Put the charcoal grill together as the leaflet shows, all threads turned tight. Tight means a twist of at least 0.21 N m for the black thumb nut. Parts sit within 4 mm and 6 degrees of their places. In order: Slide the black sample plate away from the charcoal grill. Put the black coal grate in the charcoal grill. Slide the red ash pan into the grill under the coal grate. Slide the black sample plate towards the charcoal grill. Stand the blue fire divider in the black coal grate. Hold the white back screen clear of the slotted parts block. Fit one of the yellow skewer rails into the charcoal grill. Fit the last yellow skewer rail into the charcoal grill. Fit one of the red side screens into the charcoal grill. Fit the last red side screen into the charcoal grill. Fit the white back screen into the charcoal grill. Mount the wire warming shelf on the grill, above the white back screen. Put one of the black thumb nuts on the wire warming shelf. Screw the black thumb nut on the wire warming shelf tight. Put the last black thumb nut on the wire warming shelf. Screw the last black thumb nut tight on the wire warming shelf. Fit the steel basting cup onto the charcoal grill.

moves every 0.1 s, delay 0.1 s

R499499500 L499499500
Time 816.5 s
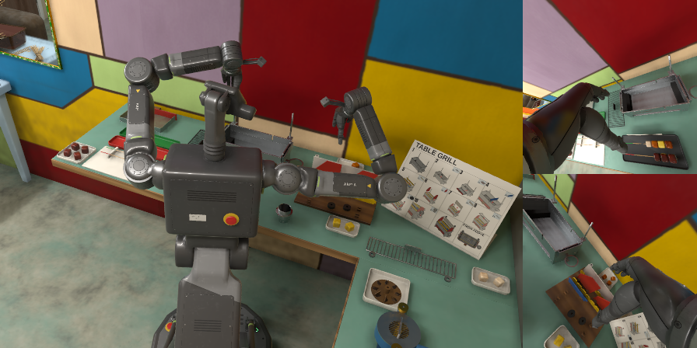C538 R588720602500600500499500600096t515488623i521606624m504606625r487607622l472604602e617722526 L492701629500600500500500400096t515512623i521394624m504394625r487393622l472396602e415671593

hold
Li501500500r500511501l500502501
Li502500500m501500500r500542494l502524507
Li502500500m502500500r502563467l506554496
Lr503551448l507561468
Ll505539455
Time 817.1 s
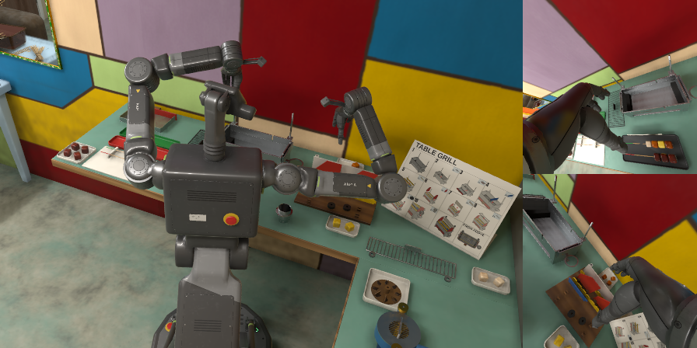C538 R588720602500600500499500600096t515488623i521606624m504606625r487607622l472604602e617722526 L492701629500600500501500400096t515512623i523395624m505394625r488449603l476437606e415671593

Ll501511465
Ll500499484
Li501502501r500499495l500499494
L498506499500502500500t500494501i501509501m500506500l501500497
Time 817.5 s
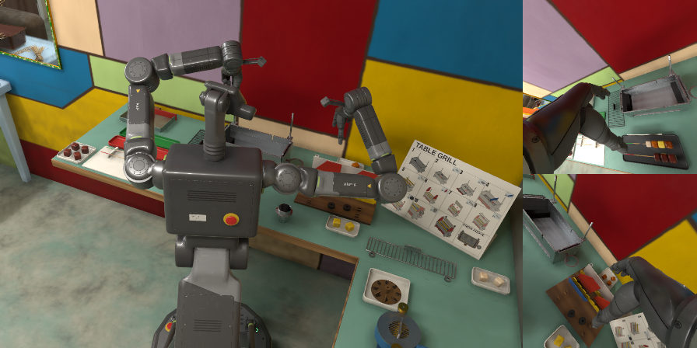C538 R588720602500600500499500600096t515488623i521606624m504606625r487607622l472604602e617722526 L492701629500600500501500400096t515512623i523394624m506394625r490461570l478461562e415671593

L496517499501504500500t500489501i500514501m500512500
L494531499501506500500t500489501i500512500m500512500
L493542498501507499500t500488500i500510500m500512500
L493550498501508499500t500487500i500511500m500512500
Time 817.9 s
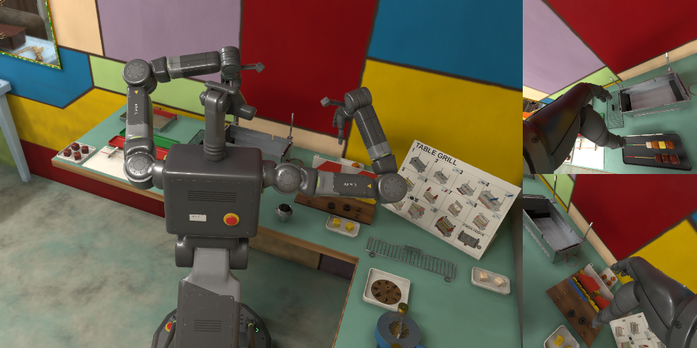C538 R588720602500600500499500600096t515488623i521606624m504606625r487607622l472604602e617722526 L490709629500600501494501400078t515501624i524409625m506406625r490460566l479461560e409677596

L493553498502507500500t500487500i500512500m500512500e484524509
L493554498502507500500t500487500i500511500m500512500e486524508
L493553497501506500500t500489500i500512500m500512500e487526508
L493553497501506500500t500490500i500512500m500512500e488528508
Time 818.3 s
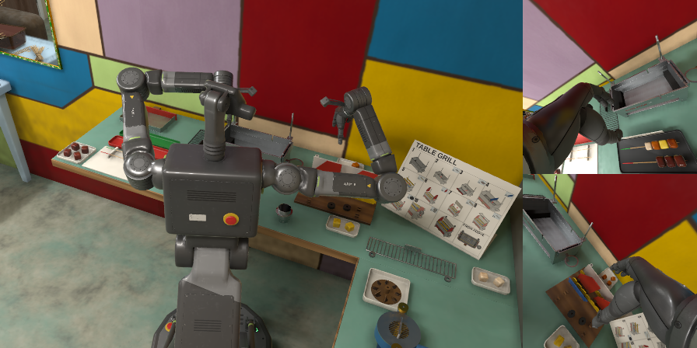C538 R588720602500600500499500600096t515488623i521606624m504606625r487607622l472604602e617722526 L488731628500600503484503401048t515485624i524423626m506421625r490460566l479461560e403688600

L492555498501506500500t500491500i500513500m500512500e490528507
L492554498501506499500t500491500i500506500m500511500e488530506
L492554498501506499500t500490500i500505500m500505500e490530506
L493554497501507499500t500501500m500501500e490531504
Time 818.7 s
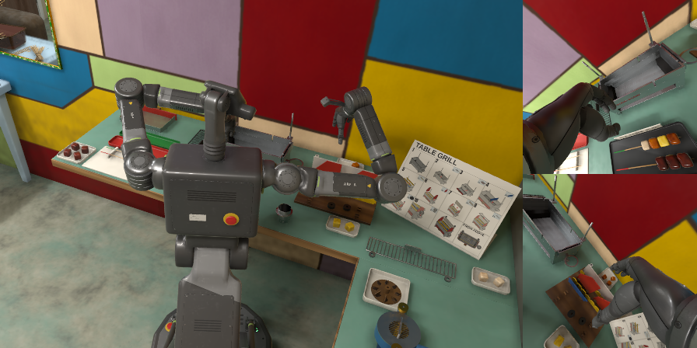C538 R588720602500600500499500600096t515488623i521606624m504606625r487607622l472604602e617722526 L485753627501600505476505403023t515474624i524436626m506435626r490460566l479461560e398700602

L493552498501508500500t501492498i499507498m500505498r500500498l500500498
L494552498501507500500t500498500i500501500m500502500r500500499l500500499
L494551498502506499500t500494499i500502499m500502499
L496543499501504499500t501488496i499505498m500505498r500500498l500499498e497527501
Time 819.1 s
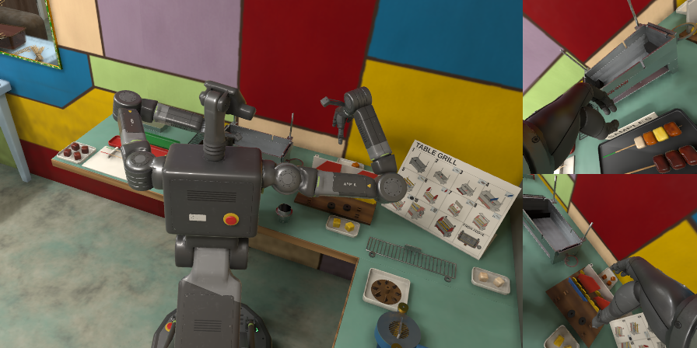C538 R588720602500600500499500600096t515488623i521606624m504606625r487607622l472604602e617722526 L483775627502600506467506406014t516469624i523440625m506439625r490460565l479461559e395713603

L498532499t500499500i500499500m501500500r500500501l500500501
L499518500t500496499i500501500m500502500r500500499l500500499
Lt499507503i501495502m500497502r500500502l500500502
L499500500
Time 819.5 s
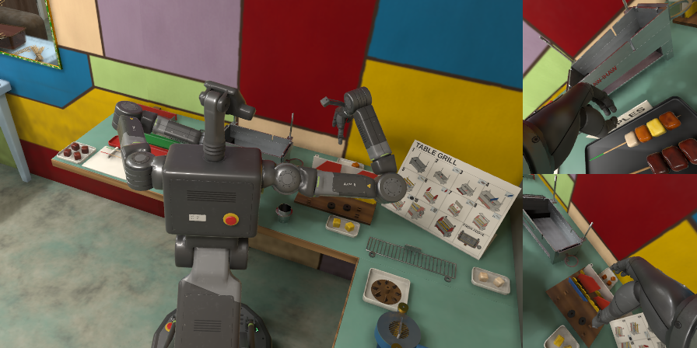C538 R588720602500600500499500600096t515488623i521606624m504606625r487607622l472604602e617722526 L483787627503600506464507407007t516463623i523441625m506440624r490460565l479461558e395719604

hold
Li500499500
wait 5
L499498500
hold
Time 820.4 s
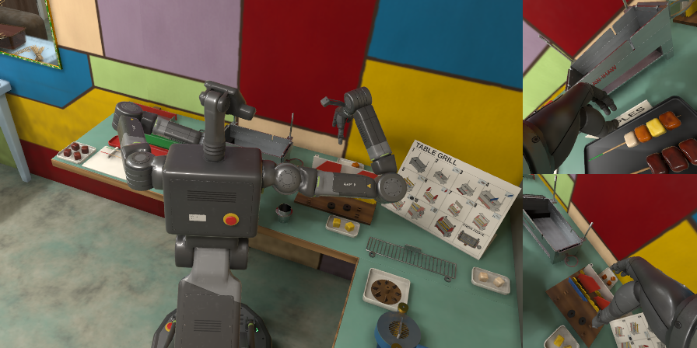C538 R588720602500600500499500600096t515488623i521606624m504606625r487607622l472604602e617722526 L483787627503600506464507407015t515469625i524438625m506438625r490460566l479461560e395719604

hold
hold
L499505499
L499511499
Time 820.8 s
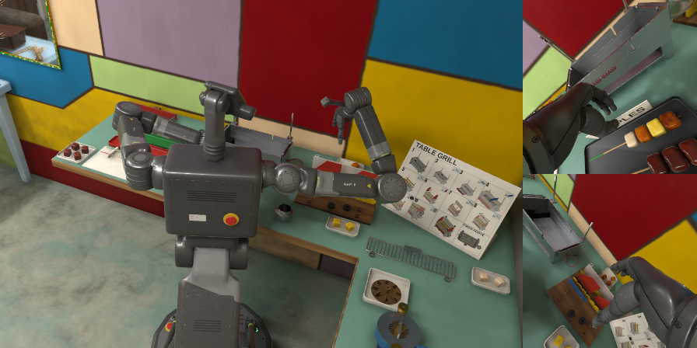C538 R588720602500600500499500600096t515488623i521606624m504606625r487607622l472604602e617722526 L482787627503600506464507407015t515469625i524438625m506438625r490460566l479461560e395719604

L499515500
L499515500
L499514500
L499511500501501500500
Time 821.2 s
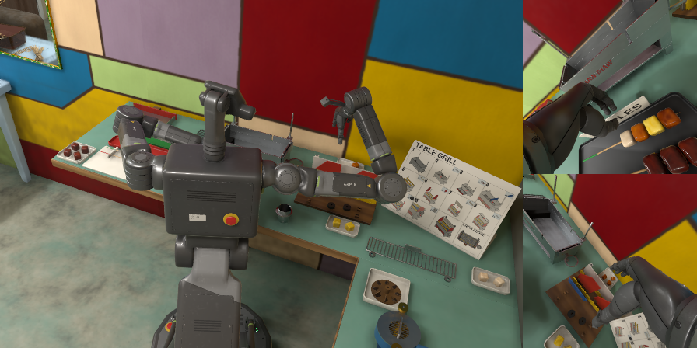C538 R588720602500600500499500600096t515488623i521606624m504606625r487607622l472604602e617722526 L482793627503600506464507407015t515469625i524438625m506438625r490460566l479461560e396724604

L499506500
L499502499500500500500e503498501
hold
Lt500496500i500503500m500503500
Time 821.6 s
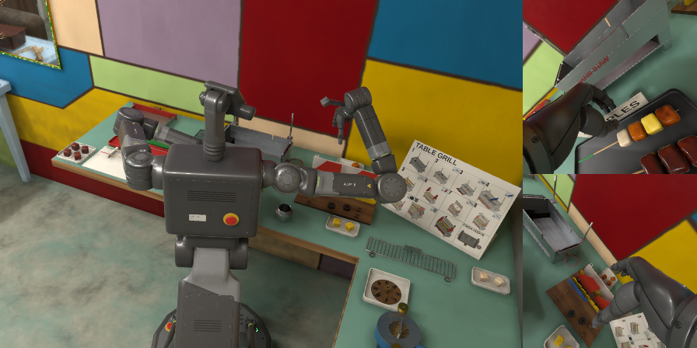C538 R588720602500600500499500600096t515488623i521606624m504606625r487607622l472604602e617722526 L482795627502600507464507407015t515469625i524438625m506438625r490460566l479461560e396724604

Lt500493500i500505500m500505500
Li500505500m500505500
Lt500494500i500506500m500505500
Lt500494500i500506500m500505500
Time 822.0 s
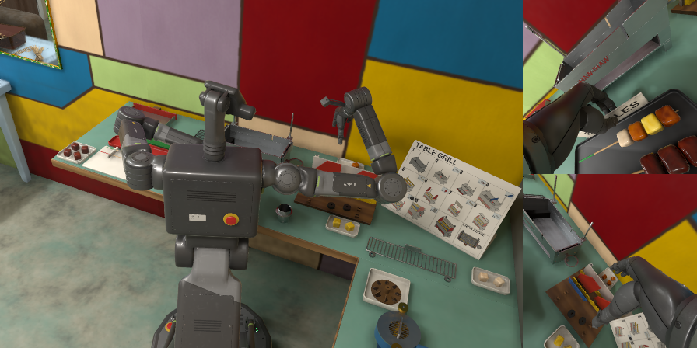C538 R588720602500600500499500600096t515488623i521606624m504606625r487607622l472604602e617722526 L482795627502600507464507407003t515462625i524444626m506444626r490460566l479461560e396724604

Li500506500m500506500
Lt500495498i499502499m500502499r500500499l500500499
Lt501491496i499503497m500503497r500500497l500500498
Lt501490496l501500497
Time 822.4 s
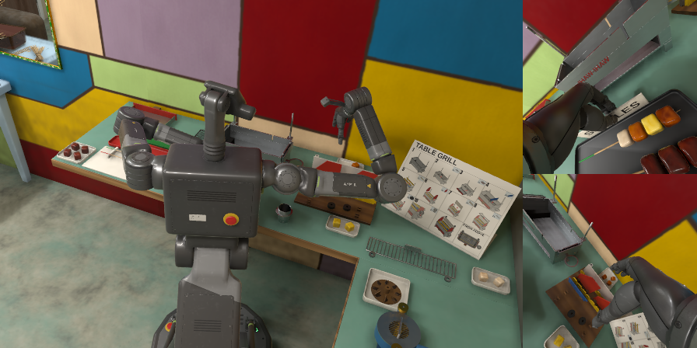C538 R588720602500600500499500600096t515488623i521606624m504606625r487607622l472604602e617722526 L482795627502600507464507407000t515460625i524446626m506446626r490460565l478461559e396724604

Lt501490496i499505498m500505497r500500497
Lt501490497r500500497l501499497
Lt501491497
Lm499505498r500500497l500500498
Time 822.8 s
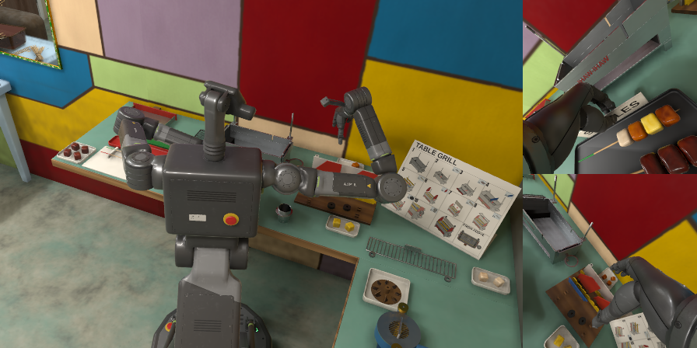C538 R588720602500600500499500600096t515488623i521606624m504606625r487607622l472604602e617722526 L482795626502600507464507407000t515459624i524446625m507446625r491460561l479460555e396724604

Lr500500497l500500498
L499499499
L498499497r500499497l500499498
L497499495
L497499493
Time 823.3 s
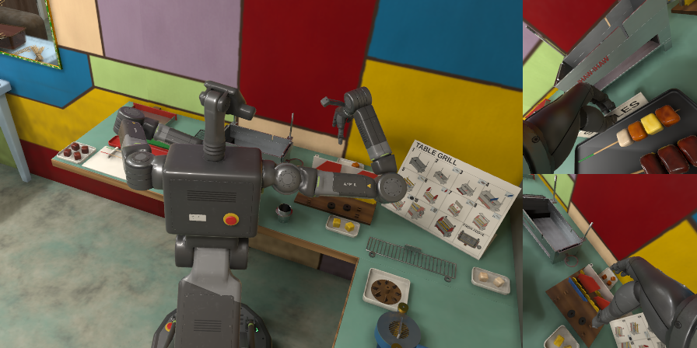C538 R588720602500600500499500600096t515488623i521606624m504606625r487607622l472604602e617722526 L482795626503600507464507407000t515459624i524446625m506446625r491459558l479459553e396724604

L497499493r499499499l500499498
L497499494
L497499494
L497499493r500499499
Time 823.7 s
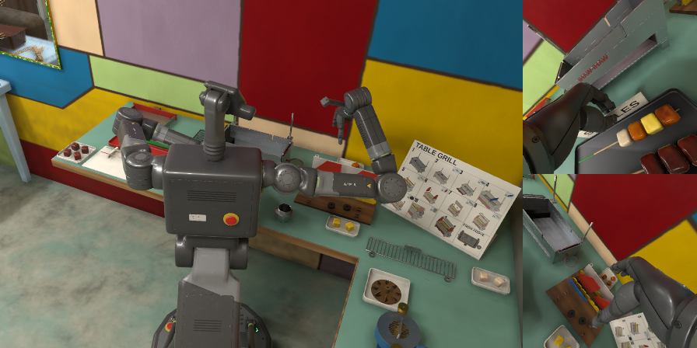C538 R588720602500600500499500600096t515488623i521606624m504606625r487607622l472604602e617722526 L481795624503600507464507407000t515459624i524446625m506446625r490458557l478458551e395725603

L497499493
L497499494
L497499494
L497499494
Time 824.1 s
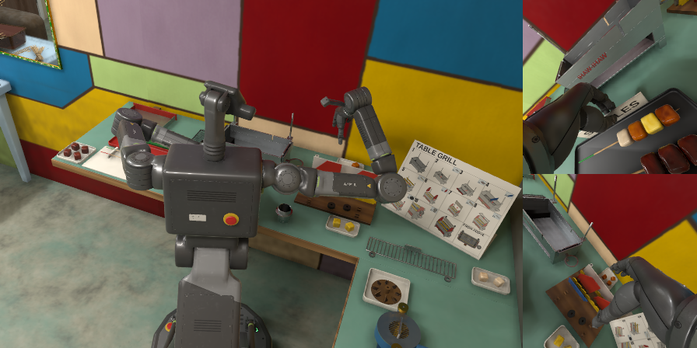C538 R588720602500600500499500600096t515488623i521606624m504606625r487607622l472604602e617722526 L480795621503600507464507407000t515459624i524446625m506446625r490458556l478458551e394725603

L497499494
L497499494
L497499494
L497499494
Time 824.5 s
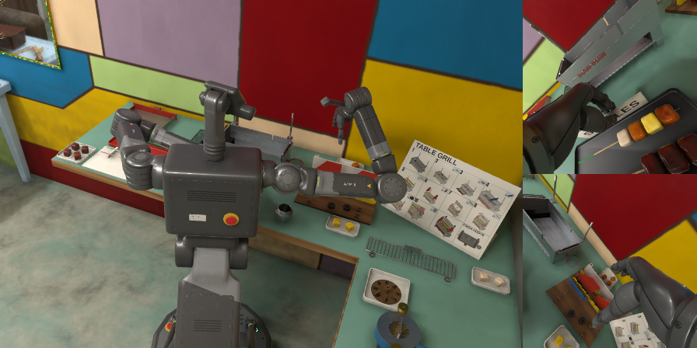C538 R588720602500600500499500600096t515488623i521606624m504606625r487607622l472604602e617722526 L480795619503600507464507407000t515459624i524446625m506446625r490458556l478458551e393726602

L497499494
L497499493
L497499494
hold
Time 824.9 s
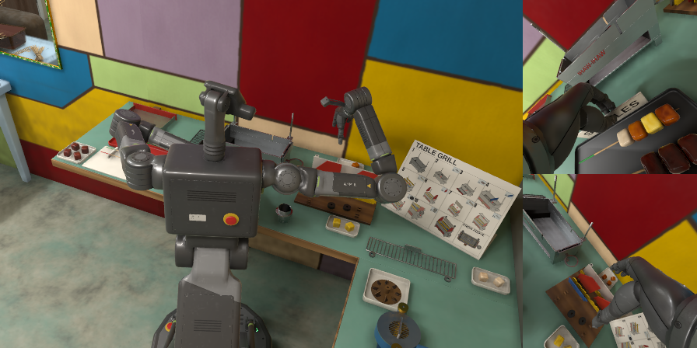C538 R588720602500600500499500600096t515488623i521606624m504606625r487607622l472604602e617722526 L479795616503600507464507407000t515459624i524446625m506446625r490458556l478458551e392726602

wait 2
Lt501493498i499504499m500503499
Lt500498500i500501500m500501500
Lt500501500i500499500m500499500
Lt500501500i500498500m500499500
Lt500502500i500498500m500498500
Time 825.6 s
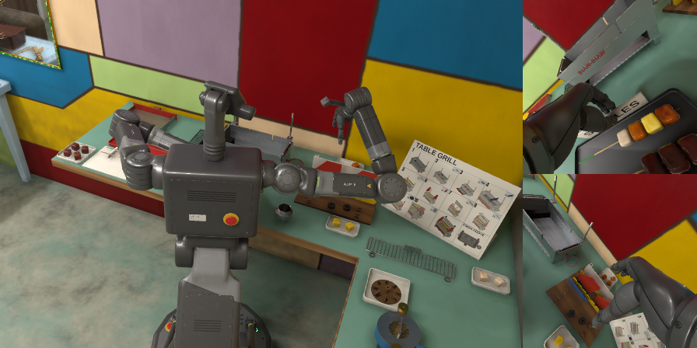C538 R588720602500600500499500600096t515488623i521606624m504606625r487607622l472604602e617722526 L478795616503600507464507407001t515461625i524444626m506445626r490458556l478458551e392726602

Lt500502500i500497500m500497500
Lt500506500i500494500m500494500r500501502l500501501
Lt500506500r500501504l500502504
Ll501502506
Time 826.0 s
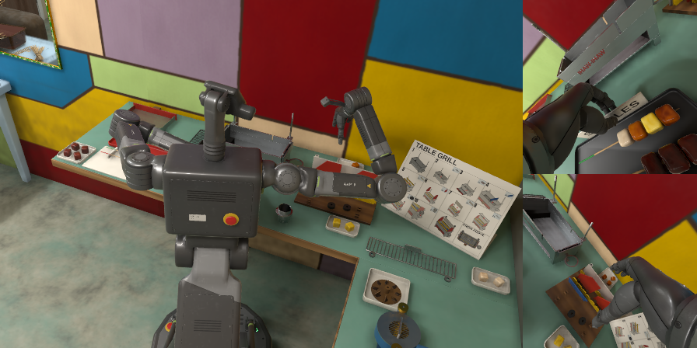C538 R588720602500600500499500600096t515488623i521606624m504606625r487607622l472604602e617722526 L478795616503600507464507407011t515466625i524439626m506439626r490459558l478459552e392726602

Lr500501507
Lr500501505l500500502
Lr500501505l500500502
Lr500500502
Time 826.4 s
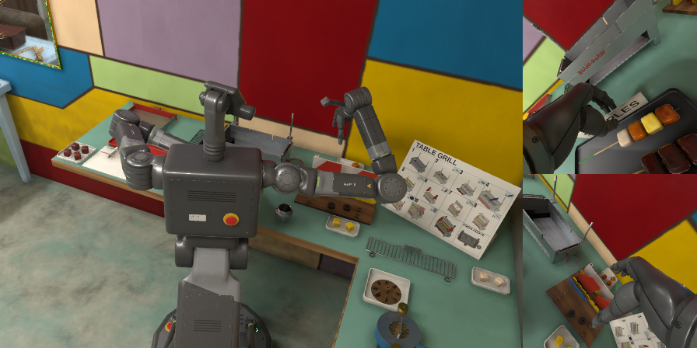C538 R588720602500600500499500600096t515488623i521606624m504606625r487607622l472604602e617722526 L478795616503600507464507407014t515468625i524438626m506438626r490460565l478460557e392726602

Ll501501502
Lr500500501l500500502
hold
Ll500500501
Li500501500m500501500
L499493499t500501500i500499500m500499500e501492501
L499482499
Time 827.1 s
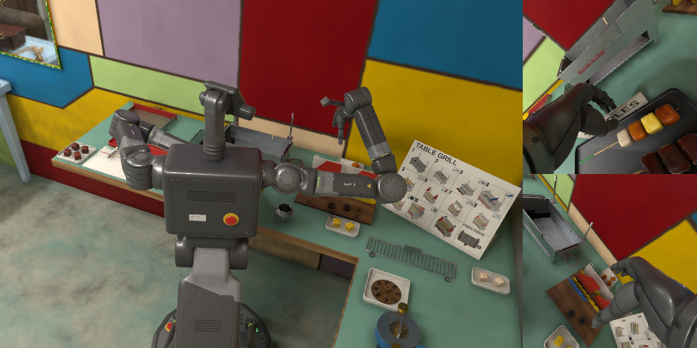C538 R588720602500600500499500600096t515488623i521606624m504606625r487607622l472604602e617722526 L478794616503600507464507407014t515468625i524438626m506439626r490460566l478461560e392725602

L491474502500504500500
L477473507499509501500
L462478512499512501500
L452485515499513500500e446478463
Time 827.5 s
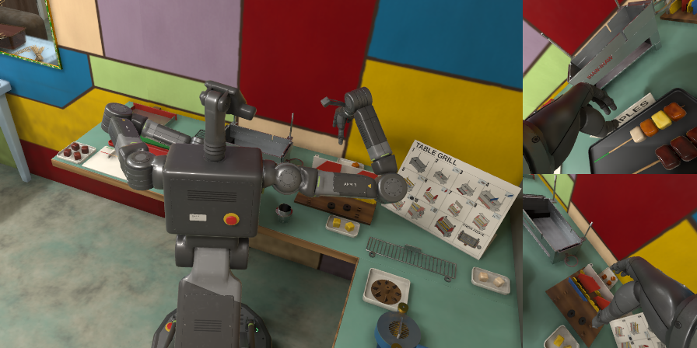C538 R588720602500600500499500600096t515488623i521606624m504606625r487607622l472604602e617722526 L471784619502600506454506411016t515469625i524437626m506437626r490460566l479461560e381716597

L448491515499513500500e450481459
L447493516499513500500e455482457
L448495516499512500500
L448496516499511501500
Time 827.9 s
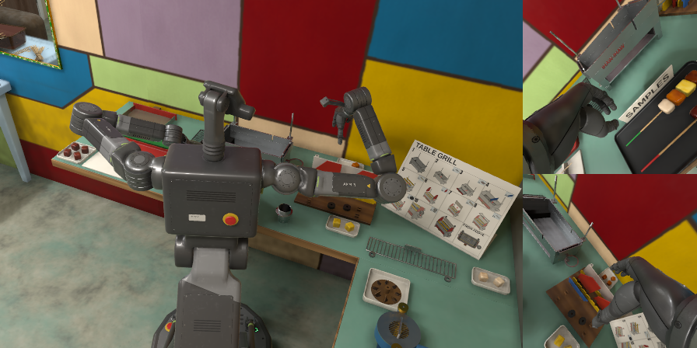C538 R588720602500600500499500600096t515488623i521606624m504606625r487607622l472604602e617723526 L450782625503600504439505421016t515469625i524437626m506437626r490460566l479461560e362710580

L447496516499510501500
L447497516499510501500e480499468
L447497517499511501500e482506472
L447498516499511501500e486509477
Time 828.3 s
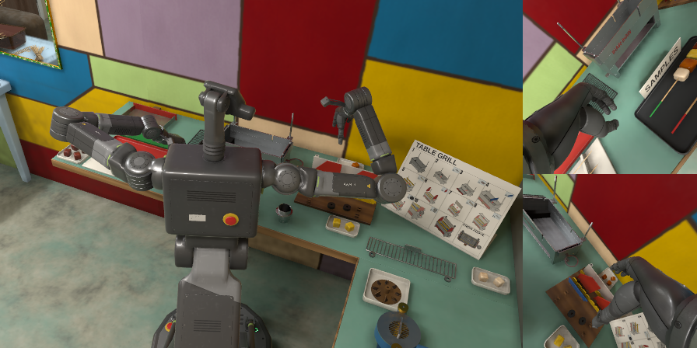C538 R588720602500600500499500600096t515488623i521606624m504606625r487607622l472604602e617722526 L429780632502600502429503430016t515469625i524437626m506437626r490460566l479461560e353709567

L447499516499512501500e490510483
L447499516499512501500e493510487
L449499516499514501500e496510493
L450498515499515501500e499508499
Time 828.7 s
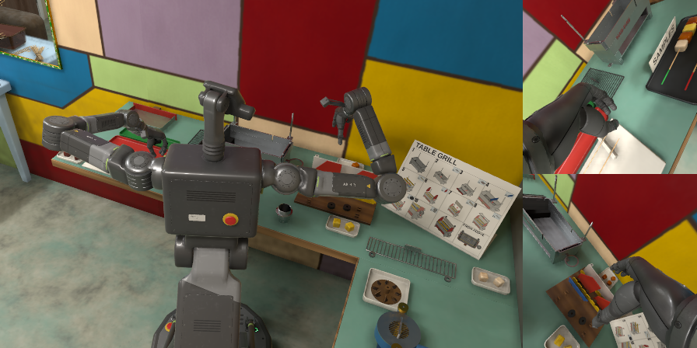C538 R588720602500600500499500600096t515488623i521606624m504606625r487607622l472604602e617722526 L408780639501600501419502442016t515469625i524437626m506437626r490460566l479461560e350713562

L459500512500513501500e501506503
L470499509500510501500
L483499506500506501500
L493499503500503501500
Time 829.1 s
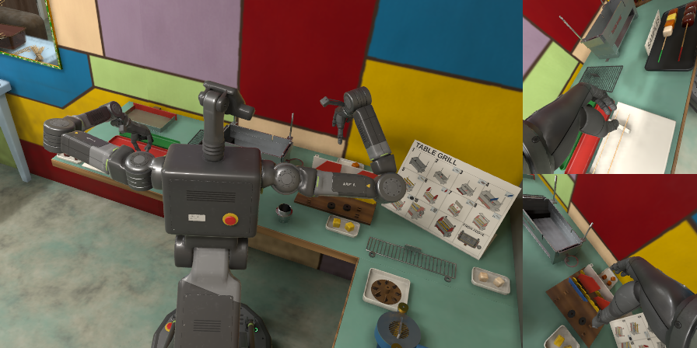C538 R588720602500600500499500600096t515488623i521606624m504606625r487607622l472604602e617722526 L395780643501600500411501454016t515469625i524437626m506437626r490460566l479461560e350715563

hold
hold
B500501499
L499500500 B500504493
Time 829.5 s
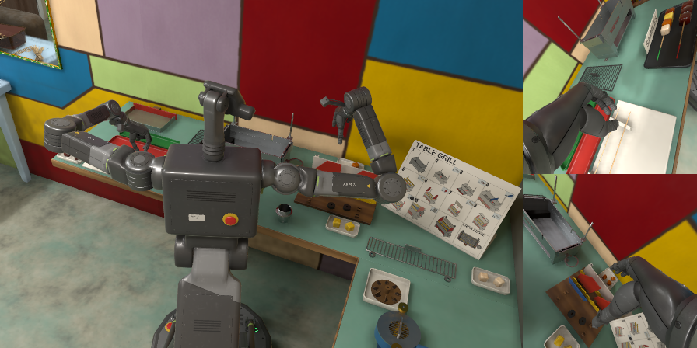C538 R588720602500600500500500600096t515488623i521606624m504606625r487607622l472604602e617722526 L394780644500600500411500455016t515469625i524437626m506437626r490460566l479461560e351714563

B500509483
B500516471
B500523460
B500529450
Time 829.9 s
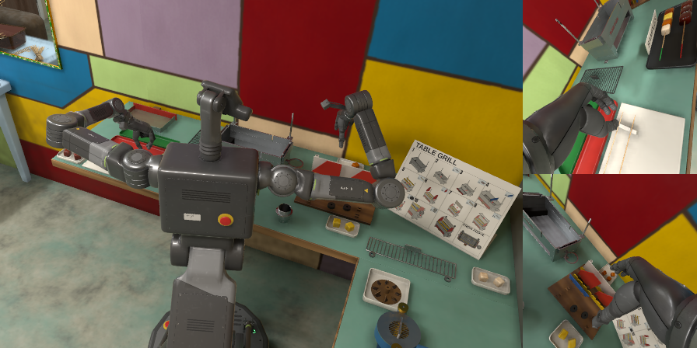C538 R588720593499600500507500600096t515488623i521606624m504606625r487607622l472604602e611722515 L398780650500600500408500462016t515469625i524437626m506437626r490460566l479461560e348715573

B501534441
L499500500 B501538434
B502542427
B502544423
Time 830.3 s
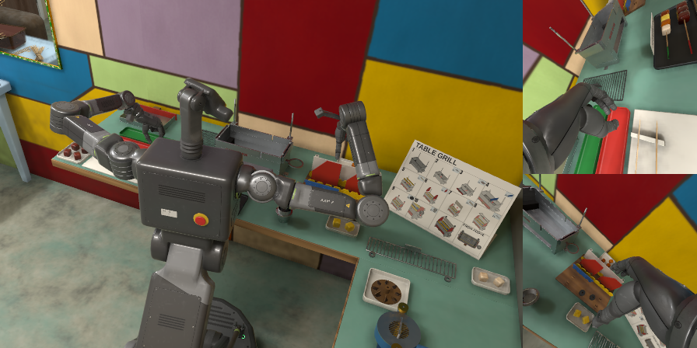C538 R584720572500600500526500597096t515488623i521606624m504606625r487607622l472604602e592722492 L408780664500600500402500480016t515469625i524437626m506437626r490460566l479461560e345715598

B502546420
B502547418
B503546419
B502544422
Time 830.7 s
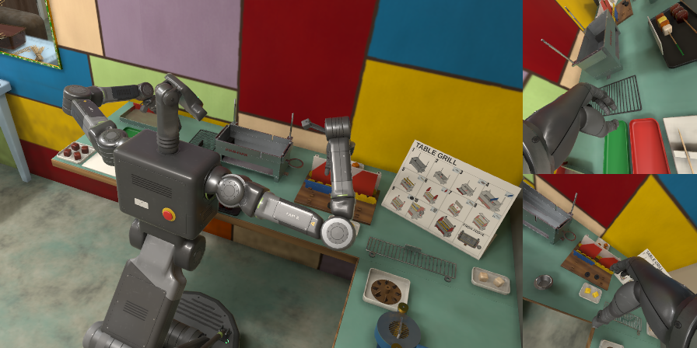C538 R573720548500600500548500588096t515488623i521606624m504606625r487607622l472604602e563722468 L424780678500600500400500504016t515469625i524437626m506437626r490460566l479461560e347715629

B502542426
B501539432
B501534439
B501530447
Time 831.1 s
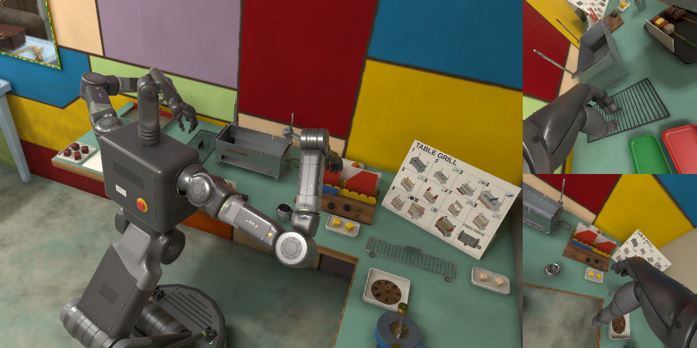C538 R560720530500600500565500576096t515488623i521606624m504606625r487607622l472604602e534722453 L440780688500600500403500524016t515469625i524437626m506437626r490460566l479461560e356715655

B501524457
B500518469
B500512479
B500505490
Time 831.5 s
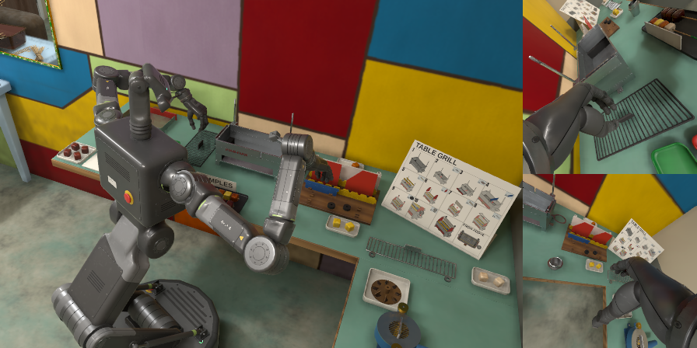C538 R553720522500600500572500570096t515488623i521606624m504606625r487607622l472604602e519722448 L449780691500600500406500533016t515469625i524437626m506437626r490460566l479461560e362715667

hold
hold
hold
hold
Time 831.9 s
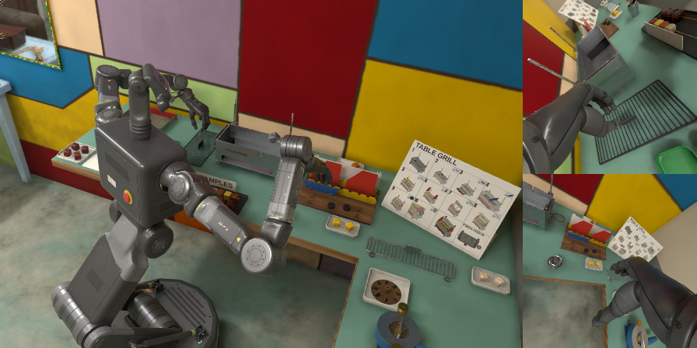C538 R553720521500600500572500569096t515488623i521606624m504606625r487607622l472604602e518722448 L450780691500600500406500534016t515469625i524437626m506437626r490460566l479461560e362715667

hold
hold
hold
hold
L503506499
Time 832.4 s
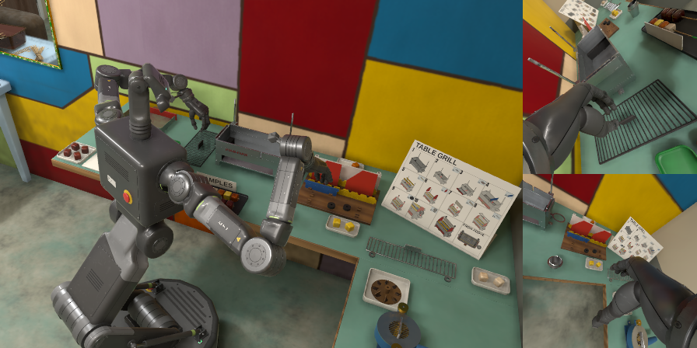C538 R553720521500600500572500569096t515488623i521606624m504606625r487607622l472604602e518722448 L450780691500600500406500534016t515469625i524437626m506437626r490460566l479461560e362715667

L505513499
L504521500
L502524501
L501522500
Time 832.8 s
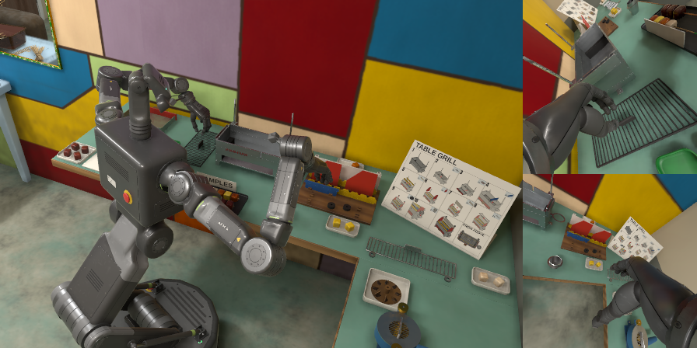C538 R553720521500600500572500569096t515488623i521606624m504606625r487607622l472604602e518722448 L451786691500600500406500534016t515469625i524437626m506437626r490460566l479461560e364717668

L501515500
L500507500
hold
hold
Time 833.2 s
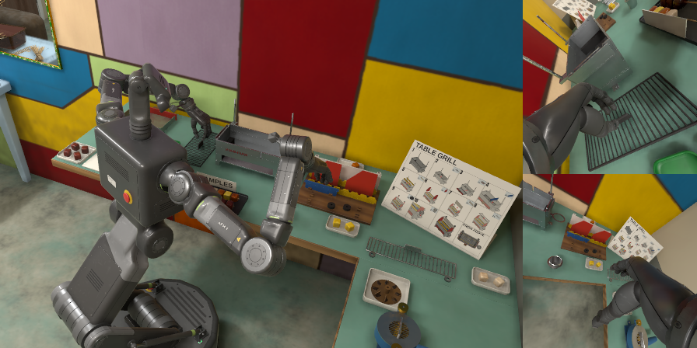C538 R553720521500600500572500569096t515488623i521606624m504606625r487607622l472604602e518722448 L452792691500600500406500534016t515469625i524437626m506437626r490460566l479461560e365719668

L499510500
L499519500
L499523500e507506502
L500519501
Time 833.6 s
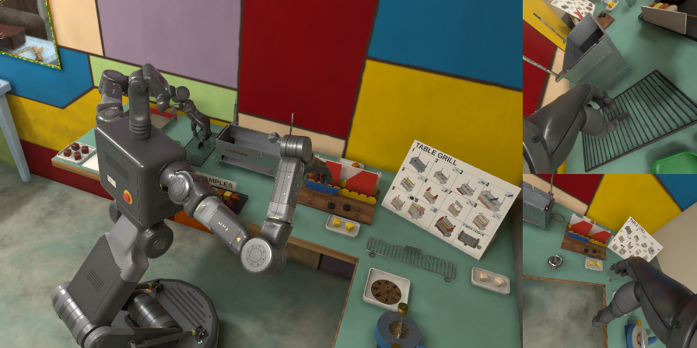C538 R553720521500600500572500569096t515488623i521606624m504606625r487607622l472604602e518722448 L452796690500600500406500534016t515469625i524437626m506437626r490460566l479461560e367721669

L500512501
hold
hold
Lt500495500i499504500m500504500
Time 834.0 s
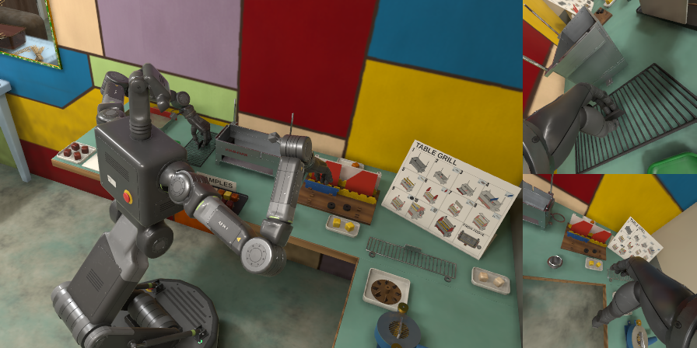C538 R553720521500600500572500569096t515488623i521606624m504606625r487607622l472604602e518722448 L452801691500600500406500534016t515469625i524437626m506437626r490460566l479461560e368722669

Lt500493500i499507500m500506500
Lm500506500
Lt500494499i500507499m500506499
L500497500t500497499i500507499m500506499
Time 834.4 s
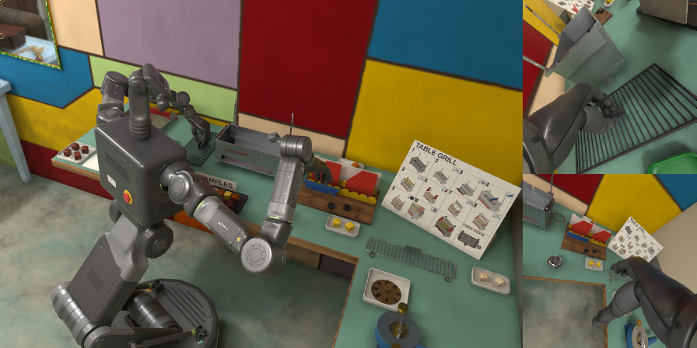C538 R553720521500600500572500569096t515488623i521606624m504606625r487607622l472604602e518722448 L452801691500600500406500534004t515463625i523444626m506444626r490460566l479461560e368722669

L500489500i500502499m500501499
L499479500t501492498i499503499m500502499r500500499l500500499
L500468500t501487496i499503498m500503498r500500497l501500497
L500463499t501487496i499505498m499505498
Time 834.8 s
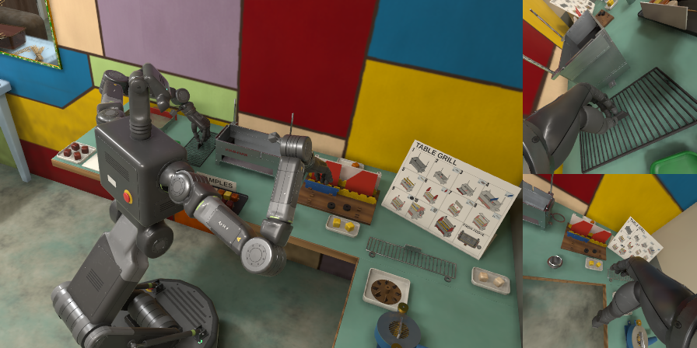C538 R553720521500600500572500569096t515488623i521606624m504606625r487607622l472604602e518722448 L452793691500600500406500534000t515457623i523447625m506446625r490460565l479461558e365719668

L500466499t501491497i499505498m499505498r500500497l501499497
L499474500r500500497l501500497
L500485500r500500497l500500498
Lr500500497l500500498
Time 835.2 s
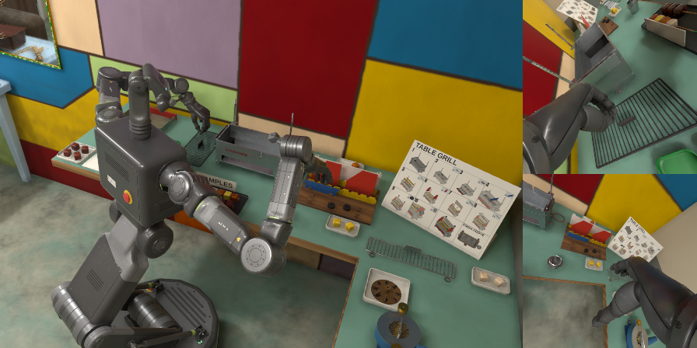C538 R553720521500600500572500569096t515488623i521606624m504606625r487607622l472604602e518722448 L452783690500600500406500534000t515455623i523447625m506448624r490460561l479461555e363716668

Lr500500497l500500498
Ll500499498
Lt501500500i500501500m501500500r500499497l500499498
Lt501500500r499498499l500499499
Lt500499500r499498500l500499501
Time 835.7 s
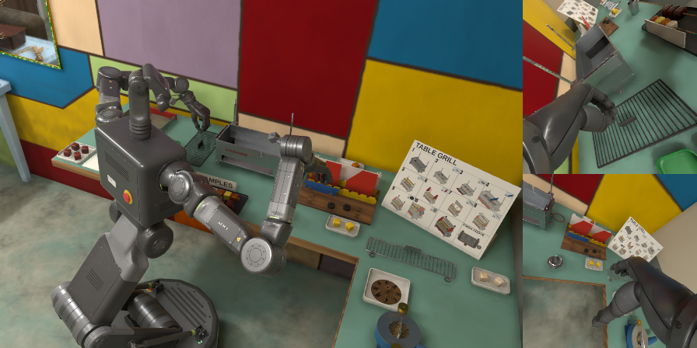C538 R553720521500600500572500569096t515488623i521606624m504606625r487607622l472604602e518722448 L452783690500600500406500534000t516457623i524447625m506447625r490459557l479460552e363716668

Lr499499502l500500502
L500500500r500500502
hold
Lr500500501l501500501
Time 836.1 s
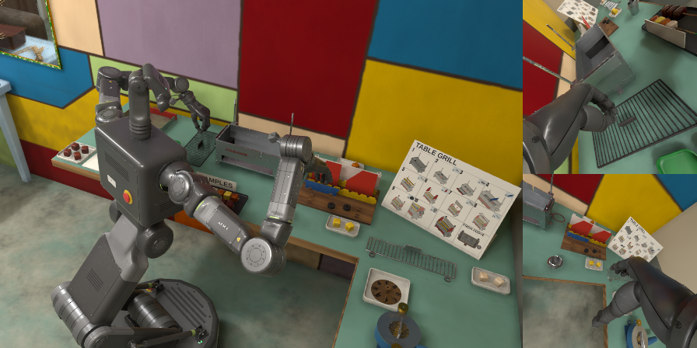C538 R553720521500600500572500569096t515488623i521606624m504606625r487607622l472604602e518722448 L452783690500600500406500534000t515457624i524447625m507447625r490459560l479459554e363716668

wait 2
Lt500499500i500501500r500500501
Lt500505500i500497500m500496500r500500502l501501502
Lt500510500i501492500m500492500r500502504l501502503
Lt500512500i500491500m500491500l500502503
Lm500493501r500501503l500501502
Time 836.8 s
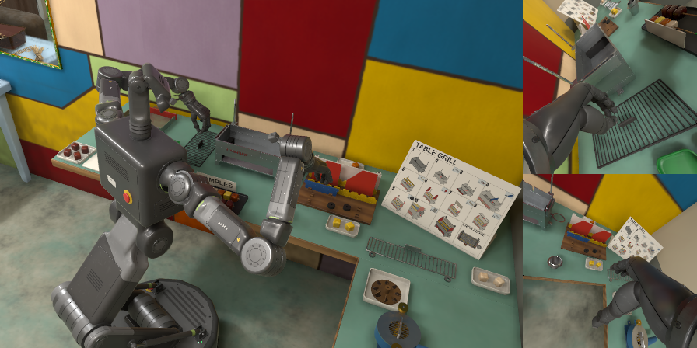C538 R553720521500600500572500569096t515488623i521606624m504606625r487607622l472604602e518722448 L452783690500600500406500534009t515465624i524440625m507440625r490460564l479461557e363716668

Lr500500502l500500502
hold
hold
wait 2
L499511500e503500501
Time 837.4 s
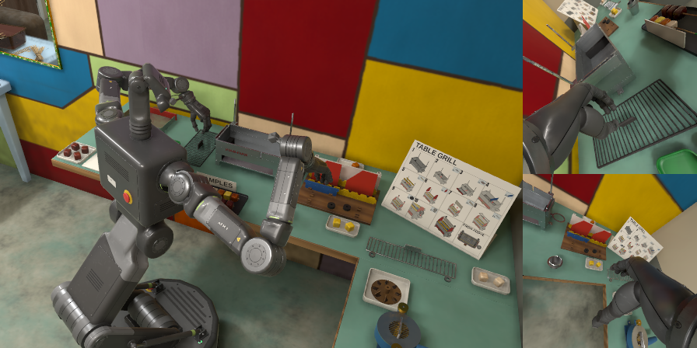C538 R553720521500600500572500569096t515488623i521606624m504606625r487607622l472604602e518722448 L452783690500600500406500534017t515469624i524438625m507437625r490460566l479461559e363716668

L499524500
L499534501
L499536501500501500500
L499530501
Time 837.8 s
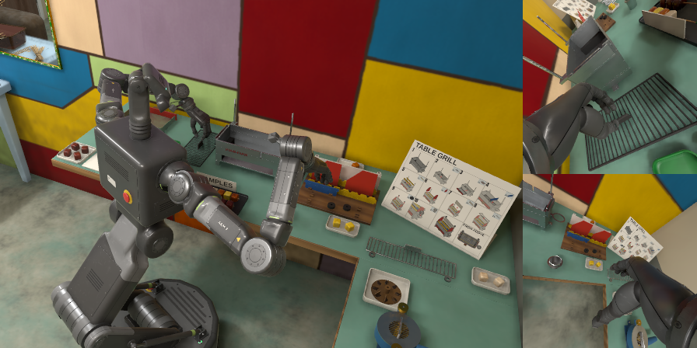C538 R553720521500600500572500569096t515488623i521606624m504606625r487607622l472604602e518722448 L451795691500600500406500534017t515469624i524438625m507437625r490460566l479461559e366720668

L500522500
L500511500
hold
hold
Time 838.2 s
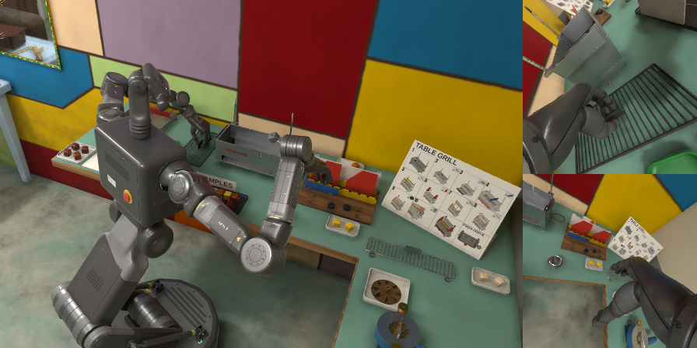C538 R553720521500600500572500569096t515488623i521606624m504606625r487607622l472604602e518722448 L451801691500600500406500535017t515469624i524438625m507437625r490460566l479461559e367723669

Lt500498500i500503500m500503500
Lt500496500i500505500m500505500
Li500505500m500506500
Lt500497501i500505500m500506500
Lt499497501i500505500m500506500
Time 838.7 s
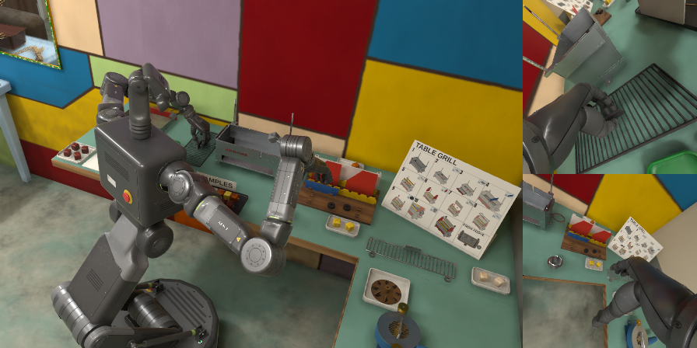C538 R553720521500600500572500569096t515488623i521606624m504606625r487607622l472604602e518722448 L451801691500600500406500535008t516466624i524442625m507442626r490460566l479461559e367723669

Lt499496500i500505500m500506500
Lt500494500i500506500m500500499
Lt500496498i499502499m499502498
Lt501490497i499504498m499505498r500499499l500499499
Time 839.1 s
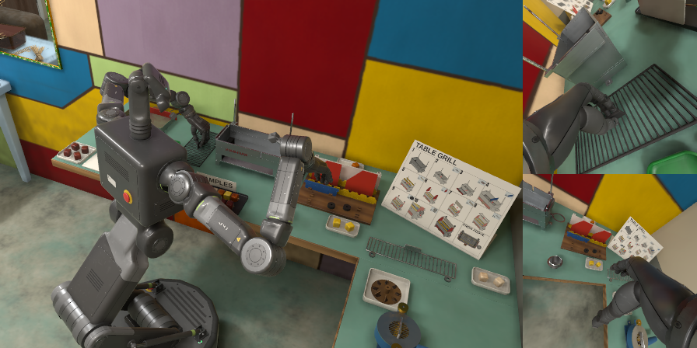C538 R553720521500600500572500569096t515488623i521606624m504606625r487607622l472604602e518722448 L451801691500600500406500535003t515464625i525446627m507445626r490460566l479461559e367723669

Lt502486494i498506496m499508497r500500497l501500497
Lt502485495i498507497
Lt502484494i498507497r500500497l501500497
Lt502485495r500500497l501500497
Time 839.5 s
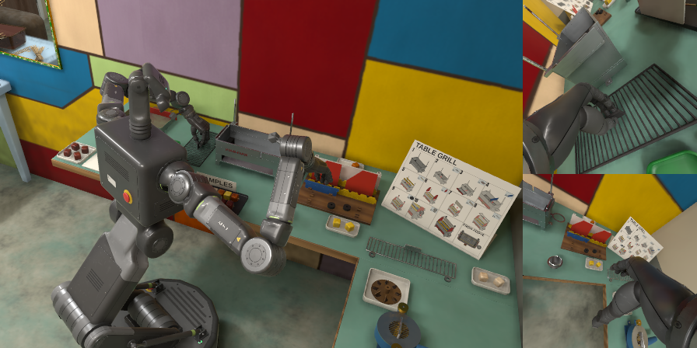C538 R553720521500600500572500569096t515488623i521606624m504606625r487607622l472604602e518722448 L451801691500600500406500535001t515463624i524446625m506447625r490460563l479461557e367723669

hold
Lr500500497l500500498
hold
L500497500
L500494500r500499498l500499498
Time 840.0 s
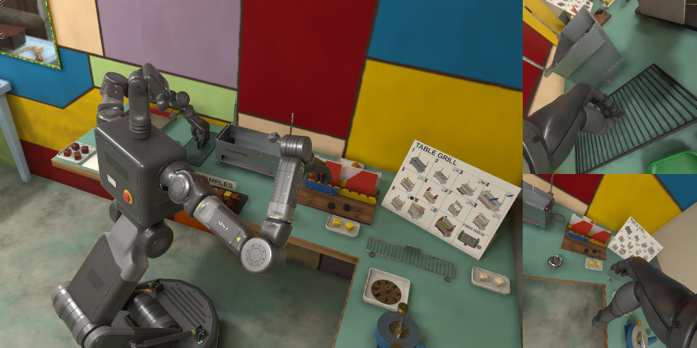C538 R553720521500600500572500569096t515488623i521606624m504606625r487607622l472604602e518722448 L451801691500600500406500535001t515463624i524446625m506447625r490460559l479461553e367723669

L500488500
L500482500e498490500
L500474500t501485495r499499499l500499499
L500466500
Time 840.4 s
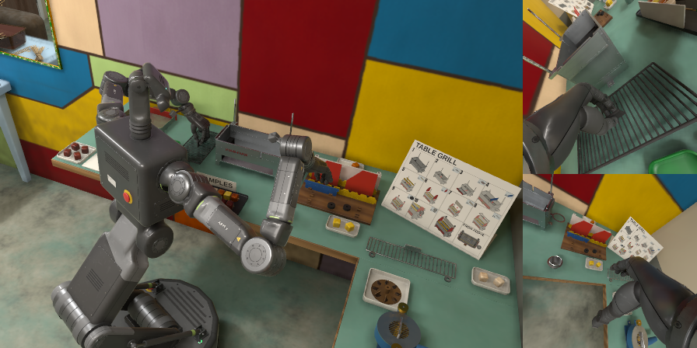C538 R553720522500600500572500569096t515488623i521606624m504606625r487607622l472604602e518722448 L451796691500600500406500535001t515463624i524446625m506447625r490459557l479460552e366719668

L500465500
L500471500m500508496r500499499l500499500
L500481500
L500490500
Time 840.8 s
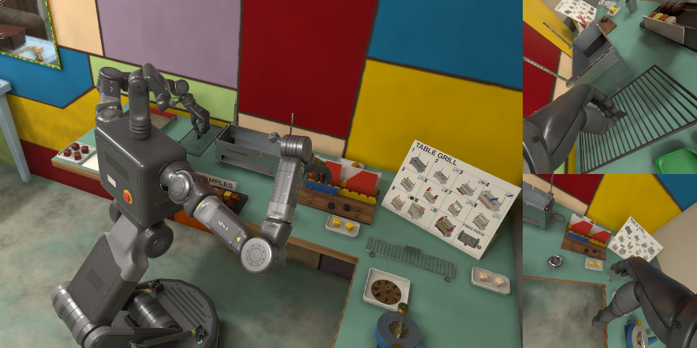C538 R553720521500600500572500569096t515488623i521606624m504606625r487607622l472604602e518722448 L451784691500600500406500534001t515463624i524447625m507447626r490458557l478459551e363716668

L500496500
hold
hold
L500510500
L500523500
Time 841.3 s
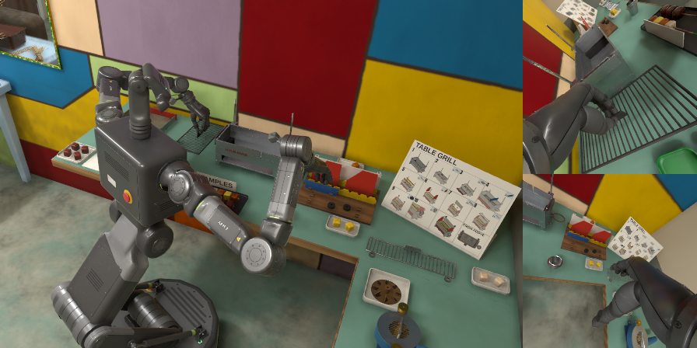C538 R553720521500600500572500569096t515488623i521606624m504606625r487607622l472604602e518722448 L451783691500600500406500535001t515463624i524447625m507447626r490458556l478458551e364716668

L499532500e506510502
L500531500e507508502
L500525500
L500517500t501489496i499505498m499506497r500499499
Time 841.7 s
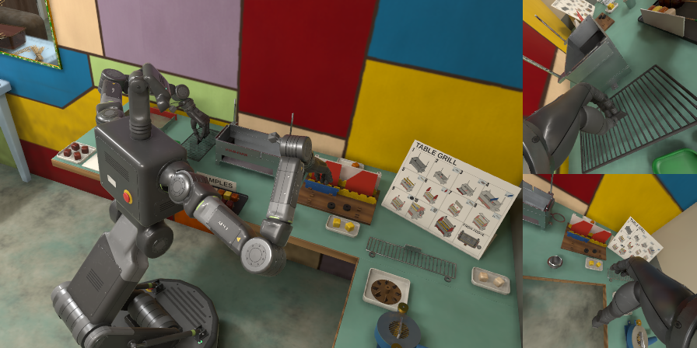C538 R553720522500600500572500569096t515488623i521606624m504606625r487607622l472604602e518722448 L451795691500600500406500535001t515463624i524447625m507447626r490458556l478458551e366720669

L500507500t500496499i500502499m499502499r500499500
Lt500501500i500499500m500499500r500501500
Lt500501500i500498500m500498500r500501500
Lt500501500i500498500m501498500
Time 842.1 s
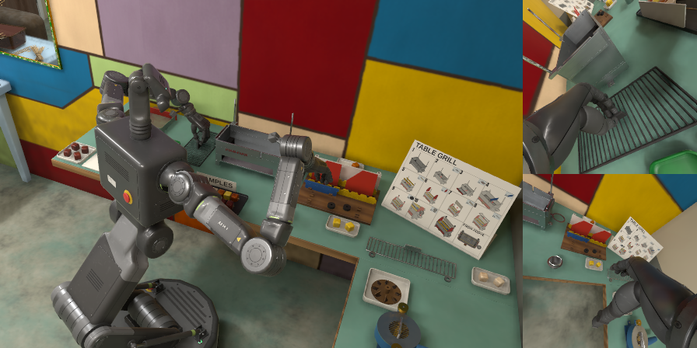C538 R553720521500600500572500569096t515488623i521606624m504606625r487607622l472604602e518722448 L451798691500600500406500535005t515465625i524445625m507445626r490458556l478458551e367721669

L499500500t500502500i500497500m500497500
Lt500504500i500496500m500496500
Lt500503500i500496500m500495500r500500502l500501501
Lt500500499m499497500l501502503
Lt500499500r500501506l501502505
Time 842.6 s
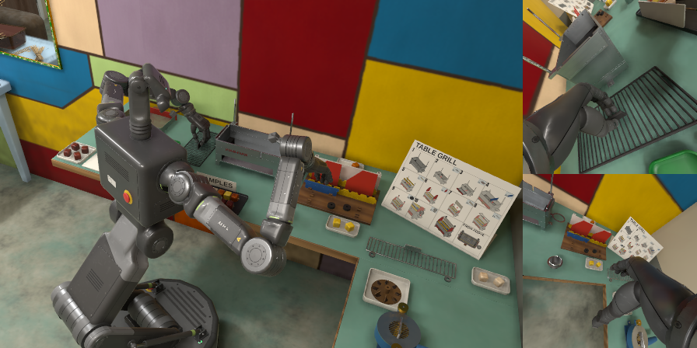C538 R553720521500600500572500569096t515488623i521606624m504606625r487607622l472604602e518722448 L451798691500600500406500535012t515468625i524441625m508440626r490458557l478459552e367721669

L500500500r500501504l500500504
L500505500l500500503
L500510500r500500502
L500509500l500500502
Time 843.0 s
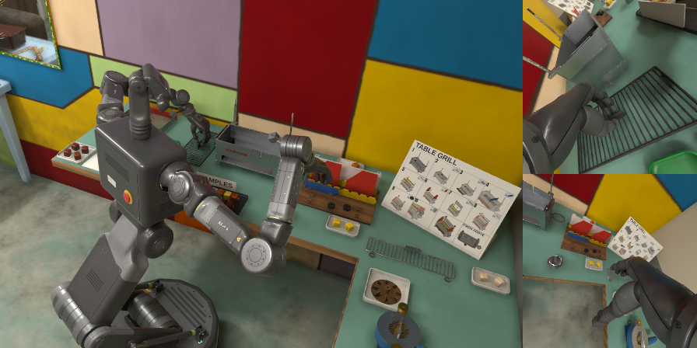C538 R553720521500600500572500569096t515488623i521606624m504606625r487607622l472604602e518722448 L451800691500600500406500535012t515467625i524440625m506440626r490459562l478460557e367722669

Lr500500502
Lr500500502
L499499500r500500502l501500501
Lr500500502
Lt500494500i500504501m500506500l501501501
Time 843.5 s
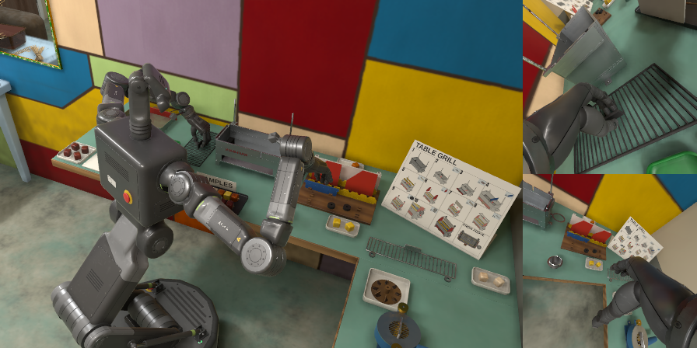C538 R553720521500600500572500569096t515488623i521606624m504606625r487607622l472604602e518722448 L451801691500600500406500535012t515467625i524440625m506440626r490459565l479460559e367723669

hold
Lt500494500i500506500m500506500
Lt500498499i500506499m500504499
Lt501490497i499505498m499504498r500500499l500500499
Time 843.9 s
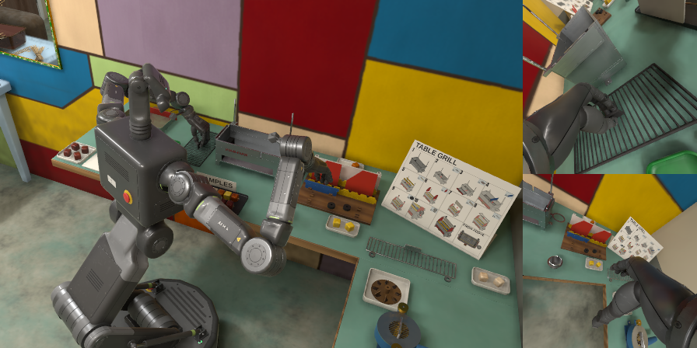C538 R553720521500600500572500569096t515488623i521606624m504606625r487607622l472604602e518722448 L451801691500600500406500535003t515464625i525445626m507445626r490460566l479461559e367722669

Lt502481492i498508496m499508495r500500497l500500497
L500498500t503475489i497510495m499510494
L500494500t503477490r500500497
L500488500i497511496m499511495r500500497l501499498
L500481500m499511494l501499498
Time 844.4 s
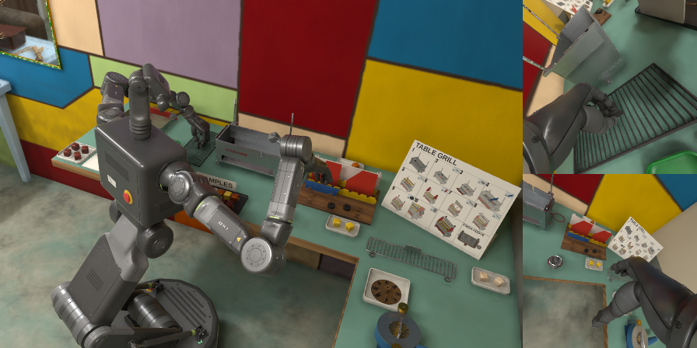C538 R553720522500600500572500569096t515488623i521606624m504606625r487607622l472604602e518722448 L451801691500600500406500535000t515461624i524445625m506445625r490460562l479461556e367722669

L500474500r500500497l501499498
L500466500r500500497l500500498e495485499
L500465500
L500470500r500499497l500500498
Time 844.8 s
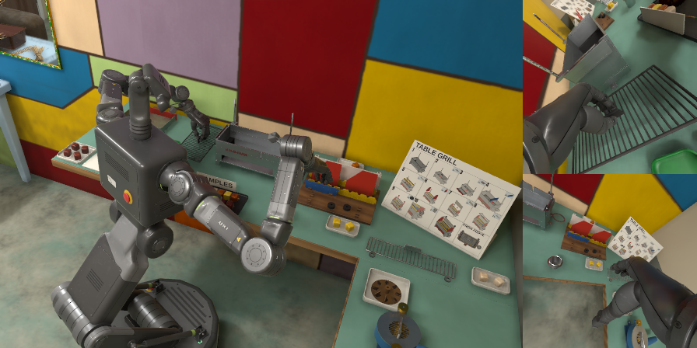C538 R553720522500600500572500569096t515488623i521606624m504606625r487607622l472604602e518722448 L451790691500600500406500535000t515461624i524445626m506445625r490460559l479460554e364717668

L500481500
L500489500
Lt502479491r499499499l500499499
hold
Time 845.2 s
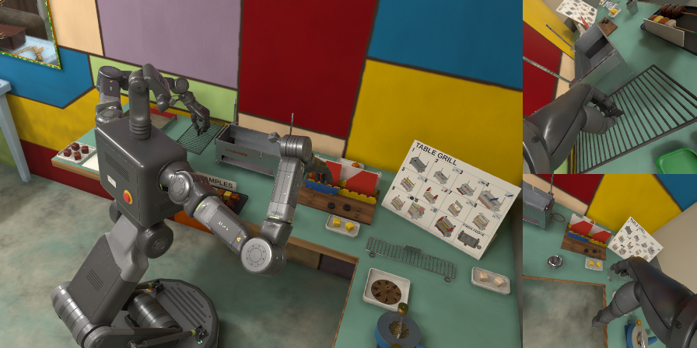C538 R553720521500600500572500569096t515488623i521606624m504606625r487607622l472604602e518722448 L451783691500600500406500535000t515461624i524445626m506445625r491459557l479460552e363716668

hold
L501487500
L501472500500499500500
L503455499500497500500
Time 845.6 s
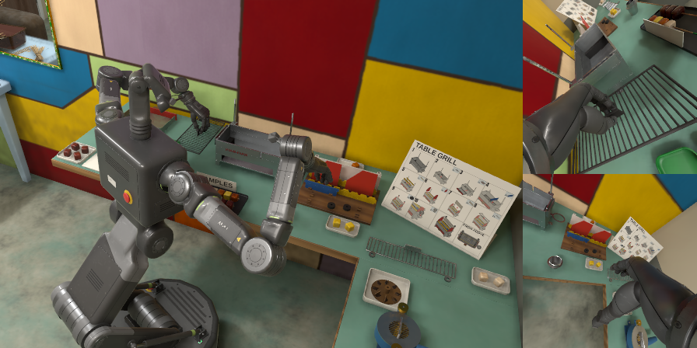C538 R553720522500600500572500569096t515488623i521606624m504606625r487607622l472604602e518722448 L451780691500600500406500534000t515461624i524445626m506445625r490458556l478459551e363714668

L504446498500494500500e495482497
L508440496500491500500e497479496
L511440495500488500500e500477497
L515444493499485500500e502479497
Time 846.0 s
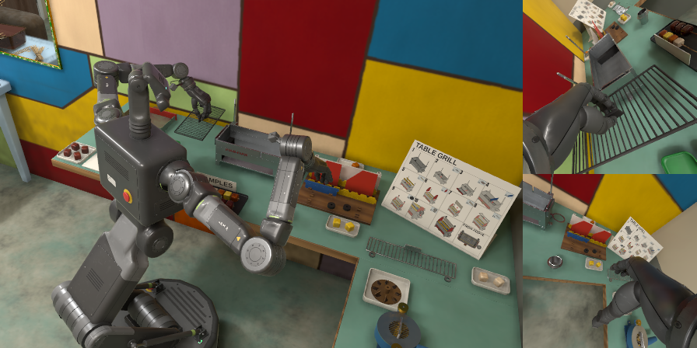C538 R553720521500600500572500569096t515488623i521606624m504606625r487607622l472604602e518723448 L454759690500600500403500525000t515461624i524445626m506445625r490458556l478459551e361707666

L519441492499482499500e505477497
L523446490500481499500e509475497
L526449489500480499500e514472497
L529455487500480499500
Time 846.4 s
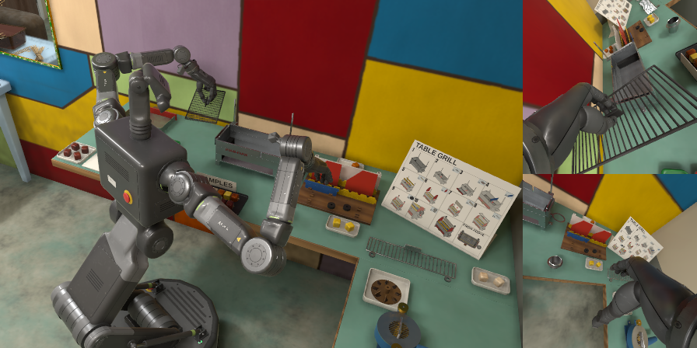C538 R553720521500600500572500569096t515488623i521606624m504606625r487607622l472604602e518722448 L462737686501600500400501501000t515461624i524445626m506445625r490458556l478459551e365697665

L532460486500479499500
L534467485500479499500
L535473486500480499500
L536478485500480499500e533470491
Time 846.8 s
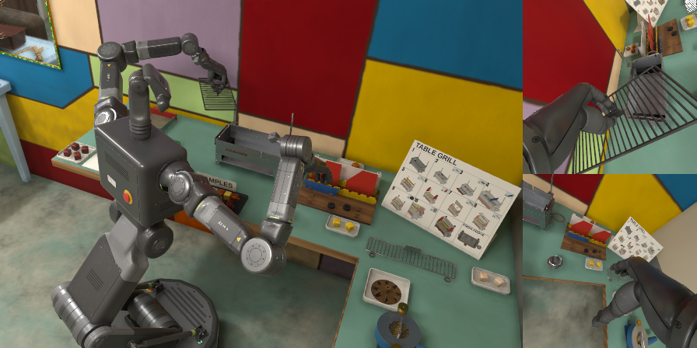C538 R553720521500600500572500569096t515488623i521606624m504606625r487607622l472604602e518722448 L475722680502600500404502473000t515461624i524445626m506445625r490458556l478459551e375685663

L536483484500479499500e535469488
L536489484500479499500e537472486
L536494485500479499500e539476485
L534500485501479499500
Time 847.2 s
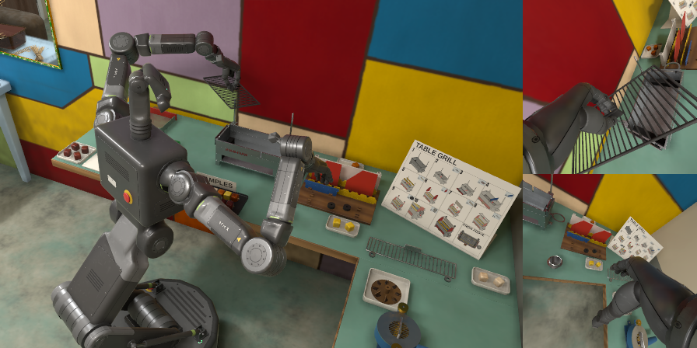C538 R553720521500600500572500569096t515488623i521606624m504606625r487607622l472604602e518723448 L489717674503600501415503447000t515461624i524445626m506445625r490458556l478459551e390674658

L533504486501479499500
L531509487501479498500
L528514488500479499500
L525518489501480499500e541494482
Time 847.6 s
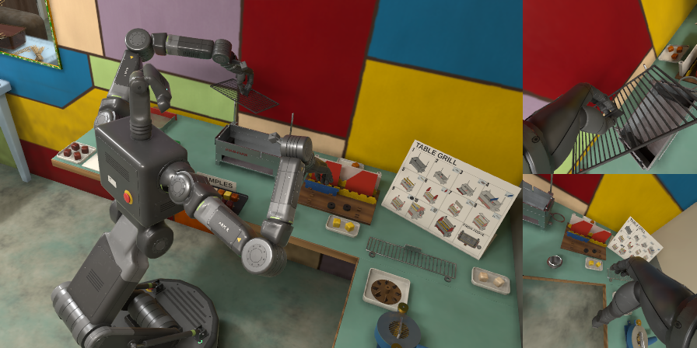C538 R553720521500600500572500569096t515488623i521606624m504606625r487607622l472604602e518722448 L503720668504600503434505425000t515461624i524445626m506445625r490458556l478459551e407669651

L522523490501480499500e541497481
L519532491501481499500e539504484
L516542492500483499500e536517493
L510552495500489500500e528528505
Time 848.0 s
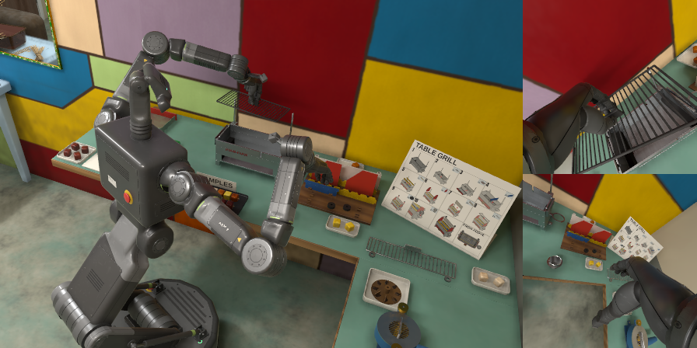C538 R553720521500600500572500569096t515488623i521606624m504606625r487607622l472604602e518722448 L512731663503600505457506410000t515461624i524445626m506445625r490458556l478459551e423671645

L504557499e517537516
L499557501
L498553500500500499500
L498542499
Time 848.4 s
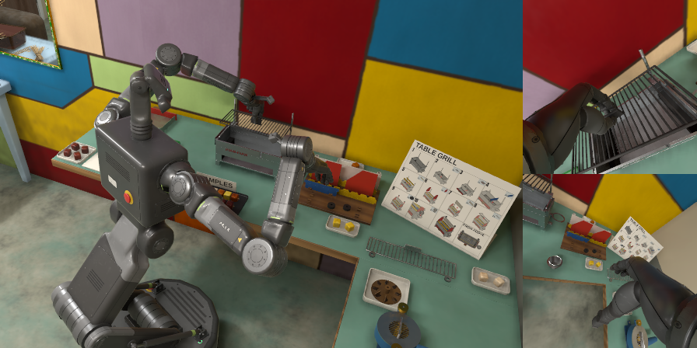C538 R553720522500600500572500569096t515488623i521606624m504606625r487607622l472604602e518722448 L514754663503600505463506407000t515461624i524445626m506445625r490458556l478459551e429685650

L499530499
L499515499e503512504
hold
hold
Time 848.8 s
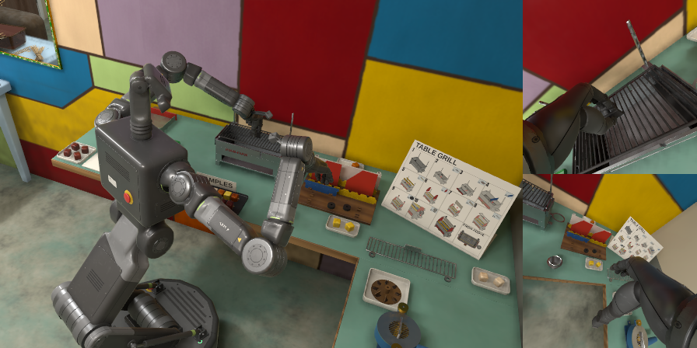C538 R553720521500600500572500569096t515488623i521606624m504606625r487607622l472604602e518722448 L514765662503600506463506407000t515461624i524445626m506445625r490458556l478459551e430690652

hold
L498498500
hold
hold
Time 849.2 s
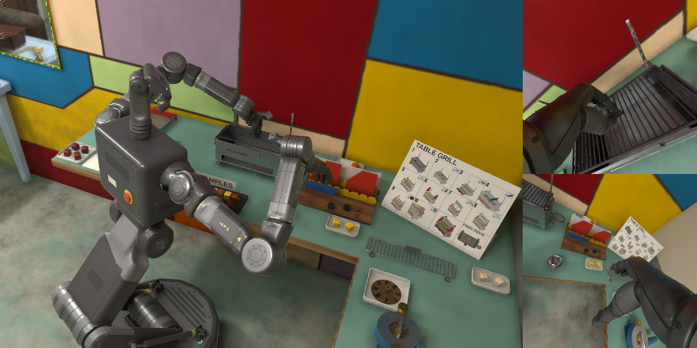C538 R553720521500600500572500569096t515488623i521606624m504606625r487607622l472604602e518722448 L514765662503600505463506407000t515461624i524445626m506445625r490458556l478459551e430690652

L497497500
hold
hold
hold
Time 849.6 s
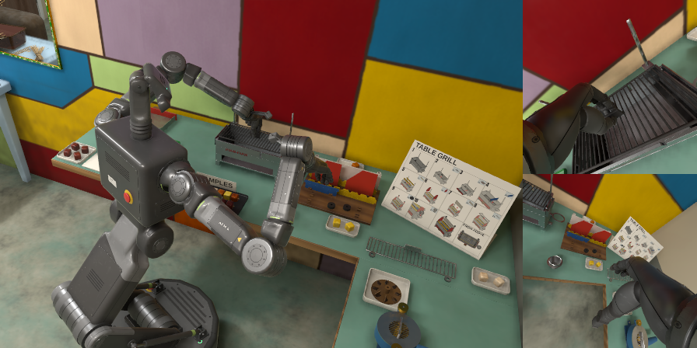C538 R553720521500600500572500569096t515488623i521606624m504606625r487607622l472604602e518722448 L514765662503600505463506407000t515461624i524445626m506445625r490458556l478459551e430690652

hold
L499500500501500500500
L499503500501499500500
L499505500501499500500t502480492i497512495m499512494r500499499l500499499
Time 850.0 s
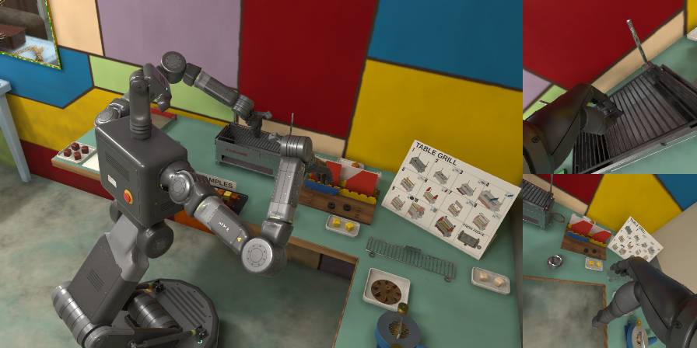C538 R553720521500600500572500569096t515488623i521606624m504606625r487607622l472604602e518722448 L514766662503600506464507407000t515461624i524445626m506445625r490458556l478459551e430690652

L499504500
L499503500
L499503500
L499503500
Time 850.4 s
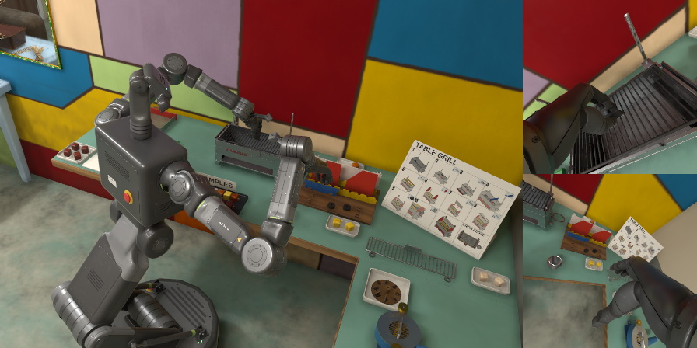C538 R553720521500600500572500569096t515488623i521606624m504606625r487607622l472604602e518722448 L514768662503600507464507407001t514461624i523446626m506446625r490457555l478458551e431691652

L499503500
L499503500e501507502
hold
hold
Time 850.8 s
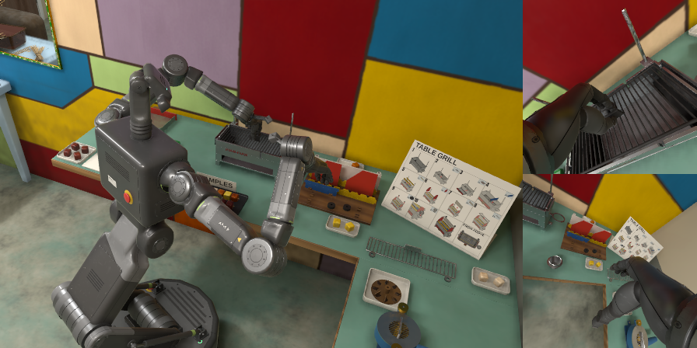C538 R553720521500600500572500569096t515488623i521606624m504606625r487607622l472604602e518722448 L514770662503600507464507407001t514461624i523446626m506446625r490457555l478458550e431694652

hold
L498498500
hold
L498505500
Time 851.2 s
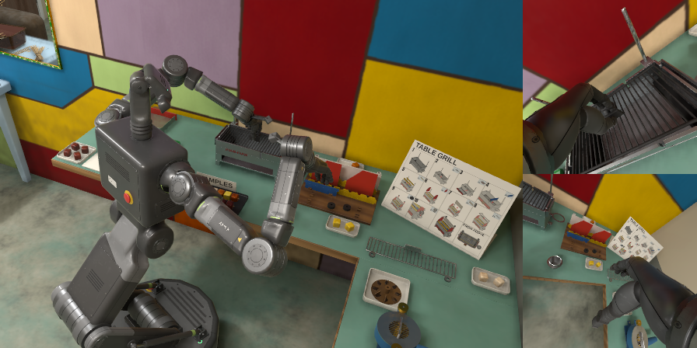C538 R553720521500600500572500569096t515488623i521606624m504606625r487607622l472604602e518722448 L514770663503600507464508407001t514461624i523446626m506446625r490457555l478458550e431693652

L499515500501500500500
L499525500501501501500e505523505
L499528500e504525505
L498526500
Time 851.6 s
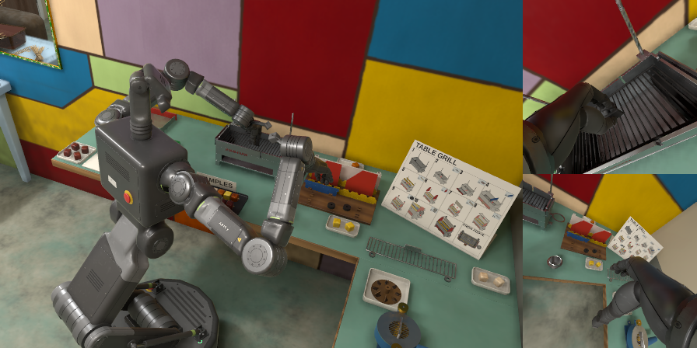C538 R553720521500600500572500569096t515488623i521606624m504606625r487607622l472604602e518722448 L514779662502600508463508407001t514461624i523446626m506446625r490457555l478458550e432701654

L499519500501500500500i498511496m499511494
L499510500t500490497i499505498m499505497
Lt500501500i500499500m500500501
Lm500499500
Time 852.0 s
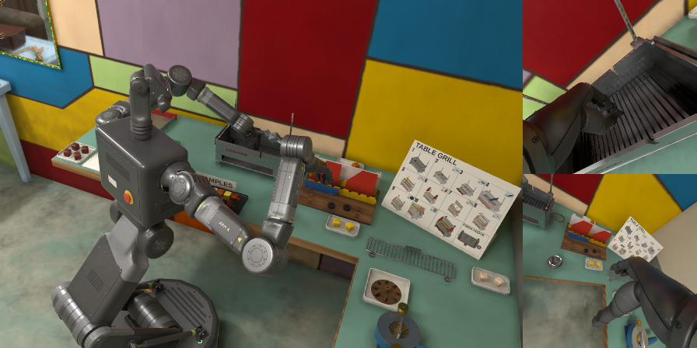C538 R553720521500600500572500569096t515488623i521606624m504606625r487607622l472604602e518722448 L514784663502600509463509407002t514462624i523445626m506445626r490457555l478458550e434704654

Lt500501500i500498500m500498500
Lt500502500i500498500m500498499
Lt500503500i500497500m500497500
L499499500t500507500i500494500m500493500r500501502l500501501
Lt501505500m500494500r500502506l501502505
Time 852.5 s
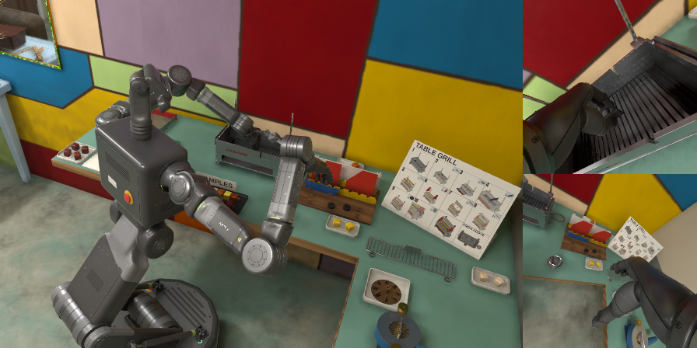C538 R553720521500600500572500569096t515488623i521606624m504606625r487607622l472604602e518722448 L514784663502600508463509407008t514465624i523442626m506442626r490457555l478458551e434704654

Lr500501505l500502504
Lr500501507l501502506
hold
Lr500501504l501501504
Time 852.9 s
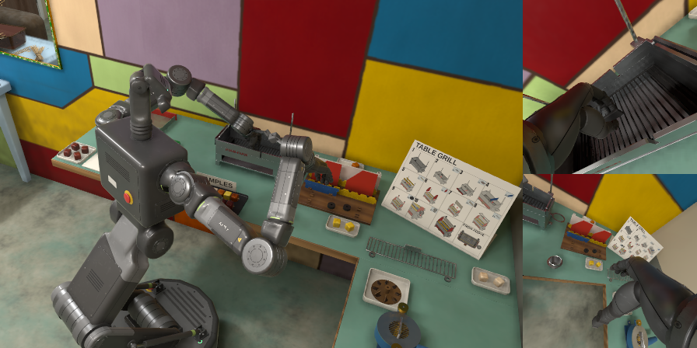C538 R553720521500600500572500569096t515488623i521606624m504606625r487607622l472604602e518722448 L514784663502600508463509407017t515469624i523437626m506437625r490460563l478461557e434704654

Li501500500r500500502
hold
Lr500500501
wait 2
L499487500
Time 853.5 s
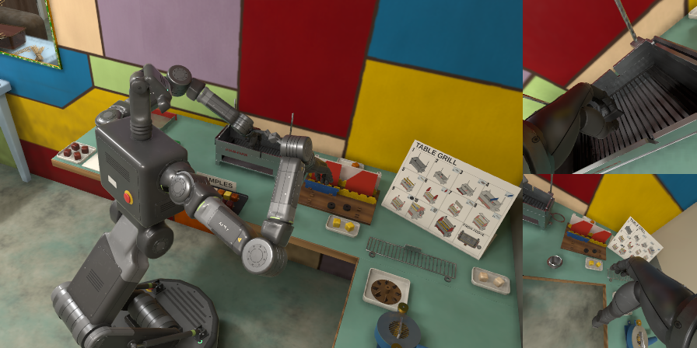C538 R553720521500600500572500569096t515488623i521606624m504606625r487607622l472604602e518722448 L514784663502600508463509407017t515470624i524437626m506436625r490460566l479461559e434704654

L499473500t500502500i500497500m500498500
L499456501t500508500i500492500m500492500
L497447501t500513500i500487500m500487500e488472499
L490443505t500513500i500488500m500488500e482467500
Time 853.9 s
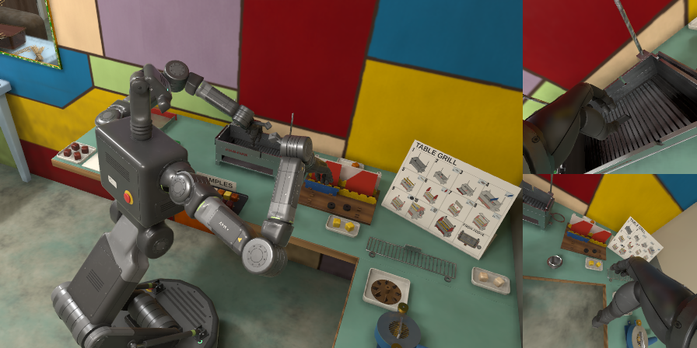C538 R553720521500600500572500569096t515488623i521606624m504606625r487607622l472604602e518722448 L514770663502600508463509407032t515477625i524430626m506429625r490460566l479461559e430697654

L482444509e474468503
L471450516499500500500e464473508
L463458520e458480511
L457466524e453485512
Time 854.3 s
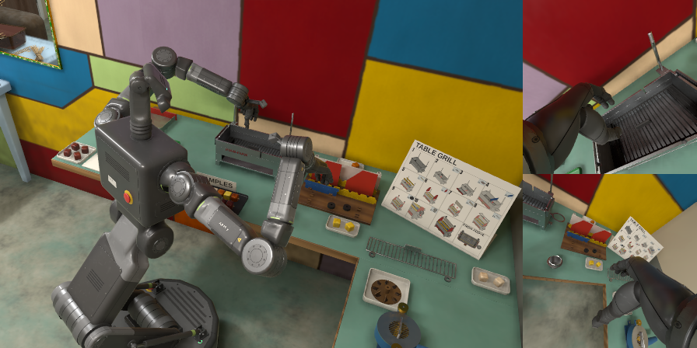C538 R553720521500600500572500569096t515488623i521606624m504606625r487607622l472604602e518722448 L504750668503600508463508407047t515485624i524422626m506422625r490460566l479461559e417686657

L453471526499500501500e450489511
L450477527498500501500e448494510
L449480528e447498508
L448484529e447502506
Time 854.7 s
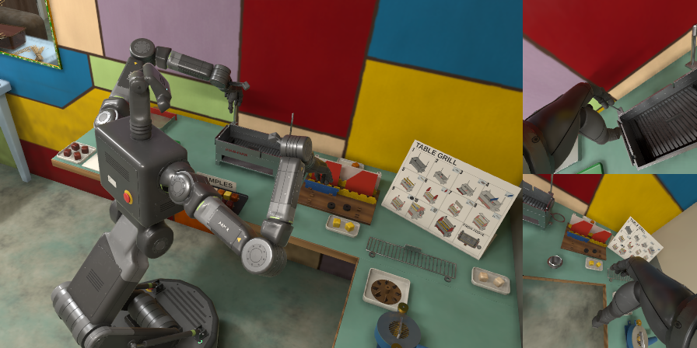C538 R553720521500600500572500569096t515488623i521606624m504606625r487607622l472604602e518722448 L485739679502600506463507407048t515485624i524422626m506422625r490460566l479461559e396683662

L449488528e448506504
L448491529499500501500e449509502
L448494529
L447496529
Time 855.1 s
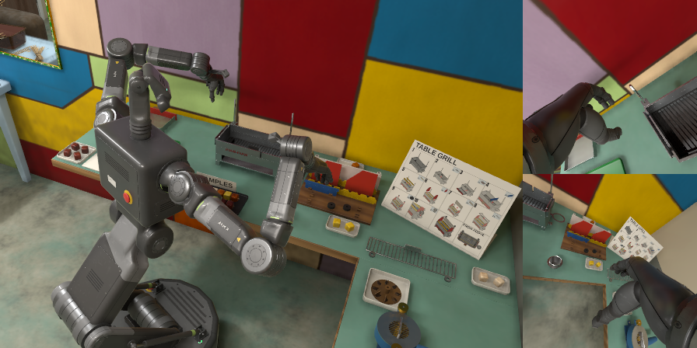C538 R553720521500600500572500569096t515488623i521606624m504606625r487607622l472604602e518722448 L464736691502600505463505407048t515485624i524422626m506422625r490460566l479461559e374686663

L448498529499500500500
L448500530
L448503530e460522492
L448505529499500501500e462522490
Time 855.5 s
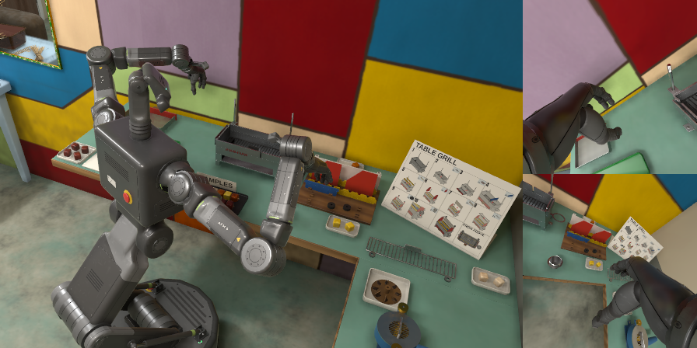C538 R553720521500600500572500569096t515488623i521606624m504606625r487607622l472604602e518722448 L443736703502600504463505407048t515485624i524422626m506422625r490460566l479461559e356696662

L448507529e465524489
L449509529e469526489
L449512529
L450514528499499500500
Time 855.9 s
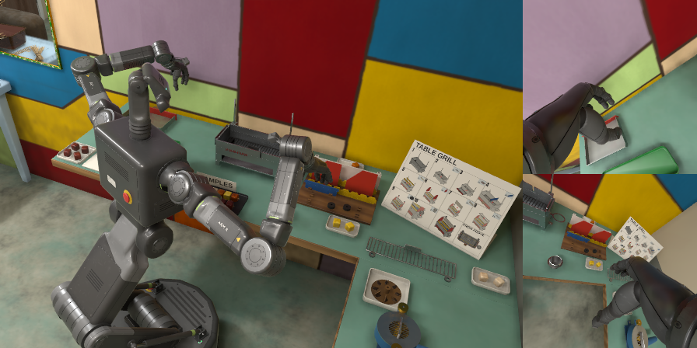C538 R553720521500600500572500569096t515488623i521606624m504606625r487607622l472604602e518722448 L423739715501600503462503407048t515485624i524422626m506422625r490460566l479461559e343706657

L450518528
L452520527
L453524527500500501500
L455528526
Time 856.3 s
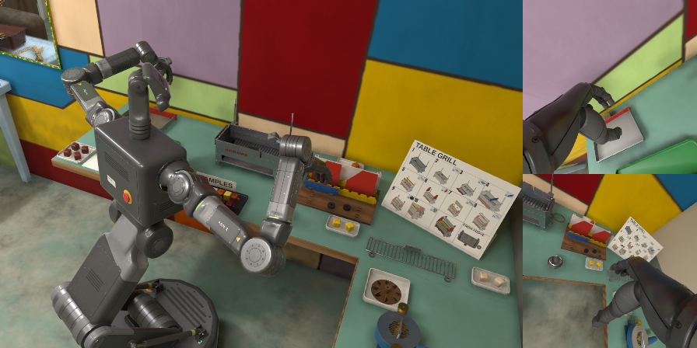C538 R553720521500600500572500569096t515488623i521606624m504606625r487607622l472604602e518722448 L403748727501600502463502407048t515485624i524422626m506422625r490460566l479461559e335715653

L457532525499500501500
L461536522
L465540520
L470546517
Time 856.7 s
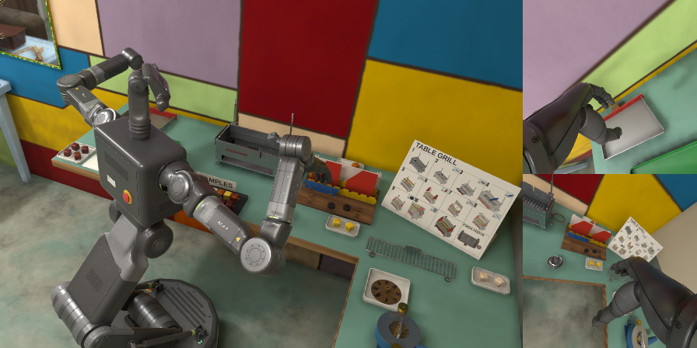C538 R553720521500600500572500569096t515488623i521606624m504606625r487607622l472604602e518722448 L387762736500600501463501407048t515485624i524422626m506422625r490460566l479461559e331720650

L475550515500500500500
L483553510
L491551506
L496543503
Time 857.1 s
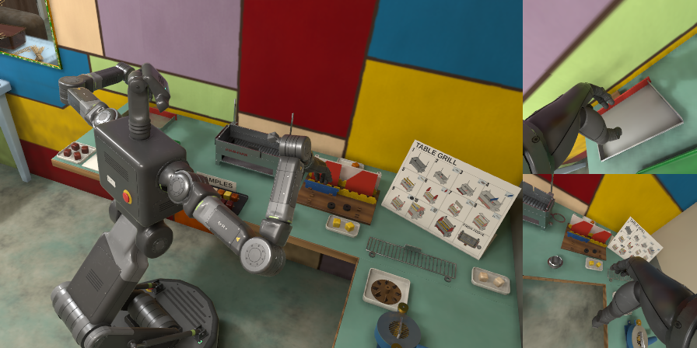C538 R552720521500600500572500569096t515488623i521606624m504606625r487607622l472604602e518722448 L379783741500600500463500407048t515485624i524422626m506422625r490460566l479461559e333720651

L499530501
L501515500
hold
hold
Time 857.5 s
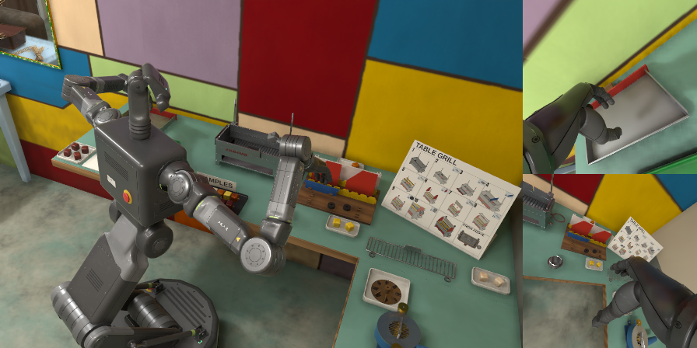C538 R553720521500600500572500569096t515488623i521606624m504606625r487607622l472604602e518722448 L378792741501600501463501407048t515485624i524422626m506422625r490460566l479461559e334719653

L501499500
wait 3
L503500500
L504500500
hold
hold
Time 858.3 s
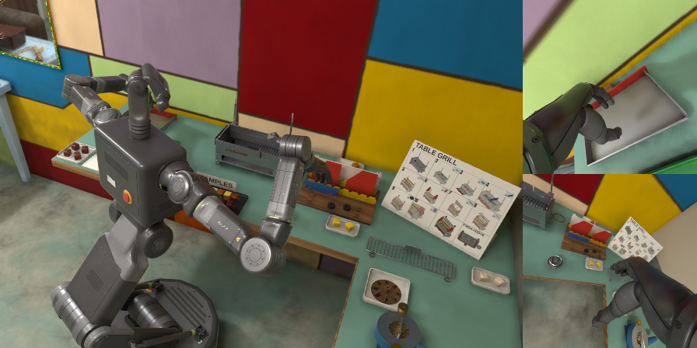C538 R553720521500600500572500569096t515488623i521606624m504606625r487607622l472604602e518722448 L379792741501600501463501407048t515485624i524422626m506422625r490460566l479461559e335719653

hold
L500509500
L499518499
L498524498499500501500
L498521496
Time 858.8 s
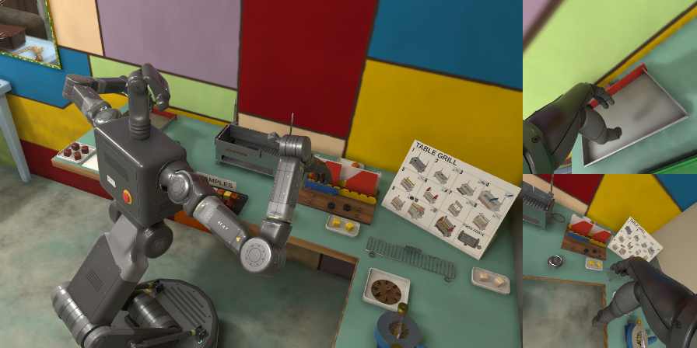C538 R553720521500600500572500569096t515488623i521606624m504606625r487607622l472604602e518722448 L379797741500600500463501407048t515485624i524422626m506422625r490460566l479461559e336719654

L497513492
L496505487
L494500485
L495499485
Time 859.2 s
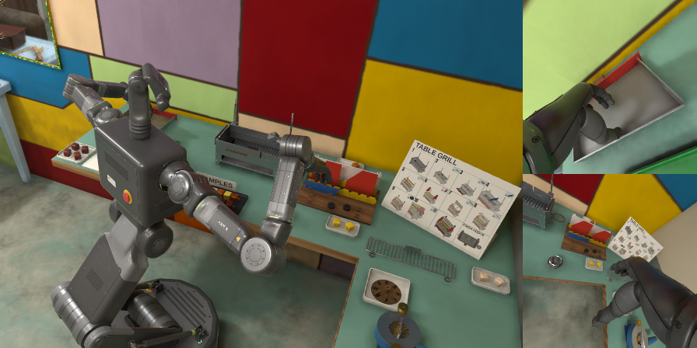C538 R553720522500600500572500569096t515488623i521606624m504606625r487607622l472604602e518722448 L377801737500600500463500407047t515484624i524422626m506422625r490460566l479461559e333720652

L495499486
L497498488
L499491495e492500493
L502483503t500502500e497498498
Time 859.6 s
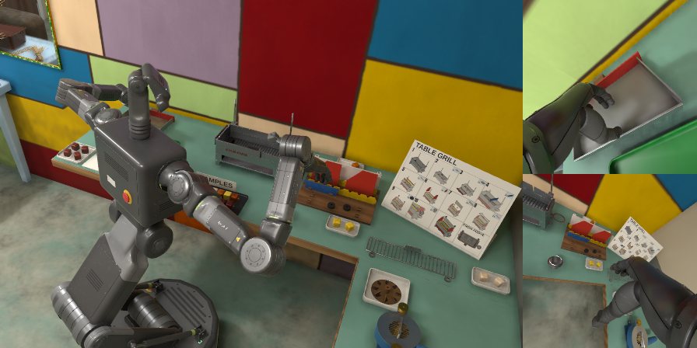C538 R553720521500600500572500569096t515488623i521606624m504606625r487607622l472604602e518722448 L375801732500600500463500407046t515484624i524422626m506422625r490460566l479461559e329722648

L506477513t500501500
L509478521
L513484532
L515493538e535494528
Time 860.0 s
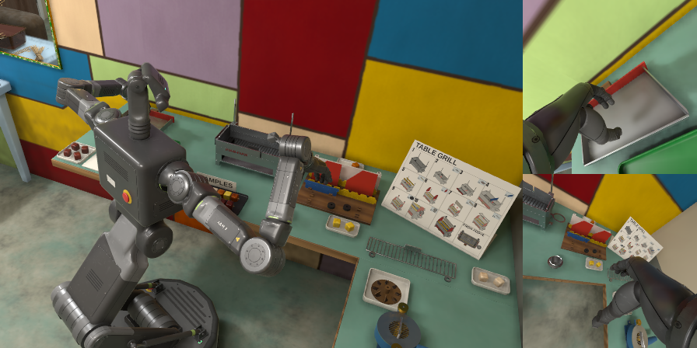C538 R552720521500600500572500569096t515488623i521606624m504606625r487607622l472604602e518722448 L377793738500600500463500407048t515485624i524422626m506422625r490460566l479461559e334720652

L516498541e541498529
L515499538
L512498530
L508499521
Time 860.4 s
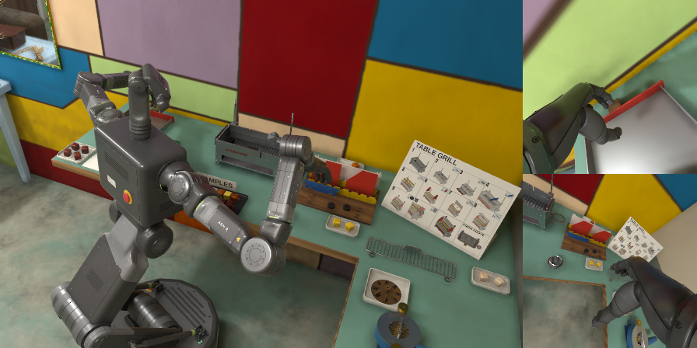C538 R553720522500600500572500569096t515488623i521606624m504606625r487607622l472604602e518722448 L384792753500600499463499407048t515485624i524422626m506422625r490460566l479461559e350720663

L504499510
L502499503
hold
L500499500
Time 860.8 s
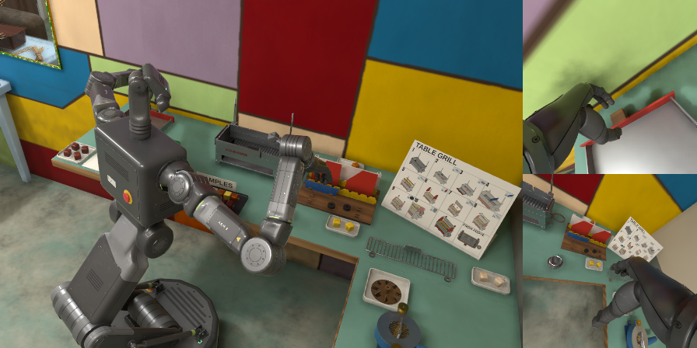C538 R553720521500600500572500569096t515488623i521606624m504606625r487607622l472604602e518722448 L385792757500600500463500407048t515485624i524422626m506422625r490460566l479461559e354720664

hold
hold
L501505501
L501512502500499500500
L501516502
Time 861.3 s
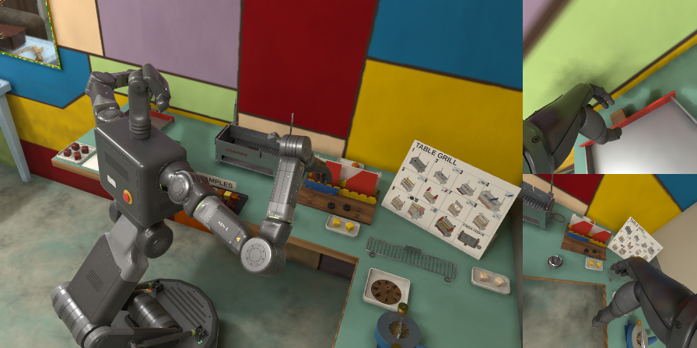C538 R553720521500600500572500569096t515488623i521606624m504606625r487607622l472604602e518722448 L385794758500600500463500407048t515485624i524422626m506422625r490460566l479461559e355722665

L500515501
L500514500
L500511500
L501506500
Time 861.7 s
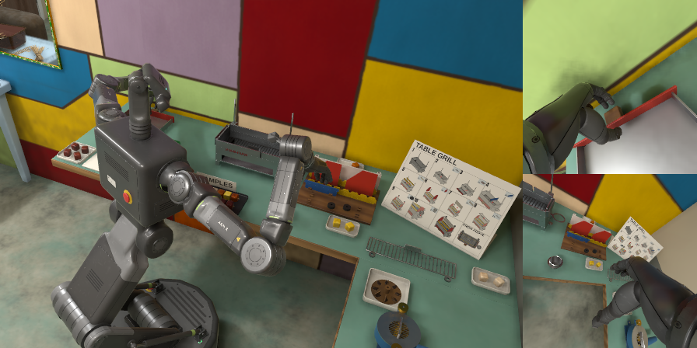C538 R553720522500600500572500569096t515488623i521606624m504606625r487607622l472604602e518722448 L385800758500600500464500407048t515485624i524422626m506422625r490460566l479461559e357725666

hold
hold
Lt500497500i500504500m500503500
Lt500495500i500506500m500505500
Lt500495500i500506500m500505500
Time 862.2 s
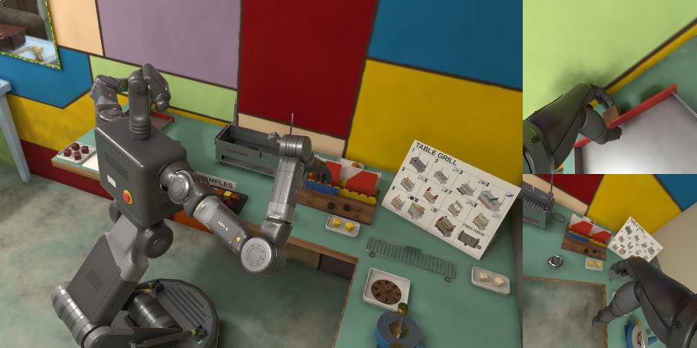C538 R553720522500600500572500569096t515488623i521606624m504606625r487607622l472604602e518722448 L385801758500600500464500407043t515483624i524425626m506424625r490460566l479461559e358725666

Lt500495500i500506500m500505500
Lt500496500i500506500m500505500
Lt500496500i500507500m500505500
Lt500496500i500502500m500505500
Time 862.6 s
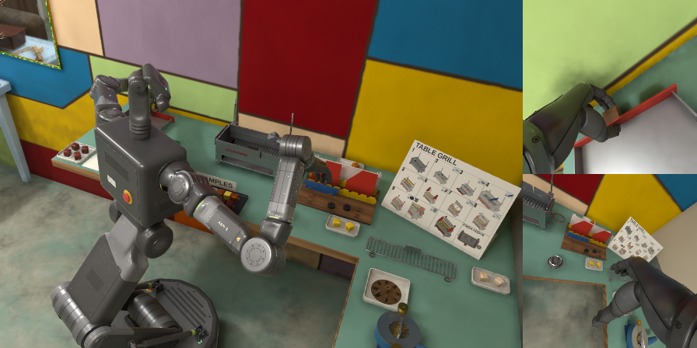C538 R553720522500600500572500569096t515488623i521606624m504606625r487607622l472604602e518722448 L385801758500600500464500407032t515478625i524432626m506431626r490460566l479461559e358725666

Lt500500499m500506500
Lt500494499i499506499m500503499
Lt501481496i498512497m500507497r500500498l500499498
Lt503470491i498516495m499512494r500500497l501500497
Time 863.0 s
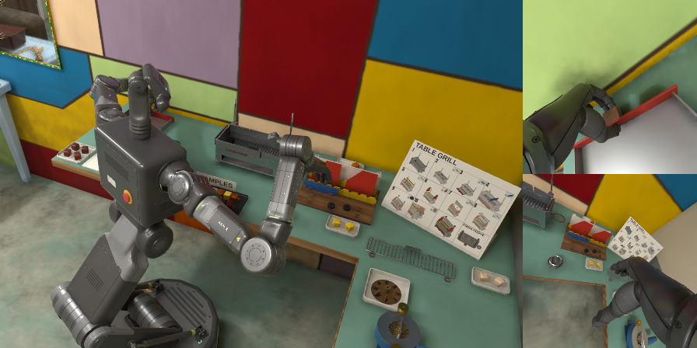C538 R553720522500600500572500569096t515488623i521606624m504606625r487607622l472604602e518722448 L385801758500600500464500407029t515478624i524434626m506433625r490460566l479461559e358725666

Lt503467489i498517494m499513494l501500497
Lt503467488i498518494m499514494r500500497l501499497
Li497518494r500500497l501500497
Lt503468489l500500498
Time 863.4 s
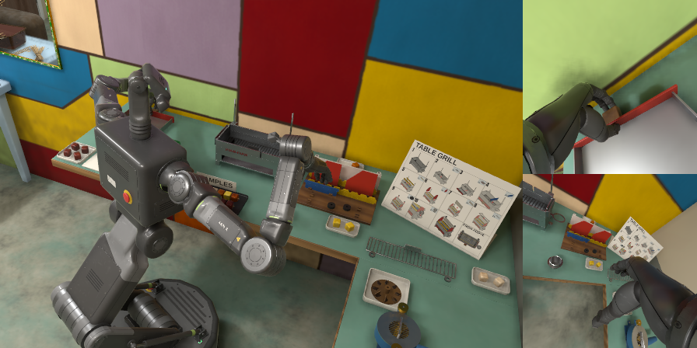C538 R553720522500600500572500569096t515488623i521606624m504606625r487607622l472604602e518722448 L385801758500600500464500407028t515477624i525434626m506434625r490460562l479460555e358725666

L500495500r500500497l500500498
L500490500
L500481500
L501474499t504467488r500499498l500499498
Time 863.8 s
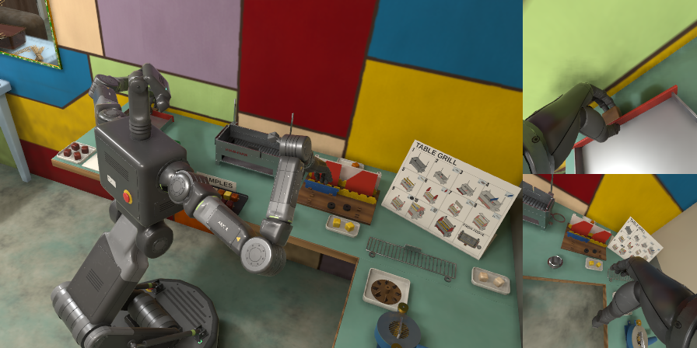C538 R553720522500600500572500569096t515488623i521606624m504606625r487607622l472604602e518722448 L385798758500600500464500407028t515477624i524434626m506434625r490460559l479460553e356724665

L501467499
L501466499
L501470499m500513495r500499499l500499499
L501477499
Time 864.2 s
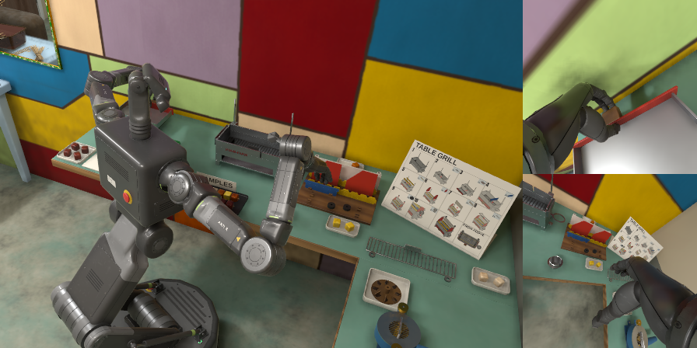C538 R553720522500600500572500569096t515488623i521606624m504606625r487607622l472604602e518722448 L385785758500600500464501407028t515477624i524434626m506434625r490459557l479459551e352719664

L500487500
Lr499499499l500499500
hold
hold
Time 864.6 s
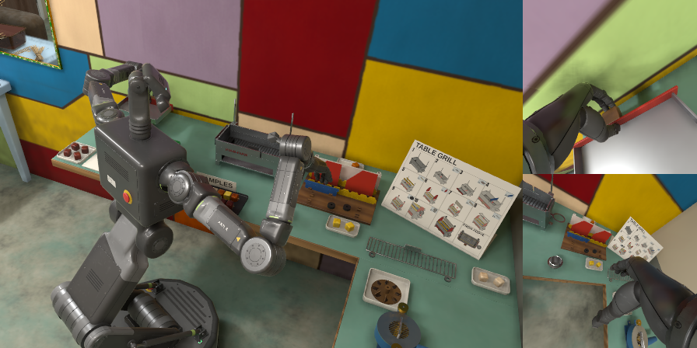C538 R553720522500600500572500569096t515488623i521606624m504606625r487607622l472604602e518722448 L385783758500600500464500407028t515477624i524434626m506434625r490458556l478458551e352718664

hold
hold
L501498499499500501500
L501498498
hold
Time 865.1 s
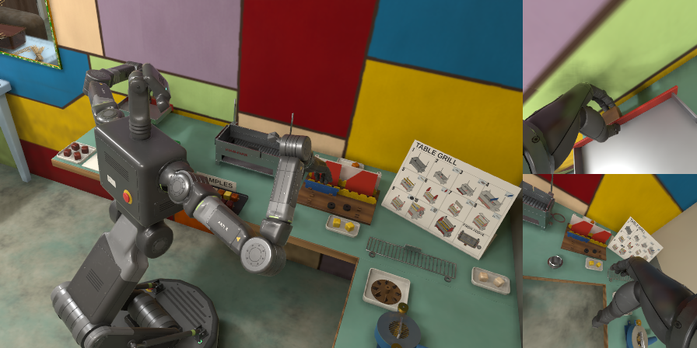C538 R553720522500600500572500569096t515488623i521606624m504606625r487607622l472604602e518722448 L385783758500600500464500407028t515477624i524434626m506434625r490458556l478458551e352718664

hold
hold
L502486497500503500500e496493497
L505474493500506500500
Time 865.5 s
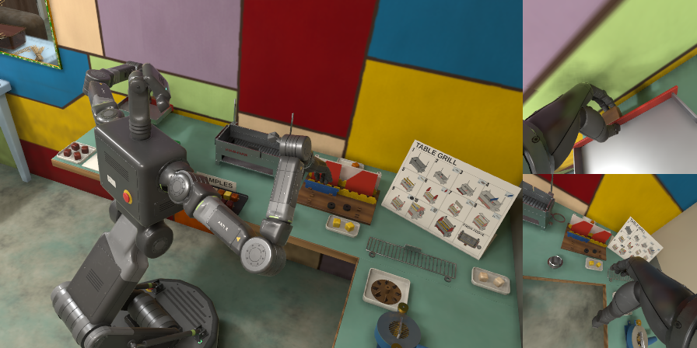C538 R553720522500600500572500569096t515488623i521606624m504606625r487607622l472604602e518722448 L385782758500600500463500407028t515477624i524434626m506434625r490458556l478458551e351717663

L509467487500511500500
L513469482500516500500
L515473479500520499500
L516477478500521499500
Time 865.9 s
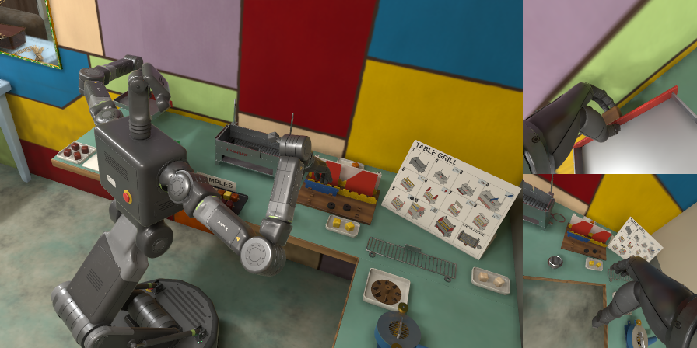C538 R553720522500600500572500569096t515488623i521606624m504606625r487607622l472604602e518722448 L389771753500600501448501415028t515477624i524434626m506434625r490458556l478458551e345715660

L516480477500520500500
L519482476499520500500
L520484474499520499500
L521484472499520499500
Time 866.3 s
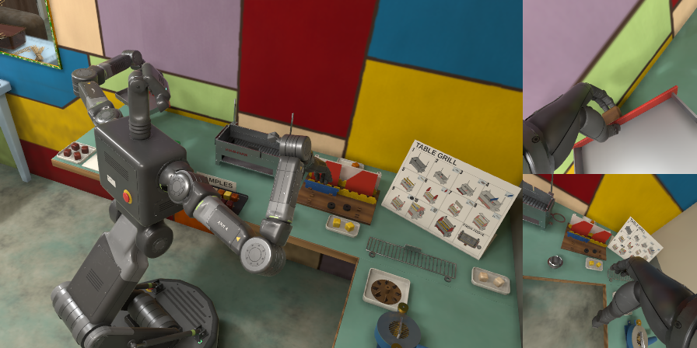C538 R553720522500600500572500569096t515488623i521606624m504606625r487607622l472604602e518722448 L395764743502600501426502433028t515477624i524434626m506434625r490458556l478458551e342715658

L522485470500520499500
L523485469500520499500
L525487467500520499500
L525487466499520500500
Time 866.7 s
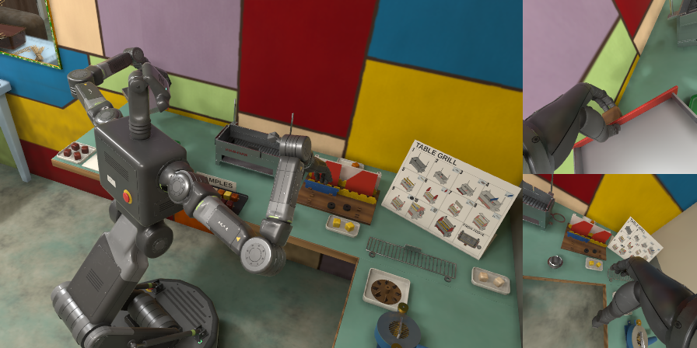C538 R553720522500600500572500569096t515488623i521606624m504606625r487607622l472604602e518722448 L404758731504600502410504456028t515477624i524434626m506434625r490458556l478458551e339716656

L526488464499520500500
L528489463499520499500
L528490462499520499500
L529490462499520499500
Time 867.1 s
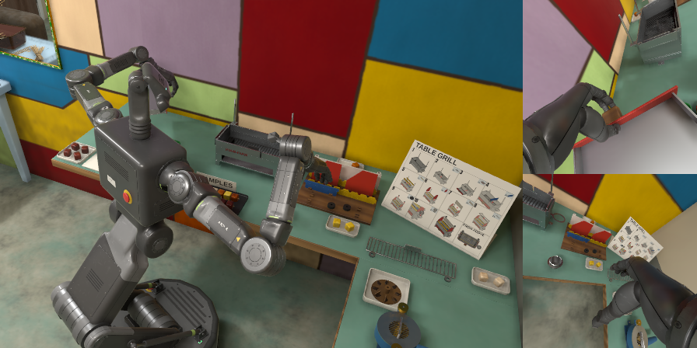C538 R553720522500600500572500569096t515488623i521606624m504606625r487607622l472604602e518722448 L414754716506600500402506483028t515477624i524434626m506434625r490458556l478458551e339716656

L530490461499520499500e505494503
Re499498498 L530492461499520500500e506493504
L531492459500520500500e509494505
L530493459500520500500e511496507
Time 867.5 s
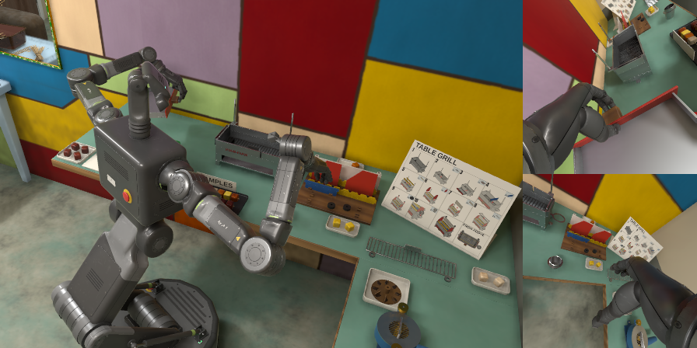C538 R553720521500600500572500569096t515488623i521606624m504606625r487607622l472604602e518722447 L426751700507600498401507511028t515477624i524434626m506434625r490458556l478458551e341714658

L531492459499520499500e513494507
L531493459499520499500e517493509
L531495459499519499500e518491509
L529495461499519500500
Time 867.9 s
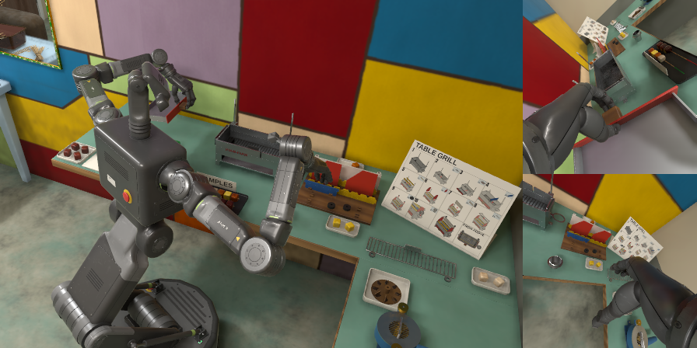C538 R553720521500600500572500569096t515488623i521606624m504606625r487607622l472604602e518722448 L438749683507600496408508538028t515477624i524434626m506434625r490458556l478458551e347711661

L519496475499512500500
L507498490
hold
hold
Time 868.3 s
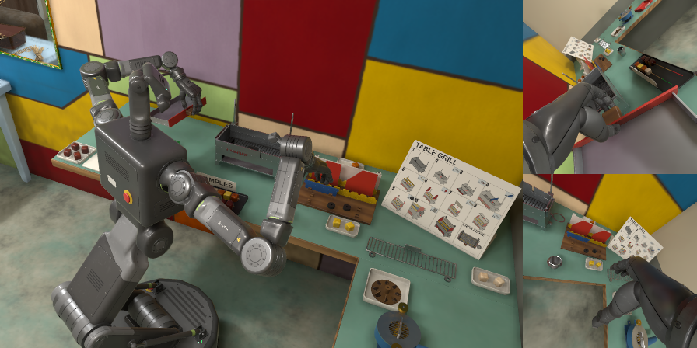C538 R553720521500600500572500569096t515488623i521606624m504606625r487607622l472604602e518722448 L444748674507600494414509550028t515477624i524434626m506434625r490458556l478458551e351710663

hold
L501499500501500501500t502467488m500512496r500499499
L503499497501501501500
L513497484501508500500
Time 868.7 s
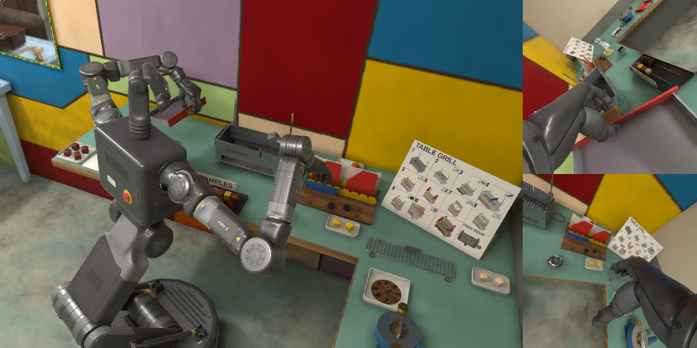C538 R553720521500600500572500569096t515488623i521606624m504606625r487607622l472604602e518722448 L444748674507600494414509550028t514477624i524434626m507434625r490457556l478458551e351710663

L523496469500515500500
L530496461500520500500
L530497460499520500500t505467488m499513495e533492511
L530498460499520500500e535491510
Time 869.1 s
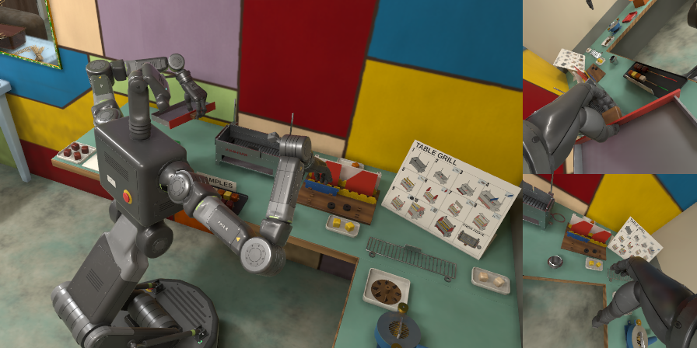C538 R553720521500600500572500569096t515488623i521606624m504606625r487607622l472604602e518722448 L453747661506600492427510567028t513477624i524435626m507433625r490457556l478458551e362707667

L529498461499520500500e538492509
L528498462499520500500e539492507
L527498463499520499500e542495506
L526499464499520500500e543497504
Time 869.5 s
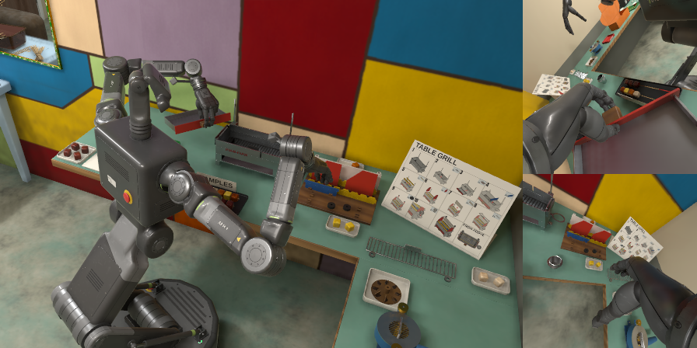C538 R553720521500600500572500569096t515488623i521606624m504606625r487607622l472604602e518723448 L464747645504599489448511585028t514477624i524435626m507434625r490457556l478458551e378705669

L526499465499520500500e545498502
L524501467499519500500e546498499
L523501468500519500500e545498496
L522500470500520499500e545500494
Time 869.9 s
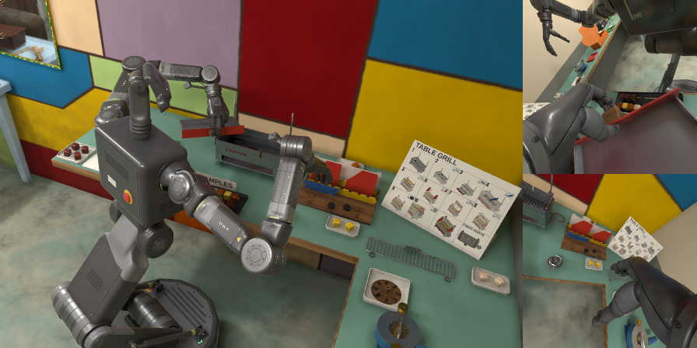C538 R553720521500600500572500569096t515488623i521606624m504606625r487607622l472604602e518722448 L474748631501599487473513595028t514477624i524435626m507434625r490457556l478458551e397704669

L521501472499520499500e544502492
L519501474499520500500e544501489
L518502475500520500500t506466488e543502487
L517501476500520500500e543502484
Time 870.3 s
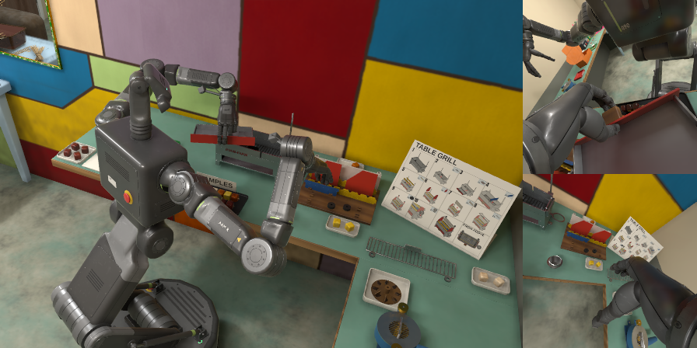C538 R553720521500600500572500569096t515488623i521606624m504606625r487607622l472604602e518722448 L482749619497599485501515599028t514477624i524435626m507434625r490457556l478458551e415705664

L517504477500520500500e542505482
L517505476500519500500e542504479
L516513476500518500500e540508478
L511528484500512500500e529514484
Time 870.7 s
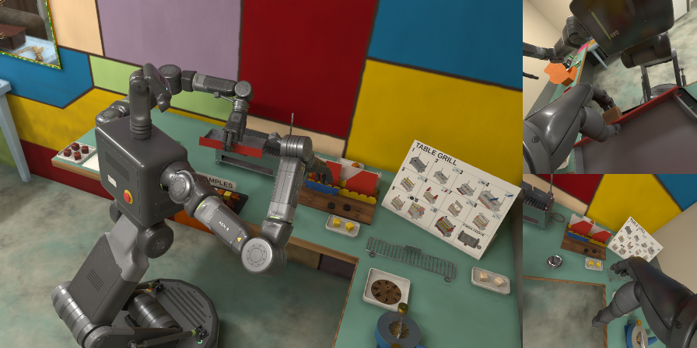C538 R553720521500600500572500569096t515488623i521606624m504606625r487607622l472604602e518722448 L489751609493599486528516595028t515477625i524435626m507434625r490457556l478458551e431708656

L504546493e513523494
L499556500e506528499
L498554501500500499500e504528499
L499542501e503522498
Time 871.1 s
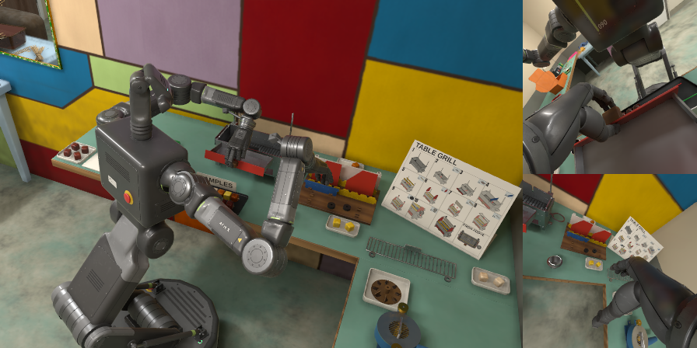C538 R553720521500600500572500569096t515488623i521606624m504606625r487607622l472604602e518722448 L492770606491599486535516592028t515477625i524435626m507434625r490457556l478458551e435718654

L499529500e503515498
L499513499e503506498
hold
hold
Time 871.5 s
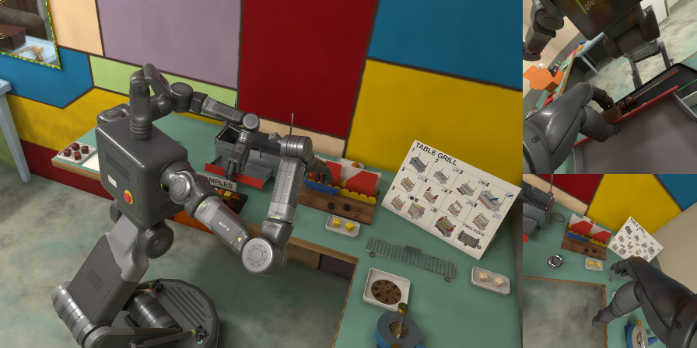C538 R553720521500600500572500569096t515488623i521606624m504606625r487607622l472604602e518722448 L492781606492599485535517592028t515477625i524435626m507434625r490457556l478458551e436723654

hold
hold
L499498501
L498498501
L497498502i498517495m499512496
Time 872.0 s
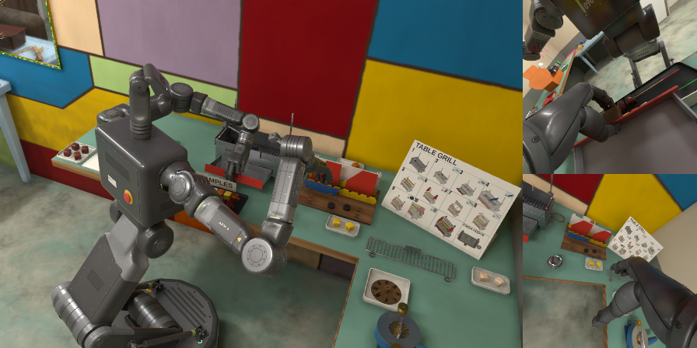C538 R553720521500600500572500569096t515488623i521606624m504606625r487607622l472604602e518722448 L492781606492599486535516592028t515477625i524435626m507434625r490457556l478458551e435723654

hold
hold
L499498500
hold
hold
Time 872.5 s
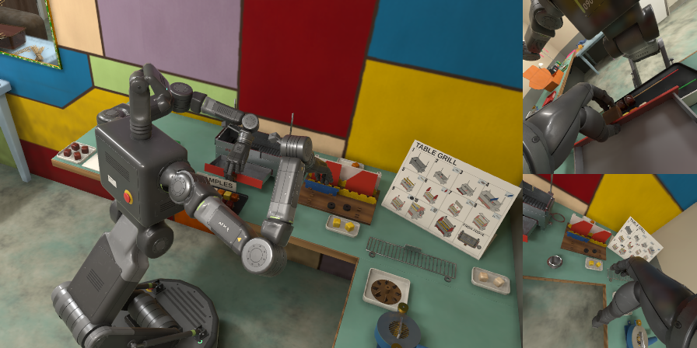C538 R553720521500600500572500569096t515488623i521606624m504606625r487607622l472604602e518722448 L491781606492599486535516592028t515477625i525434626m506434625r490457556l478458551e435722654

L499499501
L500501503
L500503503
L500504503501499499500
L500504503
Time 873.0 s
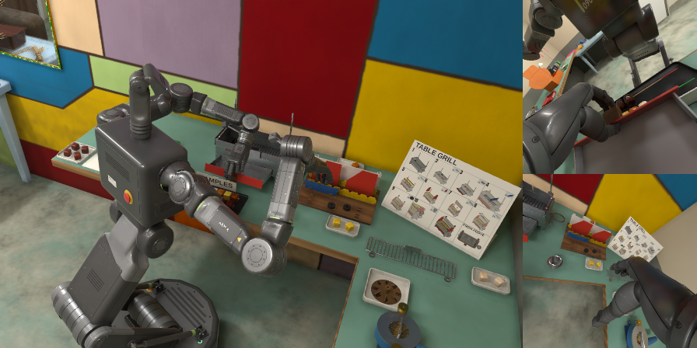C538 R553720521500600500572500569096t515488623i521606624m504606625r487607622l472604602e518722448 L492782607492599486535516592028t515477625i525434626m506434625r490457556l478458551e435723654

L500503504
L500502504500500499500
L500502504
L500501505501499499500
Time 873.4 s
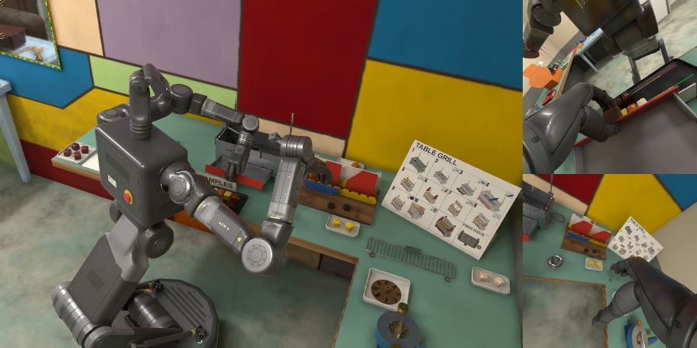C538 R553720521500600500572500569096t515488623i521606624m504606625r487607622l472604602e518722448 L492784609493599485535516592028t515477625i525434626m506434625r490457556l478458551e435725654

L501500505
L501499506502500499500
L501500505
L501500505502500499500
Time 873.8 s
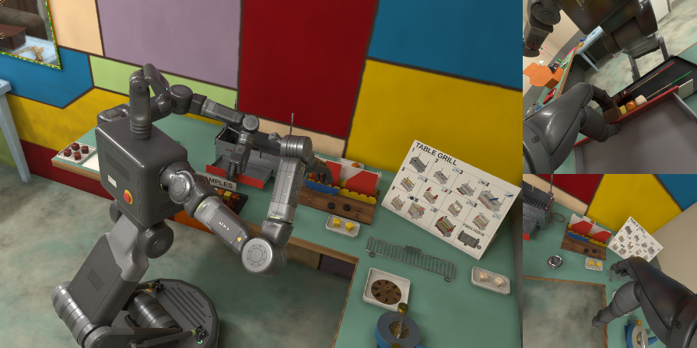C538 R553720521500600500572500569096t515488623i521606624m504606625r487607622l472604602e518722448 L493785611494599486534515593028t515477625i525434626m506434625r490457556l478458551e435725654

L500501504502500499500
L500502503503500498500
L500503503504500498500
L500503503504500498500
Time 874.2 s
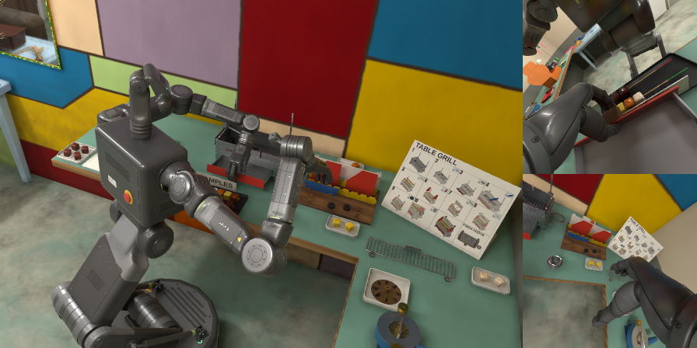C538 R553720521500600500572500569096t515488623i521606624m504606625r487607622l472604602e518722448 L494786612495599489534512593028t515477625i525434626m506434625r490457556l478458551e435725654

L499502502504500499500
L499501501
hold
hold
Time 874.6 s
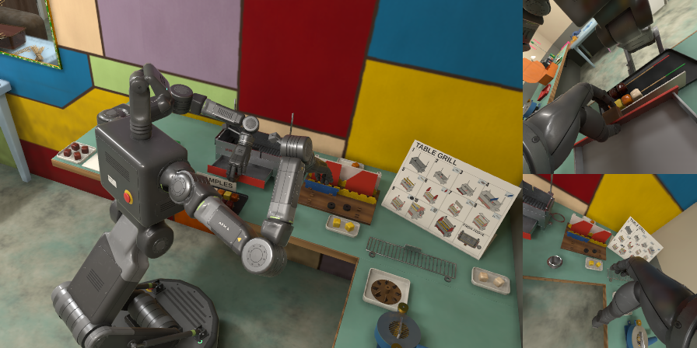C538 R553720521500600500572500569096t515488623i521606624m504606625r487607622l472604602e518722448 L494787613496600493534508594028t515477625i525434626m506434625r490457556l478458551e435725654

hold
hold
hold
hold
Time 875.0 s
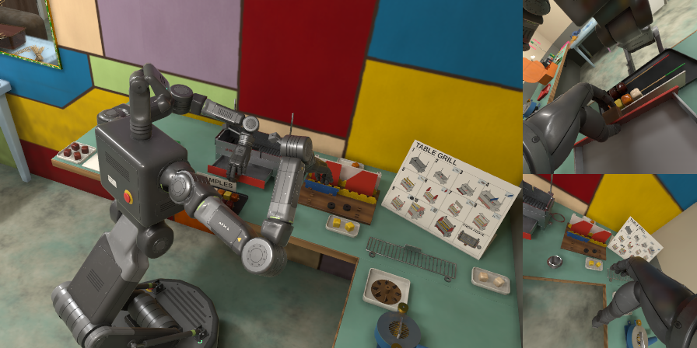C538 R553720521500600500572500569096t515488623i521606624m504606625r487607622l472604602e518722448 L494787613496600493534508594028t515477625i525434626m506434625r490457556l478458551e435725654

L499498499
hold
hold
hold
L500500504502500499500e500496500
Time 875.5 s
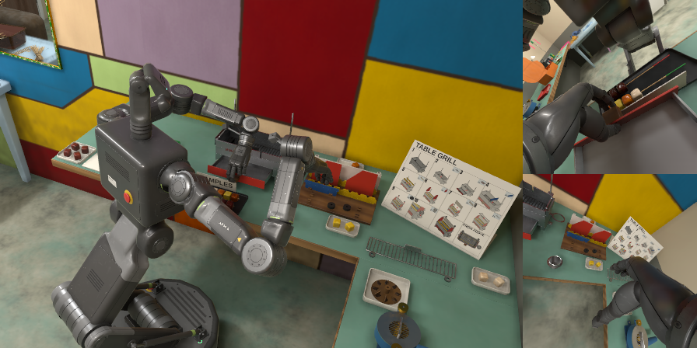C538 R553720521500600500572500569096t515488623i521606624m504606625r487607622l472604602e518722448 L494787613496600492534508594028t515477625i525434626m506434625r490457556l478458551e435725654

L501502508502500498500e501496500
L503502511503500498500
L503501511
L503502511503500499500
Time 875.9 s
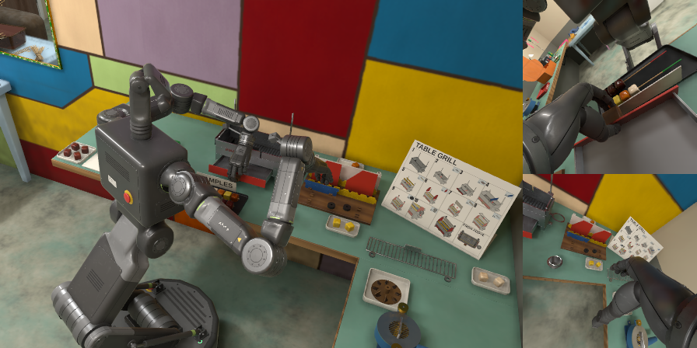C538 R553720521500600500572500569096t515488623i521606624m504606625r487607622l472604602e518722448 L495789617498600495535505594028t515477625i525434626m506434625r490457556l478458551e436724654

L503504511504500498500
L503506512506500497500
L503507513507500497500
L505505516506500498500
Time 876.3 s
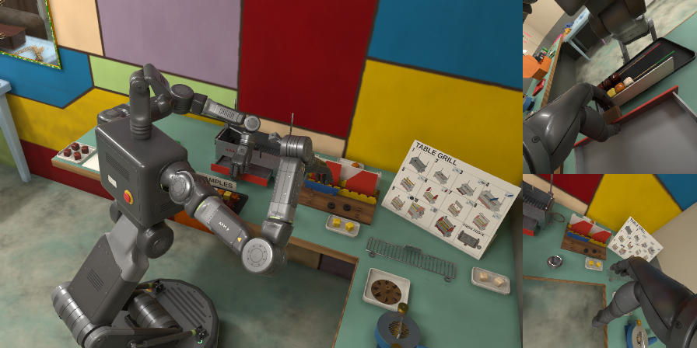C538 R553720521500600500572500569096t515488623i521606624m504606625r487607622l472604602e518722448 L497792622501600501535498594028t515477625i525434626m506434625r490457556l478458551e436724654

L506502519504500499500
L506500520502500499500
L505500518t503474492i498513496m499509497e506499496
L503499511500500500500t501491498i499505499m500503499
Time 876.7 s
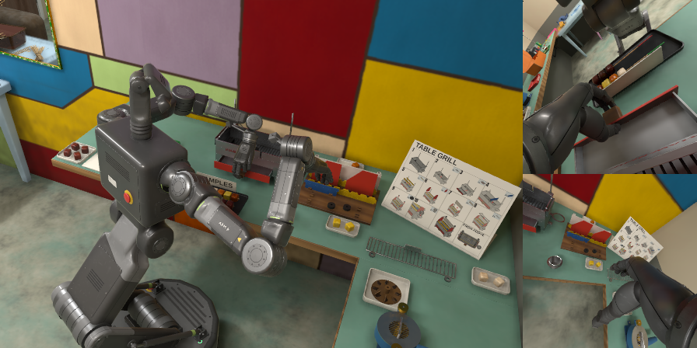C538 R553720521500600500572500569096t515488623i521606624m504606625r487607622l472604602e518722448 L500793629502600504535495594028t515477625i525434626m506434625r490457556l478458551e438725652

Lt500501500i500499500m500499500
Lt500501500i500499500m500499500
Lt500501500i500498500m500498500
Lt500501500i500498500m500498500
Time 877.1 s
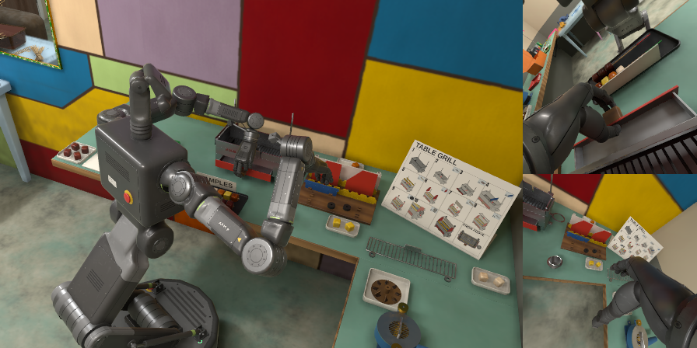C538 R553720521500600500572500569096t515488623i521606624m504606625r487607622l472604602e518722448 L501793630501600504535496594033t515480625i525432626m506432625r490457556l478458551e438724652

Lt500504500i500493500m500495500r500501501l500501501
Lt500506499i499491499m500492500r500501502l500500503
Lt500503500r500502506l500501504
Lr500501504l501502506
Lt500498500i500499500
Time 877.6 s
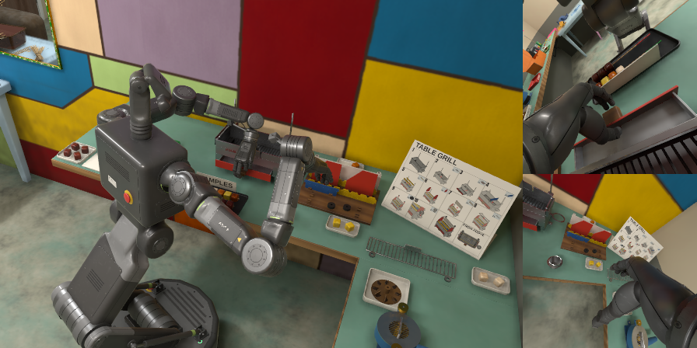C538 R553720521500600500572500569096t515488623i521606624m504606625r487607622l472604602e518722448 L501793630501600504535495594046t515485624i524423625m506424625r490459560l478459554e438724652

Lr500502503l500501502
Li500501500r500502503l500500502
Lr500501503
hold
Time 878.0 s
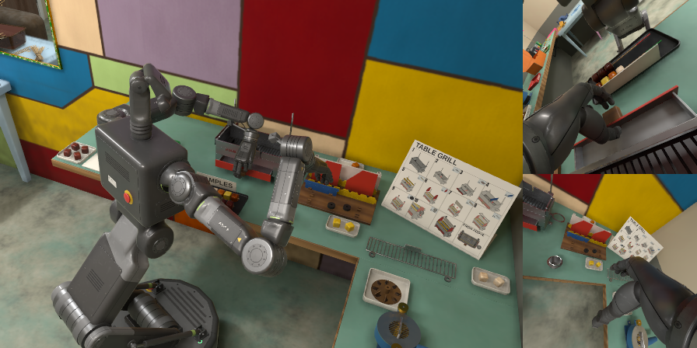C538 R553720521500600500572500569096t515488623i521606624m504606625r487607622l472604602e518722448 L501793630501600504535495594044t515483624i524424625m506423625r490461564l478460559e438724652

Lr500499501
L499493501r500499501l501501501
L499482501r500499501
L497477494499501500500t500495500i500505500m500506500r500500501
L493481483498501500500t500489500i500511500m500512500r500500501
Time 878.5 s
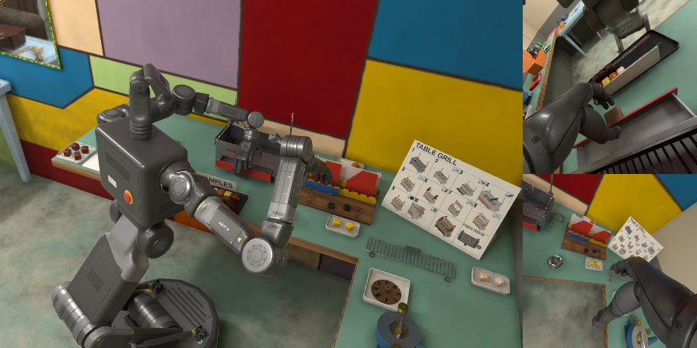C538 R553720521500600500572500569096t515488623i521606624m504606625r487607622l472604602e518722448 L501788630501600504535496594044t515483624i524424625m506424625r490460565l479461560e438722652

L490488476498501500500t500488500i500512500m500512500e494492505
L490495476497501501500t500489500i500512500m500513500e495496503
L492499482t500491500i500505500m500506500e499499501
Lt500497500i500505500m500505500
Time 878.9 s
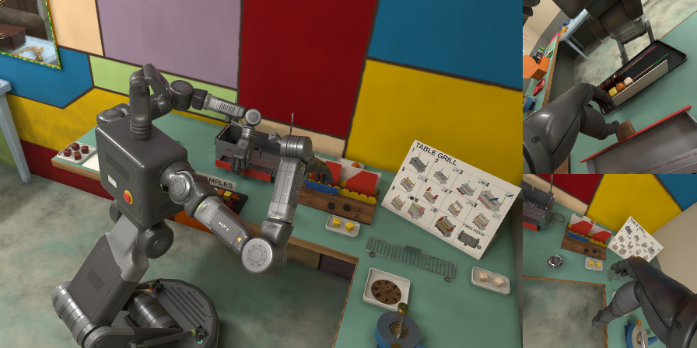C538 R553720521500600500572500569096t515488623i521606624m504606625r487607622l472604602e518722448 L497785621501600501536499593016t515470624i524438626m506439626r490460566l479461560e436720654

L498499498t500496500
Lt500496498i499504499m500504498l500500499
Lt500499500i500501500m500501500
Lt499500500
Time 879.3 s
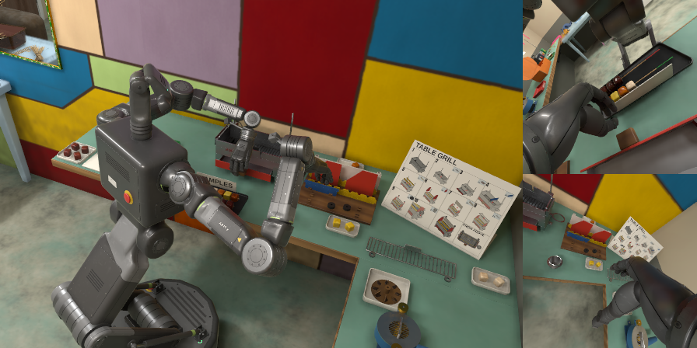C538 R553720521500600500572500569096t515488623i521606624m504606625r487607622l472604602e518722448 L497785620500600501536499593006t515464624i524442625m506443625r490460566l479461560e436720654

hold
L499501500
L499509501l500500501
L500517502
L502518507
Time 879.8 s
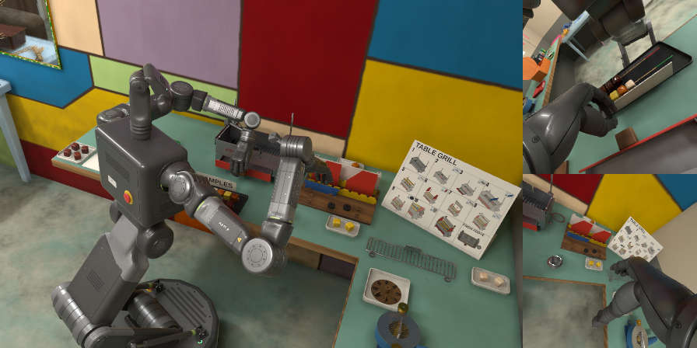C538 R553720521500600500572500569096t515488623i521606624m504606625r487607622l472604602e518722448 L497788620500600501536499593008t515465624i524441626m506442626r490460566l478461560e436722654

L504514513
L506507518
L506502521t500501501
L506499520
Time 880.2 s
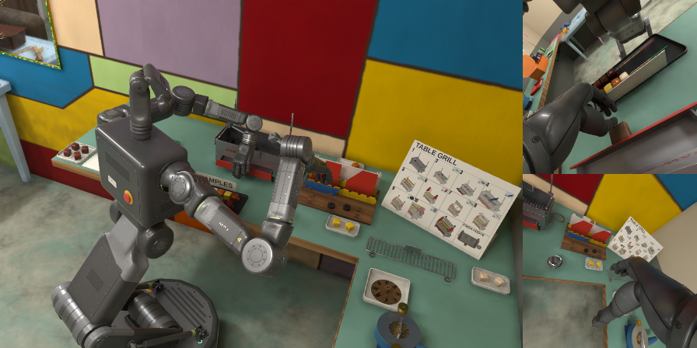C538 R553720521500600500572500569096t515488623i521606624m504606625r487607622l472604602e518722448 L499792626500600500536500593006t515464624i524441626m506442626r490460566l478461560e438726652

L504500517t501502501e507499494
L503500512
L502500509
L501500505
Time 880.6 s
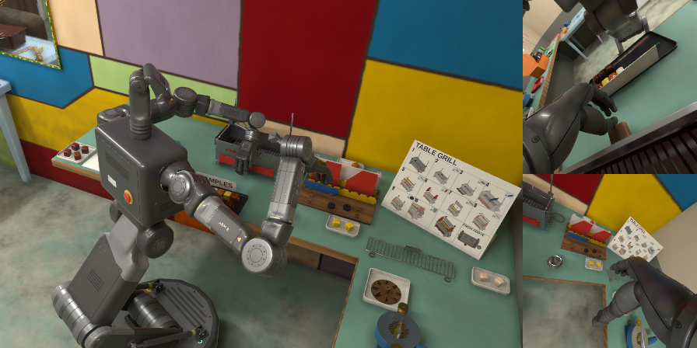C538 R553720521500600500572500569096t515488623i521606624m504606625r487607622l472604602e518722448 L501792631500600500536500593006t515463624i524441626m506442626r490460566l478461560e440726650

Lt500503501
L499499498t500504501
L497499495t500503500
hold
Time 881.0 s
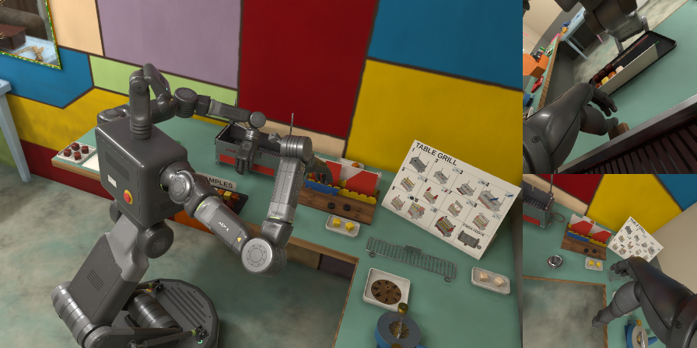C538 R553720521500600500572500569096t515488623i521606624m504606625r487607622l472604602e518722448 L501792631500600501536499593009t515466625i524441626m506442626r490460566l478461560e440726650

Lt500499500
hold
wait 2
L498489497t500503500i500497500m500496500
L494480492
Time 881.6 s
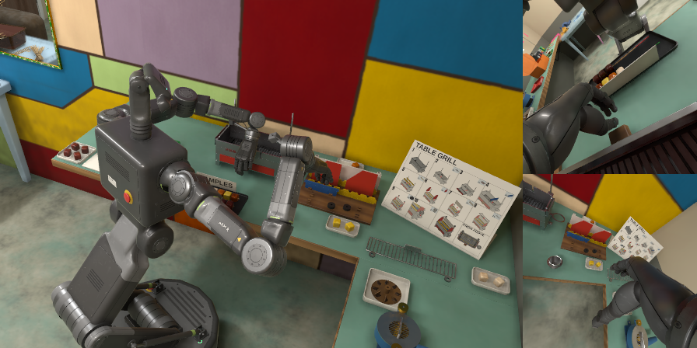C538 R553720521500600500572500569096t515488623i521606624m504606625r487607622l472604602e518722448 L501792631500600501536499593008t515465625i524441626m506442626r490460566l478461560e439725651

L483480486499500500500
L471489480e475489519
L463496478498500501500e471492520
L461499477498500501500e473495517
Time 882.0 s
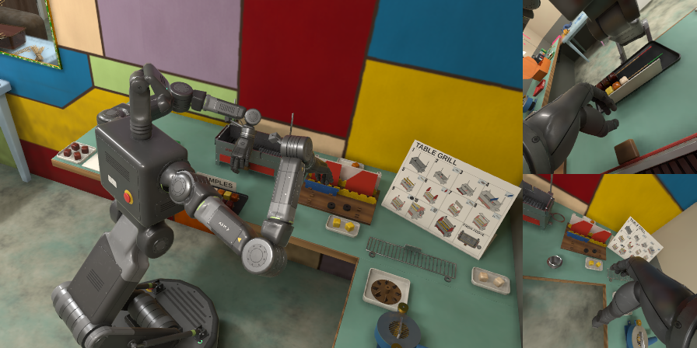C538 R553720521500600500572500569096t515488623i521606624m504606625r487607622l472604602e518722448 L493786625500600500536500593015t515468625i524439626m506438626r490460566l478461560e431720658

L463502478497500501500e475499514
L466505480
L478511488
L490516495
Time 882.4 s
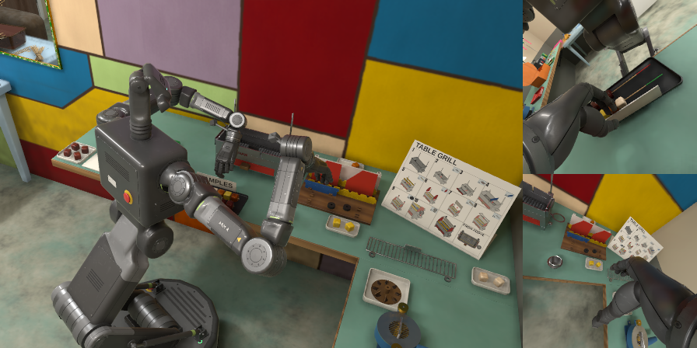C538 R553720521500600500572500569096t515488623i521606624m504606625r487607622l472604602e518722448 L479787616499600497536503593015t515468625i524438626m506438626r490460566l478461560e421721663

L498519499
L500517500
L500510501
hold
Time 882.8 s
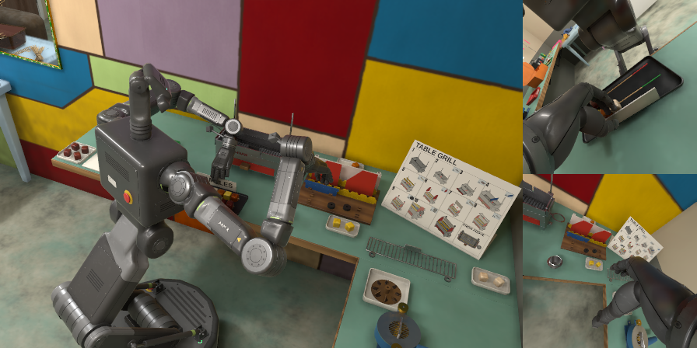C538 R553720521500600500572500569096t515488623i521606624m504606625r487607622l472604602e518722448 L478794616499600497536503593015t515468625i524438626m506438626r490460566l478461560e422725662

hold
L499499500t500495500i500503500m500504500
Lt500492500i500506500m500506500
Lm500506500
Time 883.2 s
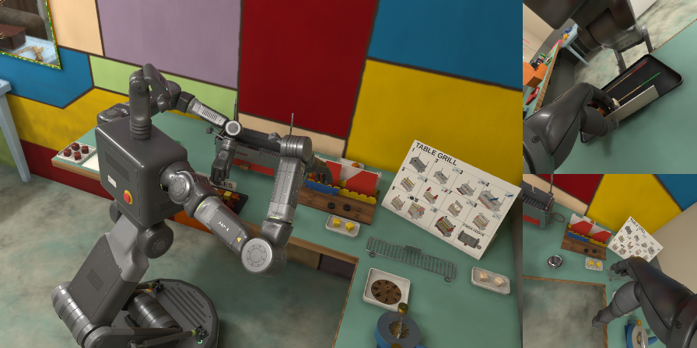C538 R553720521500600500572500569096t515488623i521606624m504606625r487607622l472604602e518722448 L478795616499600497536503593008t515465625i524441626m506441626r490460566l478461560e422725662

Lt500493499i499506499m500506499
Lt500499499i499506500m500506500
Lt500495498i499501499m500501499l501500499
Lt500491497i499502498m500502498r500500498l501499498
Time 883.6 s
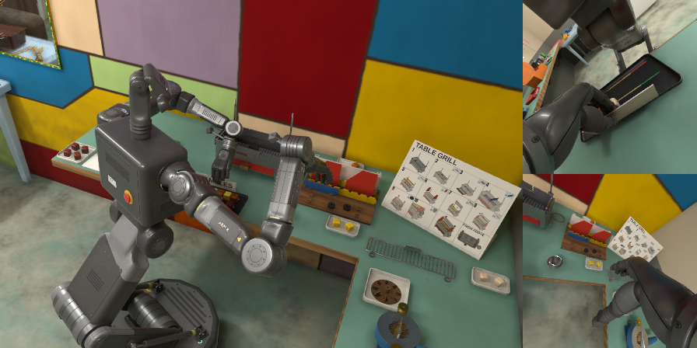C538 R553720521500600500572500569096t515488623i521606624m504606625r487607622l472604602e518722448 L478795616499600497536503593000t515462625i524446626m506447626r490460566l479461560e422725662

Lt501488496i499502498r500500497l501500497
Lt501489497m499503498r500500497l501500497
Lt501491497i500504499r500500497l501500497
L500499504m499504498r500500497
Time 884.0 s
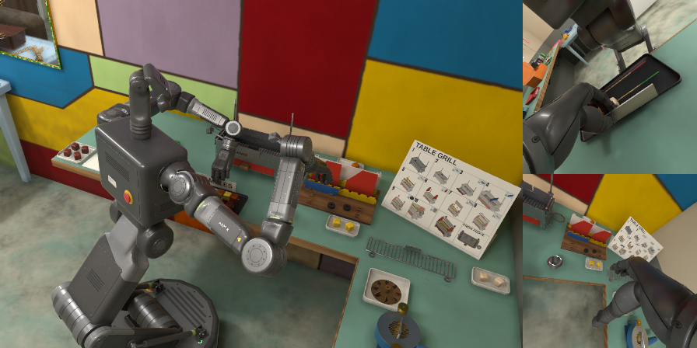C538 R553720521500600500572500569096t515488623i521606624m504606625r487607622l472604602e518722448 L478795616499600497536503593000t515459624i523445625m506445625r490460563l479461556e422725662

L503499510r500500497l500500498e503497499
L505499516
L506499520t500493498m500505498r500500497l500500498
L506499521
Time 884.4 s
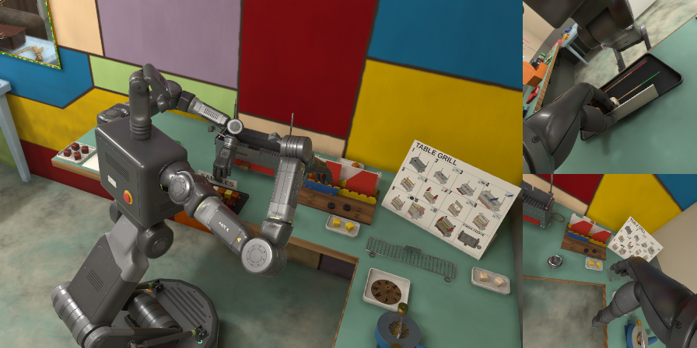C538 R553720521500600500572500569096t515488623i521606624m504606625r487607622l472604602e518722448 L480795621499600497536503593000t515459624i524445625m506445625r490460560l479461554e423725662

L506499520
L504499514t500496499i499502499m500502499
L502499507t500499500i500499500m499500500r500500501l500500501
Lt500501500m500499500
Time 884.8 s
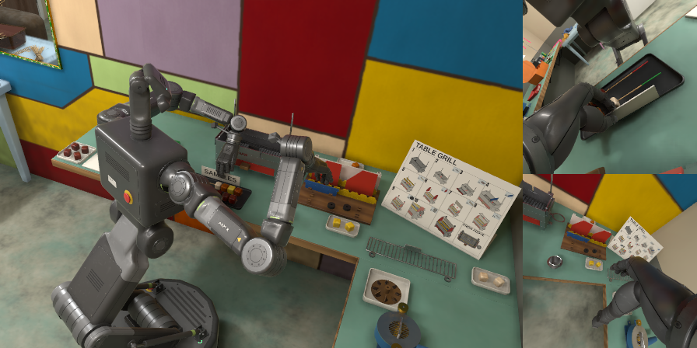C538 R553720521500600500572500569096t515488623i521606624m504606625r487607622l472604602e518722448 L482795627499600497536503593000t515460625i524445625m506445625r490460559l479461553e423726661

Lt500501500i500498500m500498500
Lt500502500i500498500m500498500
Lt500503500i500497500m500497500
Lt500506500i500496500m500496500r500500502l500500502
Ll501501502
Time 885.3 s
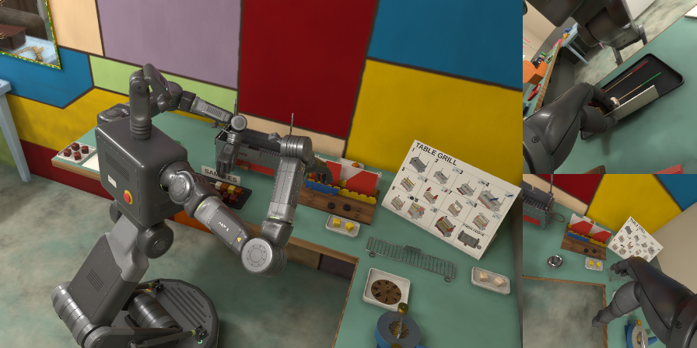C538 R553720521500600500572500569096t515488623i521606624m504606625r487607622l472604602e518722448 L482795627499600497536503593005t515462625i524442625m506442625r490460560l479461554e423725661

Lt500504500r500500502l501501503
L499499500i500499500r500500502
Lr500500502l500500502
Lr500500502
Lr500500502l500500502
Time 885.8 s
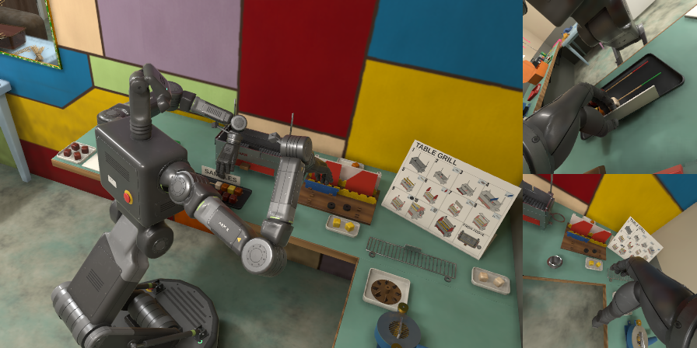C538 R553720521500600500572500569096t515488623i521606624m504606625r487607622l472604602e518722448 L482795627499600497536503593013t515467625i524439625m506439625r491461564l479462558e423725661

hold
Lr500500502
Lr499499501l500499501
hold
L499497500
L499488500
L499477501499499500500e498486502
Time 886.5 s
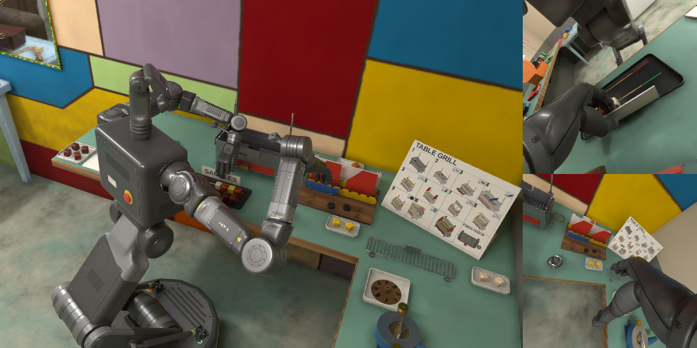C538 R553720521500600500572500569096t515488623i521606624m504606625r487607622l472604602e518722448 L482793627499600497536503593013t515467625i524439625m506439625r490460566l479461560e423725662

L500471502499494500500
L500472503498488501500
L501479505498484501500
L502485505497482500500
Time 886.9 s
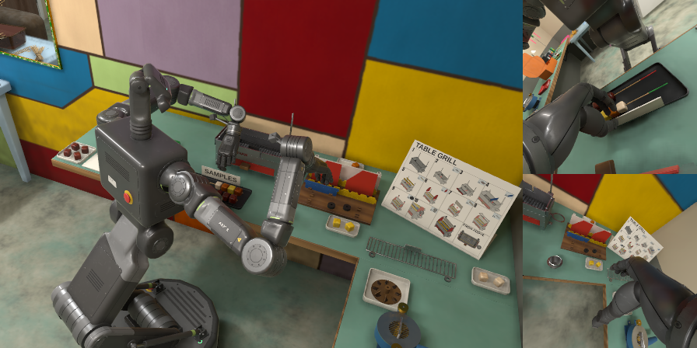C538 R553720521500600500572500569096t515488623i521606624m504606625r487607622l472604602e518722448 L483783628499600495523505597013t515467625i524439625m506439625r490460566l479461560e419720664

L502489506497481500500
L502489506497480500500e483495506
L503489507497480500500e482493506
L504488508497480500500
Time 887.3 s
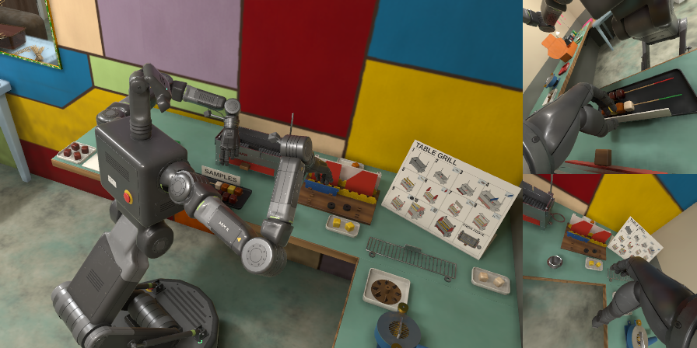C538 R553720521500600500572500569096t515488623i521606624m504606625r487607622l472604602e518722448 L484778630501600491496509599013t515467625i524439625m506439625r490460566l479461560e412718666

L503490508497481500500
L504488508498481499500
L504490508498481499500
L504490509498480499500
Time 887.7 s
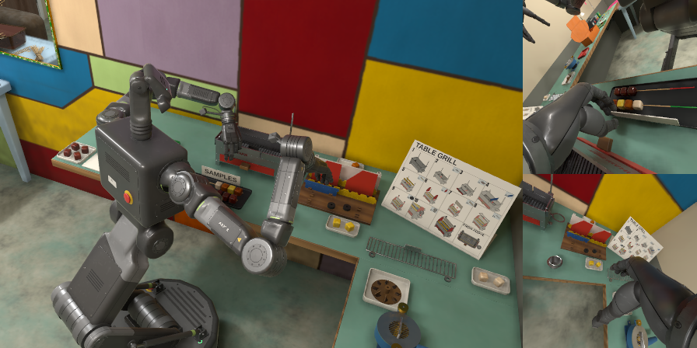C538 R553720521500600500572500569096t515488623i521606624m504606625r487607622l472604602e518722448 L487775633504599488470513594013t515467625i524439625m506439625r490460566l479461560e406717669

L504490509497480499500e482493503
L503490509497481498500
L504490508498481498500
L503492509498481498500
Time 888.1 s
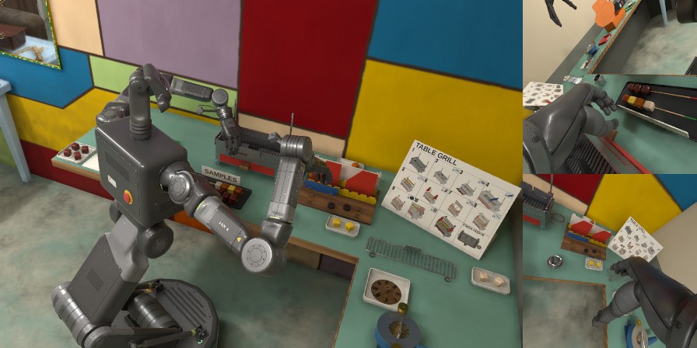C538 R553720521500600500572500569096t515488623i521606624m504606625r487607622l472604602e518722448 L489771636509599486445517582013t515467625i524439625m506439625r490460566l479461560e398714670

L503492508498481498500
L503492508498480498500
L503492507498481498500e486488500
L503493507498481498500e489485499
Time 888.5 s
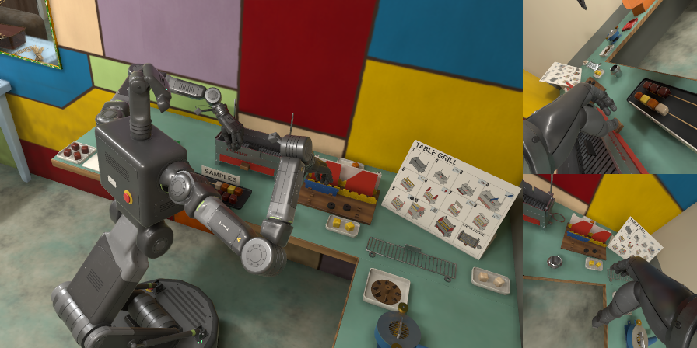C538 R553720521500600500572500569096t515488623i521606624m504606625r487607622l472604602e518722448 L491768639515598486426520564013t515467625i524439625m506439625r490460566l479461560e392711670

L503494507499481498500
L502495506499481498500
L502496505499481498500
L501495505499482498500
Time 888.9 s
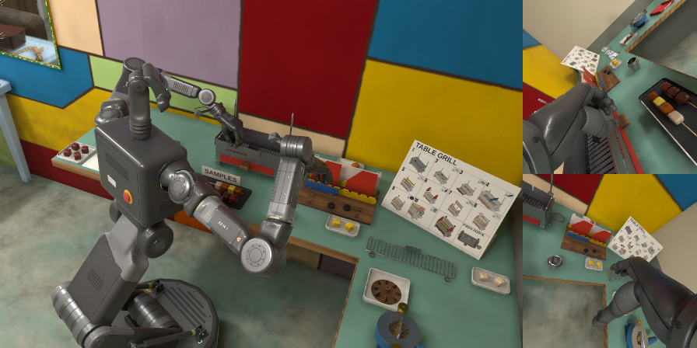C538 R553720521500600500572500569096t515488623i521606624m504606625r487607622l472604602e518722448 L492766642521597489412523541013t515467625i524439625m506439625r490460566l479461560e388704670

L501496504500486498500
L501497503500490498500
hold
L499499500500498500500
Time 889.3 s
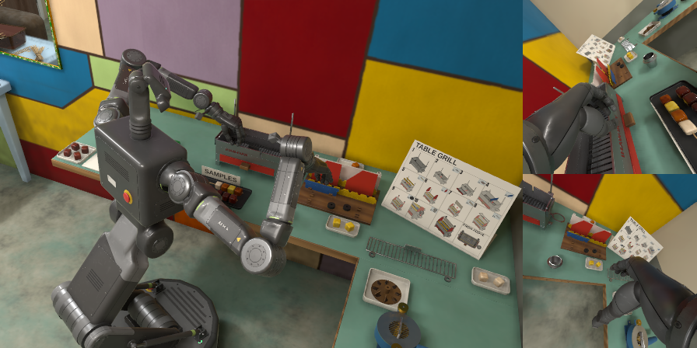C538 R553720521500600500572500569096t515488623i521606624m504606625r487607622l472604602e518722448 L493765643524597493407526528013t515467625i524439625m506439625r490460566l479461560e389696668

hold
hold
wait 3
L499500502
hold
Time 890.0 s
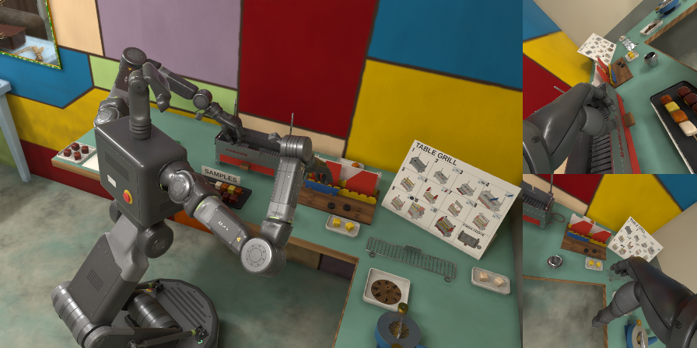C538 R553720521500600500572500569096t515488623i521606624m504606625r487607622l472604602e518722448 L493765643524597493407525527013t515467625i524439625m506439625r490460566l479461560e389695667

hold
hold
hold
B501495500
B504487500
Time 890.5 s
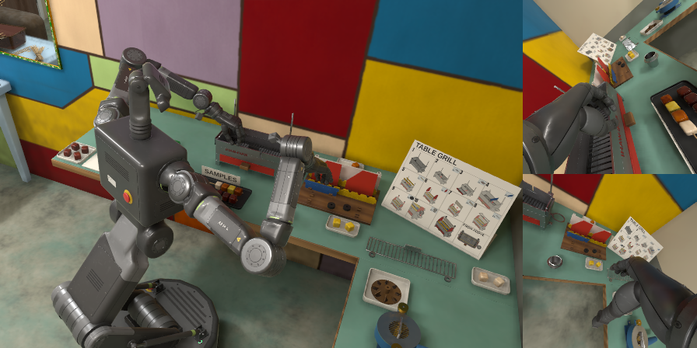C538 R553720521500600500572500569096t515488623i521606624m504606625r487607622l472604602e518722447 L493765643524597493407525527013t515467625i524439625m506439625r490460566l479461560e389695667

B508478500
B511469500
B513461500
B515454500
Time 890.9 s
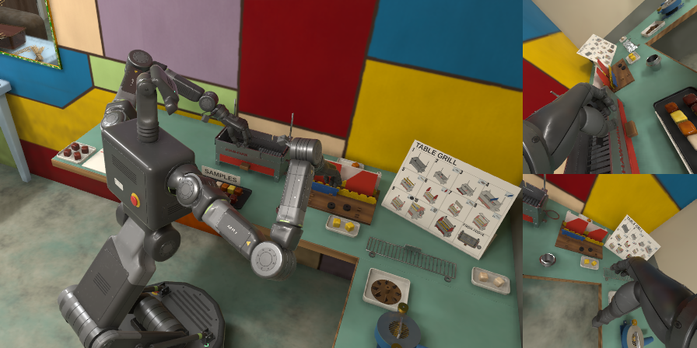C538 R564720515500600500572500569096t515488623i521606624m504606625r487607622l472604602e530722441 L504765637524597493407525527013t515467625i524439625m506439625r490460566l479461560e401695661

B517448500
B518443501
B519440501
B520438500
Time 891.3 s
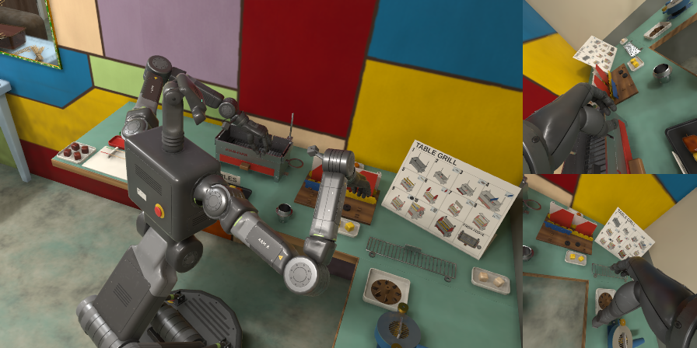C538 R586720504500600500572500569096t515488623i521606624m504606625r487607622l472604602e552722430 L526765625524597493407525527013t515467625i524439625m506439625r490460566l479461560e422695650

B521437500
B521437500
B520440500
B519443500
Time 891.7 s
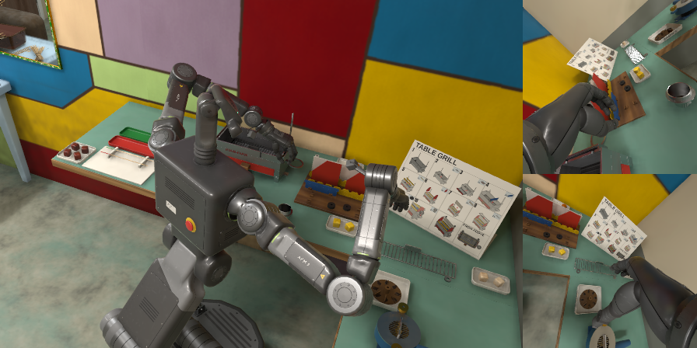C538 R611720491500600500572500569096t515488623i521606624m504606625r487607622l472604602e576722417 L551765612524597493407525527013t515467625i524439625m506439625r490460566l479461560e446695637

B517448500
B515453500
B513460500
B511468500
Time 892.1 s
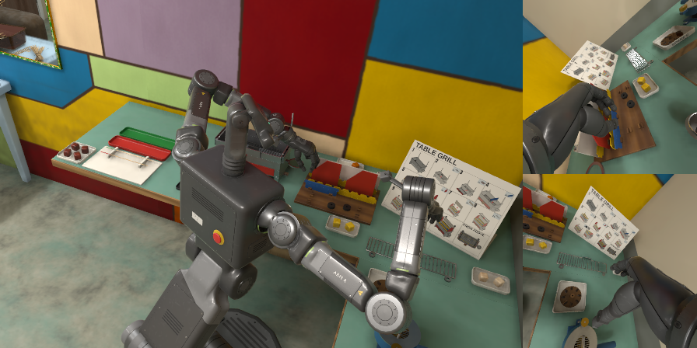C538 R630720481500600500572500569096t515488623i521606624m504606625r487607622l472604602e595722407 L570765602524597493407525527013t515467625i524439625m506439625r490460566l479461560e464696627

L498499501 B508476500
B505486500
hold
hold
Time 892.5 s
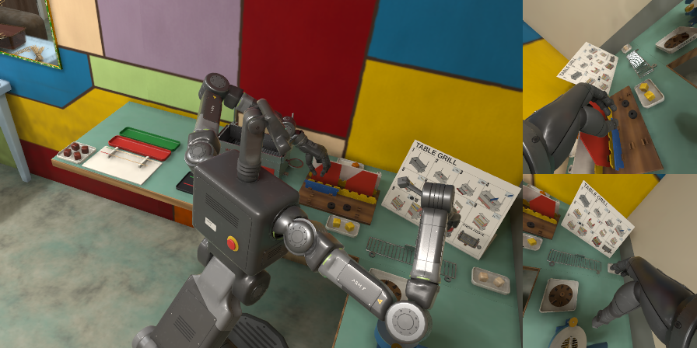C538 R637721477499600500572500569096t515488623i521606624m504606625r487607622l472604602e601722404 L576765599524597493407525527013t515467625i524439625m506439625r490460566l479461560e471696624

hold
hold
hold
hold
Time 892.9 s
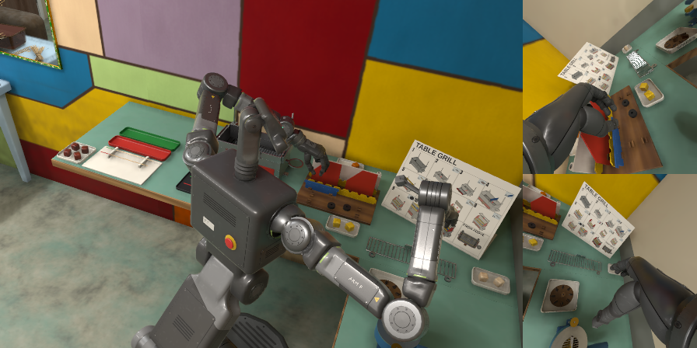C538 R635720478500600500572500569096t515488623i521606624m504606625r487607622l472604602e601722404 L575765599524597493407525527013t515467625i524439625m506439625r490460566l479461560e471695624

hold
hold
hold
L499491501500497499500e500491497
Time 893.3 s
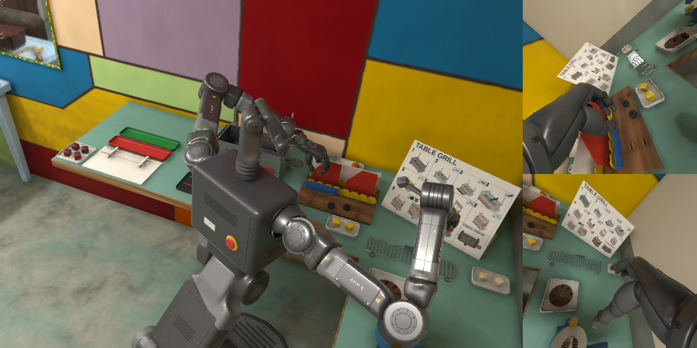C538 R636720478500600500572500569096t515488623i521606624m504606625r487607622l472604602e601722404 L576765599524597493407525527013t515467625i524439625m506439625r490460566l479461560e471695624

L500483502500493499500e498481494
L502483502500491499500e505467488
L500489502500491499500e511462484
L499493502500492500500e508471487
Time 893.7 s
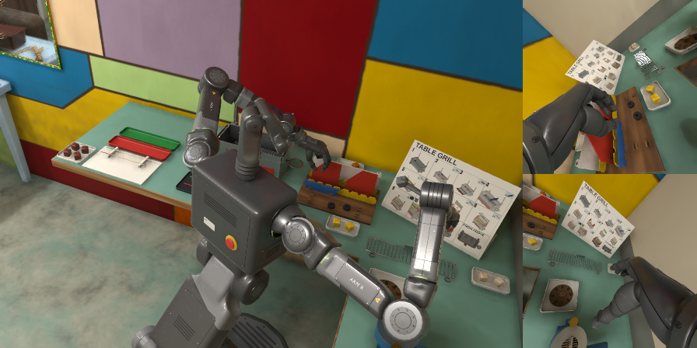C538 R636720478500600500572500569096t515488623i521606624m504606625r487607622l472604602e601722404 L576760600526596496405526517013t515467625i524439625m506439625r490460566l479461560e473684619

L499493502499492499500e499490495
R499499501 L501493503499488498500e489517508
L502489506500483497500e484532514
L503489509500480497500e487533514
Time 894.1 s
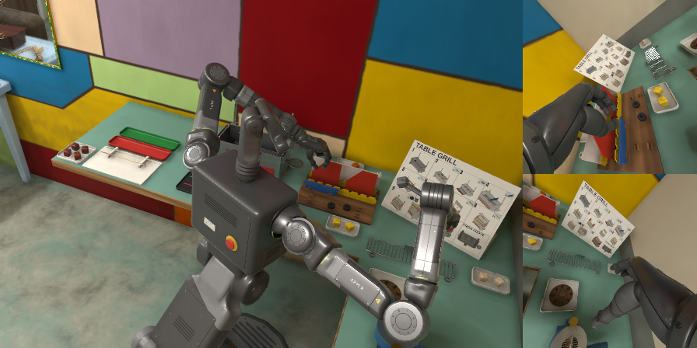C538 R636720477500600500572500569096t515488623i521606624m504606625r487607622l472604602e601722404 L577757601528596500404528502013t515467625i524439625m506439625r490460566l479461560e470688621

L503491509500480497500
L505493509500481497500
L505495509501481497500
L505497509501480497500
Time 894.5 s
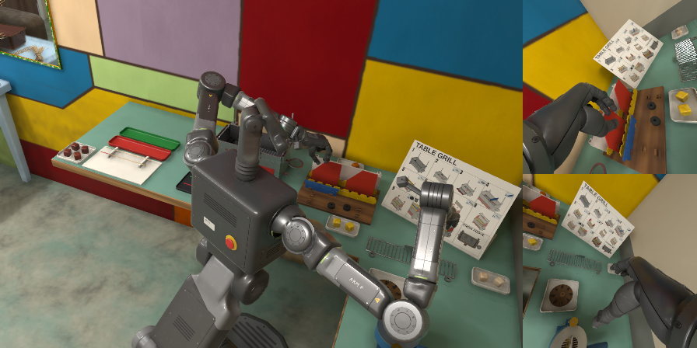C538 R636720477500600500572500569096t515488623i521606624m504606625r487607622l472604602e601722404 L579754605531595508408532476013t515467625i524439625m506439625r490460566l479461560e470695624

L504500509501480497500
L505503509501481498500e521504500
L505504510501481498500e524501498
L505506510502481498500
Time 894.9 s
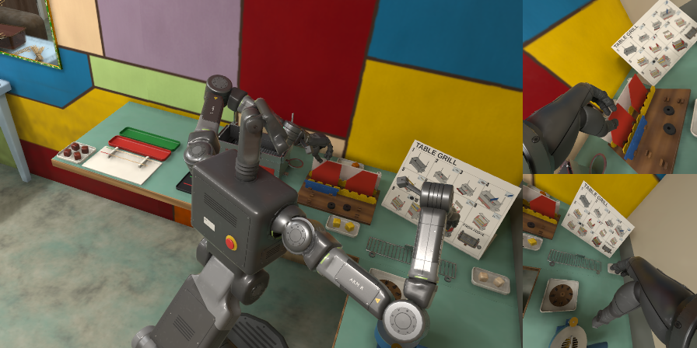C538 R636720477500600500572500569096t515488623i521606624m504606625r487607622l472604602e601722404 L581754609531593518420536452013t515467625i524439625m506439625r490460566l479461560e478697624

L505508510502480498500
L505511509502480498500
L504513508502481498500
L504516508502481498500e532508494
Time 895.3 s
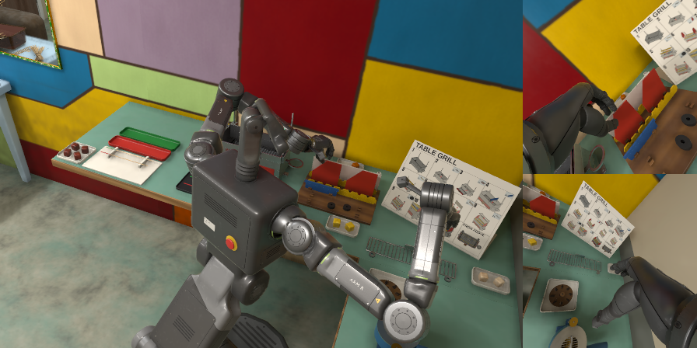C538 R636720477500600500572500569096t515488623i521606624m504606625r487607622l472604602e601722404 L583759613527592528437539433013t515467625i524439625m506439625r490460566l479461560e489701622

L504518507502481499500
L503522506502480499500
L503526505503480499500
L503534504502484499500e531525490
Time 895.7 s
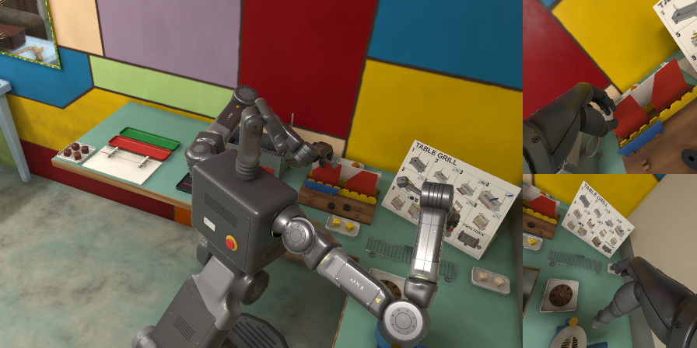C538 R636720477500600500572500569096t515488623i521606624m504606625r487607622l472604602e601722404 L585767615520591537458542420013t515467625i524439625m506439625r490460566l479461560e502707619

L502544503502489500500e527528490
L500543503501494500500e516527494
L499533501e509521496
L498519501e504512498
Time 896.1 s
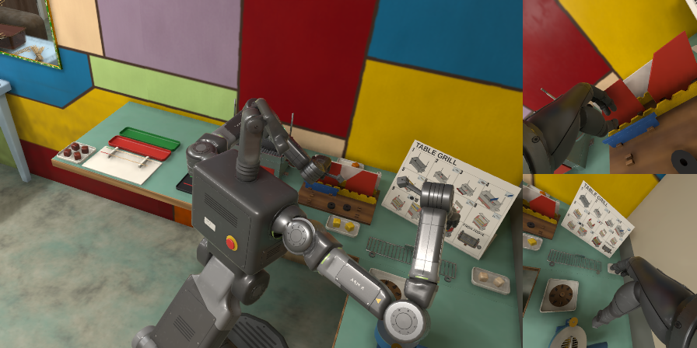C538 R636720478500600500572500569096t515488623i521606624m504606625r487607622l472604602e601722404 L586783616516590541467544417013t515467625i524439625m506439625r490460566l479461560e510717616

L498508500
hold
hold
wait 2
L499507500
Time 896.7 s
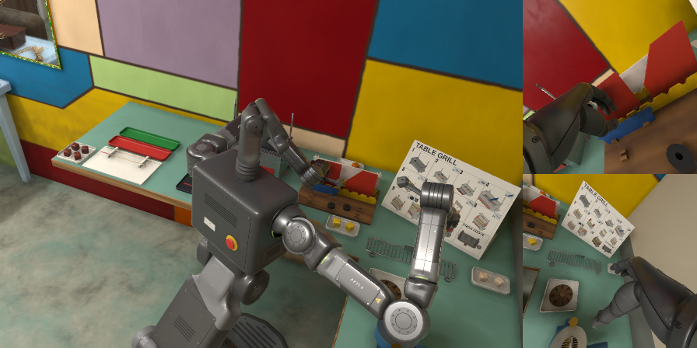C538 R636720477500600500572500569096t515488623i521606624m504606625r487607622l472604602e601722404 L585786616516590541466544417013t515467625i524439625m506439625r490460566l479461560e510718615

L499514500
L499517499
L500514500
L500512500
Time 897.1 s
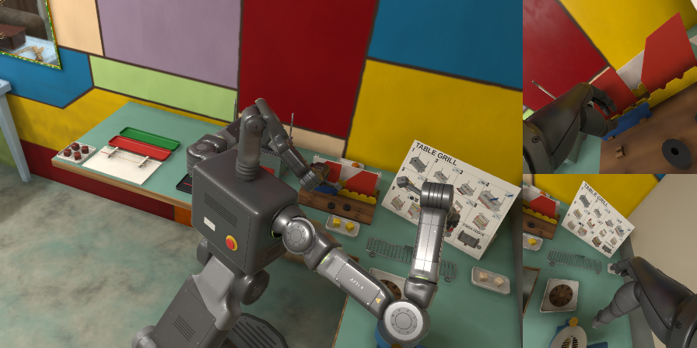C538 R636720478500600500572500569096t515488623i521606624m504606625r487607622l472604602e601722404 L585791616516590541466544417013t515467625i524439625m506439625r490460566l479461560e511722615

L499511500
L498506500
Le502499499
hold
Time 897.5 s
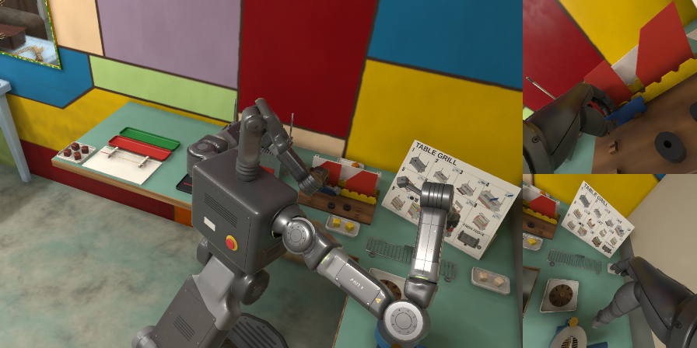C538 R636720478500600500572500569096t515488623i521606624m504606625r487607622l472604602e601722404 L585794616516590541466544417013t515467625i524439625m506439625r490460566l479461560e512724614

Lt500496500i500502500m501503500
Lt500494500i500504500m501505500
Lt500494500i500504500m500505500
Lt500494500i500505500m500506500
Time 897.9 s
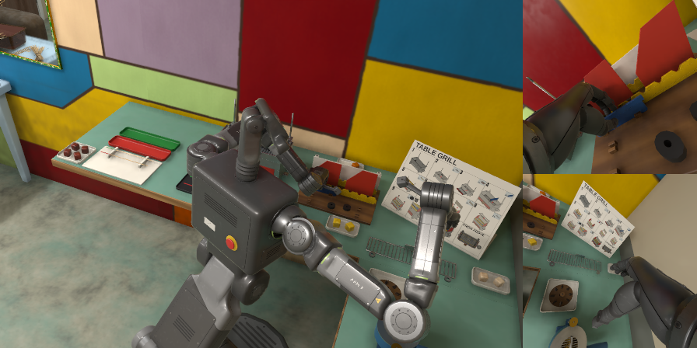C538 R636720478500600500572500569096t515488623i521606624m504606625r487607622l472604602e601722404 L585794616516590541466544417006t515463625i524442625m507443626r490460566l479461560e512724614

Li500505500m500506500
Lt500499499i500505500m500500499
Lt501493498i499501499m499503498
Lt501488496i499502498m499504497r500500498l500500498
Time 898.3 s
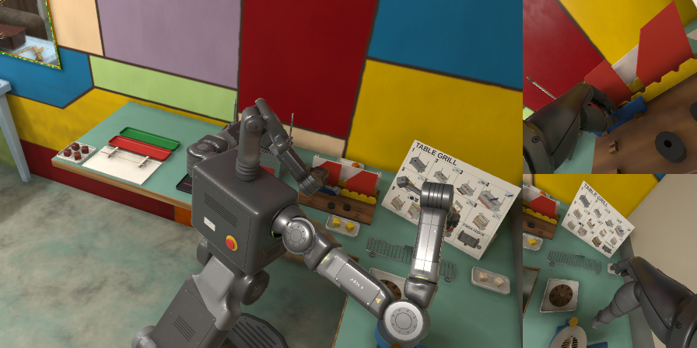C538 R636720477500600500572500569096t515488623i521606624m504606625r487607622l472604602e601722404 L585794616516590541466544417002t515463625i525445626m507445626r490460566l479461560e512724614

Lt502483494i498504497m499507497r500500497l501500497
Lt501485495
Li499506498r500500497l501499497
Lr500500497
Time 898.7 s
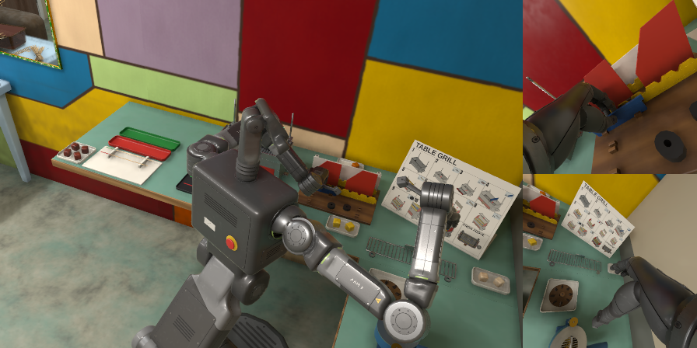C538 R636720477500600500572500569096t515488623i521606624m504606625r487607622l472604602e601722404 L585795616516590541466544417000t515460625i523444625m506445626r490460563l479461557e512724614

L499498501l500500498
L499493501r500499497l500500498
L500487501
L500476501r500499497l500499498
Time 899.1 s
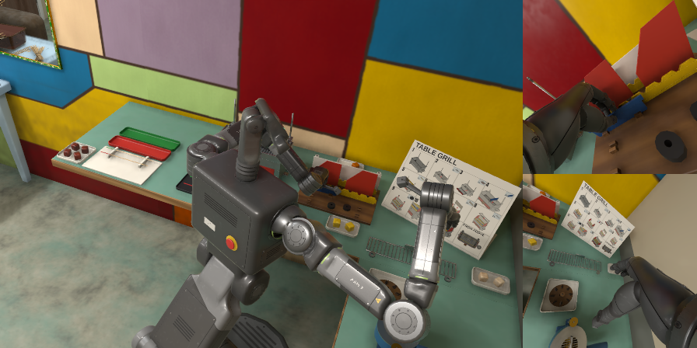C538 R636720478500600500572500569096t515488623i521606624m504606625r487607622l472604602e601722404 L585793616516590541466544417000t515460625i524445625m506445626r490459559l479460554e511722615

L499468501e497480502
L499469500r500499498l500499498e495479503
L499474499e496484502
L499484500e499492500
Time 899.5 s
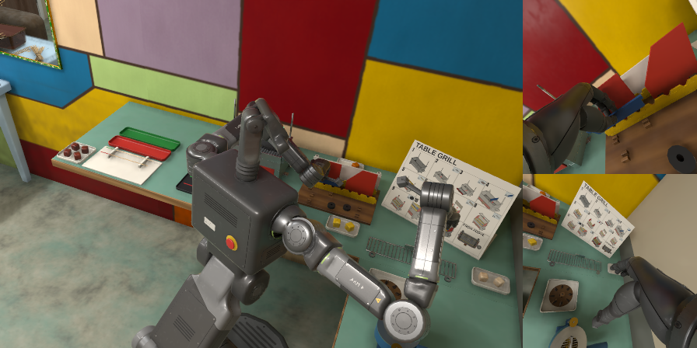C538 R636720478500600500572500569096t515488623i521606624m504606625r487607622l472604602e601722404 L586782616516590541466544417000t515460625i524445625m506446625r490458557l478459552e509715616

Li498505498r500499499
hold
L499500500
hold
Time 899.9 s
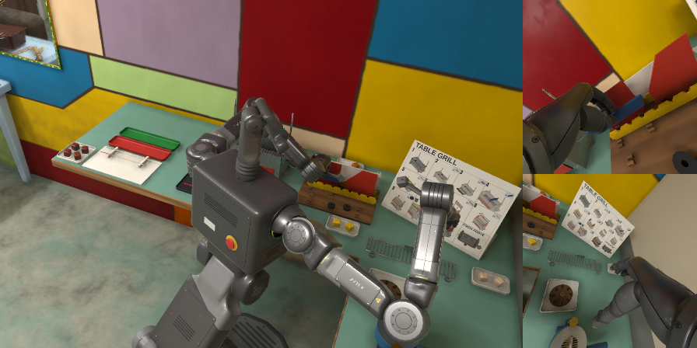C538 R636720478500600500572500569096t515488623i521606624m504606625r487607622l472604602e601722404 L586779616516590541466544417000t515460625i523445625m506446625r490458556l478459551e509714616

L498493500500501500500
L496482502499503500500
L493473505499507500500
L488469509498513501500e465476513
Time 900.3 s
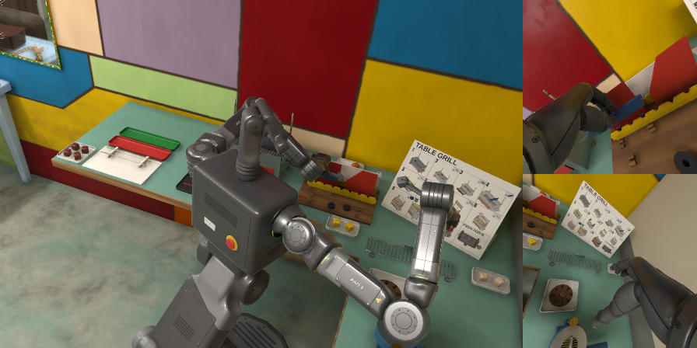C538 R636720478500600500572500569096t515488623i521606624m504606625r487607622l472604602e601722404 L585775616517590540464543417000t515460625i523445625m506446625r490457556l478459551e505711618

L483471511497517502500e453475515
L480474513496518502500e447477514
L478478514496519502500e444483510
L477481516497519502500
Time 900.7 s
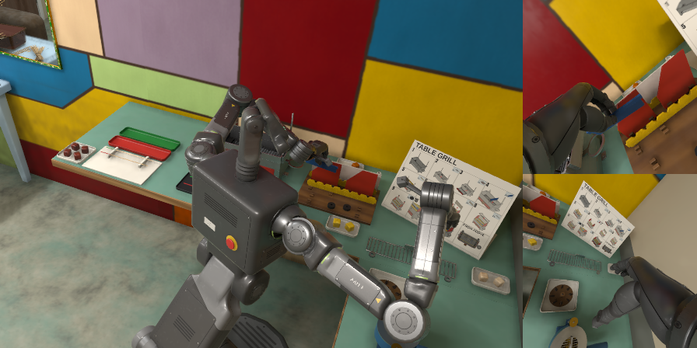C538 R636720478500600500572500569096t515488623i521606624m504606625r487607622l472604602e601722404 L579765621523592531445539426000t515460625i523445625m506446625r490457556l478459551e485702623

L475483517497519503500
L473484519497519503500
L471486520497519503500e443495496
L470488521498519503500e447496493
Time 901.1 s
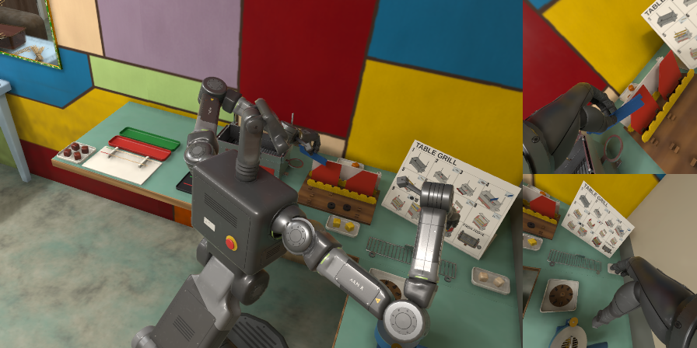C538 R636720478500600500572500569096t515488623i521606624m504606625r487607622l472604602e601722404 L569758628526594521426533442000t515460625i523445625m506446625r490457556l478459551e461700624

L470489521498519503500e453499491
L469491522498519503500e457503490
L470493522498519503500e465503490
L472493521499518503500e471503491
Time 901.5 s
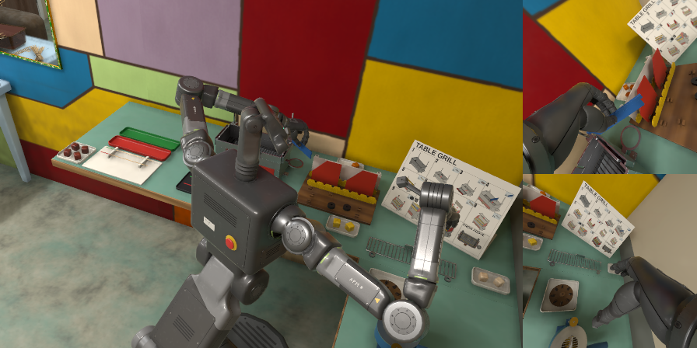C538 R636720477500600500572500569096t515488623i521606624m504606625r487607622l472604602e601722404 L557755636526596511412528463000t515460625i523445625m506446625r490457556l478459551e444700621

L473494520500517503500t500487495e478511494
L473496519500518504500e482516496
L471499519499519505500
L473499518499520504500
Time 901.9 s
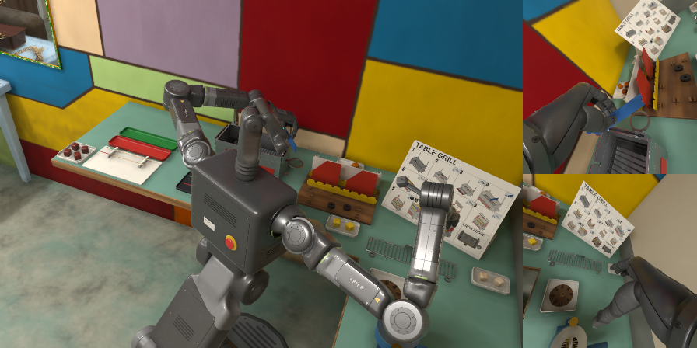C538 R636720477500600500572500569096t515488623i521606624m504606625r487607622l472604602e601722404 L546753644523597505404524485000t514460625i523445625m506446625r490457556l478459551e436705619

L474499518500520504500
L476500517501520504500
L478501516501519504500
L481503514501519504500
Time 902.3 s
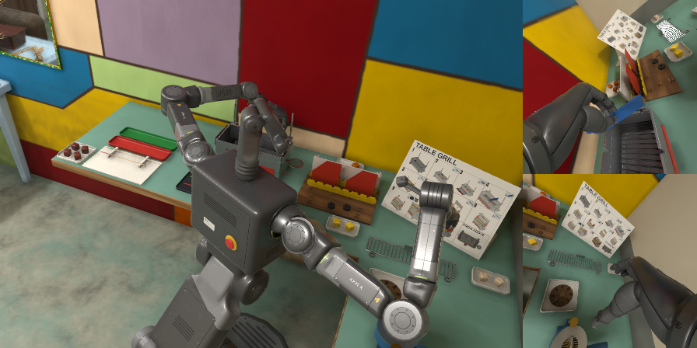C538 R636720478500600500572500569096t515488623i521606624m504606625r487607622l472604602e601722404 L535753651519598499402519511000t514460625i523445625m506446625r490457556l478459551e437709620

L482505513501519504500
L484508511501518503500
L486512510501516503500
L491518506e509502504
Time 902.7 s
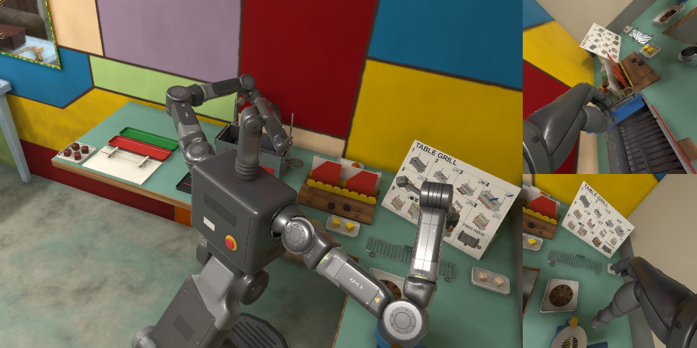C538 R636720478500600500572500569096t515488623i521606624m504606625r487607622l472604602e601722404 L528756656514599496408514535000t514460625i523445625m506446625r490457556l478459551e442710622

L497519502e504502503
L500512500
hold
hold
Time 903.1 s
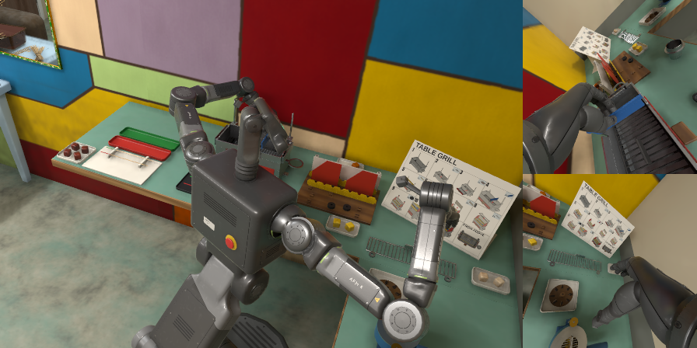C538 R636720478500600500572500569096t515488623i521606624m504606625r487607622l472604602e601722404 L527762657512599496409513540000t514460625i523445625m506446625r490457556l478459551e443711622

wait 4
L500499499
hold
hold
hold
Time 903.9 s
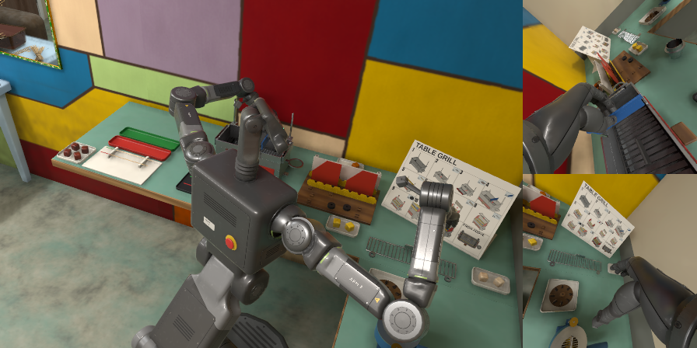C538 R636720478500600500572500569096t515488623i521606624m504606625r487607622l472604602e601722404 L527762657512599496409513540000t514460625i523445625m506446625r490457556l478459551e443711622

L500501500
L500503500
L500505500501501501500
L500505500
L501505500
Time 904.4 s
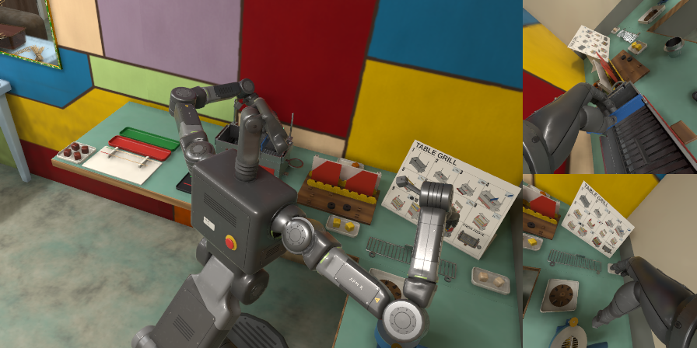C538 R636720478500600500572500569096t515488623i521606624m504606625r487607622l472604602e601722404 L527764657511599497410512541000t514460625i523445625m506446625r490457556l478459551e443711623

L501504500
L500504500
L500505500
L500505500
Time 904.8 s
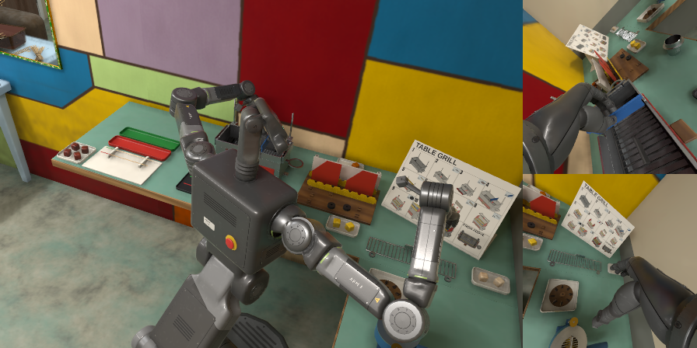C538 R636720478500600500572500569096t515488623i521606624m504606625r487607622l472604602e601722404 L527766657511599497409511541000t514460625i523445625m506446625r490457556l478459551e443712623

L500505500t499487495
L500504500
L500505500
L500505500
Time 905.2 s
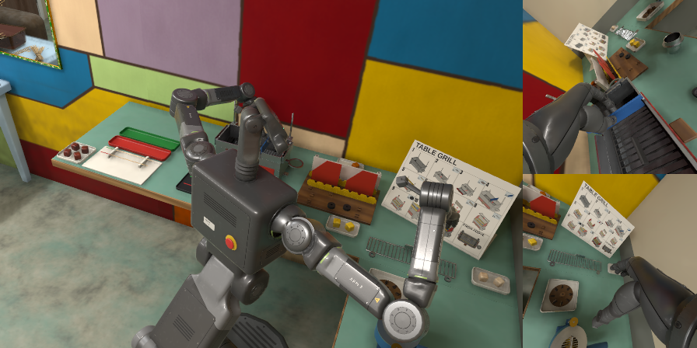C538 R636720478500600500572500569096t515488623i521606624m504606625r487607622l472604602e601722404 L527768657511599497410512541000t514460624i523445625m506446625r490457556l478459551e444713623

L500505500
L500505500
L500504500
L500504500
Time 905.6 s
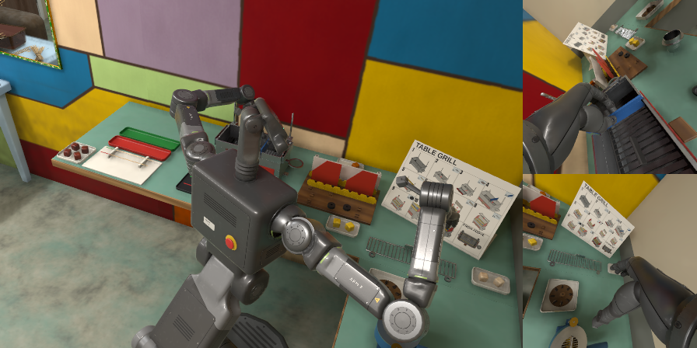C538 R636720478500600500572500569096t515488623i521606624m504606625r487607622l472604602e601722404 L527771657511599497410512541000t514460624i523445625m506446625r490457556l478459551e444713623

L500505500
L500505500
L500503500
hold
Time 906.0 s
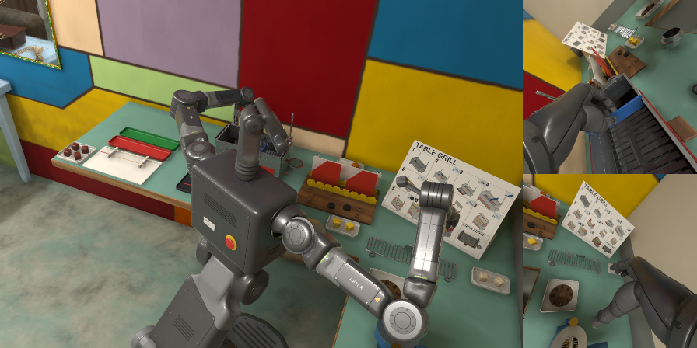C538 R636720478500600500572500569096t515488623i521606624m504606625r487607622l472604602e601722404 L527773657511599497409512541000t514460624i523445625m506446625r490457556l478459551e444714623

hold
hold
L500507500499500500500
L500514500
L500515500499499500500e504502502
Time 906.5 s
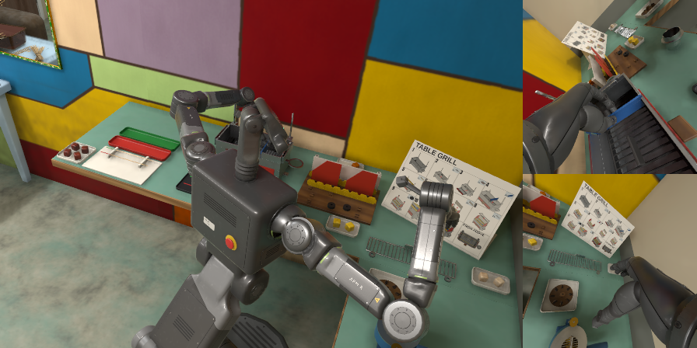C538 R636720478500600500572500569096t515488623i521606624m504606625r487607622l472604602e601722404 L527774657511599496410512541000t514460624i523445625m506446625r490457556l478459551e445715623

L500512501499499500500t499490497i500504499m500504499
L500507501t500497499i500501500m500502499
L500503500t500501500i500499500m500500499
Lt500502500m500499499
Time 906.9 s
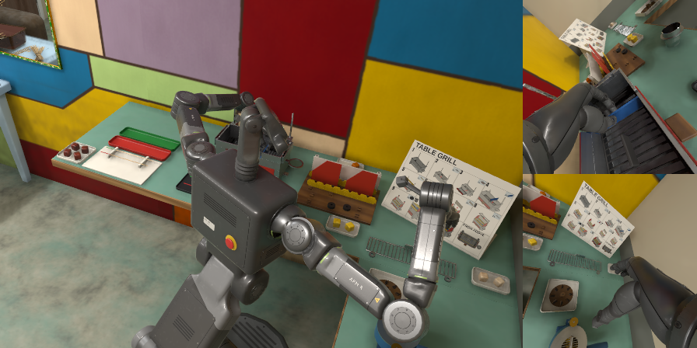C538 R636720478500600500572500569096t515488623i521606624m504606625r487607622l472604602e601722404 L527779657511599495409512540001t514461625i523444625m506445626r490457556l478459551e445715624

Lt500502500i500498500m500498500
Lt500502500i500497500m500498500
Lt500506500i500494500m500495500r500501501l500501501
Li500496500r500503503l500501504
Lt501504500i500499500r500502506l500501503
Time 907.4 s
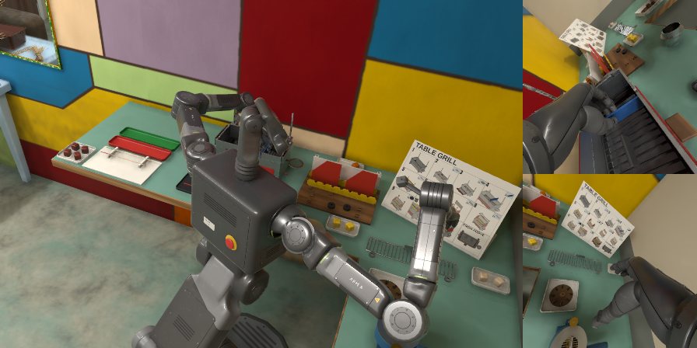C538 R636720478500600500572500569096t515488623i521606624m504606625r487607622l472604602e601722404 L527779657511599495409512540010t514465625i523439625m506441625r490458557l478459552e445715624

Ll501502503
Li501500500r500500503l501502503
Lr500500502l501501503
Li500499500r500500502
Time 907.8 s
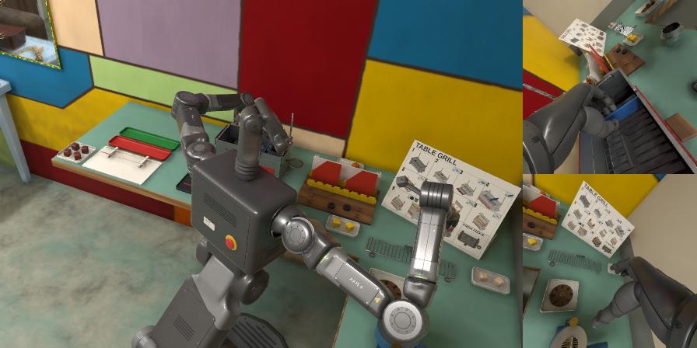C538 R636720478500600500572500569096t515488623i521606624m504606625r487607622l472604602e601722404 L527779657511599495409512540014t515468625i524439625m506439625r490460563l479461557e445715624

Lr500500502l500500502
Lr500500502
Lr500500502
L500493500l500499501
L500481500
L504470499500497500500
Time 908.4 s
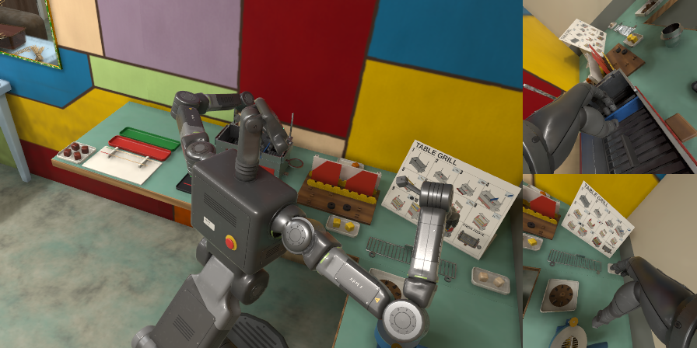C538 R636720478500600500572500569096t515488623i521606624m504606625r487607622l472604602e601722404 L527776657511599495409512540014t515468625i524438625m506439625r490460566l478461559e445715623

L511465497500491500500
L518468495500485501500
L523475493500482501500
L527483492500480501500e501486498
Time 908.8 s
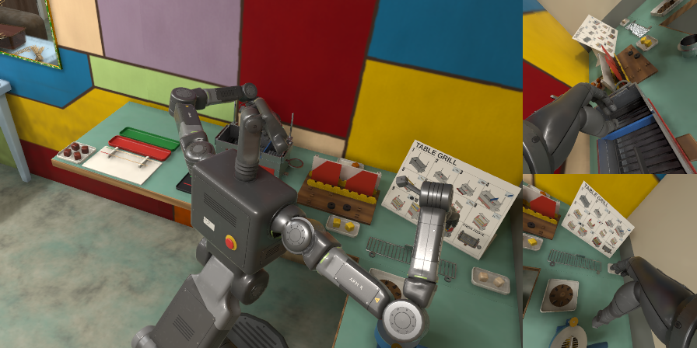C538 R636720478500600500572500569096t515488623i521606624m504606625r487607622l472604602e601722404 L533764655511599497403511523014t515468625i524438625m506439625r490460566l478461560e443710622

L531486491500480500500e507482500
L534488491500480500500e512481501
L538489490500480500500e518481502
L540491489500480501500e525485504
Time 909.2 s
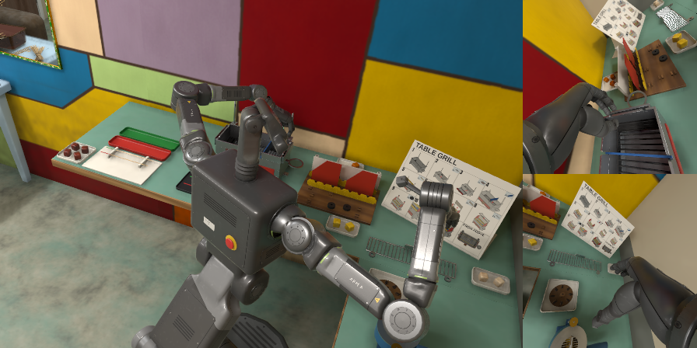C538 R636720478500600500572500569096t515488623i521606624m504606625r487607622l472604602e601722404 L547759652511599501401511496014t515468625i524438625m506439625r490460566l478461560e447703623

L543492488500480501500
L545493488500480500500e537482503
L545495487500480500500e540485502
L547496486499479500500e545489501
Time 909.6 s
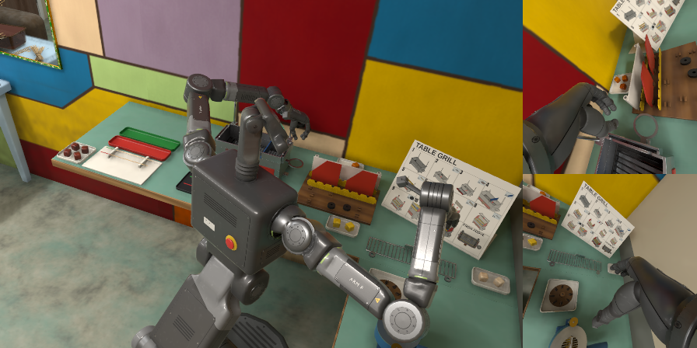C538 R636720478500600500572500569096t515488623i521606624m504606625r487607622l472604602e601722404 L565756646509600503405509469014t515468625i524438625m506439625r490460566l478461560e462696624

L546498488499479500500
L546499489500479500500
L545500488500479500500
L543501488500480500500
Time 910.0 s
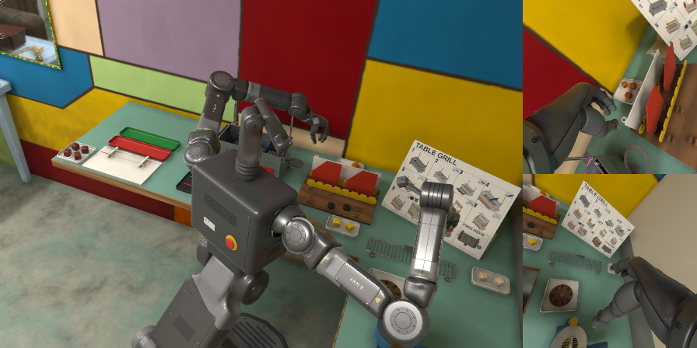C538 R636720478500600500572500569096t515488623i521606624m504606625r487607622l472604602e601722404 L583756641507600505418508444014t515468625i524438625m506439625r490460566l478461560e483692621

L542502489500480500500
L539503490500480500500e553498481
L536504490499479500500e553501478
L532506491499480500500e549505477
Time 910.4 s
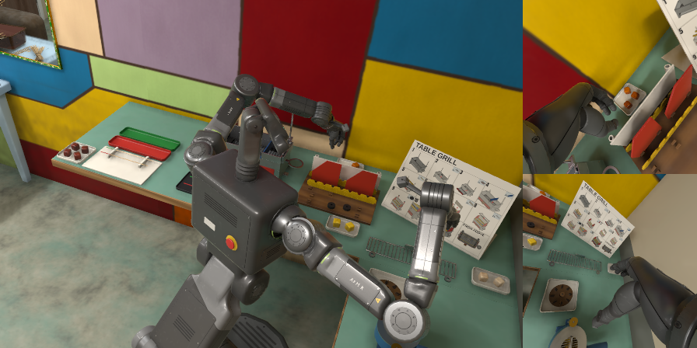C538 R636720478500600500572500569096t515488623i521606624m504606625r487607622l472604602e601722404 L600757636505600506437507423014t515468625i524438625m506439625r490460566l478461560e504691613

L529507492500480500500e544515479
L525512494500482500500e540522481
L521522494500484500500
L514528496500489499500
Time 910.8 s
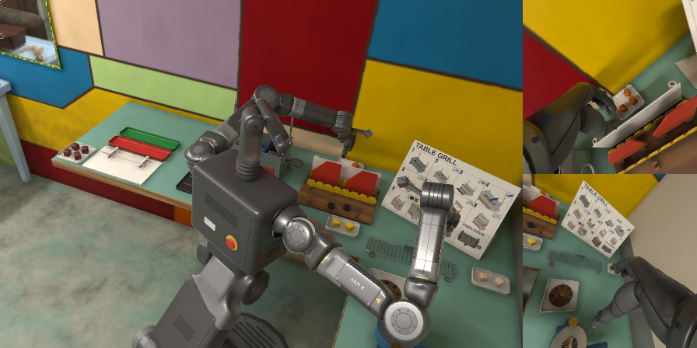C538 R636720478500600500572500569096t515488623i521606624m504606625r487607622l472604602e601722404 L611763633503600506458506409014t515468625i524438625m506439625r490460566l478461560e521699605

L507528498e514525495
L500520501e505520502
L498509500500500500500e500511502
L498500500
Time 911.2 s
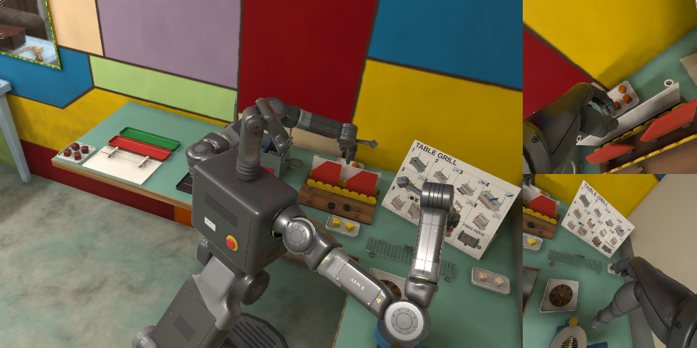C538 R636720478500600500572500569096t515488623i521606624m504606625r487607622l472604602e601722404 L613772632503600506463507407014t515468625i524438625m506439625r490460566l478461560e524707604

hold
hold
hold
hold
L498499501
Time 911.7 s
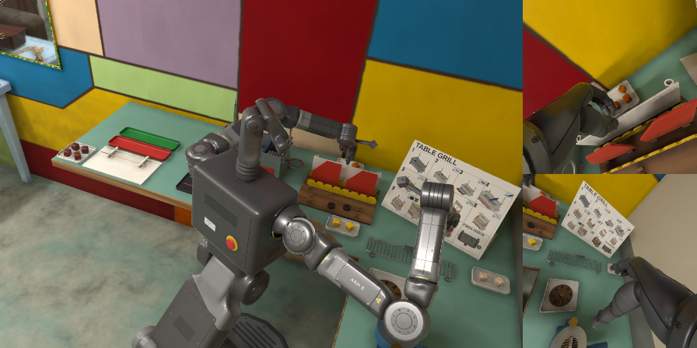C538 R636720478500600500572500569096t515488623i521606624m504606625r487607622l472604602e601722404 L613772632503600506463507408014t515468625i524438625m506439625r490460566l478461560e524707604

hold
L498498500
hold
hold
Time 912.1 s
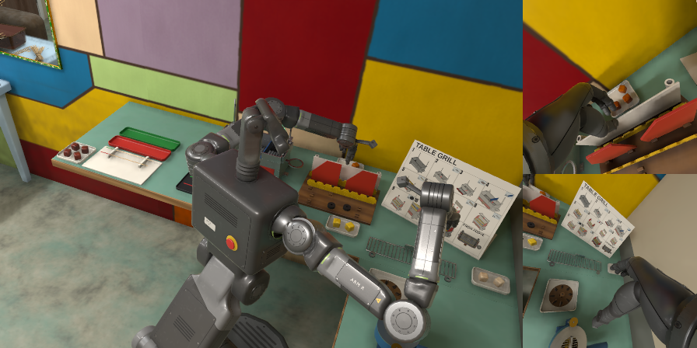C538 R636720478500600500572500569096t515488623i521606624m504606625r487607622l472604602e601722404 L612771632503600506463507408014t515468625i524438625m506439625r490460566l478461560e524707604

L498499500
L498501500
L498509501
L498518501
L499522501
L499519500
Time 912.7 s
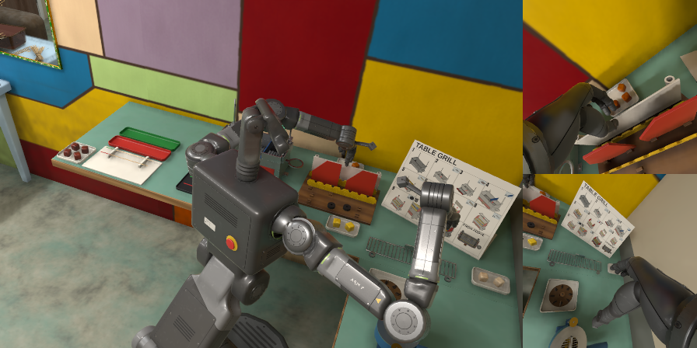C538 R636720478500600500572500569096t515488623i521606624m504606625r487607622l472604602e601722404 L612776632503600506462507408014t515468625i524438625m506439625r490460566l478461560e524710605

L499511500
hold
hold
Lt500496500i500502500m500503500
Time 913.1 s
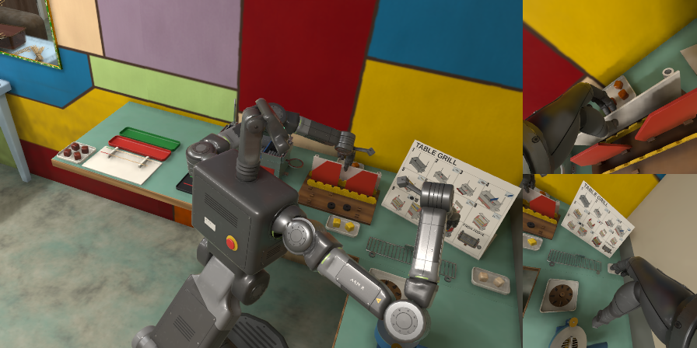C538 R636720478500600500572500569096t515488623i521606624m504606625r487607622l472604602e601722404 L612781633503600506463507407014t515468625i524438625m506439625r490460566l478461560e524712604

Lt500494500i500504500m500505500
Lt500494500m500505500
Lt500494500i500504500m500505500
Lt500495500i500504500m500505500
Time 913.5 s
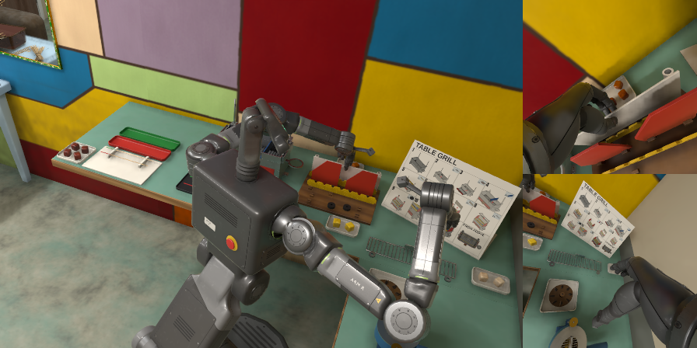C538 R636720478500600500572500569096t515488623i521606624m504606625r487607622l472604602e601722404 L612781633503600506463507408003t515462625i524442625m506444626r490460566l478461560e524712604

Li500504501m500501500
Lt500500499i500505500
Lt500496499i500501500m500503499
Lt501490497i499503498m500506498r500500499l501500499
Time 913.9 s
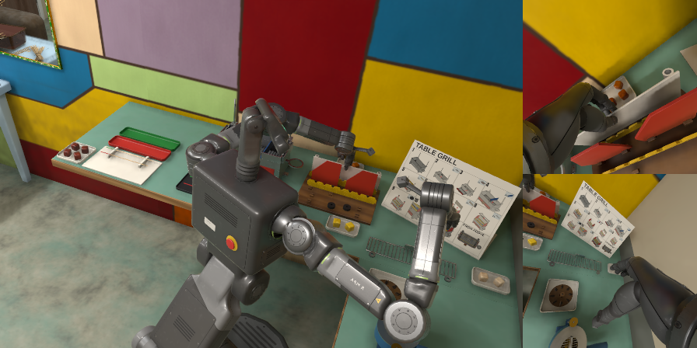C538 R636720478500600500572500569096t515488623i521606624m504606625r487607622l472604602e601722404 L612780633503600506463507408001t515462625i524446626m506445626r490460566l478461560e524712604

Lt502484495i498505498m500507497r500500497l501500497
Lt502482493i498507497m499509496
Lr500500497l501500497
Li499508497m499510495r500500497l501500498
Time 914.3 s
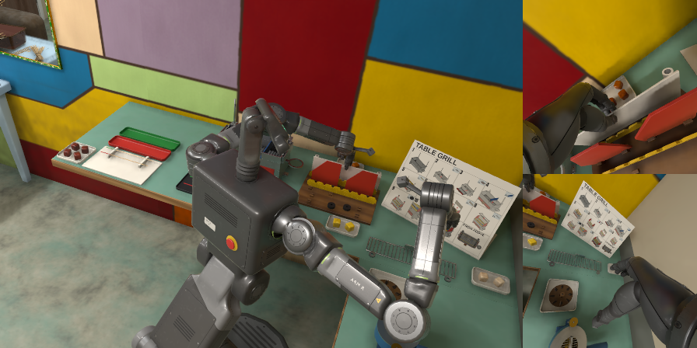C538 R636720478500600500572500569096t515488623i521606624m504606625r487607622l472604602e601722404 L612781633503600506463507408000t515459625i523445626m506446626r490460563l479461557e524712604

L499493500l500500498
L498486500r500500497l500500498
L499475500e499485499
L498467500r500499497l500499498e497480499
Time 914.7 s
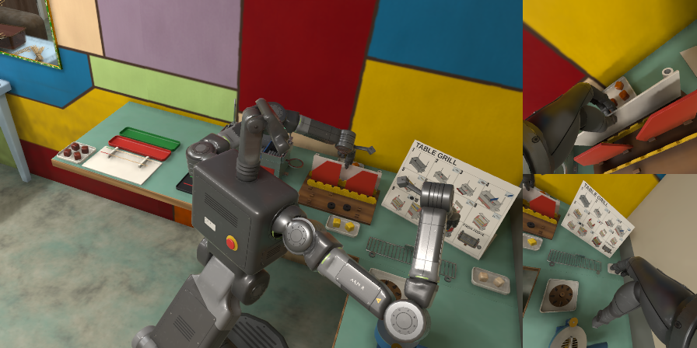C538 R636720478500600500572500569096t515488623i521606624m504606625r487607622l472604602e601722404 L612777633503600506462507408000t515460625i524446626m506446626r491460559l479461554e524709605

L499465500
L498471500500499500500
L499483500r499499499l500499498
hold
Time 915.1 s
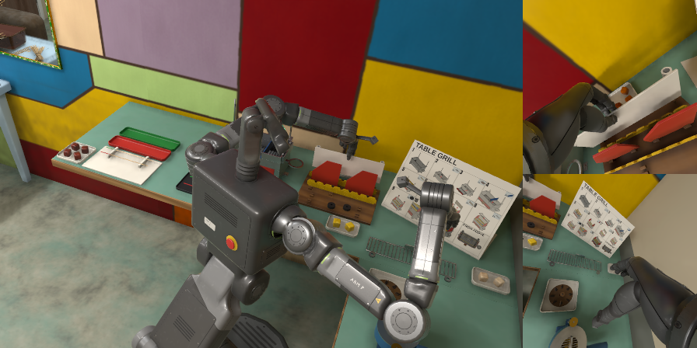C538 R636720478500600500572500569096t515488623i521606624m504606625r487607622l472604602e601722404 L612766632503600506463507407000t515460625i524445626m506446626r490459557l479459552e523704604

hold
Lr500499499
hold
hold
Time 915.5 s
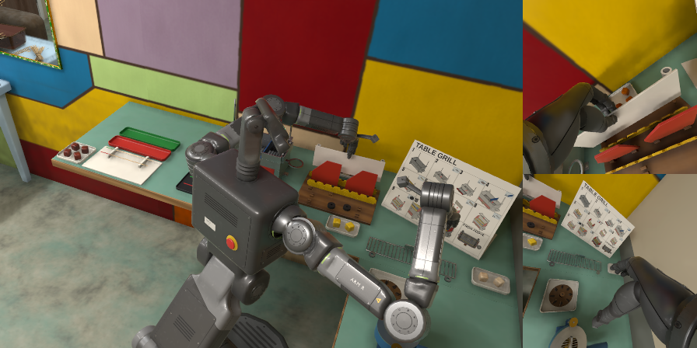C538 R636720478500600500572500569096t515488623i521606624m504606625r487607622l472604602e601722404 L612766633503600506463507407000t515460625i524445626m506446626r490458556l478459551e523704604

Ri501500500r500492501l500499501
Ri502500500m501500500r500462496l502480507 L498498500
Rm502500500r502437471l505448498
Ri502500500m502500500r502447450l507438471
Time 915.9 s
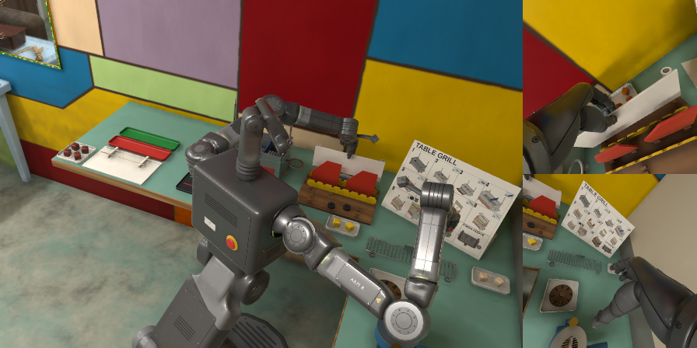C538 R636720478500600500572500569096t515488623i523605624m505606625r487566616l474580609e601722404 L612766633503600506463507407000t515460625i524445626m506446626r490458556l478459551e523704604

Rr502474451l505459452
Rr501495473l502486462
Rl500500482
hold
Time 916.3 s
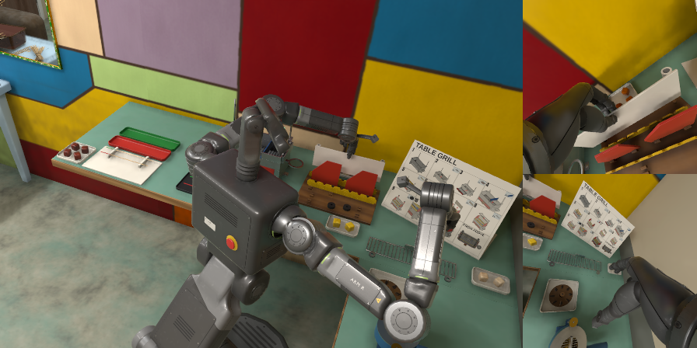C538 R636720478500600500572500569096t515488623i524605624m506606625r490540568l478538562e601722404 L612766633503600506463507407000t515460625i524445626m506446626r490458556l478459551e523704604

Rr500501499
Rr500501499 Lt501484494r500499499
Re502506502
hold
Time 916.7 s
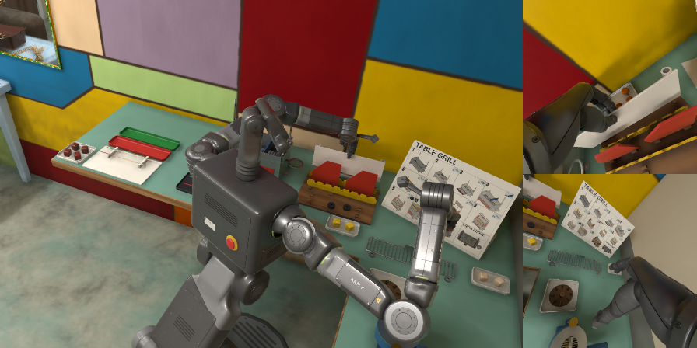C538 R636720478500600500572500569096t515488623i524605624m506606625r490540567l478538560e601722404 L612766633503600506463507407000t515460625i524445626m506446626r490457556l478459551e523704604

Re503507504
hold
Re504507505
hold
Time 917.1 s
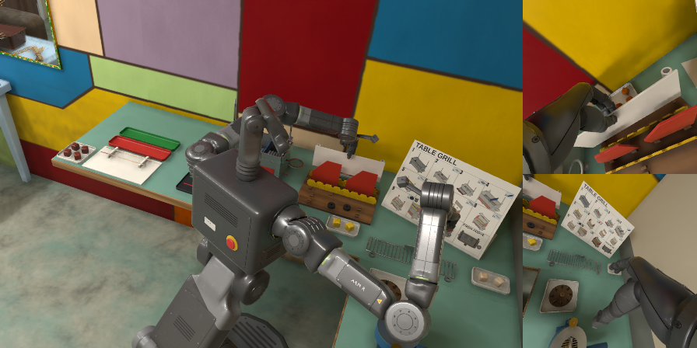C538 R636720478500600500572500569096t515488623i524605624m506606625r490540567l478538560e603724406 L612766632503600506463507407000t515460625i524445626m506446626r490457556l478459551e523704604

Re504507505
Re504508505
Re506509508
hold
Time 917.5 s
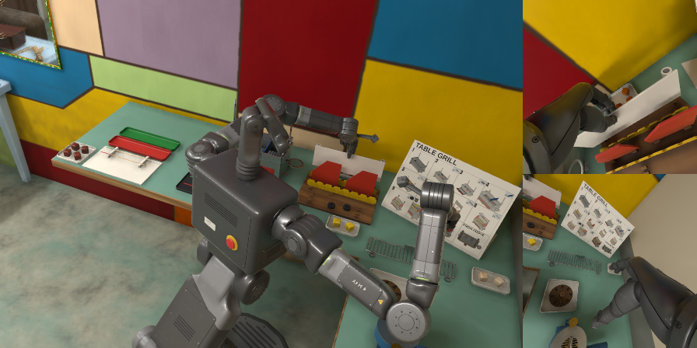C538 R636720478500600500572500569096t515488623i524605624m506606625r490540567l478538560e605727408 L612766633503600506463507407000t515460625i524445626m506446626r490457556l478459551e523704604

Re506509508
Re507511510
Re508513512
Re508512513
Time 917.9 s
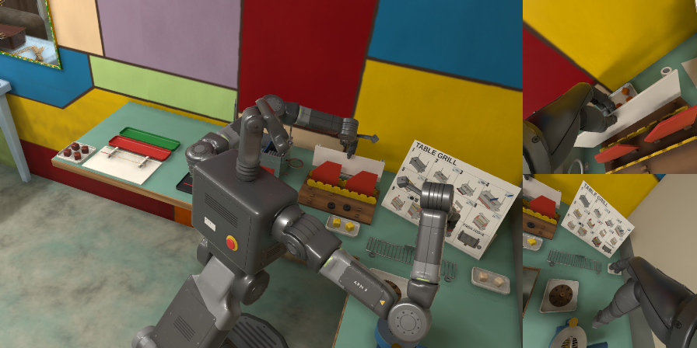C538 R636720478500600500572500569096t515488623i524605624m506606625r490540567l478538560e607731412 L612766633503600506463507407000t515460625i524445626m506446626r490457556l478459551e523704604

Re509514515
Re507511512
Li498509496
hold
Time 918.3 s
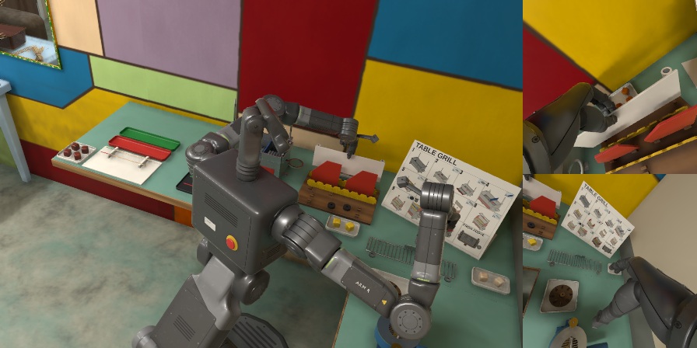C538 R636720478500600500572500569096t515488623i524605624m506606625r490540567l478538560e610734416 L612766633503600506463507407000t515460625i524446625m506446626r490457556l478459551e523704604

hold
R495499510502498498500t500504501i500493501m500496500 L498486500
R491501523503497497500t500509501i500488501m500491500e499496496 L498472500
R487502537505495495500t500511501i500486501m500488500e499488495 L494456500500502500500
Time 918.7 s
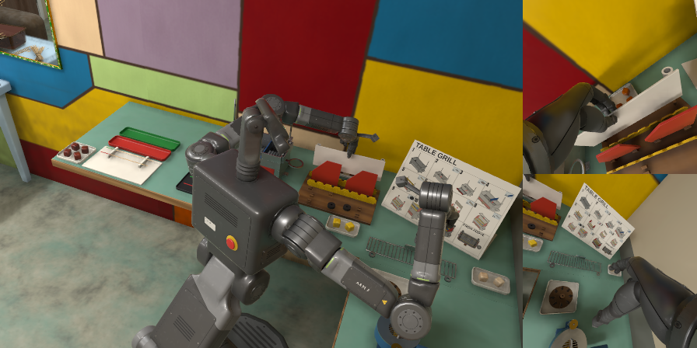C538 R635721482502600502570497571093t515492624i524598626m506602625r490540567l478538560e610733416 L612761633502600506463507407000t515460625i524446625m506446626r490457556l478459551e522702604

R485502544506495494500t500513500i500488500m500488500e499481494 L489450500500504500500
R486502541506495495500t500512500i500489500m500488500e498477493 L484456501500505500500
R488502533505496497500t500513500i500489500m500488500e496475491 L482468501500505500500
R491503526504497498500t500514500i500489500m500488500e504492505 L481477500499505500500
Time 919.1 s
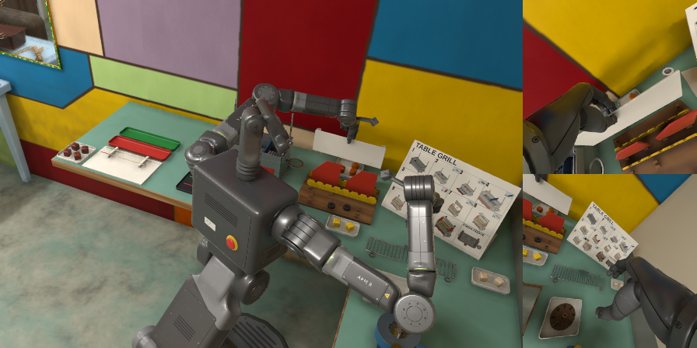C538 R631722498508599509565489575062t515508624i524583626m506586625r490540567l478538560e609723412 L607745633503600506458507410000t515460625i524446625m506446626r490457556l478459551e515693607

R492502526504498498500t500512500i500488500m500488500e515512523 L482477500499505500500
R490503535504497497500t500510500i500488500m500488500 L474473501499507500500
R487505545504496496500t500509500i500487500m500488500 L464467502499509501500
R483506553505496496500t500509500m500488500 L453463503499510501500e449480514
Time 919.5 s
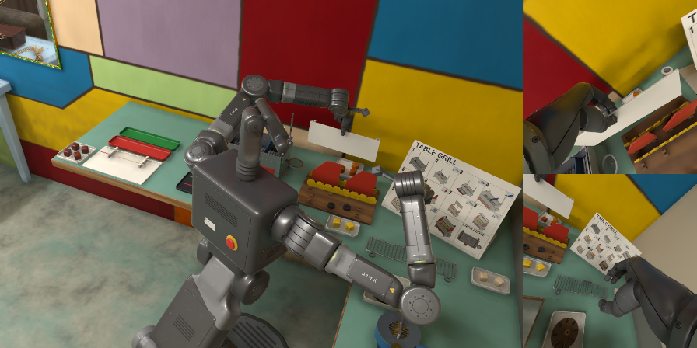C538 R628725511511598514562482577033t515521624i524568626m506571625r490540567l478538560e617730425 L597735633503600505449506414000t515460625i524446625m506446626r490457556l478459551e503687612

R481507554505496496500t500510500i500493500m500490500 L450464503499509500500e448482511
R482508552505496496500t500509500m500495500 L449465502499509500500
R484510551505496497500t500504500m500497500 L449468501499509501500
R485511552505496497500t500499500 L449469501499509501500
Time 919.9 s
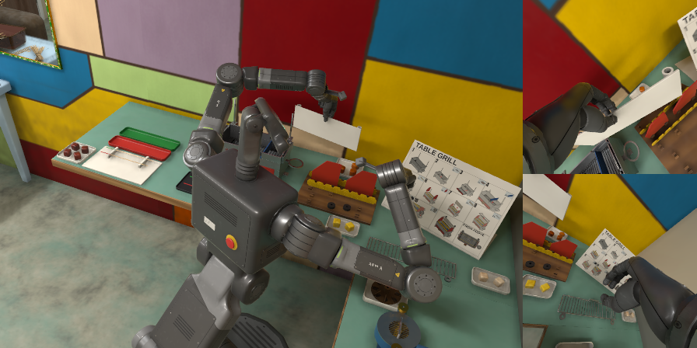C538 R622728533515597521556474579015t515531625i524561626m506562626r490540567l478538560e624737447 L577721635503600504438505421000t515460625i524446625m506446626r490457556l478459551e481681617

R485512553505496497500t500501500 L448470502499509501500
R484513552505496497500t500502500 L447471502499509501500
R484513551505496497500 L446473502499508501500e452504498
R485514550505496497500 L446473502499508501500e453506496
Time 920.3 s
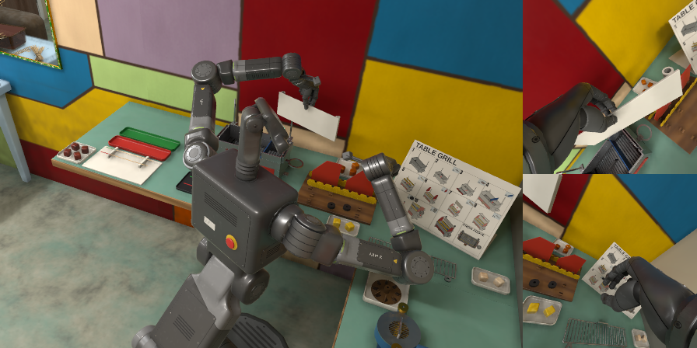C538 R617733555517595528550467580013t515532624i524561626m506561626r490540567l478538560e624743465 L556711636503600503429504429000t515460625i524446625m506446626r490457556l478459551e461683618

R485516550505496497500 L446473502499509501500e455509495
R486518549505497497500 L447475501499509501500e460511495
R486520549506497497500 L446476501499509501500e462514494
R486522548506496497500 L446476501499510501500e466514493
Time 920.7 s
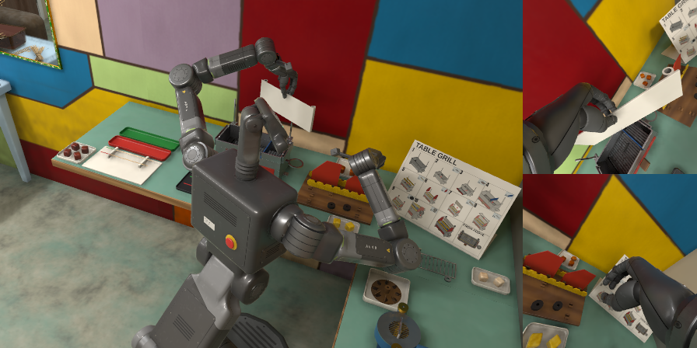C538 R612741576520592535545460580013t515533624i524561626m506561626r490540567l478538560e620749480 L535701638502600501421503439000t515460625i524446625m506446626r490457556l478459551e443687617

R487525547506496497500 L445476502499511501500e469513492
R488528546506496497500 L446476501500512501500
R488530542506496497500 L449478500500513502500
R489535540506495497500 L457481500500511502500
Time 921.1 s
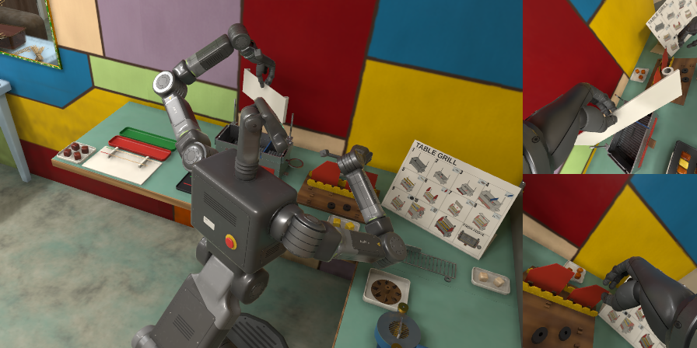C538 R606752596521588542538453579013t515533624i524561626m506561626r490540567l478538560e614756490 L513693639501600501412502452000t515460625i524446625m506446626r490457556l478459551e432693614

R491538537507495498500 L469486500499508501500
R492544532507496498500 L483491499499505501500
R494547526506497498500e482523504 L494495498t501485495m500510494
R496550517504497499500
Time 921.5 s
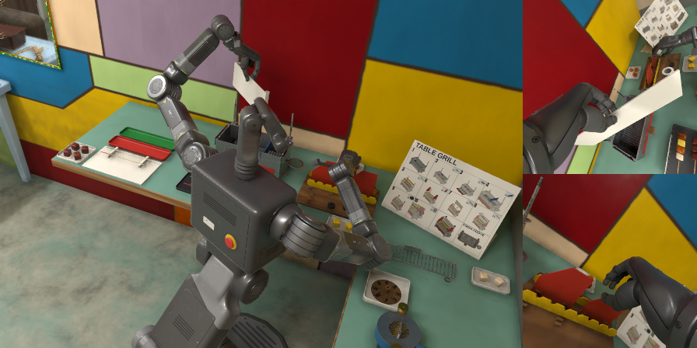C538 R603769611522584550532445577013t515533624i524561626m506561626r490540567l478538560e606765494 L504689640500600500408500460000t515460625i524446625m506446626r490457556l478459551e429694613

R499550509
R500545502
R500533500
R500518498 Li498507497m498508496
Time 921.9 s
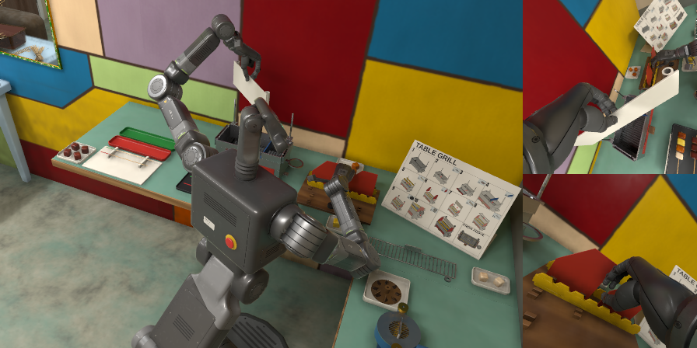C538 R602786614521583552530444577013t515533624i524561626m506561626r490540567l478538560e600773493 L504689640500600500408500460000t515461625i524446625m507447625r490457556l478459551e429694613

hold
hold
Lt502483494m500509495
hold
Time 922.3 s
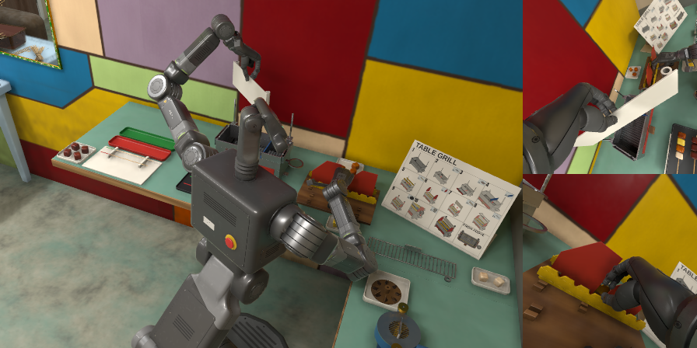C538 R602788613521583552531444577013t515533624i524561626m506561626r490540567l478538560e599774492 L504689640500600500408500460000t515461625i524446625m506447625r490457556l478459551e429694613

hold
hold
R501498498 L501498497
R501497498
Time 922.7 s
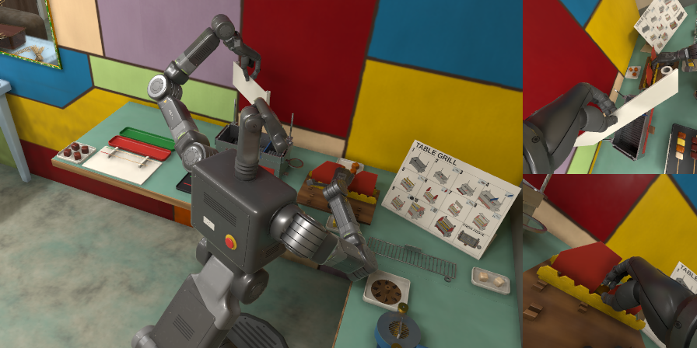C538 R602788613521583552531444577013t515533624i524561626m506561626r490540567l478538560e599774492 L504689640500600500409500460000t516461625i524446625m508447625r490457556l478459551e429694613

L501497497
hold
hold
L500498498
R500500499
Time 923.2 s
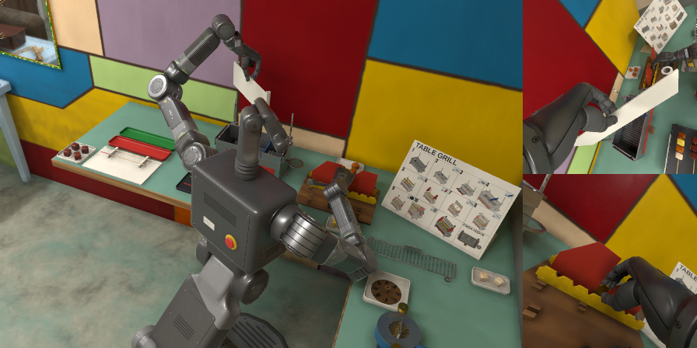C538 R602788613521583552531444577013t515533624i524561626m506561626r490540567l478538560e600774492 L504689640500600500408500460000t516461625i524446625m508447625r490457556l478459551e430694613

R501505500
R501511501
R501516502
R501516501
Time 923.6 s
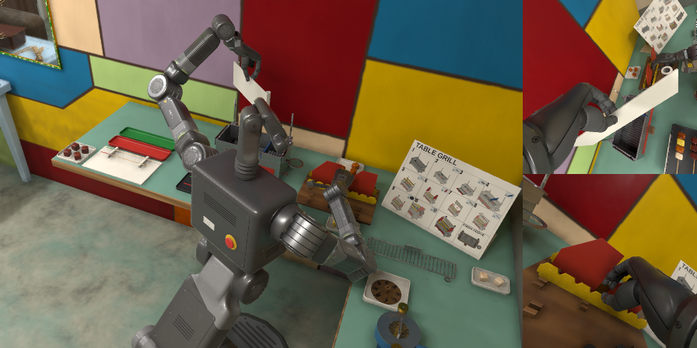C538 R603792614521583552531444577013t515533624i524561626m506561626r490540567l478538560e598775492 L504689640500600500408500460000t516461625i524446625m508447625r490457556l478459551e430694613

R500514500
R500511499
hold
hold
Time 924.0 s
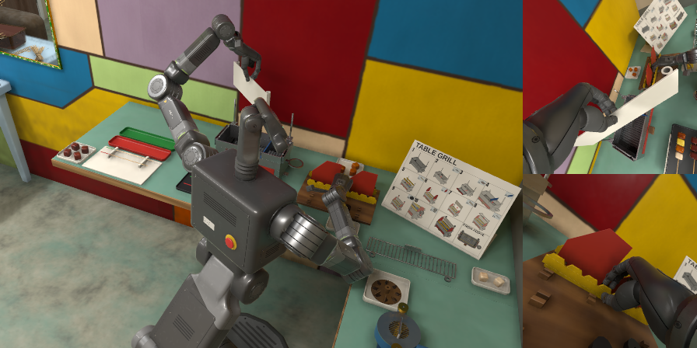C538 R603797614521583552531444577013t515533624i524561626m506561626r490540567l478538560e596777492 L504689640500600500408500460000t516461625i524446625m508447625r490457556l478459551e430694613

R500498499
Rt500503500i500496500m500497500
Rt500505500i500494500m500495500
Rt500505500i500493500m500494500
Rt500505500i500493500m500494500
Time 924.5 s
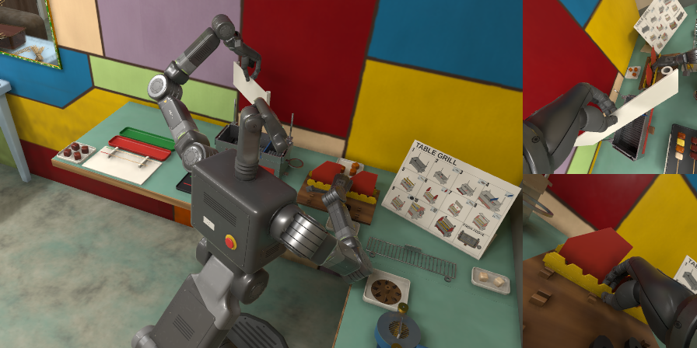C538 R603797614521583552531444577006t515536625i524557626m506558626r490540567l478538560e596777492 L504689640500600500408500460000t516461625i524446625m508447625r490457556l478459551e430694613

Rt499500500i500497500m500494500
Rt500503499i499496498m500499499
Rt501509497i498494497m500498498r500500498l501501498
Rt502517494i499496498m500497497r500500497l501500497
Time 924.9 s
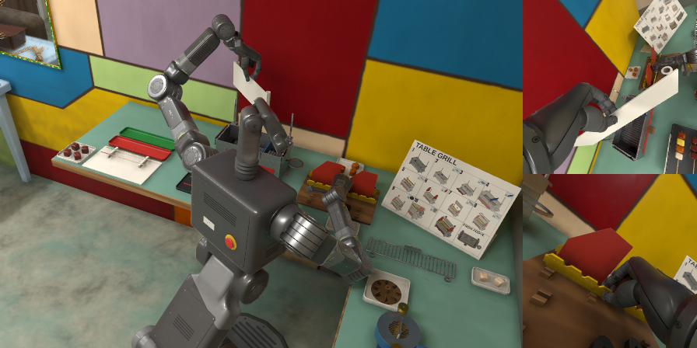C538 R603797614521583552531444577001t515535625i524551626m506553625r490540566l478538560e596777492 L504689640500600500408500460000t516461625i524446625m508447625r490457556l478459551e430694613

Rt502518493i499497498m500496497r500500497l501500497
Rt502518494i499496498m500495498r500500497l501500497
Rt502516495r500500497
R500493499r500500497l501500497e504496501
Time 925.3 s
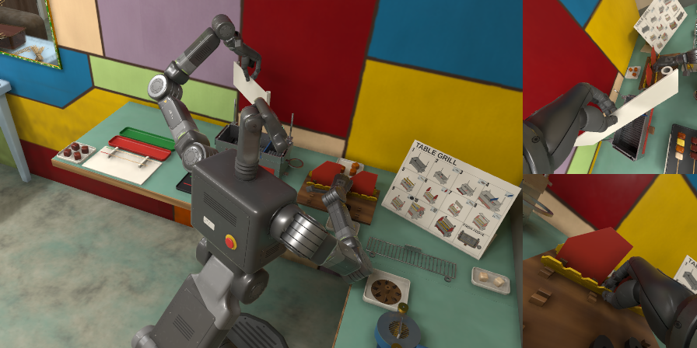C538 R603797614521583552531444577000t515537625i523550626m506552624r490540563l479539556e596777492 L504689640500600500408500460000t516461625i524446625m508447625r490457556l478459551e430694613

R500486499r500500497e507493502
R501475499l500500498e509490503
R500469499r500501497l500501498e510488504
R500466499e510487505
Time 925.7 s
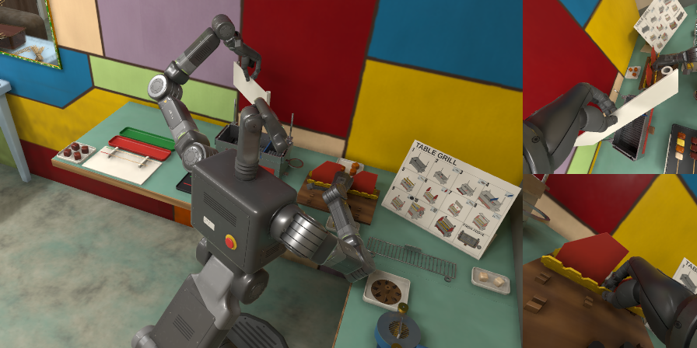C538 R603791614521583552531444577000t515537625i523550625m507552624r490540559l479539554e599774493 L504689640500600500408500460000t516461625i524446625m508447625r490457556l478459551e430694613

R499473498e508489504
R500484498t503517494i499497498r499501498l500501499 Li498506498
hold
hold
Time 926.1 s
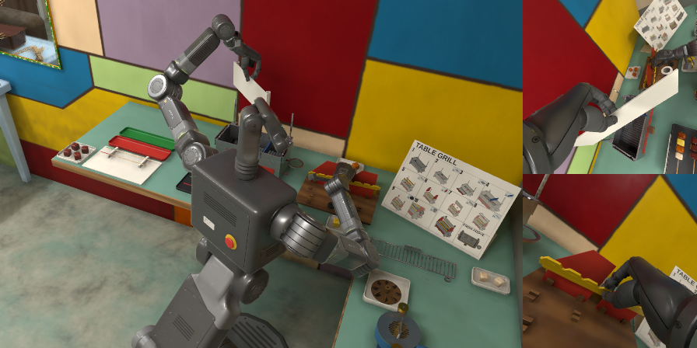C538 R603782614521583552531444577000t515537625i523550625m507552625r490541557l479540552e602771494 L504689640500600500408500460000t516460625i524446625m508447625r490457556l478459551e430694613

Rm499495497r500502499l500501499
hold
R500492498
R500482498499502500500
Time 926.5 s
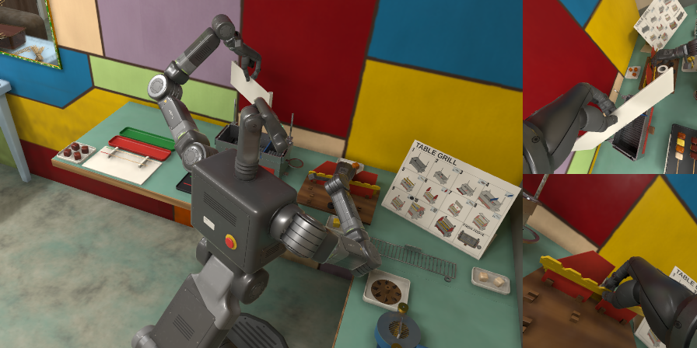C538 R603782614521583552531444577000t515537625i523550625m506552624r490543556l478542551e602770494 L504689640500600500408500460000t516460625i523445625m508447625r490457556l478459551e430694613

R502467496496505501500
R503455494493508503500i500498499
R506446491491511505500e509469525
R506445489489513506500e508465528
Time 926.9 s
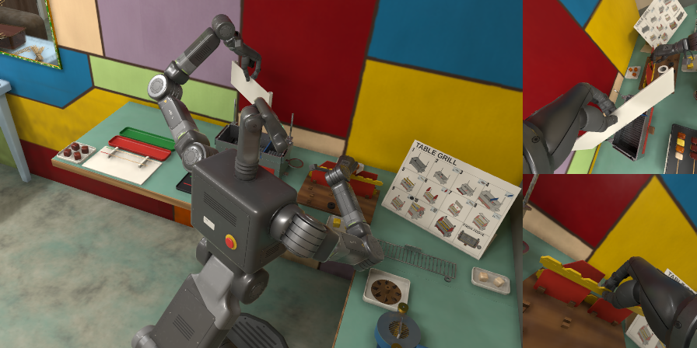C538 R604769613522587545538450578000t515537625i523550625m506552624r490543556l478542551e605763500 L504689640500600500408500460000t516460625i523445625m508447625r490457556l478459551e430694613

R509445486489513507500e506463528
R509445484489513507500e504462527
R511449484489513507500e502460524
R511452484490514508500e504453521
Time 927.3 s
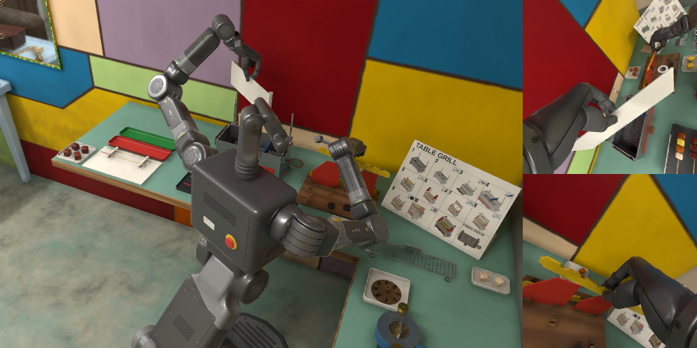C538 R607748607520594528556466575000t515537625i524550625m506552624r490543556l478542551e607748510 L504689640500600500408500460000t516460625i523445625m508447625r490457556l478459551e430694613

R511459485490514509500e506450515
R509466487491513509500e505453512
R507474490492511507500e502462509
R505482493495508505500e500472507
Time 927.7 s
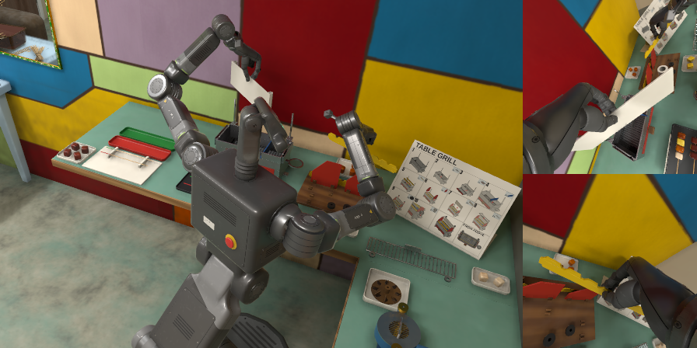C538 R611733601511599512573483567000t515537625i524550625m506552624r490543556l478542551e609730515 L504689640500600500409500460000t516460625i523445625m508447625r490457556l478459551e430694613

R503488495497505503500e500482503
R502494496499503502500
hold
R500499498500500500500
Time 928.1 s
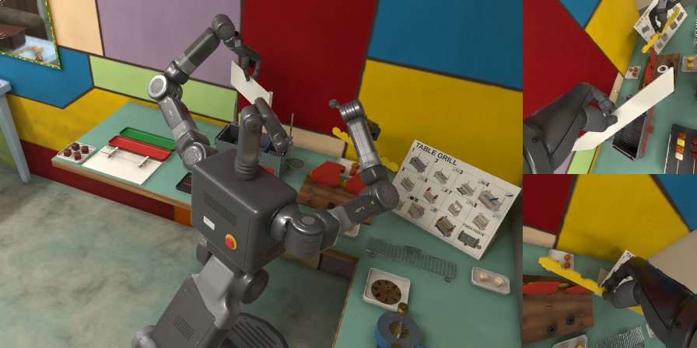C538 R612729600508599508578489562000t515537625i524550625m506552624r490543556l478542551e609725516 L504689640500600500408500460000t516460625i523445625m508447625r490457556l478459551e430694613

hold
hold
B501505505
B501515515
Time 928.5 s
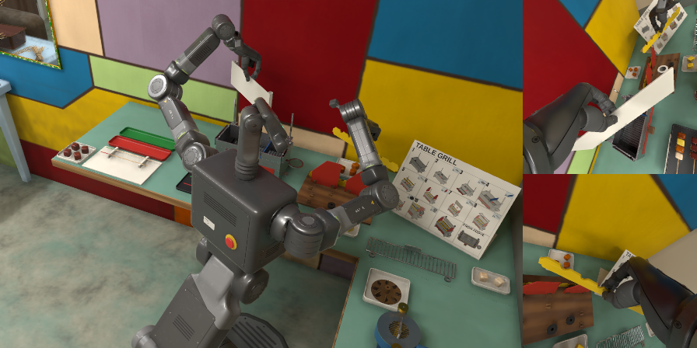C538 R612729600508599508578489562000t515537625i524550625m506552624r490543556l478542551e609725517 L504689640500600500409500460000t516460625i523445625m508447625r490457556l478459551e429694613

B502526526
B503536536
Rt504517494i500499499m499494497 L494500503500500499500 B504544544
L497499501 B503551551
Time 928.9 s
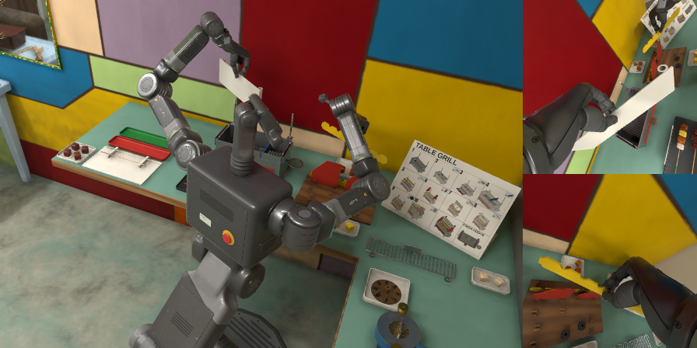C538 R596729617507599508572489569000t515537625i524550625m506552624r490543556l478542551e597725538 L486689648500600500412500452000t516460625i523445625m508447625r490457556l478459551e409694616

B503554554
B503557557
B503557557
B503554555
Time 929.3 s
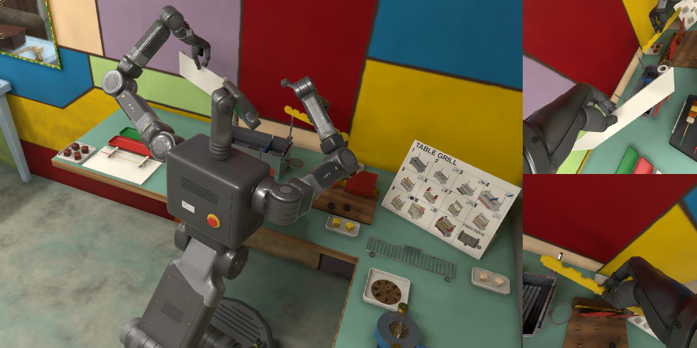C538 R560729649506599509560489579000t515537625i524550626m505552624r490543556l478542551e574725570 L446689661500600500421500439000t516460625i523445625m508447625r490457556l478459551e375694616

Lt500483494i499507497m498508496 B503550550
B503544545
B503536537
B502527528
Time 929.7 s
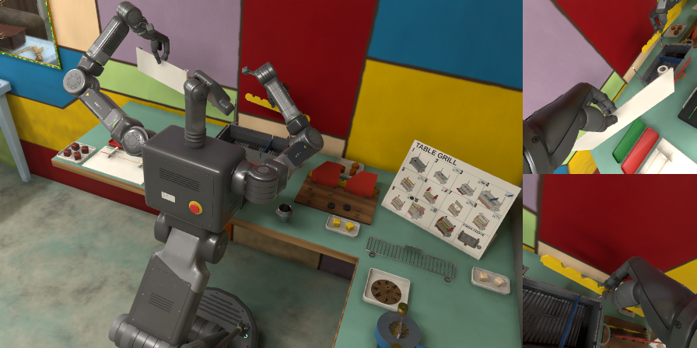C538 R524729670505599510548489587000t515537625i524550626m505552624r490543556l478542551e552725593 L409689667501600500431500428000t515460625i524445625m506447625r490457556l478459551e349694613

B501517517
hold
hold
hold
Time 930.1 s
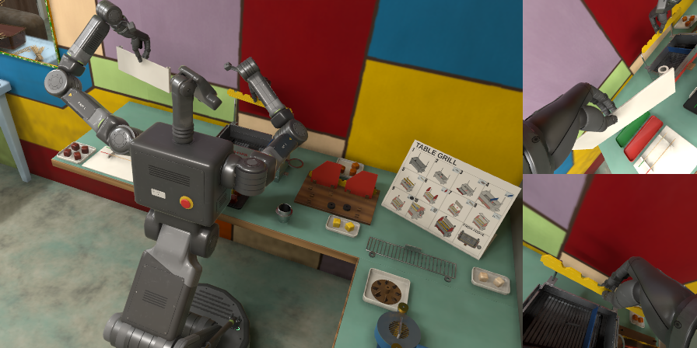C538 R513729676504599510544489589000t515537625i524550626m505552624r490543556l478542551e547725598 L399689667501600500434500425000t515460625i524445625m506447625r490457556l478459551e343694611

hold
hold
hold
R499498499
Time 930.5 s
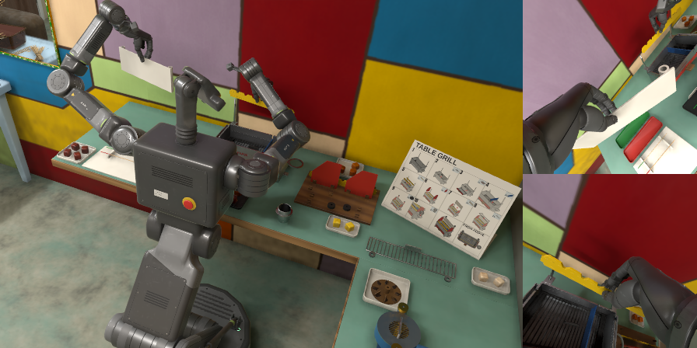C538 R514729675504599510544489589000t515537625i524550626m505552624r490543556l478542551e546725598 L400689667500600500434500425000t515460625i524445625m506446625r490457556l478459551e343694611

hold
hold
hold
R500500498
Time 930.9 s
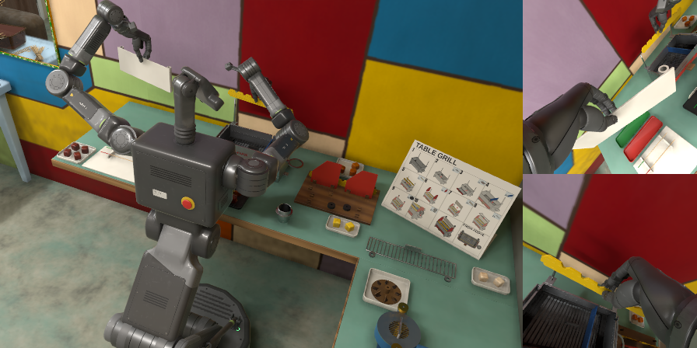C538 R514729676504599510545489589000t515537625i524550626m505552624r490543556l478542551e546725598 L400689667500600500434500425000t515460625i524445625m506446625r490457556l478459551e343694611

R500509499e504501498
R500520499e509503495
R502534499e515505492
R502544498e513514491
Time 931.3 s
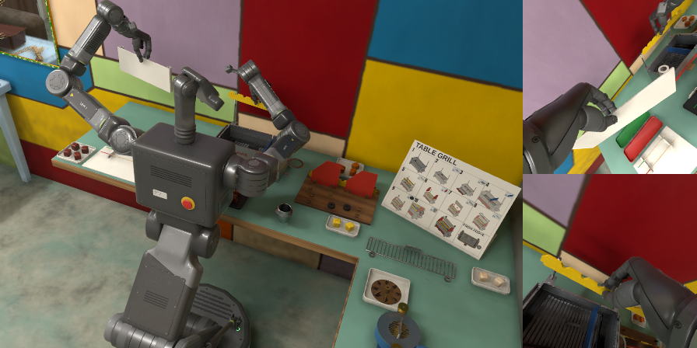C538 R514735676504599510545489589000t515537625i524550626m505552624r490543556l478542551e550726596 L399689667500600500434500425000t515460625i524445625m506446625r490457556l478459551e343694611

R502549498e509523492
R500546499e504526493
R500536499
R500525499
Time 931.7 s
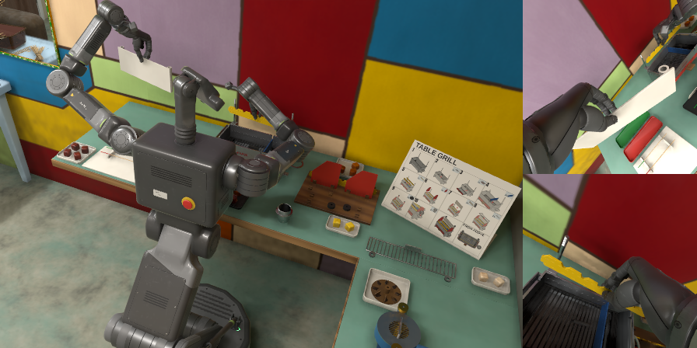C538 R514755676504599510544489589000t515537625i524550626m505552624r490543556l478542551e552736593 L400689667500600500434500425000t515460625i524445625m506446625r490457556l478459551e343694611

R501511498
hold
hold
hold
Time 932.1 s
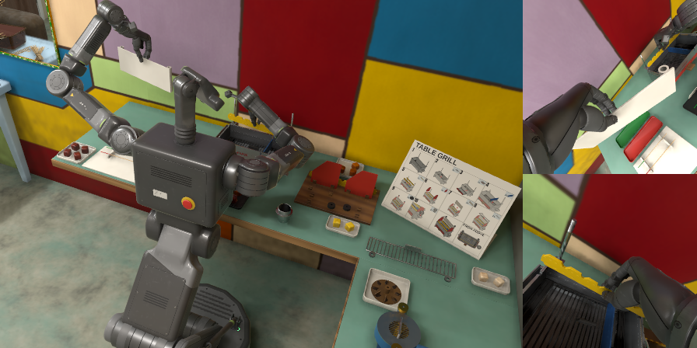C538 R514759676504599510545489589000t515537625i524550626m505552624r490543556l478542551e553738592 L399689667500600500434500425000t515460625i524445625m506446625r490457556l478459551e343694611

R501499499
R501501498499499501500
R501503498
R502504498499499500500
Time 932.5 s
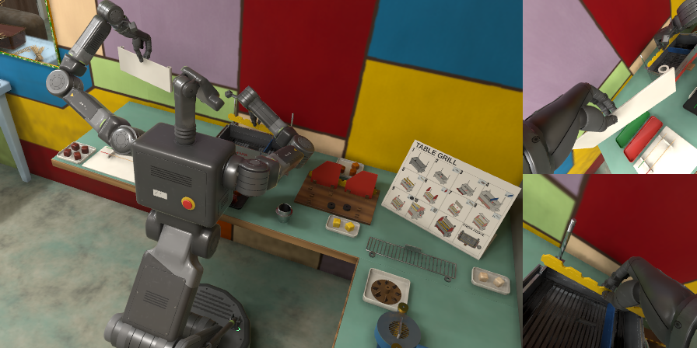C538 R514760675503600509544490589000t515537625i524550626m505552624r490543556l478542551e553738592 L399689667500600500434500425000t515460625i524445625m506446625r490457556l478459551e343694611

R501505498499498500500t502517494i499498499m500493496
R501505498
R501505498
R501504498
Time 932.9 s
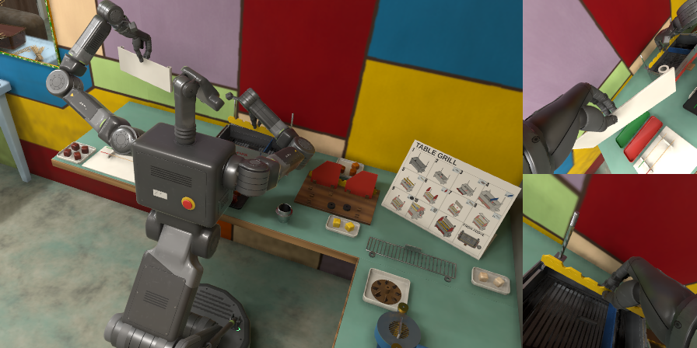C538 R514763675503600508542491590000t515537625i524550626m505552624r490543556l478542551e553740591 L399689667500600500434500425000t515460625i524445625m506446625r490457556l478459551e343694611

R500504499
R500504499
R500504499
R501505498
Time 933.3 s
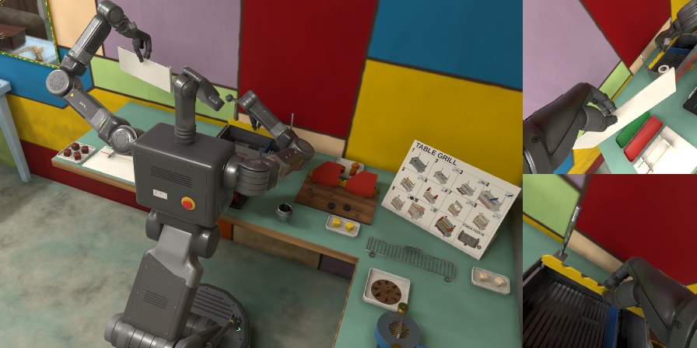C538 R514765675503600508542491590000t515537625i524551626m505552624r490543556l478542551e553741591 L399689667500600500434500425000t515460625i524445625m506446625r490457556l478459551e343694611

R501504498
R500504499
R500504500
R500505499
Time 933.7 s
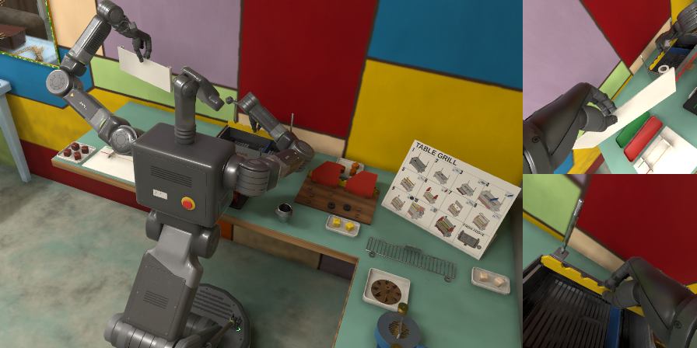C538 R514767675503600508542491590000t515537625i524550626m505552624r490543556l478542551e553742591 L399689667500600500434500425000t515460625i524445625m506446625r490457556l478459551e343694611

R500504499
R500504499
R500504499
hold
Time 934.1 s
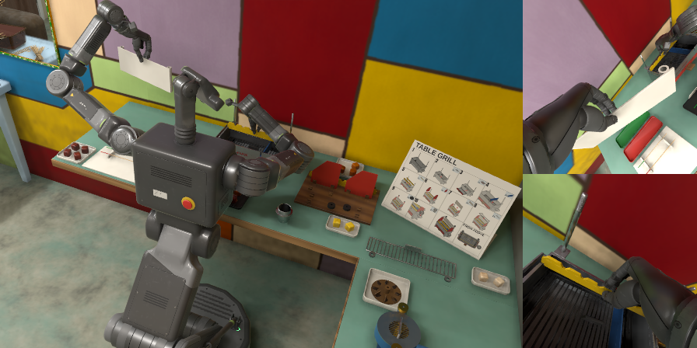C538 R514770676503600508542491590000t515537625i524550626m505552624r490543556l478542551e553743590 L399689667500600500434500425000t515460625i524445625m506446625r490457556l478459551e343694611

hold
Lt499484494
hold
hold
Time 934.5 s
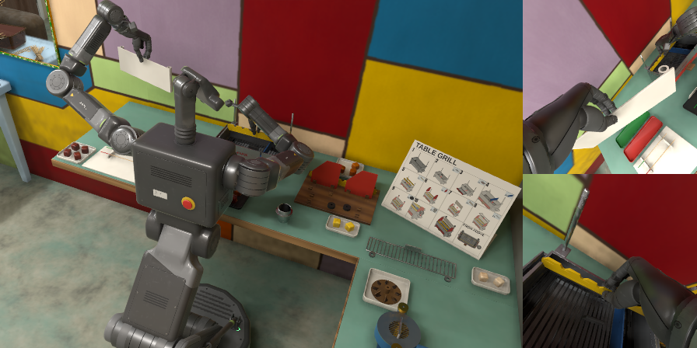C538 R514770676503600508542491590000t515537625i524551626m505552624r490543556l478542551e553743590 L399689667500600500434500425000t515460625i524445625m506446626r490457556l478459551e343694611

hold
hold
hold
hold
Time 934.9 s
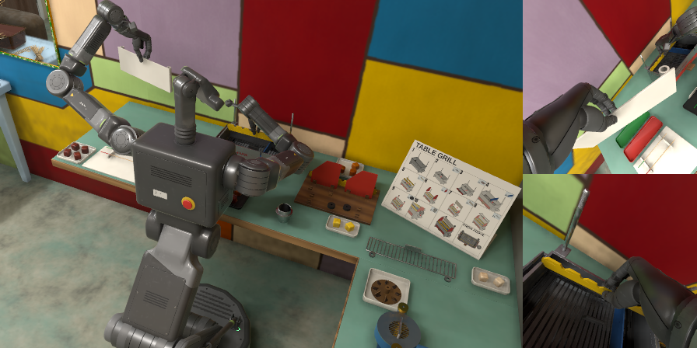C538 R514770676503600508542491590000t515537625i524551626m505552624r490543556l478542551e553743590 L399689667500600500434500425000t515460625i524445625m506446626r490457556l478459551e343694611

R500499499
R500499499498501501500
R500499499497501501500
R500498499498500501500
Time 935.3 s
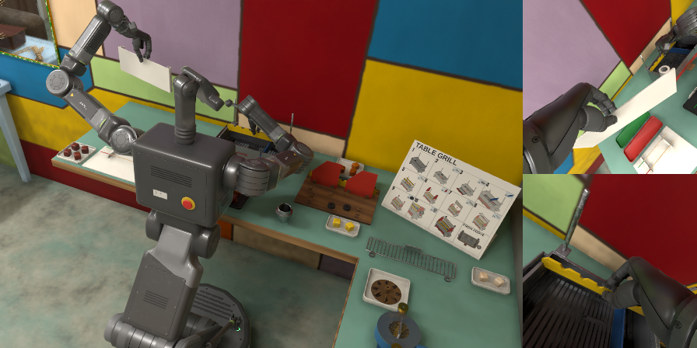C538 R514770676502600507543493590000t515537625i524551626m505552624r490543556l478542551e552743591 L399689667500600500434500425000t515460625i524445625m506446626r490457556l478459551e343694611

hold
hold
R501499498t502512496i500499500m500496498
Rt500503499i500499500m500499499
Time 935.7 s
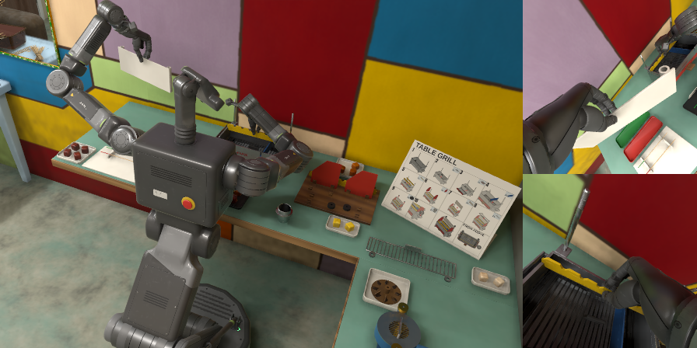C538 R514770676502600506543494590000t515537625i524551626m505552624r490543556l478542551e552743591 L399689667500600500434500425000t515460625i524445625m506446626r490457556l478459551e343694611

Rt500499500i500501500m500501500
Rt500498500i499501500m500501500
Rt500498500i500502501m500502500
Rt500498500i501507502m500503500
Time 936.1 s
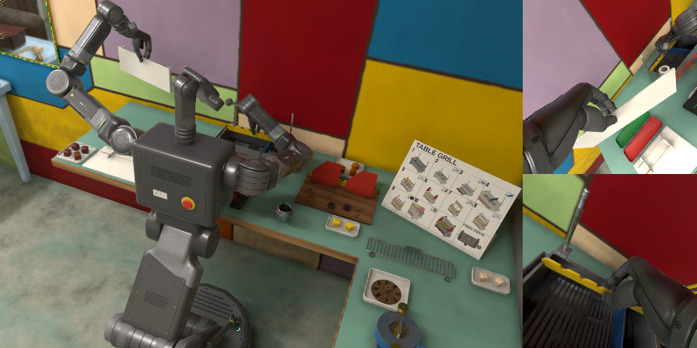C538 R514770676502600506543494590002t514534625i523551626m505553624r490543556l478542551e552743591 L399689667500600500434500425000t515460625i524445625m506446626r490457556l478459551e343694611

Rt500495499i501510500m500506500r500499502l500499501
Rt501497500i499507499m500505501r500497503l501498505
Rt501500500i500506499m501504501r500499505l500499504
Ri500503499r500499503l501498504
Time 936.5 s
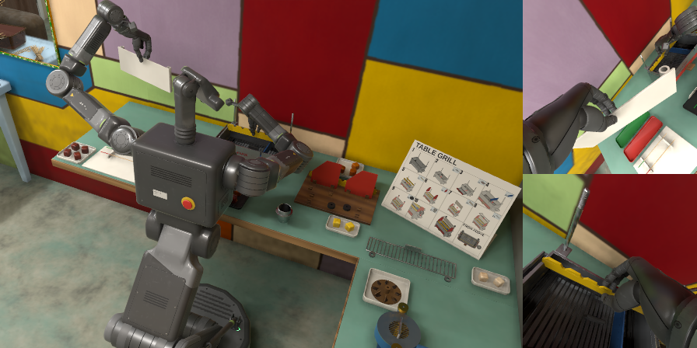C538 R514770676502600505543494590013t515531625i523559626m505559625r490541558l478540554e552743591 L399689667500600500434500425000t515460625i524445625m506446626r490457556l478459551e343694611

Rr500500502l500499504
Rr500501504l501499504
Rr500500504
Rr500500502
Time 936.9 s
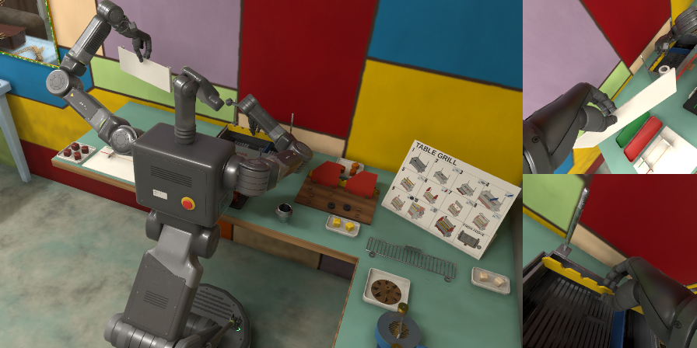C538 R514770676502600505543494590013t515532625i524561625m506560625r490541563l479539558e552743591 L399689667500600500434500425000t515460625i524445625m506446626r490457556l478459551e343694611

Ri500499500r500500502
Rr500499501
R500491499
R501479499r500499501
R501462499e500478507
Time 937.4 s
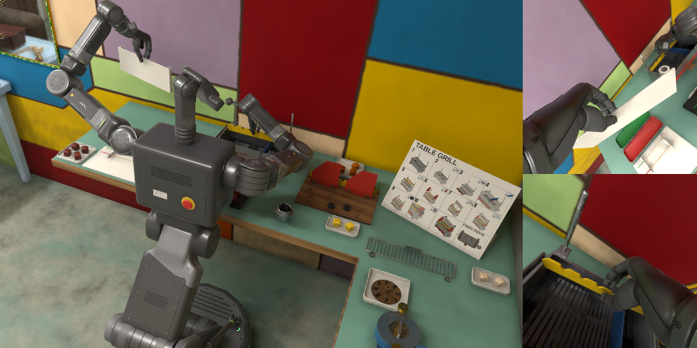C538 R514767676502600505543494590013t515532625i524560625m506560625r490540565l479539559e552742592 L399689667500600500434500425000t515460625i524445625m506446626r490457556l478459551e343694611

R501451498e499471508
R510448494498500501500
R523452489496500502500
R537462484495499502500
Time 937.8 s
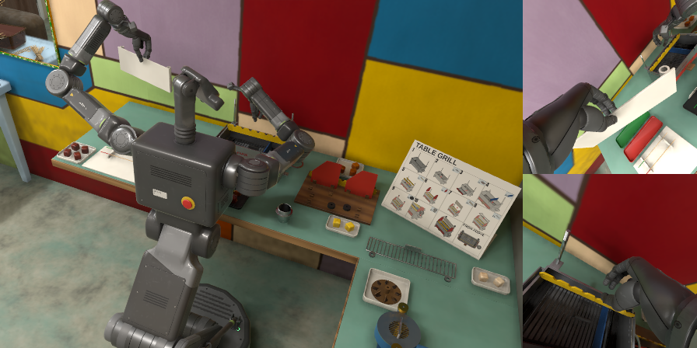C538 R518748674501600503543497590013t515532625i524560625m506560625r490540566l479539559e554731593 L399689667500600500434500425000t515460625i524445625m506446626r490457556l478459551e342694611

R546470481494499502500 Lt501484494m499508497
R551479478494499503500
R552485477494499503500
R553491476495499502500e529494476
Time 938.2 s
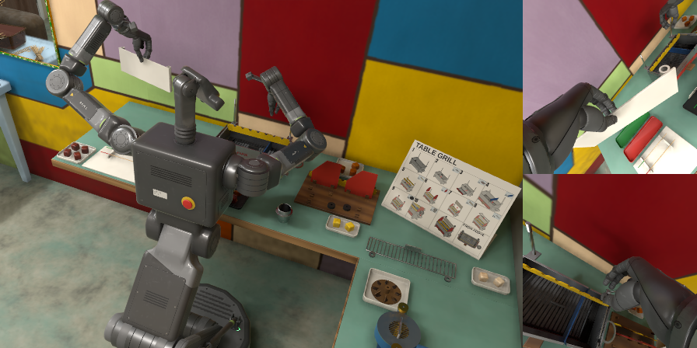C538 R537739665497600495541506591013t515532625i524560625m506560625r490540566l479539559e564727586 L400689667500600500434500425000t515460625i524445625m506446626r490457556l478459551e343694611

R554494476495499502500
R553497476496499502500
R553500476495499502500
R553504477495499501500
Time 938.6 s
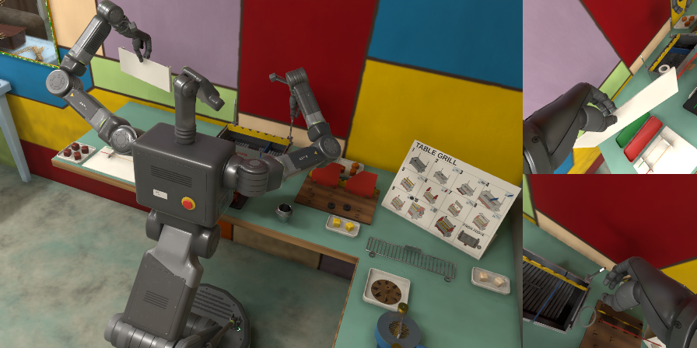C538 R558738655494599489540513591013t515532625i524560625m506560625r490540566l479539559e575726574 L399689667500600500434500425000t515460625i524445625m506446626r490457556l478459551e343694611

R553506477495500501500
R554509476496500502500
R553512476496499502500
R552517476496499502500
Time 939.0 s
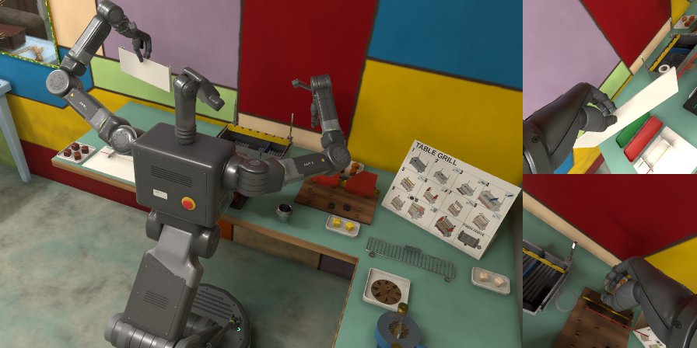C538 R579741645491598482538520590013t515532625i524560625m506560625r490540566l479539559e582727564 L399689667500600500434500425000t515460625i524445625m506446626r490457556l478459551e343694611

R550519478496499501500e512501477
R548524478495500501500
R546526480495499501500
R543533481495499502500
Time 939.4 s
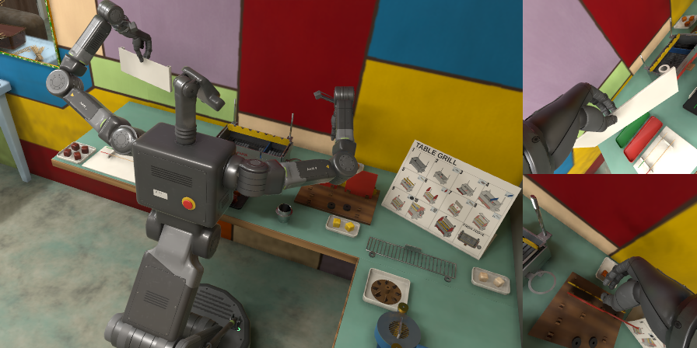C538 R598751636490596476537527589013t515532625i524560625m506560625r490540566l479539559e585729556 L400689667500600500434500425000t515460625i524445625m506446626r490457556l478459551e343694611

R540538483495499502500
R532543485496500501500
R527548488496500501500
R518551492
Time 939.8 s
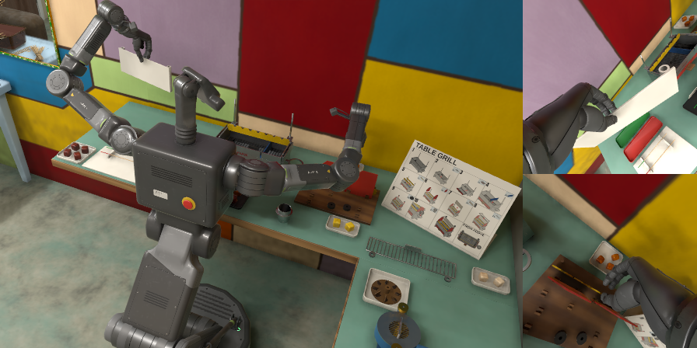C538 R612768630487594469535533587013t515532625i524560625m506560625r490540566l479539559e586733552 L400689667500600500434500425000t515460625i524445625m506446626r490457556l478459551e342694611

R509552495 Lt500484494m500509495
R503544497
R501533498
R500518499
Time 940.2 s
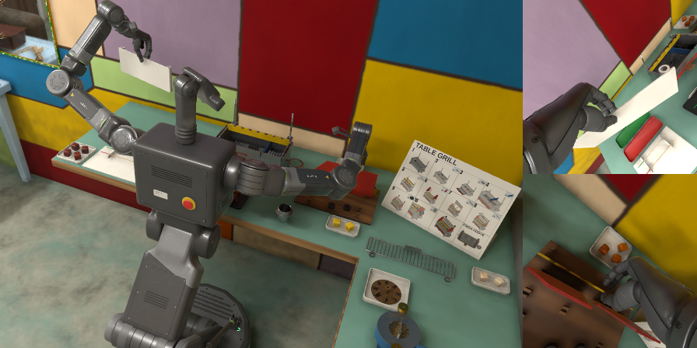C538 R614786629487594469535534587013t515532625i524560625m506560625r490540566l479539559e585741551 L400689667500600500434500425000t515460625i524445625m506446626r490457556l478459551e343694611

R500507499
hold
hold
hold
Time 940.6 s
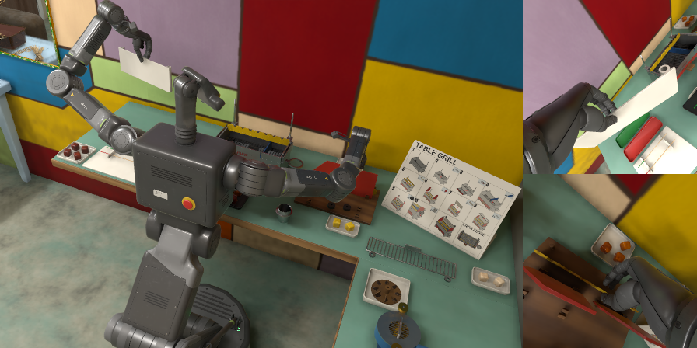C538 R614788629487594469535534587013t515532625i524560625m506560625r490540566l479539559e584741551 L400689667500600500434500425000t515460625i524445625m506446626r490457556l478459551e343694611

hold
R499508497
R498518495500499500500
R499522495
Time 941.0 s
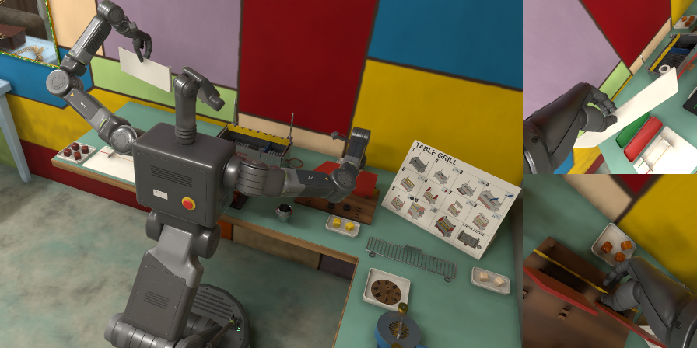C538 R614792628487594469535534587013t515532625i524560625m506560625r490540566l479539559e584743550 L400689667500600500434500425000t515460625i524445625m506446626r490457556l478459551e343694611

R500518498500500500500
R500511499
hold
hold
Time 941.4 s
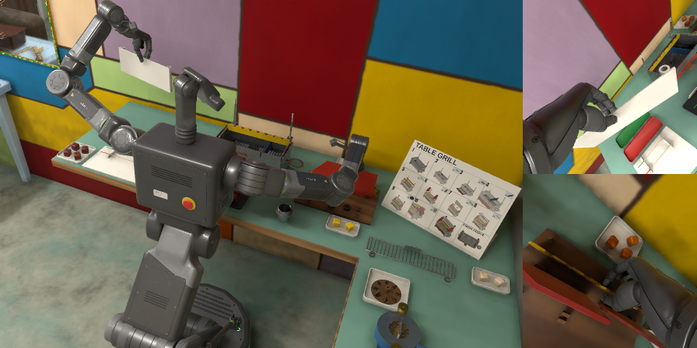C538 R614797628487594468535534587013t515532625i524560625m506560625r490540566l479539559e584745550 L400689667500600500434500425000t515460625i524445625m506446626r490457556l478459551e343694611

Rt500504499i500498500m500498500
Rt500506499i500496500m500496500
Rt500506500i500496500m500495500
Ri500495500m500495500
Rt500503500i500495500m500495500
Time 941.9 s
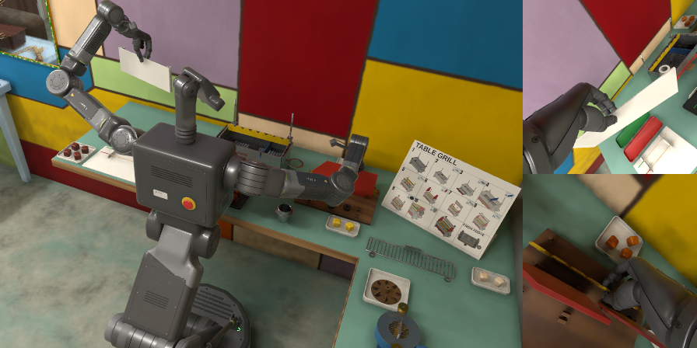C538 R614797628487594468535534587004t515537624i524557625m506556625r490540566l479539559e584745550 L400689667500600500434500425000t515460625i524445625m506446626r490457556l478459551e343694611

Rt500499500i500495500m500501500
Rt500504498i500499499m500499499
Rt501510497i499498499m499497498r500500498l500501499
Rt501516495i498496498m499494498r500500497l500500497
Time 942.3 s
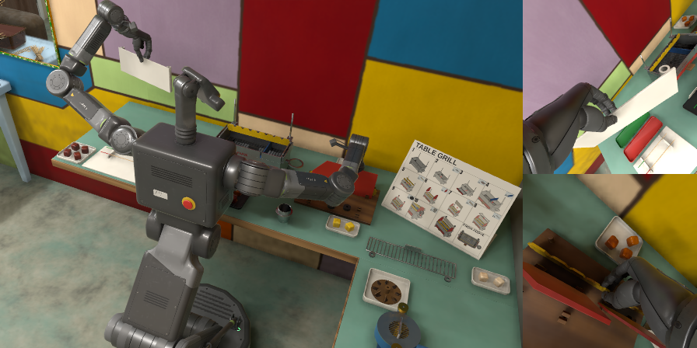C538 R614797628487594468535534587002t515538624i524554626m507555625r490540566l479539559e584745550 L400689667500600500434500425000t515460625i524445625m506446626r490457556l478459551e343694611

Ri498494497m499493497l501500497
Rt501512496i498492497r500500497l501501497
Rt501511496m500492496r500500497l501501498
Rl500500498
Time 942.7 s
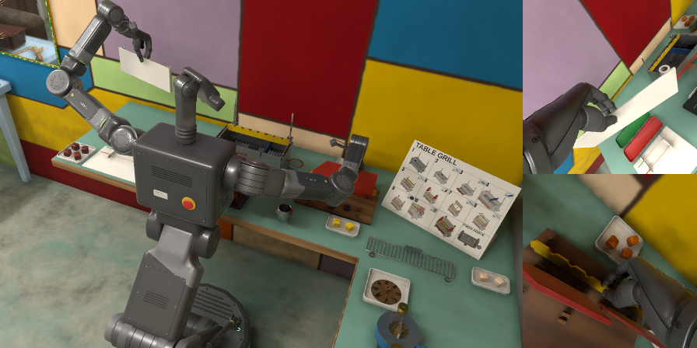C538 R614797628487594468535534587000t515541624i523555625m506555625r490540562l479540556e584745550 L400689667500600500434500425000t515460625i524445625m506446626r490457556l478459551e343694611

R500493499r500500497l500500498e503494500
R500486499
R500475499r500501497l500501498
R499468499 Lt501484495i499506498m499510495
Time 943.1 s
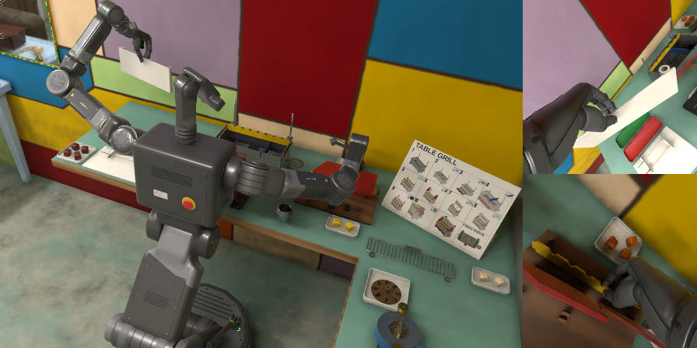C538 R614794628487594468535534587000t515540624i523555626m506554625r490540559l479540553e585742549 L400689667500600500434500425000t515460625i524445625m506446626r490457556l478459551e343694611

R500466500
R500472500r499501499l500501499
R500484499
hold
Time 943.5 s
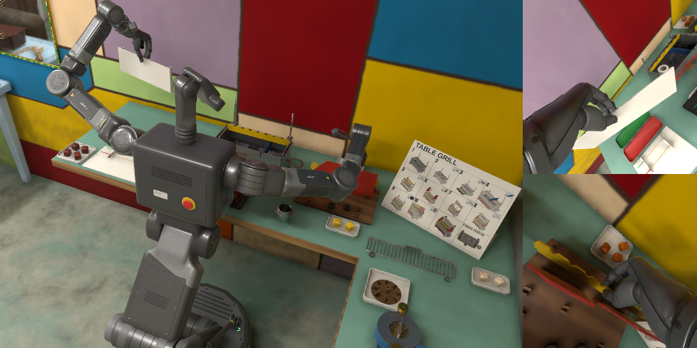C538 R614783628487594469535534587000t515540624i523555626m506554625r490541557l478541552e586739550 L400689667500600500434500425000t515460625i524445625m506446626r490457556l478459551e343694611

R500498499r500501499
hold
hold
hold
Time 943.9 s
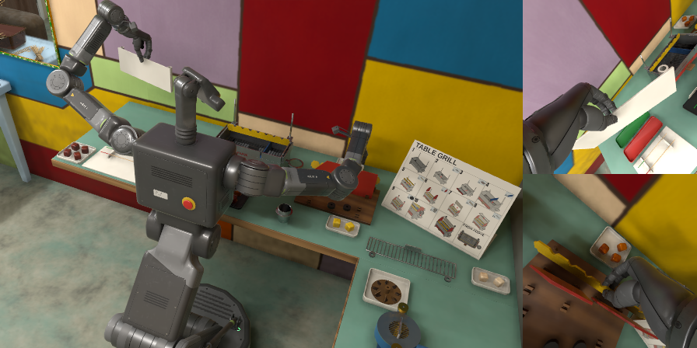C538 R614782628487594468535534587000t515540624i523555626m506554625r490542556l478541551e586739550 L400689667500600500434500425000t515460625i524445625m506446626r490457556l478459551e343694611

hold
R499499500
hold
hold
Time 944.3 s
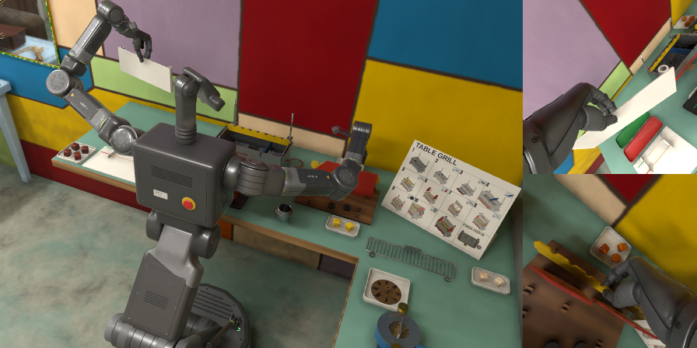C538 R614782628487594468535534587000t515540624i523555626m506554625r490542556l478541551e586739550 L400689667500600500434500425000t515460625i524445625m506446626r490457556l478459551e343694611

hold
R500486499
R500472499
R500456499
R496448499
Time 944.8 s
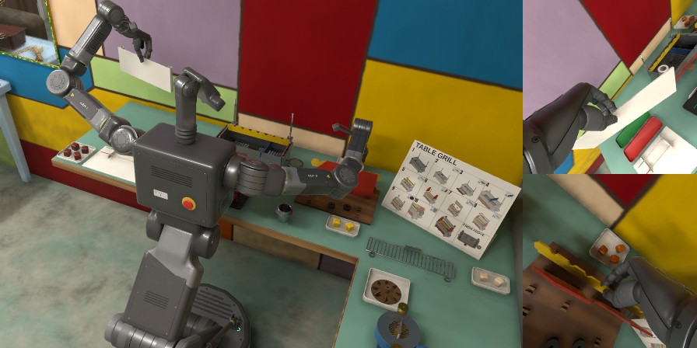C538 R614776628487594468535534587000t515540624i523555626m506554625r490542556l478541551e586735551 L400689667500600500434500425000t515460625i524445625m506446626r490457556l478459551e343694611

R482451502503499499500
R465463505505499498500
R451477507506499498500e503500492
R444485508506499498500t500511496r500501499
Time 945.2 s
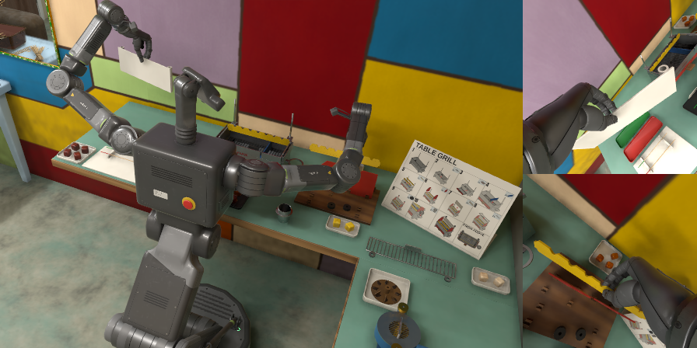C538 R605759630490596473535529589000t515540624i523555626m506554625r490542556l478541551e587732550 L400689667500600500434500425000t515460625i524445625m506446626r490457556l478459551e343694611

R441491509505499498500
R441492509505499499500
R442493510505499499500
R443494510505499499500
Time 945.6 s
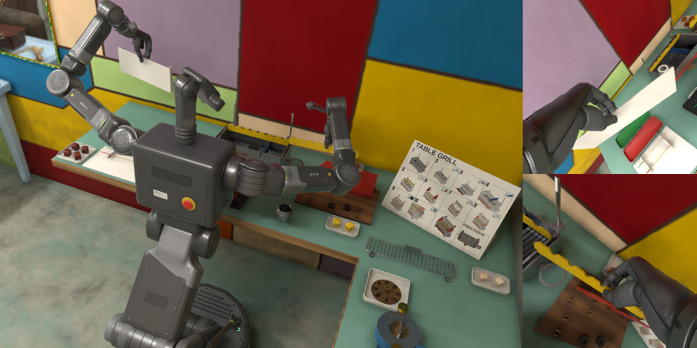C538 R582755635493598480534521591000t515540624i523555626m506554625r490543556l478541551e586734552 L400689667500600500434500425000t515460625i524445625m506446626r490457556l478459551e343694611

R441495510505499499500
R441495509504499499500
R441496509504499499500e487502525
R441496509505499499500
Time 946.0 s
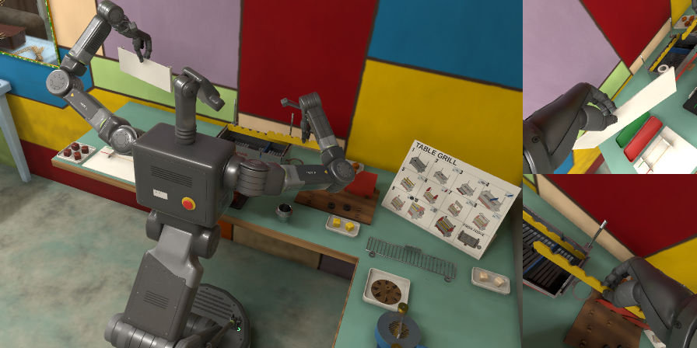C538 R558754640495599486534515593000t515540624i523555626m506554625r490543556l478541551e582737561 L400689667500600500434500425000t515460625i524445625m506446626r490457556l478459551e343694611

R443497509505499499500
R442498509505499499500
R443499510505499499500
R442502509506499499500
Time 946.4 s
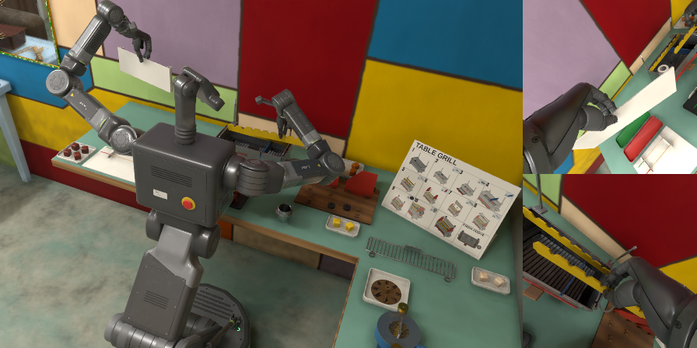C538 R535753645498600493533507594000t515540624i523555626m506554625r490543556l478541551e573738573 L399689667500600500434500425000t515460625i524445625m506446626r490457556l478459551e343694611

R444506508507499498500
R450511507507499498500
R469517504
R488520501502499500500e495509501
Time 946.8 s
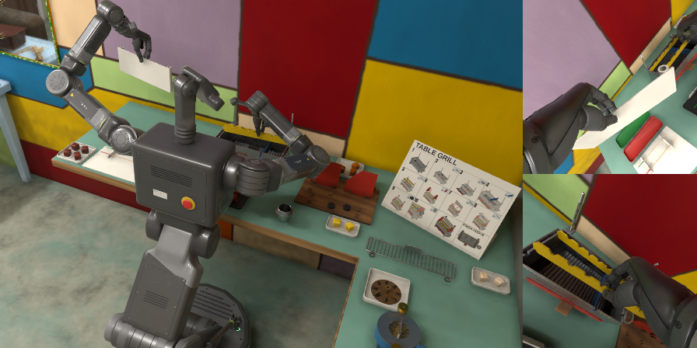C538 R513757650501600502531498595000t515540624i523555626m506554625r490543556l478541551e563742583 L399689667500600500434500425000t515460625i524445625m506446626r490457556l478459551e343694611

R500514499
R503505498
hold
hold
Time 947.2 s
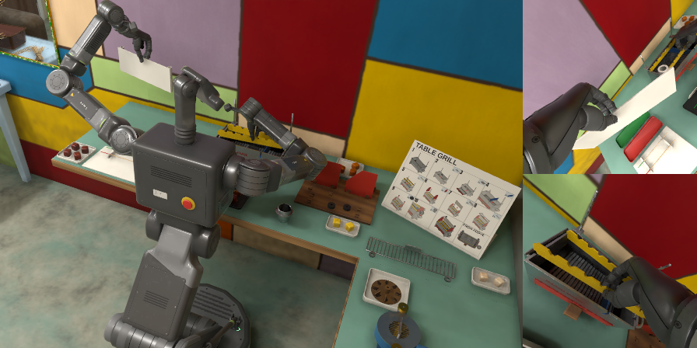C538 R512762650501600502531498595000t515540624i523555626m506554625r490543556l478541551e564743581 L400689667500600500434500425000t515460625i524445625m506446626r490457556l478459551e343694611

R500498499
R500499499500501500500
R500502499t499510497
R500504499501502500500
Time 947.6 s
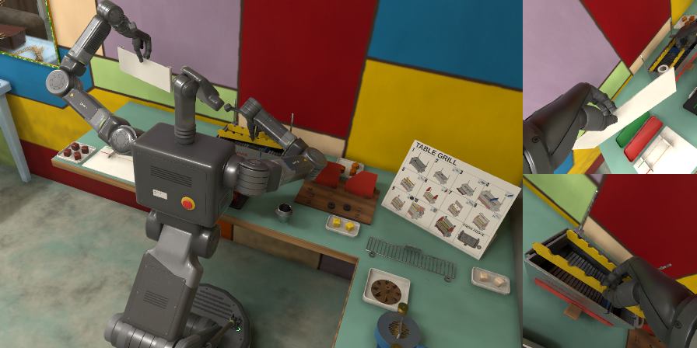C538 R512762650501600502532498595000t515540624i523555625m506554625r490543556l478541551e564743582 L399689667500600500434500425000t515460625i524445625m506446626r490457556l478459551e343694611

R500505499
R500504498
R501504498t500512496
R501504499
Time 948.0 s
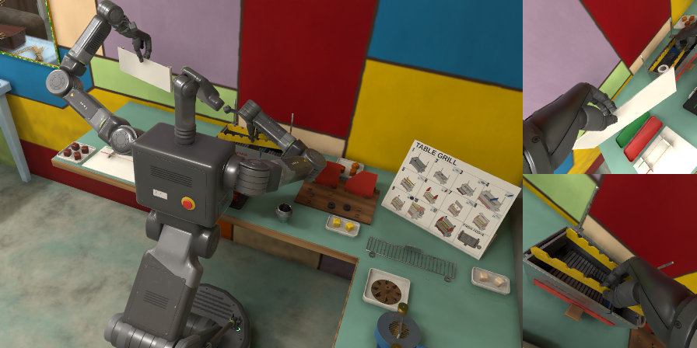C538 R512764650501600503533497594000t515539625i523554625m506554625r490543556l478541551e564745581 L399689667500600500434500425000t515460625i524445625m506446626r490457556l478459551e343694611

R501505499
R501505499
R501505498
R500504498
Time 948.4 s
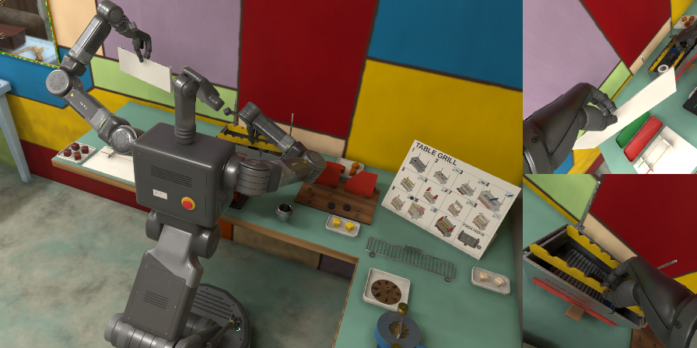C538 R512767650501600503533497594000t514539625i523554625m506554625r490543556l478541551e564746580 L399689667500600500434500425000t515460625i524445625m506446626r490457556l478459551e343694611

R500504499
R501504499
R501505499
R501505499
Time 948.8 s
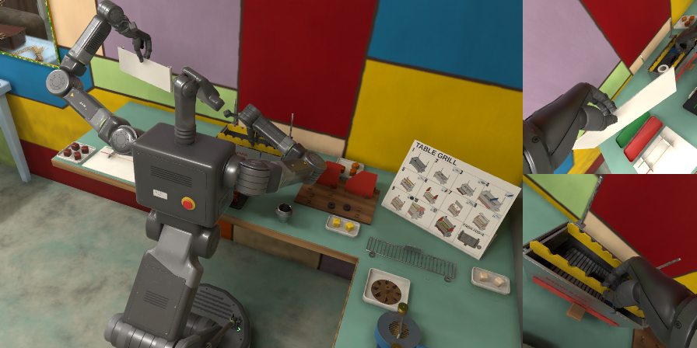C538 R512769650501600503533497594000t514539625i523554625m506554625r490543556l478541551e564748580 L400689667500600500434500425000t515460625i524445625m506446626r490457556l478459551e343694611

R501503499
R500498499
hold
Rt502512496i499495498
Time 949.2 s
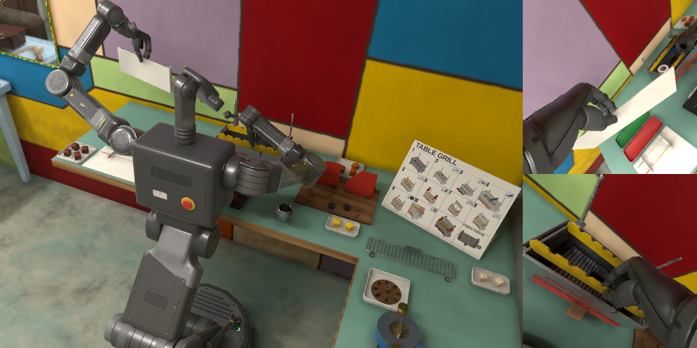C538 R512769650501600503533497594000t514539625i523553625m506553625r490543556l478541551e564748580 L399689667500600500434500425000t515460625i524445625m506446626r490457556l478459551e343694611

hold
hold
hold
R500493499
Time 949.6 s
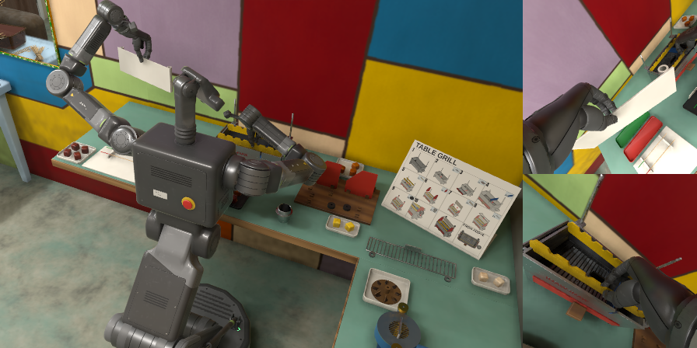C538 R512769650501600503533497594000t514539625i523553625m506553625r490543556l478541551e564748580 L399689667500600500434500425000t515460625i524445625m506446626r490457556l478459551e343694611

R500488499
R501488499502501499500
R502492499503502498500
hold
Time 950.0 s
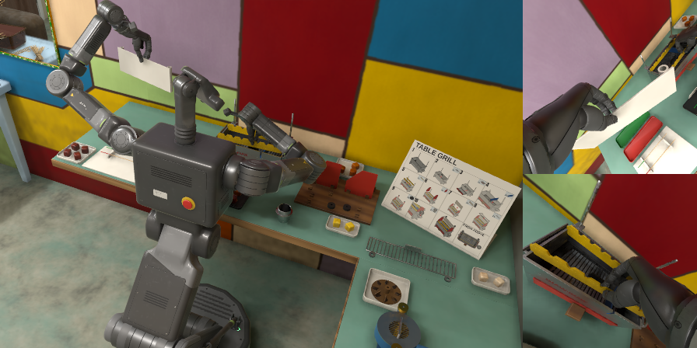C538 R512766650502600504534495594000t515539625i523554625m506553625r490543556l478541551e563746581 L399689667500600500434500425000t515460625i524445625m506446626r490457556l478459551e343694611

hold
hold
hold
hold
R502499498
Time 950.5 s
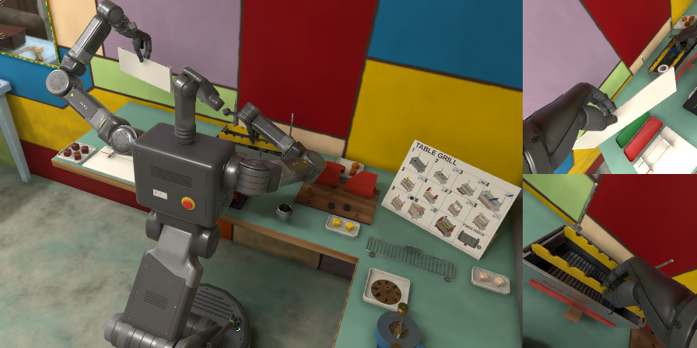C538 R512766650503600505534494594000t515539625i523554625m506553625r490543556l478541551e563746581 L399689667500600500434500425000t515460625i524445625m506446626r490457556l478459551e343694611

hold
hold
hold
hold
R500500499499500501500
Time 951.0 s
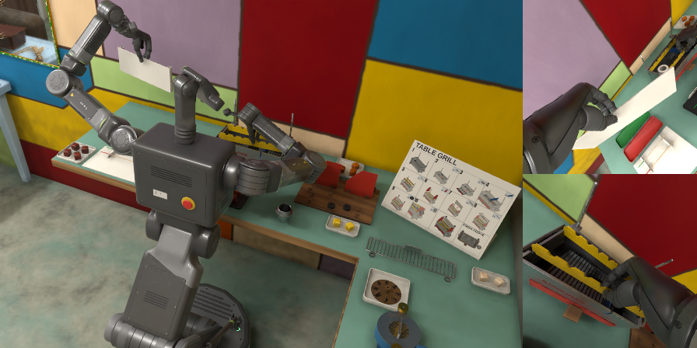C538 R513766650503600505534494594000t515539625i523554625m506553625r490543556l478541551e564746580 L399689667500600500434500425000t515460625i524445625m506446626r490457556l478459551e343694611

R500500500497500502500
R500502500
R500503499498500501500
R500504499
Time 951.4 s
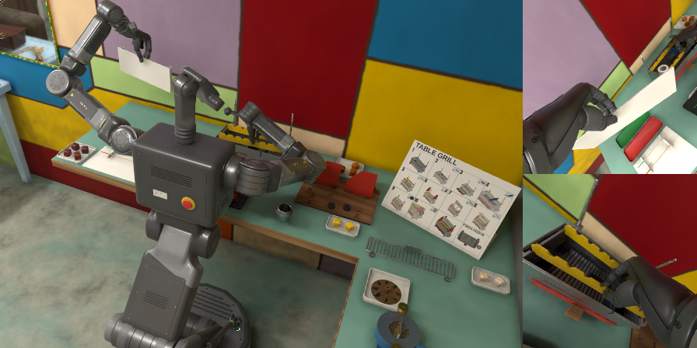C538 R512767650501600502534498594000t515539625i523554625m506553625r490543556l478541551e563746581 L399689667500600500434500425000t515460625i524445625m506446626r490457556l478459551e343694611

R500504499
R501504499
R501504498
R502503498
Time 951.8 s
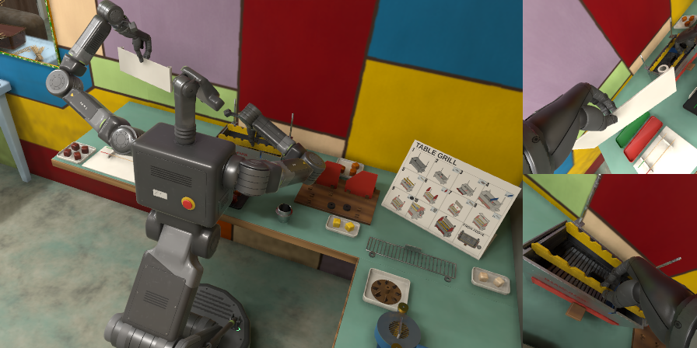C538 R512769650501600502535498594000t515539625i523554625m506553625r490543556l478541551e563748580 L399689667500600500434500425000t515460625i524445625m506446626r490457556l478459551e343694611

R501503498
R501502499
hold
hold
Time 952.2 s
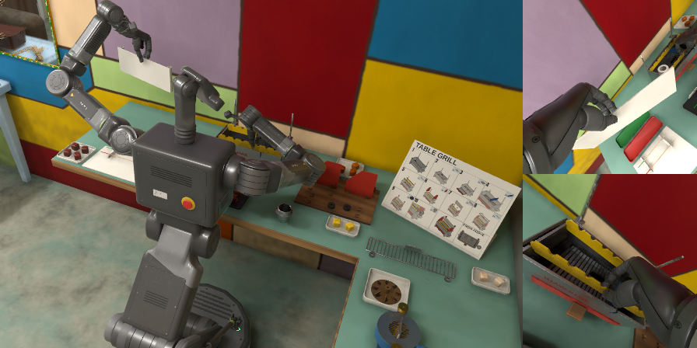C538 R513770650501600502534498594000t515539625i523554625m506553625r490543556l478541551e563748580 L399689667500600500434500425000t515460625i524445625m506446626r490457556l478459551e343694611

hold
Rt501506498i500497499m500497499
Rt499500500i500499500m500499500
Rt500499500i500501500m500501500
Rt500499500i500502500m500502500
Rt500498500i500503500m500503500
Rt500497500i500503500m500503500
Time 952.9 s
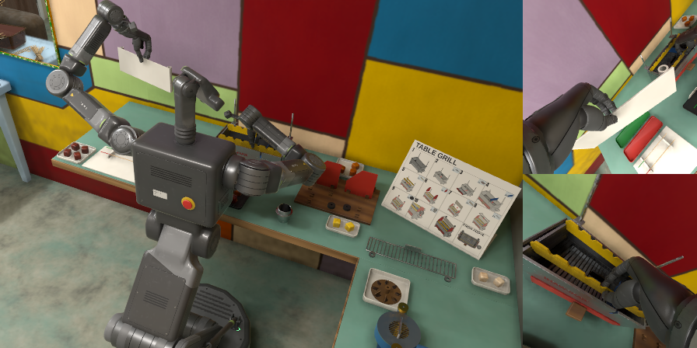C538 R513770650501600502534498594004t515537625i523556625m507556625r490543556l478541551e563748580 L399689667500600500434500425000t515460625i524445625m506446626r490457556l478459551e343694611

Rt500495500i500504500m500505500r500499504l500499502
Rt500497500l500498505
Ri500503500r500498507l500499504
hold
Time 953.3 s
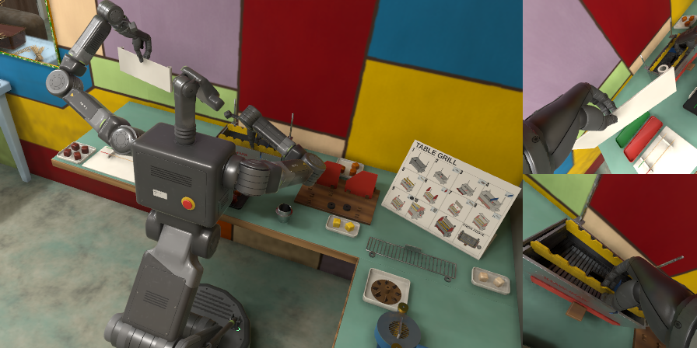C538 R513770650501600502534498594012t514533625i523560625m507560625r490541560l478540555e563748580 L399689667500600500434500425000t515460625i524445625m506446626r490457556l478459551e343694611

Rr500500503l500500502
Rr500500502
Rr500500502
Rl501500502
Rr500500502
R501497499m500501500
R501488498l500499501
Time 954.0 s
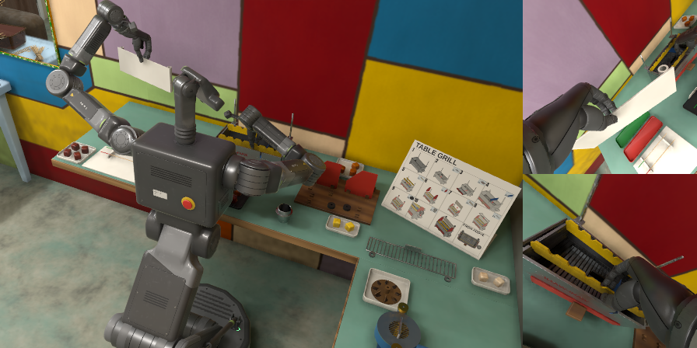C538 R513770650501600502534498594013t514533625i523561625m507561625r490541566l479540559e563748580 L399689667500600500434500425000t515460625i524445625m506446626r490457556l478459551e343694611

R503477498
R516471494501500499500
R533472490
R547479486e530487474
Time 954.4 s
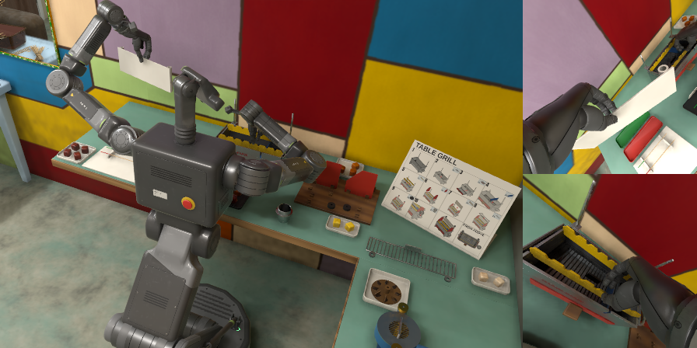C538 R516762649502600502534497594013t514533625i523561625m507561625r490541566l478539559e567744578 L399689667500600500434500425000t515460625i524445625m506446626r490457556l478459551e343694611

R552485485501501500500e532490467 Lt500485494i498507497m499510494
R554489485e531492463
R554491484501500500500
R555492484501500500500
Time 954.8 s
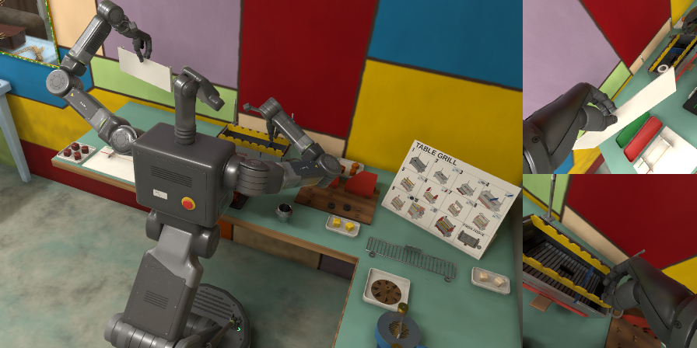C538 R537756643502600503535496593013t514533625i523561625m507561625r490541566l478539559e579740563 L400689667500600500434500425000t515460625i524445625m505447625r490457556l478459551e343694611

R555493484
R556495484501501499500
R556495484
R556497484 Lt500484494m500508496
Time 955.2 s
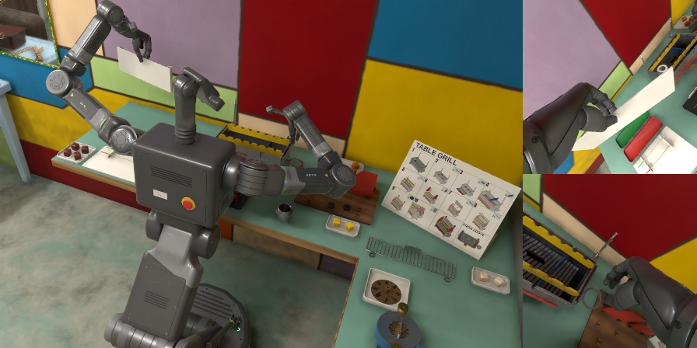C538 R559754637502600505536495593013t514533625i523561625m507561625r490541566l478539559e587738546 L399689667500600500434500425000t515460625i524445625m505447625r490457556l478459551e343694611

R556497485501500500500
R555500485501501500500
R553502485e507490466
R546511487501501499500
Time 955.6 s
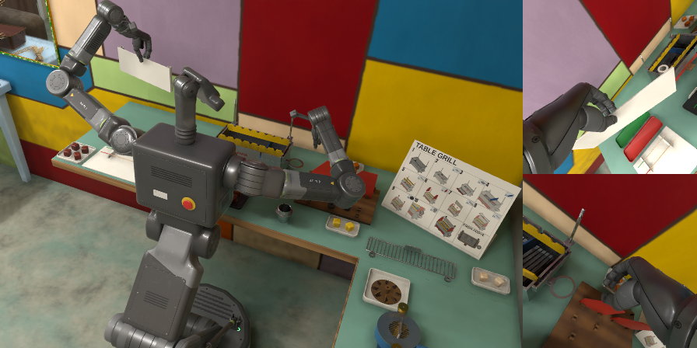C538 R581754630502600506536494593013t514533625i523561625m507561625r490541566l478539559e590734532 L400689667500600500434500425000t515460625i524445625m506447626r490457556l478459551e343694611

R537520489
R521525494
R508523497
R500514500
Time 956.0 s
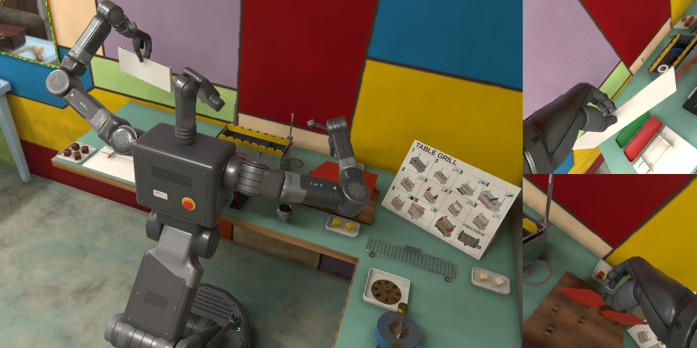C538 R594761626503600506537493593013t514533625i523561625m507562625r490541566l478539559e591735524 L400689666500600500434500425000t515460625i524445625m506447626r490457556l478459551e343694611

hold
hold
hold
hold
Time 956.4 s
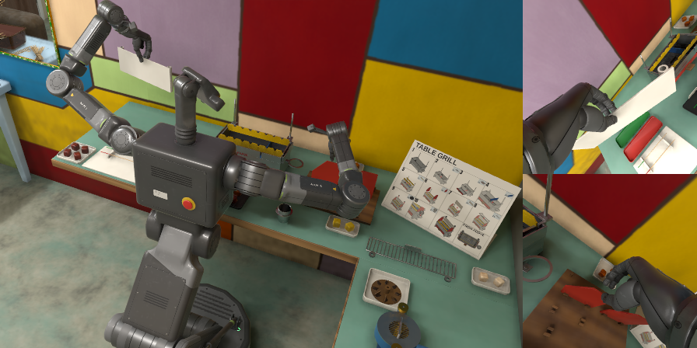C538 R594764627503600506537493593013t514533625i523561625m507561625r490541566l478539559e590735524 L400689667500600500434500425000t515460625i524445625m506447626r490457556l478459551e343694611

hold
hold
R499499500
hold
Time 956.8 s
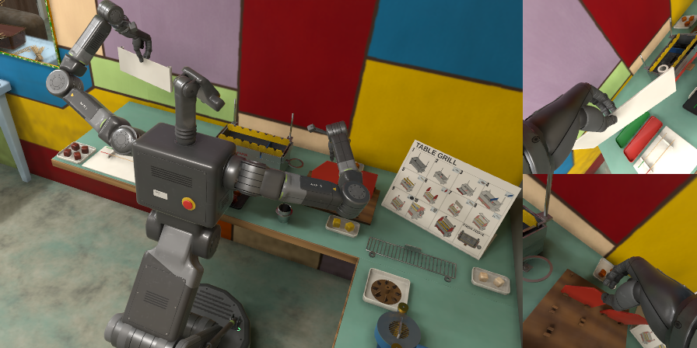C538 R594764627504600506537493593013t514533625i523561625m507562625r490541566l478539559e590735524 L400689667500600500434500425000t515460625i524445625m506447626r490457556l478459551e343694611

hold
hold
R500509500
R500519500
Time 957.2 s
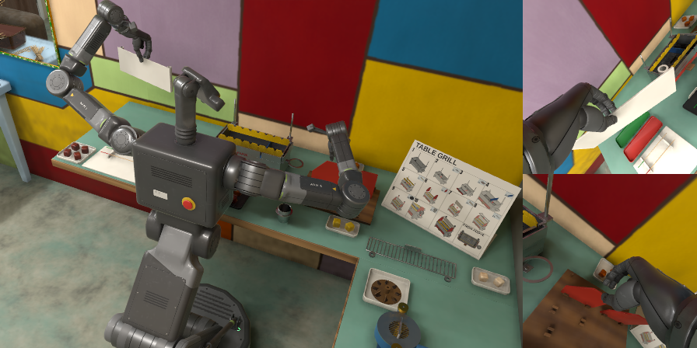C538 R593764627504600506537493593013t514533625i523561625m507561625r490541566l478539559e590735524 L400689667500600500434500425000t515460625i524445625m506447626r490457556l478459551e343694611

R500524500
R501520500
R500511499
R500504499
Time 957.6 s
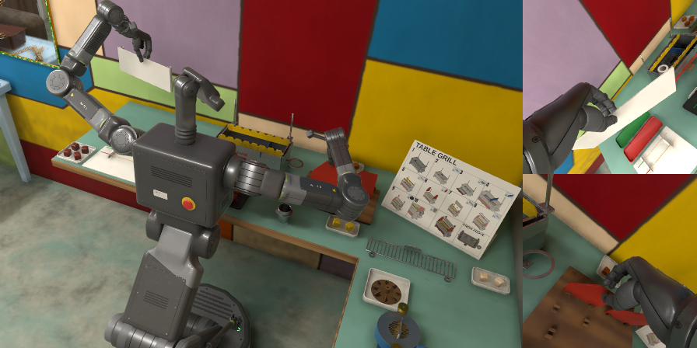C538 R594773627503600506537493593013t514533625i523561625m507562625r490541566l478539559e590737523 L400689667500600500434500425000t515460625i524445625m506447626r490457556l478459551e343694611

hold
Rt501505499i500498500m500497500
Rt501507499i500495500m500495500
hold
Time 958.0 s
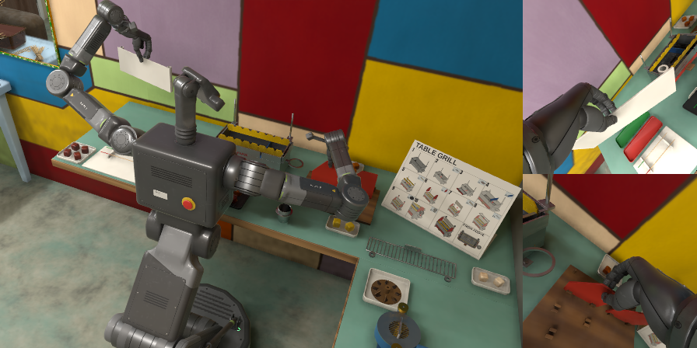C538 R594773627504600506537493593007t515536624i523559625m507559625r490541566l478539559e590737523 L400689667500600500434500425000t515460625i524445625m506447626r490457556l478459551e343694611

Rt500504500i500495500m500495500
Rt500503500i500495500m500495500
Rt500498500i500495500m500495500
Rt500503499i500499499m499499499
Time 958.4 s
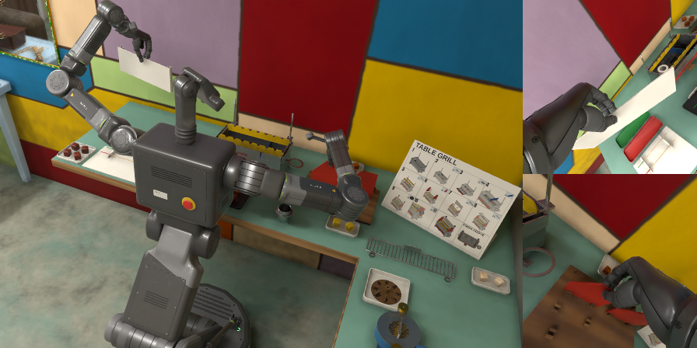C538 R594773627504600506537493593001t515538625i524554626m507554626r490541566l478539559e590737523 L400689667500600500434500425000t515460625i524445625m506447626r490457556l478459551e343694611

Rt501509497i499498498m499498498r500500498l501501499
Rt501515495i499497498m499497498r500500497l501500497
Ri499495498m500495497
Ri499494498r500500497l501500497
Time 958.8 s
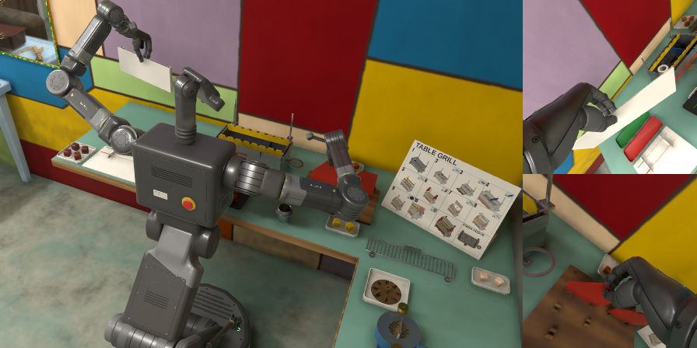C538 R594773627503600506537493593000t515540624i524555625m506555625r490541564l479539557e590737523 L400689667500600500434500425000t515460625i524445625m506447626r490457556l478459551e343694611

Rr500500497
R500498499l501501498
R500493499r500500497l500500498
R500486500
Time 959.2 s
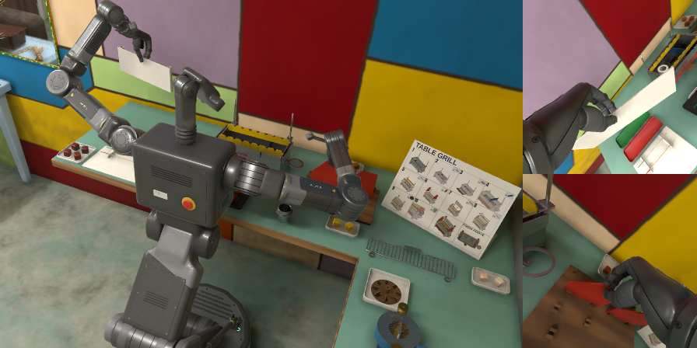C538 R594772627503600506537493593000t515540624i524555625m507555625r490540561l479540554e590737523 L400689667500600500434500425000t515460625i524445625m506447626r490457556l478459551e343694611

R500476500r500500497l500500498
R499468500
R500467499
R500473499r499501498l500501499
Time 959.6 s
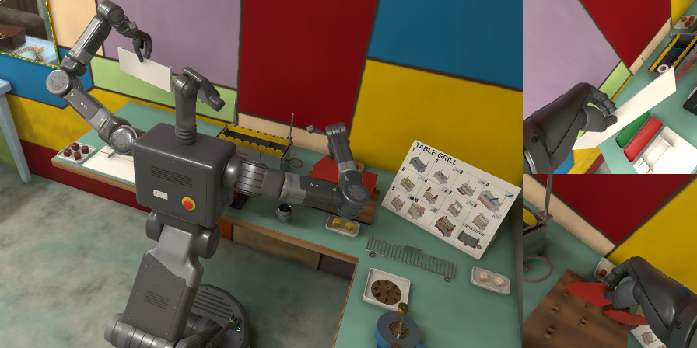C538 R593762627504600507537493593000t515540624i524555625m507555625r491540558l479540552e590735525 L400689667500600500434500425000t515460625i524445625m506447626r490457556l478459551e343694611

R500485499
hold
R500498499
Rr500502499l500501499
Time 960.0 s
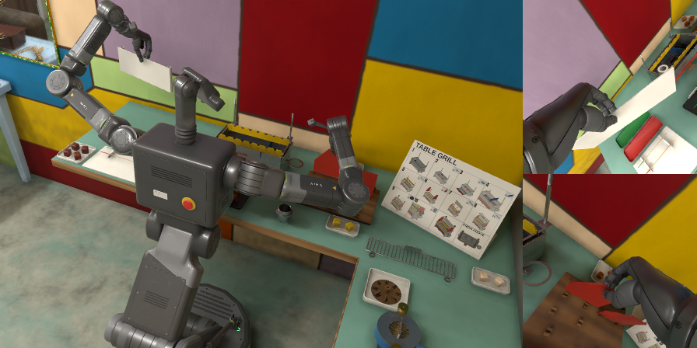C538 R593758627503600506537493593000t515540624i524555625m507555625r490541557l479541552e591734526 L400689667500600500434500425000t515460625i524445625m506447626r490457556l478459551e343694611

Lt499484494m500509495
R500493500
R499481500501499500500
R496466501501497501500
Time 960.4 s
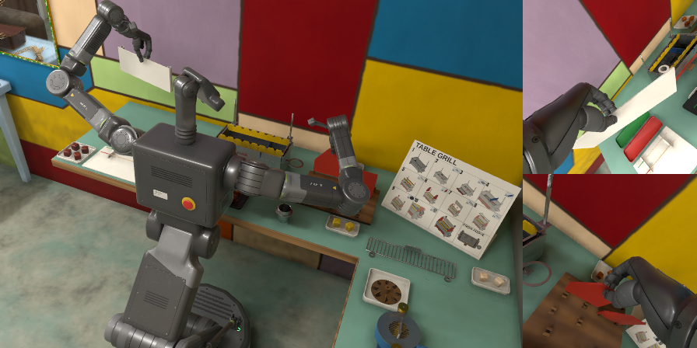C538 R593755627503600507536493593000t515540624i524555625m507555625r490543556l478542551e591734527 L400689667500600500434500425000t515460625i524445625m507447626r490457556l478459551e343694611

R491453503500494500500e501488516
R484447506500490500500
R478446509500487500500
R472450511500484501500
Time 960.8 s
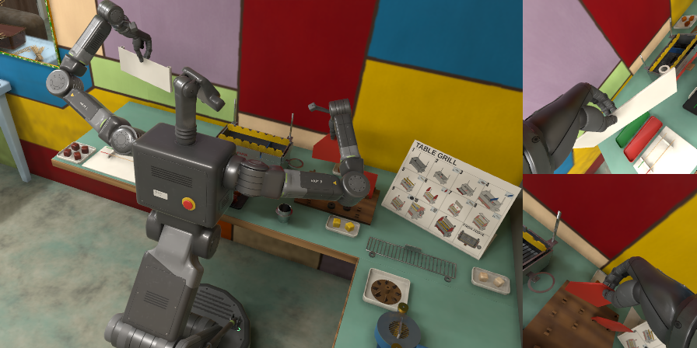C538 R588736630502600507525492597000t515540624i524555625m507555625r490543556l478542551e591729535 L400689667500600500434500425000t515460625i524445625m507447626r490457556l478459551e343694611

R466454514500482500500
R461458516500481500500
R457463518500482500500
R455467519500483501500
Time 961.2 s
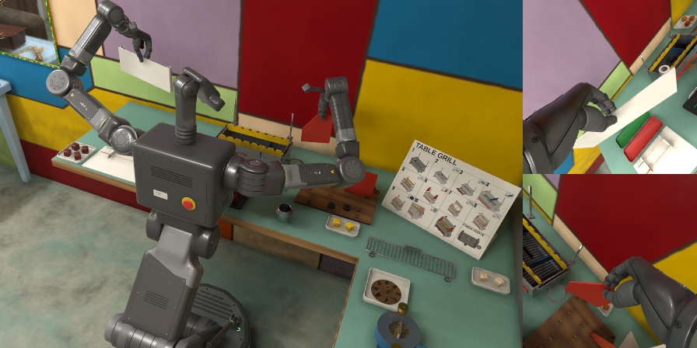C538 R573719636500600507500493600000t515540624i524555625m507555625r490543556l478542551e588723551 L400689667500600500434500425000t515460625i524445625m507447626r490457556l478459551e343694611

R453470520500483501500
R452474520501483501500
R450478520501483500500
R450481520501484500500e478484533
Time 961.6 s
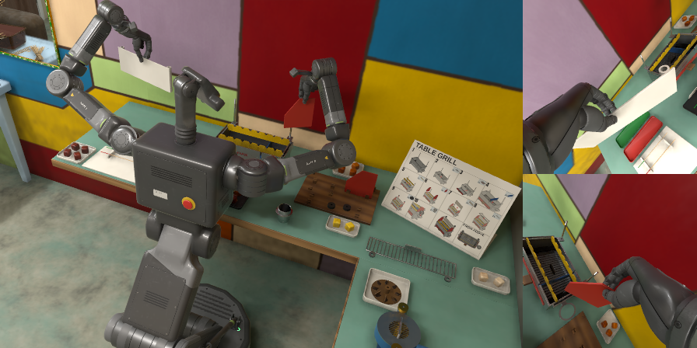C538 R553709645498600508476492597000t515540624i524555625m507555625r490543556l478542551e580717567 L400689667500600500434500425000t515460625i524445625m507447626r490457556l478459551e343694611

R449483521500484501500e475483533 Li499506498m498510494
R449485521500484501500
R447488521500484501500
R447490521501484500500
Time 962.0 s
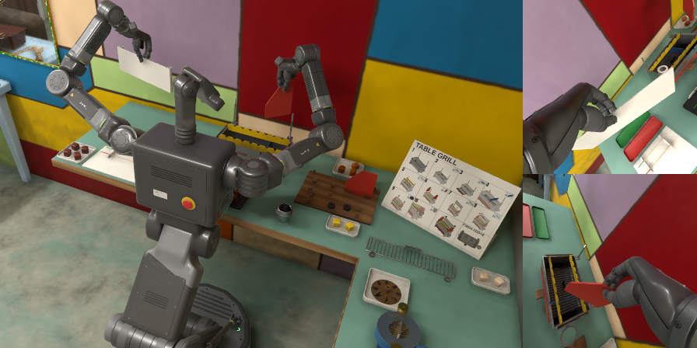C538 R532703655496600506455493589000t515540624i524555625m507555625r490543556l478542551e569711581 L399689667500600500434500425000t514460625i524445625m505447625r490457556l478459551e343694611

R448493521501483500500 Lm501509496
R448495522501482501500
R448497521500483501500
R447499522501482501500 Lt500484494m498510494
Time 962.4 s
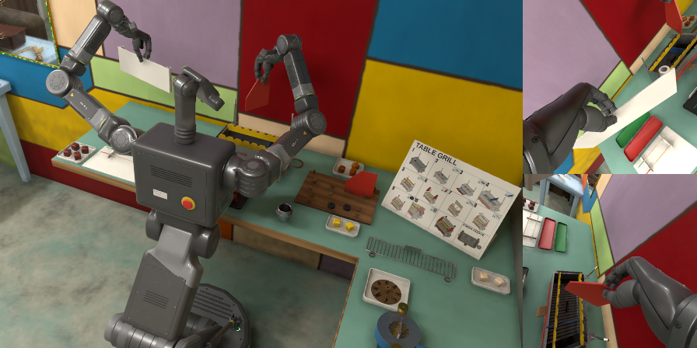C538 R511701665494600505435492575000t515540624i524555625m507555625r490543556l478542551e554706593 L399689667500600500434500425000t514460625i524445625m507446626r490457556l478459551e343694611

R449502521501481500500
R452506520500480500500
R456507517500481501500e452481513 Le500500500
R463510514500483501500e458480507 Lm501509496
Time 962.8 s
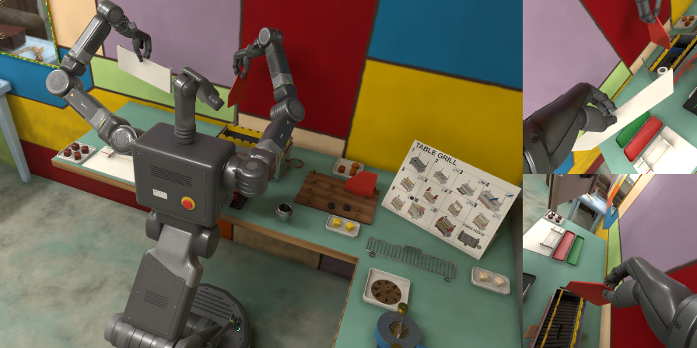C538 R491704674492600502417492555000t515540624i524555625m507555625r490543556l478542551e535700601 L399689667500600500434500425000t514460625i524445625m505447625r490457556l478459551e343694611

R473511511501486501500e463483505
R480512509501488500500e461484503
R483513507501489500500e458486501
R487524504501493500500e486503503 Lm498511494
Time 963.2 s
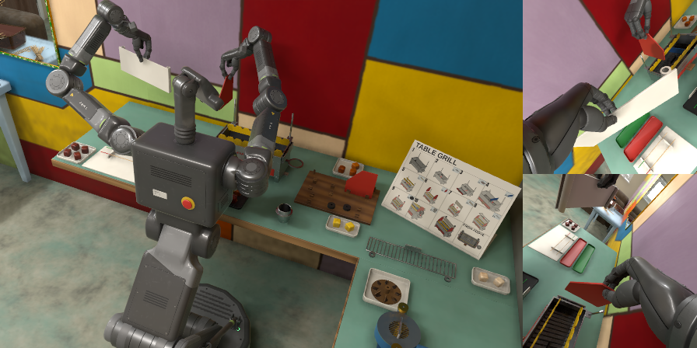C538 R481709679492600501408492539000t515540624i524555625m507555625r490543556l478542551e519694602 L400689667500600500434500425000t515460625i524445625m507446626r490457556l478459551e343694611

R493538502e516524505
R500549500500499501500i498493497m499495498e532530505
R502552499e530527501 Lt501484494m500509495
R501548497e524520500
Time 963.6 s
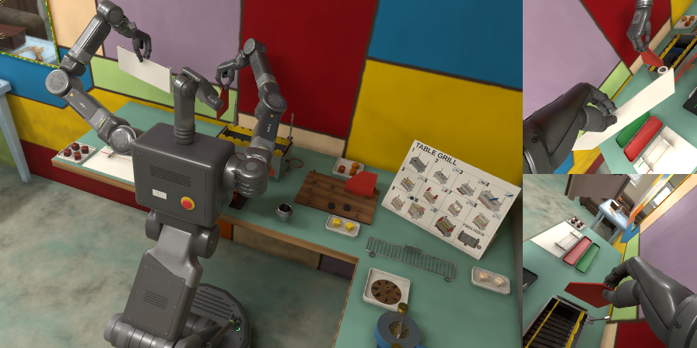C538 R479727680491600501407491536000t515540624i523554625m506555625r490543556l478542551e528704603 L400689667500600500434500425000t515460625i524445625m505447625r490457556l478459551e343694612

R499535497e514512500
R499520497e507506499
hold
R501500498
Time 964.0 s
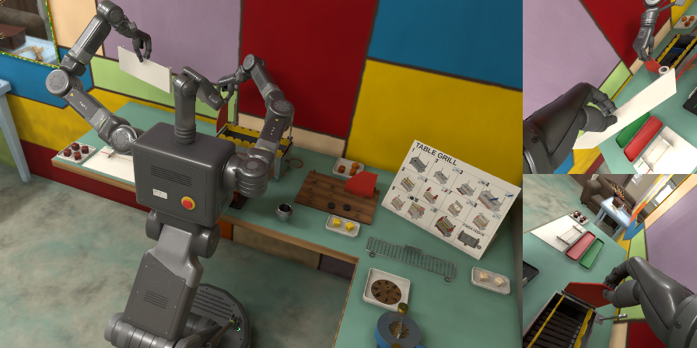C538 R478738680491600502407491536000t515540624i523554625m506555625r490543556l478542551e533707603 L399689667500600500434500425000t515460625i524445625m506447626r490457556l478459551e342694611

hold
hold
hold
hold
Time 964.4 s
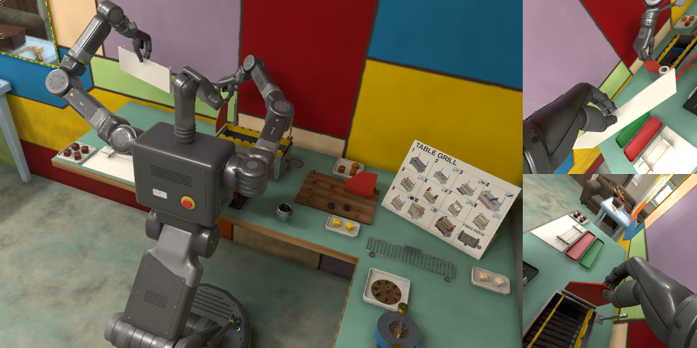C538 R479738680491600502407491536000t515540624i523554625m506555625r490543556l478542551e533707603 L400689667500600500434500425000t515460625i524445625m506447626r490457556l478459551e342694611

R501497497
hold
hold
hold
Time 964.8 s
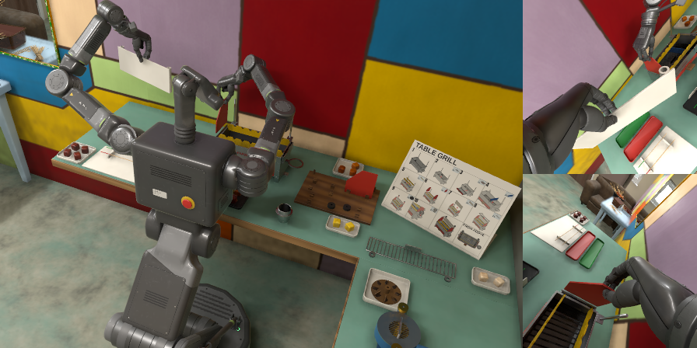C538 R479737680491600502407491536000t515540624i523554625m506555625r490543556l478542551e534707602 L399689667500600500434500425000t515460625i524445625m506447626r490457556l478459551e342694611

R501499498
R501501498500500499500
R501503498500501498500
R500504498
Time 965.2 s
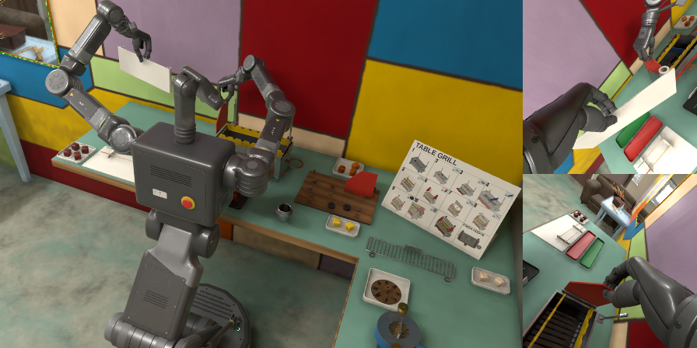C538 R479738680492600501407492536000t515540624i523554625m506555625r490543556l478542551e534707603 L399689667500600500434500425000t515460625i524445625m506447626r490457556l478459551e342694611

R500505498
R501505499
R501504499
R501504499
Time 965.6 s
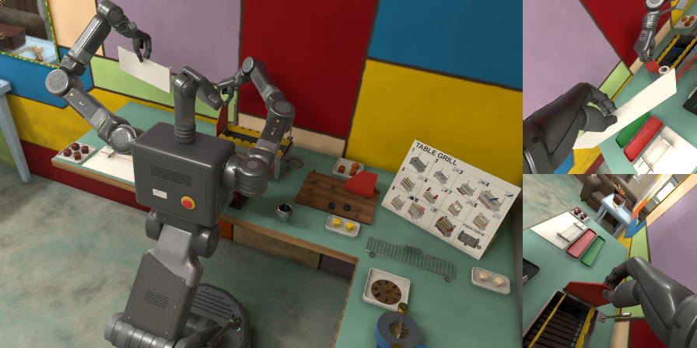C538 R479741680493600501407493537000t515540624i523554625m506555625r490543556l478542551e534708603 L399689667500600500434500425000t515460625i524445625m506447626r490457556l478459551e342694611

R500504498
R501504498
R501504498
R501504498
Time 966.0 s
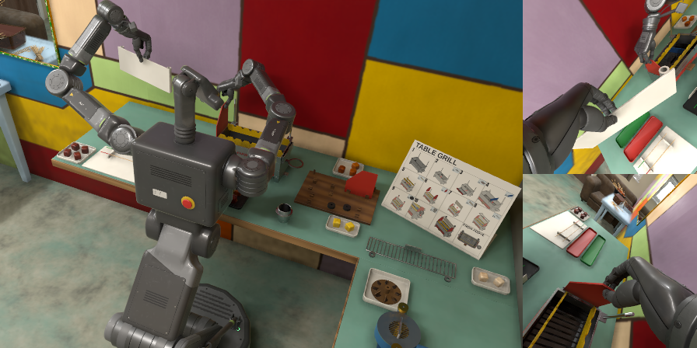C538 R479743680493600501407493537000t515540624i523554625m506555625r490543556l478542551e535710603 L399689667500600500434500425000t515460625i524445625m506447626r490457556l478459551e342694611

R500503498500500499500
hold
hold
R501498498
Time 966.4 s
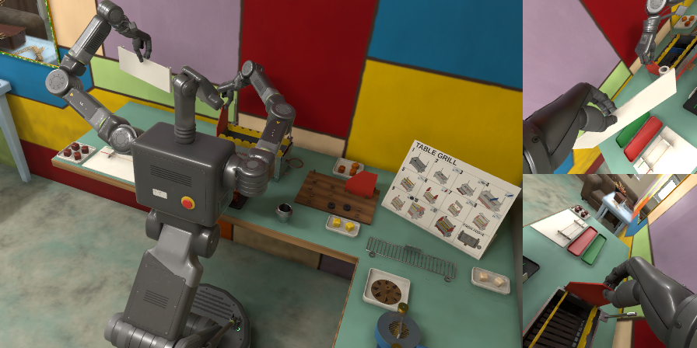C538 R479744680494600501407494537000t515540624i523554625m506555625r490543556l478542551e534710603 L399689667500600500434500425000t515460625i524445625m506447626r490457556l478459551e342694611

hold
R501500498
R501506498
R502512499
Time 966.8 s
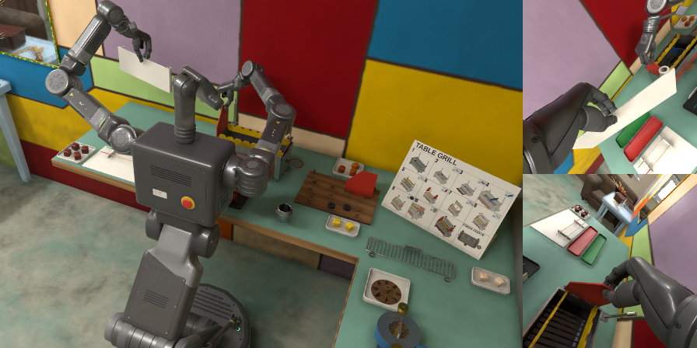C538 R479745680494600501407494537000t515540624i523554625m506555625r490543556l478542551e535711603 L399689667500600500434500425000t515460625i524445625m506447626r490457556l478459551e342694611

R502513499500501501500
R501509499t501508497i500496498m500496498
R501504498t500502500i500499500m500499500
Rt500499500i500501500m500501500
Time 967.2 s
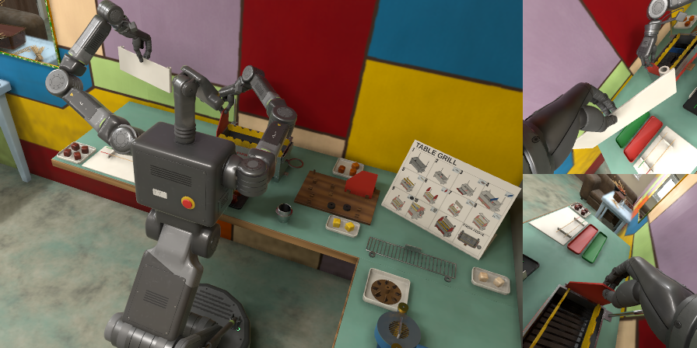C538 R479750680493600501408493537000t515540624i523555625m506555625r490543556l478542551e536714602 L399689667500600500434500425000t515460625i524445625m506447626r490457556l478459551e342694611

Rt500499500i499501500m500502500
Rt500498500i500502500m500502500
Rt500498500i500503500m500503500
Rt500496500i500504500m500504500
Rt500496500r500499504l500499503
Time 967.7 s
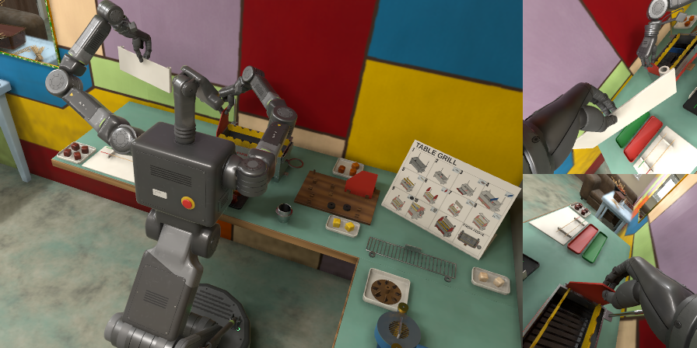C538 R479750680493600501408493537006t515537624i523558625m506558625r490543556l478542551e536714602 L399689667500600500434500425000t515460625i524445625m506447626r490457556l478459551e342694611

Ri500502500
Rt500498500i501501500m500501500r500498507l501498506
Ri501501500l500499504
Rt500499500r500501503l500500503
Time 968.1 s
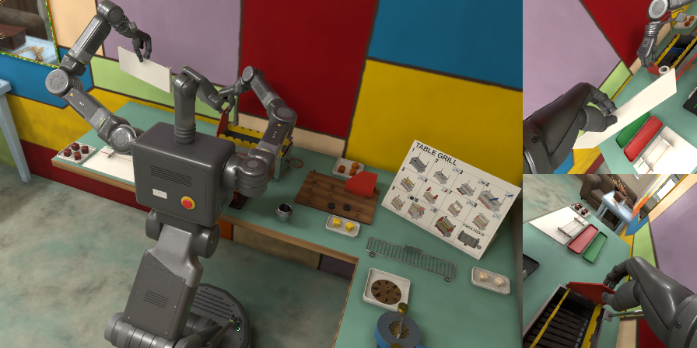C538 R479750680493600501408493537012t515533624i523560625m506561625r490541562l478540555e536714602 L399689667500600500434500425000t515460625i524445625m506447626r490457556l478459551e342694611

Rr500500502l500500502
Rr500500502
Rr500499502
Rl501500501 Lt502484495m499510495
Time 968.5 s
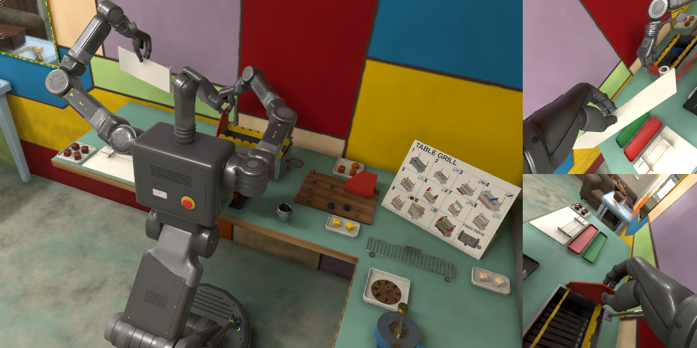C538 R479750680493600501408493537013t515533624i524561625m506561625r490541565l478539558e536714602 L399689667500600500434500425000t515460625i524445625m506447626r490457556l478459551e342694611

R500492498
R501480498
R509474495500504500500l500500501
R523476489500511500500e530483488
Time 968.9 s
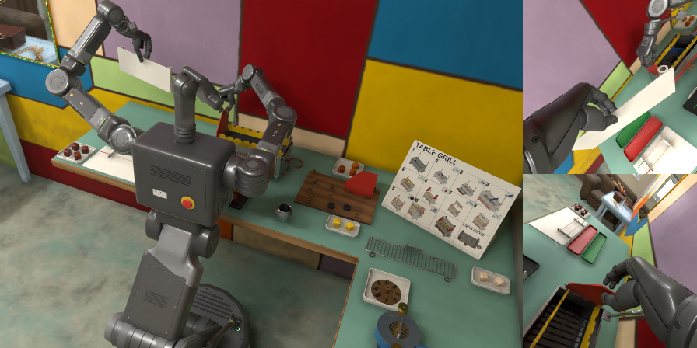C538 R479745680493600501408493538013t515533624i524561625m506561625r490541566l479539559e537711602 L399689667500600500434500425000t515460625i524445625m506447626r490457556l478459551e342694611

R538484483500516500500
R546489479500519500500
R550493477500519500500
R551495476500518500500e547493466
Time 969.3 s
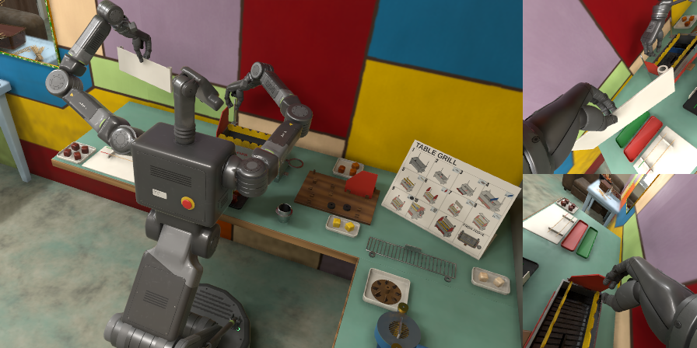C538 R494740673494600503419493558013t515533624i524561625m506561625r490540566l479539560e557706591 L400689667500600500434500425000t515460625i524445625m506447626r490457556l478459551e343694611

R553497476500516500500e544493462
R554497476500516500500e539493462
R554498476500515500500e535496461
R553499476500514500500
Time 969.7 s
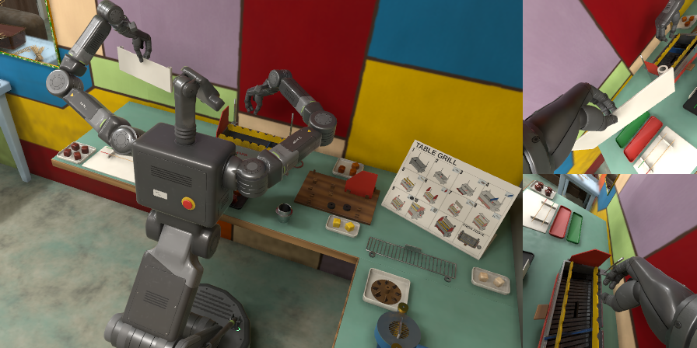C538 R515739664495600505434493575013t515533624i524561625m506561625r490540566l479539560e574704575 L399689667500600500434500425000t515460625i524445625m506447626r490457556l478459551e342694611

R554499477500513500500
R555500477500513500500
R554500476499512500500e522502462
R555501476499513499500e519502461
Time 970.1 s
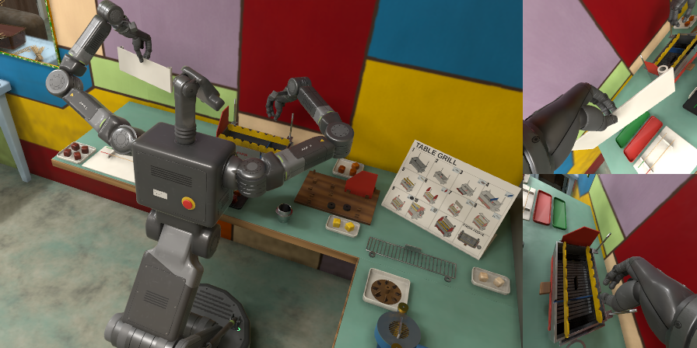C538 R537739654495600506449492586013t515533624i524561625m506561625r490540566l479539560e584705559 L399689667500600500434500425000t515460625i524445625m506447626r490457556l478459551e342694611

R553501476500512500500e516503461
R554501476500512500500e514505463
R554502476500512500500e511504464
R554502476500513499500
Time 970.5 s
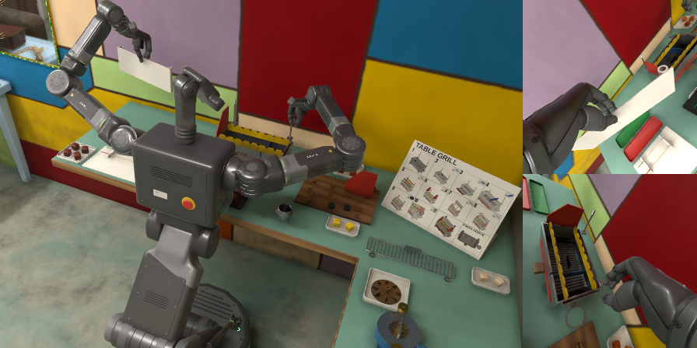C538 R558740644496600506465493593013t515533624i524561625m506561625r490540566l479539560e589707543 L399689667500600500434500425000t515460625i524445625m506447626r490457556l478459551e343694611

R554503476500513499500
R553503477500513500500
R553505477500513500500
R553505477500513499500
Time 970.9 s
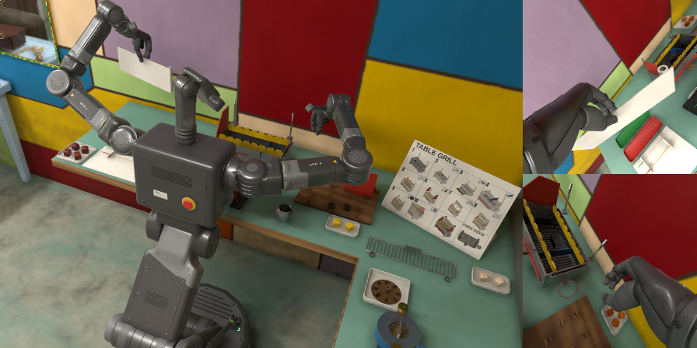C538 R580741635498600507482493598013t515533624i524561625m506561625r490540566l479539560e592710530 L400689667500600500434500425000t515460625i524445625m506447626r490457556l478459551e343694611

R554506477500514499500
R554507477500515500500e502504478
R553508477500516500500e501503480 Lt501484494m499509495
R552510477500516500500e500503482
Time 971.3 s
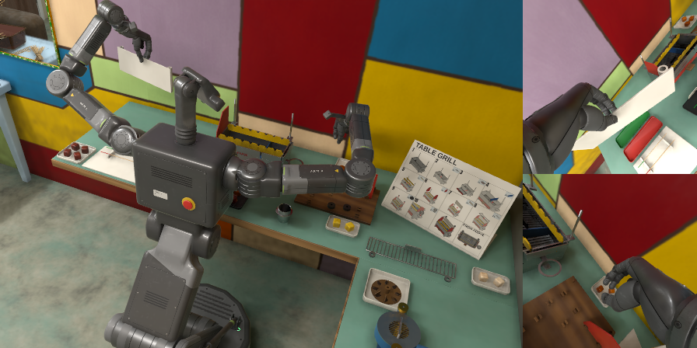C538 R601744625499600507502493600013t515533624i524561625m506561625r490540566l479539560e592712521 L400689667500600500434500425000t515460625i524445625m506447626r490457556l478459551e342694611

R550512478500518499500
R549515479499519499500
R541522483499517499500
R533533486500513499500
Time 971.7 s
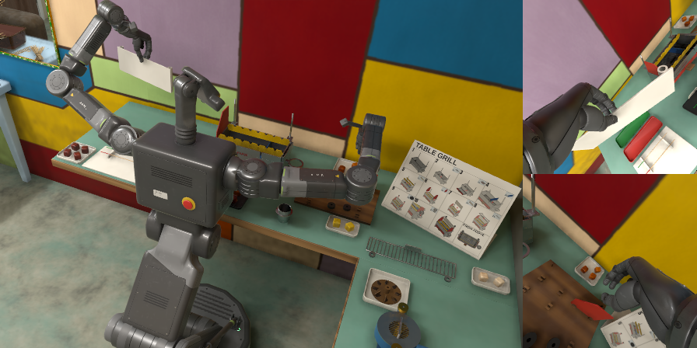C538 R621750616502600507527493596013t515533624i524561625m506561625r490540566l479539560e592714516 L400689666500600500434500425000t515460625i524445625m506447626r490457556l478459551e342694611

R520535491500508500500
R509530495
R502519499
R499508500
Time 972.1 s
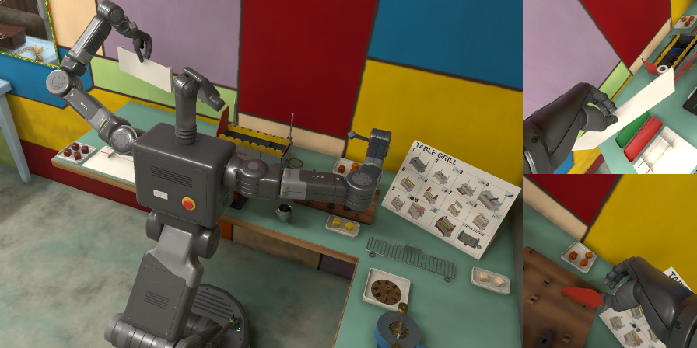C538 R629763612502600506536494593013t515533624i524561625m506561625r490540566l479539560e591717514 L400689666500600500434500425000t515460625i524445625m506447626r490457556l478459551e342694611

hold
hold
hold
hold
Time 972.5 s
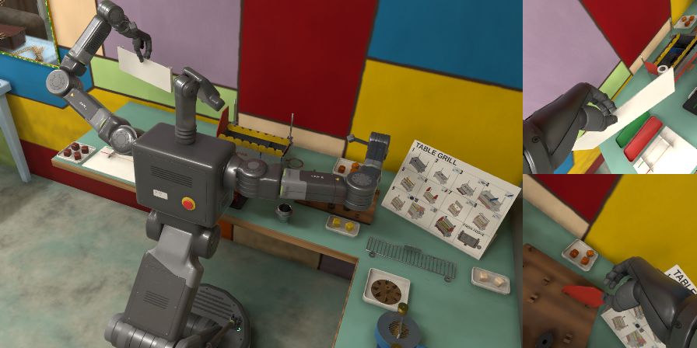C538 R629764613502600506536493593013t515533624i524561625m506561625r490540566l479539560e591717514 L400689667500600500434500425000t515460625i524445625m506447626r490457556l478459551e342694611

hold
R499500501
R499500502
hold
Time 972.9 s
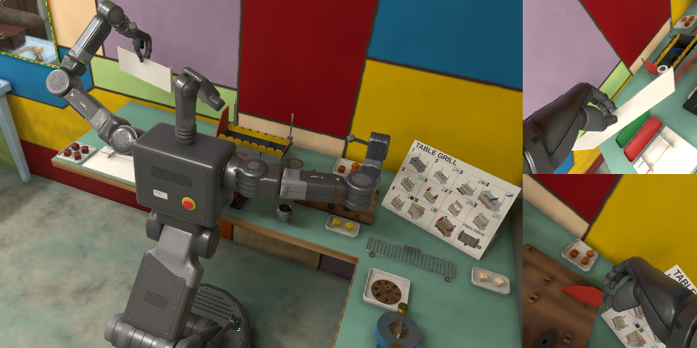C538 R628764613502600506536493593013t515533624i524561625m506561625r490540566l479539560e591717515 L400689666500600500434500425000t515460625i524445625m506447626r490457556l478459551e342694611

hold
Lt500484494
hold
R499501499
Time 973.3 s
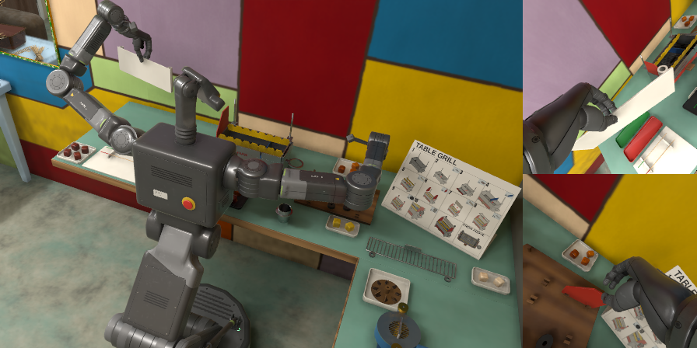C538 R628764613502600506536493593013t515533624i524561625m506561625r490540566l479539560e592717515 L400689667500600500434500425000t515460625i524445625m506447626r490457556l478459551e342694611

R499509499
R500518499500500499500
R500521500
R500518500
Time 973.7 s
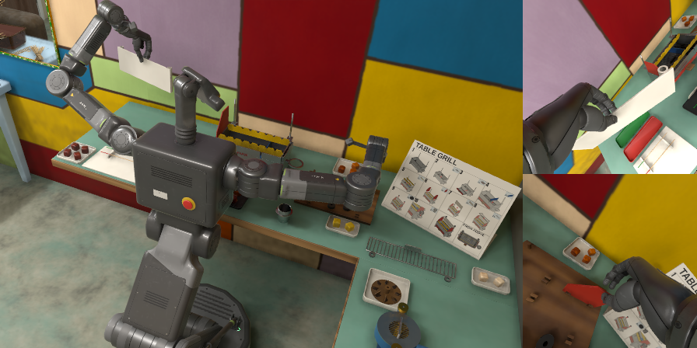C538 R628770613503600506536493593013t515533624i524561625m506561625r490540566l479539560e592718515 L400689666500600500434500425000t515460625i524445625m506447626r490457556l478459551e342694611

R500511500
hold
hold
Rt500502500i500498500m500497500
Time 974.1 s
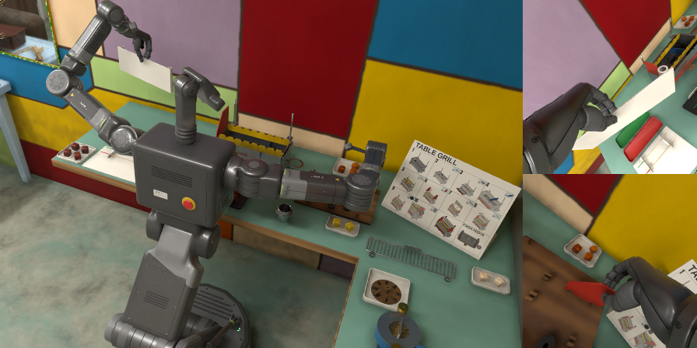C538 R628773613503600506536493593013t515533624i524561625m506561625r490540566l479539560e592719515 L400689667500600500434500425000t515460625i524445625m506447626r490457556l478459551e342694611

Rt500505500i500496500m500495500
Ri500496500m500495500
Rt500504500i500495500m500495500
Rt500504500i500495500m500495500
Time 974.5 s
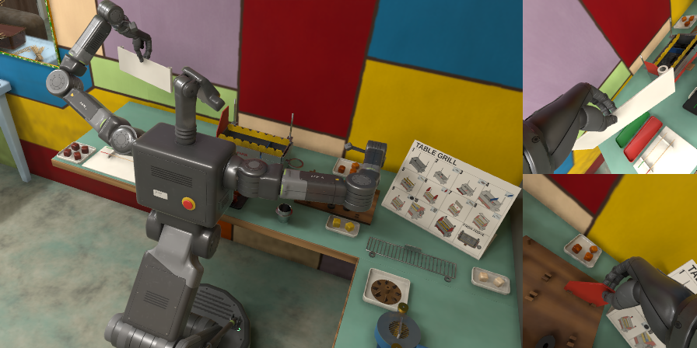C538 R628773613503600506536493593004t515537624i524557625m506556625r490540566l479539560e592719515 L400689667500600500434500425000t515460625i524445625m506447626r490457556l478459551e342694611

Rt500504500i500495500m500495500
Rt500501500i500497500m500499500
Rt501506498i499498499m500498498l500500499
Rt501511496i498497498m500496497r500500497l500500497
Rt501514495i498495498m499494497l501500497
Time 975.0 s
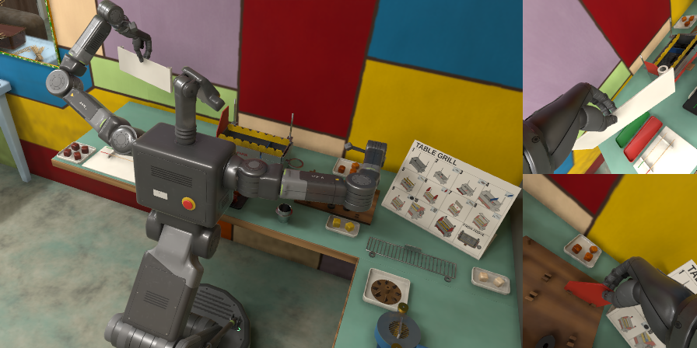C538 R628773613503600506536493593001t515538625i524554626m506554625r490540566l478539559e592719515 L400689666500600500434500425000t515460625i524445625m506447626r490457556l478459551e342694611

Ri499495498m499494497r500500497
Ri499493498m499493497r500500497l501501498
R499498500l501500498
R499493500r500500497l500500498
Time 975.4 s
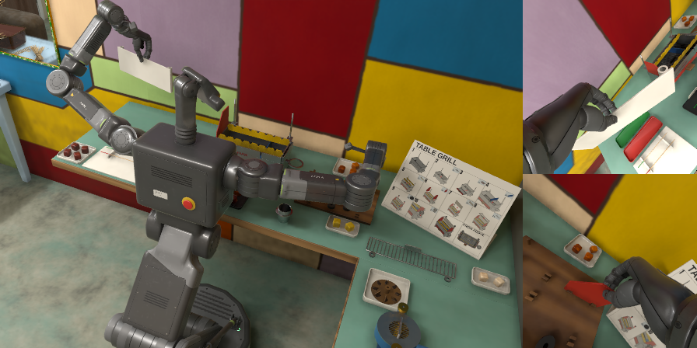C538 R628773613503600506536493593000t515539624i524554626m506554625r490540562l479540556e592719515 L400689667500600500434500425000t515460625i524445625m506447626r490457556l478459551e342694611

R500487500r500500497l500500498
R500476500
R499468499r500501497l500501498
R499466499
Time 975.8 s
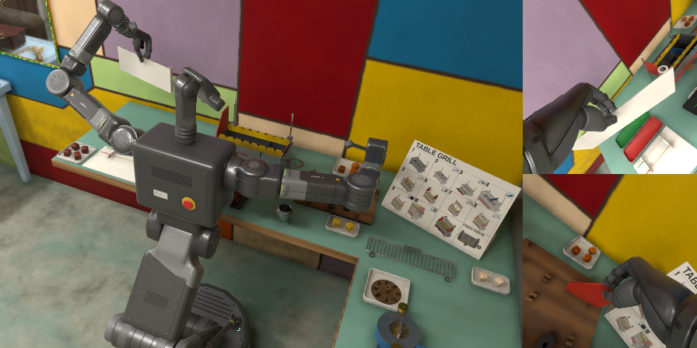C538 R628767613503600506536493593000t515539624i524554626m506553625r490540559l479540553e591718514 L400689667500600500434500425000t515460625i524445625m506447626r490457556l478459551e342694611

R500472499
R500484500r499501499l500501499e500494500
hold
hold
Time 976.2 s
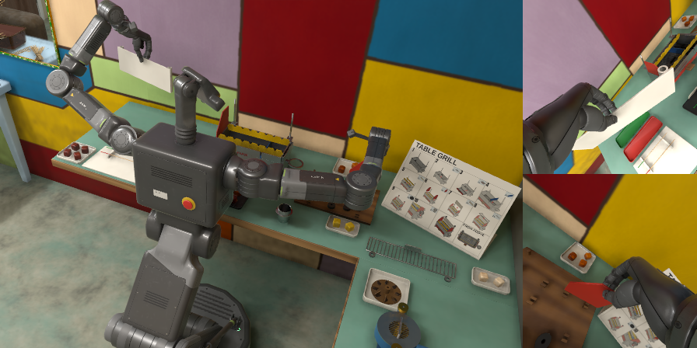C538 R628758613503600506536493593000t515539624i524554626m506553625r490542557l478541552e591716514 L400689666500600500434500425000t515460625i524445625m506447626r490457556l478459551e342694611

Rr500502499l500500499
hold
R497497501500498500500
R493496503500494500500
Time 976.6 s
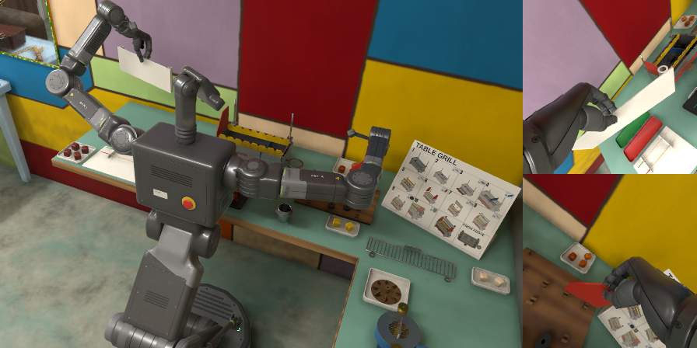C538 R628758613503600506536493593000t515539624i524554626m506553625r490543556l478542551e591716515 L400689667500600500434500425000t515460625i524445625m506447626r490457556l478459551e342694611

R488493506500489500500
R483492508501484501500
R477489510501481501500
R474489511500481500500
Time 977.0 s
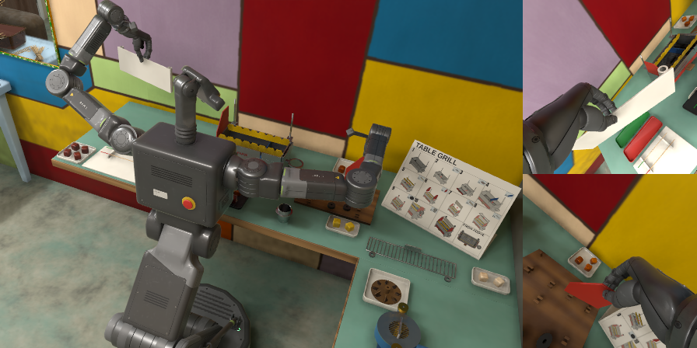C538 R623756616501600507519492598000t515539624i524554626m506553625r490543556l478542551e592715517 L400689667500600500434500425000t515460625i524445625m506447626r490457556l478459551e342694611

R470486514500481500500
R467485515500480500500 Lt500484494i499507497m500508496
R464484516500480501500e501493517
R461484518500480501500
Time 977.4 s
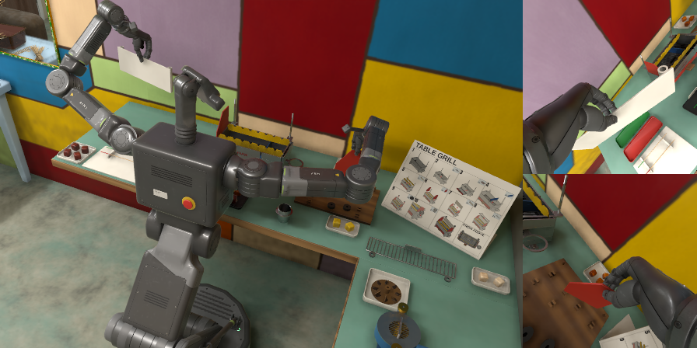C538 R611751622500600508492492599000t515539624i524554626m506553625r490543556l478542551e592714522 L400689667500600500434500425000t515460625i524445625m507447626r490457556l478459551e342694611

R459483519500480501500
R458482519500480500500 Li498506498m498510495
R458482519500481500500
R457483520500481501500
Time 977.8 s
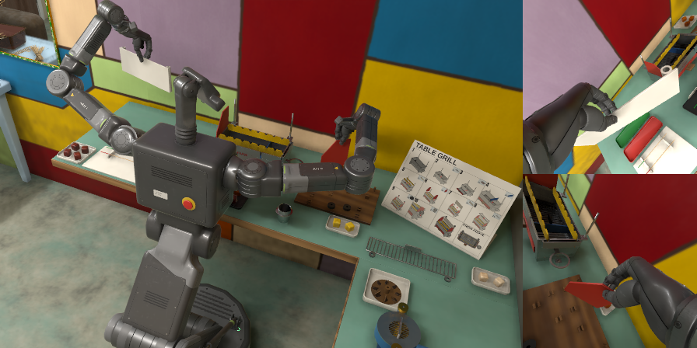C538 R595745630497600507465493593000t515539624i524554626m506553625r490543556l478542551e592712532 L400689667500600500434500425000t515460625i524445625m506446626r490457556l478459551e343694611

R456483520500480501500e494492531 Lm500509496
R457484520499480501500e492490534
R459484519500480500500e490491534
R460485518500480500500e489492536
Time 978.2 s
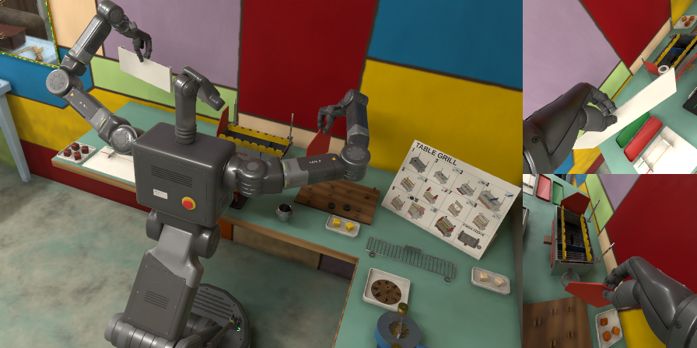C538 R577738639495600505441493580000t515539624i524554626m506553625r490543556l478542551e589708546 L400689667500600500434500425000t515460625i524445625m506446626r490457556l478459551e343694611

R463485517500481501500
R465489516500481501500
R467489515500480500500
R471492512500480500500
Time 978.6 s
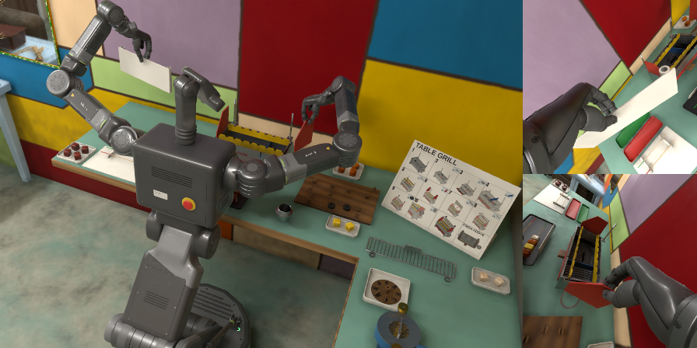C538 R562733647493600503421492561000t515539624i524554626m506553625r490543556l478542551e583706560 L400689667500600500434500425000t515460625i524445625m507446626r490457556l478459551e343695611

R474495511500481500500
R476499510500482500500
R481506508500486500500
R491515503e494504511
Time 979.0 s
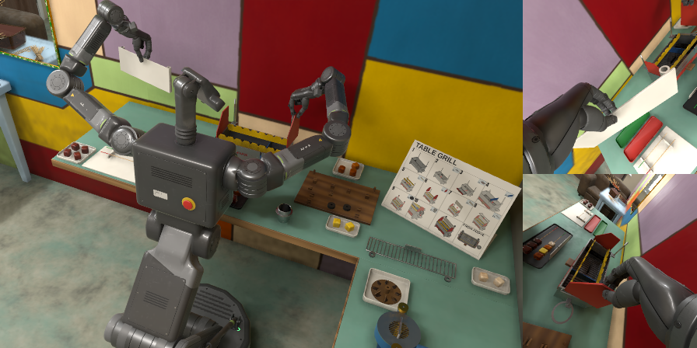C538 R552732652493600501408493538000t515539624i524554626m506553625r490543556l478542551e576706572 L399689667500600500434500425000t515460625i524445625m507446626r490457556l478459551e343695611

R499516499500498500500e500505502
R502509498e501502500 Lt501484494m499510494
hold
hold
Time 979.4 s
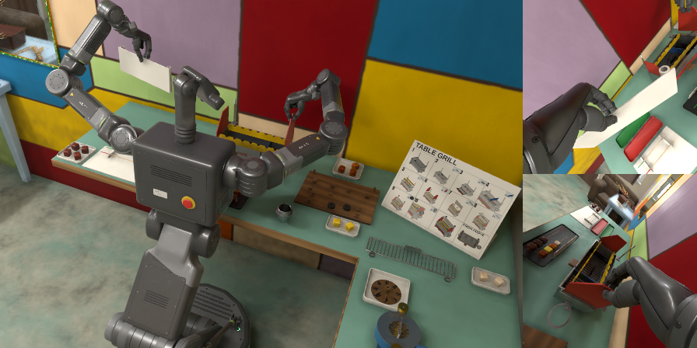C538 R550738652493600501406493535000t515539624i524554626m506553625r490543556l478542551e576708572 L400689667500600500434500425000t515460625i524445625m507446626r490457556l478459551e342694611

hold
hold
hold
R501499497
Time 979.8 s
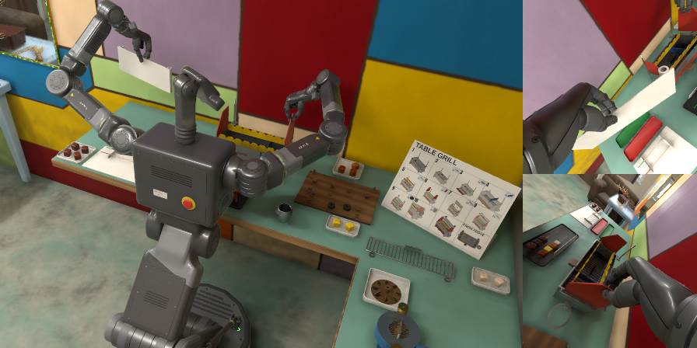C538 R550738653493600501406493535000t515539624i524554626m506553625r490543556l478542551e576707572 L399689667500600500434500425000t515460625i524445625m507447626r490457556l478459551e342694611

R502499496
hold
R501498498
hold
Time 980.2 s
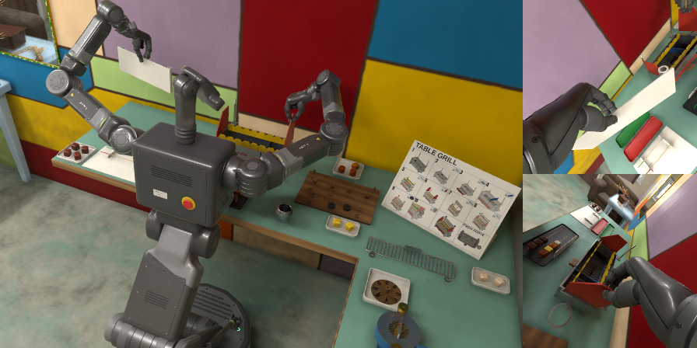C538 R551738652493600501406493535000t515539624i524554626m506553625r490543556l478542551e577708572 L399689667500600500434500425000t515460625i524445625m507447626r490457556l478459551e342694611

hold
R500500499500500501500
R501502499
R501504499500500502500
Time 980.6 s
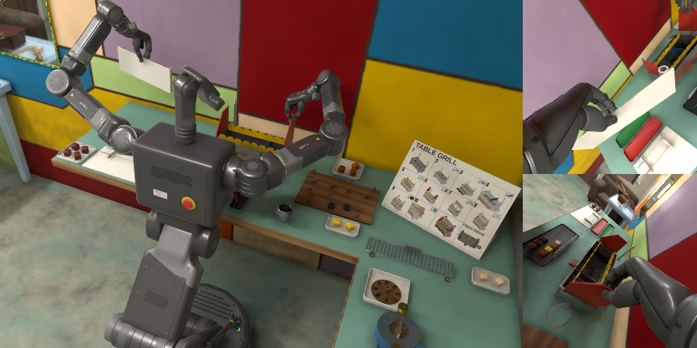C538 R550738652492600501407492535000t515539624i524554626m506553625r490543556l478542551e576708572 L399689667500600500434500425000t515460625i524445625m507447626r490457556l478459551e342694611

R501505499
R501505498
R501505498
R501504498
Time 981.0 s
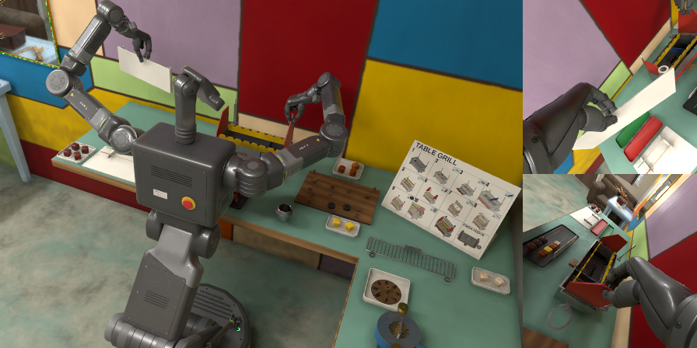C538 R550740652491600501407491535000t515539624i524554626m506553625r490543556l478542551e577710572 L399689667500600500434500425000t515460625i524445625m507447626r490457556l478459551e342694611

R500505498
R500504498
R501505499500500501500
R501504499
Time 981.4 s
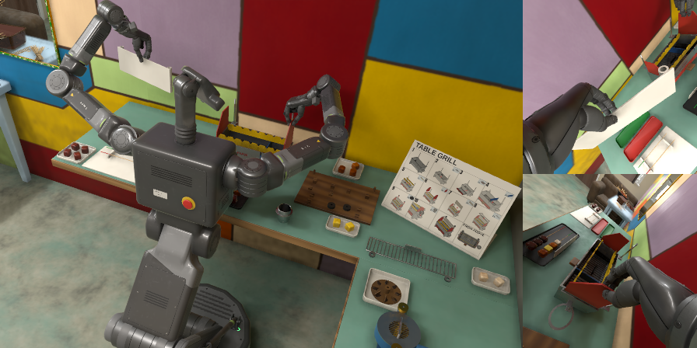C538 R550743652491600501407491535000t515539624i524554626m506553625r490543556l478542551e577711571 L399689667500600500434500425000t515460625i524445625m507447626r490457556l478459551e342694611

R500504499
hold
hold
R501499498
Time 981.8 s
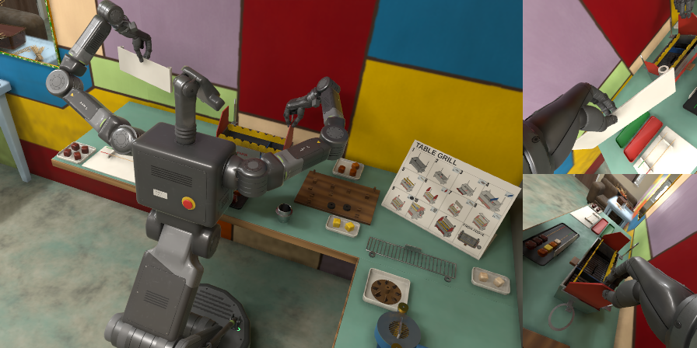C538 R550744652490599501407490535000t515539624i524554626m506553625r490543556l478542551e577712571 L399689667500600500434500425000t515460625i524445625m507447626r490457556l478459551e342694611

hold
hold
R500506499500500499500
R499512499
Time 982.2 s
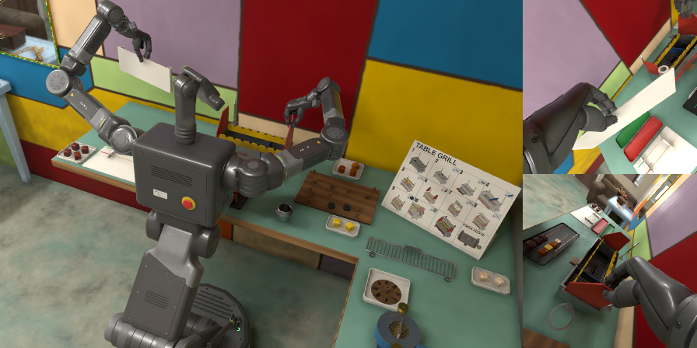C538 R550745652490599501407490535000t515539624i524554626m506553625r490543556l478542551e577712571 L399689667500600500434500425000t515460625i524445625m507447626r490457556l478459551e342694611

R499514499
R500510499t500509497i499495498m500496498
R501505499t500503499i500498499m500499499
Rt500499500i500501500m500501500
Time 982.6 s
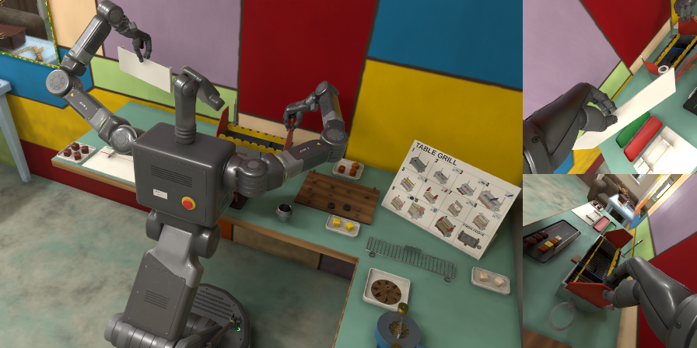C538 R550750652491600500407491535000t515539624i524553626m506553625r490543556l478542551e578714571 L399689667500600500434500425000t515460625i524445625m507447626r490457556l478459551e342694611

Rt500499500i500502500m500501500 Lt502484494m499509496
Rt500498500i500502500m500502500
Rt500498500i500503500m500502500
Rt500495500i500506500m500506500r500499501l500499501
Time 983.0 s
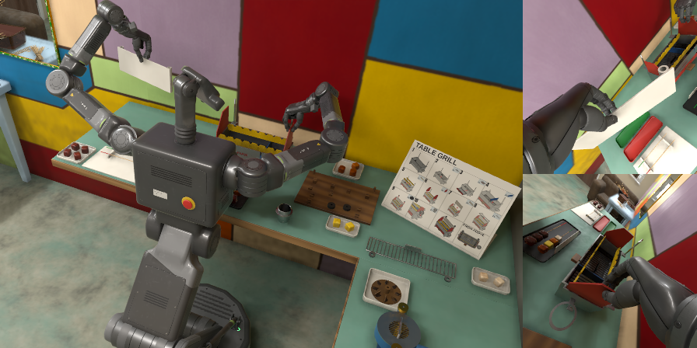C538 R550750652491600501407491535004t515537624i524556626m506556625r490543556l478542551e578715571 L399689667500600500434500425000t516460625i524445625m507446626r490457556l478459551e342694611

Rr500499502
Rr500498506l500499504
Rr500499504
Rr500498506l501499506
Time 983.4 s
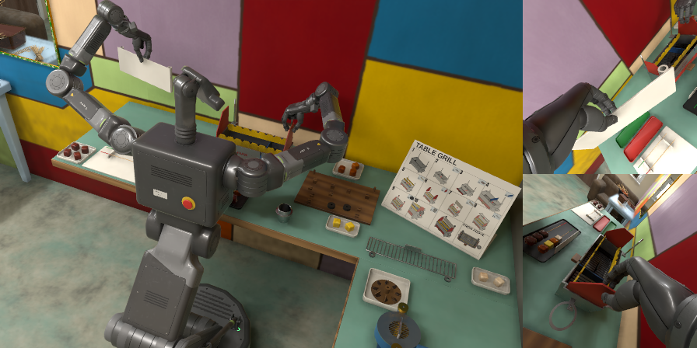C538 R550750652491600500407491535013t514532624i524561626m506561626r490542560l478540553e578715571 L399689667500600500434500425000t516460625i524445625m507447626r490457556l478459551e342694611

Rr500499505
Rl501499504
Rr500500502
Rr500500501
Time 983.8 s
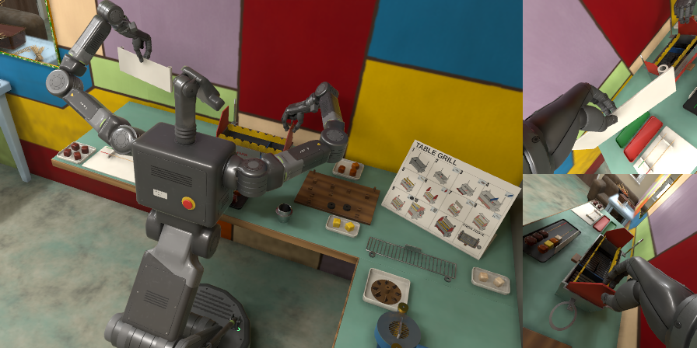C538 R550750652491600500407491535014t515532624i524561626m506561626r490540565l478539559e578715571 L399689667500600500434500425000t516460625i524445625m507447626r490457556l478459551e342694611

hold
R500493499 L507498499
R500482499 L518500501500498500500
R501471496500504500500e502484495 L534502503501497500500
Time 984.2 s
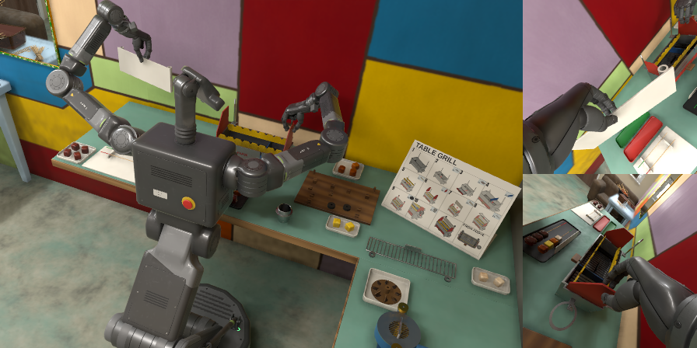C538 R550749652491600500407491535014t515532624i524561626m506561626r490540566l479539559e577713571 L401689667500600500434500425000t516460625i524445625m507447626r490457556l478459551e343693612

R504467490500510499500 L547504504501496500500
R506468483500515499500 L556505505501496500500
R507471479500518499500 L559504505501496500500e525479517
R508474475500519499500 L559505506500496500500e528478517
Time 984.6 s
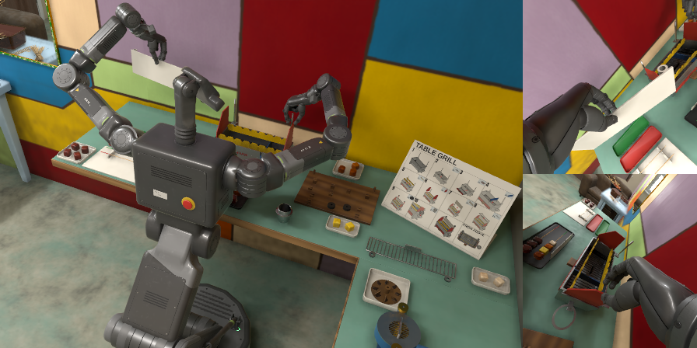C538 R551737648492600502413492548014t515532624i524561626m506561626r490540566l479539559e582707562 L420692669500600501438501422000t516460625i524445625m507447626r490457556l478459551e351687618

R509474473499519499500 L559505506501497499500e531479518
R509473470499519499500 L558506507501497499500e534481518
R509472468499519499500 L558506507501497499500
R510472466500519499500 L557507507500497500500
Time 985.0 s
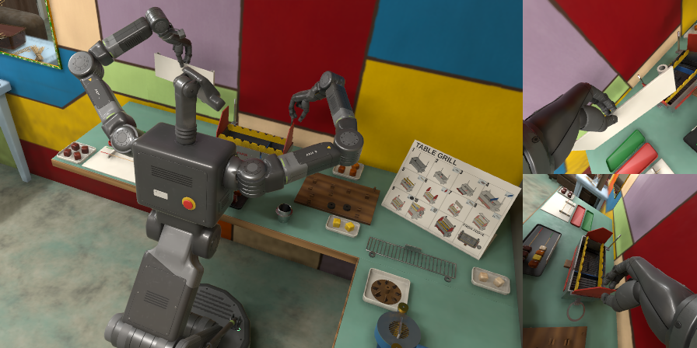C538 R555726638495600502429494570014t515532624i524561626m506561626r490540566l479539559e587702547 L444695672500600501442501419000t516460625i524445625m507447626r490457556l478459551e366679625

R511472465499519499500 L557506506501497500500
R511472465499519499500 L557506507501497499500e545486514
R511473465499519499500 L556506507501497499500e547488512
R510474466499519499500 L556507507501497499500e550490510
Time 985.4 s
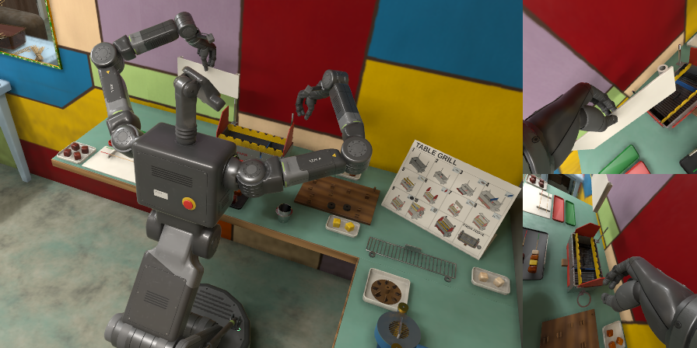C538 R559715624497600503450496586014t515532624i524561626m506561626r490540566l479539559e590700533 L467698675500600501445501417000t516460625i524445625m507447626r490457556l478459551e384674631

R510475466498519499500 L556508507501497500500e553494509
R509477469498519499500 L555508507501497500500e554496507
R508478471499519499500 L556508507501497499500e556499505
R506481475499519499500 L555509507501497499500e556502501
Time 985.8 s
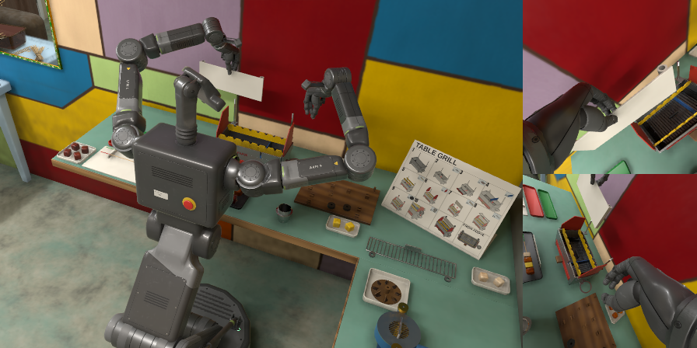C538 R564706611499600502475498597014t515532624i524561626m506561626r490540566l479539559e590699523 L491702677500600502448502414000t516460625i524445625m507447626r490457556l478459551e406672633

R505483477498519499500 L555510507501496499500e559506498
R503486482498516499500 L553512507501496499500e559509496
R502490487499511499500 L550516506501496499500e557513494
R501493491500507499500 L537520505501497500500t500484494m498509495e543515495
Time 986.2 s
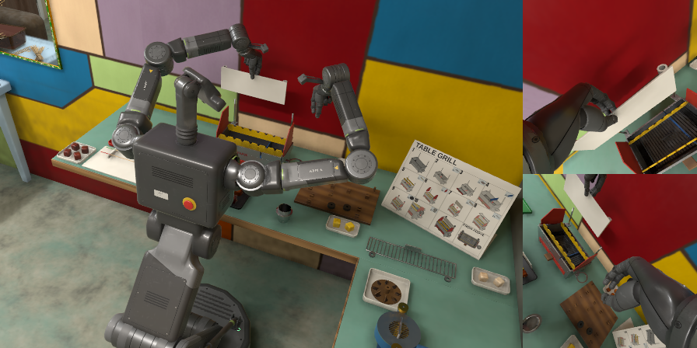C538 R566700602500600500499500600014t515532624i524561626m506561626r490540566l479539559e589697519 L513707680500600502453502412000t516460625i524445625m507447626r490457556l478459551e430676632

L518522502501498500500e520513500
L502516501e502507503
L496507500e497502502
hold
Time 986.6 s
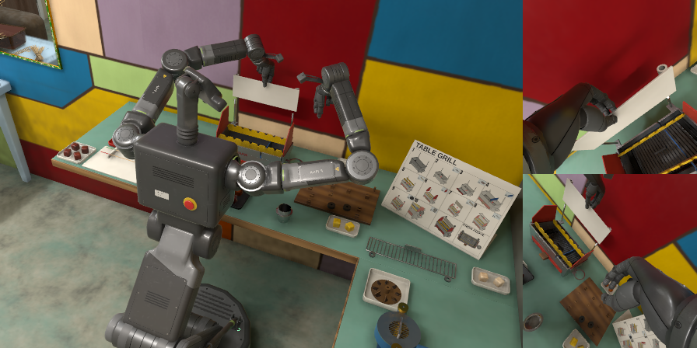C538 R567700601500600501503499600014t515532624i524561626m506561626r490540566l479539559e589697519 L521715681500600503455503411000t515460625i524445625m505447626r490457556l478459551e434679632

hold
hold
hold
Lm500508496
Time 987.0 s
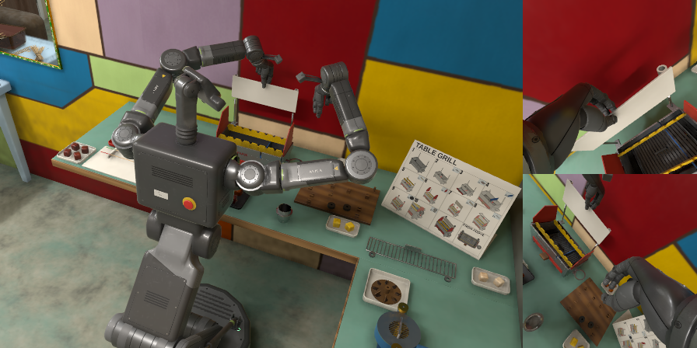C538 R567699601500600500503500600014t515532624i524561626m506561626r490540566l479539559e589697518 L521715681500600503455503411000t515460625i524445625m505447626r490457556l478459551e435679632

R496498500 L497498500
R495498500 L495498500
R496498500
hold
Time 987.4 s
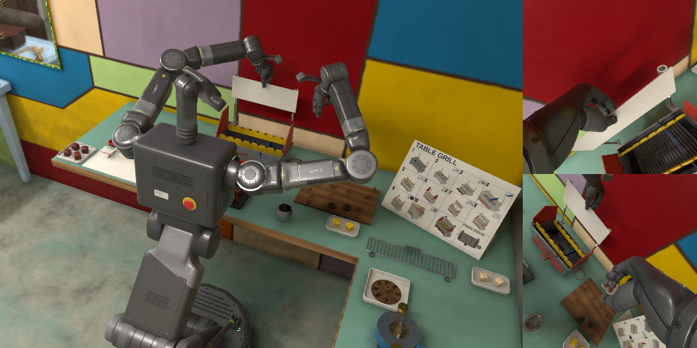C538 R566699601500600500503500600014t515532624i524561626m506561626r490540566l479539559e589697519 L520715681500600503455503411000t515460625i524445625m505447626r490457556l478459551e434679632

hold
hold
L498499499500500499500
L498502500501501498500
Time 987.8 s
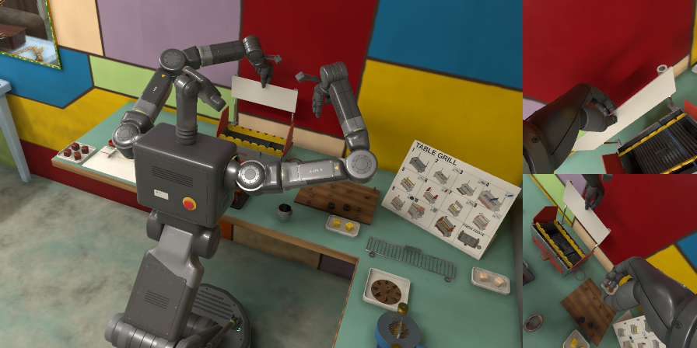C538 R566699601500600500503500600014t515532624i524561626m506561626r490540566l479539559e589697519 L520715681500600503455503411000t515460625i524445625m505447626r490457556l478459551e434679632

L498504500
L498504499501501498500
L499504498
L498504499
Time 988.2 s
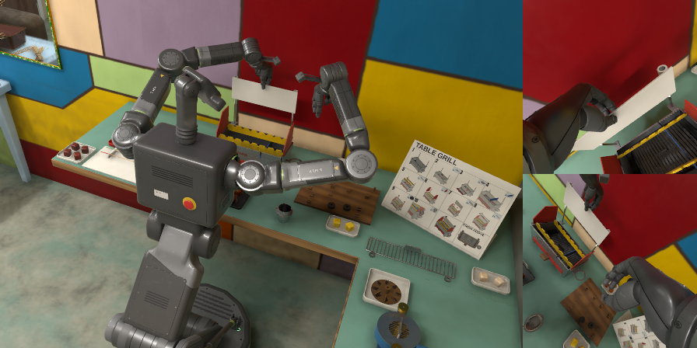C538 R566699601500600500503500600014t515532624i524561626m506561626r490540566l479539559e589697519 L520718681503600504454505411000t515460625i524445625m505447626r490457556l478459551e431680634

L498504499
L498503499
L499504499
L499504499
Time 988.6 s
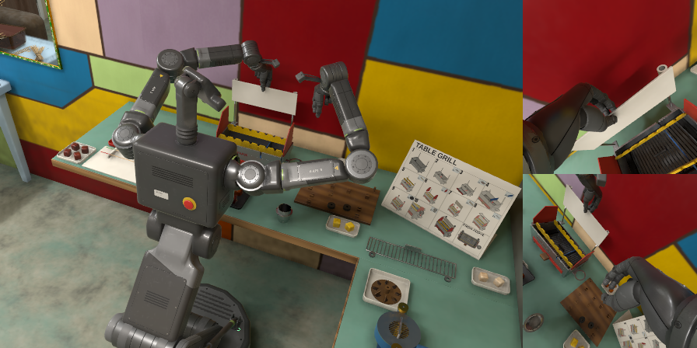C538 R566699601500600500503500600014t515532624i524561626m506561626r490540566l479539559e589697519 L520720681503600504454505411000t515460625i524445625m505447626r490457556l478459551e431680634

hold
hold
hold
hold
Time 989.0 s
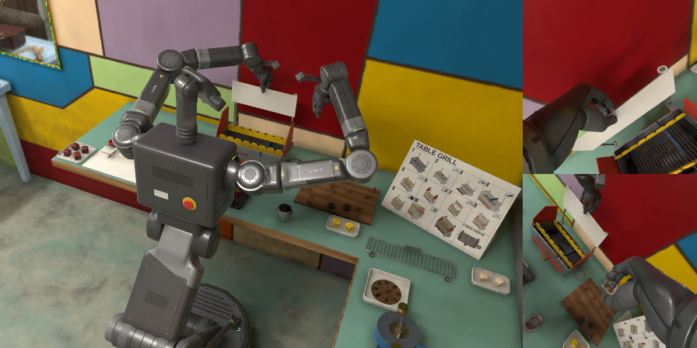C538 R566699601500600500503500600014t515532624i524561626m506561626r490540566l479539559e589697519 L521721681503600504454505411000t515460625i524445625m505447626r490457556l478459551e431681634

hold
hold
L498507500
L498516500
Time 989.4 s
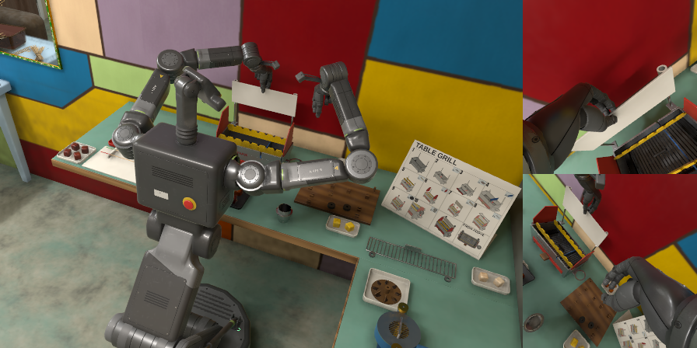C538 R566699601500600500503500600014t515532624i524561626m506561626r490540566l479539559e589697519 L521721681503600504454505411000t515460625i524445625m505447626r490457556l478459551e431681635

L498523499e499507504
L499524499e500506503
L499526499e500508504
L498525499e500510505
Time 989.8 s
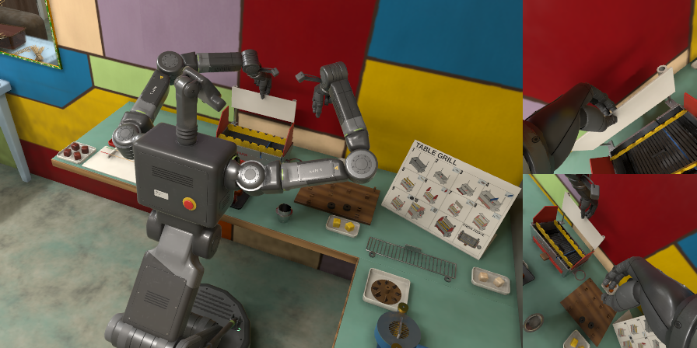C538 R566699601500600500503500600014t515532624i524561626m506561626r490540566l479539559e589697519 L521731681503600504454505411000t515460625i524445625m505447626r490457556l478459551e430684637

L498525499e499511505
L498526499e500510504
L498524500e501510504
L498522499499500500500e501509503
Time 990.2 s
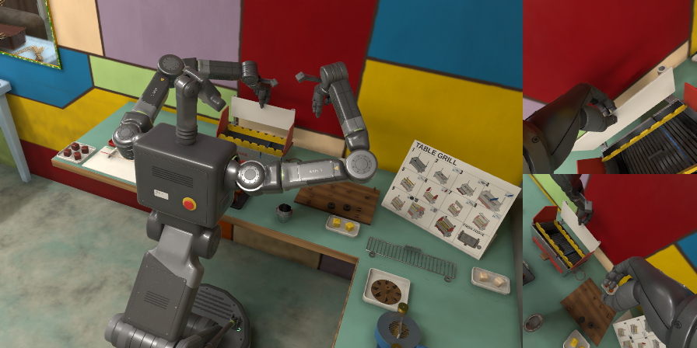C538 R566699601500600500503499600014t515532624i524561626m506561626r490540566l479539559e589697519 L520742681503600504454505411000t515460625i524445625m505447626r490457556l478459551e430688638

L498518499
L499512499t500489496i499506498m500506497
L499506499t500496499i500502499m500502499
Lt500501500i500499500m500499500
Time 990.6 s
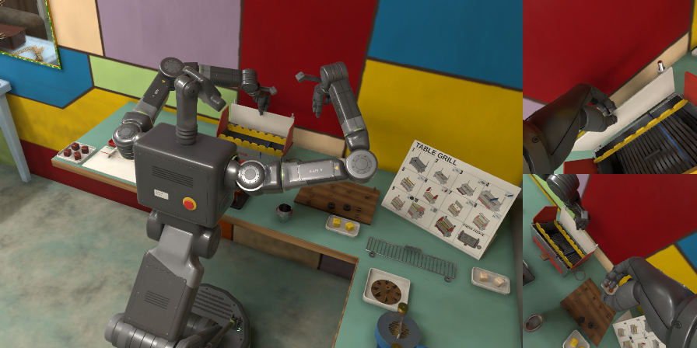C538 R566699601500600500503500600014t515532624i524561626m506561626r490540566l479539559e589697519 L520749681503600503454504411000t515460625i524445625m505447626r490457556l478459551e430691639

Lt500501500i500498500
Lt500502500i500498500m500498500
Lt500502500i500498500m500498500
Lt500506500i500495500m500495500r500501501l500501501
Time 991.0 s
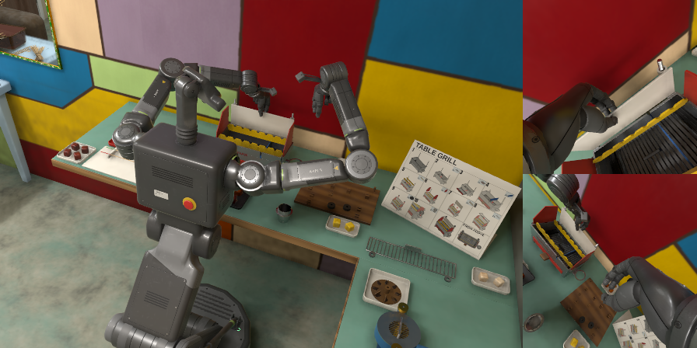C538 R566699601500600500503500600014t515532624i524561626m506561626r490540566l479539559e589697519 L520750681503600503454504411004t515463625i524442625m505444626r490457556l478459551e430691639

Lt500506499m500494499r500501502l501502503
Lt500504499i500498500r500502506l500502505
Lm501498500r500501504
Ll500500502
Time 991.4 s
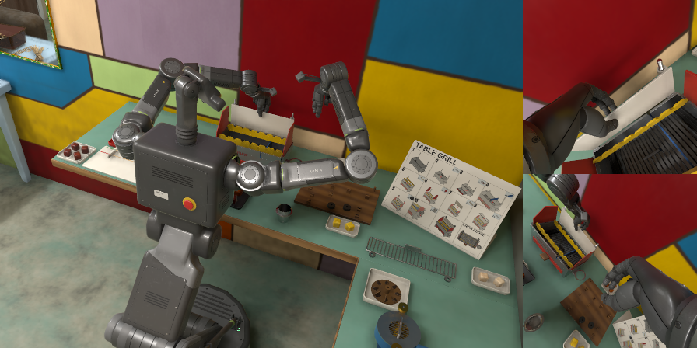C538 R566699601500600500503500600014t515532624i524561626m506561626r490540566l479539559e589697519 L520750681503600503454504411014t515468624i524438625m506438625r490459561l478461555e430691639

Lm501500500r500500502l500499503
hold
Lr500500502
Lr500500502l501500501
Lr500500502l501500501
L498493499r500500502
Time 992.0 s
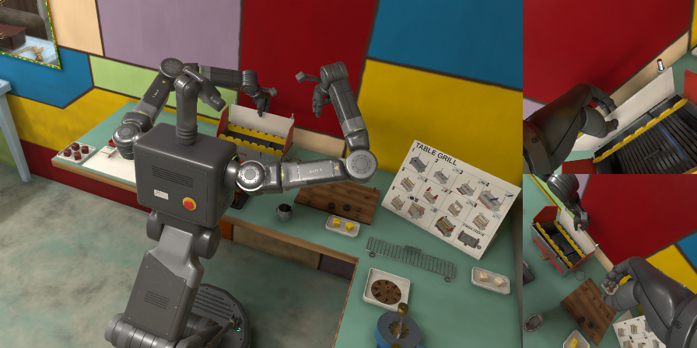C538 R566699601500600500503500600014t515532624i524561626m506561626r490540566l479539559e589697519 L520750681503600503454504411014t515468624i524439625m507439625r490459564l478460558e430691639

L498482499r500500502l500501501
L494473499500503500500
L487469499500509500500
L477474499500514500500
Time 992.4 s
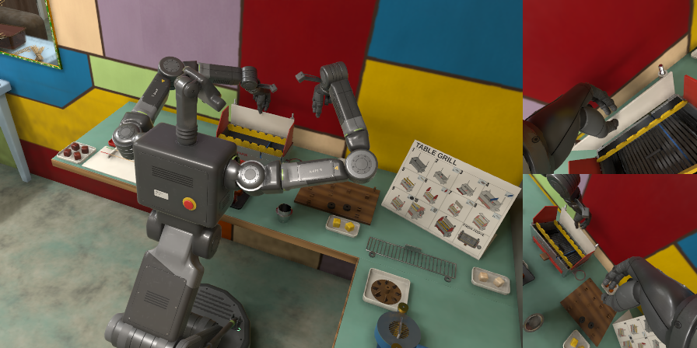C538 R566699601500600500503500600014t515532624i524561626m506561626r490540566l479539559e589697519 L519743681503600503451504413014t515468624i524439625m507439625r490459566l478461559e427688639

L469481499500517500500e461495505
L462488498500518500500e454499505
L456491498499519500500e450502504
L453494497499519501500e448509503
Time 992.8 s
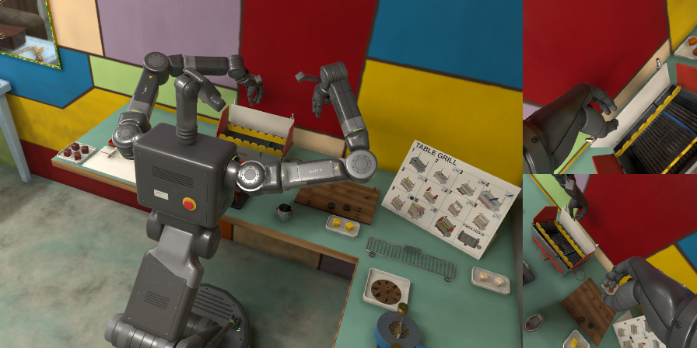C538 R566699601500600500503500600014t515532624i524561626m506561626r490540566l479539559e589697519 L507736681503600503432504427014t515468624i524439625m507439625r490459566l478461559e408687642

L452497497499519501500e450513501
L452501497500519501500e452516499
L454502498500519500500e458517498
L459504498499519501500e465518497
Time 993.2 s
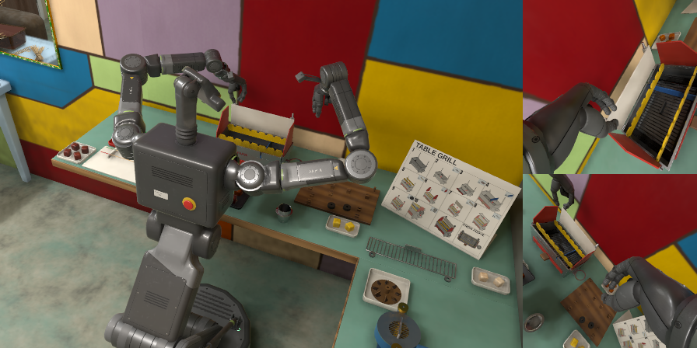C538 R566699601500600500503500600014t515532624i524561626m506561626r490540566l479539559e589697519 L488735680503600502415504447014t515468624i524439625m507439625r490459566l478461559e389693642

L464508498499518501500e471519497
L472510499500516501500e480516498
L481511499500511501500e486512498
L489509499500506500500e492508499
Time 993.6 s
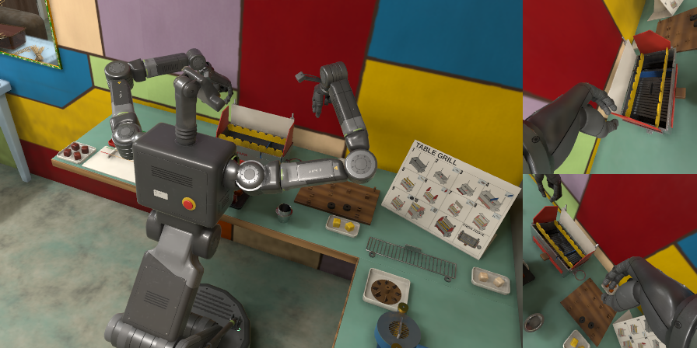C538 R566699601500600501503499600014t515532624i524561626m506561626r490540566l479539559e589697519 L475739680502600501405502468014t515468624i524439625m507439625r490459566l478461559e380700641

L495505499500503500500
hold
hold
L500499499
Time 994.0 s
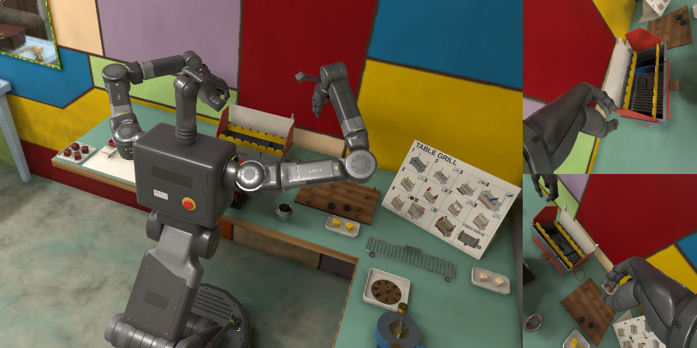C538 R566699601500600500503500600014t515532624i524561626m506561626r490540566l479539559e589697519 L473741680502600501404502472014t515468624i524439625m507439625r490459566l478461559e379701641

hold
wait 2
L500499499
hold
hold
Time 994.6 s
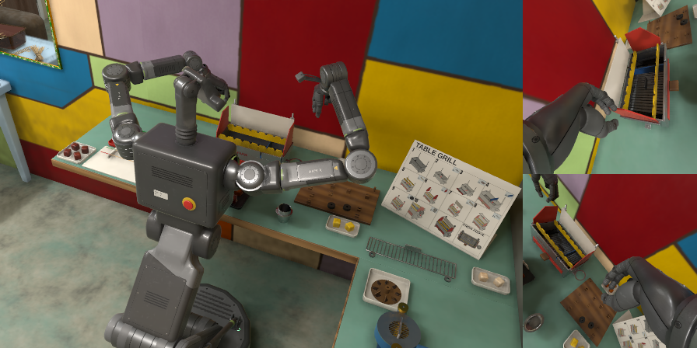C538 R566699601500600500503500600014t515532624i524561626m506561626r490540566l479539559e589697519 L473741680502600501404502472014t515468624i524439625m507439625r490459566l478461559e379701641

hold
B500499497
B501496489
B502492477
B503487465
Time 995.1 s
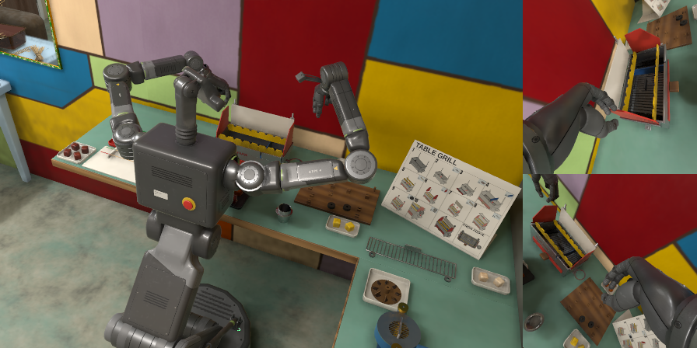C538 R567699599501600500505500600014t515532624i524561626m506561626r490540566l479539559e590697515 L477741680502600501404502474014t515468624i524439625m507439625r490459566l478461559e384701643

R502500499500500501500 B504483454
B505479444
R502500498 B506477436
B506474429
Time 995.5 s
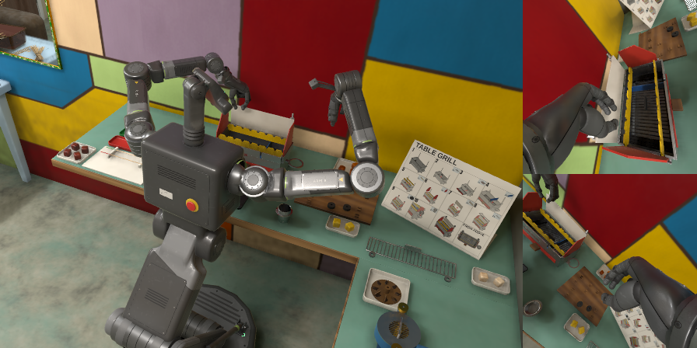C538 R583699582500600500519500598014t515532624i524561626m506561626r490540566l479539559e593697493 L504741674502600500401502488014t515468624i524439625m507439625r490459566l478461559e409701652

L499499499 B506472423
B506470420
B506470419
B505471421
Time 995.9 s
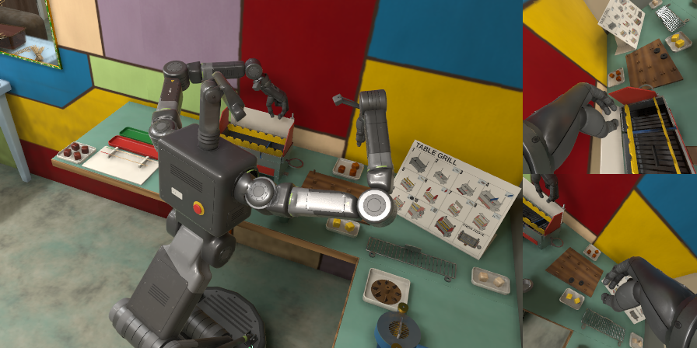C538 R601699549500600500540500592014t515532624i524561626m506561626r490540566l479539559e591698460 L545741657502600500401502510014t515468624i524439625m507438625r490459566l478461559e448701657

B505471422
B506473427
B505476435
B505479442
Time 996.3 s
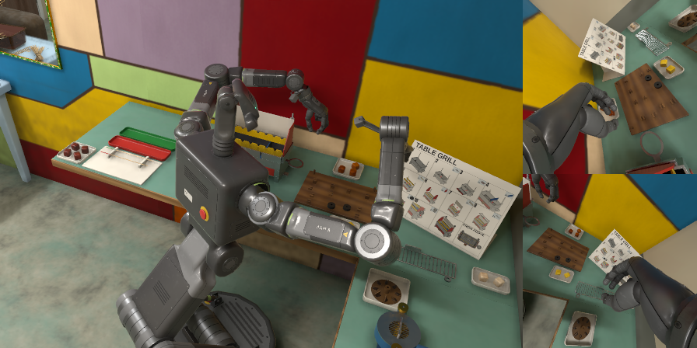C538 R611699514500600501559500581014t515532624i524561626m506561626r490540566l479539559e582698431 L580741632502600500405502532014t515468624i524439625m507438625r490459566l478461559e484701653

B504482451
B503486462
B502490473
B502495486
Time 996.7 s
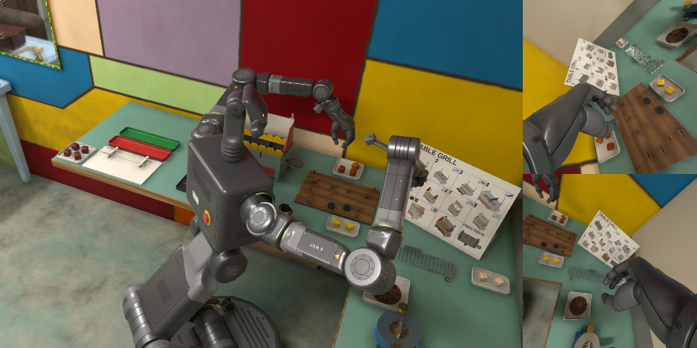C538 R614699492500600501570500572014t515532624i524561626m506561626r490540566l479539559e574697415 L599741613502600499410502544014t515468624i524439625m507438625r490459566l478461559e504701648

B502498493
B503498489
B507496478
B511493465
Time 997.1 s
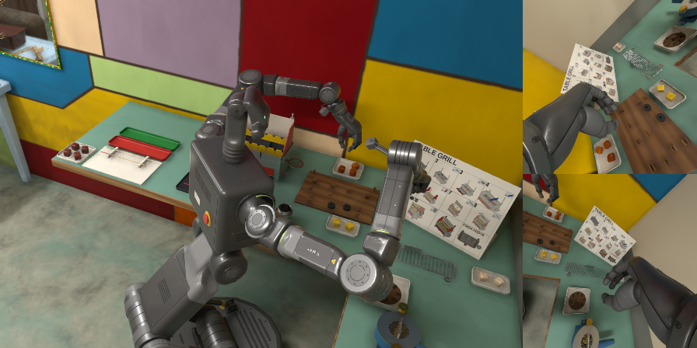C538 R613699488500600500572500569014t515532624i524561626m506561626r490540566l479539559e572697412 L603741609502600499412502547014t515468624i524439625m507438625r490459566l478461559e511701647

B515491454
B518489444
B520487435
B522485429
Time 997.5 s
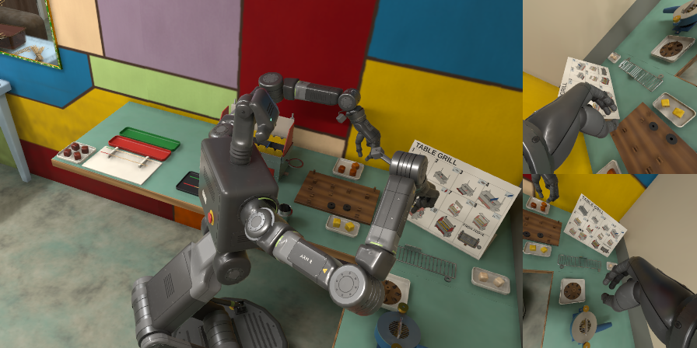C538 R615699470500600500581500558014t515532624i524561626m506561626r490540566l479539559e562697399 L622741591502600499420502559014t515468624i524439625m507438625r490459566l478461559e539701641

B524483424
B525483421
B524483420
B524483420
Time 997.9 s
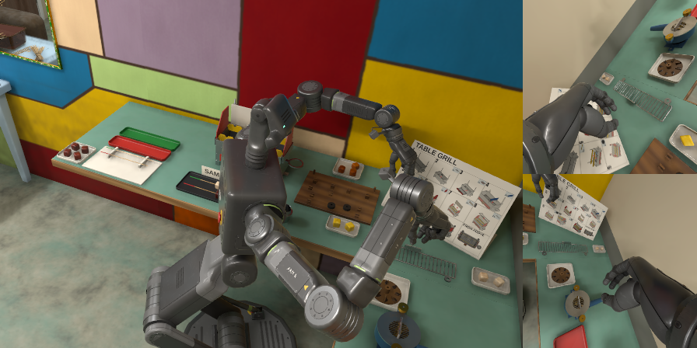C538 R613699441500600500592500539014t515532624i524561626m506561626r490540566l479539559e545697384 L646741557501600498435502576014t515468624i524439625m507438625r490459566l478461559e577701624

B523484424
B522485429
B520487435
B517489443
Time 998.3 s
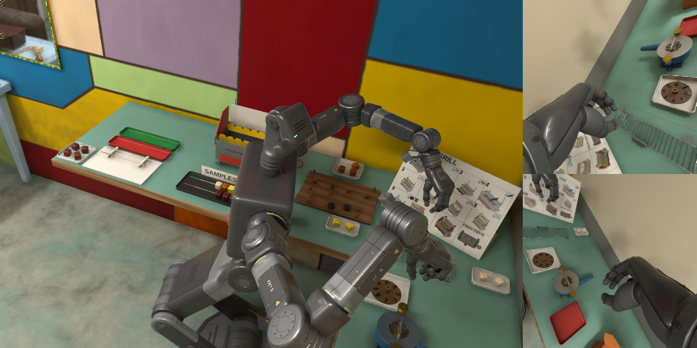C538 R604699414500600500598500518014t515532624i524561626m506561626r490540566l479539559e526698373 L662741520501600498453502588014t515468624i524439625m507438625r490459566l478461559e607701602

B514491454
B511493465
B508495477
B504498489
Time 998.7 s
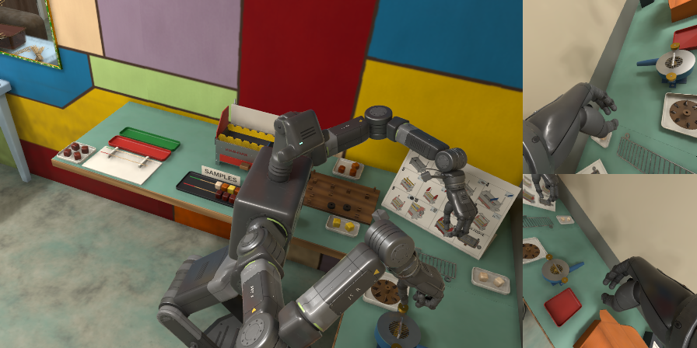C538 R596699399500600501600500505014t515532624i524561626m506561626r490540566l479539559e515698369 L667741498501600498464502593014t515468624i524439625m507438625r490459566l478461559e621701588

hold
hold
hold
hold
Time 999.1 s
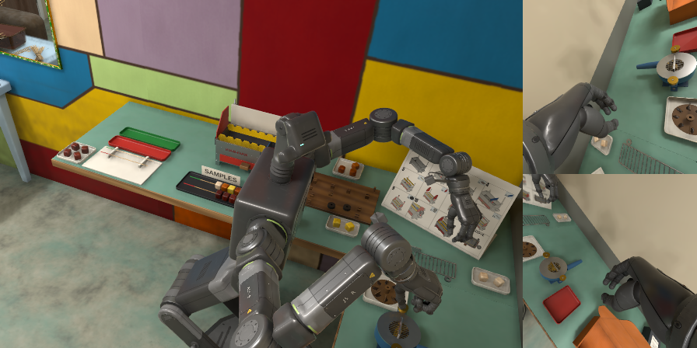C538 R595699399500600500600500504014t515532624i524561626m506561626r490540566l479539559e515697369 L667741496501600498465502594014t515468624i524439625m507438625r490459566l478461559e622701588

hold
L499503505500504500500
L498508512500508500500
L498517522500512500500
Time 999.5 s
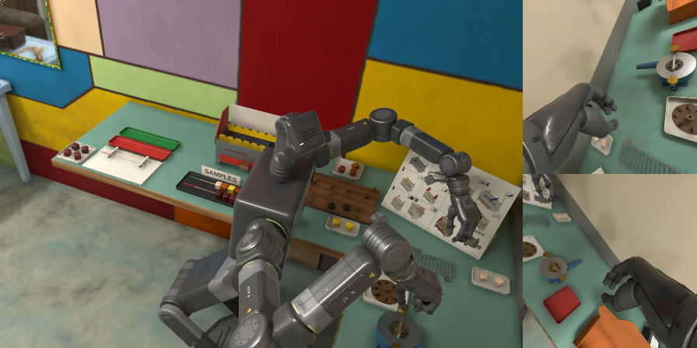C538 R595699398500600500600500504014t515532624i524561626m506561626r490540566l479539559e515697369 L667742497501600498468502595014t515468624i524439625m507438625r490459566l478461559e622702589

L497524530500516500500
L496531537501518500500
L496533540501517500500
L496537541501516500500e490519519
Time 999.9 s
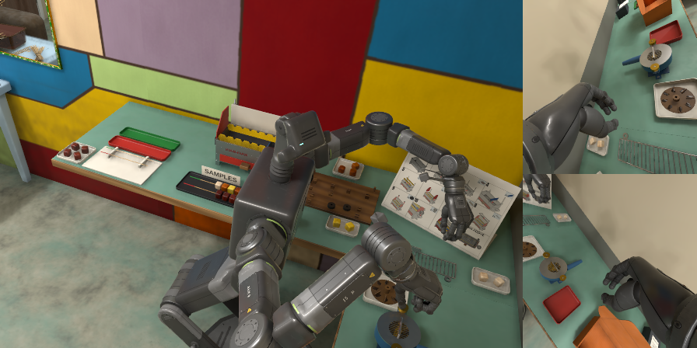C538 R595699398500600500600500504014t515532624i524561626m506561626r490540566l479539559e515697369 L667752509501600499490501599014t515468624i524439625m507438625r490459566l478461559e619711596

L495537541500516500500
L495538540500516500500
L495539540501516500500
R499499501 L497538538501517500500
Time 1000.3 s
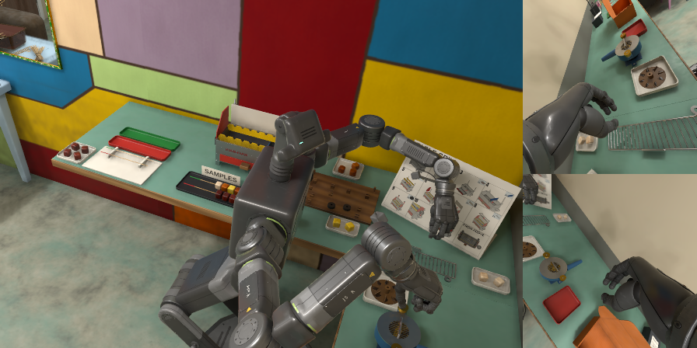C538 R595699399500600500600500504014t515532624i524561626m506561626r490540566l479539559e515697369 L665768526500600499512501599014t515468624i524439625m507438625r490459566l478461559e615719603

L497538534501517500500
L497540527500516500500e500514500
L497541519500512500500e502513497
L499534510501507500500
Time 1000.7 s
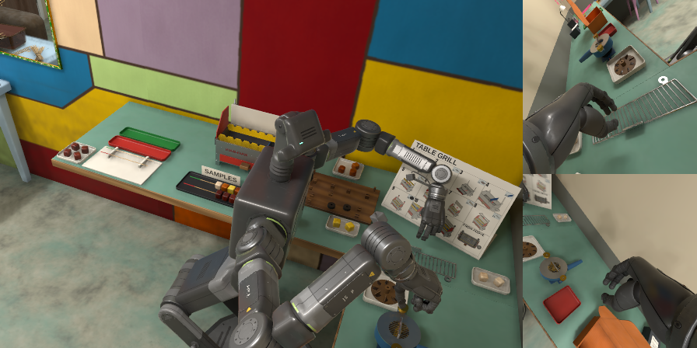C538 R595699399500600500600500504014t515532624i524561626m506561626r490540566l479539559e515698369 L664784538500600499534501594014t515468624i524439625m507438625r490459566l478461559e614725604

L499524504
L499513500
hold
hold
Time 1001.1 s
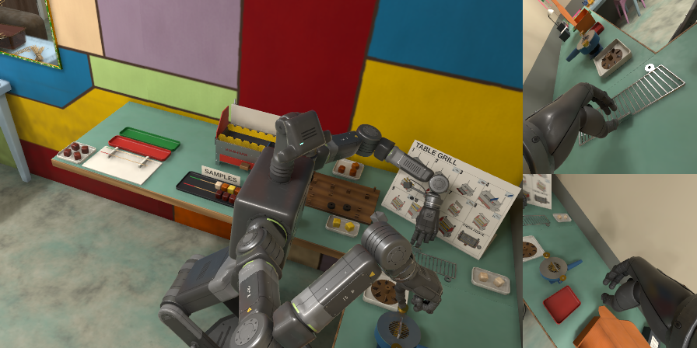C538 R595699399500600500600500504014t515532624i524561626m506561626r490540566l479539559e515697369 L664794540500600500537500593014t515468624i524439625m507438625r490459566l478461559e615728603

hold
hold
L501509501
L502518502499500500500
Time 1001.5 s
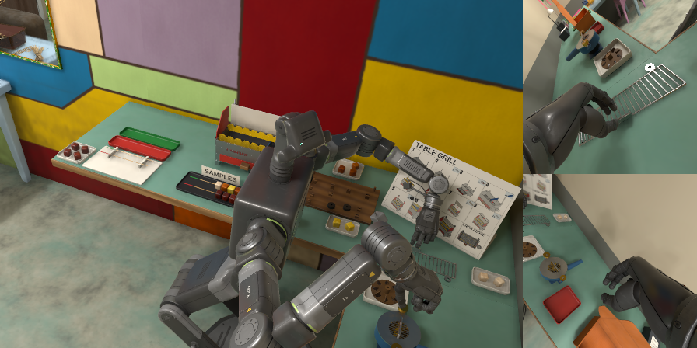C538 R595699399500600500600500504014t515532624i524561626m506561626r490540566l479539559e515697369 L665794540500600500537500593014t515468624i524439625m507438625r490459566l478461559e615728602

L502522502
L501518501
L500511500
hold
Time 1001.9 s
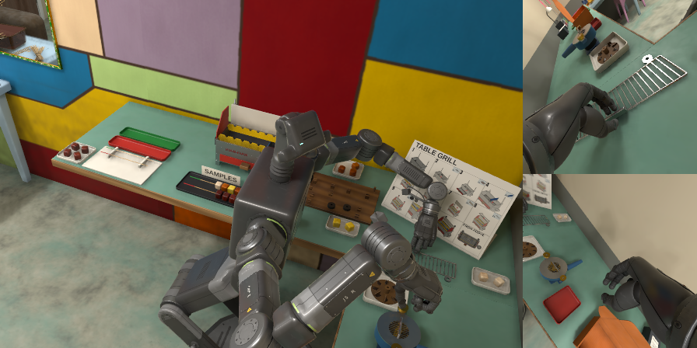C538 R595699399500600500600500504014t515532624i524561626m506561626r490540566l479539559e515697369 L665802540500600499537501593014t515468624i524439625m507438625r490459566l478461559e616732601

hold
Lt500498500i499503500m500503500
Lt500495500i499505500m500505500
Li500506500m500505500
Lt500496500i500506500m500505500
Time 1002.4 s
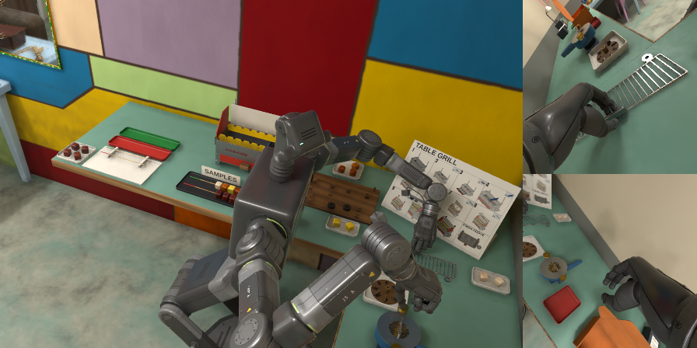C538 R595699399500600500600500504014t515532624i524561626m506561626r490540566l479539559e515697369 L665802540500600499537500593008t515465624i523442626m507442625r490459566l478461559e616732601

Lt500496500i500506500m500505500
Lt500496500i500500499m500505500
Lt500497499i499503499m500501499
Lt501490496i499505497m499503497r500500498l501500498
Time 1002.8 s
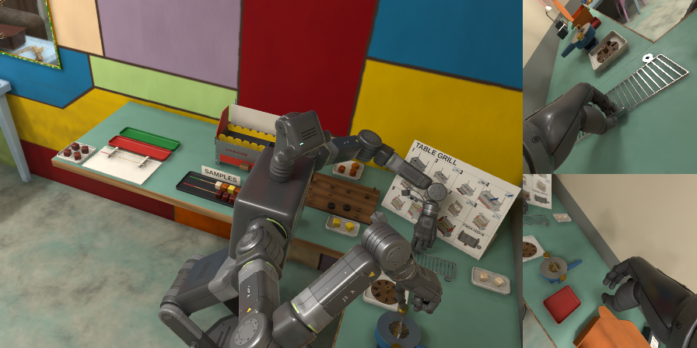C538 R595699399500600500600500504014t515532624i524561626m506561626r490540566l479539559e515697369 L665802540500600499537500593002t515463625i524446626m507446626r490459566l478461559e616732601

Lt502485494i498508497m499506496r500500497
Lt502485494i498508497l501500497
Lm499507497r500500497
Li498508497r500500497l501500497
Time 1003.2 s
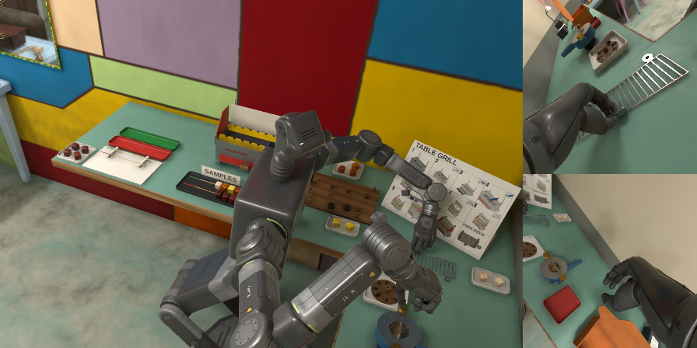C538 R595699399500600500600500504014t515532624i524561626m506561626r490540566l479539559e515697369 L665802540500600500537500593000t515461624i524446625m506446625r490459563l479461557e616732601

L499498500
L499495500r500500497l500500498
L499490500l500500498
L500482501
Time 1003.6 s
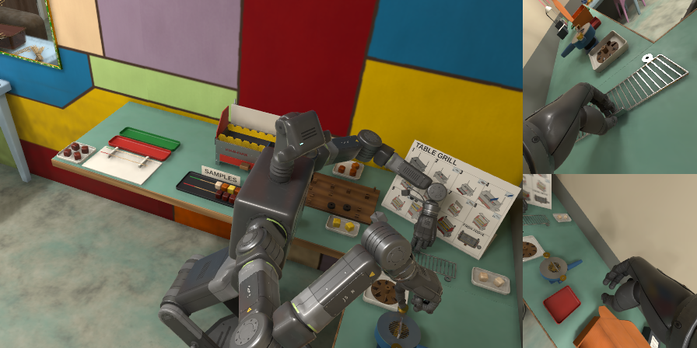C538 R595699399500600500600500504014t515532624i524561626m506561626r490540566l479539559e515697369 L665801540500600500537500593000t515462624i523446625m505446625r491460560l479461554e616732601

L500474501r499499498l500499498e498487505
L500468501e499484505
L499468500
L499471500t501487496i498509497m500508496r500499498l500499499
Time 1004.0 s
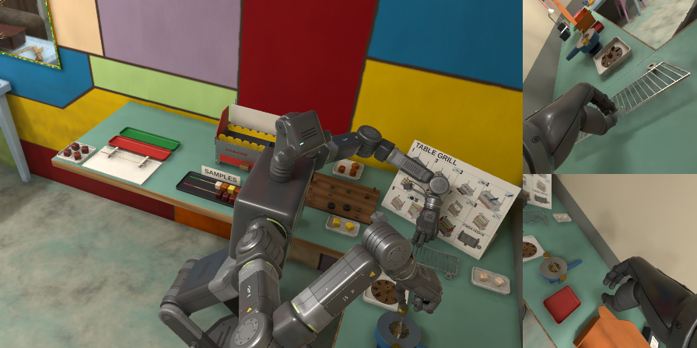C538 R595699399500600500600500504014t515532624i524561626m506561626r490540566l479539559e515697369 L665792541500600500537500593000t515461623i523446626m505445626r490459558l479460552e615726603

L499478500
L499488500
L500495500
hold
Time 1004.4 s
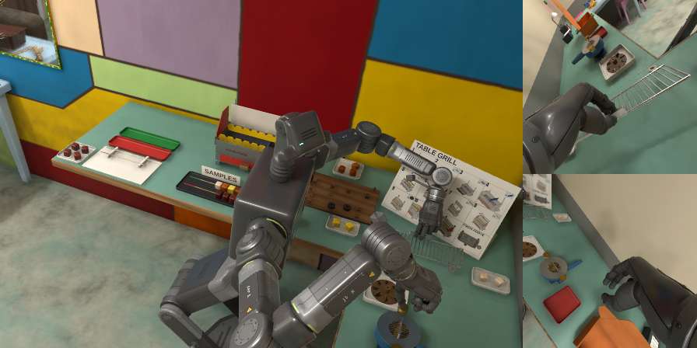C538 R595699399500600500600500504014t515532624i524561626m506561626r490540566l479539559e515697369 L665784540500600500537500593000t515461624i523446626m506445626r490458556l478459551e615725603

hold
hold
L498489502499496500500
L498478503498492500500
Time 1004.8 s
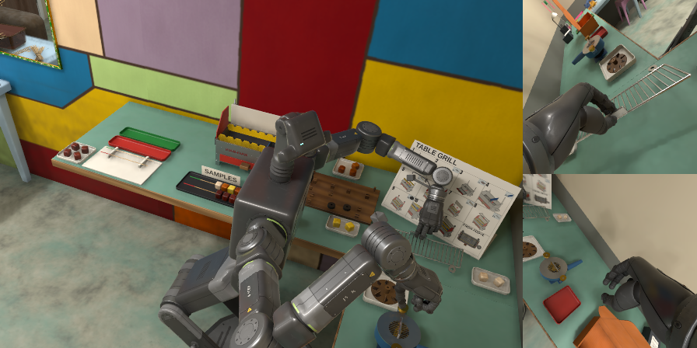C538 R595699399500600500600500504014t515532624i524561626m506561626r490540566l479539559e515697369 L665784540500600500537500593000t515461624i523446626m506445626r490458556l478459551e614724604

L497469506497487500500
L496467508497483501500
L495462510497480501500
L495459511496480501500e479486521
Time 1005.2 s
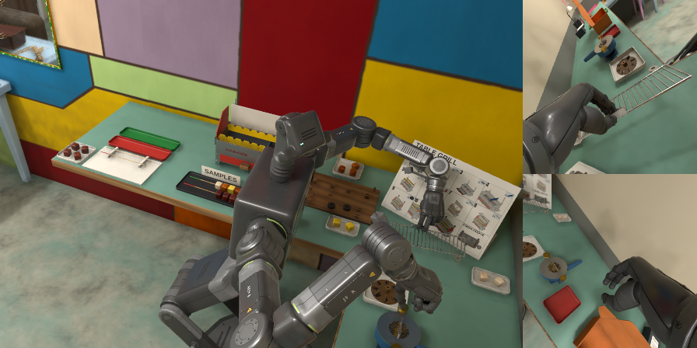C538 R595699399500600500600500504014t515532624i524561626m506561626r490540566l479539559e515697369 L664773543500600496518504598000t515461624i523446626m506445626r490458556l478459551e608721612

L495457512496480500500
L494456513496480500500
L493456514496480500500
L493454514496480500500
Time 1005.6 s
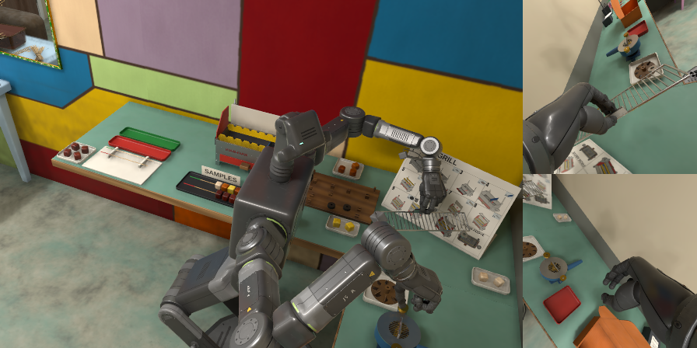C538 R595699399500600500600500504014t515532624i524561626m506561626r490540566l479539559e515697369 L662756548501600491490509599000t515461624i523446626m506445626r490458556l478459551e598716620

L494456513496480499500
L494458513496481499500
L494461513496480499500
L494465512497480499500
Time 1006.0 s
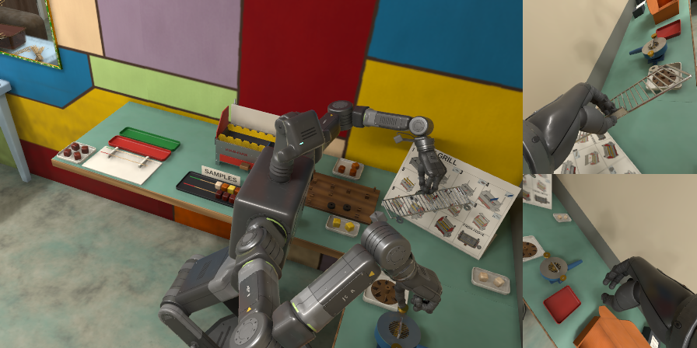C538 R595699399500600500600500504014t515532624i524561626m506561626r490540566l479539559e515697369 L660738553505599487463514592000t515461624i523446626m506445626r490458556l478459551e590715626

L495469510497480499500
L496473508497482498500
L497480505497485498500
L498485504498489499500
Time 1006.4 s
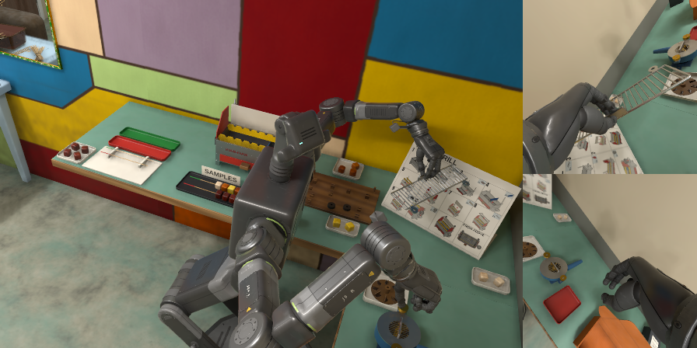C538 R595699399500600500600500504014t515532624i524561626m506561626r490540566l479539559e515697369 L659727557511598485440519578000t514461624i523446626m506445626r490458556l478459551e584714629

L499492502
hold
Lt501488495m500509494r500499500l500499500
hold
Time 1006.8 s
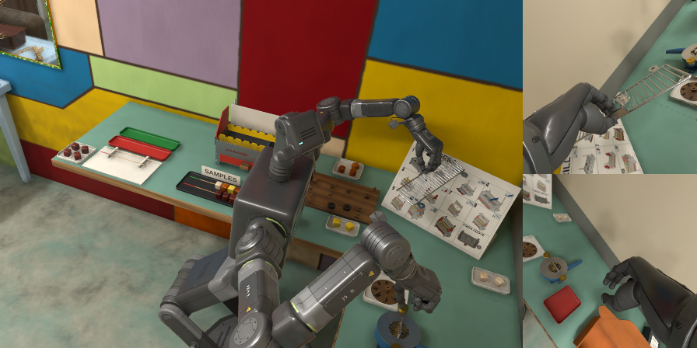C538 R595699399500600500600500504014t515532624i524561626m506561626r490540566l479539559e515697369 L658724558513598484435520573000t514461624i523446626m506445626r490458556l478459551e584714629

hold
hold
hold
L500500499
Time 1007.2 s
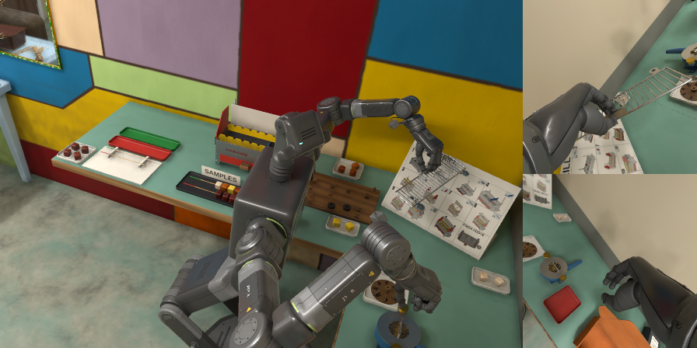C538 R595699399500600500600500504014t515532624i524561626m506561626r490540566l479539559e515697369 L658724558513598484435520574000t515461623i523446626m507446625r490457556l478458551e584714629

hold
hold
hold
hold
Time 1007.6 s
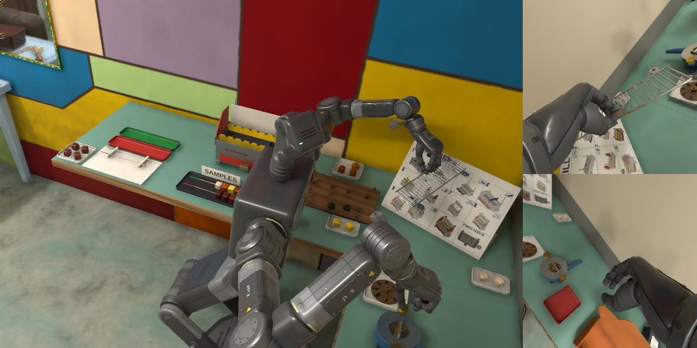C538 R595699399500600500600500504014t515532624i524561626m506561626r490540566l479539559e515697369 L659725558513598484435520574000t515461623i523446626m507446625r490457556l478458551e584714629

B499501505
B497502513
B496503523
L499498501 B494504532
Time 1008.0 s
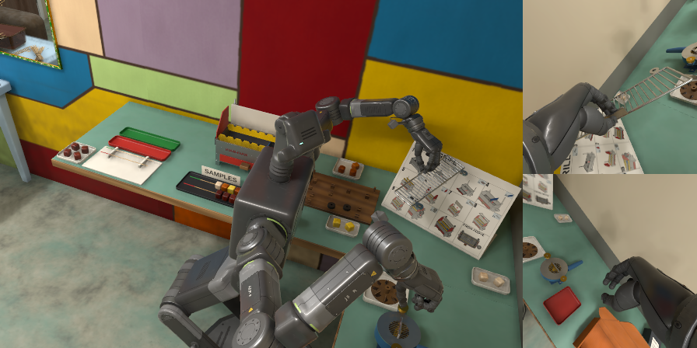C538 R597699401500600500600500507014t515532624i524561626m506561626r490540566l479539559e519697370 L657725561513598485434520572000t515461623i523446626m507446625r490457556l478458551e579714632

B492505541
B490506549
B489506557
B488507563
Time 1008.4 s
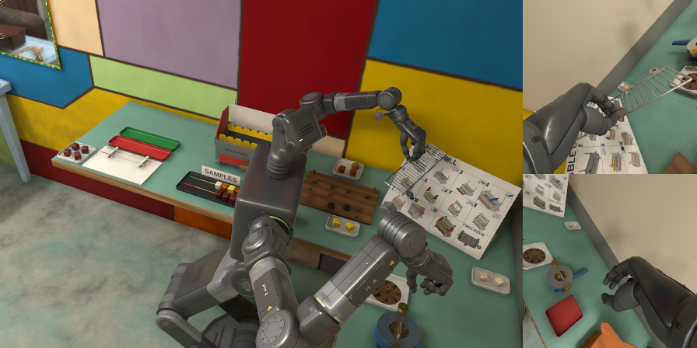C538 R607699414500600500598500519014t515532624i524561626m506561626r490540566l479539559e534697373 L646725580515598487425520563000t515461623i523446626m507446625r490457556l478458551e558714641

B486508569
B485509575
B485509579
B484509582
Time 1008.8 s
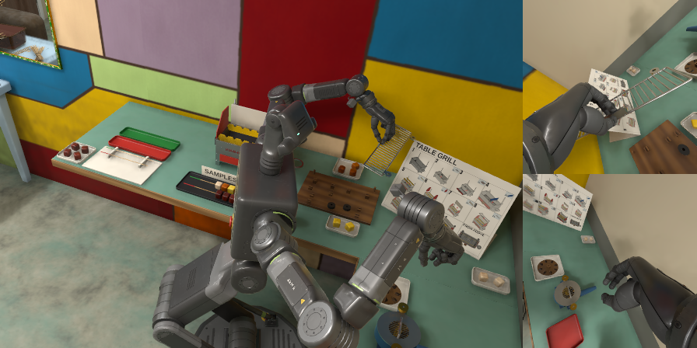C538 R619699438500600500592500539014t515532624i524561626m506561626r490540566l479539559e557697383 L623725609517598490414520546000t515461623i523446626m507446625r490457556l478458551e523714650

B484509583
B483509584
B483510584
B484510581
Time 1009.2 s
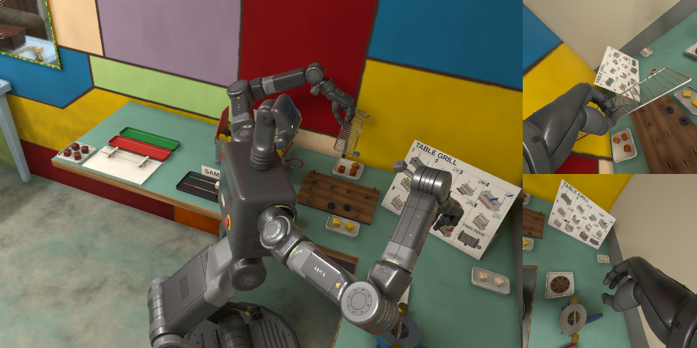C538 R627699468500600500580500560014t515532624i524561626m506561626r490540566l479539559e580697400 L588725635519598494405520524000t515461623i523446626m507446625r490457556l478458551e481714650

B485509579
B485508577
Lt502488496i499509496 B486508572
B487508566
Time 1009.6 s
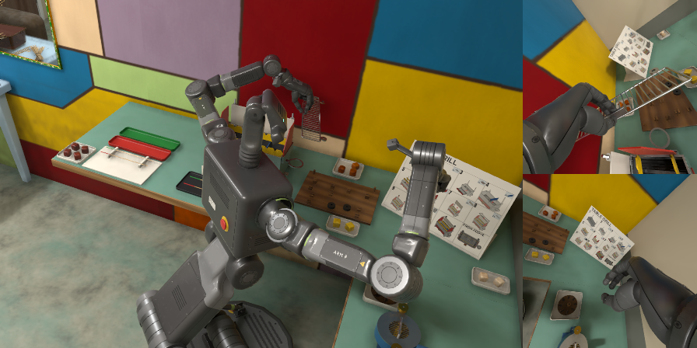C538 R627699498500600500564500577014t515532624i524561626m506561626r490540566l479539559e597697420 L551725651520598499402520501000t515461623i523446626m507446625r490457556l478458551e444714642

B488507559
B490506552
B492505544
B493504536
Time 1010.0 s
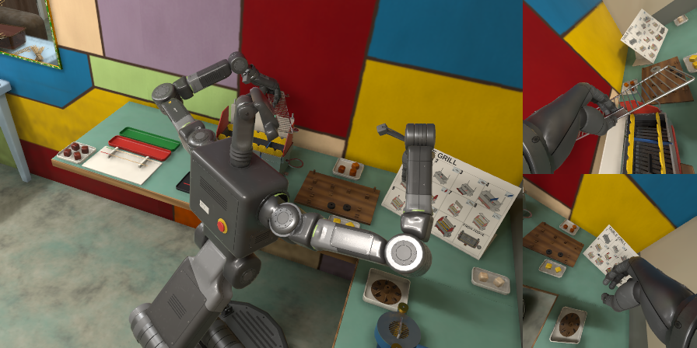C538 R622699518500600500550500587014t515532624i524561626m506561626r490540566l479539559e605697436 L522724657520598502403520485000t515461624i524447625m507446625r490457556l478458551e420714631

B495503527
B497502518
B499501508
hold
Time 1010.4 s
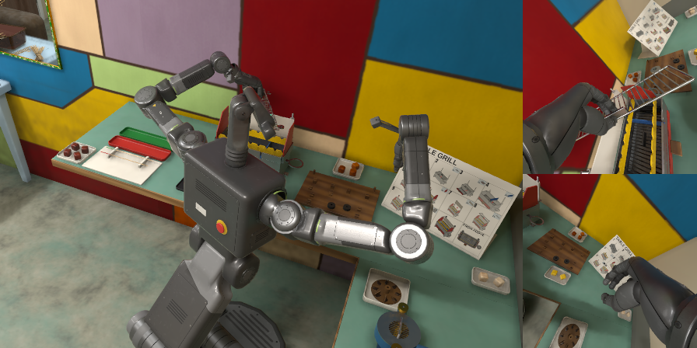C538 R620699527500600500543500590014t515532624i524561626m506561626r490540566l479539559e608697442 L510724658520598504405520478000t515461624i524447625m507446625r490457556l478458551e412714626

hold
hold
hold
hold
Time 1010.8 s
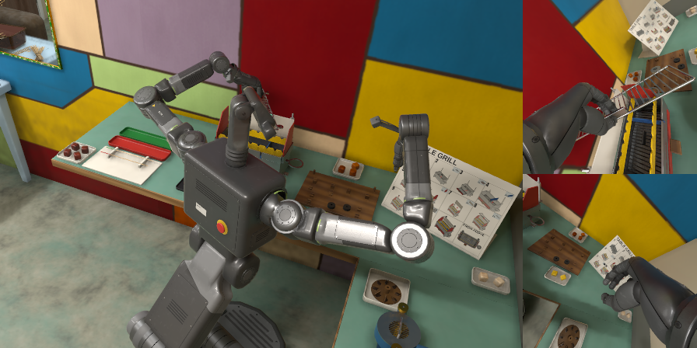C538 R620699527500600500543500590014t515532624i524561626m506561626r490540566l479539559e608697442 L510725658520598504405520478000t515461624i524447625m507446625r490457556l478458551e412714626

L500499500500496499500
L501499500500492498500
L501500501501487498500
L501500501501484497500
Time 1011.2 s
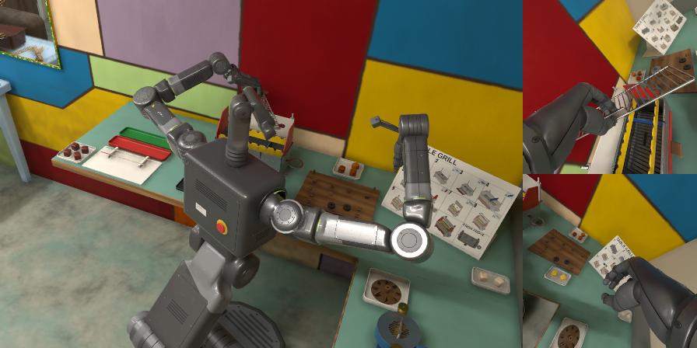C538 R620699527500600500543500590014t515532624i524561626m506561626r490540566l479539559e608697442 L510725658521598506408522469000t515461624i524447625m507446625r490457556l478458551e411715625

L501501502501482497500
L501501502502481497500
L502501503502481497500
L503501503502482497500
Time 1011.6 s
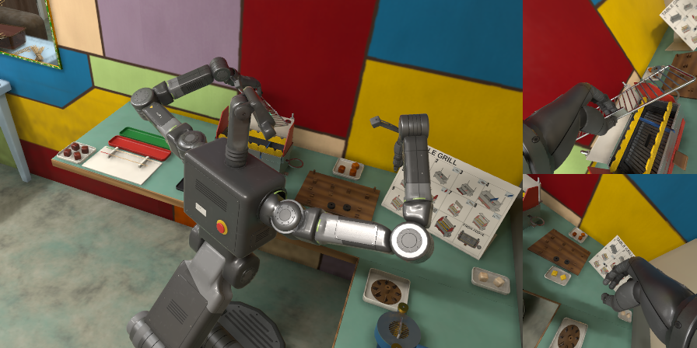C538 R620699527500600500543500590014t515532624i524561626m506561626r490540566l479539559e608697442 L511726660522596514420526446000t515461624i524447625m507446625r490457556l478458551e410715624

L503502503502482497500
L503503503502481498500
L503503503502481498500t503488496
L503503503503481498500
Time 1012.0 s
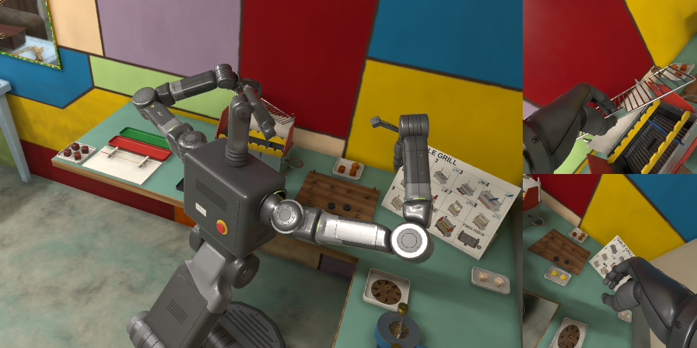C538 R620699527500600500543500590014t515532624i524561626m506561626r490540566l479539559e608697442 L512727661521595522437530428000t515461624i524447625m507446625r490457556l478458551e412715626

L503503502503481498500
L503503502503481498500
L502504502503482498500
L502506501503484498500
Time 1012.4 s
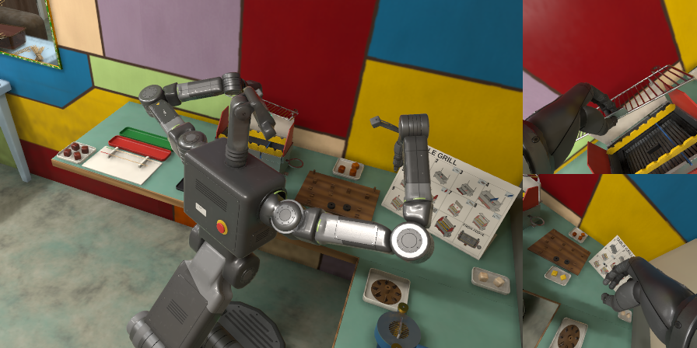C538 R620699527500600500543500590014t515532624i524561626m506561626r490540566l479539559e608697442 L513729663517594531459535416000t516461624i524447625m507446625r490457556l478458551e418714630

L501512500502490499500
L501516500
L499512500
hold
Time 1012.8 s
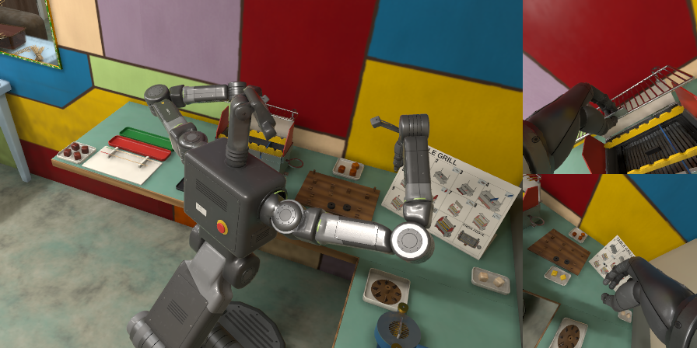C538 R620699527500600500543500590014t515532624i524561626m506561626r490540566l479539559e608697442 L513734663515593534467537413000t516461624i524446625m507446625r490457556l478458551e420715631

hold
hold
L501499500
L500501500500499499500
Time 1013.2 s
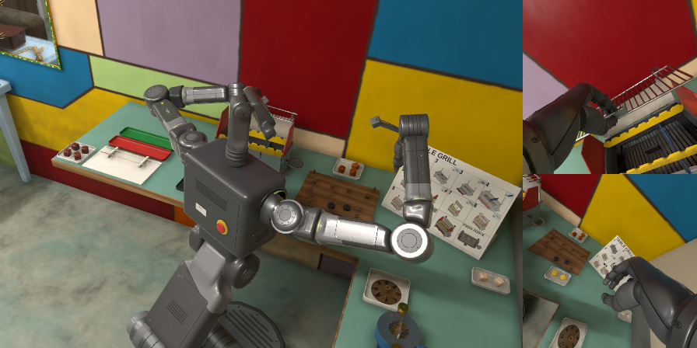C538 R620699527500600500543500590014t515532624i524561626m506561626r490540566l479539559e608697442 L513734663515593534467537413000t516461624i524447625m507446625r490457556l478458551e420715631

L499503500500498498500
L499504500500498498500
hold
hold
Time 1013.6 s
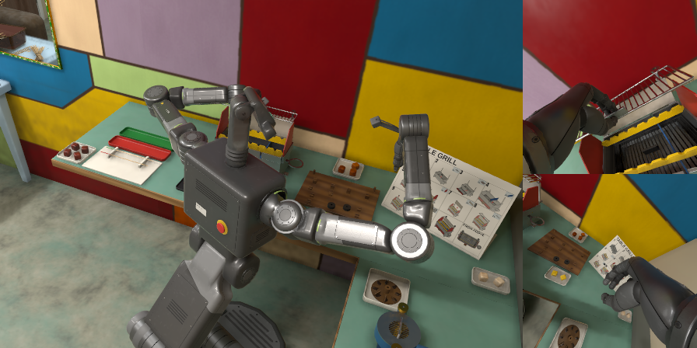C538 R620699527500600500543500590014t515532624i524561626m506561626r490540566l479539559e608697442 L513736663516593534469537412000t516461624i524447625m507446625r490457556l478458551e419715631

hold
L500503500
L499507500500499500500
L499509500
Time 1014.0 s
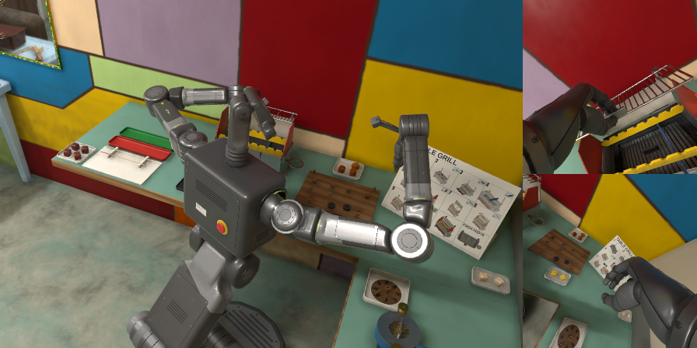C538 R620699527500600500543500590014t515532624i524561626m506561626r490540566l479539559e608697442 L513737663516593534469537412000t516461624i524447625m507446625r490457556l478458551e419716631

L500508500
L500508500
L500509500
L500509499
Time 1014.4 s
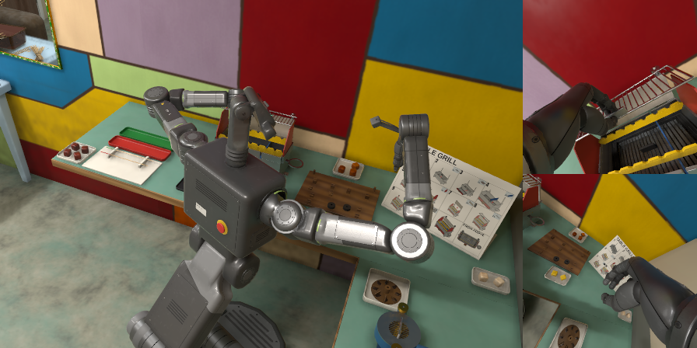C538 R620699527500600500543500590014t515532624i524561626m506561626r490540566l479539559e608697442 L513741663516593534470537412000t516461624i524447625m507446625r490457556l478458551e419716631

L500507499
hold
L500501500
hold
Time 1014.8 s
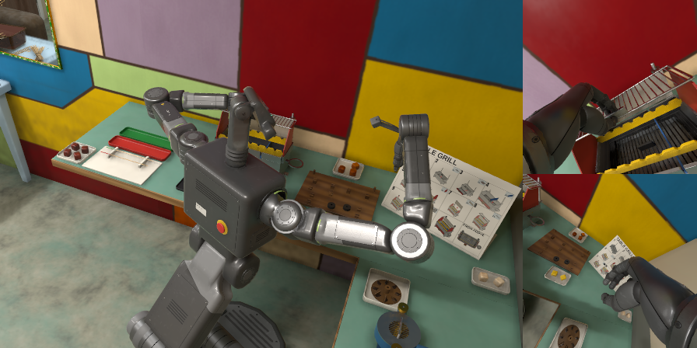C538 R620699527500600500543500590014t515532624i524561626m506561626r490540566l479539559e608697442 L513743663516593534470537412000t516461624i524447625m507446625r490457556l478458551e419717630

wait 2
Lt501494498i499504498m499505498
Lt499500500i500501500m500501500
Lt500501500i500499500m500499500
Lt500502500i500499500m500498499
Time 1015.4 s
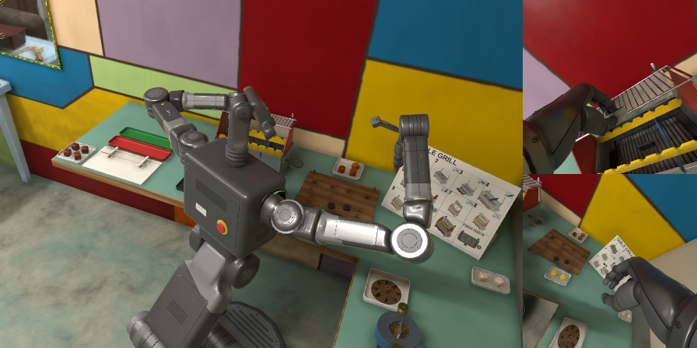C538 R620699527500600500543500590014t515532624i524561626m506561626r490540566l479539559e608697442 L513743663516593534470537412003t515463624i525445626m507444626r490457556l478458551e419717630

L500500500499500500500t500502500i500498500m500498499
Lt500503500i500497500m500497500
Lt500503500i500496500m500497500
Li499495500m500496500r500501502l500501502
Lr500503503l501502503
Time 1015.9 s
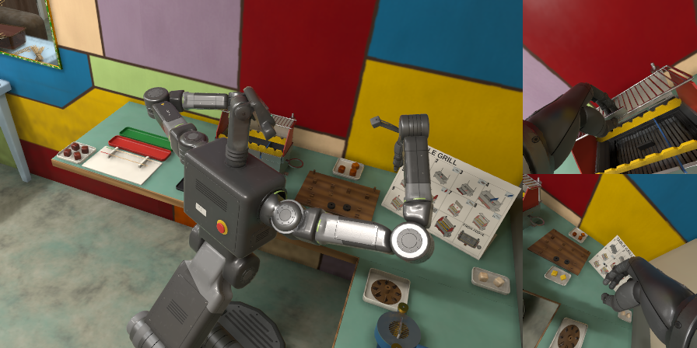C538 R620699527500600500543500590014t515532624i524561626m506561626r490540566l479539559e608697442 L513744663516593533470536412010t515466624i525441626m507441625r490457556l478458551e419717630

Lr500502506l501502505
Lm499500501r500501504l500501503
Lt500501501r500500503
Lm499500500r500500502l500500502
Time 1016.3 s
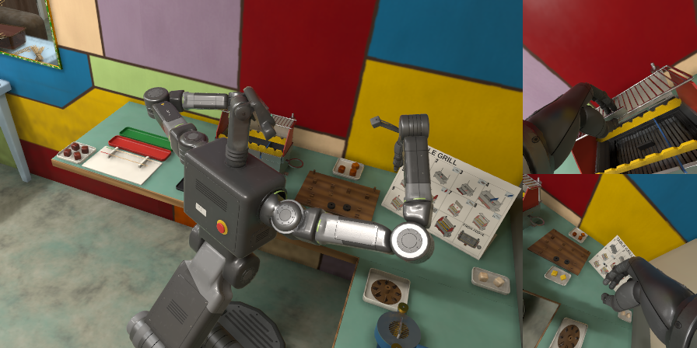C538 R620699527500600500543500590014t515532624i524561626m506561626r490540566l479539559e608697442 L513744663516593533470536412013t515467624i524438626m506439626r490460562l478460556e419717630

Lr500500502
Lr500500502
L500497500t500502500i500498500m500498500r500500502l500500502
Re500500500 L500487500t500508500i500493500m500492500r500500502e500494500
L501476499500501500500t500513500i500488500m500487500
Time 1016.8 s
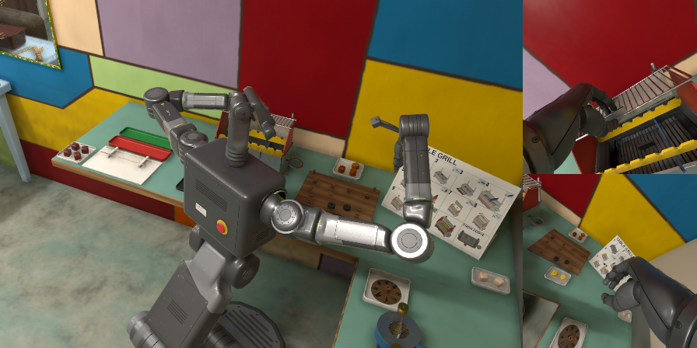C538 R620699527500600500543500590014t515532624i524561626m506561626r490540566l479539559e608697442 L513743663516593533470536412016t515469625i524437626m506438625r490460565l478461558e419716630

L510476492499507501500l501500501
L521486483497514502500
L530496476495518503500
L535502472495519503500
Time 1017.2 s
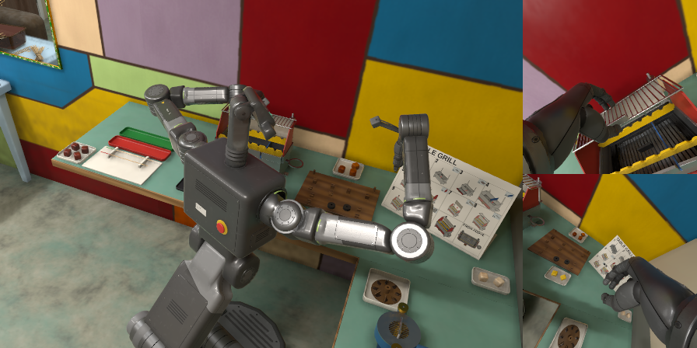C538 R620699527500600500543500590014t515532624i524561626m506561626r490540566l479539559e608697442 L518736658518594528458533415039t515480625i524426626m506425625r490460566l479461559e422714632

L540507468495519503500
L543510465496519503500e531493514
L545512464496518504500
L545513464497517504500
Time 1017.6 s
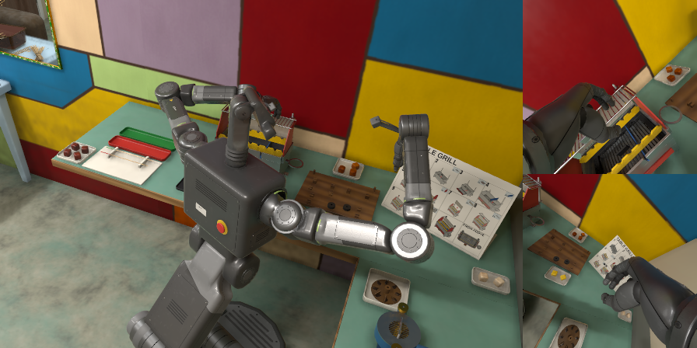C538 R620699527500600500543500590014t515532624i524561626m506561626r490540566l479539559e608698442 L534739644519597517436526428040t515481625i524426626m506425625r490460566l479461559e435712638

L545515464497516503500
L545517463497515503500
L544518464497515504500e549500507
L543519464498515504500e549501504
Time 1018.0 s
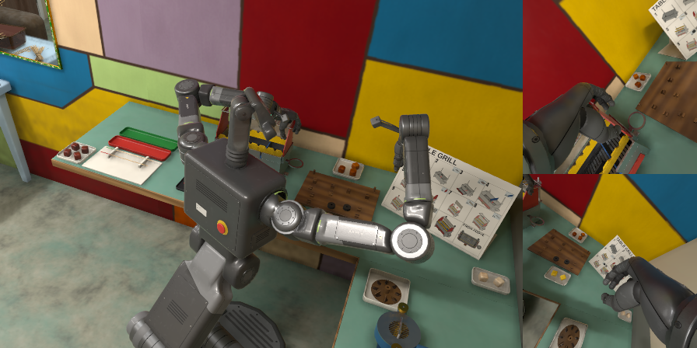C538 R620699527500600500543500590014t515532624i524561626m506561626r490540566l479539559e608698442 L552746629516598509420519443040t515481625i524426626m506425625r490460566l479461559e454712641

L542520465498515503500e547502501
L542522465498515503500
L542523466498515504500
L541526466498515504500
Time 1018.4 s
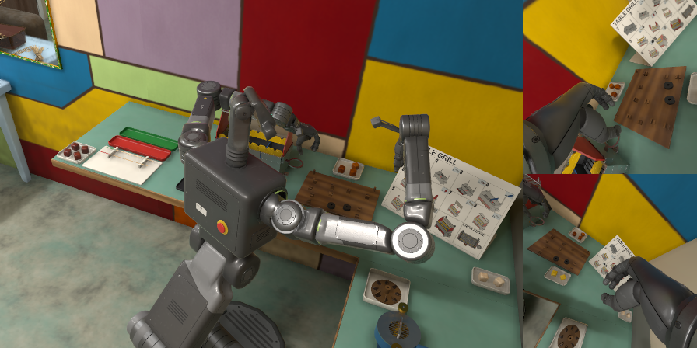C538 R620699527500600500543500590014t515532624i524561626m506561626r490540566l479539559e608697442 L569754614512599504409512461040t515481625i524426626m506425625r490460566l479461559e474714641

L540528467499516504500
L538531468499517504500e544512488
L536535470499518505500
L531539474500518505500
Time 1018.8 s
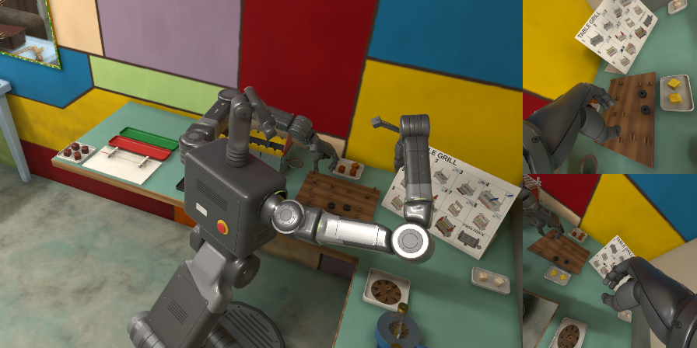C538 R620700527500600500543500590014t515532624i524561626m506561626r490540566l479539559e608698442 L585767600505600500402505482040t515481625i524426626m506425625r490460566l479461560e492719635

L523545480500514503500
L514548488500508502500
L505542495e509521493
L500531499500501500500
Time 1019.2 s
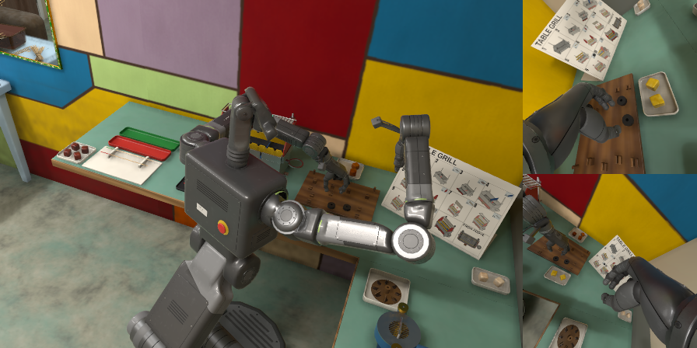C538 R620699527500600500543500590014t515532624i524561626m506561626r490540566l479539559e608697442 L594785592499600500400499499040t515481625i524426626m506425625r490460566l479461560e501728630

L498515501
L498505500500500499500
L499499500
hold
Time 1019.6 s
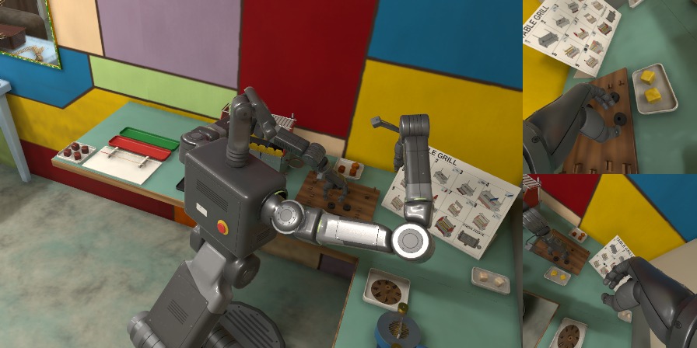C538 R620699527500600500543500590014t515532624i524561626m506561626r490540566l479539559e608697442 L594791592500600500400500500040t515481625i524426626m506425625r490460566l479461560e501730630

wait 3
L498498501
hold
L498498501
hold
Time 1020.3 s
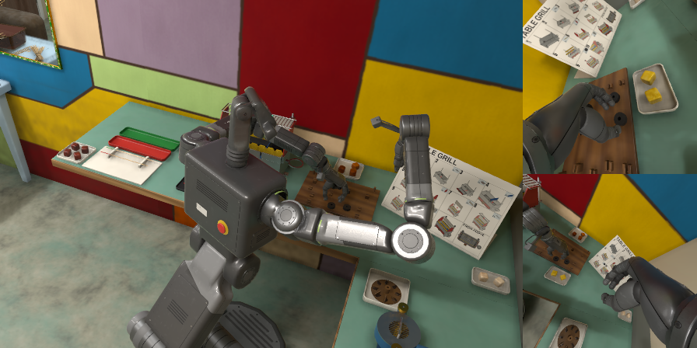C538 R620699527500600500543500590014t515532624i524561626m506561626r490540566l479539559e608697442 L594791592500600500400500500040t515481625i524426626m506425625r490460566l479461560e501730630

hold
hold
L499509500
L499519500
L498523500
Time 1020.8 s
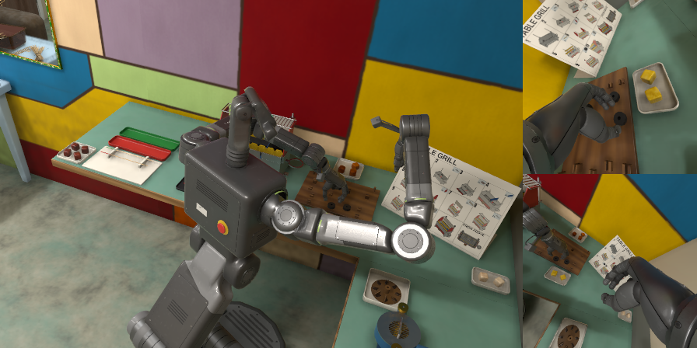C538 R620699527500600500543500590014t515532624i524561626m506561626r490540566l479539559e608697442 L594795592500600500400500500040t515481625i524426626m506425625r490460566l479461560e501733630

L499518500
L498511500
hold
hold
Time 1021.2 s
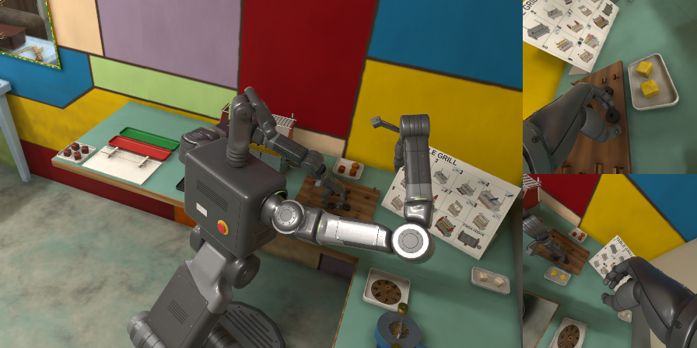C538 R620699527500600500543500590014t515532624i524561626m506561626r490540566l479539559e608697442 L594800593500600500400500500040t515481625i524426626m506425625r490460566l479461560e501736629

Lt500496500i500504500m500503500
L499499500t500493500i500506500m500508500
Li500507500m500510500
Lt500494500i500506500m500505500
Lt500499500i500502500m500500499
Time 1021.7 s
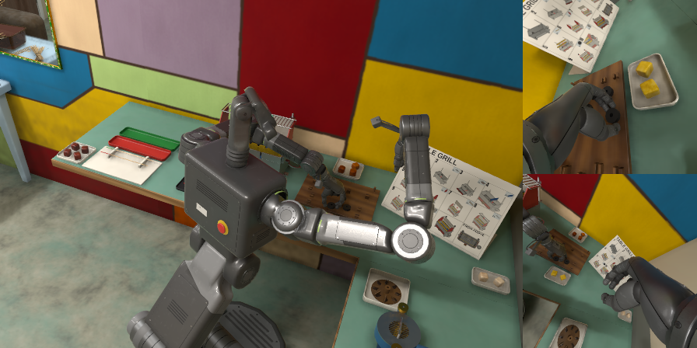C538 R620699527500600500543500590014t515532624i524561626m506561626r490540566l479539559e608697442 L594800593500600500400500500027t515475625i524432626m506433625r490460566l479461560e501736629

Lt501492498i499504499m500502499r500500499l500500499
Lt501486496i499506498m500505498r500500497l500500497
Lt501488497
Lt501488497i499508498m500506498r500500497l501500497
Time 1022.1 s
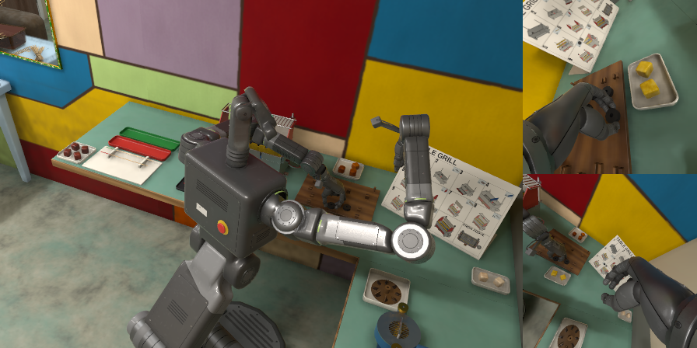C538 R620699527500600500543500590014t515532624i524561626m506561626r490540566l479539559e608697442 L594800593500600500400500500024t515473624i524433626m506433625r490460564l479461558e501736629

Lr500500497l501499498
L499498500l501499498
L499493500r500500497l500500498
L499486500
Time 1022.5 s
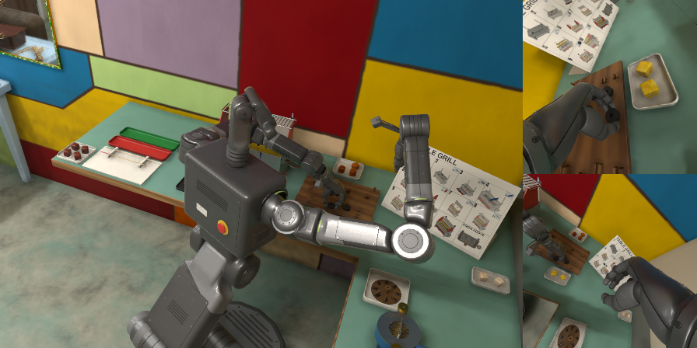C538 R620699527500600500543500590014t515532624i524561626m506561626r490540566l479539559e608697442 L594800593500600500400500500024t515473624i524434626m506434625r490460561l479460555e501736629

L499476500r500499497l500500498
L499469500e501480503
L499468500
L499473500r499499498l500499498
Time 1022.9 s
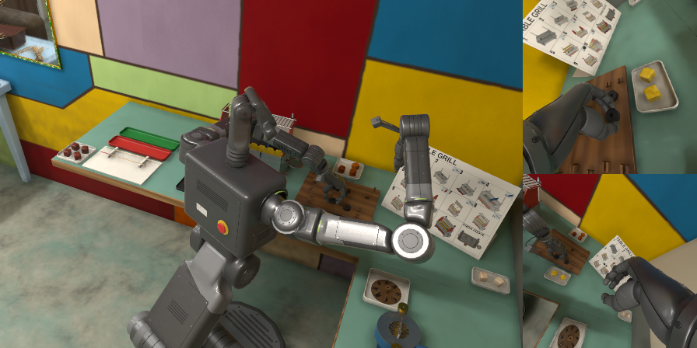C538 R620699527500600500543500590014t515532624i524561626m506561626r490540566l479539559e608697442 L594790592500600500400500500024t515473624i524434626m506434625r491459558l479460553e501729631

L498484500
hold
Lr500498499l500499500
hold
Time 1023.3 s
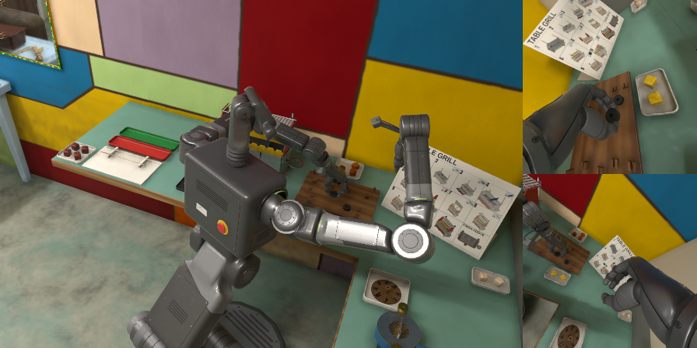C538 R620699527500600500543500590014t515532624i524561626m506561626r490540566l479539559e608697442 L594785593500600500400500500024t515473624i524434626m506434625r490457556l478458551e500727631

hold
L497492503500496500500
L495486507500492500500
L493480512500487500500
L491480515500483500500
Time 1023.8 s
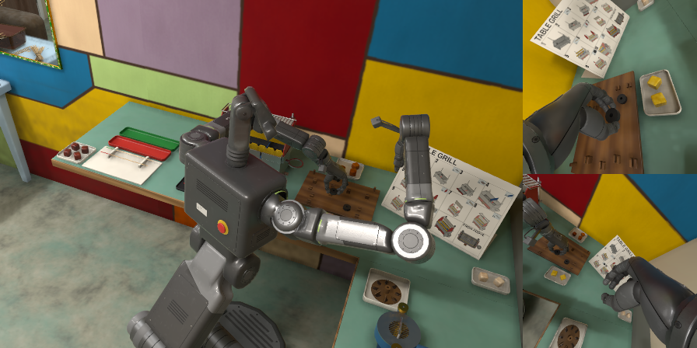C538 R620699527500600500543500590014t515532624i524561626m506561626r490540566l479539559e608697442 L593781595500600500401500490024t515473624i524434626m506434625r490457556l478458551e499725632

L489480518500481500500
L487480520500480500500
L487479522500480500500e491486505
L485478524500480500500e490485505
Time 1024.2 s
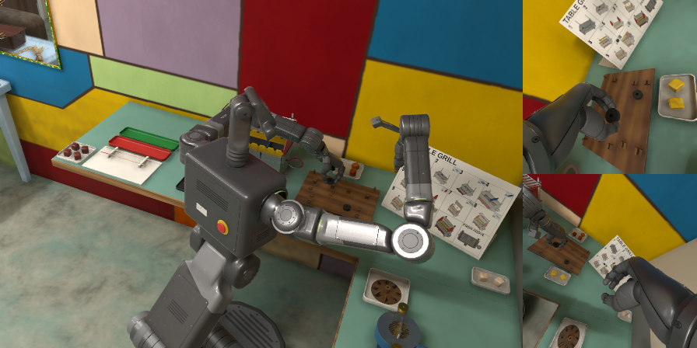C538 R620699527500600500543500590014t515532624i524561626m506561626r490540566l479539559e608697442 L589773603500600500407500463024t515473624i524434626m506434625r490457556l478458551e496721634

L484478526500481500500e489486505
L483477527500481500500e490487504
L482476530500480500500e489487504
L482476531500480500500e488487504
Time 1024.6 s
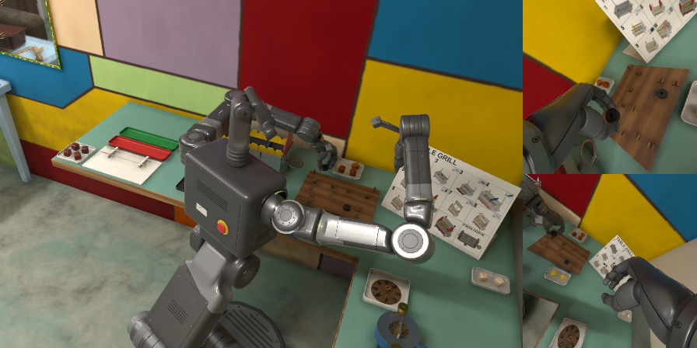C538 R620699527500600500543500590014t515532624i524561626m506561626r490540566l479539559e608697442 L583764614501600499421500439024t515473624i524434626m506434625r490457556l478458551e491716636

L481475532500481500500
L481476532500481500500
L481475533500481500500
L480475534500480500500
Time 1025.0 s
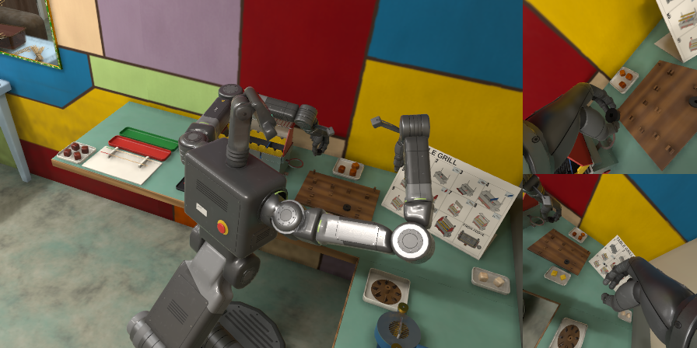C538 R620699527500600500543500590014t515532624i524561626m506561626r490540566l479539559e608697442 L576755628501600499440500420024t515473624i524434626m506434625r490457556l478458551e486711638

L480476534500481500500
L480477534500480500500e490487501
L480477534500480500500e493487500
L480478533500480500500e493488500
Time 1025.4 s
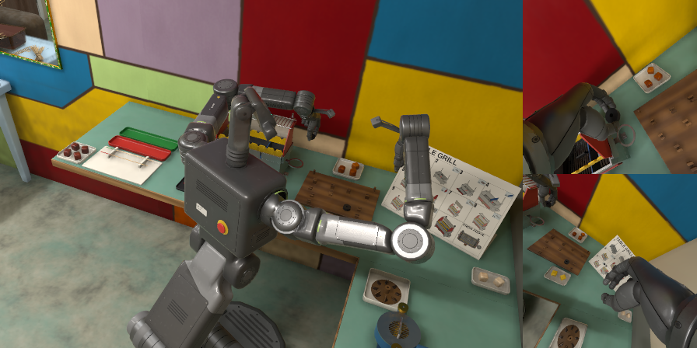C538 R620699527500600500543500590014t515532624i524561626m506561626r490540566l479539559e608697442 L569746641502600499464500407024t515473624i524434626m506434625r490457556l478458551e482706638

L480479532500481500500e496489499
L481481531500481500500
L483481529501481500500
L483485528501480500500
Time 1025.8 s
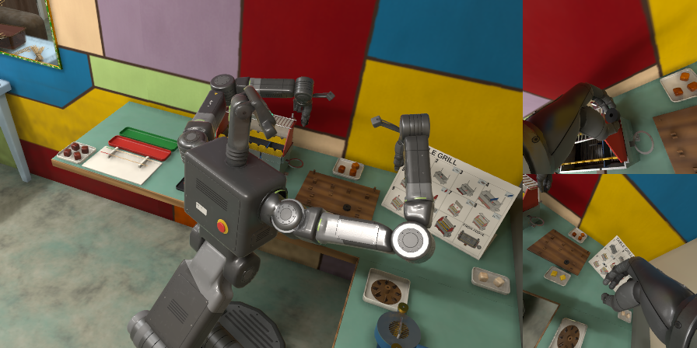C538 R620699527500600500543500590014t515532624i524561626m506561626r490540566l479539559e608697442 L562738654502600499491500400024t515473624i524434626m506434625r490457556l478458551e480703638

L485484526500480500500
L486486524500481500500
L486488521500481500500
L487490520501480500500e508488495
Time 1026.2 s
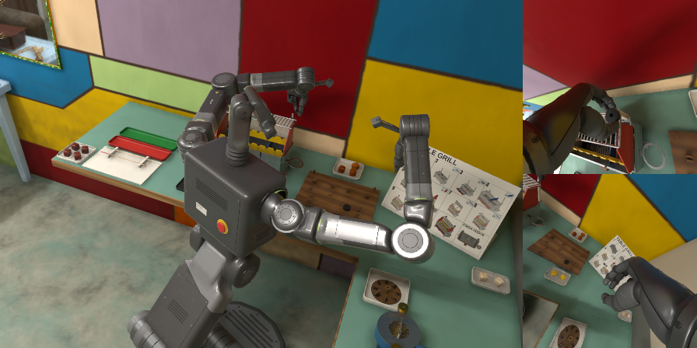C538 R620699527500600500543500590014t515532624i524561626m506561626r490540566l479539559e608697442 L556733664502600500518500402024t515473624i524434626m506434625r490457556l478458551e482700637

L488494519501481500500e506485494
L489499517501483500500e507488495
L492508511500489500500e503493497
L496516504
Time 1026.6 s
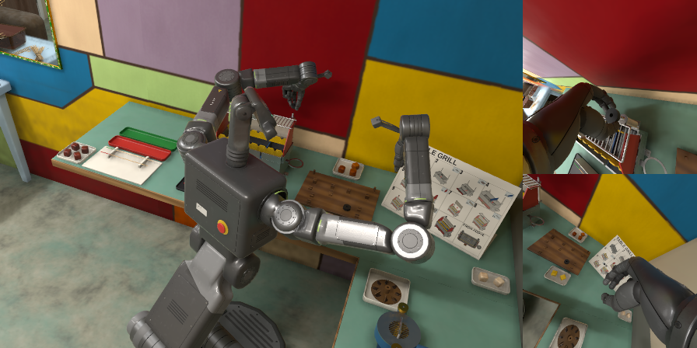C538 R620699527500600500543500590014t515532624i524561626m506561626r490540566l479539559e608697442 L553733671502600501540500408024t515473624i524434626m506434625r490457556l478458551e484696635

L498514500
hold
hold
hold
L499500500
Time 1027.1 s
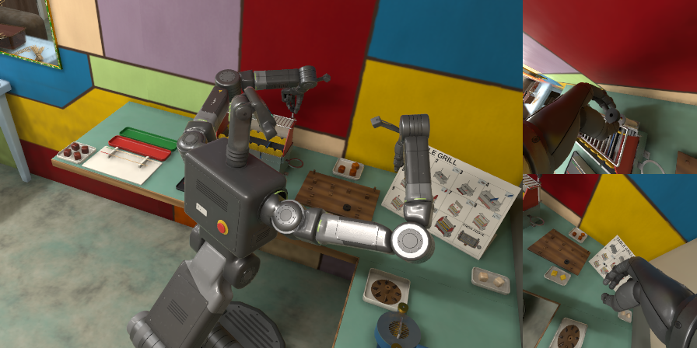C538 R620699527500600500543500590014t515532624i524561626m506561626r490540566l479539559e608697442 L553737671502600501540500409024t515473624i524434626m506434625r490457556l478458551e484697635

L499503500499500500500
L499505500
L499505500499500500500
L498504500
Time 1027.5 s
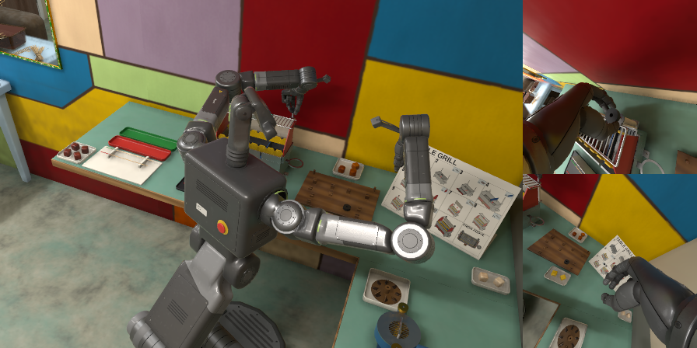C538 R620699527500600500543500590014t515532624i524561626m506561626r490540566l479539559e608697442 L553738671502600500540499409024t515473624i524434626m506434625r490457556l478458551e484698636

L498504500
L498504500
L498504500
L498504500
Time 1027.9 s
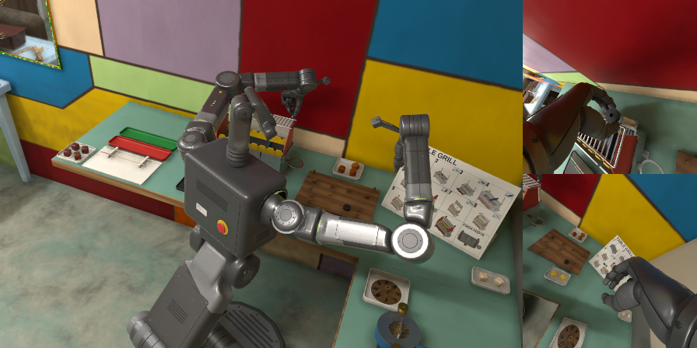C538 R620699527500600500543500590014t515532624i524561626m506561626r490540566l479539559e608697442 L553740671502600500540499409024t515473624i524434626m506434625r490457556l478458551e484699636

L499504500
L499504500
hold
hold
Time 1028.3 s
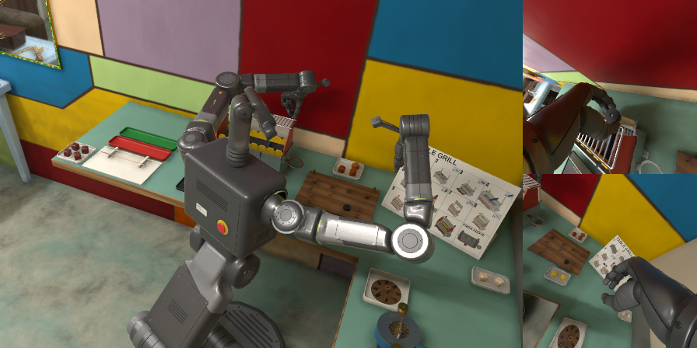C538 R620699527500600500543500590014t515532624i524561626m506561626r490540566l479539559e608698442 L553742671501600500540499409024t515473624i524434626m506434625r490457556l478458551e484700636

hold
L499500500500523500500
L499500500500547499500e456503510
L498500499500559499500
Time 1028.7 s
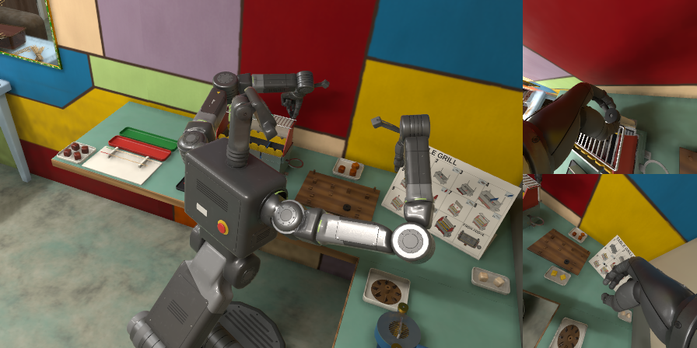C538 R621699527500600500543500590014t515532624i524561626m506561626r490540566l479539559e608697442 L553742671501600499511499401024t515473624i524434626m506434625r490457556l478458551e476700638

L498500499501559499500m500507498e448508506
L499500499501558499500t499486497i499508498
L499499499501556499500t499485496i499509498m500508498
L499500499501553499500m500508497
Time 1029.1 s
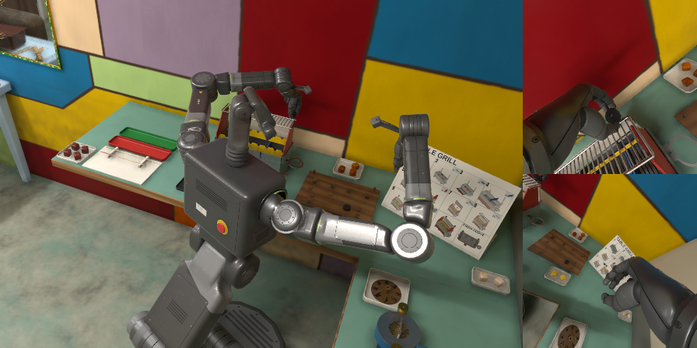C538 R620699527500600500543500590014t515532624i524561626m506561626r490540566l479539559e608698442 L553742671501600499436500423023t515472624i524434626m506433625r490457556l478458551e459705641

L499500500501550499500t500486496
L499500500500548499500t500488497i498507498m500508497
L499500500500548500500t500489497m500507498
L499499499501547500500t500491498i499506498m500506498
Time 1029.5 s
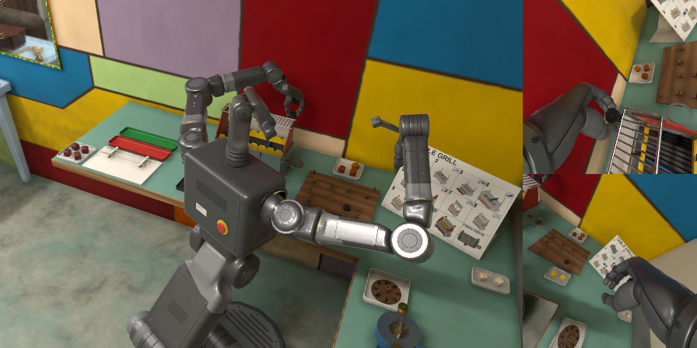C538 R620699527500600500543500590014t515532624i524561626m506561626r490540566l479539559e608697442 L553742671501600499402501481023t515473624i524434626m506434625r490457556l478458551e458710641

L499499499501534499500t500496499i500503499m500502499
Lt499500500i501500500m500499500
Lt500501500i500499500
Lt500501500i500498500m500498500
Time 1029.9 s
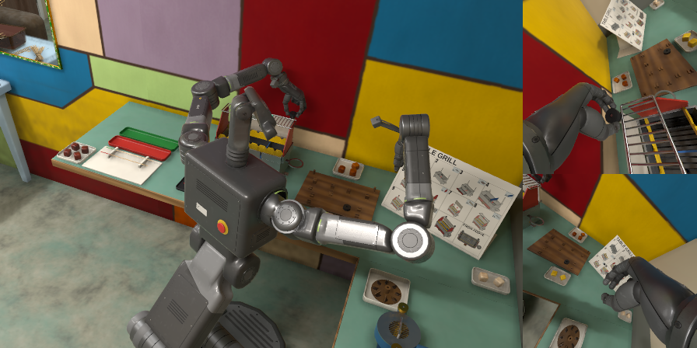C538 R620699527500600500543500590014t515532624i524561626m506561626r490540566l479539559e608697442 L553742671502600499401502511026t515474625i525434626m506432625r490457556l478458551e462712642

L499499500500500500500t500502500i500497500m500498500
Lt500504500i500495500m500496500
Lt500506500i500493500m500493500r500501502l500500503
L499499499i499495500m500496500r500502506l501502505
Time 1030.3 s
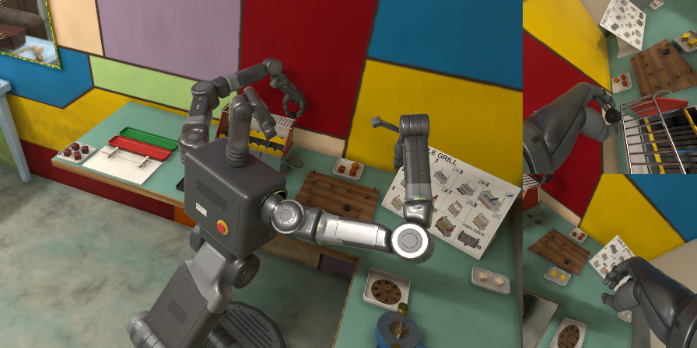C538 R620699527500600500543500590014t515532624i524561626m506561626r490540566l479539559e608697442 L553742671502600499401502511035t515478625i525428626m506428625r490457556l478458552e462712642

Lr500502504l501503504
L499499500r500501506l501502504
L505499505500494501500r500501505l500500503
L512498511501486502500
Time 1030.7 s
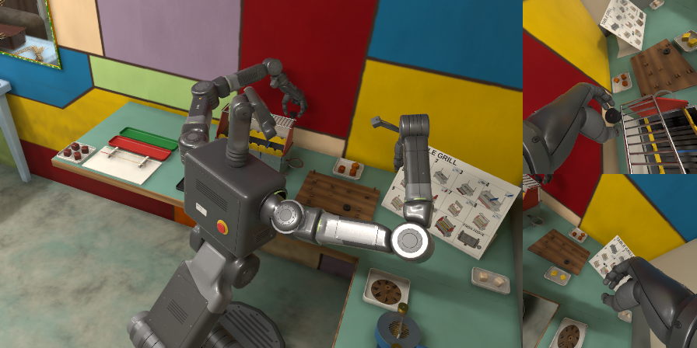C538 R620699527500600500543500590014t515532624i524561626m506561626r490540566l479539559e608697442 L553742672502600499400502508040t515481624i524426626m506426625r490460563l479461557e463712642

L516498514501481501500l500500502
L514498513501480500500r500500501
L513499508500480500500t501497500
L513498503500480500500t501495499
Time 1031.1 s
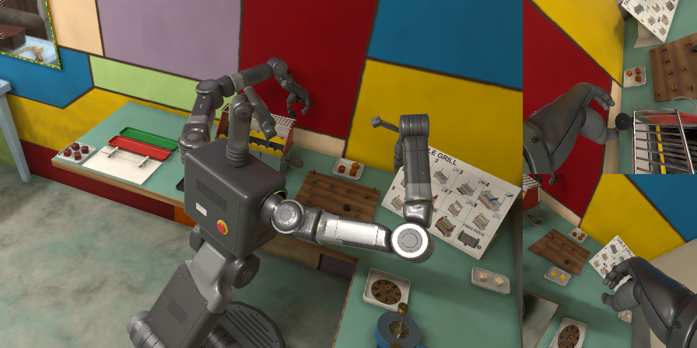C538 R620699527500600500543500590014t515532624i524561626m506561626r490540566l479539559e608697442 L559742677500600500402500481044t513485625i524426626m506426625r490460566l478461559e467710641

L512498498500480500500t502494499
L510498494500480499500t504493499
L507499490500480499500t507495500
L503499487500480500500t509498501
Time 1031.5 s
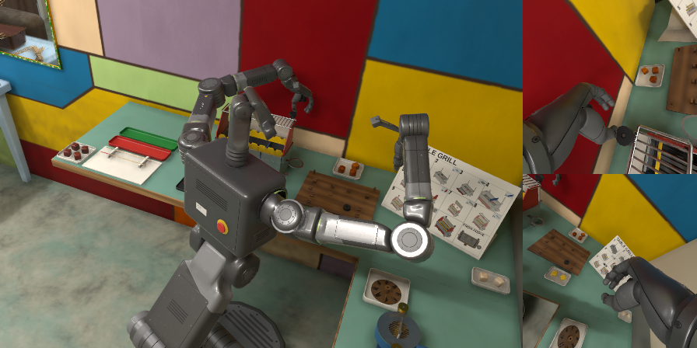C538 R620699528500600500543500590014t515532624i524561626m506561626r490540566l479539559e608697442 L563742677501600500411500455034t510475623i524426626m506426625r490460566l478461559e468708641

L496500487500480501500t509503501
L491500488500479500500t506507502
L485501493500479500500t503508501
L483499497500480500500t500507501
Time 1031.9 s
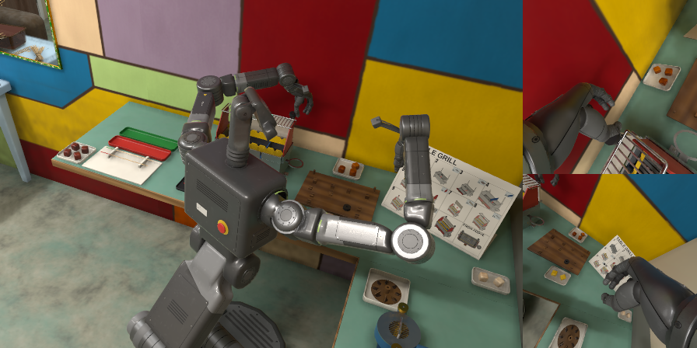C538 R620699527500600500543500590014t515532624i524561626m506561626r490540566l479539559e608698442 L561742673501600500427500432037t520478624i524426626m506426625r490460566l478461559e466706641

L481500501500480500500t498505500e492494500
L482499504500480500500t496504500e494494499
L482499508500480500500t495502500e496494499
L484499512500480501500t493500500
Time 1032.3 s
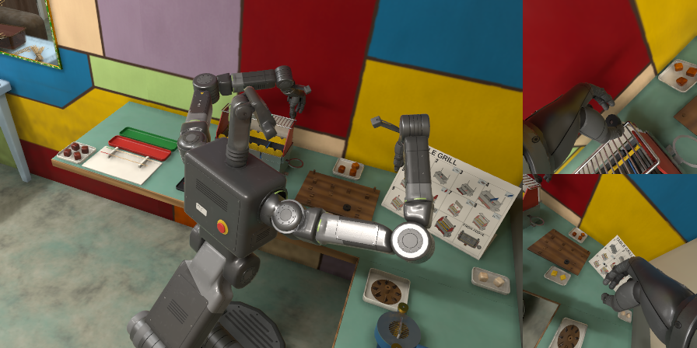C538 R620699527500600500543500590014t515532624i524561626m506561626r490540566l479539559e608697442 L554742674501600500449500414044t520485625i524426626m506426625r490460566l478461559e463704641

L487499515500481501500t493497500
L492499516500481500500t494495500
L497500516500480500500t496493499
L502500513500480500500t499493499
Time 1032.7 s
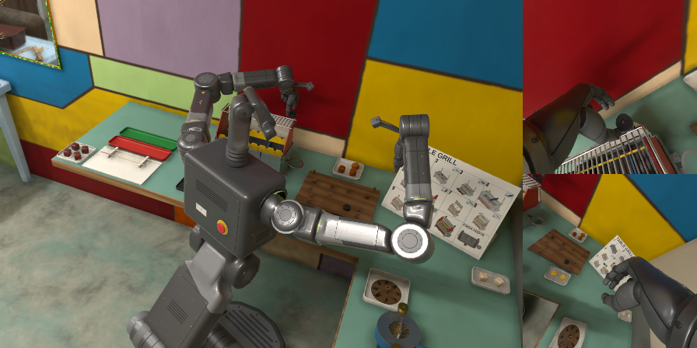C538 R620699527500600500543500590014t515532624i524561626m506561626r490540566l479539559e608697442 L550742680500600500474500403042t512483625i524426626m506426625r490460566l478461559e466703640

L506499509500480500500t500495499
L508498504500481500500t503496500
L509499500500481500500t505497500
L510500495500480500500t507499501e528493493
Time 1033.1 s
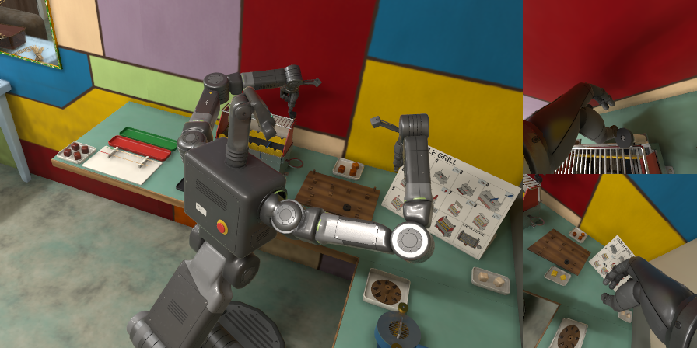C538 R620699527500600500543500590014t515532624i524561626m506561626r490540566l479539559e608697442 L553742683500600500501500400035t510476623i524426626m506426625r490460566l478461559e476702639

L508500490500480500500t507502501e525493493
L506500485500480500500t507506502e523497494
L501500482500480501500t504509502e519501495
L496500481500481501500t501511502e514500496
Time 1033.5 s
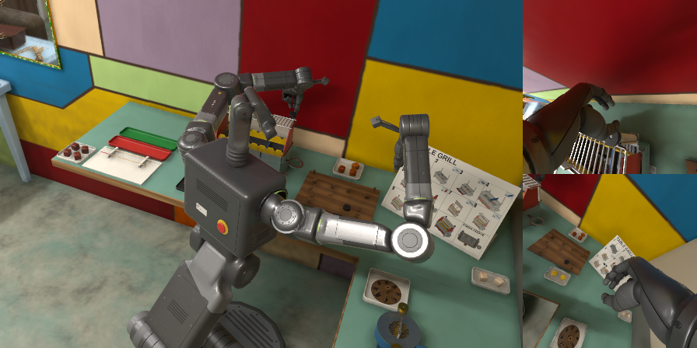C538 R620699527500600500543500590014t515532624i524561626m506561626r490540566l479539559e608697442 L555742679501600500529500404033t520474624i524426626m506426625r490460566l478461559e485701636

L491500484500487500500t498511501e504498499
L489500487t496509500
L490499492t494506500
Lt493503499
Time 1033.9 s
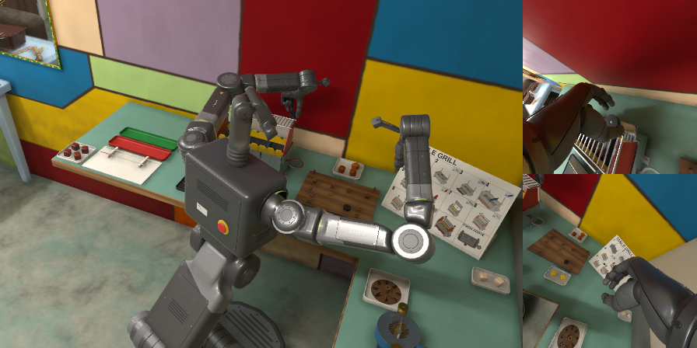C538 R620699527500600500543500590014t515532624i524561626m506561626r490540566l479539559e608697442 L552742674500600500540500409045t518486625i524426626m506426625r490460566l478461559e484700636

Lt494500499
Lt498496499
Lt500495500
Lt502495500
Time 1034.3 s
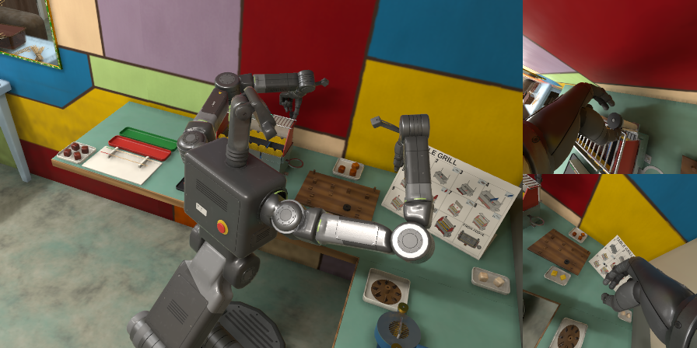C538 R620699527500600500543500590014t515532624i524561626m506561626r490540566l479539559e608697442 L552742674500600500540500408044t513485624i524426626m506426625r490460566l478461559e484700636

L498499500t502495500
L493499500t502495500
L487500501t502494500
L483500504
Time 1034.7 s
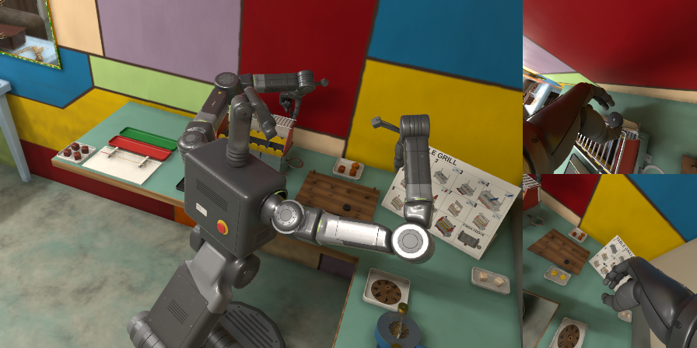C538 R621699527500600500543500590014t515532624i524561626m506561626r490540566l479539559e608697442 L550742673501600500540500408044t517485625i524426626m506426625r490460566l478461559e482700637

L483500509t499492500
L487500515t499491499
L493500518t501489499
L501500517t503489499
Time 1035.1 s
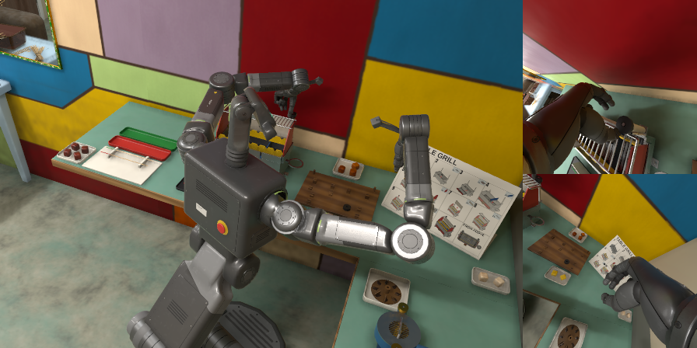C538 R620699527500600500543500590014t515532624i524561626m506561626r490540566l479539559e608697442 L545743678500600500540500408041t511482624i524426626m506426625r490460566l478461559e478701638

L508500515t505492499
L514500509
L517499503t505500500
L515499496t502504501
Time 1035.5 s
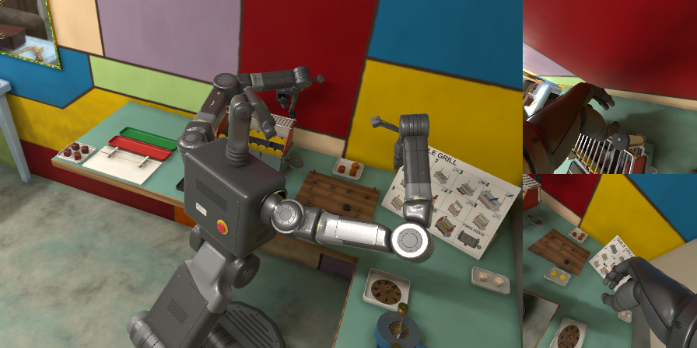C538 R620699527500600500543500590014t515532624i524561626m506561626r490540566l479539559e608697442 L550743682500600500540500408030t515471623i524426626m506426625r490460566l478461559e484701637

L513499491500500500500t501508501
L507499487t499509501
L503500483t498511501
L496500482t496511501
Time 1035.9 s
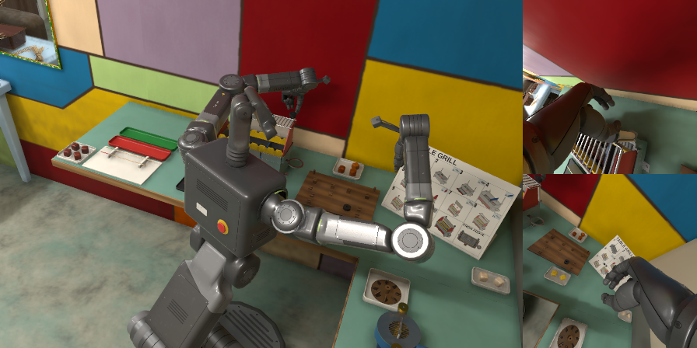C538 R620699527500600500543500590014t515532624i524561626m506561626r490540566l479539559e608697442 L554743678500600500540500408034t520475624i524426626m506426625r490460566l478461559e487701636

L490500484t494510501
L484499490t493507501e485498504
L481499496t493503500e483497504
L482499503t495500500e484497503
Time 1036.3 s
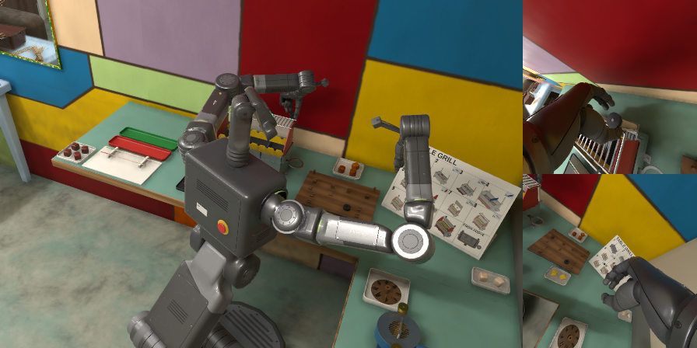C538 R620699527500600501543500590014t515532624i524561626m506561626r490540566l479539559e608697442 L550743674500600500540500408046t514487625i524426626m506426625r490460566l478461559e482701637

L485500508t499496500
L490500513t502495500
L495498515t503494500
L501498516t505493499
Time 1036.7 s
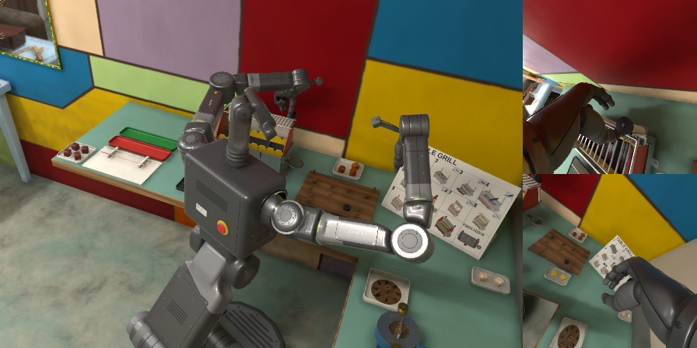C538 R620699527500600500543500590014t515532624i524561626m506561626r490540566l479539559e608698442 L546743678500600500540500408045t510486625i524426626m506426625r490460566l478461559e478701638

L507499514t506492499
L513499510t508493499
L518500504500499500500t509497500
L518500497t508501501
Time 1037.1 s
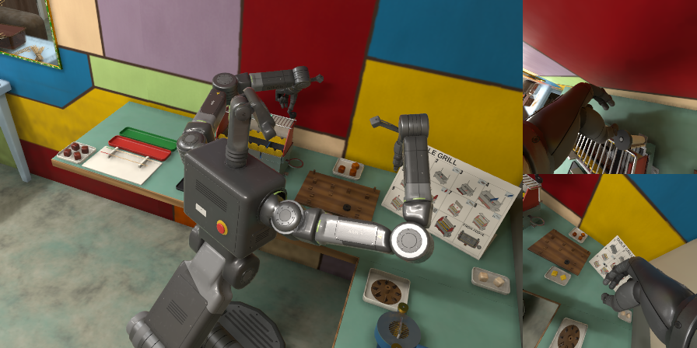C538 R620699527500600500543500590014t515532624i524561626m506561626r490540566l479539559e608698443 L549743683500600500540500409033t514474623i524426626m506426625r490460566l478461559e484701637

L516500490t506504501
L510500485t503507501
L504500482t500509501
L496499483t498508501
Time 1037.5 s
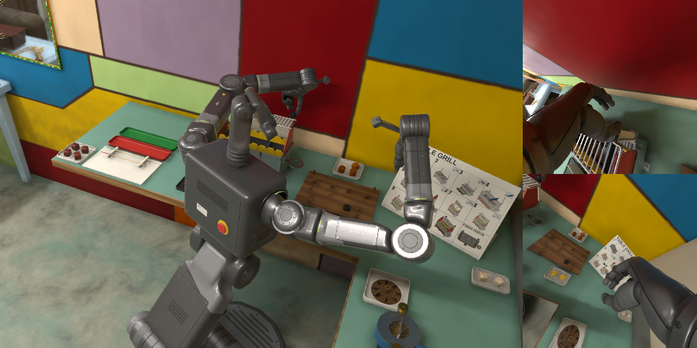C538 R621699527500600500543500590014t515532624i524561626m506561626r490540566l479539559e608698442 L554743678500600500541500409036t521477624i524426626m506426625r490460566l478461559e487701636

L490499485t496506501
L485499491t494505501
L483499496t492502500
L482499503t492499500e485496503
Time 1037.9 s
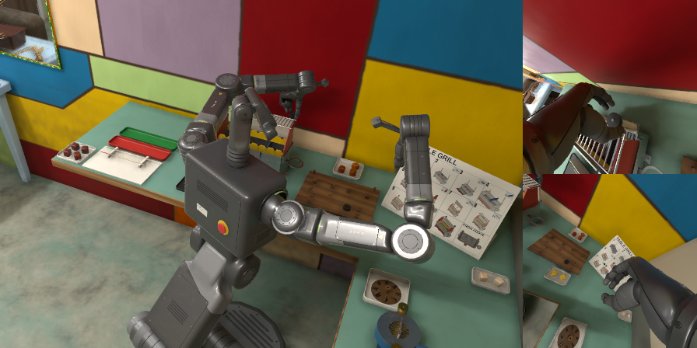C538 R620699527500600500543500590014t515532624i524561626m506561626r490540566l479539559e608698442 L550743674500600500541500409045t519486625i524426626m506426625r490460566l478461559e482702637

L484500509t493496500e486497502
L488499514t496494500
L494501516t499494500
L501499516t502493499
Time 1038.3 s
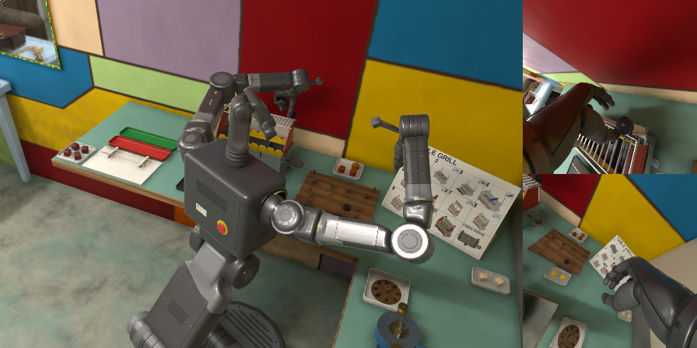C538 R620699527500600500543500590014t515532624i524561626m506561626r490540566l479539559e608698442 L546743678500600500541500409043t510484625i524426626m506426625r490460566l478461559e479701638

L508500514t504494499
L513499509t506495499
L517499503t507498500
L517500496t508502501
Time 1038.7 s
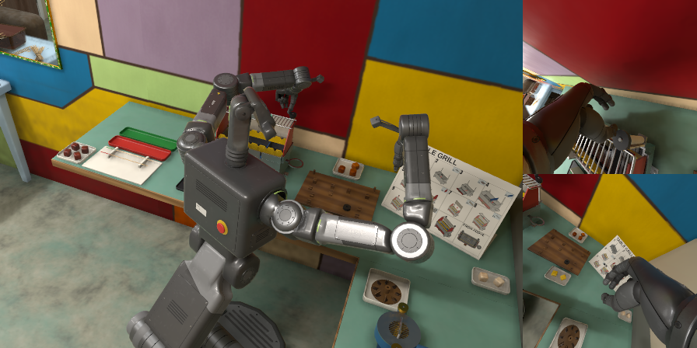C538 R620699527500600500543500590014t515532624i524561626m506561626r490540566l479539559e608698442 L549743682500600500541500409033t511474623i524426626m506426625r490460566l478461559e484701637

L516500490t507506502
L511500485t505509502
L505500482t502511502
L497500481t499511501
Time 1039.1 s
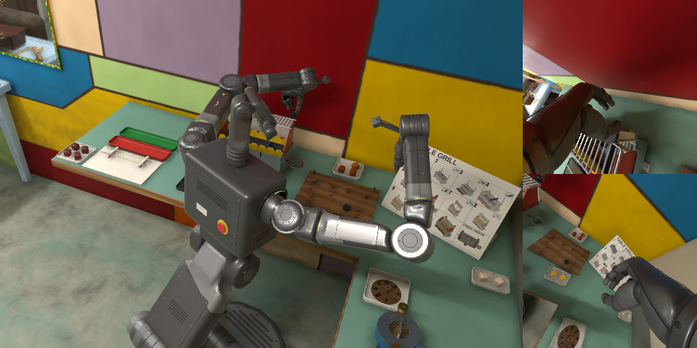C538 R621699527500600500543500590014t515532624i524561626m506561626r490540566l479539559e608698442 L554743678500600500541500409035t521476624i524426626m506426625r490460566l478461559e487701636

L491499484t496509501
L490499490t494507500
Lt493504500
Lt494500500
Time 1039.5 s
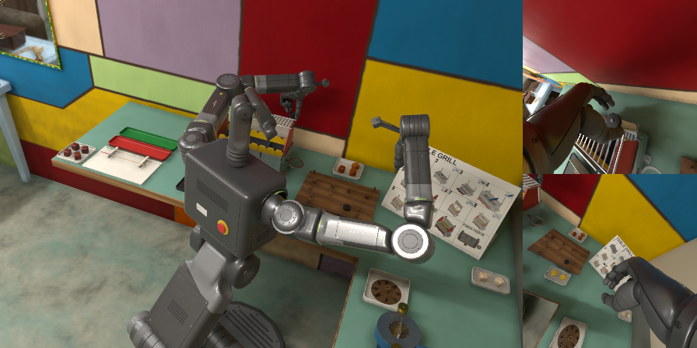C538 R620699527500600500543500590014t515532624i524561626m506561626r490540566l479539559e608698442 L552743674500600500541500409045t517486625i524426626m506426625r490460566l478461559e484702637

Lt498496500
Lt500495500
Lt501494499
Lt501494499
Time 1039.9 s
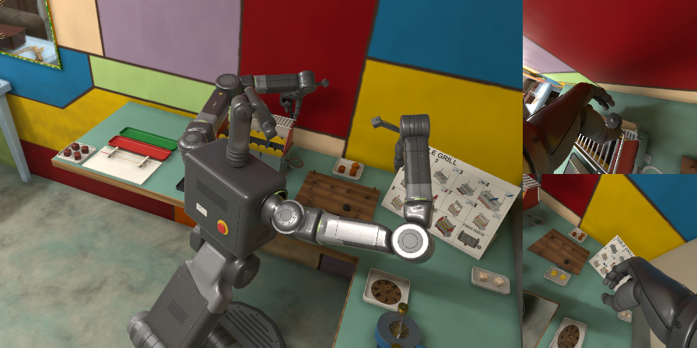C538 R620699527500600500543500590014t515532624i524561626m506561626r490540566l479539559e608698442 L552743674500600500541500409043t514484625i524426626m506426625r490460566l478461559e484702637

L493499500t501494499
L486499500t501494499
L482498504t500493499
L482498509
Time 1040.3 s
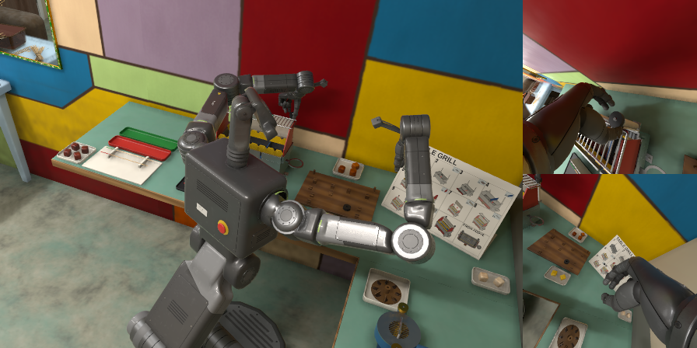C538 R621700527500600500543500590014t515532624i524561626m506561626r490540566l479539559e608698442 L549743674500600500541500409044t516485624i524426626m506426625r490460566l478461559e481702638

L487499514t499490499e492497501
L494499517
L501499517t503490499
L508500515t505493500
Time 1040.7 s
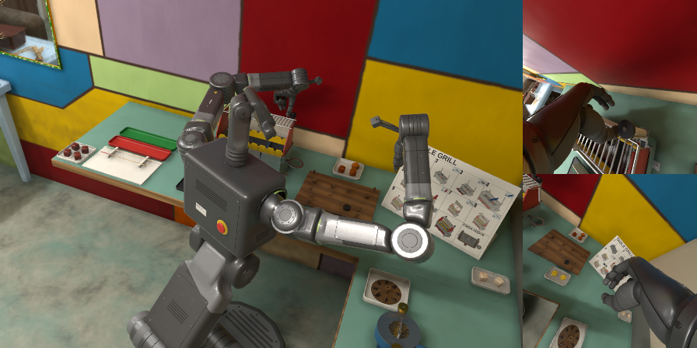C538 R620699527500600500543500590014t515532624i524561626m506561626r490540566l479539559e608697442 L546743679500600500541500409036t512477624i524426626m506426625r490460566l478461559e479701638

L513500510t505497500
L516499504t504501501
L515499497t502504501
L513499491t502506501
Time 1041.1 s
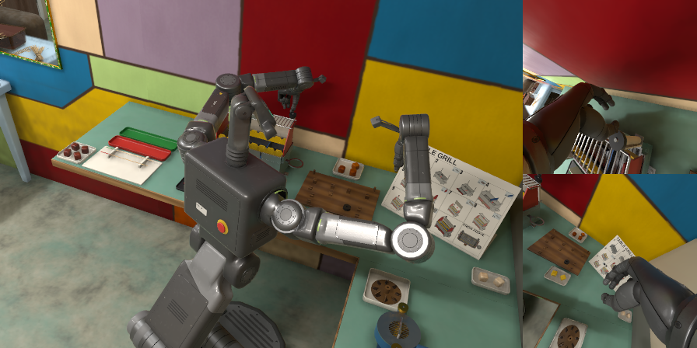C538 R620699527500600500543500590014t515532624i524561626m506561626r490540566l479539559e608697442 L552743682500600499541500409032t517473624i524426626m506426625r490460566l478461559e486702636

L508499486t500507501
L503500483t499509501
L498500479t496511501
L494500476t495511501
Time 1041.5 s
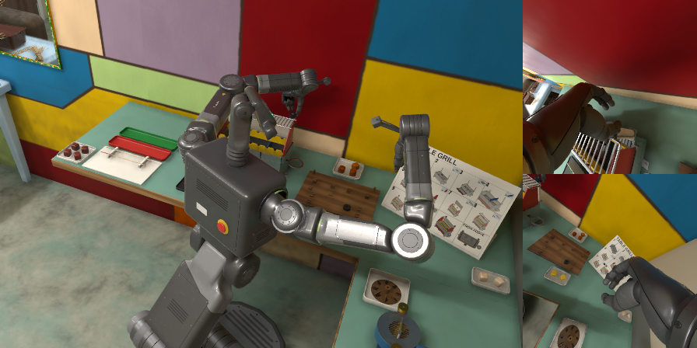C538 R620699527500600500543500590014t515532624i524561626m506561626r490540566l479539559e608697442 L554743676500600500541500409036t521478624i524426626m506426625r490460566l478461559e487702636

L493499481t493508500
Lt496502500
Lt499498500
Lt501496500
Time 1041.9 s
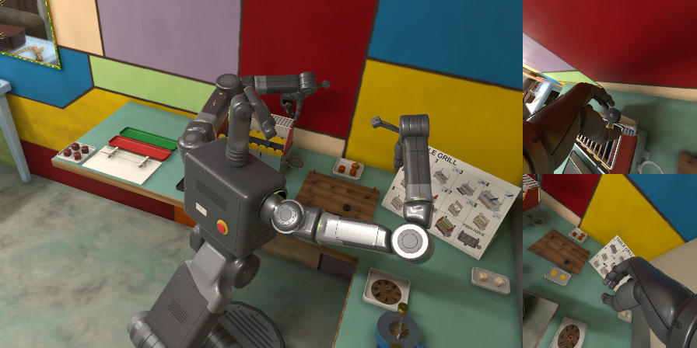C538 R620699527500600500543500590014t515532624i524561626m506561626r490540566l479539559e608697442 L553743671500600500541500409043t514484625i524426626m506426625r490460566l478461559e485702636

Lt501497500
hold
hold
L498499499
L499499499
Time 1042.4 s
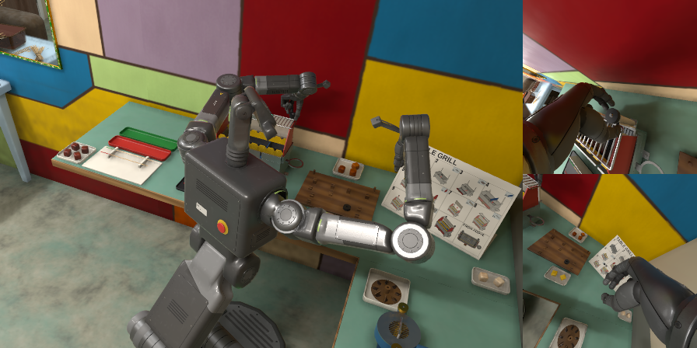C538 R620699527500600500543500590014t515532624i524561626m506561626r490540566l479539559e608697442 L553743671500600500541500409040t515481625i524426626m506426625r490460566l478461559e485702636

hold
hold
hold
Lt500495500i500506500m500504500
hold
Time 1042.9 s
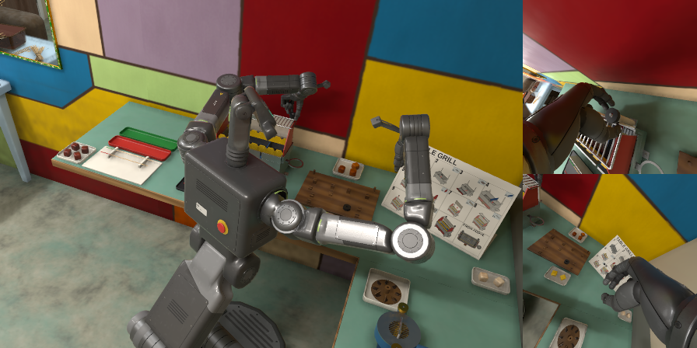C538 R620699527500600500543500590014t515532624i524561626m506561626r490540566l479539559e608697442 L553743671500600500541500409038t515480625i524427626m506427625r490460566l478461559e485702636

Lt500495500i500506500m500504501
Lt500495500i500506500m500504501
Lt500495500i500506500m500505500
Lt500495500i500502500m500506500
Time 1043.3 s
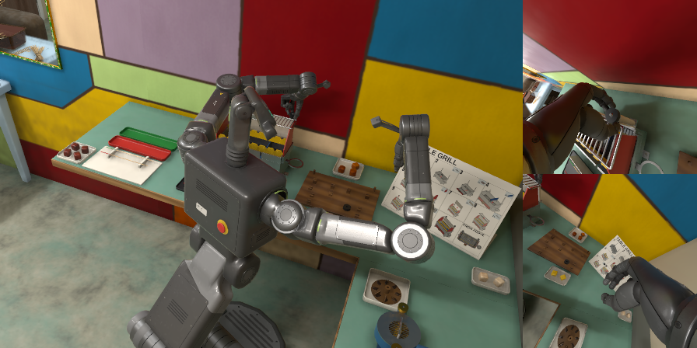C538 R620699527500600500543500590014t515532624i524561626m506561626r490540566l479539559e608697442 L553743671500600500541500409026t515475625i524434626m506433626r490460566l478461559e485702636

Lt500500499i500501499m500506499
Lt501489497i499508498m500505498
Lt502476492i498515496m500510495r500500497l500500498
Lt502473491i498515495m500511494l501500497
L499499499500505500500r500500497
L498498499500518500500r500500497l501499498e483498504
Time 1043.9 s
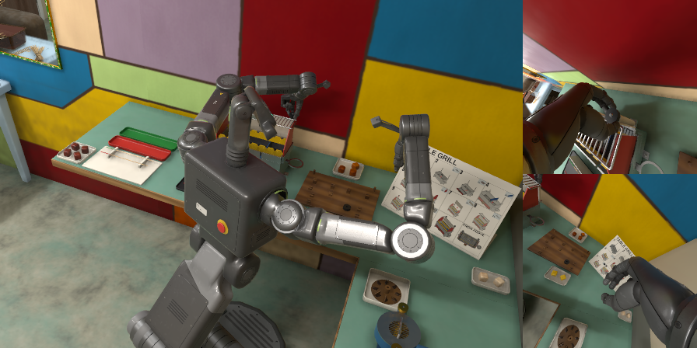C538 R620699527500600500543500590014t515532624i524561626m506561626r490540566l479539559e608697442 L553744671500600500541500409022t516473624i524435626m507435625r490460563l479461557e484702637

L498498499500530500500t502475492m499511496r500500497l501500498
L498498500500534499500t502474491i497515495m499512495r500500497l500500498
L498498500500535499500t503470489i497517495m499514495r500500497l500500498e469503506
L498498500500535500500t503467487i497519494m499516493l500500498
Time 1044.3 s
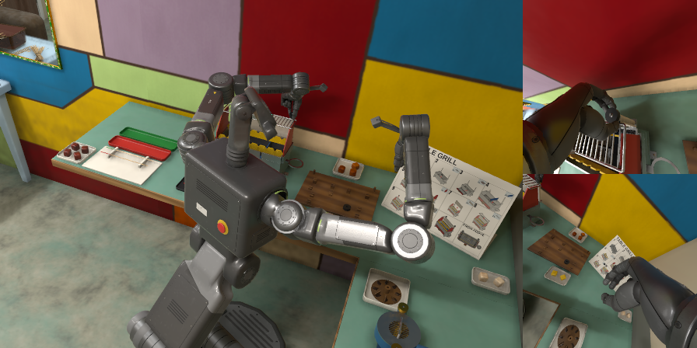C538 R620699527500600500543500590014t515532624i524561626m506561626r490540566l479539559e608697442 L553744671500600500503500400022t516472624i524435625m506434625r490460560l479460555e473702639

L498498500500535500500t503466486r500499498l500499498
L499499500500535500500i497520493l500499498e472506502
L499499499500535499500m500516493r499499498
L499498499500536499500
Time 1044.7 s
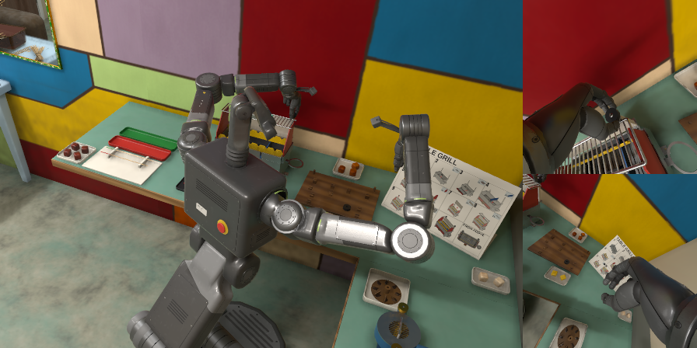C538 R620699527500600500543500590014t515532624i524561626m506561626r490540566l479539559e608697442 L553744671499600500455500411021t516472624i525436626m505435625r490459558l479459552e462704641

L499499500500535499500
L499498499500535500500r500498499l500499499
L499498499500535500500
L499499499500535500500e498507501
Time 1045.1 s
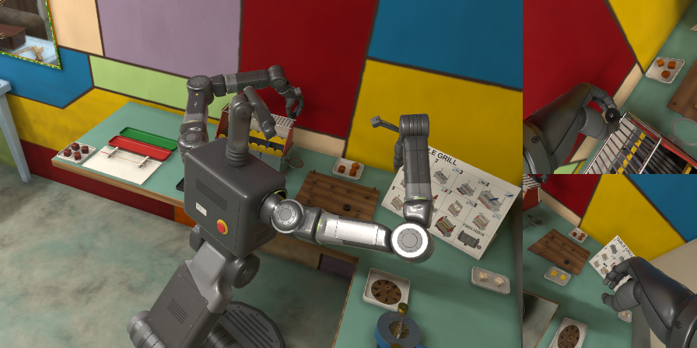C538 R620699527500600500543500590014t515532624i524561626m506561626r490540566l479539559e608697442 L553743671500600500419500442021t516472624i525436626m506435625r490458556l478458551e457708641

L499498499500536499500
L499498499500536500500
L499498498500536500500
L499499498501536500500
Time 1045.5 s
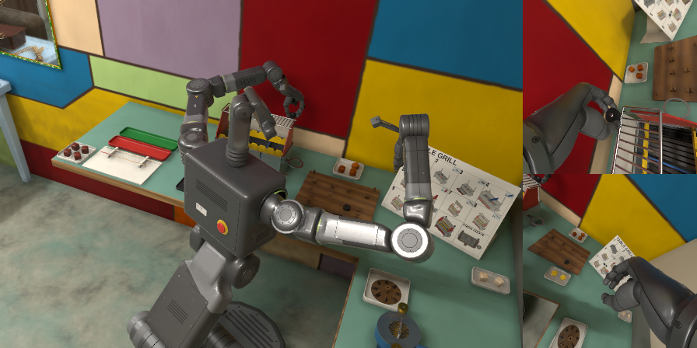C538 R620699527500600500543500590014t515532624i524561626m506561626r490540566l479539559e608697442 L553743672500600499401500487021t519472624i525435626m506436625r490457556l478458551e460712642

L499498497501531499500t498466486
L499498497500519500500e513499499
hold
Lt495466486m500513494
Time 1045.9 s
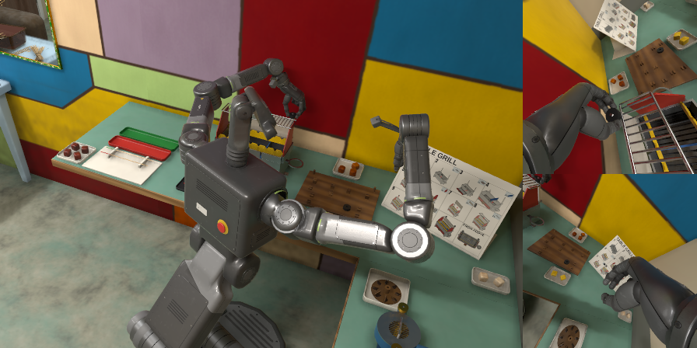C538 R620699527500600500543500590014t515532624i524561626m506561626r490540566l479539559e608697442 L553743672500600500402501520021t520472624i525435626m505437625r490457556l478458551e465712642

hold
L499498497500501500500
L499498498500508500500
L499498498501517500500t494466486
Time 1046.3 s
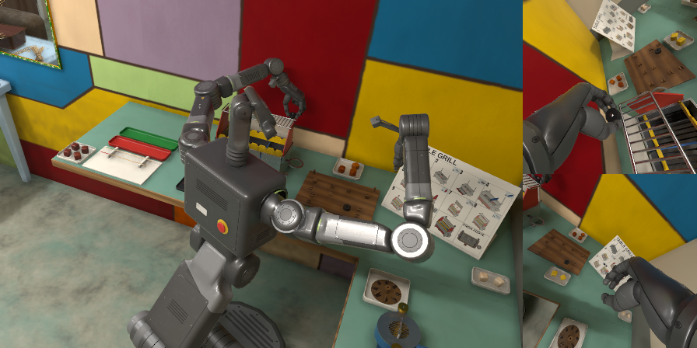C538 R620699527500600500543500590014t515532624i524561626m506561626r490540566l479539559e608697442 L553743672501600499403501523021t520472624i525435626m505436625r490457556l478458551e465712642

L499498497501524501500
L499499497500526501500
L498498496500526501500t496467486i496522492
L497498495500525501500m501510495
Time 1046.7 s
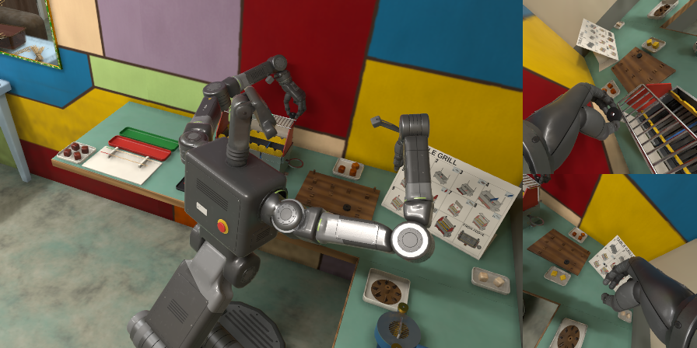C538 R620699528500600500543500590014t515532624i524561626m506561626r490540566l479539559e608697442 L553744672501600500415501552020t516471624i524434626m505439624r490457556l478458551e476712640

L497498495500518500500
hold
hold
hold
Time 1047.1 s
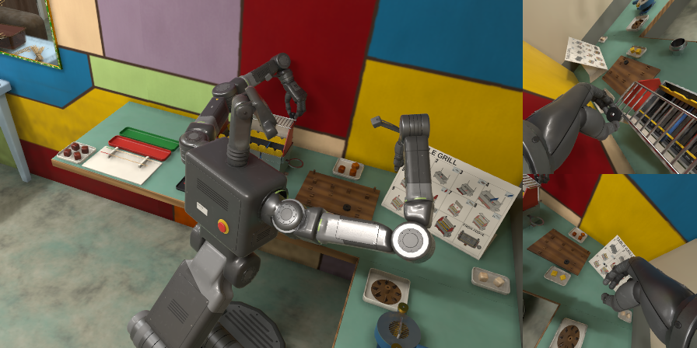C538 R620699527500600500543500590014t515532624i524561626m506561626r490540566l479539559e608697442 L553744672502600499423502564020t516471624i523434626m506438624r490457556l478458551e482711639

hold
L499498498500500500500
hold
hold
hold
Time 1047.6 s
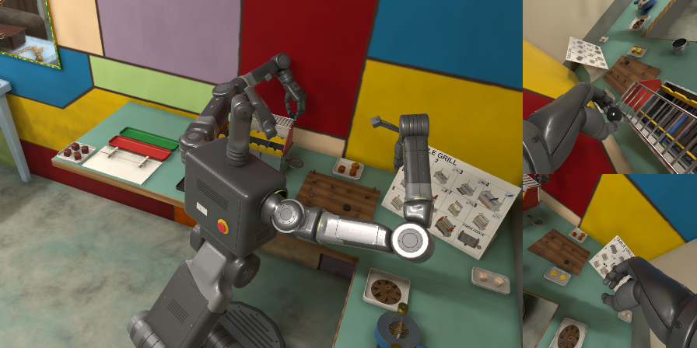C538 R620699527500600500543500590014t515532624i524561626m506561626r490540566l479539559e608697442 L553744672502600499422502563020t516471624i524434626m506438624r490457556l478458551e482711639

L499499499500500500500
hold
hold
hold
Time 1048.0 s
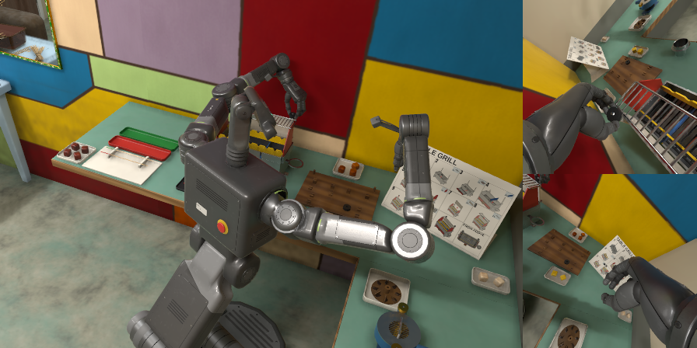C538 R620699527500600500543500590014t515532624i524561626m506561626r490540566l479539559e608697442 L553744672502600499422503562020t516471624i524434626m506438624r490457556l478458551e482711639

Lt496467486i497523491m500509496
L499499499500500500500
hold
hold
hold
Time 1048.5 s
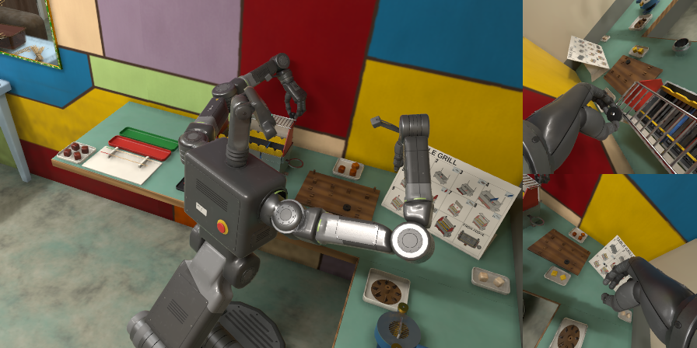C538 R620699527500600500543500590014t515532624i524561626m506561626r490540566l479539559e608697442 L553744672502600499421503562020t516472624i525433626m506438625r490457556l478458551e482712639

Lt497478492i498515495m500506497
Lt499495498i499504499m500501499
Lt500501500i500499500m500499500
Lt500501500i500499500m500498500
Lt499501500i500498500m500498500
Lt499501500i500498500m500497500
Lt499505500i500494500m500492500r500501502l500501501
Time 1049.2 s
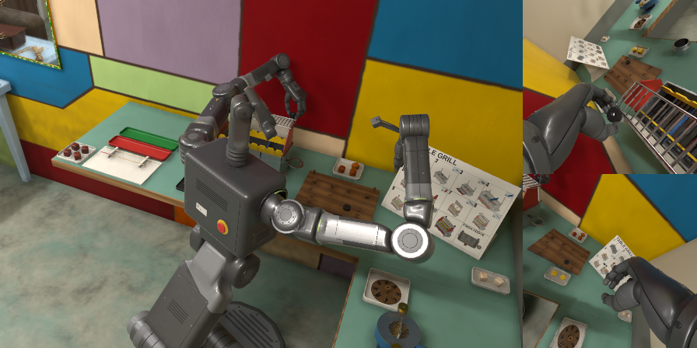C538 R620699527500600500543500590014t515532624i524561626m506561626r490540566l479539559e608697442 L554744672502600499422503562026t516475624i525431626m506435625r490457556l478458551e483711639

Lt499512500i499491500m500488501r500503503l501503503
Lt499509500i499493499r500502506l500501504
Lt500505500m500494500r500501504l500501503
Lr500500503l500499504
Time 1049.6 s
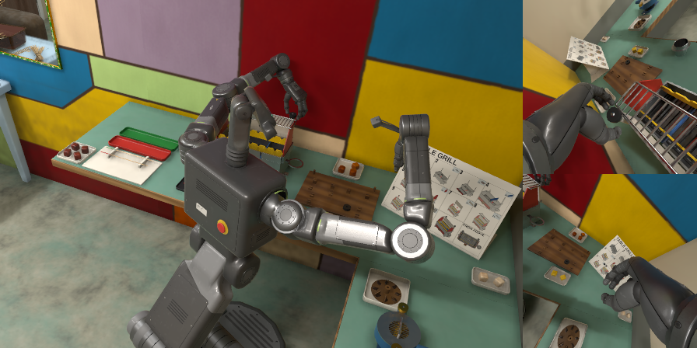C538 R620699527500600500543500590014t515532624i524561626m506561626r490540566l479539559e608697442 L554744672502600499422503562046t515484624i524423625m506424625r490460561l478460555e483711639

Lr500500502l501501504
L499496499501501500500r500500502l501501504
L497489497501503502500r500500502
L497482496501503502500r500500502
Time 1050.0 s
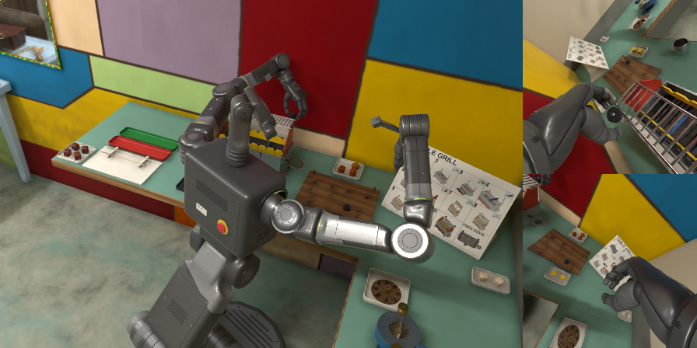C538 R620699527500600500543500590014t515532624i524561626m506561626r490540566l479539559e608697442 L553742672501600499423501564046t515484624i524423625m506423625r490460564l479461559e483710638

L498479497r500500502
L499483498r500500502
L498490499
hold
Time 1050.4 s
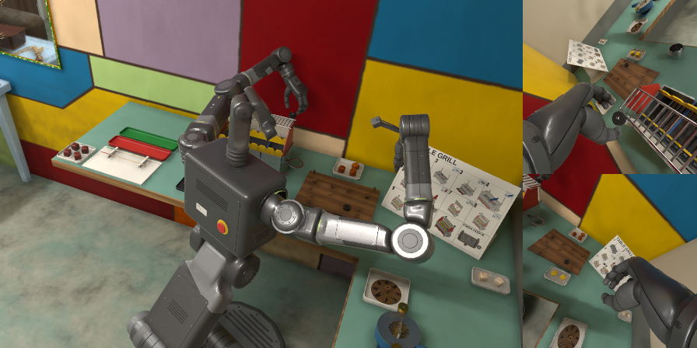C538 R620699527500600500543500590014t515532624i524561626m506561626r490540566l479539559e608697442 L553736671500600500424500565046t515484624i524423625m506423625r490460566l479461559e485707637

hold
hold
L506496491500497500500t500496500i500503500m500503500
L513493481500493500500t500493500r500500499
L522493468500489500500t500498500i500502500m500501500r500499500
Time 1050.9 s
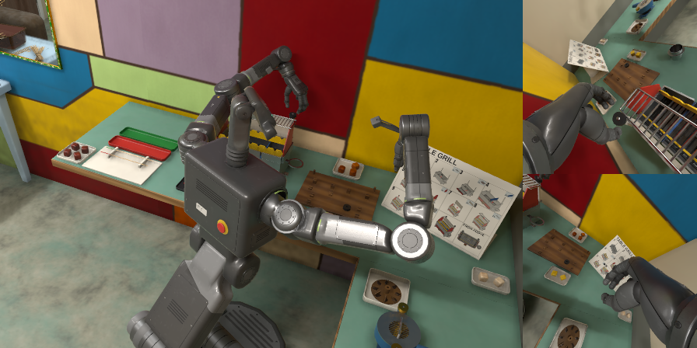C538 R620699527500600500543500590014t515532624i524561626m506561626r490540566l479539559e608697442 L555735669500600500422500563043t515483624i524424625m506424625r490460566l479461559e483708638

L528496459500487500500t500494499i500503500m500502500r500500499e484503504
L532498453500487500500t500501500i500501500m500500501r500500501e490501502
L532499453500488500500e498499500
L533501453500489499500i500499500e504499499
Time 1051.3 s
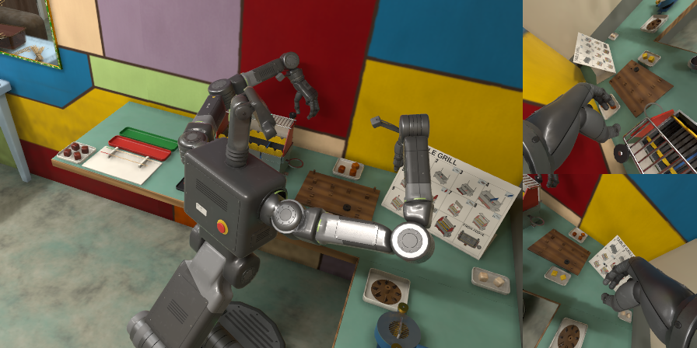C538 R620699527500600500543500590014t515532624i524561626m506561626r490540566l479539559e608697442 L566734653499600500413499549037t515479624i524427625m506426625r490460566l479461559e479708639

L534503453500490499500e510497497
L533505453500491499500m500500499
L532505453499491499500
L532509453499490500500
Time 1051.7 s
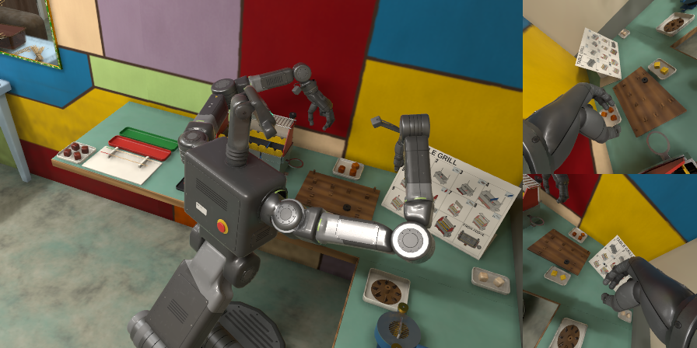C538 R620699527500600500543500590014t515532624i524561626m506561626r490540566l479539559e608697442 L579736634500600501407500536039t515480624i524426625m506426625r490460566l479461559e485707637

L532509455500490500500e526493491
L532511455500491500500
L531514455500490499500
L530515456500490499500
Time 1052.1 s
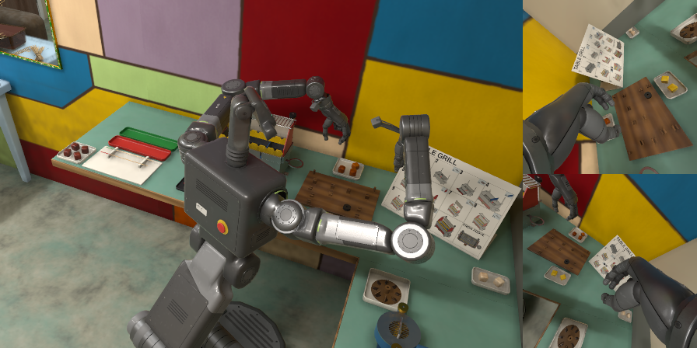C538 R621700527500600500543500590014t515532624i524561626m506561626r490540566l479539559e608697442 L592740615499600500403499523040t515480624i524426625m506425625r490460566l479461559e495705633

L530520457500489499500
L528526460500488500500e533499481
L526532464500488500500e530503481
L520540472500490499500e526510484
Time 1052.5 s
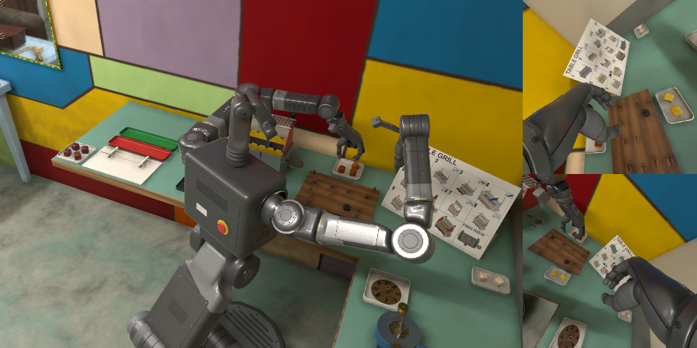C538 R620699527500600500543500590014t515532624i524561626m506561626r490540566l479539559e608697442 L604750598499600500400499508040t515480624i524426625m506425625r490460566l479461559e508706625

L513548480500493499500e519519489
L505553490e510524495
L501555496
L499555500
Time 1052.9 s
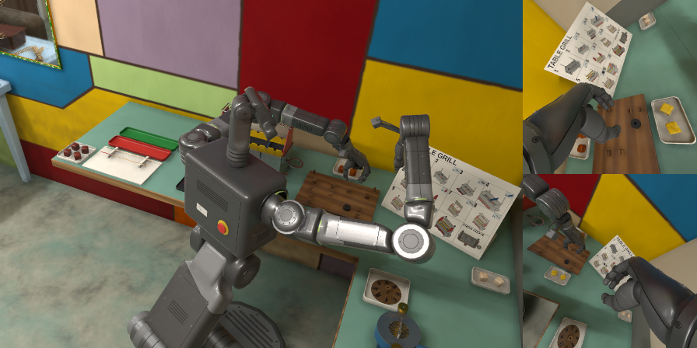C538 R620699527500600500543500590014t515532624i524561626m506561626r490540566l479539559e608697442 L610770590500600500400500500040t515480624i524426625m506425625r490460566l479461559e513715622

L498553500
L498542500
L498529500e502514497
L499514500
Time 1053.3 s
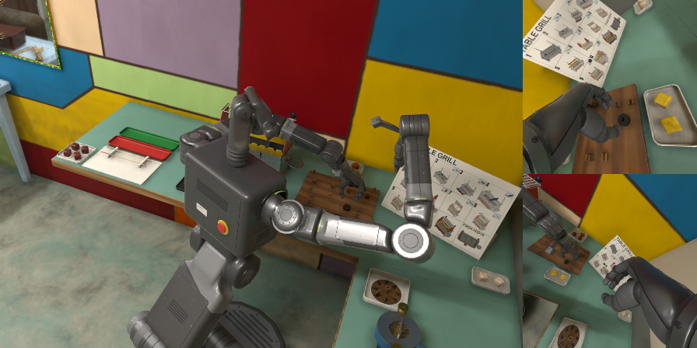C538 R620699527500600500543500590014t515532624i524561626m506561626r490540566l479539559e608697442 L610789590500600500400500500040t515480624i524426625m506425625r490460566l479461559e514725621

hold
hold
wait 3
L499498501
hold
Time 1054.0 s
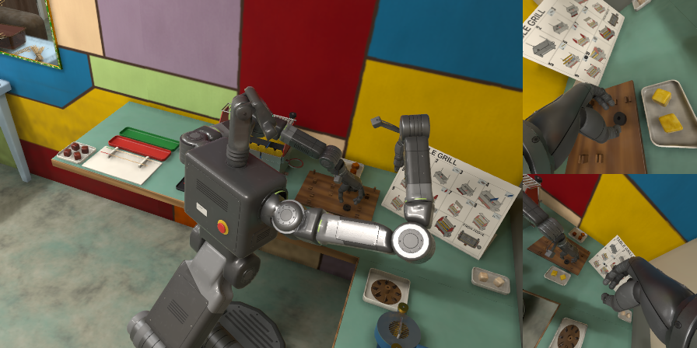C538 R620699527500600500543500590014t515532624i524561626m506561626r490540566l479539559e608697442 L610792590500600500400500500040t515480624i524426625m506425625r490460566l479461559e514725621

hold
hold
L498509500
L499518500
L498523500
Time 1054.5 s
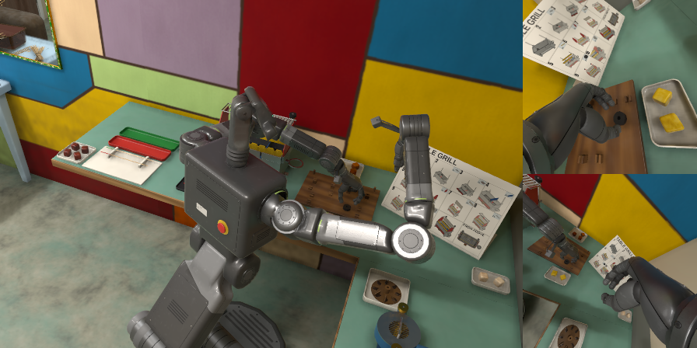C538 R620699527500600500543500590014t515532624i524561626m506561626r490540566l479539559e608697442 L610795591500600500400500500040t515480624i524426625m506425625r490460566l479461559e515727621

L499518500
L499511500
hold
hold
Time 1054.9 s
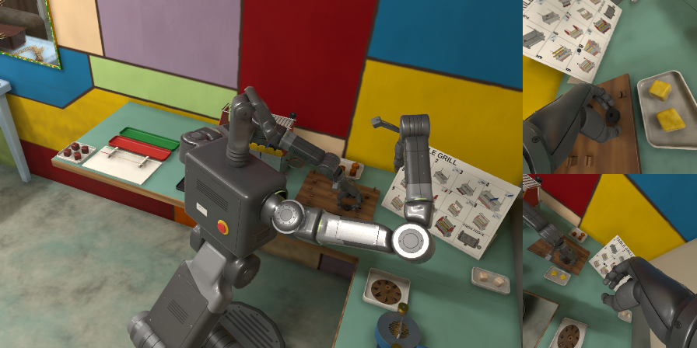C538 R620699527500600500543500590014t515532624i524561626m506561626r490540566l479539559e608697442 L610800591500600500400500500040t515480624i524426625m506425625r490460566l479461559e515731620

Lt500497500i500502500m500502500
Lt500495500i500508500m500508500
Li500510500m500510500
Lt500496500i500505500m500504500
Lt500496500i500503500m500504500
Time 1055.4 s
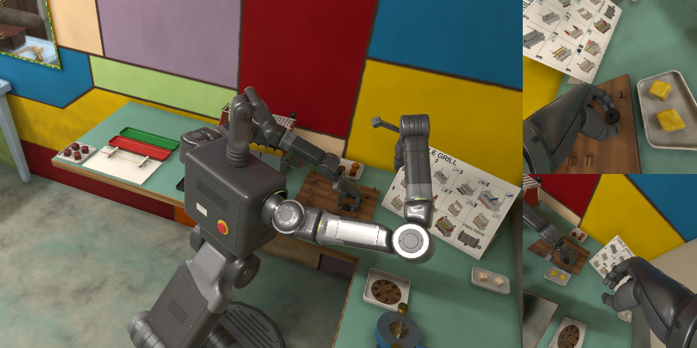C538 R620699527500600500543500590014t515532624i524561626m506561626r490540566l479539559e608697442 L610800591500600500400500500027t515476624i524434625m506434625r490460566l479461559e515731620

Lt500497500m500501500r500500499
Lt500493498i499505499m500504499r500500497l500500498
Lt501489497i499506498m500505498l501500497
Lt501489497i499506498r500500497
Lt501487497i499507498m500507498r500500497l501499497
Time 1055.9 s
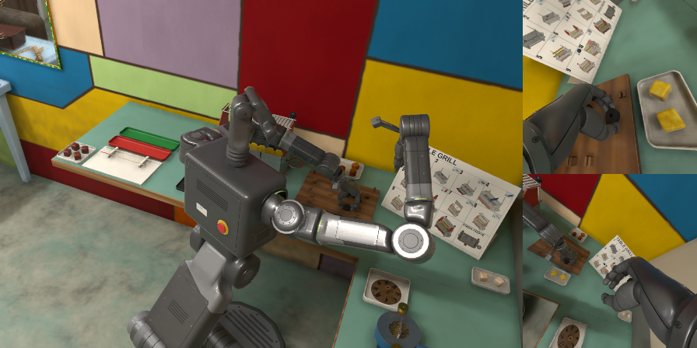C538 R620699527500600500543500590014t515532624i524561626m506561626r490540566l479539559e608697442 L610800591500600500400500500024t515474624i524435625m506434625r490460564l479461557e515731620

L498498500r500500497
L498493500i499508498r500500497l500500498
L499486500t501487497r500500497l500500498
L499476500t501486497l500500498
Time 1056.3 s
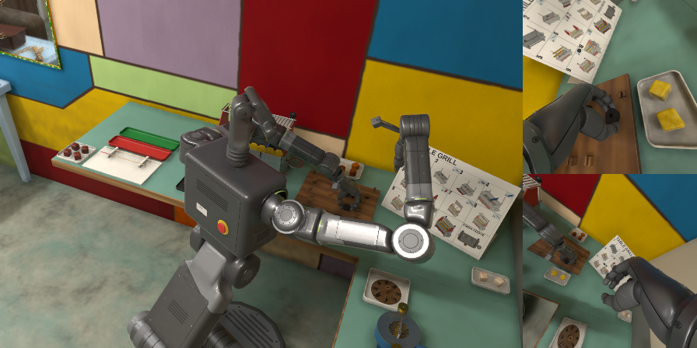C538 R620699527500600500543500590014t515532624i524561626m506561626r490540566l479539559e608697442 L610799591500600500400500500024t515474624i524435625m506435625r490460560l479460554e515729620

L499469500r500499497l500499498e500481503
L499468500e500480503
L499473500e500484502
L499484500r499499499l500499499
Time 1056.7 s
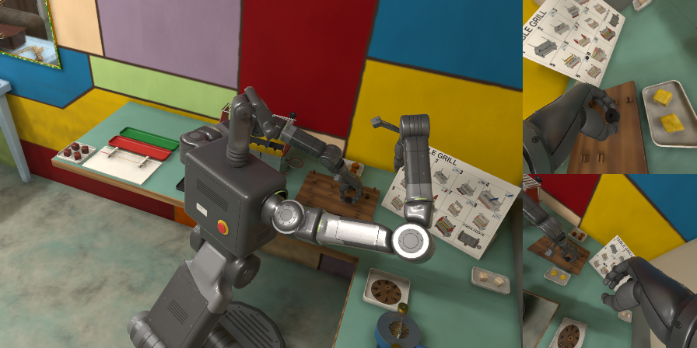C538 R620699527500600500543500590014t515532624i524561626m506561626r490540566l479539559e608697442 L610788591500600500400500500024t515474624i524436625m506435625r491459557l479460552e514723622

hold
L498498500
Lt502487497i499506499r500499499
hold
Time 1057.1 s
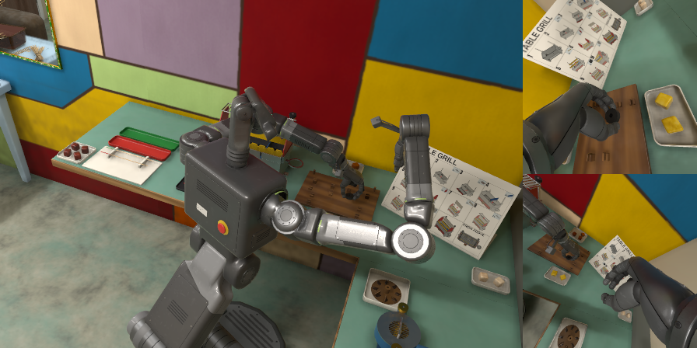C538 R620699527500600500543500590014t515532624i524561626m506561626r490540566l479539559e608697442 L610786591500600500400500500024t515474624i524435625m506435625r490459557l478459551e514722622

B498504500
B493514499
B486528499
Lt501488497m500506498r500499500 B481541498
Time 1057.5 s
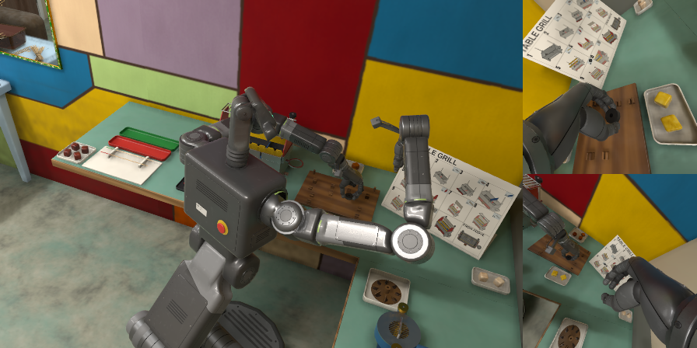C538 R618700527499600501544500590014t515532624i524561626m506561626r490540566l479539559e602697444 L607786591499600500400499500024t516474624i524435626m506435625r490458556l478459551e508722624

B477549498
B476550498
B478545498
B483535498
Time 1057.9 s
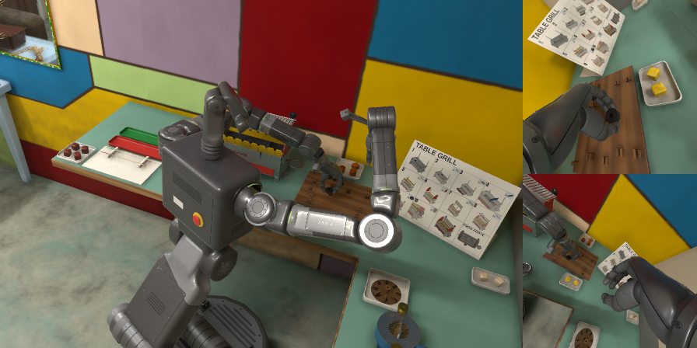C538 R594699536501600500544500590014t515532624i524561626m506561626r490540566l479539559e581697452 L584785600500600500400500500024t515474624i524435626m506435625r490457556l478459551e488722632

B491519499
hold
hold
hold
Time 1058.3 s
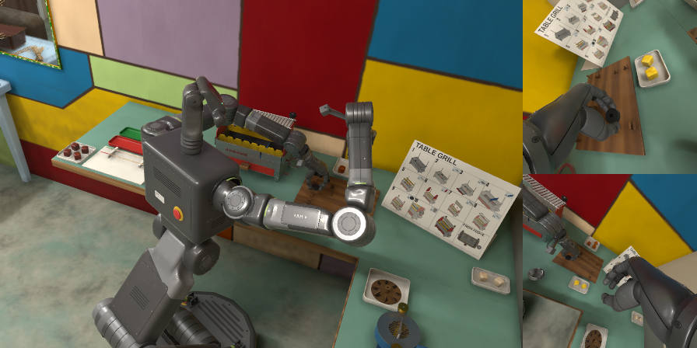C538 R588699538500600500544500590014t515532624i524561626m506561626r490540566l479539559e575698453 L578785601500600500400500501024t515474624i524435626m506435625r490457556l478459551e483722633

hold
hold
hold
hold
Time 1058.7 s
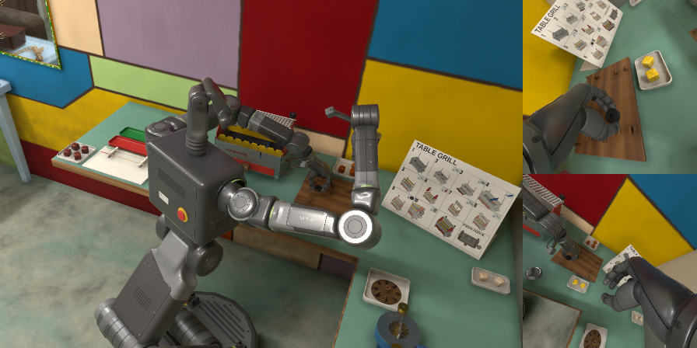C538 R589699538500600500544500590014t515532624i524561626m506561626r490540566l479539559e576697453 L578785601500600500400500501024t515474624i524435626m506435625r490457556l478459551e483722634

hold
hold
hold
L498487501500499500500
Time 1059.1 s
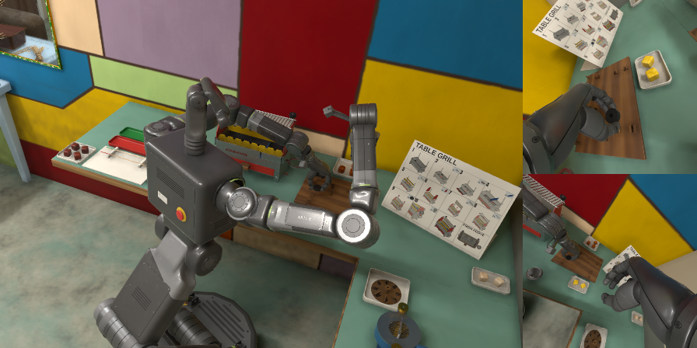C538 R589700537500600500544500590014t515532624i524561626m506561626r490540566l479539559e576697453 L579786601500600500400500501024t515474624i524435626m506435625r490457556l478459551e483722634

L496473502500498500500
L494458505500495499500
L490451508500492500500e490470506
L485448514500487500500
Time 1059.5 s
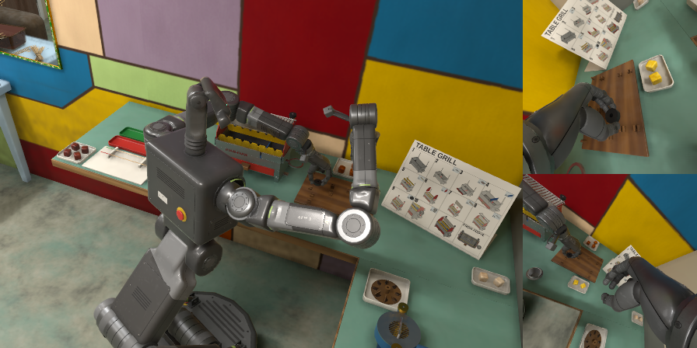C538 R589699538500600500544500590014t515532624i524561626m506561626r490540566l479539559e576697453 L577774603500600500400500496024t515474624i524435626m506435625r490457556l478459551e481714636

L481450518500483500500
L478456521500481500500
L476461523500481500500
L473464527500480500500e478474507
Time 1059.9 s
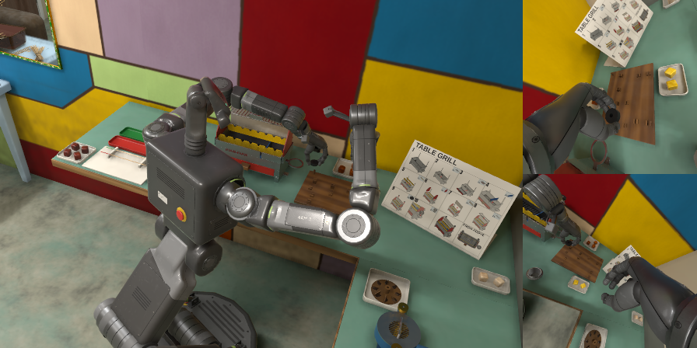C538 R589699538500600500544500590014t515532624i524561626m506561626r490540566l479539559e576697453 L570755610500600500404501473024t515474624i524435626m506435625r490457556l478459551e473703639

L470467529500480501500
L468470531500481501500
L466472533500481501500
L464474536500480500500
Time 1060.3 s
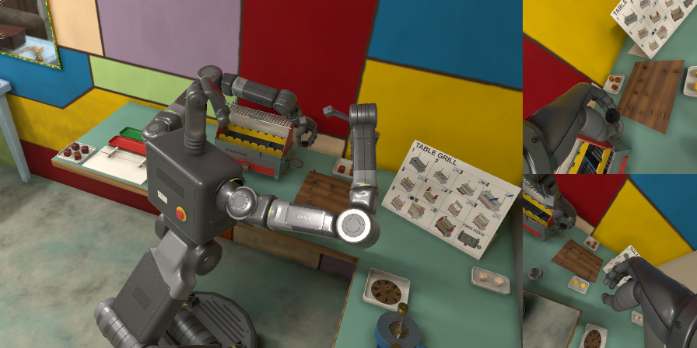C538 R589699537500600500544500590014t515532624i524561626m506561626r490540566l479539559e576697453 L559743622500600500415500448024t515474624i524435626m506435625r490457556l478459551e463695643

L463477537500480500500e470487507
L461480538500481500500e469488506
L460481539500481500500e469489505
L460483540500481500500
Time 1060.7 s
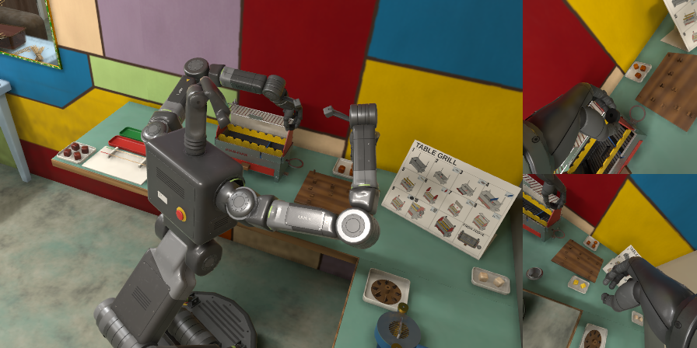C538 R589700538500600500544500590014t515532624i524561626m506561626r490540566l479539559e576698453 L544734638500600500432500426024t515474624i524435626m506435625r490457556l478459551e450690646

L460485540500481501500
L460488541500480501500
L460489540500480500500
L461492539500480500500e474499502
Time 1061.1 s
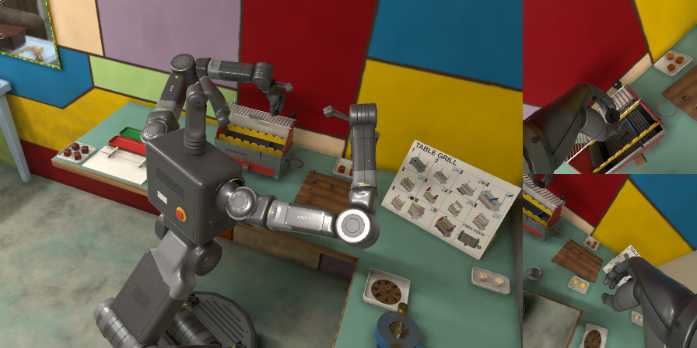C538 R589699538500600500544500590014t515532624i524561626m506561626r490540566l479539559e576697453 L529728655500600500455500411024t515474624i524435626m506435625r490457556l478459551e438690648

L460494539500480500500e476499501
L462495538500480500500e479501501
L463496537500481501500e481503501
L465498535500480501500e485501500
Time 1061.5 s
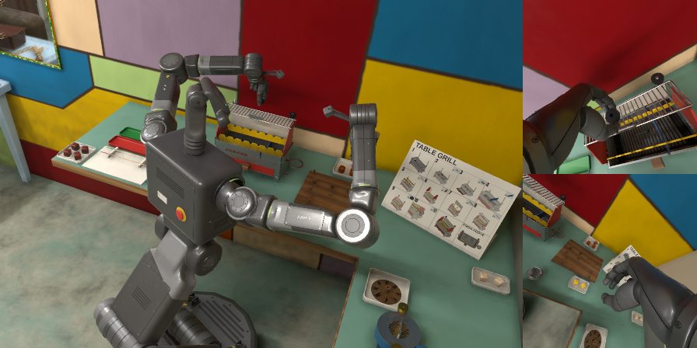C538 R588699538500600500544500590014t515532624i524561626m506561626r490540566l479539559e576697453 L514726670501600500481500402024t515474624i524435626m506435625r490457556l478459551e429690649

L467499533500481500500
L469501531501480500500
L471502529501480500500
L474504525500480501500
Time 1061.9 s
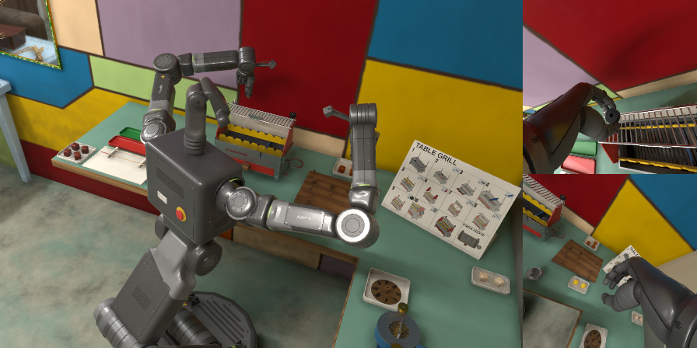C538 R588699538500600500544500590014t515532624i524561626m506561626r490540566l479539559e576698453 L501727684501600500509500400024t515474624i524435626m506435625r490457556l478459551e425692649

L477505523500481500500
L478510522500482500500
L480516520500484500500
L486520512500490500500e498506502
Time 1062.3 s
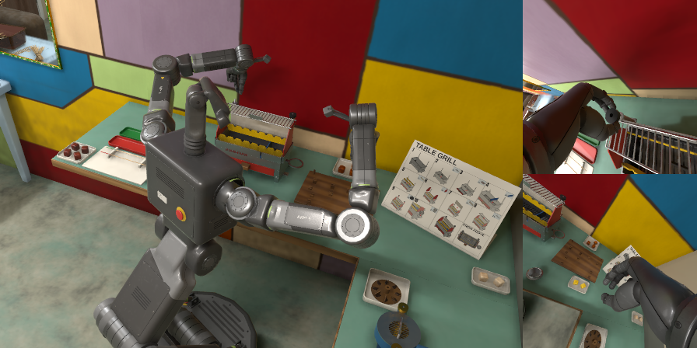C538 R589699538500600500544500590014t515532624i524561626m506561626r490540566l479539559e576697453 L492730694501600499534499406024t515474624i524435626m506435625r490457556l478459551e425694650

L494520505e497504501
L499513500e499503501
hold
L500499499
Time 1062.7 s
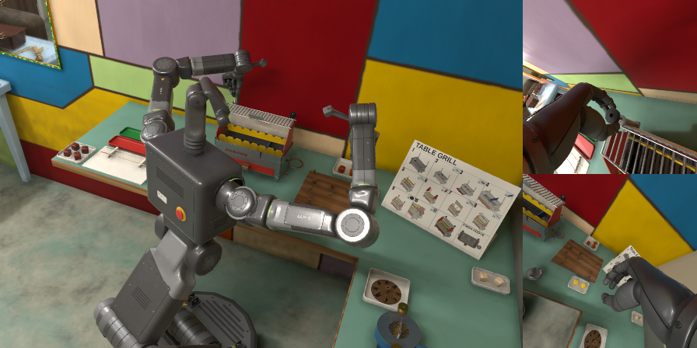C538 R588699538500600500544500590014t515532624i524561626m506561626r490540566l479539559e576697453 L490737696501600499540499408024t515474624i524435626m506435625r490457556l478459551e424696651

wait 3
L499499499
L499501499
L499504499501500499500
L499505499
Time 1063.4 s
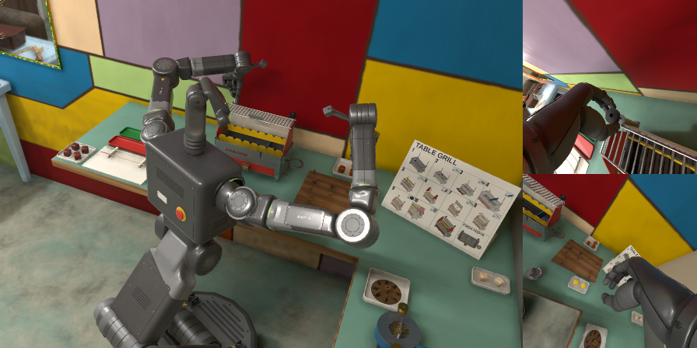C538 R588699538500600500544500590014t515532624i524561626m506561626r490540566l479539559e576697453 L490738696501600500540500408024t515474624i524435626m506435625r490457556l478459551e423696651

L499505499
L499504499
L499505500
L499505500
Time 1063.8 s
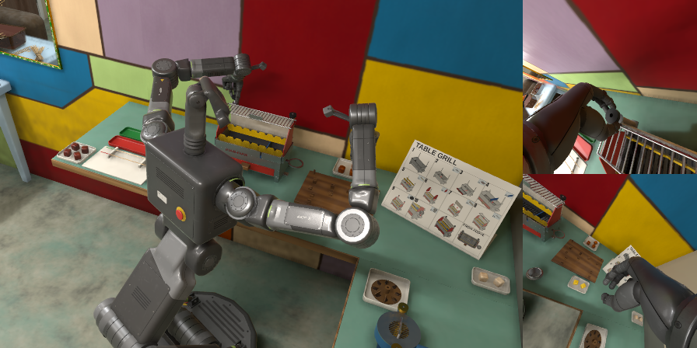C538 R588699538500600500544500590014t515532624i524561626m506561626r490540566l479539559e576697453 L490740696502600500540500408024t515474624i524435626m506435625r490457556l478459551e423697651

L499505500
L499504499
L499504499
hold
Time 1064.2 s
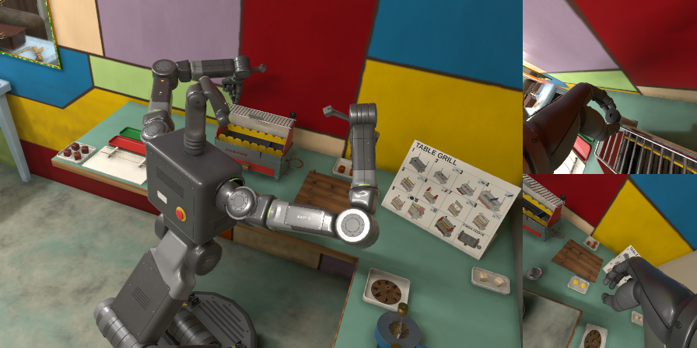C538 R588699538500600500544500590014t515532624i524561626m506561626r490540566l479539559e576697453 L490742696501600500540500408024t515474624i524435626m506435625r490457556l478459551e423698651

L499501500
hold
hold
L499501500500523500500
L499501500500547500500
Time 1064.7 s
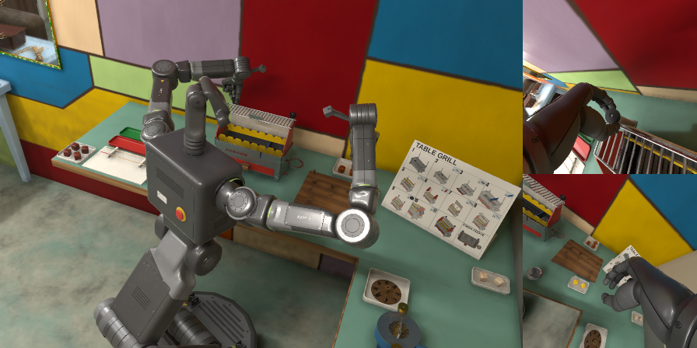C538 R589699537500600500544500590014t515532624i524561626m506561626r490540566l479539559e576697453 L490742696501600500531500405024t515474624i524436626m506435625r490457556l478459551e420699651

L499501500500559500500e450513492
L499501500501561500500
L499501499501557500500t499487497
L499501499501553500500i499507498
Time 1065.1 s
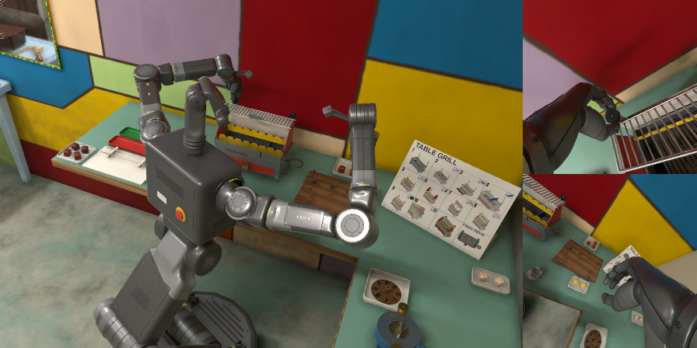C538 R588699538500600500544500590014t515532624i524561626m506561626r490540566l479539559e576698453 L490742696501600500453500412024t516474624i524435626m506435625r490457556l478459551e404705649

L499501499501551500500
L499501500501550499500
L499500500500549499500e507503503
L499500500500550500500e517506508
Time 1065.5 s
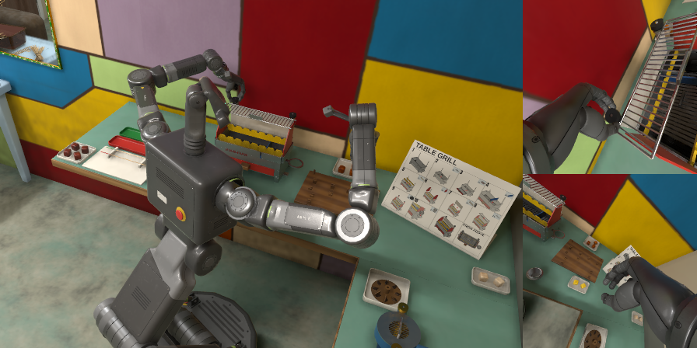C538 R588699538500600500544500590014t515532624i524561626m506561626r490540566l479539559e576698453 L490742696501600500408501462024t515474624i524435626m506435625r490457556l478459551e401708648

Re500500500 L499500500501550500500t500489497i499507498e528512511
L499501500501538499500t500495499i500503499m500503499
Lt500501500i500499500m500500499
L499500499500505500500m500499500
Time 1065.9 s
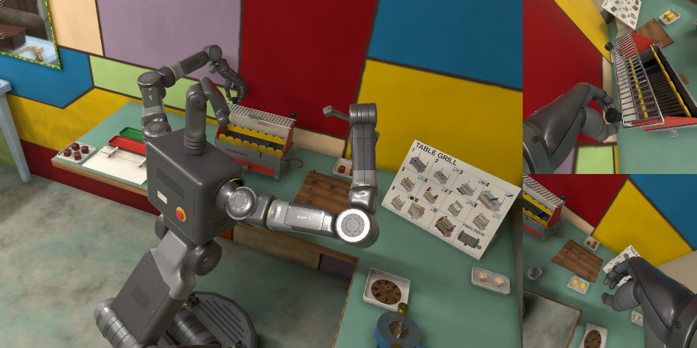C538 R589699538500600500544500590014t515532624i524561626m506561626r490540566l479539559e576698453 L490742696502600501401502511025t516475624i524434626m506434625r490457556l478459551e410711651

Lt499502500i500498500m500498500
Lt499502500i500498500m500498500
Lt500504500i500496500m500496500
Lt500505500i500493500m500493500r500501502l500501501
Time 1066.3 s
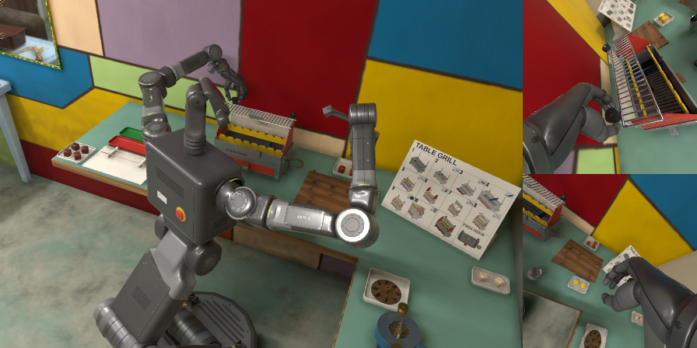C538 R588699538500600500544500590014t515532624i524561626m506561626r490540566l479539559e576698453 L490743696502600500401502512031t515477624i524431626m506431625r490457556l478459551e410711651

Lr500502506l500502505
Lt500502500r500501504l500501504
L500498500500499500500r500501503l500501503
L505498505500494500500r500500502l500500502
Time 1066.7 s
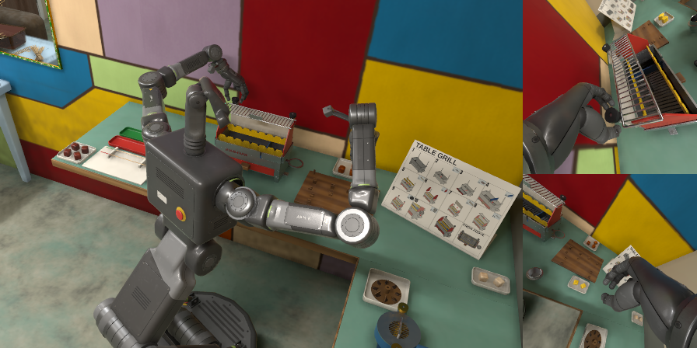C538 R588699538500600500544500590014t515532624i524561626m506561626r490540566l479539559e576698453 L490743696502600500401501512040t515481624i524425626m506426625r490459561l478460555e410711651

L513498511500487501500i499500500
L517499513500482502500r500500502l501500502
L516499512500480501500r500500502
L514498508500480500500t500497500r500500502l501500502
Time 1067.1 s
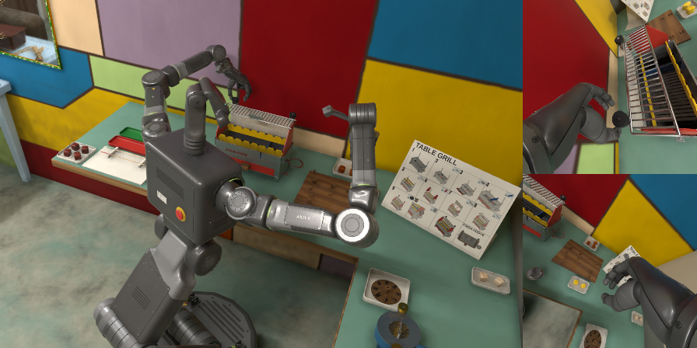C538 R588699538500600500544500590014t515532624i524561626m506561626r490540566l479539559e576698453 L495743701499600500401499490045t514485625i523425626m506425625r490459563l479461558e414710652

L514498503500480499500t501495500r500500502
L513498497500480500500t502494500
L511498492501480500500t504493500r500501501l500500501
L507498488501480499500t507493500
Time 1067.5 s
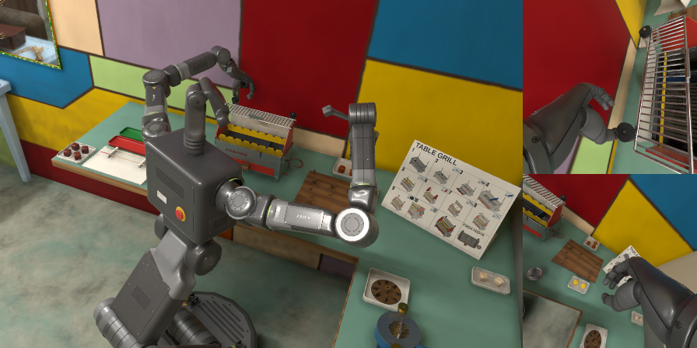C538 R588699538500600500544500590014t515532624i524561626m506561626r490540566l479539559e576698453 L499743702500600500407500463039t508480624i523425626m506425625r490459565l479461559e414709652

L501499485500480499500t510497500e486494495
L493500486500479500500t510503501
L487500489500479500500t508507501
L483500494500480500500t504509501
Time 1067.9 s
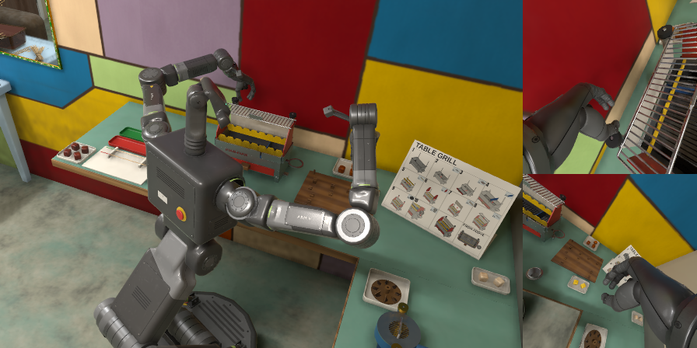C538 R589699537500600500544500590014t515532624i524561626m506561626r490540566l479539559e576698453 L499742697500600500421500438032t520473623i523425626m506425625r490460566l479461560e409707651

L480501499500480500500t500510501
L481500504500480500500t497508501
L482499509500480500500t495506501
L484499513500480500500t493504501
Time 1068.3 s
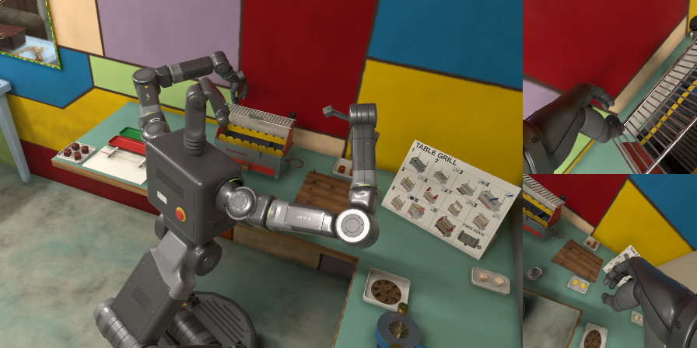C538 R588699537500600500544500590014t515532624i524561626m506561626r490540566l479539559e576698453 L492743698500600500441500419044t522484625i523425626m506425625r490460566l479461560e405707649

L487500516500480501500t492500500
L494500516500481501500t493496499
L499500516500481500500t495494499
L504499513500481500500t498495499e519492504
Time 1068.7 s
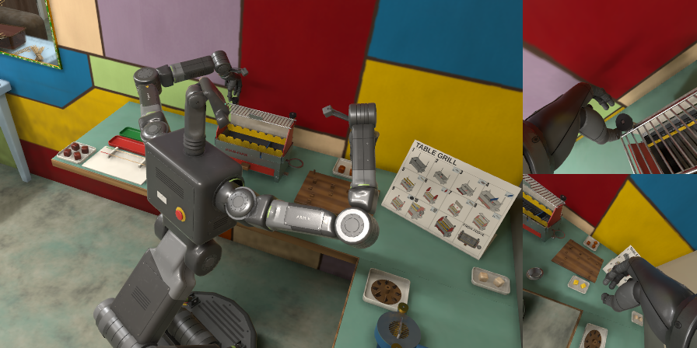C538 R588699538500600500544500590014t515532624i524561626m506561626r490540566l479539559e576698453 L488743704500600500463500407046t513486625i523425626m506425625r490460566l479461560e406707650

L508499510500480500500t501494500e522491504
L510498504500480500500t502495500e524491504
L511499498500480500500t505496500
L510499492500480500500t507498500
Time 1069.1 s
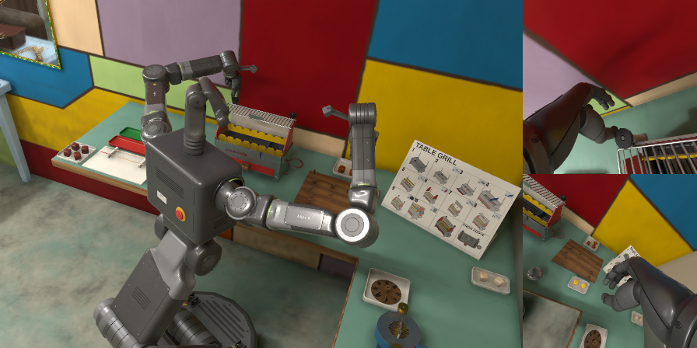C538 R588699538500600500544500590014t515532624i524561626m506561626r490540566l479539559e576698453 L491743708500600500493500400035t509476623i523425626m506425625r490460566l479461560e416703651

L509500487500480500500t508503501
L504500483500480501500t507508502
L499500481500480501500t504511502
L492500481500480501500t500512502
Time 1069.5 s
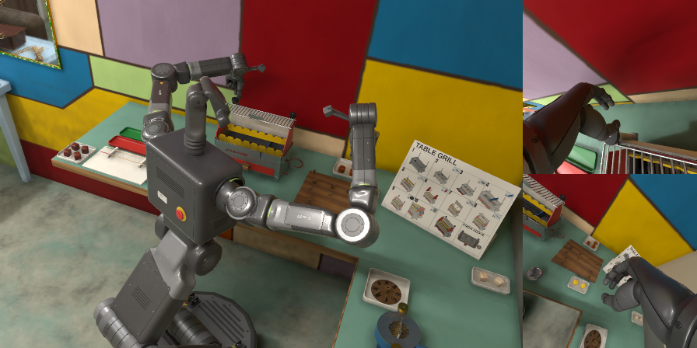C538 R589699538500600500544500590014t515532624i524561626m506561626r490540566l479539559e576698453 L493743703500600500521500402034t520475624i523425626m506425625r490460566l479461560e423702652

L486500484500481500500t497511501
L487500489500486500500t495508501
Lt494505500
Lt493501500
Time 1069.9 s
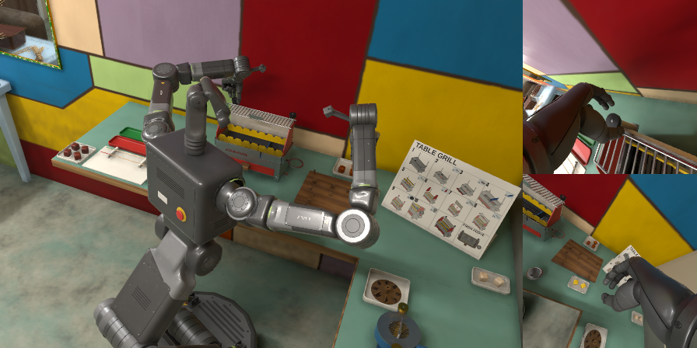C538 R588699537500600500544500590014t515532624i524561626m506561626r490540566l479539559e576698453 L489743698500600500540500408046t517486625i523425626m506425625r490460566l479461560e423702652

Lt496498499
Lt497497499
Lt498496499
Lt499495500
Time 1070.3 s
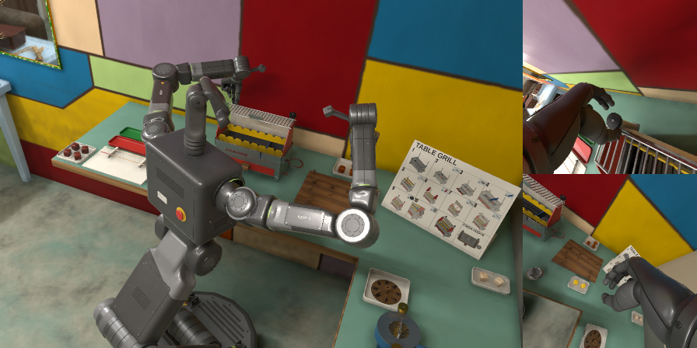C538 R589699538500600500544500590014t515532624i524561626m506561626r490540566l479539559e576698453 L489743698500600500540500408045t513486624i523425626m506425625r490460566l479461560e423702652

Lt500495500
L500499499t500494500
Lt501494499
L499499500t501493499
hold
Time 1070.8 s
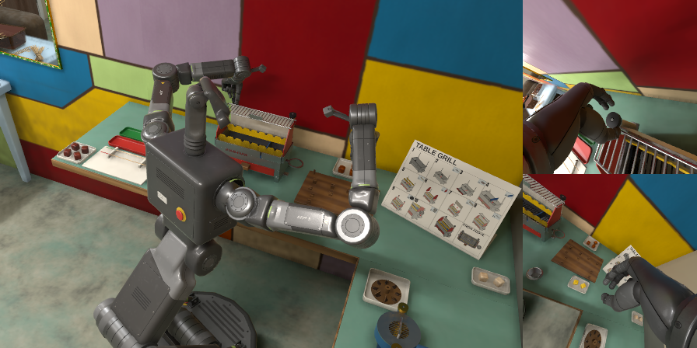C538 R589699538500600500544500590014t515532624i524561626m506561626r490540566l479539559e576698453 L489743698500600500540500408042t514483624i523425626m506425625r490460566l479461560e423702652

Lt502493500
L497499501
L491498501t502493499
L485498503t502492499e487498498
L483499507
L485499512t499489499
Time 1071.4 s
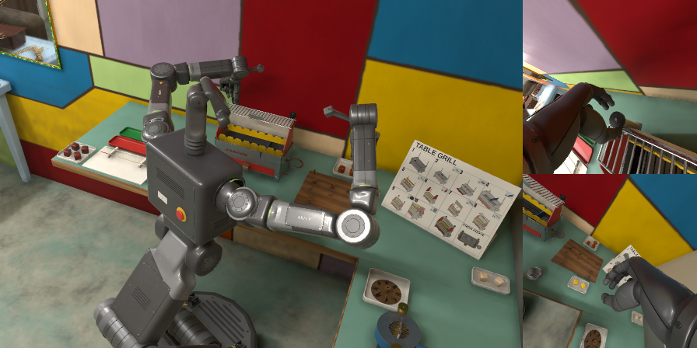C538 R589699537500600500544500590014t515532624i524561626m506561626r490540566l479539559e576697453 L486743699500600500539500408046t515486625i523425626m506425625r490460566l479461560e420701652

L490499516t501487498
L496500518t503487498
L504500516t505490499
L510500512t505495500
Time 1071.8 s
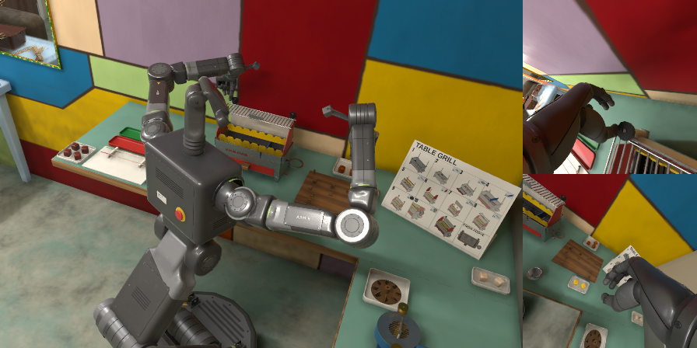C538 R588699538500600500544500590014t515532624i524561626m506561626r490540566l479539559e576697453 L483743705500600500540500408033t513474623i523425626m506425625r490460566l479461560e420702652

L515500507t505499501
L516499501t501505501
L514499494500500500500t501508501
L510499489t499509501
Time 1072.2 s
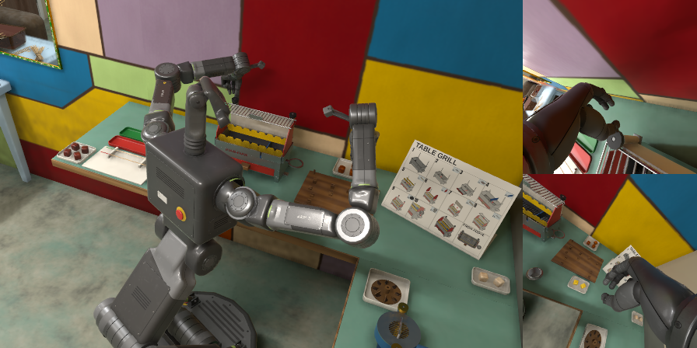C538 R589699538500600500544500590014t515532624i524561626m506561626r490540566l479539559e576697453 L489743706500600500540500408031t517472623i523425626m506425625r490460566l479461560e426701652

L506500485t498511501
L501500482t496513501
L493500483t494513501
L488499486t493510501e485497498
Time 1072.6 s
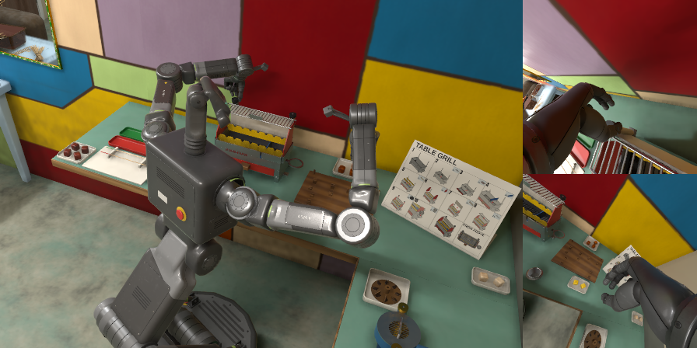C538 R589699538500600500544500590014t515532624i524561626m506561626r490540566l479539559e576698453 L491743700500600500540500408041t519482624i523425626m506425625r490460566l479461560e425702652

L483499492t493505500
L482499498t494501500
L484500505t499497500
L488500510t501494500
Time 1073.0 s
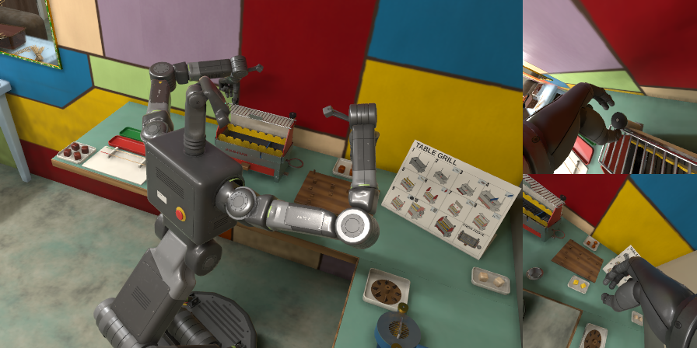C538 R588699538500600500544500590014t515532624i524561626m506561626r490540566l479539559e576697453 L485743699500600500540500408046t512487625i523425626m506425625r490460566l479461560e419701652

L493500513t502494500
L498499515t503492500
L504499515t505491499
L510499513t507491499
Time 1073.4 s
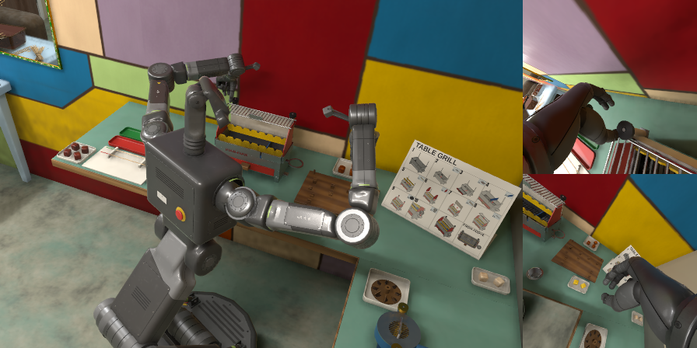C538 R588699537500600500544500590014t515532624i524561626m506561626r490540566l479539559e576697453 L483743704500600500540500408043t509483624i523425626m506425625r490460566l479461560e420702652

L516500508t509493500
L519500502t509498500
L518500494t509503501
L514500488t506506501
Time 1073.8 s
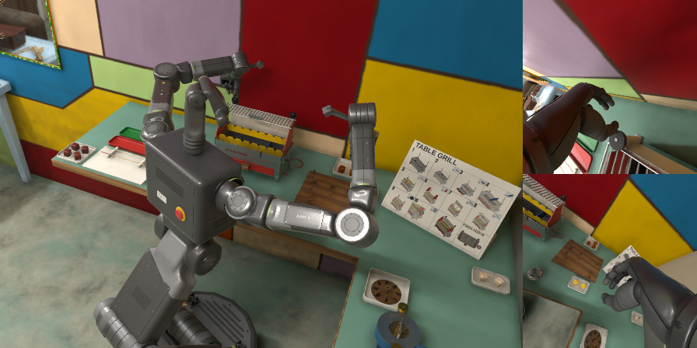C538 R588699538500600500544500590014t515532624i524561626m506561626r490540566l479539559e576697453 L489743706500600500540500408031t517472623i523425626m506425625r490460566l479461560e426701652

L508500484t503509502
L501500483t499510502
L494500483t496510501
L489499487t494509501
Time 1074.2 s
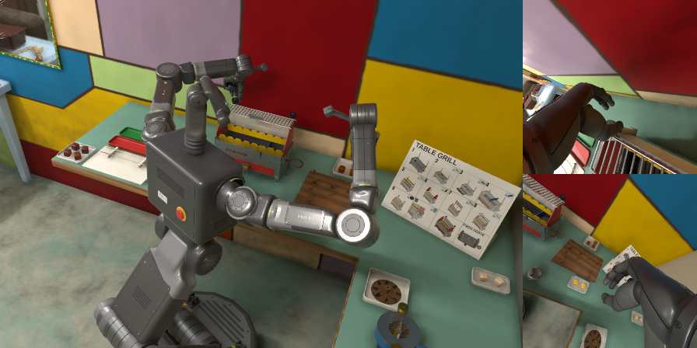C538 R589699538500600500544500590014t515532624i524561626m506561626r490540566l479539559e576697453 L491743700500600500540500408038t523479624i523425626m506425625r490460566l479461560e425702652

L485499492t493507500
L483499498t492503500
L483500504t491498500e487499498
L486500510t492495499
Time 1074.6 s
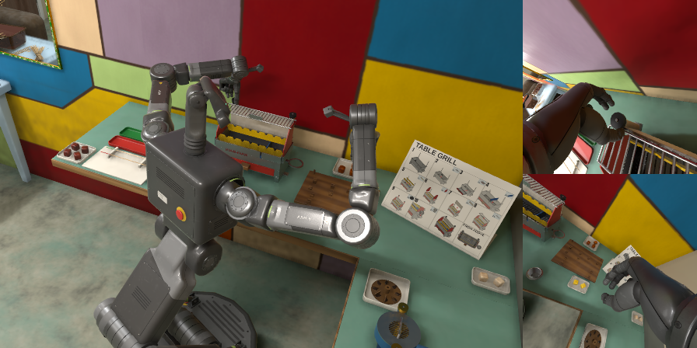C538 R589699537500600500544500590014t515532624i524561626m506561626r490540566l479539559e576697453 L485743699500600500540500408049t516490625i523425626m506425625r490460566l479461560e420702652

L491499514t495492499
L498499516t499491499
L505500514t501492500
L510500512t504492500
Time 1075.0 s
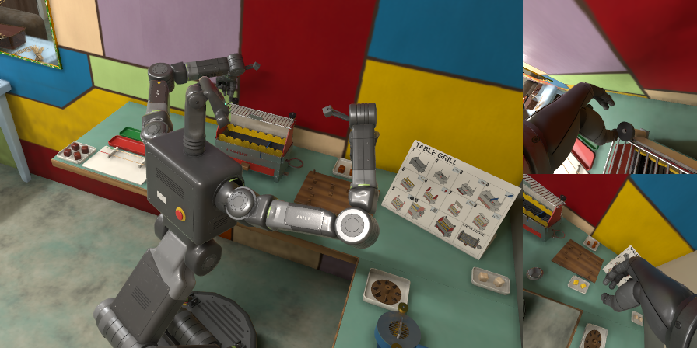C538 R588699538500600500544500590014t515532624i524561626m506561626r490540566l479539559e576697453 L483743705500600500540500408042t507483624i523425626m506425625r490460566l479461560e420702652

L514499507t507493500
L517499501t509497501
L517500494t509502501
L515501488t508506501
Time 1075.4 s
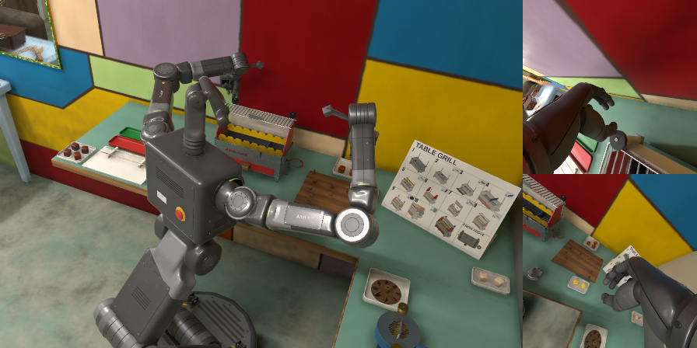C538 R588699538500600500544500590014t515532624i524561626m506561626r490540566l479539559e576697453 L488743706500600500540500408030t514470623i523425626m506425625r490460566l479461560e425702652

L509501484t506510502
L503500482t502513502
L495500482t498514502
L491499486t495511501
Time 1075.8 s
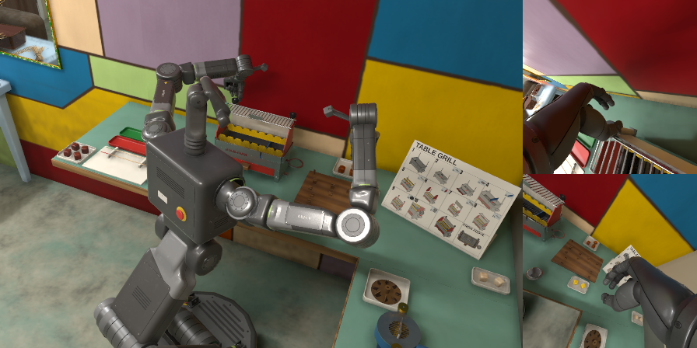C538 R589699538500600500544500590014t515532624i524561626m506561626r490540566l479539559e576697453 L491743700500600500540500408039t523479625i523425626m506425625r490460566l479461560e425702652

L492499492t493508500
L495499497t492503500
Lt494500499
Lt498495500
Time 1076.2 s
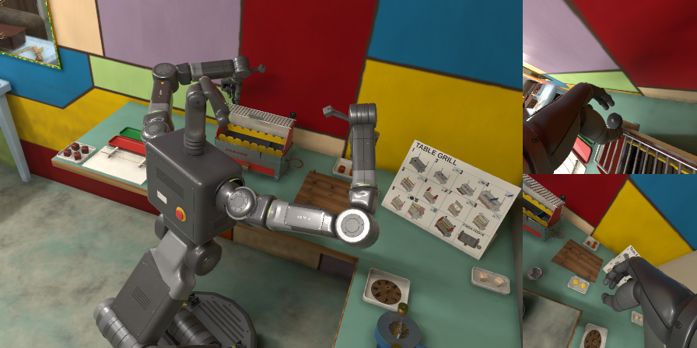C538 R588699538500600500544500590014t515532624i524561626m506561626r490540566l479539559e576697453 L489743699500600500540500408046t515487625i523425626m506425625r490460566l479461560e423702652

Lt500494500
L495499499t500493500e496497499
L488499499t501493499
L484499503t500493499
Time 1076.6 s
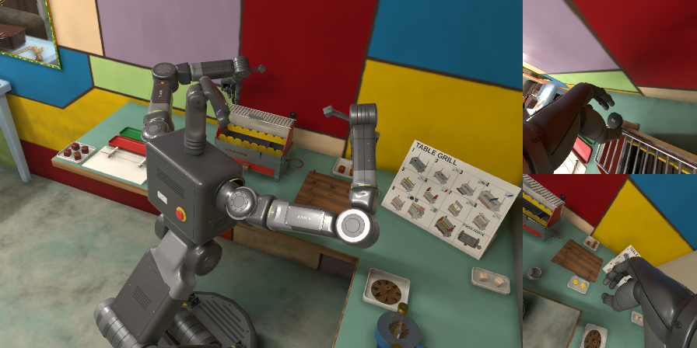C538 R589699537500600500544500590014t515532624i524561626m506561626r490540566l479539559e576697453 L488743698500600500539500408045t516485625i523425626m506425625r490460566l479461560e421701652

L483500509t499492499
L488499514t499490499
L494500517t501489499
L502500517t504489499
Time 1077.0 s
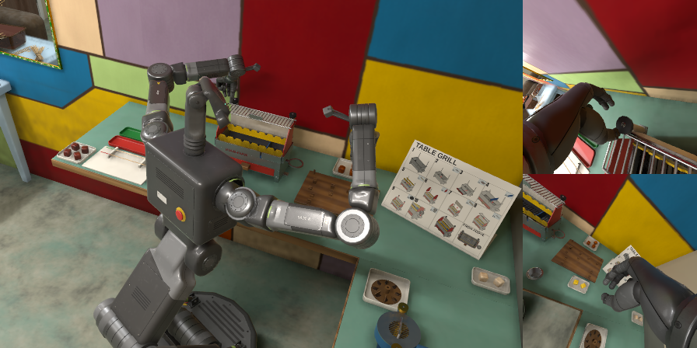C538 R588699537500600500544500590014t515532624i524561626m506561626r490540566l479539559e576697453 L483743702500600500540500408041t511482624i523425626m506425625r490460566l479461560e419702652

L509500515
L514499509t506496500
L518499503t506500500
L516499495t504503501
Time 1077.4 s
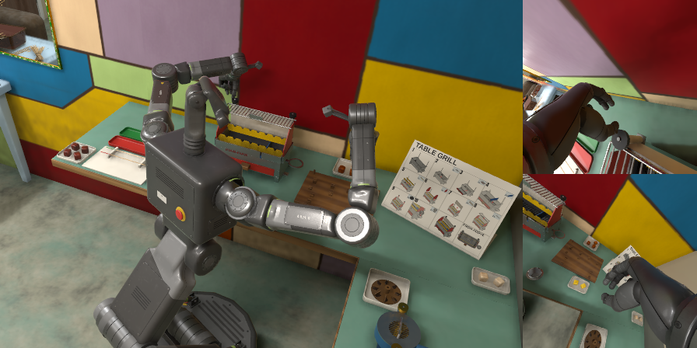C538 R588699538500600500544500590014t515532624i524561626m506561626r490540566l479539559e576697453 L487743707500600500540500408031t515471623i523425626m506425625r490460566l479461560e424702652

L513500489t503506501
L507499485t500508501
L501499483t498510502e496497499
L495499483t496512502e491498499
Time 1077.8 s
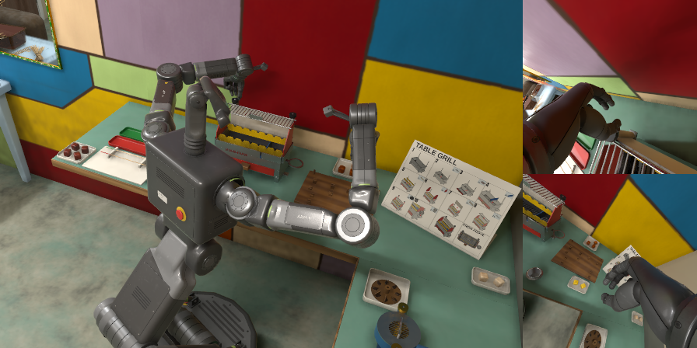C538 R589699538500600500544500590014t515532624i524561626m506561626r490540566l479539559e576698453 L491743702500600500540500408031t522472623i523425626m506425625r490460566l479461560e426701652

L488500485t493513502e487499499
L484500489t490513501
L480500494t488515501
L479500501t485515501
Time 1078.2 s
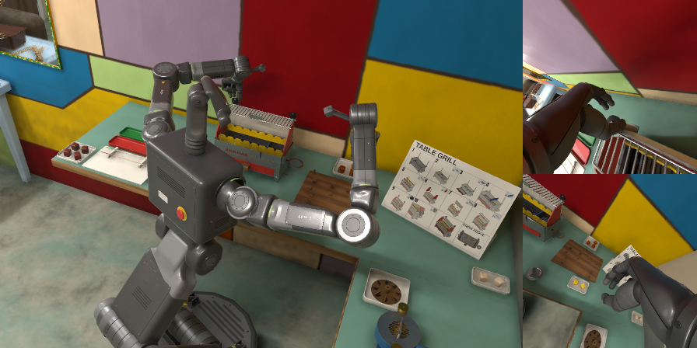C538 R589700538500600500544500590014t515532624i524561626m506561626r490540566l479539559e575698453 L488743699501600501540500408039t531480624i523425626m506425625r490460566l479461560e422701652

L480500507t480511500
L484501511t476507500
L489501513t472500500
L495501513t471494500
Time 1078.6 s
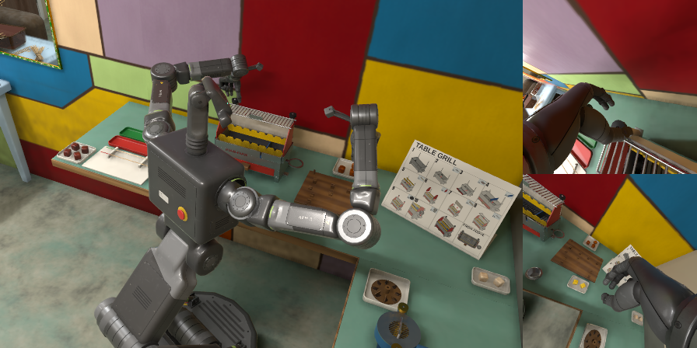C538 R589700537500600500544500590014t515532624i524561626m506561626r490540566l479539559e575698452 L486743703501600500541500409057t533497623i523425626m506425625r490460566l479461560e421702652

L500501512t470487500
L503501507t473481499
L506500503t476476498
L505500497t477472496
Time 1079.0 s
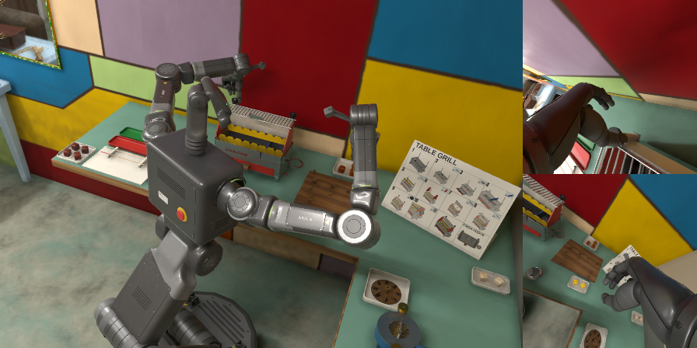C538 R589699537500600500544500590014t515532624i524561626m506561626r490540566l479539559e576697453 L490743705500600500541500409056t516497624i523425626m506425625r490460566l479461560e426702652

L503500492t482472495
L500500487t486474495
L498500485t489478495e497496499
L493499484t490483495
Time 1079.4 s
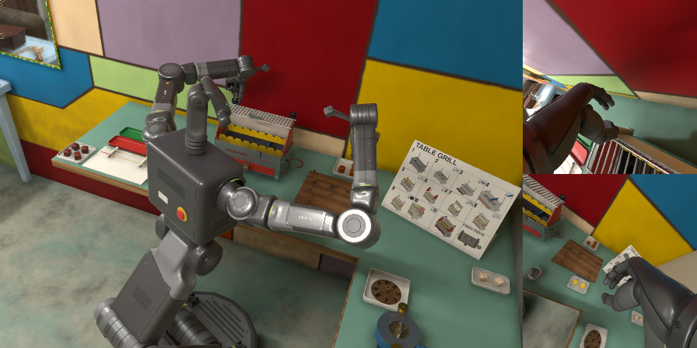C538 R589700538500600500544500590014t515532624i524561626m506561626r490540566l479539559e576697453 L494744700500600500540500408035t511475623i523425626m506425625r490460566l479461560e427701652

L487499484t490489496
L484498488t489496498
L486498493t486502499
Lt482506500
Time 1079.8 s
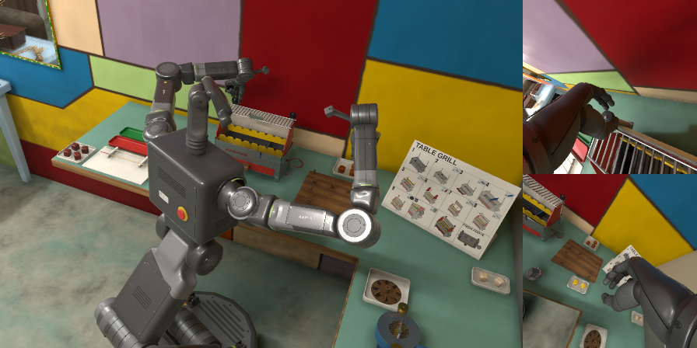C538 R589700538500600500544500590014t515532624i524561626m506561626r490540566l479539559e575698453 L493744697501600501540500408025t519466622i523425626m506425625r490460566l479461560e424701652

Lt480509500
Lt479511499
Lt492502499i500502500m500501500
Lt510502502i500506500m500505500
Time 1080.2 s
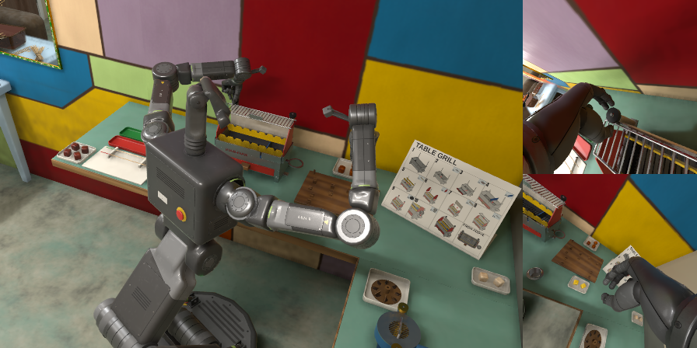C538 R588699537500600501544499590014t515532624i524561626m506561626r490540566l479539559e576698453 L489743696500600500540500408035t500476622i523426626m506426625r490460566l479461560e423701652

Lt514502503
Lt512502502i500506500m500505500
Li500506500m500505500
Lt503500500i500506500m500505500
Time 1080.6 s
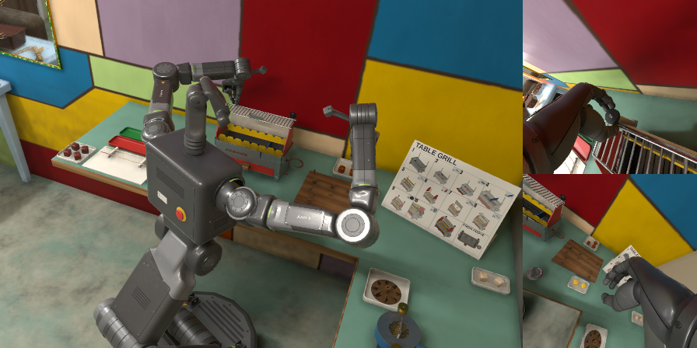C538 R589699538500600500544500590014t515532624i524561626m506561626r490540566l479539559e576698453 L490744696500600500540500408030t514478624i523433626m506432625r490460566l479461560e423701652

Li500506500m500505500
Li500501499m500505500
Lt500493499i500505498m500503499
Lt502480495i499511496m499508496r500500498l500500498
Lt503469490i498516495m499513494r500500497
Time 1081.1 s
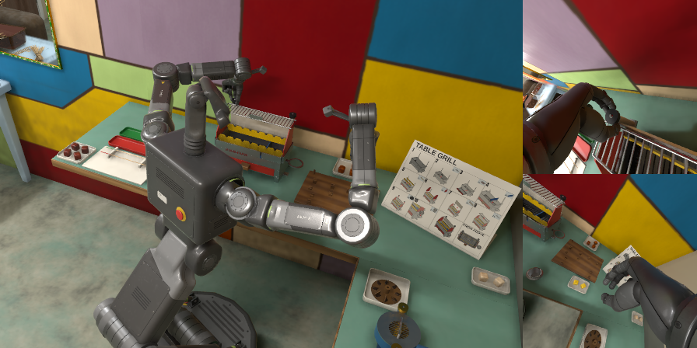C538 R588699538500600500544500590014t515532624i524561626m506561626r490540566l479539559e576698453 L490744696500600500540500408025t515476624i524436625m506436625r490460566l479461560e423701652

Lt502476493i498513496m499511495l501500497
Li497514496m500512495r500500497
L499498499500510500500t502477493r500500497l501499498
L499498499500523500500t502476492i497515495r500500497l500500498
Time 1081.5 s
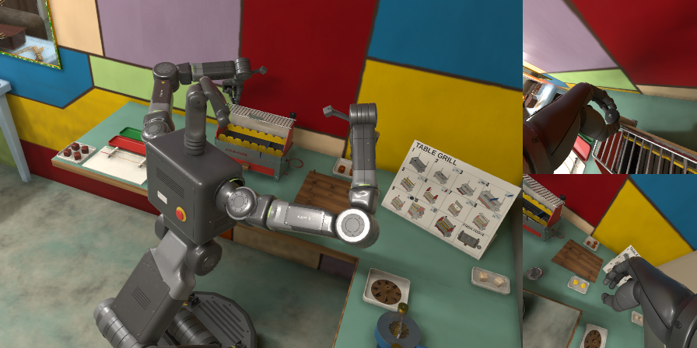C538 R589699538500600500544500590014t515532624i524561626m506561626r490540566l479539559e576698453 L490744696500600500539500408022t516474624i524437625m506436625r490460562l479461556e422701652

L499498499500532500500t501473490i498516494m499513494r500500497l500500498
L500499499500535500500t499469488i498518493m499513494l500500498
L500499499500536499500t497467487i497520493m500513494r500499497l500499498e472506495
L501498499500536499500i497521492l500499498
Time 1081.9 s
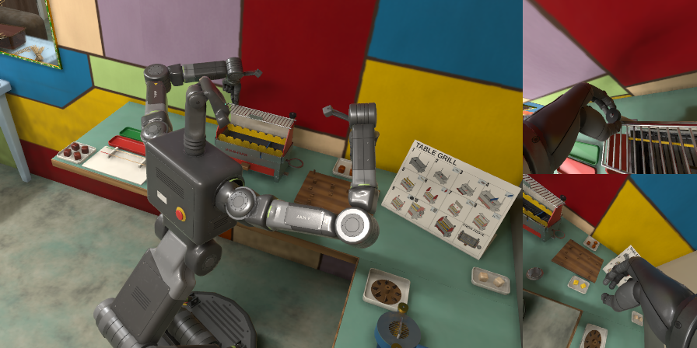C538 R588699538500600500544500590014t515532624i524561626m506561626r490540566l479539559e576698453 L489744696499600500497500400021t520474624i524435626m505440624r491460559l479460554e411704651

L502498499500536499500i497522492l500499498
L502498498500536500500t495468487m500510495r499499499
L503498497500529500500
L503498497500521500500t492468487m500508496r499499499l500499499
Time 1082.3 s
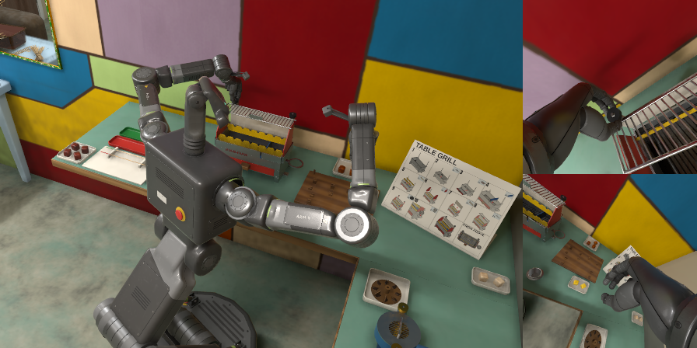C538 R588699538500600500544500590014t515532624i524561626m506561626r490540566l479539559e576698453 L489744697500600500452500412020t522473624i524435626m506441624r490459557l478459552e403707649

L503498496500515499500
L501498498500497500500
Lt490468487i497523491r500498499
hold
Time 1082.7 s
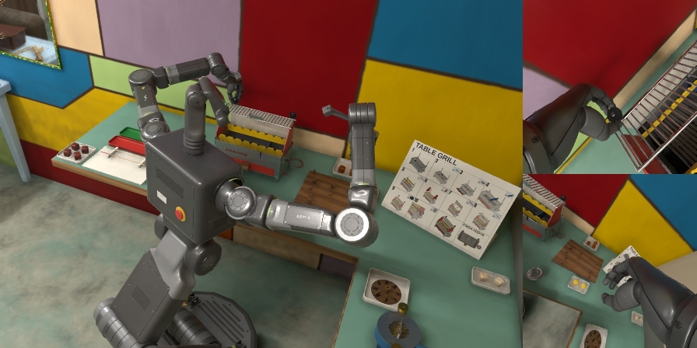C538 R588699538500600500544500590014t515532624i524561626m506561626r490540566l479539559e576698453 L489744697500600500445500416020t521473624i524435626m506441624r490458556l478458551e403708649

L501498498500500500500
hold
L501498499500503500500t492469487
L501498499500512500500
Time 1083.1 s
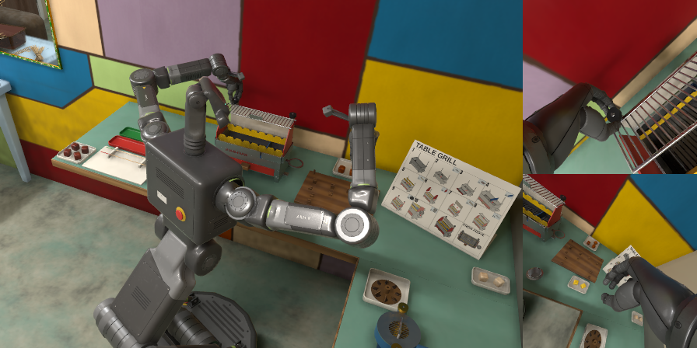C538 R588699538500600500544500590014t515532624i524561626m506561626r490540566l479539559e576698453 L489744697500600501446500416020t519473624i522435626m506440624r490457555l478458551e403708649

L501498498500520500500
L501498498499524500500t491469487
L502498498499525500500
L502498498500525500500t489469487i499525491m500507497
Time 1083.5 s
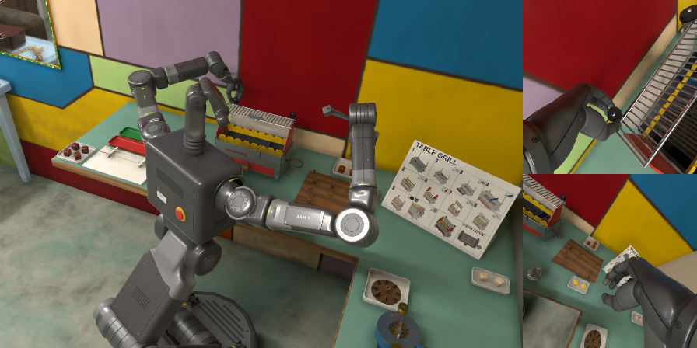C538 R588699538500600500544500590014t515532624i524561626m506561626r490540566l479539559e576698453 L489744697500600500425500434019t517473624i522434626m506442624r490457555l478458551e401709648

L502498496500523500500
L502498493499515501500t512476491i497524492m499510496
Lt513487495m499511495
Lt511488496i496521492m499513494
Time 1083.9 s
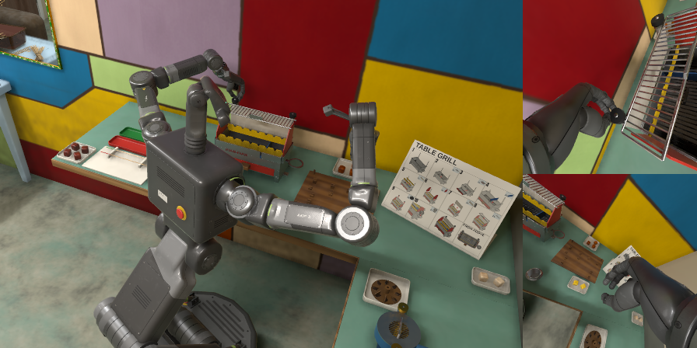C538 R589699539500600500544500590014t515532624i524561626m506561626r490540566l479539559e576698453 L490744699500600501413500451000t507451616i521440625m507443623r490457555l478458551e402710649

L498499490499501500500t510487495i499522492m498514493
hold
Lt510487494i496524491m498516493
Lt511486493i490523491m501517492
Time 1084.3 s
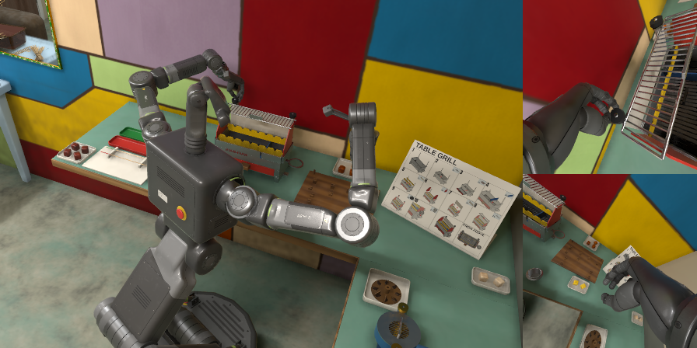C538 R588699538500600500544500590014t515532624i524561626m506561626r490540566l479539559e575698453 L490743698501600502413501451000t506450617i527440627m503444624r490457555l478458551e401710649

Lt512485493i492524491
L499498498500500500500t514486494i500526490
hold
Lt513485493i495525489m503517491
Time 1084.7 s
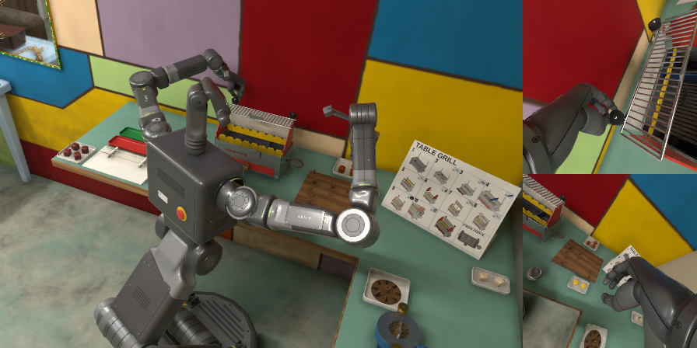C538 R588699538500600500544500590014t515532624i524561626m506561626r490540566l479539559e576698453 L491743698501600502412502452000t504450617i520441627m502444625r490457555l478458551e402710649

hold
hold
Lt512484493i495525490m498518491
hold
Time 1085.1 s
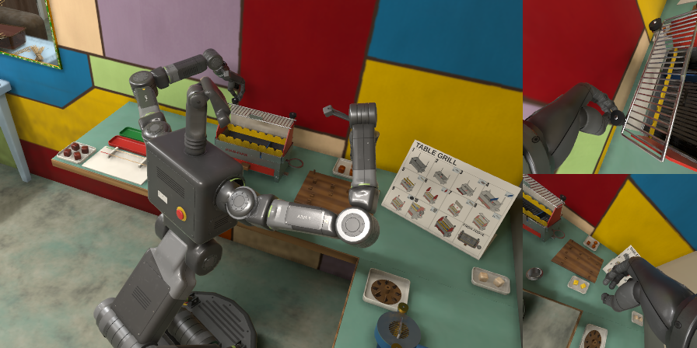C538 R588699538500600500544500590014t515532624i524561626m506561626r490540566l479539559e576698453 L491743698501600503413502452000t507449617i525442627m508444625r490457555l478458551e402710649

Lt511485492
Lt510489494i493521491m497514492r500501501l500500501
Lt507507501i496506496m498500497r500502504l501502502
Lt506529505i497488499m499484500r500502508l501501505
Lt505535506i497480499m500477501r500502508l501502504
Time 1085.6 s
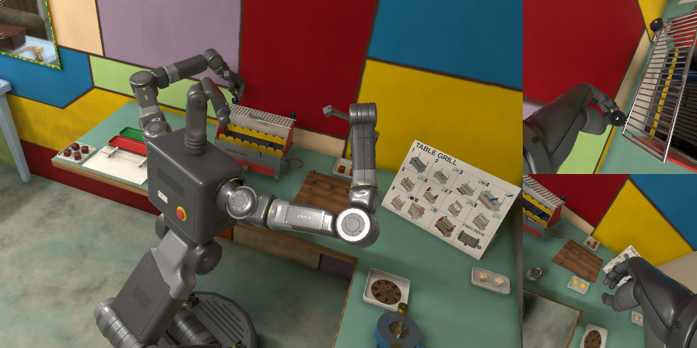C538 R589699538500600500544500590014t515532624i524561626m506561626r490540566l479539559e576698453 L491743699501600503413502451000t508450616i527442626m507442625r490458558l478459552e402710649

Lt506539507i498480499m500481501r500501503l500501503
Lt507537506i499488499r500500502
Lt509539506i499497499m500498499r500500502l500500502
Lt512541506
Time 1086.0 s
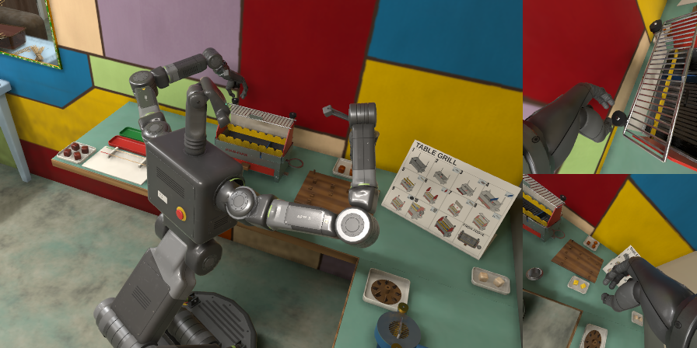C538 R589699538500600500544500590014t515532624i524561626m506561626r490540566l479539559e576698453 L491742698501600502412502452039t507476621i524422625m507421626r490460564l478460556e402710649

L497497497499499501500t509509501i500501500m500501500r500500502
L497490498498499502500t502491501l500500502
L497485498t498485501
L498483499t497488500
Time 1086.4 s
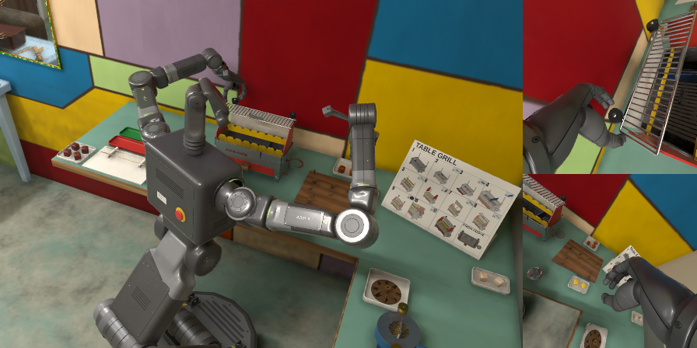C538 R588699538500600500544500590014t515532624i524561626m506561626r490540566l479539559e576698453 L489740697499600500413500451055t518493624i524423625m507422626r490460566l478460559e402709649

L499486499l501501501
hold
L500497499
hold
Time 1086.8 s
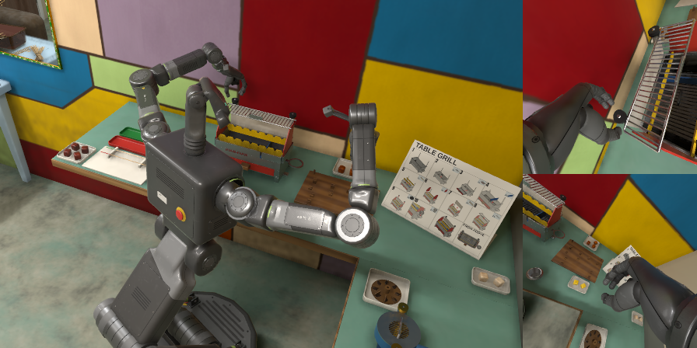C538 R588699538500600500544500590014t515532624i524561626m506561626r490540566l479539559e576698453 L489736696499600500413499451046t515484624i524423625m507422626r490460566l479461560e403708649

hold
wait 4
L500499499500496500500m500501499
L501499499500492500500t500493500i500503500m499505499r500500499l500499499
L500499500500487500500t500499500i500501500m500503499r500500499
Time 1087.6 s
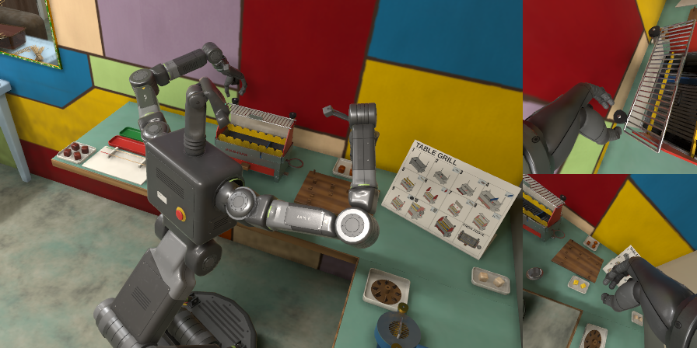C538 R588699538500600500544500590014t515532624i524561626m506561626r490540566l479539559e576698453 L489736696499600500414499448045t515484624i524423625m507423625r490460566l479461560e403708649

L500499500500483499500t500495500i500502500m500503500
L500499499501481499500t501487498i499507500m500507499r500500498l500500498
L500499499501481500500t500498500i500501500m500501500r500500501l500501501
L500499499500481500500t500504500m500498500r500500501
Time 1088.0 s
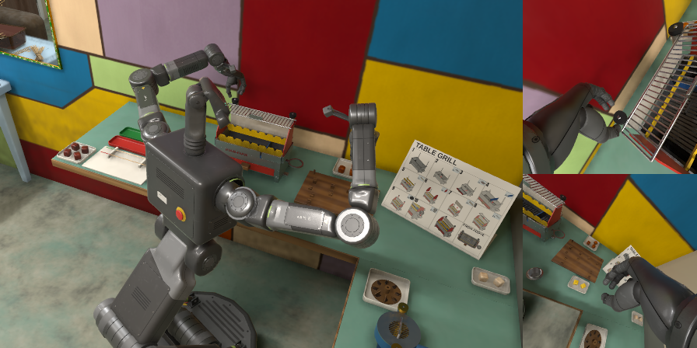C538 R588699538500600500544500590014t515532624i524561626m506561626r490540566l479539559e576698453 L489736696500600500429500430030t516474623i523428625m506429624r490460565l479460558e403708649

L501499499500481500500t499508501m500496501e506493501
L501499499500480500500
L500499499500480500500
L500500499500481500500
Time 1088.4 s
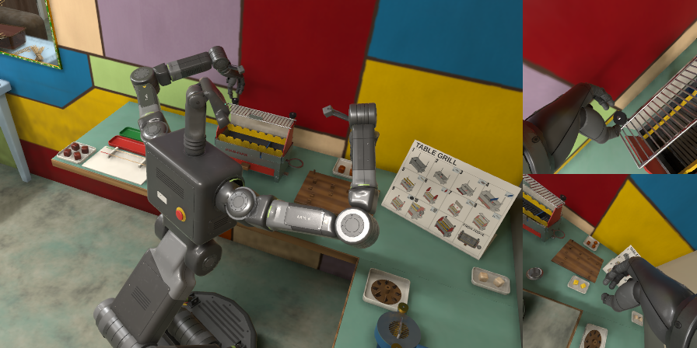C538 R588699538500600500544500590014t515532624i524561626m506561626r490540566l479539559e576698453 L490736696500600500450500413040t515481624i524426625m506426625r490460566l479461560e405705649

L500499499500481500500
L500499499500481500500
L500499499500481500500
L500499499500481500500
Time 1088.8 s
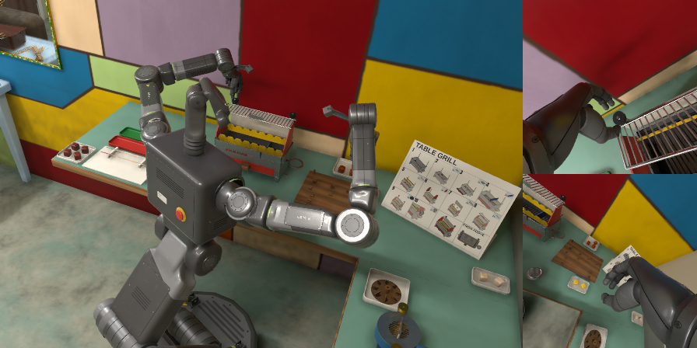C538 R588699538500600500544500590014t515532624i524561626m506561626r490540566l479539559e576698453 L490736696500600500475500403040t515481624i524426625m506426625r490460566l479461560e409704650

L500499500500480500500
L500499500500480500500e515493502
L500499499500481501500
L500499499500481501500
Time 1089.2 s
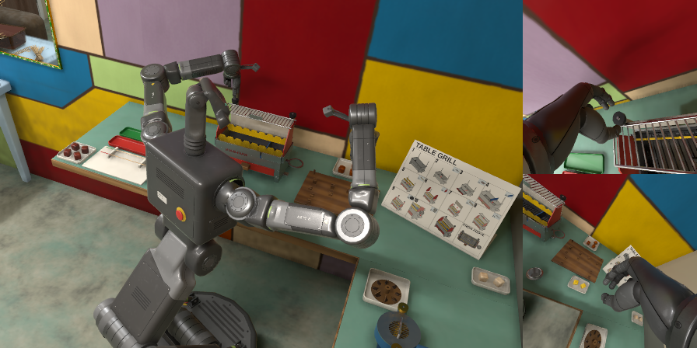C538 R588699538500600500544500590014t515532624i524561626m506561626r490540566l479539559e576698453 L490736696500600500503500400040t515481624i524426625m506426625r490460566l479461560e415702651

L500499499500481500500
L500500499500481500500
L500500499500482500500
L500506499500486500500
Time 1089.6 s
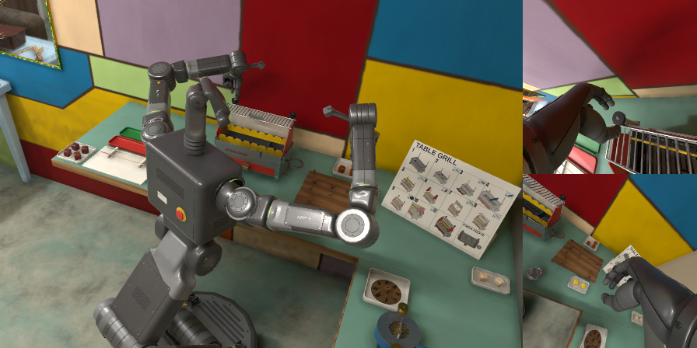C538 R588699538500600500544500590014t515532624i524561626m506561626r490540566l479539559e576698453 L490736696500600500529500404040t515481624i524426625m506426625r490460566l479461560e422701652

L499512500500491500500
L499516500e502504501
L499516500e501503501
L499510499500500500500
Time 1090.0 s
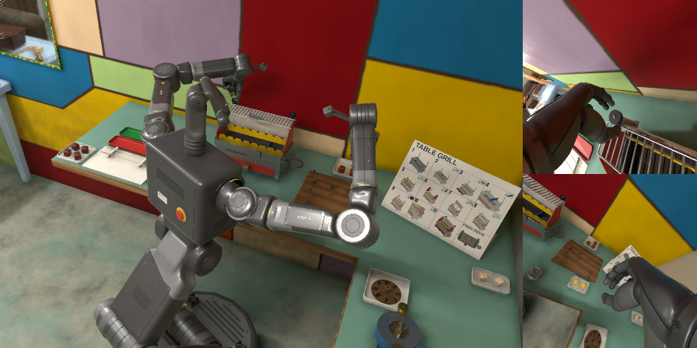C538 R589699538500600500544500590014t515532624i524561626m506561626r490540566l479539559e576698453 L490741696500600500540500408040t515481624i524426625m506426625r490460566l479461560e424702652

L499504499
hold
hold
hold
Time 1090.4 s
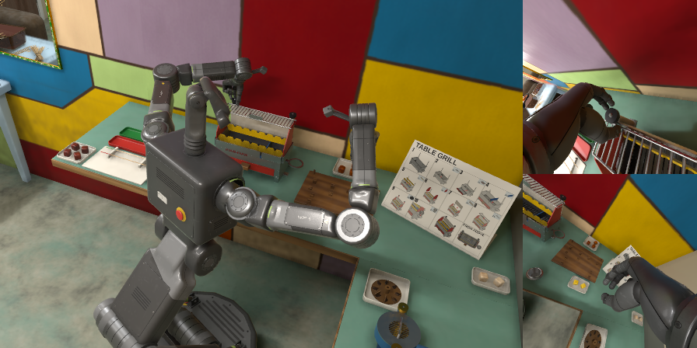C538 R588699538500600500544500590014t515532624i524561626m506561626r490540566l479539559e576698453 L490744696500600500540500408040t515481624i524426625m506426625r490460566l479461560e424702652

Lt500495500i500504500m500505500
hold
Lt500495500i500504500m500505500
Lt500496500i500504500m500505500
Lt500496500i500504500m500505500
Lt500496500i500504500m500505500
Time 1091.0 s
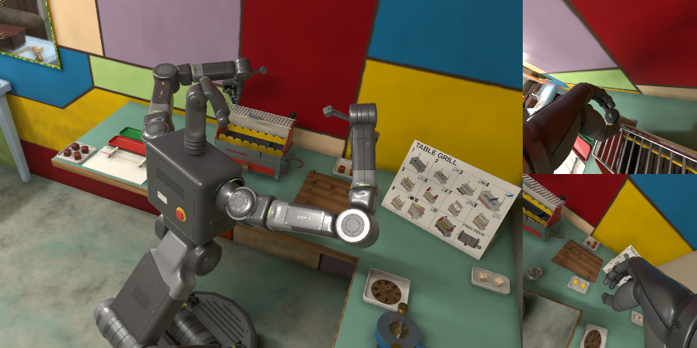C538 R588699538500600500544500590014t515532624i524561626m506561626r490540566l479539559e576698453 L490743696500600500540500408028t515475624i524431625m506432626r490460566l479461560e424702652

Lt500501500i500504500m500500499
Lt500494499i500502500m500504499
Lt502481494i499507498m499510496r500500498l501499498
Lt503469489i498513496m499516494r500500497
L500499500500507500500t502476492i498511497m500512495l501500497
L499499500500520500500t503476492m500513495r500500497l501500497
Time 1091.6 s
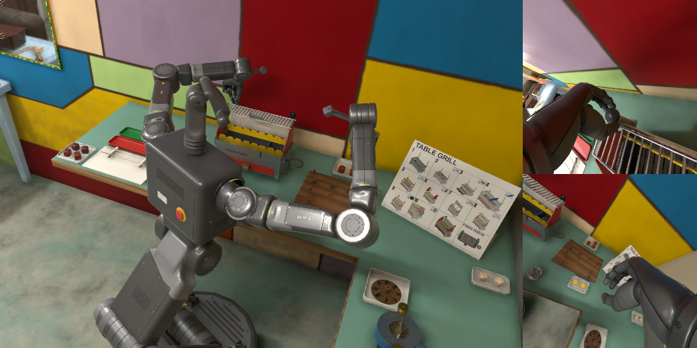C538 R588699538500600500544500590014t515532624i524561626m506561626r490540566l479539559e576698453 L490744696500600500539500408022t515472624i524434625m506434625r490460564l479461558e423703652

L499498500500531499500t503475491i498512496m500513495r500500497
L500498500500535499500t501471489i499515495m500514494r500500497l500500498
L501499500500536500500t498468487i499517494m500514494r500500497l500500498e472506495
L502499499500536500500t495467486i498518494l500500498
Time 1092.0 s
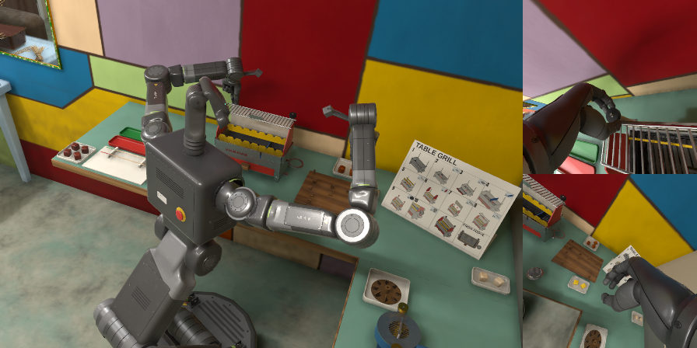C538 R588699538500600500544500590014t515532624i524561626m506561626r490540566l479539559e576698453 L489744696500600500500500400021t523472624i524433625m506438625r490460561l479461555e412705651

L503498499500531499500t492467486r500499497l500499498
L502499499500488500500t488468486l500499498
hold
Lt487469487m500514494r500499498l500499499
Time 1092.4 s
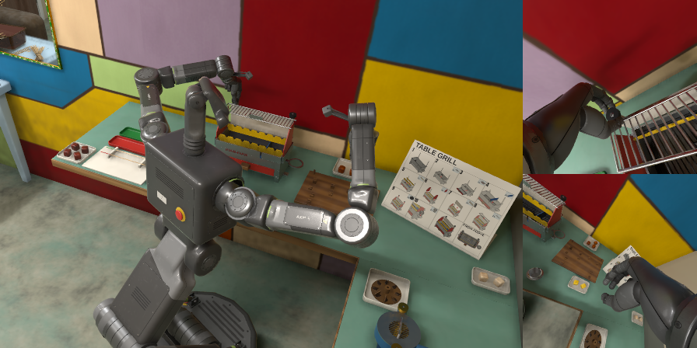C538 R588699538500600500544500590014t515532624i524561626m506561626r490540566l479539559e576698453 L490744696500600500489500401020t523470624i523434625m505436625r490459558l479460552e412706651

hold
hold
L498500500500509500500i499515495m500517493r499498499l500499499
L498500500500519500500t491469486
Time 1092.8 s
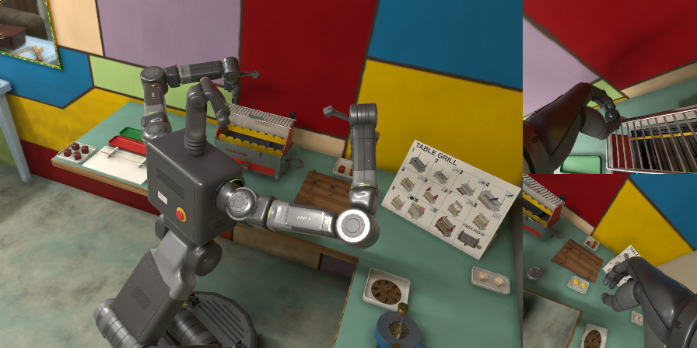C538 R588699538500600500544500590014t515532624i524561626m506561626r490540566l479539559e576698453 L490744696499600500492500400020t520470624i523435625m505435625r490458556l478459551e411706651

L498500500500524500500
L498500500500525500500t489469486
L498499500499525500500
L498499500499524499500t485470486e487503496
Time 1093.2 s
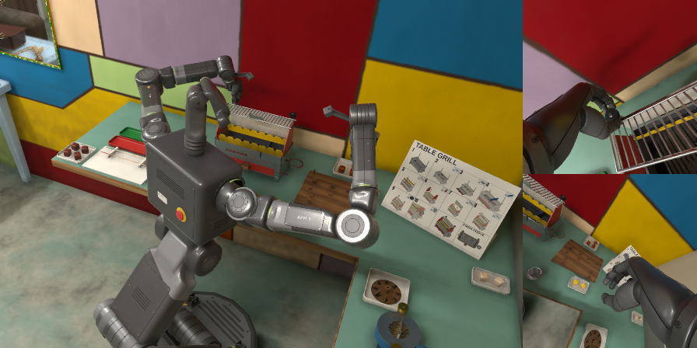C538 R588699538500600500544500590014t515532624i524561626m506561626r490540566l479539559e576698453 L490744696499600500462500407018t524469623i524435625m504437625r490457556l478458551e405708650

L498499500500516499500
hold
hold
hold
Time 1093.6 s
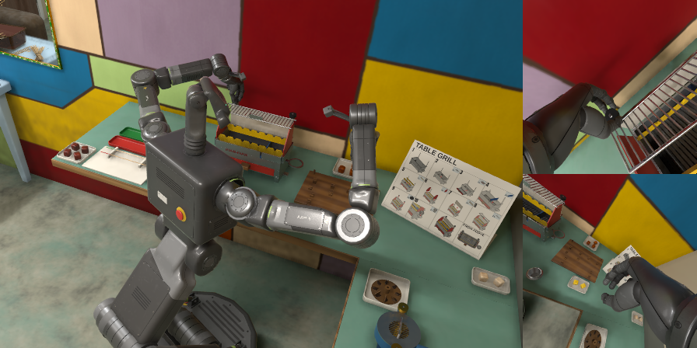C538 R589699538500600500544500590014t515532624i524561626m506561626r490540566l479539559e576698453 L490744696499600500447500415016t526468623i525436625m503437625r490457556l478458551e403708649

Lm502516492
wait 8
L499499500500500500500
hold
hold
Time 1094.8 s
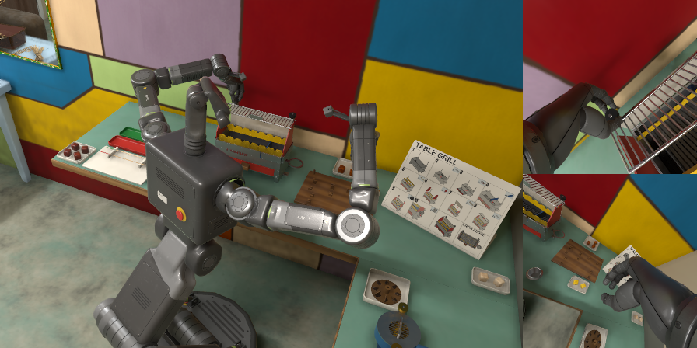C538 R588699538500600500544500590014t515532624i524561626m506561626r490540566l479539559e576698453 L490744696500600501448500415016t525468623i525436625m504437625r490457556l478458551e403708649

hold
Lt492482494i499508498m501510496
Lt498497500i500501500m500502500
Lt500501500i500499500m500499500
Lt499502500i499499500m500498500
Lt498502500i499499500m500497500
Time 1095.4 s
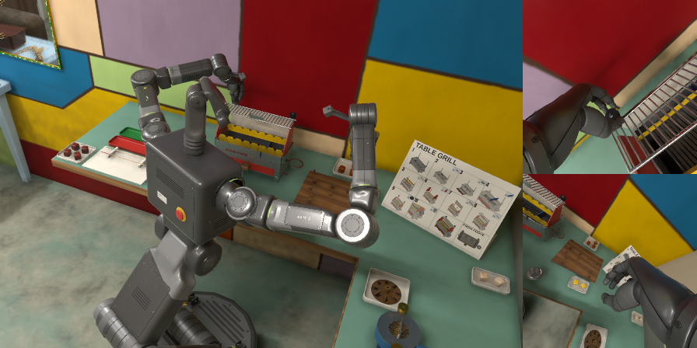C538 R588699538500600500544500590014t515532624i524561626m506561626r490540566l479539559e576698453 L490744696500600501447500415020t528470623i525434625m503435625r490457556l478458551e403708649

Lt498502500i500498500m500497500
Lt494509501i500492500m501492500r500502502l500501502
Lt490515501i500486500m502488500r500501504l500501503
Lt489514500i499490500m502491500r500502507l501502506
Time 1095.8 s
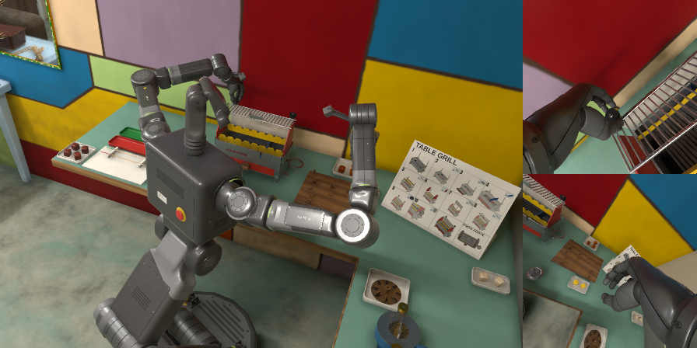C538 R588699538500600500544500590014t515532624i524561626m506561626r490540566l479539559e576698453 L490744696500600500447500415036t522478624i525426625m504427625r490458558l478459552e403708649

Lt493506500i499497500l501501503
Lm501499500r500500504
Lr500500502l500500502
L499496499r500500502
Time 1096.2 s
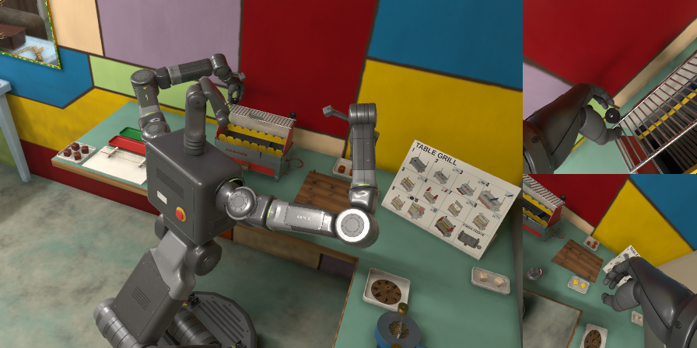C538 R588699538500600500544500590014t515532624i524561626m506561626r490540566l479539559e576698453 L490744696500600500447500415046t515484624i524423625m506423625r490459563l478460556e403708649

L498489499500501500500r500500502
L498482500r500500502l500500502
L499480500500501500500
L500483500r500501501
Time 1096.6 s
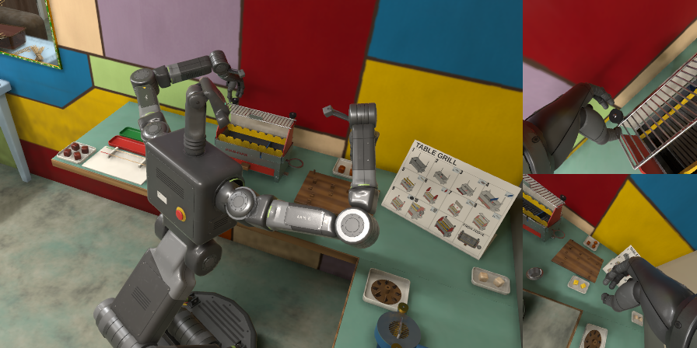C538 R588699538500600500544500590014t515532624i524561626m506561626r490540566l479539559e576698453 L489738696500600500446500416046t515484624i524423625m506423625r490459566l478460559e404707649

Ll501501501
hold
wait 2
R496504502500496500500t500499500i500501500m500501500
R493510505500491500500t500493500i500507500m500507500
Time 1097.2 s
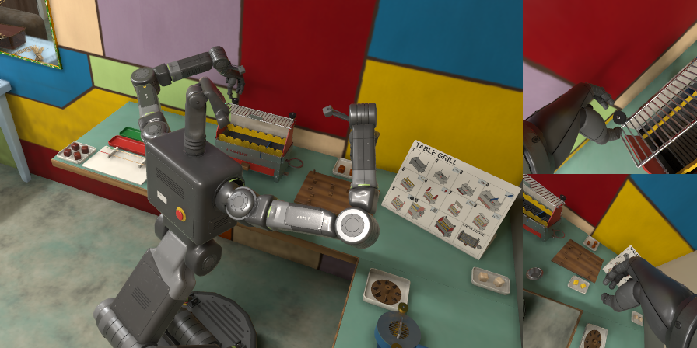C538 R588699538500600500544500590014t515532624i524561626m506561626r490540566l479539559e576698453 L489736696500600500446500416046t515484624i524423625m506423625r490460566l479461560e404707649

R488518509500486500500t500488500i500512500m500513500
R485524512500483500500t500484500i500516500m500516500
R480530515500481500500t500482500i500517500m500517500
R477535518500480500500t500486500i500513500m500513500
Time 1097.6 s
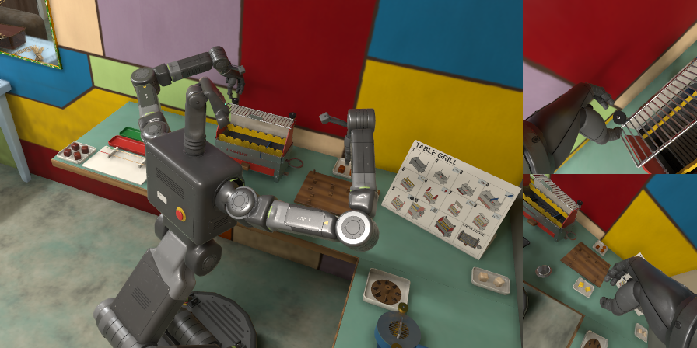C538 R583707542500600500525500597042t514519625i524576626m506576626r490540566l479539559e577701453 L490736696500600500446500416046t515484624i524423625m506423625r490460566l479461560e404707649

R474539520500480500500
R473542521500480500500
R472544522500481500500e505505508
R471545523501482500500
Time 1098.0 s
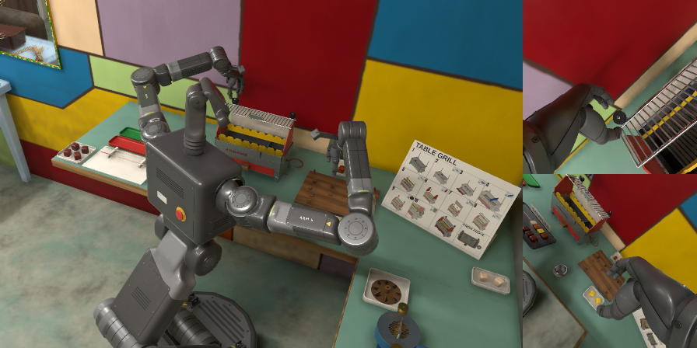C538 R573724551500600500497500600063t514507625i524586626m506586626r490540566l479539559e579705456 L489736696500600500446500416046t515484624i524423625m506423625r490460566l479461560e404707649

R471545523501482500500
R472545522500482500500
R472546521500482501500
R472546522501481501500
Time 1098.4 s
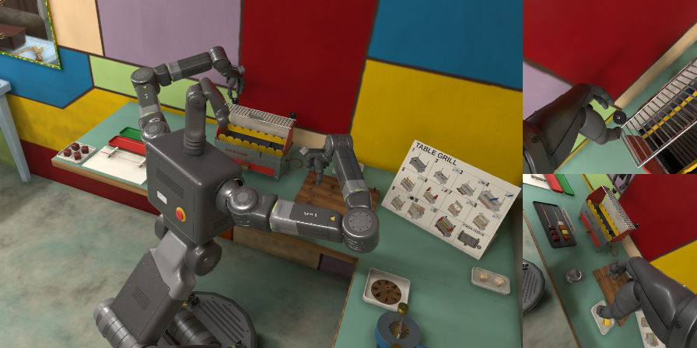C538 R562743560501600499472501596063t514507625i524586626m506586626r490540566l479539559e583708464 L489736696500600500446500416046t515484624i524423625m506423625r490460566l479461560e404707649

R473545521501481500500
R474544520500481500500e509509535
R477541517500481500500
R479539515501481500500
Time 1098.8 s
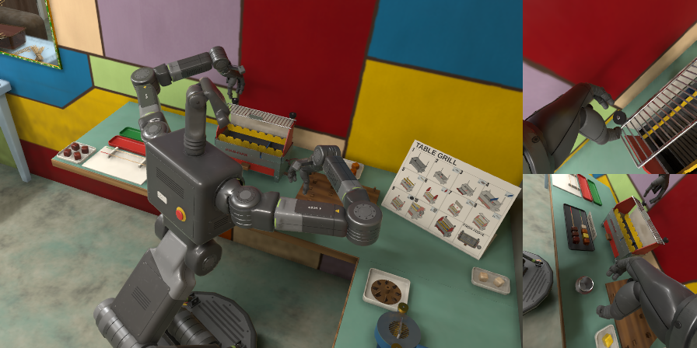C538 R551761569500600499447501585063t514507625i524586626m506586626r490540566l479539559e587712477 L490736696500600500446500416046t515484624i524423625m506423625r490460566l479461560e404706649

R483540512501483500500
R487540510501486500500
R492536505500492500500
R497527501
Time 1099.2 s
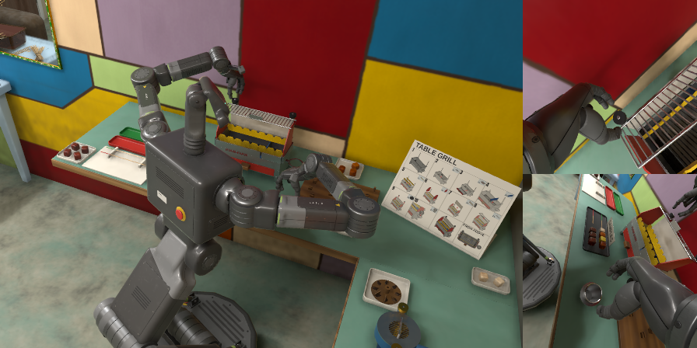C538 R545778575500600500429500571063t514507625i524586626m506586626r490540566l479539559e588720487 L490736696500600500446500416046t515484624i524423625m506423625r490460566l479461560e404706649

R499515498
R500504498501500500500
R500499499
hold
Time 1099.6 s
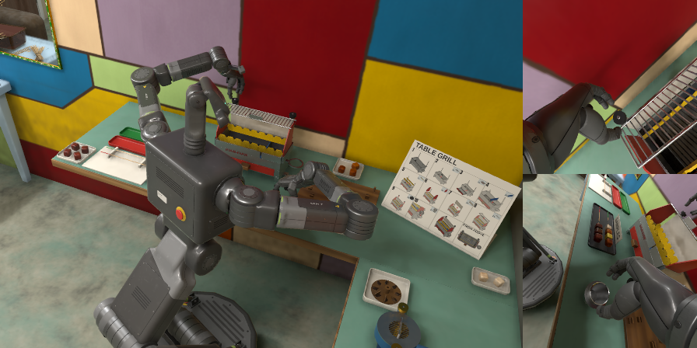C538 R544783575500600500429500570063t514507625i524586626m506586626r490540566l479539559e588722487 L489736696500600500446500416046t515484624i524423625m506423625r490460566l479461560e404706649

hold
hold
hold
R502499497
Re500496499
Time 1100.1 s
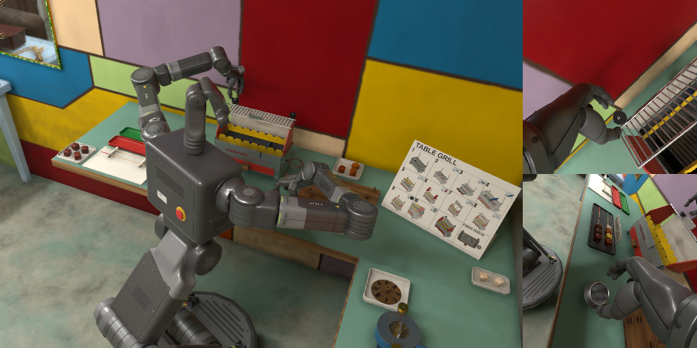C538 R545783575500600500429500570063t514507625i524586626m506586626r490540566l479539559e588722487 L489736696500600500446500416046t515484624i524423625m506423625r490460566l479461560e404706649

R501499498
hold
hold
R500509499
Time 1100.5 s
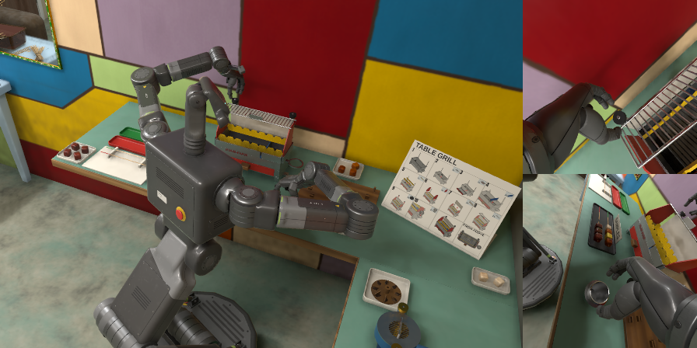C538 R545783575500600500429500570063t514507625i524586626m506586626r490540566l479539559e588721487 L489736696500600500446500416046t515484624i524423625m506423625r490460566l479461560e404706649

R499518499
R499522499
R500518499
R500511498
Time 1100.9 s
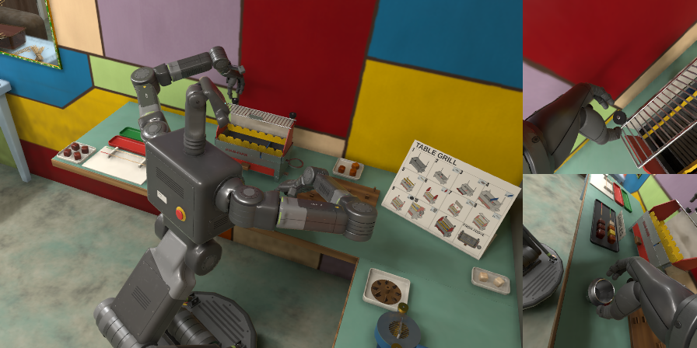C538 R545791575500600500429500570063t514507625i524586626m506586626r490540566l479539559e588725488 L490736696500600500446500416046t515484624i524423625m506423625r490460566l479461560e404706649

R500504498
hold
Rt501503500i500498500m500497500
Rt501508500i500493500m500491500
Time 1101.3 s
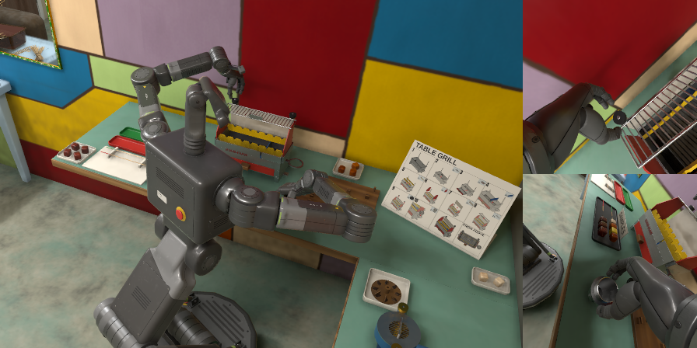C538 R545792574500600500429500570063t515508625i524585626m506586626r490540566l479539559e588726488 L489736696500600500446500416046t515484624i524423625m506423625r490460566l479461560e404706649

Rt500512500i500489500m500489500
Rt500505500i499498500m500498500
Rt500511498i499496499m500495498r500500498l500501498
Rt501518497i499494499m500491497r500500497l501500497
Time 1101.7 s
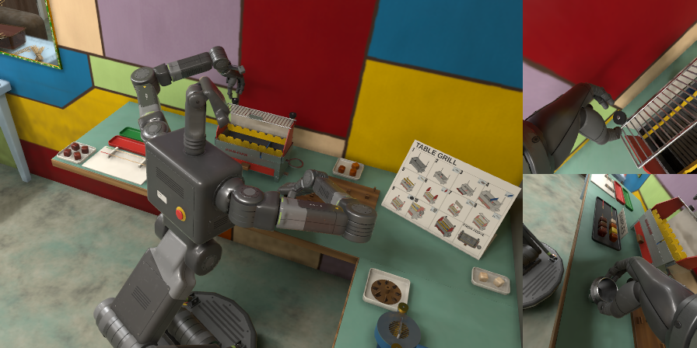C538 R545792574500600500429500570048t515516624i523578626m506580626r490540565l479539559e588726488 L489736696500600500446500416046t515484624i524423625m506423625r490460566l479461560e404706649

Rt501518497i499492499m500489497l501501497
Rt501519497i499490499m500486497r500500497l501501498
R500498499m500485497r500500497l500500498
R500495499t502520496l500500498
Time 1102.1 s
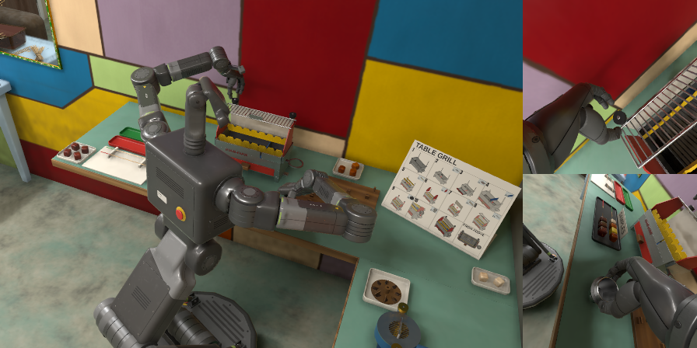C538 R545792574500600500429500570046t515517624i523576625m506579626r490540561l479540555e588726488 L489736696500600500446500416046t515484624i524423625m506423625r490460566l479461560e404706649

R500490499m500486496r500500497l500500498
R499482499
R499474499t502519497i500493499r500501497l500501498
R499469499e501484498
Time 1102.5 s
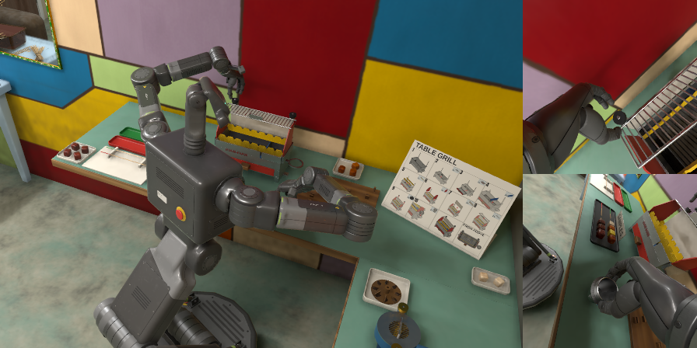C538 R545786575500600500429500570046t515516624i523576625m506579626r490540559l479540553e588723487 L490736696500600500446500416046t515484624i524423625m506423625r490460566l479461560e404706649

R500468499t502518497m500487497l500501498
R500472499r500501499
R500478499i499494499m499488497l500501499
R500488499t502517497
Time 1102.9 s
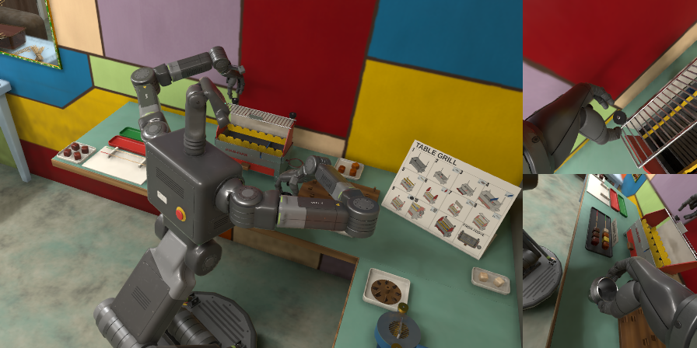C538 R545775575500600500429500570046t515516624i524576625m506579626r490542557l478542551e588718486 L489736696500600500446500416046t515484624i524423625m506423625r490460566l479461560e404707649

Rr499501499
hold
Rt501517497
hold
R499492499
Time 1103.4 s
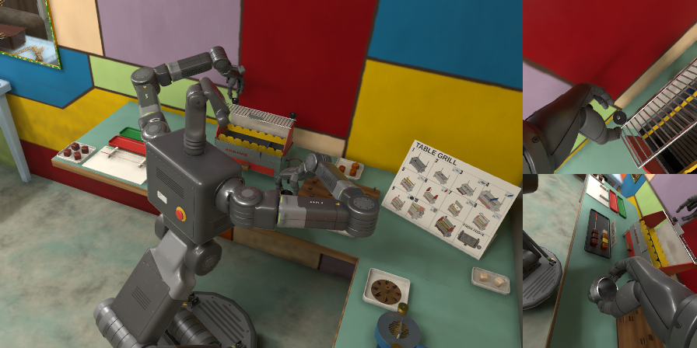C538 R545774575500600500429500570046t516516624i523576625m506579626r490542556l478542551e588718486 L490736696500600500446500416046t515484624i524423625m506423625r490460566l479461560e404707649

R500480499500501500500
R500465503500504500500
R501452507500509500500e498474503
R502447513500514500500
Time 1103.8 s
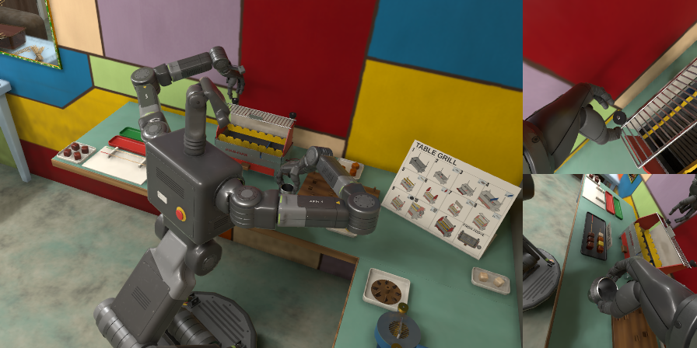C538 R545762576500600500433500574046t516516624i523576625m506579626r490542556l478542551e588712487 L490736696500600500446500416046t515484624i524423625m506423625r490460566l479461560e404707649

R503449518500517500500
R504456523500519500500
R506460528500520500500
R506465531500521500500
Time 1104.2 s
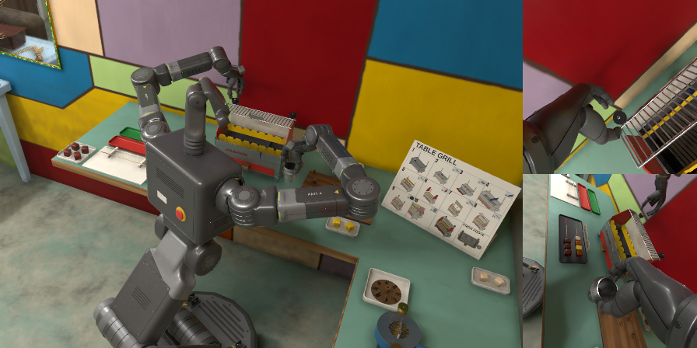C538 R547744586500600500454500589046t516516624i523576625m506579626r490542556l478542551e586701492 L489736696500600500446500416046t515484624i524423625m506423625r490460566l479461560e404707649

R506470533501521500500e491473524
R507474536501520500500e490475526
R508477538501520500500e488477530
R508483538500520500500e487481532
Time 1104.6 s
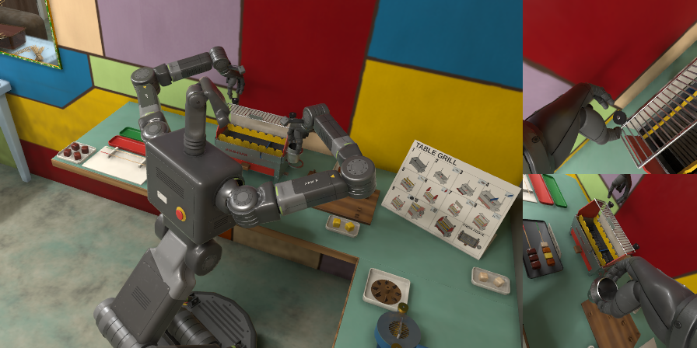C538 R550733600499600500481500598046t516516624i523576625m506579626r490542556l478542551e583691503 L489736696500600500446500416046t515484624i524423625m506423625r490460566l479461560e404707649

R508487539501521500500e485482533
R508491540501521500500e483484535
R507494539501521500500t500517497m501488496 L500498498
R507498536501520500500
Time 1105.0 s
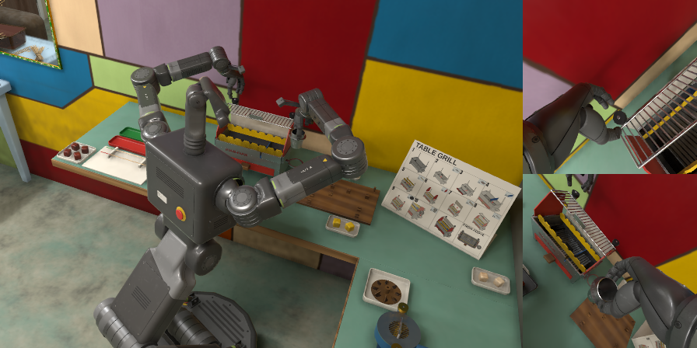C538 R554729617499600500510500599046t516516624i523576625m506579626r490542556l478542551e577685517 L489736696500600500446500416046t515484624i524423625m506423625r490460566l479461560e404707649

R507501535501521500500
R507505533501521500500
R506508529501520499500
R506513526501520499500e479498530
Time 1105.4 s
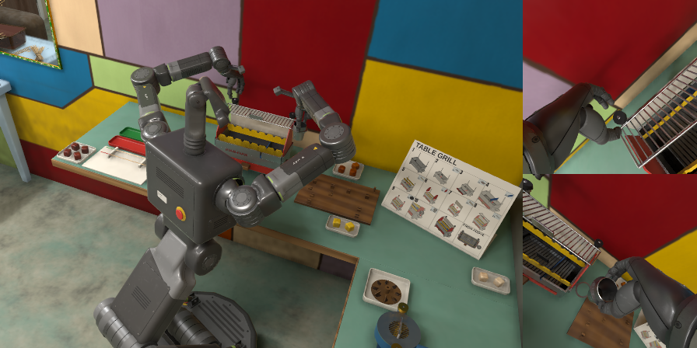C538 R557731631499600501538499592046t515516624i524576625m507579626r490542556l478542551e569683531 L489736696500600500446500416046t515484624i524423625m506423625r490460566l479461560e404707649

R505517524501520500500e479501529
R504528519501517500500e484508525
R503543510500510500500e493516519
R502554503500505500500
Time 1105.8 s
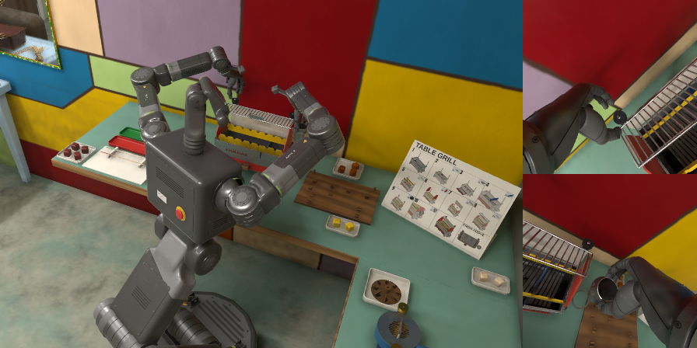C538 R559743639499600502558499582046t515516624i524576625m507579626r490542556l478542551e563686540 L489737696500600500446500416046t515484624i524423625m506423625r490460566l479461560e404707649

R501557500
R500549499
R499538498
R499522498t502518497
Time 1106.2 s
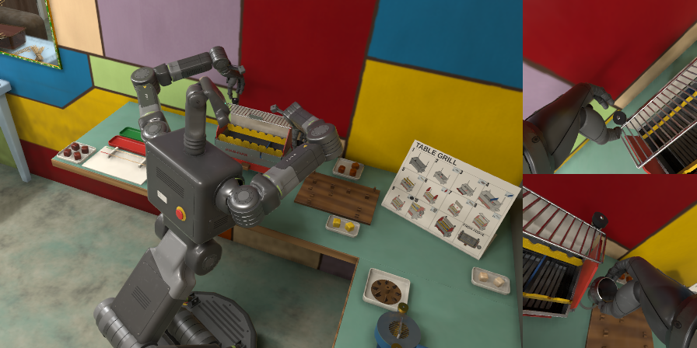C538 R559764640499600502559499580046t515516624i524576625m507579626r490542556l478542551e565696544 L490736696500600500446500416046t515484624i524423625m506423625r490460566l479461560e404707649

R499509498
R500501498
hold
hold
R501505499499500499500e496500504
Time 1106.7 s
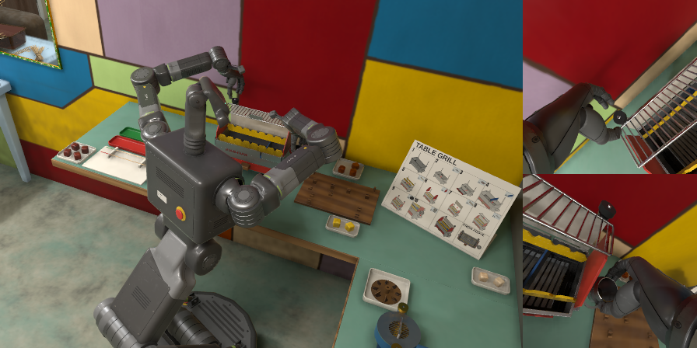C538 R559766639499600502559499581046t515516624i524576625m507579626r490542556l478542551e565697544 L489736696500600500446500416046t515484624i524423625m506423625r490460566l479461560e404707649

R501512499
R500516499499500500500
R500517499
R500517499
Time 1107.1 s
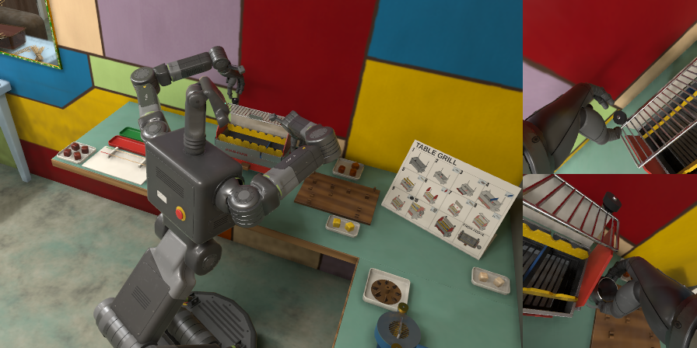C538 R559772640500600500559500581046t515516624i524576625m507579626r490542556l478542551e565700546 L489736696500600500446500416046t515484624i524423625m506423625r490460566l479461560e404706649

R500518498
R500516498
R499513498
R499507499
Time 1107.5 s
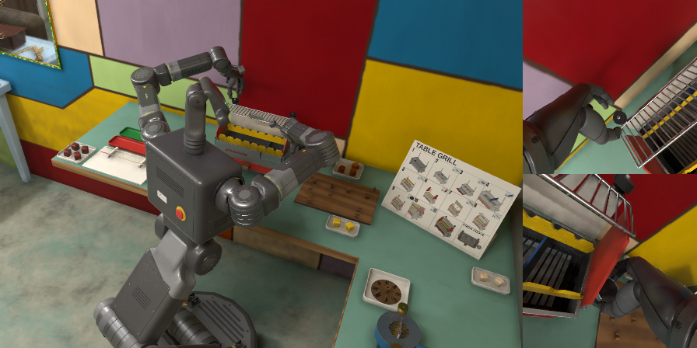C538 R559779639500600500559500581046t515516624i524576625m507579626r490542556l478542551e565704547 L489736696500600500446500416046t515484624i524423625m506423625r490460566l479461560e404706649

hold
Rt503518497m499487496
R500499498
hold
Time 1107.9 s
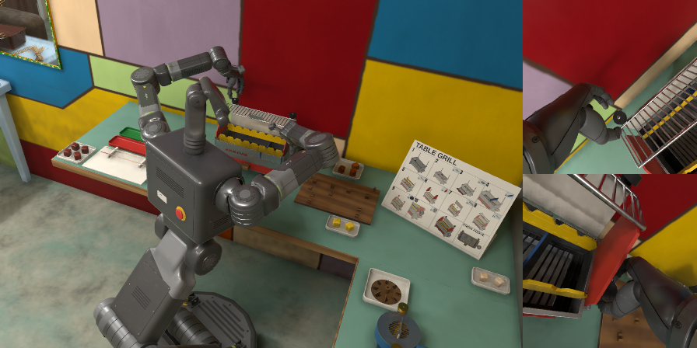C538 R559780640500600500559500581046t516516624i524576625m506579626r490542556l478542551e565705547 L489736696500600500446500416046t515484624i524423625m506423625r490460566l479461560e404706649

Ri499493499
Rt501514498i499495499m500490497
Rt500505500i500498500m500497500
Rt500499500i500501500m500501500
Rt500499500i500501500m500502500
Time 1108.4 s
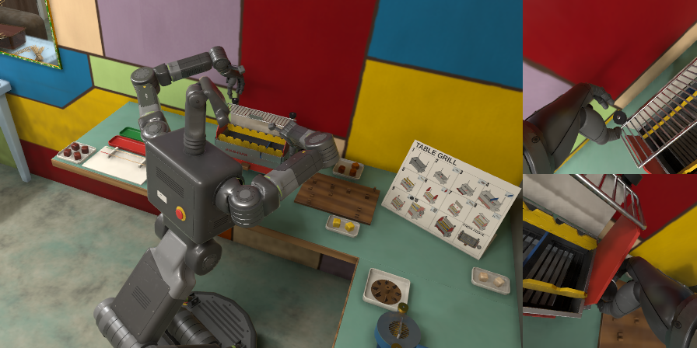C538 R559781639500600500559500581047t517515625i523576625m506579626r490542556l478542551e565705547 L489736696500600500446500416046t515484624i524423625m506423625r490460566l479461560e404706649

Rt500498500i500502500m500503500
Rt500498500i500502500m500503500
Rt500494500i500506500m500505500r500499501l500499501
Rt499495500i500506500m500503500r501497503l500500503
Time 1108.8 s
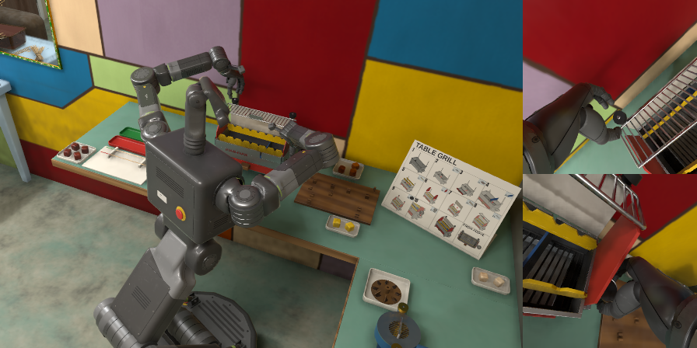C538 R559780639500600500559500581052t516513625i523579625m506582626r490542556l478542551e565705547 L489736696500600500446500416046t515484624i524423625m506423625r490460566l479461560e404706649

Rr500498506l500499504
Rt499499500m501500500l501498506
Rr500500503
Rr500500502l500500502
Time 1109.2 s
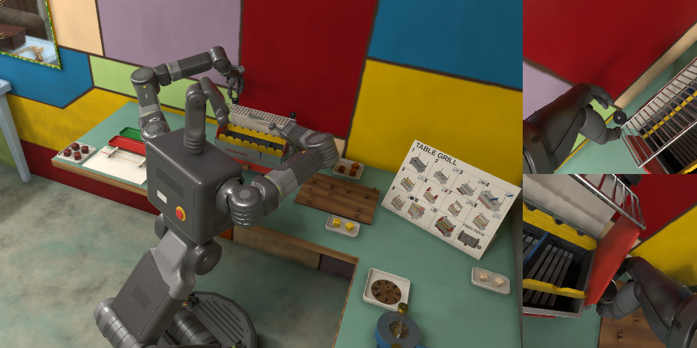C538 R559780639500600500559500581060t516509625i523584625m506584626r490540562l478540556e565705547 L489736696500600500446500416046t515484624i524423625m506423625r490460566l479461560e404706649

Rr500500502l500500502
Rr500500502
Rr500500502
Rr500500502
Rl501499501 L500494496
L499485491
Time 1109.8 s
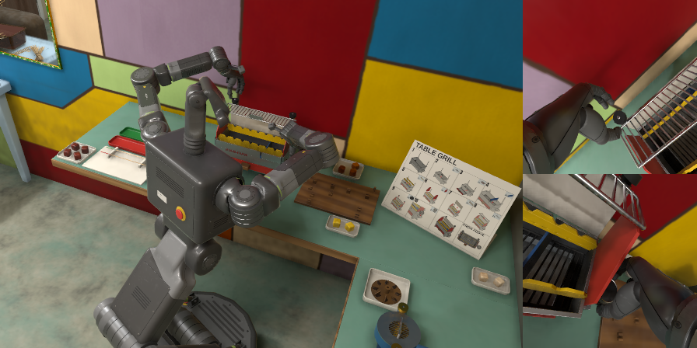C538 R559780639500600500559500581060t515509625i523584625m507584626r490540565l478540559e565705547 L489736696500600500446500416046t515484624i524423625m506423625r490460566l479461560e404706649

L497477479
L495474465
L493477453
L492480448
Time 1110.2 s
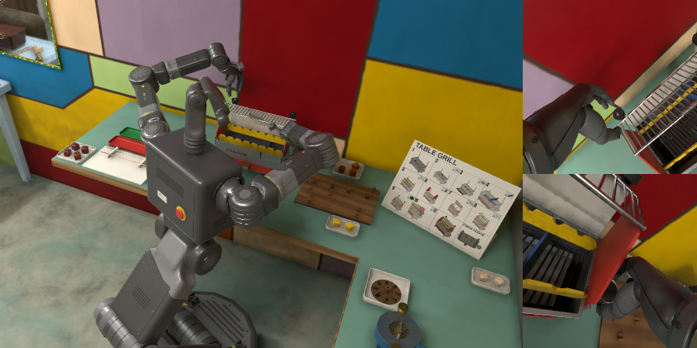C538 R559780640500600500559500581060t515509625i523584625m507584626r490540566l479539560e565705547 L488728687500600501446500416046t515484624i524423625m506423625r490460566l479461560e401705648

L492484448
L492487448e491495495
L493490455e493493495
Re498497501 L495493465
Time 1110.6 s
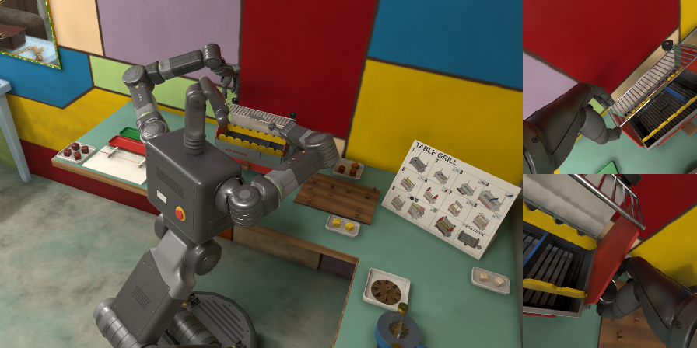C538 R559780639500600500559500581060t515509625i523584625m507584626r490540566l479539560e565705547 L484722666500600501446501416046t515484624i524423625m506423625r490460566l479461560e397703646

L497496479
L499497490
hold
hold
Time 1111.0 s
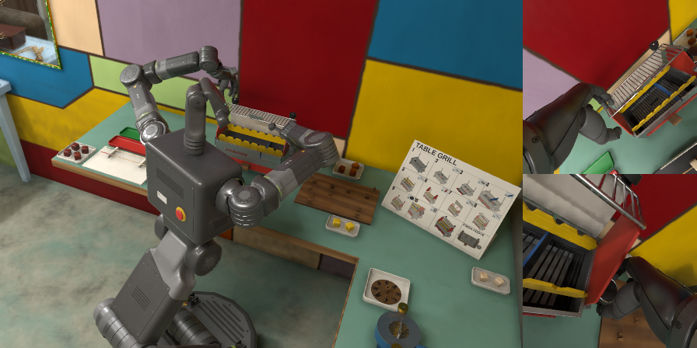C538 R559780639500600500559500580060t515509625i523584625m507584626r490540566l479539560e565704547 L483721659500600500446500416046t515484624i524423625m506423625r490460566l479461560e397702645

hold
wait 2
L500498497
hold
hold
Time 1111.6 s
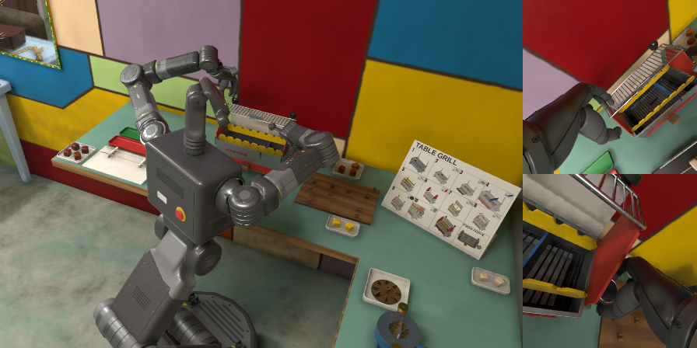C538 R559780639500600500559500581060t515509625i523584625m507584626r490540566l479539560e565704547 L483721659500600500446500416046t515484624i524423625m506423625r490460566l479461560e397702645

hold
R500488499
R500476498
R498462496
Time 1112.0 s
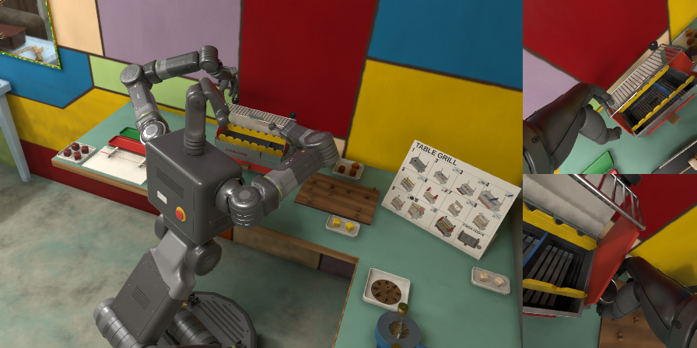C538 R559778640500600500559500581060t515509625i523584625m507584626r490540566l479539560e565702546 L483721659500600500446500416046t515484624i524423625m506423625r490460566l479461560e397702645

R494455491e500472489
R488451484
R483453478
R478458472
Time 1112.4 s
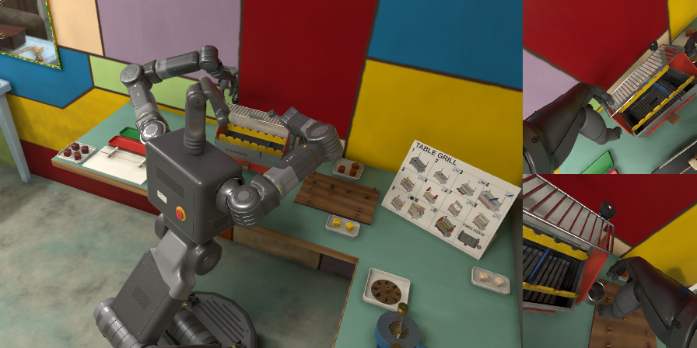C538 R556760636500600501559500580060t515509625i523584625m507584626r490540566l479539560e565690541 L483721659500600500446500416046t515484624i524423625m506423625r490460566l479461560e397702645

R476461469e499470481
R474463467e498471480
R473466466e497472479
R473469466e496474480
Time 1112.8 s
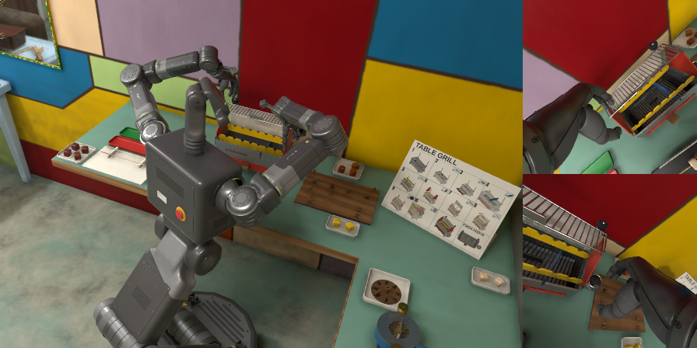C538 R545745624500600501559499580060t515509625i523584625m507584626r490540566l479539560e565678532 L483721659500600500446500416046t515484624i524423625m506423625r490460566l479461560e397702645

R474473467
R479479473
R486486481
R493493490 L500499499
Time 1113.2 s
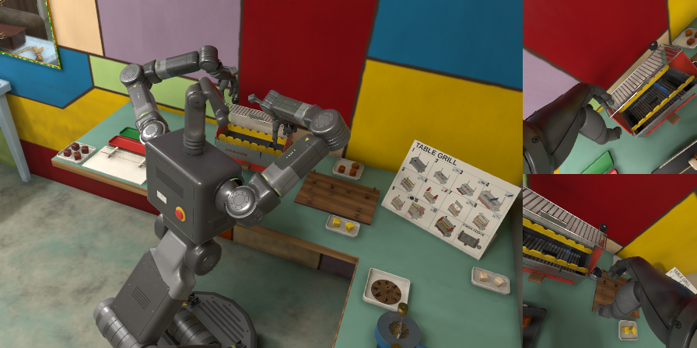C538 R536735612500600501559499580060t515509625i523584625m507584626r490540566l479539560e564671526 L483721659500600500446500416046t515484624i524423625m506423625r490460566l479461560e397702645

hold
R500499499
hold
hold
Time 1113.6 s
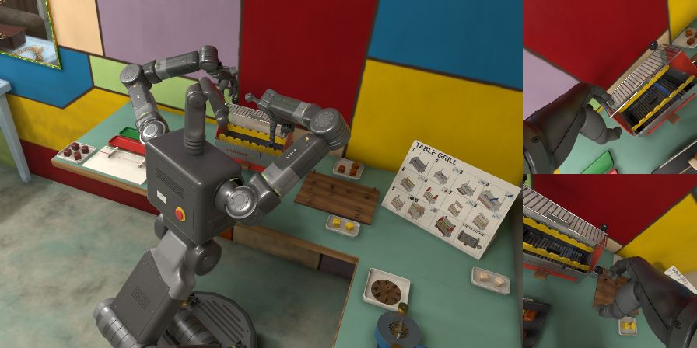C538 R534734611500600500559500580060t515509625i523584625m507584626r490540566l479539560e564671525 L483721659500600500446500416046t515484624i524423625m506423625r490460566l479461560e396702645

hold
hold
hold
hold
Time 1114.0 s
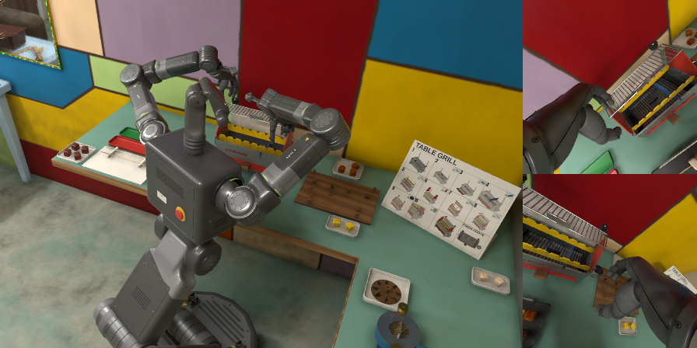C538 R535734611500600500559500580060t515509625i523584625m507584626r490540566l479539560e564671525 L483721659500600500446500416046t515484624i524423625m506423625r490460566l479461560e396702645

hold
hold
hold
hold
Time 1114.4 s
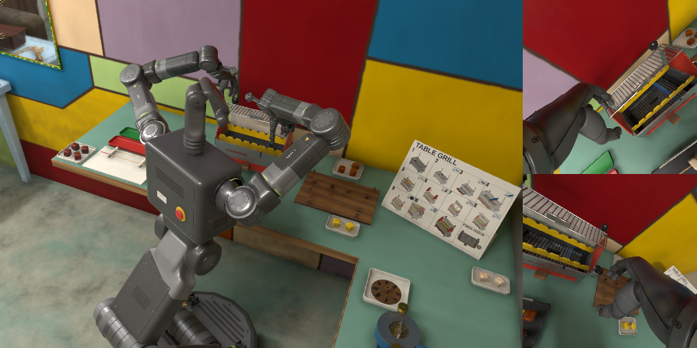C538 R535734611500600500559500580060t515509625i523584625m507584626r490540566l479539560e564671525 L483721659500600500446500416046t515484624i524423625m506423625r490460566l479461560e396702645

done
